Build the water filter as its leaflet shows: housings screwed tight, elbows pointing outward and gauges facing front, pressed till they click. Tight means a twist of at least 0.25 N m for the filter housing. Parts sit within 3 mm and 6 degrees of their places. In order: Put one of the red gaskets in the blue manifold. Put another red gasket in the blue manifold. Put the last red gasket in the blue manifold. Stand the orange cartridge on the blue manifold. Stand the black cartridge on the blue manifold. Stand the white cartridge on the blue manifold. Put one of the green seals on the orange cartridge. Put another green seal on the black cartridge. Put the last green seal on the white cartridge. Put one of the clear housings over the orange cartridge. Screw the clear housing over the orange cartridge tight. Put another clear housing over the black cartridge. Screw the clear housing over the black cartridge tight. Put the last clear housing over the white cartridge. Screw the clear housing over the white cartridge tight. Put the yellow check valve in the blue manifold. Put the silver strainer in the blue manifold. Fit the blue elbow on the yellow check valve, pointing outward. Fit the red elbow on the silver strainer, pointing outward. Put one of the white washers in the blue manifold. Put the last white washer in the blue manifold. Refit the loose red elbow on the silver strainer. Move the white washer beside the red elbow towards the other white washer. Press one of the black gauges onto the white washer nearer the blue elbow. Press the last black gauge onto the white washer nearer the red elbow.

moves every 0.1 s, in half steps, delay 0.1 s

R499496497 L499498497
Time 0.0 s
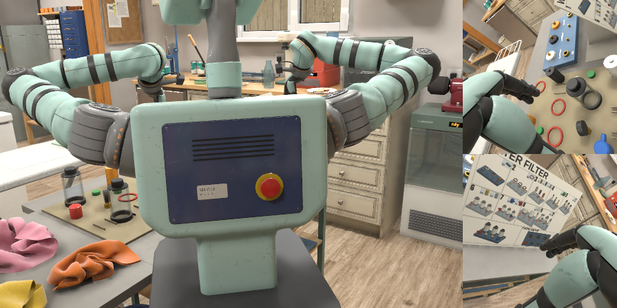C518 R542561554500600500486500599081t513490603i518589604m503590605e610529495 L447564527500600500515500401080t513510603i518411604m503410605e380531479

R499490497 L500492496e501492498
R500478496e499482497 L500478496e502466490
R500464494502500501500e498466495 L500462496502500501500e503444482
R500452494e496454494 L500452494e504434480
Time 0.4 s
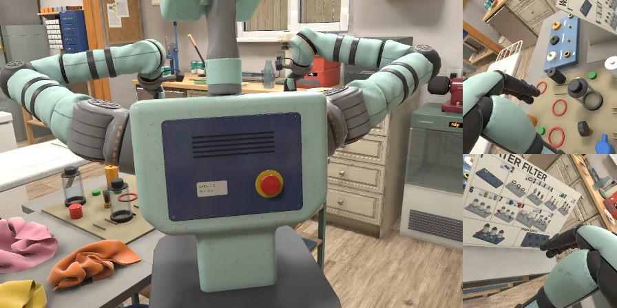C518 R542558554500600500485500599081t513490603i518589604m503590605e610527494 L447561527500600500515500401080t513510603i518411604m503410605e380527477

R500444494e493448495 L500444494e506432481
R499442497e493450497 L499444497e506438485
R499448502e493452497 L500448500e505446487
R499460502e494460498 L500460500e504456491
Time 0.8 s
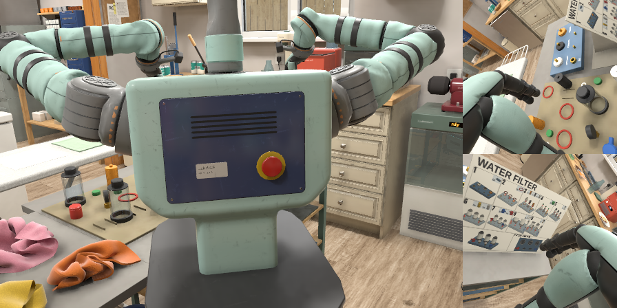C518 R542545554499600500486499599081t513490603i518589604m503590605e609516492 L447548527500600500515500401080t513510603i518411604m503410605e382512473

R500462500e496462498 L500462500e504458491
R499462497e495460496 L500462500e503456493
R500464496e496460498 L499462497e503458493
R499460497e494458498 L499460497e503456493
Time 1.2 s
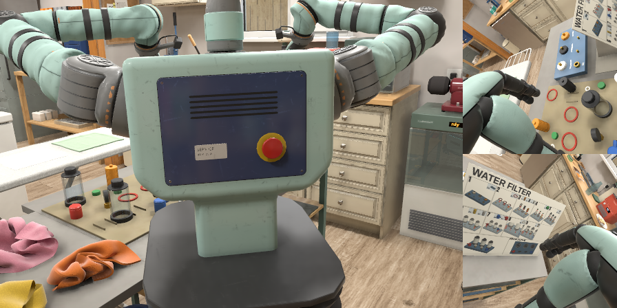C518 R542538554499600500486500599081t513490603i518589604m503590605e608507491 L447540527500600500515500401080t513510603i518411604m503410605e383501471

R500462500e494458500 L499464497e505458493
R500474500e496466500 L498474499e503464497
Re497480501 Le503478499
R498498499500500500500
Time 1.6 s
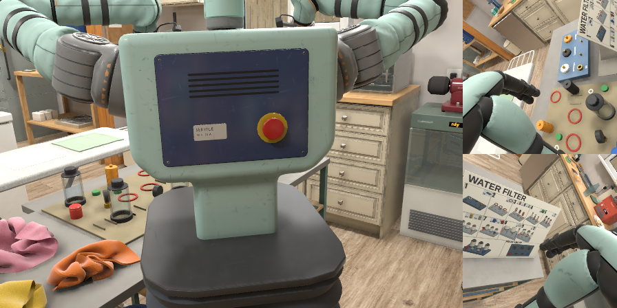C518 R542531554500600501486499599081t513490603i518589604m503590605e608498490 L447534527500600500515500401080t513510603i518411604m503410605e383492469

L501500498498500499500
hold
hold
hold
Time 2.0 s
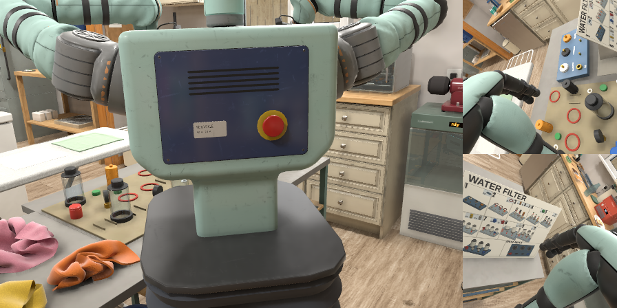C518 R542532555500600500486500599081t513490603i518589604m503590605e607497490 L447534528500600499515499401080t513510603i518411604m503410605e384491469

B501497508
B503492522
B506487537
B508482550
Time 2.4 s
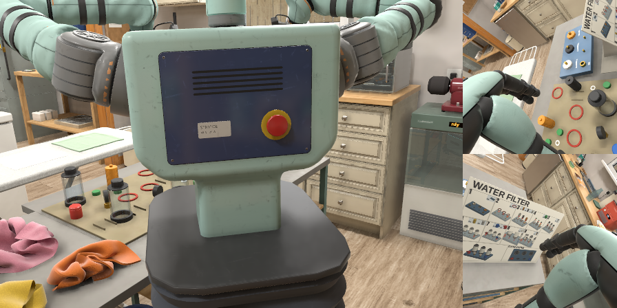C518 R537531557500600500481500598081t513490603i518589604m503590605e607497495 L443534526500600500519500402080t513510603i518411604m503410605e384491466

B509478560
B510476566
B510476567
B510478563
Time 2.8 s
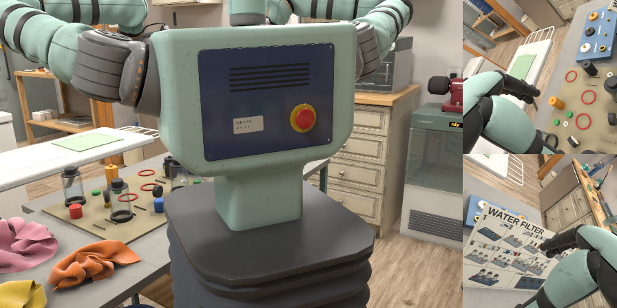C518 R520532569500600500463500593081t513490603i518589604m503590605e600497518 L435534521500600499537499407080t513510603i518411604m503410605e386491451

B509481555
B507485543
B504489529
B502495514
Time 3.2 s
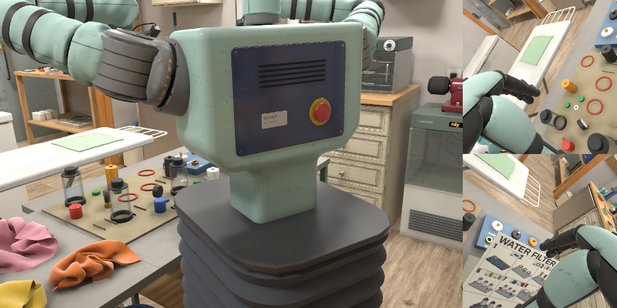C518 R504532576500600500449500586081t513490603i518589604m503590605e590497540 L427534515500600499551499414080t513510603i518411604m503410605e390491437

B502496510
B503492521
B505487537
R504500504 B508483550
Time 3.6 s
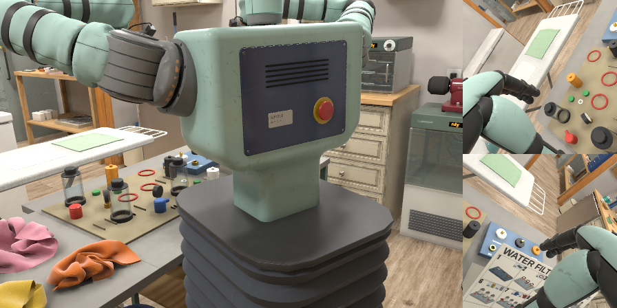C518 R498531576500600500444500583081t513490603i518589604m503590605e587497546 L424534510500600500556500417080t513510603i518411604m503410605e392491433

B510479560
B511477565
B511477566
B510478562
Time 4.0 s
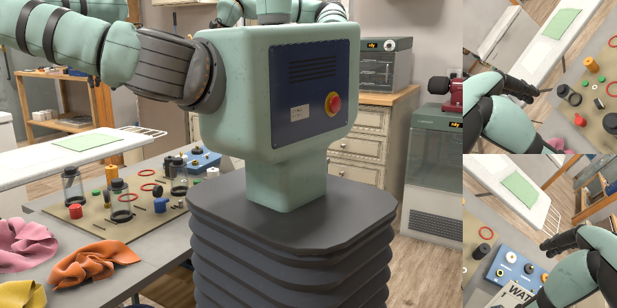C518 R478532581500600500430500571081t513490603i518589604m503590605e571497565 L417534503500600499571499429080t513510603i518411604m503410605e400491420

B509481553
B507486541
B504491526
B501496512
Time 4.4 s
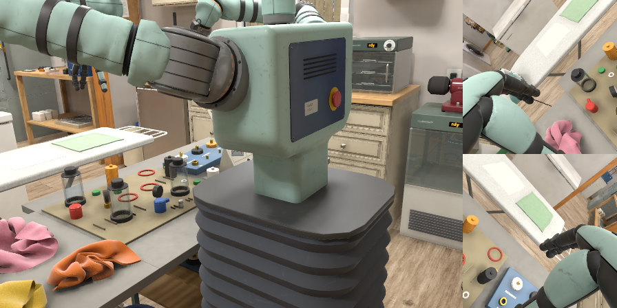C518 R461532581500600500420500560081t513490603i518589604m503590605e554497581 L413534495500600500580499440080t513510603i518411604m503410605e409491409

B496497511
B489493524
B483488539
R512494498500500500500 B478484552
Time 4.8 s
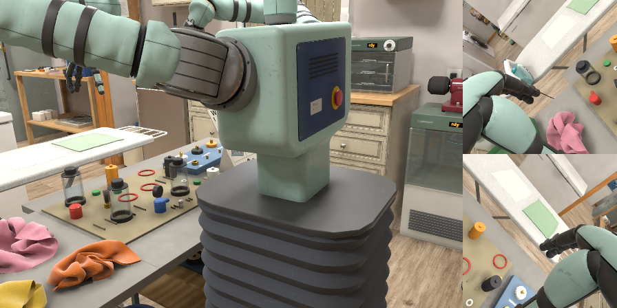C518 R456532576500600500416500555081t513490603i518589604m503590605e550497583 L413535487501600500584499446080t513510603i518411604m503410605e415491403

B474481561
B471480566
B472480567
B474480563
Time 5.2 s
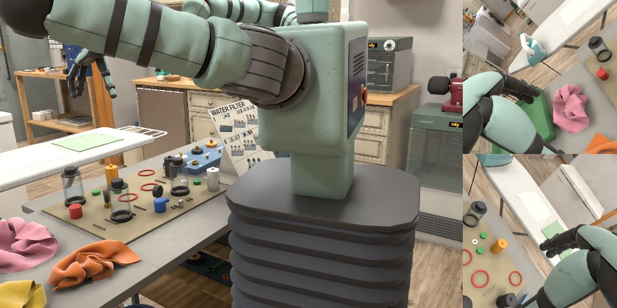C518 R451531562500600500407500538081t513490603i518589604m503590605e540497586 L426534466500600500593500462080t513510603i518411604m503410605e440491385

B477483555
B481487543
B488491529
B494496514
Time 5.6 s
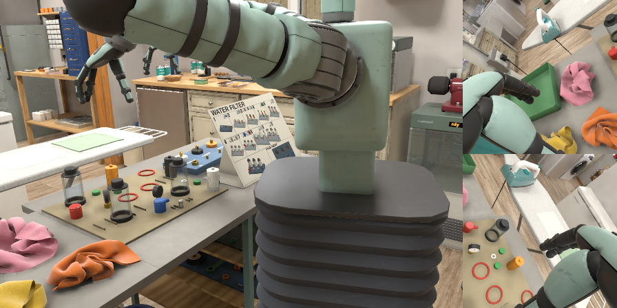C518 R446531550500600500403500523081t513490603i518589604m503590605e530497587 L437534452500600500597500477080t513510603i518411604m503410605e465491372

B496498510
B494495520
B490491536
B486487550
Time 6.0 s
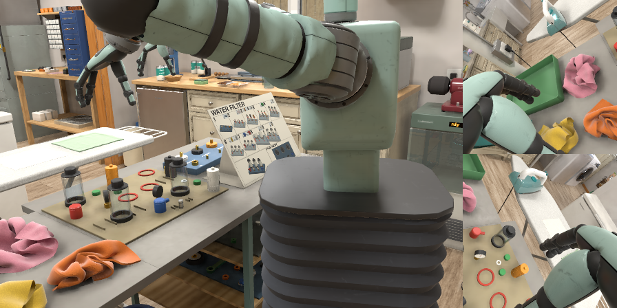C518 R443532544501600500402501517081t513490603i518589604m503590605e526497587 L438535446501600500599499483080t513510603i518411604m503410605e473491369

B483484560
B481483565
B481483566
B483484563
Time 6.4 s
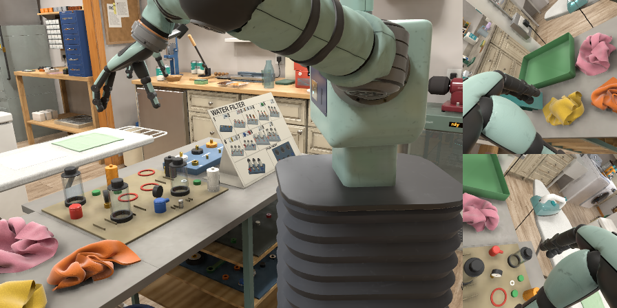C518 R440531528500600500400500499081t513490603i518589604m503590605e513497586 L454534431500600500600500501080t513510603i518411604m503410605e499490361

B485486555
B487489543
B491492529
B496496514
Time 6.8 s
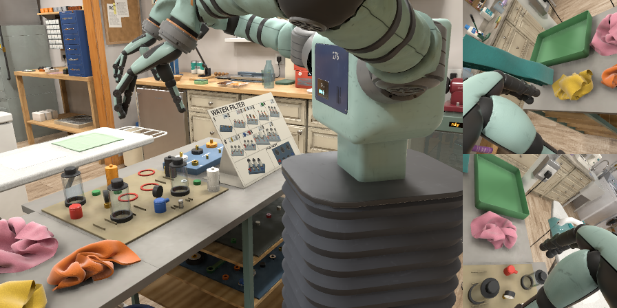C518 R437532514500600500401500483081t513490603i518589604m503590605e500497581 L466534420501600500599499517080t513510603i518411604m503410605e524491358

B498497510
R500498496 B495494521
B491489537
B488485550
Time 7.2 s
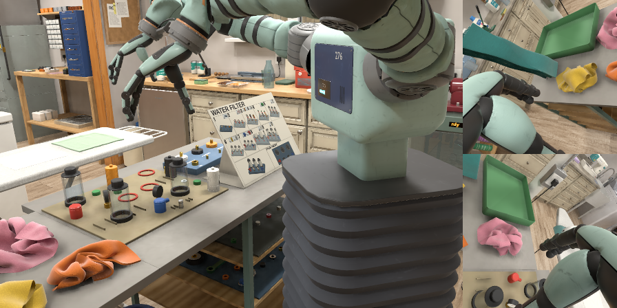C518 R436532508501600500403501477081t513490603i518589604m503590605e496497580 L470535416501600500597499523080t513510603i518411604m503410605e532491358

B486481560
B484479566
B484479566
B485481562
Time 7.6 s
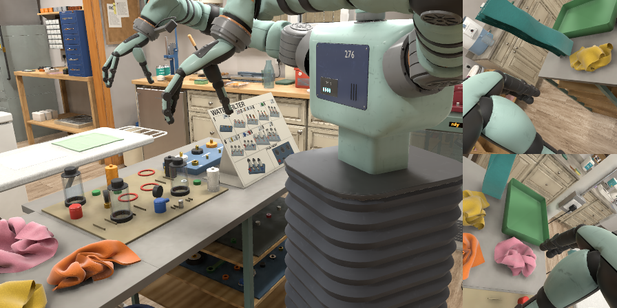C518 R437531493500600500409500460081t513490603i518589604m503590605e483497574 L489534409500600500591500541080t513510603i518411604m503410605e558491362

B488484554
B491487541
B494492526
B497496512
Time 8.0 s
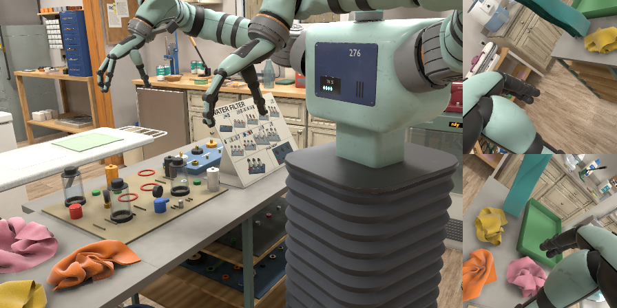C518 R439532480500600500416500446081t513490603i518589604m503590605e471497566 L502534404500600500584499554080t513510603i518411604m503410605e580491370

B496495511
B492490524
B488483540
B485477552
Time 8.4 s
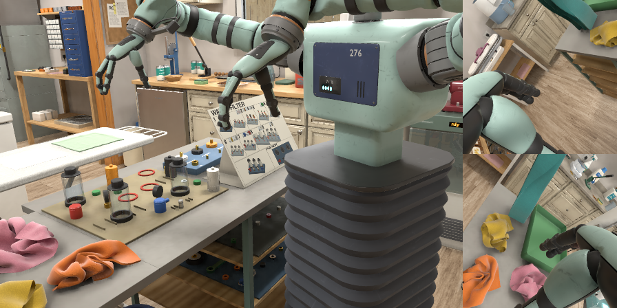C518 R440532474500600500419501441081t513490603i518589604m503590605e468497564 L508535403501600501581499559080t513510603i518411604m503410605e587491374

B483473561
B481471565
B481471565
B483474560
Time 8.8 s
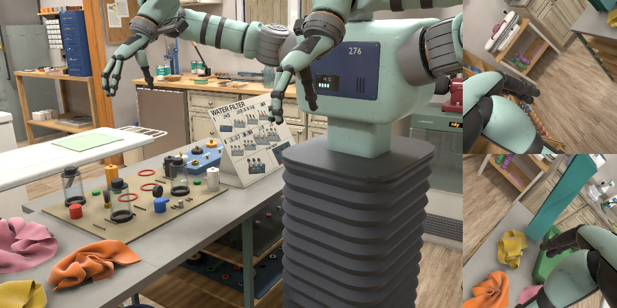C518 R446531465500600500432500427081t513490603i518589604m503590605e456497557 L527534408500600500568500573080t513510603i518411604m503410605e608491391

B486478550
B489484537
B494491521
hold
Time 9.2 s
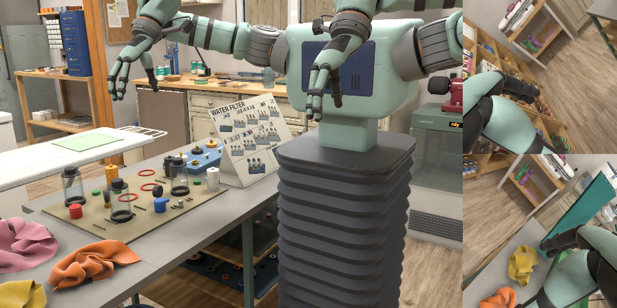C518 R451532457501600500442500418081t513490603i518589604m503590605e448497548 L538534411500600500557500582080t513510603i518411604m503410605e624491409

hold
hold
hold
hold
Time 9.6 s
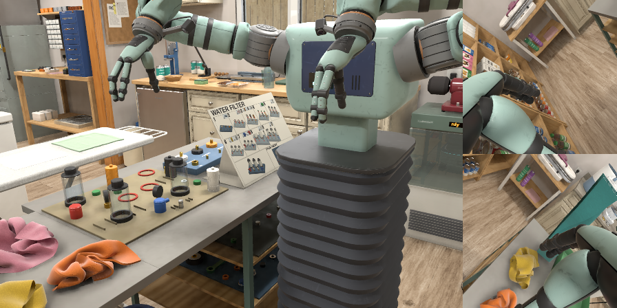C518 R451532456500600500443500418081t513490603i518589604m503590605e447497548 L539534410500600501557499582080t513510603i518411604m503410605e625491410

hold
hold
hold
hold
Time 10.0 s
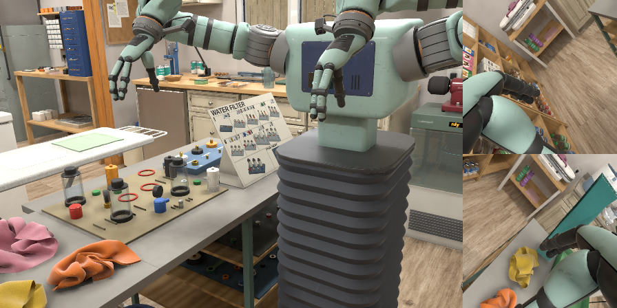C518 R451531457500600500443500418081t513490603i518589604m503590605e447497548 L539534411500600500557500582080t513510603i518411604m503410605e625491410

hold
E495501
E479503
E454506
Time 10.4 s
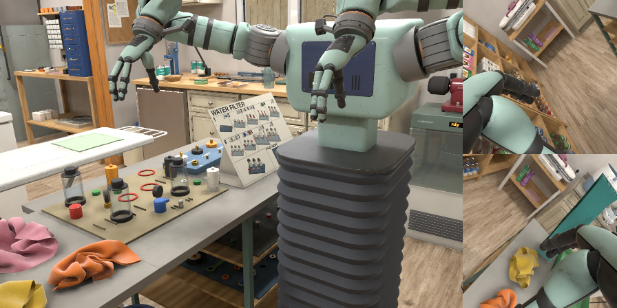C518 R451532456500600500443500418081t513490603i518589604m503590605e447497548 L539534411500600500557499582080t513510603i518411604m503410605e625491410

E425511
E397515
E372518
E354521
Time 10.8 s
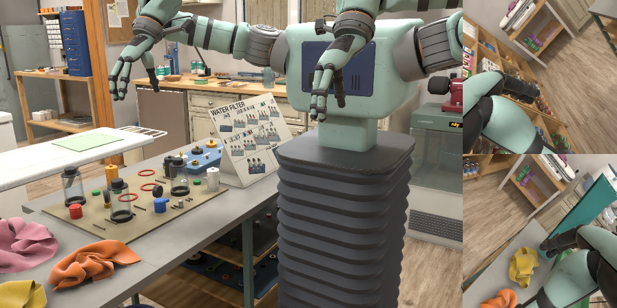C518 R451532456500600500443500418081t513490603i518589604m503590605e447497548 L539534411500600500557500582080t513510603i518411604m503410605e625491410

E341523
E337523
E339523
E349521
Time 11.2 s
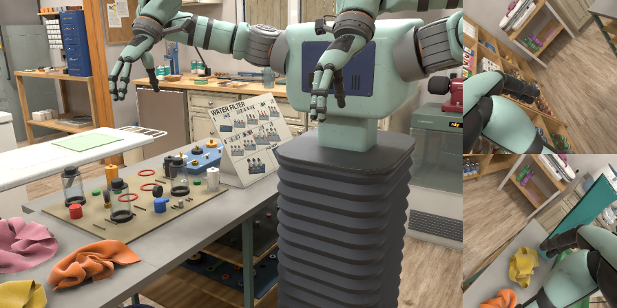C518 R451532456500600500443500418081t513490603i518589604m503590605e447497548 L539534411500600500557499582080t513510603i518411604m503410605e625491410

E366519
E389516
E417512
E448508
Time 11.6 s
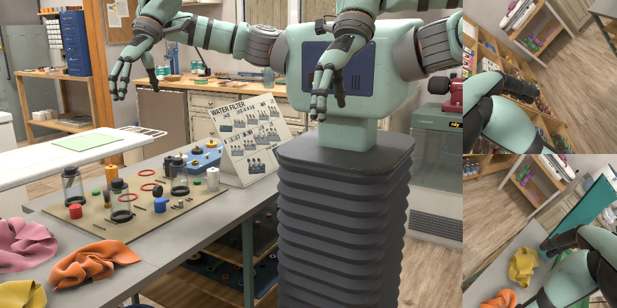C518 R451532456500600500443500418081t513490603i518589604m503590605e447497548 L539534411500600500557499582080t513510603i518411604m503410605e625491410

hold
hold
hold
hold
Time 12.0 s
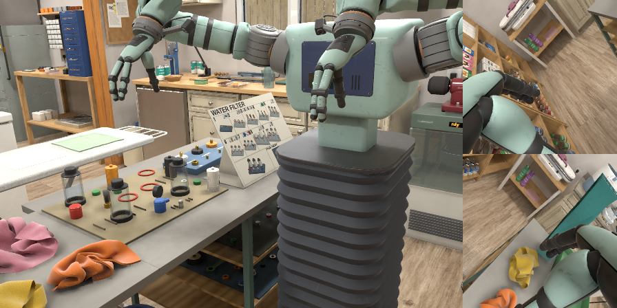C518 R451532456500600500443500418081t513490603i518589604m503590605e447497548 L539534411500600500557499582080t513510603i518411604m503410605e625491410

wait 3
Rm500498500
Ri498500500m500483498
Ri496500500m500460486
Ri496500500m501453466
Ri497500500m502466461
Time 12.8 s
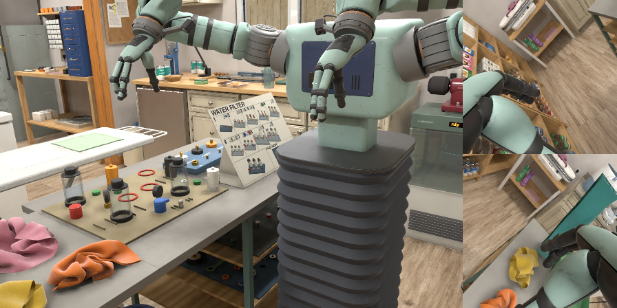C518 R451532456500600500443500418072t513490603i515589604m503560598e447497548 L539534411500600500557499582080t513510603i518411604m503410605e625491410

hold
Rm501497488
Rm500500496
Rt500501500i500499500m500500498
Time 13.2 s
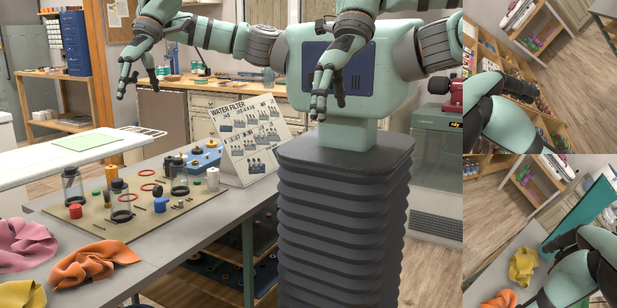C518 R451532456500600500443500418061t513489603i513589604m505537564e447497548 L539534411500600500557499582080t513510603i518411604m503410605e625491410

R499496517500504500500
R493494539500508500500t500503501i500497501
R486506565500514500500t500504501i500496501
R480524587500520500500t500505501i500495501
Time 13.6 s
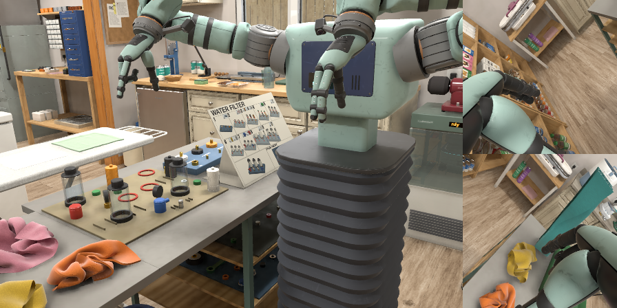C518 R450532462500600500439500421058t513491604i513587604m505537562e448496552 L539534411500600500557499582080t513510603i518411604m503410605e625491410

R479538597500526500500
R479544597500532500500i500498500m500500499
R478548595502538499500t500503500i500496500m500500501
R478550595502542499500t500505500i500495500m500500501
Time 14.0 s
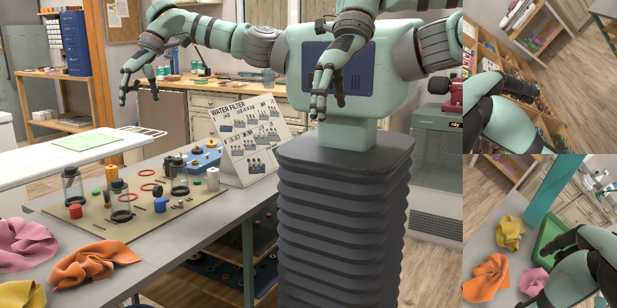C518 R444541483500600499423499436051t513496605i513582605m505537562e451496571 L539534411500600500557500582080t513510603i518411604m503410605e625491410

R479550592503546501500i500495500
R479552592503548501500t500504500
R480552594502550499500t500501500m500500499
R478552595502554499500
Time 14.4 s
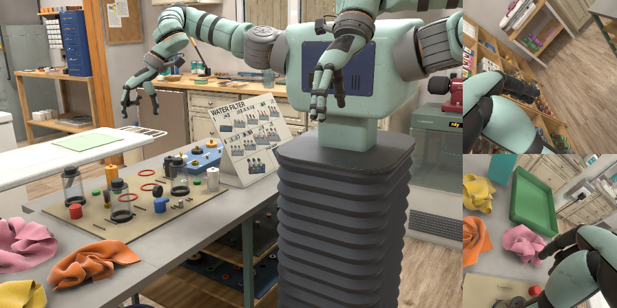C518 R439553504500600499406500467043t513501605i513576605m505537563e458494584 L539534411500600500557499582080t513510603i518411604m503410605e625491410

R478552595501556502500t500501500i500498500
R480552594501556502500
R479552592502558499500m500500499
R477552593502560499500i499501500m500500501
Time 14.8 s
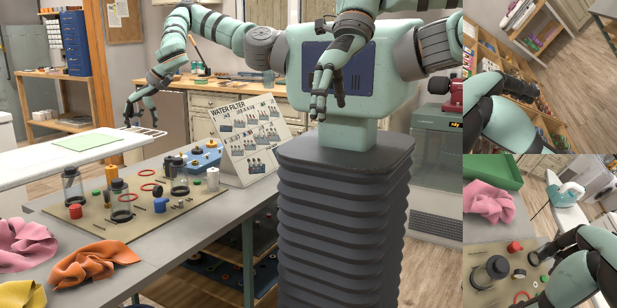C518 R434566525500600499400500509041t513502605i513575605m505537562e463492591 L539534411500600500557500582080t513510603i518411604m503410605e625491410

R477552593503560501500m500500501
R480552594503560501500
R480552594501562502500
R477552593501560502500
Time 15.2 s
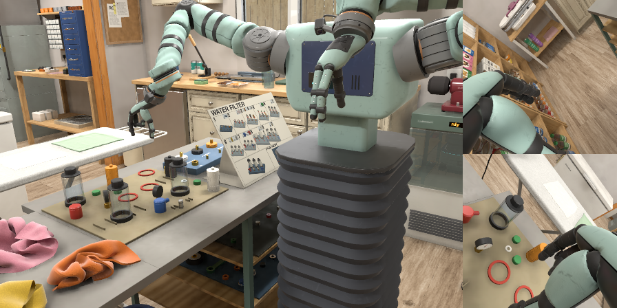C518 R428578546500600499415501553041t513502605i512576605m505536563e464492593 L539534411500600500557499582080t513510603i518411604m503410605e625491410

R477552593502558499500
R479552592502558499500
R480552594501556502500
R480554594501554502500
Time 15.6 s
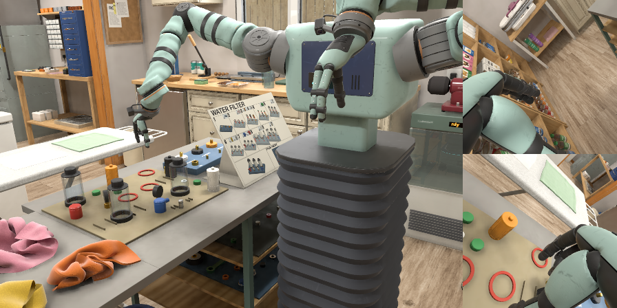C518 R423590566500600500447501585041t513502605i512576605m505537563e463494592 L539534411500600500557500582080t513510603i518411604m503410605e625491410

R479552592500552500500
R479552592502550499500
R479552592503546501500
R479554592501542502500
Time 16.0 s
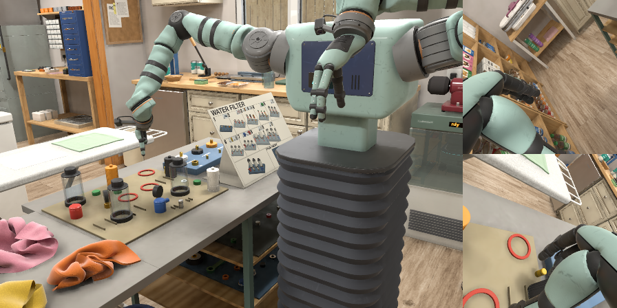C518 R417603587501600500484500599041t513502605i512576605m505537563e459500590 L539534411500600500557500582080t513510603i518411604m503410605e625491410

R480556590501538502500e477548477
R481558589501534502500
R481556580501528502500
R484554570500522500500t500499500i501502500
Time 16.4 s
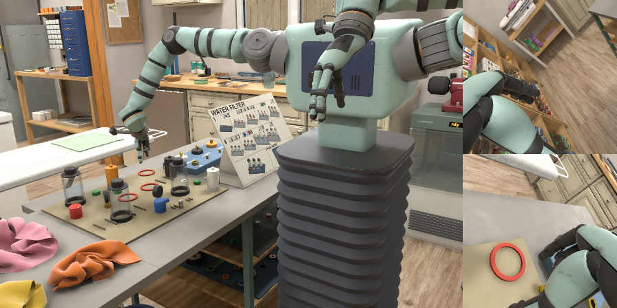C518 R412616607500600500513500599041t513502605i512576605m505537563e454511585 L539534411500600500557500582080t513510603i518411604m503410605e625491410

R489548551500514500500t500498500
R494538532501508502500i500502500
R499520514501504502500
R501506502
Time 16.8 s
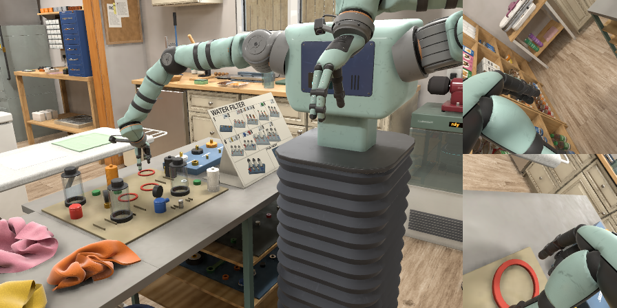C518 R409627618501600500523500597044t513501605i513578605m505537563e453527583 L539534411500600500557500582080t513510603i518411604m503410605e625491410

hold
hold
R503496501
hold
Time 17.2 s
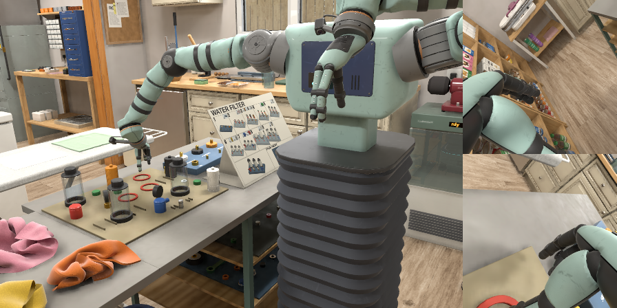C518 R409627617500600500523500597044t513501605i513578605m505537563e453528582 L539534411500600500557499582080t513510603i518411604m503410605e625491410

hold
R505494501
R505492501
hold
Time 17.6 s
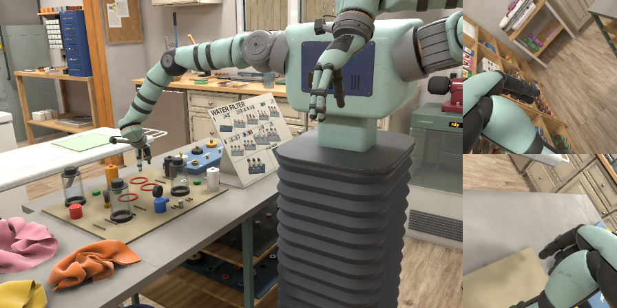C518 R410627618500600500523499597044t513501605i513578605m505537563e453528582 L539534411500600500557499582080t513510603i518411604m503410605e625491410

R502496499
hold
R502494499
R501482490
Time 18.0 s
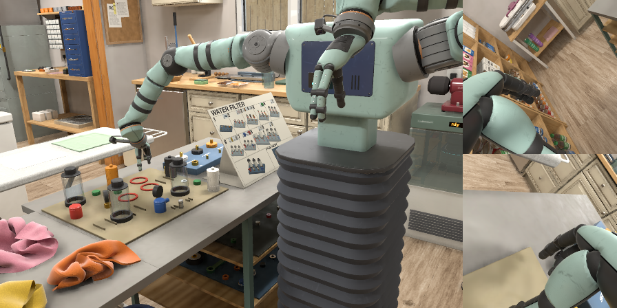C518 R409627617500600500523500597044t513501605i513578605m505537563e453527582 L539534411500600500557499582080t513510603i518411604m503410605e625491410

R499474472
R497478448498500501500
R493488431
R491500428
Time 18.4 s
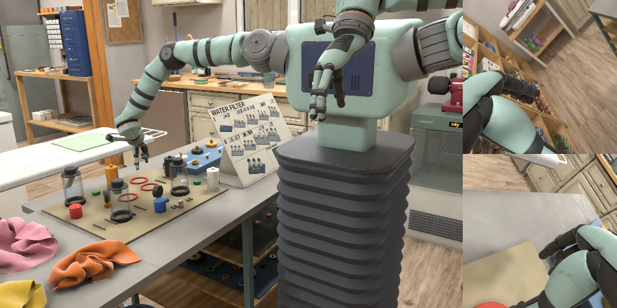C518 R408623609500600500523500597044t513501605i513578605m505537563e452523582 L539534411500600500557500582080t513510603i518411604m503410605e625491410

R492510437
R497518460
R500520481
R501510495
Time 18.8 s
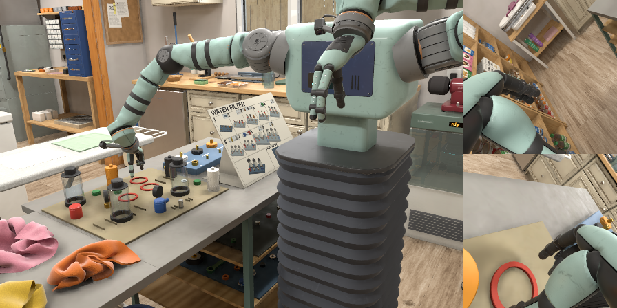C518 R407626598500600500523500597044t513501605i513578605m505537563e450525577 L539534411500600500557499582080t513510603i518411604m503410605e625491410

hold
hold
hold
R507500500
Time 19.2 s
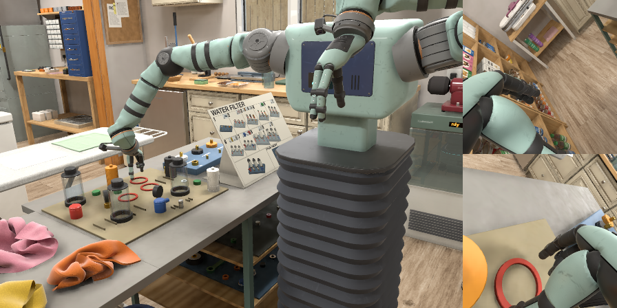C518 R407627597500600500523500597044t513501605i513578605m505537563e450527576 L539534411500600500557500582080t513510603i518411604m503410605e625491410

R510506501
R508512502
R505516501
R503518501
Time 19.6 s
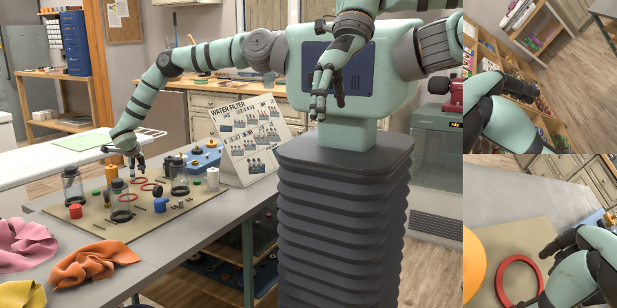C518 R408630597500600500523500597044t513501605i513578605m505537563e450528576 L539534411500600500557499582080t513510603i518411604m503410605e625491410

R502518499
R503510501
hold
Rt500504500i500495500
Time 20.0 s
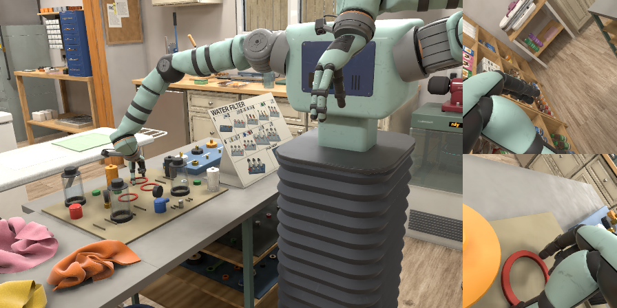C518 R408633597500600500523500597044t513500605i513578605m505537563e450532575 L539534411500600500557499582080t513510603i518411604m503410605e625491410

hold
Ri500494500
Rt500501500i500498500
Rt500502500m500500499
Ri500497500
Ri500497501m500500498
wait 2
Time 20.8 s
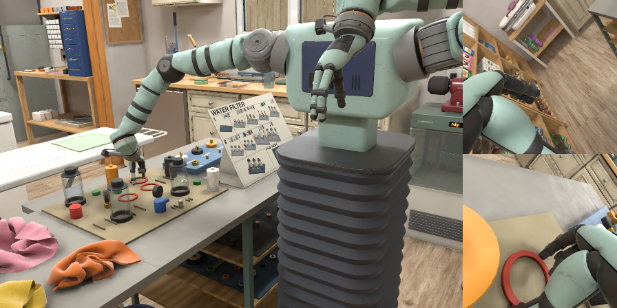C518 R408633598500600500523500597044t513501604i512577605m505537562e450532575 L539534411500600500557499582080t513510603i518411604m503410605e625491410

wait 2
R502498499
R502492499
R503486501
R503480501
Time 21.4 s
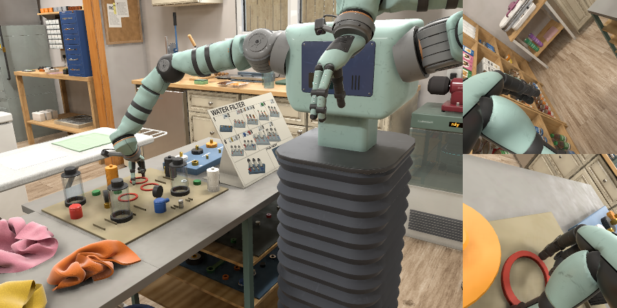C518 R408632597500600500523500597043t513501604i512576606m505537561e450532575 L539534411500600500557499582080t513510603i518411604m503410605e625491410

R504474500
R503468501
R508458505
R513448513500502500500
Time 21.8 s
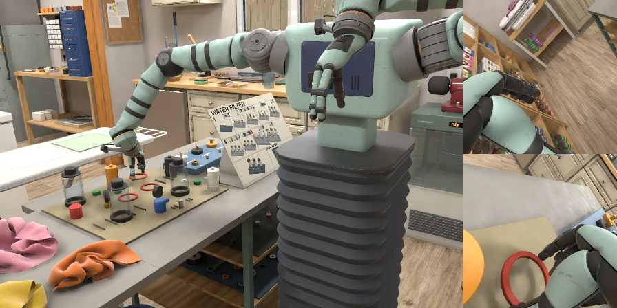C518 R408628597500600500523500597043t513501604i512576606m505537561e450527576 L539534411500600500557499582080t513510603i518411604m503410605e625491410

R526444536500506500500
R544444557500508500500
R556452573499508498500
R562464582499510498500
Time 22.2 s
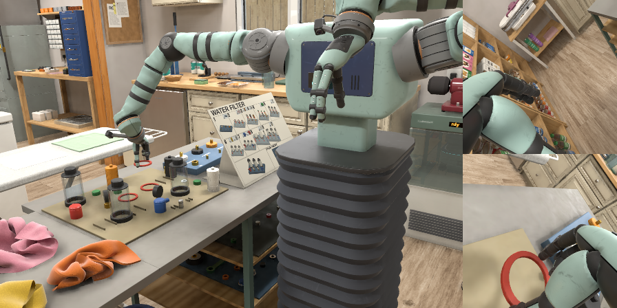C518 R413616605499600500526500596043t513501604i512576606m505537561e453514584 L539534411500600500557499582080t513510603i518411604m503410605e625491410

R564476585500512500500
R565486584500512500500
R565490584499512498500
R566492586499514498500
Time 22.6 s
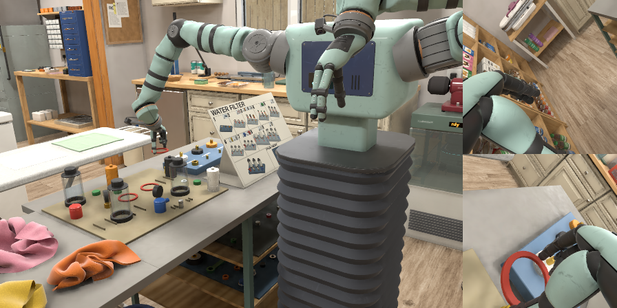C518 R427612623499600500534501594043t513501604i512576606m505537561e458506591 L539534411500600500557500582080t513510603i518411604m503410605e625491410

R566494586500514500500
R566496586500514500500
R566496586502514499500
R565496587502514499500
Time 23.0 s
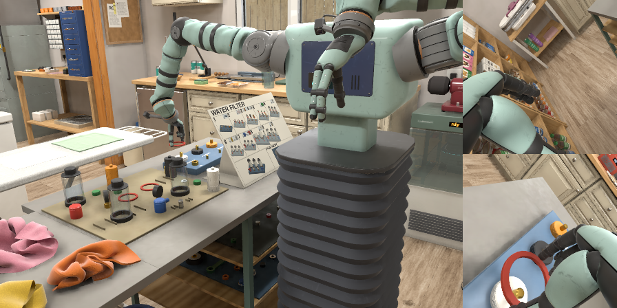C518 R441611643500600499544501590043t513501604i512576606m505537561e460505594 L539534411500600500557499582080t513510603i518411604m503410605e625491410

R565498584500512500500
R565498584501512502500
R566500586501512502500
R565504584500510500500
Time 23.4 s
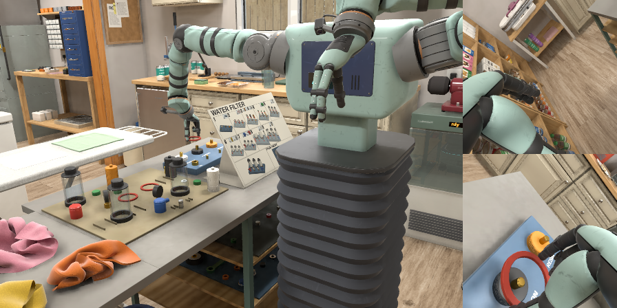C518 R455611662500600500553501585043t513501604i512576606m505537561e462511597 L539534411500600500557499582080t513510603i518411604m503410605e625491410

R559510579500508500500
R552514567500506500500
R538516547503504501500
R524518528
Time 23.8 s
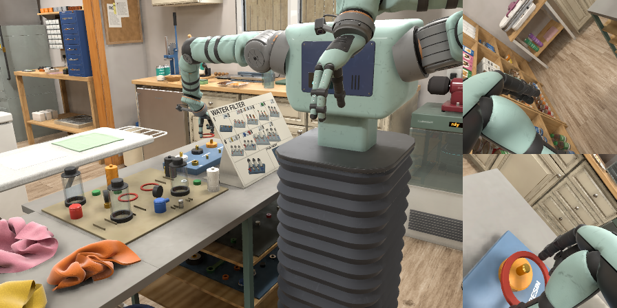C518 R467614679500600499558501582043t513501604i512576606m505537561e467522605 L539534411500600500557500582080t513510603i518411604m503410605e625491410

R512510512
hold
hold
hold
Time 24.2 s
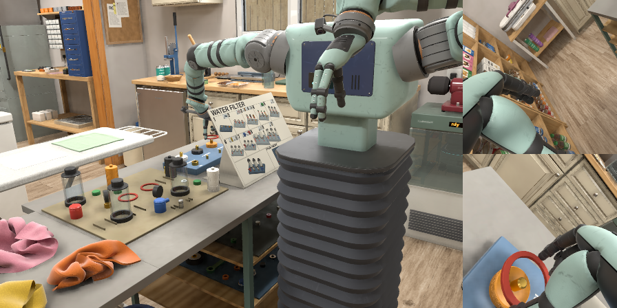C518 R470617683500600500559500581043t513501604i512576606m505537561e470526608 L539534411500600500557500582080t513510603i518411604m503410605e625491410

hold
hold
R502498499
R501498497
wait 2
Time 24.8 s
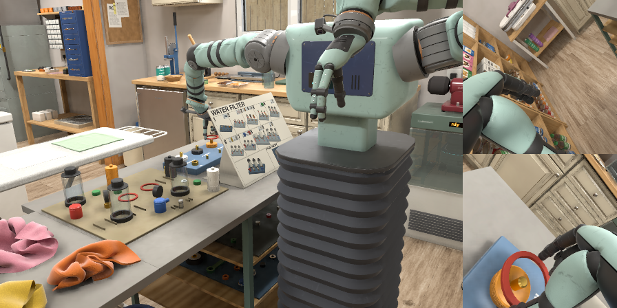C518 R470617683500600500559500581043t513501604i512576606m505537561e470526608 L539534411500600500557500582080t513510603i518411604m503410605e625491410

hold
R502518499
R502534499e506540499
R503528501
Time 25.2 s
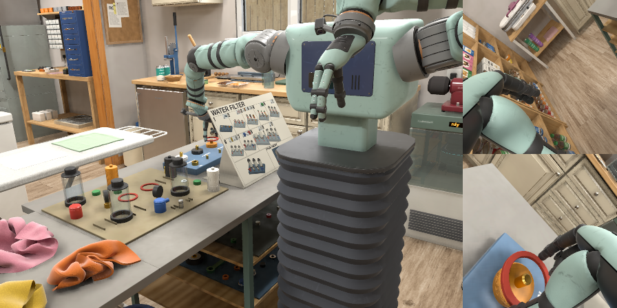C518 R470620683500600500559500581043t513501604i512576606m505537561e470528608 L539534411500600500557500582080t513510603i518411604m503410605e625491410

R501514502
R503508501
R503506498
R502504499
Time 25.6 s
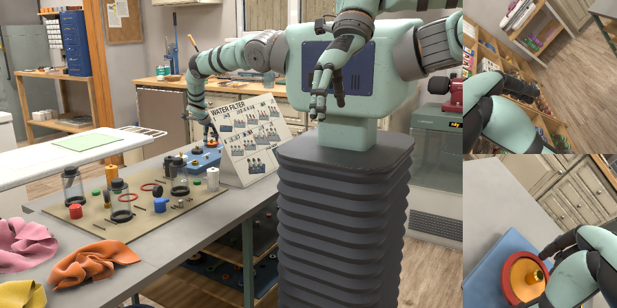C518 R470624683500600500559500581043t513501604i512576606m505537561e471533608 L539534411500600500557500582080t513510603i518411604m503410605e625491410

hold
hold
hold
R502502499
R502506499
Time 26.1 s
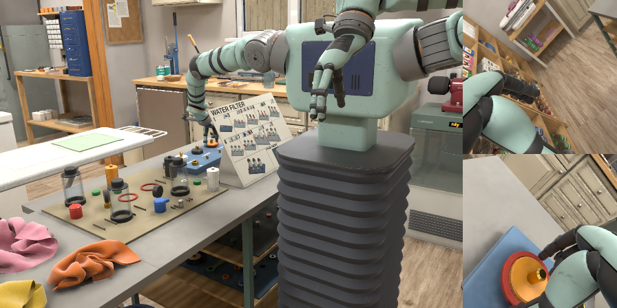C518 R470625683500600500558500581043t513501604i512576606m505537561e472534608 L539534411500600500557500582080t513510603i518411604m503410605e625491410

R502506499
R502506499
Rt500501500i500499500
R502500499t500499500i500501500
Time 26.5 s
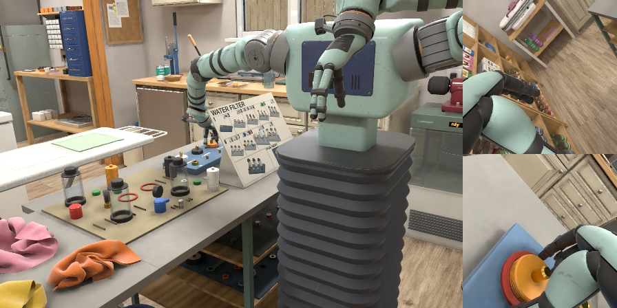C518 R470627683500600500559500581043t513501604i512576606m505537560e472536608 L539534411500600500557500582080t513510603i518411604m503410605e625491410

Rt500498500i500502500
Rt500498500i500502500
Rt500497500i500503500
Ri500502500
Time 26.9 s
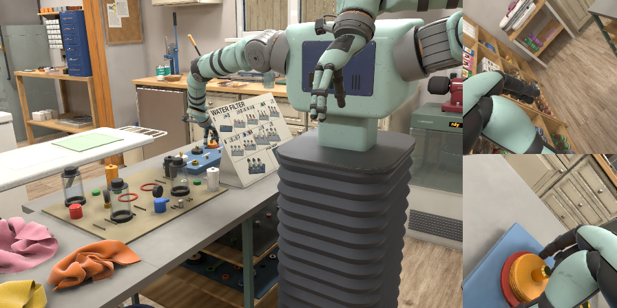C518 R470627683500600500559500581047t513498604i512580606m505537560e473537608 L539534411500600500557500582080t513510603i518411604m503410605e625491410

hold
R500494500t500498500i500501500
R500476500m500500502
R502454499t500502501m500500503
R499430491i500499500m500500502
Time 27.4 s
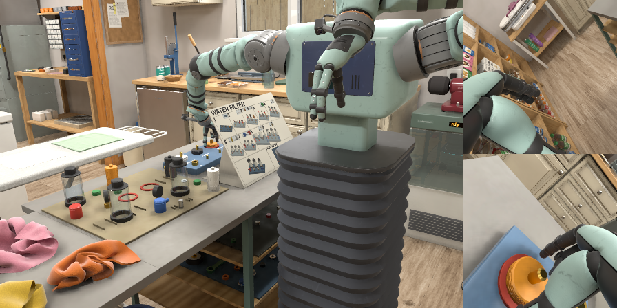C518 R470624683500600500558500581050t513496604i512581606m505536561e472535608 L539534411500600500557500582080t513510603i518411604m503410605e625491410

R492416479t500504500i500498500
R481424453t500501500i501500500
R469442430i501500500m500500499
R462460418t500503500i500496500m500500499
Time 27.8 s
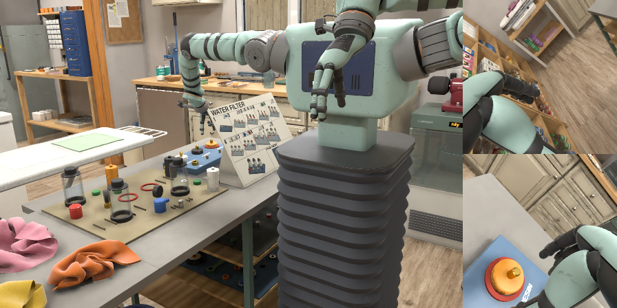C518 R467608676499600501558500581046t513499605i513580606m505536563e466517603 L539534411500600500557500582080t513510603i518411604m503410605e625491410

R459474413t500501500i500499500
R457484409t500501500
R458488408t500502500i500498500m500500501
R458492408t500501500i500499500m501500500
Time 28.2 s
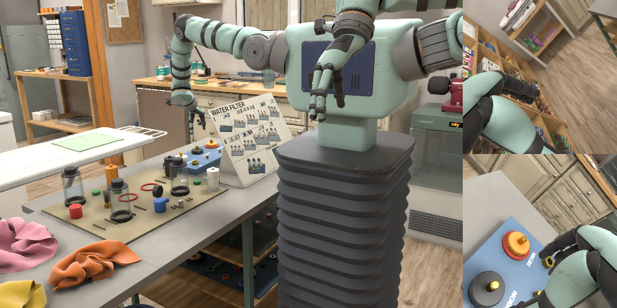C518 R457604656499600501558500581044t513500605i513578606m505537562e463502597 L539534411500600500557500582080t513510603i518411604m503410605e625491410

R456496408t501500500m500500499
R457496409t500499500m500500501
R458498408t500501500i500499500m499500500
R458498408t500501500
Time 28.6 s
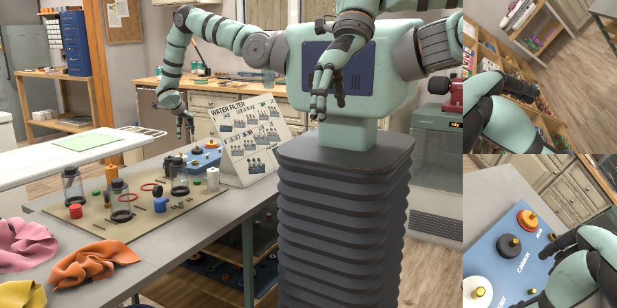C518 R448603636500600501558500581043t513501605i513577606m505536562e464496594 L539534411500600500557500582080t513510603i518411604m503410605e625491410

R459498410m500500499
R459500410t500499500i500501500m501500500
R458502411t499500500i500499500
R458504411t500501500i500499500m500500501
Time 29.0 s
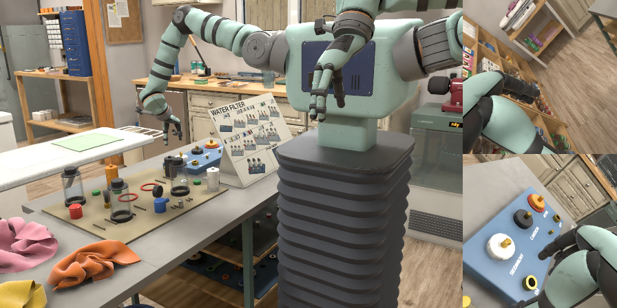C518 R438603616500600501558500581042t513502605i513577606m505536562e463496593 L539534411500600500557500582080t513510603i518411604m503410605e625491410

R459510410t500501500i500499500
R459516413m500500499
R461526416498500501500
R466540420
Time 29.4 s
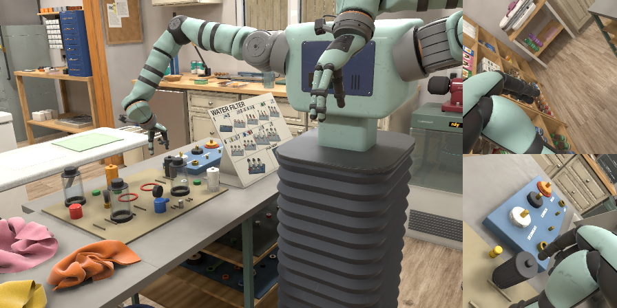C518 R428607596500600500559500581041t513502605i513576606m505537562e458504590 L539534411500600500557500582080t513510603i518411604m503410605e625491410

R469552430
R478562448e473572460
R486566466
R494552483i500501500
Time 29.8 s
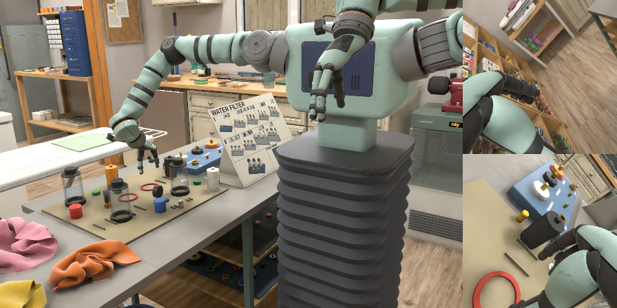C518 R422620582500600500559500581041t513502605i513576606m506536561e453519583 L539534411500600500557499582080t513510603i518411604m503410605e625491410

R501536495t500499500i500502500m500500501
R503518501t500498500i500502500
Ri500502500
R503496501
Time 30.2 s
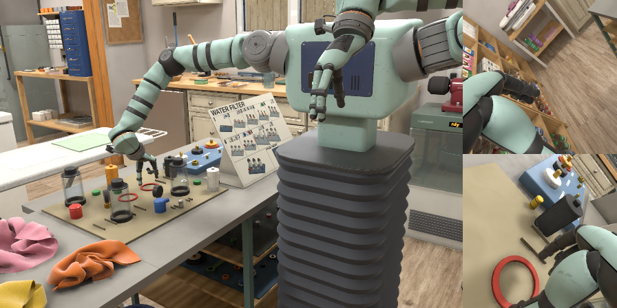C518 R421627580500600500559500581043t513501605i513577606m506536562e451527579 L539534411500600500557500582080t513510603i518411604m503410605e625491410

hold
hold
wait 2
R504494502
hold
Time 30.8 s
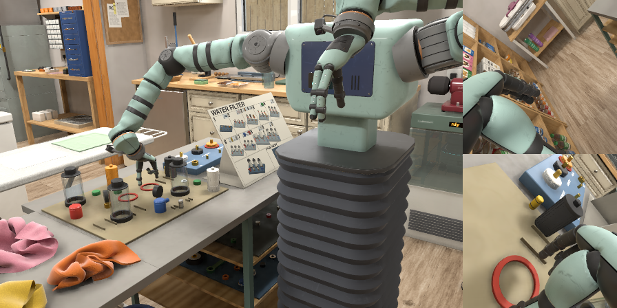C518 R421627580500600500559500581044t513501605i513578606m506536562e451527579 L539534411500600500557499582080t513510603i518411604m503410605e625491410

hold
hold
R503512501
R504528502
R502528503
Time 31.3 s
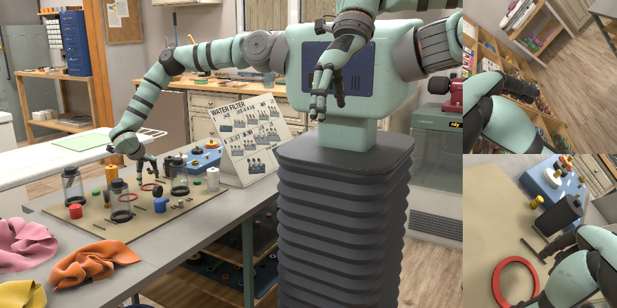C518 R421628580500600500559500581044t513501605i513578606m506536562e451528579 L539534411500600500557500582080t513510603i518411604m503410605e625491410

R501520502
R503508501
hold
hold
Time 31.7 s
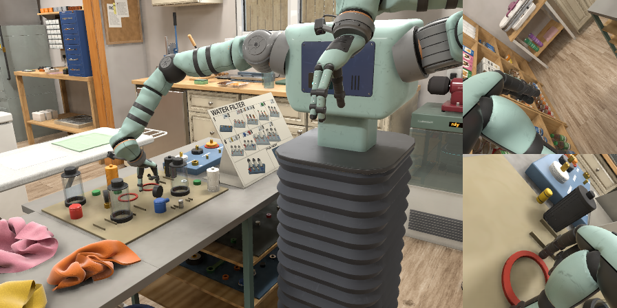C518 R421633581500600500559500581044t513501605i513578606m506536562e451532578 L539534411500600500557499582080t513510603i518411604m503410605e625491410

Rm500500499
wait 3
R502496499
hold
hold
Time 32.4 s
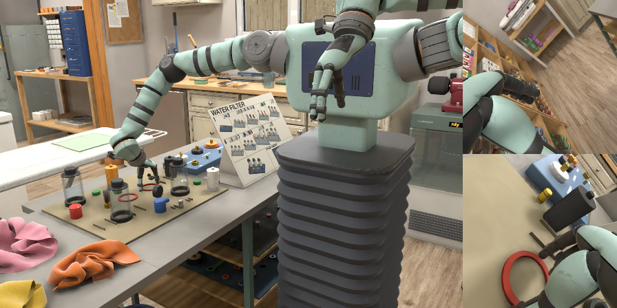C518 R421633581500600500559500581044t513500605i513578606m506536561e451532578 L539534411500600500557499582080t513510603i518411604m503410605e625491410

hold
hold
R504498500
R503500501
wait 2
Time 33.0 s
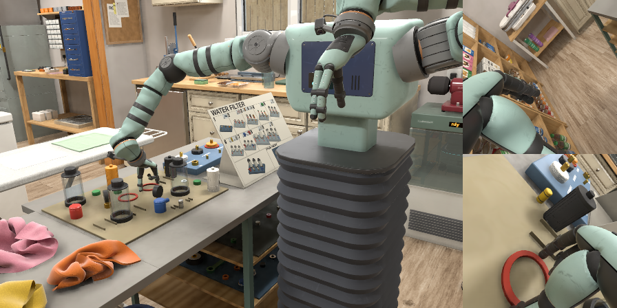C518 R421633581500600500559500581044t513500605i513579606m506536561e451532578 L539534411500600500557499582080t513510603i518411604m503410605e625491410

hold
R503496501
R503492501
R503488501
R503482501
R503474501t500501500i500499500m500500501
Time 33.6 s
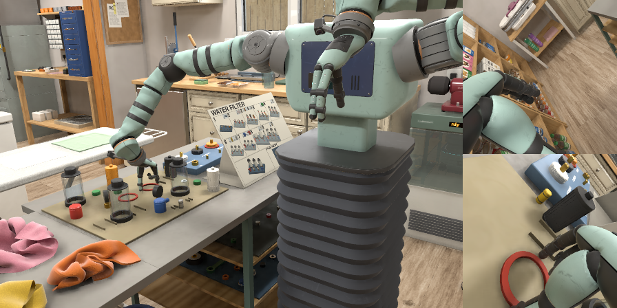C518 R421632581500600500559500581044t513500605i513579606m506536561e451531578 L539534411500600500557499582080t513510603i518411604m503410605e625491410

R503480501t500504500i500496500
hold
Ri500496500
Rt500503500i500496500
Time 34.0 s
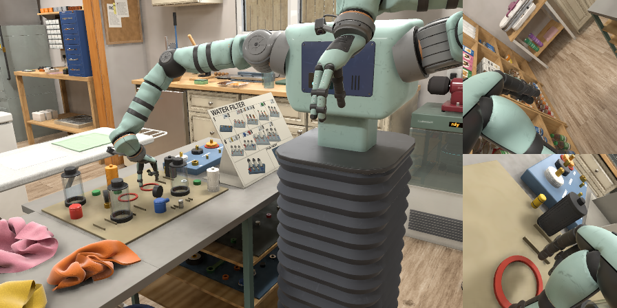C518 R421629581500600500559500581040t513504605i513575606m506536562e451529579 L539534411500600500557499582080t513510603i518411604m503410605e625491410

Rt500503500i500496500
Rt500503500
Rt500499500i500499500
Rt500499500
R503490501i500501500
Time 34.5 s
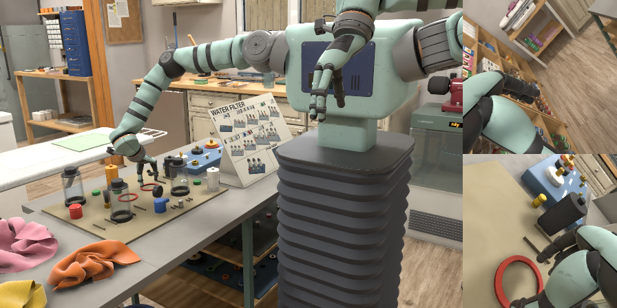C518 R421629581500600500559500581035t513506605i513571606m506536562e451529579 L539534411500600500557499582080t513510603i518411604m503410605e625491410

R503482501t500497500i500504500
R503484501t500495500i500506500
Ri500506500
hold
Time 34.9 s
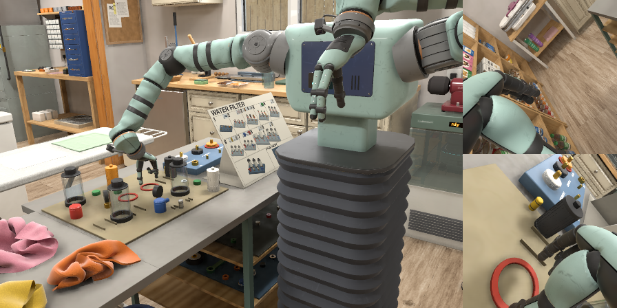C518 R421627581500600500559500581041t513502605i513576606m506536562e451527580 L539534411500600500557499582080t513510603i518411604m503410605e625491410

hold
R502512499
R503526501
R503526501
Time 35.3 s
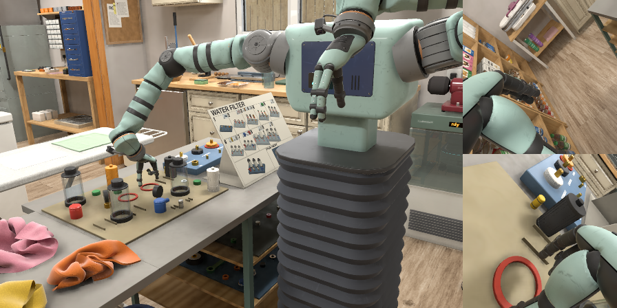C518 R421629581500600500559500581044t513500605i513578606m506536562e451528579 L539534411500600500557500582080t513510603i518411604m503410605e625491410

R503520501500500500500
R503510501
hold
Rt500504500i500496500
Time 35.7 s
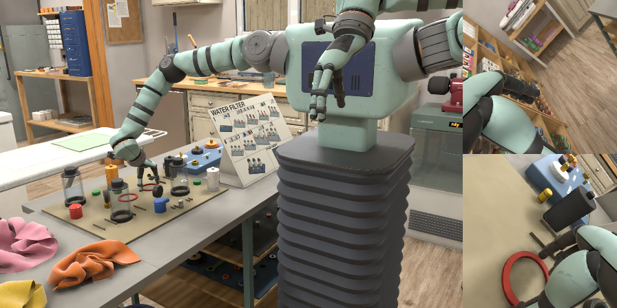C518 R421633581500600500559500581045t513500605i513578606m506536562e451532578 L539534411500600500557499582080t513510603i518411604m503410605e625491410

hold
hold
Rt500501500i500499500
hold
Ri500498500m500500499
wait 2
R502496499
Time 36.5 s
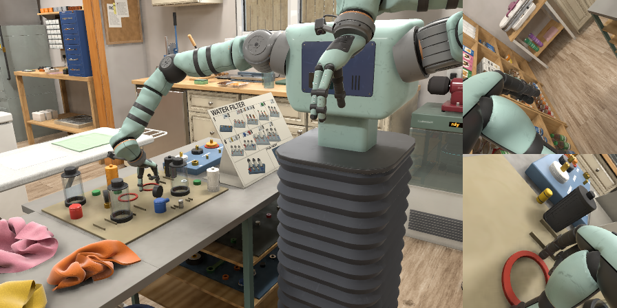C518 R421633581500600500559500581044t512501604i513578605m506537561e451533578 L539534411500600500557499582080t513510603i518411604m503410605e625491410

R502492499
R503486501t500502500
R503480501
R503474501
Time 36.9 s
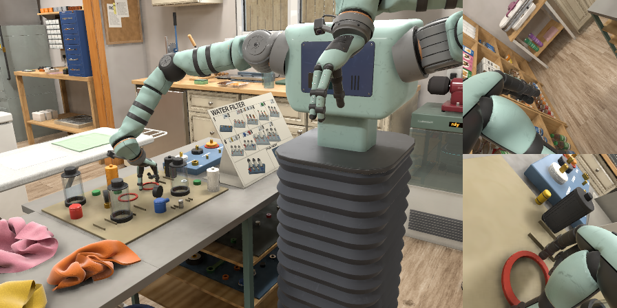C518 R421631581500600500559500581043t513501604i512577605m506536561e451531578 L538534411500600500557499582080t513510603i518411604m503410605e625491410

R504468500
R504460502
R505450509
R511434522
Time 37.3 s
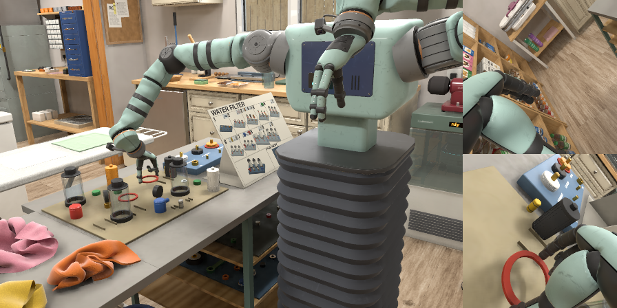C518 R421624581500600500559500581043t513501604i512577605m506536561e451526580 L539534411500600500557499582080t513510603i518411604m503410605e625491410

R517426536
R528430553
R535440570
R537456580
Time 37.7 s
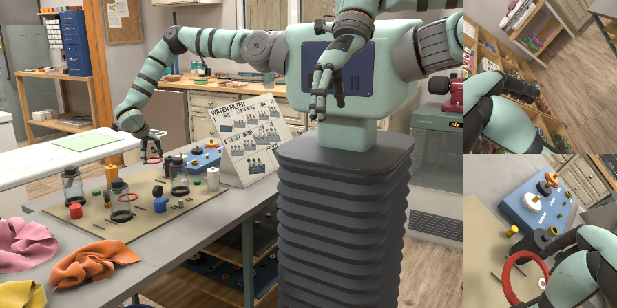C518 R426609591499600500558501581043t513501604i512577605m506536561e455511587 L539534411500600500557499582080t513510603i518411604m503410605e625491410

R539470587
R540478588
R542484589
R542490589
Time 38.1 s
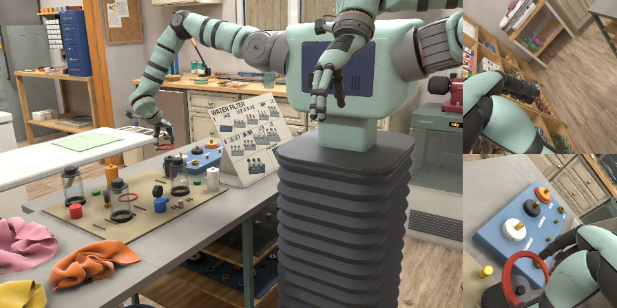C518 R434604610500600500559501581043t513501604i512577605m506536561e461500592 L539534411500600500557499582080t513510603i518411604m503410605e625491410

R542492589
R542496589
R542500589
R541502590
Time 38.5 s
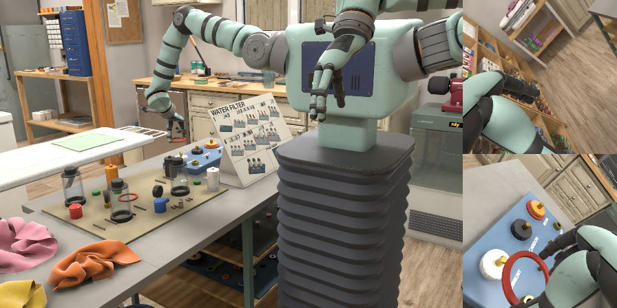C518 R443604630500600500559500581043t513501604i512577605m506536561e463496593 L539534411500600500557499582080t513510603i518411604m503410605e625491410

R541506590
R541514587
R539520584
R535530573
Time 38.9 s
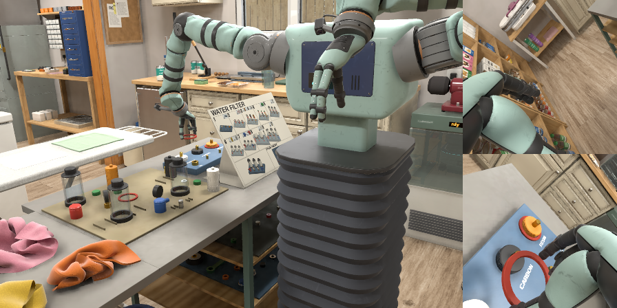C518 R451607650500600499559500581043t513501604i512577605m506536561e462501595 L539534411500600500557499582080t513510603i518411604m503410605e625491410

R528538558
R519538535
R510532517
R505516504
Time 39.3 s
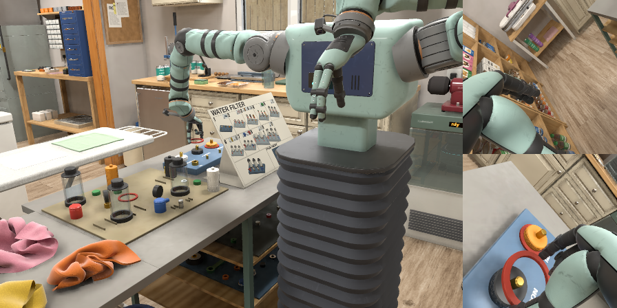C518 R456615661500600499559500581043t512501604i512577605m506536561e462513598 L539534411500600500557500582080t513510603i518411604m503410605e625491410

R502502499
R503498498
hold
hold
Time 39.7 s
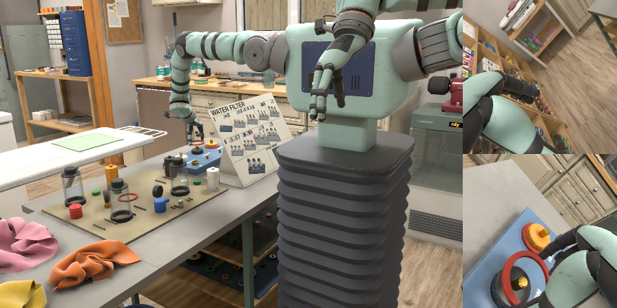C518 R456617661500600500559500581043t512501604i512577605m506536561e462516599 L539534411500600500557499582080t513510603i518411604m503410605e625491410

hold
R502498499
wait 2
R502518499
R503536498
R503528501e498534497 Le498498501
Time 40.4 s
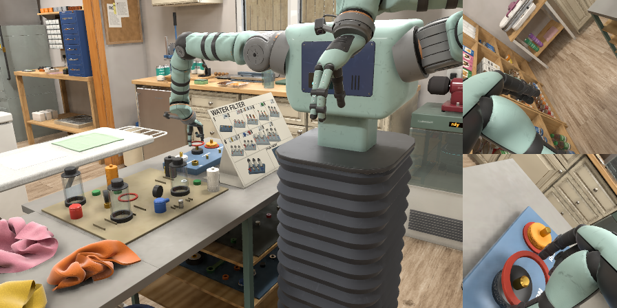C518 R456619661500600500559500581043t512501604i512577605m506536561e462518599 L539534411500600500557500582080t513510603i518411604m503410605e625491410

R501514502
R502508499
R502506499
R503504501
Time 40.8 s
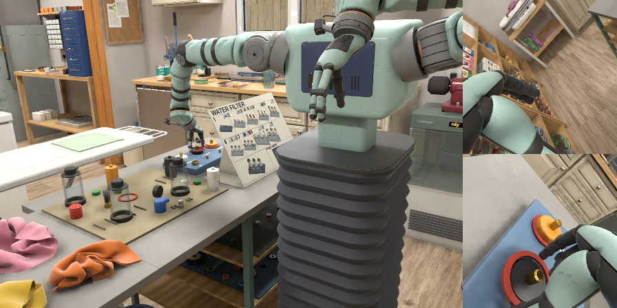C518 R456624661500600500559500581043t512501604i512577605m506536561e462523599 L539534411500600500557499582080t513510603i518411604m503410605e625491410

hold
hold
R502496499
R502498499
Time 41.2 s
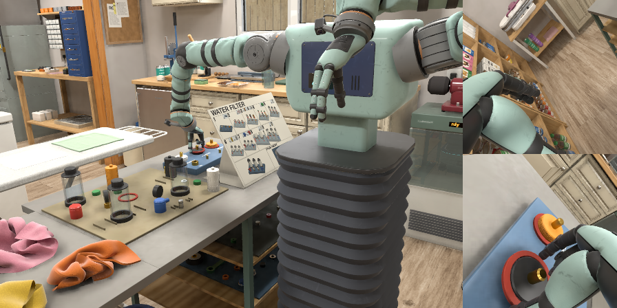C518 R456625661500600500559500581043t512501604i512577605m506536561e462524599 L539534411500600500557500582080t513510603i518411604m503410605e625491410

R502504499
R502508499
R503508501
R503506501
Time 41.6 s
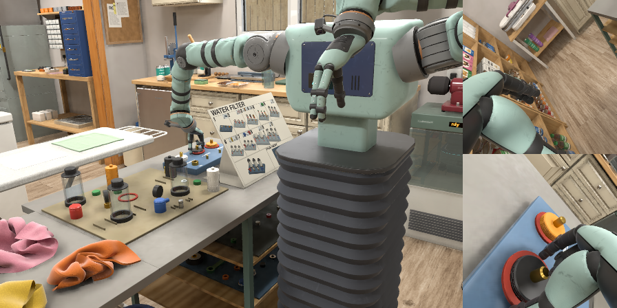C518 R456626661500600500559500581043t512501604i512577605m506536561e462525599 L539534411500600500557500582080t513510603i518411604m503410605e625491410

Rt500501500i500499500
Rt500499500i500501500
Rt500498500i500502500
Rt500498500i500502500
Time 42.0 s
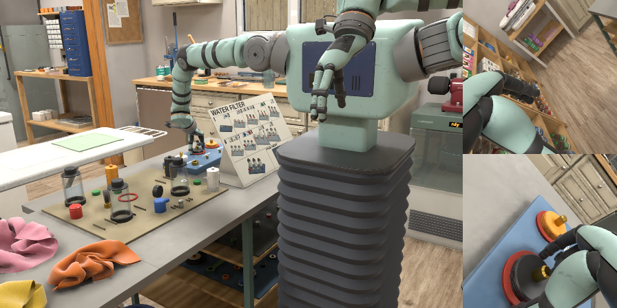C518 R456627661500600500559500581043t512501604i512577605m506536560e462526599 L539534411500600500557499582080t513510603i518411604m503410605e625491410

Rt500497500i500503500
Ri500503500
Rm500500502
hold
Rm500500503
R500498500t500498500i500502500
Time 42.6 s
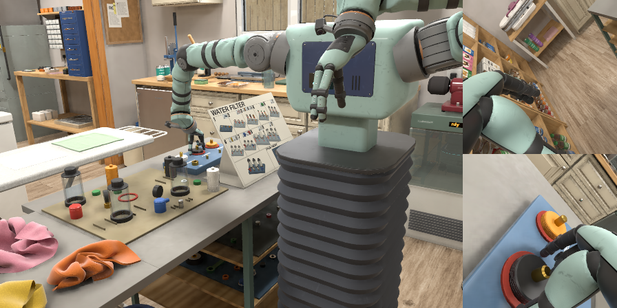C518 R456627661500600500559500581049t512497604i512582605m506536560e462526599 L539534411500600500557500582080t513510603i518411604m503410605e625491410

R500478500m500500504
R499454498t500501500i500499500
R497426490t500503501i500496501m499500500
R493410476500498500500m500500498
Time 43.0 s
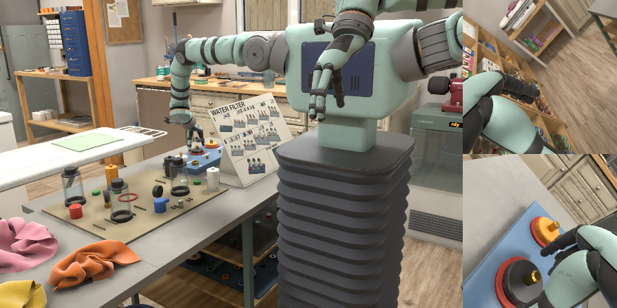C518 R455620660500600500559500581050t512497604i512582605m506536563e462521599 L538534411501600500557500582080t513510603i518411604m503410605e625491410

R479420447500496500500t500504500i500495500m500500499
R467442422499494498500t500501500i501500500
R459462410499494498500t500499499i500501499
R453478404499492498500t500501500i500500499
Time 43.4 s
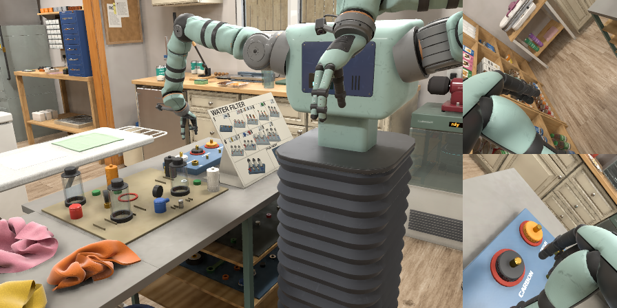C518 R450605647500600500555500583045t512500605i513579606m505536562e462502595 L539534411500600500557500582080t513510603i518411604m503410605e625491410

R452486403499490498500t501500500i500499500
R454490401498490501500t500502500i500498500
R457494402498490501500t500501500i500497500
R457496402500488500500i500497500m500500499
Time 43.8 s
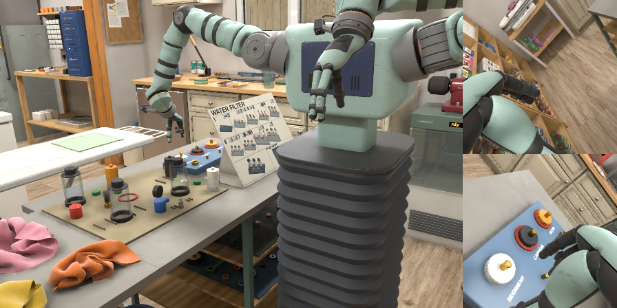C518 R439603626500600500549500587044t513500605i513578605m505536562e463496594 L539534411500600500557499582080t513510603i518411604m503410605e625491410

R455496403500488500500i500499500m500500501
R455498403498488501500t500501500i500498500m500501500
R455500403498488501500i500500501m500500501
R453500404500488500500i500499500m500500499
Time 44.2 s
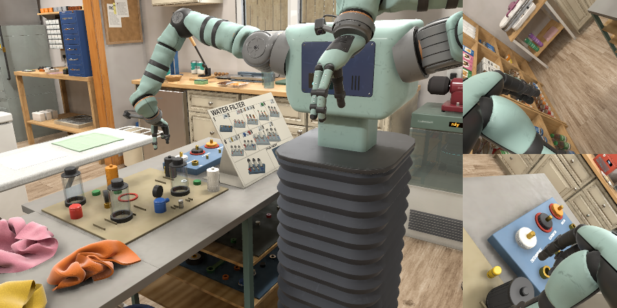C518 R429603603500600500541500591042t513501605i513575605m505537562e461498592 L539534411500600500557499582080t513510603i518411604m503410605e625491410

R455502403500488500500t500501500i500501500m500500501
R458506404498488501500t500501500m499500500
R456514405498488501500i500501500m500500501
R457522407500490500500e468556451
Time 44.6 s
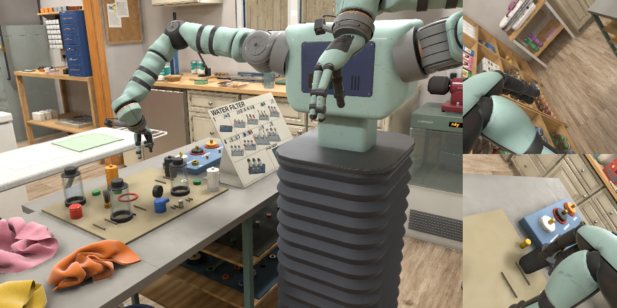C518 R418604582500600500532500595041t513502605i513576605m505537562e456507588 L539534411500600500557500582080t513510603i518411604m503410605e625491410

R460538412500490500500
R464552421499492503500
R474564441499494503500
R484568463499494503500t500498500i500502500
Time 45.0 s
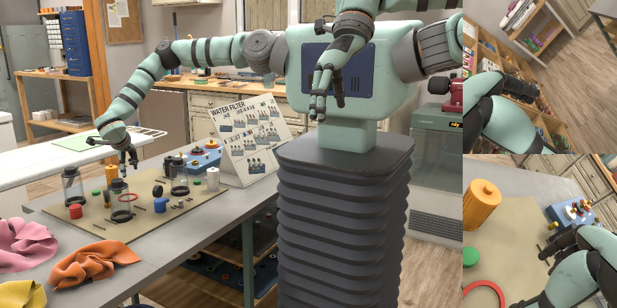C518 R409615563501600500526500597041t513503605i513576605m505536563e449522575 L539534411500600500557500582080t513510603i518411604m503410605e625491410

R493558481
R500540496i500502500
R503520501500498500500
R504504502500498500500
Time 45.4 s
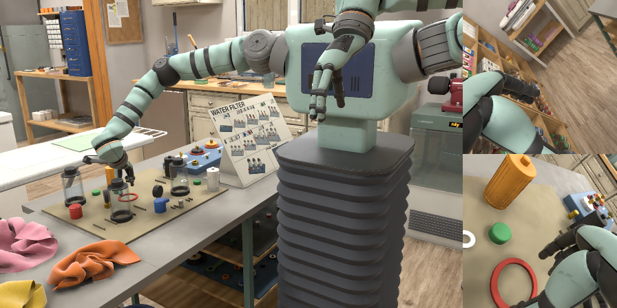C518 R407626559500600500524500597044t513501605i513578605m505536563e448534567 L539534411500600500557500582080t513510603i518411604m503410605e625491410

hold
hold
hold
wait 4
R503510501
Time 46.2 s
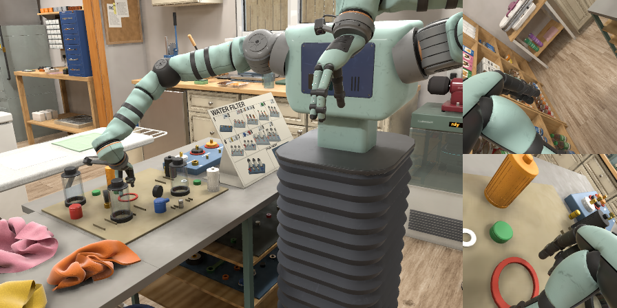C518 R407627559500600500523500597044t513501605i513578605m505536563e448534567 L539534411500600500557499582080t513510603i518411604m503410605e625491410

R503526501
R503526501
R503520501
hold
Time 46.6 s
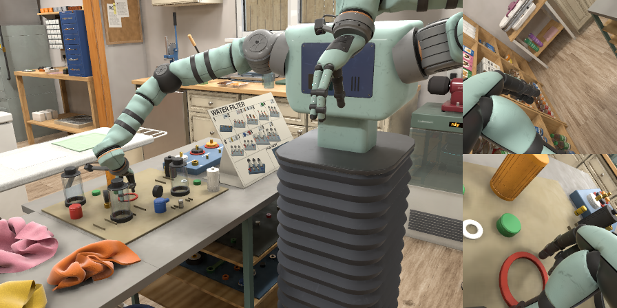C518 R407632559501600500523500597044t513501605i513578605m505536563e449538565 L539534411500600500557499582080t513510603i518411604m503410605e625491410

R503500501
Rt500504500i500495500
hold
hold
Rt500501500i500499500m500500499
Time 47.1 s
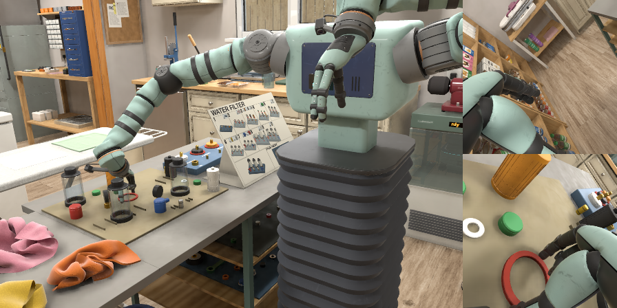C518 R407633559500600500523500597043t512501604i512577605m505536563e449539564 L539534411500600500557500582080t513510603i518411604m503410605e625491410

hold
Rt500502500i500498500m500500498
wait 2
R503496501
R503492501
R503486501i500497500
R503480501
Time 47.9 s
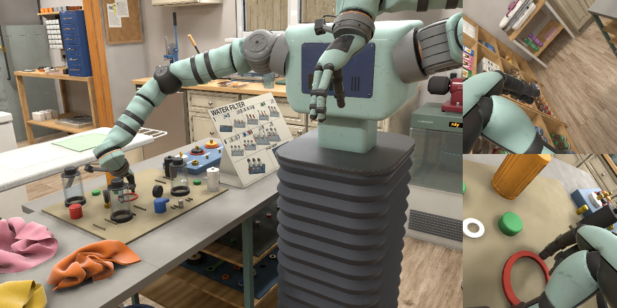C518 R407632559500600500523500597043t512501604i512577605m505537561e449539565 L539534411500600500557499582080t513510603i518411604m503410605e625491410

R503474501
R503468501
R504456502
R505444509
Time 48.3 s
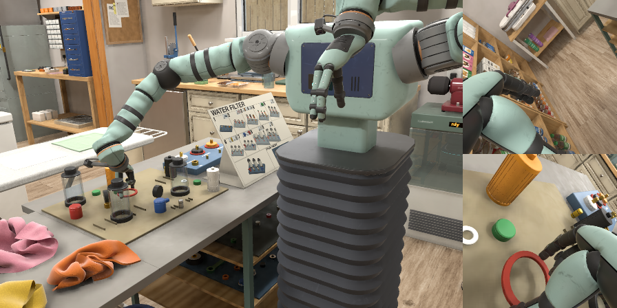C518 R407628559500600500523500597043t512501604i512576605m505537561e448535567 L539534411500600500557499582080t513510603i518411604m503410605e625491410

R514430527
R523420545
R532428567
R539444584
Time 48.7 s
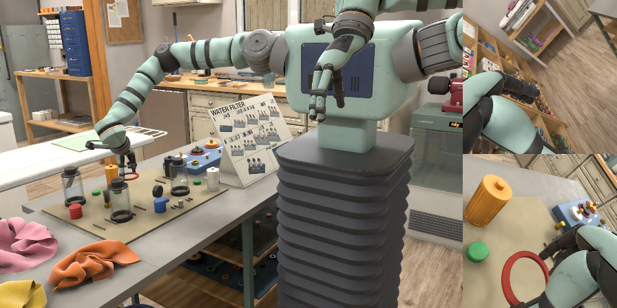C518 R410613565500600500523500597043t512501604i512576605m505536561e449521576 L539534411500600500557499582080t513510603i518411604m503410605e625491410

R544458592
R545470597
R546482599
R546488599
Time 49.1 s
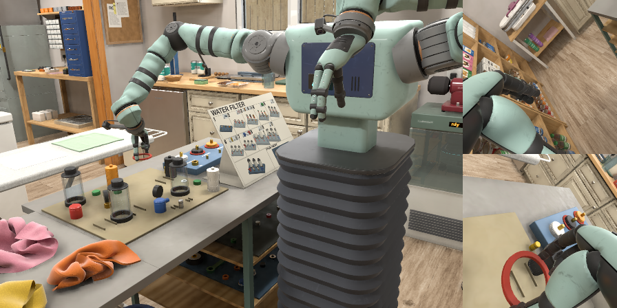C518 R418604585500600500523500597043t512501604i512576605m505537561e456506587 L539534411500600500557499582080t513510603i518411604m503410605e625491410

R546492599
R548496597
R549500599
R547504600
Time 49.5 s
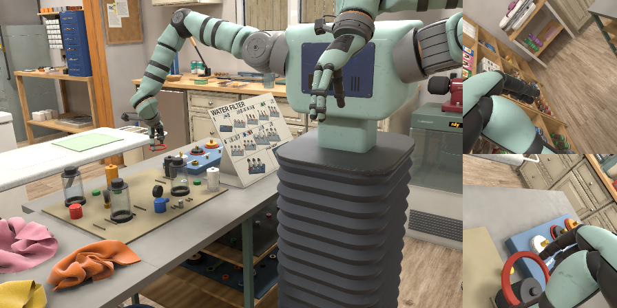C518 R428604607500600500523500597043t512501604i512576605m505537561e462498592 L539534411500600500557499582080t513510603i518411604m503410605e625491410

R545512597
R543520593
R538532582
R533540566
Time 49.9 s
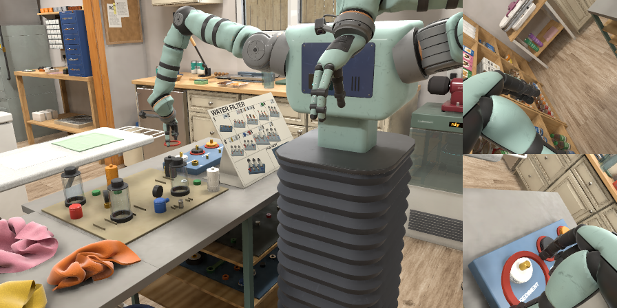C518 R437607628500600500523500597043t512501604i512576605m505537561e463497594 L539534411500600500557499582080t513510603i518411604m503410605e625491410

R522538540
R511530519
R504516507
R503504501
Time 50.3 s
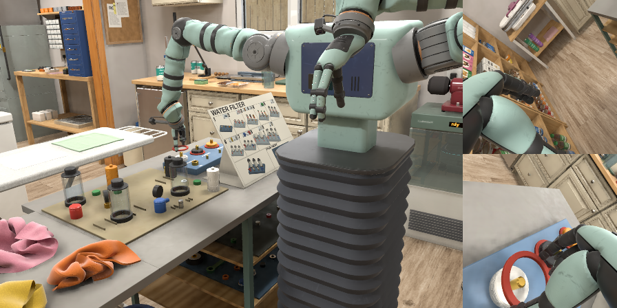C518 R442616639501600499523500597043t512501604i512576605m505537561e461506594 L539534411500600500557500582080t513510603i518411604m503410605e625491410

hold
hold
hold
hold
R502516499
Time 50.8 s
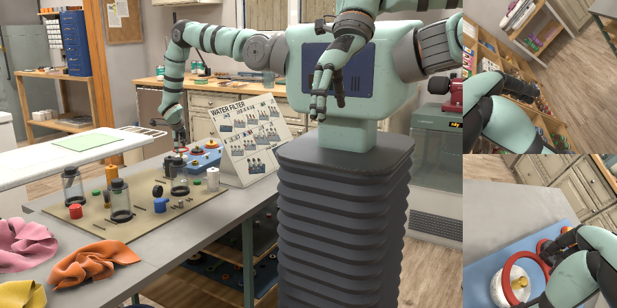C518 R442617639500600500523500597043t512501604i512576605m505537561e461507595 L539534411500600500557499582080t513510603i518411604m503410605e625491410

R502534499
R501528502
R501514502
R503508501
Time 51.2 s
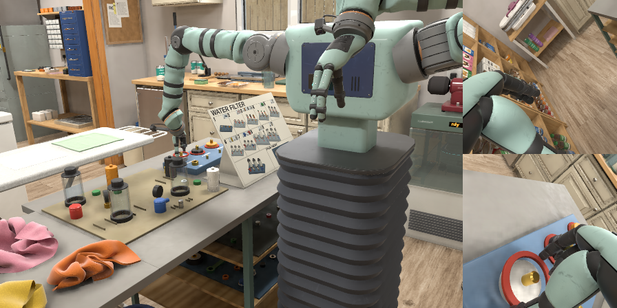C518 R442622639501600500523500597043t512501604i512576605m505537561e460512595 L539534411500600500557499582080t513510603i518411604m503410605e625491410

R504508500
hold
hold
hold
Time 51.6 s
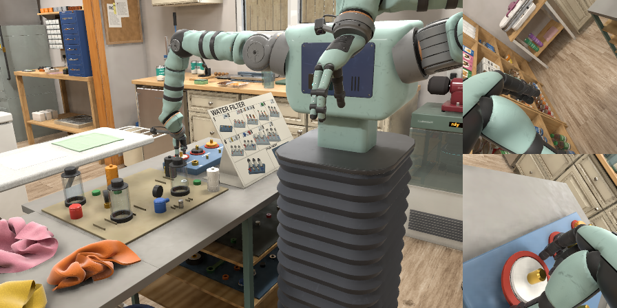C518 R442625639500600500523500597043t512501604i512576605m505537561e459514595 L539534411500600500557499582080t513510603i518411604m503410605e625491410

R503504501
R503510501
R501508502
R503506501i501499500
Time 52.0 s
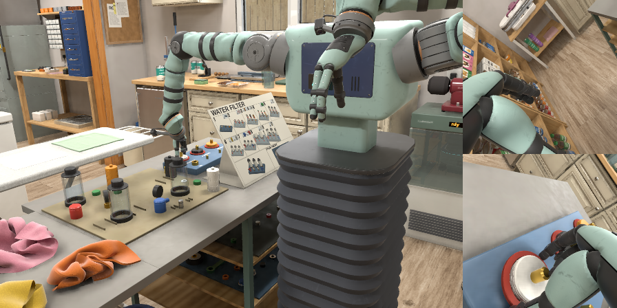C518 R442626639500600500523500597043t512501604i512576605m505536561e459516594 L539534411500600500557499582080t513510603i518411604m503410605e625491410

Rt500501500i500499500
Rt500499500i500501500
Rt500498500
Rt500498500i500502500
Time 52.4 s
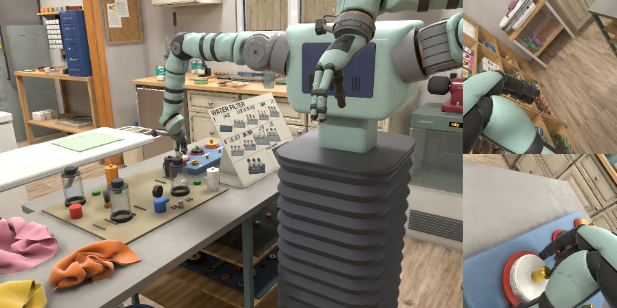C518 R442627639500600500523500597044t512500604i512577605m505536559e459517595 L539534411500600500557500582080t513510603i518411604m503410605e625491410

Rt500497500i500503500
Rt500496500i500506500m500500502
Rt500498500i500504500m500500503
hold
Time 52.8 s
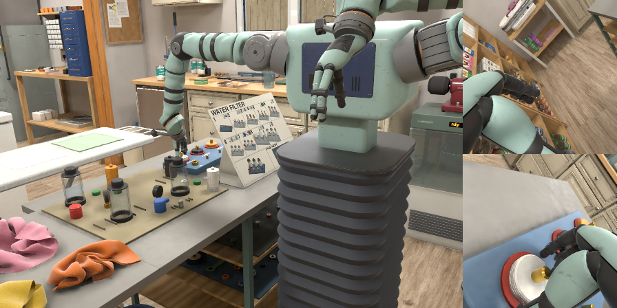C518 R442627639500600500523500597050t512497604i512582605m505536559e459517595 L539534411500600500557500582080t513510603i518411604m503410605e625491410

Ri500499500
R500498500t500499500i500501500m500501504
R500480500
R500460500m500501504
R502450499m500500501
R503450498m500500499
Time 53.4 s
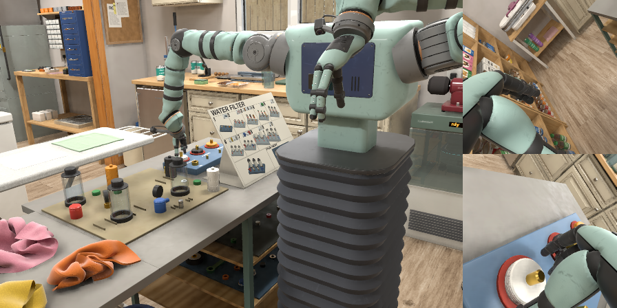C518 R442623639500600500523500597052t512495604i512584605m505537564e460512595 L538534411500600500557499582080t513510603i518411604m503410605e625491410

R504468500
hold
hold
R501498502
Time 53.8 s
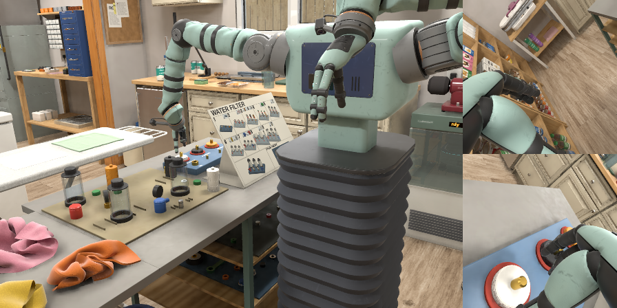C518 R442616638500600500523500597052t512495604i512584605m505537563e461506595 L539534411500600500557499582080t513510603i518411604m503410605e625491410

hold
hold
hold
Rt500498500i502502500m499500509
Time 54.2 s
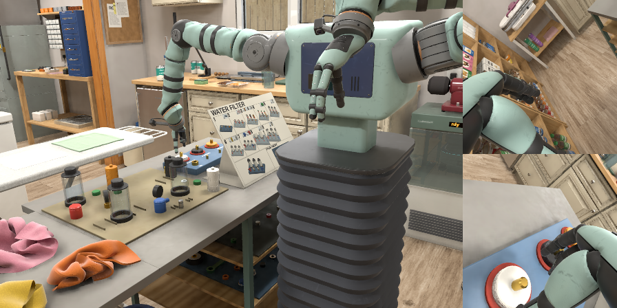C518 R442617639500600500523500597052t512495604i512584605m505537563e461506595 L539534411500600500557499582080t513510603i518411604m503410605e625491410

Rt500496500i505504500m499509527
Rt501495499i506505499m499535539
Ri506503499m501546532
Ri503501500m501541516
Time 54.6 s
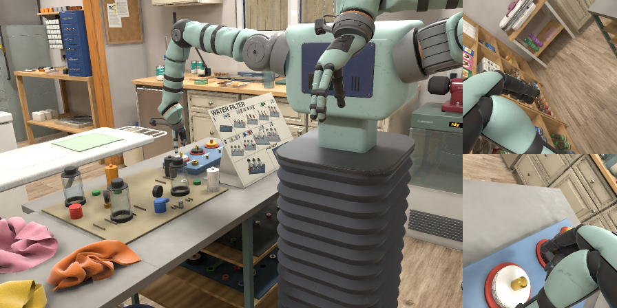C518 R442617639500600500523500597063t512491604i517588604m504546590e461506595 L539534411500600500557499582080t513510603i518411604m503410605e625491410

Ri502501500m501524502
Rm500511499
Rm500505499
hold
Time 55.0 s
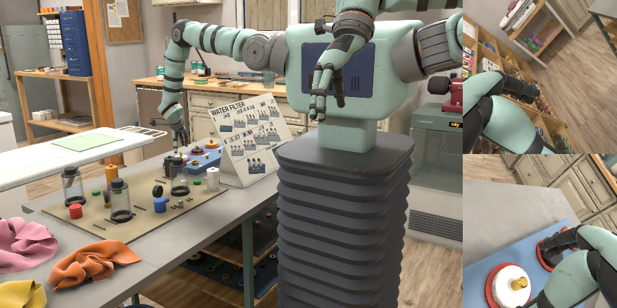C518 R442617639500600500523500597081t513490603i520589604m505588605e461506595 L539534411500600500557500582080t513510603i518411604m503410605e625491410

R502494499t500502501i500497501m500498500
R491482489
R478470479500496500500t500505501i500495501
R458466458500492500500t500504501i500498500
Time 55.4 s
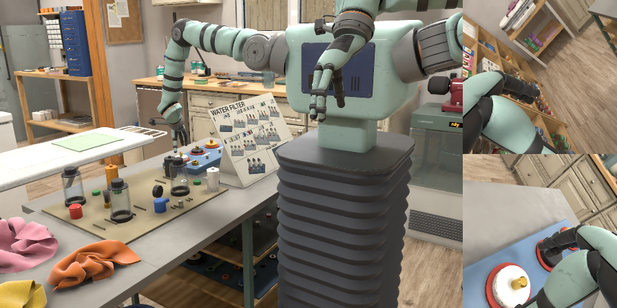C518 R441615638500600500523500597081t513491604i520587605m505588605e461505594 L539534411500600500557500582080t513510603i518411604m503410605e625491410

R441470438498490501500i500499500
R431476429498486501500t499504500i500496500m500495500
R426480428500484500500t500505500i500494500
R425482426500482500500t500504500m500495500
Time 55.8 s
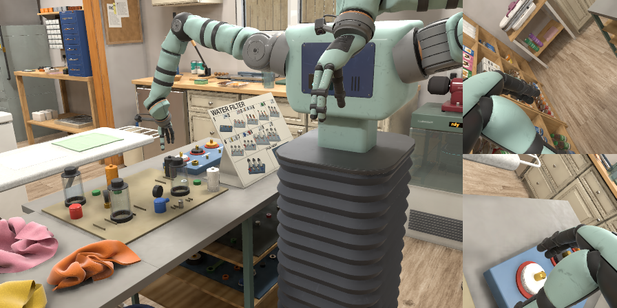C518 R428609625500600500515500599077t513496605i520584605m505586605e461501593 L539534411500600500557500582080t513510603i518411604m503410605e625491410

R425486426501480502500t500504500i500495500m500495500
R425488426501480502500t500504500i500495500m500495500
R425490426498480501500i500494500m500495500
R425492426498482501500t500504500i500495500m500495500
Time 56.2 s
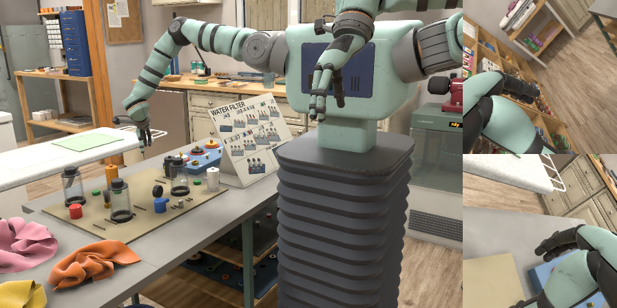C518 R411606609501600500501500600064t513501605i520576605m505579605e458505591 L539534411500600500557500582080t513510603i518411604m503410605e625491410

R428494427501482502500t500504500m500495500e474536464
R432500431501486502500t500504500m500495500e471542457
R438508437499488503500t499500500i500499500m500499500
R458518458499492503500t499500500m500499500
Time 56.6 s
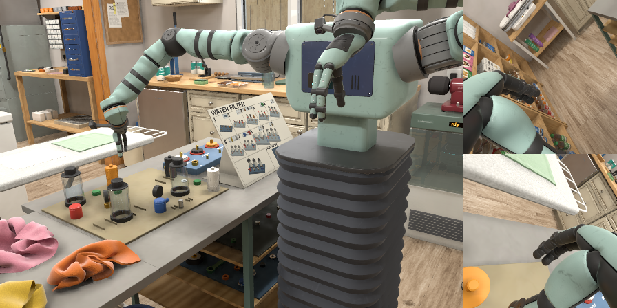C518 R395606592501600500488500599054t513506605i520572605m505573605e453514583 L539534411500600500557500582080t513510603i518411604m503410605e625490410

R475518475
R491510489t500501500
R499502498
hold
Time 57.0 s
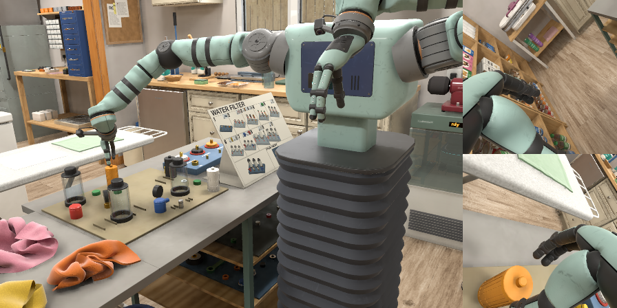C518 R388610585500600500485500599054t512506605i520571605m505572605e450522577 L539534411500600500557499582080t513510603i518411604m503410605e625491410

R504496502500498500500t500499500
Rt501500500m500499500
hold
R503500498t500502500i500499500
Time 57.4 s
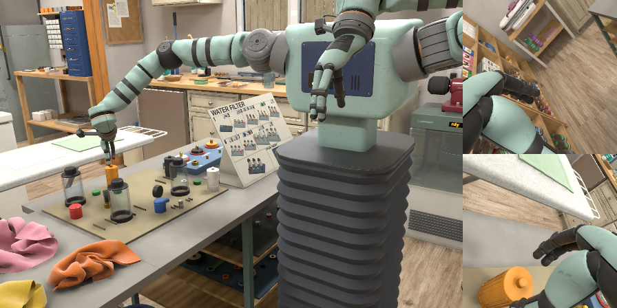C518 R388610586500600500484500599053t512506605i520571605m505572605e450522577 L539534411500600500557500582080t513510603i518411604m503410605e625491410

R504522500t500506500i500497500m500497500
R504544502t500501500i500501500m501500500
R503540501m500501500
R503526501i500502500
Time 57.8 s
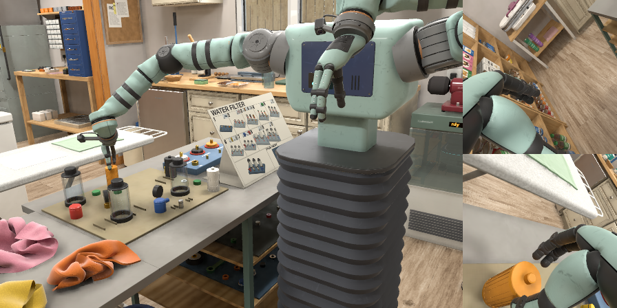C518 R388615585501600500484500599048t513509605i520570605m505570605e450526575 L539534411500600500557500582080t513510603i518411604m503410605e625491410

R503510501
hold
hold
R503496501t500504500i500495500m500495500
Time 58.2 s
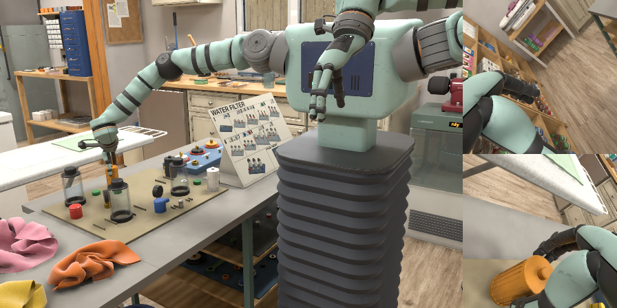C518 R388619585500600500484500599052t513507605i520571605m505572605e450530574 L539534411500600500557500582080t513510603i518411604m503410605e625491410

Rt500510500i500489500m500489500
Rt500502500i500498500m500499500
Rt500508499i500497500m500497500
Rt500502500i500496500m500497500
Rt500504500i500495500
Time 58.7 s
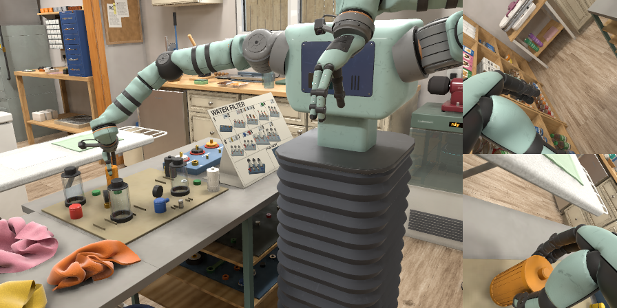C518 R388620586500600500484500599038t513515605i520565605m505566605e450530574 L539534411500600500557499582080t513510603i518411604m503410605e625491410

Rt500501500i500499500m501500500
Rt501508499i500498500m500499500
Rt501515497i499495499m500496499
Rt501517496i499493498m500493498
R503490501i499492499
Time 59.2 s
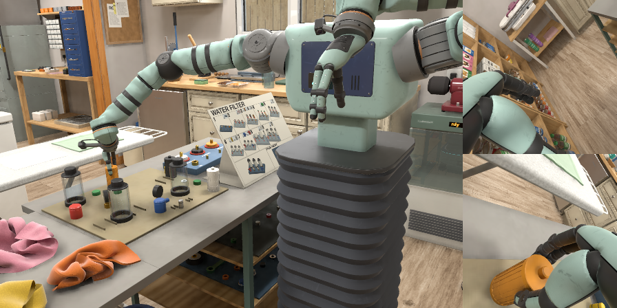C518 R388619586500600500484500599035t513516605i520564606m505564605e450530574 L539534411500600500557499582080t513510603i518411604m503410605e625491410

R503480501t501516496i499490498m500491497
R503466501m500491498
R504450500
R503450501
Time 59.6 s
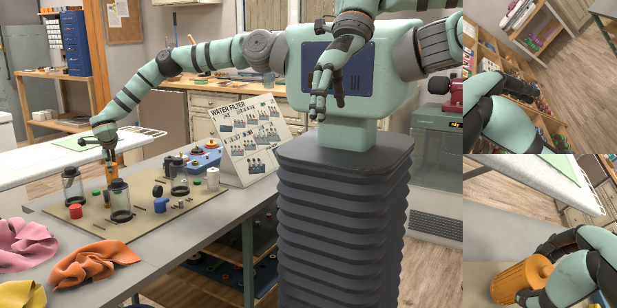C518 R388616585500600500484500599034t513517604i520563605m505564605e450526575 L539534411500600500557499582080t513510603i518411604m503410605e625491410

R503472501
R503490501
hold
hold
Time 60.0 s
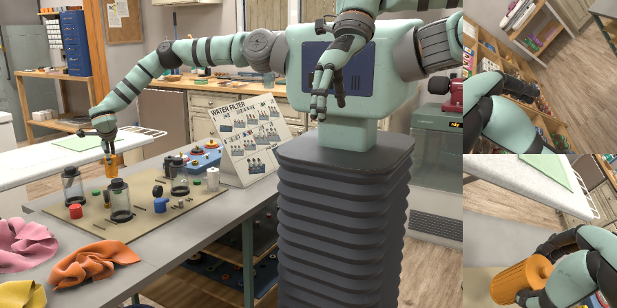C518 R388610586500600500484500599034t513517604i520563605m505563605e450522577 L539534411500600500557500582080t513510603i518411604m503410605e625491410

R514482512500502500500
R528470527500504500500
R544468548500508500500
R557470563500510500500
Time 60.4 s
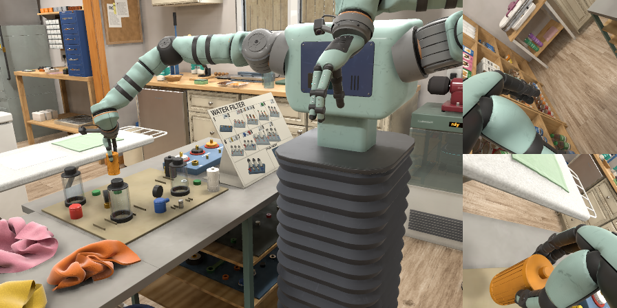C518 R390607588500600500485500599034t513517604i520563605m505563605e451518580 L538534411500600500557499582080t513510603i518411604m503410605e625491410

R565476573500512500500
R567482576500516500500
R568486578499518498500
R568488578499520498500
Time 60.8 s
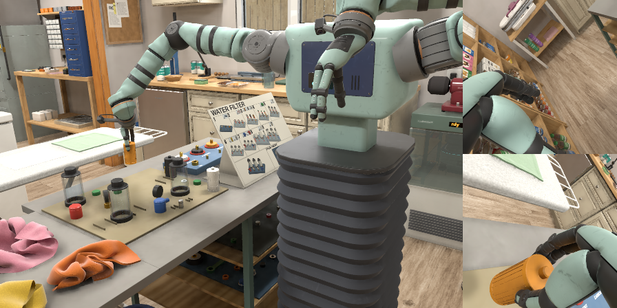C518 R403603604499600500495500600034t513517604i520563605m505563605e457506589 L539534411500600500557500582080t513510603i518411604m503410605e625491410

R567490576500520500500
R568490578500520500500
R568490578501522497500
R570490577501524497500
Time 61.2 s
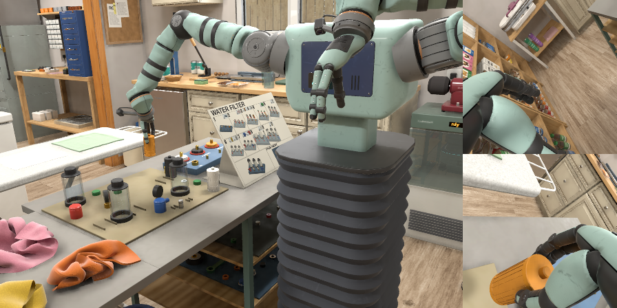C518 R418601621499600500510501600034t513517604i520563605m505563605e461499593 L539534411500600500557499582080t513510603i518411604m503410605e625491410

R567490576500524500500
R567492576500522500500
R567490576500522500500
R567490576502522499500
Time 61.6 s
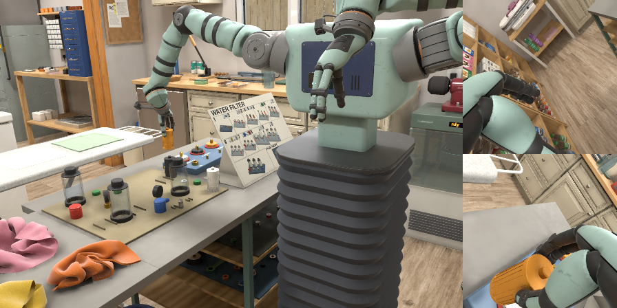C518 R432600638500600499527501596034t513517604i520563605m505563605e463496594 L539534411500600500557499582080t513510603i518411604m503410605e625491410

R570492577502522499500
R567492576500520500500
R567492576500520500500
R569494575500518500500
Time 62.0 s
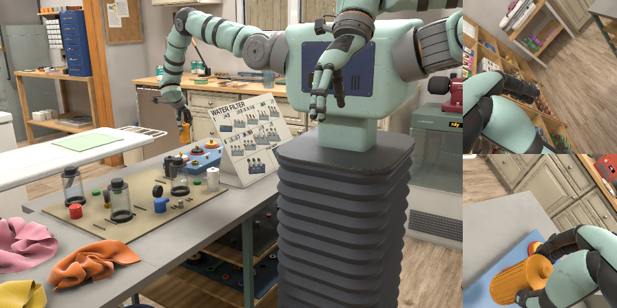C518 R447599655500600500543501590034t513517604i520563605m505563605e464498595 L539534411500600500557499582080t513510603i518411604m503410605e625491410

R569498575502516499500
R566500574502516499500
R561506570500512500500
R554510561501510502500
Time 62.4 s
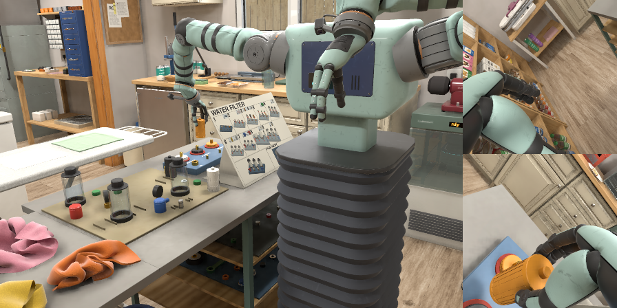C518 R461599672500600500554500584034t513517604i520563605m505563605e463507599 L539534411500600500557499582080t513510603i518411604m503410605e625491410

R539516542
R526518524500504500500
R512510509500502500500
hold
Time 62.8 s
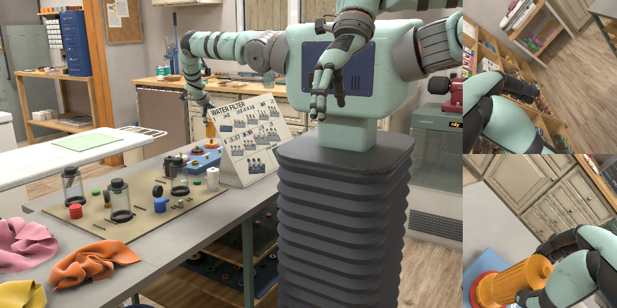C518 R470603683500600499559501581034t513517604i520563605m505563605e466516604 L539534411500600500557500582080t513510603i518411604m503410605e625491410

hold
hold
hold
hold
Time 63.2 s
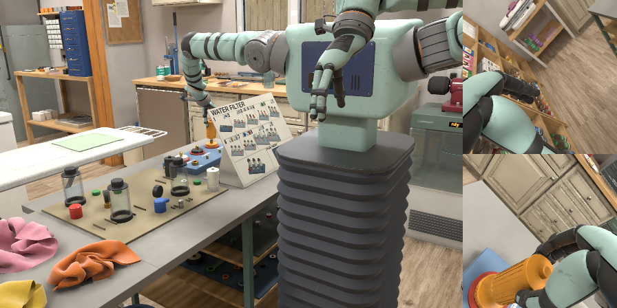C518 R470604683500600500559500581034t513517604i520563605m505563605e466517604 L539534411500600500557500582080t513510603i518411604m503410605e625491410

R503500501
R503504501
R502506499e497514499
R502506499
R502508499
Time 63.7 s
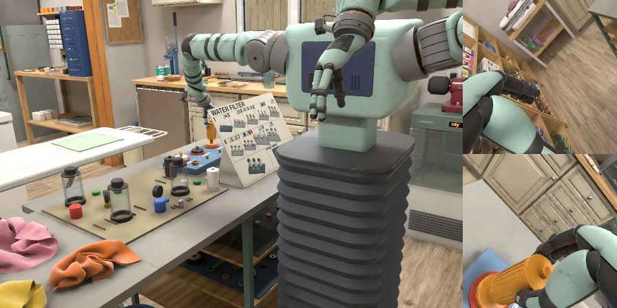C518 R470605683500600500559500581034t513517604i520563605m505563605e466518604 L539534411500600500557500582080t513510603i518411604m503410605e625491410

R502508499
R502504499
hold
hold
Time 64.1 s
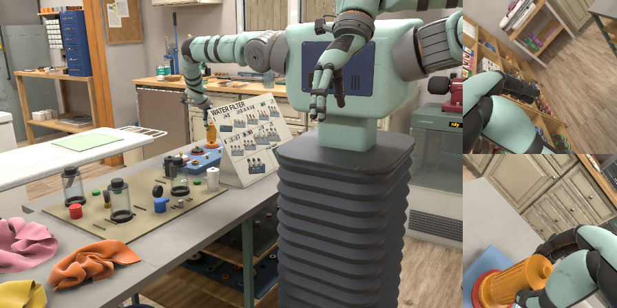C518 R470607683500600500559500581034t513517604i520563605m505563605e466520604 L539534411500600500557500582080t513510603i518411604m503410605e625491410

Rt502516497
hold
hold
R502506499
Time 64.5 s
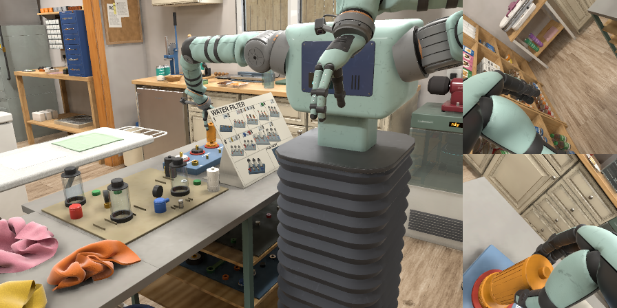C518 R470607683500600500559500581034t514517604i520563605m505563605e466520604 L539534411500600500557500582080t513510603i518411604m503410605e625491410

R502516499
R503514501
R503506501t501513497i499493499m500494498
Rt500504500i500498500m500498500
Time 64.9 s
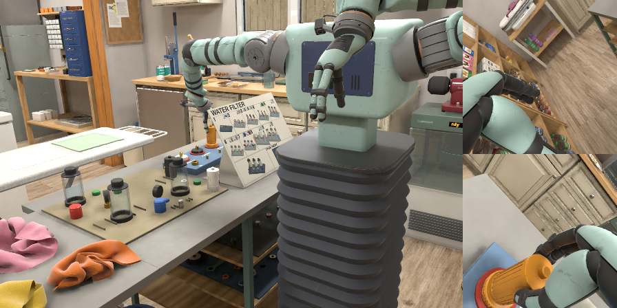C518 R470610683500600500559500581034t514516605i520563605m505563605e467523605 L539534411500600500557500582080t513510603i518411604m503410605e625491410

R503500498t500499500i500501500m500501500
Rt500499500i500501500m500502500
Rt500499500i500502500m500502500
Rt500498500i500502500m500503500
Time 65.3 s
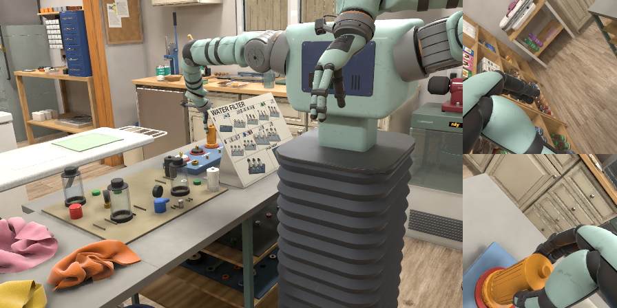C518 R470611683500600500559500581038t514514605i521565605m505565605e467523605 L539534411500600500557500582080t513510603i518411604m503410605e625491410

Rt500496500i500504500m500503500
Ri500503500
Ri500501500
Rt499499500
R502492499t499498500i499502500m500502500
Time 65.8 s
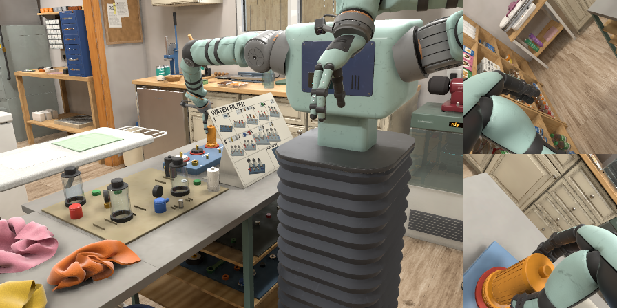C518 R470611683500600500559500581044t514511605i521568605m505568605e467523605 L539534411500600500557500582080t513510603i518411604m503410605e625491410

R502474499t499497500i499503500m500504500
R501454497m500503500
R494438483t500497500i500502500m500502500
R484434463500504500500m500501500
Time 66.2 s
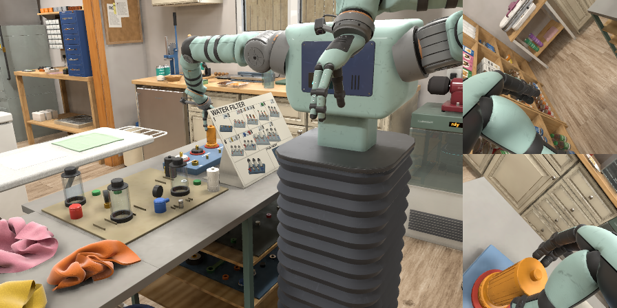C518 R470606683500600500559500581049t513509605i520570605m506571605e466518604 L539534411500600500557500582080t513510603i518411604m503410605e625491410

R473456437500508500500t500499500
R465482416500510500500
R460496407499512498500
R459502406499514498500
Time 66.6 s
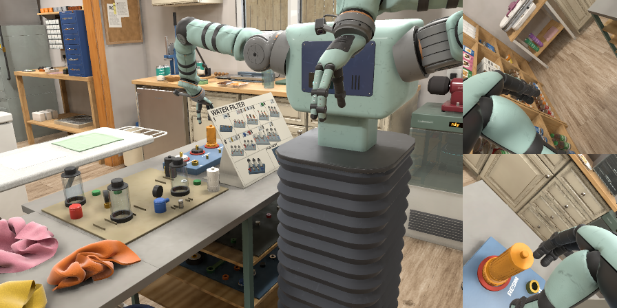C518 R464597670499600500562500578052t513507605i520571605m506571605e464503598 L539534411500600500557500582080t513510603i518411604m503410605e625491410

R460504407499516498500
R459506406498518501500
R459508406498518501500
R460510407499518498500
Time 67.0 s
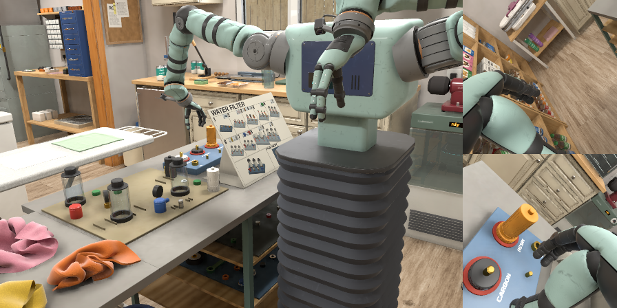C518 R455598649500600500571500570052t513507605i520571605m506571605e465495595 L539534411500600500557500582080t513510603i518411604m503410605e625491410

R460512407499516498500
R458512408498516501500
R461516409498516501500
R462518411500514500500
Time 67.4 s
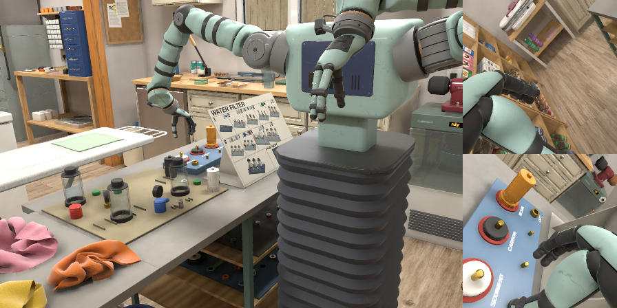C518 R446601628500600500580500561052t513507605i520571605m506571605e463496594 L539534411500600500557500582080t513510603i518411604m503410605e625491410

R465522419500510500500
R470524432498508501500
R480524451498506501500
R490522471
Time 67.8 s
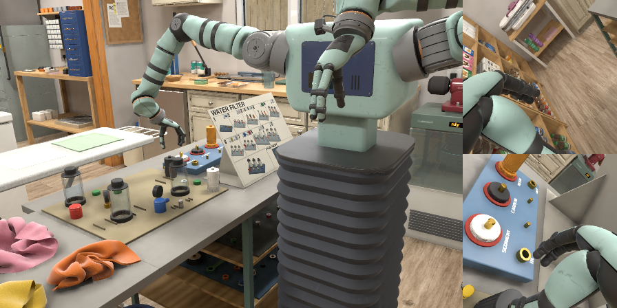C518 R438606610500600500584500553052t513507605i520571605m506571605e460503592 L539534411500600500557499582080t513510603i518411604m503410605e625491410

R497512488
R503502498
hold
hold
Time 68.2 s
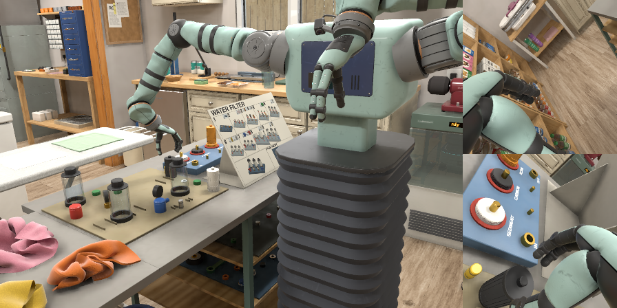C518 R436610606500600500585500553052t513507605i520571605m506571605e458506591 L539534411500600500557499582080t513510603i518411604m503410605e625491410

R503524501
R502548499
R502542499
R503524501
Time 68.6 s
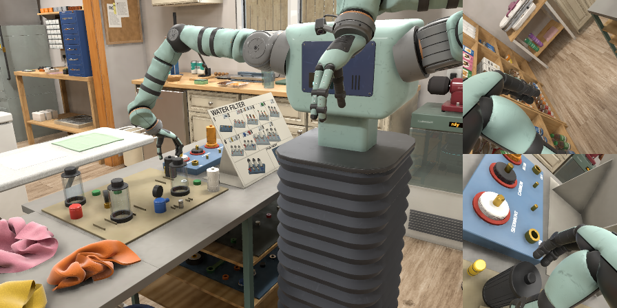C518 R436615606500600500585500553052t513507605i520571605m506571605e457511591 L539534411500600500557499582080t513510603i518411604m503410605e625491410

R505510501
hold
hold
Rt500502500i500497500m500497500
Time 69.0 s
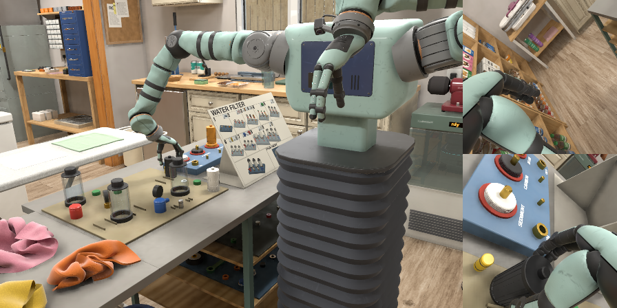C518 R436619606500600500585500553052t513507605i520571605m506571605e456515590 L539534411500600500557500582080t513510603i518411604m503410605e625491410

Rt500508500i500491500m500492500
Rt500501500i500499500m500498500
Rt500506500i500498500m500498500
Rt500501500i500498500m500498500
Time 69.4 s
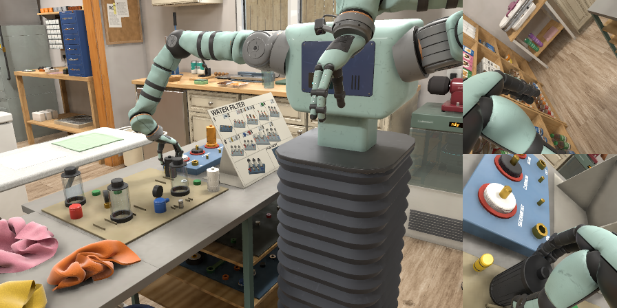C518 R436619606500600500585500553042t513511605i520566605m506566605e456515590 L539534411500600500557499582080t513510603i518411604m503410605e625491410

Rt500504500i500495500m500495500
Rt500504500i500495500m500495500
Rt500504500i500496500m500496500
Ri500498500m500499500
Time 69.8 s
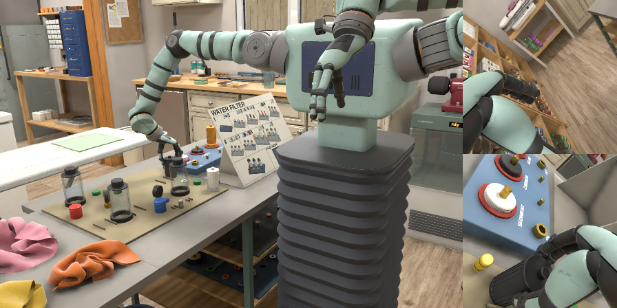C518 R436619606500600500585500553037t513514605i520563605m506563605e456514590 L539534411500600500557500582080t513510603i518411604m503410605e625491410

Rt500510498i499496499m500496499
Rt501516497i499493499m500493498
Rt501517496i499492498
R503494501t501517496i499490498m500491497
R503486501
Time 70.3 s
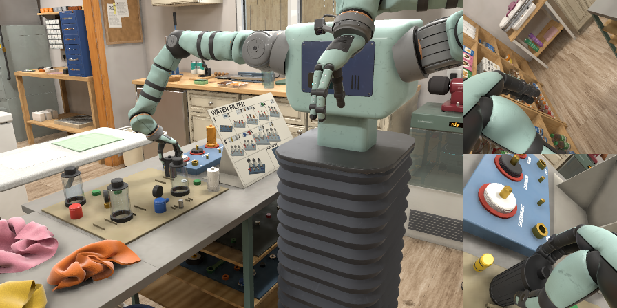C518 R436619606500600500585500553034t513516604i520563605m506563605e456515590 L539534411500600500557499582080t513510603i518411604m503410605e625491410

R502474499
R500456500
R503446501
R503462501
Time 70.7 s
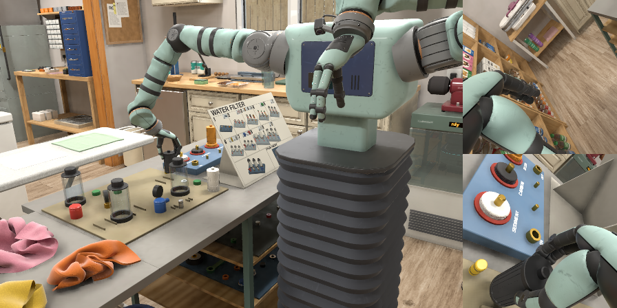C518 R436613606500600500585500553034t513516604i520562605m506562605e457510591 L539534411500600500557499582080t513510603i518411604m503410605e625491410

hold
hold
hold
R503496501
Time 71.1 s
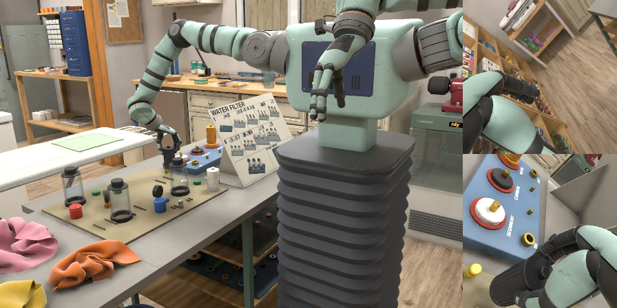C518 R436610606500600500585500553034t513516604i520562605m506562605e458506591 L539534411500600500557499582080t513510603i518411604m503410605e625491410

hold
R507488508
R511474519
R518464541
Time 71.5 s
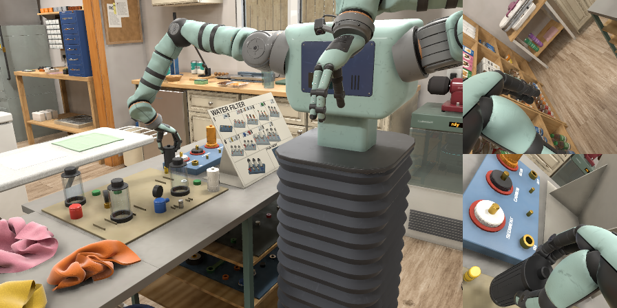C518 R436608607500600500585500553034t513516604i520562605m506562605e459505591 L539534411500600500557499582080t513510603i518411604m503410605e625491410

R526464566
R534470582
R536476590
R537482592
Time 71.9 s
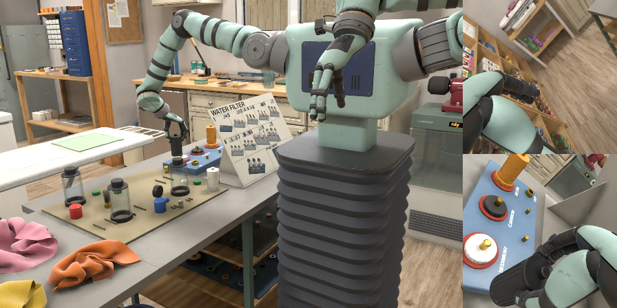C518 R442602623500600500585500553034t513516604i520562605m506562605e462499593 L539534411500600500557499582080t513510603i518411604m503410605e625491410

R536484593
R537486592
R538490594
R538496589
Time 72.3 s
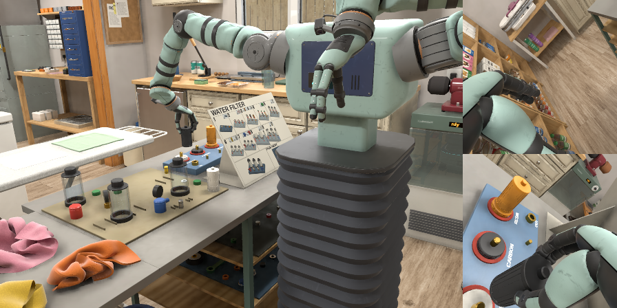C518 R450600643500600499585500552034t513516604i520562605m506562605e463499595 L539534411500600500557499582080t513510603i518411604m503410605e625491410

R534502582
R527510563
R517518539e495544508
R510516520
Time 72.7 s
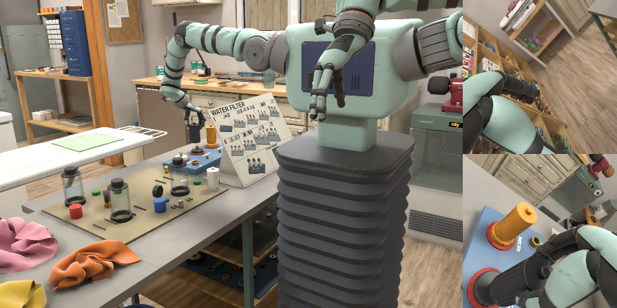C518 R456602660500600499585500552034t513516604i520562605m506562605e462508598 L539534411500600500557500582080t513510603i518411604m503410605e625491410

hold
R504498500
hold
hold
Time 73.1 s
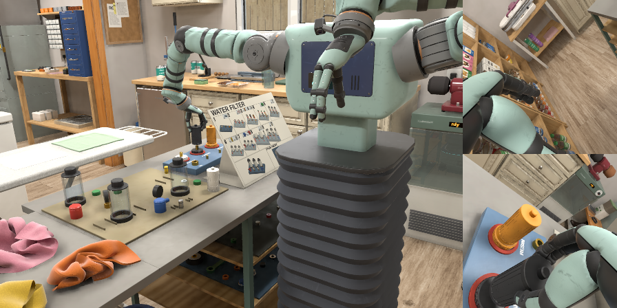C518 R456604661500600500585500553034t513516604i520562605m506562605e462511598 L539534411500600500557500582080t513510603i518411604m503410605e625491410

hold
R500500500
R502502499
R502504499
R502508499
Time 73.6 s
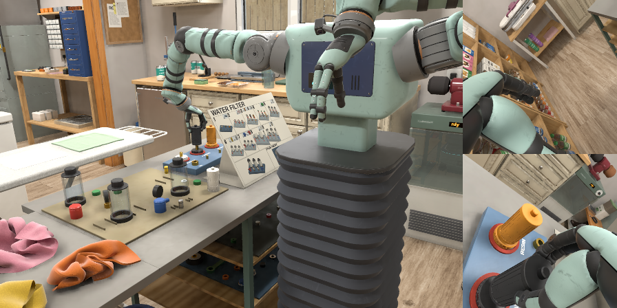C518 R456604661500600500585500553034t513516604i520562605m506562605e462512598 L539534411500600500557500582080t513510603i518411604m503410605e625491410

R504508500
R504508500
hold
hold
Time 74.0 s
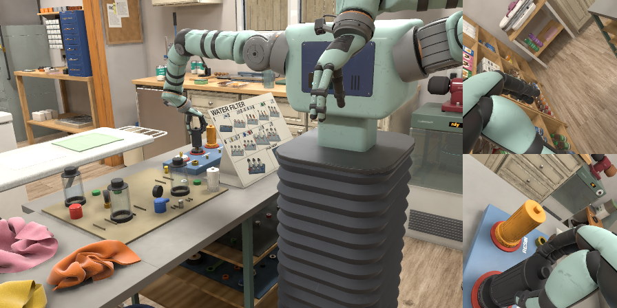C518 R456607661500600500585500553034t513516604i520562605m506562605e462514598 L539534411500600500557500582080t513510603i518411604m503410605e625491410

hold
R502506499
R502516499
R503514501
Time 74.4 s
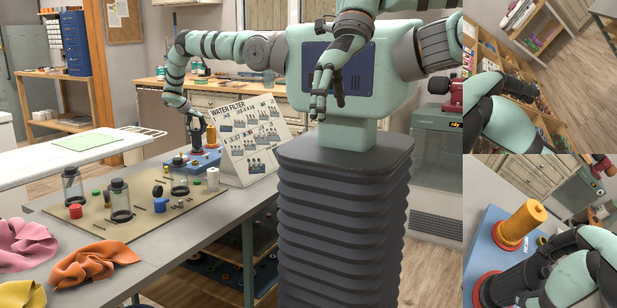C518 R456608661500600500585500553034t513516604i520562605m506562605e462515598 L539534411500600500557500582080t513510603i518411604m503410605e625491410

R503508501t501513498i499493499m499493499
Rt500504500i500498500m500498500
Rt500499500i500501500m500501500
Rt500499500i500501500m501501500
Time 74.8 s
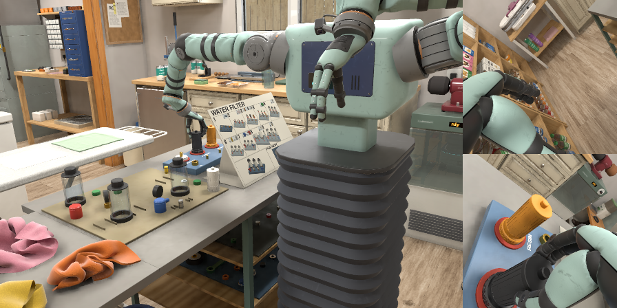C518 R456610661500600500585500553035t513515605i520562605m505562605e462517599 L539534411500600500557500582080t513510603i518411604m503410605e625491410

Rt500499500i500502500m500502500
Rt500498500i500503500m500503500
Rt500496500i500504500m500504500
hold
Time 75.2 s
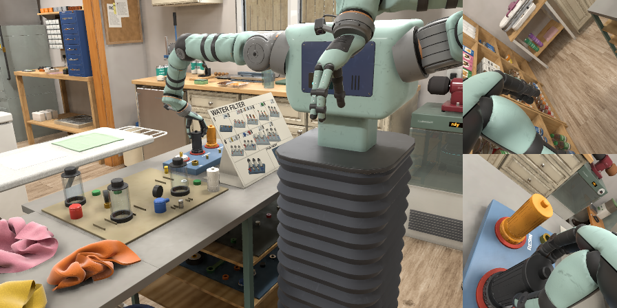C518 R456611661500600500585500553039t513513605i520565605m506565605e462517599 L539534411500600500557500582080t513510603i518411604m503410605e625491410

Rt500498500
hold
R503492501t500498500i500502500m500503500
R503474501t500497500i500503500
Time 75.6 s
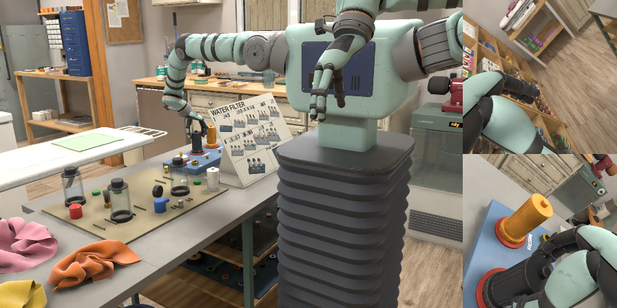C518 R456610661500600500585500553045t513510605i520568605m506568605e462517599 L539534411500600500557500582080t513510603i518411604m503410605e625491410

R501450497t500498500
R494428490500502500500t500498500i500502500m500502500
R482414478500506500500
R462424457500508500500
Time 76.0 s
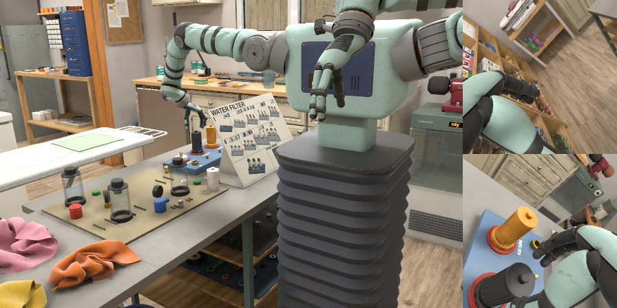C518 R455598660500600500586500552051t513508605i520571605m506571605e462508597 L539534411500600500557500582080t513510603i518411604m503410605e625491410

R447444436499510498500
R437462424499514498500
R436474417498516501500
R442482412498518501500
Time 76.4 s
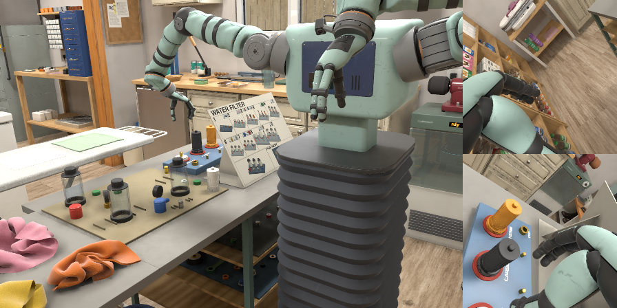C518 R443587645500600500590500544052t513507605i520571605m506571605e464497595 L539534411500600500557500582080t513510603i518411604m503410605e625491410

R448486407500520500500
R458490404500520500500
R469496399498522501500
R483498395497522499500
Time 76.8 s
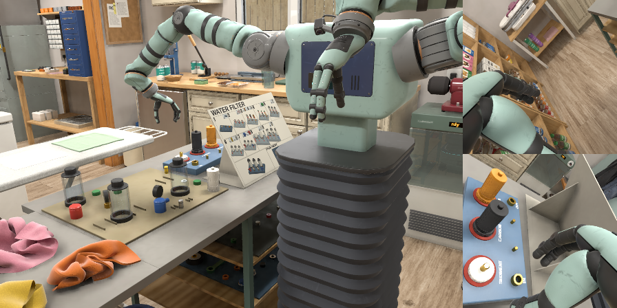C518 R432585624500600501595500530052t513507605i520571605m506571605e463496593 L539534411500600500557499582080t513510603i518411604m503410605e625491410

R501498394497522499500
R522496398498524501500
R541498402498524501500
R558498411497522499500
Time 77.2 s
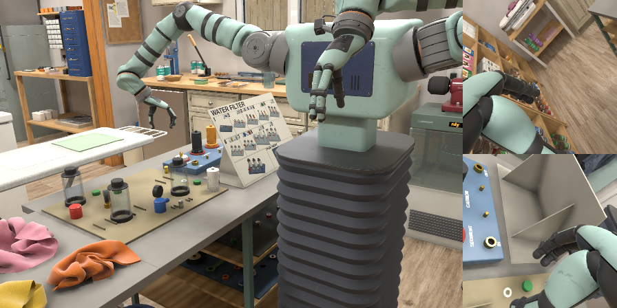C518 R433585601499600501599501513052t513507605i520571605m506571605e463493592 L539534411501600500557499582080t513510603i518411604m503410605e625491410

R573500420497522499500
R583504428499522498500e522474510
R590510436499522498500
R593520446497522499500
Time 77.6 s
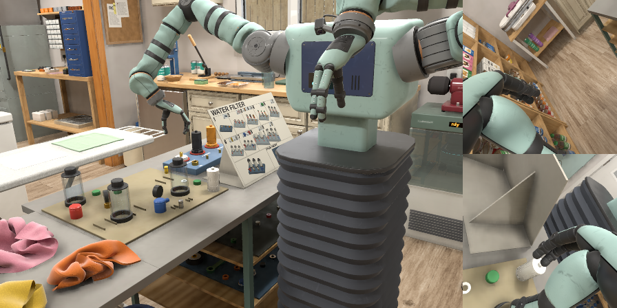C518 R449586584499600501600501497052t513507605i520571605m506571605e468486593 L539534411500600500557499582080t513510603i518411604m503410605e625491410

R593528453497520499500
R590540459497516499500
R585552467499514498500
R570560476499514498500
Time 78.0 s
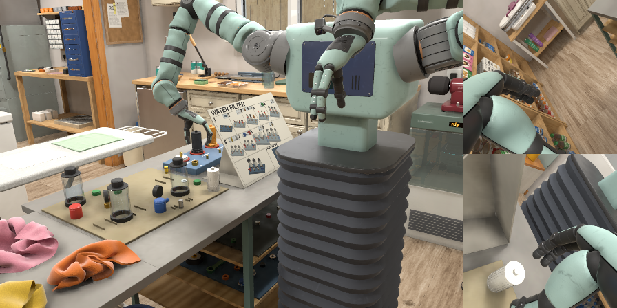C518 R469595574499600501599501484052t513507605i520571605m506571605e470485594 L539534411500600500557499582080t513510603i518411604m503410605e625491410

R549564484497510499500
R528554492498506501500
R512538497500504500500
R507518500
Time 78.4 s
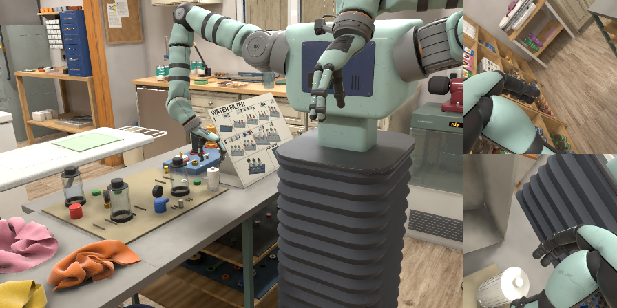C518 R478608571500600500597500477052t513507605i520571605m506571605e464494593 L539534411500600500557499582080t513510603i518411604m503410605e625491410

hold
R504496500
hold
R502502499
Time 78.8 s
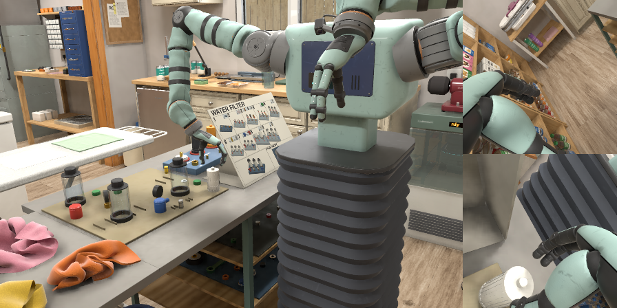C518 R478610571500600500597500477052t513507605i520571605m506571605e462497593 L539534411500600500557500582080t513510603i518411604m503410605e625491410

R502524499
R502544499
R503540501
R503524501
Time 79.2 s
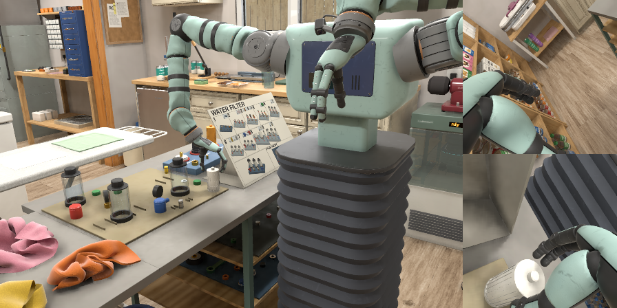C518 R478617571501600500597499477052t513507605i520571605m506571605e460502592 L539534411500600500557499582080t513510603i518411604m503410605e625491410

R503510501
hold
hold
Rt500502500i500497500m500497500
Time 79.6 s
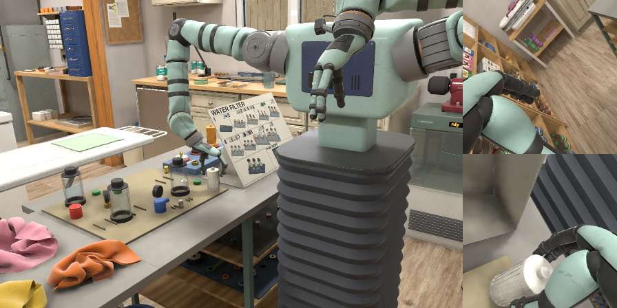C518 R478619571500600500597500477052t513507605i520571605m506571605e459506592 L539534411500600500557500582080t513510603i518411604m503410605e625491410

Rt500508500i500491500m500492500
Rt500501500i500499500m500498500
Rt500506500i499498500m500498500
Rt500501500i500497500m500498500
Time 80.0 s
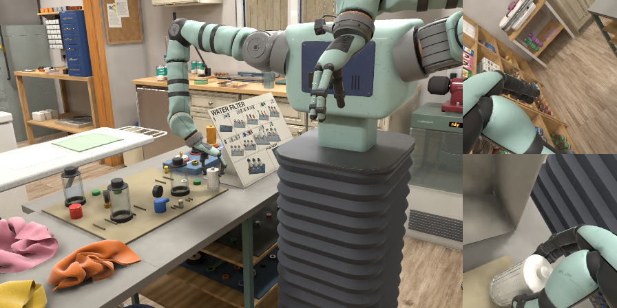C518 R478619571500600500597500477043t513511605i520567605m506567605e459506592 L539534411500600500557499582080t513510603i518411604m503410605e625491410

Rt500504500i500495500m500495500
Rt500504500i500495500m500495500
Rt500505500m500496500
Rt500503499m500499499
Rt501509498i499495499m499496498
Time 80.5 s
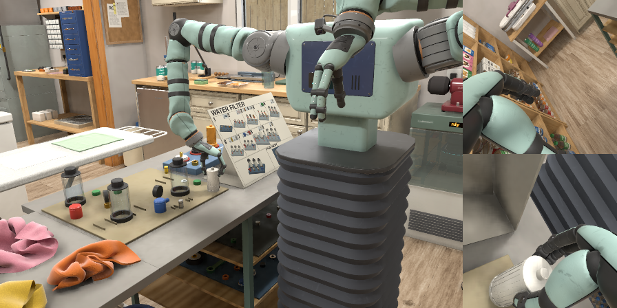C518 R478619571500600500597500477036t513514605i520563606m506563606e459506592 L539534411500600500557500582080t513510603i518411604m503410605e625491410

Rt501515497i499492499m499493498
Rt501516497i499492498
R503494501t501516497i499491498m500492498
R503486501t501517497i499491498
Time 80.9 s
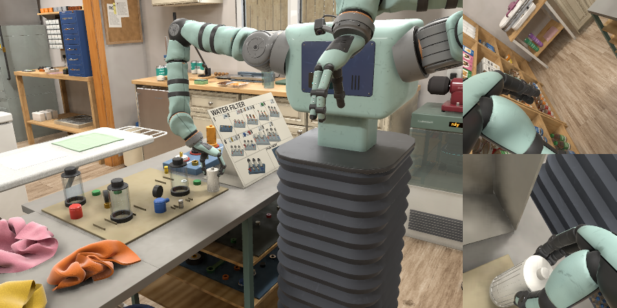C518 R478619571500600500597500477034t513515604i520562605m505562605e459506592 L539534411500600500557499582080t513510603i518411604m503410605e625491410

R503474501
R503456501
R502448499
R502464499
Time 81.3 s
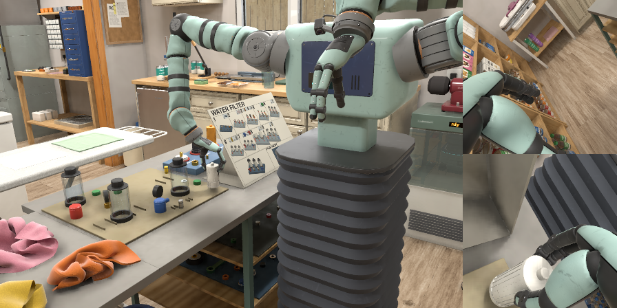C518 R478614571500600500597500477034t513515605i520562605m505562605e461501592 L539534411500600500557499582080t513510603i518411604m503410605e625491410

R503486501t500515497
hold
Ri499492499m500493499
R503494501
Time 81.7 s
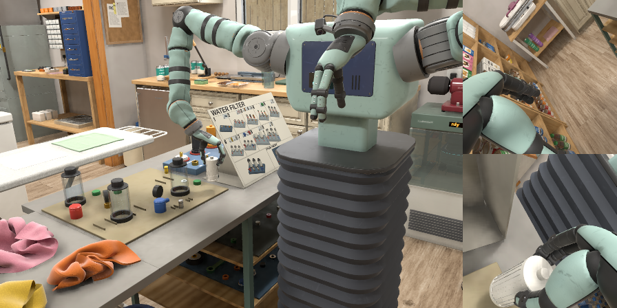C518 R478610571500600500597500477034t512515604i520562605m505562605e462497593 L539534411500600500557499582080t513510603i518411604m503410605e625491410

R501474502t501514497
R499452503500498500500m500493498
R493430504500496500500t501512498i499493499m500494498
R482414509500494500500t501511498e546436510
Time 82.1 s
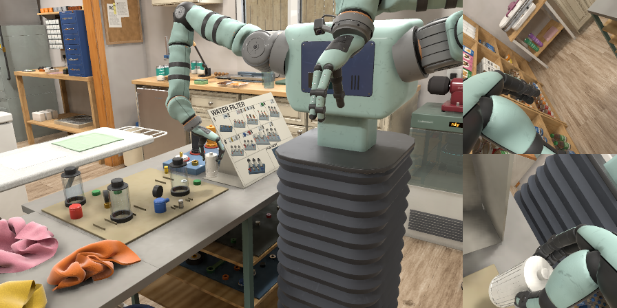C518 R477605571500600500597500477034t512515604i520562606m505562606e465492593 L539534411500600500557499582080t513510603i518411604m503410605e625491410

R465412516500492500500
R452420525500492500500i500494498
R437434536500490500500i500494499m500495499
R428450544499488498500
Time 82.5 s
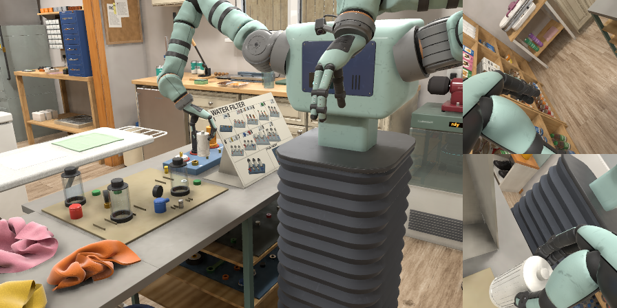C518 R470586574499600500598501483034t512515604i520561606m505562605e475479595 L539534411500600500557499582080t513510603i518411604m503410605e625491410

R423468554499488498500t501514498i499493499m500494499
R425482565500488500500m500494498
R433490574501488502500
R441496580501488502500t501512498
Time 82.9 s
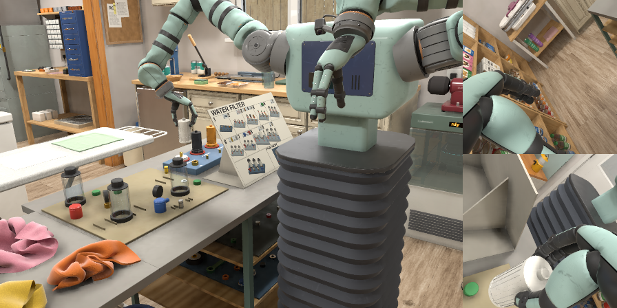C518 R453579586500600499600499491034t512515604i520561606m505562605e474479594 L539534411500600500557499582080t513510603i518411604m503410605e625491410

R454498589501486502500i499494499
R464498595503486501500t501511498m500495499
R476500599503488501500
R489504601501488502500
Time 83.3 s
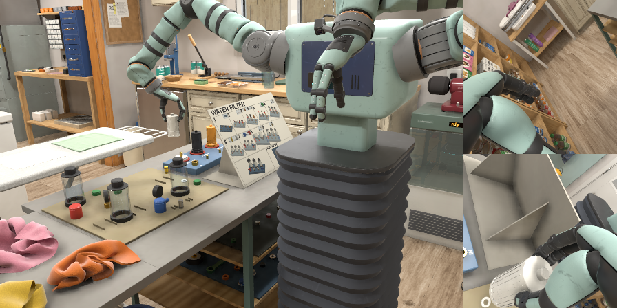C518 R442579605501600499600499501034t512515605i520561606m505562605e469485593 L539534411500600500557500582080t513510603i518411604m503410605e625491410

R498514600501488502500
R505528597501488502500
R513546586503490501500
R514562573504490502500
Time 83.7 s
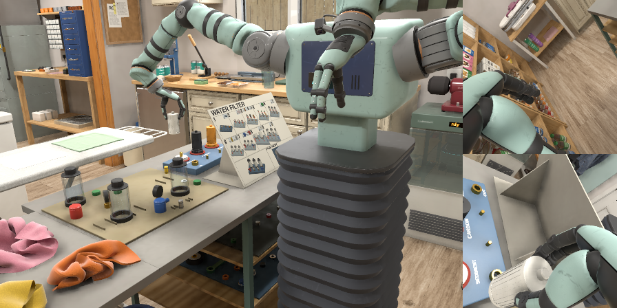C518 R440583626501600499600500509034t512515604i520561606m505562605e465493594 L539534411500600500557500582080t513510603i518411604m503410605e625491410

R513570553504492502500
R510570531501494502500
R506558517
R505540509503496501500
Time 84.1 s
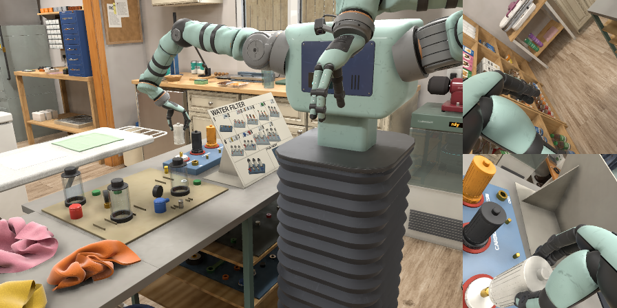C518 R442598638500600499599500514034t512515604i520561606m505562605e460508595 L539534411500600500557500582080t513510603i518411604m503410605e625491410

R505518504
hold
R504498500
hold
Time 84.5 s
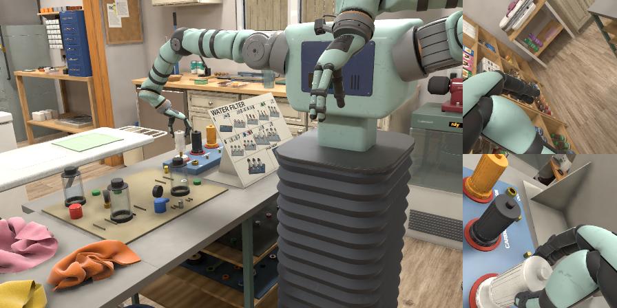C518 R442603639500600500599500516034t512515604i520561606m505562605e460513595 L539534411500600500557499582080t513510603i518411604m503410605e625491410

hold
R503500498t502512498
R505504497
R504506500
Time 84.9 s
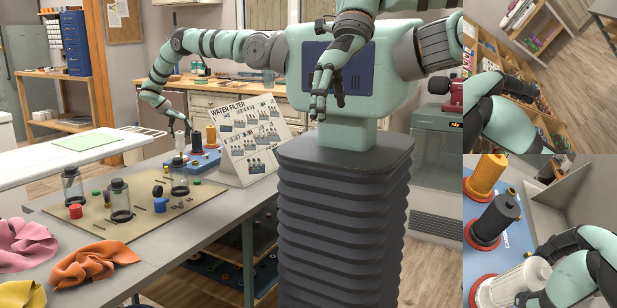C518 R442604639500600500599500516034t512515604i520561606m505562605e460513595 L539534411500600500557499582080t513510603i518411604m503410605e625491410

R503506501
R503508501
R503508501
hold
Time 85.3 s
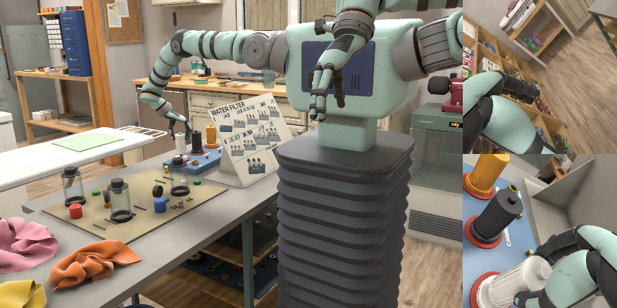C518 R443606639500600500599500516034t513515605i520562606m505562605e459515595 L539534411500600500557499582080t513510603i518411604m503410605e625491410

hold
hold
R504506500
R504516500
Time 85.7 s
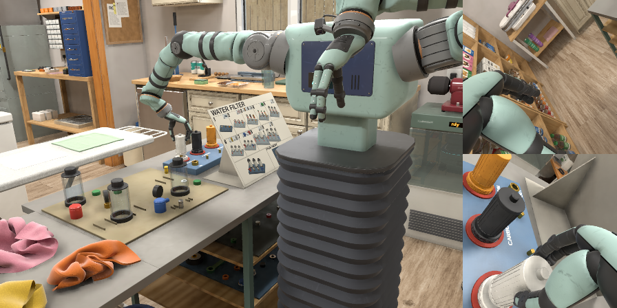C518 R443607639500600500599500516034t513515605i520562606m505562605e459515595 L539534411500600500557499582080t513510603i518411604m503410605e625491410

R503514501
R502506499t500509499i499495499m500496499
Rt500503500i500498500m500499500
Rt500499500i500501500m500501500
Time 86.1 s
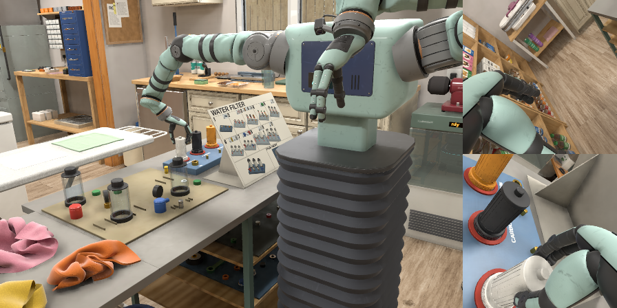C518 R443610639500600500599500516034t513514605i520561606m505562605e459518595 L539534411500600500557499582080t513510603i518411604m503410605e625491410

R503500501t500499500i500502500m500502500
Rt500499500i500502500m500502500
Rt500498500i500503500m500503500
Rt500496500i500506500m500505500
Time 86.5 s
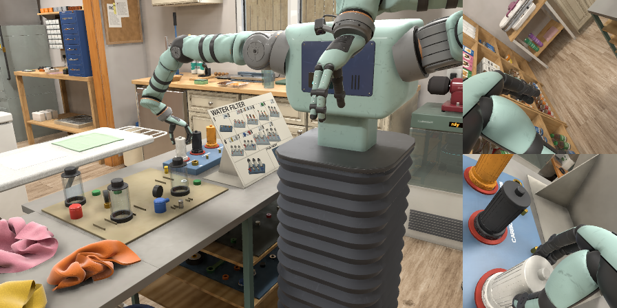C518 R443610639500600500599500516039t513512605i520563606m505564605e459519595 L539534411500600500557499582080t513510603i518411604m503410605e625491410

Rt500497500i500505500
Rt500499500i500503500
hold
R502494499t500499500i500501500m500502500
R503474501
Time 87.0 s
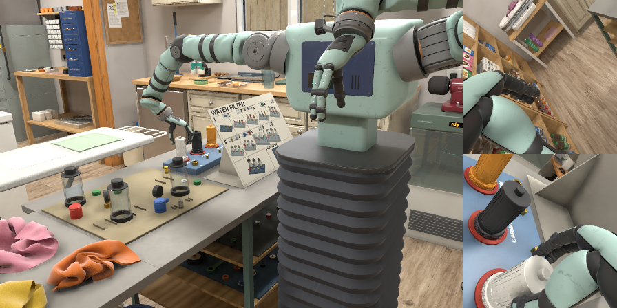C518 R443610639500600500599500516046t513510605i520568606m505568605e459519595 L539534411500600500557499582080t513510603i518411604m503410605e625491410

R501452497t500502500i500498500m500498500
R488442477498492501500t500506500
R473446456498482501500t500502500m500498500
R456474435500470500500t500502500m500499500
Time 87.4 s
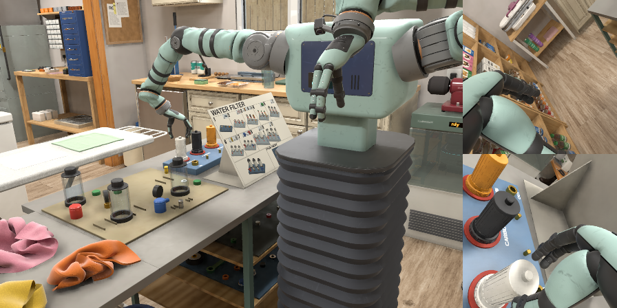C518 R441602636500600500598500519044t513511605i520567606m505568605e460510595 L539534411500600500557500582080t513510603i518411604m503410605e625491410

R443504418500458500500t500507499i500495499m500495499
R439520415500448500500t500501500i500499500m500499500
R443524418500442500500t500508499i499496499m500496499
R448524422500440500500t500498500i500500501m501500500
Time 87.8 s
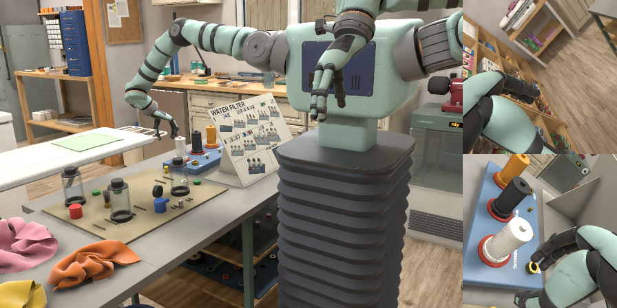C518 R429601620500600500588500548036t513516604i520564605m505564605e459506592 L539534411500600500557499582080t513510603i518411604m503410605e625491410

R451524427500440500500t500498500i500499500
R453524430500442500500i500501500m500501500e480522470
R453524430498440501500
R452526429499440503500
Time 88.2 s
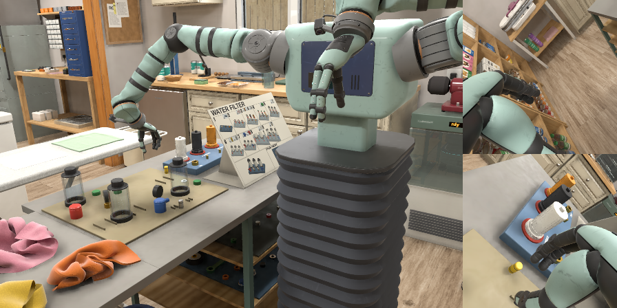C518 R418607603501600500557500582036t513515604i520564605m506564605e455510587 L539534411500600500557500582080t513510603i518411604m503410605e625491410

R452530429501440502500
R450534425500442500500
R448538422498444501500
R451540427499454503500
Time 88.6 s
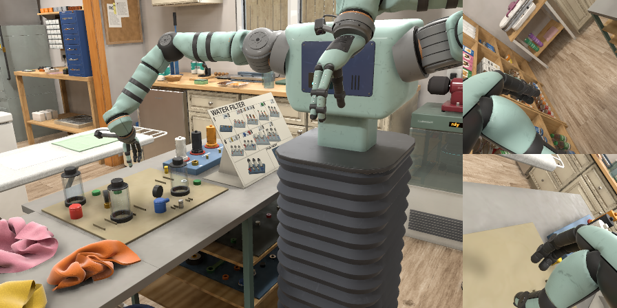C518 R406614586501600500515500599037t513514604i520564605m505565605e451517579 L539534411500600500557500582080t513510603i518411604m503410605e625491410

R458540439501464502500
R472536458501476502500
R485530476499488503500
R498516492498496501500
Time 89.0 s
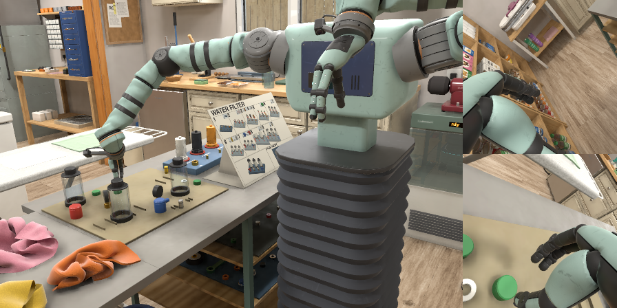C518 R396624572501600500486500599037t513514604i520564605m505565605e448527570 L539534411500600500557499582080t513510603i518411604m503410605e625491410

hold
hold
hold
R503512501
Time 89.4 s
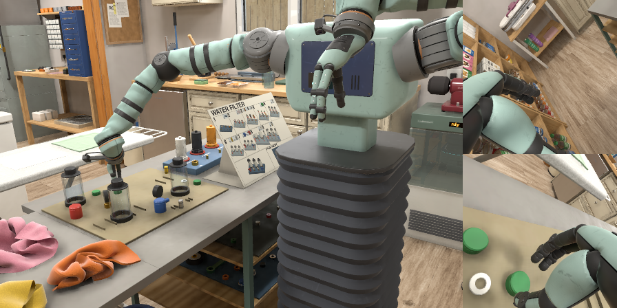C518 R395626571500600500484500599037t513514604i520564605m505565605e448529568 L539534411500600500557500582080t513510603i518411604m503410605e625490410

R503526501
R503526501
R503518501
R504508502
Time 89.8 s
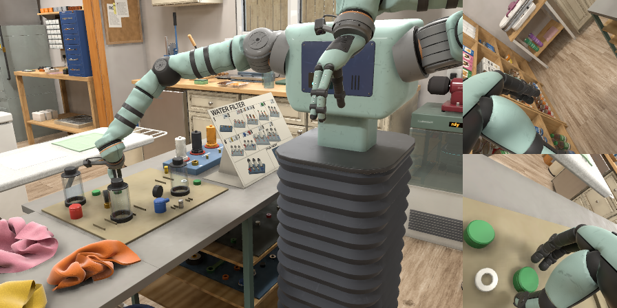C518 R395631571500600500485500599037t513514604i520564605m505565605e448534566 L539534411500600500557499582080t513510603i518411604m503410605e625491410

hold
hold
Rt500503500i500498500m500498500
Rt500509500i500492500m500492500
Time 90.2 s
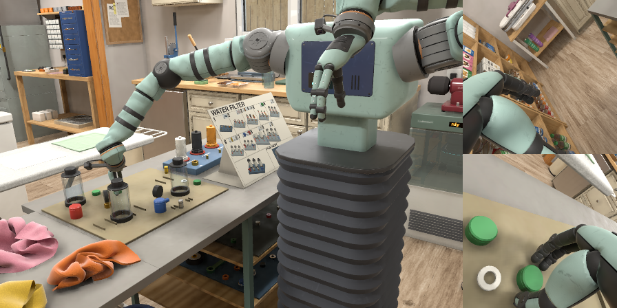C518 R396632571500600500485500599037t513515604i520564605m505564605e448535566 L539534411500600500557500582080t513510603i518411604m503410605e625490410

R502498499t500506500i500494500m500494500
Rt500505499i500498500m500499500
Rt501509498i500497499m500497499
Rt501511498i500495499m500496499
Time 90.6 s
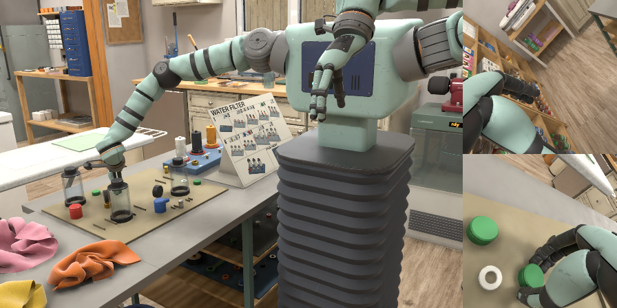C518 R395632571500600500485500599025t513521604i520559605m505559605e448535566 L539534411500600500557499582080t513510603i518411604m503410605e625490410

R503494501
R503486501i499495499m500496499
R503476501t500508498i499494499m500496499
R503468501
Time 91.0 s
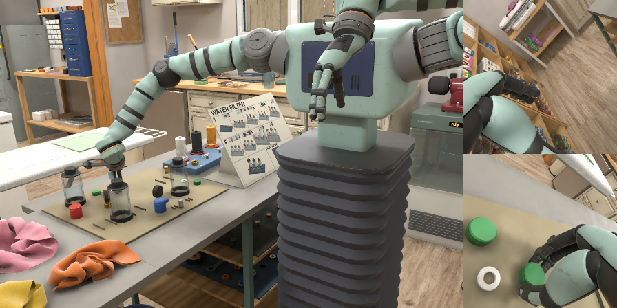C518 R395631571500600500485500599021t513524604i520558605m505558605e448534566 L539534411500600500557499582080t513510603i518411604m503410605e625490410

R503466501t500507498
R503476501t500505499i500496500m500497500
hold
Ri500496499
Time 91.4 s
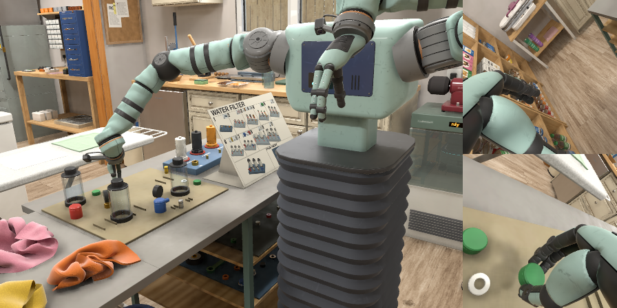C518 R396626571500600500484500599021t513523604i520557606m505557605e448529568 L539534411500600500557500582080t513510603i518411604m503410605e625490410

Rt501507499
R503492501
R504474502
R506450506500502500500
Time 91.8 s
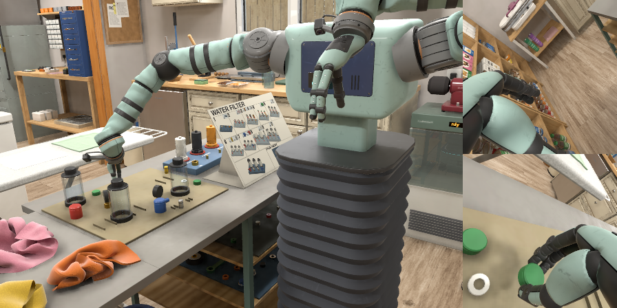C518 R395625571500600500485500599021t513523605i520557605m505557605e448529569 L539534411500600500557499582080t513510603i518411604m503410605e625491410

R514424515500506500500
R521408527500510500500t501508498i499496499m500497499
R531410544500512500500t501509497
R541420559500514500500t501510497i499495499m500496498
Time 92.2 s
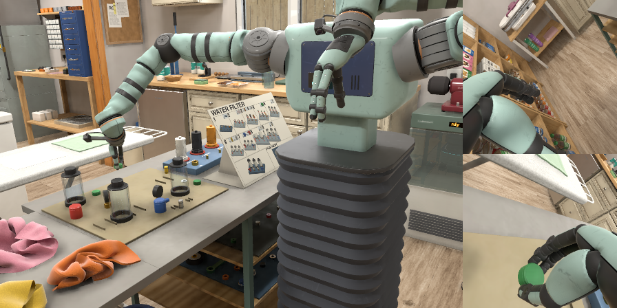C518 R399609576500600500490500599021t513523605i520557605m505557605e450516576 L539534411500600500557499582080t513510603i518411604m503410605e625490410

R551436572500516500500
R559452581500516500500
R560466587500518500500
R562478591501520497500
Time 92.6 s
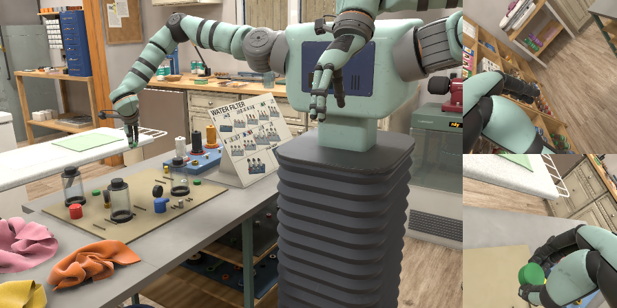C518 R410597592498600500501500600021t513524604i520557605m506557605e458502588 L539534411500600500557499582080t513510603i518411604m503410605e625491410

R564486590501520497500
R564490590500522500500
R564494590500522500500
R564496590500520500500e525482518
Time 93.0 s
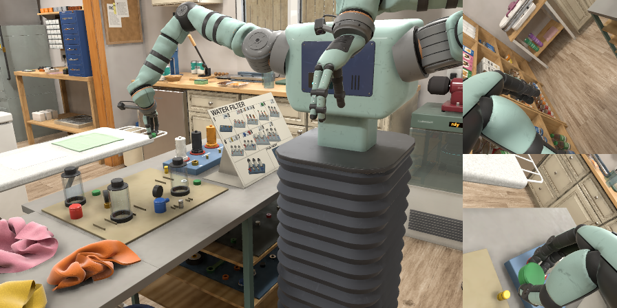C518 R423595612499600500517500599021t513524604i520557605m506557605e465493594 L539534411500600500557499582080t513510603i518411604m503410605e625491410

R564494590500522500500
R564494590502522499500
R562496591503520501500
R561496589501520502500
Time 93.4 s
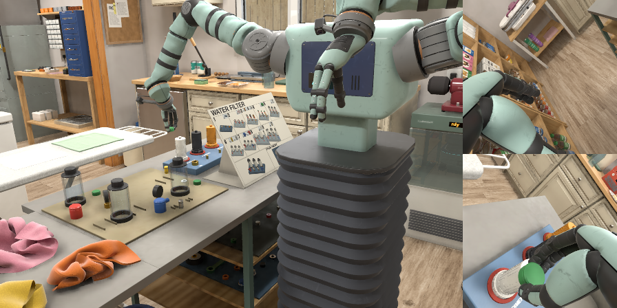C518 R437595633499600500533500594021t513524604i520557605m506557605e469490597 L539534411500600500557500582080t513510603i518411604m503410605e625491410

R564496590500520500500
R566496589500518500500
R563498588500518500500e481522493
R563500588502516499500e469538488
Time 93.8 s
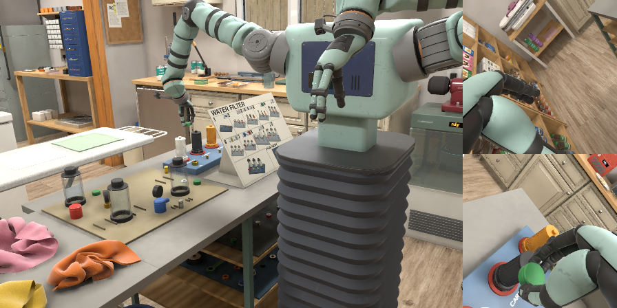C518 R450595653498600500547501589021t513524604i520557605m506557605e470491598 L539534411500600500557500582080t513510603i518411604m503410605e625491410

R563500588502514499500
R560502587503514501500
R554508582501510502500e485572509
R551514572501508502500e502568527
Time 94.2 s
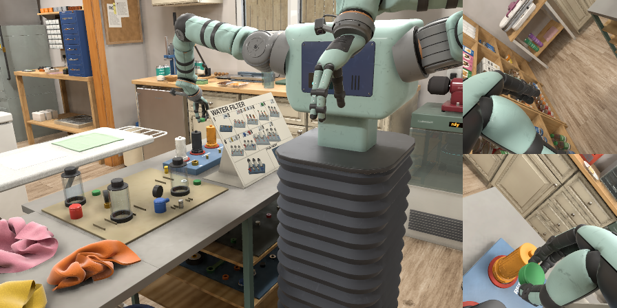C518 R463596672498600501555500583021t513524604i520557605m506557605e463502597 L539534411500600500557500582080t513510603i518411604m503410605e625491410

R542518554e513550529
R526520531501504502500
R514512512
R504502500t501507498m500497499
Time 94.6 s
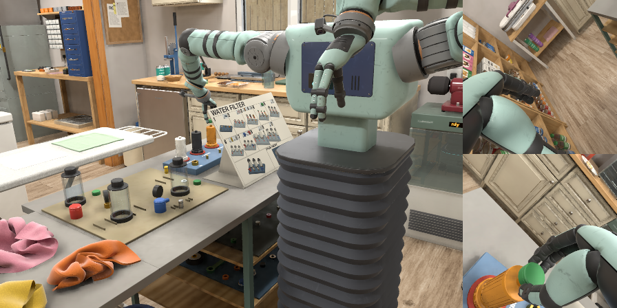C518 R470600683498600501558500581021t513524604i520557605m506557605e465514602 L539534411500600500557500582080t513510603i518411604m503410605e625491410

Rt501506499i499496499m500498500
hold
hold
hold
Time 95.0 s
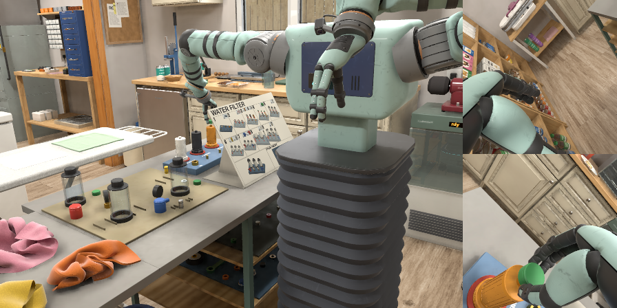C518 R470600683498600502558500581021t513523604i520557605m506557605e465514602 L539534411500600500557499582080t513510603i518411604m503410605e625491410

hold
R502498499
hold
hold
R503500498
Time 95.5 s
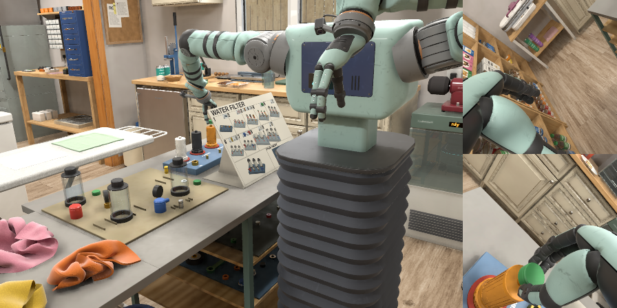C518 R470601683498600502559500581021t513523604i520557605m506557605e465514602 L539534411500600500557500582080t513510603i518411604m503410605e625491410

R503504498
R502506499
R503506501
R503508501
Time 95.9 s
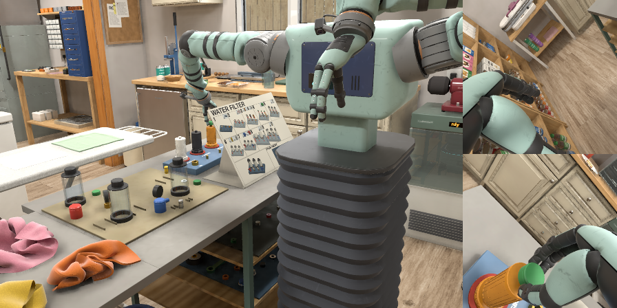C518 R470602682498600502559500581021t513523604i520557605m506557605e465515602 L539534411500600500557500582080t513510603i518411604m503410605e625491410

R502508499
R502504499
hold
hold
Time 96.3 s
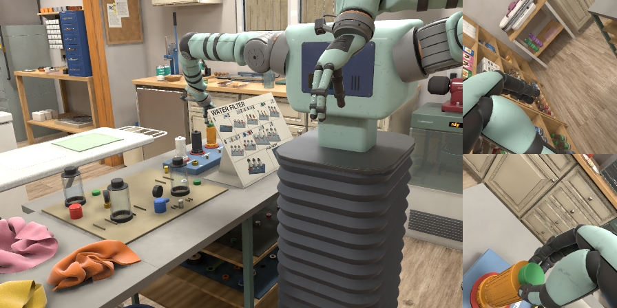C518 R470604682498600502559500581021t513523604i520557605m506557605e465517603 L539534411500600500557500582080t513510603i518411604m503410605e625491410

R502500499
R502502499t500505498i500497499m500498499
Rt500502500i500499500m500499500
R502500499t500499500i500501500m500501500
Rt500499500i500502500m500502500
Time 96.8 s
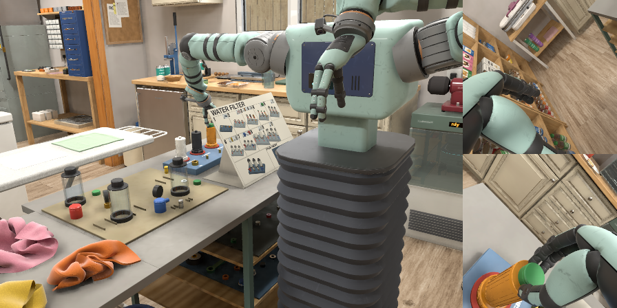C518 R470604682498600502559500581022t513523604i520558605m506557605e465517603 L539534411500600500557500582080t513510603i518411604m503410605e625491410

Rt500498500i500502500m500503500
Rt500498500i500503500m500503500
Rt500497500i500504500m500504501
hold
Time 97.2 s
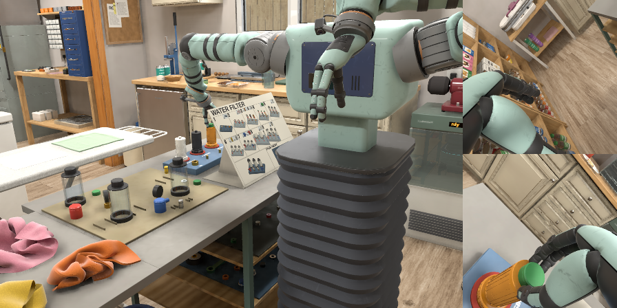C518 R470604682498600502559500581026t513521604i520559605m506559605e465517603 L539534411500600500557500582080t513510603i518411604m503410605e625491410

R503496501t500498500i500504500m500504501
R503476501t500495500i500506500m500507501
R501454495500502500500i500502500m500507500
R500456458500508500500m500501500
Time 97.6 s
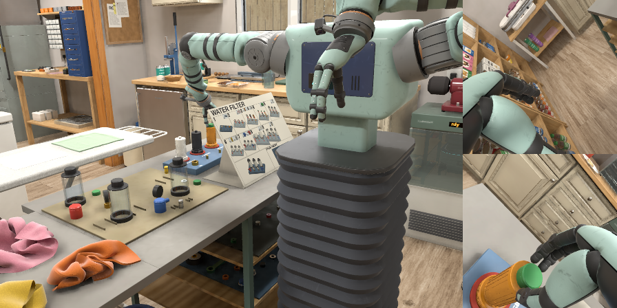C518 R470603683498600502559500581033t513518604i520564605m506564605e465516603 L539534411500600500557500582080t513510603i518411604m503410605e625491410

R497472418499516498500i500498500
R492494395497526499500
R491512389497534499500
R491522389499538498500m500499500
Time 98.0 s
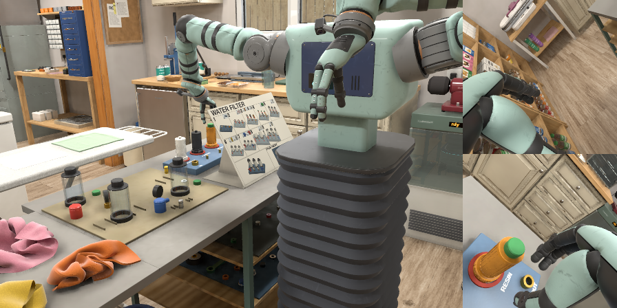C518 R469597667498600502568500573037t513515604i520564605m506565605e464501597 L539534411500600500557500582080t513510603i518411604m503410605e625491410

R491526389499542498500
R491528389497546499500
R492530388497550499500
R492530388497550499500
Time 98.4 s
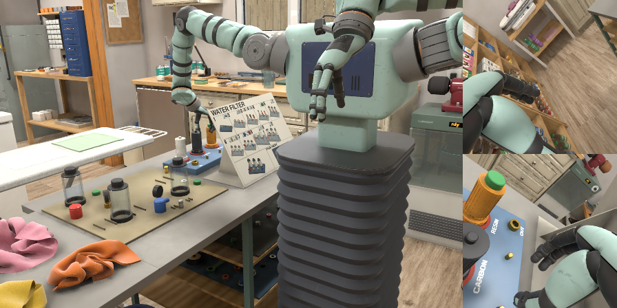C518 R467603643499600502587500549037t513515604i520564605m506564605e464497595 L539534411500600500557500582080t513510603i518411604m503410605e625491410

R492530388497550499500
R492532388497548499500
R492534388497546499500
R493538389497544499500
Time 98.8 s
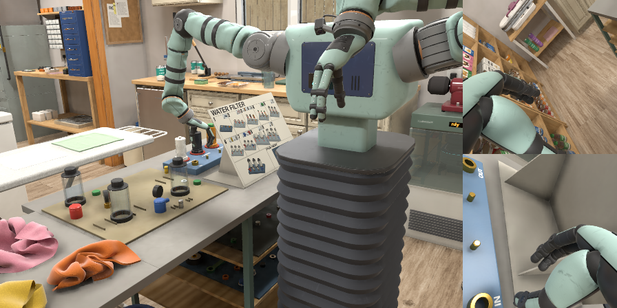C518 R465610618500600501599500514037t513515604i520564605m506564605e463499594 L539534411500600500557500582080t513510603i518411604m503410605e625491410

R493540392498540501500
R492540402498532501500
R496540416497524499500
R500536442498514501500
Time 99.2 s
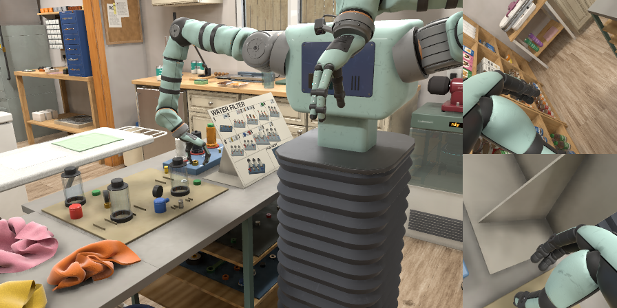C518 R463619595500600501599500484037t513515604i520564605m506564605e459506592 L539534411500600500557500582080t513510603i518411604m503410605e625491410

R500528465498508501500
R501516486
hold
hold
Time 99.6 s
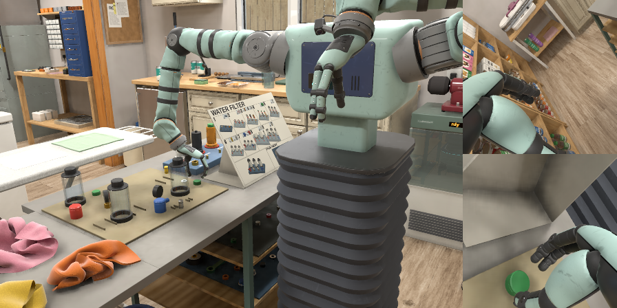C518 R462626586500600500597500477037t513515604i520564605m506564605e457513591 L539534411500600500557499582080t513510603i518411604m503410605e625491410

R503496501
hold
hold
R502512499
R502526499
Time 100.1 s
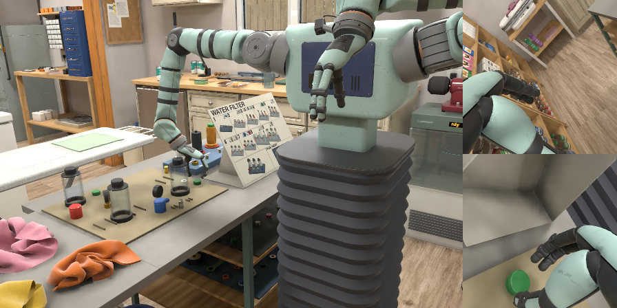C518 R462627586500600500597500477037t513515604i520564605m506564605e457513591 L539534411500600500557499582080t513510603i518411604m503410605e625491410

R503526501
R503518501
R503508501
hold
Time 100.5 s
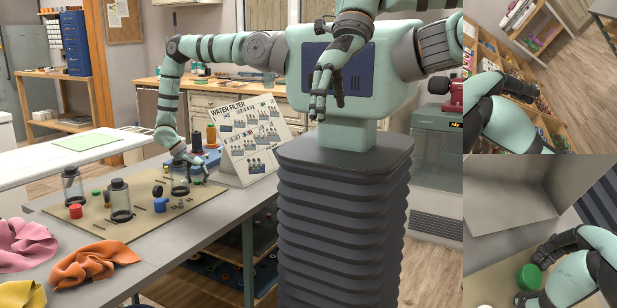C518 R462632586500600500597500477037t513515604i520564605m506564605e456518590 L539534411500600500557499582080t513510603i518411604m503410605e625491410

hold
Rt500503500i500498500m500497500
Rt500508500i500492500m500491500
Rt500502500i500498500m500499500
Rt500506499i500498500m500498499
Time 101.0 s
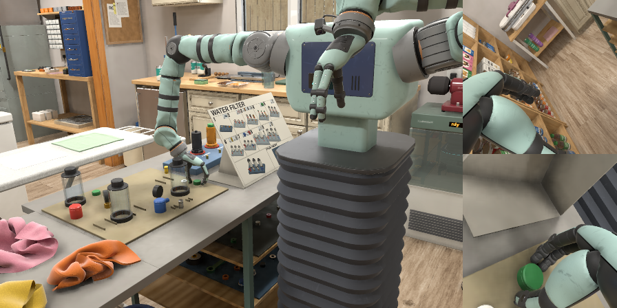C518 R462632586500600500597500477032t513517605i520561605m506561605e456519590 L539534411500600500557499582080t513510603i518411604m503410605e625491410

Rt500510498i499496499m500496498
Rt501511497i499494499m500494498
Rt501508498
hold
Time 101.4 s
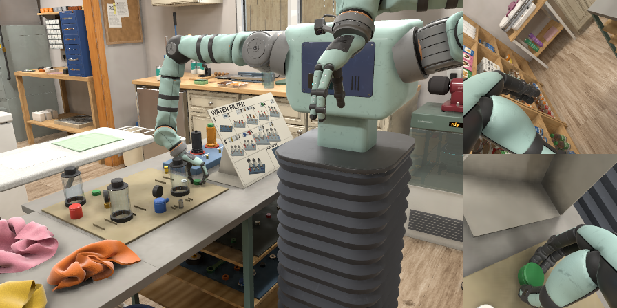C518 R462632586500600500597500477022t513524604i520558605m506557604e456519590 L539534411500600500557499582080t513510603i518411604m503410605e625491410

R503496501
R503486501m500496499
R503476501t500507498i500495499
R502470499
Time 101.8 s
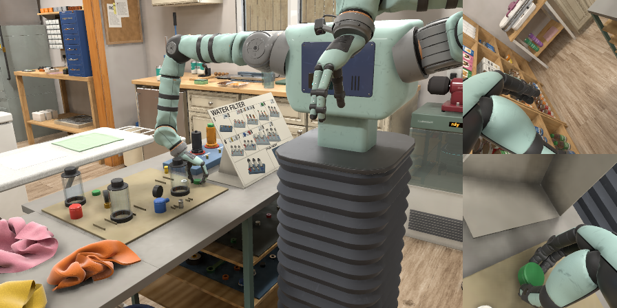C518 R462631586500600500597500477021t513524603i520558605m506557604e456517590 L539534411500600500557499582080t513510603i518411604m503410605e625491410

R502468499
R504478500
R503492501
hold
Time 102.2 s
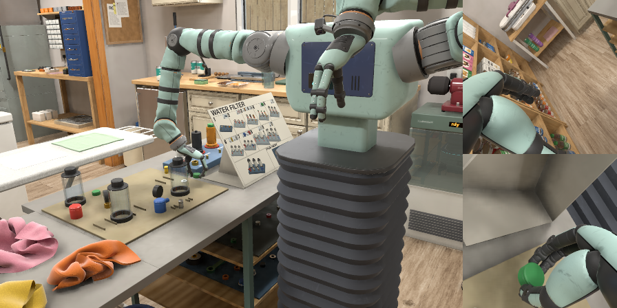C518 R462626586500600500597500477021t513524603i520558605m506557604e457512591 L539534411500600500557500582080t513510603i518411604m503410605e625491410

hold
R502478515500496500500
R499458533500490500500
R499450559500478500500
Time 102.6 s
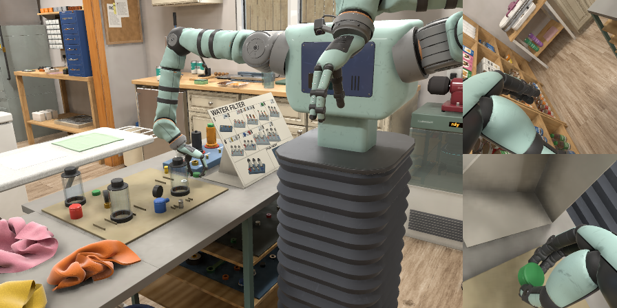C518 R462625587500600500598500478021t513524603i520558605m506557604e458511591 L538534411501600500557499582080t513510603i518411604m503410605e625491410

R497450584501466497500
R495452596502458496500t502508499
R493454600502450499500
R492458603502444499500
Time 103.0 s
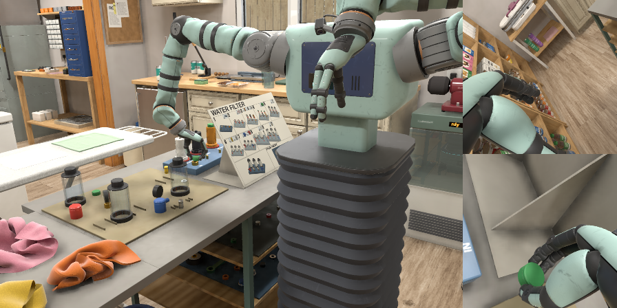C518 R461614604501600501600499502021t513524603i520558605m506557604e461503593 L539534411500600500557500582080t513510603i518411604m503410605e625491410

R493460605504442500500
R496460605504440500500t501509498i499495499m499495499
R494462606503440501500
R494466606503444501500
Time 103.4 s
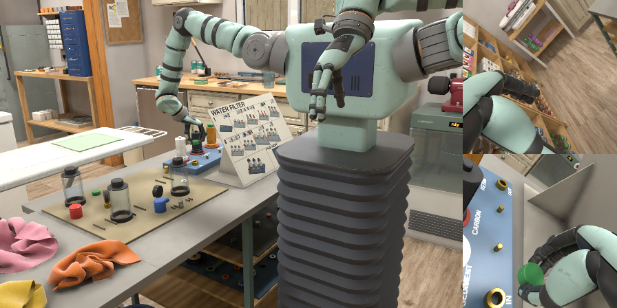C518 R459606627501600502590498544021t513524604i520558605m506557604e463497594 L539534411500600500557499582080t513510603i518411604m503410605e625491410

R494468606504450500500
R496476601504458500500
R496484589503468501500
R496498566501480502500
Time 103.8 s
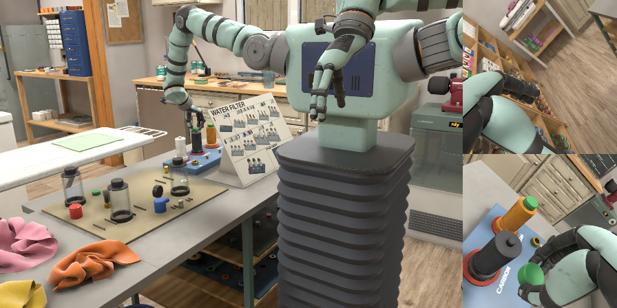C518 R457599650501600504567496574020t513524604i520558605m505556605e464496595 L539534411500600500557499582080t513510603i518411604m503410605e625491410

R500510542503488501500
R501508521
hold
hold
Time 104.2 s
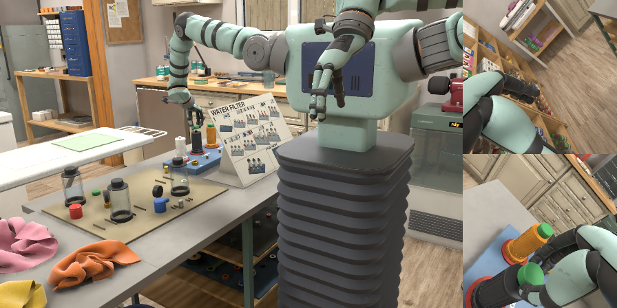C518 R456601660500600505559496581020t513524604i520558605m505556605e463501596 L539534411500600500557500582080t513510603i518411604m503410605e625491410

R502498499501500502500
hold
hold
R504500500t500509498
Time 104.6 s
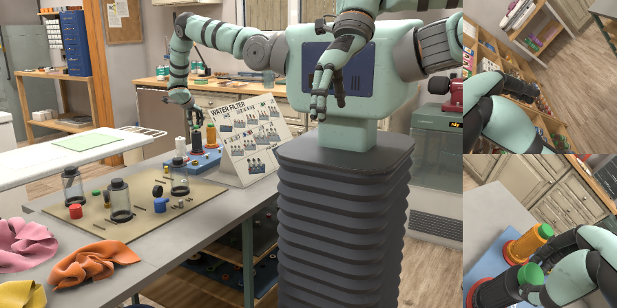C518 R456601660500600506559496581020t513524604i520558605m505556605e463501596 L539534411500600500557499582080t513510603i518411604m503410605e625491410

R505502501
R505504501
R503506501
R502508499
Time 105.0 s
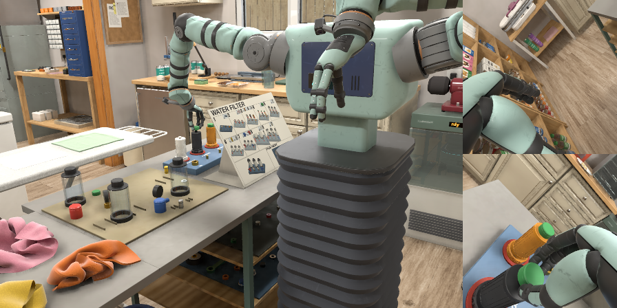C518 R456602660500600506559496581020t513524604i520558605m505556605e463502596 L539534411500600500557500582080t513510603i518411604m503410605e625491410

R502508499
hold
R503500501
hold
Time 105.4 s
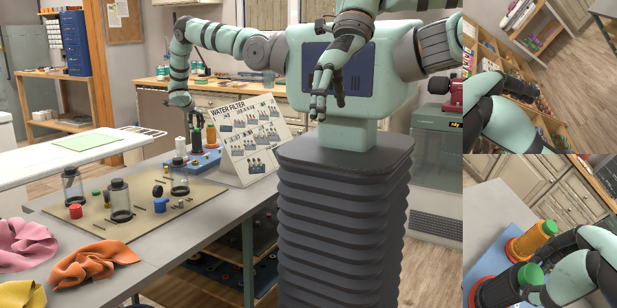C518 R456604660500600506559496581020t513524604i520558605m505556605e463504596 L539534411500600500557500582080t513510603i518411604m503410605e625491410

hold
R502500499
R502502499t500507498i500496499m500497499
R502502499t500502500i500499500m500499500
Rt500499500i500501500m500501500
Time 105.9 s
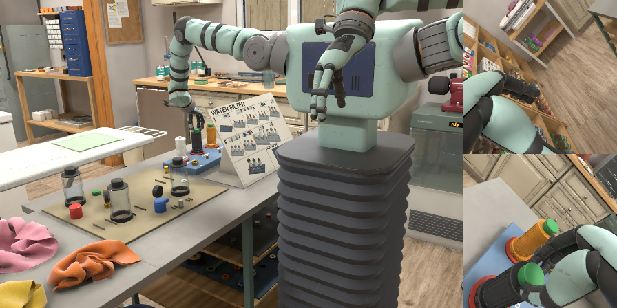C518 R456604660499600506559496581021t513524604i520558605m505556605e462504596 L539534411500600500557499582080t513510603i518411604m503410605e625491410

Rt500498500i500501500m500501500
Rt500498500i500502500m500502500
Rt500496500i500502500m500502500
Ri500502500m500502500
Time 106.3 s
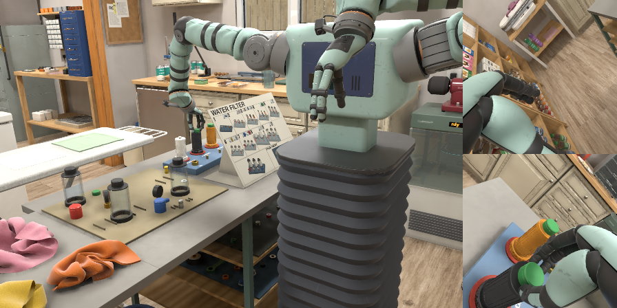C518 R456604660499600506559496581024t513523604i520560605m505558605e462504596 L539534411500600500557499582080t513510603i518411604m503410605e625491410

Rt500496501i500501500
R503496501t500495501i500501500m500502500
R503474501t500492501i500502500m500505500
R499452494498498501500t500492500
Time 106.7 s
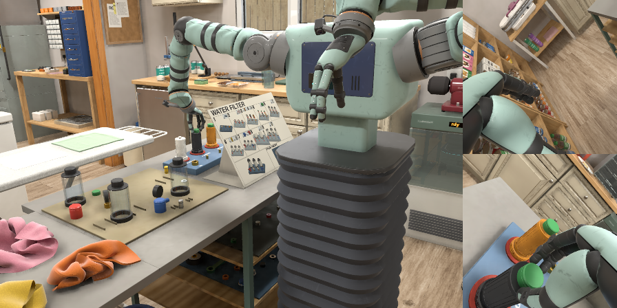C518 R456604660500600506559496581030t513519604i520561605m505560605e462504596 L539534411500600500557500582080t513510603i518411604m503410605e625491410

R477446470498492501500t500496500i500502500
R453452442499482498500t500499500
R437466424499474498500t500501500
R430480416498466501500
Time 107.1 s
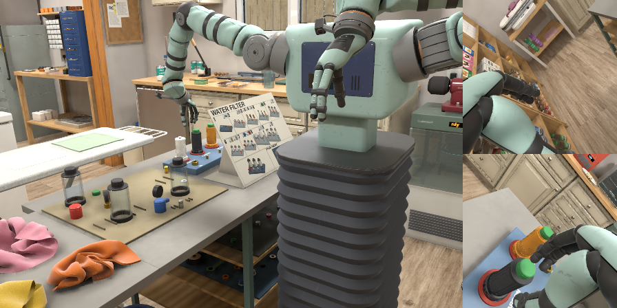C518 R449594652499600505550496586038t513513605i520564605m505564605e465493594 L539534411500600500557500582080t513510603i518411604m503410605e625491410

R427490415498460501500t500501500
R427494415497456499500e504488500
R427496415497452499500
R427496415498448501500
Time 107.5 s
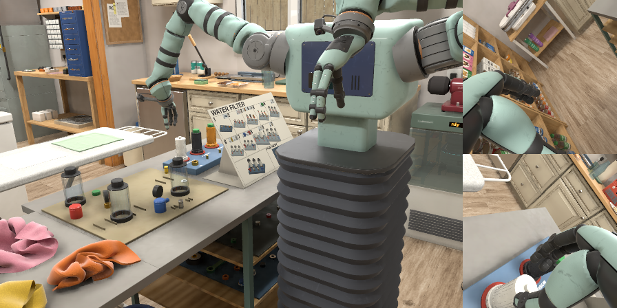C518 R432592632499600503521497598037t513514605i520564605m505564605e467488593 L539534411500600500557499582080t513510603i518411604m503410605e625491410

R429498414498444501500
R428498413497442499500
R428498413497440499500
R427498415498440501500
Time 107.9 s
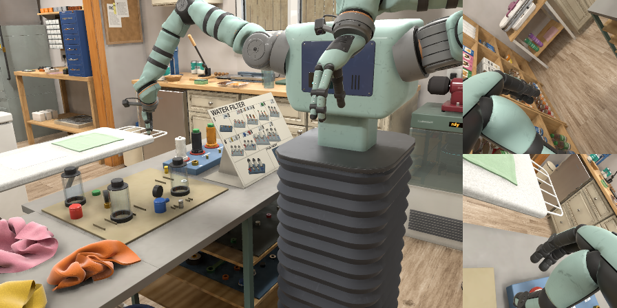C518 R415592613498600502478498597037t513514605i520564605m505564605e466488592 L539534411500600500557499582080t513510603i518411604m503410605e625491410

R427500415498440501500
R427504415497440499500
R428510417499442498500
R431520418500444500500
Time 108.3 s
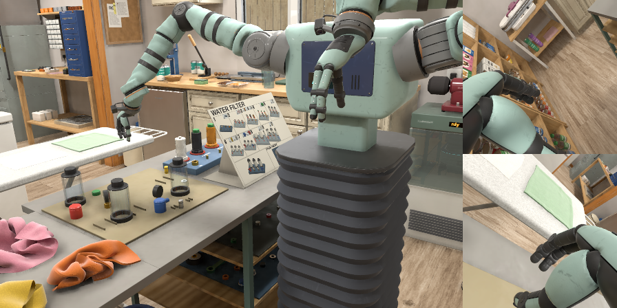C518 R399593593499600500437499577037t513514605i520564605m505564605e463493591 L539534411500600500557500582080t513510603i518411604m503410605e625491410

R433536421498446501500
R438552425498450501500
R448570438498456501500
R457584449498460501500
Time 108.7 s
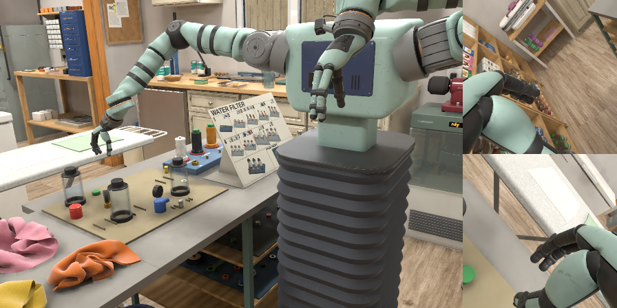C518 R384602576500600500412500547037t513514605i520564605m505564605e457507589 L539534411500600500557500582080t513510603i518411604m503410605e625491410

R472590466500468500500
R486586481500474500500e490582471
R495568491499482503500e494562475
R501546497499492503500
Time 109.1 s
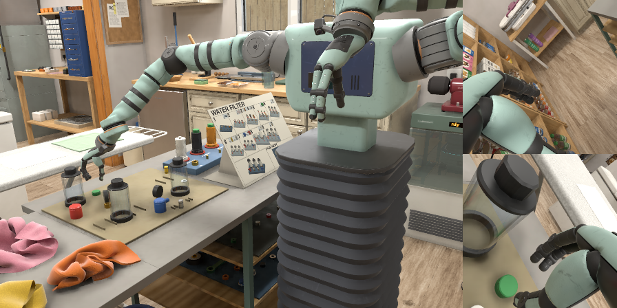C518 R378621569501600500403501526037t513514605i520564605m505564605e453527583 L539534411500600500557499582080t513510603i518411604m503410605e625491410

R503522501500496500500
hold
hold
hold
hold
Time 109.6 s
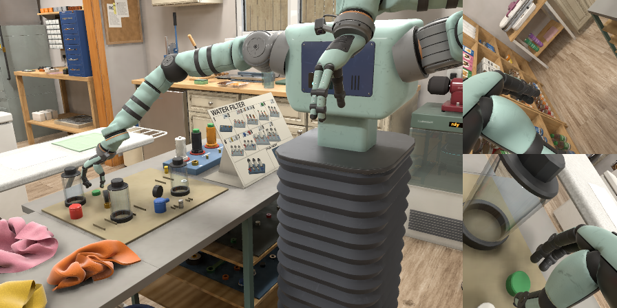C518 R378626569501600500403501523037t513514605i520564605m505564605e452532581 L539534411500600500557499582080t513510603i518411604m503410605e625491410

hold
R504496502
hold
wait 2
R503510501
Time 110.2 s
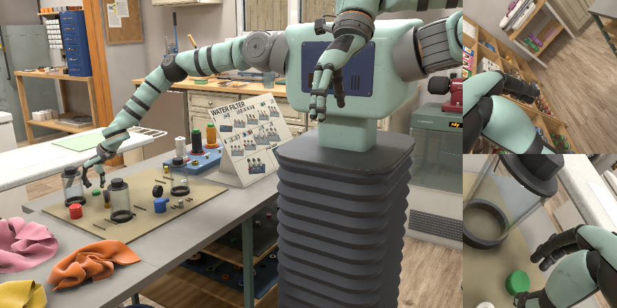C518 R378626569501600500403501523037t513514605i520564605m505564605e453532581 L539534411500600500557499582080t513510603i518411604m503410605e625491410

R503524501
R503526501
R503520501
hold
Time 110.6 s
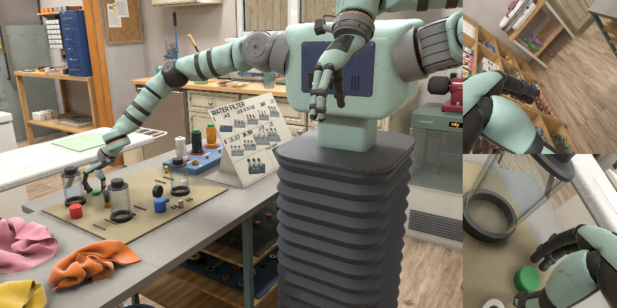C518 R378632569501600500403501523037t513514605i520564605m505564605e453537579 L539534411500600500557499582080t513510603i518411604m503410605e625491410

hold
R503498501
Rt500503500i500497500m501498500
Rt500509500i500492500m501493500
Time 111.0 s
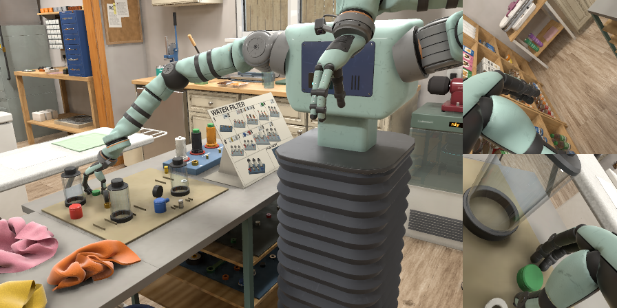C518 R378632569501600500403501523037t513514605i520564605m505564605e453538578 L539534411500600500557500582080t513510603i518411604m503410605e625491410

Rt500504500i500496500m500496501
Rt500506499m500498500
Rt501510498i499496499m500496499
Rt501512497i499495499m500495498
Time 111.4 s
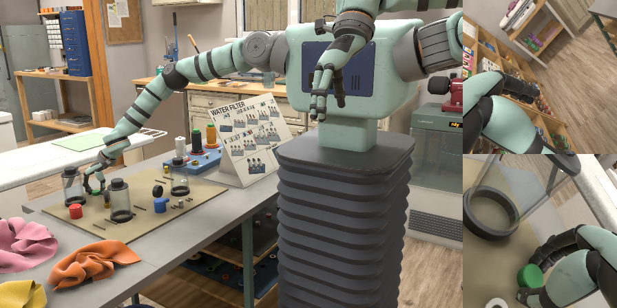C518 R378632569501600500403501523026t513521604i520559605m505559605e453538578 L539534411500600500557499582080t513510603i518411604m503410605e625491410

R503494501t501509498
R503486501i499494499
R503476501t500507498
R503468498t500504499i500496499m500498500
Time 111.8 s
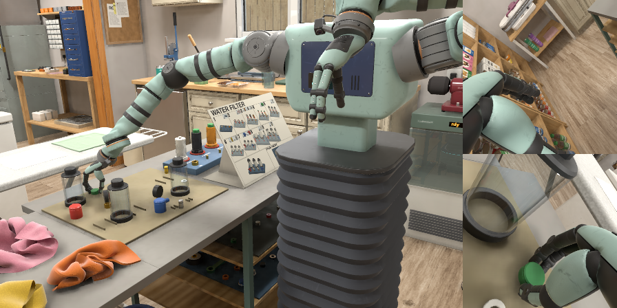C518 R378631569501600500403501523021t513524604i520558605m506557604e453537579 L539534411500600500557499582080t513510603i518411604m503410605e625491410

R503466501
R503476501
Rt500505499
hold
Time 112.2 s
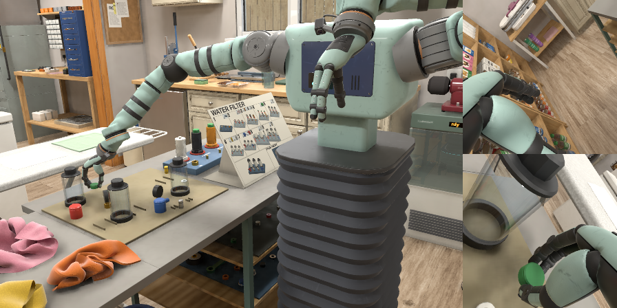C518 R378626569500600500403500523022t513523604i520557605m506557605e452532581 L539534411500600500557500582080t513510603i518411604m503410605e625491410

hold
R513478511500506500500
R527462526500512500500
R546456545498520501500t501506499
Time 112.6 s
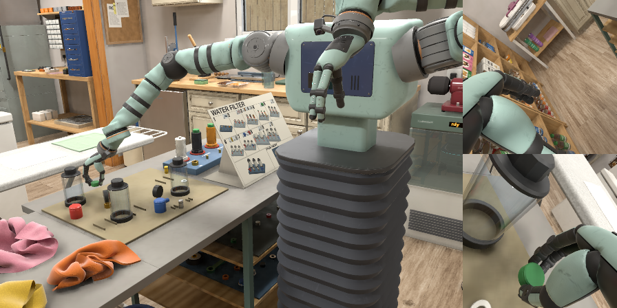C518 R379624570500600500403500526022t513523604i520557605m506557605e453530582 L538534411500600500557499582080t513510603i518411604m503410605e625491410

R561454561498530501500t501508498i499496499m500497499
R569456571499540498500t501509498i499495499
R572460573499548498500
R574464575499554498500m500496499
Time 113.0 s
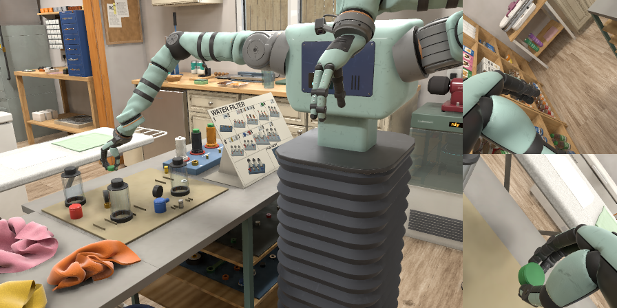C518 R392615584500600499413500549021t513524604i520557605m506557605e456515590 L539534411500600500557500582080t513510603i518411604m503410605e625491410

R572466573499558498500i499494499
R571468571501560497500
R570470572501560497500
R570472572499560498500
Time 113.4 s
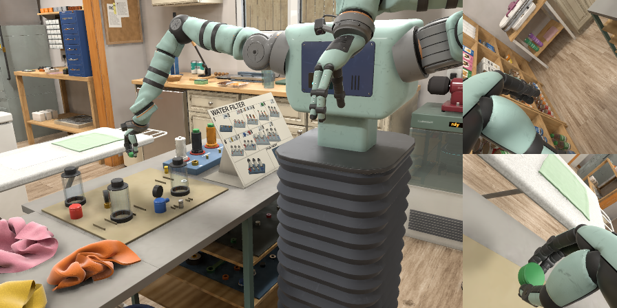C518 R407608600499600498442501582021t513524604i520557605m506557605e460503592 L539534411500600500557499582080t513510603i518411604m503410605e625491410

R572472573499560498500
R574470575500558500500
R575472576502556499500
R576474575501554497500
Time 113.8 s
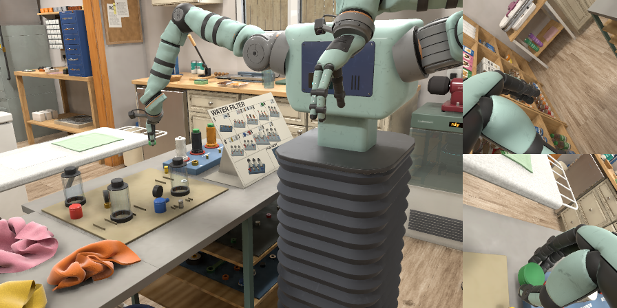C518 R422602616498600498483502599021t513524604i520557605m506557605e463494592 L539534411500600500557499582080t513510603i518411604m503410605e625491410

R575476576499548498500
R570482572500538500500
R563492565500530500500
R547502546500520500500t501507498i500495499m499498499
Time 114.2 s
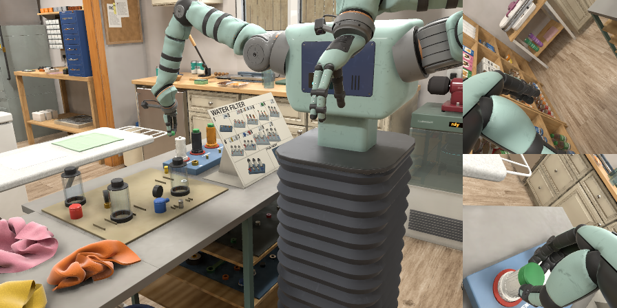C518 R437599632497600498516502599021t513524604i520557605m506557605e465490591 L539534411500600500557499582080t513510603i518411604m503410605e625491410

R529510529502510499500t501506499i500496499m499499500
R516506514502504499500
R507500503
Rm500498499
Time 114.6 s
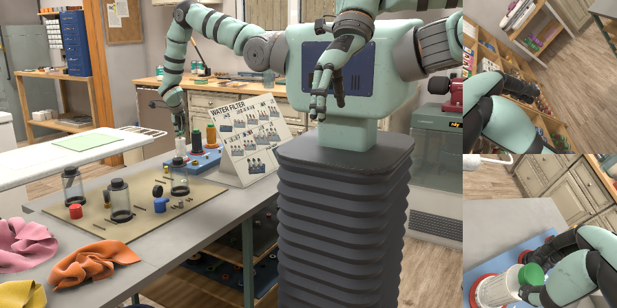C518 R442601638498600499523502597021t513523604i521557605m505557605e464492592 L539534411500600500557499582080t513510603i518411604m503410605e625491410

hold
hold
R504498502
R504500502
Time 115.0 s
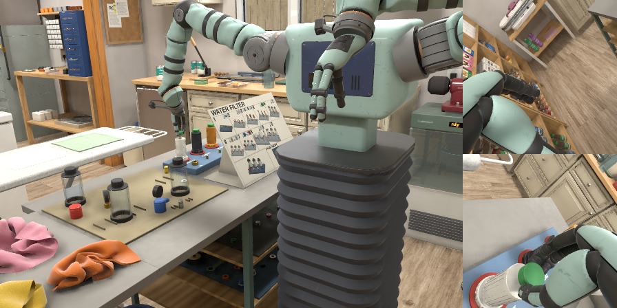C518 R442601638498600499523502597021t513523604i521557605m505557605e464492592 L539534411500600500557499582080t513510603i518411604m503410605e625491410

R504504502
R503508501
R504508500
R504508500
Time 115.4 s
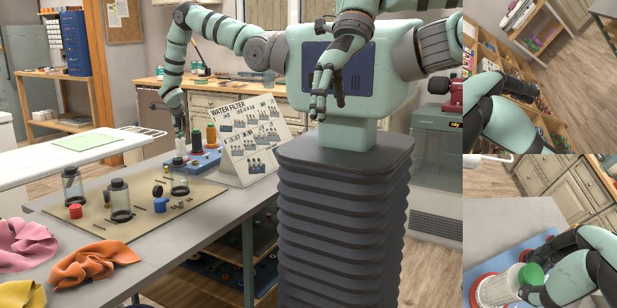C518 R442603638498600499523502597021t513523604i521557605m505557605e464493593 L539534411500600500557499582080t513510603i518411604m503410605e625491410

hold
hold
hold
R503500501
R503504501t501505499i499497500
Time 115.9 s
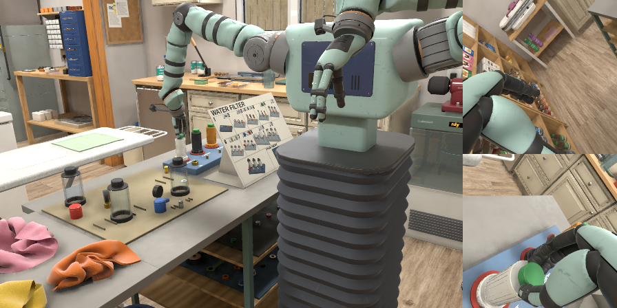C518 R443604638498600499523502597021t513523604i521557605m505557605e464494593 L539534411500600500557499582080t513510603i518411604m503410605e625491410

Rt500502500i500499500m500499500
Rt500499500i500501500m500501500
Rt500499500i500502500m500502500
Rt500498500i500503500m500502500
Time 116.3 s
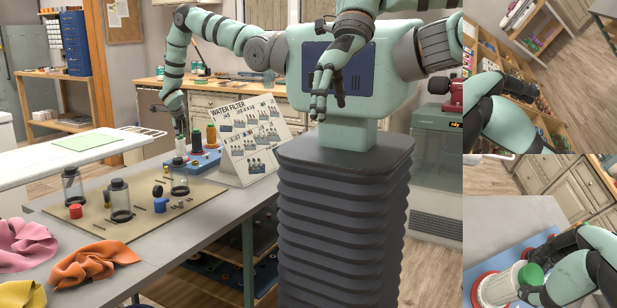C518 R443604638498600499523501597022t513522604i520557605m505557605e463495593 L539534411500600500557499582080t513510603i518411604m503410605e625491410

Rt500498500i500503500m500503500
Ri500503500m500501500
hold
R502496499t500498500i500504500m500501500
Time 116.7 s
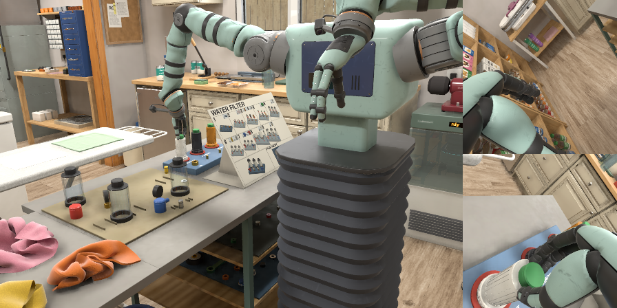C518 R442604638498600499523501597027t513520604i520560605m505560605e463495593 L539534411500600500557499582080t513510603i518411604m503410605e625491410

R502476499t500495500i500506500m500504500
R498456497t500497500i500503500m500503500
R484448477500496500500t500493500i500504500m500506500
R463450455500490500500t500497500i500501500m500503500
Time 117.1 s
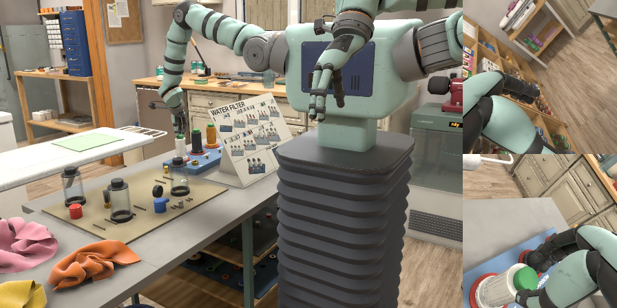C518 R442600638498600499523502597034t512517604i520565605m505562605e464491592 L539534411500600500557500582080t513510603i518411604m503410605e625491410

R447464436500484500500t500494500i500504500m500505500
R436480426499478498500
R434490426499474498500
R434494426500470500500
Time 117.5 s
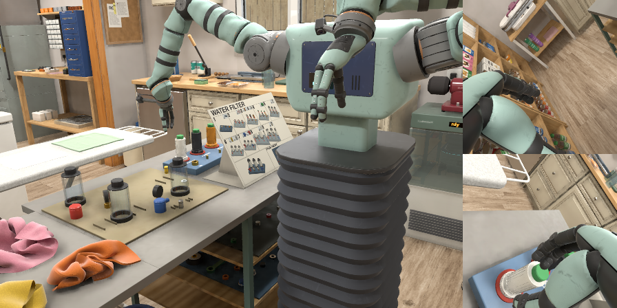C518 R431592624498600499511501599044t512511604i520568605m505567605e466485589 L539534411500600500557499582080t513510603i518411604m503410605e625491410

R436494426498468501500
R440496429498468501500
R444496431501468502500
R445498433500468500500
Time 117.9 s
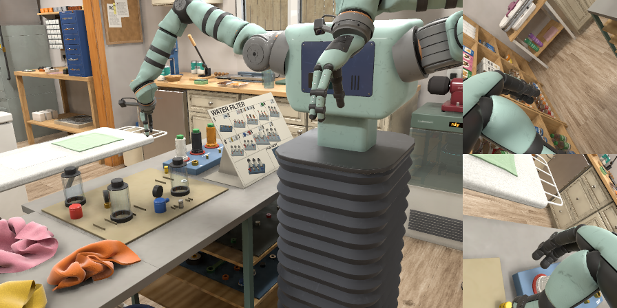C518 R416592608499600499487501599046t512510604i520569605m505568605e464488589 L539534411500600500557500582080t513510603i518411604m503410605e625491410

R444498436498468501500
R444498436499468503500
R444498436501466502500
R444500436500466500500
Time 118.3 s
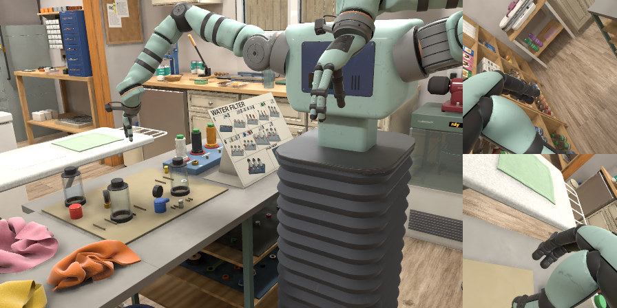C518 R403592593500600499463501593046t512510604i520569605m505568605e461495590 L539534411500600500557499582080t513510603i518411604m503410605e625491410

R445500433498468501500
R441498430499468503500
R437500428501468502500e477554481
R436502426501468502500e472558470
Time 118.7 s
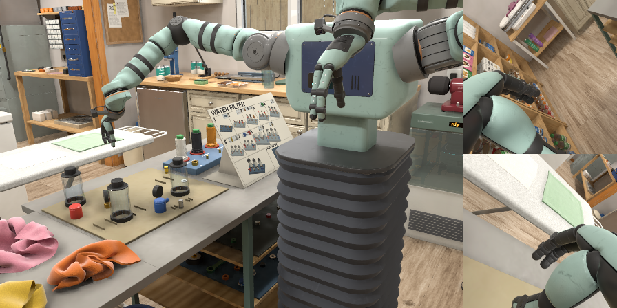C518 R390592578501600499441501581046t512510604i520569605m505568605e457506589 L539534411500600500557500582080t513510603i518411604m503410605e625491410

R437504424499470503500
R438508425499474503500
R442512432501478502500
R450518441501482502500
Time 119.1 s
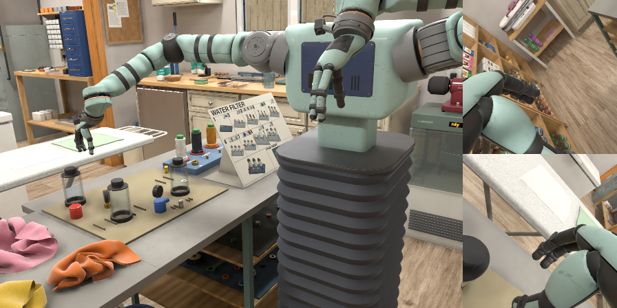C518 R375594561501600500425501566046t512510604i520569605m505568605e452519581 L539534411500600500557500582080t513510603i518411604m503410605e625491410

R467520457499488503500
R483520475499494503500
R494510490
hold
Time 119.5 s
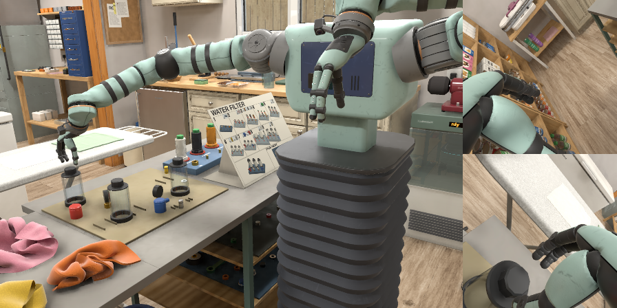C518 R367599551501600500419501559046t512510604i520569605m505568605e448529571 L539534411500600500557499582080t513510603i518411604m503410605e625491410

hold
hold
R503512501
R503524501
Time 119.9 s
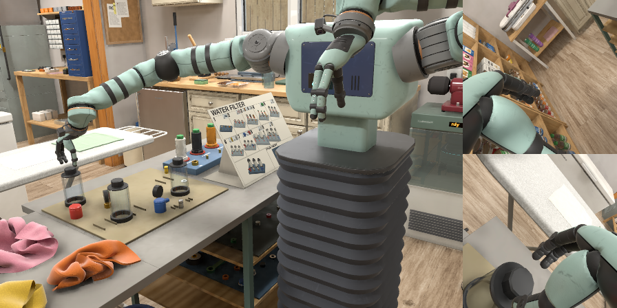C518 R367599551500600500419500559046t512510604i520569605m505568605e448529570 L539534411500600500557500582080t513510603i518411604m503410605e625491410

R503524501
R503518501
R503506501
hold
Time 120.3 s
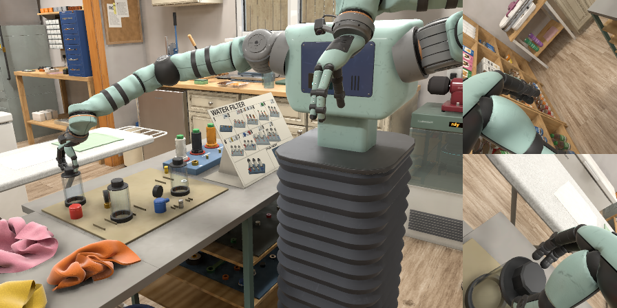C518 R367605551500600500419500559046t512510604i520569605m505568605e448533568 L539534411500600500557499582080t513510603i518411604m503410605e625491410

hold
R503496501t500504500i500497500m500498500
Rt500506500i500491500m500492500
Rt500506500i500492500m500490500
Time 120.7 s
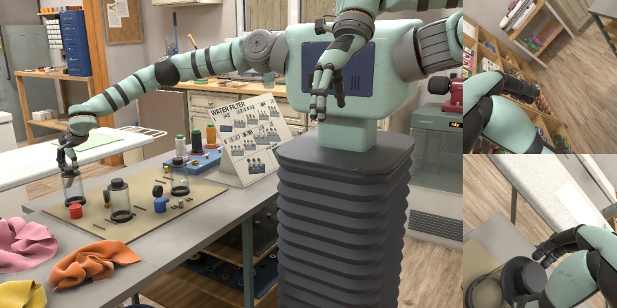C518 R367605551500600500419500559043t512512604i520567605m505567605e448533568 L539534411500600500557500582080t513510603i518411604m503410605e625491410

Rt500505500m500496500
Rt500504500i500496500m500496500
Rt500502500i500499500m500499500
Rt501509498i499496499m500495499
Rt502516497i499493499m500493498
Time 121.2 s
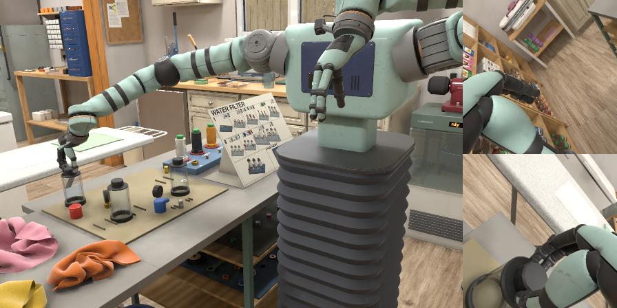C518 R367605551500600500419500559032t512516605i520560605m505561605e448533568 L539534411500600500557499582080t513510603i518411604m503410605e625491410

Rt502518495i499492498m500491497
R503486501t501518495i499490498m500490497
R503474501t501518495
R503468501m500489497
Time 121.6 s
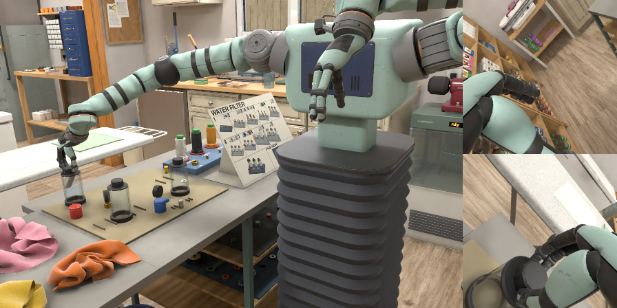C518 R367604551500600500419500559029t513518604i520559605m505560605e448533568 L539534411500600500557499582080t513510603i518411604m503410605e625491410

R504466502m500490497
R505478501
R503490501
hold
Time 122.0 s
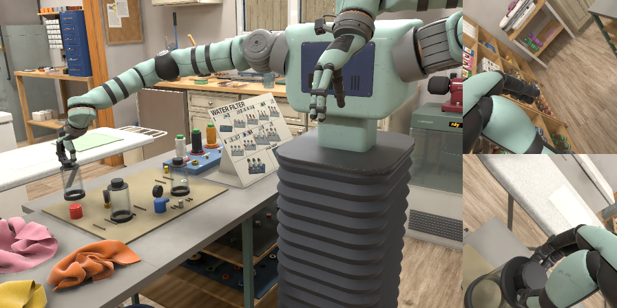C518 R367599551500600500419500559029t513518604i521559605m505559605e448529570 L539534411500600500557500582080t513510603i518411604m503410605e625491410

hold
R503472501t501517496m500491497
R504448500
R505444501i499492498
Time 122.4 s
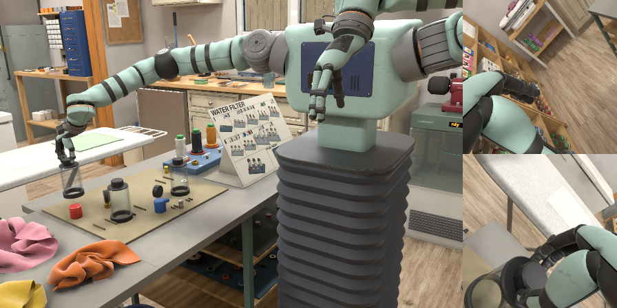C518 R366596551500600500419500559029t513518604i521559605m505559605e448528571 L538534411500600500557499582080t513510603i518411604m503410605e625491410

R504450502t501516496
R503468501
R503486501
hold
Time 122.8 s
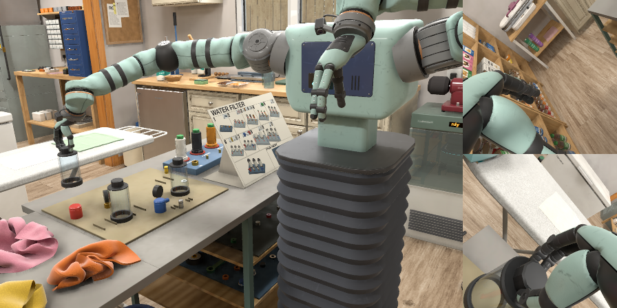C518 R367588551500600500419500559029t513518604i521559605m505559605e449522573 L539534411500600500557500582080t513510603i518411604m503410605e625491410

hold
B499500500
B493500500
B481501499
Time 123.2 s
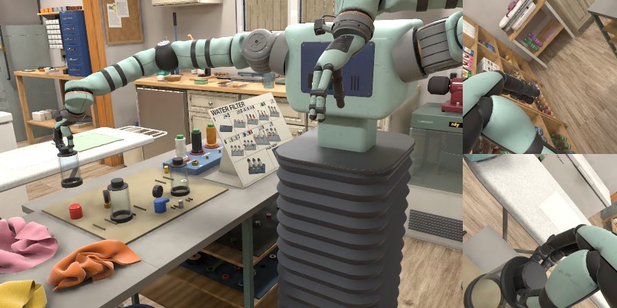C518 R367588551500600500419500559029t513518604i521559605m505559605e449522573 L539534411501600500557499582080t513510603i518411604m503410605e625491410

B467501498
B456501498
B447502498
B442502498
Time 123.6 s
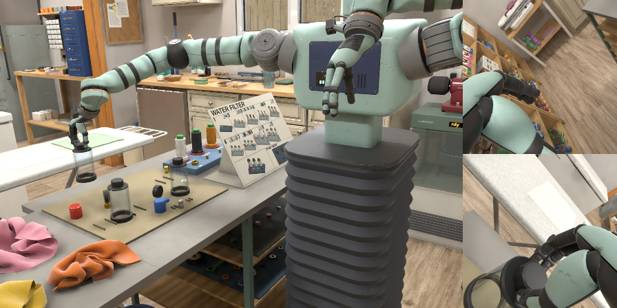C518 R376588565500600500419500559029t513518604i521559605m505559605e457522585 L548534424500600500558499582080t513510603i518411604m503410605e633490421

B441502497
B443502497
B447502498
B456502498
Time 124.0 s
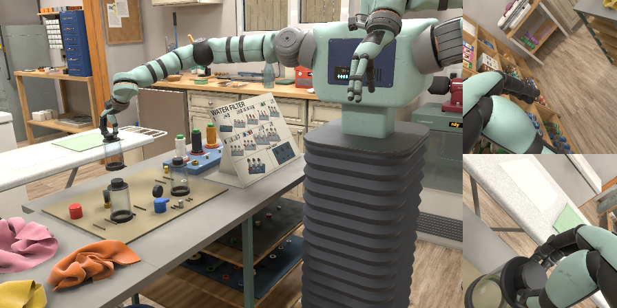C518 R393588588500600500420500560029t513518604i521559605m505559605e473522606 L563534446500600500558500581080t513510603i518411604m503410605e647491441

B467501498
B480500499
B492500500
hold
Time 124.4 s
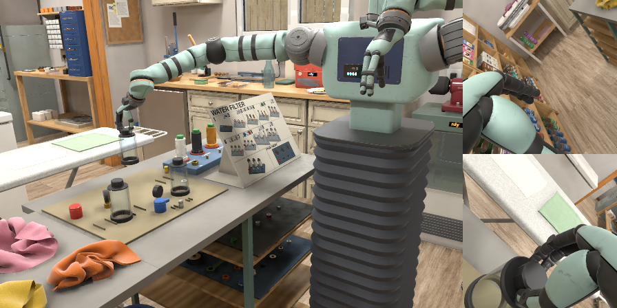C518 R401587599500600499420500560029t513518604i521559605m505559605e482523618 L571533457500600500559500581080t513510603i518411604m503410605e656491453

hold
hold
hold
hold
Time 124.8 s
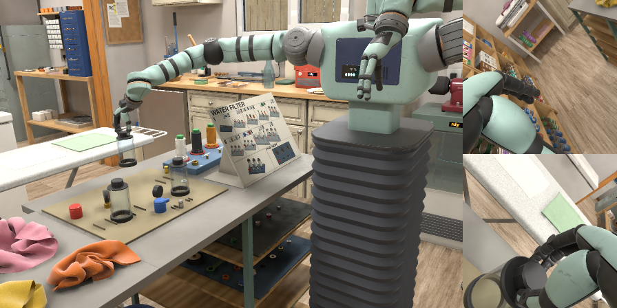C518 R400589597501600500420500560029t513518604i521559605m505559605e482523618 L569535454501600501559499581080t513510603i518411604m503410605e656491453

hold
hold
hold
hold
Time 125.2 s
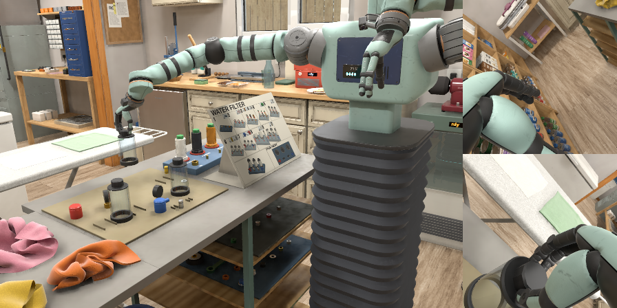C518 R400588598500600500420500560029t513518604i521559605m505559605e482522619 L570534456500600500559500581080t513510603i518411604m503410605e656491453

R505474504
R512448511500502500500
R525430524500504500500
R537422540500506500500
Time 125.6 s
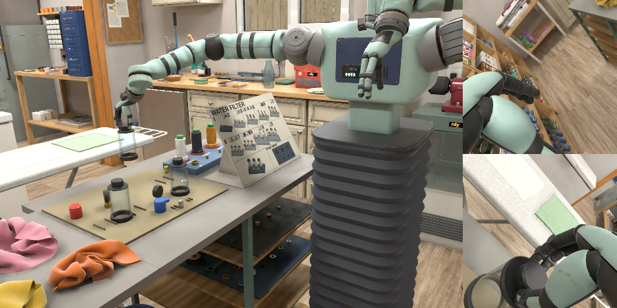C518 R401582599500600500421500561029t513518604i521559605m505559605e483519620 L570534455501600500559499581080t513510603i518411604m503410605e656491453

R550432556500508500500
R557448568500508500500
R564462575499508498500
R568472578499510498500
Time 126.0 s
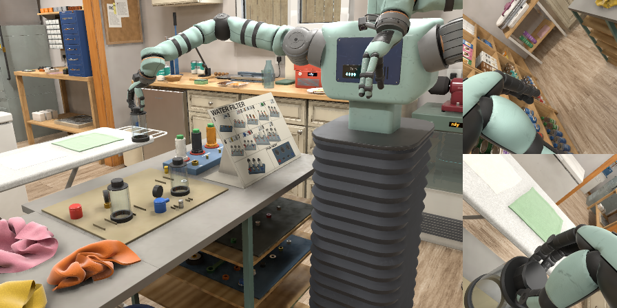C518 R412569612499600500424499565029t513518604i521559605m505559605e490503632 L570534455500600500559499581080t513510603i518411604m503410605e656491453

R569480579499512498500
R569486579499512498500
R567490580502512499500
R568492582502514499500
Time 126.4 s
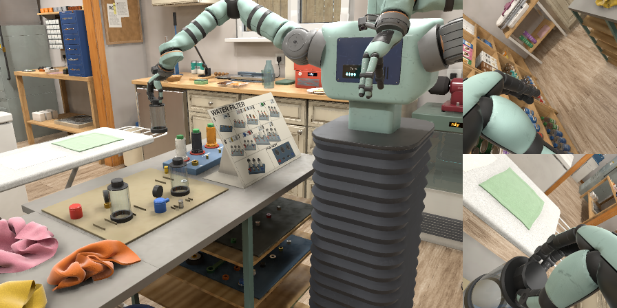C518 R426566630499600500430500571029t513518604i521559605m505559605e502485636 L570534455500600500558499581080t513510603i518411604m503410605e656491453

R570494581499514498500e544460510
R569496579499512498500e542468511
R569496579502512499500e538470507
R569496579502512499500
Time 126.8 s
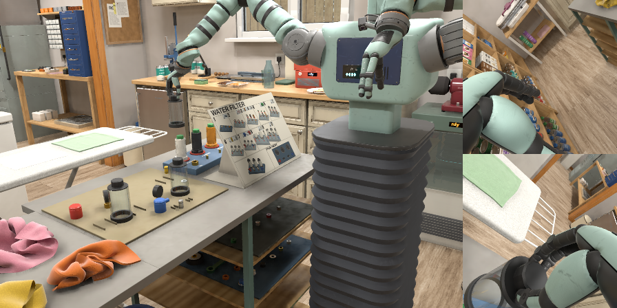C518 R441566648500600500437500577029t513518604i521559605m505559605e512475638 L570534455500600500559499581080t513510603i518411604m503410605e656491453

R569498579499510498500
R569498579499510498500
R567500580502510499500
R567504576502508499500e525494510
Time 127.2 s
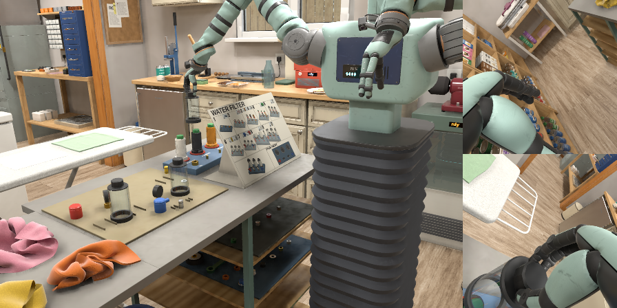C518 R456567666500600500443500582029t513518604i521559605m505559605e519469639 L570534455500600500559499581080t513510603i518411604m503410605e656491453

R562508572500506500500
R554512563500506500500
R539514544
R525516524
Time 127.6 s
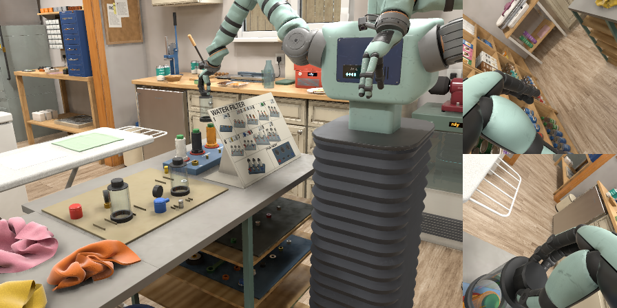C518 R468570681500600499447500585029t513518604i521559605m505559605e524469642 L570534455500600500559500581080t513510603i518411604m503410605e656491453

R514510510
hold
hold
R502494499
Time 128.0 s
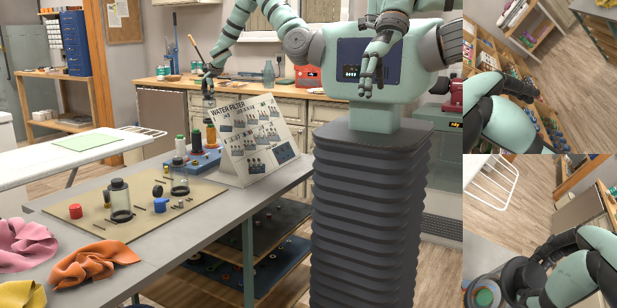C518 R470572683500600500447500585029t513518604i521559605m505559605e524471644 L570534455500600500559500581080t513510603i518411604m503410605e656491453

hold
hold
R504500502
R504504502
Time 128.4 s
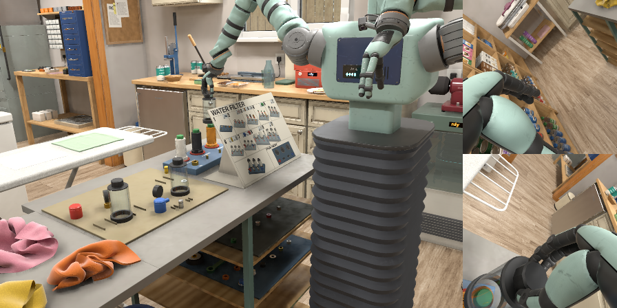C518 R470572683500600500447500585029t513518604i521559605m505559605e524470643 L570534455500600500559500581080t513510603i518411604m503410605e656491453

R504520502
R504540502
R502552499
R502558499
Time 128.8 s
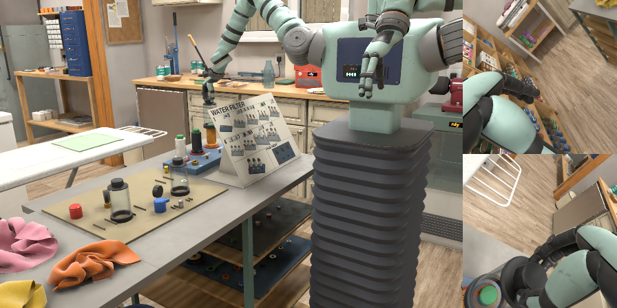C518 R470579684500600500447500585029t513518604i521559605m505559605e522474646 L570534455500600500559500581080t513510603i518411604m503410605e656491453

R504556500
R504548500t501515497
R503536498
R502526499
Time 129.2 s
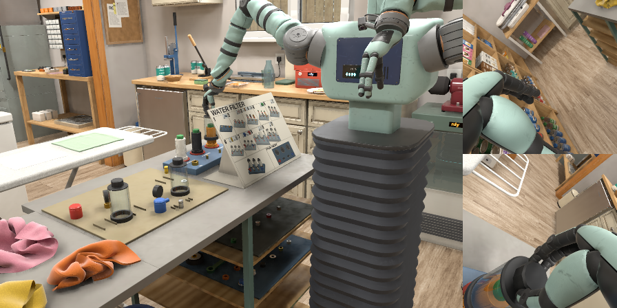C518 R470592684500600500447500585029t513517604i521559605m505559605e517484650 L570534456500600500559500581080t513510603i518411604m503410605e656491453

R503514501
R503508501
R503506501
R502504499
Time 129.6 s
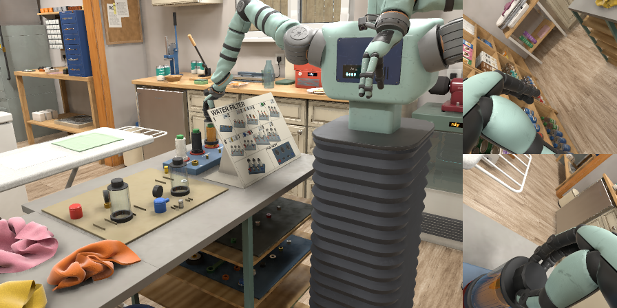C518 R470596684500600500447500585029t513517604i521559605m505559605e515487650 L570534455500600500559500581080t513510603i518411604m503410605e656491453

hold
hold
hold
R501496502501546502500
R501496502501592502500e440508457
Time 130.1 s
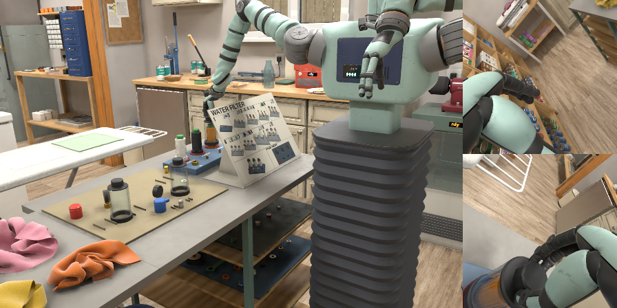C518 R470597683500600500447500585029t513517605i521558605m505558605e514488650 L570534455500600500558499581080t513510603i518411604m503410605e656491453

R503498501502608499500i498495499
R502498499502608499500m500493497
R504498500500608500500i499496499
R504498500500608500500t503516497m500493498
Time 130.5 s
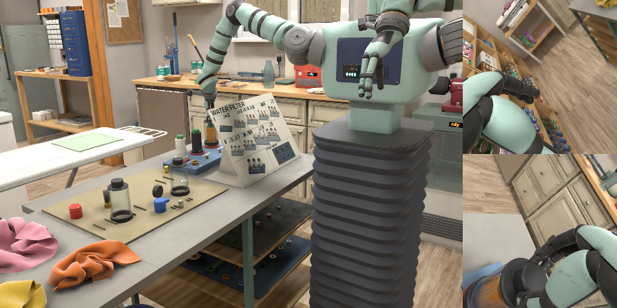C518 R470597684500600501520499598029t511516605i520558605m505558605e503492643 L570534455500600500559499581080t513510603i518411604m503410605e656491453

R504498500500608500500t503515497
R503498501500608500500
R502498499500608500500
R502498499500608500500
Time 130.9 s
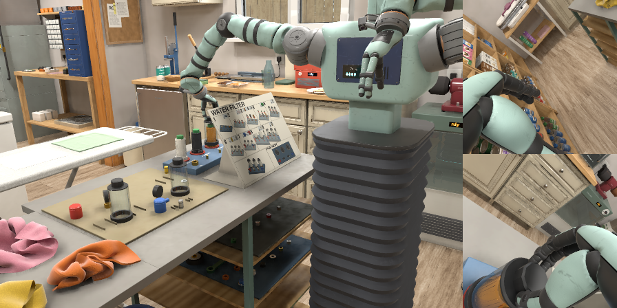C518 R470597684500600501586499552029t511516605i520558605m506558605e494503638 L570534455500600500559500581080t513510603i518411604m503410605e656491453

R500498500500606500500e500606514 Le498498501
R500500500499598503500t503511498i499496499m500494498
R503500501499562503500t501503500i499497500m500497499
R502500499498514501500t500498500i500499500m500499500
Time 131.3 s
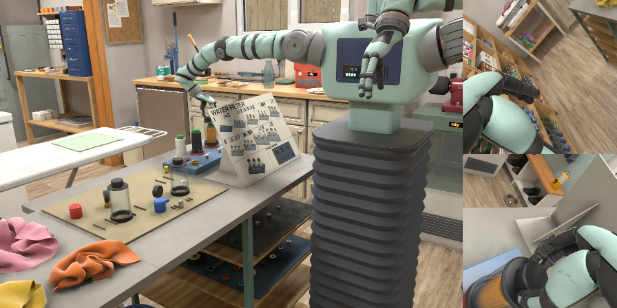C518 R470597683501600501597499475029t511518604i521559605m506560605e493524640 L570534455500600500559499581080t513510603i518411604m503410605e656491453

R502498499498462501500t500497500i500500499m500500499
R502498499500420500500t500497500i500501500m500501500
R502498499500402500500t500497500i500502500m500502500
R502496499500400500500t500496500i500505500m500505500
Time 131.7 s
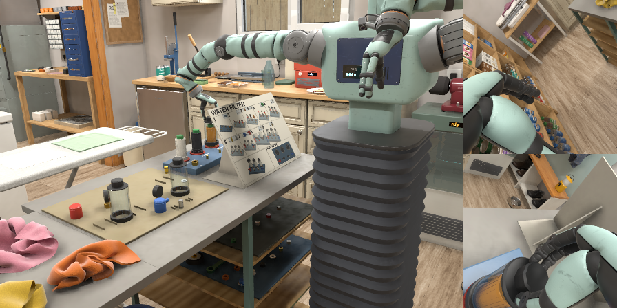C518 R470597683501600500600499497033t511515605i520560605m505561605e492518638 L570534455500600500558500581080t513510603i518411604m503410605e656490453

R503494501500400500500t501498500i500505500
R503496501498398501500
R502496499498400501500
R500496500500402500500
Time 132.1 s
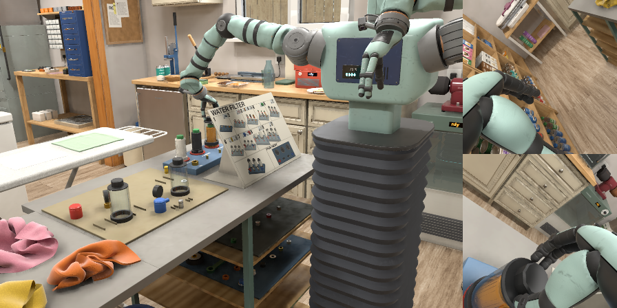C518 R470597684501600500574499568041t512512605i520565605m505566605e496500639 L570534455500600500559499581080t513510603i518411604m503410605e656490453

R500496500500402500500
R502496499501402502500t501504500i500497500m500497500
R502496499501404502500t501506500i500495500m500495500e524470508
R504496500498410501500t500506500
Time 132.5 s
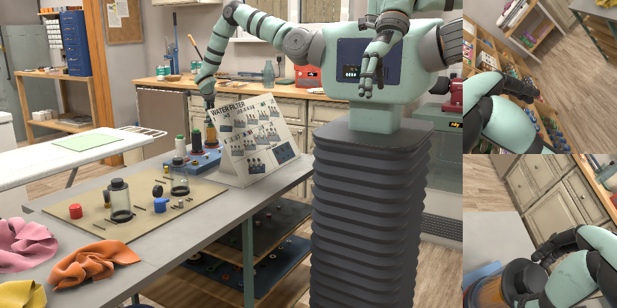C518 R470597683500600501506499600040t512513605i520565605m505566605e502490641 L570534455500600500558499581080t513510603i518411604m503410605e656491453

R507498500497442499500t500501500i499500500m500499500
R507498503500484500500t500507499i499498500m500498500
R500496504501532502500t501513497i499494499m500494498
R500496504501572502500t501519495i499491498m500492497
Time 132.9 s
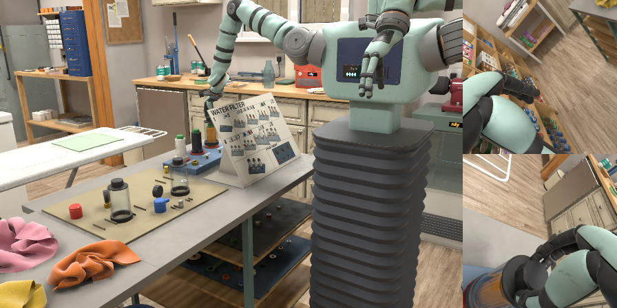C518 R470597683500600500463500593033t513517605i520562605m505562605e505488643 L570534455500600500558500581080t513510603i518411604m503410605e656490453

R502496503501592502500
R502496503500598500500t503519495i499493499m499492498
R504496502499600498500
R504496502499602498500t504517496i499494499m500493498
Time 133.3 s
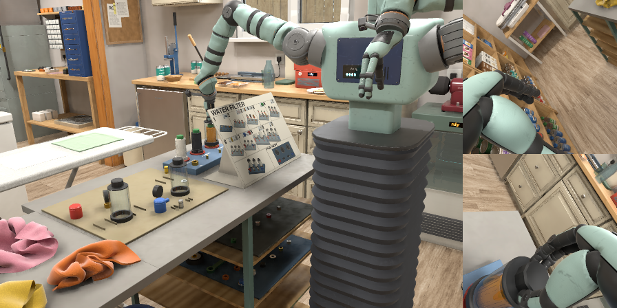C518 R470597683499600501525499597029t511518604i520559605m505561604e501492641 L570534455500600500559499581080t513510603i518411604m503410605e656490453

R504496502500602500500t504515497m500494499
R506496501500602500500t504513497i500495499m500495499
R506496501500602500500t504511498i500497499m500496499
R503496501500602500500t503510498m500497499
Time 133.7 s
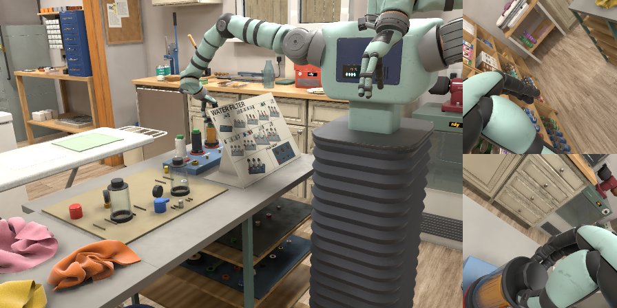C518 R470597683500600500585500552030t512518604i520559605m505560605e495504639 L570534455500600500559500581080t513510603i518411604m503410605e656490453

R503498501500600500500t503509498i499498499
R503498501501598502500
R502496499499570503500t503511498i499496500m500496499
Rt503513497i499494499m500494498
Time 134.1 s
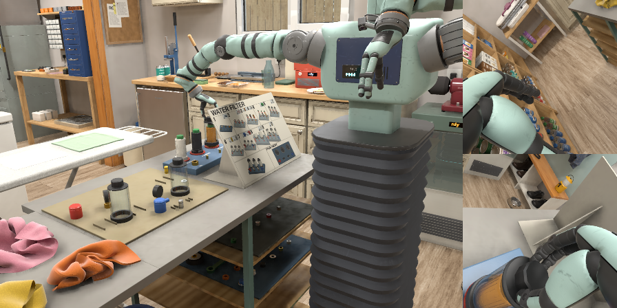C518 R470597683501600501598499478030t512518604i520561605m505561605e494523641 L570534455500600500559499581080t513510603i518411604m503410605e656490453

R503498498498506501500t503515497i499492499m500492498
Rt503514497
R502496499i500493499m500493498
Rt503513498i500494499m500494499
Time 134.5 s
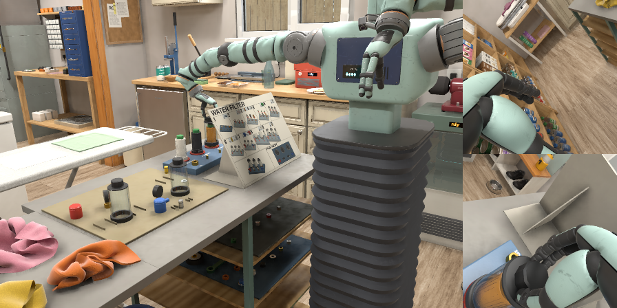C518 R470597683501600500594499466029t513518604i520560605m505561605e495528642 L570534455500600500559499581080t513510603i518411604m503410605e656490453

Rt502512498i499495499m500495499
Rt502510498i499495499
Rt501504499i500498499m500498499
Rt500500499i501500500m500500499
R503496501500472500500t500499500i500501500m500501500
R503496501500430500500t500498500i500502500m500501500e475426468 Le498498501
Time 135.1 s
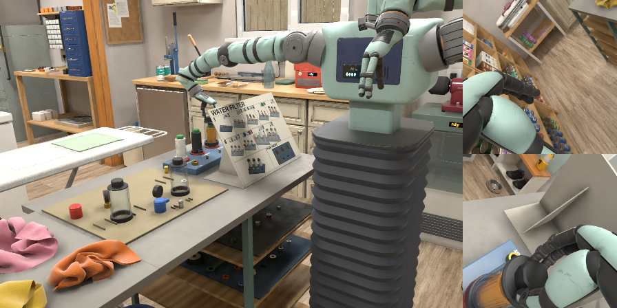C518 R470597683500600500594500466031t513518604i521561605m506562605e495528642 L570534455500600500559499581080t513510603i518411604m503410605e656490453

R504496500500406500500t500498500i500502500m500502500
R504494500502402499500t500496500i500504500m500504500
R502494499500400500500t499496500m500503500
R503496501500400500500
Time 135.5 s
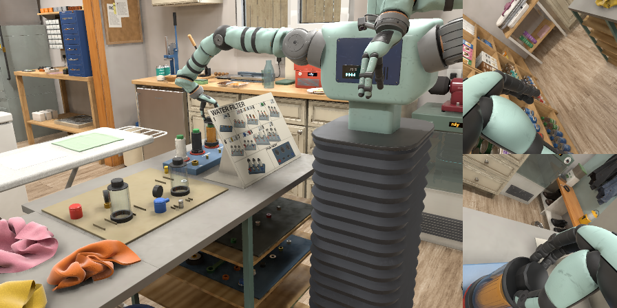C518 R470597683501600500596499528037t514515604i521564605m505564605e493510638 L570534455501600500559499581080t513510603i518411604m503410605e656490453

R503498501500400500500
R502498499498402501500
R502496499498402501500
R502496499501402502500t500502500i500499500m500499500
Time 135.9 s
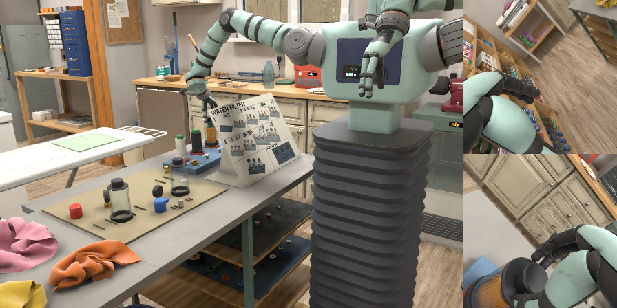C518 R470597684501600500549499587041t513512604i520566605m505566605e499496640 L570534455500600500559500581080t513510603i518411604m503410605e656490453

R502496499501404502500t500506500i500495500m500495500e524468508
R503496501500406500500
R504498500498432501500t500505500i500495500m500495500
R506498501498472501500t500502500i499499500m500499500
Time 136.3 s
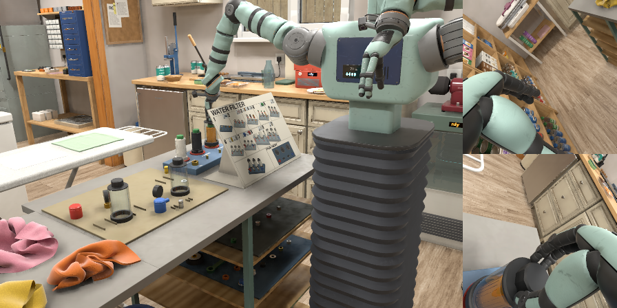C518 R469597683500600501476499597034t513516604i520563605m505562605e504488642 L570534455500600500558499581080t513510603i518411604m503410605e656490453

R502496503500520500500t500509498i499497499m500496498
R500496504503564501500t501516496i499493498m500493497
R502496503503590501500t501518495i499493498
R502496503500598500500t503520495i499492498m499492498
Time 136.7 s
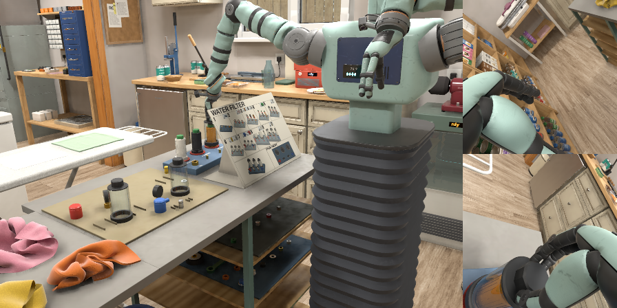C518 R470597683500600501486499599030t512517604i520560605m506560604e503489641 L570534455500600500558500581080t513510603i518411604m503410605e656490453

R504496502500600500500i499493499
R505496504500600500500
R504496502500600500500t503518496
R506496501500602500500t503517496i499494499m500494499
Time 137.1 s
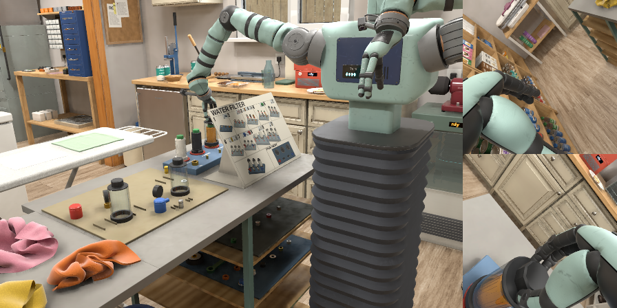C518 R470598683500600501557499582029t512518604i520559605m505560604e498497640 L570534455500600500559499581080t513510603i518411604m503410605e656490453

R506496501500602500500t503515497i499495499m500495499
R503496501500600500500t502513497i500496499m500496499e477584491
R503498501500600500500t502511498i500497499m500497499
R502498499501598502500t502510498m501498499
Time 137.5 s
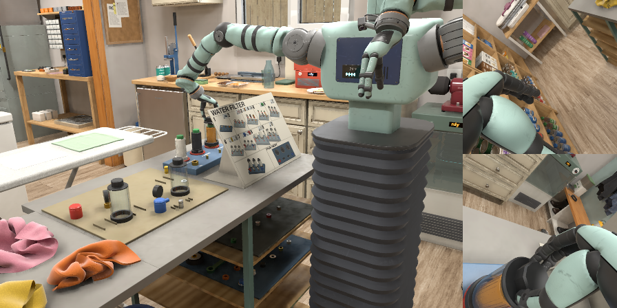C518 R470598683501600500598499519029t512517604i520559605m505560605e492512638 L570534455500600500559499581080t513510603i518411604m503410605e656490453

R503498498499576503500t501504500i499498500m500498500
R503498498498536501500t500499500i500499500m500499500
R502496499500488500500t500499500i499500500m499500500
R502496499500438500500t500498500i500501500m500501500
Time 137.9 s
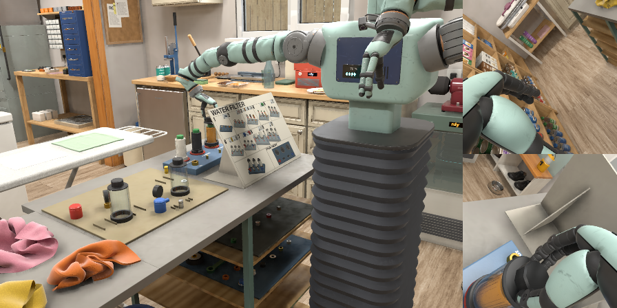C518 R470598683501600500594499467031t512517605i520561605m505561605e495528642 L570534456500600500559500581080t513510603i518411604m503410605e656490453

R502496499500410500500t500498500i500502500m500502500
R502496499500402500500t500497500i500503500m500502500
R503496498500400500500t500496500i500503500m500503500
R503496501500400500500t500497500i500503500
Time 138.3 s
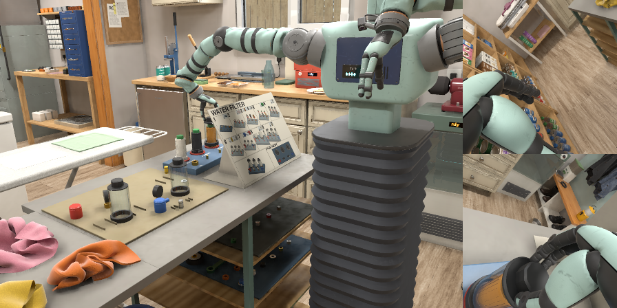C518 R470598683501600500597499525036t512515604i520562605m505563605e492511638 L570534455501600500559499581080t513510603i518411604m503410605e656490453

R503496501500400500500t501499500
R502496499498402501500
R500496500498402501500i500501500m501501500
R500496500501402502500
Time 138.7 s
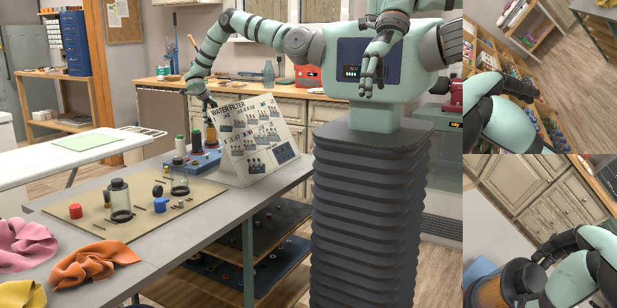C518 R470598684500600500552499585040t512512604i520565605m505565605e498496640 L570534455500600500559500581080t513510603i518411604m503410605e656490453

R502496499501404502500t500506500i500495500m500495500e525468510
R503496501500406500500i500495500m500495500
R504498500500424500500m500495500
R507498500498464501500i500501500m500500499
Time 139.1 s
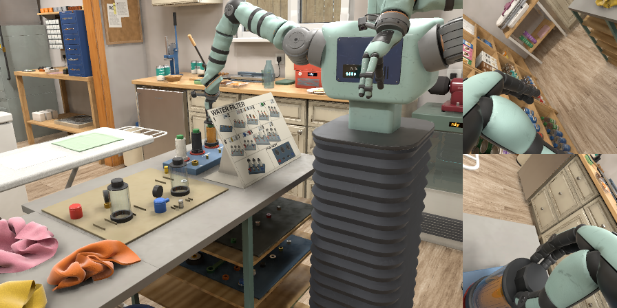C518 R469597683500600501480499598034t513516605i520562605m505562605e504489642 L570534455500600500558499581080t513510603i518411604m503410605e656490453

R502496503498510501500t500508499i500498500m500497499
R500496504501556502500t501514497i499493499m500493498
R502496503503586501500t501518495i499492498m500492498
R502496503502598499500t503519495i499492498m500491498
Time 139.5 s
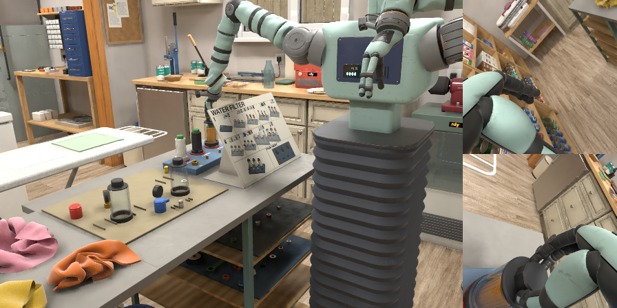C518 R470598683499600500483500598031t512517605i520560605m505561605e503489642 L570534455500600500558500581080t513510603i518411604m503410605e656490453

R504498502500600500500t503517496m499492498
R504496502500600500500t504516496i500494499m499493498
R504496502500600500500t504515497i500495499
R504498502500600500500t504513497m500494498
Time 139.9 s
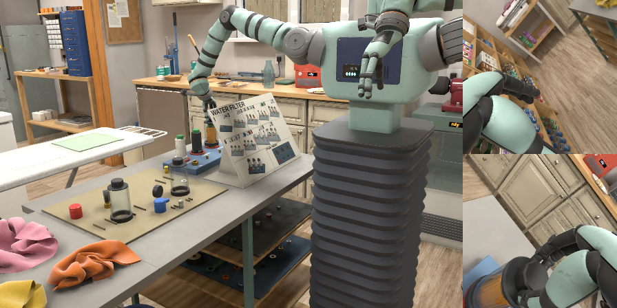C518 R470598683500600501554499584029t511518604i520559605m505560605e498496640 L570534455500600500559499581080t513510603i518411604m503410605e656490453

R504496502500600500500t503512498i499496500m500495499
R503496501500600500500i499497500m500496499
R503498501500600500500t503511498e487594499
R503498501500600500500t503509498m500496499
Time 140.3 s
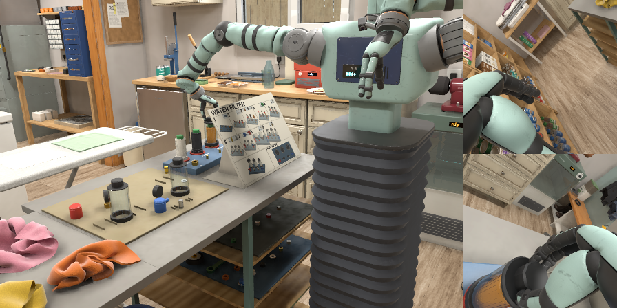C518 R470598683501600501597499523030t512517604i520560605m505560605e493511638 L570534455500600500559499581080t513510603i518411604m503410605e656490453

R502498499499584503500i500498499m500497499
R502498499499544503500t503507499
Rt503507499i499496499
Rt503510498i499494499m500494499
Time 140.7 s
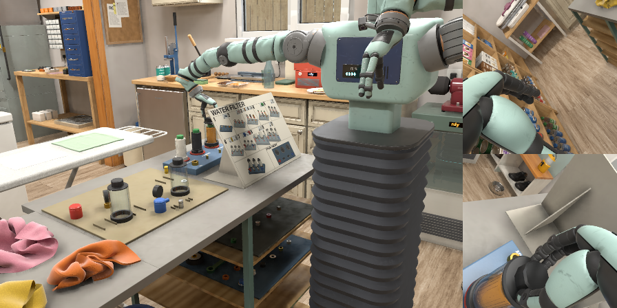C518 R470598683501600500594499467030t512518604i520561605m505561605e495528642 L570534455500600500559500581080t513510603i518411604m503410605e656490453

Rt503513497i499493499m500493498
Rt502508498i500496499m500496499
R503496501500502500500t500501500i500499500m500499500
R503496501500486500500t499499500i500501500m500501500
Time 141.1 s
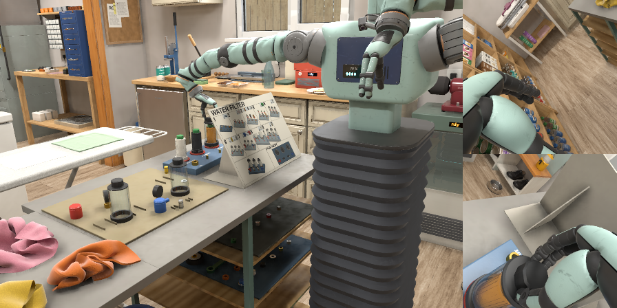C518 R470598683501600500594499467030t513518604i520560605m505561605e495529642 L570534455500600500559499581080t513510603i518411604m503410605e656490453

R503496501500446500500t499498500i500502500m500502500
R503496501500414500500t500498500i500502500m500503500
R504496500500404500500t500497500i500503500m500503500
R503496498500402500500t500497500
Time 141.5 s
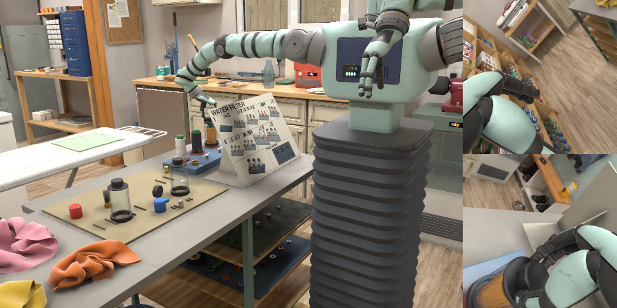C518 R470598684501600500600499502034t513516604i520562605m505563605e492517638 L570534455500600500558500581080t513510603i518411604m503410605e656490453

R502496499500400500500
R503496501500400500500t499498500i500501500
R502496499498400501500t500499500i500501500
R500496500498402501500m500501500
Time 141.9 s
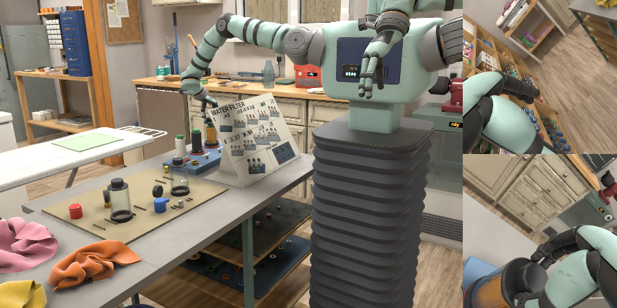C518 R470598684501600501571499571039t513513604i520565605m505565605e496500639 L570534455500600500559499581080t513510603i518411604m503410605e656490453

R502496499501404502500i500501500
R502496499501404502500t500505500i500496500m500495500e528466511
R503496501500404500500i500495500m500495500
R504498500498418501500t500505500m500495500
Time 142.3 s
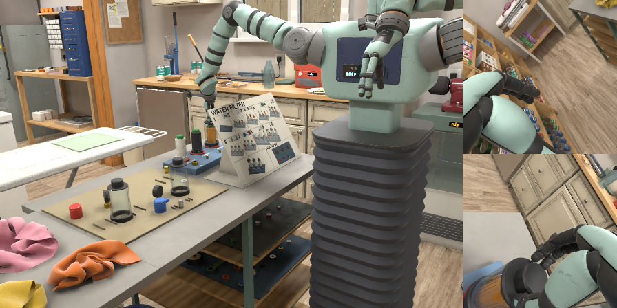C518 R470598683500600501502499600039t513513604i520565605m505565605e502490642 L570534455500600500559499581080t513510603i518411604m503410605e656490453

R504498500498456501500t500501500i499500500m501500500
R504496502500500500500t500507499i499498500m500498499
R500496504501548502500t500513497i499494499m500494498
R500496504501582502500t501518495i499492498m500492497
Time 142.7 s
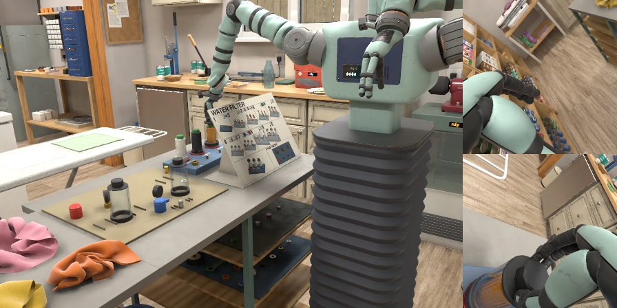C518 R470598683500600500468500595032t513517604i520562605m505562605e504488642 L570534456500600500558500581080t513510603i518411604m503410605e656490453

R502496503500596500500
R504496502500600500500t504519495i500493498m500492498
R504496502500600500500t504518496i500493499
R504496502500600500500
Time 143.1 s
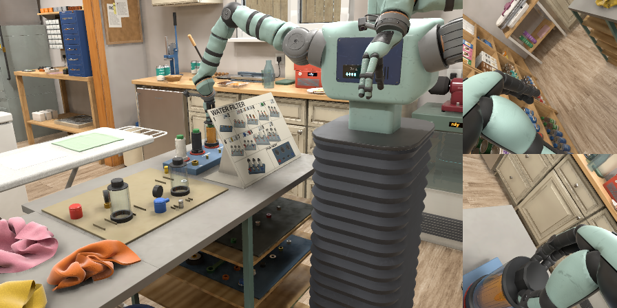C518 R470598683499600501534500594029t511518604i520560605m506560604e500494640 L570534455500600500559499581080t513510603i518411604m503410605e656490453

R504496502500600500500t504517496
R504496502500600500500t503515497i499495499m499494499
R503496501500600500500t503513498i499496499m499495499
R503498501500600500500t503511498i499497499m500496499e485592498
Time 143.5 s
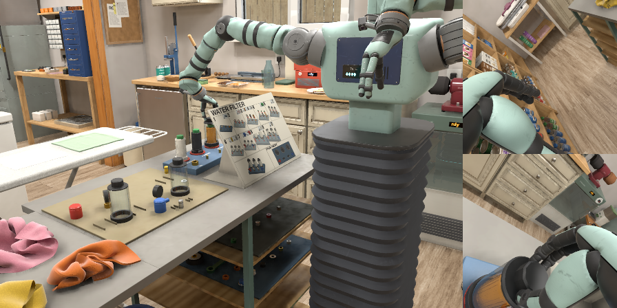C518 R470598683500600501590500544029t512517604i520559605m505560605e494506639 L570534455500600500559500581080t513510603i518411604m503410605e656490453

R503498501500600500500t503509499m500497499
R502498499500588500500t502506499i500498500m500498499
R503498501498552501500t500501500i500499500m500499500
R503498501499508503500t500499500i500499500m500499500
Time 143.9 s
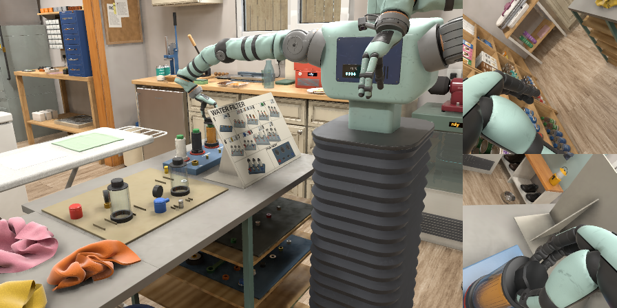C518 R470598683501600501596499473030t513518604i520561605m505561605e494526641 L570534455500600500559499581080t513510603i518411604m503410605e656490453

R502498499501458502500t500498500i500501500m499500500
R502496499500418500500t501498500m500501500
R502494499500404500500t500497500i500503500m500502500
R503496501500402500500t500495500i500504500m500504500
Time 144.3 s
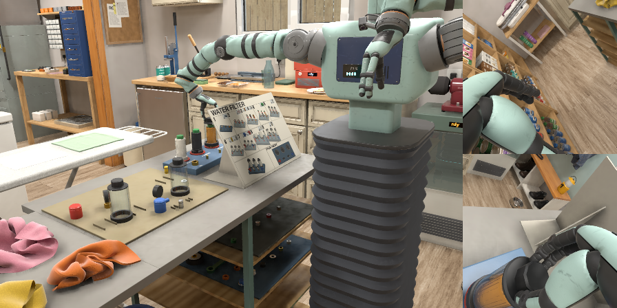C518 R470598683500600500600500499034t513515605i520562605m504562605e492518638 L570534455500600500558500581080t513510603i518411604m503410605e656490453

R503496501500400500500t500496500
R503496501500400500500t500498500m500503500
R502496499500402500500i500501500m501501500
R502496499500402500500t500501500
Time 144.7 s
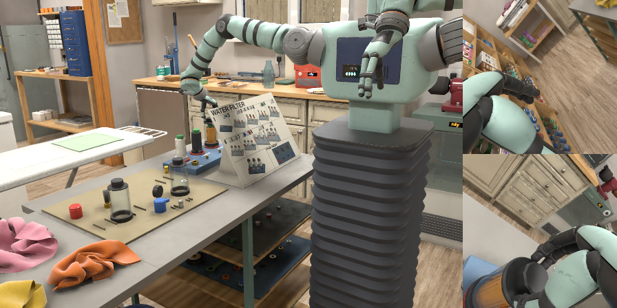C518 R470598684501600500573499568041t513511605i520565605m505566605e496501639 L570534455500600500559499581080t513510603i518411604m503410605e656490453

R502496499501402502500
R500496500501404502500t500504500i500497500m500496500e528466511
R501496502500406500500t500505500i500495500m500495500
R504498502500414500500t500505500i500495500m500495500
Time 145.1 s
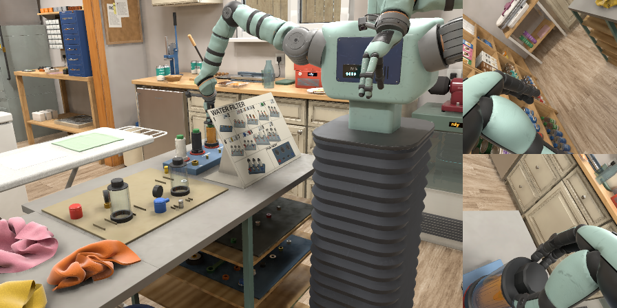C518 R470598683500600501506499600040t513513605i520565605m505565605e502491642 L570534455500600500559499581080t513510603i518411604m503410605e656490453

R507496500498448501500t500502500i500499500m500499500
R506496501498488501500t500505499i500498500m500497499
R500496504501538502500t501512498i499494499m500494498
R500496504503578501500t501518495i499490498m500490497
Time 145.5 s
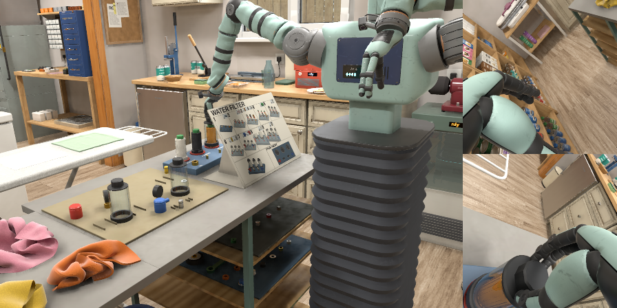C518 R470598683500600500466500594033t513517604i520562605m505562606e504488642 L570534456500600500558500581080t513510603i518411604m503410605e656490453

R502496503502594499500i499493498m500492497
R504496502500598500500t503518496i499493499m499492498
R504496502500600500500t504516497i499494499m499493498
R504496502500602500500t504514497i499495499
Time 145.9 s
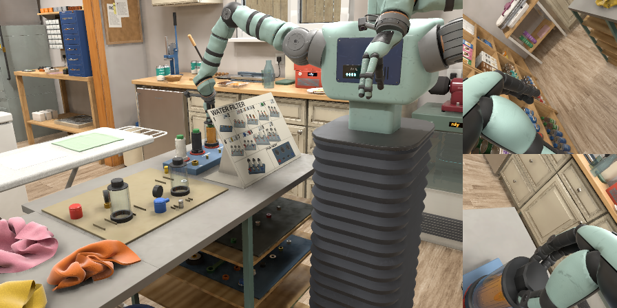C518 R470598683500600501530499595029t511518604i520559605m506560605e500493640 L570534455500600500559499581080t513510603i518411604m503410605e656490453

R506496501500602500500t504512498i499496499m500494499
R504496500500600500500t503510498i499497499m500496499
R503496501500600500500t502509499i500498500
R503498501500600500500t502508499m500497500e482590490
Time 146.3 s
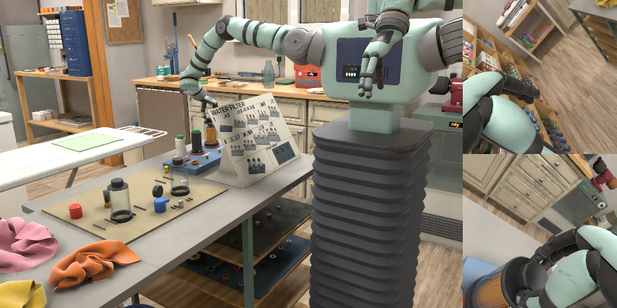C518 R470598683500600501588499548030t512517604i520559605m505560605e494505639 L570534455500600500559500581080t513510603i518411604m503410605e656490453

R503498501501600502500
R499498498499594503500t503508499i500499500m500498500
R502498499498560501500t503505499
Rt503504499i499498499
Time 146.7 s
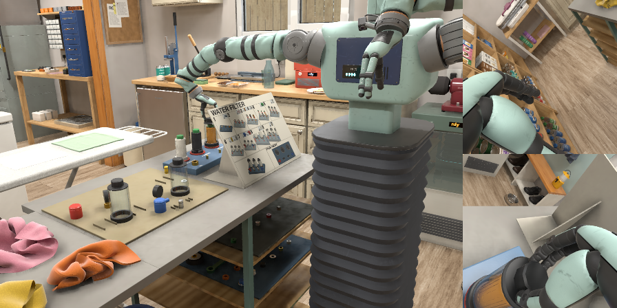C518 R470598683501600501597499475030t512517605i520560606m505561606e493526640 L570534455500600500559499581080t513510603i518411604m503410605e656490453

R502498499498504501500t502503500m500498499
Ri499499500
Rt502506499i500497500m500497499
Rt502507499m500496499
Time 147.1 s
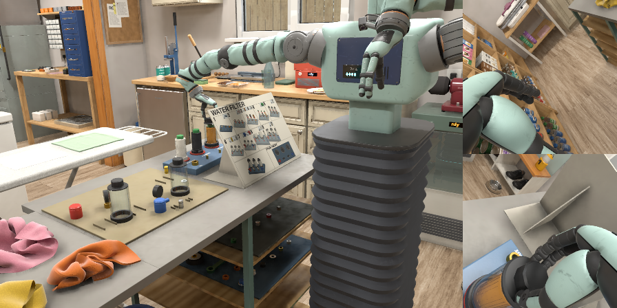C518 R470598683501600500594499466031t512517605i520561605m505561606e495530642 L570534455500600500559499581080t513510603i518411604m503410605e656490453

Rt500502500i500498500m500498500
R503498501501496502500t500499500i500500499m500501500
R503496501501464502500t500498500i500501500
R503496501500426500500t500497500i500502500m500502500
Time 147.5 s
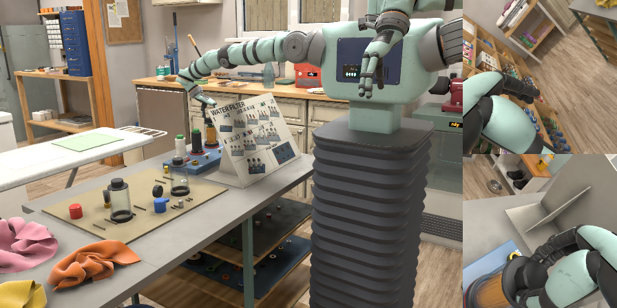C518 R470598683500600500595500467032t512517605i520561606m505562606e495529641 L570534455500600500559500581080t513510603i518411604m503410605e656490453

R502496499500406500500t500497500i500503500m500503500
R502496499502402499500t500496500i500504500m500504500
R503496501502402499500m500505500
R503496501500402500500t500498500m500503500
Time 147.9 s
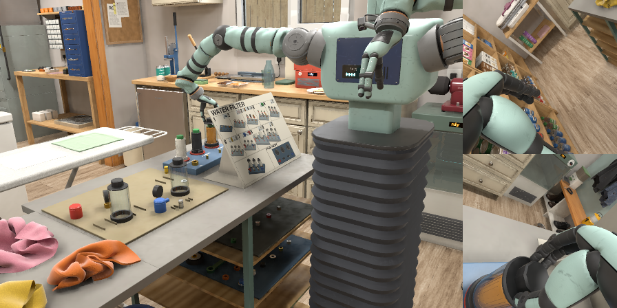C518 R470599683501600500595499531038t513513605i520564605m505565606e492510637 L570534455501600500559499581080t513510603i518411604m503410605e656490453

R502496499498402501500m500501500
R502496499500402500500t500501500
R502496499500404500500m500499500
R500496500500404500500t500503500i500497500m500497500
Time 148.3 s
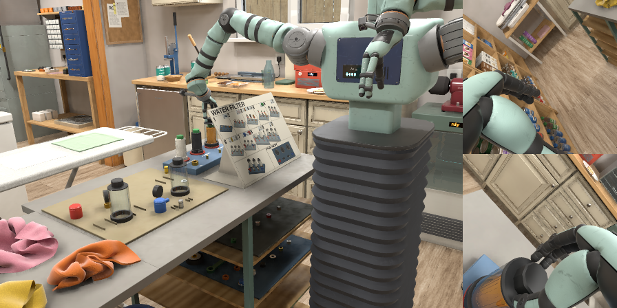C518 R470598684501600501547499588042t513512605i520566606m505567606e499496640 L570534455500600500559500581080t513510603i518411604m503410605e656490453

R501496502501404502500t500505500i500494500m500494500
R503496501498408501500t500505500e521478511
R506498498497442499500t500502500i500499500m500498500
R507498503500484500500t500505499i499498499m500498499
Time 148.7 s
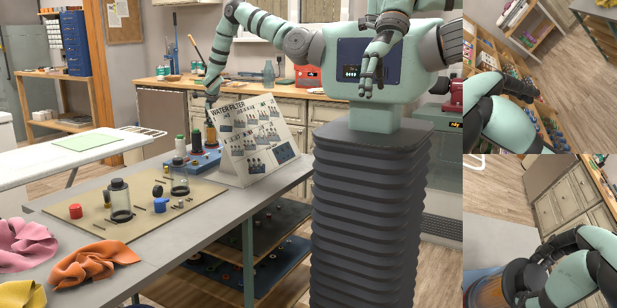C518 R469598683500600501476500597033t513516605i520561606m505562606e504489642 L570534455500600500558499581080t513510603i518411604m503410605e656490453

R503496505501534502500t500510498i499495499m500495498
R500496504501578502500t501517496i499492498m500492497
R502496503503596501500t502518496
R503496501500598500500t503520495i499492498m500493498
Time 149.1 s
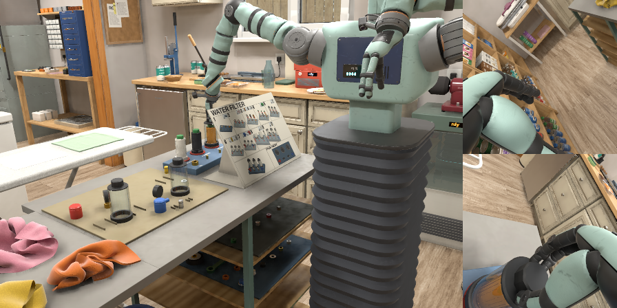C518 R470599683500600500496500600030t511517604i520559605m505560605e502491642 L570534455500600500558500581080t513510603i518411604m503410605e656490453

R504496502500600500500t504517496i499493499
R504496502500600500500t504515497m500494499
R504496502500598500500t504514497i499494499m500495499
R503496501500598500500t503512498i499495499m500496499
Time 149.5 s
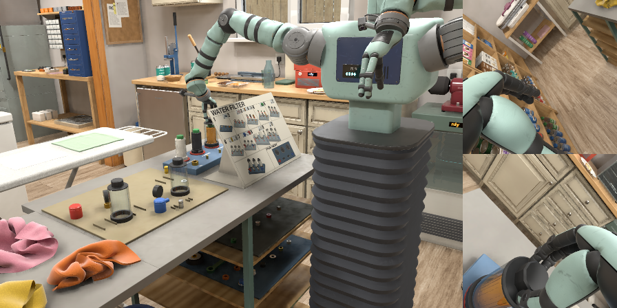C518 R470599683500600501565499576029t512517604i520559605m505560605e497499640 L570534455500600500559500581080t513510603i518411604m503410605e656490453

R503496501500598500500t503510498i499497499m500497499
R503496501500598500500t503508499
R503496501500598500500t503507499i500497500m500498500
R503498501499594503500t502505500i500498500
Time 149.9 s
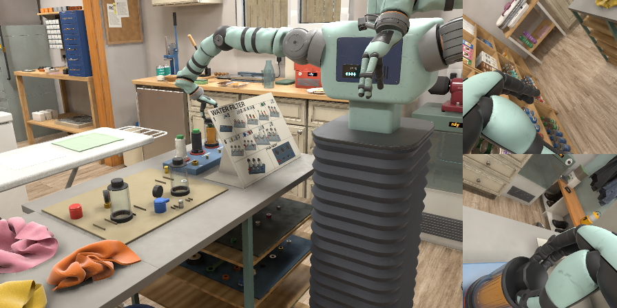C518 R470599683501600501599499511030t512517604i520560605m505560605e492515638 L570534455500600500559499581080t513510603i518411604m503410605e656490453

R502498499499560503500t501502500i500499500m500499500
R502498499498518501500t500499500i499500500m500500499
R502496499500468500500t500498500i499501500
R502496499500426500500t500498500i500501500m500501500
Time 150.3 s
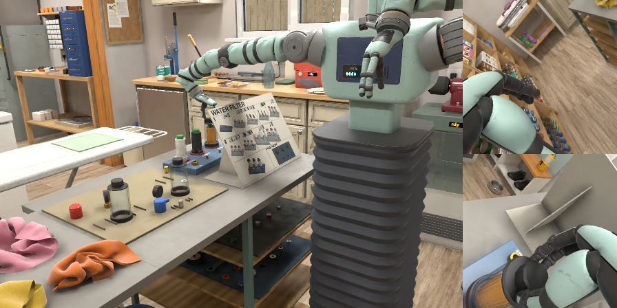C518 R470599683501600500595499468032t512517605i520561606m505561605e495529642 L570534455500600500559500581080t513510603i518411604m503410605e656490453

R502496499500406500500t500497500i500502500m500502500
R502496499500402500500t500496499i500504499m500504500
R503496498500402500500t500496500
R503496501500402500500t500498500i500503500
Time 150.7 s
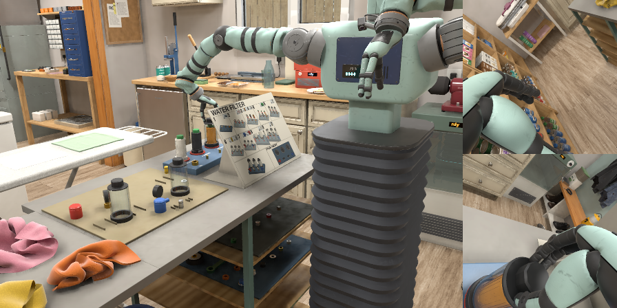C518 R470599683501600500595499531037t512514605i520563605m505564605e493510638 L570534455501600500559499581080t513510603i518411604m503410605e656490453

R503496501498402501500
R502496499498404501500t501501500
R499496498500404500500e530458514
R500496500501404502500t501503500i500498500m500498500
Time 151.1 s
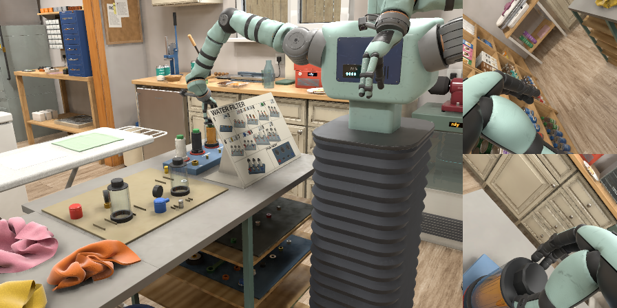C518 R470599684501600500547499588042t512512605i520566605m505566605e498496640 L570534455500600500559500581080t513510603i518411604m503410605e656490453

R503496501499404503500t500505500i500495500m500495500
R504496500500408500500t500505500i500495500
R506498498500442500500t500505500i500495500m500496500
R504498502498484501500i500498500m500499500
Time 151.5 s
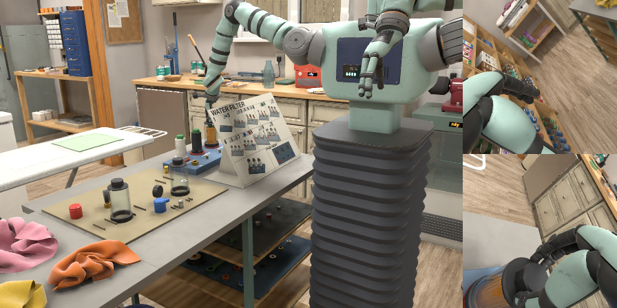C518 R470599683500600501476499597034t513515605i520562605m505562605e503489642 L570534455500600500558499581080t513510603i518411604m503410605e656490453

R500496504501534502500t500510498i499495499m500495499
R500496504501578502500t501517496i499492498m500493498
R502496503500596500500m500493498
R504496502500598500500t504518496i499493499m500493498
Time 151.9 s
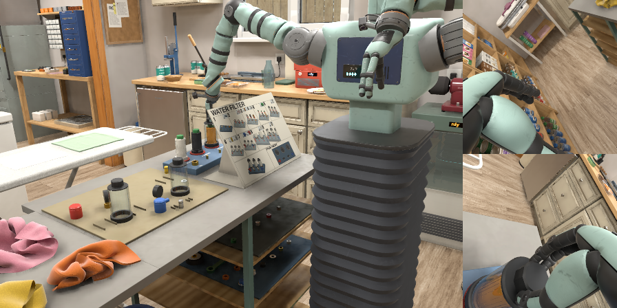C518 R470599683499600501496499600030t511517604i520559605m505560605e502491641 L570534455500600500558500581080t513510603i518411604m503410605e656490453

R504496502500600500500t504515497i499494499m500494499
R504496502499600498500t504513497m500495499
R503496501499600498500t504512498i500496499m500496499
R503496501500600500500t504509498i500497499m500497499
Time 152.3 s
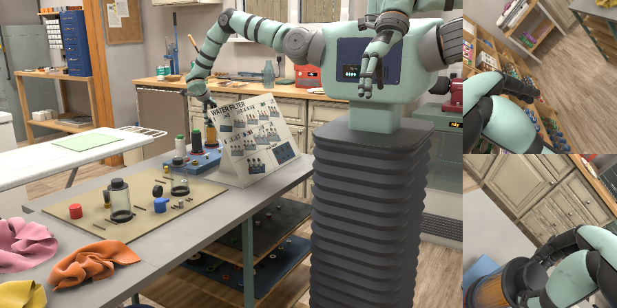C518 R470599683500600501565500576029t511517604i520559605m505560605e497499639 L570534455500600500559499581080t513510603i518411604m503410605e656490453

R503498501500598500500t504508499i500498500m500498500e478576488
R503496501500598500500t504507499
R502496499501598502500
R503498501501594502500t503506499
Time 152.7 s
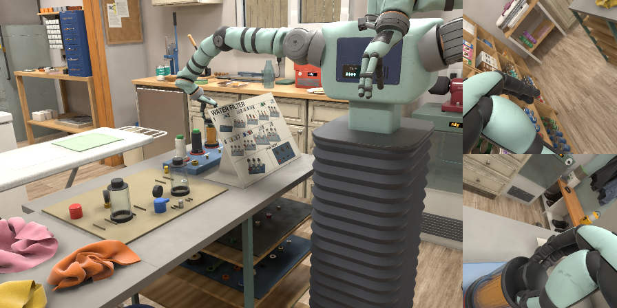C518 R470599683501600500599499511030t512517605i520560606m506560606e492515638 L570534455500600500559499581080t513510603i518411604m503410605e656490453

R503498501498560501500t503505499i499498499m500498499
R502498499497522502500t502503500
hold
Rt502507499i499496499m500496499
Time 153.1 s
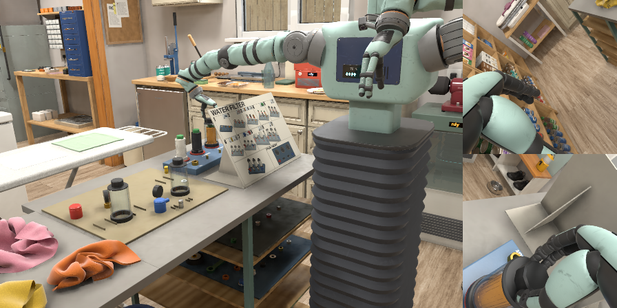C518 R470599683501600500594499466031t512517604i520560605m506561606e495530642 L570534455500600500558500581080t513510603i518411604m503410605e656490453

hold
Rt501503500i500499500m500499500
R503496501501496502500t500499500i500501500m500501500
R503496501500464500500t500498500i500501500m500502500
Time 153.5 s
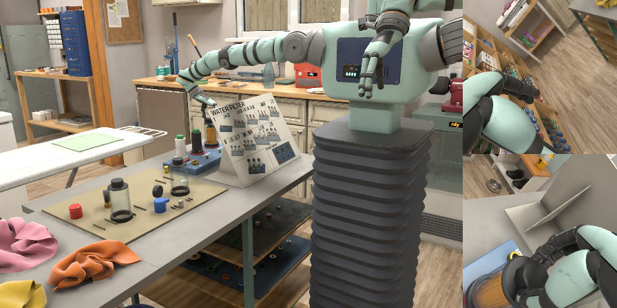C518 R470599683501600500594499466031t513518605i520560605m506561605e496530642 L570534455500600500559499581080t513510603i518411604m503410605e656490453

R503496501500426500500t500497500i500502500m500502500
R502496499500408500500t500497500i500503500m500502500
R503496498502404499500t500496500i500504500m500503500
R504496500502404499500t500497500
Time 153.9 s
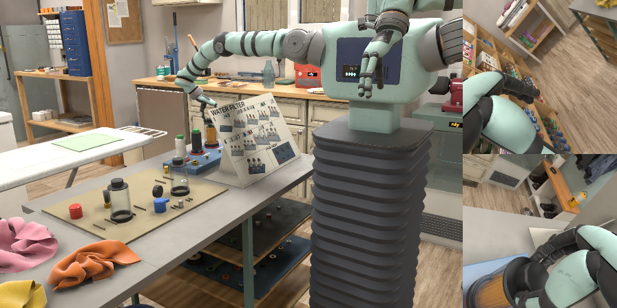C518 R470599683501600500599500512036t513515605i520563605m506564606e492515638 L570534455500600500559500581080t513510603i518411604m503410605e656490453

R502496499500404500500
R502496499498404501500
R502496499498404501500
R501496502500404500500
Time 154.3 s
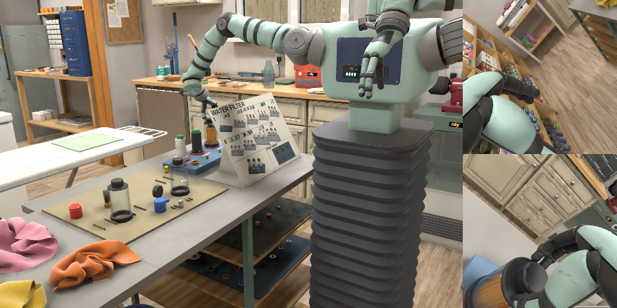C518 R470599683501600500565499576041t513512605i520566605m506566606e497499639 L570534455500600500559499581080t513510603i518411604m503410605e656490453

R501496502501406502500t500504500i500498500m500497500e529462512
R502496499501406502500t500506500i500495500m500494500
R503498498500410500500t500506500
R504498500497442499500t500502500i500499500m500499500
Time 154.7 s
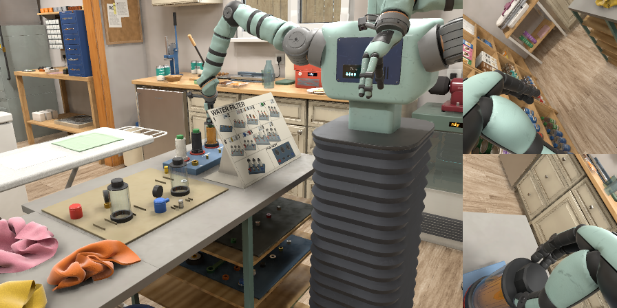C518 R470599683500600501496499600036t513515605i520564605m506563606e502491642 L570534455500600500558499581080t513510603i518411604m503410605e656490453

R506498501498484501500t500508499i500497500m500497499
R500496504501532502500t501514497i499493499m500493498
R500496504503572501500t501518495i499491498m500490497
R502496503502590499500t502517495i499494498m499492497
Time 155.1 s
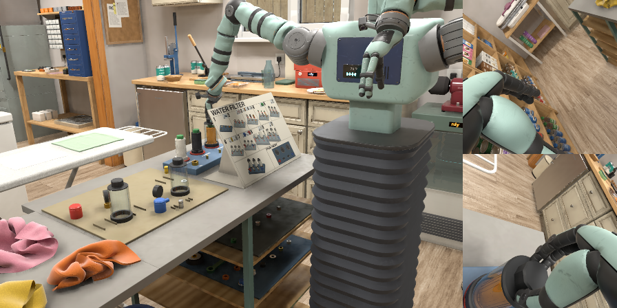C518 R470599683500600500481500598031t512517605i520561605m506561605e503490642 L570534455500600500558500581080t513510603i518411604m503410605e656490453

R504496502500592500500t503516496i499494499m499492498
R504496502500592500500t503514497i500495499m499493498
R504496502500592500500
R506496501500592500500t503513497i500496499m500494498
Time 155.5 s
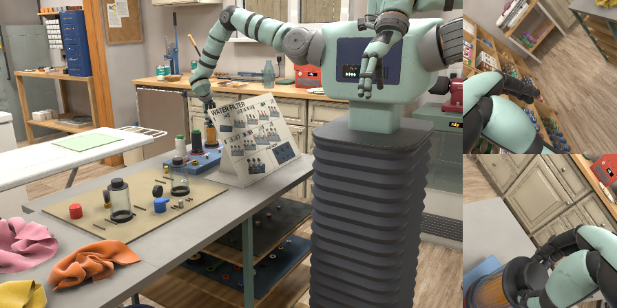C518 R470599683500600501547499588030t512518604i520560605m505560605e498496640 L570534455500600500559499581080t513510603i518411604m503410605e656490453

R504496500500588500500t502512498
R502496499500558500500t502511498i499497500m500495499
hold
hold
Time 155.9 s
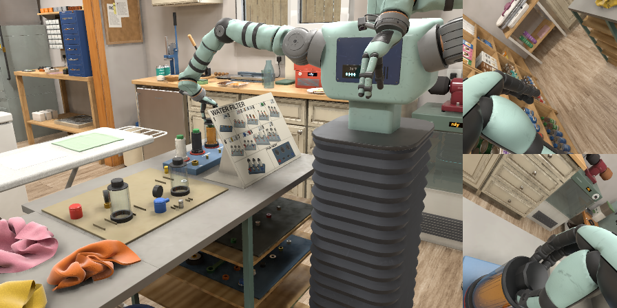C518 R470599683501600500588499547030t512518604i520560605m505560605e494506638 L570534455500600500559500581080t513510603i518411604m503410605e656490453

Rt502510498
R503496501500504500500t502511498
R503496501500520500500t503520495i499491498m500490497
R503496501501542502500t504531489i498485496m500484494e487534491
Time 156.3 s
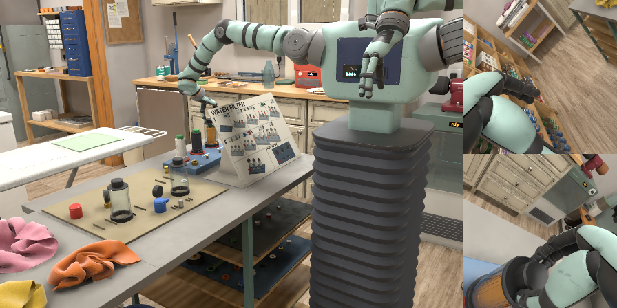C518 R470599683501600500589499545030t512518604i520560606m505561606e493507638 L570534455500600500559499581080t513510603i518411604m503410605e656490453

R503496501501558502500t504533488i498484495
R503496501500564500500t505533487m499483493
R503496501498560501500
R503496498499552503500t508533487
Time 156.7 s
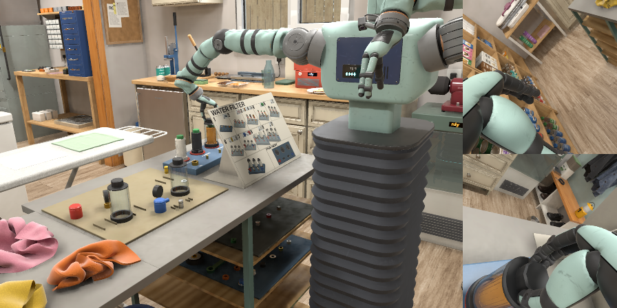C518 R470599683501600501600499506028t509519604i520558605m506560605e492517637 L570534455500600500559500581080t513510603i518411604m503410605e656490453

R502496496501542502500t511532488
R502496496500534500500
R503496493498520501500t515532488m498481493
R501496494
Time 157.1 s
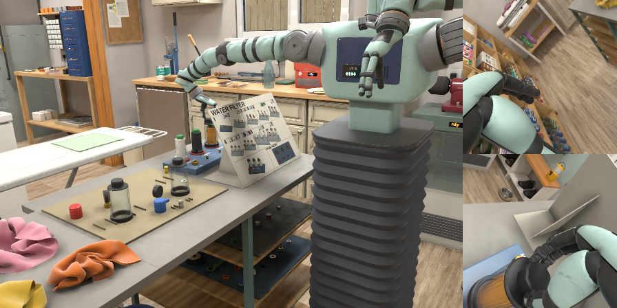C518 R470599684501600500597499474027t504520603i521557605m507561605e494528641 L570534456500600500559500581080t513510603i518411604m503410605e656490453

R501496494t518532487
hold
R502496496500500500500t519532487i497486496m498480492
hold
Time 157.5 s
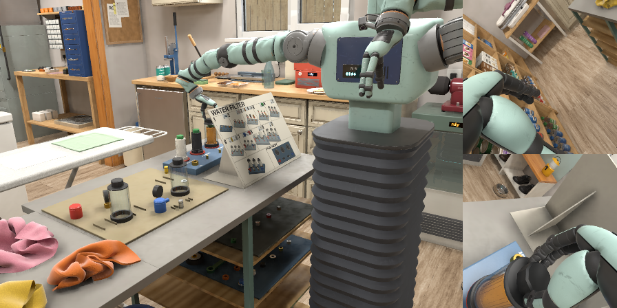C518 R470599684501600500596499472026t505520604i521557605m507561605e494529641 L570534456500600500559500581080t513510603i518411604m503410605e656490453

Rt520533486
hold
R503496498500500500500
Rt520533486i496485495
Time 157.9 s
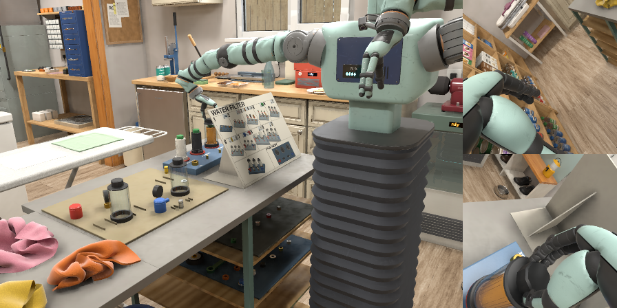C518 R470599684501600500596499473027t506520604i522558605m507561605e494529641 L570534455500600500558500581080t513510603i518411604m503410605e656490453

hold
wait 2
Rt511518496i498492498m498490497
Rt500501500i501500500m500499500
Rt500499500i500501500m500501500
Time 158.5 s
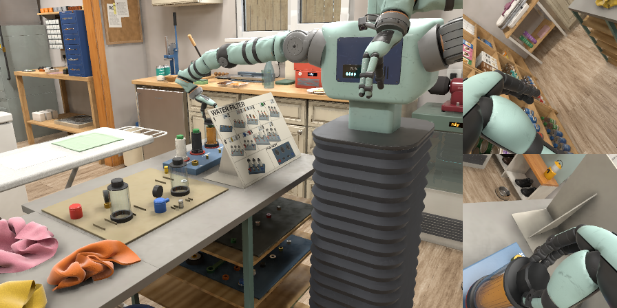C518 R470599684501600500597499475028t506519604i521558605m506561606e494529641 L570534455500600500559500581080t513510603i518411604m503410605e656490453

Rt501499500i500502500m501502500
Rt502498500i499502500m500502500
Rt502498500i499503500m500502500
Rt504492500i499508500m499506500
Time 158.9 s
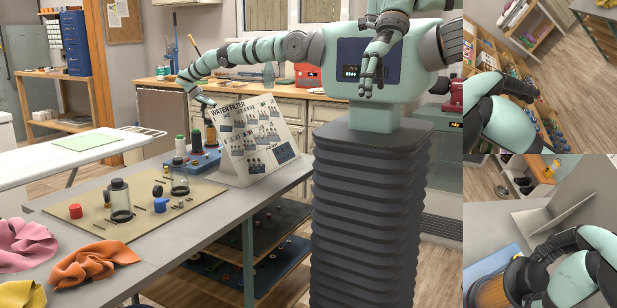C518 R470599684501600500596499473033t506517604i522561605m507564606e494529641 L570534455500600500559499581080t513510603i518411604m503410605e656490453

Rt505494500m499504499
Rt504497500i499504500m499501499
Rt503500500i499500500
R503484501501504502500t502499500i499501500m500501500
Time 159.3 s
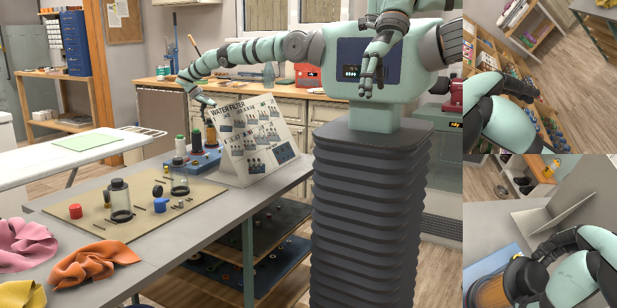C518 R470599684501600500596499473043t511511604i520567605m506567605e494529641 L570534455500600500559499581080t513510603i518411604m503410605e656490453

R503460498501506502500
R494446475500496500500
R481448441500482500500
R474462410500472500500
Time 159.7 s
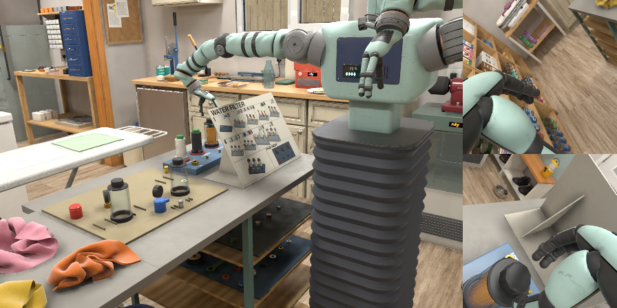C518 R468591680500600500597500475045t512510604i520568605m506568605e493519639 L570534456500600500558500581080t513510603i518411604m503410605e656490453

R468478397499464498500
R463488393499456498500
R463496393500448500500
R463500393498444501500
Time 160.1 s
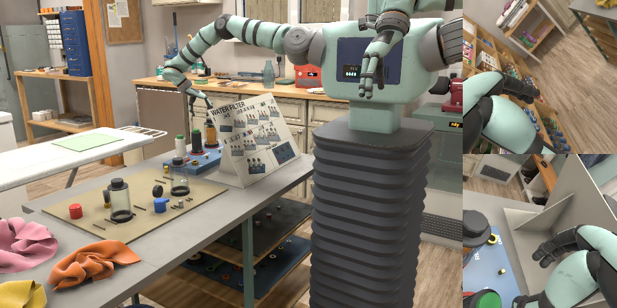C518 R461587657500600501600500505045t512510604i520568605m506568605e493503637 L570534455500600500558499581080t513510603i518411604m503410605e656490453

R464500398497442499500
R466500401499440498500
R468500404500438500500
R470500408500438500500
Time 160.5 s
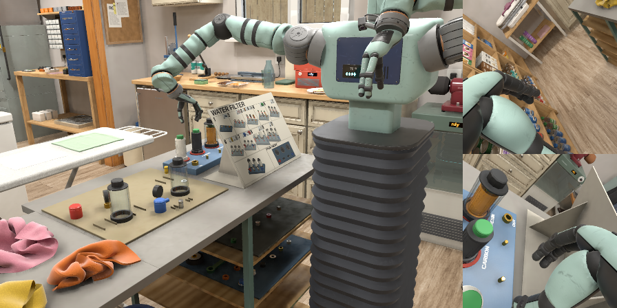C518 R452588634501600500587499549045t512510604i520568605m506568605e491502633 L570534455500600500559499581080t513510603i518411604m503410605e656490453

R472502411500438500500
R472502414498438501500
R473500416498440501500
R474500417500440500500
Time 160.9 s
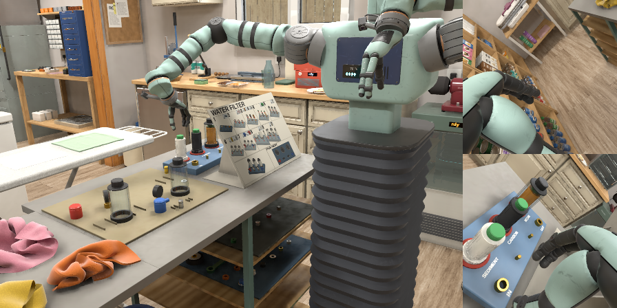C518 R445589614501600500554500584045t512510604i520568605m506568605e487505626 L570534455500600500559499581080t513510603i518411604m503410605e656490453

R474500417501438502500e480506453
R473500416499438503500
R473500416498438501500
R474502417500438500500
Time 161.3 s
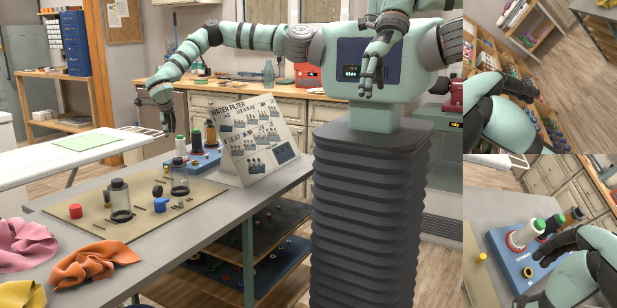C518 R439590595500600500509500600045t512510604i520568605m506568605e483507616 L570534455500600500559499581080t513510603i518411604m503410605e656490453

R472500418500440500500
R470500415498438501500
R471502412498438501500
R471502409498438501500
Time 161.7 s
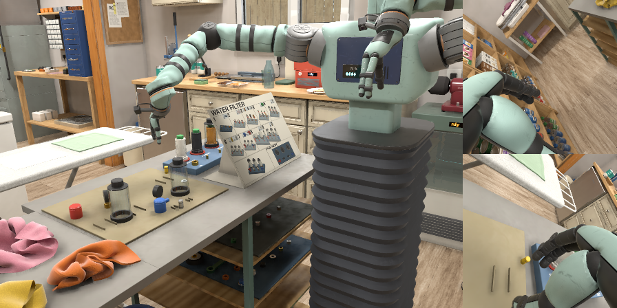C518 R432590576500600501462499592045t512510604i520568605m506568605e480509607 L570534455500600500559500581080t513510603i518411604m503410605e656490453

R470500403498438501500
R468502400498440501500
R465504399498442501500
R463506396498444501500
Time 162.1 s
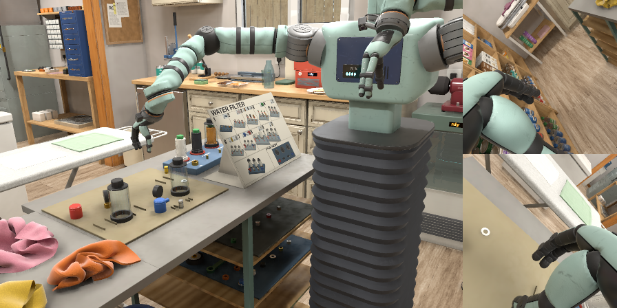C518 R424591554501600501424500565045t512510604i520568605m506568605e478513596 L570534455500600500559500581080t513510603i518411604m503410605e656490453

R463508396497450502500
R466514401497458502500
R471518412498466501500
R476522432498476501500
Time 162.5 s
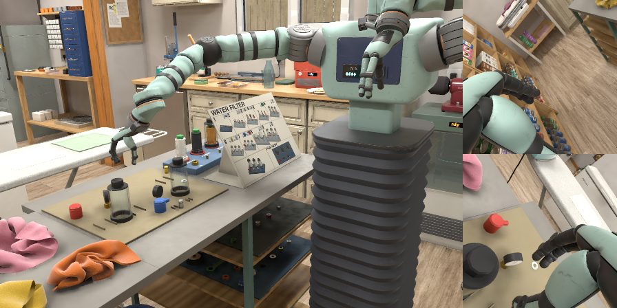C518 R416594530501600501406500533045t512510604i520568605m506568605e479520580 L570534455500600500559500581080t513510603i518411604m503410605e656490453

R484524456497484502500
R493520478
R500508496499498503500
hold
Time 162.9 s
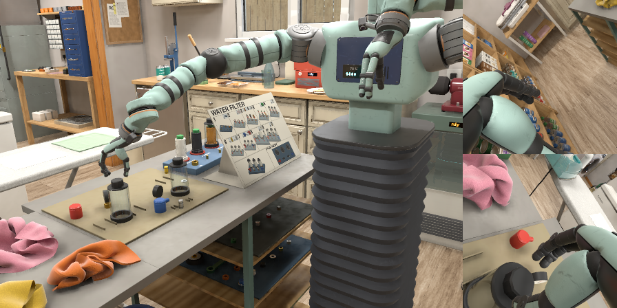C518 R413599521500600500403500523045t512510604i520568605m506568605e483529568 L570534455500600500559499581080t513510603i518411604m503410605e656490453

hold
R502498503
hold
hold
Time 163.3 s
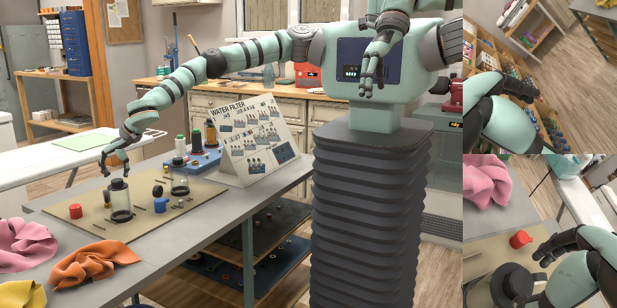C518 R413599521500600500403499523045t512510604i520568605m506568605e483529568 L570534455500600500559500581080t513510603i518411604m503410605e656490453

R504510502
R502524503
R501524502
R504518502
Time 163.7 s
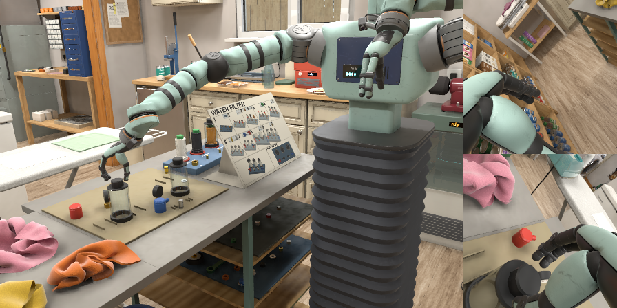C518 R412603522500600500403500523045t512510604i520568605m506568605e484531567 L570534455500600500559499581080t513510603i518411604m503410605e656490453

R504508502
hold
hold
Rt500503500i500497500m500497500
Rt500506500i500492500m500492500
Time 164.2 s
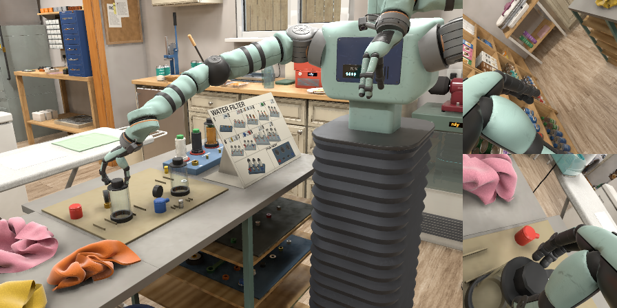C518 R412605521500600500403499523045t512510604i520568605m506568605e486534565 L570534455500600500559499581080t513510603i518411604m503410605e656490453

Ri500495500
Rt500504500i500495500
Rt500503500i500496500m500496500
Rt500502500i500499500m499499500
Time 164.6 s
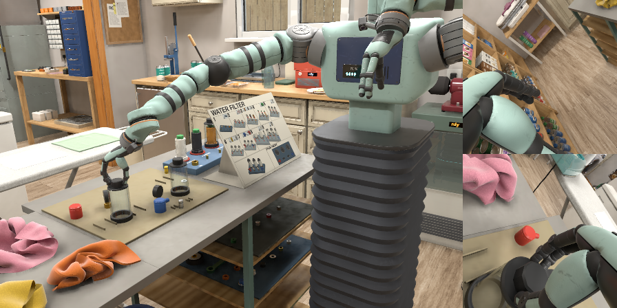C518 R412605521500600500403499523033t512515604i520561605m506561605e486534565 L570534455500600500559499581080t513510603i518411604m503410605e656490453

Rt501508499i500497499m499496499
Rt501513498i500495499m499495498
R504494502t501512498
R504484502t501513498i499493499m500492498
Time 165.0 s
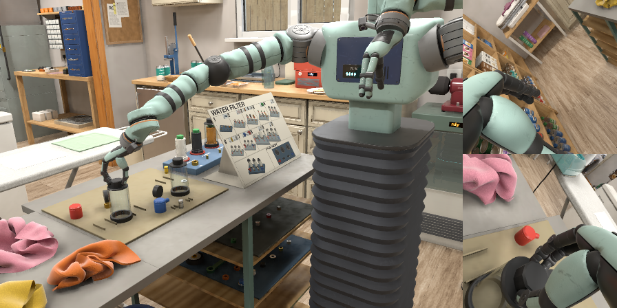C518 R412605521500600500403499523030t513517604i520560605m505560605e486534565 L570534455500600500559499581080t513510603i518411604m503410605e656490453

R504474502t501513497
R504468502t501514497i499492498m500491498
R504468500
R506478501t501516496i499492498m500491497
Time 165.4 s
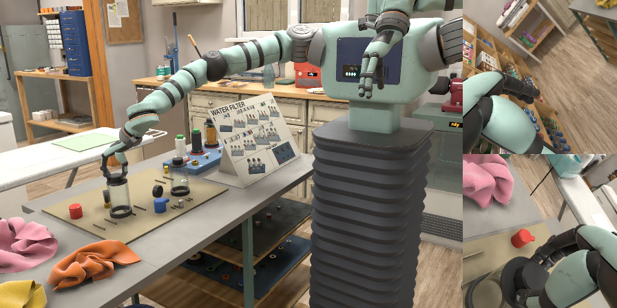C518 R412601521499600500403499523029t513517604i520559605m505559605e484531567 L570534455500600500559499581080t513510603i518411604m503410605e656490453

Rt501518495i499491498m500490497
R503494501t501519495
hold
R503492501t500518496
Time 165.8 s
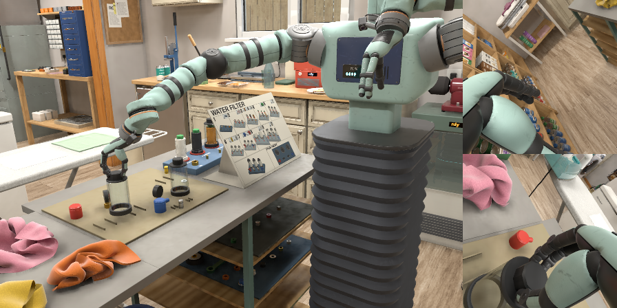C518 R412599522500600500403499523029t513518604i520559605m505559605e483529568 L570534455500600500559499581080t513510603i518411604m503410605e656490453

R505474504500502500500
R505450508
R508426516500504500500t501516496i499493498m500492497
R512410526499508498500t501515496
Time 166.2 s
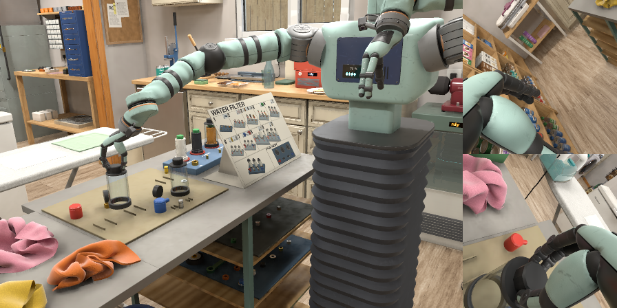C518 R413592522499600500403499525029t512517604i520559605m505559605e482525570 L570534455500600500559499581080t513510603i518411604m503410605e656490453

R517408541499510498500t501514497i499494499
R520416558500510500500
R525430574502512499500t501517496i499493498
R530444585502514499500
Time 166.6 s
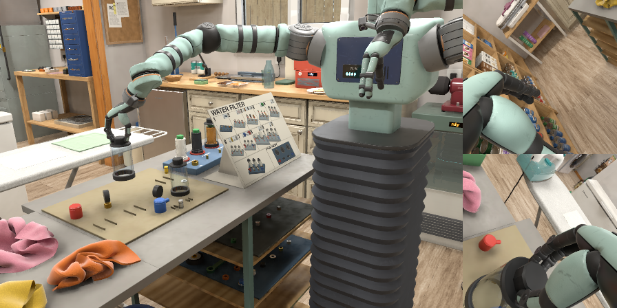C518 R416574533499600500405499531029t512517604i520559605m505559605e479510584 L570534455500600500559499581080t513510603i518411604m503410605e656490453

R532460591501516497500i499493498
R534470595501516497500
R533480597501516497500t501518496i499492499m500491497
R533488597502518499500
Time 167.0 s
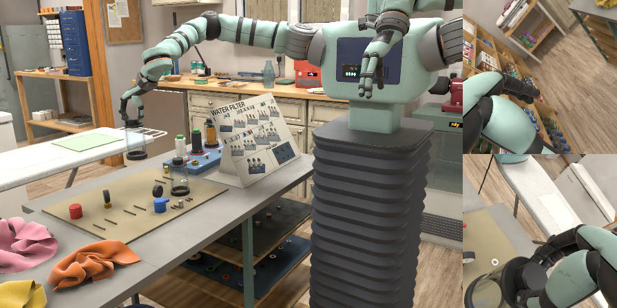C518 R422567553499600500409499542029t512517604i520559605m505559605e481501603 L570534455500600500559499581080t513510603i518411604m503410605e656490453

R534492599502518499500
R534494599501518497500t501517496
R534496599501520497500t501516496i498493498m500492497
R534498599502520499500t501514497i499494498m500493498
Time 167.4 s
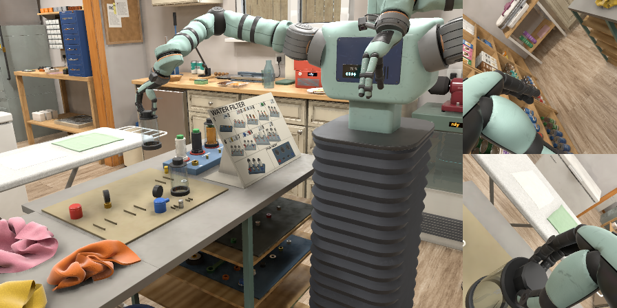C518 R429566575499600499416500554029t512517604i520559605m506559605e486498620 L570534455500600500559499581080t513510603i518411604m503410605e656490453

R534498599502518499500
R536496598502518499500
R536494598500520500500t501515497
R534496599500518500500m500492497
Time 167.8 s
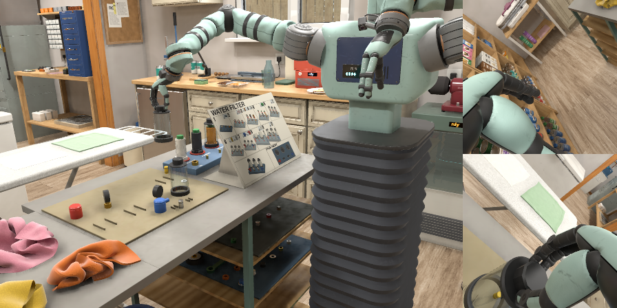C518 R436566596499600500424500565029t512517604i520559605m506559605e495495635 L570534455500600500559499581080t513510603i518411604m503410605e656490453

R533496597502518499500
R533496597502518499500e554494549
R533496597502516499500t502516496e559496548
R533496597500516500500e556498540
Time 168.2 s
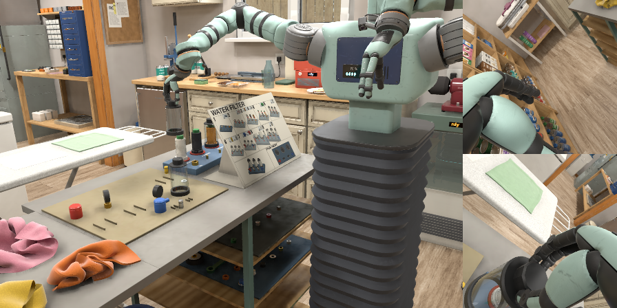C518 R443566618499600500434500575029t512517604i520559605m506559605e507493647 L570534455500600500559499581080t513510603i518411604m503410605e656490453

R535498596500514500500
R535500596502512499500t501517496i498492498m499491497e554480525
R535500596502512499500e547466511
R534502595500512500500e542462502
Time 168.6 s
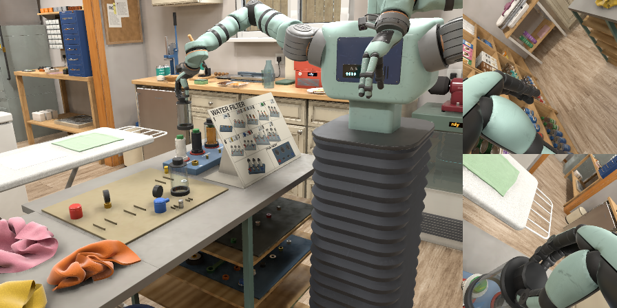C518 R450567640500600500442500581029t513517604i520559605m505559605e520491655 L570534455500600500559500581080t513510603i518411604m503410605e656490453

R531508587500508500500t501518496e531466497
R526512576500506500500e517472494
R520514554500506500500i499491498e504480491
R514516534e494488490
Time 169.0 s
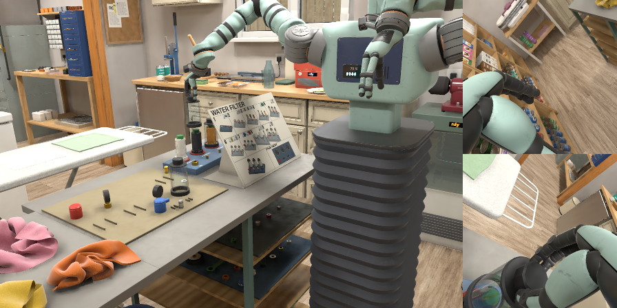C518 R455570658500600500447500585029t513518604i519559605m505559605e527484655 L570534455500600500558500581080t513510603i518411604m503410605e656490453

R508508516e493494493
Rt500517496i499492498
R503496498
hold
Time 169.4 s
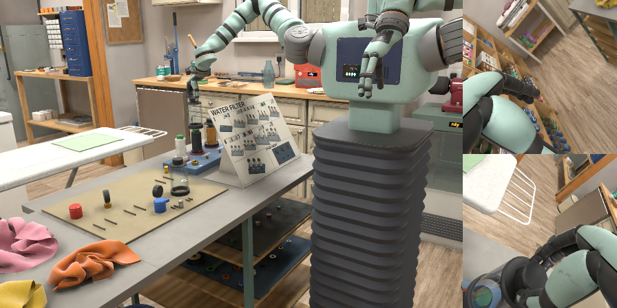C518 R456572661500600500448500585029t513518604i519559605m505559605e526482654 L570534455500600500559500581080t513510603i518411604m503410605e656490453

R502500499
R502520499t501516496
R503542498
R503554498
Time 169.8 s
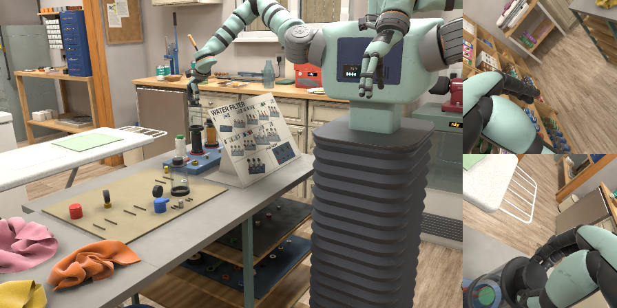C518 R456576661500600500448500585029t512518604i519559605m505559605e525483654 L570534455500600500559500581080t513510603i518411604m503410605e656490453

R503558501e454518484
R503556501
R504548500
R503536498
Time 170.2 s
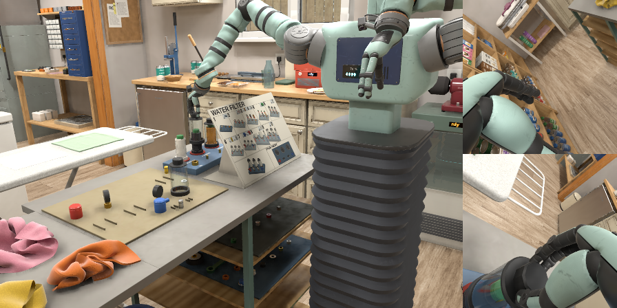C518 R456590661500600500448500585029t512518604i519559605m505559605e515487651 L570534455500600500559499581080t513510603i518411604m503410605e656490453

R503526501
R503516501
R503508501e483502487
R503506501e483500487
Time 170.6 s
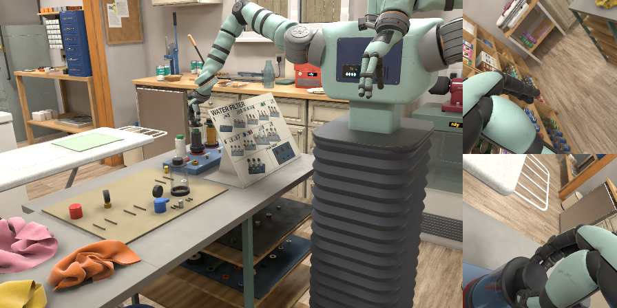C518 R456596661500600500448500585029t512518604i519559605m505559605e510490648 L570534455500600500559500581080t513510603i518411604m503410605e656490453

R503504501e487502491
hold
Rt500518495
Ri499491498m500490497
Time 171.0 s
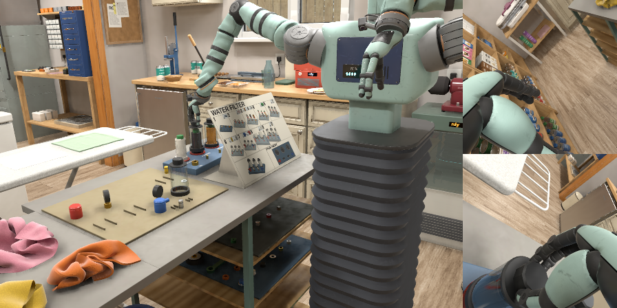C518 R456597661500600500448500585029t513518604i520559605m505559605e508490646 L570534455500600500558499581080t513510603i518411604m503410605e656490453

Rt499519495
R504498500500508500500
R503498501501546502500
R503498501500588500500
R503498501500606500500
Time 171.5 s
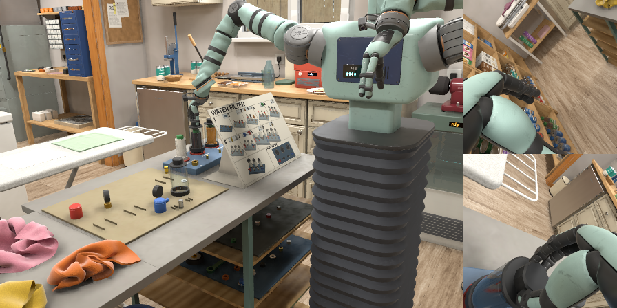C518 R456597661499600500470499595029t511517604i520559605m505559605e506491645 L570534455500600500558500581080t513510603i518411604m503410605e656490453

R504498500502608499500t502518496i499492499m500491497
R504498500499608498500
R506498501500610500500t503517496i499493498
R506498501500608500500t502516496i498494498m500492497
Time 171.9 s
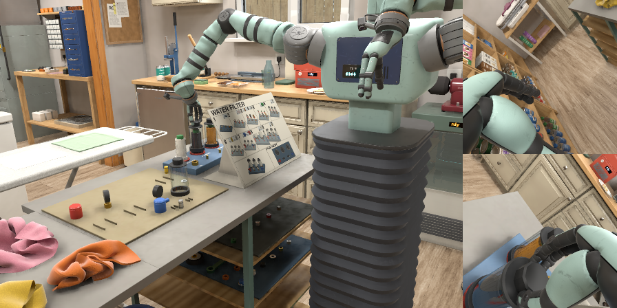C518 R456597661500600500551500586029t511517604i520558605m506559605e497498639 L570534455500600500559499581080t513510603i518411604m503410605e656490453

R503498498500608500500t502515497m500493498
R503498498500608500500t502515497
R502498499500608500500t503517496i499493499m499492498
R502498499500606500500t503519495m499491497
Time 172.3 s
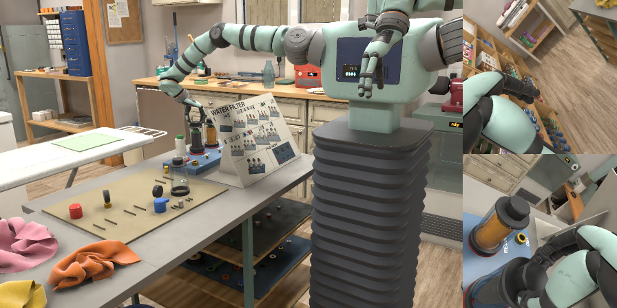C518 R456597661501600500598499520029t511517604i520559605m506559605e489510632 L570534455500600500559500581080t513510603i518411604m503410605e656490453

R502500499501598502500t502514497i499494499m500493498
R503500501499560503500t500504499i499497499m500497499
R503498501498514501500t499498500i500500499m501500500
R502498499500462500500t499498500i500501500m500501500
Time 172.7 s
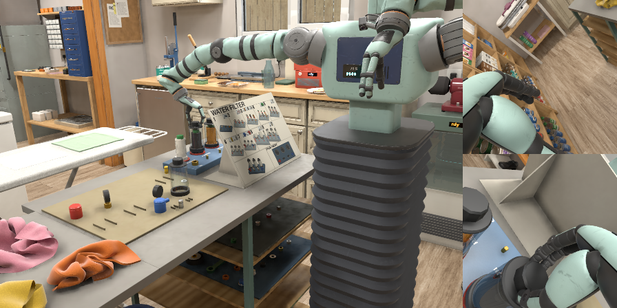C518 R456597661500600500593500464030t512517604i520560605m506560605e489523633 L570534455500600500559500581080t513510603i518411604m503410605e656490453

R502498499500420500500t499498500i500501500m500502500
R503496501500404500500t499497500i500502500m500502500
R503496501500402500500t500496500i499504500m500504500
R504496502500402500500
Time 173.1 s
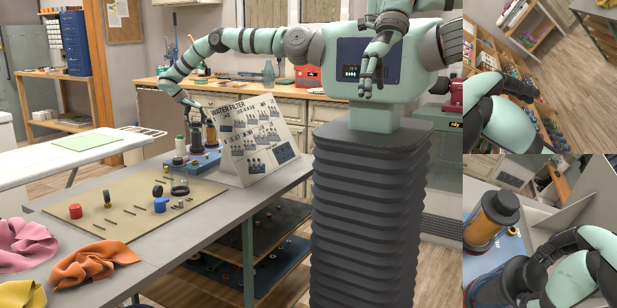C518 R456597661501600500598499520036t511514604i520562605m506562605e488514631 L570534455501600500558499581080t513510603i518411604m503410605e656490453

R504496502501402502500i500502500
R503496501501402502500m500502500
R502496499500402500500t501500500
R501496497500404500500i500501500
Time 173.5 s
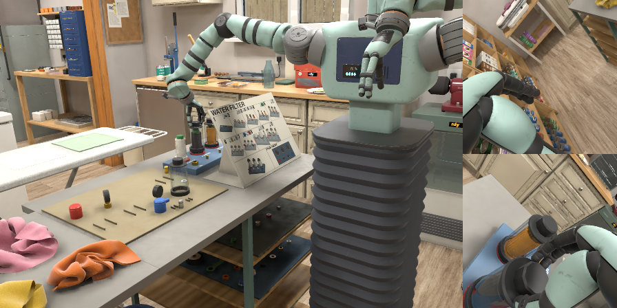C518 R456597661500600501557499582041t511512604i520565605m506566605e493501636 L570534455500600500559500581080t513510603i518411604m503410605e656490453

R502496499500404500500t501504500i500498500m500497500
R503496501500404500500t501505500i500495500m500495500e540470529
R503496501498412501500t501505500m500495500
R504498500498446501500t500504500m500496500
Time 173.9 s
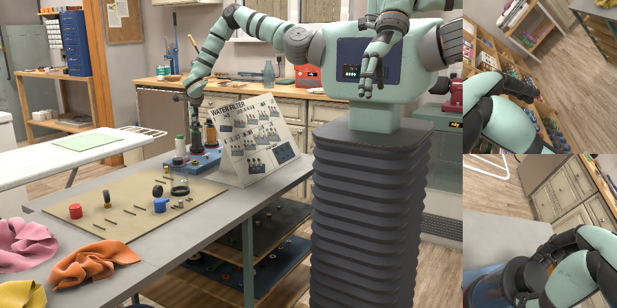C518 R456597661500600501486499599035t512515604i520562605m506563605e501494642 L570534455500600500559499581080t513510603i518411604m503410605e656490453

R504496502500488500500t500501500i500499500m500499499
R501496502500538500500t501507499i500496499m499496498
R501496502501580502500t501515497i499493499m499493498
R502498499501596502500t502518496i499492498m499492498
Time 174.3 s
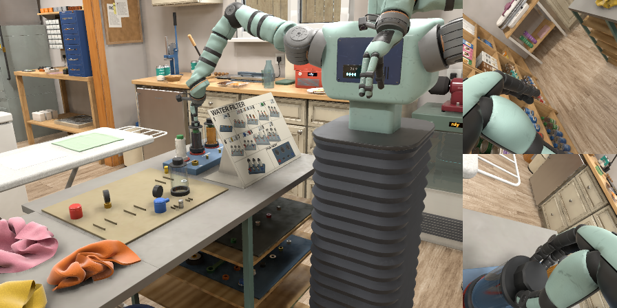C518 R456597661500600500491500600031t512517604i520560605m505561604e502493643 L570534455500600500558500581080t513510603i518411604m503410605e656490453

R502498499500600500500t503519495i499491498m500492498
R503496501500600500500t503518496m500491498
R504496502500600500500t503516496
R504498502500600500500t503515497m500492498
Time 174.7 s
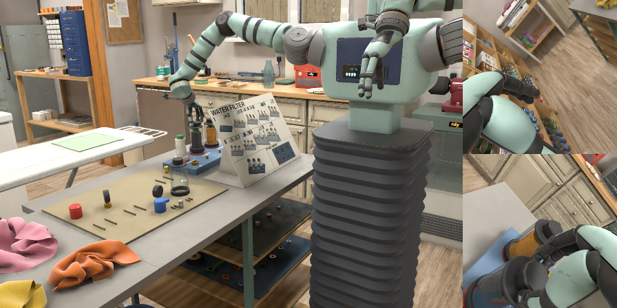C518 R456597661500600500562500579029t511518604i520559605m505560605e495500637 L570534455500600500559500581080t513510603i518411604m503410605e656490453

R503496501500598500500t503514497i499494499m500494498
R503496501500598500500t503512498i499495499m500495499e475558471
R503498501500600500500t503510498i499496499m500496499
R502498499501598502500t504509498i499497499m500497499
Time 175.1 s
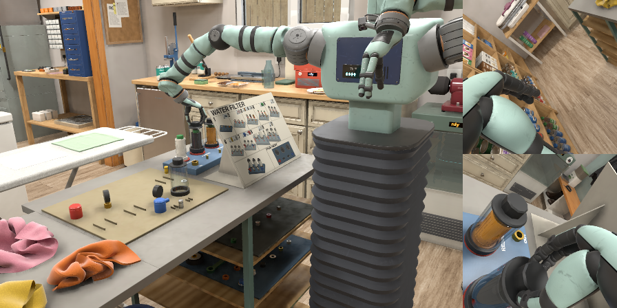C518 R456597661501600500599499515029t511517604i520559605m505560605e488511631 L570534455500600500559500581080t513510603i518411604m503410605e656490453

R503498501501590502500t503508499
R503498501498556501500
R502496499498520501500t503511498i499494499m500495499
R502496499t503513497m500494498
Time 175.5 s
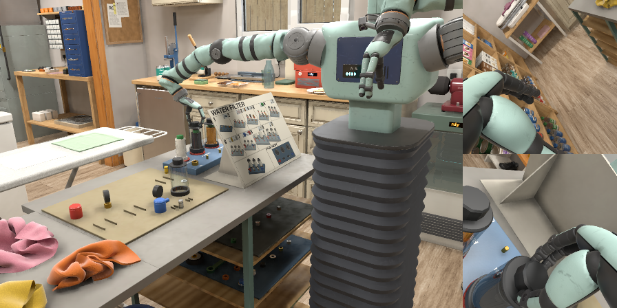C518 R456597661501600500593499464030t512517604i520560605m505560605e488524632 L570534455500600500558500581080t513510603i518411604m503410605e656490453

hold
Rt502509498i500495499m500495499
Rt501503500i500498500m500498500
R503496501500494500500t500499500i500501500m500501500
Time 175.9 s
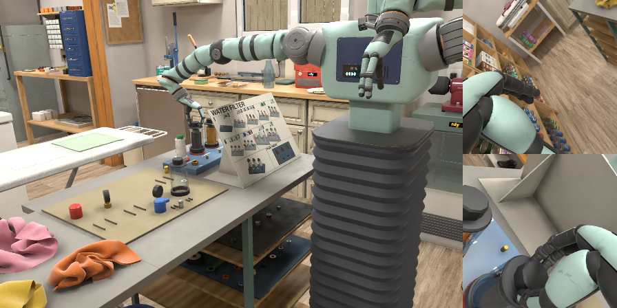C518 R456597661500600500593499463030t512518604i520560605m505560605e489524632 L570534455500600500559499581080t513510603i518411604m503410605e656490453

R503498501500460500500t500498500m500501500
R503498501500422500500t500498500i500502500m500502500
R503496501500406500500t499498500i500502500m500502500
R503496498500402500500t499496500i500503500m500504500
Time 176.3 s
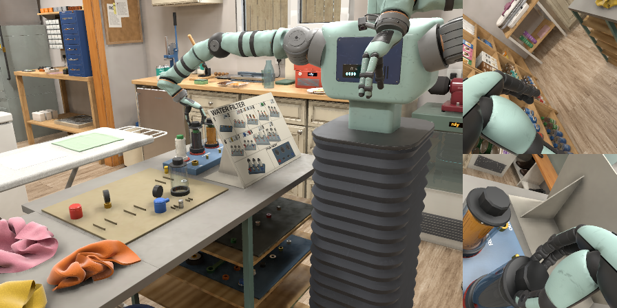C518 R456598661501600500600499502034t513516604i520562605m505562605e488518631 L570534455500600500559500581080t513510603i518411604m503410605e656490453

R503496498500402500500t499497500m500503500
R503496501501402502500t500498500i500502500
R503496501501402502500m500501500
R502496499500404500500i500501500
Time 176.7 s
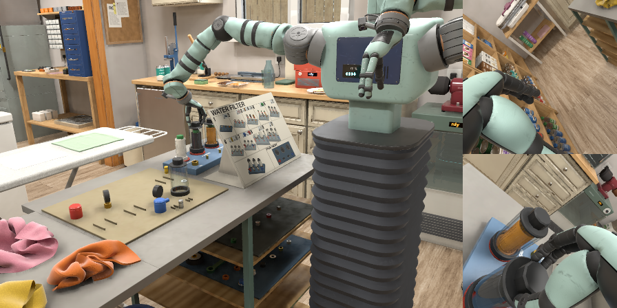C518 R456597661500600501571500571040t512513604i520565605m505565605e491504634 L570534455500600500559499581080t513510603i518411604m503410605e656490453

R502496499500404500500
R502496499500404500500t500503500i500497500m500497500
R503496501500404500500t500505500i500495500m500495500e538474530
R504496502500410500500t500505500m500495500
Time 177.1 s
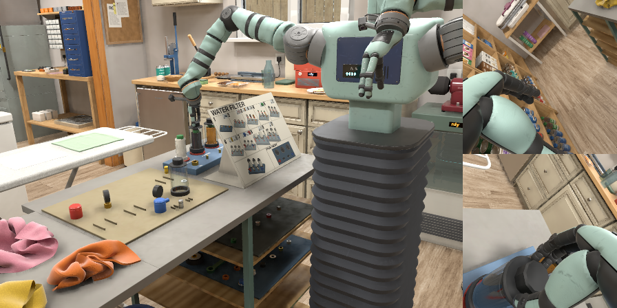C518 R456597661500600501503499600038t512514604i520564605m505564605e499495641 L570534455500600500558499581080t513510603i518411604m503410605e656490453

R506498501498444501500t500505500i500497500m500496500
R504498502498488501500i500499500m500499500
R501496502500540500500t501510498i499495499m500496498
R501496502501582502500t501516496i499491498m500493497
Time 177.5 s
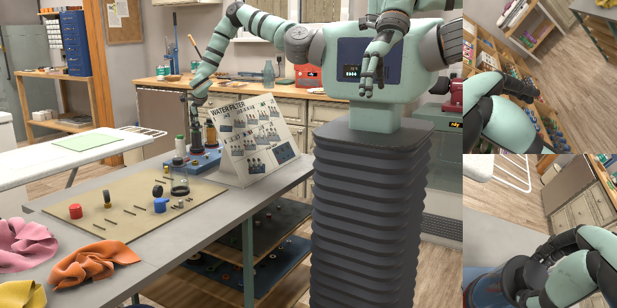C518 R456597661500600500475500597032t512517605i520561605m505561605e504492644 L570534456500600500558500581080t513510603i518411604m503410605e656490453

R501498502501596502500t503517496
R503496501502598499500t503518496i499491498m500492498
R503496501500600500500t504517496
R504496502500600500500t504516496
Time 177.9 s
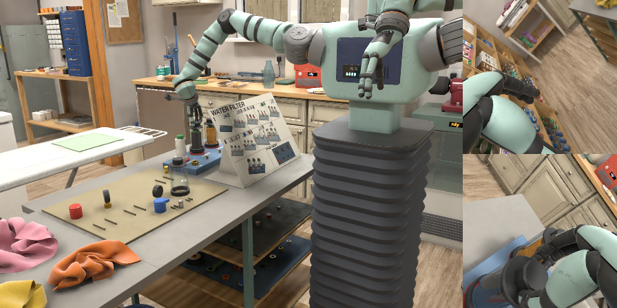C518 R456598661500600501545500589029t511518604i520560605m505560605e497498639 L570534455500600500559499581080t513510603i518411604m503410605e656490453

R503496501500600500500t504515497i499493499m500493499
R503496501500600500500t504513497i499494499m500494499
R503496501500598500500t504512498m500495499
R503498501500600500500t504511498i499495499m500496499
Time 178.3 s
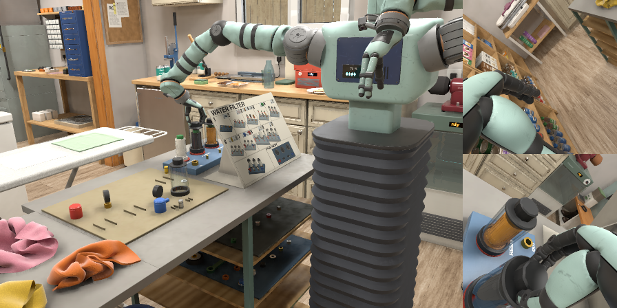C518 R456598661500600500594499534030t512517604i520560605m506560605e490508632 L570534455500600500559500581080t513510603i518411604m503410605e656490453

R503498501500600500500t503510498i500496499
R503498501501592502500t502507499i500497499m500497499
R501498502501556502500t501502500i500499500m500499500
R503496501498514501500t500499500i499500500m500501500
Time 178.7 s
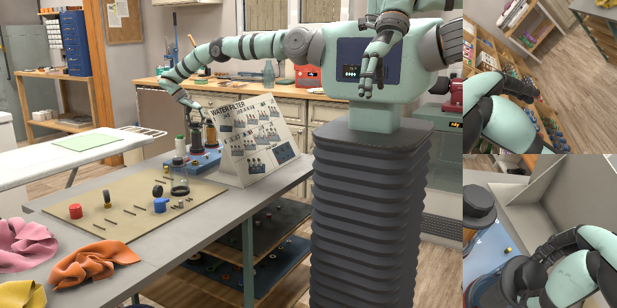C518 R456598661501600501594500467031t512517604i520560605m506561605e488522632 L570534455500600500559499581080t513510603i518411604m503410605e656490453

R503496501498464501500t500498500i499501500
R503498501500422500500t501498500i500502500m500502500
R502496499500404500500t500498500i500502500m500502500
R502496499500402500500t499496500i500504500m500504500
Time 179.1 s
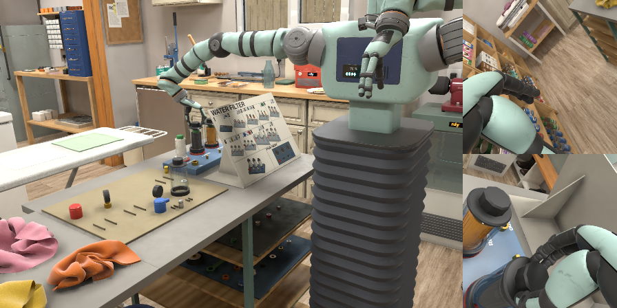C518 R456598661501600500600499503034t513515604i520562605m506562605e488518631 L570534455500600500559499581080t513510603i518411604m503410605e656490453

R502496499500402500500m500504500
R502496499500402500500t500498500
R504496500500404500500
R504496500500404500500t501500500
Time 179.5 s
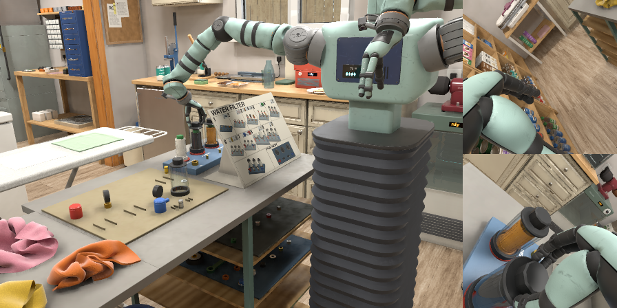C518 R456598661501600500571499571041t512512604i520566605m506566605e491504634 L570534455500600500559499581080t513510603i518411604m503410605e656490453

R503496501501404502500
R502496499501404502500t501504500i500497500m500497500
R503496501500404500500t500505500i500495500m500495500e536470527
R503496501498412501500t500505500m500495500
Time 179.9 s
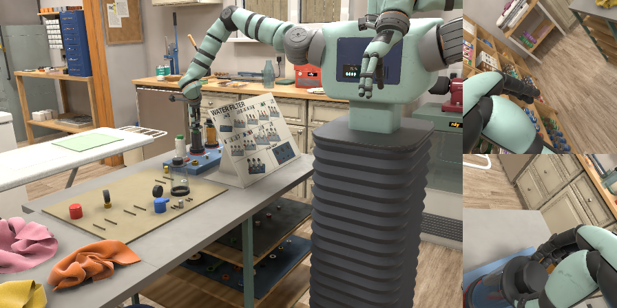C518 R456598661500600501503499600038t513514605i520564605m506565605e499495640 L570534455500600500558499581080t513510603i518411604m503410605e656490453

R504498500498446501500t500502500i500499500m500498500
R504498502500488500500t500504499i500498500m500498499
R502496503500540500500t501511498i500495499m500495498
R501496502500580500500t501517496i499491498m500492497
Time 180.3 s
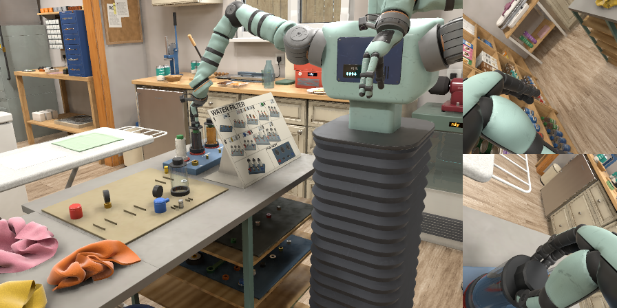C518 R456598661500600500475500597032t512517604i520562605m506562605e503492643 L570534456500600500558500581080t513510603i518411604m503410605e656490453

R501496502500596500500t503518496
R501496502502600499500t503519495i499491498m499492498
R503496501502600499500
R504496502501600502500t504517496i499492499
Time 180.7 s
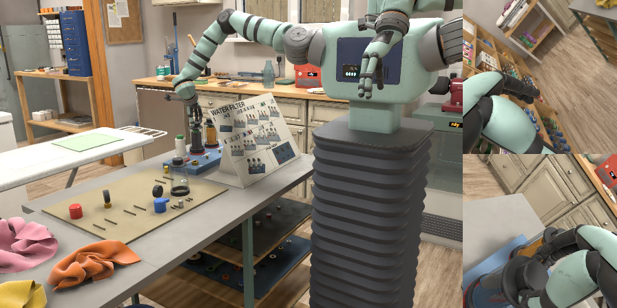C518 R456598661500600500545500589029t511519604i520560605m505560604e496498638 L570534455500600500559499581080t513510603i518411604m503410605e656490453

R504496502501600502500t504516496m500493498
R504496502500598500500t504515497i499493499
R503496501500598500500t504513498i499494499m500495499
R503496501500598500500t504511498i499495499m500496499e480570480
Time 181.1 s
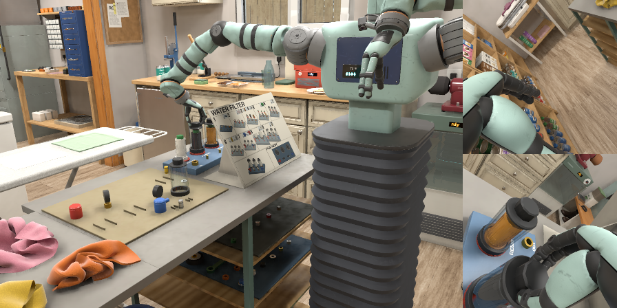C518 R456598661500600500594500534029t512518604i520560605m505560605e490508633 L570534455500600500559500581080t513510603i518411604m503410605e656490453

R503498501500598500500t503509498i499496499m500497499
R503498501501592502500t503508499i500497500m500498500
R503496501500556500500t503507499
R503496501498520501500t502508498i499496499
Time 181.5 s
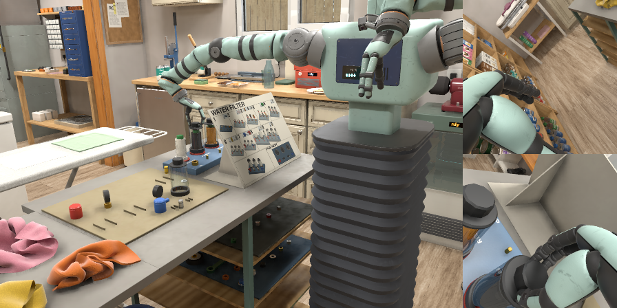C518 R456598661501600500594500467030t512518604i520561606m505561605e488523631 L570534455500600500559500581080t513510603i518411604m503410605e656490453

Rt502507499
Rt502506499
Rt502505499i500497499m500498499
Rt501502500i500499500m500499500
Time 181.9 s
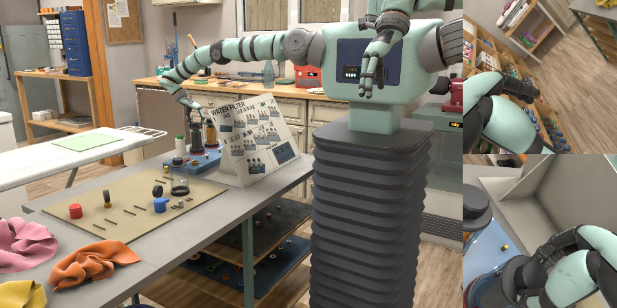C518 R456598661500600500593500463030t513518604i520561605m505561605e488525632 L570534455500600500559499581080t513510603i518411604m503410605e656490453

R503498501500494500500t500499500i500501500m500501500
R504496502500458500500i500501500m500502500
R506496501500420500500t500498500i500502500m500502500
R503496498500404500500t500498500i500503500m500503500
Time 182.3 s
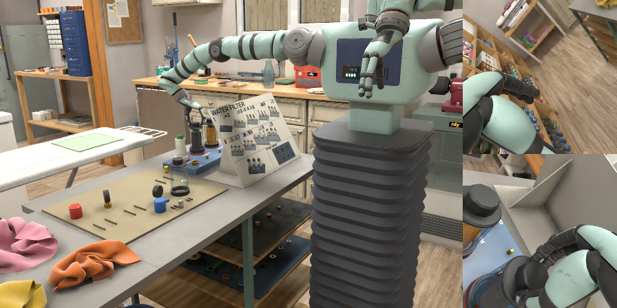C518 R456598661500600500599500484033t513516604i520562605m505562605e488522631 L570534455500600500558500581080t513510603i518411604m503410605e656490453

R502496499500402500500t499496500i500504500m500504500
R503496501500402500500m500503500
R503496498500402500500
R502496499501402502500t500499500
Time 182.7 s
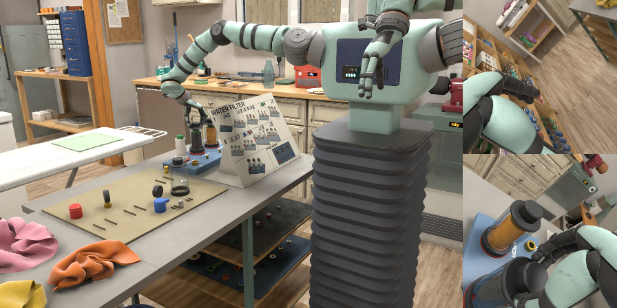C518 R456598661501600500583500557041t513513605i520566605m505566605e490507632 L570534455500600500559499581080t513510603i518411604m503410605e656490453

R503496501501402502500
R503496501500404500500
R502496499500404500500t500503500i500497500m500497500
R503498501500404500500t500505500i500495500m500495500
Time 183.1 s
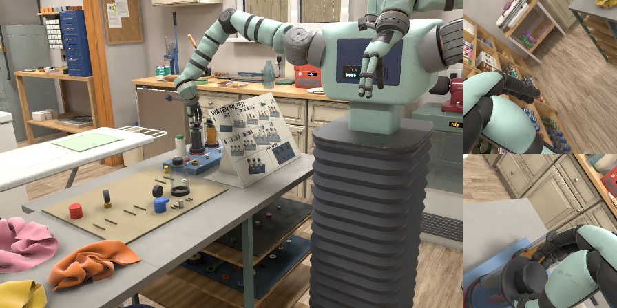C518 R456598661500600500521499598041t513512604i520566605m505566605e497498639 L570534455500600500559499581080t513510603i518411604m503410605e656490453

R503496501500410500500t500505500i500495500m500495500
R504496500498444501500t500505500i500496500m500496500
R504496502498488501500t500504499m500498499
R502496503501540502500t501510498i499495499m500495498
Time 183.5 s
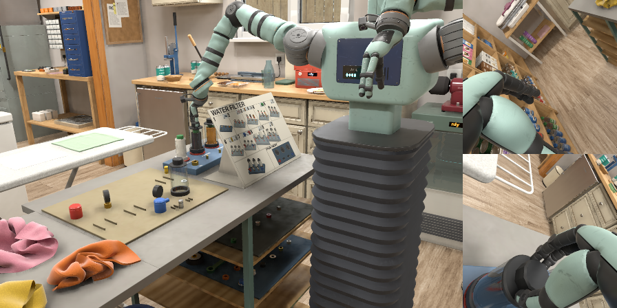C518 R456598661500600500469500595032t513517605i520562605m505562606e504492643 L570534455500600500559500581080t513510603i518411604m503410605e656490453

R501498502501582502500t501517496i499492498m500492497
R501498502500598500500t503518495
R503496501500600500500t503519495i499492498m500491498
R504496502502600499500
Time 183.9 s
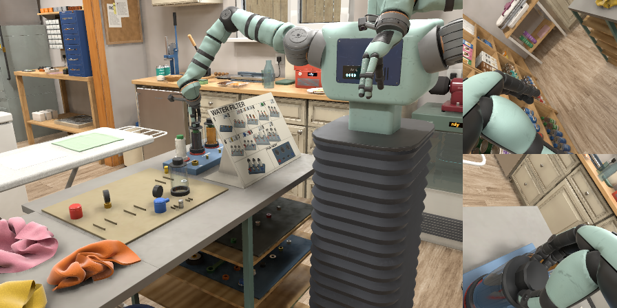C518 R456598661500600500527500596029t511518604i520560605m505561605e499496640 L570534455500600500559499581080t513510603i518411604m503410605e656490453

R504496502502600499500e461544468
R504496502500600500500t504516496i499493499m500492498
R503496501500600500500t503515497i499494499m500493498
R503496501500600500500t503514497i499495499m500494498e474564474
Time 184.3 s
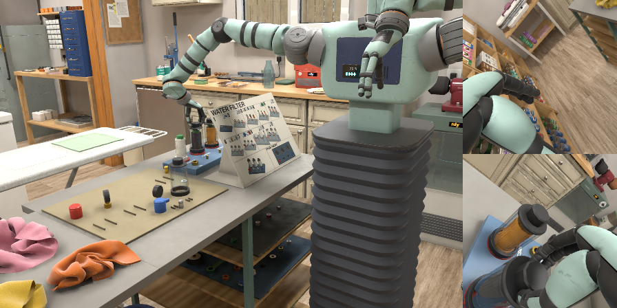C518 R456598661501600500586499551029t512518604i520560605m505560605e491505634 L570534455500600500559499581080t513510603i518411604m503410605e656490453

R503496501501600502500t503512498m500495499
R503498501501598502500t503511498i500496500
R503498501500592500500t502508499i500497500m500496499
R503496501500558500500t501503500i500499500m500499500
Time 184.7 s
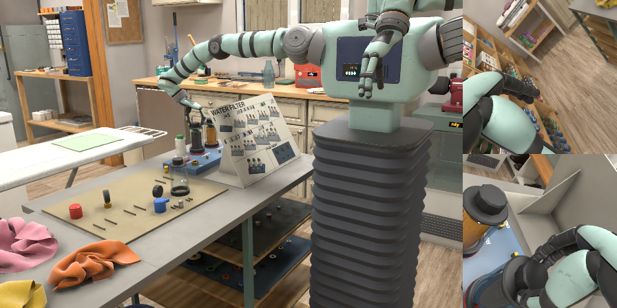C518 R456598661501600500598499479030t512518604i520561605m505561605e488520631 L570534455500600500559500581080t513510603i518411604m503410605e656490453

R503498501498514501500t500499500i499500500m500500499
R504498500498462501500t500499500i499501500m500501500
R504496500501420502500t500498500i500502500m500502500
R502496499500404500500t500498500i500503500m500503500
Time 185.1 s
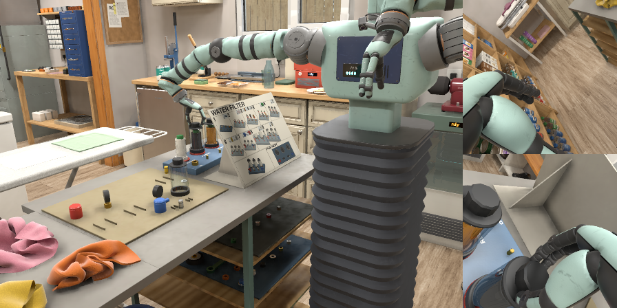C518 R456598661501600500599499484033t512516604i520562606m505562605e488523631 L570534455500600500558500581080t513510603i518411604m503410605e656490453

R502496499500402500500t499497500i500503500m500504500
R503496498500402500500t499496500
R503496498500402500500
R503496501500402500500t500499500i500501500
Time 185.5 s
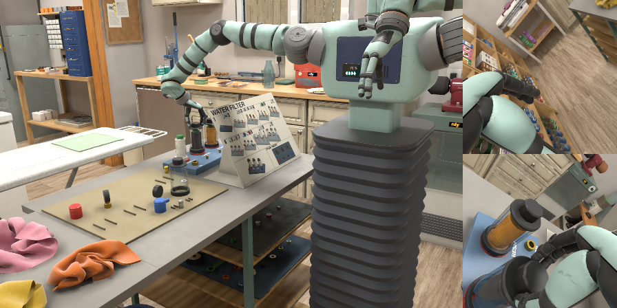C518 R456598661501600500583499556040t512513605i520565606m505566605e490507632 L570534455500600500559499581080t513510603i518411604m503410605e656490453

R503496501500402500500t501500500
R502496499501402502500
R502496499498402501500t501504500i500497500m500497500e539470532
R503496501500404500500t500505500i500495500m500495500
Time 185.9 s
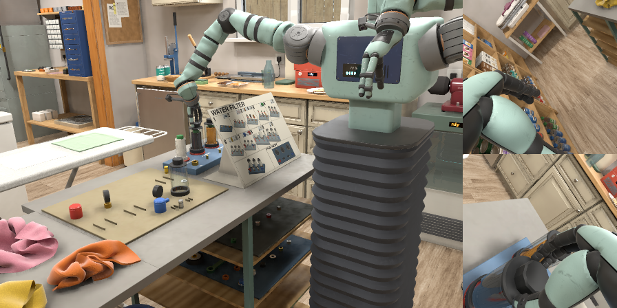C518 R456598661500600501521499598041t512512605i520565606m505566605e497497639 L570534455500600500559499581080t513510603i518411604m503410605e656490453

R503498501500410500500t500505500i500495500m500495500
R504496502498446501500t500501500i500499500m500499500
R504496502498488501500t501505499i500497499m500498499
R501496502501540502500t501511498i500494499m500495499
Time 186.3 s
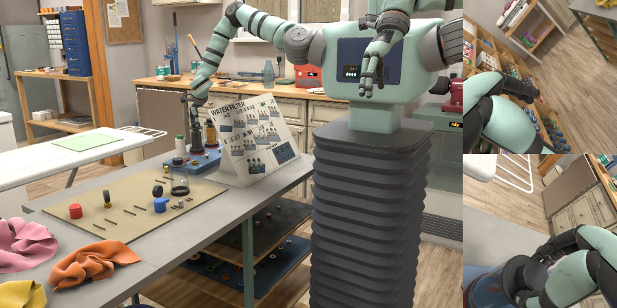C518 R456598661500600500469500595033t513516605i520562606m505562605e503492643 L570534455500600500558500581080t513510603i518411604m503410605e656490453

R501496502501582502500t501515496i499492498m500493498
R501496502500598500500t502513498i499494499m500496499
R503496501502600499500t503514497m500496499
R503496501502600499500t504517496i499492498m500493498
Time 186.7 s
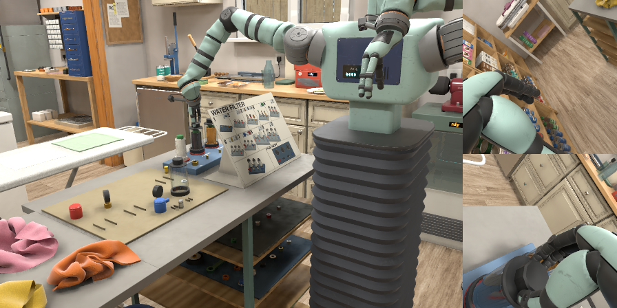C518 R456598661500600500527500596030t511518604i520560605m505561605e498496640 L570534455500600500559499581080t513510603i518411604m503410605e656490453

R504496502500600500500t504516496i499491498
R504496502500600500500t504514497i499492498e463548464
R504496502500600500500t503513498i499493499m500494499
R503496501501598502500t503513498i499494499m500496499
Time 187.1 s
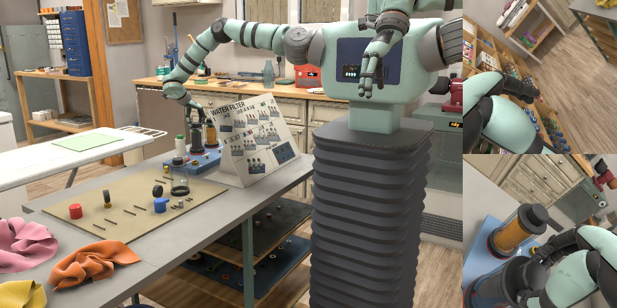C518 R456598661501600500586499551029t512518604i520560605m506560605e491505633 L570534455500600500559500581080t513510603i518411604m503410605e656490453

R503496501501598502500t503512498i499494499
R503498501500600500500t503511498i499495499m499497499
R503498501500594500500t503509498i499496499
R503496501498558501500t503507499m500498500
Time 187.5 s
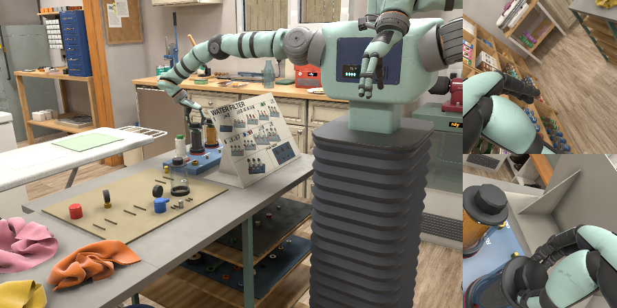C518 R456598661501600501598499479030t512518604i520560605m505560605e487520630 L570534455500600500559499581080t513510603i518411604m503410605e656490453

Ri500496499m500498499
Rt503508499m500497499
Rt504509499m500496499
Rt503507499m500497499
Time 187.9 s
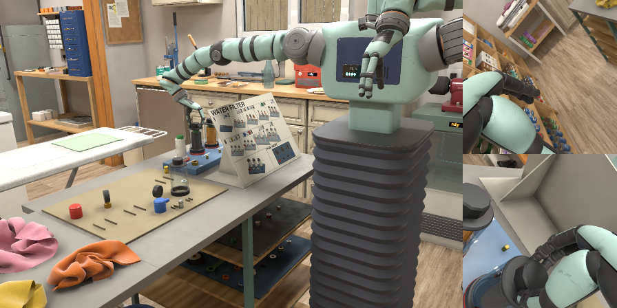C518 R456598661500600500593499463030t512518604i520560605m505561605e489525632 L570534455500600500559499581080t513510603i518411604m503410605e656490453

R503496501500502500500t501502500i499499500m500499500
R503496501500494500500t499499500i500501500m500501500
R503498501500458500500t499498500i500501500m500501500
R504498500500422500500t500498500i500502500m500502500
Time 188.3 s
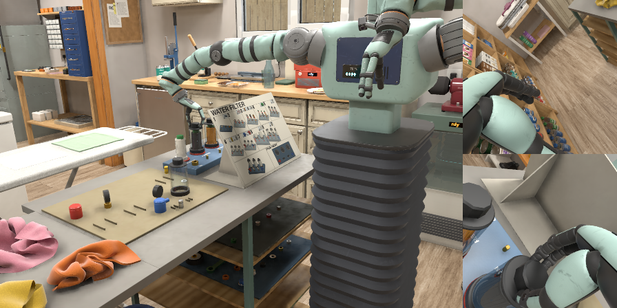C518 R456598661501600500595499469032t512517605i520562605m505562605e488525632 L570534455500600500559500581080t513510603i518411604m503410605e656490453

R503496498500404500500t499497500i500503500m500503500
R502496499500400500500t499496500i500504500m500503500
R502496499500402500500t498496500
R502496499500402500500t500498500m500502500
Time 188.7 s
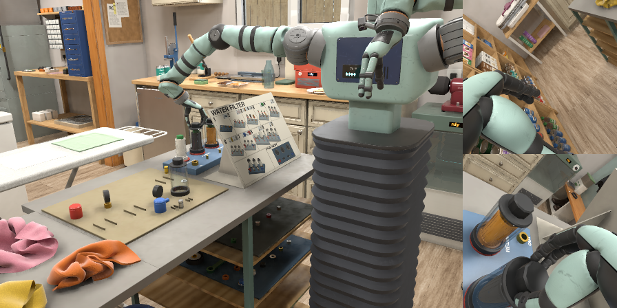C518 R456598661501600500592499540039t512513605i520565605m505565605e488511631 L570534455501600500559499581080t513510603i518411604m503410605e656490453

R502496499500400500500
R504496500498402501500
R503496501498404501500
R502496499501404502500t501504500i500497500m500497500
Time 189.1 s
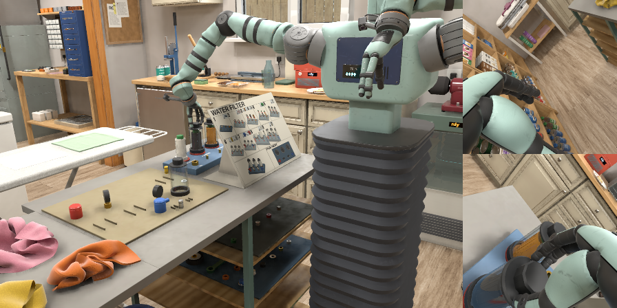C518 R456598661500600500539500592041t512512605i520566605m505566605e495500637 L570534455500600500559499581080t513510603i518411604m503410605e656490453

R502496499501402502500t501506500i500495500m500495500
R503498501500410500500i500495500
R504498500498446501500t500502500i500499500m500499500
R504496502498488501500t500508498i499497499m500496499
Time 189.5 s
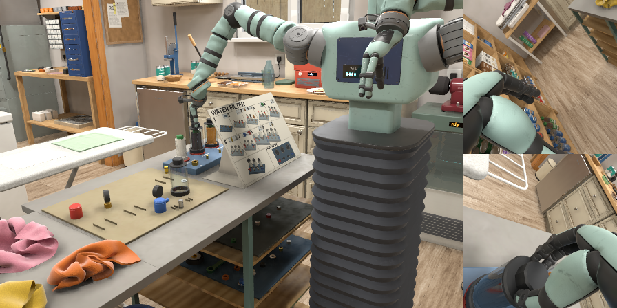C518 R456598661500600501471500596033t514517605i520562605m505562605e502493643 L570534455500600500558499581080t513510603i518411604m503410605e656490453

R502496503500540500500t500514497i499493499m500493498
R501496502500582500500t501519495i499490498m500491497
R501496502500598500500
R504496502502600499500m500492498
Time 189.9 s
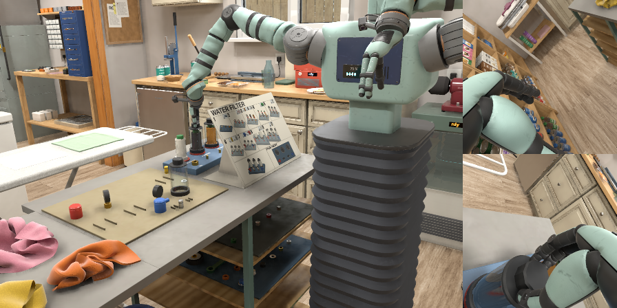C518 R456599661500600500508500600029t511519604i520560605m505561605e500495641 L570534455500600500558499581080t513510603i518411604m503410605e656490453

R504496502502600499500t504516496
R504496502500600500500t504515497i499494499m500493499
R504496502501600502500t504513497m500494498
R504496502503600501500t503512497i499495499m500495498e469556470
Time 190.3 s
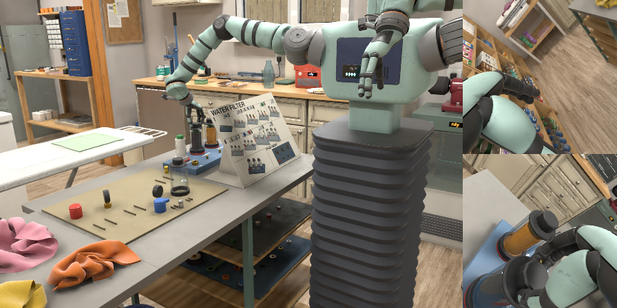C518 R456599661500600500575500567029t512518604i521560605m505560605e492503635 L570534455500600500559500581080t513510603i518411604m503410605e656490453

R503498501500600500500t503510498i499496499m500496499
R503496501500598500500t503510499i499497500m500498500
R503496501500598500500t503510498m500497499
R503498501501592502500t502508498i499497499m500497499
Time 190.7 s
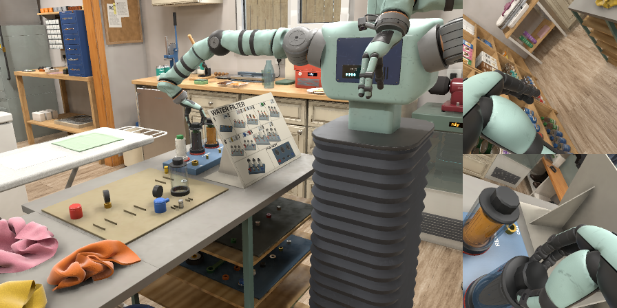C518 R456599661501600500600499497030t512518604i520560605m505561605e488516631 L570534455500600500559499581080t513510603i518411604m503410605e656490453

R504498500499558503500t501503499i500498499m500499499
R504496500498514501500t500499500i500500499m500499500
R503496501500462500500t500498500i500501500m500501500
R503496501500420500500t500498500i500502500m500502500
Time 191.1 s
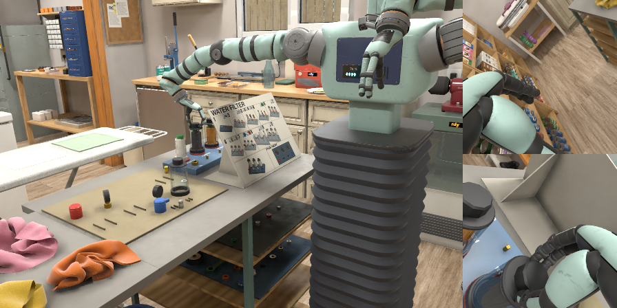C518 R456599661500600500595500469032t512517604i520561605m505561605e489525632 L570534456500600500558500581080t513510603i518411604m503410605e656490453

R503496498500404500500t500498500i500502500m500503500
R503496498500402500500t499497500i500503500m500504500
R503496501500402500500i500503500
R503496501500402500500t500498500
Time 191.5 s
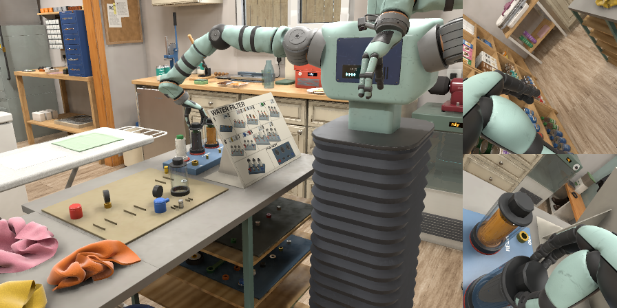C518 R456599661501600500592499540038t512514604i520564605m505565605e489511632 L570534455500600500559499581080t513510603i518411604m503410605e656490453

R503496501500402500500
R502496499500402500500
R502496499501402502500
R502496499499402503500t500503500i500498500m500497500
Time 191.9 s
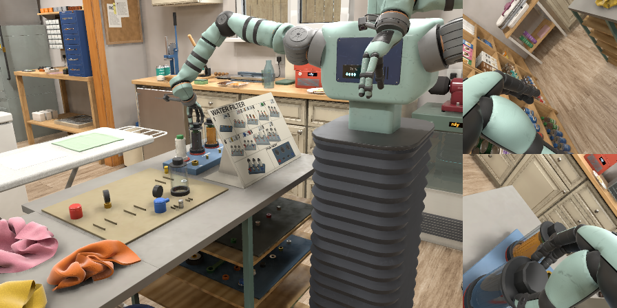C518 R456599661501600501538499592040t512513604i520565605m505566605e495500637 L570534455500600500559499581080t513510603i518411604m503410605e656490453

R503496501500404500500t500505500i500495500m500495500e537470529
R504496502500410500500
R504498502498446501500t500501500i500499500m500498500
R504498502500490500500t501504499i499499500m500498499
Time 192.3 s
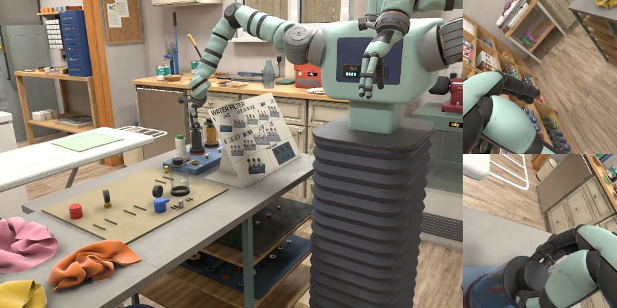C518 R456599661500600500471500596033t513517604i520562605m505562605e502493643 L570534455500600500559499581080t513510603i518411604m503410605e656490453

R501496502500540500500t501511498i499496499m500495498
R501496502501580502500t501518496i499492499m500492498
R501496502501598502500t502517496m500493498
R504496502500600500500t503518496i499491499m500492498
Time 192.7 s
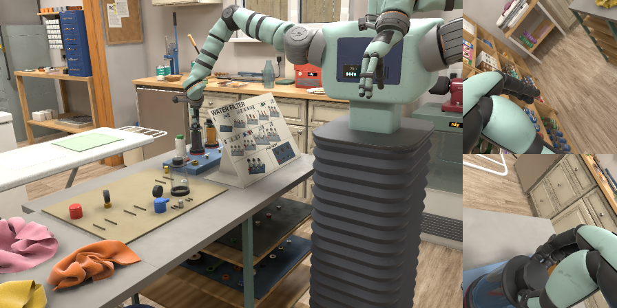C518 R456599661499600500508500600030t511518604i520561605m505561605e500495641 L570534455500600500558499581080t513510603i518411604m503410605e656490453

R504496502500600500500m500491498
R504496502502600499500
R504496502500600500500t503516496i499493498m500493498
R503498501500600500500t503514497i499494498m500495498
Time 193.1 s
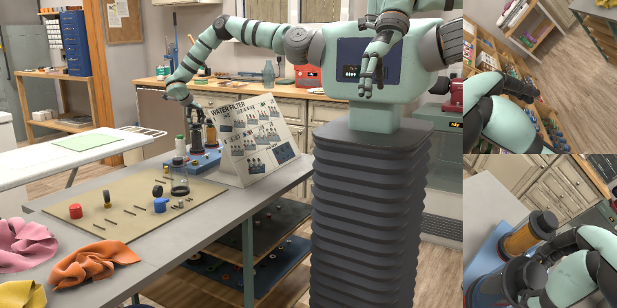C518 R456599661500600501574499567029t512518604i520560605m505560605e492503635 L570534455500600500559500581080t513510603i518411604m503410605e656490453

R503498501500600500500t503512498i499496499m500496499
R503496501500600500500t503510498
R503496501500600500500t503511498
R503498501501592502500
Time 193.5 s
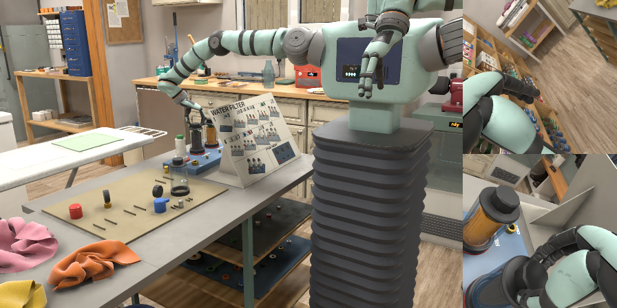C518 R456599661501600500600499497030t512518604i520561605m506561605e488516631 L570534455500600500559499581080t513510603i518411604m503410605e656490453

R503498501501556502500
R504496500498520501500
hold
hold
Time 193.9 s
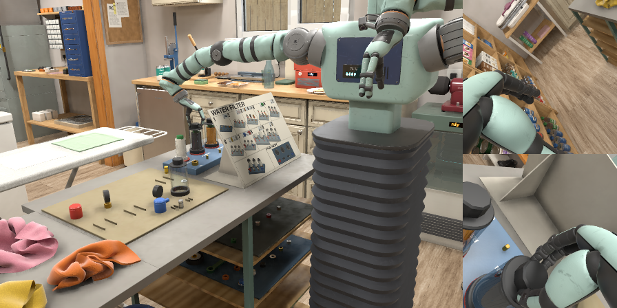C518 R456599661500600500593500463030t512518604i520561605m505561605e489526633 L570534455500600500558500581080t513510603i518411604m503410605e656490453

Rt502508498i500496499m500496499
R503498501500494500500t500503500i500499500m500499500
R503498501500458500500t500499500i500501500m500501500e490478480
R504496500500420500500t500498500i500501500m500501500
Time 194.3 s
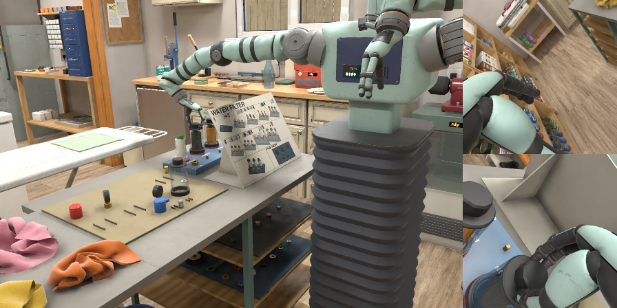C518 R456599661500600500595499469031t513518604i520562605m505561605e489526633 L570534455500600500559500581080t513510603i518411604m503410605e656490453

R503496501500404500500t499498500i500502500m500502500
R503496501500398500500t499498500i500503500m500503500
R504496500500398500500t499497500i500503500m500504500
R502496499501400502500t499497500
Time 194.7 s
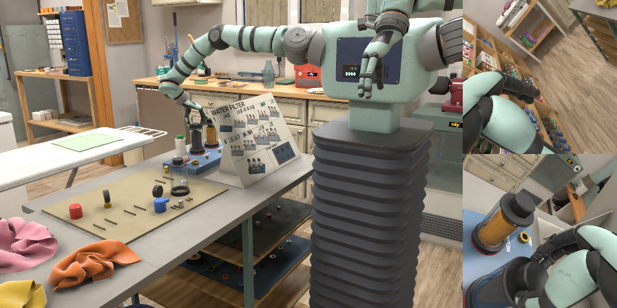C518 R456599661501600500591499541036t513515604i520564605m505564605e488511631 L570534455501600500559499581080t513510603i518411604m503410605e656490453

R502496499501400502500
R502496499500400500500i500501500
R502496499500400500500
R502498499500400500500t500504500i500497500m500497500
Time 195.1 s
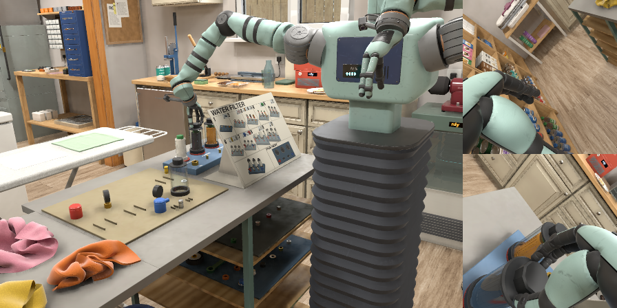C518 R456599661500600501536499593041t512512604i520565605m505566605e495500637 L570534455500600500559499581080t513510603i518411604m503410605e656490453

R503496501500402500500t500506500i500495500m500495500
R503496501498408501500m500495500e538472526
R506496501498444501500t500502500i500499500m500499500
R506496501498488501500t501507499i500497500m500497499
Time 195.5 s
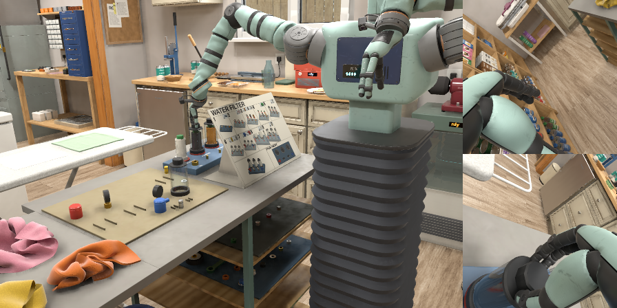C518 R456599661500600500467500594032t513517605i520562605m505562605e502493643 L570534455500600500559499581080t513510603i518411604m503410605e656490453

R501498502501540502500t501514497i499493499m500493498
R499498503501580502500t501518495i499490498m500491497
R501496502500596500500i499492498
R503496501500598500500t503517496i499492498m500492498
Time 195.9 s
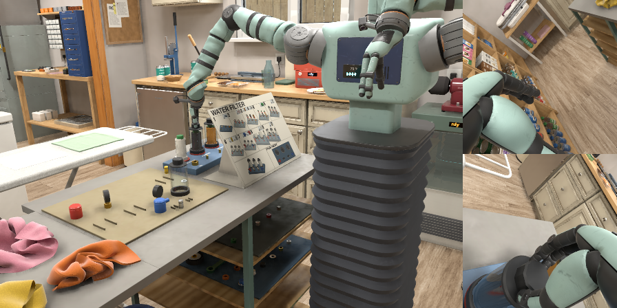C518 R456599661499600500503500600029t511518604i520560605m506561605e500495642 L570534455500600500559499581080t513510603i518411604m503410605e656490453

R504496502500598500500t504515496
R504496502500600500500t504514497i499493499m499493498
R504496502502600499500t504513498i499494499m499494499
R503496501500592500500t503512498i499495499m500495499
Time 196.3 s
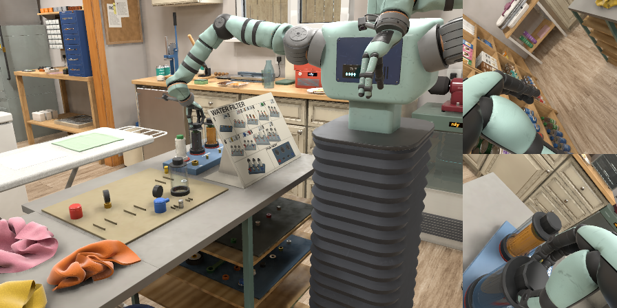C518 R456599661500600500571500571029t512518604i521559605m505560605e493502635 L570534455500600500559500581080t513510603i518411604m503410605e656490453

R502496499500556500500t503511498i499496499m500496499
R502496499500520500500t503509498i499497499m500497499
Rt503507499m500497499
hold
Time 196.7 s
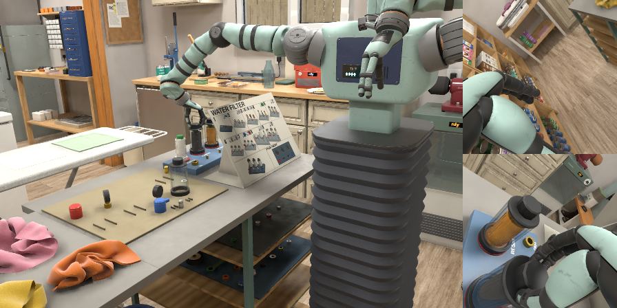C518 R456599661501600500591499542030t512518604i520561605m505561605e489509632 L570534455500600500559500581080t513510603i518411604m503410605e656490453

R503496501500504500500t502511498i499494499m500495498e496504493
R503496501500524500500t503521495i498489498m500490497e492518491
R503496501501548502500t504531489i498484496m499485495
R504496502501564502500t504531488
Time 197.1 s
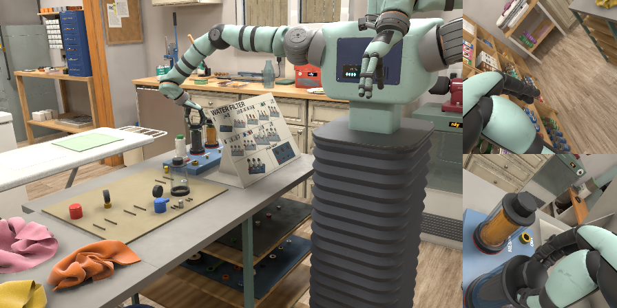C518 R456599661501600500595499530029t513519604i520560605m505560605e488511631 L570534455500600500559499581080t513510603i518411604m503410605e656490453

R504496502500572500500t504532487i498483495m499484494
R504496500500568500500
R504496500500558500500t508531488
R503496498498546501500
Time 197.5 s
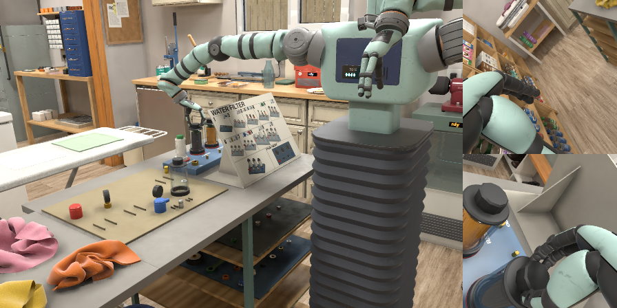C518 R456599661501600501598499480027t506520604i521558605m505561605e488521631 L570534456500600500559500581080t513510603i518411604m503410605e656490453

R504496495498534501500t514531487m500483493
R503496493500520500500
R501496494t517532487
hold
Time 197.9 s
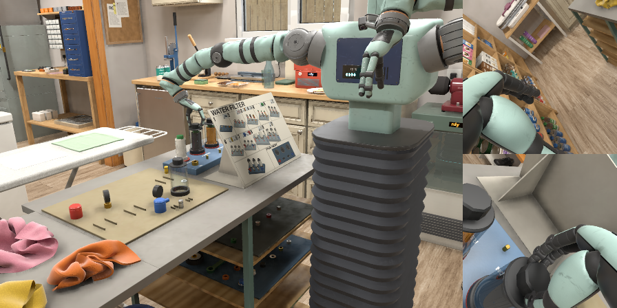C518 R456599661501600500592499460026t504520603i522557605m507561605e489527633 L570534456500600500559500581080t513510603i518411604m503410605e656490453

Rt519532487m497482493
R503496498500500500500
Rt520532487i496485495
Rt521533486
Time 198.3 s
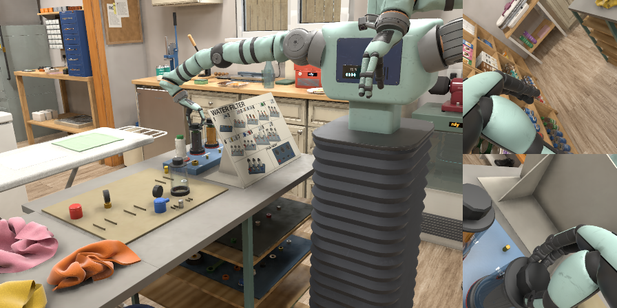C518 R456599662501600500592499461026t504520603i522557605m506561605e489528633 L570534456500600500559500581080t513510603i518411604m503410605e656490453

hold
R504496500500500500500
Rt522533486
hold
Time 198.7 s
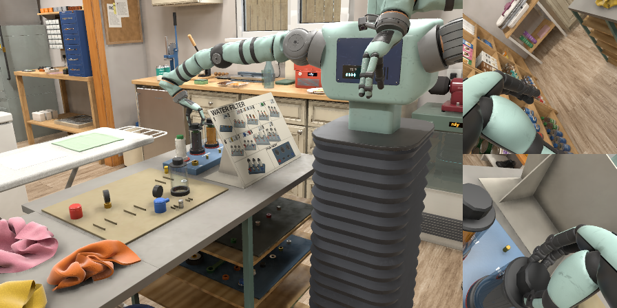C518 R456599661502600500593499463026t505520604i522557605m506561605e489528632 L570534455500600500558500581080t513510603i518411604m503410605e656490453

hold
Rt519533487m498483494
Rt511516496i497493498m499491497
Rt500499500i500501500m501500500
Rm500501500
Rt501499500i500502500m500502500
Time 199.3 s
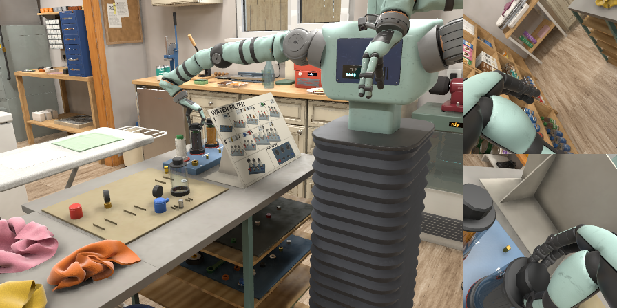C518 R456599661502600500593499463029t504518604i522558605m507562605e489528632 L570534455500600500559500581080t513510603i518411604m503410605e656490453

Rt502499500i500502500m500502500
Rt502497500i500503500m500503500
Rt505492500i499508500m500506500
Rt507494501i499506500m499504500
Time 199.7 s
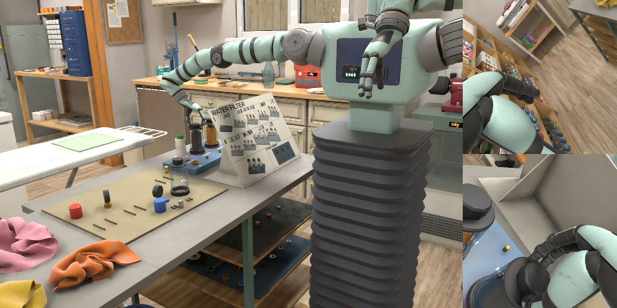C518 R456599661502600500592499462035t505516604i522561605m506565605e489528633 L570534455500600500559499581080t513510603i518411604m503410605e656490453

Rt506497501i498504500m499501500
hold
R502482499499504503500t502499500i499502500m500501500
R501458494
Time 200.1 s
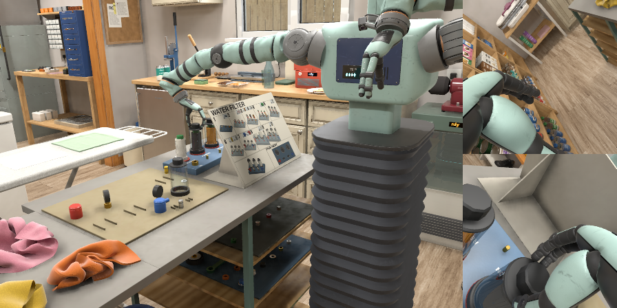C518 R456599661501600500592499461043t512511605i520566605m506567605e489528633 L570534455500600500559499581080t513510603i518411604m503410605e656490453

R502448473500496500500i500502500m500501500
R499452439500486500500
R497464412500476500500
R497480398500466500500
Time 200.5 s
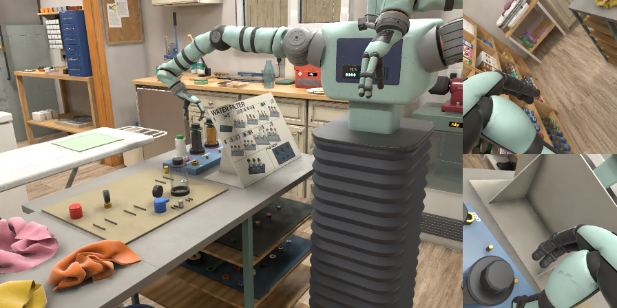C518 R455589652500600500594500467046t513510604i520568605m506569605e489512633 L570534455500600500558500581080t513510603i518411604m503410605e656490453

R495492392499460498500
R493498391499454498500
R494502393499450498500
R495504392500446500500
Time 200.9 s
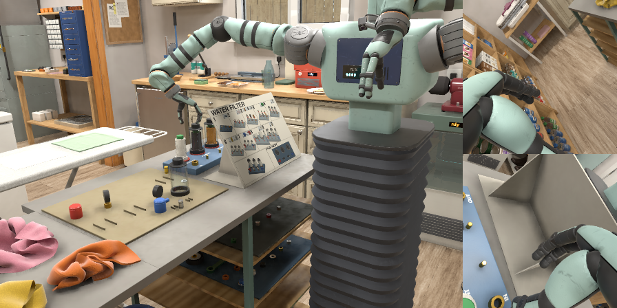C518 R454588628500600501600500500046t513510604i520569605m506569605e490504631 L570534455500600500558499581080t513510603i518411604m503410605e656490453

R495504392498444501500
R497504393497444499500
R495506394500446500500
R495506394500448500500e471514428
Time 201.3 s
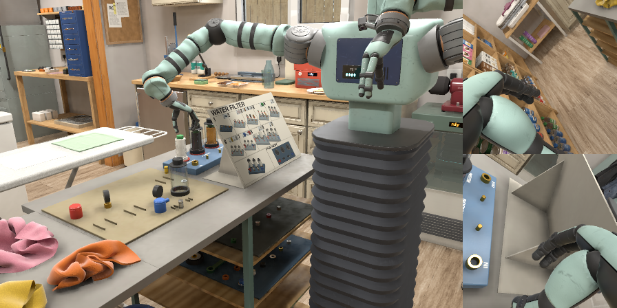C518 R452590604500600500591500542046t513510604i520569605m506569605e485506623 L570534455500600500559499581080t513510603i518411604m503410605e656490453

R497510393500450500500
R497512393500454500500
R496514401500462500500
R496518411498472501500
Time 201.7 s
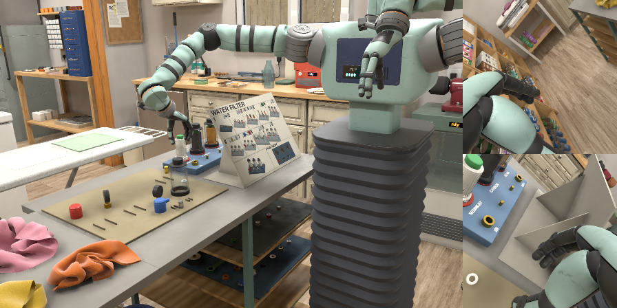C518 R451593580501600501569499572046t513510604i520569605m506569605e480510606 L570534455500600500559499581080t513510603i518411604m503410605e656490453

R498522433498480501500
R500524460498488501500
R502516480498494501500
R503504493
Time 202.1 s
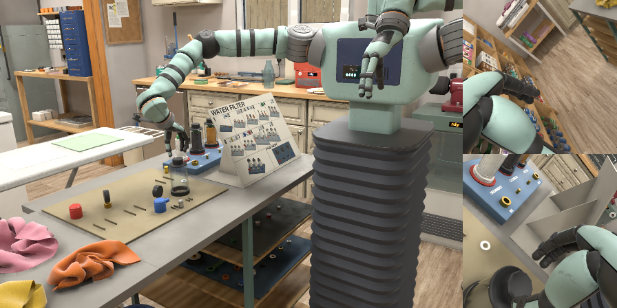C518 R450599567501600501559499581046t513510604i520569605m506569605e478515592 L570534455500600500559499581080t513510603i518411604m503410605e656490453

R503498501
hold
hold
R503506501
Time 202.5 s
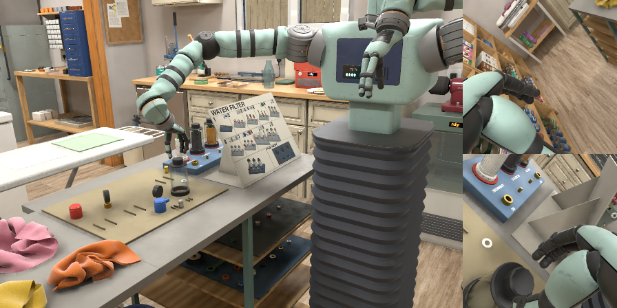C518 R450599567500600500559500581046t513510604i520569605m506569605e478516591 L570534455500600500559500581080t513510603i518411604m503410605e656490453

R503518501
R503524501
R503522501
R501512502
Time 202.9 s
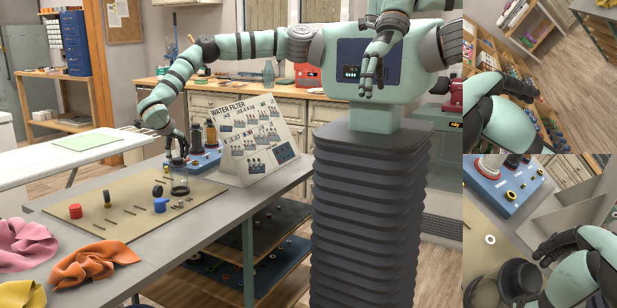C518 R450604567501600500559500581046t513510604i520569605m506569605e478519590 L570534455500600500559499581080t513510603i518411604m503410605e656490453

R503502501
hold
Rt500501500i500499500m500499500
Rt500507500i500494500m500494500
Ri500492500m500492500
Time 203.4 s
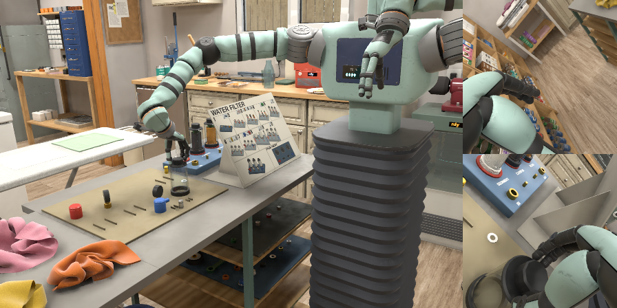C518 R450605567500600500559500581046t513510604i520568605m506568605e478520590 L570534455500600500559500581080t513510603i518411604m503410605e656490453

Ri500498500m500498500
Rt500501500i500499500m500498500
Rt500504500i500495500m500496500
Ri500495500
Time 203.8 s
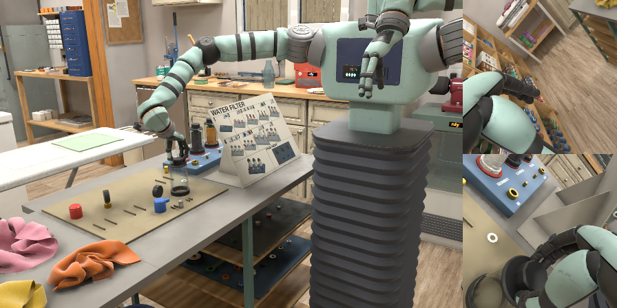C518 R450605567500600500559500581035t513516604i520564605m506563605e478520590 L570534455500600500559499581080t513510603i518411604m503410605e656490453

Rt500502500i500498500m500499500
Rt500508499i499498500m500497499
Rt501515497i499495499m500494498
Rt502519495i499492498m499491497
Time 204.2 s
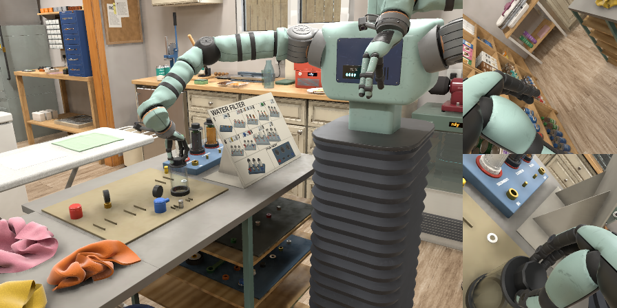C518 R450605567500600500559500581031t513518605i520561606m506561606e478520590 L570534455500600500559499581080t513510603i518411604m503410605e656490453

R503490501i499491498
R504478502t501519495i499489498m500489497
R504470502t501518495
R503468501
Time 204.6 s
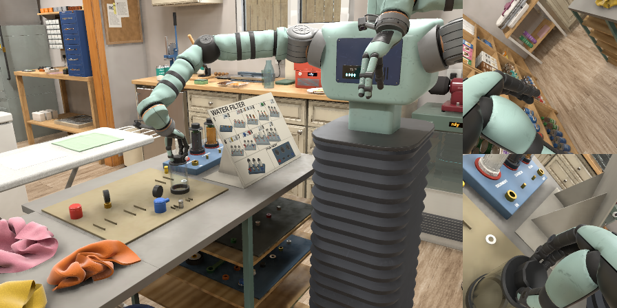C518 R450603567500600500559500581029t513519604i520561605m505561605e478519590 L570534455500600500559499581080t513510603i518411604m503410605e656490453

R503474501t501518495
Rt501516496i498491498m499490497
Rt501515496i499492498m499491497
Rt500514496i499493498m500492497
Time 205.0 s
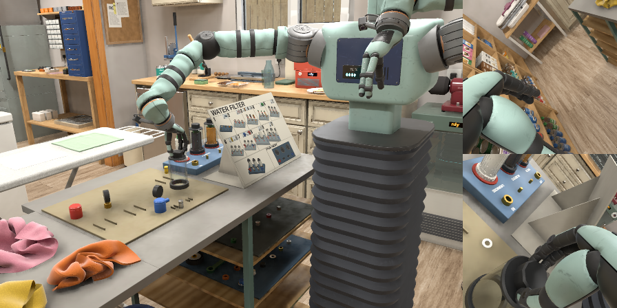C518 R450599567500600500559500581029t513519604i520560606m505560606e478516592 L570534455500600500559500581080t513510603i518411604m503410605e656490453

Rt500513497
R503480501500496500500m500493498
R502456503500490500500t501517496i499493498m500492497
R503428512500480500500t501519495i499492498m499491497
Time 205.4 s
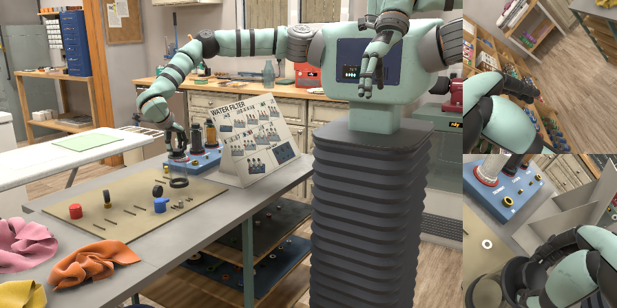C518 R450597567500600500557500582029t513518604i520560605m505560605e478515592 L570534455500600500559499581080t513510603i518411604m503410605e656490453

R502404525500468500500
R499400543500456500500t501520495i499491498
R497406563503446501500
R495424579503440501500
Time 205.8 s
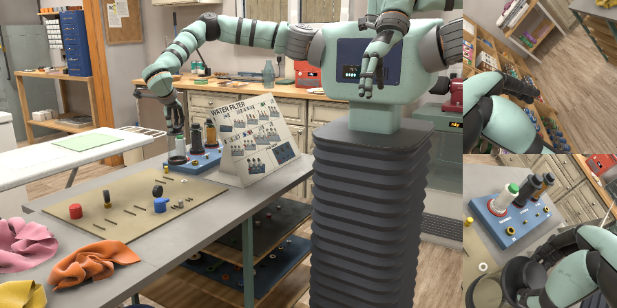C518 R449577574500600500532501595029t513518604i520560605m505560605e480502602 L570534455500600500559499581080t513510603i518411604m503410605e656490453

R493444590502436499500
R492464595502436499500t501518495i498492498
R493478597502438499500
R494488599502438499500
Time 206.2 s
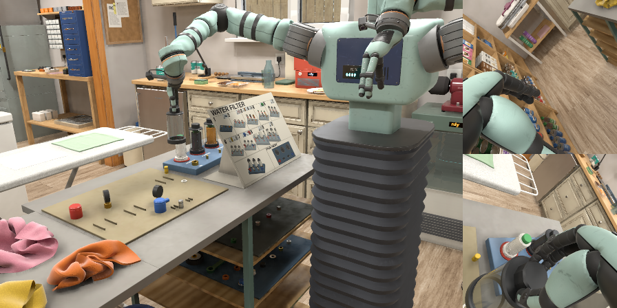C518 R446567594500600500484500599029t513518604i520560605m505560605e489495624 L570534455500600500559499581080t513510603i518411604m503410605e656490453

R494494603500436500500
R495496608501438502500e586514595
R493500613501442502500e590494575
R493504609501450502500e581480553
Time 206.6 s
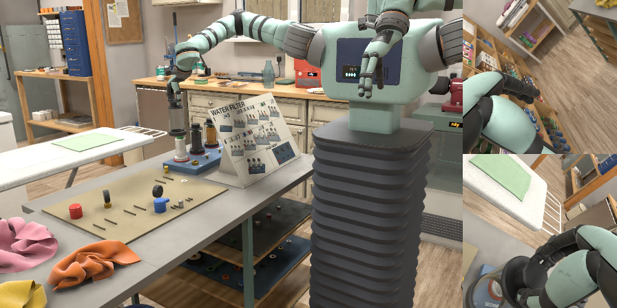C518 R444567617500600500440500580029t513518604i520560605m505560605e505499648 L570534455500600500559499581080t513510603i518411604m503410605e656490453

R494510599501460502500e562474532
R493514575500472500500e537476514
R495520548498484501500e515484502
R499516524498494501500e503490498
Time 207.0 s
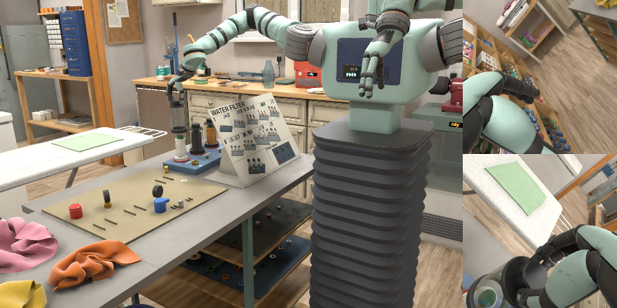C518 R442570637500600501420500560029t513518604i520560605m505560605e519494656 L570534455500600500558500581080t513510603i518411604m503410605e656490453

R503504508
hold
hold
hold
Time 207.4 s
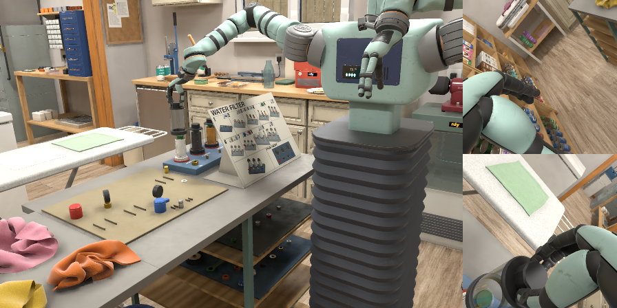C518 R442572639500600500419500559029t513518604i520560605m505560605e520493656 L570534455500600500559499581080t513510603i518411604m503410605e656490453

R506498501
R507506500
R506522501e487496491
R504538500e476496484
R504550500
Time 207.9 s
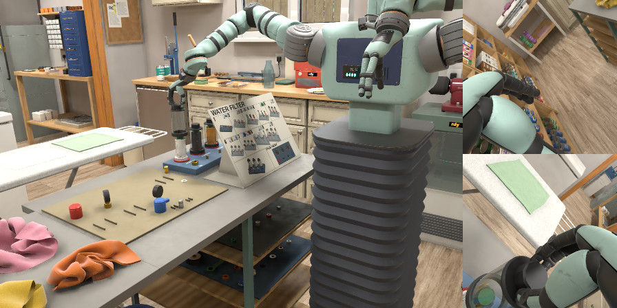C518 R442575639500600500419500559029t513518604i520560605m505560605e518493655 L570534455500600500559500581080t513510603i518411604m503410605e656490453

R502556499
R502554499e457506473
R504548500e456500468
R506538501
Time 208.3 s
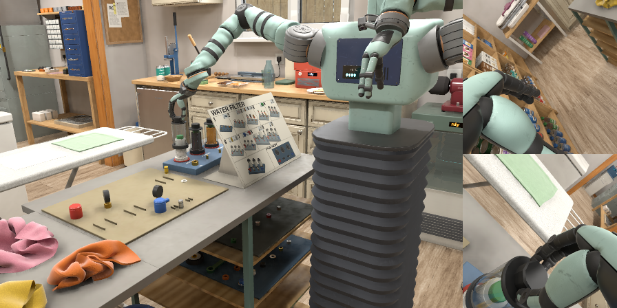C518 R442588639500600500419500559029t513518604i520560605m505560605e510494650 L570534455500600500559500581080t513510603i518411604m503410605e656490453

R506526501
R503516501
R503508501t500518495m501491497
R503504501e488498489
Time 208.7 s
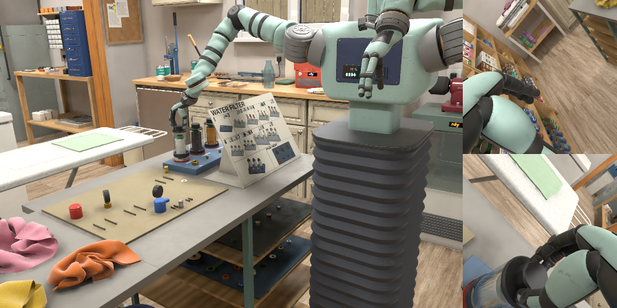C518 R442595639500600500419500559029t513518604i520560605m505560605e505495646 L570534455500600500559499581080t513510603i518411604m503410605e656490453

R503502501
R503500501
hold
hold
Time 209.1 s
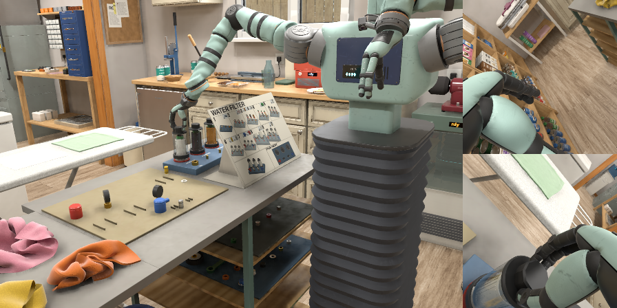C518 R442597638500600500419500559029t512519604i520560605m506560605e503495645 L570534455500600500558499581080t513510603i518411604m503410605e656490453

hold
R503498501500546500500
R503498501500590500500
R502498499500604500500
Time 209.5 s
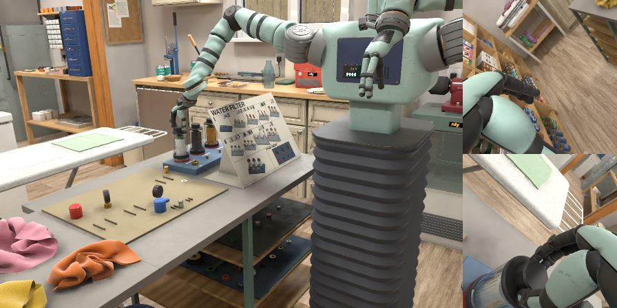C518 R442597639500600500436500577029t512519604i520560605m506560605e501495643 L570534455500600500558500581080t513510603i518411604m503410605e656490453

R502498499502608499500
R503498501502608499500
R503498501500608500500t503519495i499491498m499490497
R503498501500608500500
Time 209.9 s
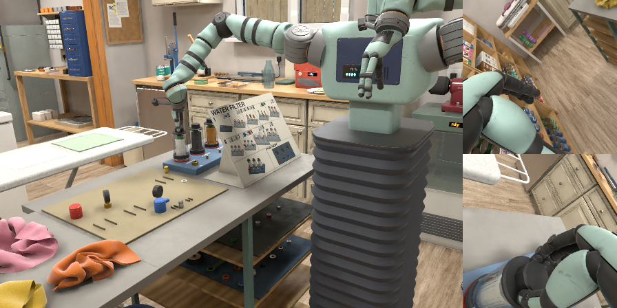C518 R442597639500600500512500599029t511518604i520560605m506560605e492501633 L570534455500600500559499581080t513510603i518411604m503410605e656490453

R503498501502606499500
R503498501502606499500
R503498501501606502500
R503498501501606502500
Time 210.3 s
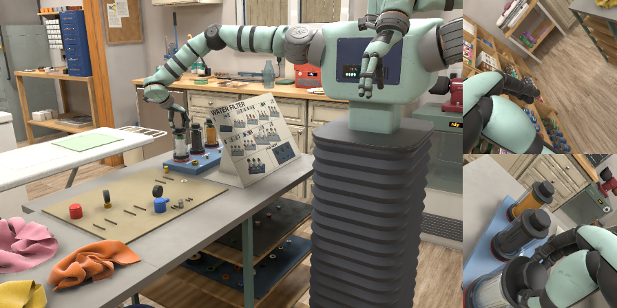C518 R442597639501600500582499558029t511518604i520560605m505560605e485511623 L570534455500600500559500581080t513510603i518411604m503410605e656490453

R503498501500598500500t502514497i499494499m500493498
R502498499500560500500t501505499i500498499m500497499
R502498499500512500500t500499500i500501500m500501500
R503498501500460500500t500498500
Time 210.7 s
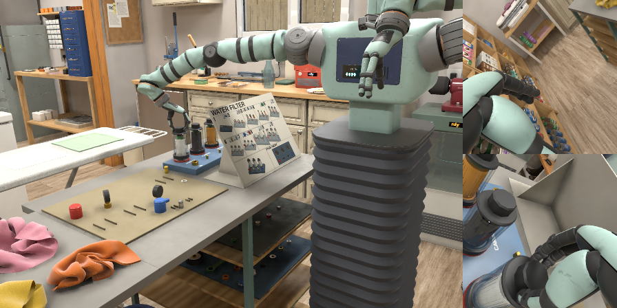C518 R442597639501600500600499505030t512518604i521561605m505561605e483525619 L570534456500600500559500581080t513510603i518411604m503410605e656490453

R503498501501420502500t500498500i500501500m500501500
R504496500501404502500t500498500i500502500m500502500
R504496500500400500500t499495500i500504500m500505500e515436524
R503496501500400500500t500496500i499504500
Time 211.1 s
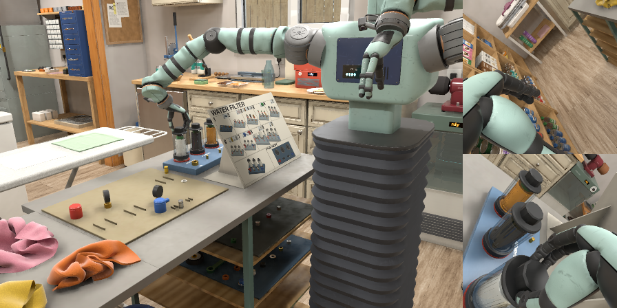C518 R442597638500600501580499560035t512516604i521563605m505563605e484514622 L570534455500600500558499581080t513510603i518411604m503410605e656490453

R503496501500402500500m500502500
R503496501500402500500t501499500i500501500m500501500
R504496500499402498500
R504496500497404499500
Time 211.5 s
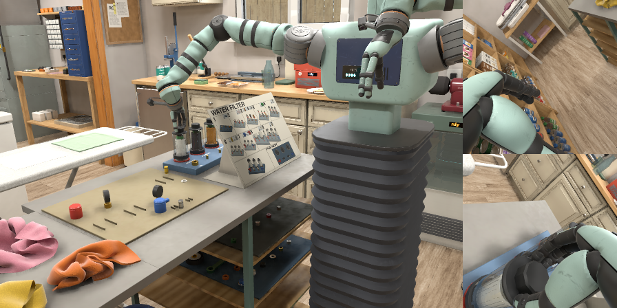C518 R442597639500600501515499599041t512512604i520566605m505566605e489503630 L570534455500600500559499581080t513510603i518411604m503410605e656490453

R504496500498404501500t500503500i500498500m500497500
R503496501500402500500t500505500i500495500m500495500
R504496502500410500500t500505500m500495500
R504496502498444501500t500504500i500496500m500496500
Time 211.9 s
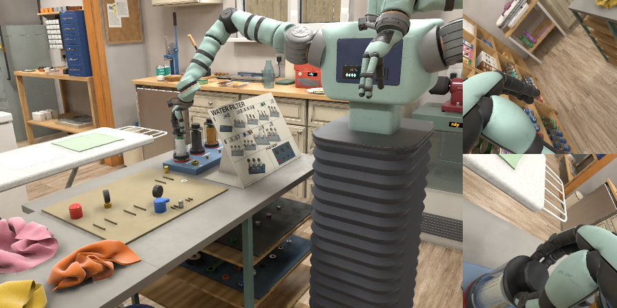C518 R442597638500600501443500582035t513515604i520563605m505563605e498497639 L570534455500600500559499581080t513510603i518411604m503410605e656490453

R504496502498488501500t500501500i499500500m500499499
R501498502500540500500t501506499i499497500m500497499
R500498500500582500500t501513497i499494499m500493498
R500496500501598502500t502517496i499492499m500492498
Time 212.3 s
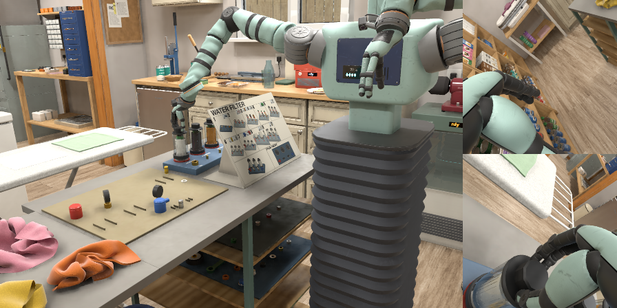C518 R442597638500600500448500585031t512518604i520562605m505561605e499496641 L570534456500600500558500581080t513510603i518411604m503410605e656490453

R503498501503602501500
R503498501500602500500t503518496i499491498m500491497e458528448
R503496501500600500500t503517496
R501496502502600499500t502516496m500492498
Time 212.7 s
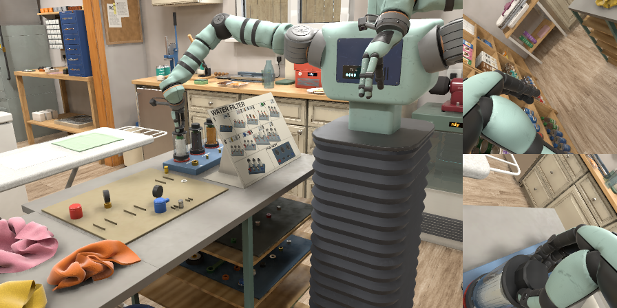C518 R442597638500600500522500598029t512519604i520561605m505561605e491502632 L570534455500600500559500581080t513510603i518411604m503410605e656490453

R503496501502602499500t503515496i499493498
R503496501501600502500t503513497i499494499m500493498
R503496501501600502500t503512498m500494499
R503496501500600500500t503511498i499494499
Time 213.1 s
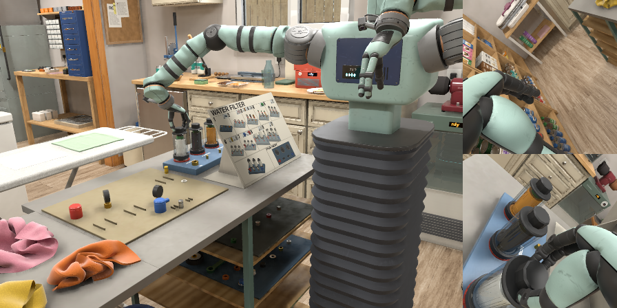C518 R442597639500600501583500555029t512519604i520561605m505561605e484511622 L570534455500600500559500581080t513510603i518411604m503410605e656490453

R503498501500592500500
R503498501500556500500t502510498i499495499m500495498
Rt502509498
Rt502508498i499496499
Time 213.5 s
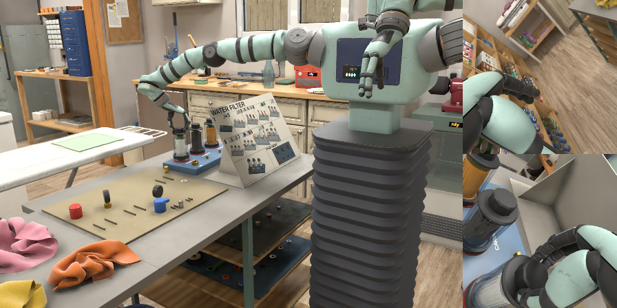C518 R442597639501600500600499505030t512519604i520561605m505561605e482525618 L570534455500600500559500581080t513510603i518411604m503410605e656490453

Rt502505499i500497499m500496499
Ri500497500m500497500
R503496501500502500500t500502500i500499500m500499500
R503496501500496500500t499500500i499500500m500501500
R503498501500458500500t500499500i499501500
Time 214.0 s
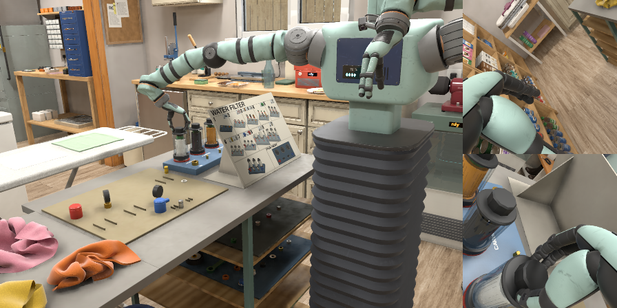C518 R442597639501600500600499505031t512518604i520562605m505562606e483526618 L570534455500600500559499581080t513510603i518411604m503410605e656490453

R503496501500418500500t500498500i500502500m500502500
R504496500500402500500t500497500i500503500m500502500
R504496500498400501500t499496500i500503500m500503500
R503496498498402501500t499496500
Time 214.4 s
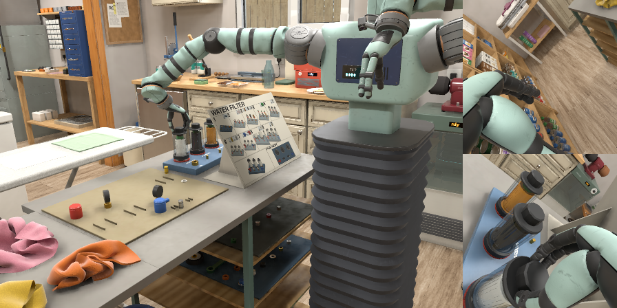C518 R442597639501600501579499561036t513516604i520564605m505564605e483514621 L570534455500600500559499581080t513510603i518411604m503410605e656490453

R504496500500402500500
R504496500500400500500t500499500
R504496500500400500500
R503496501500402500500
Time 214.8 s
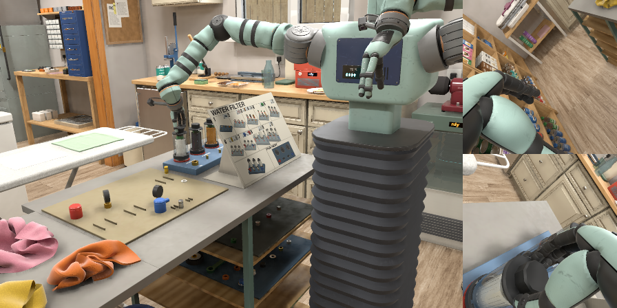C518 R442597638500600501513499599041t512513604i520566605m505566605e489503630 L570534455500600500559499581080t513510603i518411604m503410605e656490453

R503496501498402501500t501503500i500497500m500497500
R504498502498402501500t500505500i500495500m500495500
R506498501498410501500t500505500i500495500m500495500
R506496501500444500500t500504500m500496500
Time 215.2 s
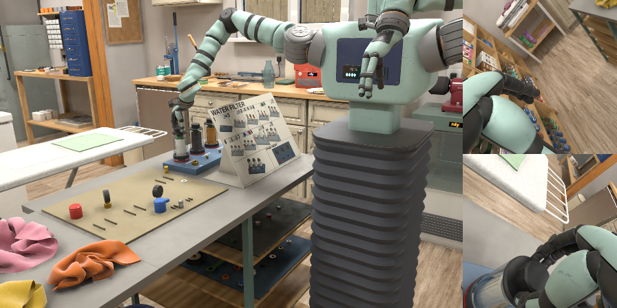C518 R442597638500600500442500581034t513516604i520562605m505563605e498497640 L570534455500600500559499581080t513510603i518411604m503410605e656490453

R504496502500488500500m500498499
R500496500498540501500t501509498i500495499m500495498
R500496500500582500500t501516496i499491498m500492497
R500498500500600500500t502517496
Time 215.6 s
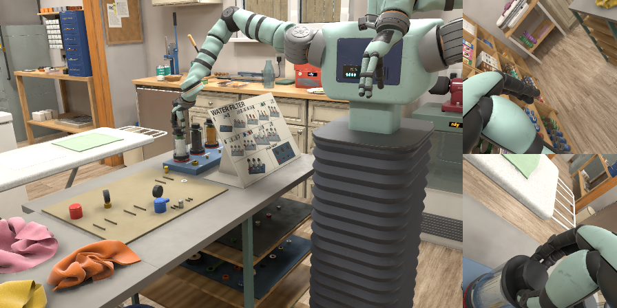C518 R442597638500600500446500584030t512518604i520561605m505561605e499496641 L570534456500600500558500581080t513510603i518411604m503410605e656490453

R502496499501604502500t503517496i499491498m500491498
R503496501503604501500
R501498502502602499500t504515496
R503496501500602500500t504514497i499492499m500492498e461536446
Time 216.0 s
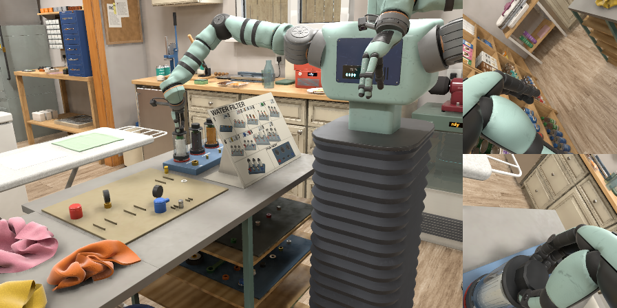C518 R442598638500600500520500598029t511519604i520560605m505561605e491502632 L570534455500600500559500581080t513510603i518411604m503410605e656490453

R503496501500602500500t504512498i499494499m500493498
R501496502500602500500t503511498i499495499m500495498
R501498502500602500500t503509498i499496499
R503498501503600501500t503508499m499496499
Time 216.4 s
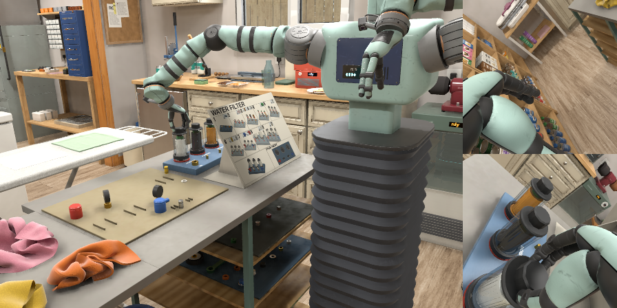C518 R442598639500600500583500555029t512518604i521560605m506560605e484511622 L570534455500600500559499581080t513510603i518411604m503410605e656490453

R503496501501594502500t503505499i499497499m500497499
R503498501498558501500t501502500i500499500m500499500
R503498501500514500500t500499500i500499500m501500500
R503496501500462500500t500498500i500501500m500501500
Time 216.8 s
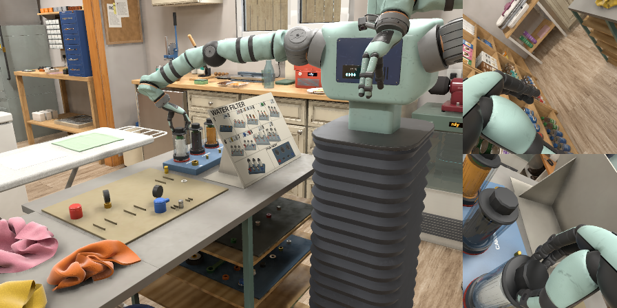C518 R442598639500600500600500506031t512518604i521561605m505562605e483525619 L570534455500600500559500581080t513510603i518411604m503410605e656490453

R503496501500420500500t500498500i500501500m500501500
R503496501500404500500t500497500i500502500m500502500
R503496498500400500500t499496500i500504500m500504500
R503496498500400500500
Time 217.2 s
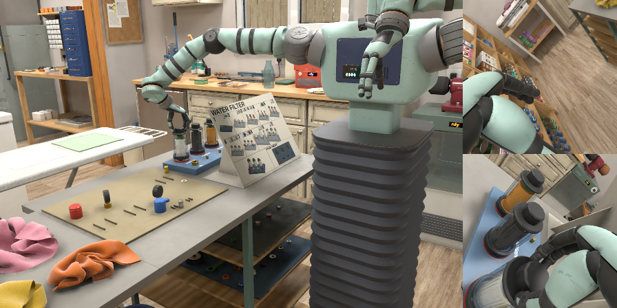C518 R442598639501600500579499561035t512515604i521563605m505563605e483514621 L570534455500600500559499581080t513510603i518411604m503410605e656490453

R504496500500400500500t500498500
R504496500500402500500
R504496500498402501500t501500500
R504496500498402501500
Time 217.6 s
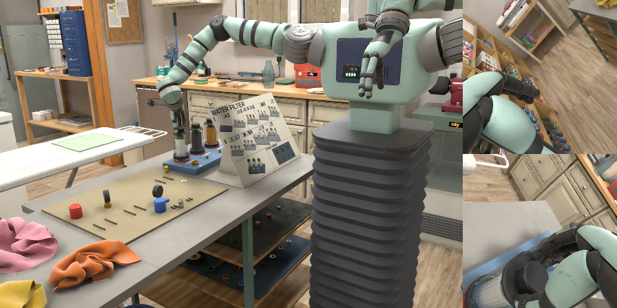C518 R442598639500600501514499599041t512513604i520566605m505566605e489503630 L570534455500600500559499581080t513510603i518411604m503410605e656490453

R504496500500402500500t501503500i500497500m500497500
R504498502500402500500t500505500i500495500m500495500
R504498502500408500500t500505500i499495500m500495500
R505496504500444500500t500504500i499496500m500496500
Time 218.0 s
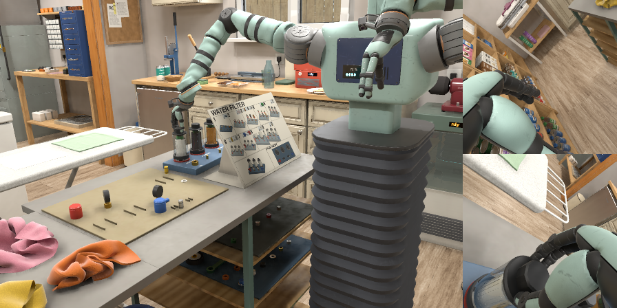C518 R442598638500600500442500581035t512516604i520563605m505563605e497497639 L570534455500600500559499581080t513510603i518411604m503410605e656490453

R504496502498488501500i499498499m500498499
R501496502498540501500t501509498i499495499m500495498
R501496502500582500500t501516496i499491498m500492497
R503498501502600499500t502517496
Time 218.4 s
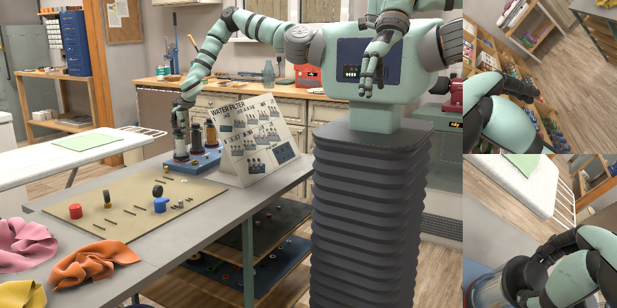C518 R442598638500600500446500584031t512518604i520561605m505561605e499496640 L570534455500600500558500581080t513510603i518411604m503410605e656490453

R503498501502604499500t503518495i499490498m499491497
R503496501501602502500t503518496m499491498
R503496501501602502500t503517496i499491498e462534451
R504496502502604499500m500492498
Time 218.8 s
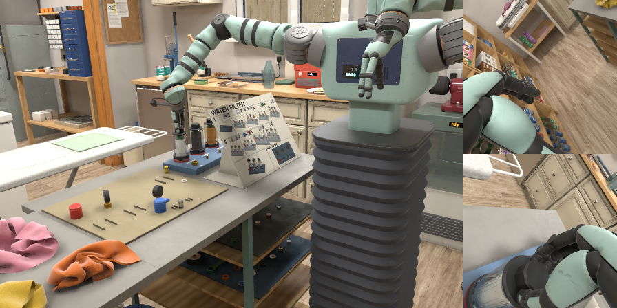C518 R442598639500600500520500598029t512518604i520560605m505560605e491502632 L570534455500600500559499581080t513510603i518411604m503410605e656490453

R503496501502602499500t503515496i499492498m500494498
R503496501500600500500t503513497i499494499
R503496501500600500500t502511498m500495499
R503496501500600500500i499494499
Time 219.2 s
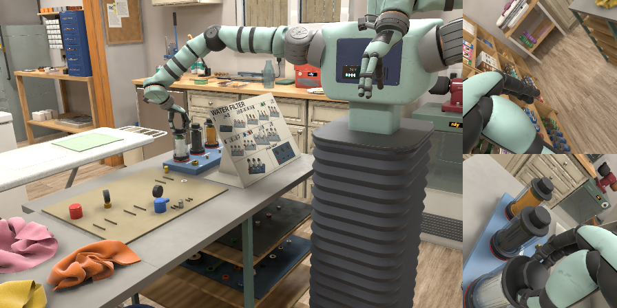C518 R442598639501600500583499556030t512518604i520561605m505561605e484512623 L570534455500600500559500581080t513510603i518411604m503410605e656490453

R503498501501594502500m500495499
R503498501501558502500t502510498
Ri499494499
Rt503509498
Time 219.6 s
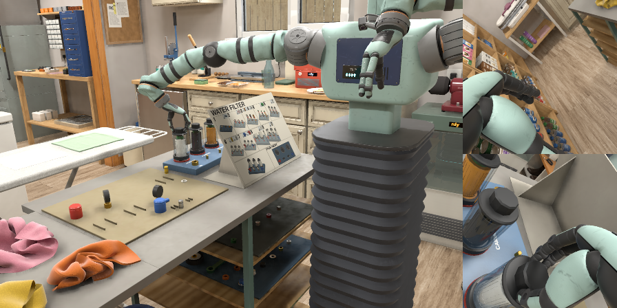C518 R442598639500600500600500504030t512518604i520561605m505561605e483525619 L570534455500600500559500581080t513510603i518411604m503410605e656490453

R502496499500500500500t502507499i500495499m500496499
Rt502508499
Rt501509498i499494499m500495498
Rt501507499i499495499m500496499
Rt500502500i500498500m500498500
R503496501500494500500t500499500i500501500m500501500
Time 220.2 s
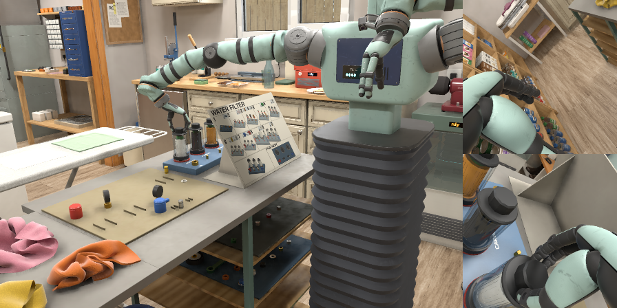C518 R442598639500600500600500504030t513519604i520561605m505562605e483526619 L570534455500600500559500581080t513510603i518411604m503410605e656490453

R503496501500458500500t500498500i500501500m500501500
R503498501500418500500t500498500i500502500m500502500
R504496500500402500500t500497500i500503500m500502500
R504496500500400500500t500496500i500503500m500504500e517432523
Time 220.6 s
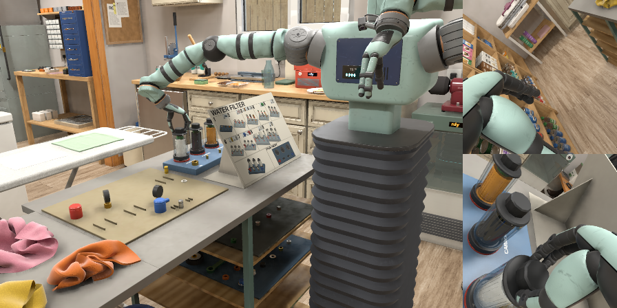C518 R442598639501600500593499536034t513517604i520563606m505563605e483518620 L570534455500600500558499581080t513510603i518411604m503410605e656490453

R504496500500398500500
R504496500500400500500
R504496500498400501500
R504496500498400501500
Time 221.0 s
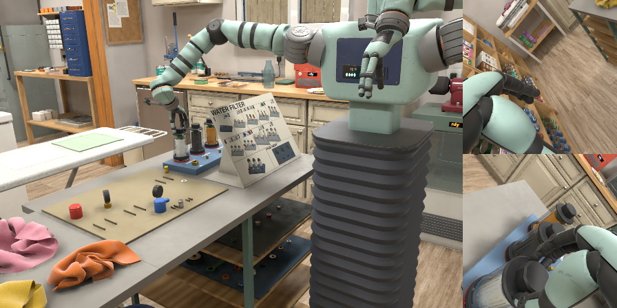C518 R442598639500600501540499591040t513513604i520566605m505567605e487505627 L570534455500600500559499581080t513510603i518411604m503410605e656490453

R504496500500402500500m500499500
R503498501500402500500t500503500i500497500m500497500
R504498502500400500500t500505500i500494500m500495500
R506496501500406500500m500495500
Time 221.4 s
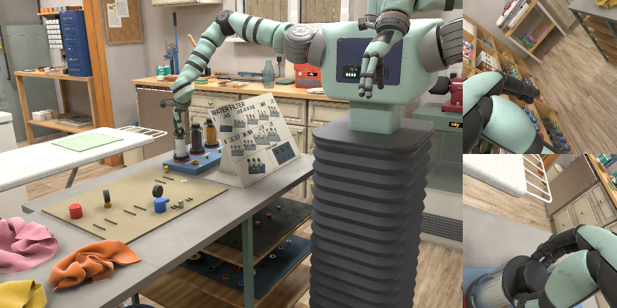C518 R442598638500600500465500594040t513513604i520565605m505566605e495499637 L570534455500600500559499581080t513510603i518411604m503410605e656490453

R506496501500444500500t500501500i500499500m500499500e528488525
R504496502498488501500t500506499i499497499m500497499
R501496502498540501500t501513497i499493498m500493497
R498496501500584500500t501518496i499490498m500491497
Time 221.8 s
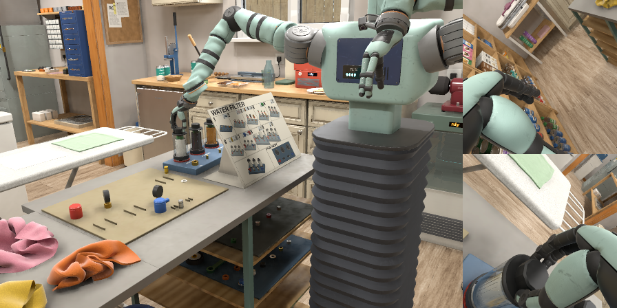C518 R443598638500600500428500570032t513518604i520563606m505563605e501496643 L570534456500600500559500581080t513510603i518411604m503410605e656490453

R500498500502602499500
R503496501503604501500t503518495i499491498m500492498
R503496501501602502500
R502496503500602500500t504515496i499492498m500492498
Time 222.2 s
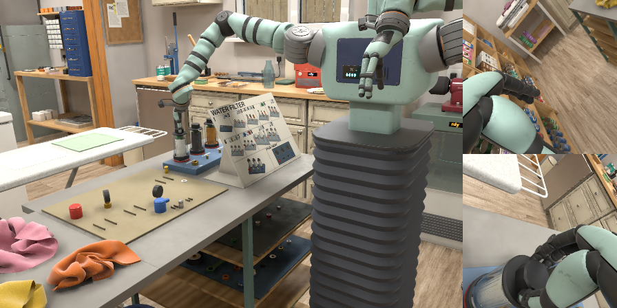C518 R442598638500600500490500599029t511519604i521560605m505561605e493501634 L570534455500600500559499581080t513510603i518411604m503410605e656490453

R502496503500604500500t504514497i498493499m500493499
R503496501502604499500t505513497m500494499e464546447
R503496501502604499500t505512498i499494499m500495499
R501498502501602502500t504511498i499495499m500496499
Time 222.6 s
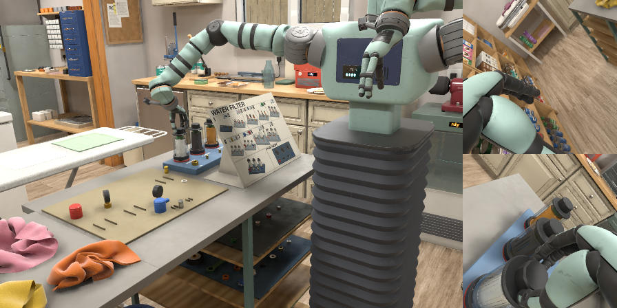C518 R442598638500600500563500578029t512518604i520560605m505560605e485509624 L570534455500600500559500581080t513510603i518411604m503410605e656490453

R504498502501602502500t503509498i499495499m500497499
R504498502500596500500t502506499i499497499m500497499
R503498501500560500500t501502500i500499500m500499500
R503496501498514501500t500499500i501500500m500501500
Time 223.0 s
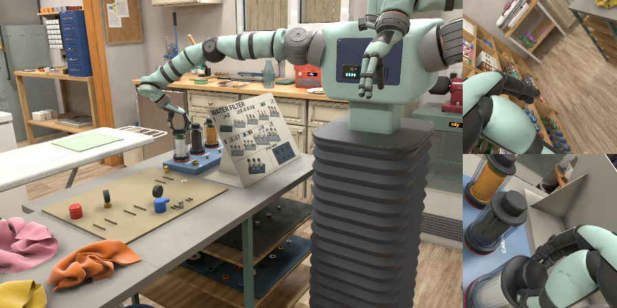C518 R442598639501600501599499513030t512518604i520561605m505561605e482524618 L570534455500600500559499581080t513510603i518411604m503410605e656490453

R503496501500462500500i500501500m500501500
R504498500500420500500t500498500i500502500m500502500
R503496498500402500500t500498500i500502500m500502500
R503496498500398500500t499496500i500504500m500504500
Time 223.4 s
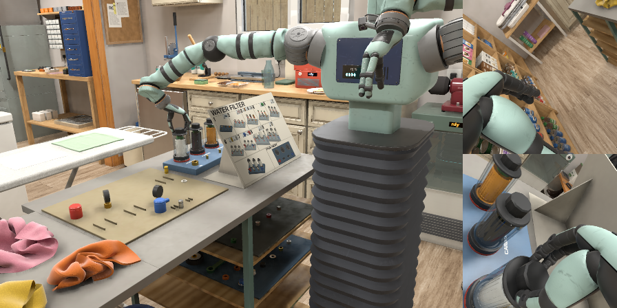C518 R442598639501600500593499536034t513516604i520562605m505563605e483518619 L570534455500600500559499581080t513510603i518411604m503410605e656490453

R504496500500398500500m500503500
R504496500498400501500
R504496500498400501500t500499500
R503496501500400500500
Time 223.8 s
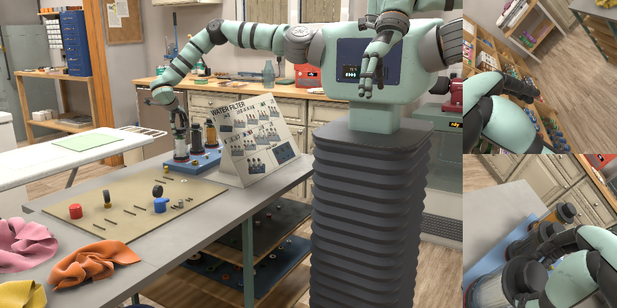C518 R442598639500600500540500591041t512513604i520566605m505566605e487505627 L570534455500600500559499581080t513510603i518411604m503410605e656490453

R503496501500400500500
R504498500500400500500t501503500i500497500m500497500
R504498500498402501500t500505500i500495500m500495500
R504496502498408501500t500505500i500495500m500495500
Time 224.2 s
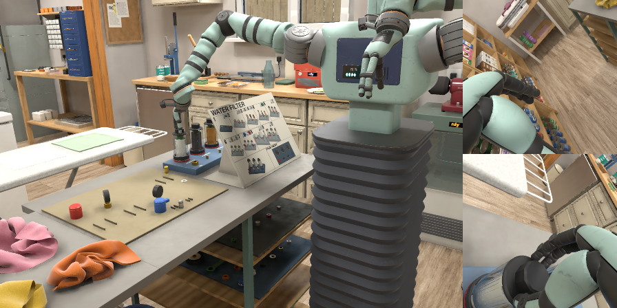C518 R442598638500600501464500593040t512513604i520566605m505566605e495499637 L570534455500600500559499581080t513510603i518411604m503410605e656490453

R505496504500442500500t500504500i500496500m501498500
R504496502500488500500i499498499m500498499
R501496502498542501500t501509498i499495499m500495498
R500496500501584502500t501516496i499492498m500492497
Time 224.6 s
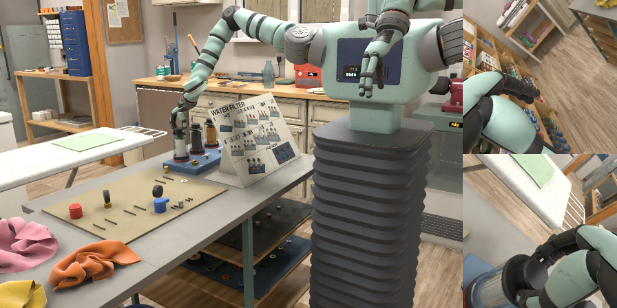C518 R442598638500600500428500570032t513517604i520562605m505562605e500496642 L570534456500600500558500581080t513510603i518411604m503410605e656490453

R500498500503600501500t502517496
R501496502500602500500t503518496i499491499m500491498
R503496501500604500500
R504496502502604499500t504516496e460534447
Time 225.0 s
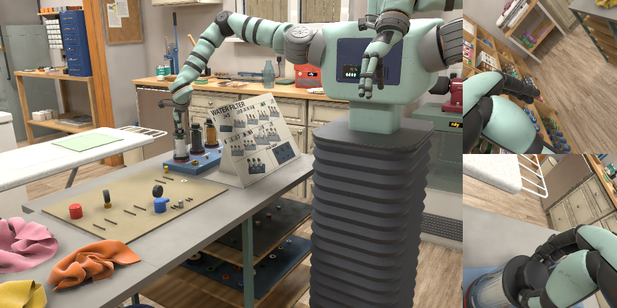C518 R442598638500600500489500599029t511519604i520560605m505561605e493501634 L570534455500600500559499581080t513510603i518411604m503410605e656490453

R503496501500604500500t503514497i499493498m500493498
R501498502501602502500t502511498i499495499m500496499
R501498502502600499500t502507498i499496499m500497499
R503496501502602499500t503506499i499497500
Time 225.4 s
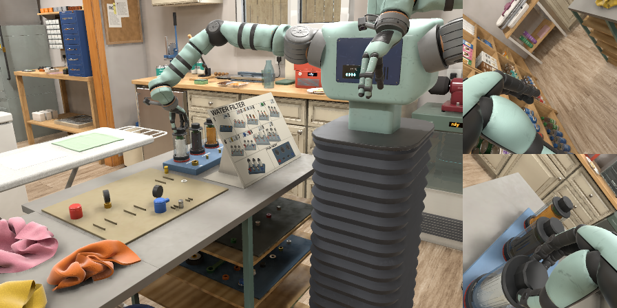C518 R442598639500600500563500578029t512518604i521560605m505560605e485509624 L570534455500600500559500581080t513510603i518411604m503410605e656490453

R503498501501602502500t503505499i499497499m500497499
R503498501501594502500t502508499i499496499
R503496501498558501500t502509498m500496499
Rt502511498i499494499m500495499
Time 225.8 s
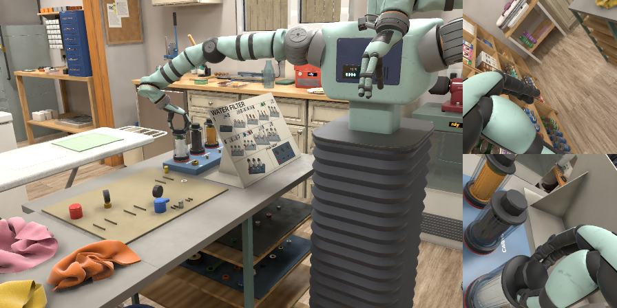C518 R442598638501600501599499513030t513518604i520561605m505561605e483524619 L570534455500600500559500581080t513510603i518411604m503410605e656490453

Rt502511498i499493499m500494499
hold
Rt501508498i499495499m500495498
Rt500503500i500498500m500499500
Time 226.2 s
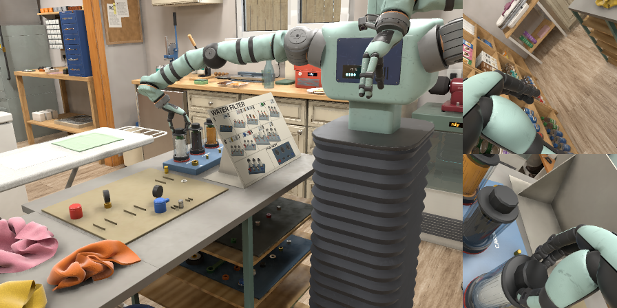C518 R442598638500600500600500504030t513519604i521561605m506561605e483527619 L570534455500600500559499581080t513510603i518411604m503410605e656490453

R503496501500494500500t500499500i500501500m500501500
R503496501502458499500t500499500i500502500m500502500
R504498502503420501500t500498500i500502500m500502500
R504496500500404500500t500498500i500503500m500503500
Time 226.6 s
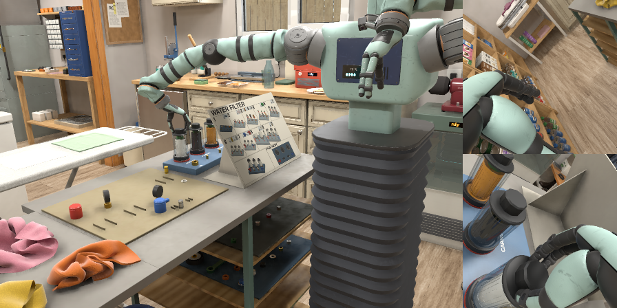C518 R442598639501600501596499527033t513517604i521563605m505563605e482523618 L570534455500600500559499581080t513510603i518411604m503410605e656490453

R505496497498400501500t499496500i500503500m500503500
R503496498498400501500
R503496501500400500500
R503496501500400500500
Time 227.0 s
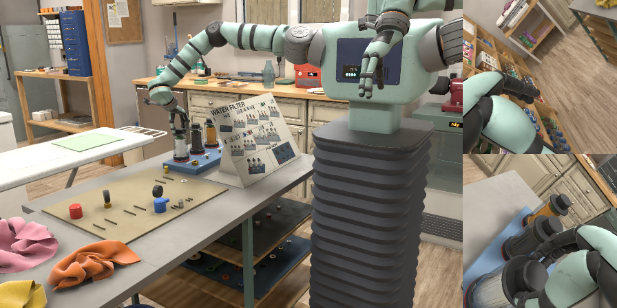C518 R442598639500600500550500586039t513514604i521566605m505566605e486508625 L570534455500600500559499581080t513510603i518411604m503410605e656490453

R504496500500402500500
R504496500500402500500
R503496501500402500500t500503500i499497500m500497500
R503496501498402501500t500506500i499494500m500495500
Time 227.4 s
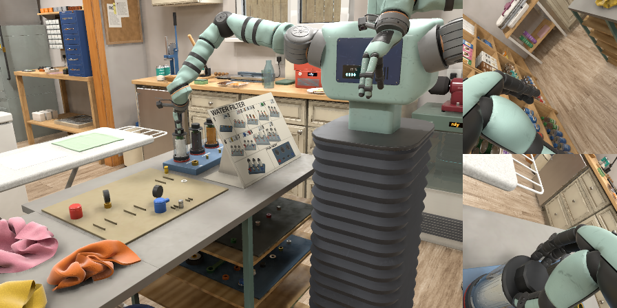C518 R442598638500600501475499597040t513513604i521566605m505566605e493500634 L570534455500600500559499581080t513510603i518411604m503410605e656490453

R506496501498408501500m500495500e538482538
R506496501500444500500t500502500i500499500m500499500
R504498502500490500500t500507499i500497499m500497499
R501498502498540501500t500514497i499492498m500493498
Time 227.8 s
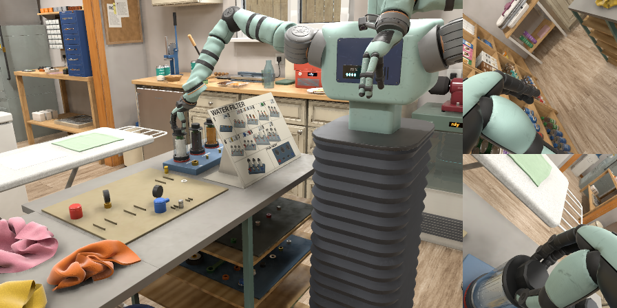C518 R442598638500600501430500571033t513518604i520563606m505563606e500496642 L570534456500600500558500581080t513510603i518411604m503410605e656490453

R500496500498582501500t501517496i499490498m500491497
R501496502500600500500
R501496502502602499500t503517495i499491498m499491497
R503496501502602499500t503516496
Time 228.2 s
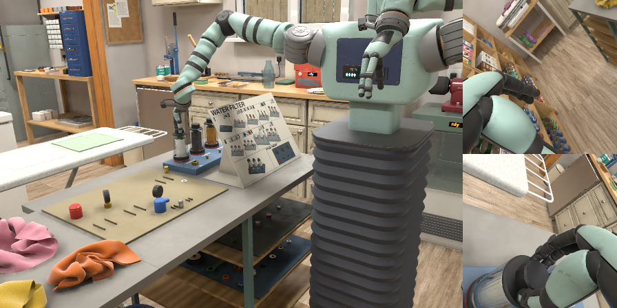C518 R442599638500600500482500598029t512519604i520560605m506561605e494499636 L570534455500600500559499581080t513510603i518411604m503410605e656490453

R504496502500602500500t503515497i499493499m500492498
R504496502501602502500t503513497m500493498
R503496501503600501500i499494499m500494499e466546450
R503496501502600499500t503511498i499495499m500495499
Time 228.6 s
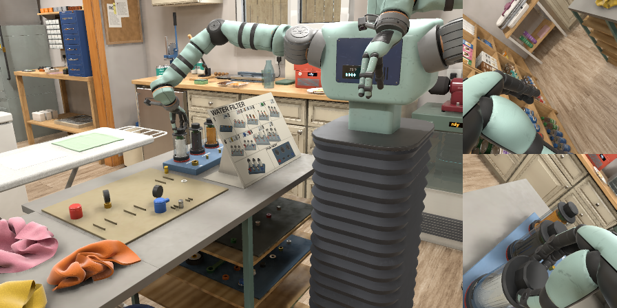C518 R442599639500600500557500582029t512518604i520560605m505561605e487507627 L570534455500600500559500581080t513510603i518411604m503410605e656490453

R503496501500598500500t502510498i499496499m500496499
R503498501500598500500t502509498m500496499
R503498501500592500500t501507499i500497499m500497499
R503496501501556502500t500502500i500499500m500499500
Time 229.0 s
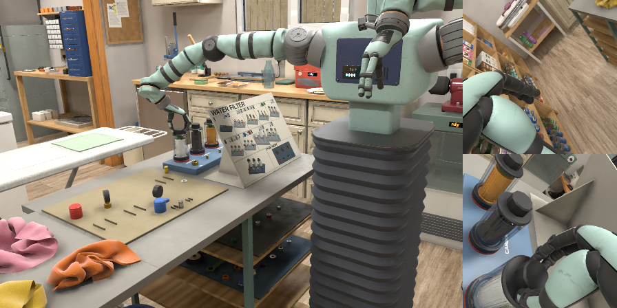C518 R442599639501600500598499520030t513518604i520561605m505561605e482520619 L570534455500600500559500581080t513510603i518411604m503410605e656490453

R503496501501512502500t500499500i500500501m499500500
R503496501500460500500t500498500i500501500m500501500
R504496500500418500500t501498500i500501500m500501500
R504496500500402500500t500497500i500502500m501502500
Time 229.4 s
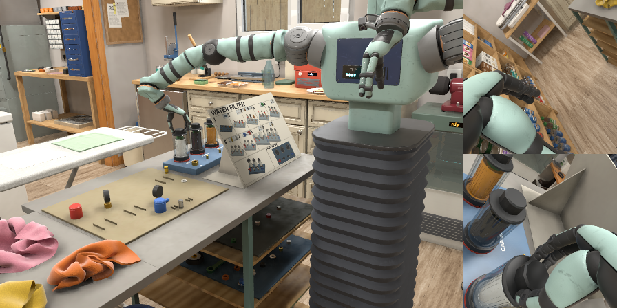C518 R442599639501600500597499526033t513517604i520562606m505563605e482523618 L570534455500600500558499581080t513510603i518411604m503410605e656490453

R503496501500400500500t500496500i500504500m500503500
R503496501500398500500
R504496500500400500500
R504496500498402501500
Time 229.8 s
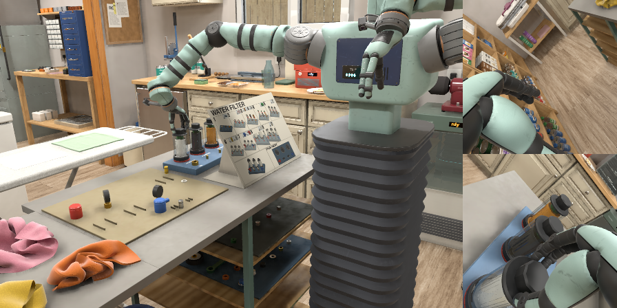C518 R442599639501600501550499587040t513513604i520566606m505565606e486508624 L570534455500600500559499581080t513510603i518411604m503410605e656490453

R503496501498402501500
R503496501500402500500
R504496500500402500500t500504500i500497500m500497500
R504496500500402500500t500506500i500495500m500495500
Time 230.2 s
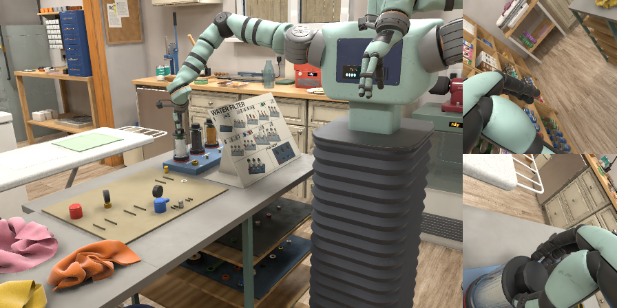C518 R442599638500600501476500597041t513513604i520566606m505566606e493501634 L570534455500600500559499581080t513510603i518411604m503410605e656490453

R504496502498408501500i500494500m500495500
R504498502498444501500t500502500i499498500m500498500
R504498502500488500500t500507498i499497499m500496498
R501496502500540500500t501514496i499493498m500493497
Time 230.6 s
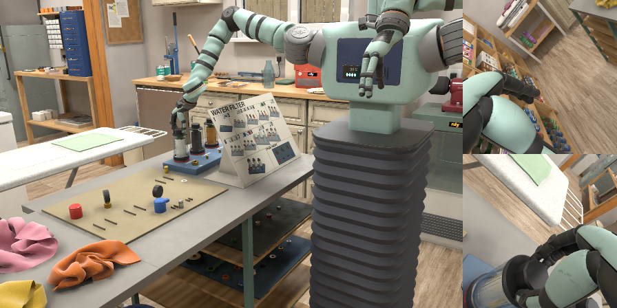C518 R442599638500600500430500571032t513517604i520562606m505562606e500496641 L570534456500600500558500581080t513510603i518411604m503410605e656490453

R500496500500582500500t501517496i499491498m500492497
R500496500501600502500
R501496502501602502500t503518496i499491499m500491498
R504496502500602500500e459530450
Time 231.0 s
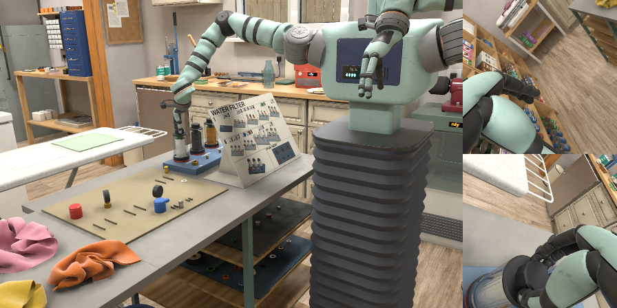C518 R442599638500600500482500598029t511519604i520561605m505561605e494500636 L570534455500600500559499581080t513510603i518411604m503410605e656490453

R504496502500602500500t504516496i499492498m500492498
R501496502502602499500t502514497i499494498m500494498
R501496502502602499500t502510498i499495499m500495499
R503496501501600502500t502509498i499497499m500496499
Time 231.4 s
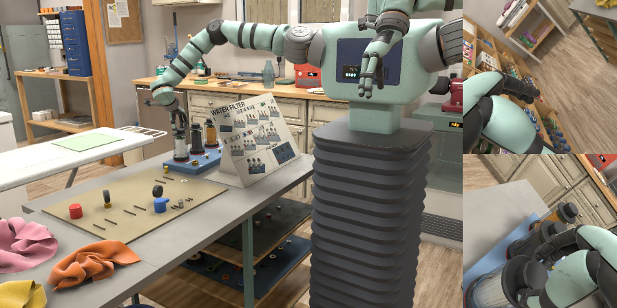C518 R442599638501600500556499583029t512519604i520560605m505561605e486507626 L570534455500600500559500581080t513510603i518411604m503410605e656490453

R504496502501600502500
R504498502500600500500t503508499
R503498501500594500500t503509499
R503496501500558500500t503511498i499495500m500495499
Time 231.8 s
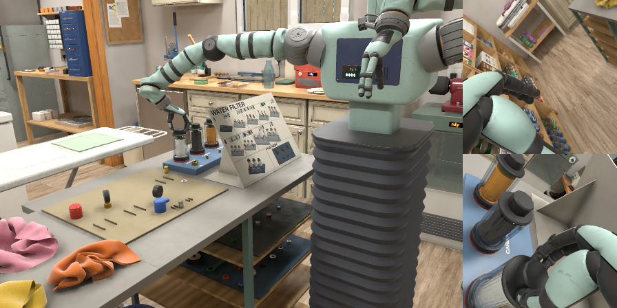C518 R442599639501600500598499521030t513518604i520561605m505561605e483520619 L570534455500600500559500581080t513510603i518411604m503410605e656490453

Ri499494499m500494498
hold
Rt501510498m500494498
Rt501507498i499496499m500496499
R503496501501502502500t500502500i500499500m500499500
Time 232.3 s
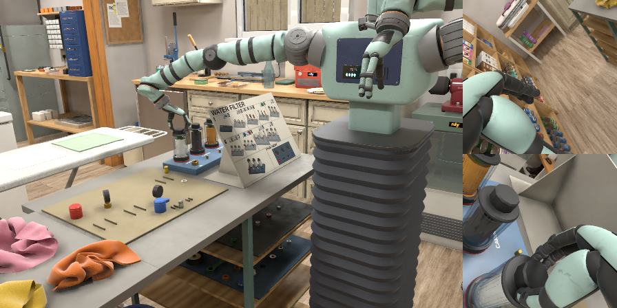C518 R442599638501600500600499505029t513519604i520561605m505561605e483528618 L570534455500600500559499581080t513510603i518411604m503410605e656490453

R503496501500496500500t500499500i500501500m500501500
R504496502500458500500t500499500i500501500m500501500
R504496502500420500500t500498500i500502500m500502500
R503496498500406500500t500498500i500503500m500502500
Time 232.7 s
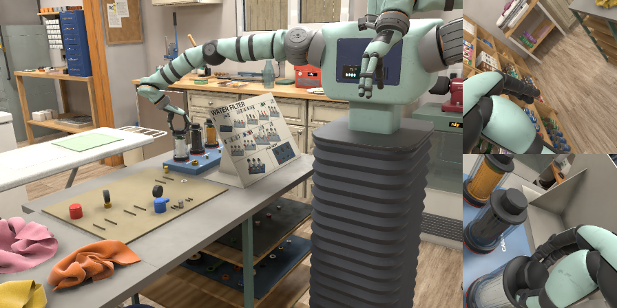C518 R442599639501600500596499526033t513517604i520563605m505563605e482524618 L570534455500600500559499581080t513510603i518411604m503410605e656490453

R505496497500404500500t500496500i500503500m500504500
R505496497500404500500m500502500
R503496498500404500500
R503496501500404500500
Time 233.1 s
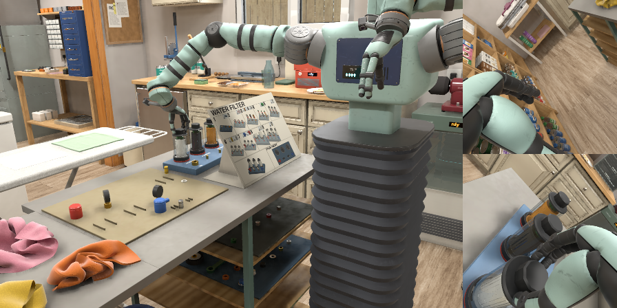C518 R442599638500600501553499585040t513514604i520566605m505566605e485509624 L570534455500600500559499581080t513510603i518411604m503410605e656490453

R503496501498404501500t499499500
R504496500498406501500
R504496500500406500500t499503500i500497500m500497500
R503498501500404500500t500505500i500495500m500495500
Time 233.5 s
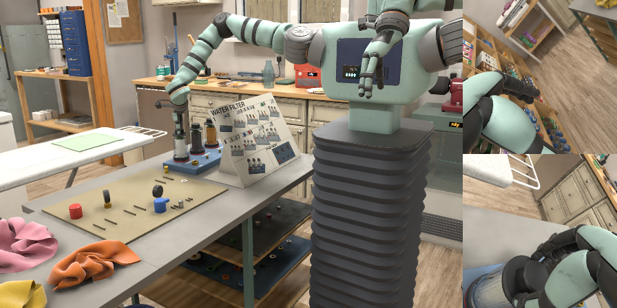C518 R442599638500600500482500598040t513513604i520566605m505566605e492501634 L570534455500600500559499581080t513510603i518411604m503410605e656490453

R504498502498412501500t500505500m500495500
R506496501498446501500t500501500i499500500m500499500
R503496501500488500500t500505499i499498500m500498499
R500496500500538500500t501512498i499494499m500494498
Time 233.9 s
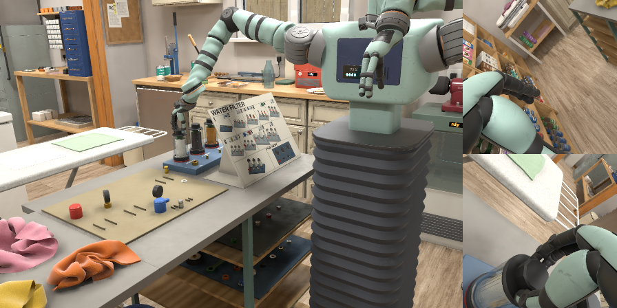C518 R443599638500600500435500576034t513517604i520563605m505563606e499497640 L570534456500600500559500581080t513510603i518411604m503410605e656490453

R500496500500576500500t501517496i499491498m500491497
R500498500500590500500t503517496
R501496502501594502500t503518495i499491498m500490497
R503496501501596502500t504517496
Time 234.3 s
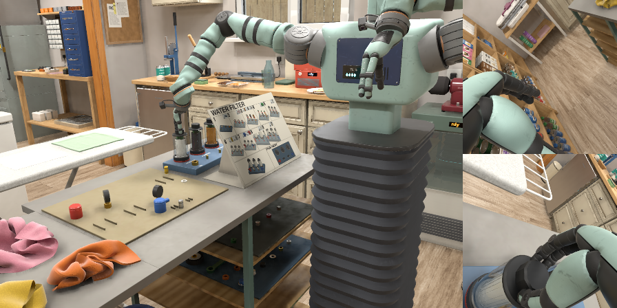C518 R442599638500600500484500599029t511519604i520561605m505561605e494500636 L570534455500600500559499581080t513510603i518411604m503410605e656490453

R504496502502594499500t504516496m500491498e465530451
R503496501502594499500t504515496i499492499m500492498
R500496500500588500500t503515497i499494499m500493498
R502496499500554500500t503513497m500494498
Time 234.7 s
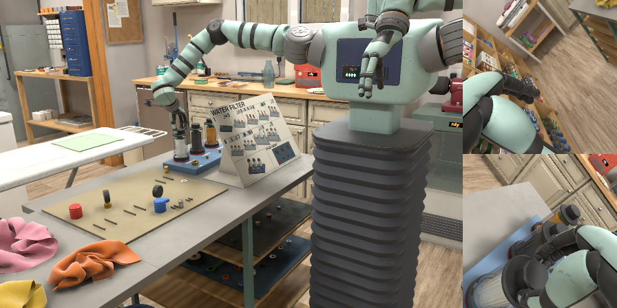C518 R442599638500600500552500585029t512519604i520561605m505561605e487507626 L570534455500600500559500581080t513510603i518411604m503410605e656490453

Rt504511498i499495499
Rt504510498m500494499
R503496501
R503496501500506500500t503513497i499493499m500493498
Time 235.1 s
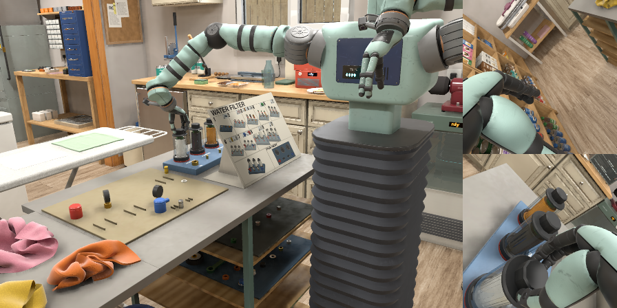C518 R442599638500600500565500576030t513519604i520561605m505561605e485510623 L570534455500600500559500581080t513510603i518411604m503410605e656490453

R503496501500524500500t504522493i499488497m499488496
R501496502501544502500t504531489i498484496m499484494
R501496502501560502500t504531488
R503496501500568500500t505531488i498483495m500484494
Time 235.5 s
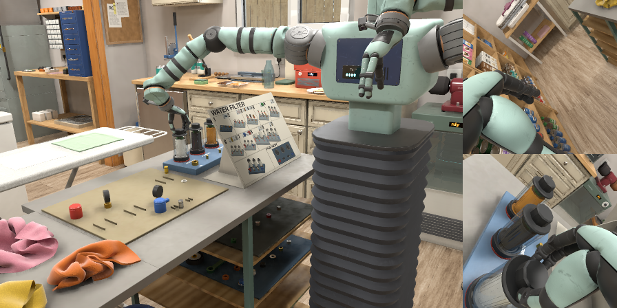C518 R442599638500600501581499559028t512520604i520560605m505560605e484513622 L570534455500600500559499581080t513510603i518411604m503410605e656490453

R503496501500564500500t507531488
R504496500498554501500m500483494
R503496498498544501500
R503496498500534500500t514531488m498482493
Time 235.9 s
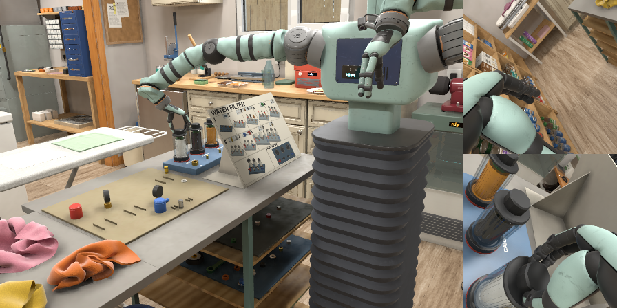C518 R442599639500600500598500518027t505520604i521558605m507561605e482522619 L570534456500600500559500581080t513510603i518411604m503410605e656490453

R504496495501518502500
Rt518531488i497486496
Rt519531487
hold
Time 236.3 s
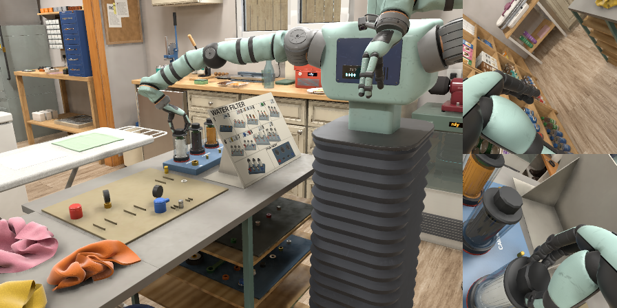C518 R442599639500600500600500507026t504521603i522558605m506561605e483526618 L570534456500600500559500581080t513510603i518411604m503410605e656490453

R503496498500500500500t520532487
hold
Rt521532486i496485495
hold
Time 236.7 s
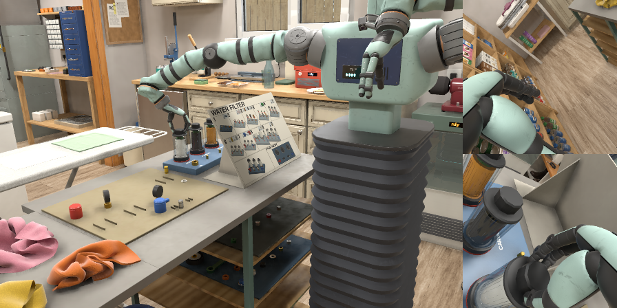C518 R442599639500600501600499509026t505521604i522558605m506561605e483527618 L570534455500600500558499581080t513510603i518411604m503410605e656490453

R503496501500500500500
hold
hold
hold
Rt518532487i496484495
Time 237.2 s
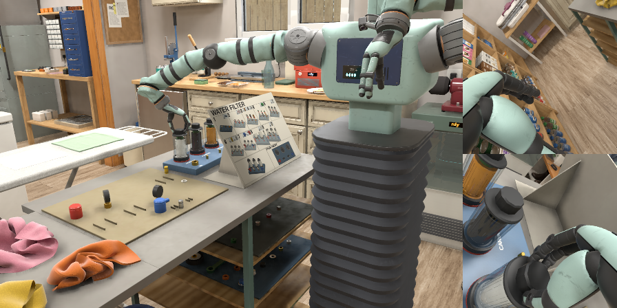C518 R442599639501600501599499510026t506521604i522558605m505561605e483527618 L570534455500600500558500581080t513510603i518411604m503410605e656490453

Rt511515496i498492498m499491497
Rt501500500i500501500m500500501
Rt500499500m500501500
Rt501498500i500502500m500501500
Rt501498500i500502500m500502500
Rt501497500i500503500m500503500
Rt504493500i499507500m500507499
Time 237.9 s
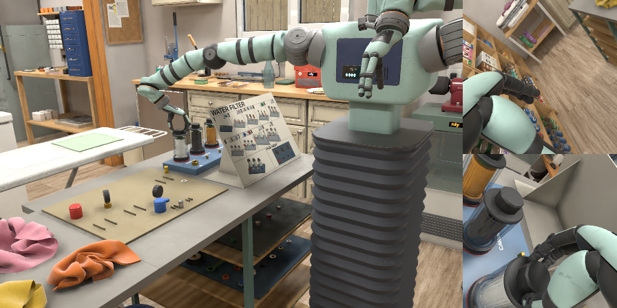C518 R442599639501600501600499509032t505518604i522561605m506564606e483527618 L570534455500600500559499581080t513510603i518411604m503410605e656490453

Rt505494501i498506500m500507499
Rt505497501i498502500m500504500
Rt504501501m499500500
R504482500500504500500t503504500i499496500m500495500
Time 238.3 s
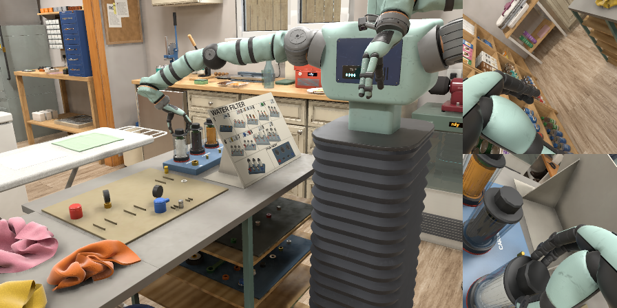C518 R442599639501600501600499509044t510512604i521567605m506570605e483527618 L570534455500600500559499581080t513510603i518411604m503410605e656490453

R505458497498506501500
R494444480498492501500t501505500i500495500m500495500
R482440457500472500500t500504500i500496500m500495500
R473458439500458500500t500504500i500496500m500495500
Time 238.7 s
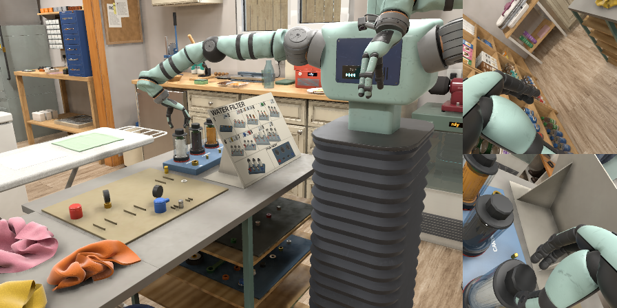C518 R441592637500600500600500509036t513516604i520563605m505566605e483520619 L570534455500600500558500581080t513510603i518411604m503410605e656490453

R468486430500448500500m500495500
R469514437500444500500t500502500m500499500
R476538451500442500500t501511498i499494499m500496499
R484552467500442500500t500502500i500499500m500499500
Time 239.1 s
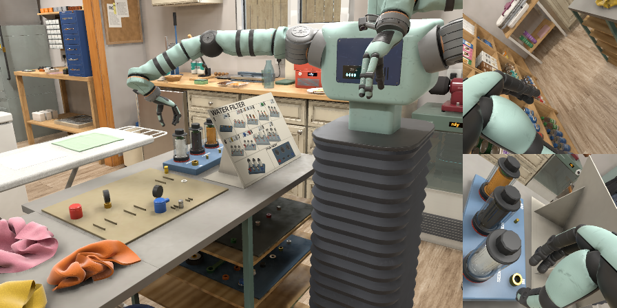C518 R434589623500600500589500545028t513519604i520559605m505560605e480516611 L570534455500600500558499581080t513510603i518411604m503410605e656490453

R492558479500442500500t500508498i500496499m500495499
R495564484498442501500t499495501i501503501m500500501
R498568489499442503500
R499572491499446503500
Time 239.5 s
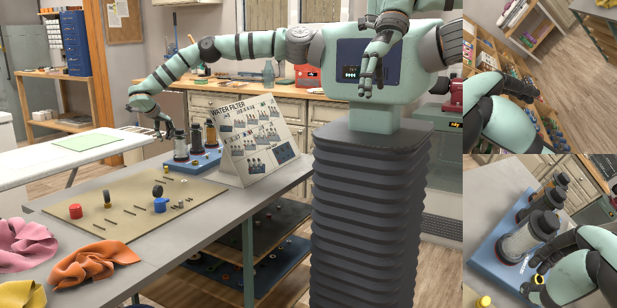C518 R431603617501600500560499580018t513526603i520556605m505557605e479521606 L570534455500600500559500581080t513510603i518411604m503410605e656490453

R501576494499452503500i500501500
R501566497501464502500
R503548501500478500500
R503528501498490501500
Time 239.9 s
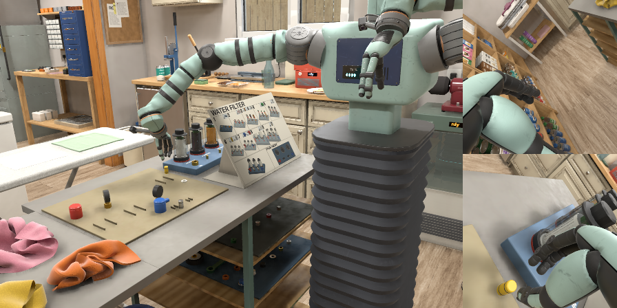C518 R430619616500600501528499596026t512520605i520559606m505558606e479528604 L570534455500600500559499581080t513510603i518411604m503410605e656490453

hold
hold
R504496502
hold
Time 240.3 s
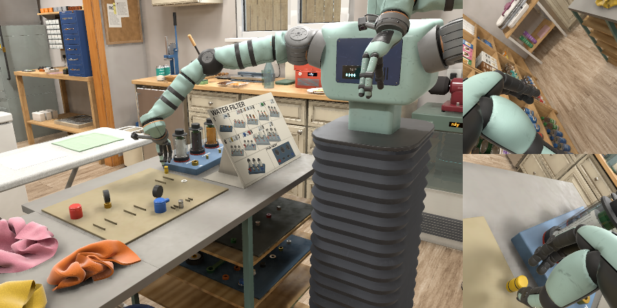C518 R430623616500600500524500597026t512520605i520559605m505558606e480531604 L570534455500600500559500581080t513510603i518411604m503410605e656490453

R503500501
R503510501
R503520501
R504520500
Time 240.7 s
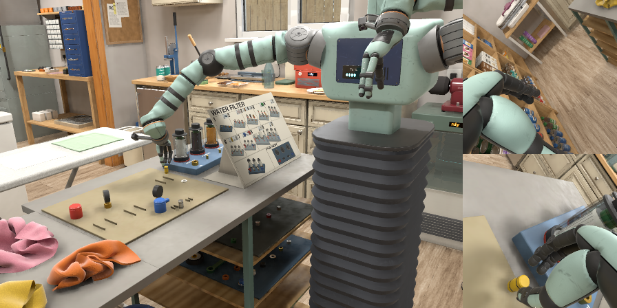C518 R430625616500600500524500597026t512520605i520559605m505558606e480532603 L570534455500600500559499581080t513510603i518411604m503410605e656490453

R504516500
hold
R503498501
hold
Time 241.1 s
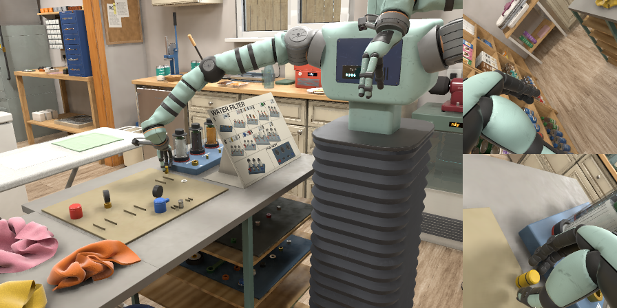C518 R430629616500600500524500597026t512520605i520559605m505558606e481537602 L570534455500600500559499581080t513510603i518411604m503410605e656490453

Rt500505500i500496500m500496500
Rt500506500i500494500m500494500
Rt500506500
Rt500505500i500494500m500494500
R503496501t500505500i500494500m500494500
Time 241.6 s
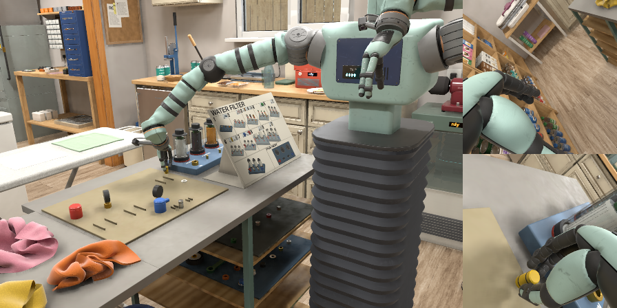C518 R430629616500600500524500597016t512525605i520554606m505554606e481537602 L570534455500600500559499581080t513510603i518411604m503410605e656490453

Rt500505500i500494500m500494500
Rt500503499i499499499m500499499
Rt501507498i499498499m500498498
R503494501t501509496i499498498m500497497
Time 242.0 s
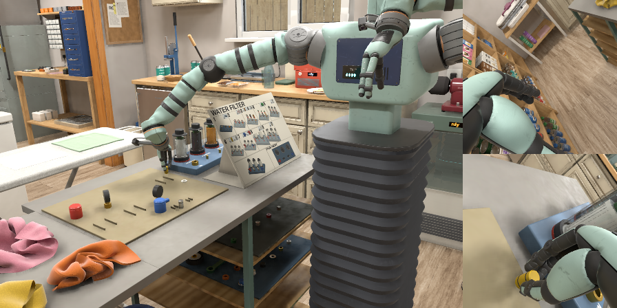C518 R430629616500600500524500597009t512527605i520549606m505549606e481537602 L570534455500600500559499581080t513510603i518411604m503410605e656490453

R503484501t501508497i499497499
R503474501t501508497i499495498m500495498
R502470499
R503472501t500508498
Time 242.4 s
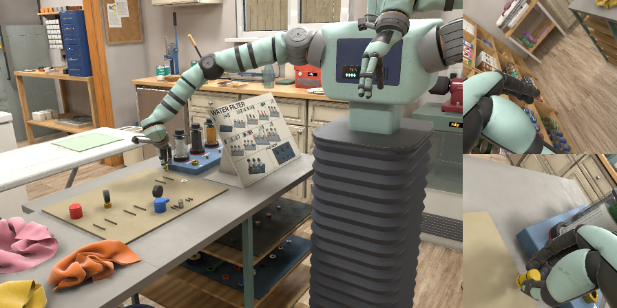C518 R430626616500600500524500597008t513529604i520550605m506550605e480534603 L570534455500600500559499581080t513510603i518411604m503410605e656490453

hold
hold
R503492501
R506472501500506500500
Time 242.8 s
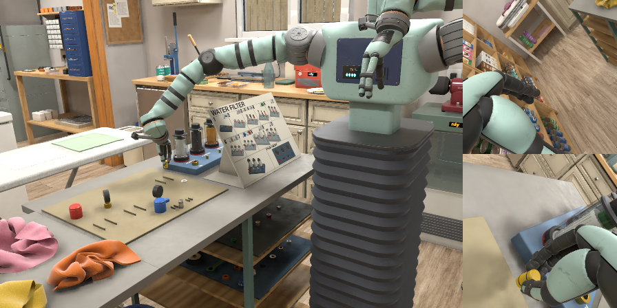C518 R430623616500600500524500597008t512529604i520550605m506550605e480531604 L570534455500600500559499581080t513510603i518411604m503410605e656490453

R508446502500514500500
R520422502500528500500
R533406503500542500500
R552408507500552500500
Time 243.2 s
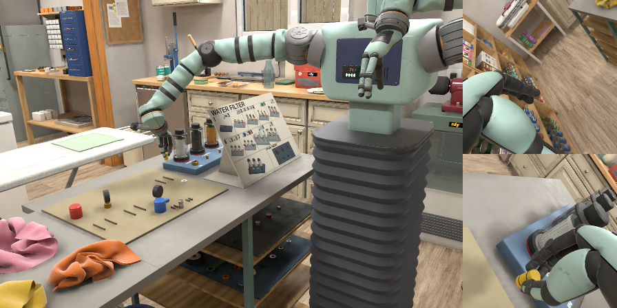C518 R432613616500600500535500594008t512529604i520550605m506550605e480522608 L570534455500600500559499581080t513510603i518411604m503410605e656490453

R567422512499558498500
R574442517501560497500
R578460519501562497500
R580474525501562497500
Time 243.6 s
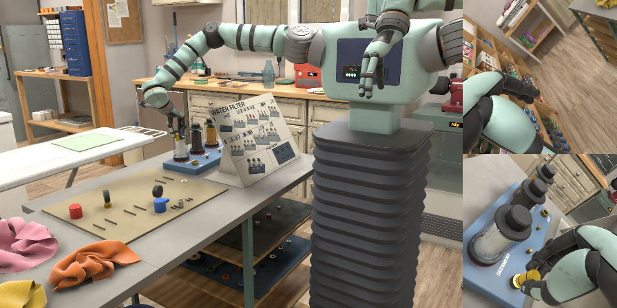C518 R445597619499600500570501571008t512529604i520549605m506550605e484508620 L570534455500600500559499581080t513510603i518411604m503410605e656490453

R576484530499562498500
R572490532499562498500
R570494539499562498500
R566496544499562498500
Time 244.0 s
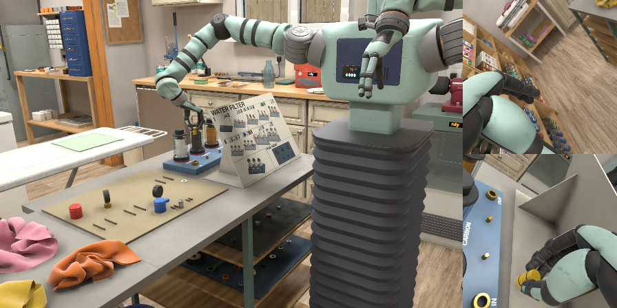C518 R461593625499600501595501532008t512529604i520549605m506550605e491502632 L570534455500600500559499581080t513510603i518411604m503410605e656490453

R560496547499562498500
R555496550499562498500
R553498554499562498500
R549496559499560498500
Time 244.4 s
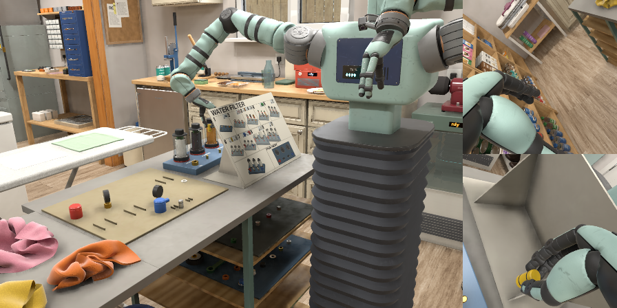C518 R474593635500600500599500485008t512529604i520549605m506550605e499497640 L570534455500600500559499581080t513510603i518411604m503410605e656490453

R545496564500560500500
R541498569500560500500e511490507
R538502571500560500500e494498494
R534510576500560500500i500496500e476518484
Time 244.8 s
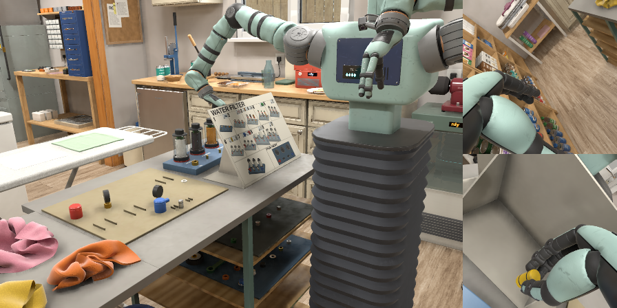C518 R483593649501600500581499441008t512529604i520549605m506550605e504493644 L570534455500600500559500581080t513510603i518411604m503410605e656490453

R529522579500560500500
R520540580501560502500e455588486
R515558576501556502500e471614502
R513574558501548502500e495616518
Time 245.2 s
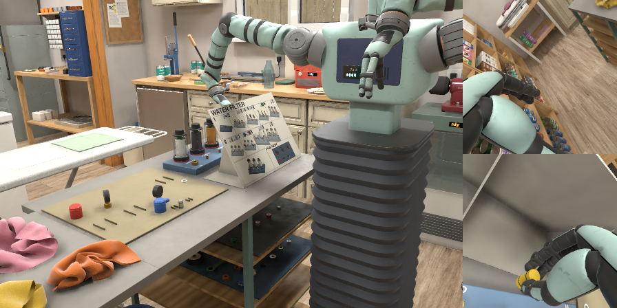C518 R489599666501600500546499411008t512529604i521549606m506550605e496505641 L570534455500600500559500581080t513510603i518411604m503410605e656490453

R512578537501538502500e515594524
R508562516501524502500e519562523
R505542504502514503500e515534516
R502520499501508502500
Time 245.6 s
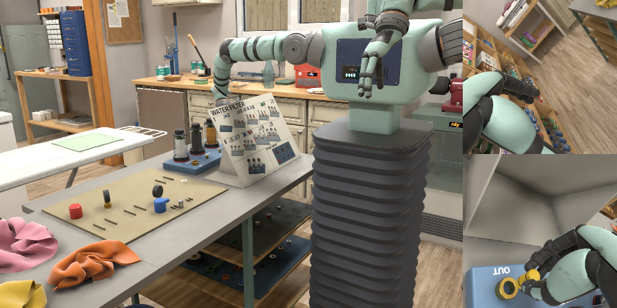C518 R490615676502600499519499402008t512529604i521549606m506550605e497526645 L570534456500600500559500581080t513510603i518411604m503410605e656490453

hold
R501498497
R501498497501500502500t502509497i499496498
hold
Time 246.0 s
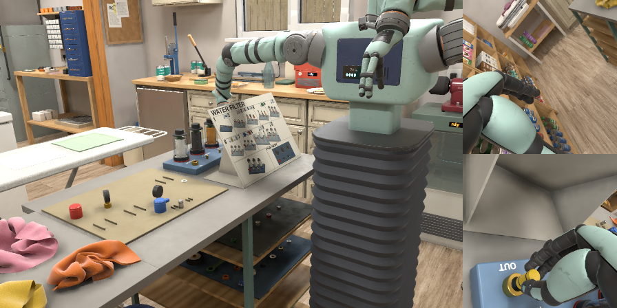C518 R491618676501600500515500401008t512529604i521549606m506550605e498528647 L570534455500600500559500581080t513510603i518411604m503410605e656490453

hold
hold
hold
hold
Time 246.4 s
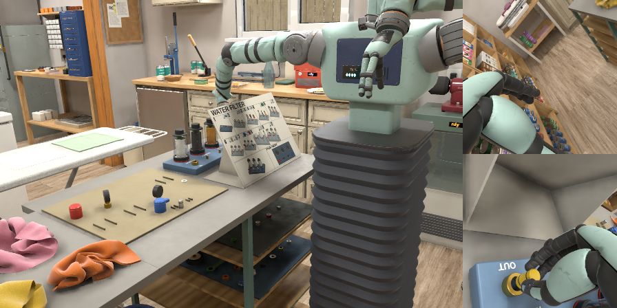C518 R490618676500600500515500401008t513529604i521549605m506550605e498528646 L570534455500600500559500581080t513510603i518411604m503410605e656490453

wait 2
R502500499496500498500
R503502501494500494500
R501506502
R500508500
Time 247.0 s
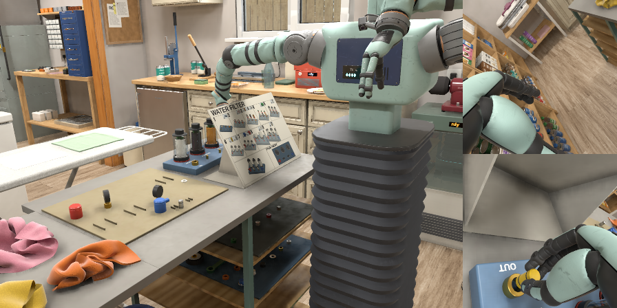C518 R491619676503600497515497401008t513529604i521549605m506550605e499530647 L570534455500600500559500581080t513510603i518411604m503410605e656490453

R502508499
R504508500
R503504501
hold
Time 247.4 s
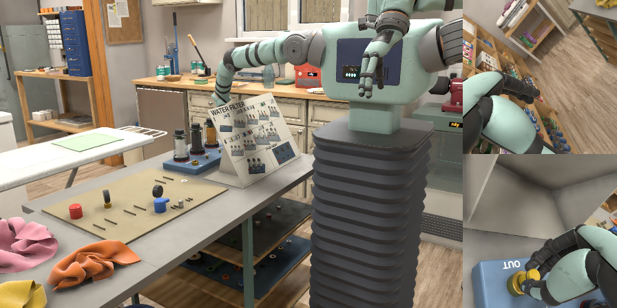C518 R490622676503600497515497401008t513529604i521549605m506550605e500533647 L570534455500600500559500581080t513510603i518411604m503410605e656490453

hold
R502506499
R502514499t501506498i499497499m499497499
Rt500502500i500499500m500499500
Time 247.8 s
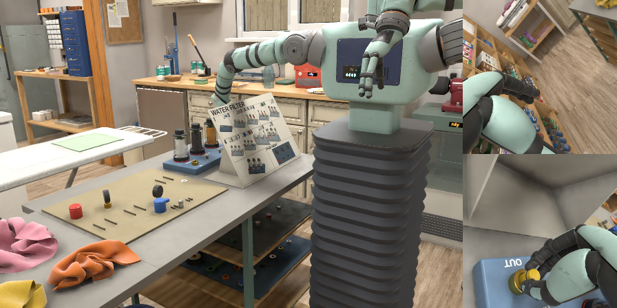C518 R490623676503600497515497401008t513529604i521549605m506550605e500534647 L570534455500600500559500581080t513510603i518411604m503410605e656490453

R502500499500500500500t500499500i500501500m500501500
R502500499t500499500i500501500
Rt500499500i500502500m500503500
Rt500498500i500503500m500503500
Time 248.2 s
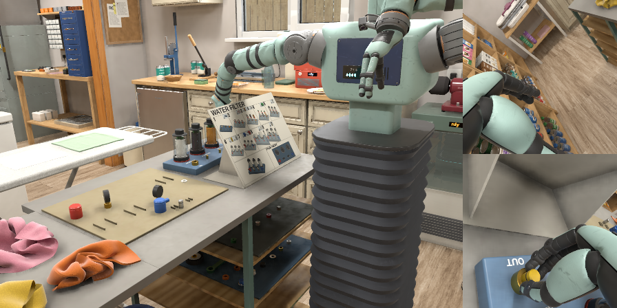C518 R490624676503600497515497401011t513527604i521550605m506550605e501535648 L570534455500600500559500581080t513510603i518411604m503410605e656490453

Rt500496500i500505500m500505500
Ri500506500m501505500
Ri500504500m501505501
Ri500501500
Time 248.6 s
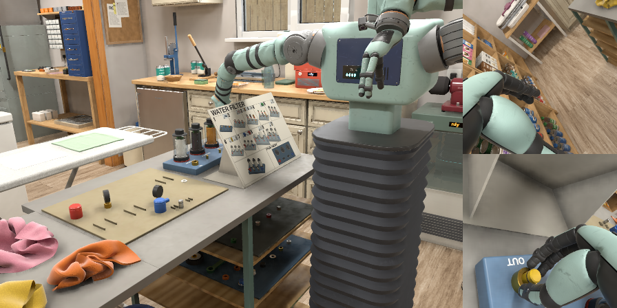C518 R490624676503600497515497401019t513524604i521555605m506555604e501536648 L570534455500600500559500581080t513510603i518411604m503410605e656490453

R502494499t500497500i500503500m500504501
R503474501t500497500
R500454496m499501500
R480446472i499501500
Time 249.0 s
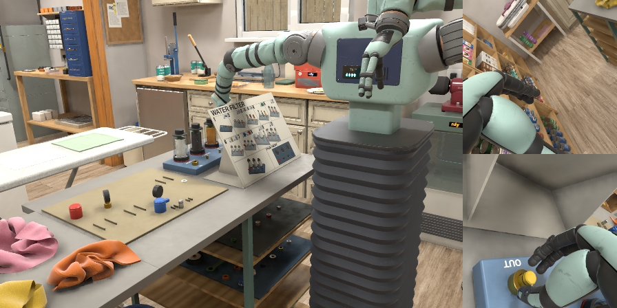C518 R490621676503600497515497401025t513521604i521558605m506559606e500533647 L570534456500600500559500581080t513510603i518411604m503410605e656490453

R459450446
R447466427500500500500
R442480419
R441488414500500500500
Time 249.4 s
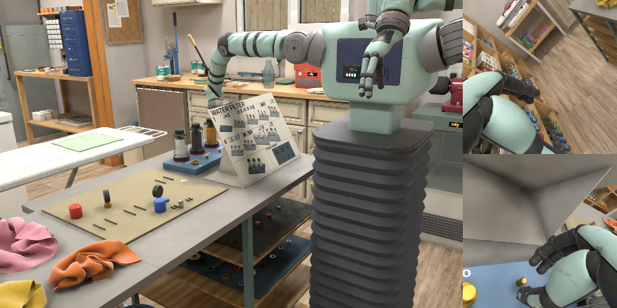C518 R481612663503600498515498401026t513520604i520559605m506559606e495519643 L570534455500600500558500581080t513510603i518411604m503410605e656490453

R444492412
R448496410
R451498408
R456498407
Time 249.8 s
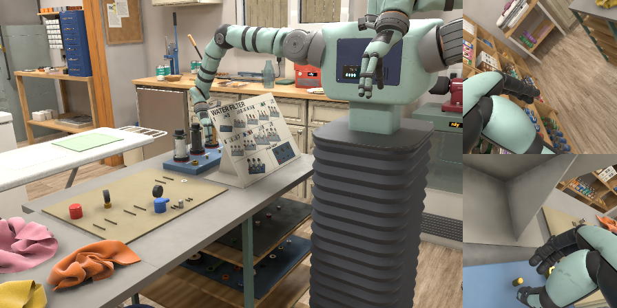C518 R468612643503600499515498401026t513520604i520559605m506559606e493511639 L570534455500600500559500581080t513510603i518411604m503410605e656490453

R459498405499500503500
R462500403
R467500403
R470500400
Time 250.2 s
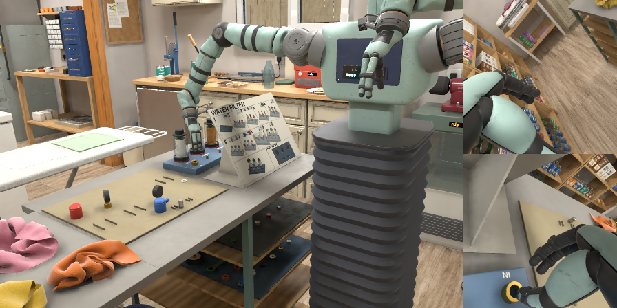C518 R459613622502600499515498401026t513520604i520559605m506559606e491509636 L570534455500600500558499581080t513510603i518411604m503410605e656490453

R475500400e482506471
R479500400501500502500e481508470
R483498397
R487500397
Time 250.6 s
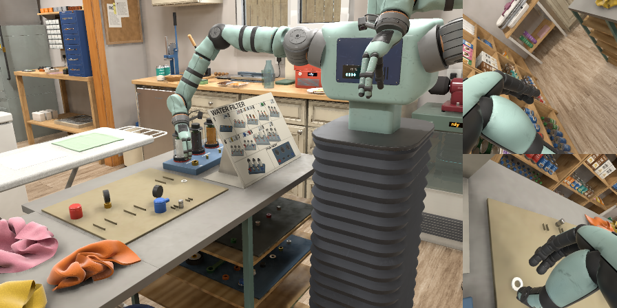C518 R453613599502600499515499401026t513520604i520559605m506559606e488511630 L570534455500600500559499581080t513510603i518411604m503410605e656490453

R491500397
R494500397499500503500
R499500397
R503502396
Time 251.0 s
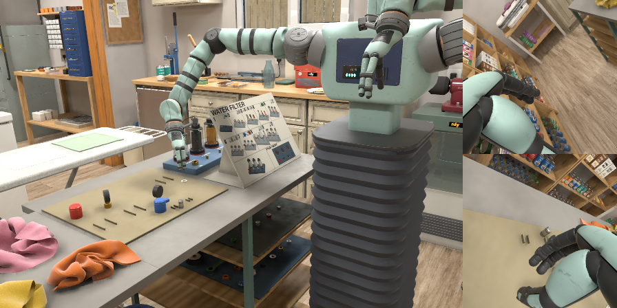C518 R451614576501600500515499401026t513520604i520559605m506559606e484514623 L570534455500600500559500581080t513510603i518411604m503410605e656490453

R506504397
R509508398
R511510398
R515514408499500503500
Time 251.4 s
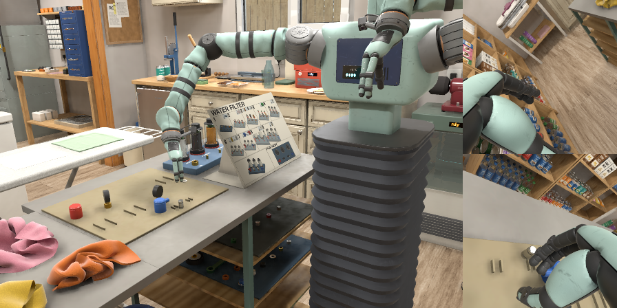C518 R452617552501600500515499401026t513520604i520559605m506559606e480518611 L570534455500600500559500581080t513510603i518411604m503410605e656490453

R515520422
R512522448
R509520469
R506512487
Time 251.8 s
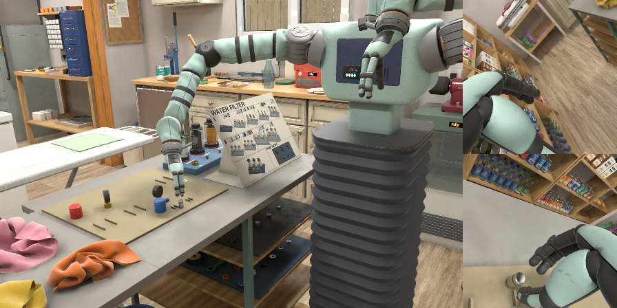C518 R454622537501600500516500401026t513520604i520559605m506559606e479523599 L570534455500600500559499581080t513510603i518411604m503410605e656490453

hold
hold
hold
hold
hold
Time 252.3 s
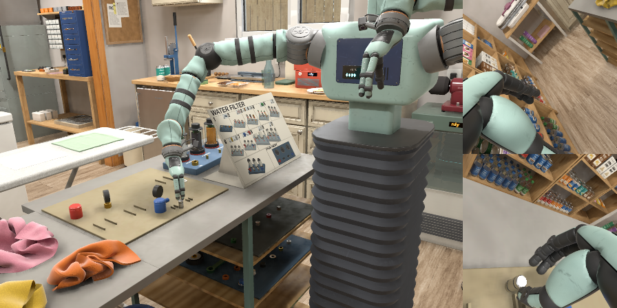C518 R455623536500600499515499401026t513520604i520559605m506559606e479525597 L570534455500600500559500581080t513510603i518411604m503410605e656490453

hold
hold
R504496502
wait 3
R502510499
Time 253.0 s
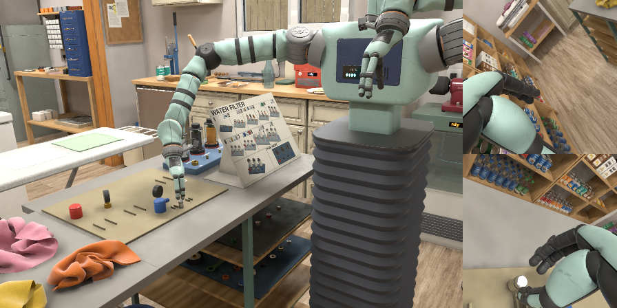C518 R455623537500600499515499401026t513520604i520559605m506559606e479525598 L570534455500600500559500581080t513510603i518411604m503410605e656490453

R502522499
R502522499
R503518501
hold
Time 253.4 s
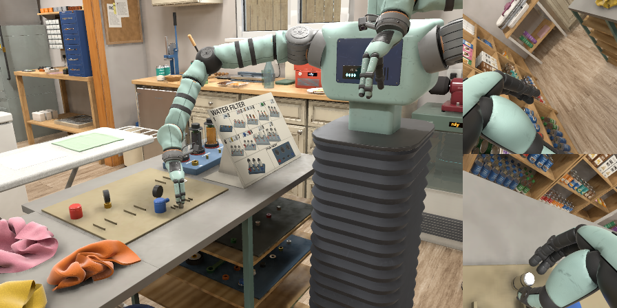C518 R455627536501600499516499401026t513520604i520559605m506559606e479529596 L570534455500600500559499581080t513510603i518411604m503410605e656490453

hold
R503496501
Rt500503500i500498500m500497500
Rt500505500i500495500m500494500
hold
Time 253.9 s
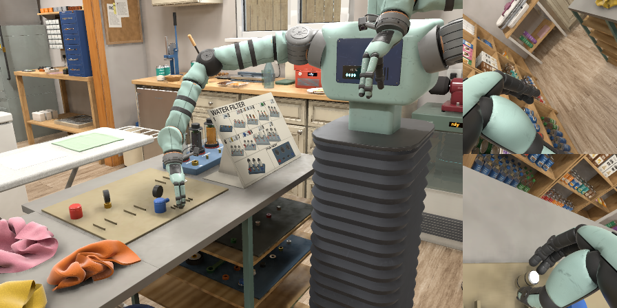C518 R455629536500600499515499401025t513521604i520558605m506558605e479530596 L570534455500600500559500581080t513510603i518411604m503410605e656490453

Rt500504500i500495500m500494500
Rt500504500i500495500m500494500
Rt500504500i500495500m500494500
Rt500504500i500495500
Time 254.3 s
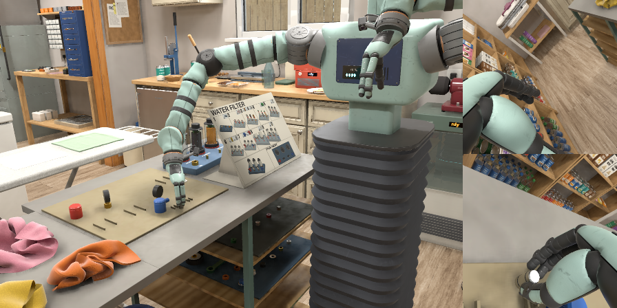C518 R455629536500600499515499401013t513526604i520552605m506551606e479530596 L570534455500600500559499581080t513510603i518411604m503410605e656490453

Rt500502500i500499500m500498499
Rt500506498i499498499m500497498
Rt501509497m499496498
hold
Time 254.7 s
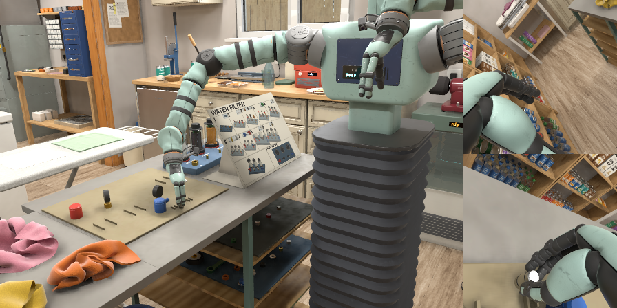C518 R455629536500600499515499401010t513527605i520550606m506548606e479530596 L570534455500600500559499581080t513510603i518411604m503410605e656490453

R503486501t500509498i500495499m499495498
R503476501t500508498m500494498
R503470501
R503472501
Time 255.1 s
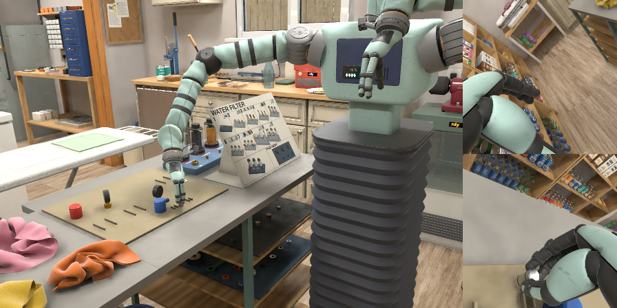C518 R455627536500600499515499401008t513529604i520550606m505548605e479528597 L570534455500600500559499581080t513510603i518411604m503410605e656490453

R503482501
hold
R503496501
hold
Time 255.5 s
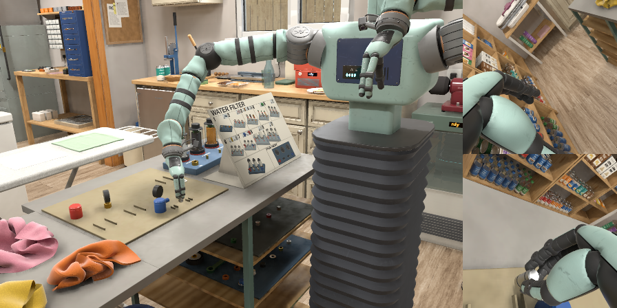C518 R455623536500600499515499401007t513528605i521550606m505547606e479525598 L570534455500600500559499581080t513510603i518411604m503410605e656490453

R501492502
R500474504
R496454509500502500500
R482438528500504500500e500452519
R470432550500506500500
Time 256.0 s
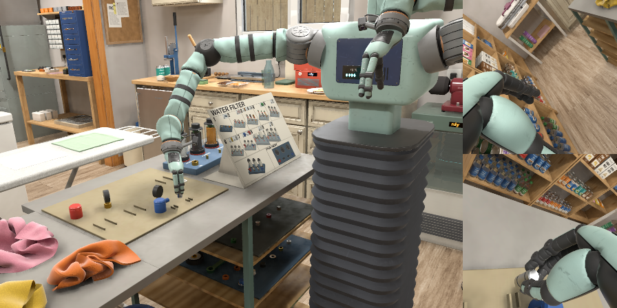C518 R454618537500600499515499401007t513528605i521550606m505547606e478521599 L570534455500600500559499581080t513510603i518411604m503410605e656490453

R462442567500508500500
R459458581501510497500
R461472588499512498500
R467482594500512500500
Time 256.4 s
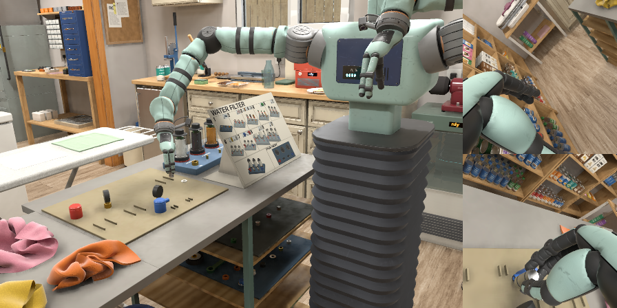C518 R446606551501600499509499400007t513528605i521550606m505547606e480512609 L570534455500600500559500581080t513510603i518411604m503410605e656490453

R475490599500512500500
R483494601499514498500
R493496601499514498500
R505496601500514500500
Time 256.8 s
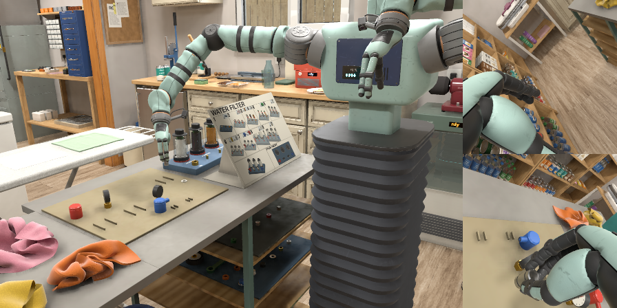C518 R439604573501600498498498400007t513528605i521550606m505547606e483511620 L570534455500600500559499581080t513510603i518411604m503410605e656490453

R515496599500514500500i498495498m500496498
R526498597500512500500
R535502596500512500500
R543504594500512500500
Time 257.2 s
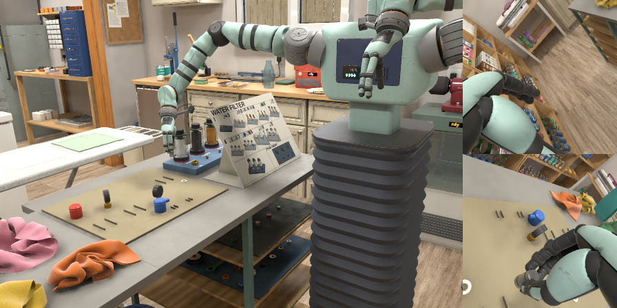C518 R441604595501600498488498401008t513528605i520550606m505547606e488507630 L570534455500600500559499581080t513510603i518411604m503410605e656490453

R549512589501510497500
R552522583501510497500
R550534568500508500500
R543542553500506500500
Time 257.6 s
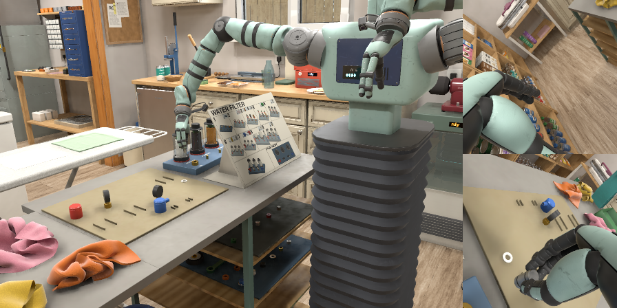C518 R451608615502600497480498402008t513528605i520550605m505547606e493505636 L570534455500600500559500581080t513510603i518411604m503410605e656490453

R527542532
R514534515
R507518503
hold
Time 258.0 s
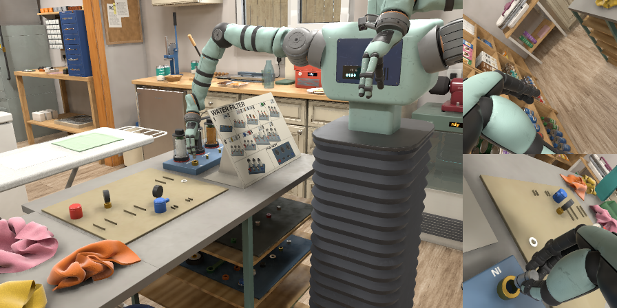C518 R457617623502600497477497403008t513528605i520550605m505547606e491511635 L570534455500600500559499581080t513510603i518411604m503410605e656490453

hold
hold
R503498501
R501500502
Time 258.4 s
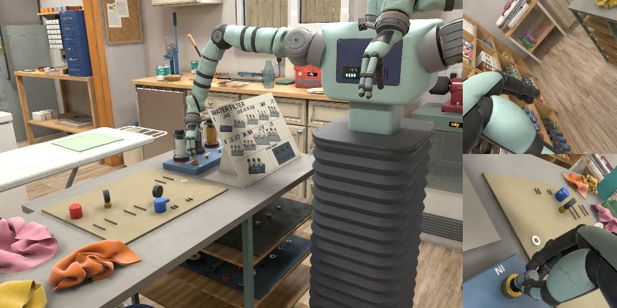C518 R457618623502600497477498403008t513528605i520550605m505547606e491511635 L570534455500600500559499581080t513510603i518411604m503410605e656490453

R501504502e495506492
R503506501e491512489
R503508501e493514493
R503508501
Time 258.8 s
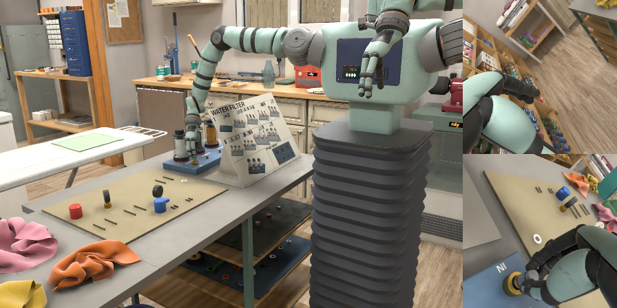C518 R457620623502600497477498403008t513528605i520550605m505547606e490513634 L570534455500600500559500581080t513510603i518411604m503410605e656490453

hold
hold
hold
R503506501
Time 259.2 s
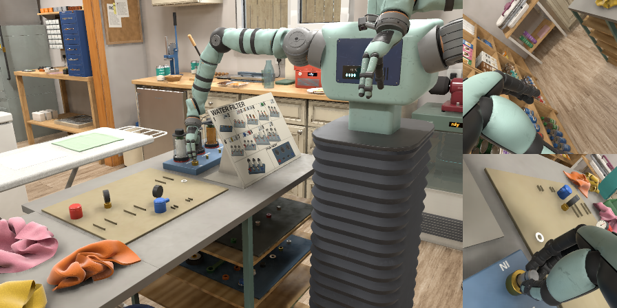C518 R457621623502600497477498403008t513528605i520550605m505547606e489514633 L570534455500600500559500581080t513510603i518411604m503410605e656490453

R503514501t499506498i500496499m500498499
R503508501t500502500i500499500m500499500
R502500499t500499500i500501500m500501500
Rt500499500i499501500
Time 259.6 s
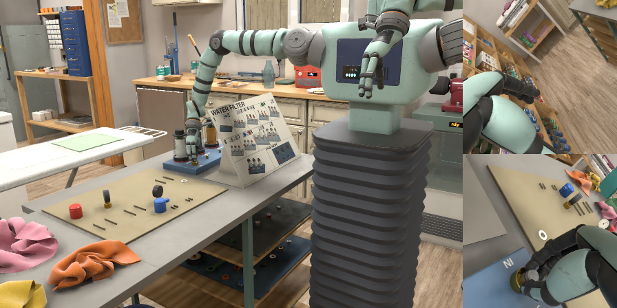C518 R457623623502600497477498403009t513527605i520550606m505548606e489516633 L570534455500600500559499581080t513510603i518411604m503410605e656490453

Rt500498500i499502500m500502500
Rt500498500i500503500m500503500
Rt500495500i500505500m500508500
Rt500497500i500504500m500510500
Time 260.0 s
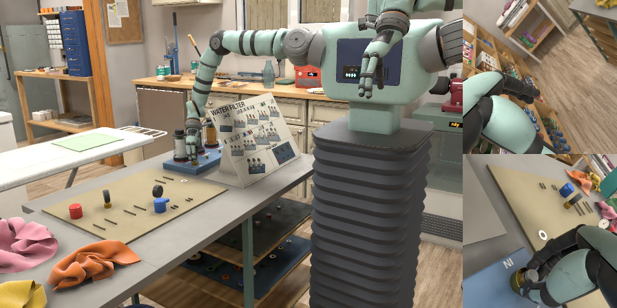C518 R457623623502600497477498403014t513525605i519553606m505549605e489516632 L570534455500600500559499581080t513510603i518411604m503410605e656490453

Ri500502500m500509500
Rm500503500
R503492501t500499500i501502500
R503474501t500498500i501503500m500501500
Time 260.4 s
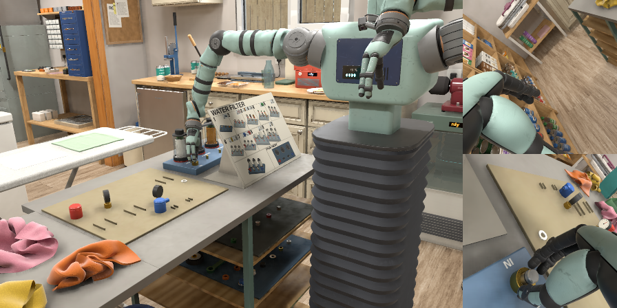C518 R457623623502600497477498403022t513522605i520556606m505558605e489516632 L570534455500600500559499581080t513510603i518411604m503410605e656490453

R501454497i500502500m500501500
R487436487t500495500i500504500m500504500
R472426470500498500500t500498500i500501500m500501500
R456438452500496500500t500494500i500506500m500505500
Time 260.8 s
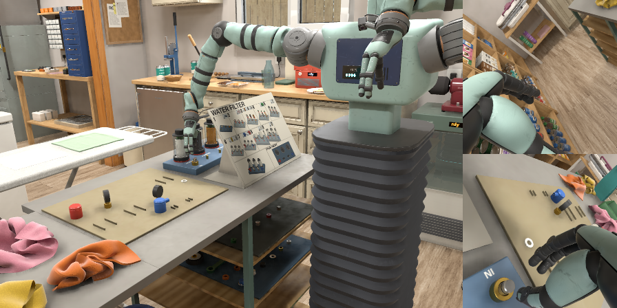C518 R455613621501600498477498403028t513519605i520559606m505560605e491508635 L570534455500600500558500581080t513510603i518411604m503410605e656490453

R442456438500494500500t500499500i500501500m500501500
R440472427500492500500t500494500i500506500m500506500
R443482420500492500500t500499500i500501500m500501500
R449488416501492502500t500494500i500506500m500506500
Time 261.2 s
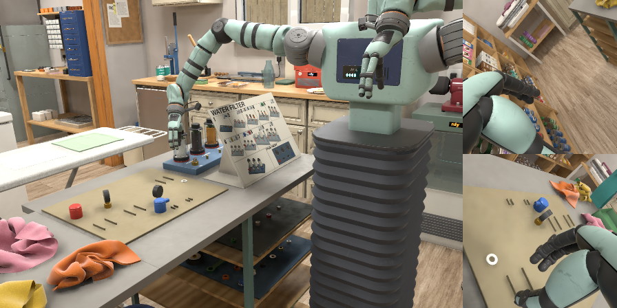C518 R442605606502600498482499402036t512515605i520564606m505564605e491506633 L570534455500600500558499581080t513510603i518411604m503410605e656490453

R456492412499492503500m500504500
R464494409499492503500
R472494407501490502500e474520443
R481496403501490502500
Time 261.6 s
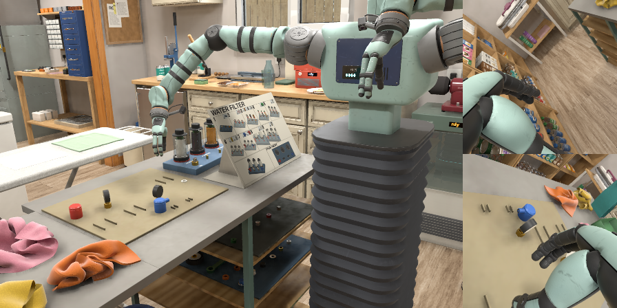C518 R432604586502600499489499401045t512511605i520568606m506568605e485511624 L570534455500600500559500581080t513510603i518411604m503410605e656490453

R489496400499490503500
R501498400499490503500
R508498400501492502500
R515502400500492500500
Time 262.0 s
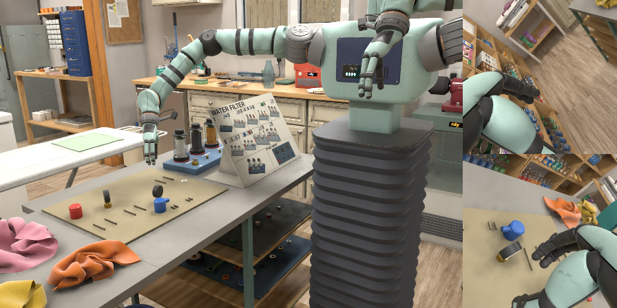C518 R430604564501600499497499400045t512510605i520568606m506569605e480515611 L570534455500600500559499581080t513510603i518411604m503410605e656490453

R522508403498492501500
R527518407499492503500
R531530414501494502500
R530542431500496500500
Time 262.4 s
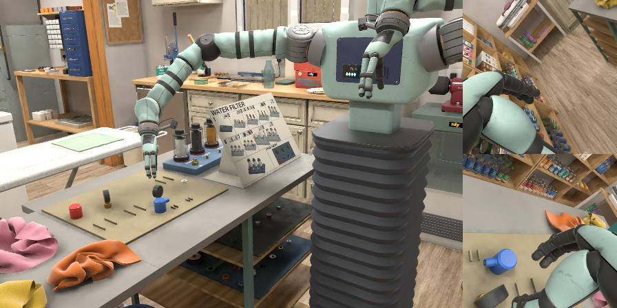C518 R435608542501600500503500400045t512510605i520568606m506569605e478518599 L570534455500600500558500581080t513510603i518411604m503410605e656490453

R526552451498496501500
R516548473499496503500
R508534490
R503516498
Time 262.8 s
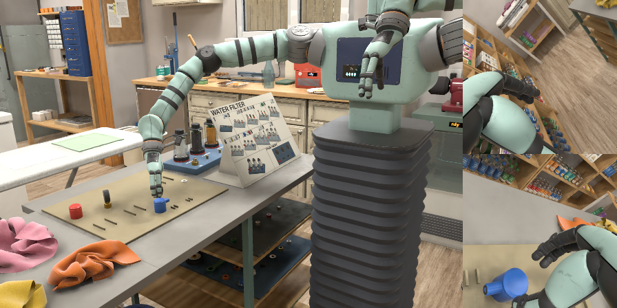C518 R439619533500600500506500400045t512510605i520568606m506569605e479527590 L570534455500600500559499581080t513510603i518411604m503410605e656490453

hold
hold
hold
R504516500
R504536500
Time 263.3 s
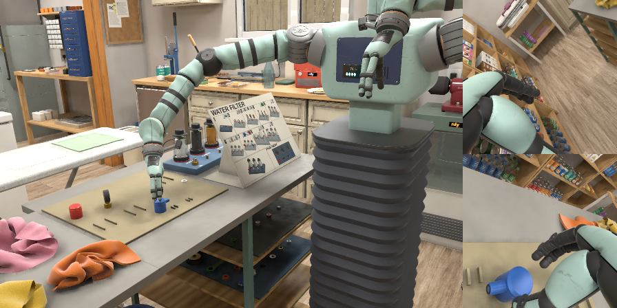C518 R439621533500600500506500400045t512510605i520568606m506569605e479529589 L570534455500600500559500581080t513510603i518411604m503410605e656490453

R501534502
R501522502
R503510501
hold
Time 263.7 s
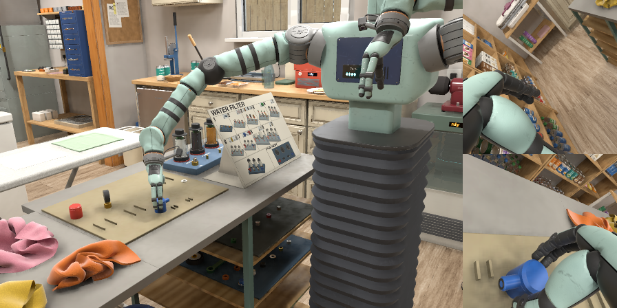C518 R439628533500600500506500400045t512510605i520568606m506569605e481537586 L570534455500600500559499581080t513510603i518411604m503410605e656490453

hold
Rt500504500i500497500m500497500
Rt500510500i500492500m500491500
Rt500511500i500488500m500488500
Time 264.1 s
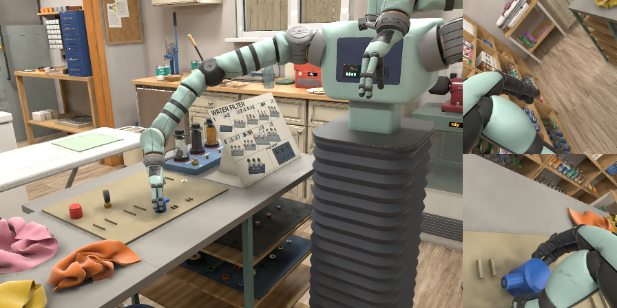C518 R439629533500600500506500400042t512512605i520567606m506567605e481537586 L570534455500600500559500581080t513510603i518411604m503410605e656490453

Rt501506499i500497499m500497499
Rt501512497i499495498m500496498
Rt502520494i499492497m500493497
R503494501
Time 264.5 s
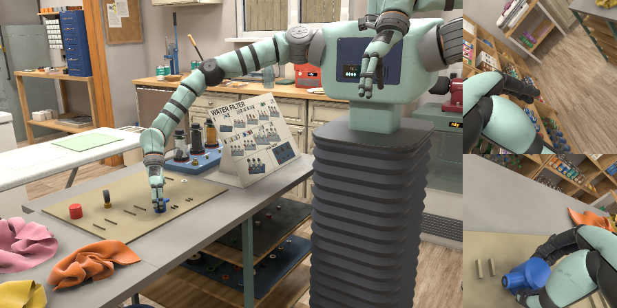C518 R439629533500600500506500400030t513519604i520562605m506561605e481537586 L570534455500600500559499581080t513510603i518411604m503410605e656490453

R503484501i499490498m499491498
R503474501
R503462501i498489498
R503456501
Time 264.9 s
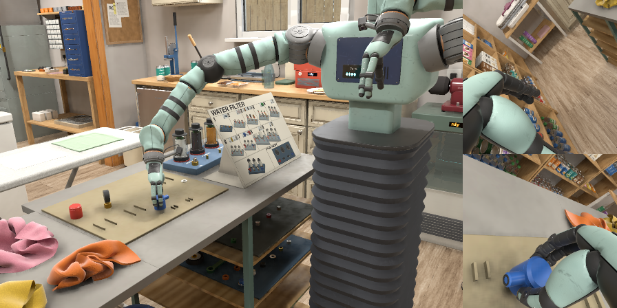C518 R439625533500600500506500400028t513520604i520562605m505561605e480535587 L570534455500600500559499581080t513510603i518411604m503410605e656490453

R504470502
hold
hold
hold
R503474501
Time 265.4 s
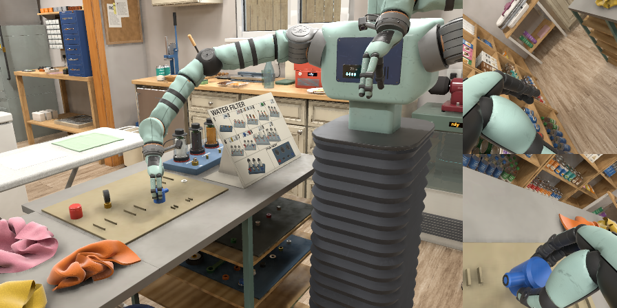C518 R439621533500600500506500400028t513520604i520562605m505560605e479529589 L570534455500600500559499581080t513510603i518411604m503410605e656490453

R502448503e494456509
R501424513e494434516
R501408523500498500500e497428528
R501404539
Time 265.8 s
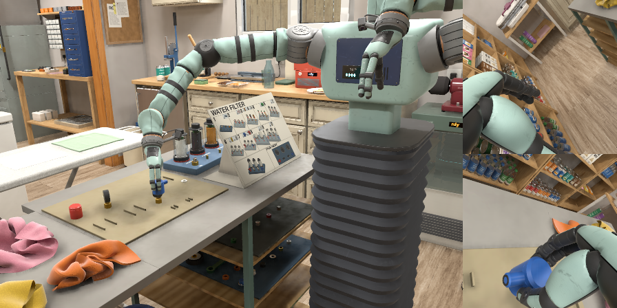C518 R439611534500600500506500400028t513520604i520562605m505560605e478520592 L570534455500600500559499581080t513510603i518411604m503410605e656490453

R501414558
R501432577501498497500
R501450592t500518495i499490498
R504470599502498499500
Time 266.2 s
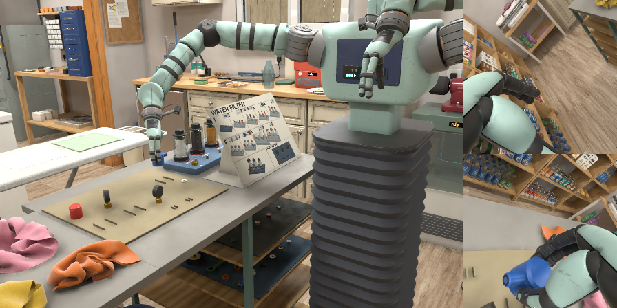C518 R439593546500600499507499400028t513520604i520562605m505560605e480506605 L570534455500600500559499581080t513510603i518411604m503410605e656490453

R509486603502496499500
R510494605
R511494604
R517496603500498500500
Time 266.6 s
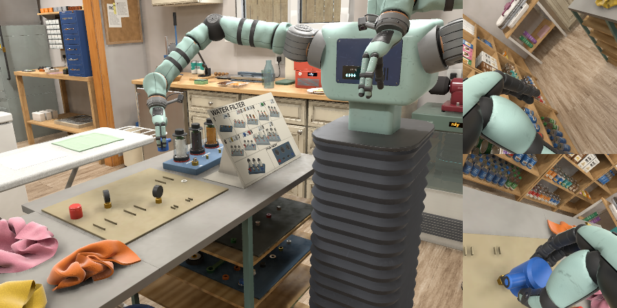C518 R439590568500600500508500400028t511520604i520561605m505560605e485502620 L570534455500600500559499581080t513510603i518411604m503410605e656490453

R520496603500496500500
R525496603
R528496601502498499500
R530498600
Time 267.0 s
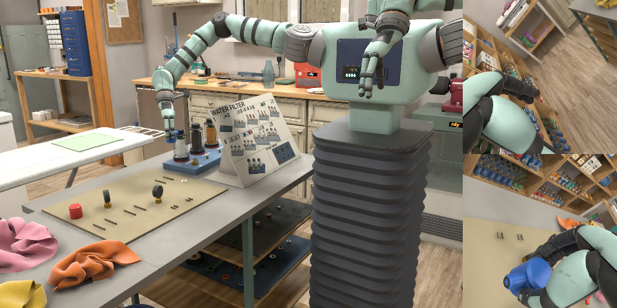C518 R443590591500600499510499401028t511520604i520561605m505560605e492501632 L570534455500600500559499581080t513510603i518411604m503410605e656490453

R534498599502496499500
R538496597
R539496596499498498500
R543496594499498498500e515486512
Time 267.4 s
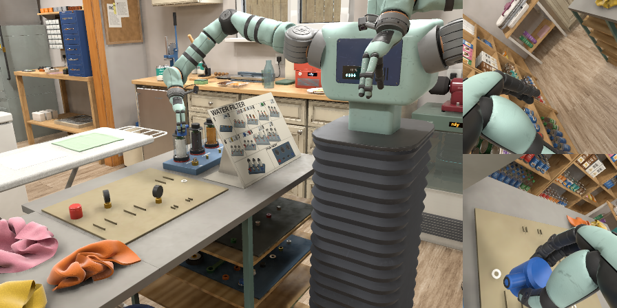C518 R450590613500600500512500401028t511520604i520561605m505560605e498498640 L570534455500600500559499581080t513510603i518411604m503410605e656490453

R547496593502496499500t503517495e511484507
R550498591e510486505
R554498589500498500500e507490503
R556496588500498500500e502494499
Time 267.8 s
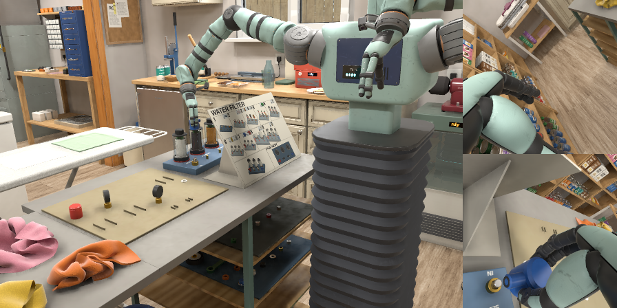C518 R459590634500600500514500401028t512520604i520561605m505560605e502495643 L570534455500600500559499581080t513510603i518411604m503410605e656490453

R559496586502498499500e494500494
R562498584502498499500e489508493
R564502583502496499500e484518494
R564512578
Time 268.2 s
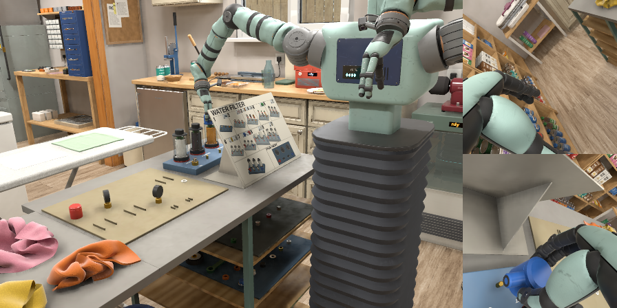C518 R472590654500600499515499401028t512520604i520561605m505560605e501494642 L570534455500600500559499581080t513510603i518411604m503410605e656490453

R563526574500498500500
R558546565e481574507
R551564555e495580518
R539574539
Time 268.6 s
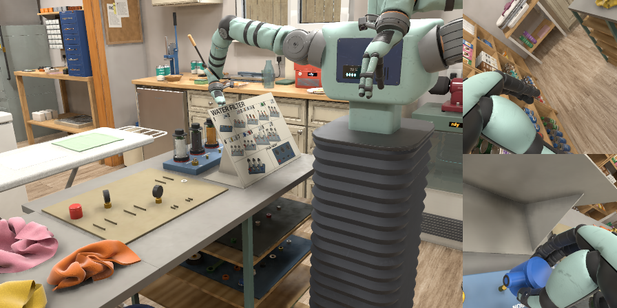C518 R485596670500600499517499401028t512520604i520561605m505560605e497506642 L570534455500600500559499581080t513510603i518411604m503410605e656490453

R524574520503498501500
R513558509
R506538501
R503520498
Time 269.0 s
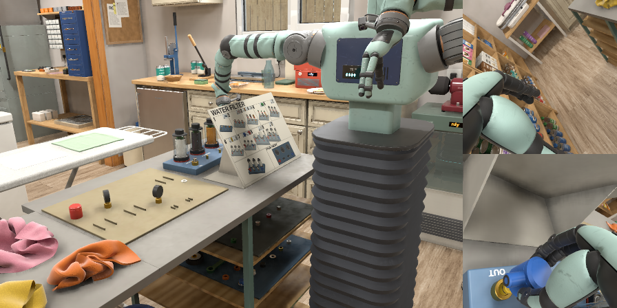C518 R490612676501600499518499402028t512520604i520561605m505560605e498522646 L570534456500600500559500581080t513510603i518411604m503410605e656490453

hold
hold
hold
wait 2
R499498498
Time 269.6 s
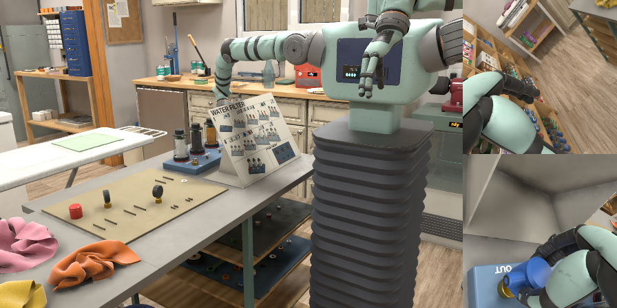C518 R491615676500600500518500402028t512520604i520561605m505560605e498524646 L570534455500600500559500581080t513510603i518411604m503410605e656490453

Rt501517496m501491497
hold
hold
R502512499
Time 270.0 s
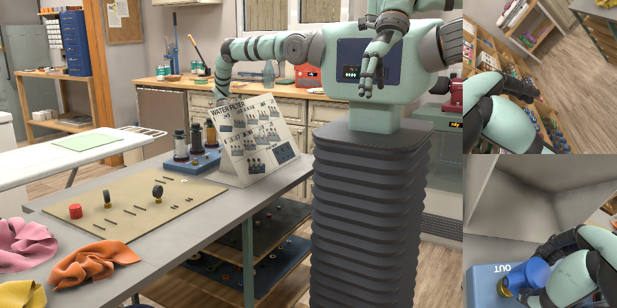C518 R490615676500600500518500402029t512519604i520561605m506560605e498525646 L570534455500600500559500581080t513510603i518411604m503410605e656490453

R502526499t501512497i499494499m500495498
R503522501
R504514500
R503510501
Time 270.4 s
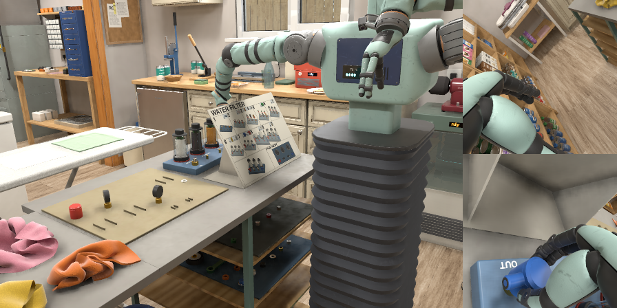C518 R490620676500600500518500402029t512519604i520561605m506560605e499529646 L570534455500600500559500581080t513510603i518411604m503410605e656490453

R503508501
R502502499
hold
hold
hold
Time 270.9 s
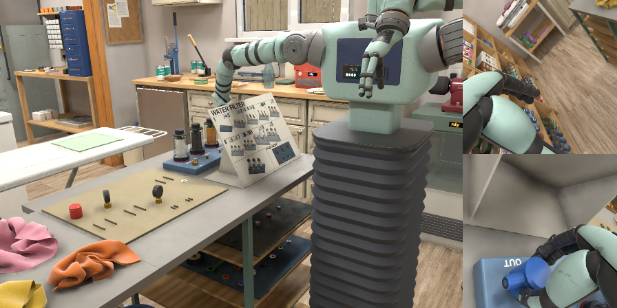C518 R490622676500600500518500402029t512519604i520561605m506560605e499531647 L570534455500600500559500581080t513510603i518411604m503410605e656490453

R502502499
R503510501
R503512501
R502510499
R502506499t502513497i499493498m499494498
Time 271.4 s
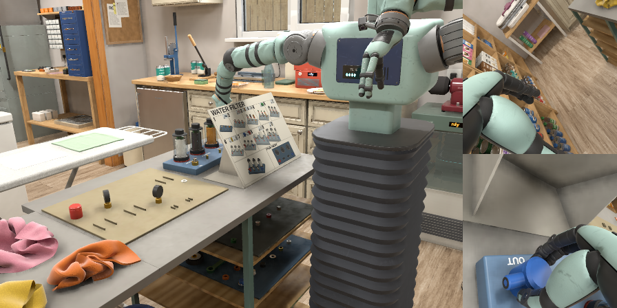C518 R490624676500600500518500402029t512519604i520561605m506560605e500533647 L570534455500600500559500581080t513510603i518411604m503410605e656490453

Rt502515496i499492498m499493498
Rt503518496i499492499
Rt503519495i499491499m500492498
hold
R502500499
R502498499t502514497i499493499m500494499
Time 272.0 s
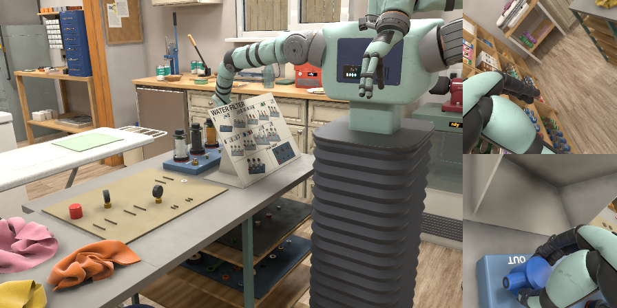C518 R490624676500600500518500402028t512519604i520561605m506560604e500534647 L570534455500600500559500581080t513510603i518411604m503410605e656490453

Rt501505499i500498499m500498499
Rt500499500i500501500m500501500
Rt500499500i500501500m500501500
Rt500498500i500502500m500502500
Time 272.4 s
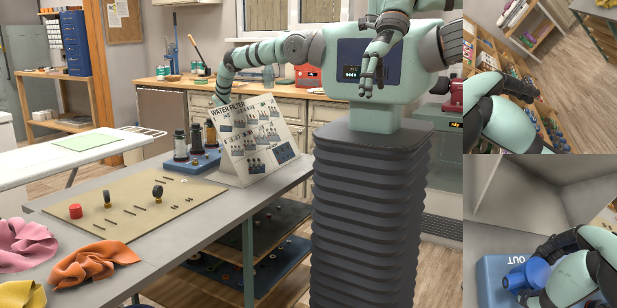C518 R490624676500600500518500402031t512518604i520562605m506561604e500533647 L570534455500600500559500581080t513510603i518411604m503410605e656490453

Rt500498500i500502500m500502500
Rt500498500i500503500m500503500
Ri500501500m500501500
R503492501t500497500i500502500m500502500
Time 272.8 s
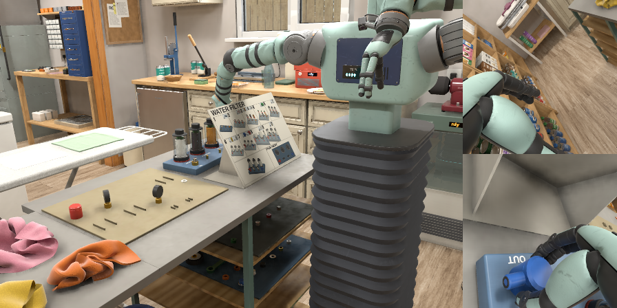C518 R490624676500600500518500402036t512516604i520565605m506564604e500533647 L570534455500600500559500581080t513510603i518411604m503410605e656490453

R503474501t501496500i500503500m500503500
R502452499i500502500m500503501
R502426499t501496500i500503500m500504501
R502406499
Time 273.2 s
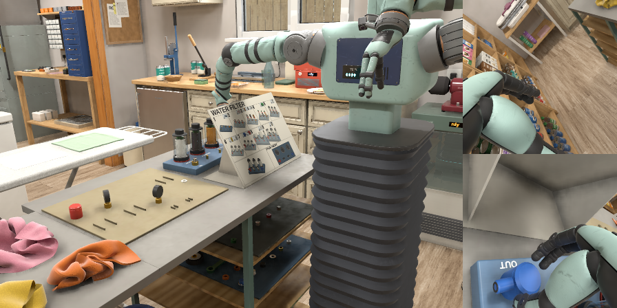C518 R490617676500600500518500402042t513512604i520567605m506567605e499528647 L570534455500600500558500581080t513510603i518411604m503410605e656490453

R502398499
R503394501
R503396501
R503404501
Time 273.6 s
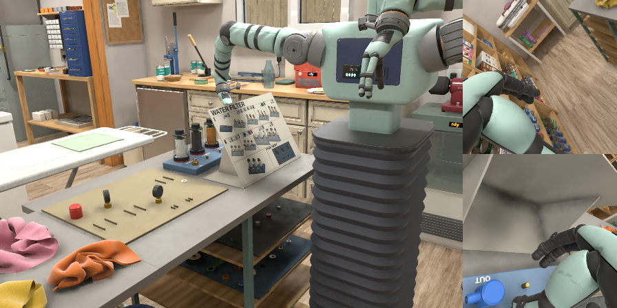C518 R490595676500600501518501402046t513510604i520569605m506569605e498509644 L570534455500600500559500581080t513510603i518411604m503410605e656490453

R502422499
R502444499
R503470501
hold
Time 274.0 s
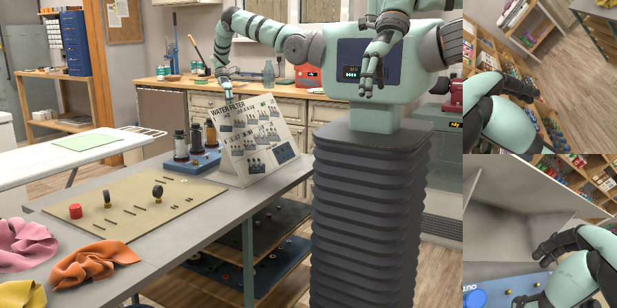C518 R490580676500600501518501402046t513510604i520569605m506569605e500496642 L570534455500600500558500581080t513510603i518411604m503410605e656490453

hold
hold
hold
B506500500
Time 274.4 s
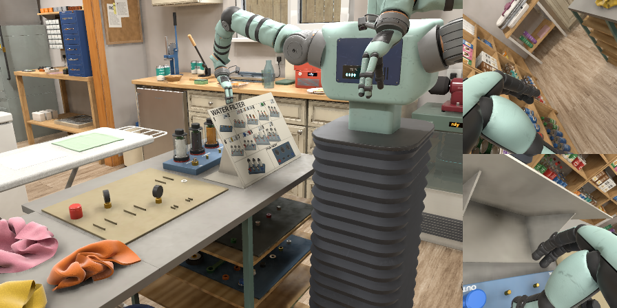C518 R490580676500600500518500402046t513510604i520569605m506569605e500496642 L570534455500600500559500581080t513510603i518411604m503410605e656490453

B517500500
B528500500
B538500500
B548500500
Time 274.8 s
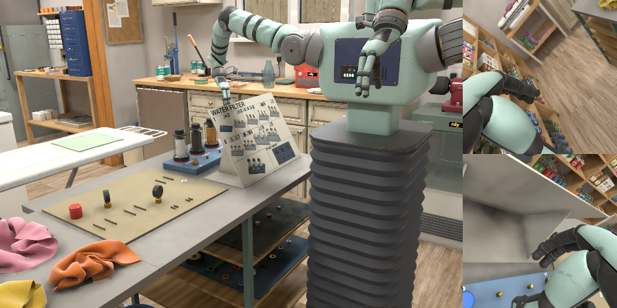C518 R486580670500600500518500402046t513510604i520569605m506569605e496496636 L566533450500600500558500581080t513510603i518411604m503410605e652490447

B555501500
B560501500
B563500500
B564500500
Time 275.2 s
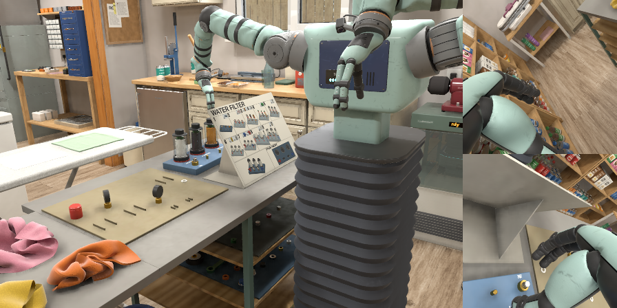C518 R470580648500600500518500402046t513510604i520569605m506569605e482496617 L550534427500600500559500581080t513510603i518411604m503410605e638490428

B562500500
B558500501
B552501501
B545501500
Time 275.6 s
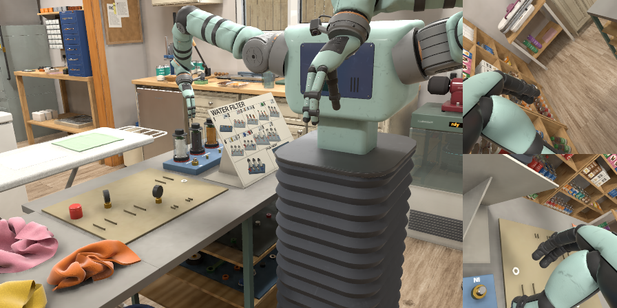C518 R454580626501600500518500402046t513510604i520569605m506569605e466496594 L534534405501600501558499581080t513510603i518411604m503410605e622490406

B536500500
B525500500
B513500500
hold
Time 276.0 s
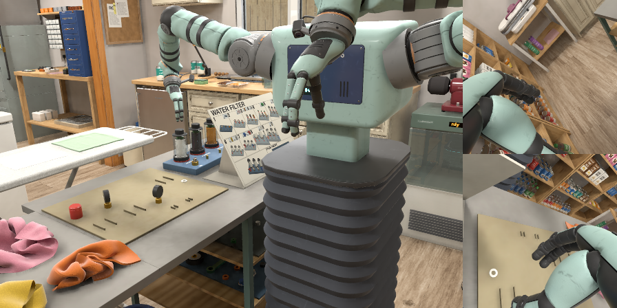C518 R446580614500600500518500402046t513510604i520569605m506569605e456496581 L526534393501600501558499581080t513510603i518411604m503410605e613490393

hold
hold
hold
hold
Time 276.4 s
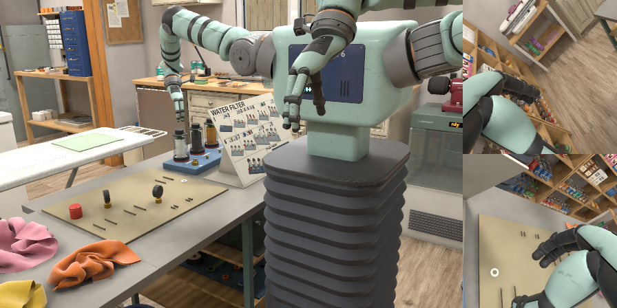C518 R447580616500600500518500402046t513510604i520569605m506569605e456496580 L527533395500600500558500581080t513510603i518411604m503410605e613490392

hold
hold
hold
hold
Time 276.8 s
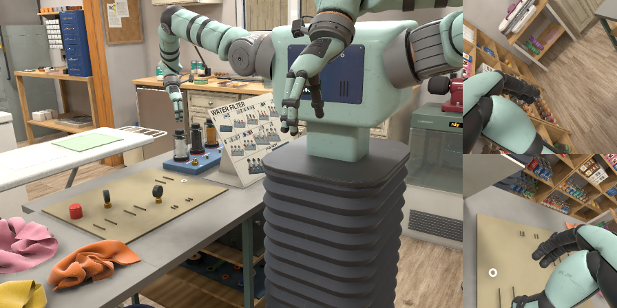C518 R446580614500600500518500402046t513510604i520569605m506569605e456496580 L526534394501600500558499581080t513510603i518411604m503410605e612490392

hold
Ri500501500m499499500
Rt500495501i498506501m499490496
Rt500488501i496513501m499475483
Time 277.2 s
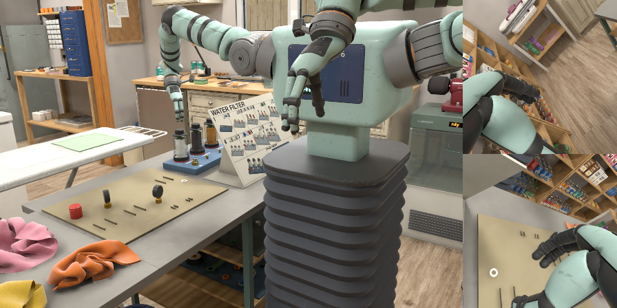C518 R446580615500600500518500402046t513510604i520569605m505568605e456496580 L526534394500600500558500581080t513510603i518411604m503410605e612490392

Rt500483500i494517499m500471467
Rt500485498i495514497m500480464
Ri498507498m500492478
Ri498502499m501498491
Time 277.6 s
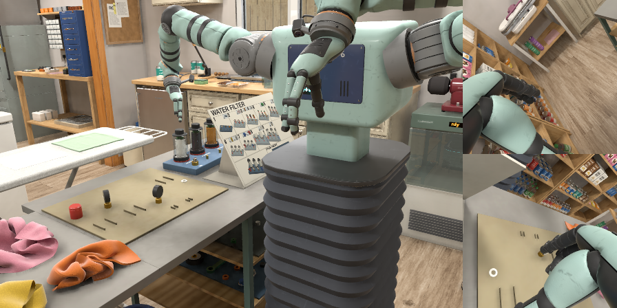C518 R446580615500600500518500402057t513492604i514587605m505537570e456496580 L526534394500600500558500581080t513510603i518411604m503410605e612490392

Rm500499495
hold
hold
R488490481500490500500t500502501i500499500
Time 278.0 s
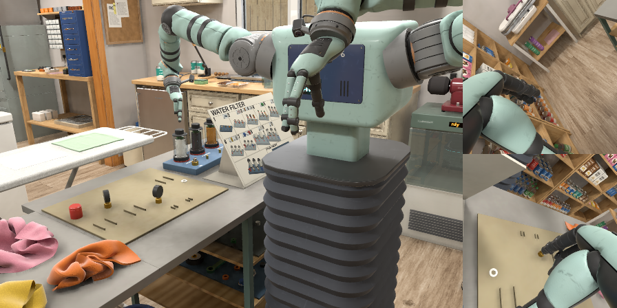C518 R446580615500600500518500402059t513490603i513587604m505536563e456496580 L526534394500600500558500581080t513510603i518411604m503410605e612490392

R472486463500478500500t500505501i500497501
R456496445500462500500t500508502i500497501
R445510431500448500500t500512502i500494501m500500498
R445516431500440500500t500504500i500497500m500501500
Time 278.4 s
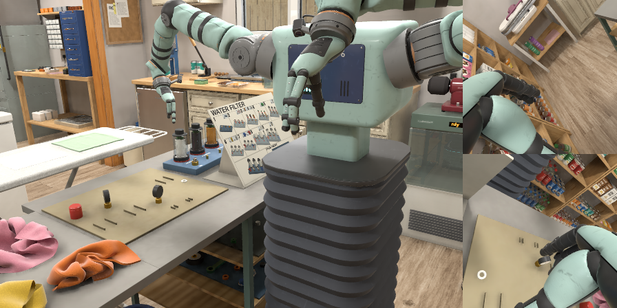C518 R439580605500600500539500408052t513496605i513583606m505536562e456492578 L526534394500600500558500581080t513510603i518411604m503410605e612490392

R449520438500438500500t500503500i500498500
R454520442498438501500t500498499i500502499m500500501
R460518447498438501500t500502499i500497499
R463518452500438500500t500500499i500498500
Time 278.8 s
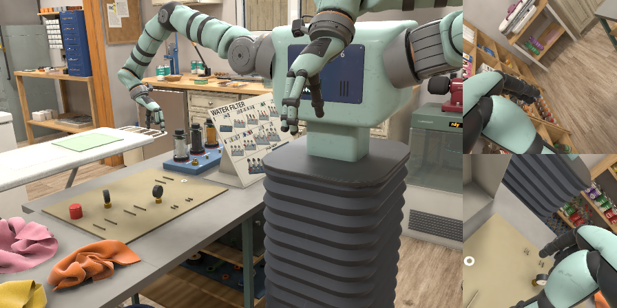C518 R427585591500600500578500437046t513500605i513580606m505537562e455493577 L526534394500600500558499581080t513510603i518411604m503410605e612490392

R464518454500438500500t500506501i500495501m500500499
R464518454501438502500t500501500i500499500m501500500
R465516456501438502500
R468516456500436500500m500500501
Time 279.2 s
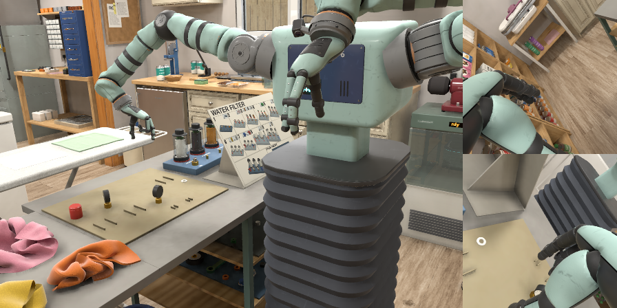C518 R418589581500600500598500481041t513503605i513576606m505537562e451500576 L526534394500600500558500581080t513510603i518411604m503410605e612490392

R469518458500436500500
R467518459501438502500
R467516459501438502500
R469516458500436500500
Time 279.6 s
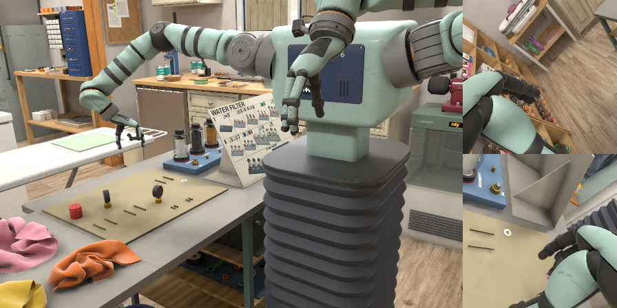C518 R410594571500600500596500529042t513502604i513577605m505537563e447508573 L526534394500600500558500581080t513510603i518411604m503410605e612490392

R470516460500436500500
R469516458499438503500
R469518458499438503500
R467518459500436500500
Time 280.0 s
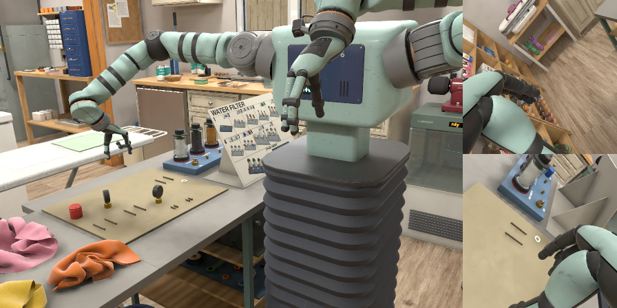C518 R403598561500600500571500571042t513502604i513577605m505537563e444514568 L526534394500600500558499581080t513510603i518411604m503410605e613490392

R466518458500436500500
R465520456501436502500
R467522455501436502500
R466522453500436500500
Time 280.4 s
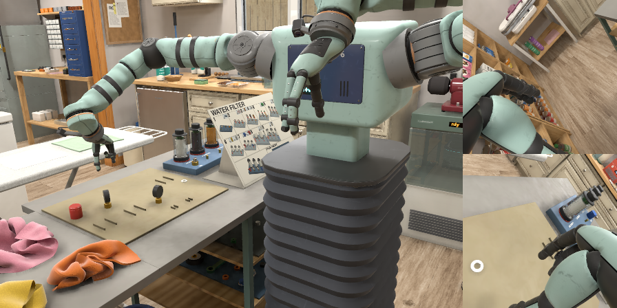C518 R394603551500600500529500596042t513502604i513577605m505537563e441519563 L526534394500600500558500581080t513510603i518411604m503410605e613490392

R462524451498436501500
R457530447499438503500
R455534443499438503500
R455540443500442500500
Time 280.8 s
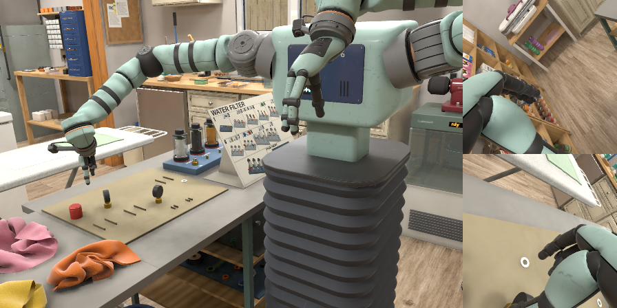C518 R385610539501600500481500598042t513502604i513577605m505537563e438525556 L526534394500600500558500581080t513510603i518411604m503410605e613490392

R456542445500450500500
R468540461499466503500
R484532479499480503500
R496516493499490503500
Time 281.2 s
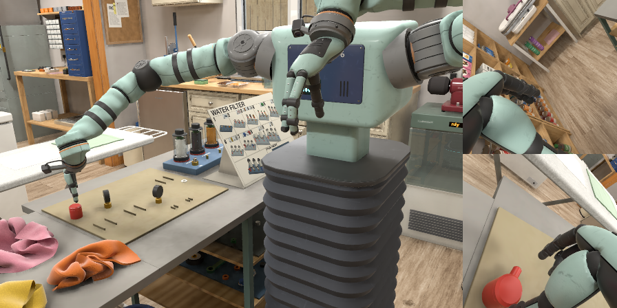C518 R376619528501600500451500587042t513502604i513577605m505537563e437534547 L526534394500600500558499581080t513510603i518411604m503410605e612490392

hold
R504498502
hold
R503500501
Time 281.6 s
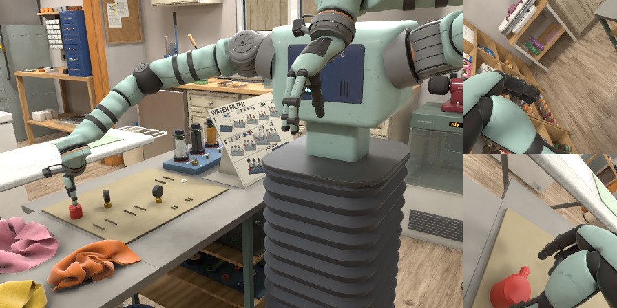C518 R375620528500600500448500586042t513502604i513577605m505537563e437536546 L526534394500600500558500581080t513510603i518411604m503410605e613490392

R502516503500498500500
R502532503500494500500
R504532502
R506522501
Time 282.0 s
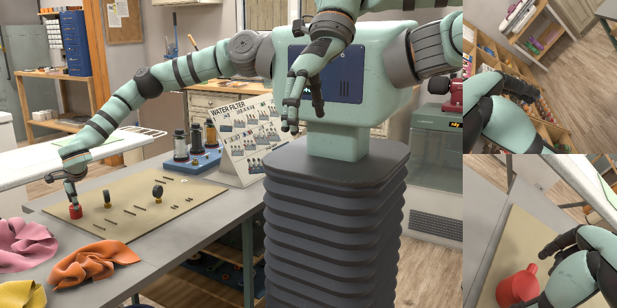C518 R375626528500600500446500584042t513502604i513577605m505537563e438539545 L526534394500600500558499581080t513510603i518411604m503410605e612490392

R503508501
hold
hold
Rt500503500i500497500
Rt500506500i500492500
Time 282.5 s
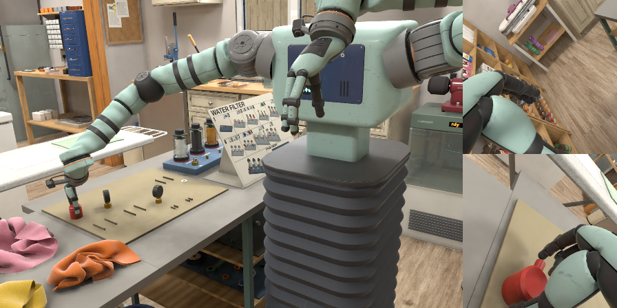C518 R375628528500600500446500584042t513502604i513577605m505537563e439541544 L526534394500600500558500581080t513510603i518411604m503410605e613490392

Ri500494500
Rt500505500i500495500
Rt500504500i500496500
Rt500499500i500499500
Rt500506500i500492500m500500499
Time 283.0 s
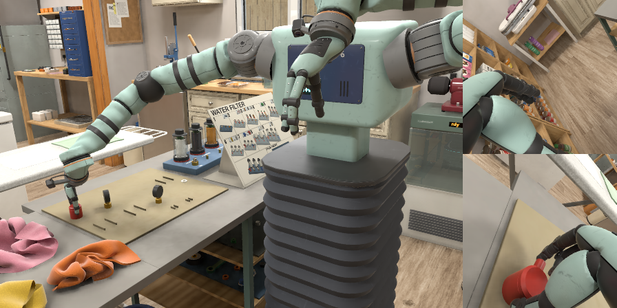C518 R375628528500600500446500584033t513507604i513570605m505537563e438541544 L526534394500600500558499581080t513510603i518411604m503410605e612490392

Rt501514499i501485498m500500497
R503494501t501520498i501481497
R503486501m500500497
R503474501t501522497i501481497m500500497
R504464500i502481497
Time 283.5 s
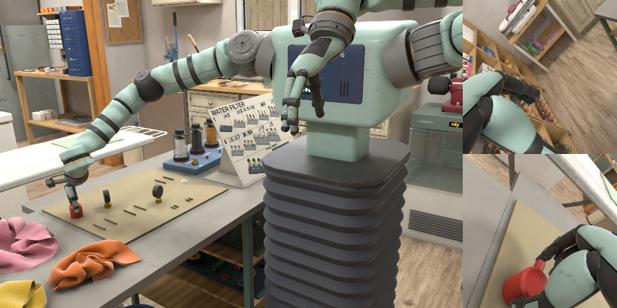C518 R375627528500600500446500584031t513508605i512567605m505537560e438541544 L526534394500600500558499581080t513510603i518411604m503410605e612490392

R503460501m500500497
R503472501t501520497
R503488501
Rt501519497i502482497m500500498
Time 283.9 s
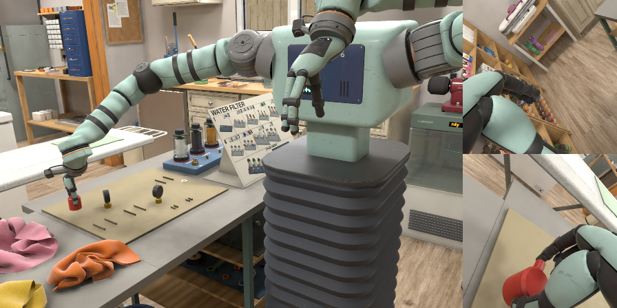C518 R376621528500600500446500584031t513509604i513568605m505537556e438535547 L526534394500600500558500581080t513510603i518411604m503410605e613490392

Rm500500498
R504492502500502500500t501518498m500500498
R511474510500510500500m500501498
R520454520500522500500i501483497
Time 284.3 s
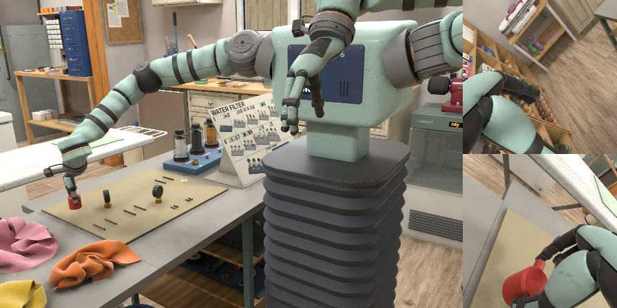C518 R376620528500600500447500585031t513509604i513568605m505537554e437535547 L526534394500600500558499581080t513510603i518411604m503410605e612490392

R538452538500540500500
R551456555500556500500
R554468560500562500500t501517498i501484498
R553480559499564498500
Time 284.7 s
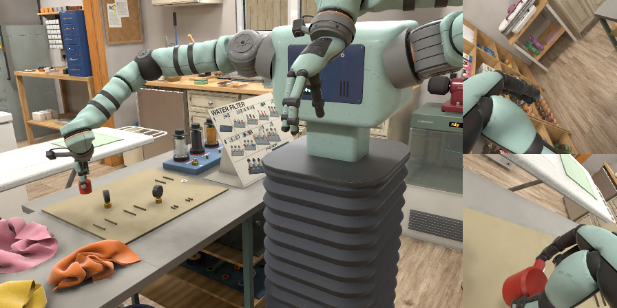C518 R384611538499600500478500598031t513509605i513568605m505538553e438527554 L526534394500600500558499581080t513510603i518411604m503410605e613490392

R550486553499566498500
R545488549501566497500
R543490546501564497500
R543492546502564499500
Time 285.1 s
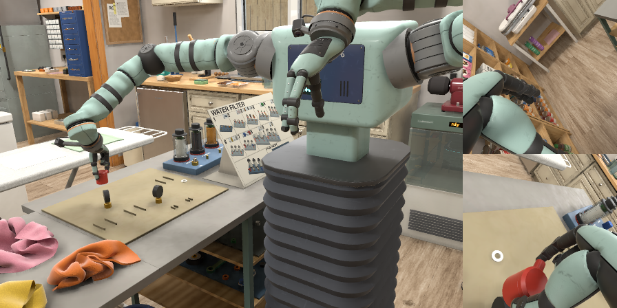C518 R394608549500600499527501596031t513509605i513568605m505538553e439523559 L526534394500600500558499581080t513510603i518411604m503410605e612490392

R542494544502566499500
R539494544500566500500
R538496542499564498500
R538496542499564498500
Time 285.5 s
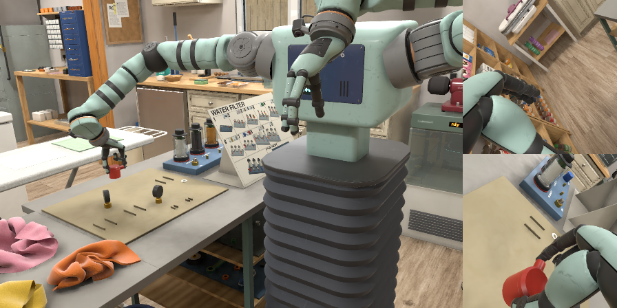C518 R402608559499600500570501572031t513509605i513568605m505538553e441522564 L526534394500600500558499581080t513510603i518411604m503410605e613490392

R537496540500564500500
R539496539500564500500
R537496540500564500500
R536496539500564500500
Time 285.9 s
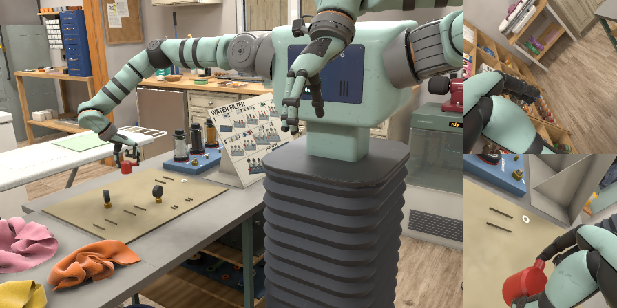C518 R410608568499600500595501530031t513509605i513568605m505538553e444520570 L526534394500600500558499581080t513510603i518411604m503410605e613490392

R536496539499564498500
R536496539499564498500
R536496539500562500500
R538496538500562500500
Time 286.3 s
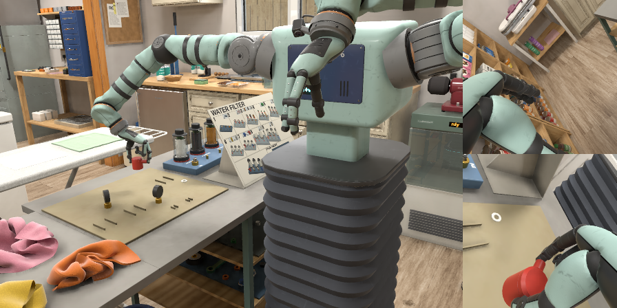C518 R417608576500600500598500481031t513509605i513568605m505538553e448517576 L526534394500600500558499581080t513510603i518411604m503410605e613490392

R538496538500564500500
R536496539498564501500
R539496539498564501500
R539496539500562500500
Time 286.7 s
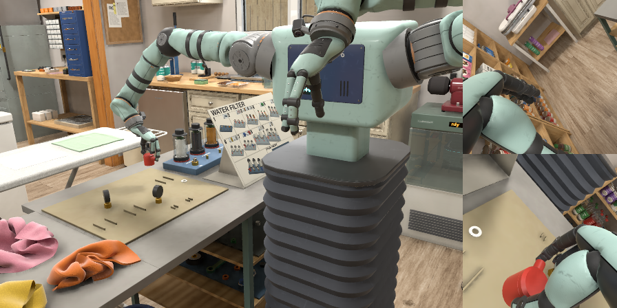C518 R425608585500600501577501436031t513509605i513568605m505538553e451512580 L526534394500600500558499581080t513510603i518411604m503410605e613490392

R539496539500562500500
R538496542498564501500
R541498543498564501500
R542498544498564501500
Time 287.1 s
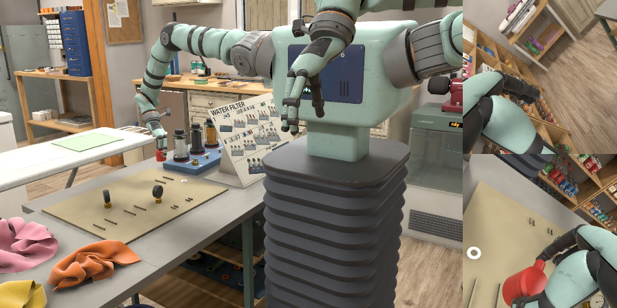C518 R433608595500600501538501407031t513509605i513568605m505538553e454508583 L526534394500600500558499581080t513510603i518411604m503410605e612490392

R544498548500564500500
R545500549500562500500
R550502553499562503500
R555504557499562503500
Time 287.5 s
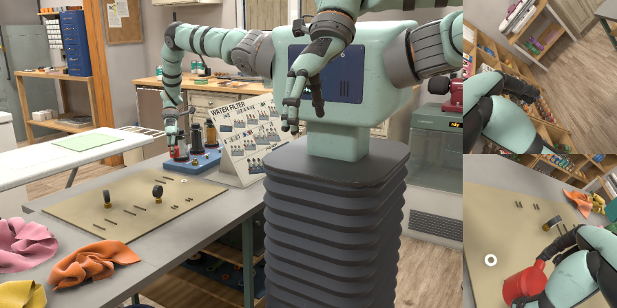C518 R443608605501600500490500401031t513509605i513568605m505538553e456508586 L526534394500600500558499581080t513510603i518411604m503410605e612490392

R556508559500558500500
R553512559500550500500
R543516546501536502500
R530520529501522502500
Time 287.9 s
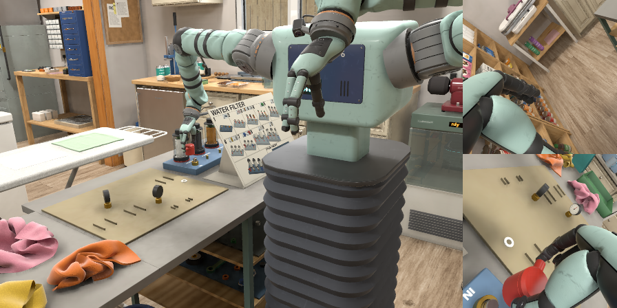C518 R454611619501600500450500413031t513509605i513568605m505538553e461513592 L526534394500600500558500581080t513510603i518411604m503410605e612490392

R515512512500510500500
hold
hold
hold
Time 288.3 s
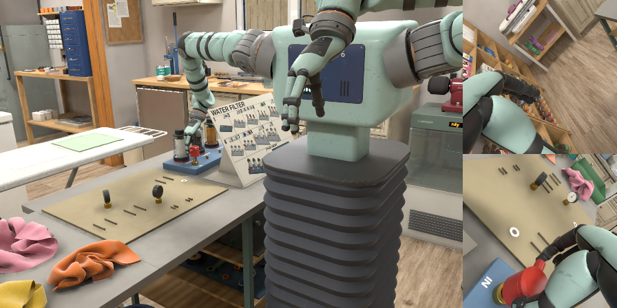C518 R457614621500600500444500417031t513509605i513568605m505538553e464516595 L526534394500600500558500581080t513510603i518411604m503410605e612490392

R501500497502506499500
R501506497502510499500
R501514497501506502500
R502522499
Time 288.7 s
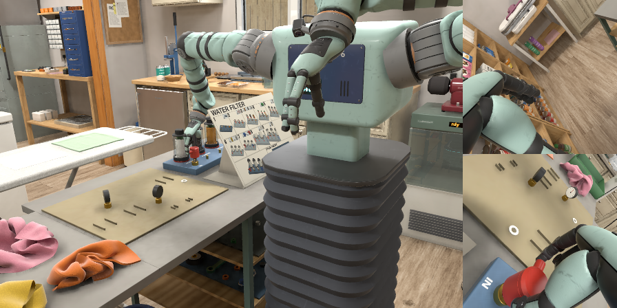C518 R456615621501600500441501420031t513509605i513568605m505538553e464516595 L526534394500600500558500581080t513510603i518411604m503410605e612490392

R502518499e502520503
R502512499e500514500
R500508500e501512502
R502508499
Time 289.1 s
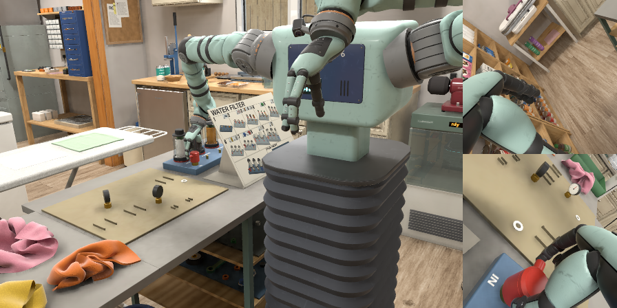C518 R456620621500600500440500420031t513509605i513568605m505538553e465520596 L526534394500600500558500581080t513510603i518411604m503410605e612490392

hold
hold
hold
R502504499
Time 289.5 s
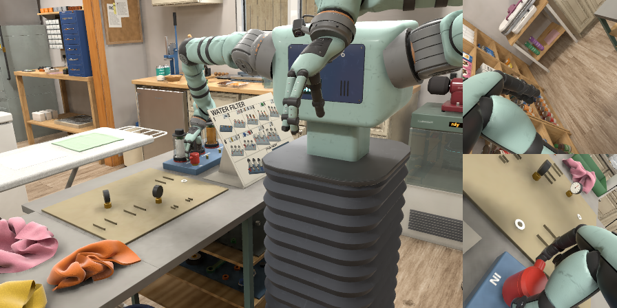C518 R456621621500600500440500420031t513509605i513568605m505538553e465521596 L526534394500600500558500581080t513510603i518411604m503410605e612490392

R502510499
R502510499
R502510499
hold
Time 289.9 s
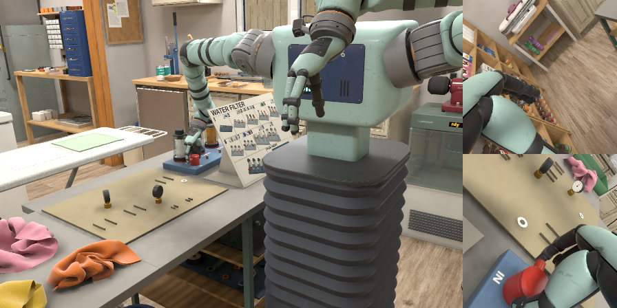C518 R456623621500600500440500420031t513509604i513568605m505538553e466523597 L526534394500600500558500581080t513510603i518411604m503410605e612490392

R502504499
Rt502518498
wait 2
R500500500
R500498500t502513499i501487499
Rt500505500i500496500
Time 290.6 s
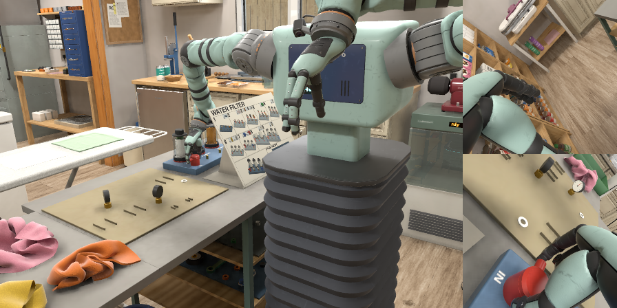C518 R456623621500600501440500420031t513509604i513568605m505538553e466523597 L527534394500600500558500581080t513510603i518411604m503410605e612490392

Rt500499500i500501500
Ri500501500
Rt500498500i500502500
Rt500498500i500502500
Rt500496500i500505500m500500501
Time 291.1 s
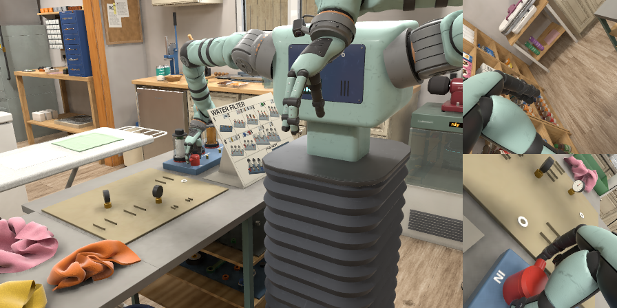C518 R456623621500600500440500420035t513507605i513570606m505538553e466523597 L526534394500600500558500581080t513510603i518411604m503410605e612490392

Ri500504500m500499505
Rt500499500m500498506
Rm500499506
R503494501t500499500i500502500m500500505
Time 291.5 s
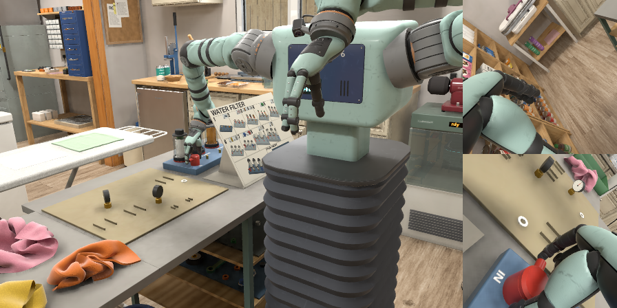C518 R456623621500600500440500420039t513503605i513574606m505536557e466523597 L526534394500600500558500581080t513510603i518411604m503410605e612490392

R502480499
R502466499
R502460499t500499500m500500501
R503464498
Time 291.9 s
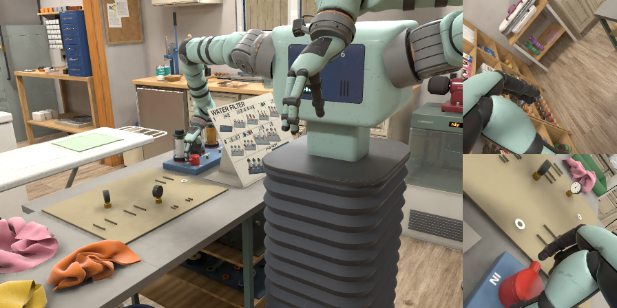C518 R456620621500600501440501420041t513502605i513576606m505536562e465520596 L526534394500600500558500581080t513510603i518411604m503410605e612490392

R502478499
R500490500
hold
hold
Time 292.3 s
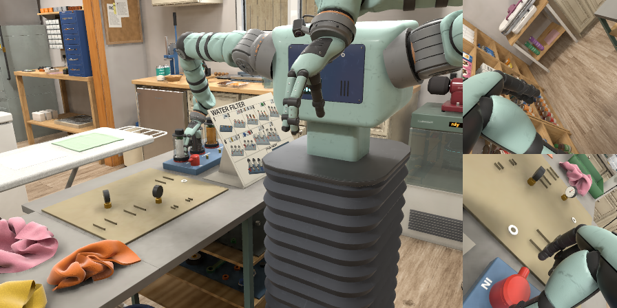C518 R456615621500600501440501420042t513502605i513576606m505536562e464516595 L526534394500600500558500581080t513510603i518411604m503410605e612490392

hold
Rt500499500i500502500
Rt500495500i500506500
Rt500491500i500510499
Rt500490499i500510498
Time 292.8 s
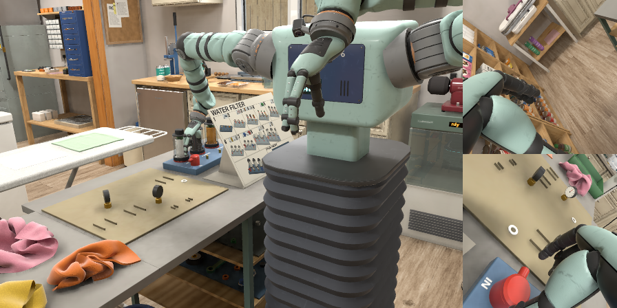C518 R456615621500600501440500420045t513500605i513579606m505536562e464516595 L526534394500600500558500581080t513510603i518411604m503410605e612490392

hold
Rt500496499
hold
hold
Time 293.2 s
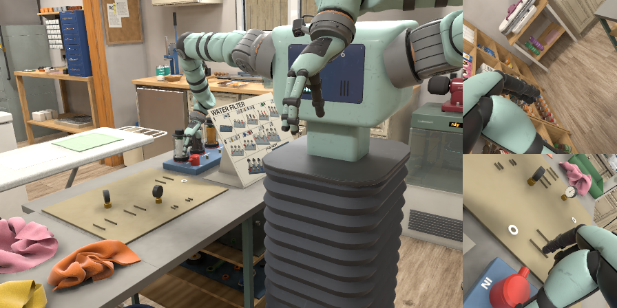C518 R456615621500600500440500420060t513490603i512589604m505536562e464517595 L526534394500600500558500581080t513510603i518411604m503410605e612490392

hold
R501496497t500503501i500498501
R490486488t500503501
R473478477i500495502
R454482461
R438488447t500505501i500492502m500500499
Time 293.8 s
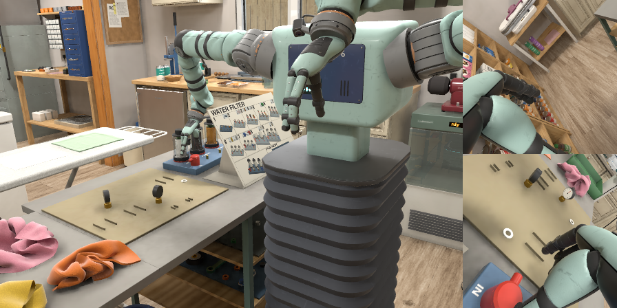C518 R453613618500600501440501420057t513492604i512586605m505536562e462514593 L526534394500600500558500581080t513510603i518411604m503410605e612490392

R429496440t500502500i500499500m500501500
R427502440t500505499i500498498
R427504440t500504497i500499497m500500501
R428506439t500505495i500496495
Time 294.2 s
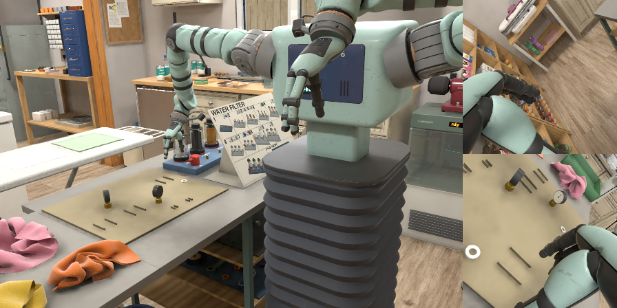C518 R438613606500600501440501420051t513496604i513581606m505537562e457509587 L526534394500600500558500581080t513510603i518411604m503410605e612490392

R428508439t500505494i500496494
R428508439t500505493i500496494
R428510439t500506493i500496494
R428510442500498500500t500505494i500496494
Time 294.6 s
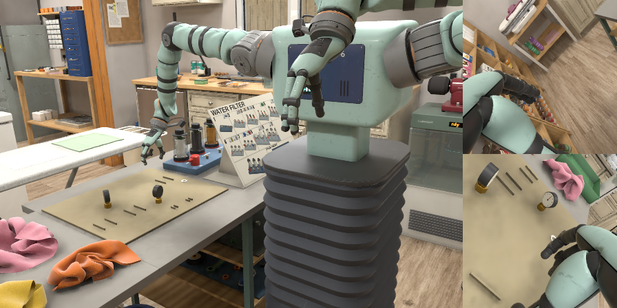C518 R421615592500600500440501420040t513503598i513575599m505537563e454508583 L526534394500600500558500581080t513510603i518411604m503410605e612490392

R428512442t500505495i500496494
R428514439t500504497i500496496
R429514440t500505498i500495498
R430516442t499501500i500499500
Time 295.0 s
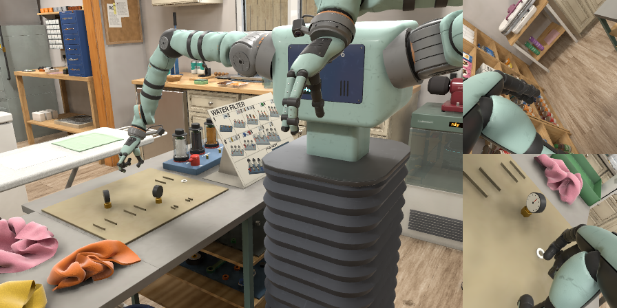C518 R405619578501600500441501419031t513509591i513570592m505537563e452514582 L526534394500600500558500581080t513510603i518411604m503410605e612490392

R438522447t500506499i501494499m500500498
R447524453i501496500m500500499
R464524469499500503500i501495500m500500501
R482522483i500497500m500500501
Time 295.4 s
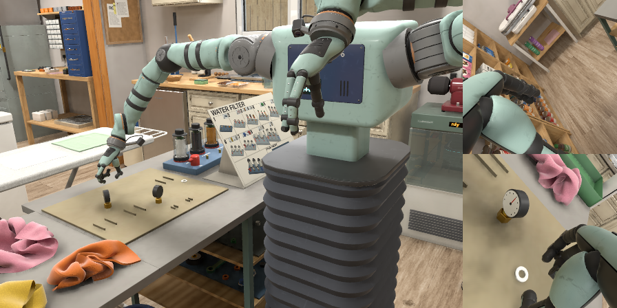C518 R390624566501600500441501419023t513515590i514564591m505537561e449526578 L526534394500600500558499581080t513510603i518411604m503410605e612490392

R493512493
Rt501501500
Rt500498500
Rt500502500i500496499m500500499
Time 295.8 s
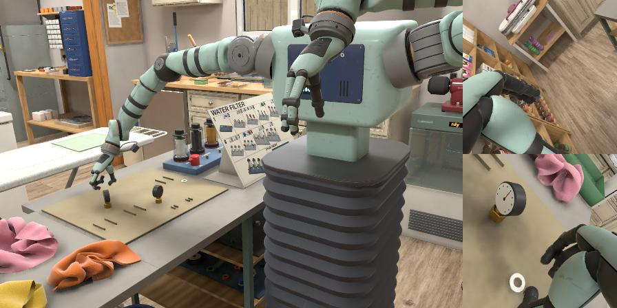C518 R387628563500600500441500419019t513517590i514561591m505537562e448531576 L526534394500600500558500581080t513510603i518411604m503410605e613490392

Rt500500501i500499500m500500499
Rt500504499i500496499m500500499
Rt501501500i500502501m500500501
R504496502m500500501
Rt500499501
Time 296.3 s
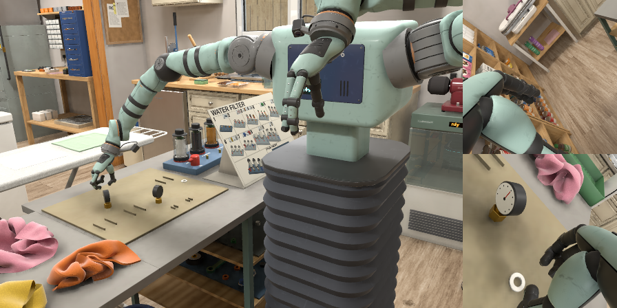C518 R387628564500600500441500419016t514519590i514558591m505537562e448531576 L526534394500600500558499581080t513510603i518411604m503410605e613490392

hold
hold
R504520500
R504542500
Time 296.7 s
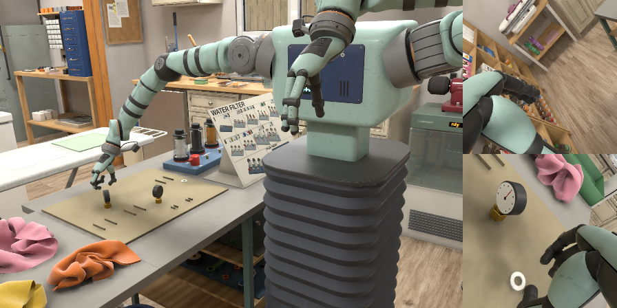C518 R387628564500600500441500419018t514518591i514561592m505537562e448531576 L526534394500600500558500581080t513510603i518411604m503410605e613490392

R502540499
R502524499
R502508499
R503500501
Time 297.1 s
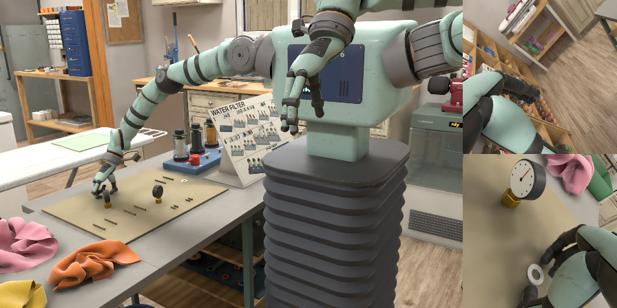C518 R387636564500600500441500419018t514518591i514561591m505537563e449541573 L526534394500600500558499581080t513510603i518411604m503410605e612490392

Rt500503500i500498501
Rt501509500i501492501
Rt500507500i500495501
Rt500502499i500498499m500500499
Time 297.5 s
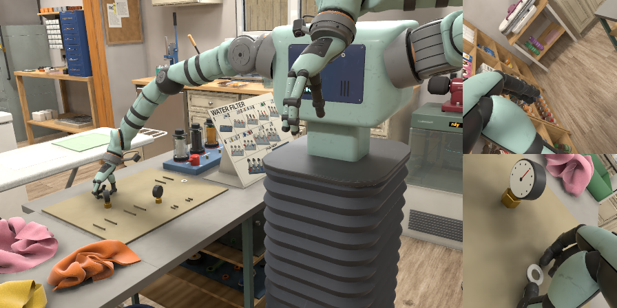C518 R387636564500600500441500419011t514523591i515556591m505537563e449541573 L526534394500600500558499581080t513510603i518411604m503410605e612490392

Rt500503498i500497498m500500497
Rt500501499i500499499
R504496500i500498500m500500497
R504486500t500502500i500498500m500500497
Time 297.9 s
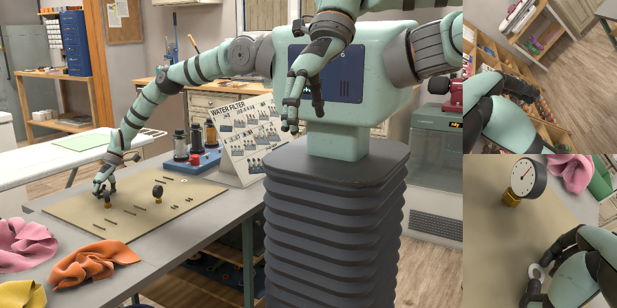C518 R387636564500600500441500419008t514525590i515555590m505537560e449541573 L526534394500600500558500581080t513510603i518411604m503410605e612490392

R503474501
R503458501t501503499i501497499m500500498
R503450501t501504499m500500498
R503464501i501496499m500500498
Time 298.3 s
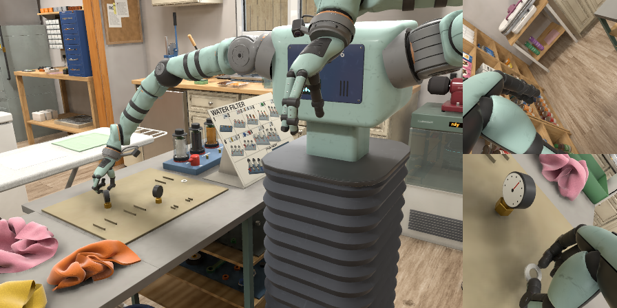C518 R388630564500600500441500419007t514526590i515554590m505537557e449535575 L526534394500600500558499581080t513510603i518411604m503410605e612490392

Rt500505498i500495499m500500498
Rt500503499m500500498
Rt500498502i500501502m500500507
Rt500496502i500501502
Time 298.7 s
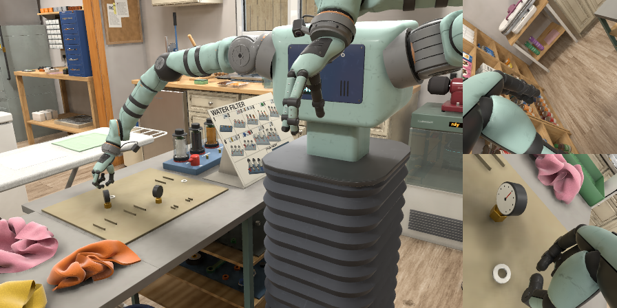C518 R388628564500600500441500419000t515531588i515549590m505537555e448531576 L526534394500600500558499581080t513510603i518411604m503410605e612490392

Rt500499500i500498500m500500505
Rt500500501i500499501m500500502
Rt500500501i500501501m500500501
R502494499t499495501i499507501
Rt499491501i498510500
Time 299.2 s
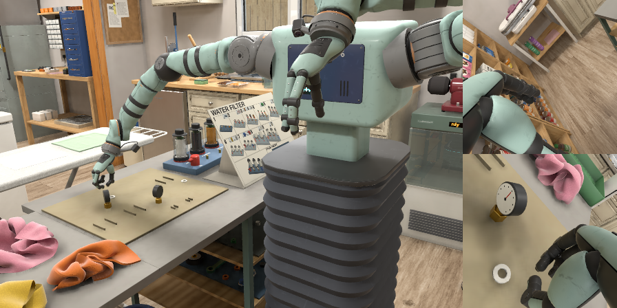C518 R388628564500600500441500419002t515528590i515550592m505536562e448531576 L526534394500600500558500581080t513510603i518411604m503410605e613490392

Rt499490501i498509500
hold
Rt500497499
R504496500
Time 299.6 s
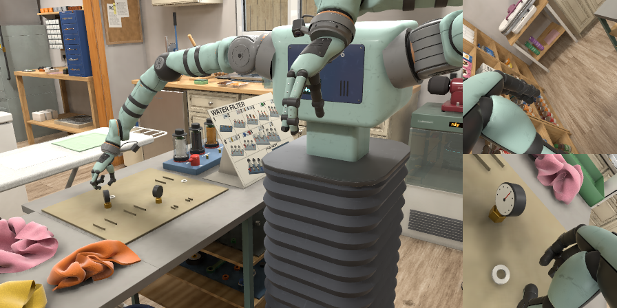C518 R387627563500600500441500419017t514519592i514560592m505536562e448531576 L526534394500600500558499581080t513510603i518411604m503410605e612490392

R512492497
R524488492
R527494490
R524500492
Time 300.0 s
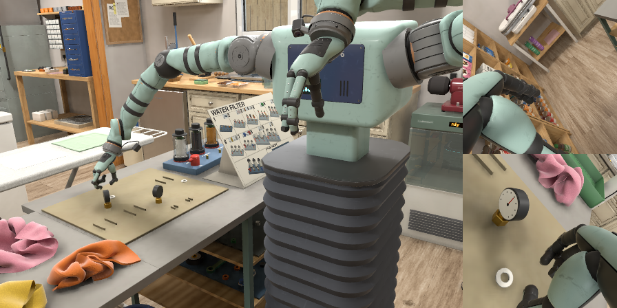C518 R390627563500600500441500419018t514518590i514561592m505536562e449528577 L526534394500600500558499581080t513510603i518411604m503410605e613490392

R517502497
hold
hold
R503522501
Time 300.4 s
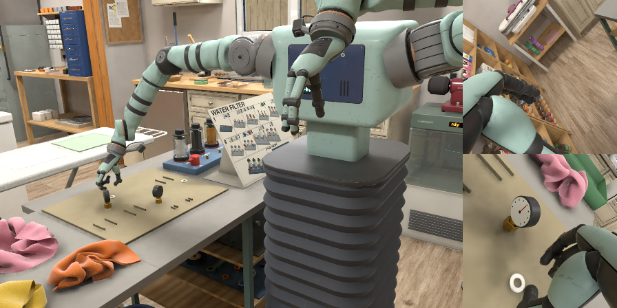C518 R393627561500600500441500419018t514518590i514561592m505536562e449527578 L526534394500600500558499581080t513510603i518411604m503410605e612490392

R504544500
R502538499
R502522499
R503510501
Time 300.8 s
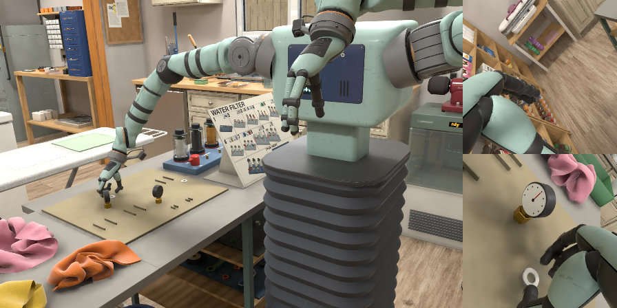C518 R393635561500600500441500419018t514518590i514561592m505536562e449534577 L526534394500600500558499581080t513510603i518411604m503410605e612490392

hold
hold
Rt500503500i500497500
Rt501508500i501492500
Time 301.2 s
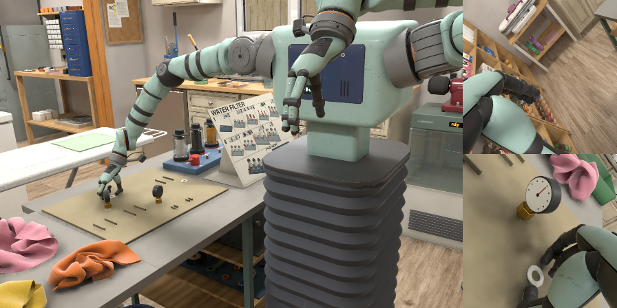C518 R393636561500600500441500419018t514518590i514560591m505536562e450536576 L526534394500600500558499581080t513510603i518411604m503410605e612490392

Rt500506500i500497500
Rt500502499i500498499m500500499
Rt500503499i501497499m500500497
Rt500503499
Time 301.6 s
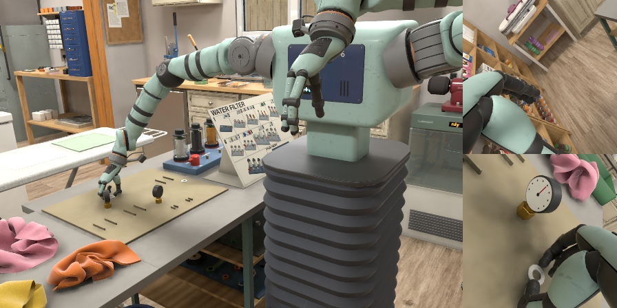C518 R393636561500600500441500419009t514524590i515556591m505536562e450536576 L526534394500600500558499581080t513510603i518411604m503410605e612490392

R503494501t500504499i500496499m500500497
R503486501t500502500i500498500m500500497
R503474501t500503499i500497500
R503458501i501496499m500500497
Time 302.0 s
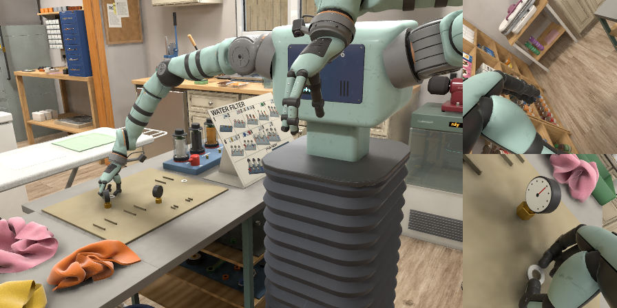C518 R393635561500600500441500419008t514525590i515554591m505536558e450535577 L526534394500600500558499581080t513510603i518411604m503410605e612490392

R503450501t501505498i501495498
R503466498t501506498i501494498m500500498
R504486500m500501498
hold
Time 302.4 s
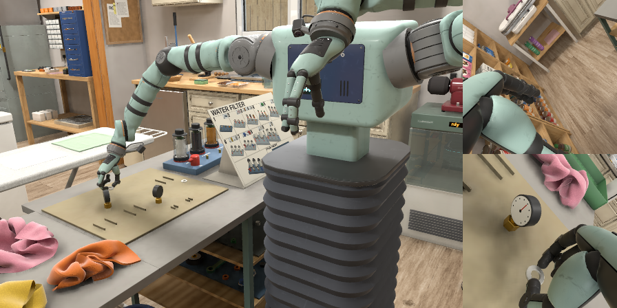C518 R393628561500600500441500419007t514525590i515554591m505536555e449527578 L526534394500600500558500581080t513510603i518411604m503410605e613490392

Rm500501498
R501494502
R503476501
R503454501
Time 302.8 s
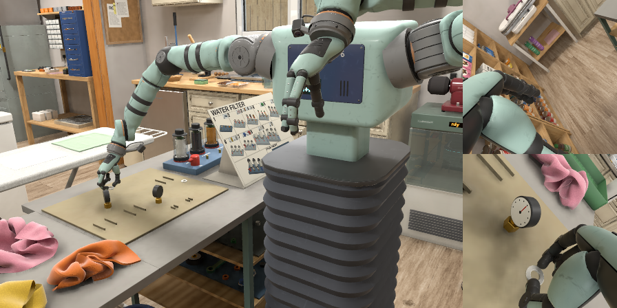C518 R393627561500600500441500419008t515525591i515553591m505538553e449526578 L526534394500600500558499581080t513510603i518411604m503410605e612490392

R503432501
R502416499
R504408500
R504404500
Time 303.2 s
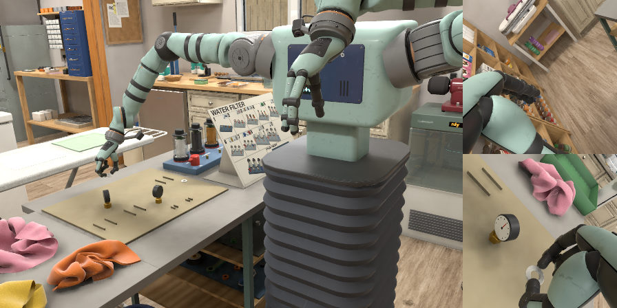C518 R393614561500600500441500419008t515525591i515553591m505538553e450513578 L526534394500600500558499581080t513510603i518411604m503410605e613490392

R503402501
R503404501
R503408501
R503412501
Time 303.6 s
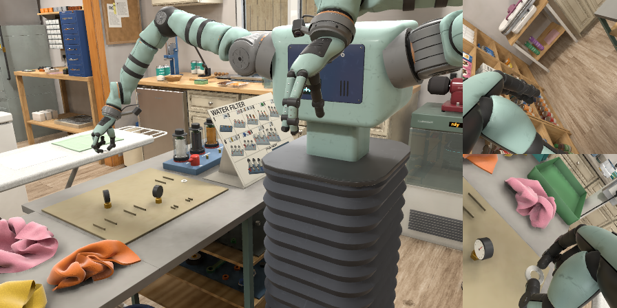C518 R393593561500600501441500419008t515525591i515553591m505538553e452495575 L526534394500600500558499581080t513510603i518411604m503410605e612490392

R503430501
R503450501
R503472501
hold
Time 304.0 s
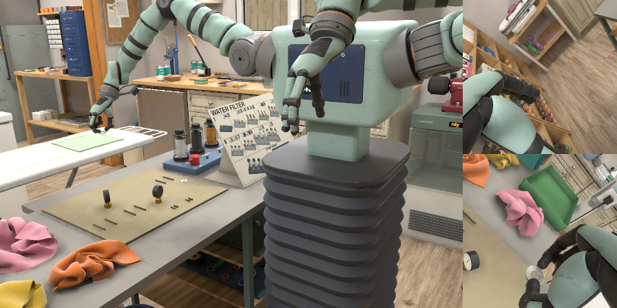C518 R393578561500600500441500419008t515525591i515553591m505538553e456484571 L526534394500600500558499581080t513510603i518411604m503410605e612490392

hold
hold
B495500500
B486500500
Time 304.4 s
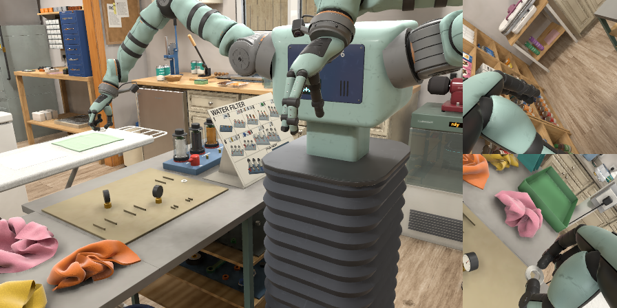C518 R393577561500600500441500419008t515525591i515553592m505538553e456484570 L526534394500600500558499581080t513510603i518411604m503410605e612490392

B476500500
B466499501
B457499501
B450500501
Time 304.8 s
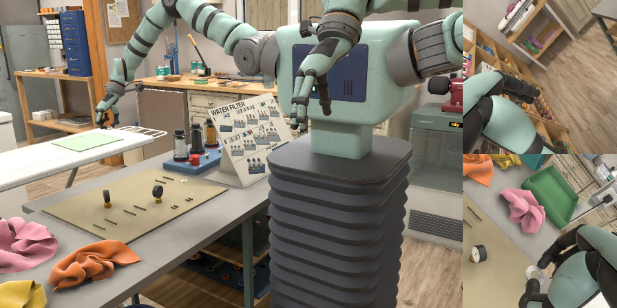C518 R398577568500600500441501419008t515525591i515553592m505538553e462483579 L532534401501600501558499581080t513510603i518411604m503410605e619490400

B444500501
B439499500
B436499500
B434499501
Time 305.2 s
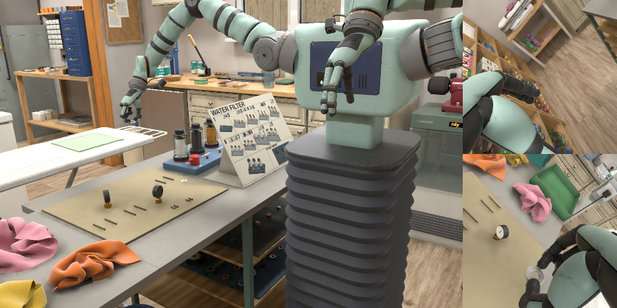C518 R413577589500600500442500419008t515525591i515553592m505538553e476484598 L547534422500600500558499581080t513510603i518411604m503410605e633490421

B434499501
B435499501
B438499501
B443500501
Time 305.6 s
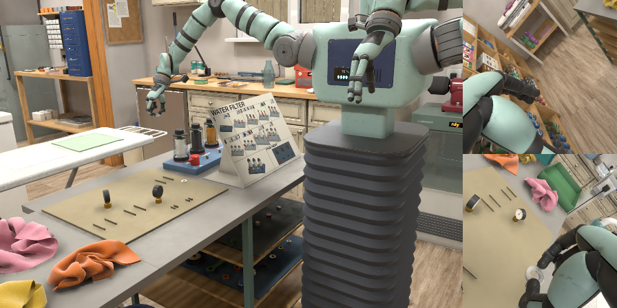C518 R429577613500600500442500419008t515525591i515553592m505538553e492484622 L564534447500600500558500582080t513510603i518411604m503410605e650490445

B449500501
B456499501
B464499500
B474500500
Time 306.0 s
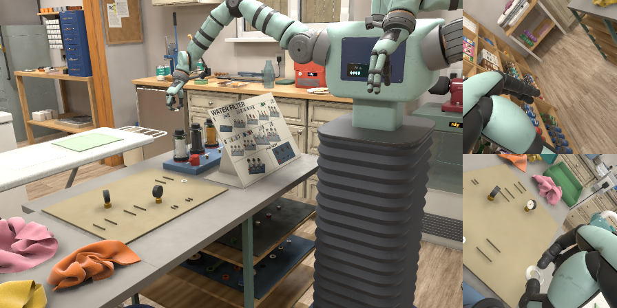C518 R443577632500600500442500418008t515525591i515553592m505538553e505484641 L578534466500600500558500582080t513510603i518411604m503410605e663490464

B484500500
hold
hold
hold
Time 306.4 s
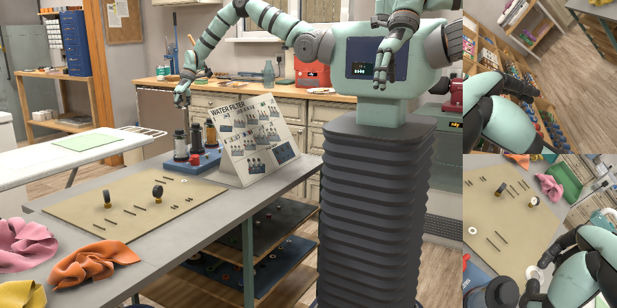C518 R447577638500600500442500418008t515525591i515553592m505538553e509484647 L582534473500600500558500582080t513510603i518411604m503410605e668490470

hold
hold
hold
hold
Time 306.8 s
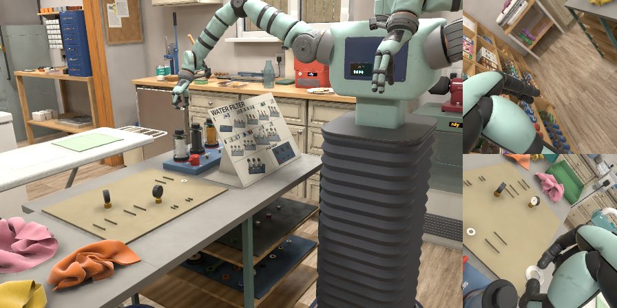C518 R446578637500600500442500419008t515525591i515553592m505538553e509484647 L581534471501600501558499582080t513510603i518411604m503410605e668490470

R503496501
hold
hold
R517498508
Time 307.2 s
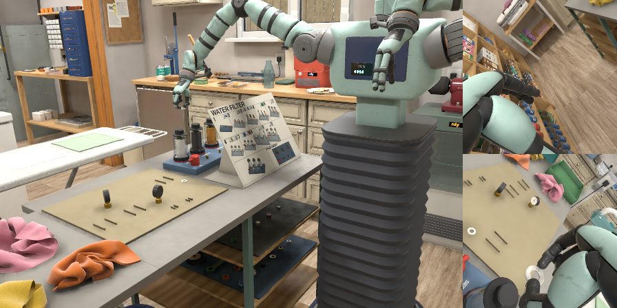C518 R446577637500600500442500418008t515525591i515553592m505538553e509484647 L581534471500600500558500582080t513510603i518411604m503410605e668490470

R534506521t500505498
R549528531t500504498i501496498
R557554535
R560568536
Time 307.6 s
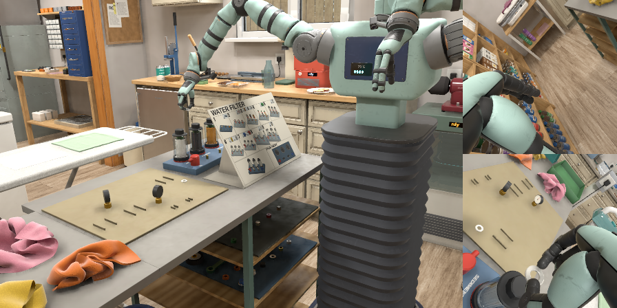C518 R452581641500600500442500419008t515525591i515553591m505538553e510483648 L581534471500600500558499582080t513510603i518411604m503410605e668490470

R558574537m500500501
R558576537
R557574535
R556576534
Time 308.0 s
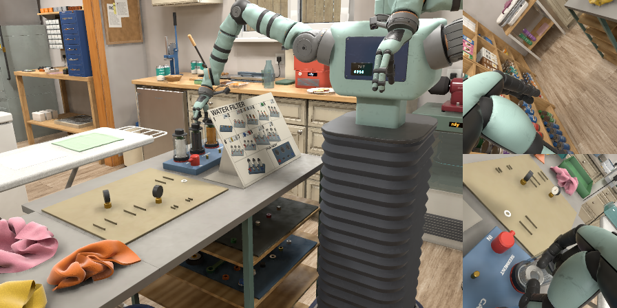C518 R465598650500600500442500418008t514525591i515553591m505538553e508492652 L581534471500600500558499582080t513510603i518411604m503410605e667490470

R555576532t500503499m500500501
R548572529
R538568524
R526552515
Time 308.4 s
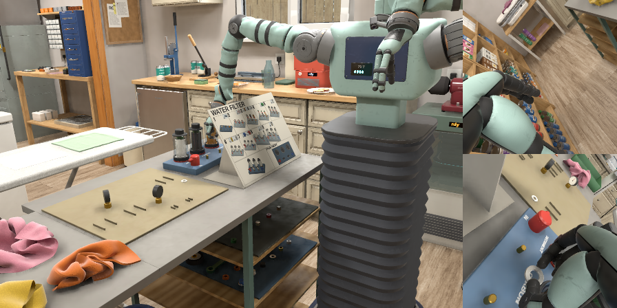C518 R476615657500600500442500418008t514525591i515553591m505538554e506505656 L581534471500600500558500582080t513510603i518411604m503410605e668490470

R516536507
R507516503
hold
R503496498500502500500
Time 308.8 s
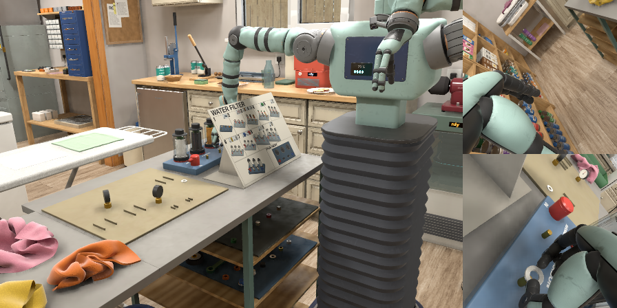C518 R479624659500600500442500418008t514525591i515553591m505538554e505513658 L581534471500600500558500582080t513510603i518411604m503410605e668490470

hold
hold
R500498504
R500502504
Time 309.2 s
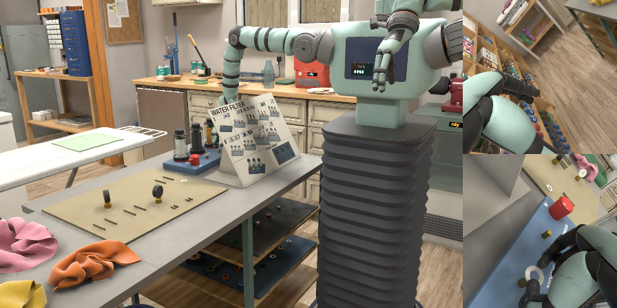C518 R480624659500600500441500419008t514525591i515553591m505538554e505513658 L581534471500600500558499582080t513510603i518411604m503410605e668490470

R502506503
R503508501
R502508499
R502506499
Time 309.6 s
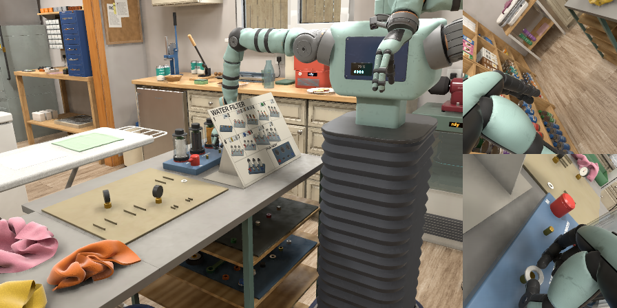C518 R479626659500600500441500419008t514525591i515553591m505538554e505515659 L581534471500600500558500582080t513510603i518411604m503410605e668490470

R503502501
Rt500504498i500498499
R503498501
hold
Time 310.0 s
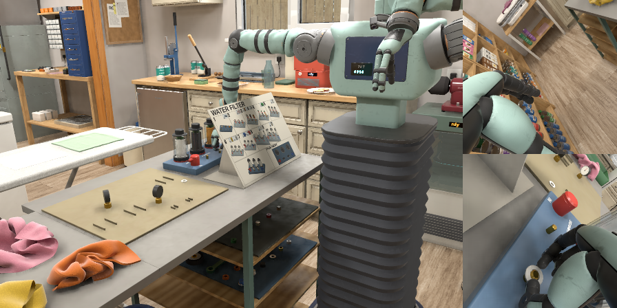C518 R479628659500600500441500419008t514524591i515553591m505538554e505516659 L581534471500600500558499582080t513510603i518411604m503410605e668490470

hold
R502502499
R502508499
R501508502
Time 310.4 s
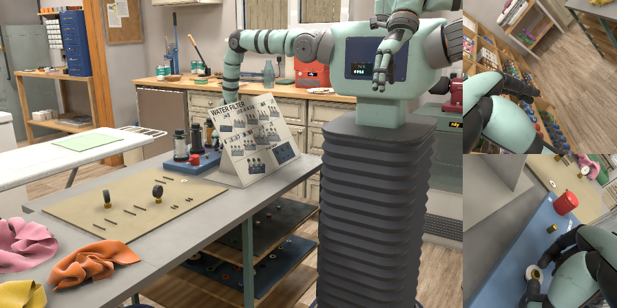C518 R479628659500600500441500419008t514525591i515553591m505538554e505517659 L581534471500600500558500582080t513510603i518411604m503410605e668490470

R501504502t500503499
Rt500501500i500499500
Rt500499500i500501500
R503498501t500498500i500502500
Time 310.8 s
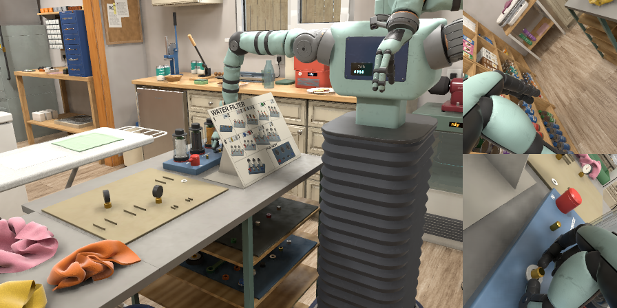C518 R479630659500600500441500419008t514525591i515553591m505538554e506519659 L581534471500600500558500582080t513510603i518411604m503410605e668490470

Rt500497500i500503500
Rt499496500i499504500m500499503
Rt500497500m500500505
Ri499502500m500500505
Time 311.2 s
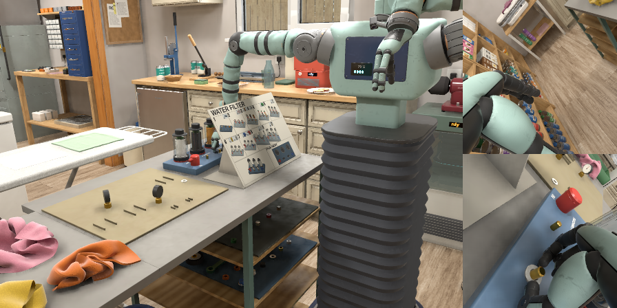C518 R479630659500600500441500419012t514522591i515556591m505537555e506519659 L581534471500600500558499582080t513510603i518411604m503410605e668490470

R502492499t500498500i500503500m500500504
R502474499t500497500i500503500m500499503
R501454497t500498500
R492440479500498500500
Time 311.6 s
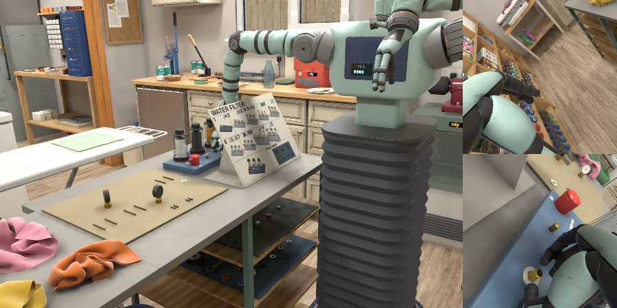C518 R479628659500600500441500419016t514519591i514560591m505537561e505517659 L581534471500600500558499582080t513510603i518411604m503410605e668490470

R483436457500494500500m500500501
R472452432500490500500
R461474414500488500500
R457486407500486500500
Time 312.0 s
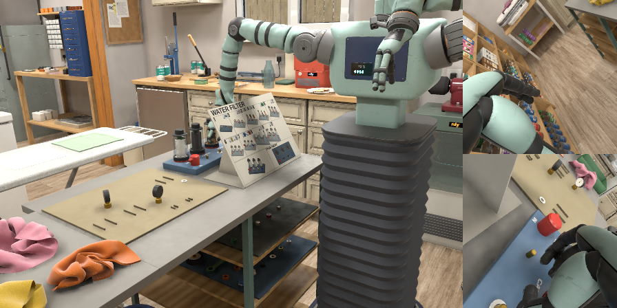C518 R475616650500600501445500417018t514518591i514561591m505536562e505505656 L582534471500600500558500582080t513510603i518411604m503410605e668490470

R458490406498484501500
R458494406498482501500
R459496408500480500500
R458498406500480500500
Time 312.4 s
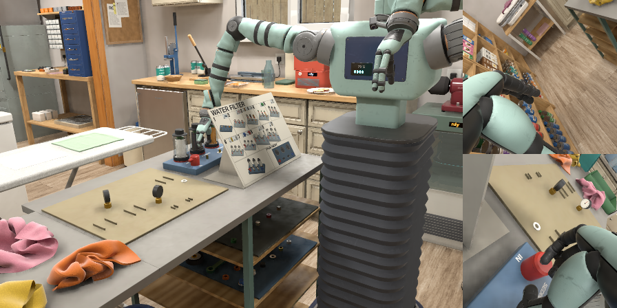C518 R465615629500600500455500410018t514518591i514561591m505536562e504505654 L581534471500600500558499582080t513510603i518411604m503410605e667490470

R458502406498482501500
R459510408498484501500
R461518411500484500500
R466528422500486500500
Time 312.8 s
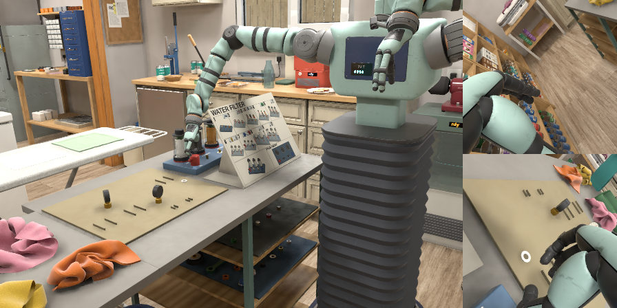C518 R456617608500600500469500405018t514518591i514561591m505536562e499514649 L581534471500600500558500582080t513510603i518411604m503410605e668490470

R474536436501490502500
R486538462499494503500
R495532484
R501516497
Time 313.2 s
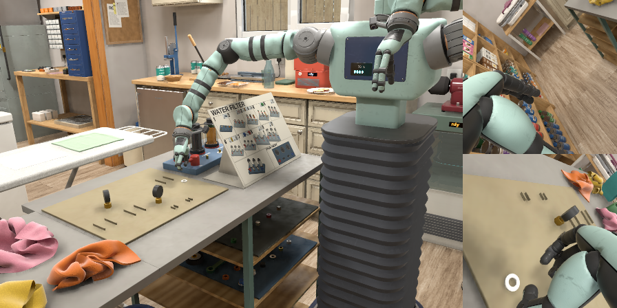C518 R449625594500600500477500403018t514518591i514561591m505536562e495526639 L581534471500600500558499582080t513510603i518411604m503410605e668490470

R504502500
hold
hold
R501520502
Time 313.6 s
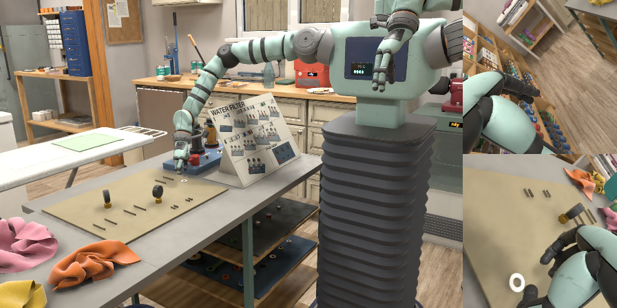C518 R449627593500600500477500403018t514518591i514561591m505536562e494529638 L581534471500600500558500582080t513510603i518411604m503410605e668490470

R501542502
R504540502
R504524502
R503510501
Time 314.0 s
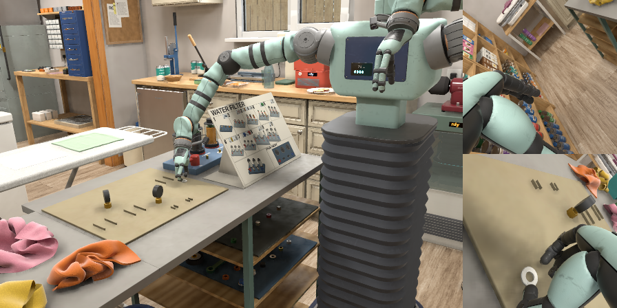C518 R449635593500600500477500403018t514518591i514561591m505536562e495535636 L581534471500600500558499582080t513510603i518411604m503410605e668490470

hold
hold
R503498501t500503500i500498501
Rt501508500i501492501
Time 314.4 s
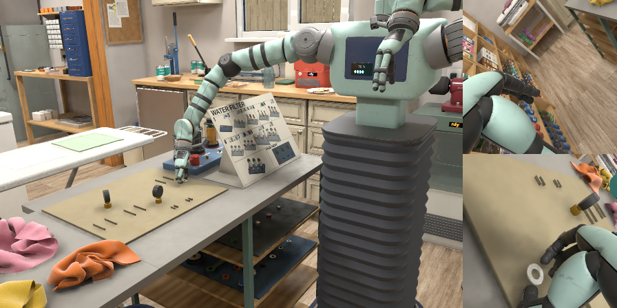C518 R449636593500600500477500403018t514518590i514561591m505536562e495537636 L582534471500600500558500582080t513510603i518411604m503410605e668490470

Rt500507500i500495501
Rt500502499i500498499m500500499
Rt500503499i500498499m500500497
Rt500501499
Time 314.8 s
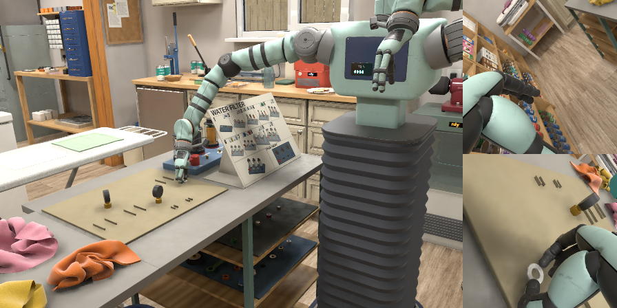C518 R449636593500600500477500403009t514524590i515555591m505536562e495537636 L581534471500600500558499582080t513510603i518411604m503410605e668490470

R503496501m500500497
R503486501t500502500i500498500m500500497
R503474501i500498500
R503458501t500503499i500498499m500500498
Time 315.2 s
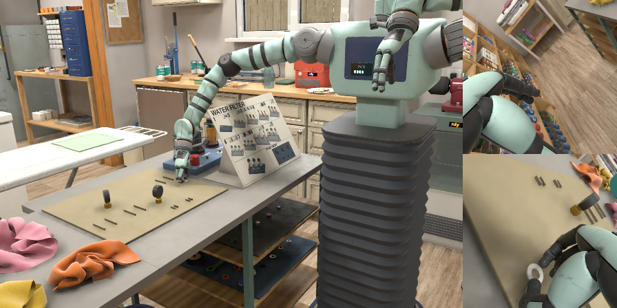C518 R449635594500600500477500403007t514525590i515554590m505537558e495536636 L581534471500600500558499582080t513510603i518411604m503410605e668490470

R503450501t500504499i500497499m500501498
R503466501t500502501i500497501m500500505
Rt500499501i500500501
Rt500497501i500501501
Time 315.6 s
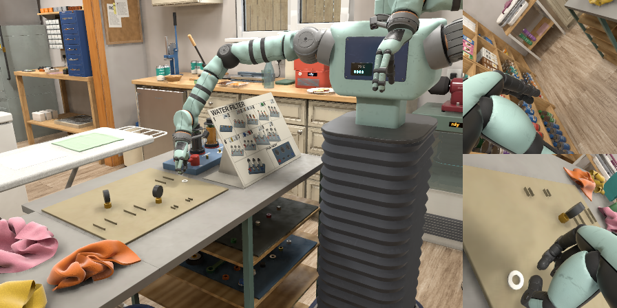C518 R449628594499600500477500403002t514529589i515551590m505537557e495529639 L581534471500600500558500582080t513510603i518411604m503410605e668490470

Rt500498501
R502496499t500498501i500501501
Rt500495501i499505501
R503496498t500492500i499508500
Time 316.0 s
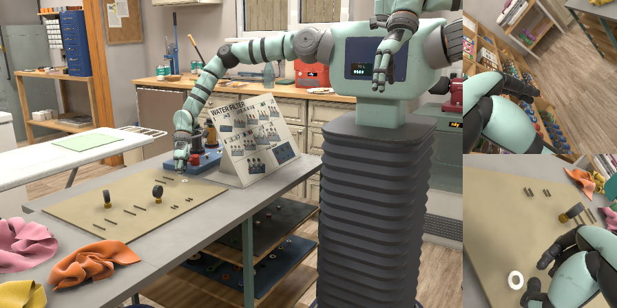C518 R449628593500600500477500403005t514526591i515552591m505536562e495529639 L581534471500600500558499582080t513510603i518411604m503410605e668490470

Rt500492501
Rt499495500
hold
Rt500500499i500501500
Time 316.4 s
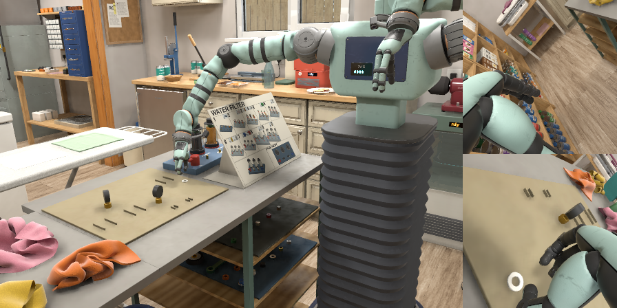C518 R449628593500600500477500403017t514518591i514560591m505536562e494529638 L581534471500600500558499582080t513510603i518411604m503410605e668490470

R504514500
R506536501
R506540501
R504528500
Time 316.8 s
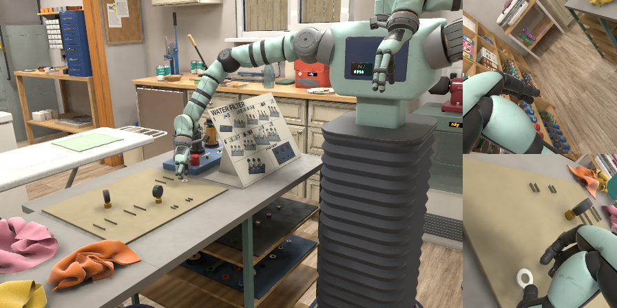C518 R450633593500600500477500403018t514518591i514561591m505536562e495533637 L581534471500600500558499582080t513510603i518411604m503410605e668490470

R503512501
R503502501
hold
Rt500501500i500500501
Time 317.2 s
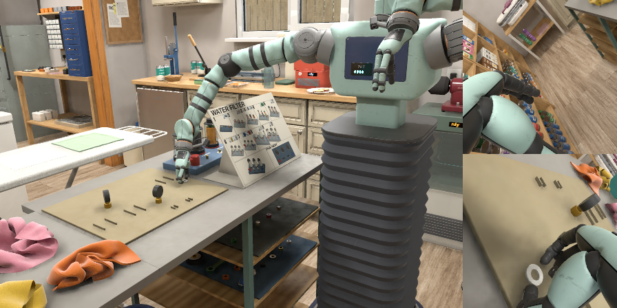C518 R450636593500600500477500403017t514518590i514560591m505536562e495537636 L581534471500600500558500582080t513510603i518411604m503410605e668490470

R503498501t500507500i500494501
Rt501509500i501491501
Rt500502499i500498499
Rt500503499i500498499m500500498
Rm500500497
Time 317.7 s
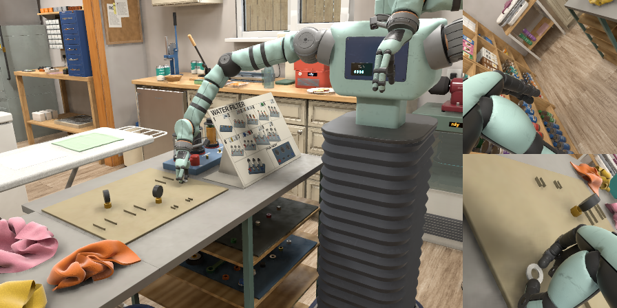C518 R450636593500600500477500403008t514525590i515554591m505536562e495537636 L581534471500600500558499582080t513510603i518411604m503410605e668490470

Ri500498500
R503490501m500500497
R503478501t500502499i500497499
R502462499t501503499m500500498
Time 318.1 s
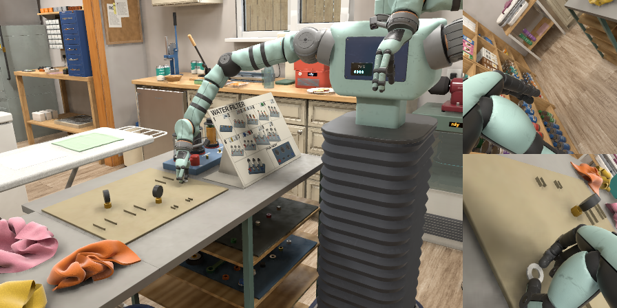C518 R450636593500600500477500403007t514525590i515555591m505537559e495536636 L581534471500600500558500582080t513510603i518411604m503410605e668490470

R503450501t501504499i501496499m500500498
R503460501m500500498
R503482501t501505498i501495498m500500498
Rt501506498m500500498
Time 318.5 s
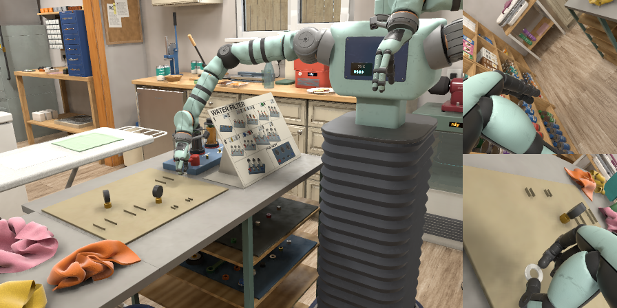C518 R450628593499600500477500403007t515525590i515554591m505537556e495529639 L581534471500600500558499582080t513510603i518411604m503410605e668490470

hold
R503496501m500501498
R504480502t500505498i500496499
R506458506500504500500t500504498
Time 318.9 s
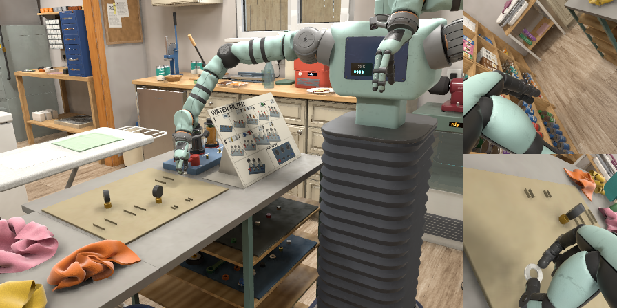C518 R450628593500600500477500403007t515526591i515554591m505537554e495528639 L581534471500600500558499582080t513510603i518411604m503410605e668490470

R513440525500508500500
R521430548500512500500
R530440571499516498500i501497498
R535458587499520498500t500503499
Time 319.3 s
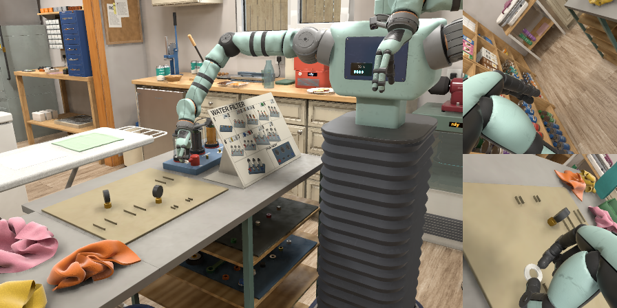C518 R452616599499600500471500404007t515526590i515554591m505538553e497516645 L581534471500600500558499582080t513510603i518411604m503410605e668490470

R538476596500522500500m500500501
R540492600500522500500i500497499
R539504598499522498500
R537516595500522500500
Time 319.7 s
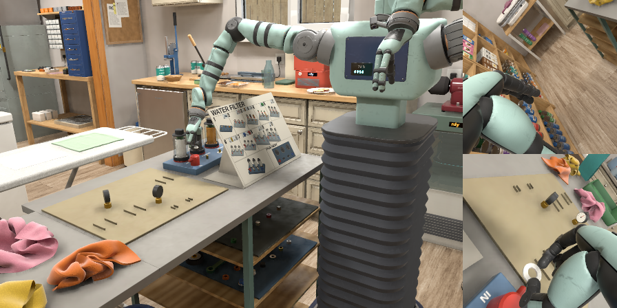C518 R460611619499600500456500410007t514526590i515554591m505538554e503505652 L581534471500600500558500582080t513510603i518411604m503410605e668490470

R533532583500518500500t500502499i500498500m500500501
R528546568500514500500i500499500m500499502
R520548544502510499500
R510536520t500500501i500498501m500499508
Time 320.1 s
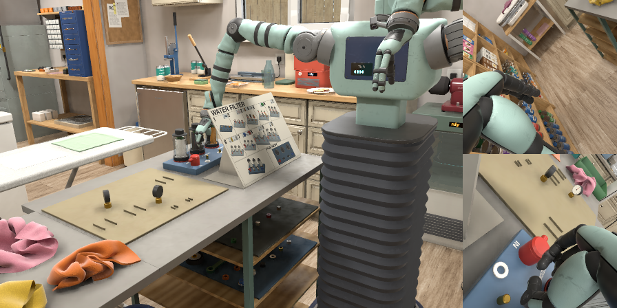C518 R466618638500600499444499417004t515528590i515552591m505537555e504507655 L581534471500600500558499582080t513510603i518411604m503410605e667490470

R505516504501502502500t500499500i500499500m500500507
Rt500502499i500497499m500500503
R503496498500500500500t500499500i500500501m500501502
Rt500502500i500498500m500501500
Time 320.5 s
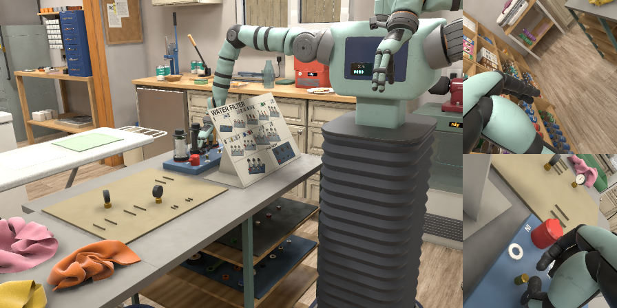C518 R467623640500600500442500419003t515528590i515550591m505536562e504512656 L581534471500600500558499582080t513510603i518411604m503410605e668490470

Rt500500501i500500501m500500501
Ri500499500
R503490493t500499501i500501500
R506482482t500498500i500502500
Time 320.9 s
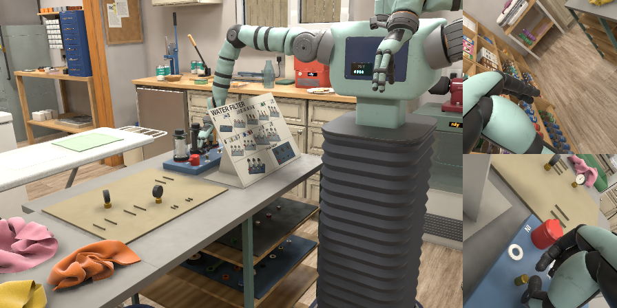C518 R467623640500600500442500419002t515528590i515550592m505537562e504512656 L581534471500600500558499582080t513510603i518411604m503410605e668490470

R507482470t500495500i499506500
R508486460t500498500i500502500
R508496467t499494501i499506500
R506504480t499493501i499507500
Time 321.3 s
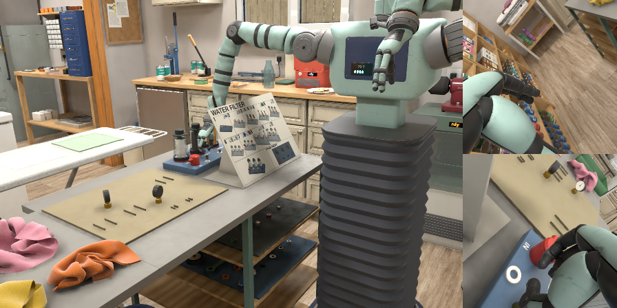C518 R468621633500600500442500419007t515525590i515554592m505536562e504509655 L581534471500600500558499582080t513510603i518411604m503410605e668490470

R504504491
Rt500496500
hold
hold
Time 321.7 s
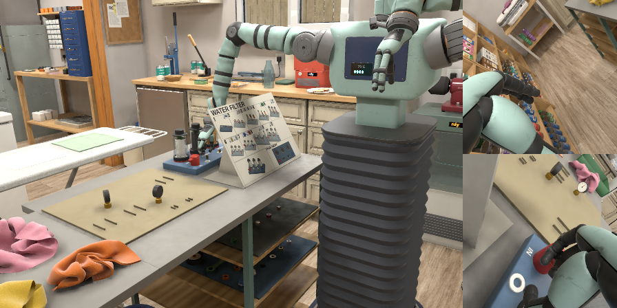C518 R468622631500600500442500419017t514518591i514560592m505536562e504510655 L581534471500600500558500582080t513510603i518411604m503410605e667490470

R503522501
R502544499
R502538499
R501524502
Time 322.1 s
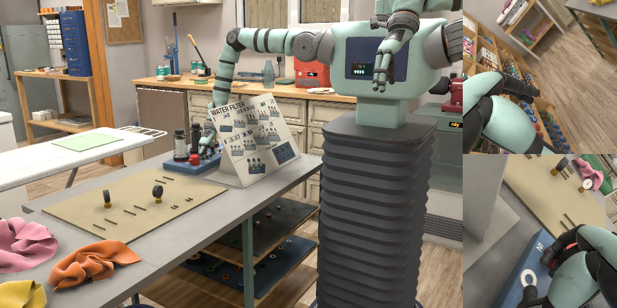C518 R469628631500600500442500419017t514518591i514560592m505536562e503515655 L582534471500600500558499582080t513510603i518411604m503410605e667490470

hold
R498502501
hold
Rt500503500i499498500
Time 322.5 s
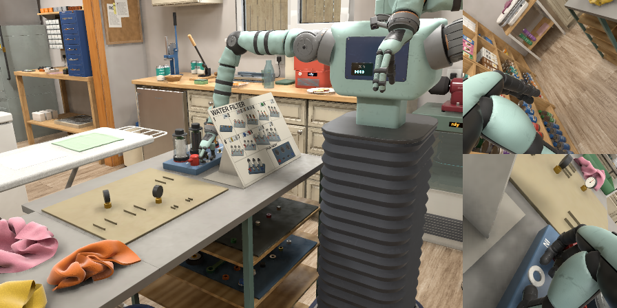C518 R469631631500600500442499418018t514518591i514560591m505536562e503518655 L582534471500600500558500582080t513510603i518411604m503410605e667490470

Rt501509499i501492500
Rt500504500i500499500
Rt500503499i500498499m500500499
R501496502t500503498i500497498m500500497
R501486502t500504498
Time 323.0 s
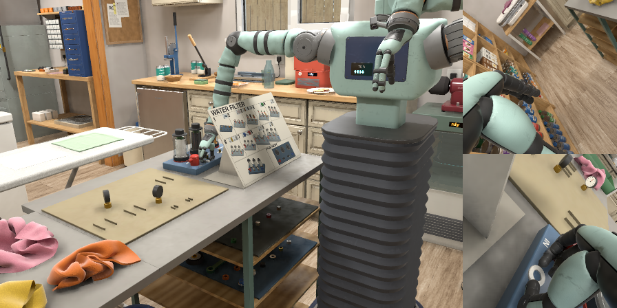C518 R469631631500600500442500419010t514524590i515556591m505536562e503518655 L581534471500600500558499582080t513510603i518411604m503410605e667490470

R501474502i500496499m500500497
R503460501t500503500i500496500m500500497
R504450500t500503500i500497500
R504466500t500499502i500500502m500500504
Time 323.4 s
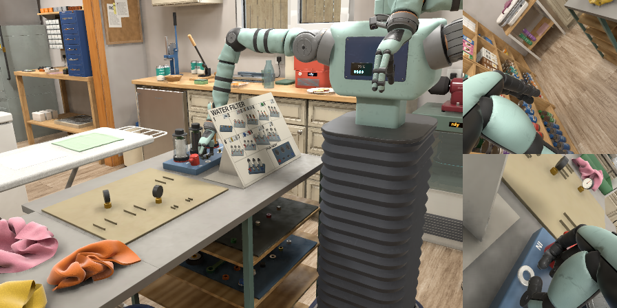C518 R468626631500600500442500419004t514527589i515552589m505537558e503513655 L581534471500600500558499582080t513510603i518411604m503410605e667490470

Rt500497501
Rt501500500i500498500m500500503
Rt500499501i499501501m500500502
R503484501
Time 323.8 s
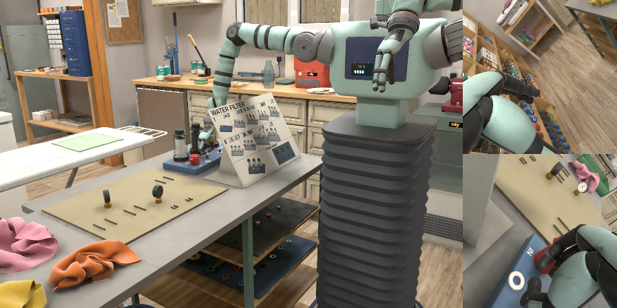C518 R469622631500600500442500419004t515527590i515551591m505536561e504510655 L581534471500600500558499582080t513510603i518411604m503410605e667490470

R503470501i500503501
R504464500t500497500i500503500
R503464501
R503474501
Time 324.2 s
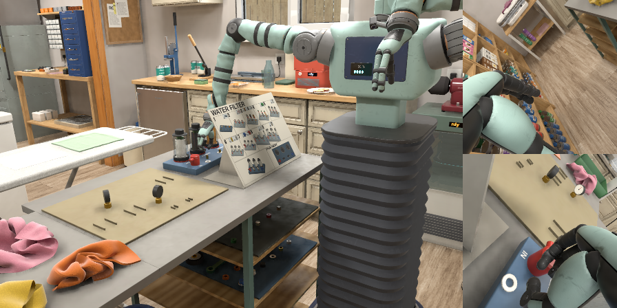C518 R468618631500600500442500419006t515526591i515553592m505536562e504505654 L581534471500600500558499582080t513510603i518411604m503410605e668490470

R503488501
hold
hold
hold
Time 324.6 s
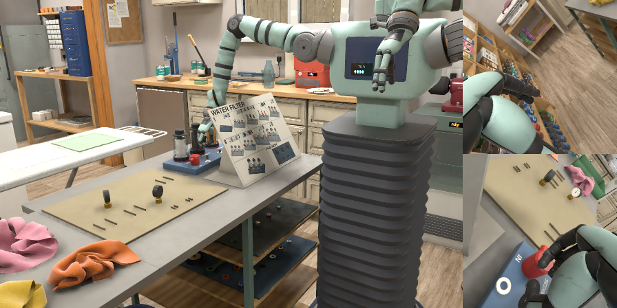C518 R468615631500600500442500419009t515524590i515555592m505536562e505503654 L581534471500600500558499582080t513510603i518411604m503410605e667490470

Rt500499502i499502503
Rt500492509i498510510
Rt501481514i498523513
Rt500473512i499526509
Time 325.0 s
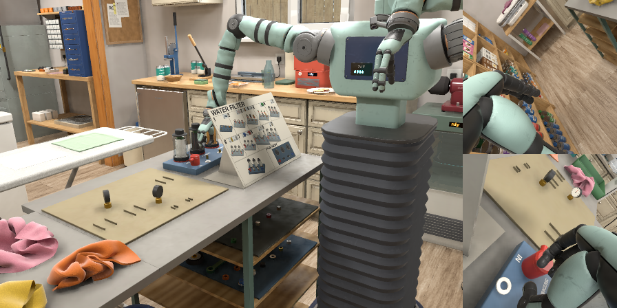C518 R469615631500600500442500419016t515520596i513561599m505536562e505503654 L581534471500600500558500582080t513510603i518411604m503410605e668490470

Rt498474504i500521502
Ri501512499
Rt498491498
Rt499496499i500503499
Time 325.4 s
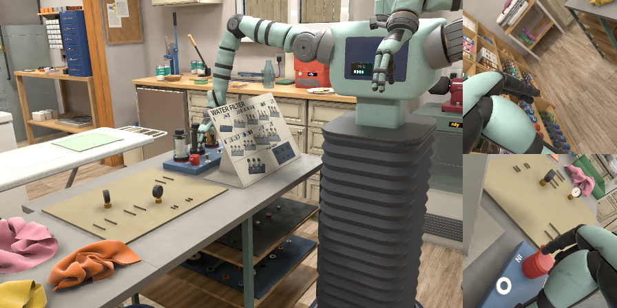C518 R468615631500600500442500419057t513492604i513587604m505536562e505503654 L581534471500600500558499582080t513510603i518411604m503410605e667490470

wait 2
R489484490500498500500t500503501i500498501
R475476478500496500500i500495502
R459484464500494500500t500504501
R447496455500492500500t500507501i500494501
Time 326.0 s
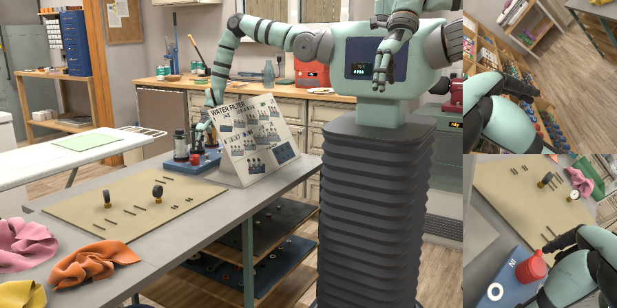C518 R466612629500600500443500418058t513491604i513587604m505536563e505502653 L581534471500600500558500582080t513510603i518411604m503410605e668490470

R456510466500494500500i500495500
R474516481t500505500
R490510492499498503500t500504500i500496500
Rt500501500i500499500
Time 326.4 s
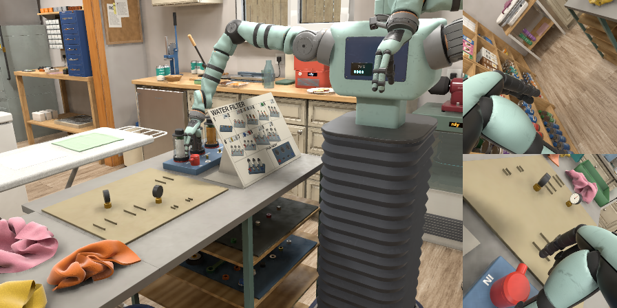C518 R456615621501600500447501415047t513498605i513580605m505536563e502508653 L581534471500600500558499582080t513510603i518411604m503410605e667490470

Rt500504501i500494501m500500499
Rt500501500i500499500m500501500
Rt500502500i500498500
R503496501500492500500t500505500i500495500m500500498
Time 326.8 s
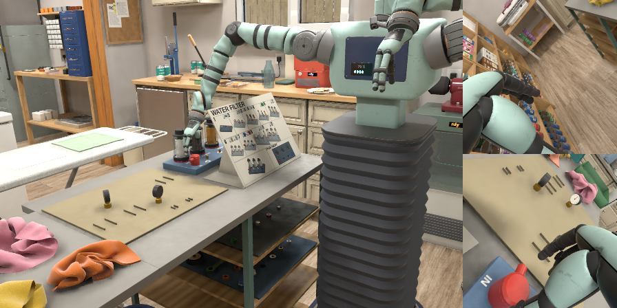C518 R456615621500600500447500415042t513501605i513576606m505536562e502509653 L582534471500600500558500582080t513510603i518411604m503410605e668490470

R504496500500482500500t500510500i500490500m500500497
R506498501500480500500t500498500i500501500m500500501
R504496502500484500500t500496499i500506499m500500502
hold
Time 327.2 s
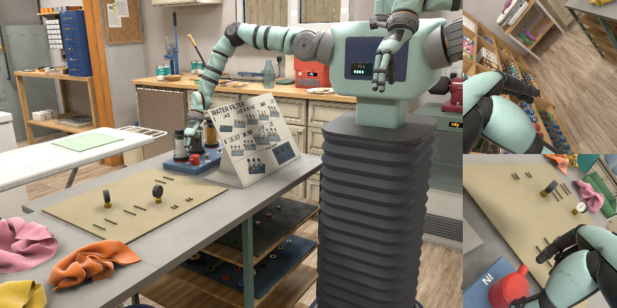C518 R456615621500600500456500410034t513507605i513570606m506537560e502510653 L581534471500600500558499582080t513510603i518411604m503410605e668490470

R503496501500498500500
Rt500499500i500501500
hold
R503500501
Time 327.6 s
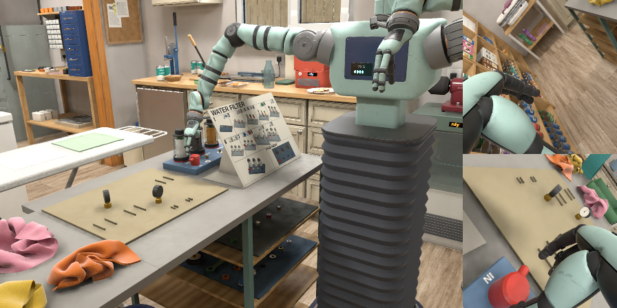C518 R456615621500600500460500408043t513501604i513577605m505537562e502510652 L581534471500600500558499582080t513510603i518411604m503410605e668490470

R503516501
R503532501
R503530501
R503522498
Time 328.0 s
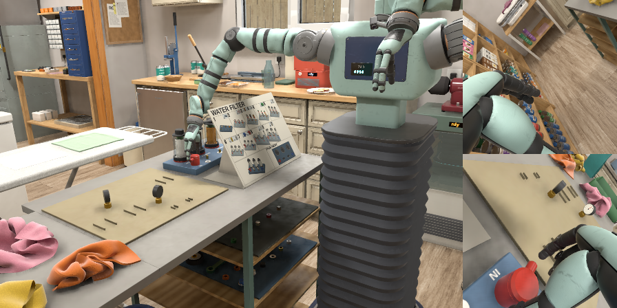C518 R456620621500600500460500408043t513501605i513577605m505537562e501514652 L581534471500600500558499582080t513510603i518411604m503410605e668490470

R502510499
hold
hold
Rt500502500i500496500
Rt500508500i500494500
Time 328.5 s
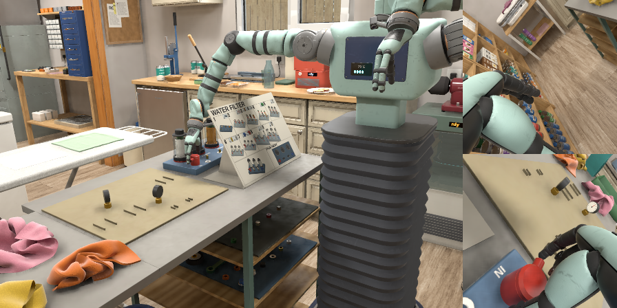C518 R456623621500600500460500408043t513501605i513577605m505537562e501517652 L581534471500600500558499582080t513510603i518411604m503410605e668490470

R503496501t500510500i500494500
Rt500504500i500494500
Rt500503500i500495500
Rt500504500i500494500m500500499
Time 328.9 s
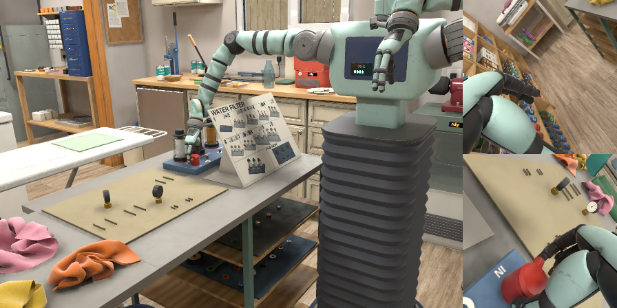C518 R456623621500600500460500409033t513508605i513570605m505537562e501517652 L581534471500600500558499582080t513510603i518411604m503410605e668490470

Rt501513499i501488499m500500497
Rt501519498i501482498
R503494501m500500497
R503486501t501521497i502480497m500500497
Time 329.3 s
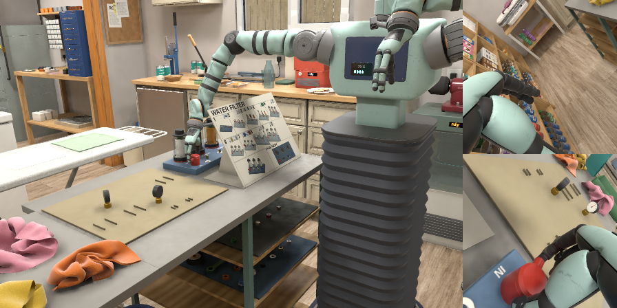C518 R456622621500600500460500409031t513509605i513568605m506537560e501517652 L581534471500600500558499582080t513510603i518411604m503410605e668490470

R503476501
R503464501m500500497
R503460501
R504472500
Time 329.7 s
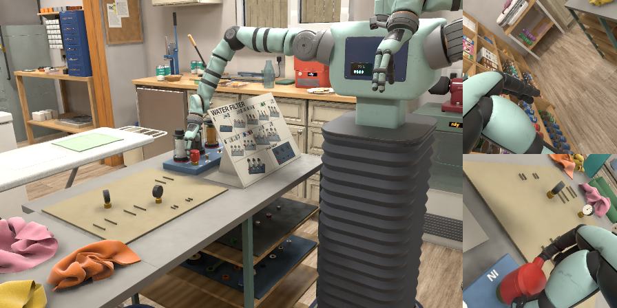C518 R456617621500600500460500409030t513510605i513568605m506537556e501513652 L581534471500600500558499582080t513510603i518411604m503410605e668490470

Rt501520497m500500498
hold
hold
R501494502500504500500t501519497m500501498
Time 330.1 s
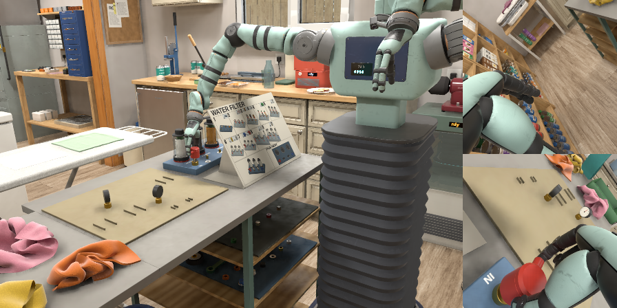C518 R456615621500600500460500409030t513510605i513568605m506537554e502510652 L581534471500600500558499582080t513510603i518411604m503410605e668490470

R501492502498510501500
R501492502497512499500
R501492502497514499500
R501494502497512499500
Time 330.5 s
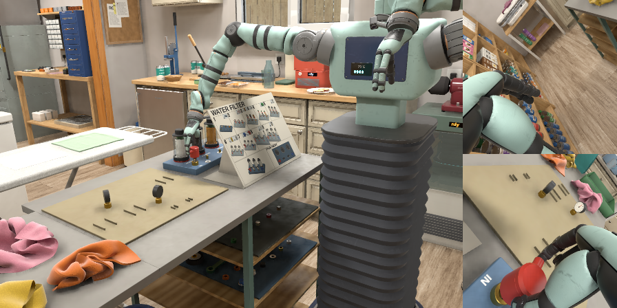C518 R456614621500600498453499412031t513510605i513568605m506538553e502510653 L581534471500600500558499582080t513510603i518411604m503410605e668490470

R502496503498508501500
Rt501518497i501482497
R503496501500502500500
hold
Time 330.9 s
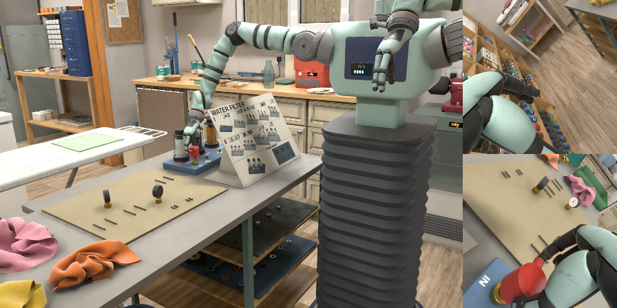C518 R456614622500600497448498414031t513510605i513568605m506538553e502509653 L581534471500600500558499582080t513510603i518411604m503410605e668490470

hold
R503512498500498500500t501516498i502483498
R503526498500496500500i502484498
R503520501t501515498
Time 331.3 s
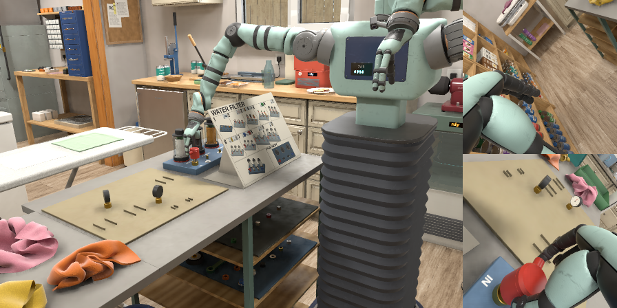C518 R456616621501600498449498414031t513509604i513568605m506538553e502510653 L581534471500600500558500582080t513510603i518411604m503410605e668490470

R503512501t501516498
R503508501
R504506500
R503502501
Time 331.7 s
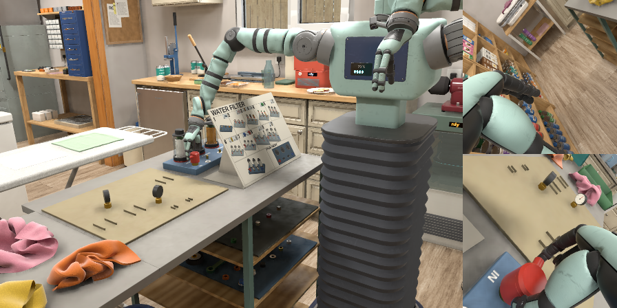C518 R456620621501600497449498414031t513509604i513568605m506538553e502514653 L581534471500600500558499582080t513510603i518411604m503410605e668490470

hold
hold
R502502499
R502508499
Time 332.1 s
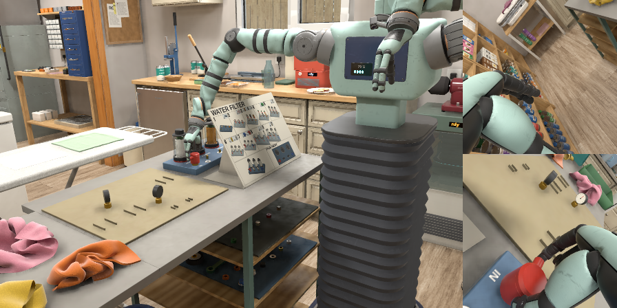C518 R456621621501600498449498414031t513509604i513568605m506538553e502515653 L581534471500600500558499582080t513510603i518411604m503410605e668490470

R503512501
R504510500
R503504501
hold
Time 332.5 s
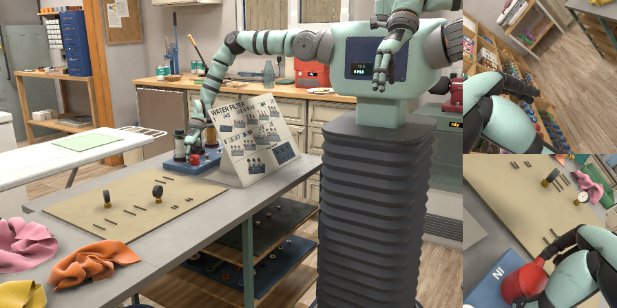C518 R456623621500600498449498414031t513509604i513568605m506538553e501518653 L582534471500600500558500582080t513510603i518411604m503410605e668490470

hold
R503500501
R503498501t501512499i501488499
Rt500504500i500496500
R504498500t500499500i500501500
Rt500499500i500501500
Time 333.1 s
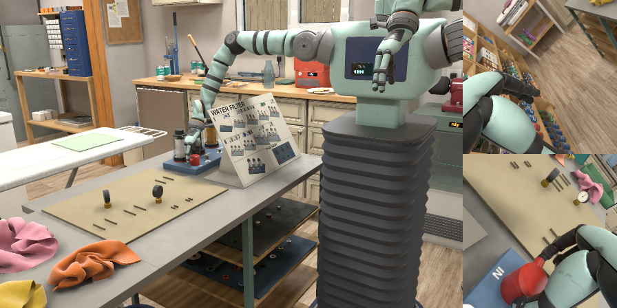C518 R456623621500600498449498414032t513509604i513568605m506538553e501518653 L581534471500600500558499582080t513510603i518411604m503410605e667490470

Rt500499500i500502500
R503496501t500498500i500502500
Rt500496500i500505500m500500501
Ri500504500m500499505
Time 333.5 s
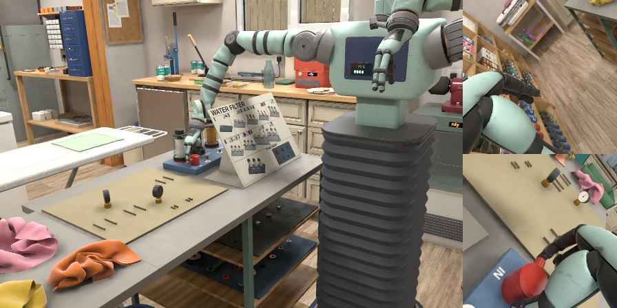C518 R456623621501600498449498414036t512506604i513571605m506538553e501518653 L581534471500600500558499582080t513510603i518411604m503410605e668490470

hold
Rt501500500m500500505
R503494501t501498500i500502500m500500505
R502480499
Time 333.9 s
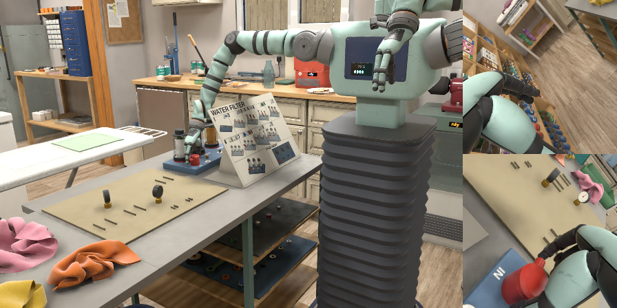C518 R456623621501600498449498414040t513504604i513575605m506537558e501517653 L581534471500600500558499582080t513510603i518411604m503410605e668490470

R502466499m500500503
R503460501
R503462501
R503476501
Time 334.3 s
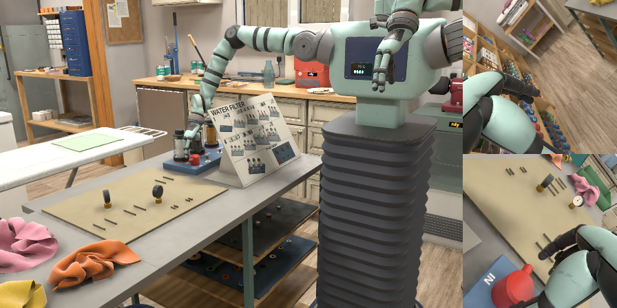C518 R456617621500600498449498414042t513502604i513576605m506537562e502512653 L581534471500600500558499582080t513510603i518411604m503410605e668490470

hold
hold
hold
Ri500501500
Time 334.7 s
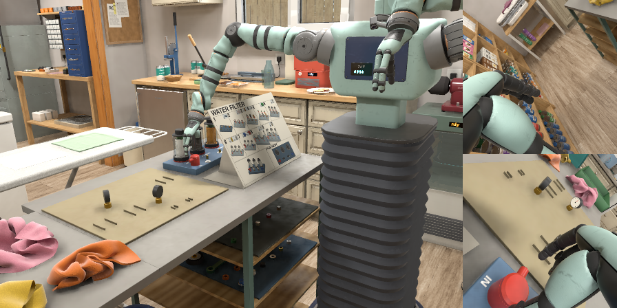C518 R456615621501600498449498414043t513502604i513576605m506537562e502510653 L581534471500600500558499582080t513510603i518411604m503410605e668490470

Rt500497500i500504500
Rt500493500i500508500
Rt499490499i500510499
Rt500491499i501508498
Ri500504499
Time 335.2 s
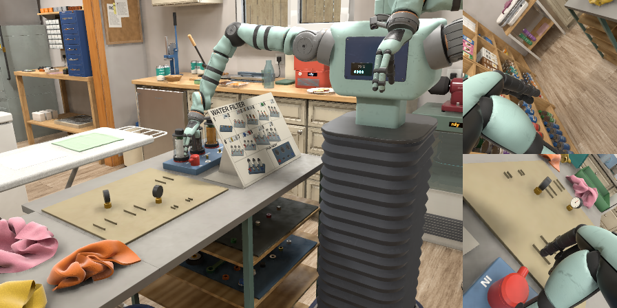C518 R456615621501600498449498414053t513495604i513585605m506537562e502510653 L581534471500600500558499582080t513510603i518411604m503410605e668490470

hold
hold
hold
R511496507500496500500t500505501i500495501
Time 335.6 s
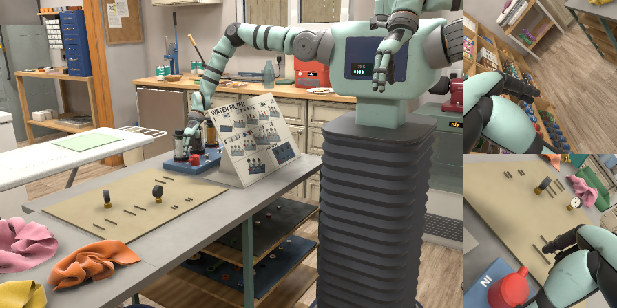C518 R456615621501600498449498414060t513490603i513588604m506537562e502510653 L581534471500600500558499582080t513510603i518411604m503410605e668490470

R519496512500492500500t500509500i500490498
R527496516501488502500t500512496i500488494
R531496521501486502500t500513489i500487487
R535498523502484499500t499511487i500489489
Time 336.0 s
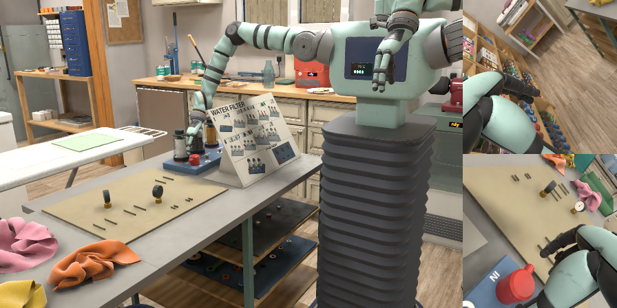C518 R459615623500600498454498411046t513499604i513578603m506537562e503509653 L581534471500600500558499582080t513510603i518411604m503410605e668490470

R535498523502484499500t500510490i501490493
R534496521503486501500t500510495i501490498
R530496519501488502500t501509498i501495499
R524502516500490500500t501505500i501496500
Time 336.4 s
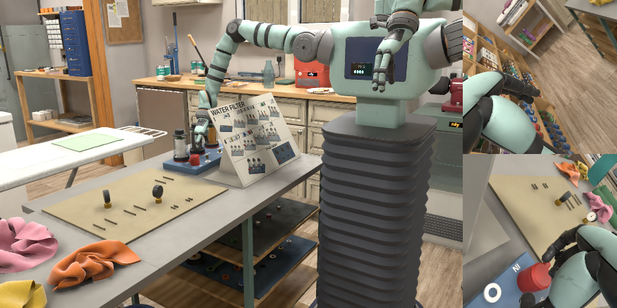C518 R466615628500600499465499406025t513513591i513564592m506537562e504506654 L581534471500600500558499582080t513510603i518411604m503410605e668490470

R518506510502492499500i500498500
R510510505
R504514502t500501500
R503516501t500500499i501498499
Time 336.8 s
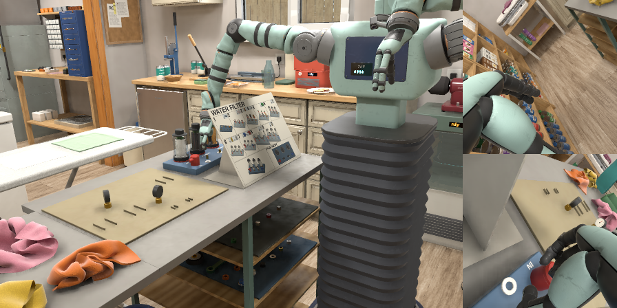C518 R469617631500600500471500404018t514518591i514560592m506537562e504507655 L581534471500600500558499582080t513510603i518411604m503410605e668490470

R503516501t500501500i500501500
R503514501t500501500i500501500
R502510499
hold
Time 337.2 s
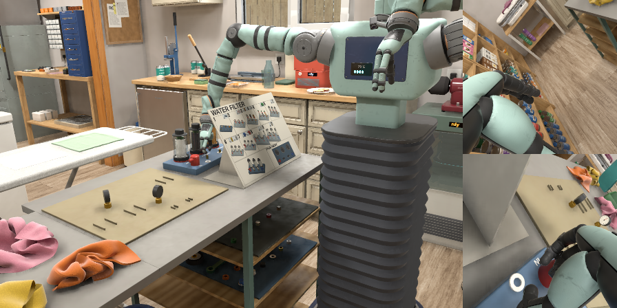C518 R469621631500600500470500404017t514519591i514560591m506537562e503511655 L581534471500600500558499582080t513510603i518411604m503410605e668490470

hold
R503496501
hold
R503500501
R503516501
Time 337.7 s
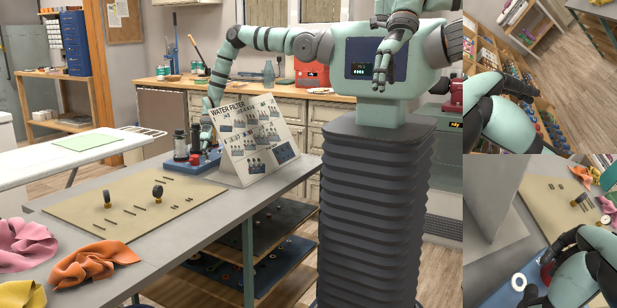C518 R469622631500600500470500404016t514519591i514560591m506537562e503512655 L581534471500600500558499582080t513510603i518411604m503410605e668490470

R501532502
R501530502
R502522499
R502512499
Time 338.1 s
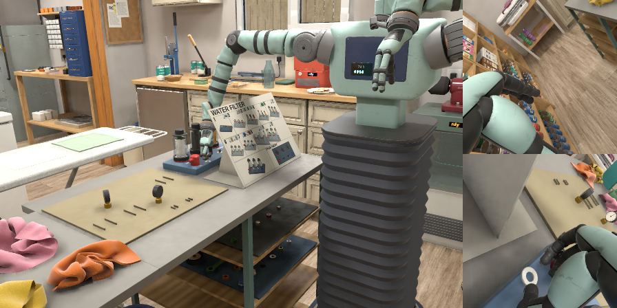C518 R469628631500600500471500404016t514519591i514560591m506537562e503518656 L581534471500600500558499582080t513510603i518411604m503410605e667490470

R503506501
R503502501
hold
hold
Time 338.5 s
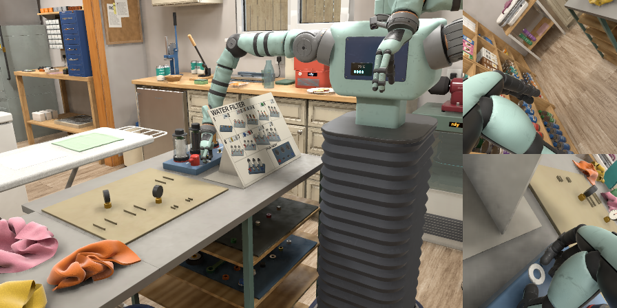C518 R469631631500600500470500404016t514519591i514560591m506537562e503521656 L581534471500600500558499582080t513510603i518411604m503410605e668490470

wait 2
R504498500t500502500i500498501
Rt501505500i501492501
Ri501490501
R503498501i500495500
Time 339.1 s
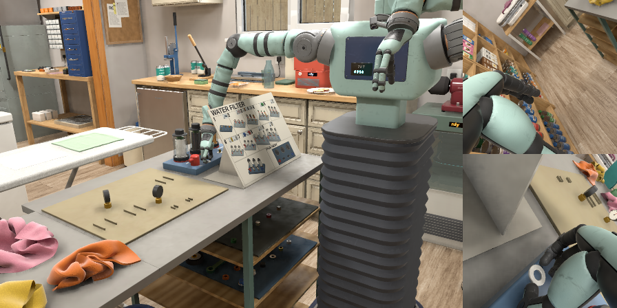C518 R469630631500600500470500404013t514521591i514557591m506537562e503520656 L581534471500600500558499582080t513510603i518411604m503410605e668490470

Rt500501500
Rt499500499i500498499
Rt500502498i501495498m500500498
Rt500504497i501494497m500500497
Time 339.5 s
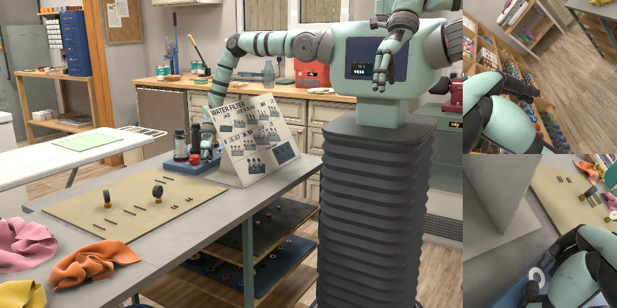C518 R470630631500600500470500404010t514523591i515553592m506537562e503520656 L581534471500600500558499582080t513510603i518411604m503410605e667490470

Ri501495498
R503490501t500504498m500500497
R503482501
R502476499i501494497m500500497
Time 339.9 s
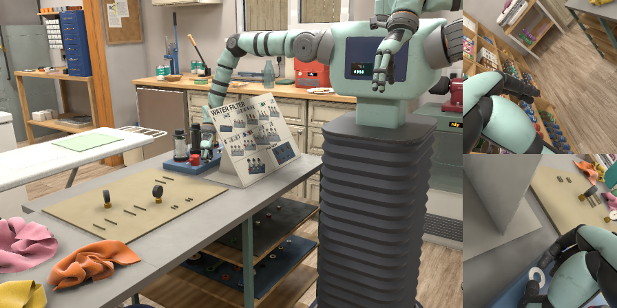C518 R470630631500600500470500404009t515523590i515553592m506537559e503520656 L581534471500600500558499582080t513510603i518411604m503410605e667490470

R503474501
R503476501
R503478501m500500498
R503484501
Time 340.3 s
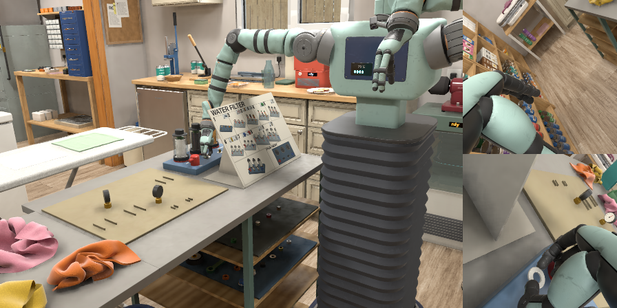C518 R469625631500600500470500404009t515523591i515553592m506537556e503515655 L581534471500600500558499582080t513510603i518411604m503410605e668490470

hold
Rm500501498
hold
R504496502500502500500
R503490508500508500500t500502498i501495498
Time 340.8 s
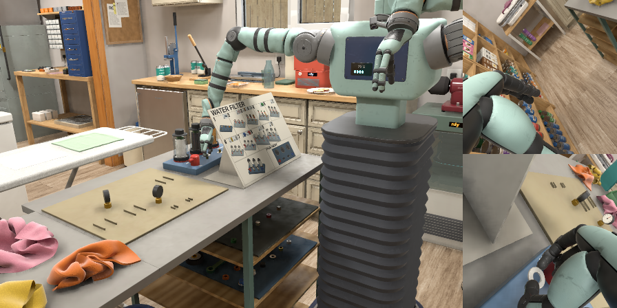C518 R469624631500600500470500404010t515523591i515553592m506538553e503514655 L581534471500600500558499582080t513510603i518411604m503410605e668490470

R499486514500514500500
R498490523498520501500
R498494527498526501500t499501499
R498498527500528500500i500496498
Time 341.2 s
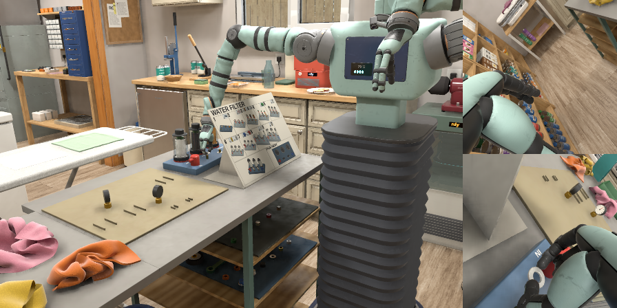C518 R469622634500600500461500408010t515523590i515553592m506538553e504512656 L581534471500600500558499582080t513510603i518411604m503410605e668490470

R499502524500526500500m500499501
R499506517501520502500
R500510512501514502500
R501504506m500500501
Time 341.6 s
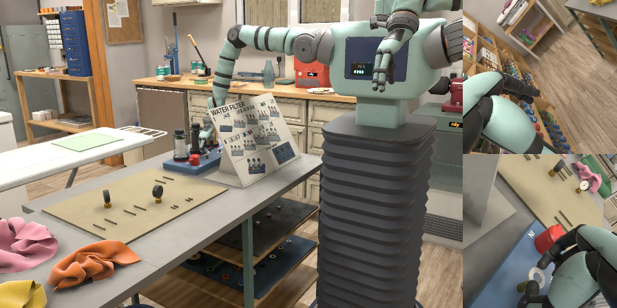C518 R468624639500600500444500417010t514523591i515553592m506537553e505512657 L581534471500600500558500582080t513510603i518411604m503410605e668490470

hold
R503496501
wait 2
R503500501
R502502499
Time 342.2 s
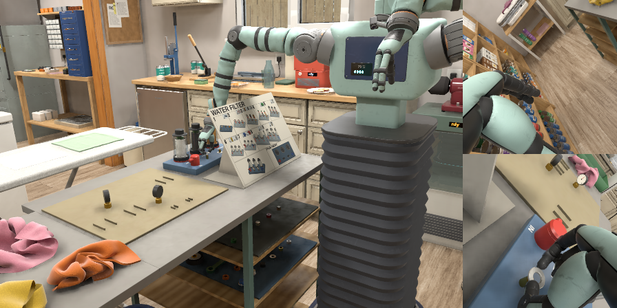C518 R468625640500600500442500419010t514523591i515553592m506537554e505513657 L581534471500600500558499582080t513510603i518411604m503410605e668490470

R503504498
R504506500
R503508501
R503508501
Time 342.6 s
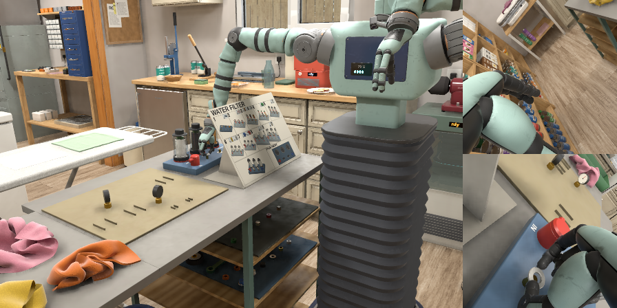C518 R468626639500600500442500419010t514523591i515553592m506537554e505515657 L581534471500600500558499582080t513510603i518411604m503410605e668490470

R503504501
hold
hold
hold
R503502501
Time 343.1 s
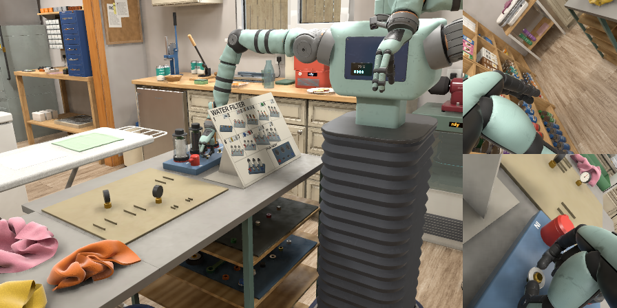C518 R468628639500600500442500419010t514523591i515553592m506537554e505516658 L581534471500600500558499582080t513510603i518411604m503410605e668490470

R503508501
R503508501
R500504500t500501500i501497499
Rt500500499i500499500
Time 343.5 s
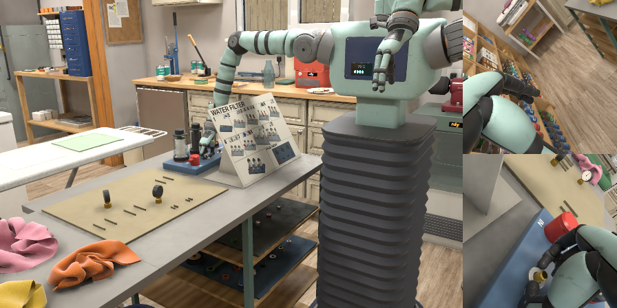C518 R468630639500600500442500419010t514523591i515553592m506537554e505518658 L581534471500600500558499582080t513510603i518411604m503410605e668490470

R503498501t500499500i500501500
Rt500498500i500502500
Rt500498500i500503500
Rt499497500i499505500m500499503
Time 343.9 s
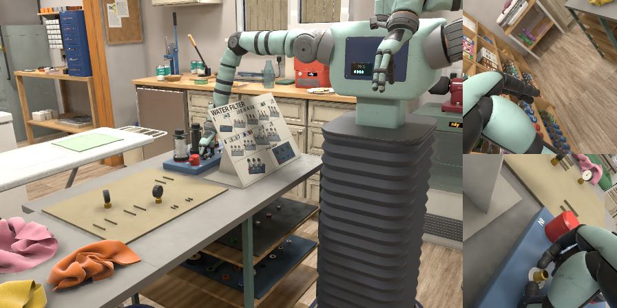C518 R468630639500600500442500419012t514521591i515554592m506537554e505519658 L581534471500600500558499582080t513510603i518411604m503410605e668490470

Rt500499500m500500505
Rm500500505
R503494501t500498500i500503500m500500503
R503482501i500503500m500500503
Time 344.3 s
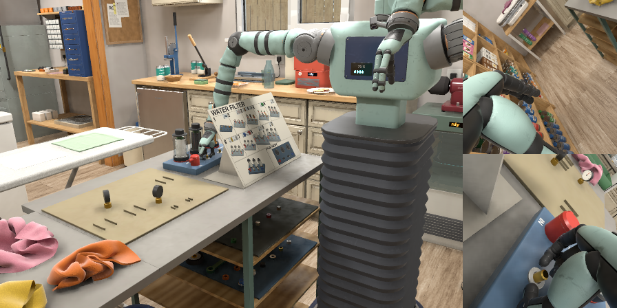C518 R468630639500600500442500419015t514520591i514558592m506537559e505519658 L581534471500600500558499582080t513510603i518411604m503410605e668490470

R503468501
R503454501t499497500i499504500
R503446498i499502500
R504452500t499495500i499505500m500500501
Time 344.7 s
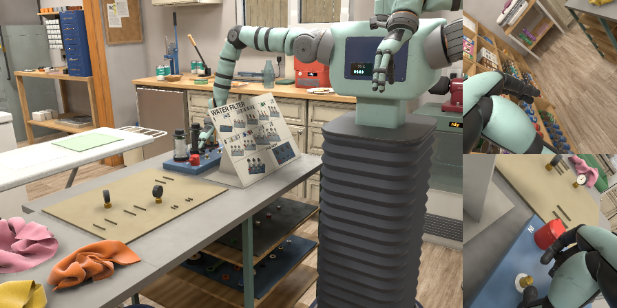C518 R468623639500600500442500419020t514517591i514562592m506537562e505513657 L581534471500600500558499582080t513510603i518411604m503410605e668490470

R503464501
R501480502
hold
R503496501
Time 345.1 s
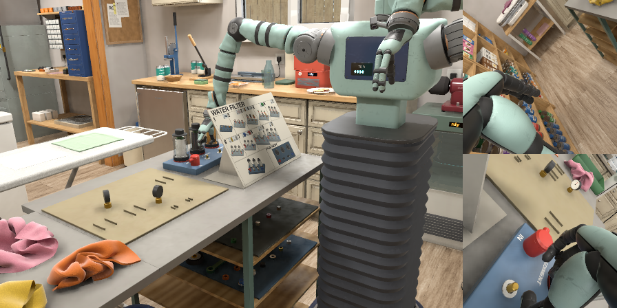C518 R468617639500600500442500419026t513513591i513566592m506537562e505506656 L581534471500600500558499582080t513510603i518411604m503410605e667490470

hold
hold
Rt501499503i500502504
Rt501493510i499510511
Rt502485513i499517512
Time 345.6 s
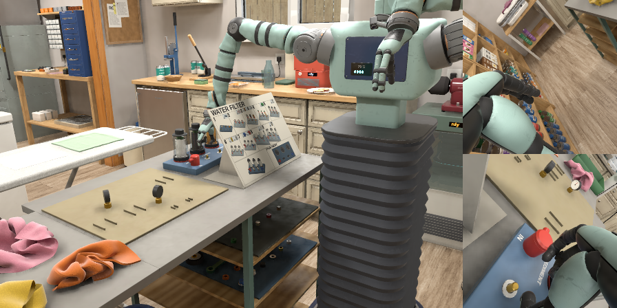C518 R468617639500600500442500419028t513512592i513568594m506537562e505505655 L581534471500600500558499582080t513510603i518411604m503410605e668490470

Rt499480509i500518507
Rt500485504
Rt499492500i501505500
Rt499496499
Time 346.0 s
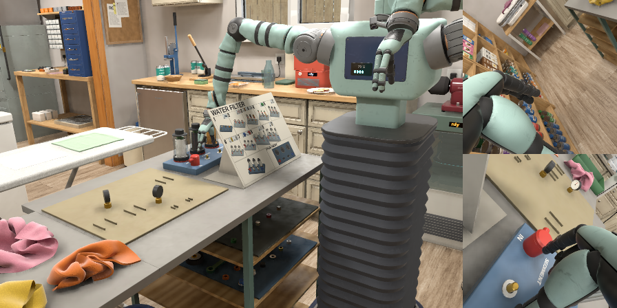C518 R468617639500600500442500419058t514492604i512588604m506537562e505506655 L581534471500600500558499582080t513510603i518411604m503410605e668490470

hold
R502494499t499502501i500498501
R498476497t500505501i500496501m500500499
R490458492t500502501i500498501m499500500
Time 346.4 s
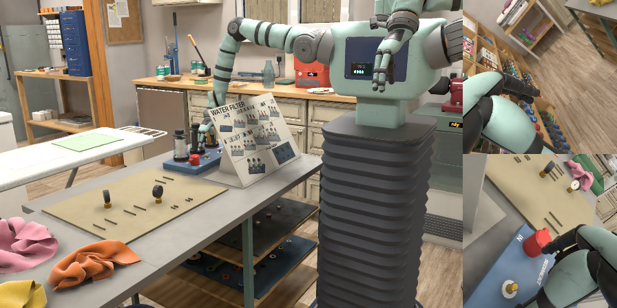C518 R468616639500600500442500419058t513491604i513587605m506537562e505505655 L581534471500600500558499582080t513510603i518411604m503410605e668490470

R472446477500498500500t500503501i500499501
R451444462500496500500t500507501i500495501m500500499
R440454448500496500500t500503500i500498500m501500500
R433468440500494500500t500501500
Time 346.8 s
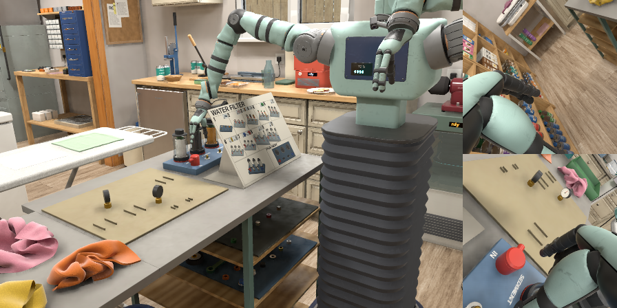C518 R459605633500600500443500418049t513497605i513580606m505537562e505498653 L581534471500600500558500582080t513510603i518411604m503410605e668490470

R433480433500494500500t500503501i500499500m500500499
R437486428500494500500t500503500i500502499m499500501
R441490424498494501500i500497498
R448494419498494501500t500503499i500497498m500500501
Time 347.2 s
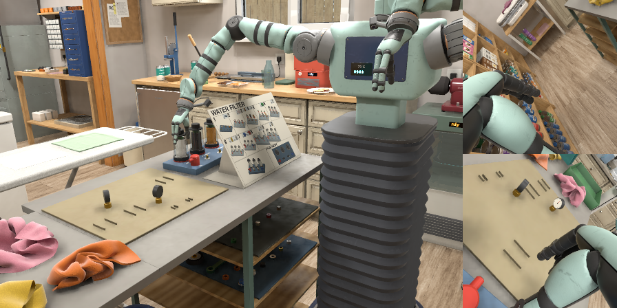C518 R445602617501600500448500415044t513500605i513577607m505537562e503504652 L581534471500600500558500582080t513510603i518411604m503410605e667490470

R454494413501492502500t500507499
R460494409501492502500t500503499i500500499
R469496408501492502500t500503500i500497500
R477498406501492502500i500498500e474530446
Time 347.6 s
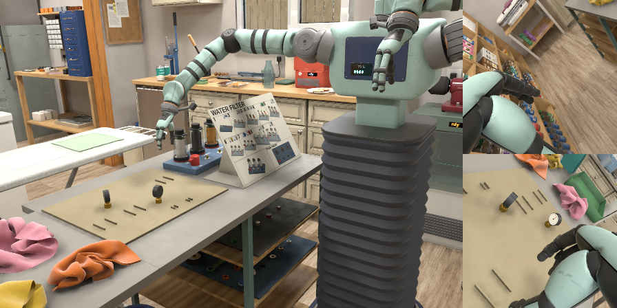C518 R434602598501600500453500412038t513505604i513574605m505537563e498515646 L581534471500600500558500582080t513510603i518411604m503410605e668490470

R485496403499494503500t500506500i500493500m500500498e473524441
R492496404498494501500t499500500i500499500m500499500
R499500404498494501500t500504500i500495500m500500499
R506504403499494503500t500501500i500502500m500500501
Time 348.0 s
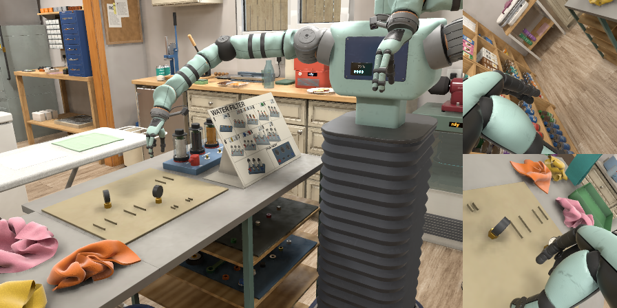C518 R431602576501600500457500410033t513507605i513569605m505536562e492521634 L581534471500600500558500582080t513510603i518411604m503410605e668490470

R511512404501494502500t500501500
R514522409500494500500
R517534424
R517542440499498503500
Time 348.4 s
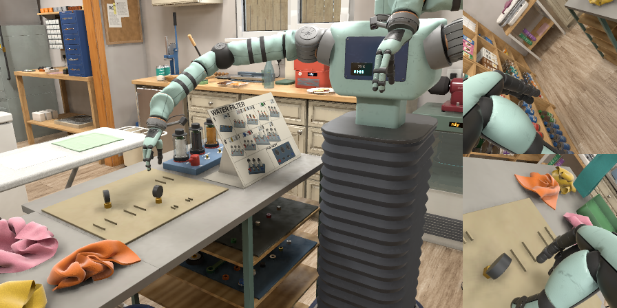C518 R433607555501600500462500408032t513509605i513570605m505537562e489527620 L581534471500600500558500582080t513510603i518411604m503410605e668490470

R511538465499498503500
R508530486
R505516497
hold
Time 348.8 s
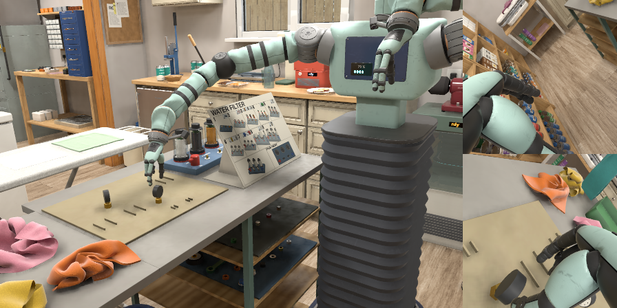C518 R435615548500600500462500407032t513509605i513571605m505537562e490534611 L581534471500600500558499582080t513510603i518411604m503410605e668490470

hold
hold
R504496500
Re496488486
R503496501500498500500e495478477
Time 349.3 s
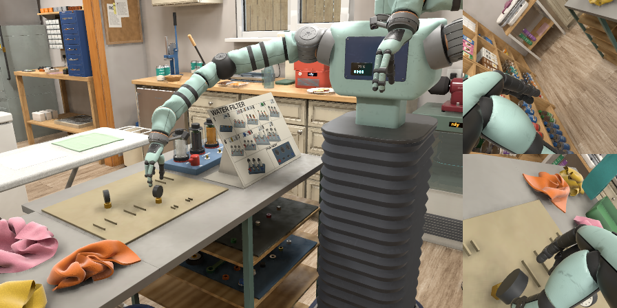C518 R435616548500600500462500407032t513509605i513571605m505537562e490535611 L581534471500600500558499582080t513510603i518411604m503410605e668490470

Re497478476
Re499482479
Re499484479
hold
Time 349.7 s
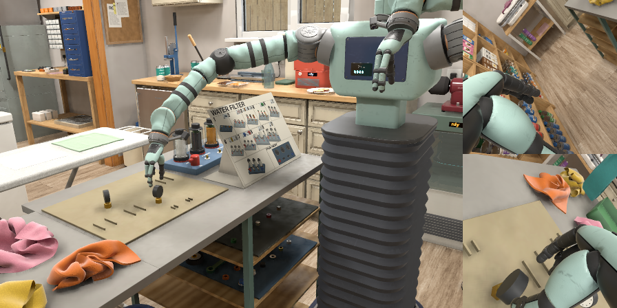C518 R435616548500600500463500407032t513509605i513571605m505537562e489530607 L581534471500600500558500582080t513510603i518411604m503410605e668490470

Re501496490
hold
hold
R503500501
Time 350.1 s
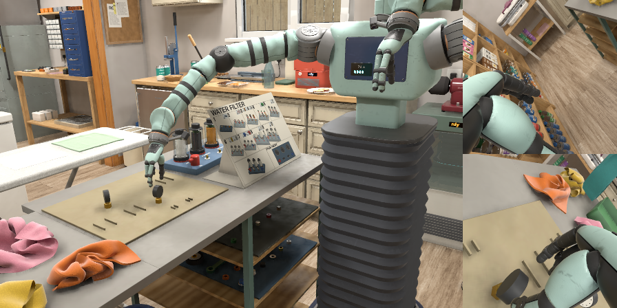C518 R435616548500600500463500407032t513509605i513571605m505537562e489529605 L581534471500600500558500582080t513510603i518411604m503410605e668490470

R504520502
R504538502500498500500
R503536501
R503524501
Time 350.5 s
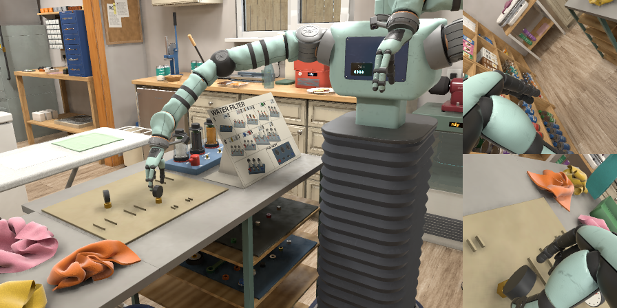C518 R435620548500600500464500407032t513508605i513571605m505537562e490534603 L581534471500600500558500582080t513510603i518411604m503410605e668490470

R504510502
hold
hold
R503496501t500503500i500497500
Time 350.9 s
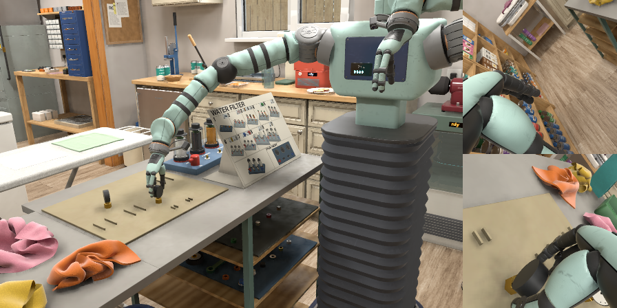C518 R435624548500600500464500407032t513508605i513571605m505537562e491537602 L581534471500600500558499582080t513510603i518411604m503410605e668490470

Rt500508500i500492500
Rt500502500i500498500
Rt500508499i500493499m500500499
Rt500503500i500496500m499500500
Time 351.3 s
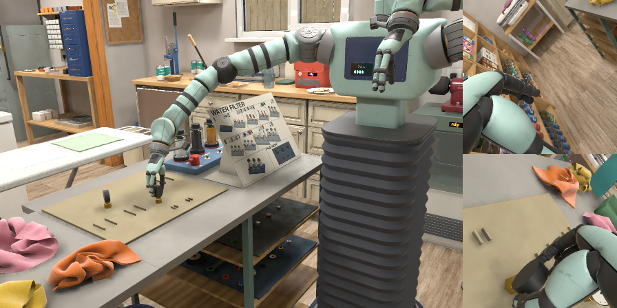C518 R435624548500600500464500407025t513513605i513565605m505537562e491538602 L581534471500600500558499582080t513510603i518411604m503410605e668490470

Rt500504500i500495500m500500501
Rt500504500i500495500m501500500
Rt501512498i501489498m500500497
Rt501519496i502482496
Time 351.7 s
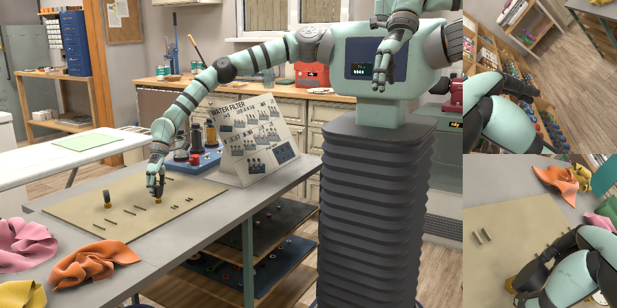C518 R435624548500600500464500407023t513514605i513564605m505537563e491538602 L581534471500600500558499582080t513510603i518411604m503410605e668490470

Rm500500497
R503494501t501520495i502481495m500500497
R503484501
R503472501m500500497
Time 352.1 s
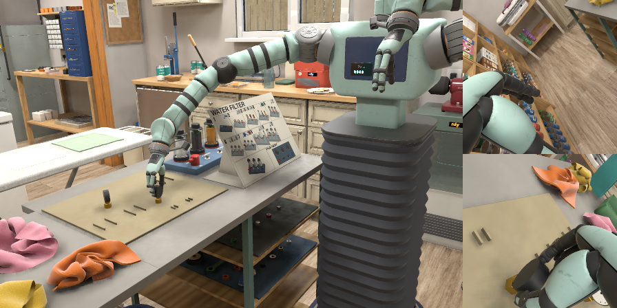C518 R435624548500600500464500407021t512516604i513563605m505537559e491538602 L581534471500600500558499582080t513510603i518411604m503410605e668490470

R503458501i502480495
R503450501
R504464500m500500498
hold
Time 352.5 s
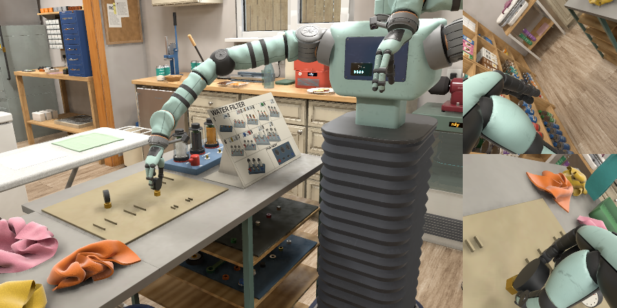C518 R435617548500600500464500407021t512516604i512562605m505537556e489530605 L581534471500600500558499582080t513510603i518411604m503410605e668490470

hold
Rm500501498
R503492501500498500500
R505474509500492500500
R510452520500486500500
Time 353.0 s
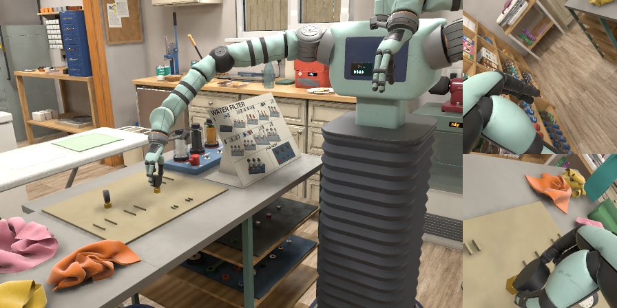C518 R435615548500600500465500406021t512516604i512562605m505538553e489529605 L581534471500600500558499582080t513510603i518411604m503410605e668490470

R522442543500472500500
R533442569500458500500
R537454583499448498500
R539468589499442498500
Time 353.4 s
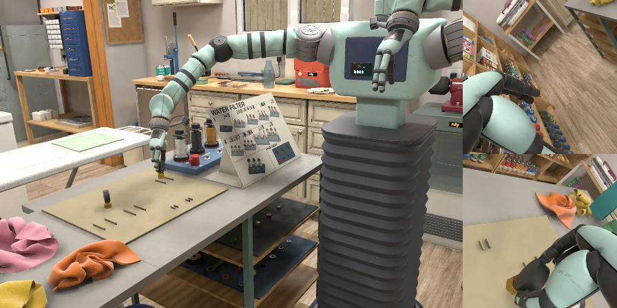C518 R438605558499600500484500401021t512516604i512562605m505538553e489519616 L581534471500600500558499582080t513510603i518411604m503410605e668490470

R539480586501440497500
R536486581501440497500
R533490576501438497500
R534494571501438497500
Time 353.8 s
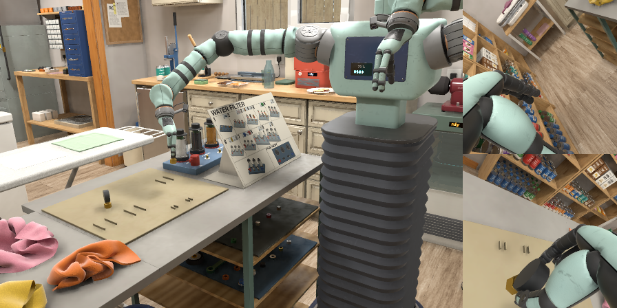C518 R446600576499600499529500404021t512516604i512562605m505538553e490516627 L581534471500600500558499582080t513510603i518411604m503410605e668490470

R533496569501440497500
R531496570502440499500
R531496570502438499500
R530496568502438499500
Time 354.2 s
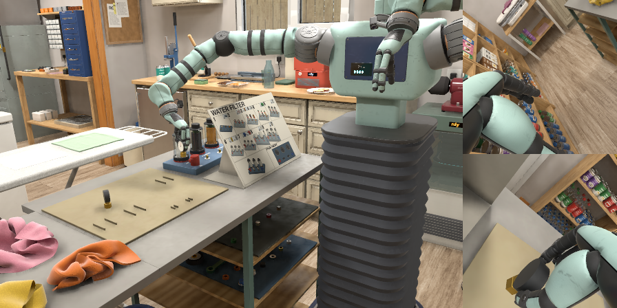C518 R452600592500600499569500427021t512516604i512562605m505538553e491517629 L581534471500600500558499582080t513510603i518411604m503410605e668490470

R531496565502440499500e500492496 Le497502499
R530498564502440499500
R530496564502440499500
R532496567503438498500
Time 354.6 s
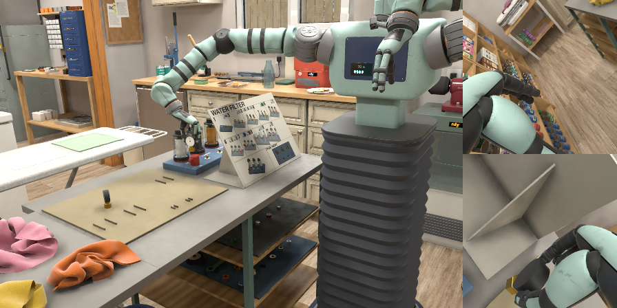C518 R458600606500600499594500466021t512516604i512562605m505538553e491514630 L581534471500600500558499582080t513510603i518411604m503410605e668490470

R533498569503438498500
R530498568502440499500
R531498570502440499500
R534498573502438499500
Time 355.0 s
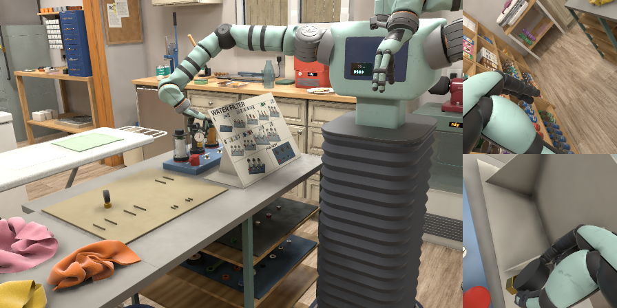C518 R464600621500600500599500511021t512516604i512562605m505538553e493510635 L581534471500600500558499582080t513510603i518411604m503410605e668490470

R536500577502438499500
R536504581500440500500
R539512589500440500500
R542520591502442499500
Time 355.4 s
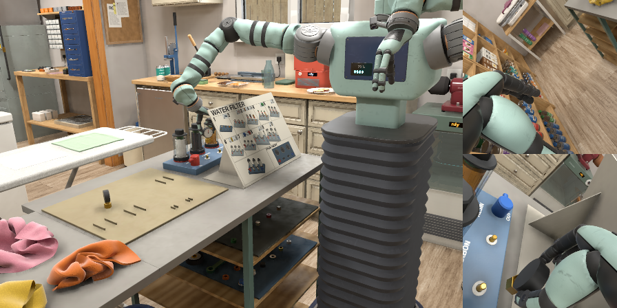C518 R471601638500600500584500555021t512516604i512562605m505538553e498505644 L581534471500600500558499582080t513510603i518411604m503410605e668490470

R538530580502452499500
R529540567501464502500t500519495
R519540542501476502500
R513532520500486500500
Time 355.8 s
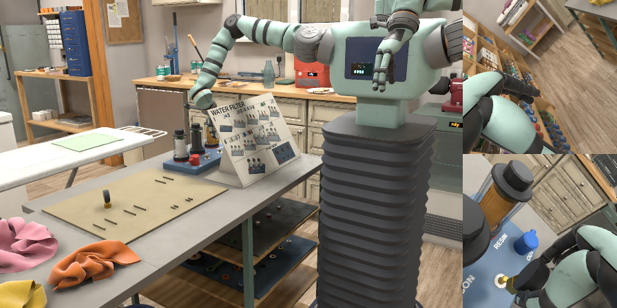C518 R478608656500600501558499582021t512516604i512562605m505538553e502503649 L582534471500600500558500582080t513510603i518411604m503410605e668490470

R507516507500494500500
hold
hold
R503498501500504500500
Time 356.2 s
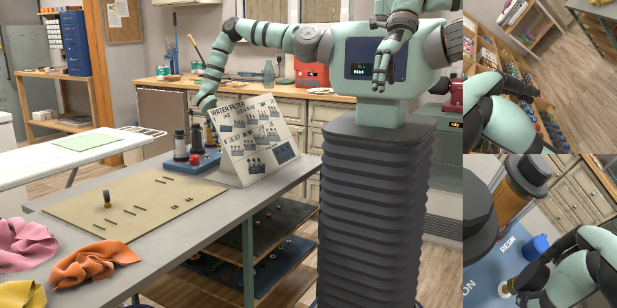C518 R480613659500600501552499585021t511516604i512562605m505538553e500505648 L581534471500600500558499582080t513510603i518411604m503410605e668490470

R504502502500506500500
R503504501
R503506501
R503508501
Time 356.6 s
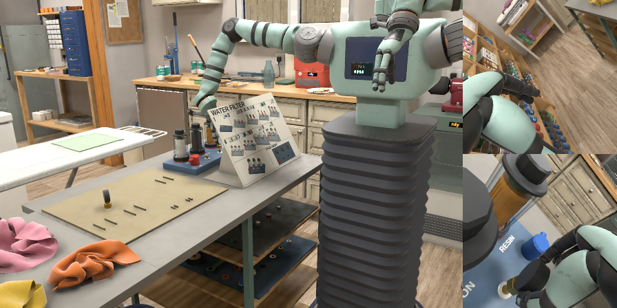C518 R480614659500600501555499584021t511516604i512562605m505538553e500506647 L581534471500600500558500582080t513510603i518411604m503410605e668490470

R503508501
hold
hold
hold
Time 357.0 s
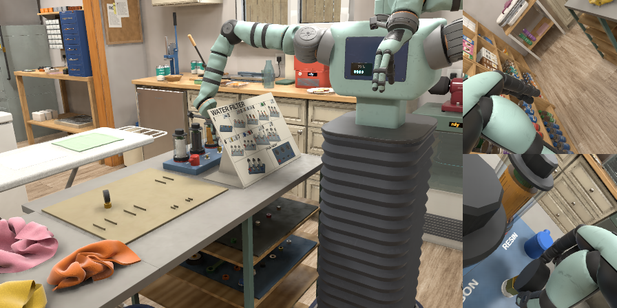C518 R480617659500600501555499584021t511516604i512562605m505538553e499508647 L581534471500600500558499582080t513510603i518411604m503410605e668490470

hold
R502502499
R502508499
R503510501
R503508501
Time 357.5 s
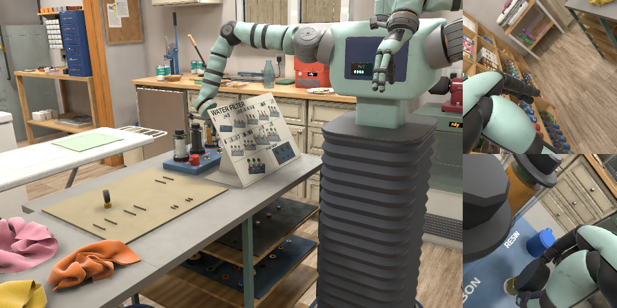C518 R480618659500600501554499584021t511516604i512562605m505538553e498509646 L581534471500600500558499582080t513510603i518411604m503410605e668490470

R503504501
Rt503519496
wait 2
R501500502
R501498502t502515497i502485497
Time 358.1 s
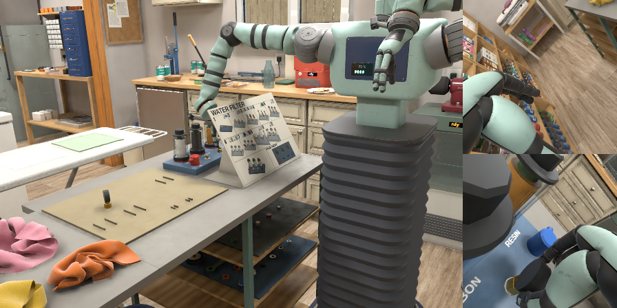C518 R480619659500600501555499584021t511516604i512562605m505538553e498509645 L582534471500600500558499582080t513510603i518411604m503410605e667490470

Rt501505499i501495499
Rt500499500i500501500
R502498499t500499500i500501500
Rt500499500i500502500
Rt500498500i500502500
R503496501t500496500i500504500m500500501
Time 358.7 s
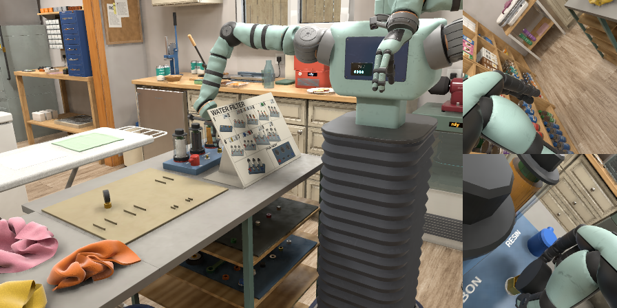C518 R480619659500600501555499584025t510514604i512565605m505538553e498509645 L581534471500600500558499582080t513510603i518411604m503410605e667490470

Rt502496500i501503500m500499505
Rm500498506
Ri501500500m500499506
R503494501t501498500i500502500m500500505
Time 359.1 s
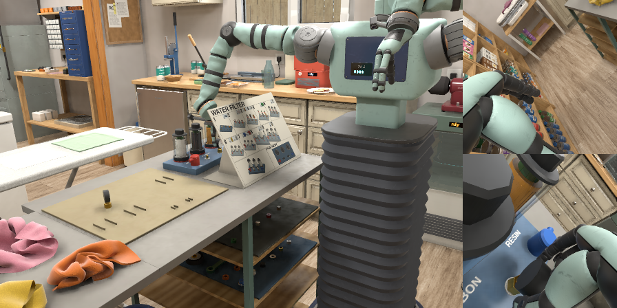C518 R480619659500600501555499584029t512510604i512568605m505536558e498509646 L581534471500600500558499582080t513510603i518411604m503410605e668490470

R503476501
R503452501
R503430501m500500501
R503416501
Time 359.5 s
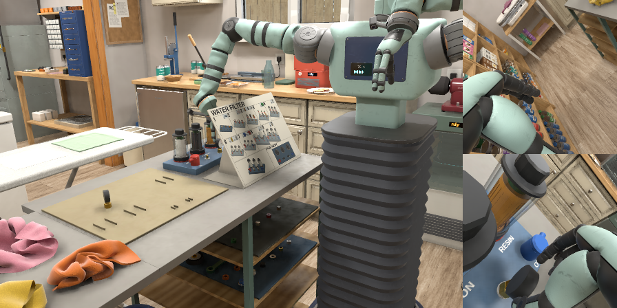C518 R480612659500600501555499584032t513509604i512570605m505536562e500505648 L581534471500600500558499582080t513510603i518411604m503410605e668490470

R503426501
R503448501
R500472500
R500490500
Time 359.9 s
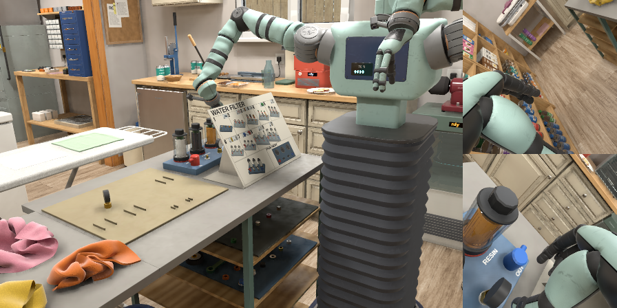C518 R480598659500600501555499584032t513509604i512570605m505536562e508496655 L582534471500600500558500582080t513510603i518411604m503410605e668490470

hold
hold
hold
B506500500
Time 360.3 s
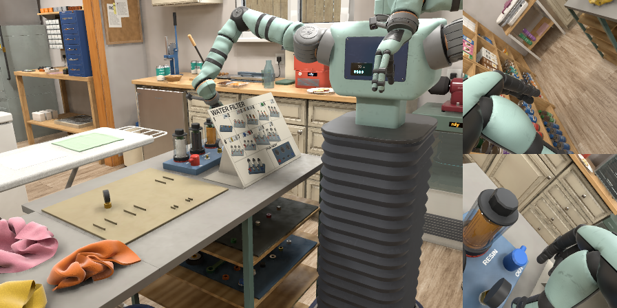C518 R480598659500600501555499584032t513509604i512570605m505536562e508496655 L581534471500600500558499582080t513510603i518411604m503410605e667490470

B516500500
B527500500
B538500499
B547500499
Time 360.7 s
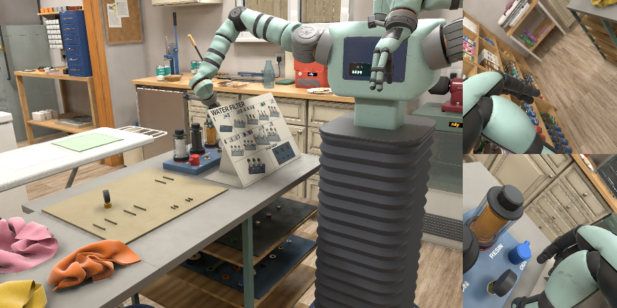C518 R476598653499600500555500584032t513509604i512570605m505536562e504496650 L578533466500600500558500582080t513510603i518411604m503410605e664490464

B554500499
B559500499
B562500499
B563500500
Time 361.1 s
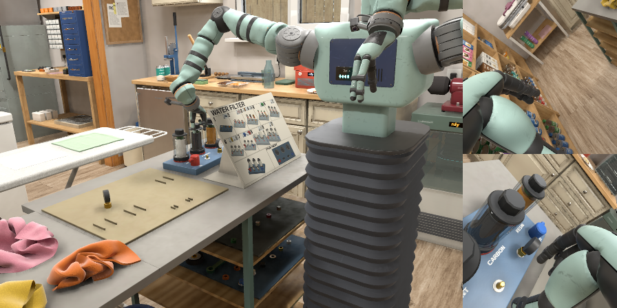C518 R461598632500600501555499584032t513509604i512570605m505536562e491496631 L561534444500600500558499581080t513510603i518411604m503410605e650490445

B562500500
R503496501 B559500499
B553501499
B546501499
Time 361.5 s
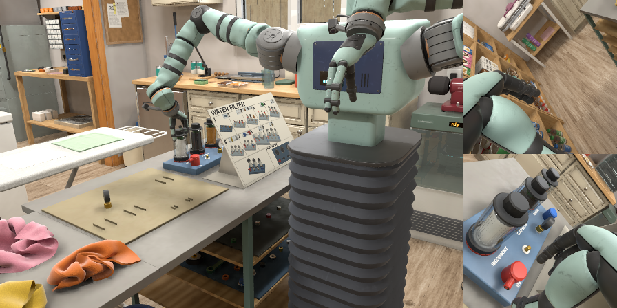C518 R445598610500600501555499583032t513509604i512570605m505536562e475496609 L545534422501600501558499581080t513510603i518411604m503410605e634490423

B538500500
B528500500
B516500500
hold
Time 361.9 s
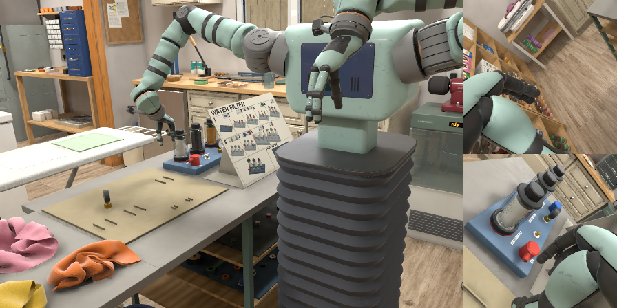C518 R436598598500600501555499583032t513509604i512570605m505536562e466496595 L537534409501600501558499581080t513510603i518411604m503410605e624490409

hold
hold
hold
hold
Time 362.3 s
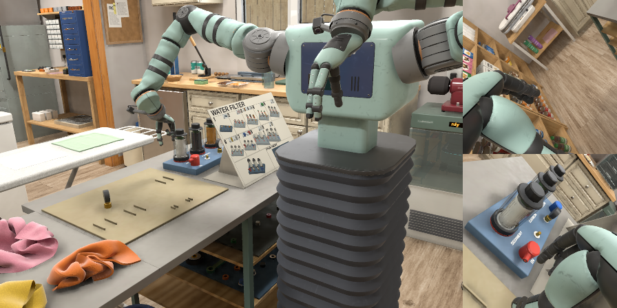C518 R437598599500600501555499583032t513509604i512570605m505536562e465496594 L537533411500600500558500581080t513510603i518411604m503410605e623490408

hold
hold
hold
hold
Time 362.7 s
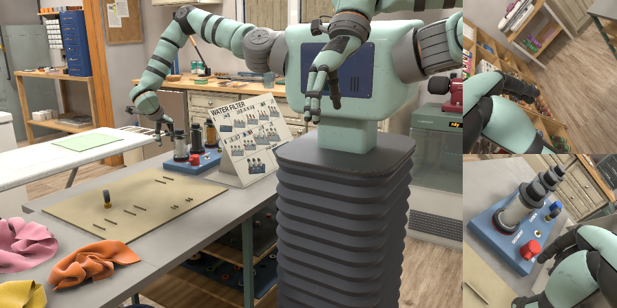C518 R436598598500600501555499583032t513509604i512570605m505536562e465496594 L536534409501600501558499581080t513510603i518411604m503410605e623490408

hold
R492486486500496500500t500499500
R479478466500490500500
R464488447500480500500
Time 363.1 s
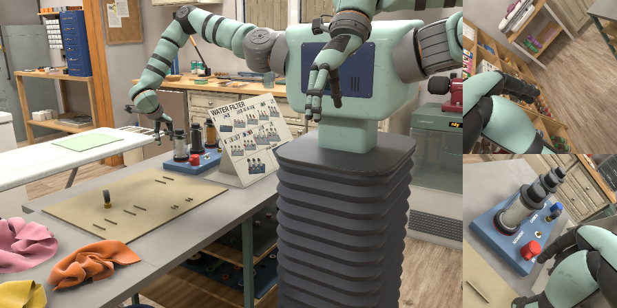C518 R435596596500600501553499585032t513509604i512570605m505536562e465496594 L537534410500600500558500581080t513510603i518411604m503410605e623490408

R451500429500472500500
R446508421500462500500
R444514422498456501500
R446518421498452501500
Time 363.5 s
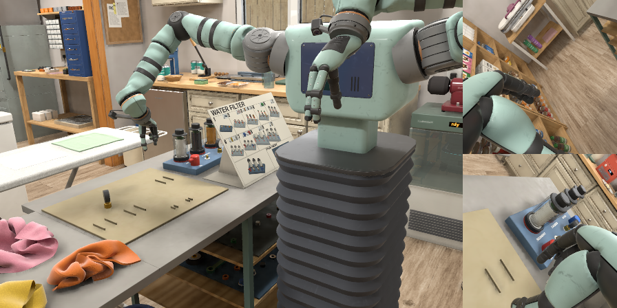C518 R423597580500600501531499595033t512508604i512570605m505536562e459500588 L537534409500600500558499581080t513510603i518411604m503410605e623490408

R446520421498448501500
R446522421498448501500
R446524421499448503500
R447526422499452503500e474532443
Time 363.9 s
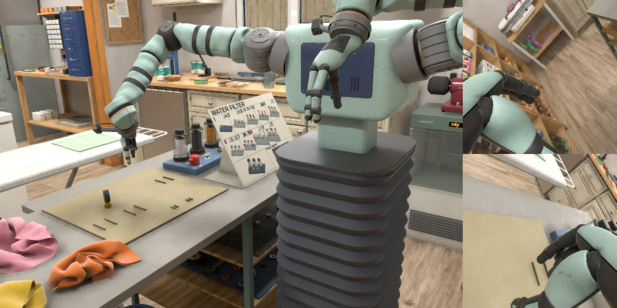C518 R411603562501600500493500600033t512508604i512570605m505536562e452508578 L537534410500600500558500581080t513510603i518411604m503410605e623490408

R446530425498456501500e475532438
R452532431498464501500
R461534442499472503500
R474532462499482503500
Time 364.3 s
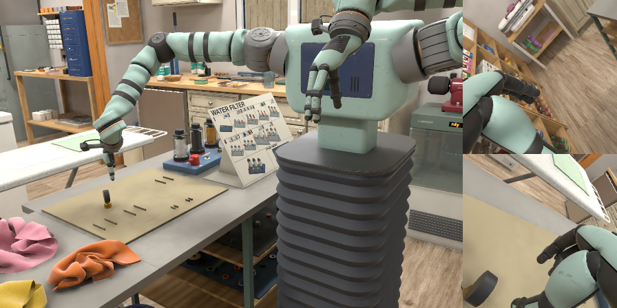C518 R399610546501600500464500593033t512508604i512570605m505536562e447515565 L537534410500600500558500581080t513510603i518411604m503410605e623490408

R486526481498490501500
R496512493
R502502499
hold
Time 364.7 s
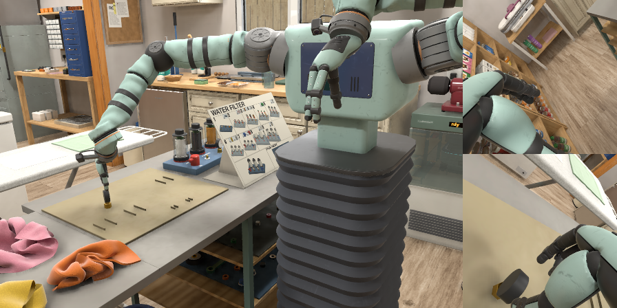C518 R396615542501600500457501590033t512508604i512570605m505536562e445521559 L537534410500600500558500581080t513510603i518411604m503410605e623490408

hold
R503520501
R503542501
R503538501
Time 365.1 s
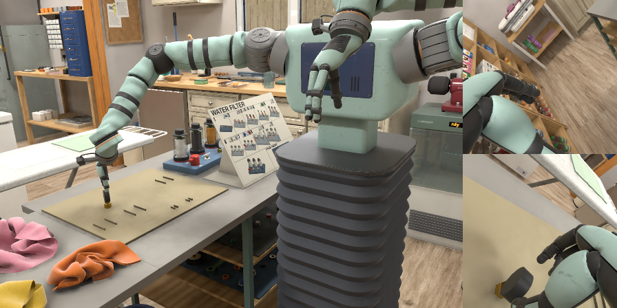C518 R396619542501600500457501590033t512508604i512570605m505536562e445523558 L537534410500600500558500581080t513510603i518411604m503410605e623490408

R503522501
R504508502
R504500500
hold
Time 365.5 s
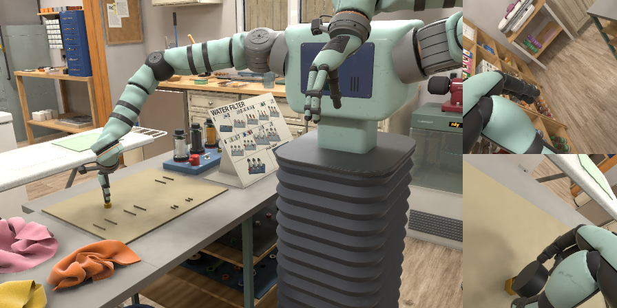C518 R396624542501600500458501591033t512508604i512570605m505536562e446528556 L537534410500600500558499581080t513510603i518411604m503410605e623490408

Rt500504500i500497500
Rt500509500i500491500
Rt500503500i500497500
Rt501509499i501492499m500500499
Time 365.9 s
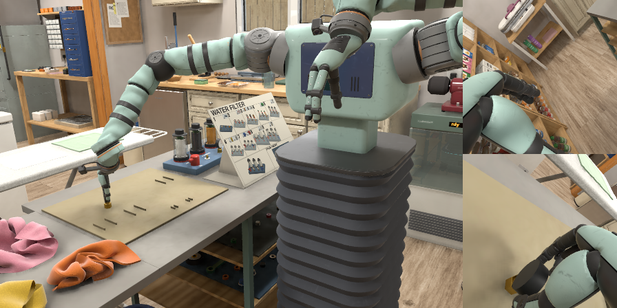C518 R396624542500600500457501590025t513513604i512565605m505536562e445528556 L537534410500600500558499581080t513510603i518411604m503410605e623490408

Rt500503500i501500500m500500501
Rt500499500
Rt500506500i500493500m500500499
Rt501513498i501485497m500500497
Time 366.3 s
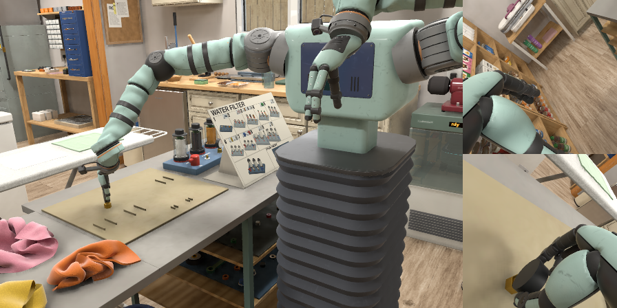C518 R396624542500600500457501590024t513514604i513565605m505536563e446528556 L537534410500600500558499581080t513510603i518411604m503410605e623490408

R503494501t502519497i502481496
R503484501m500500497
R503474501t501520495i502481495m500500497
R503460501500502500500
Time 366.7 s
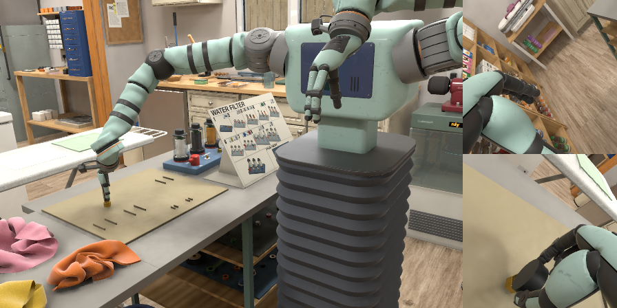C518 R396622542500600500457501590021t513516605i513562605m505536559e445527556 L537534410500600500558499581080t513510603i518411604m503410605e623490408

R501450502m500500497
R503466501500500500500
hold
R503494501t502519496m500500498
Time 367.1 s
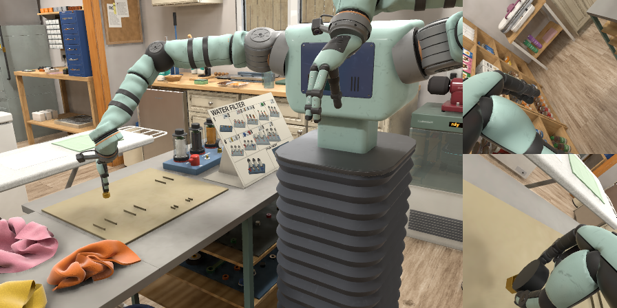C518 R396616542500600500458500591021t513516604i512562605m505536556e445521559 L537534410500600500558500581080t513510603i518411604m503410605e623490408

hold
R503492501
R506476506500502500500m500501499
R513456513500504500500
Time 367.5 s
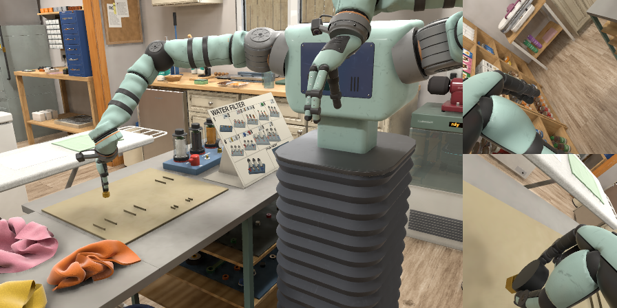C518 R396615542500600500458500591021t513516604i512562605m505536554e445521559 L537534410500600500558499581080t513510603i518411604m503410605e623490408

R528444534500508500500
R544442555500514500500
R554452570499516498500
R559466579499518498500
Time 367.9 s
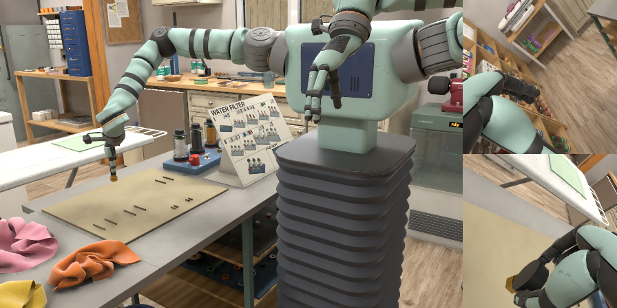C518 R403603551500600499465501594021t513516604i512562605m505537553e448512569 L537534410500600500558499581080t513510603i518411604m503410605e623490408

R564478583499522498500
R566484583499524498500
R565490585502526499500
R565494585502528499500
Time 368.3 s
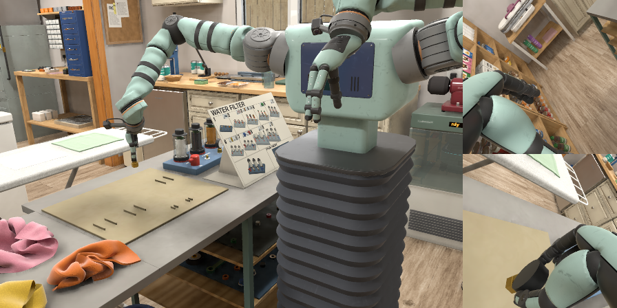C518 R416599569500600498481502598021t513516604i512562605m505537553e455503583 L537534410500600500558499581080t513510603i518411604m503410605e623490408

R566496583499528498500t500519495m500501499
R565496585499528498500
R565496585499528498500
R564496583499530498500
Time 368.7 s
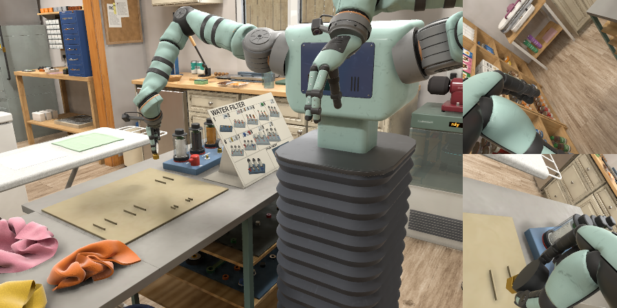C518 R430599588500600498502502600022t512516604i512562605m505538553e463497592 L537534410500600500558499581080t513510603i518411604m503410605e623490408

R564496583500530500500e537480529
R565496582500528500500
R565496582500526500500
R564498583500526500500
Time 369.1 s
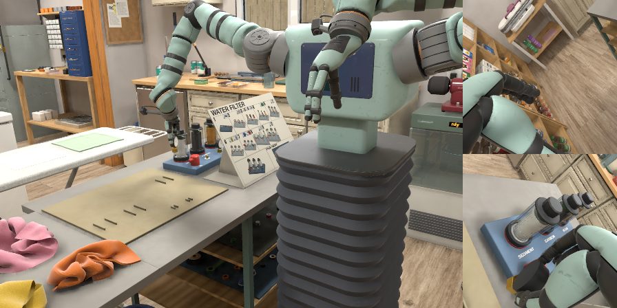C518 R444599606499600497524503597022t512516604i512562605m505538552e471492599 L537534410500600500558499581080t513510603i518411604m503410605e623491408

R565502585499524498500
R564506583499522498500e506490501
R564512580500520500500e488496489
R561518578500518500500e472510482
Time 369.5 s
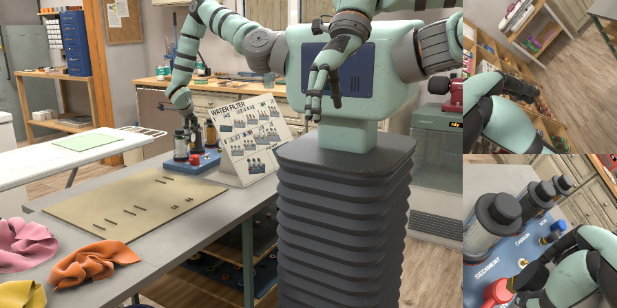C518 R457601625499600496541504591022t512516604i512562605m505538552e475489601 L537534410500600500558500581080t513510603i518411604m503410605e623490408

R554530568500516500500e461530479
R543538553500512500500e455548481
R528538534500506500500
R514530515501504502500
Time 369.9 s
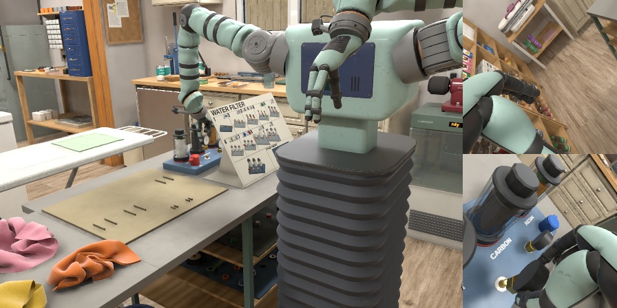C518 R468609639498600496551504586022t512516604i512562605m505538552e467495596 L537534410500600500558500581080t513510603i518411604m503410605e623490408

R506516506
hold
hold
hold
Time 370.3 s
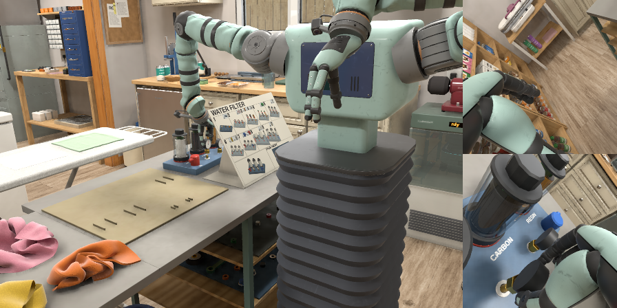C518 R468613640498600496552504585022t512516604i512562605m505538552e464500595 L537534410500600500558499581080t513510603i518411604m503410605e623490408

hold
hold
R502498499
hold
hold
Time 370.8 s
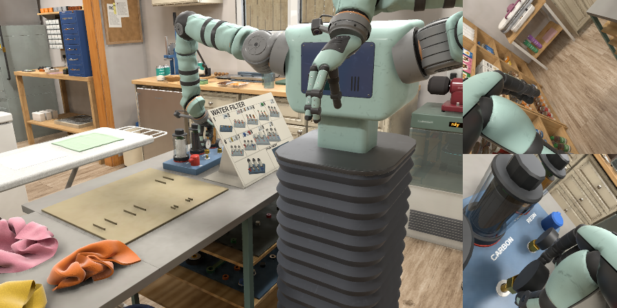C518 R468613640498600497552504585022t512516604i512562605m505538552e464500595 L537534410500600500558500581080t513510603i518411604m503410605e623490408

R502500499500502500500
R502502499500504500500
R502504499
R503508501
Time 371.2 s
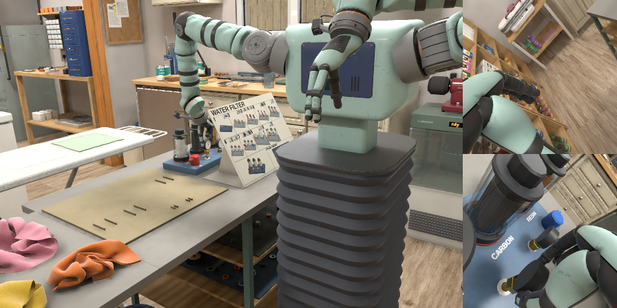C518 R468614640498600497553504585022t512516604i512562605m505538552e463501595 L537534410500600500558500581080t513510603i518411604m503410605e623490408

R503508501
R502508499
hold
R503498501
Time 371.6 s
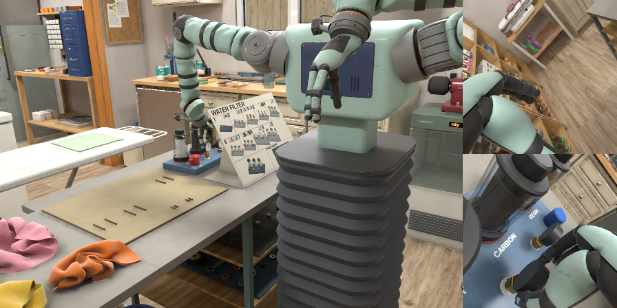C518 R468616640498600497553504584022t512516604i512562605m505538552e462504594 L537534410500600500558500581080t513510603i518411604m503410605e623490408

hold
hold
R503502501
R503508501t503519496i503481496
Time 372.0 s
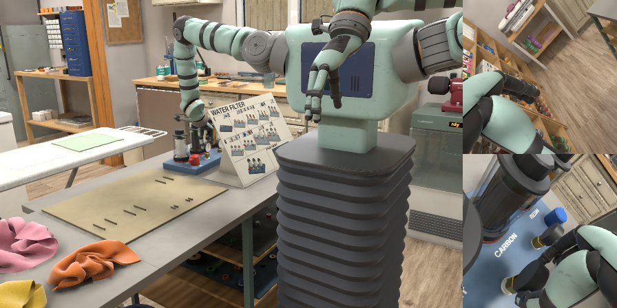C518 R468616640498600497553504584022t512516604i512562605m505538552e462504594 L537534410500600500558500581080t513510603i518411604m503410605e623490408

R502510499
R502510499
hold
R500504500
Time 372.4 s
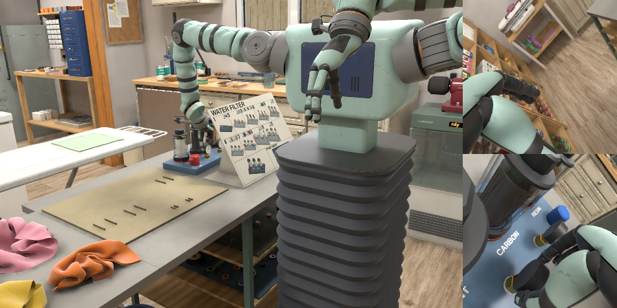C518 R468618640498600497554504584022t513516604i513562605m505538552e461506594 L537534410500600500558500581080t513510603i518411604m503410605e623490408

hold
R500504500
hold
R500502500
R500498500t501515497i501486497
Rt500505499i500495499
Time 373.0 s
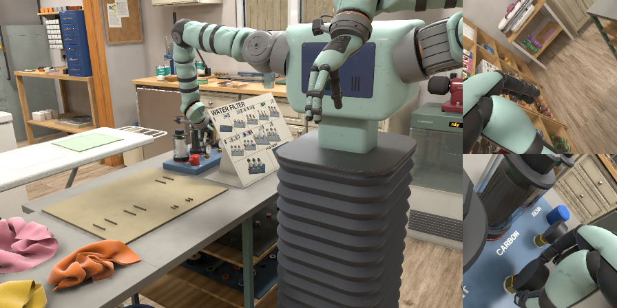C518 R468618640497600497553504584022t513516604i513562605m505538552e461506594 L537534409500600500558499581080t513510603i518411604m503410605e623490408

Rt500499500i500501500
Rt500499500
Rt501498500i501501500
Rt501498500i501502500
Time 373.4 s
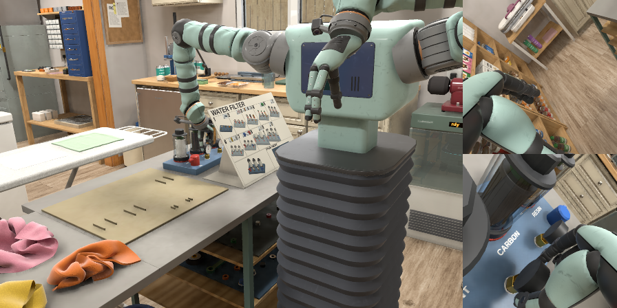C518 R468619640498600497553504584025t512514604i513564605m505538552e461506594 L537534410500600500558500581080t513510603i518411604m503410605e623490408

Rt500496500i500504500
hold
Rm500499503
Rt500499500m500498506
R503494501t500498500i500502500m500498506
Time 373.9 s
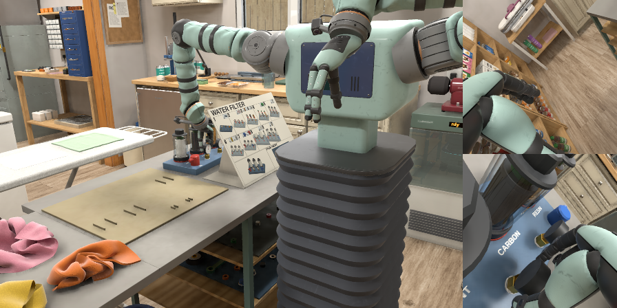C518 R468619640498600497553504584030t513510604i513568605m505538553e461506594 L537534410500600500558500581080t513510603i518411604m503410605e623490408

R503478501m500499506
R502460499m500500504
R503438498
R504422500m500501502e536424505
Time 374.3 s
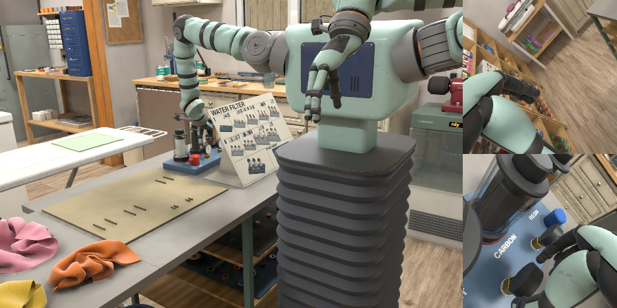C518 R468614640498600497553504584031t513509604i513570605m505536561e463502595 L537534410500600500558499581080t513510603i518411604m503410605e623490408

R504414500
R503410501m500500501
R502414499
R503422501
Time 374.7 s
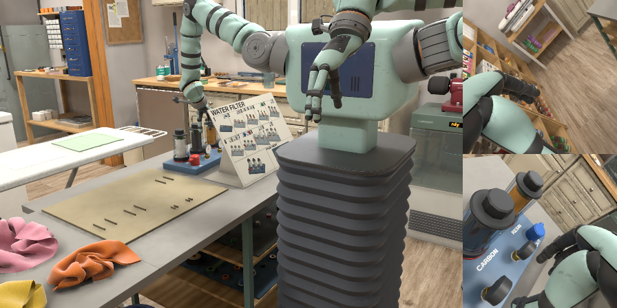C518 R468596640497600497553504585032t513509604i513570605m505537562e472484595 L537534410500600500558500581080t513510603i518411604m503410605e623490408

R503438501
R503454501
R502474499
hold
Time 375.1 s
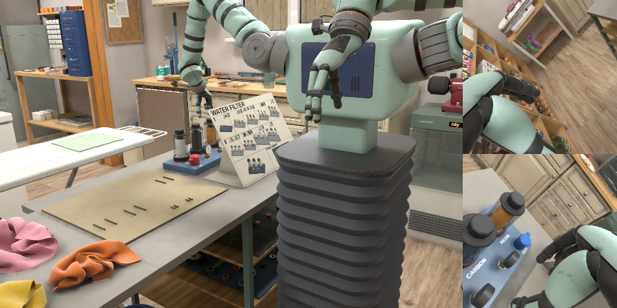C518 R468583640497600497553504585032t513509604i513570605m505537563e481474594 L537534410500600500558500581080t513510603i518411604m503410605e623490408

R503496501
hold
hold
hold
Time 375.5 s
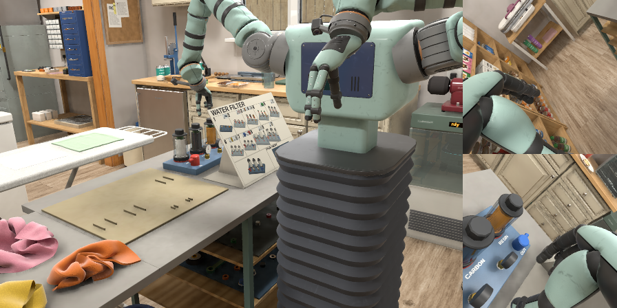C518 R468582640498600497553504584032t513509604i513570605m505537563e481473593 L537534410500600500558500581080t513510603i518411604m503410605e623490408

hold
R504496500
hold
hold
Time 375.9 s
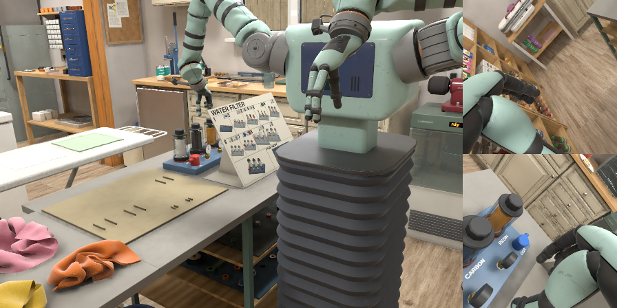C518 R468582640498600497553504584032t513509604i513570605m505537563e481473593 L537534410500600500558500581080t513510603i518411604m503410605e623490408

hold
hold
hold
hold
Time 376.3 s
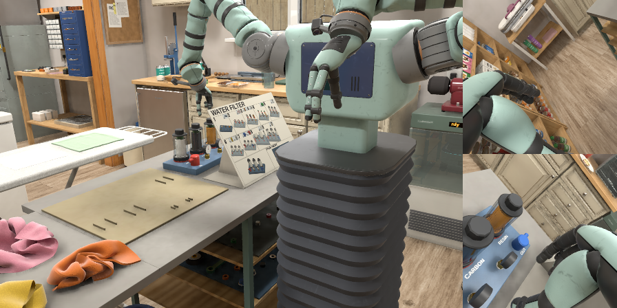C518 R468582640498600497553504584032t513509604i513570605m505537563e481473593 L537534410500600500558500581080t513510603i518411604m503410605e623490408

done
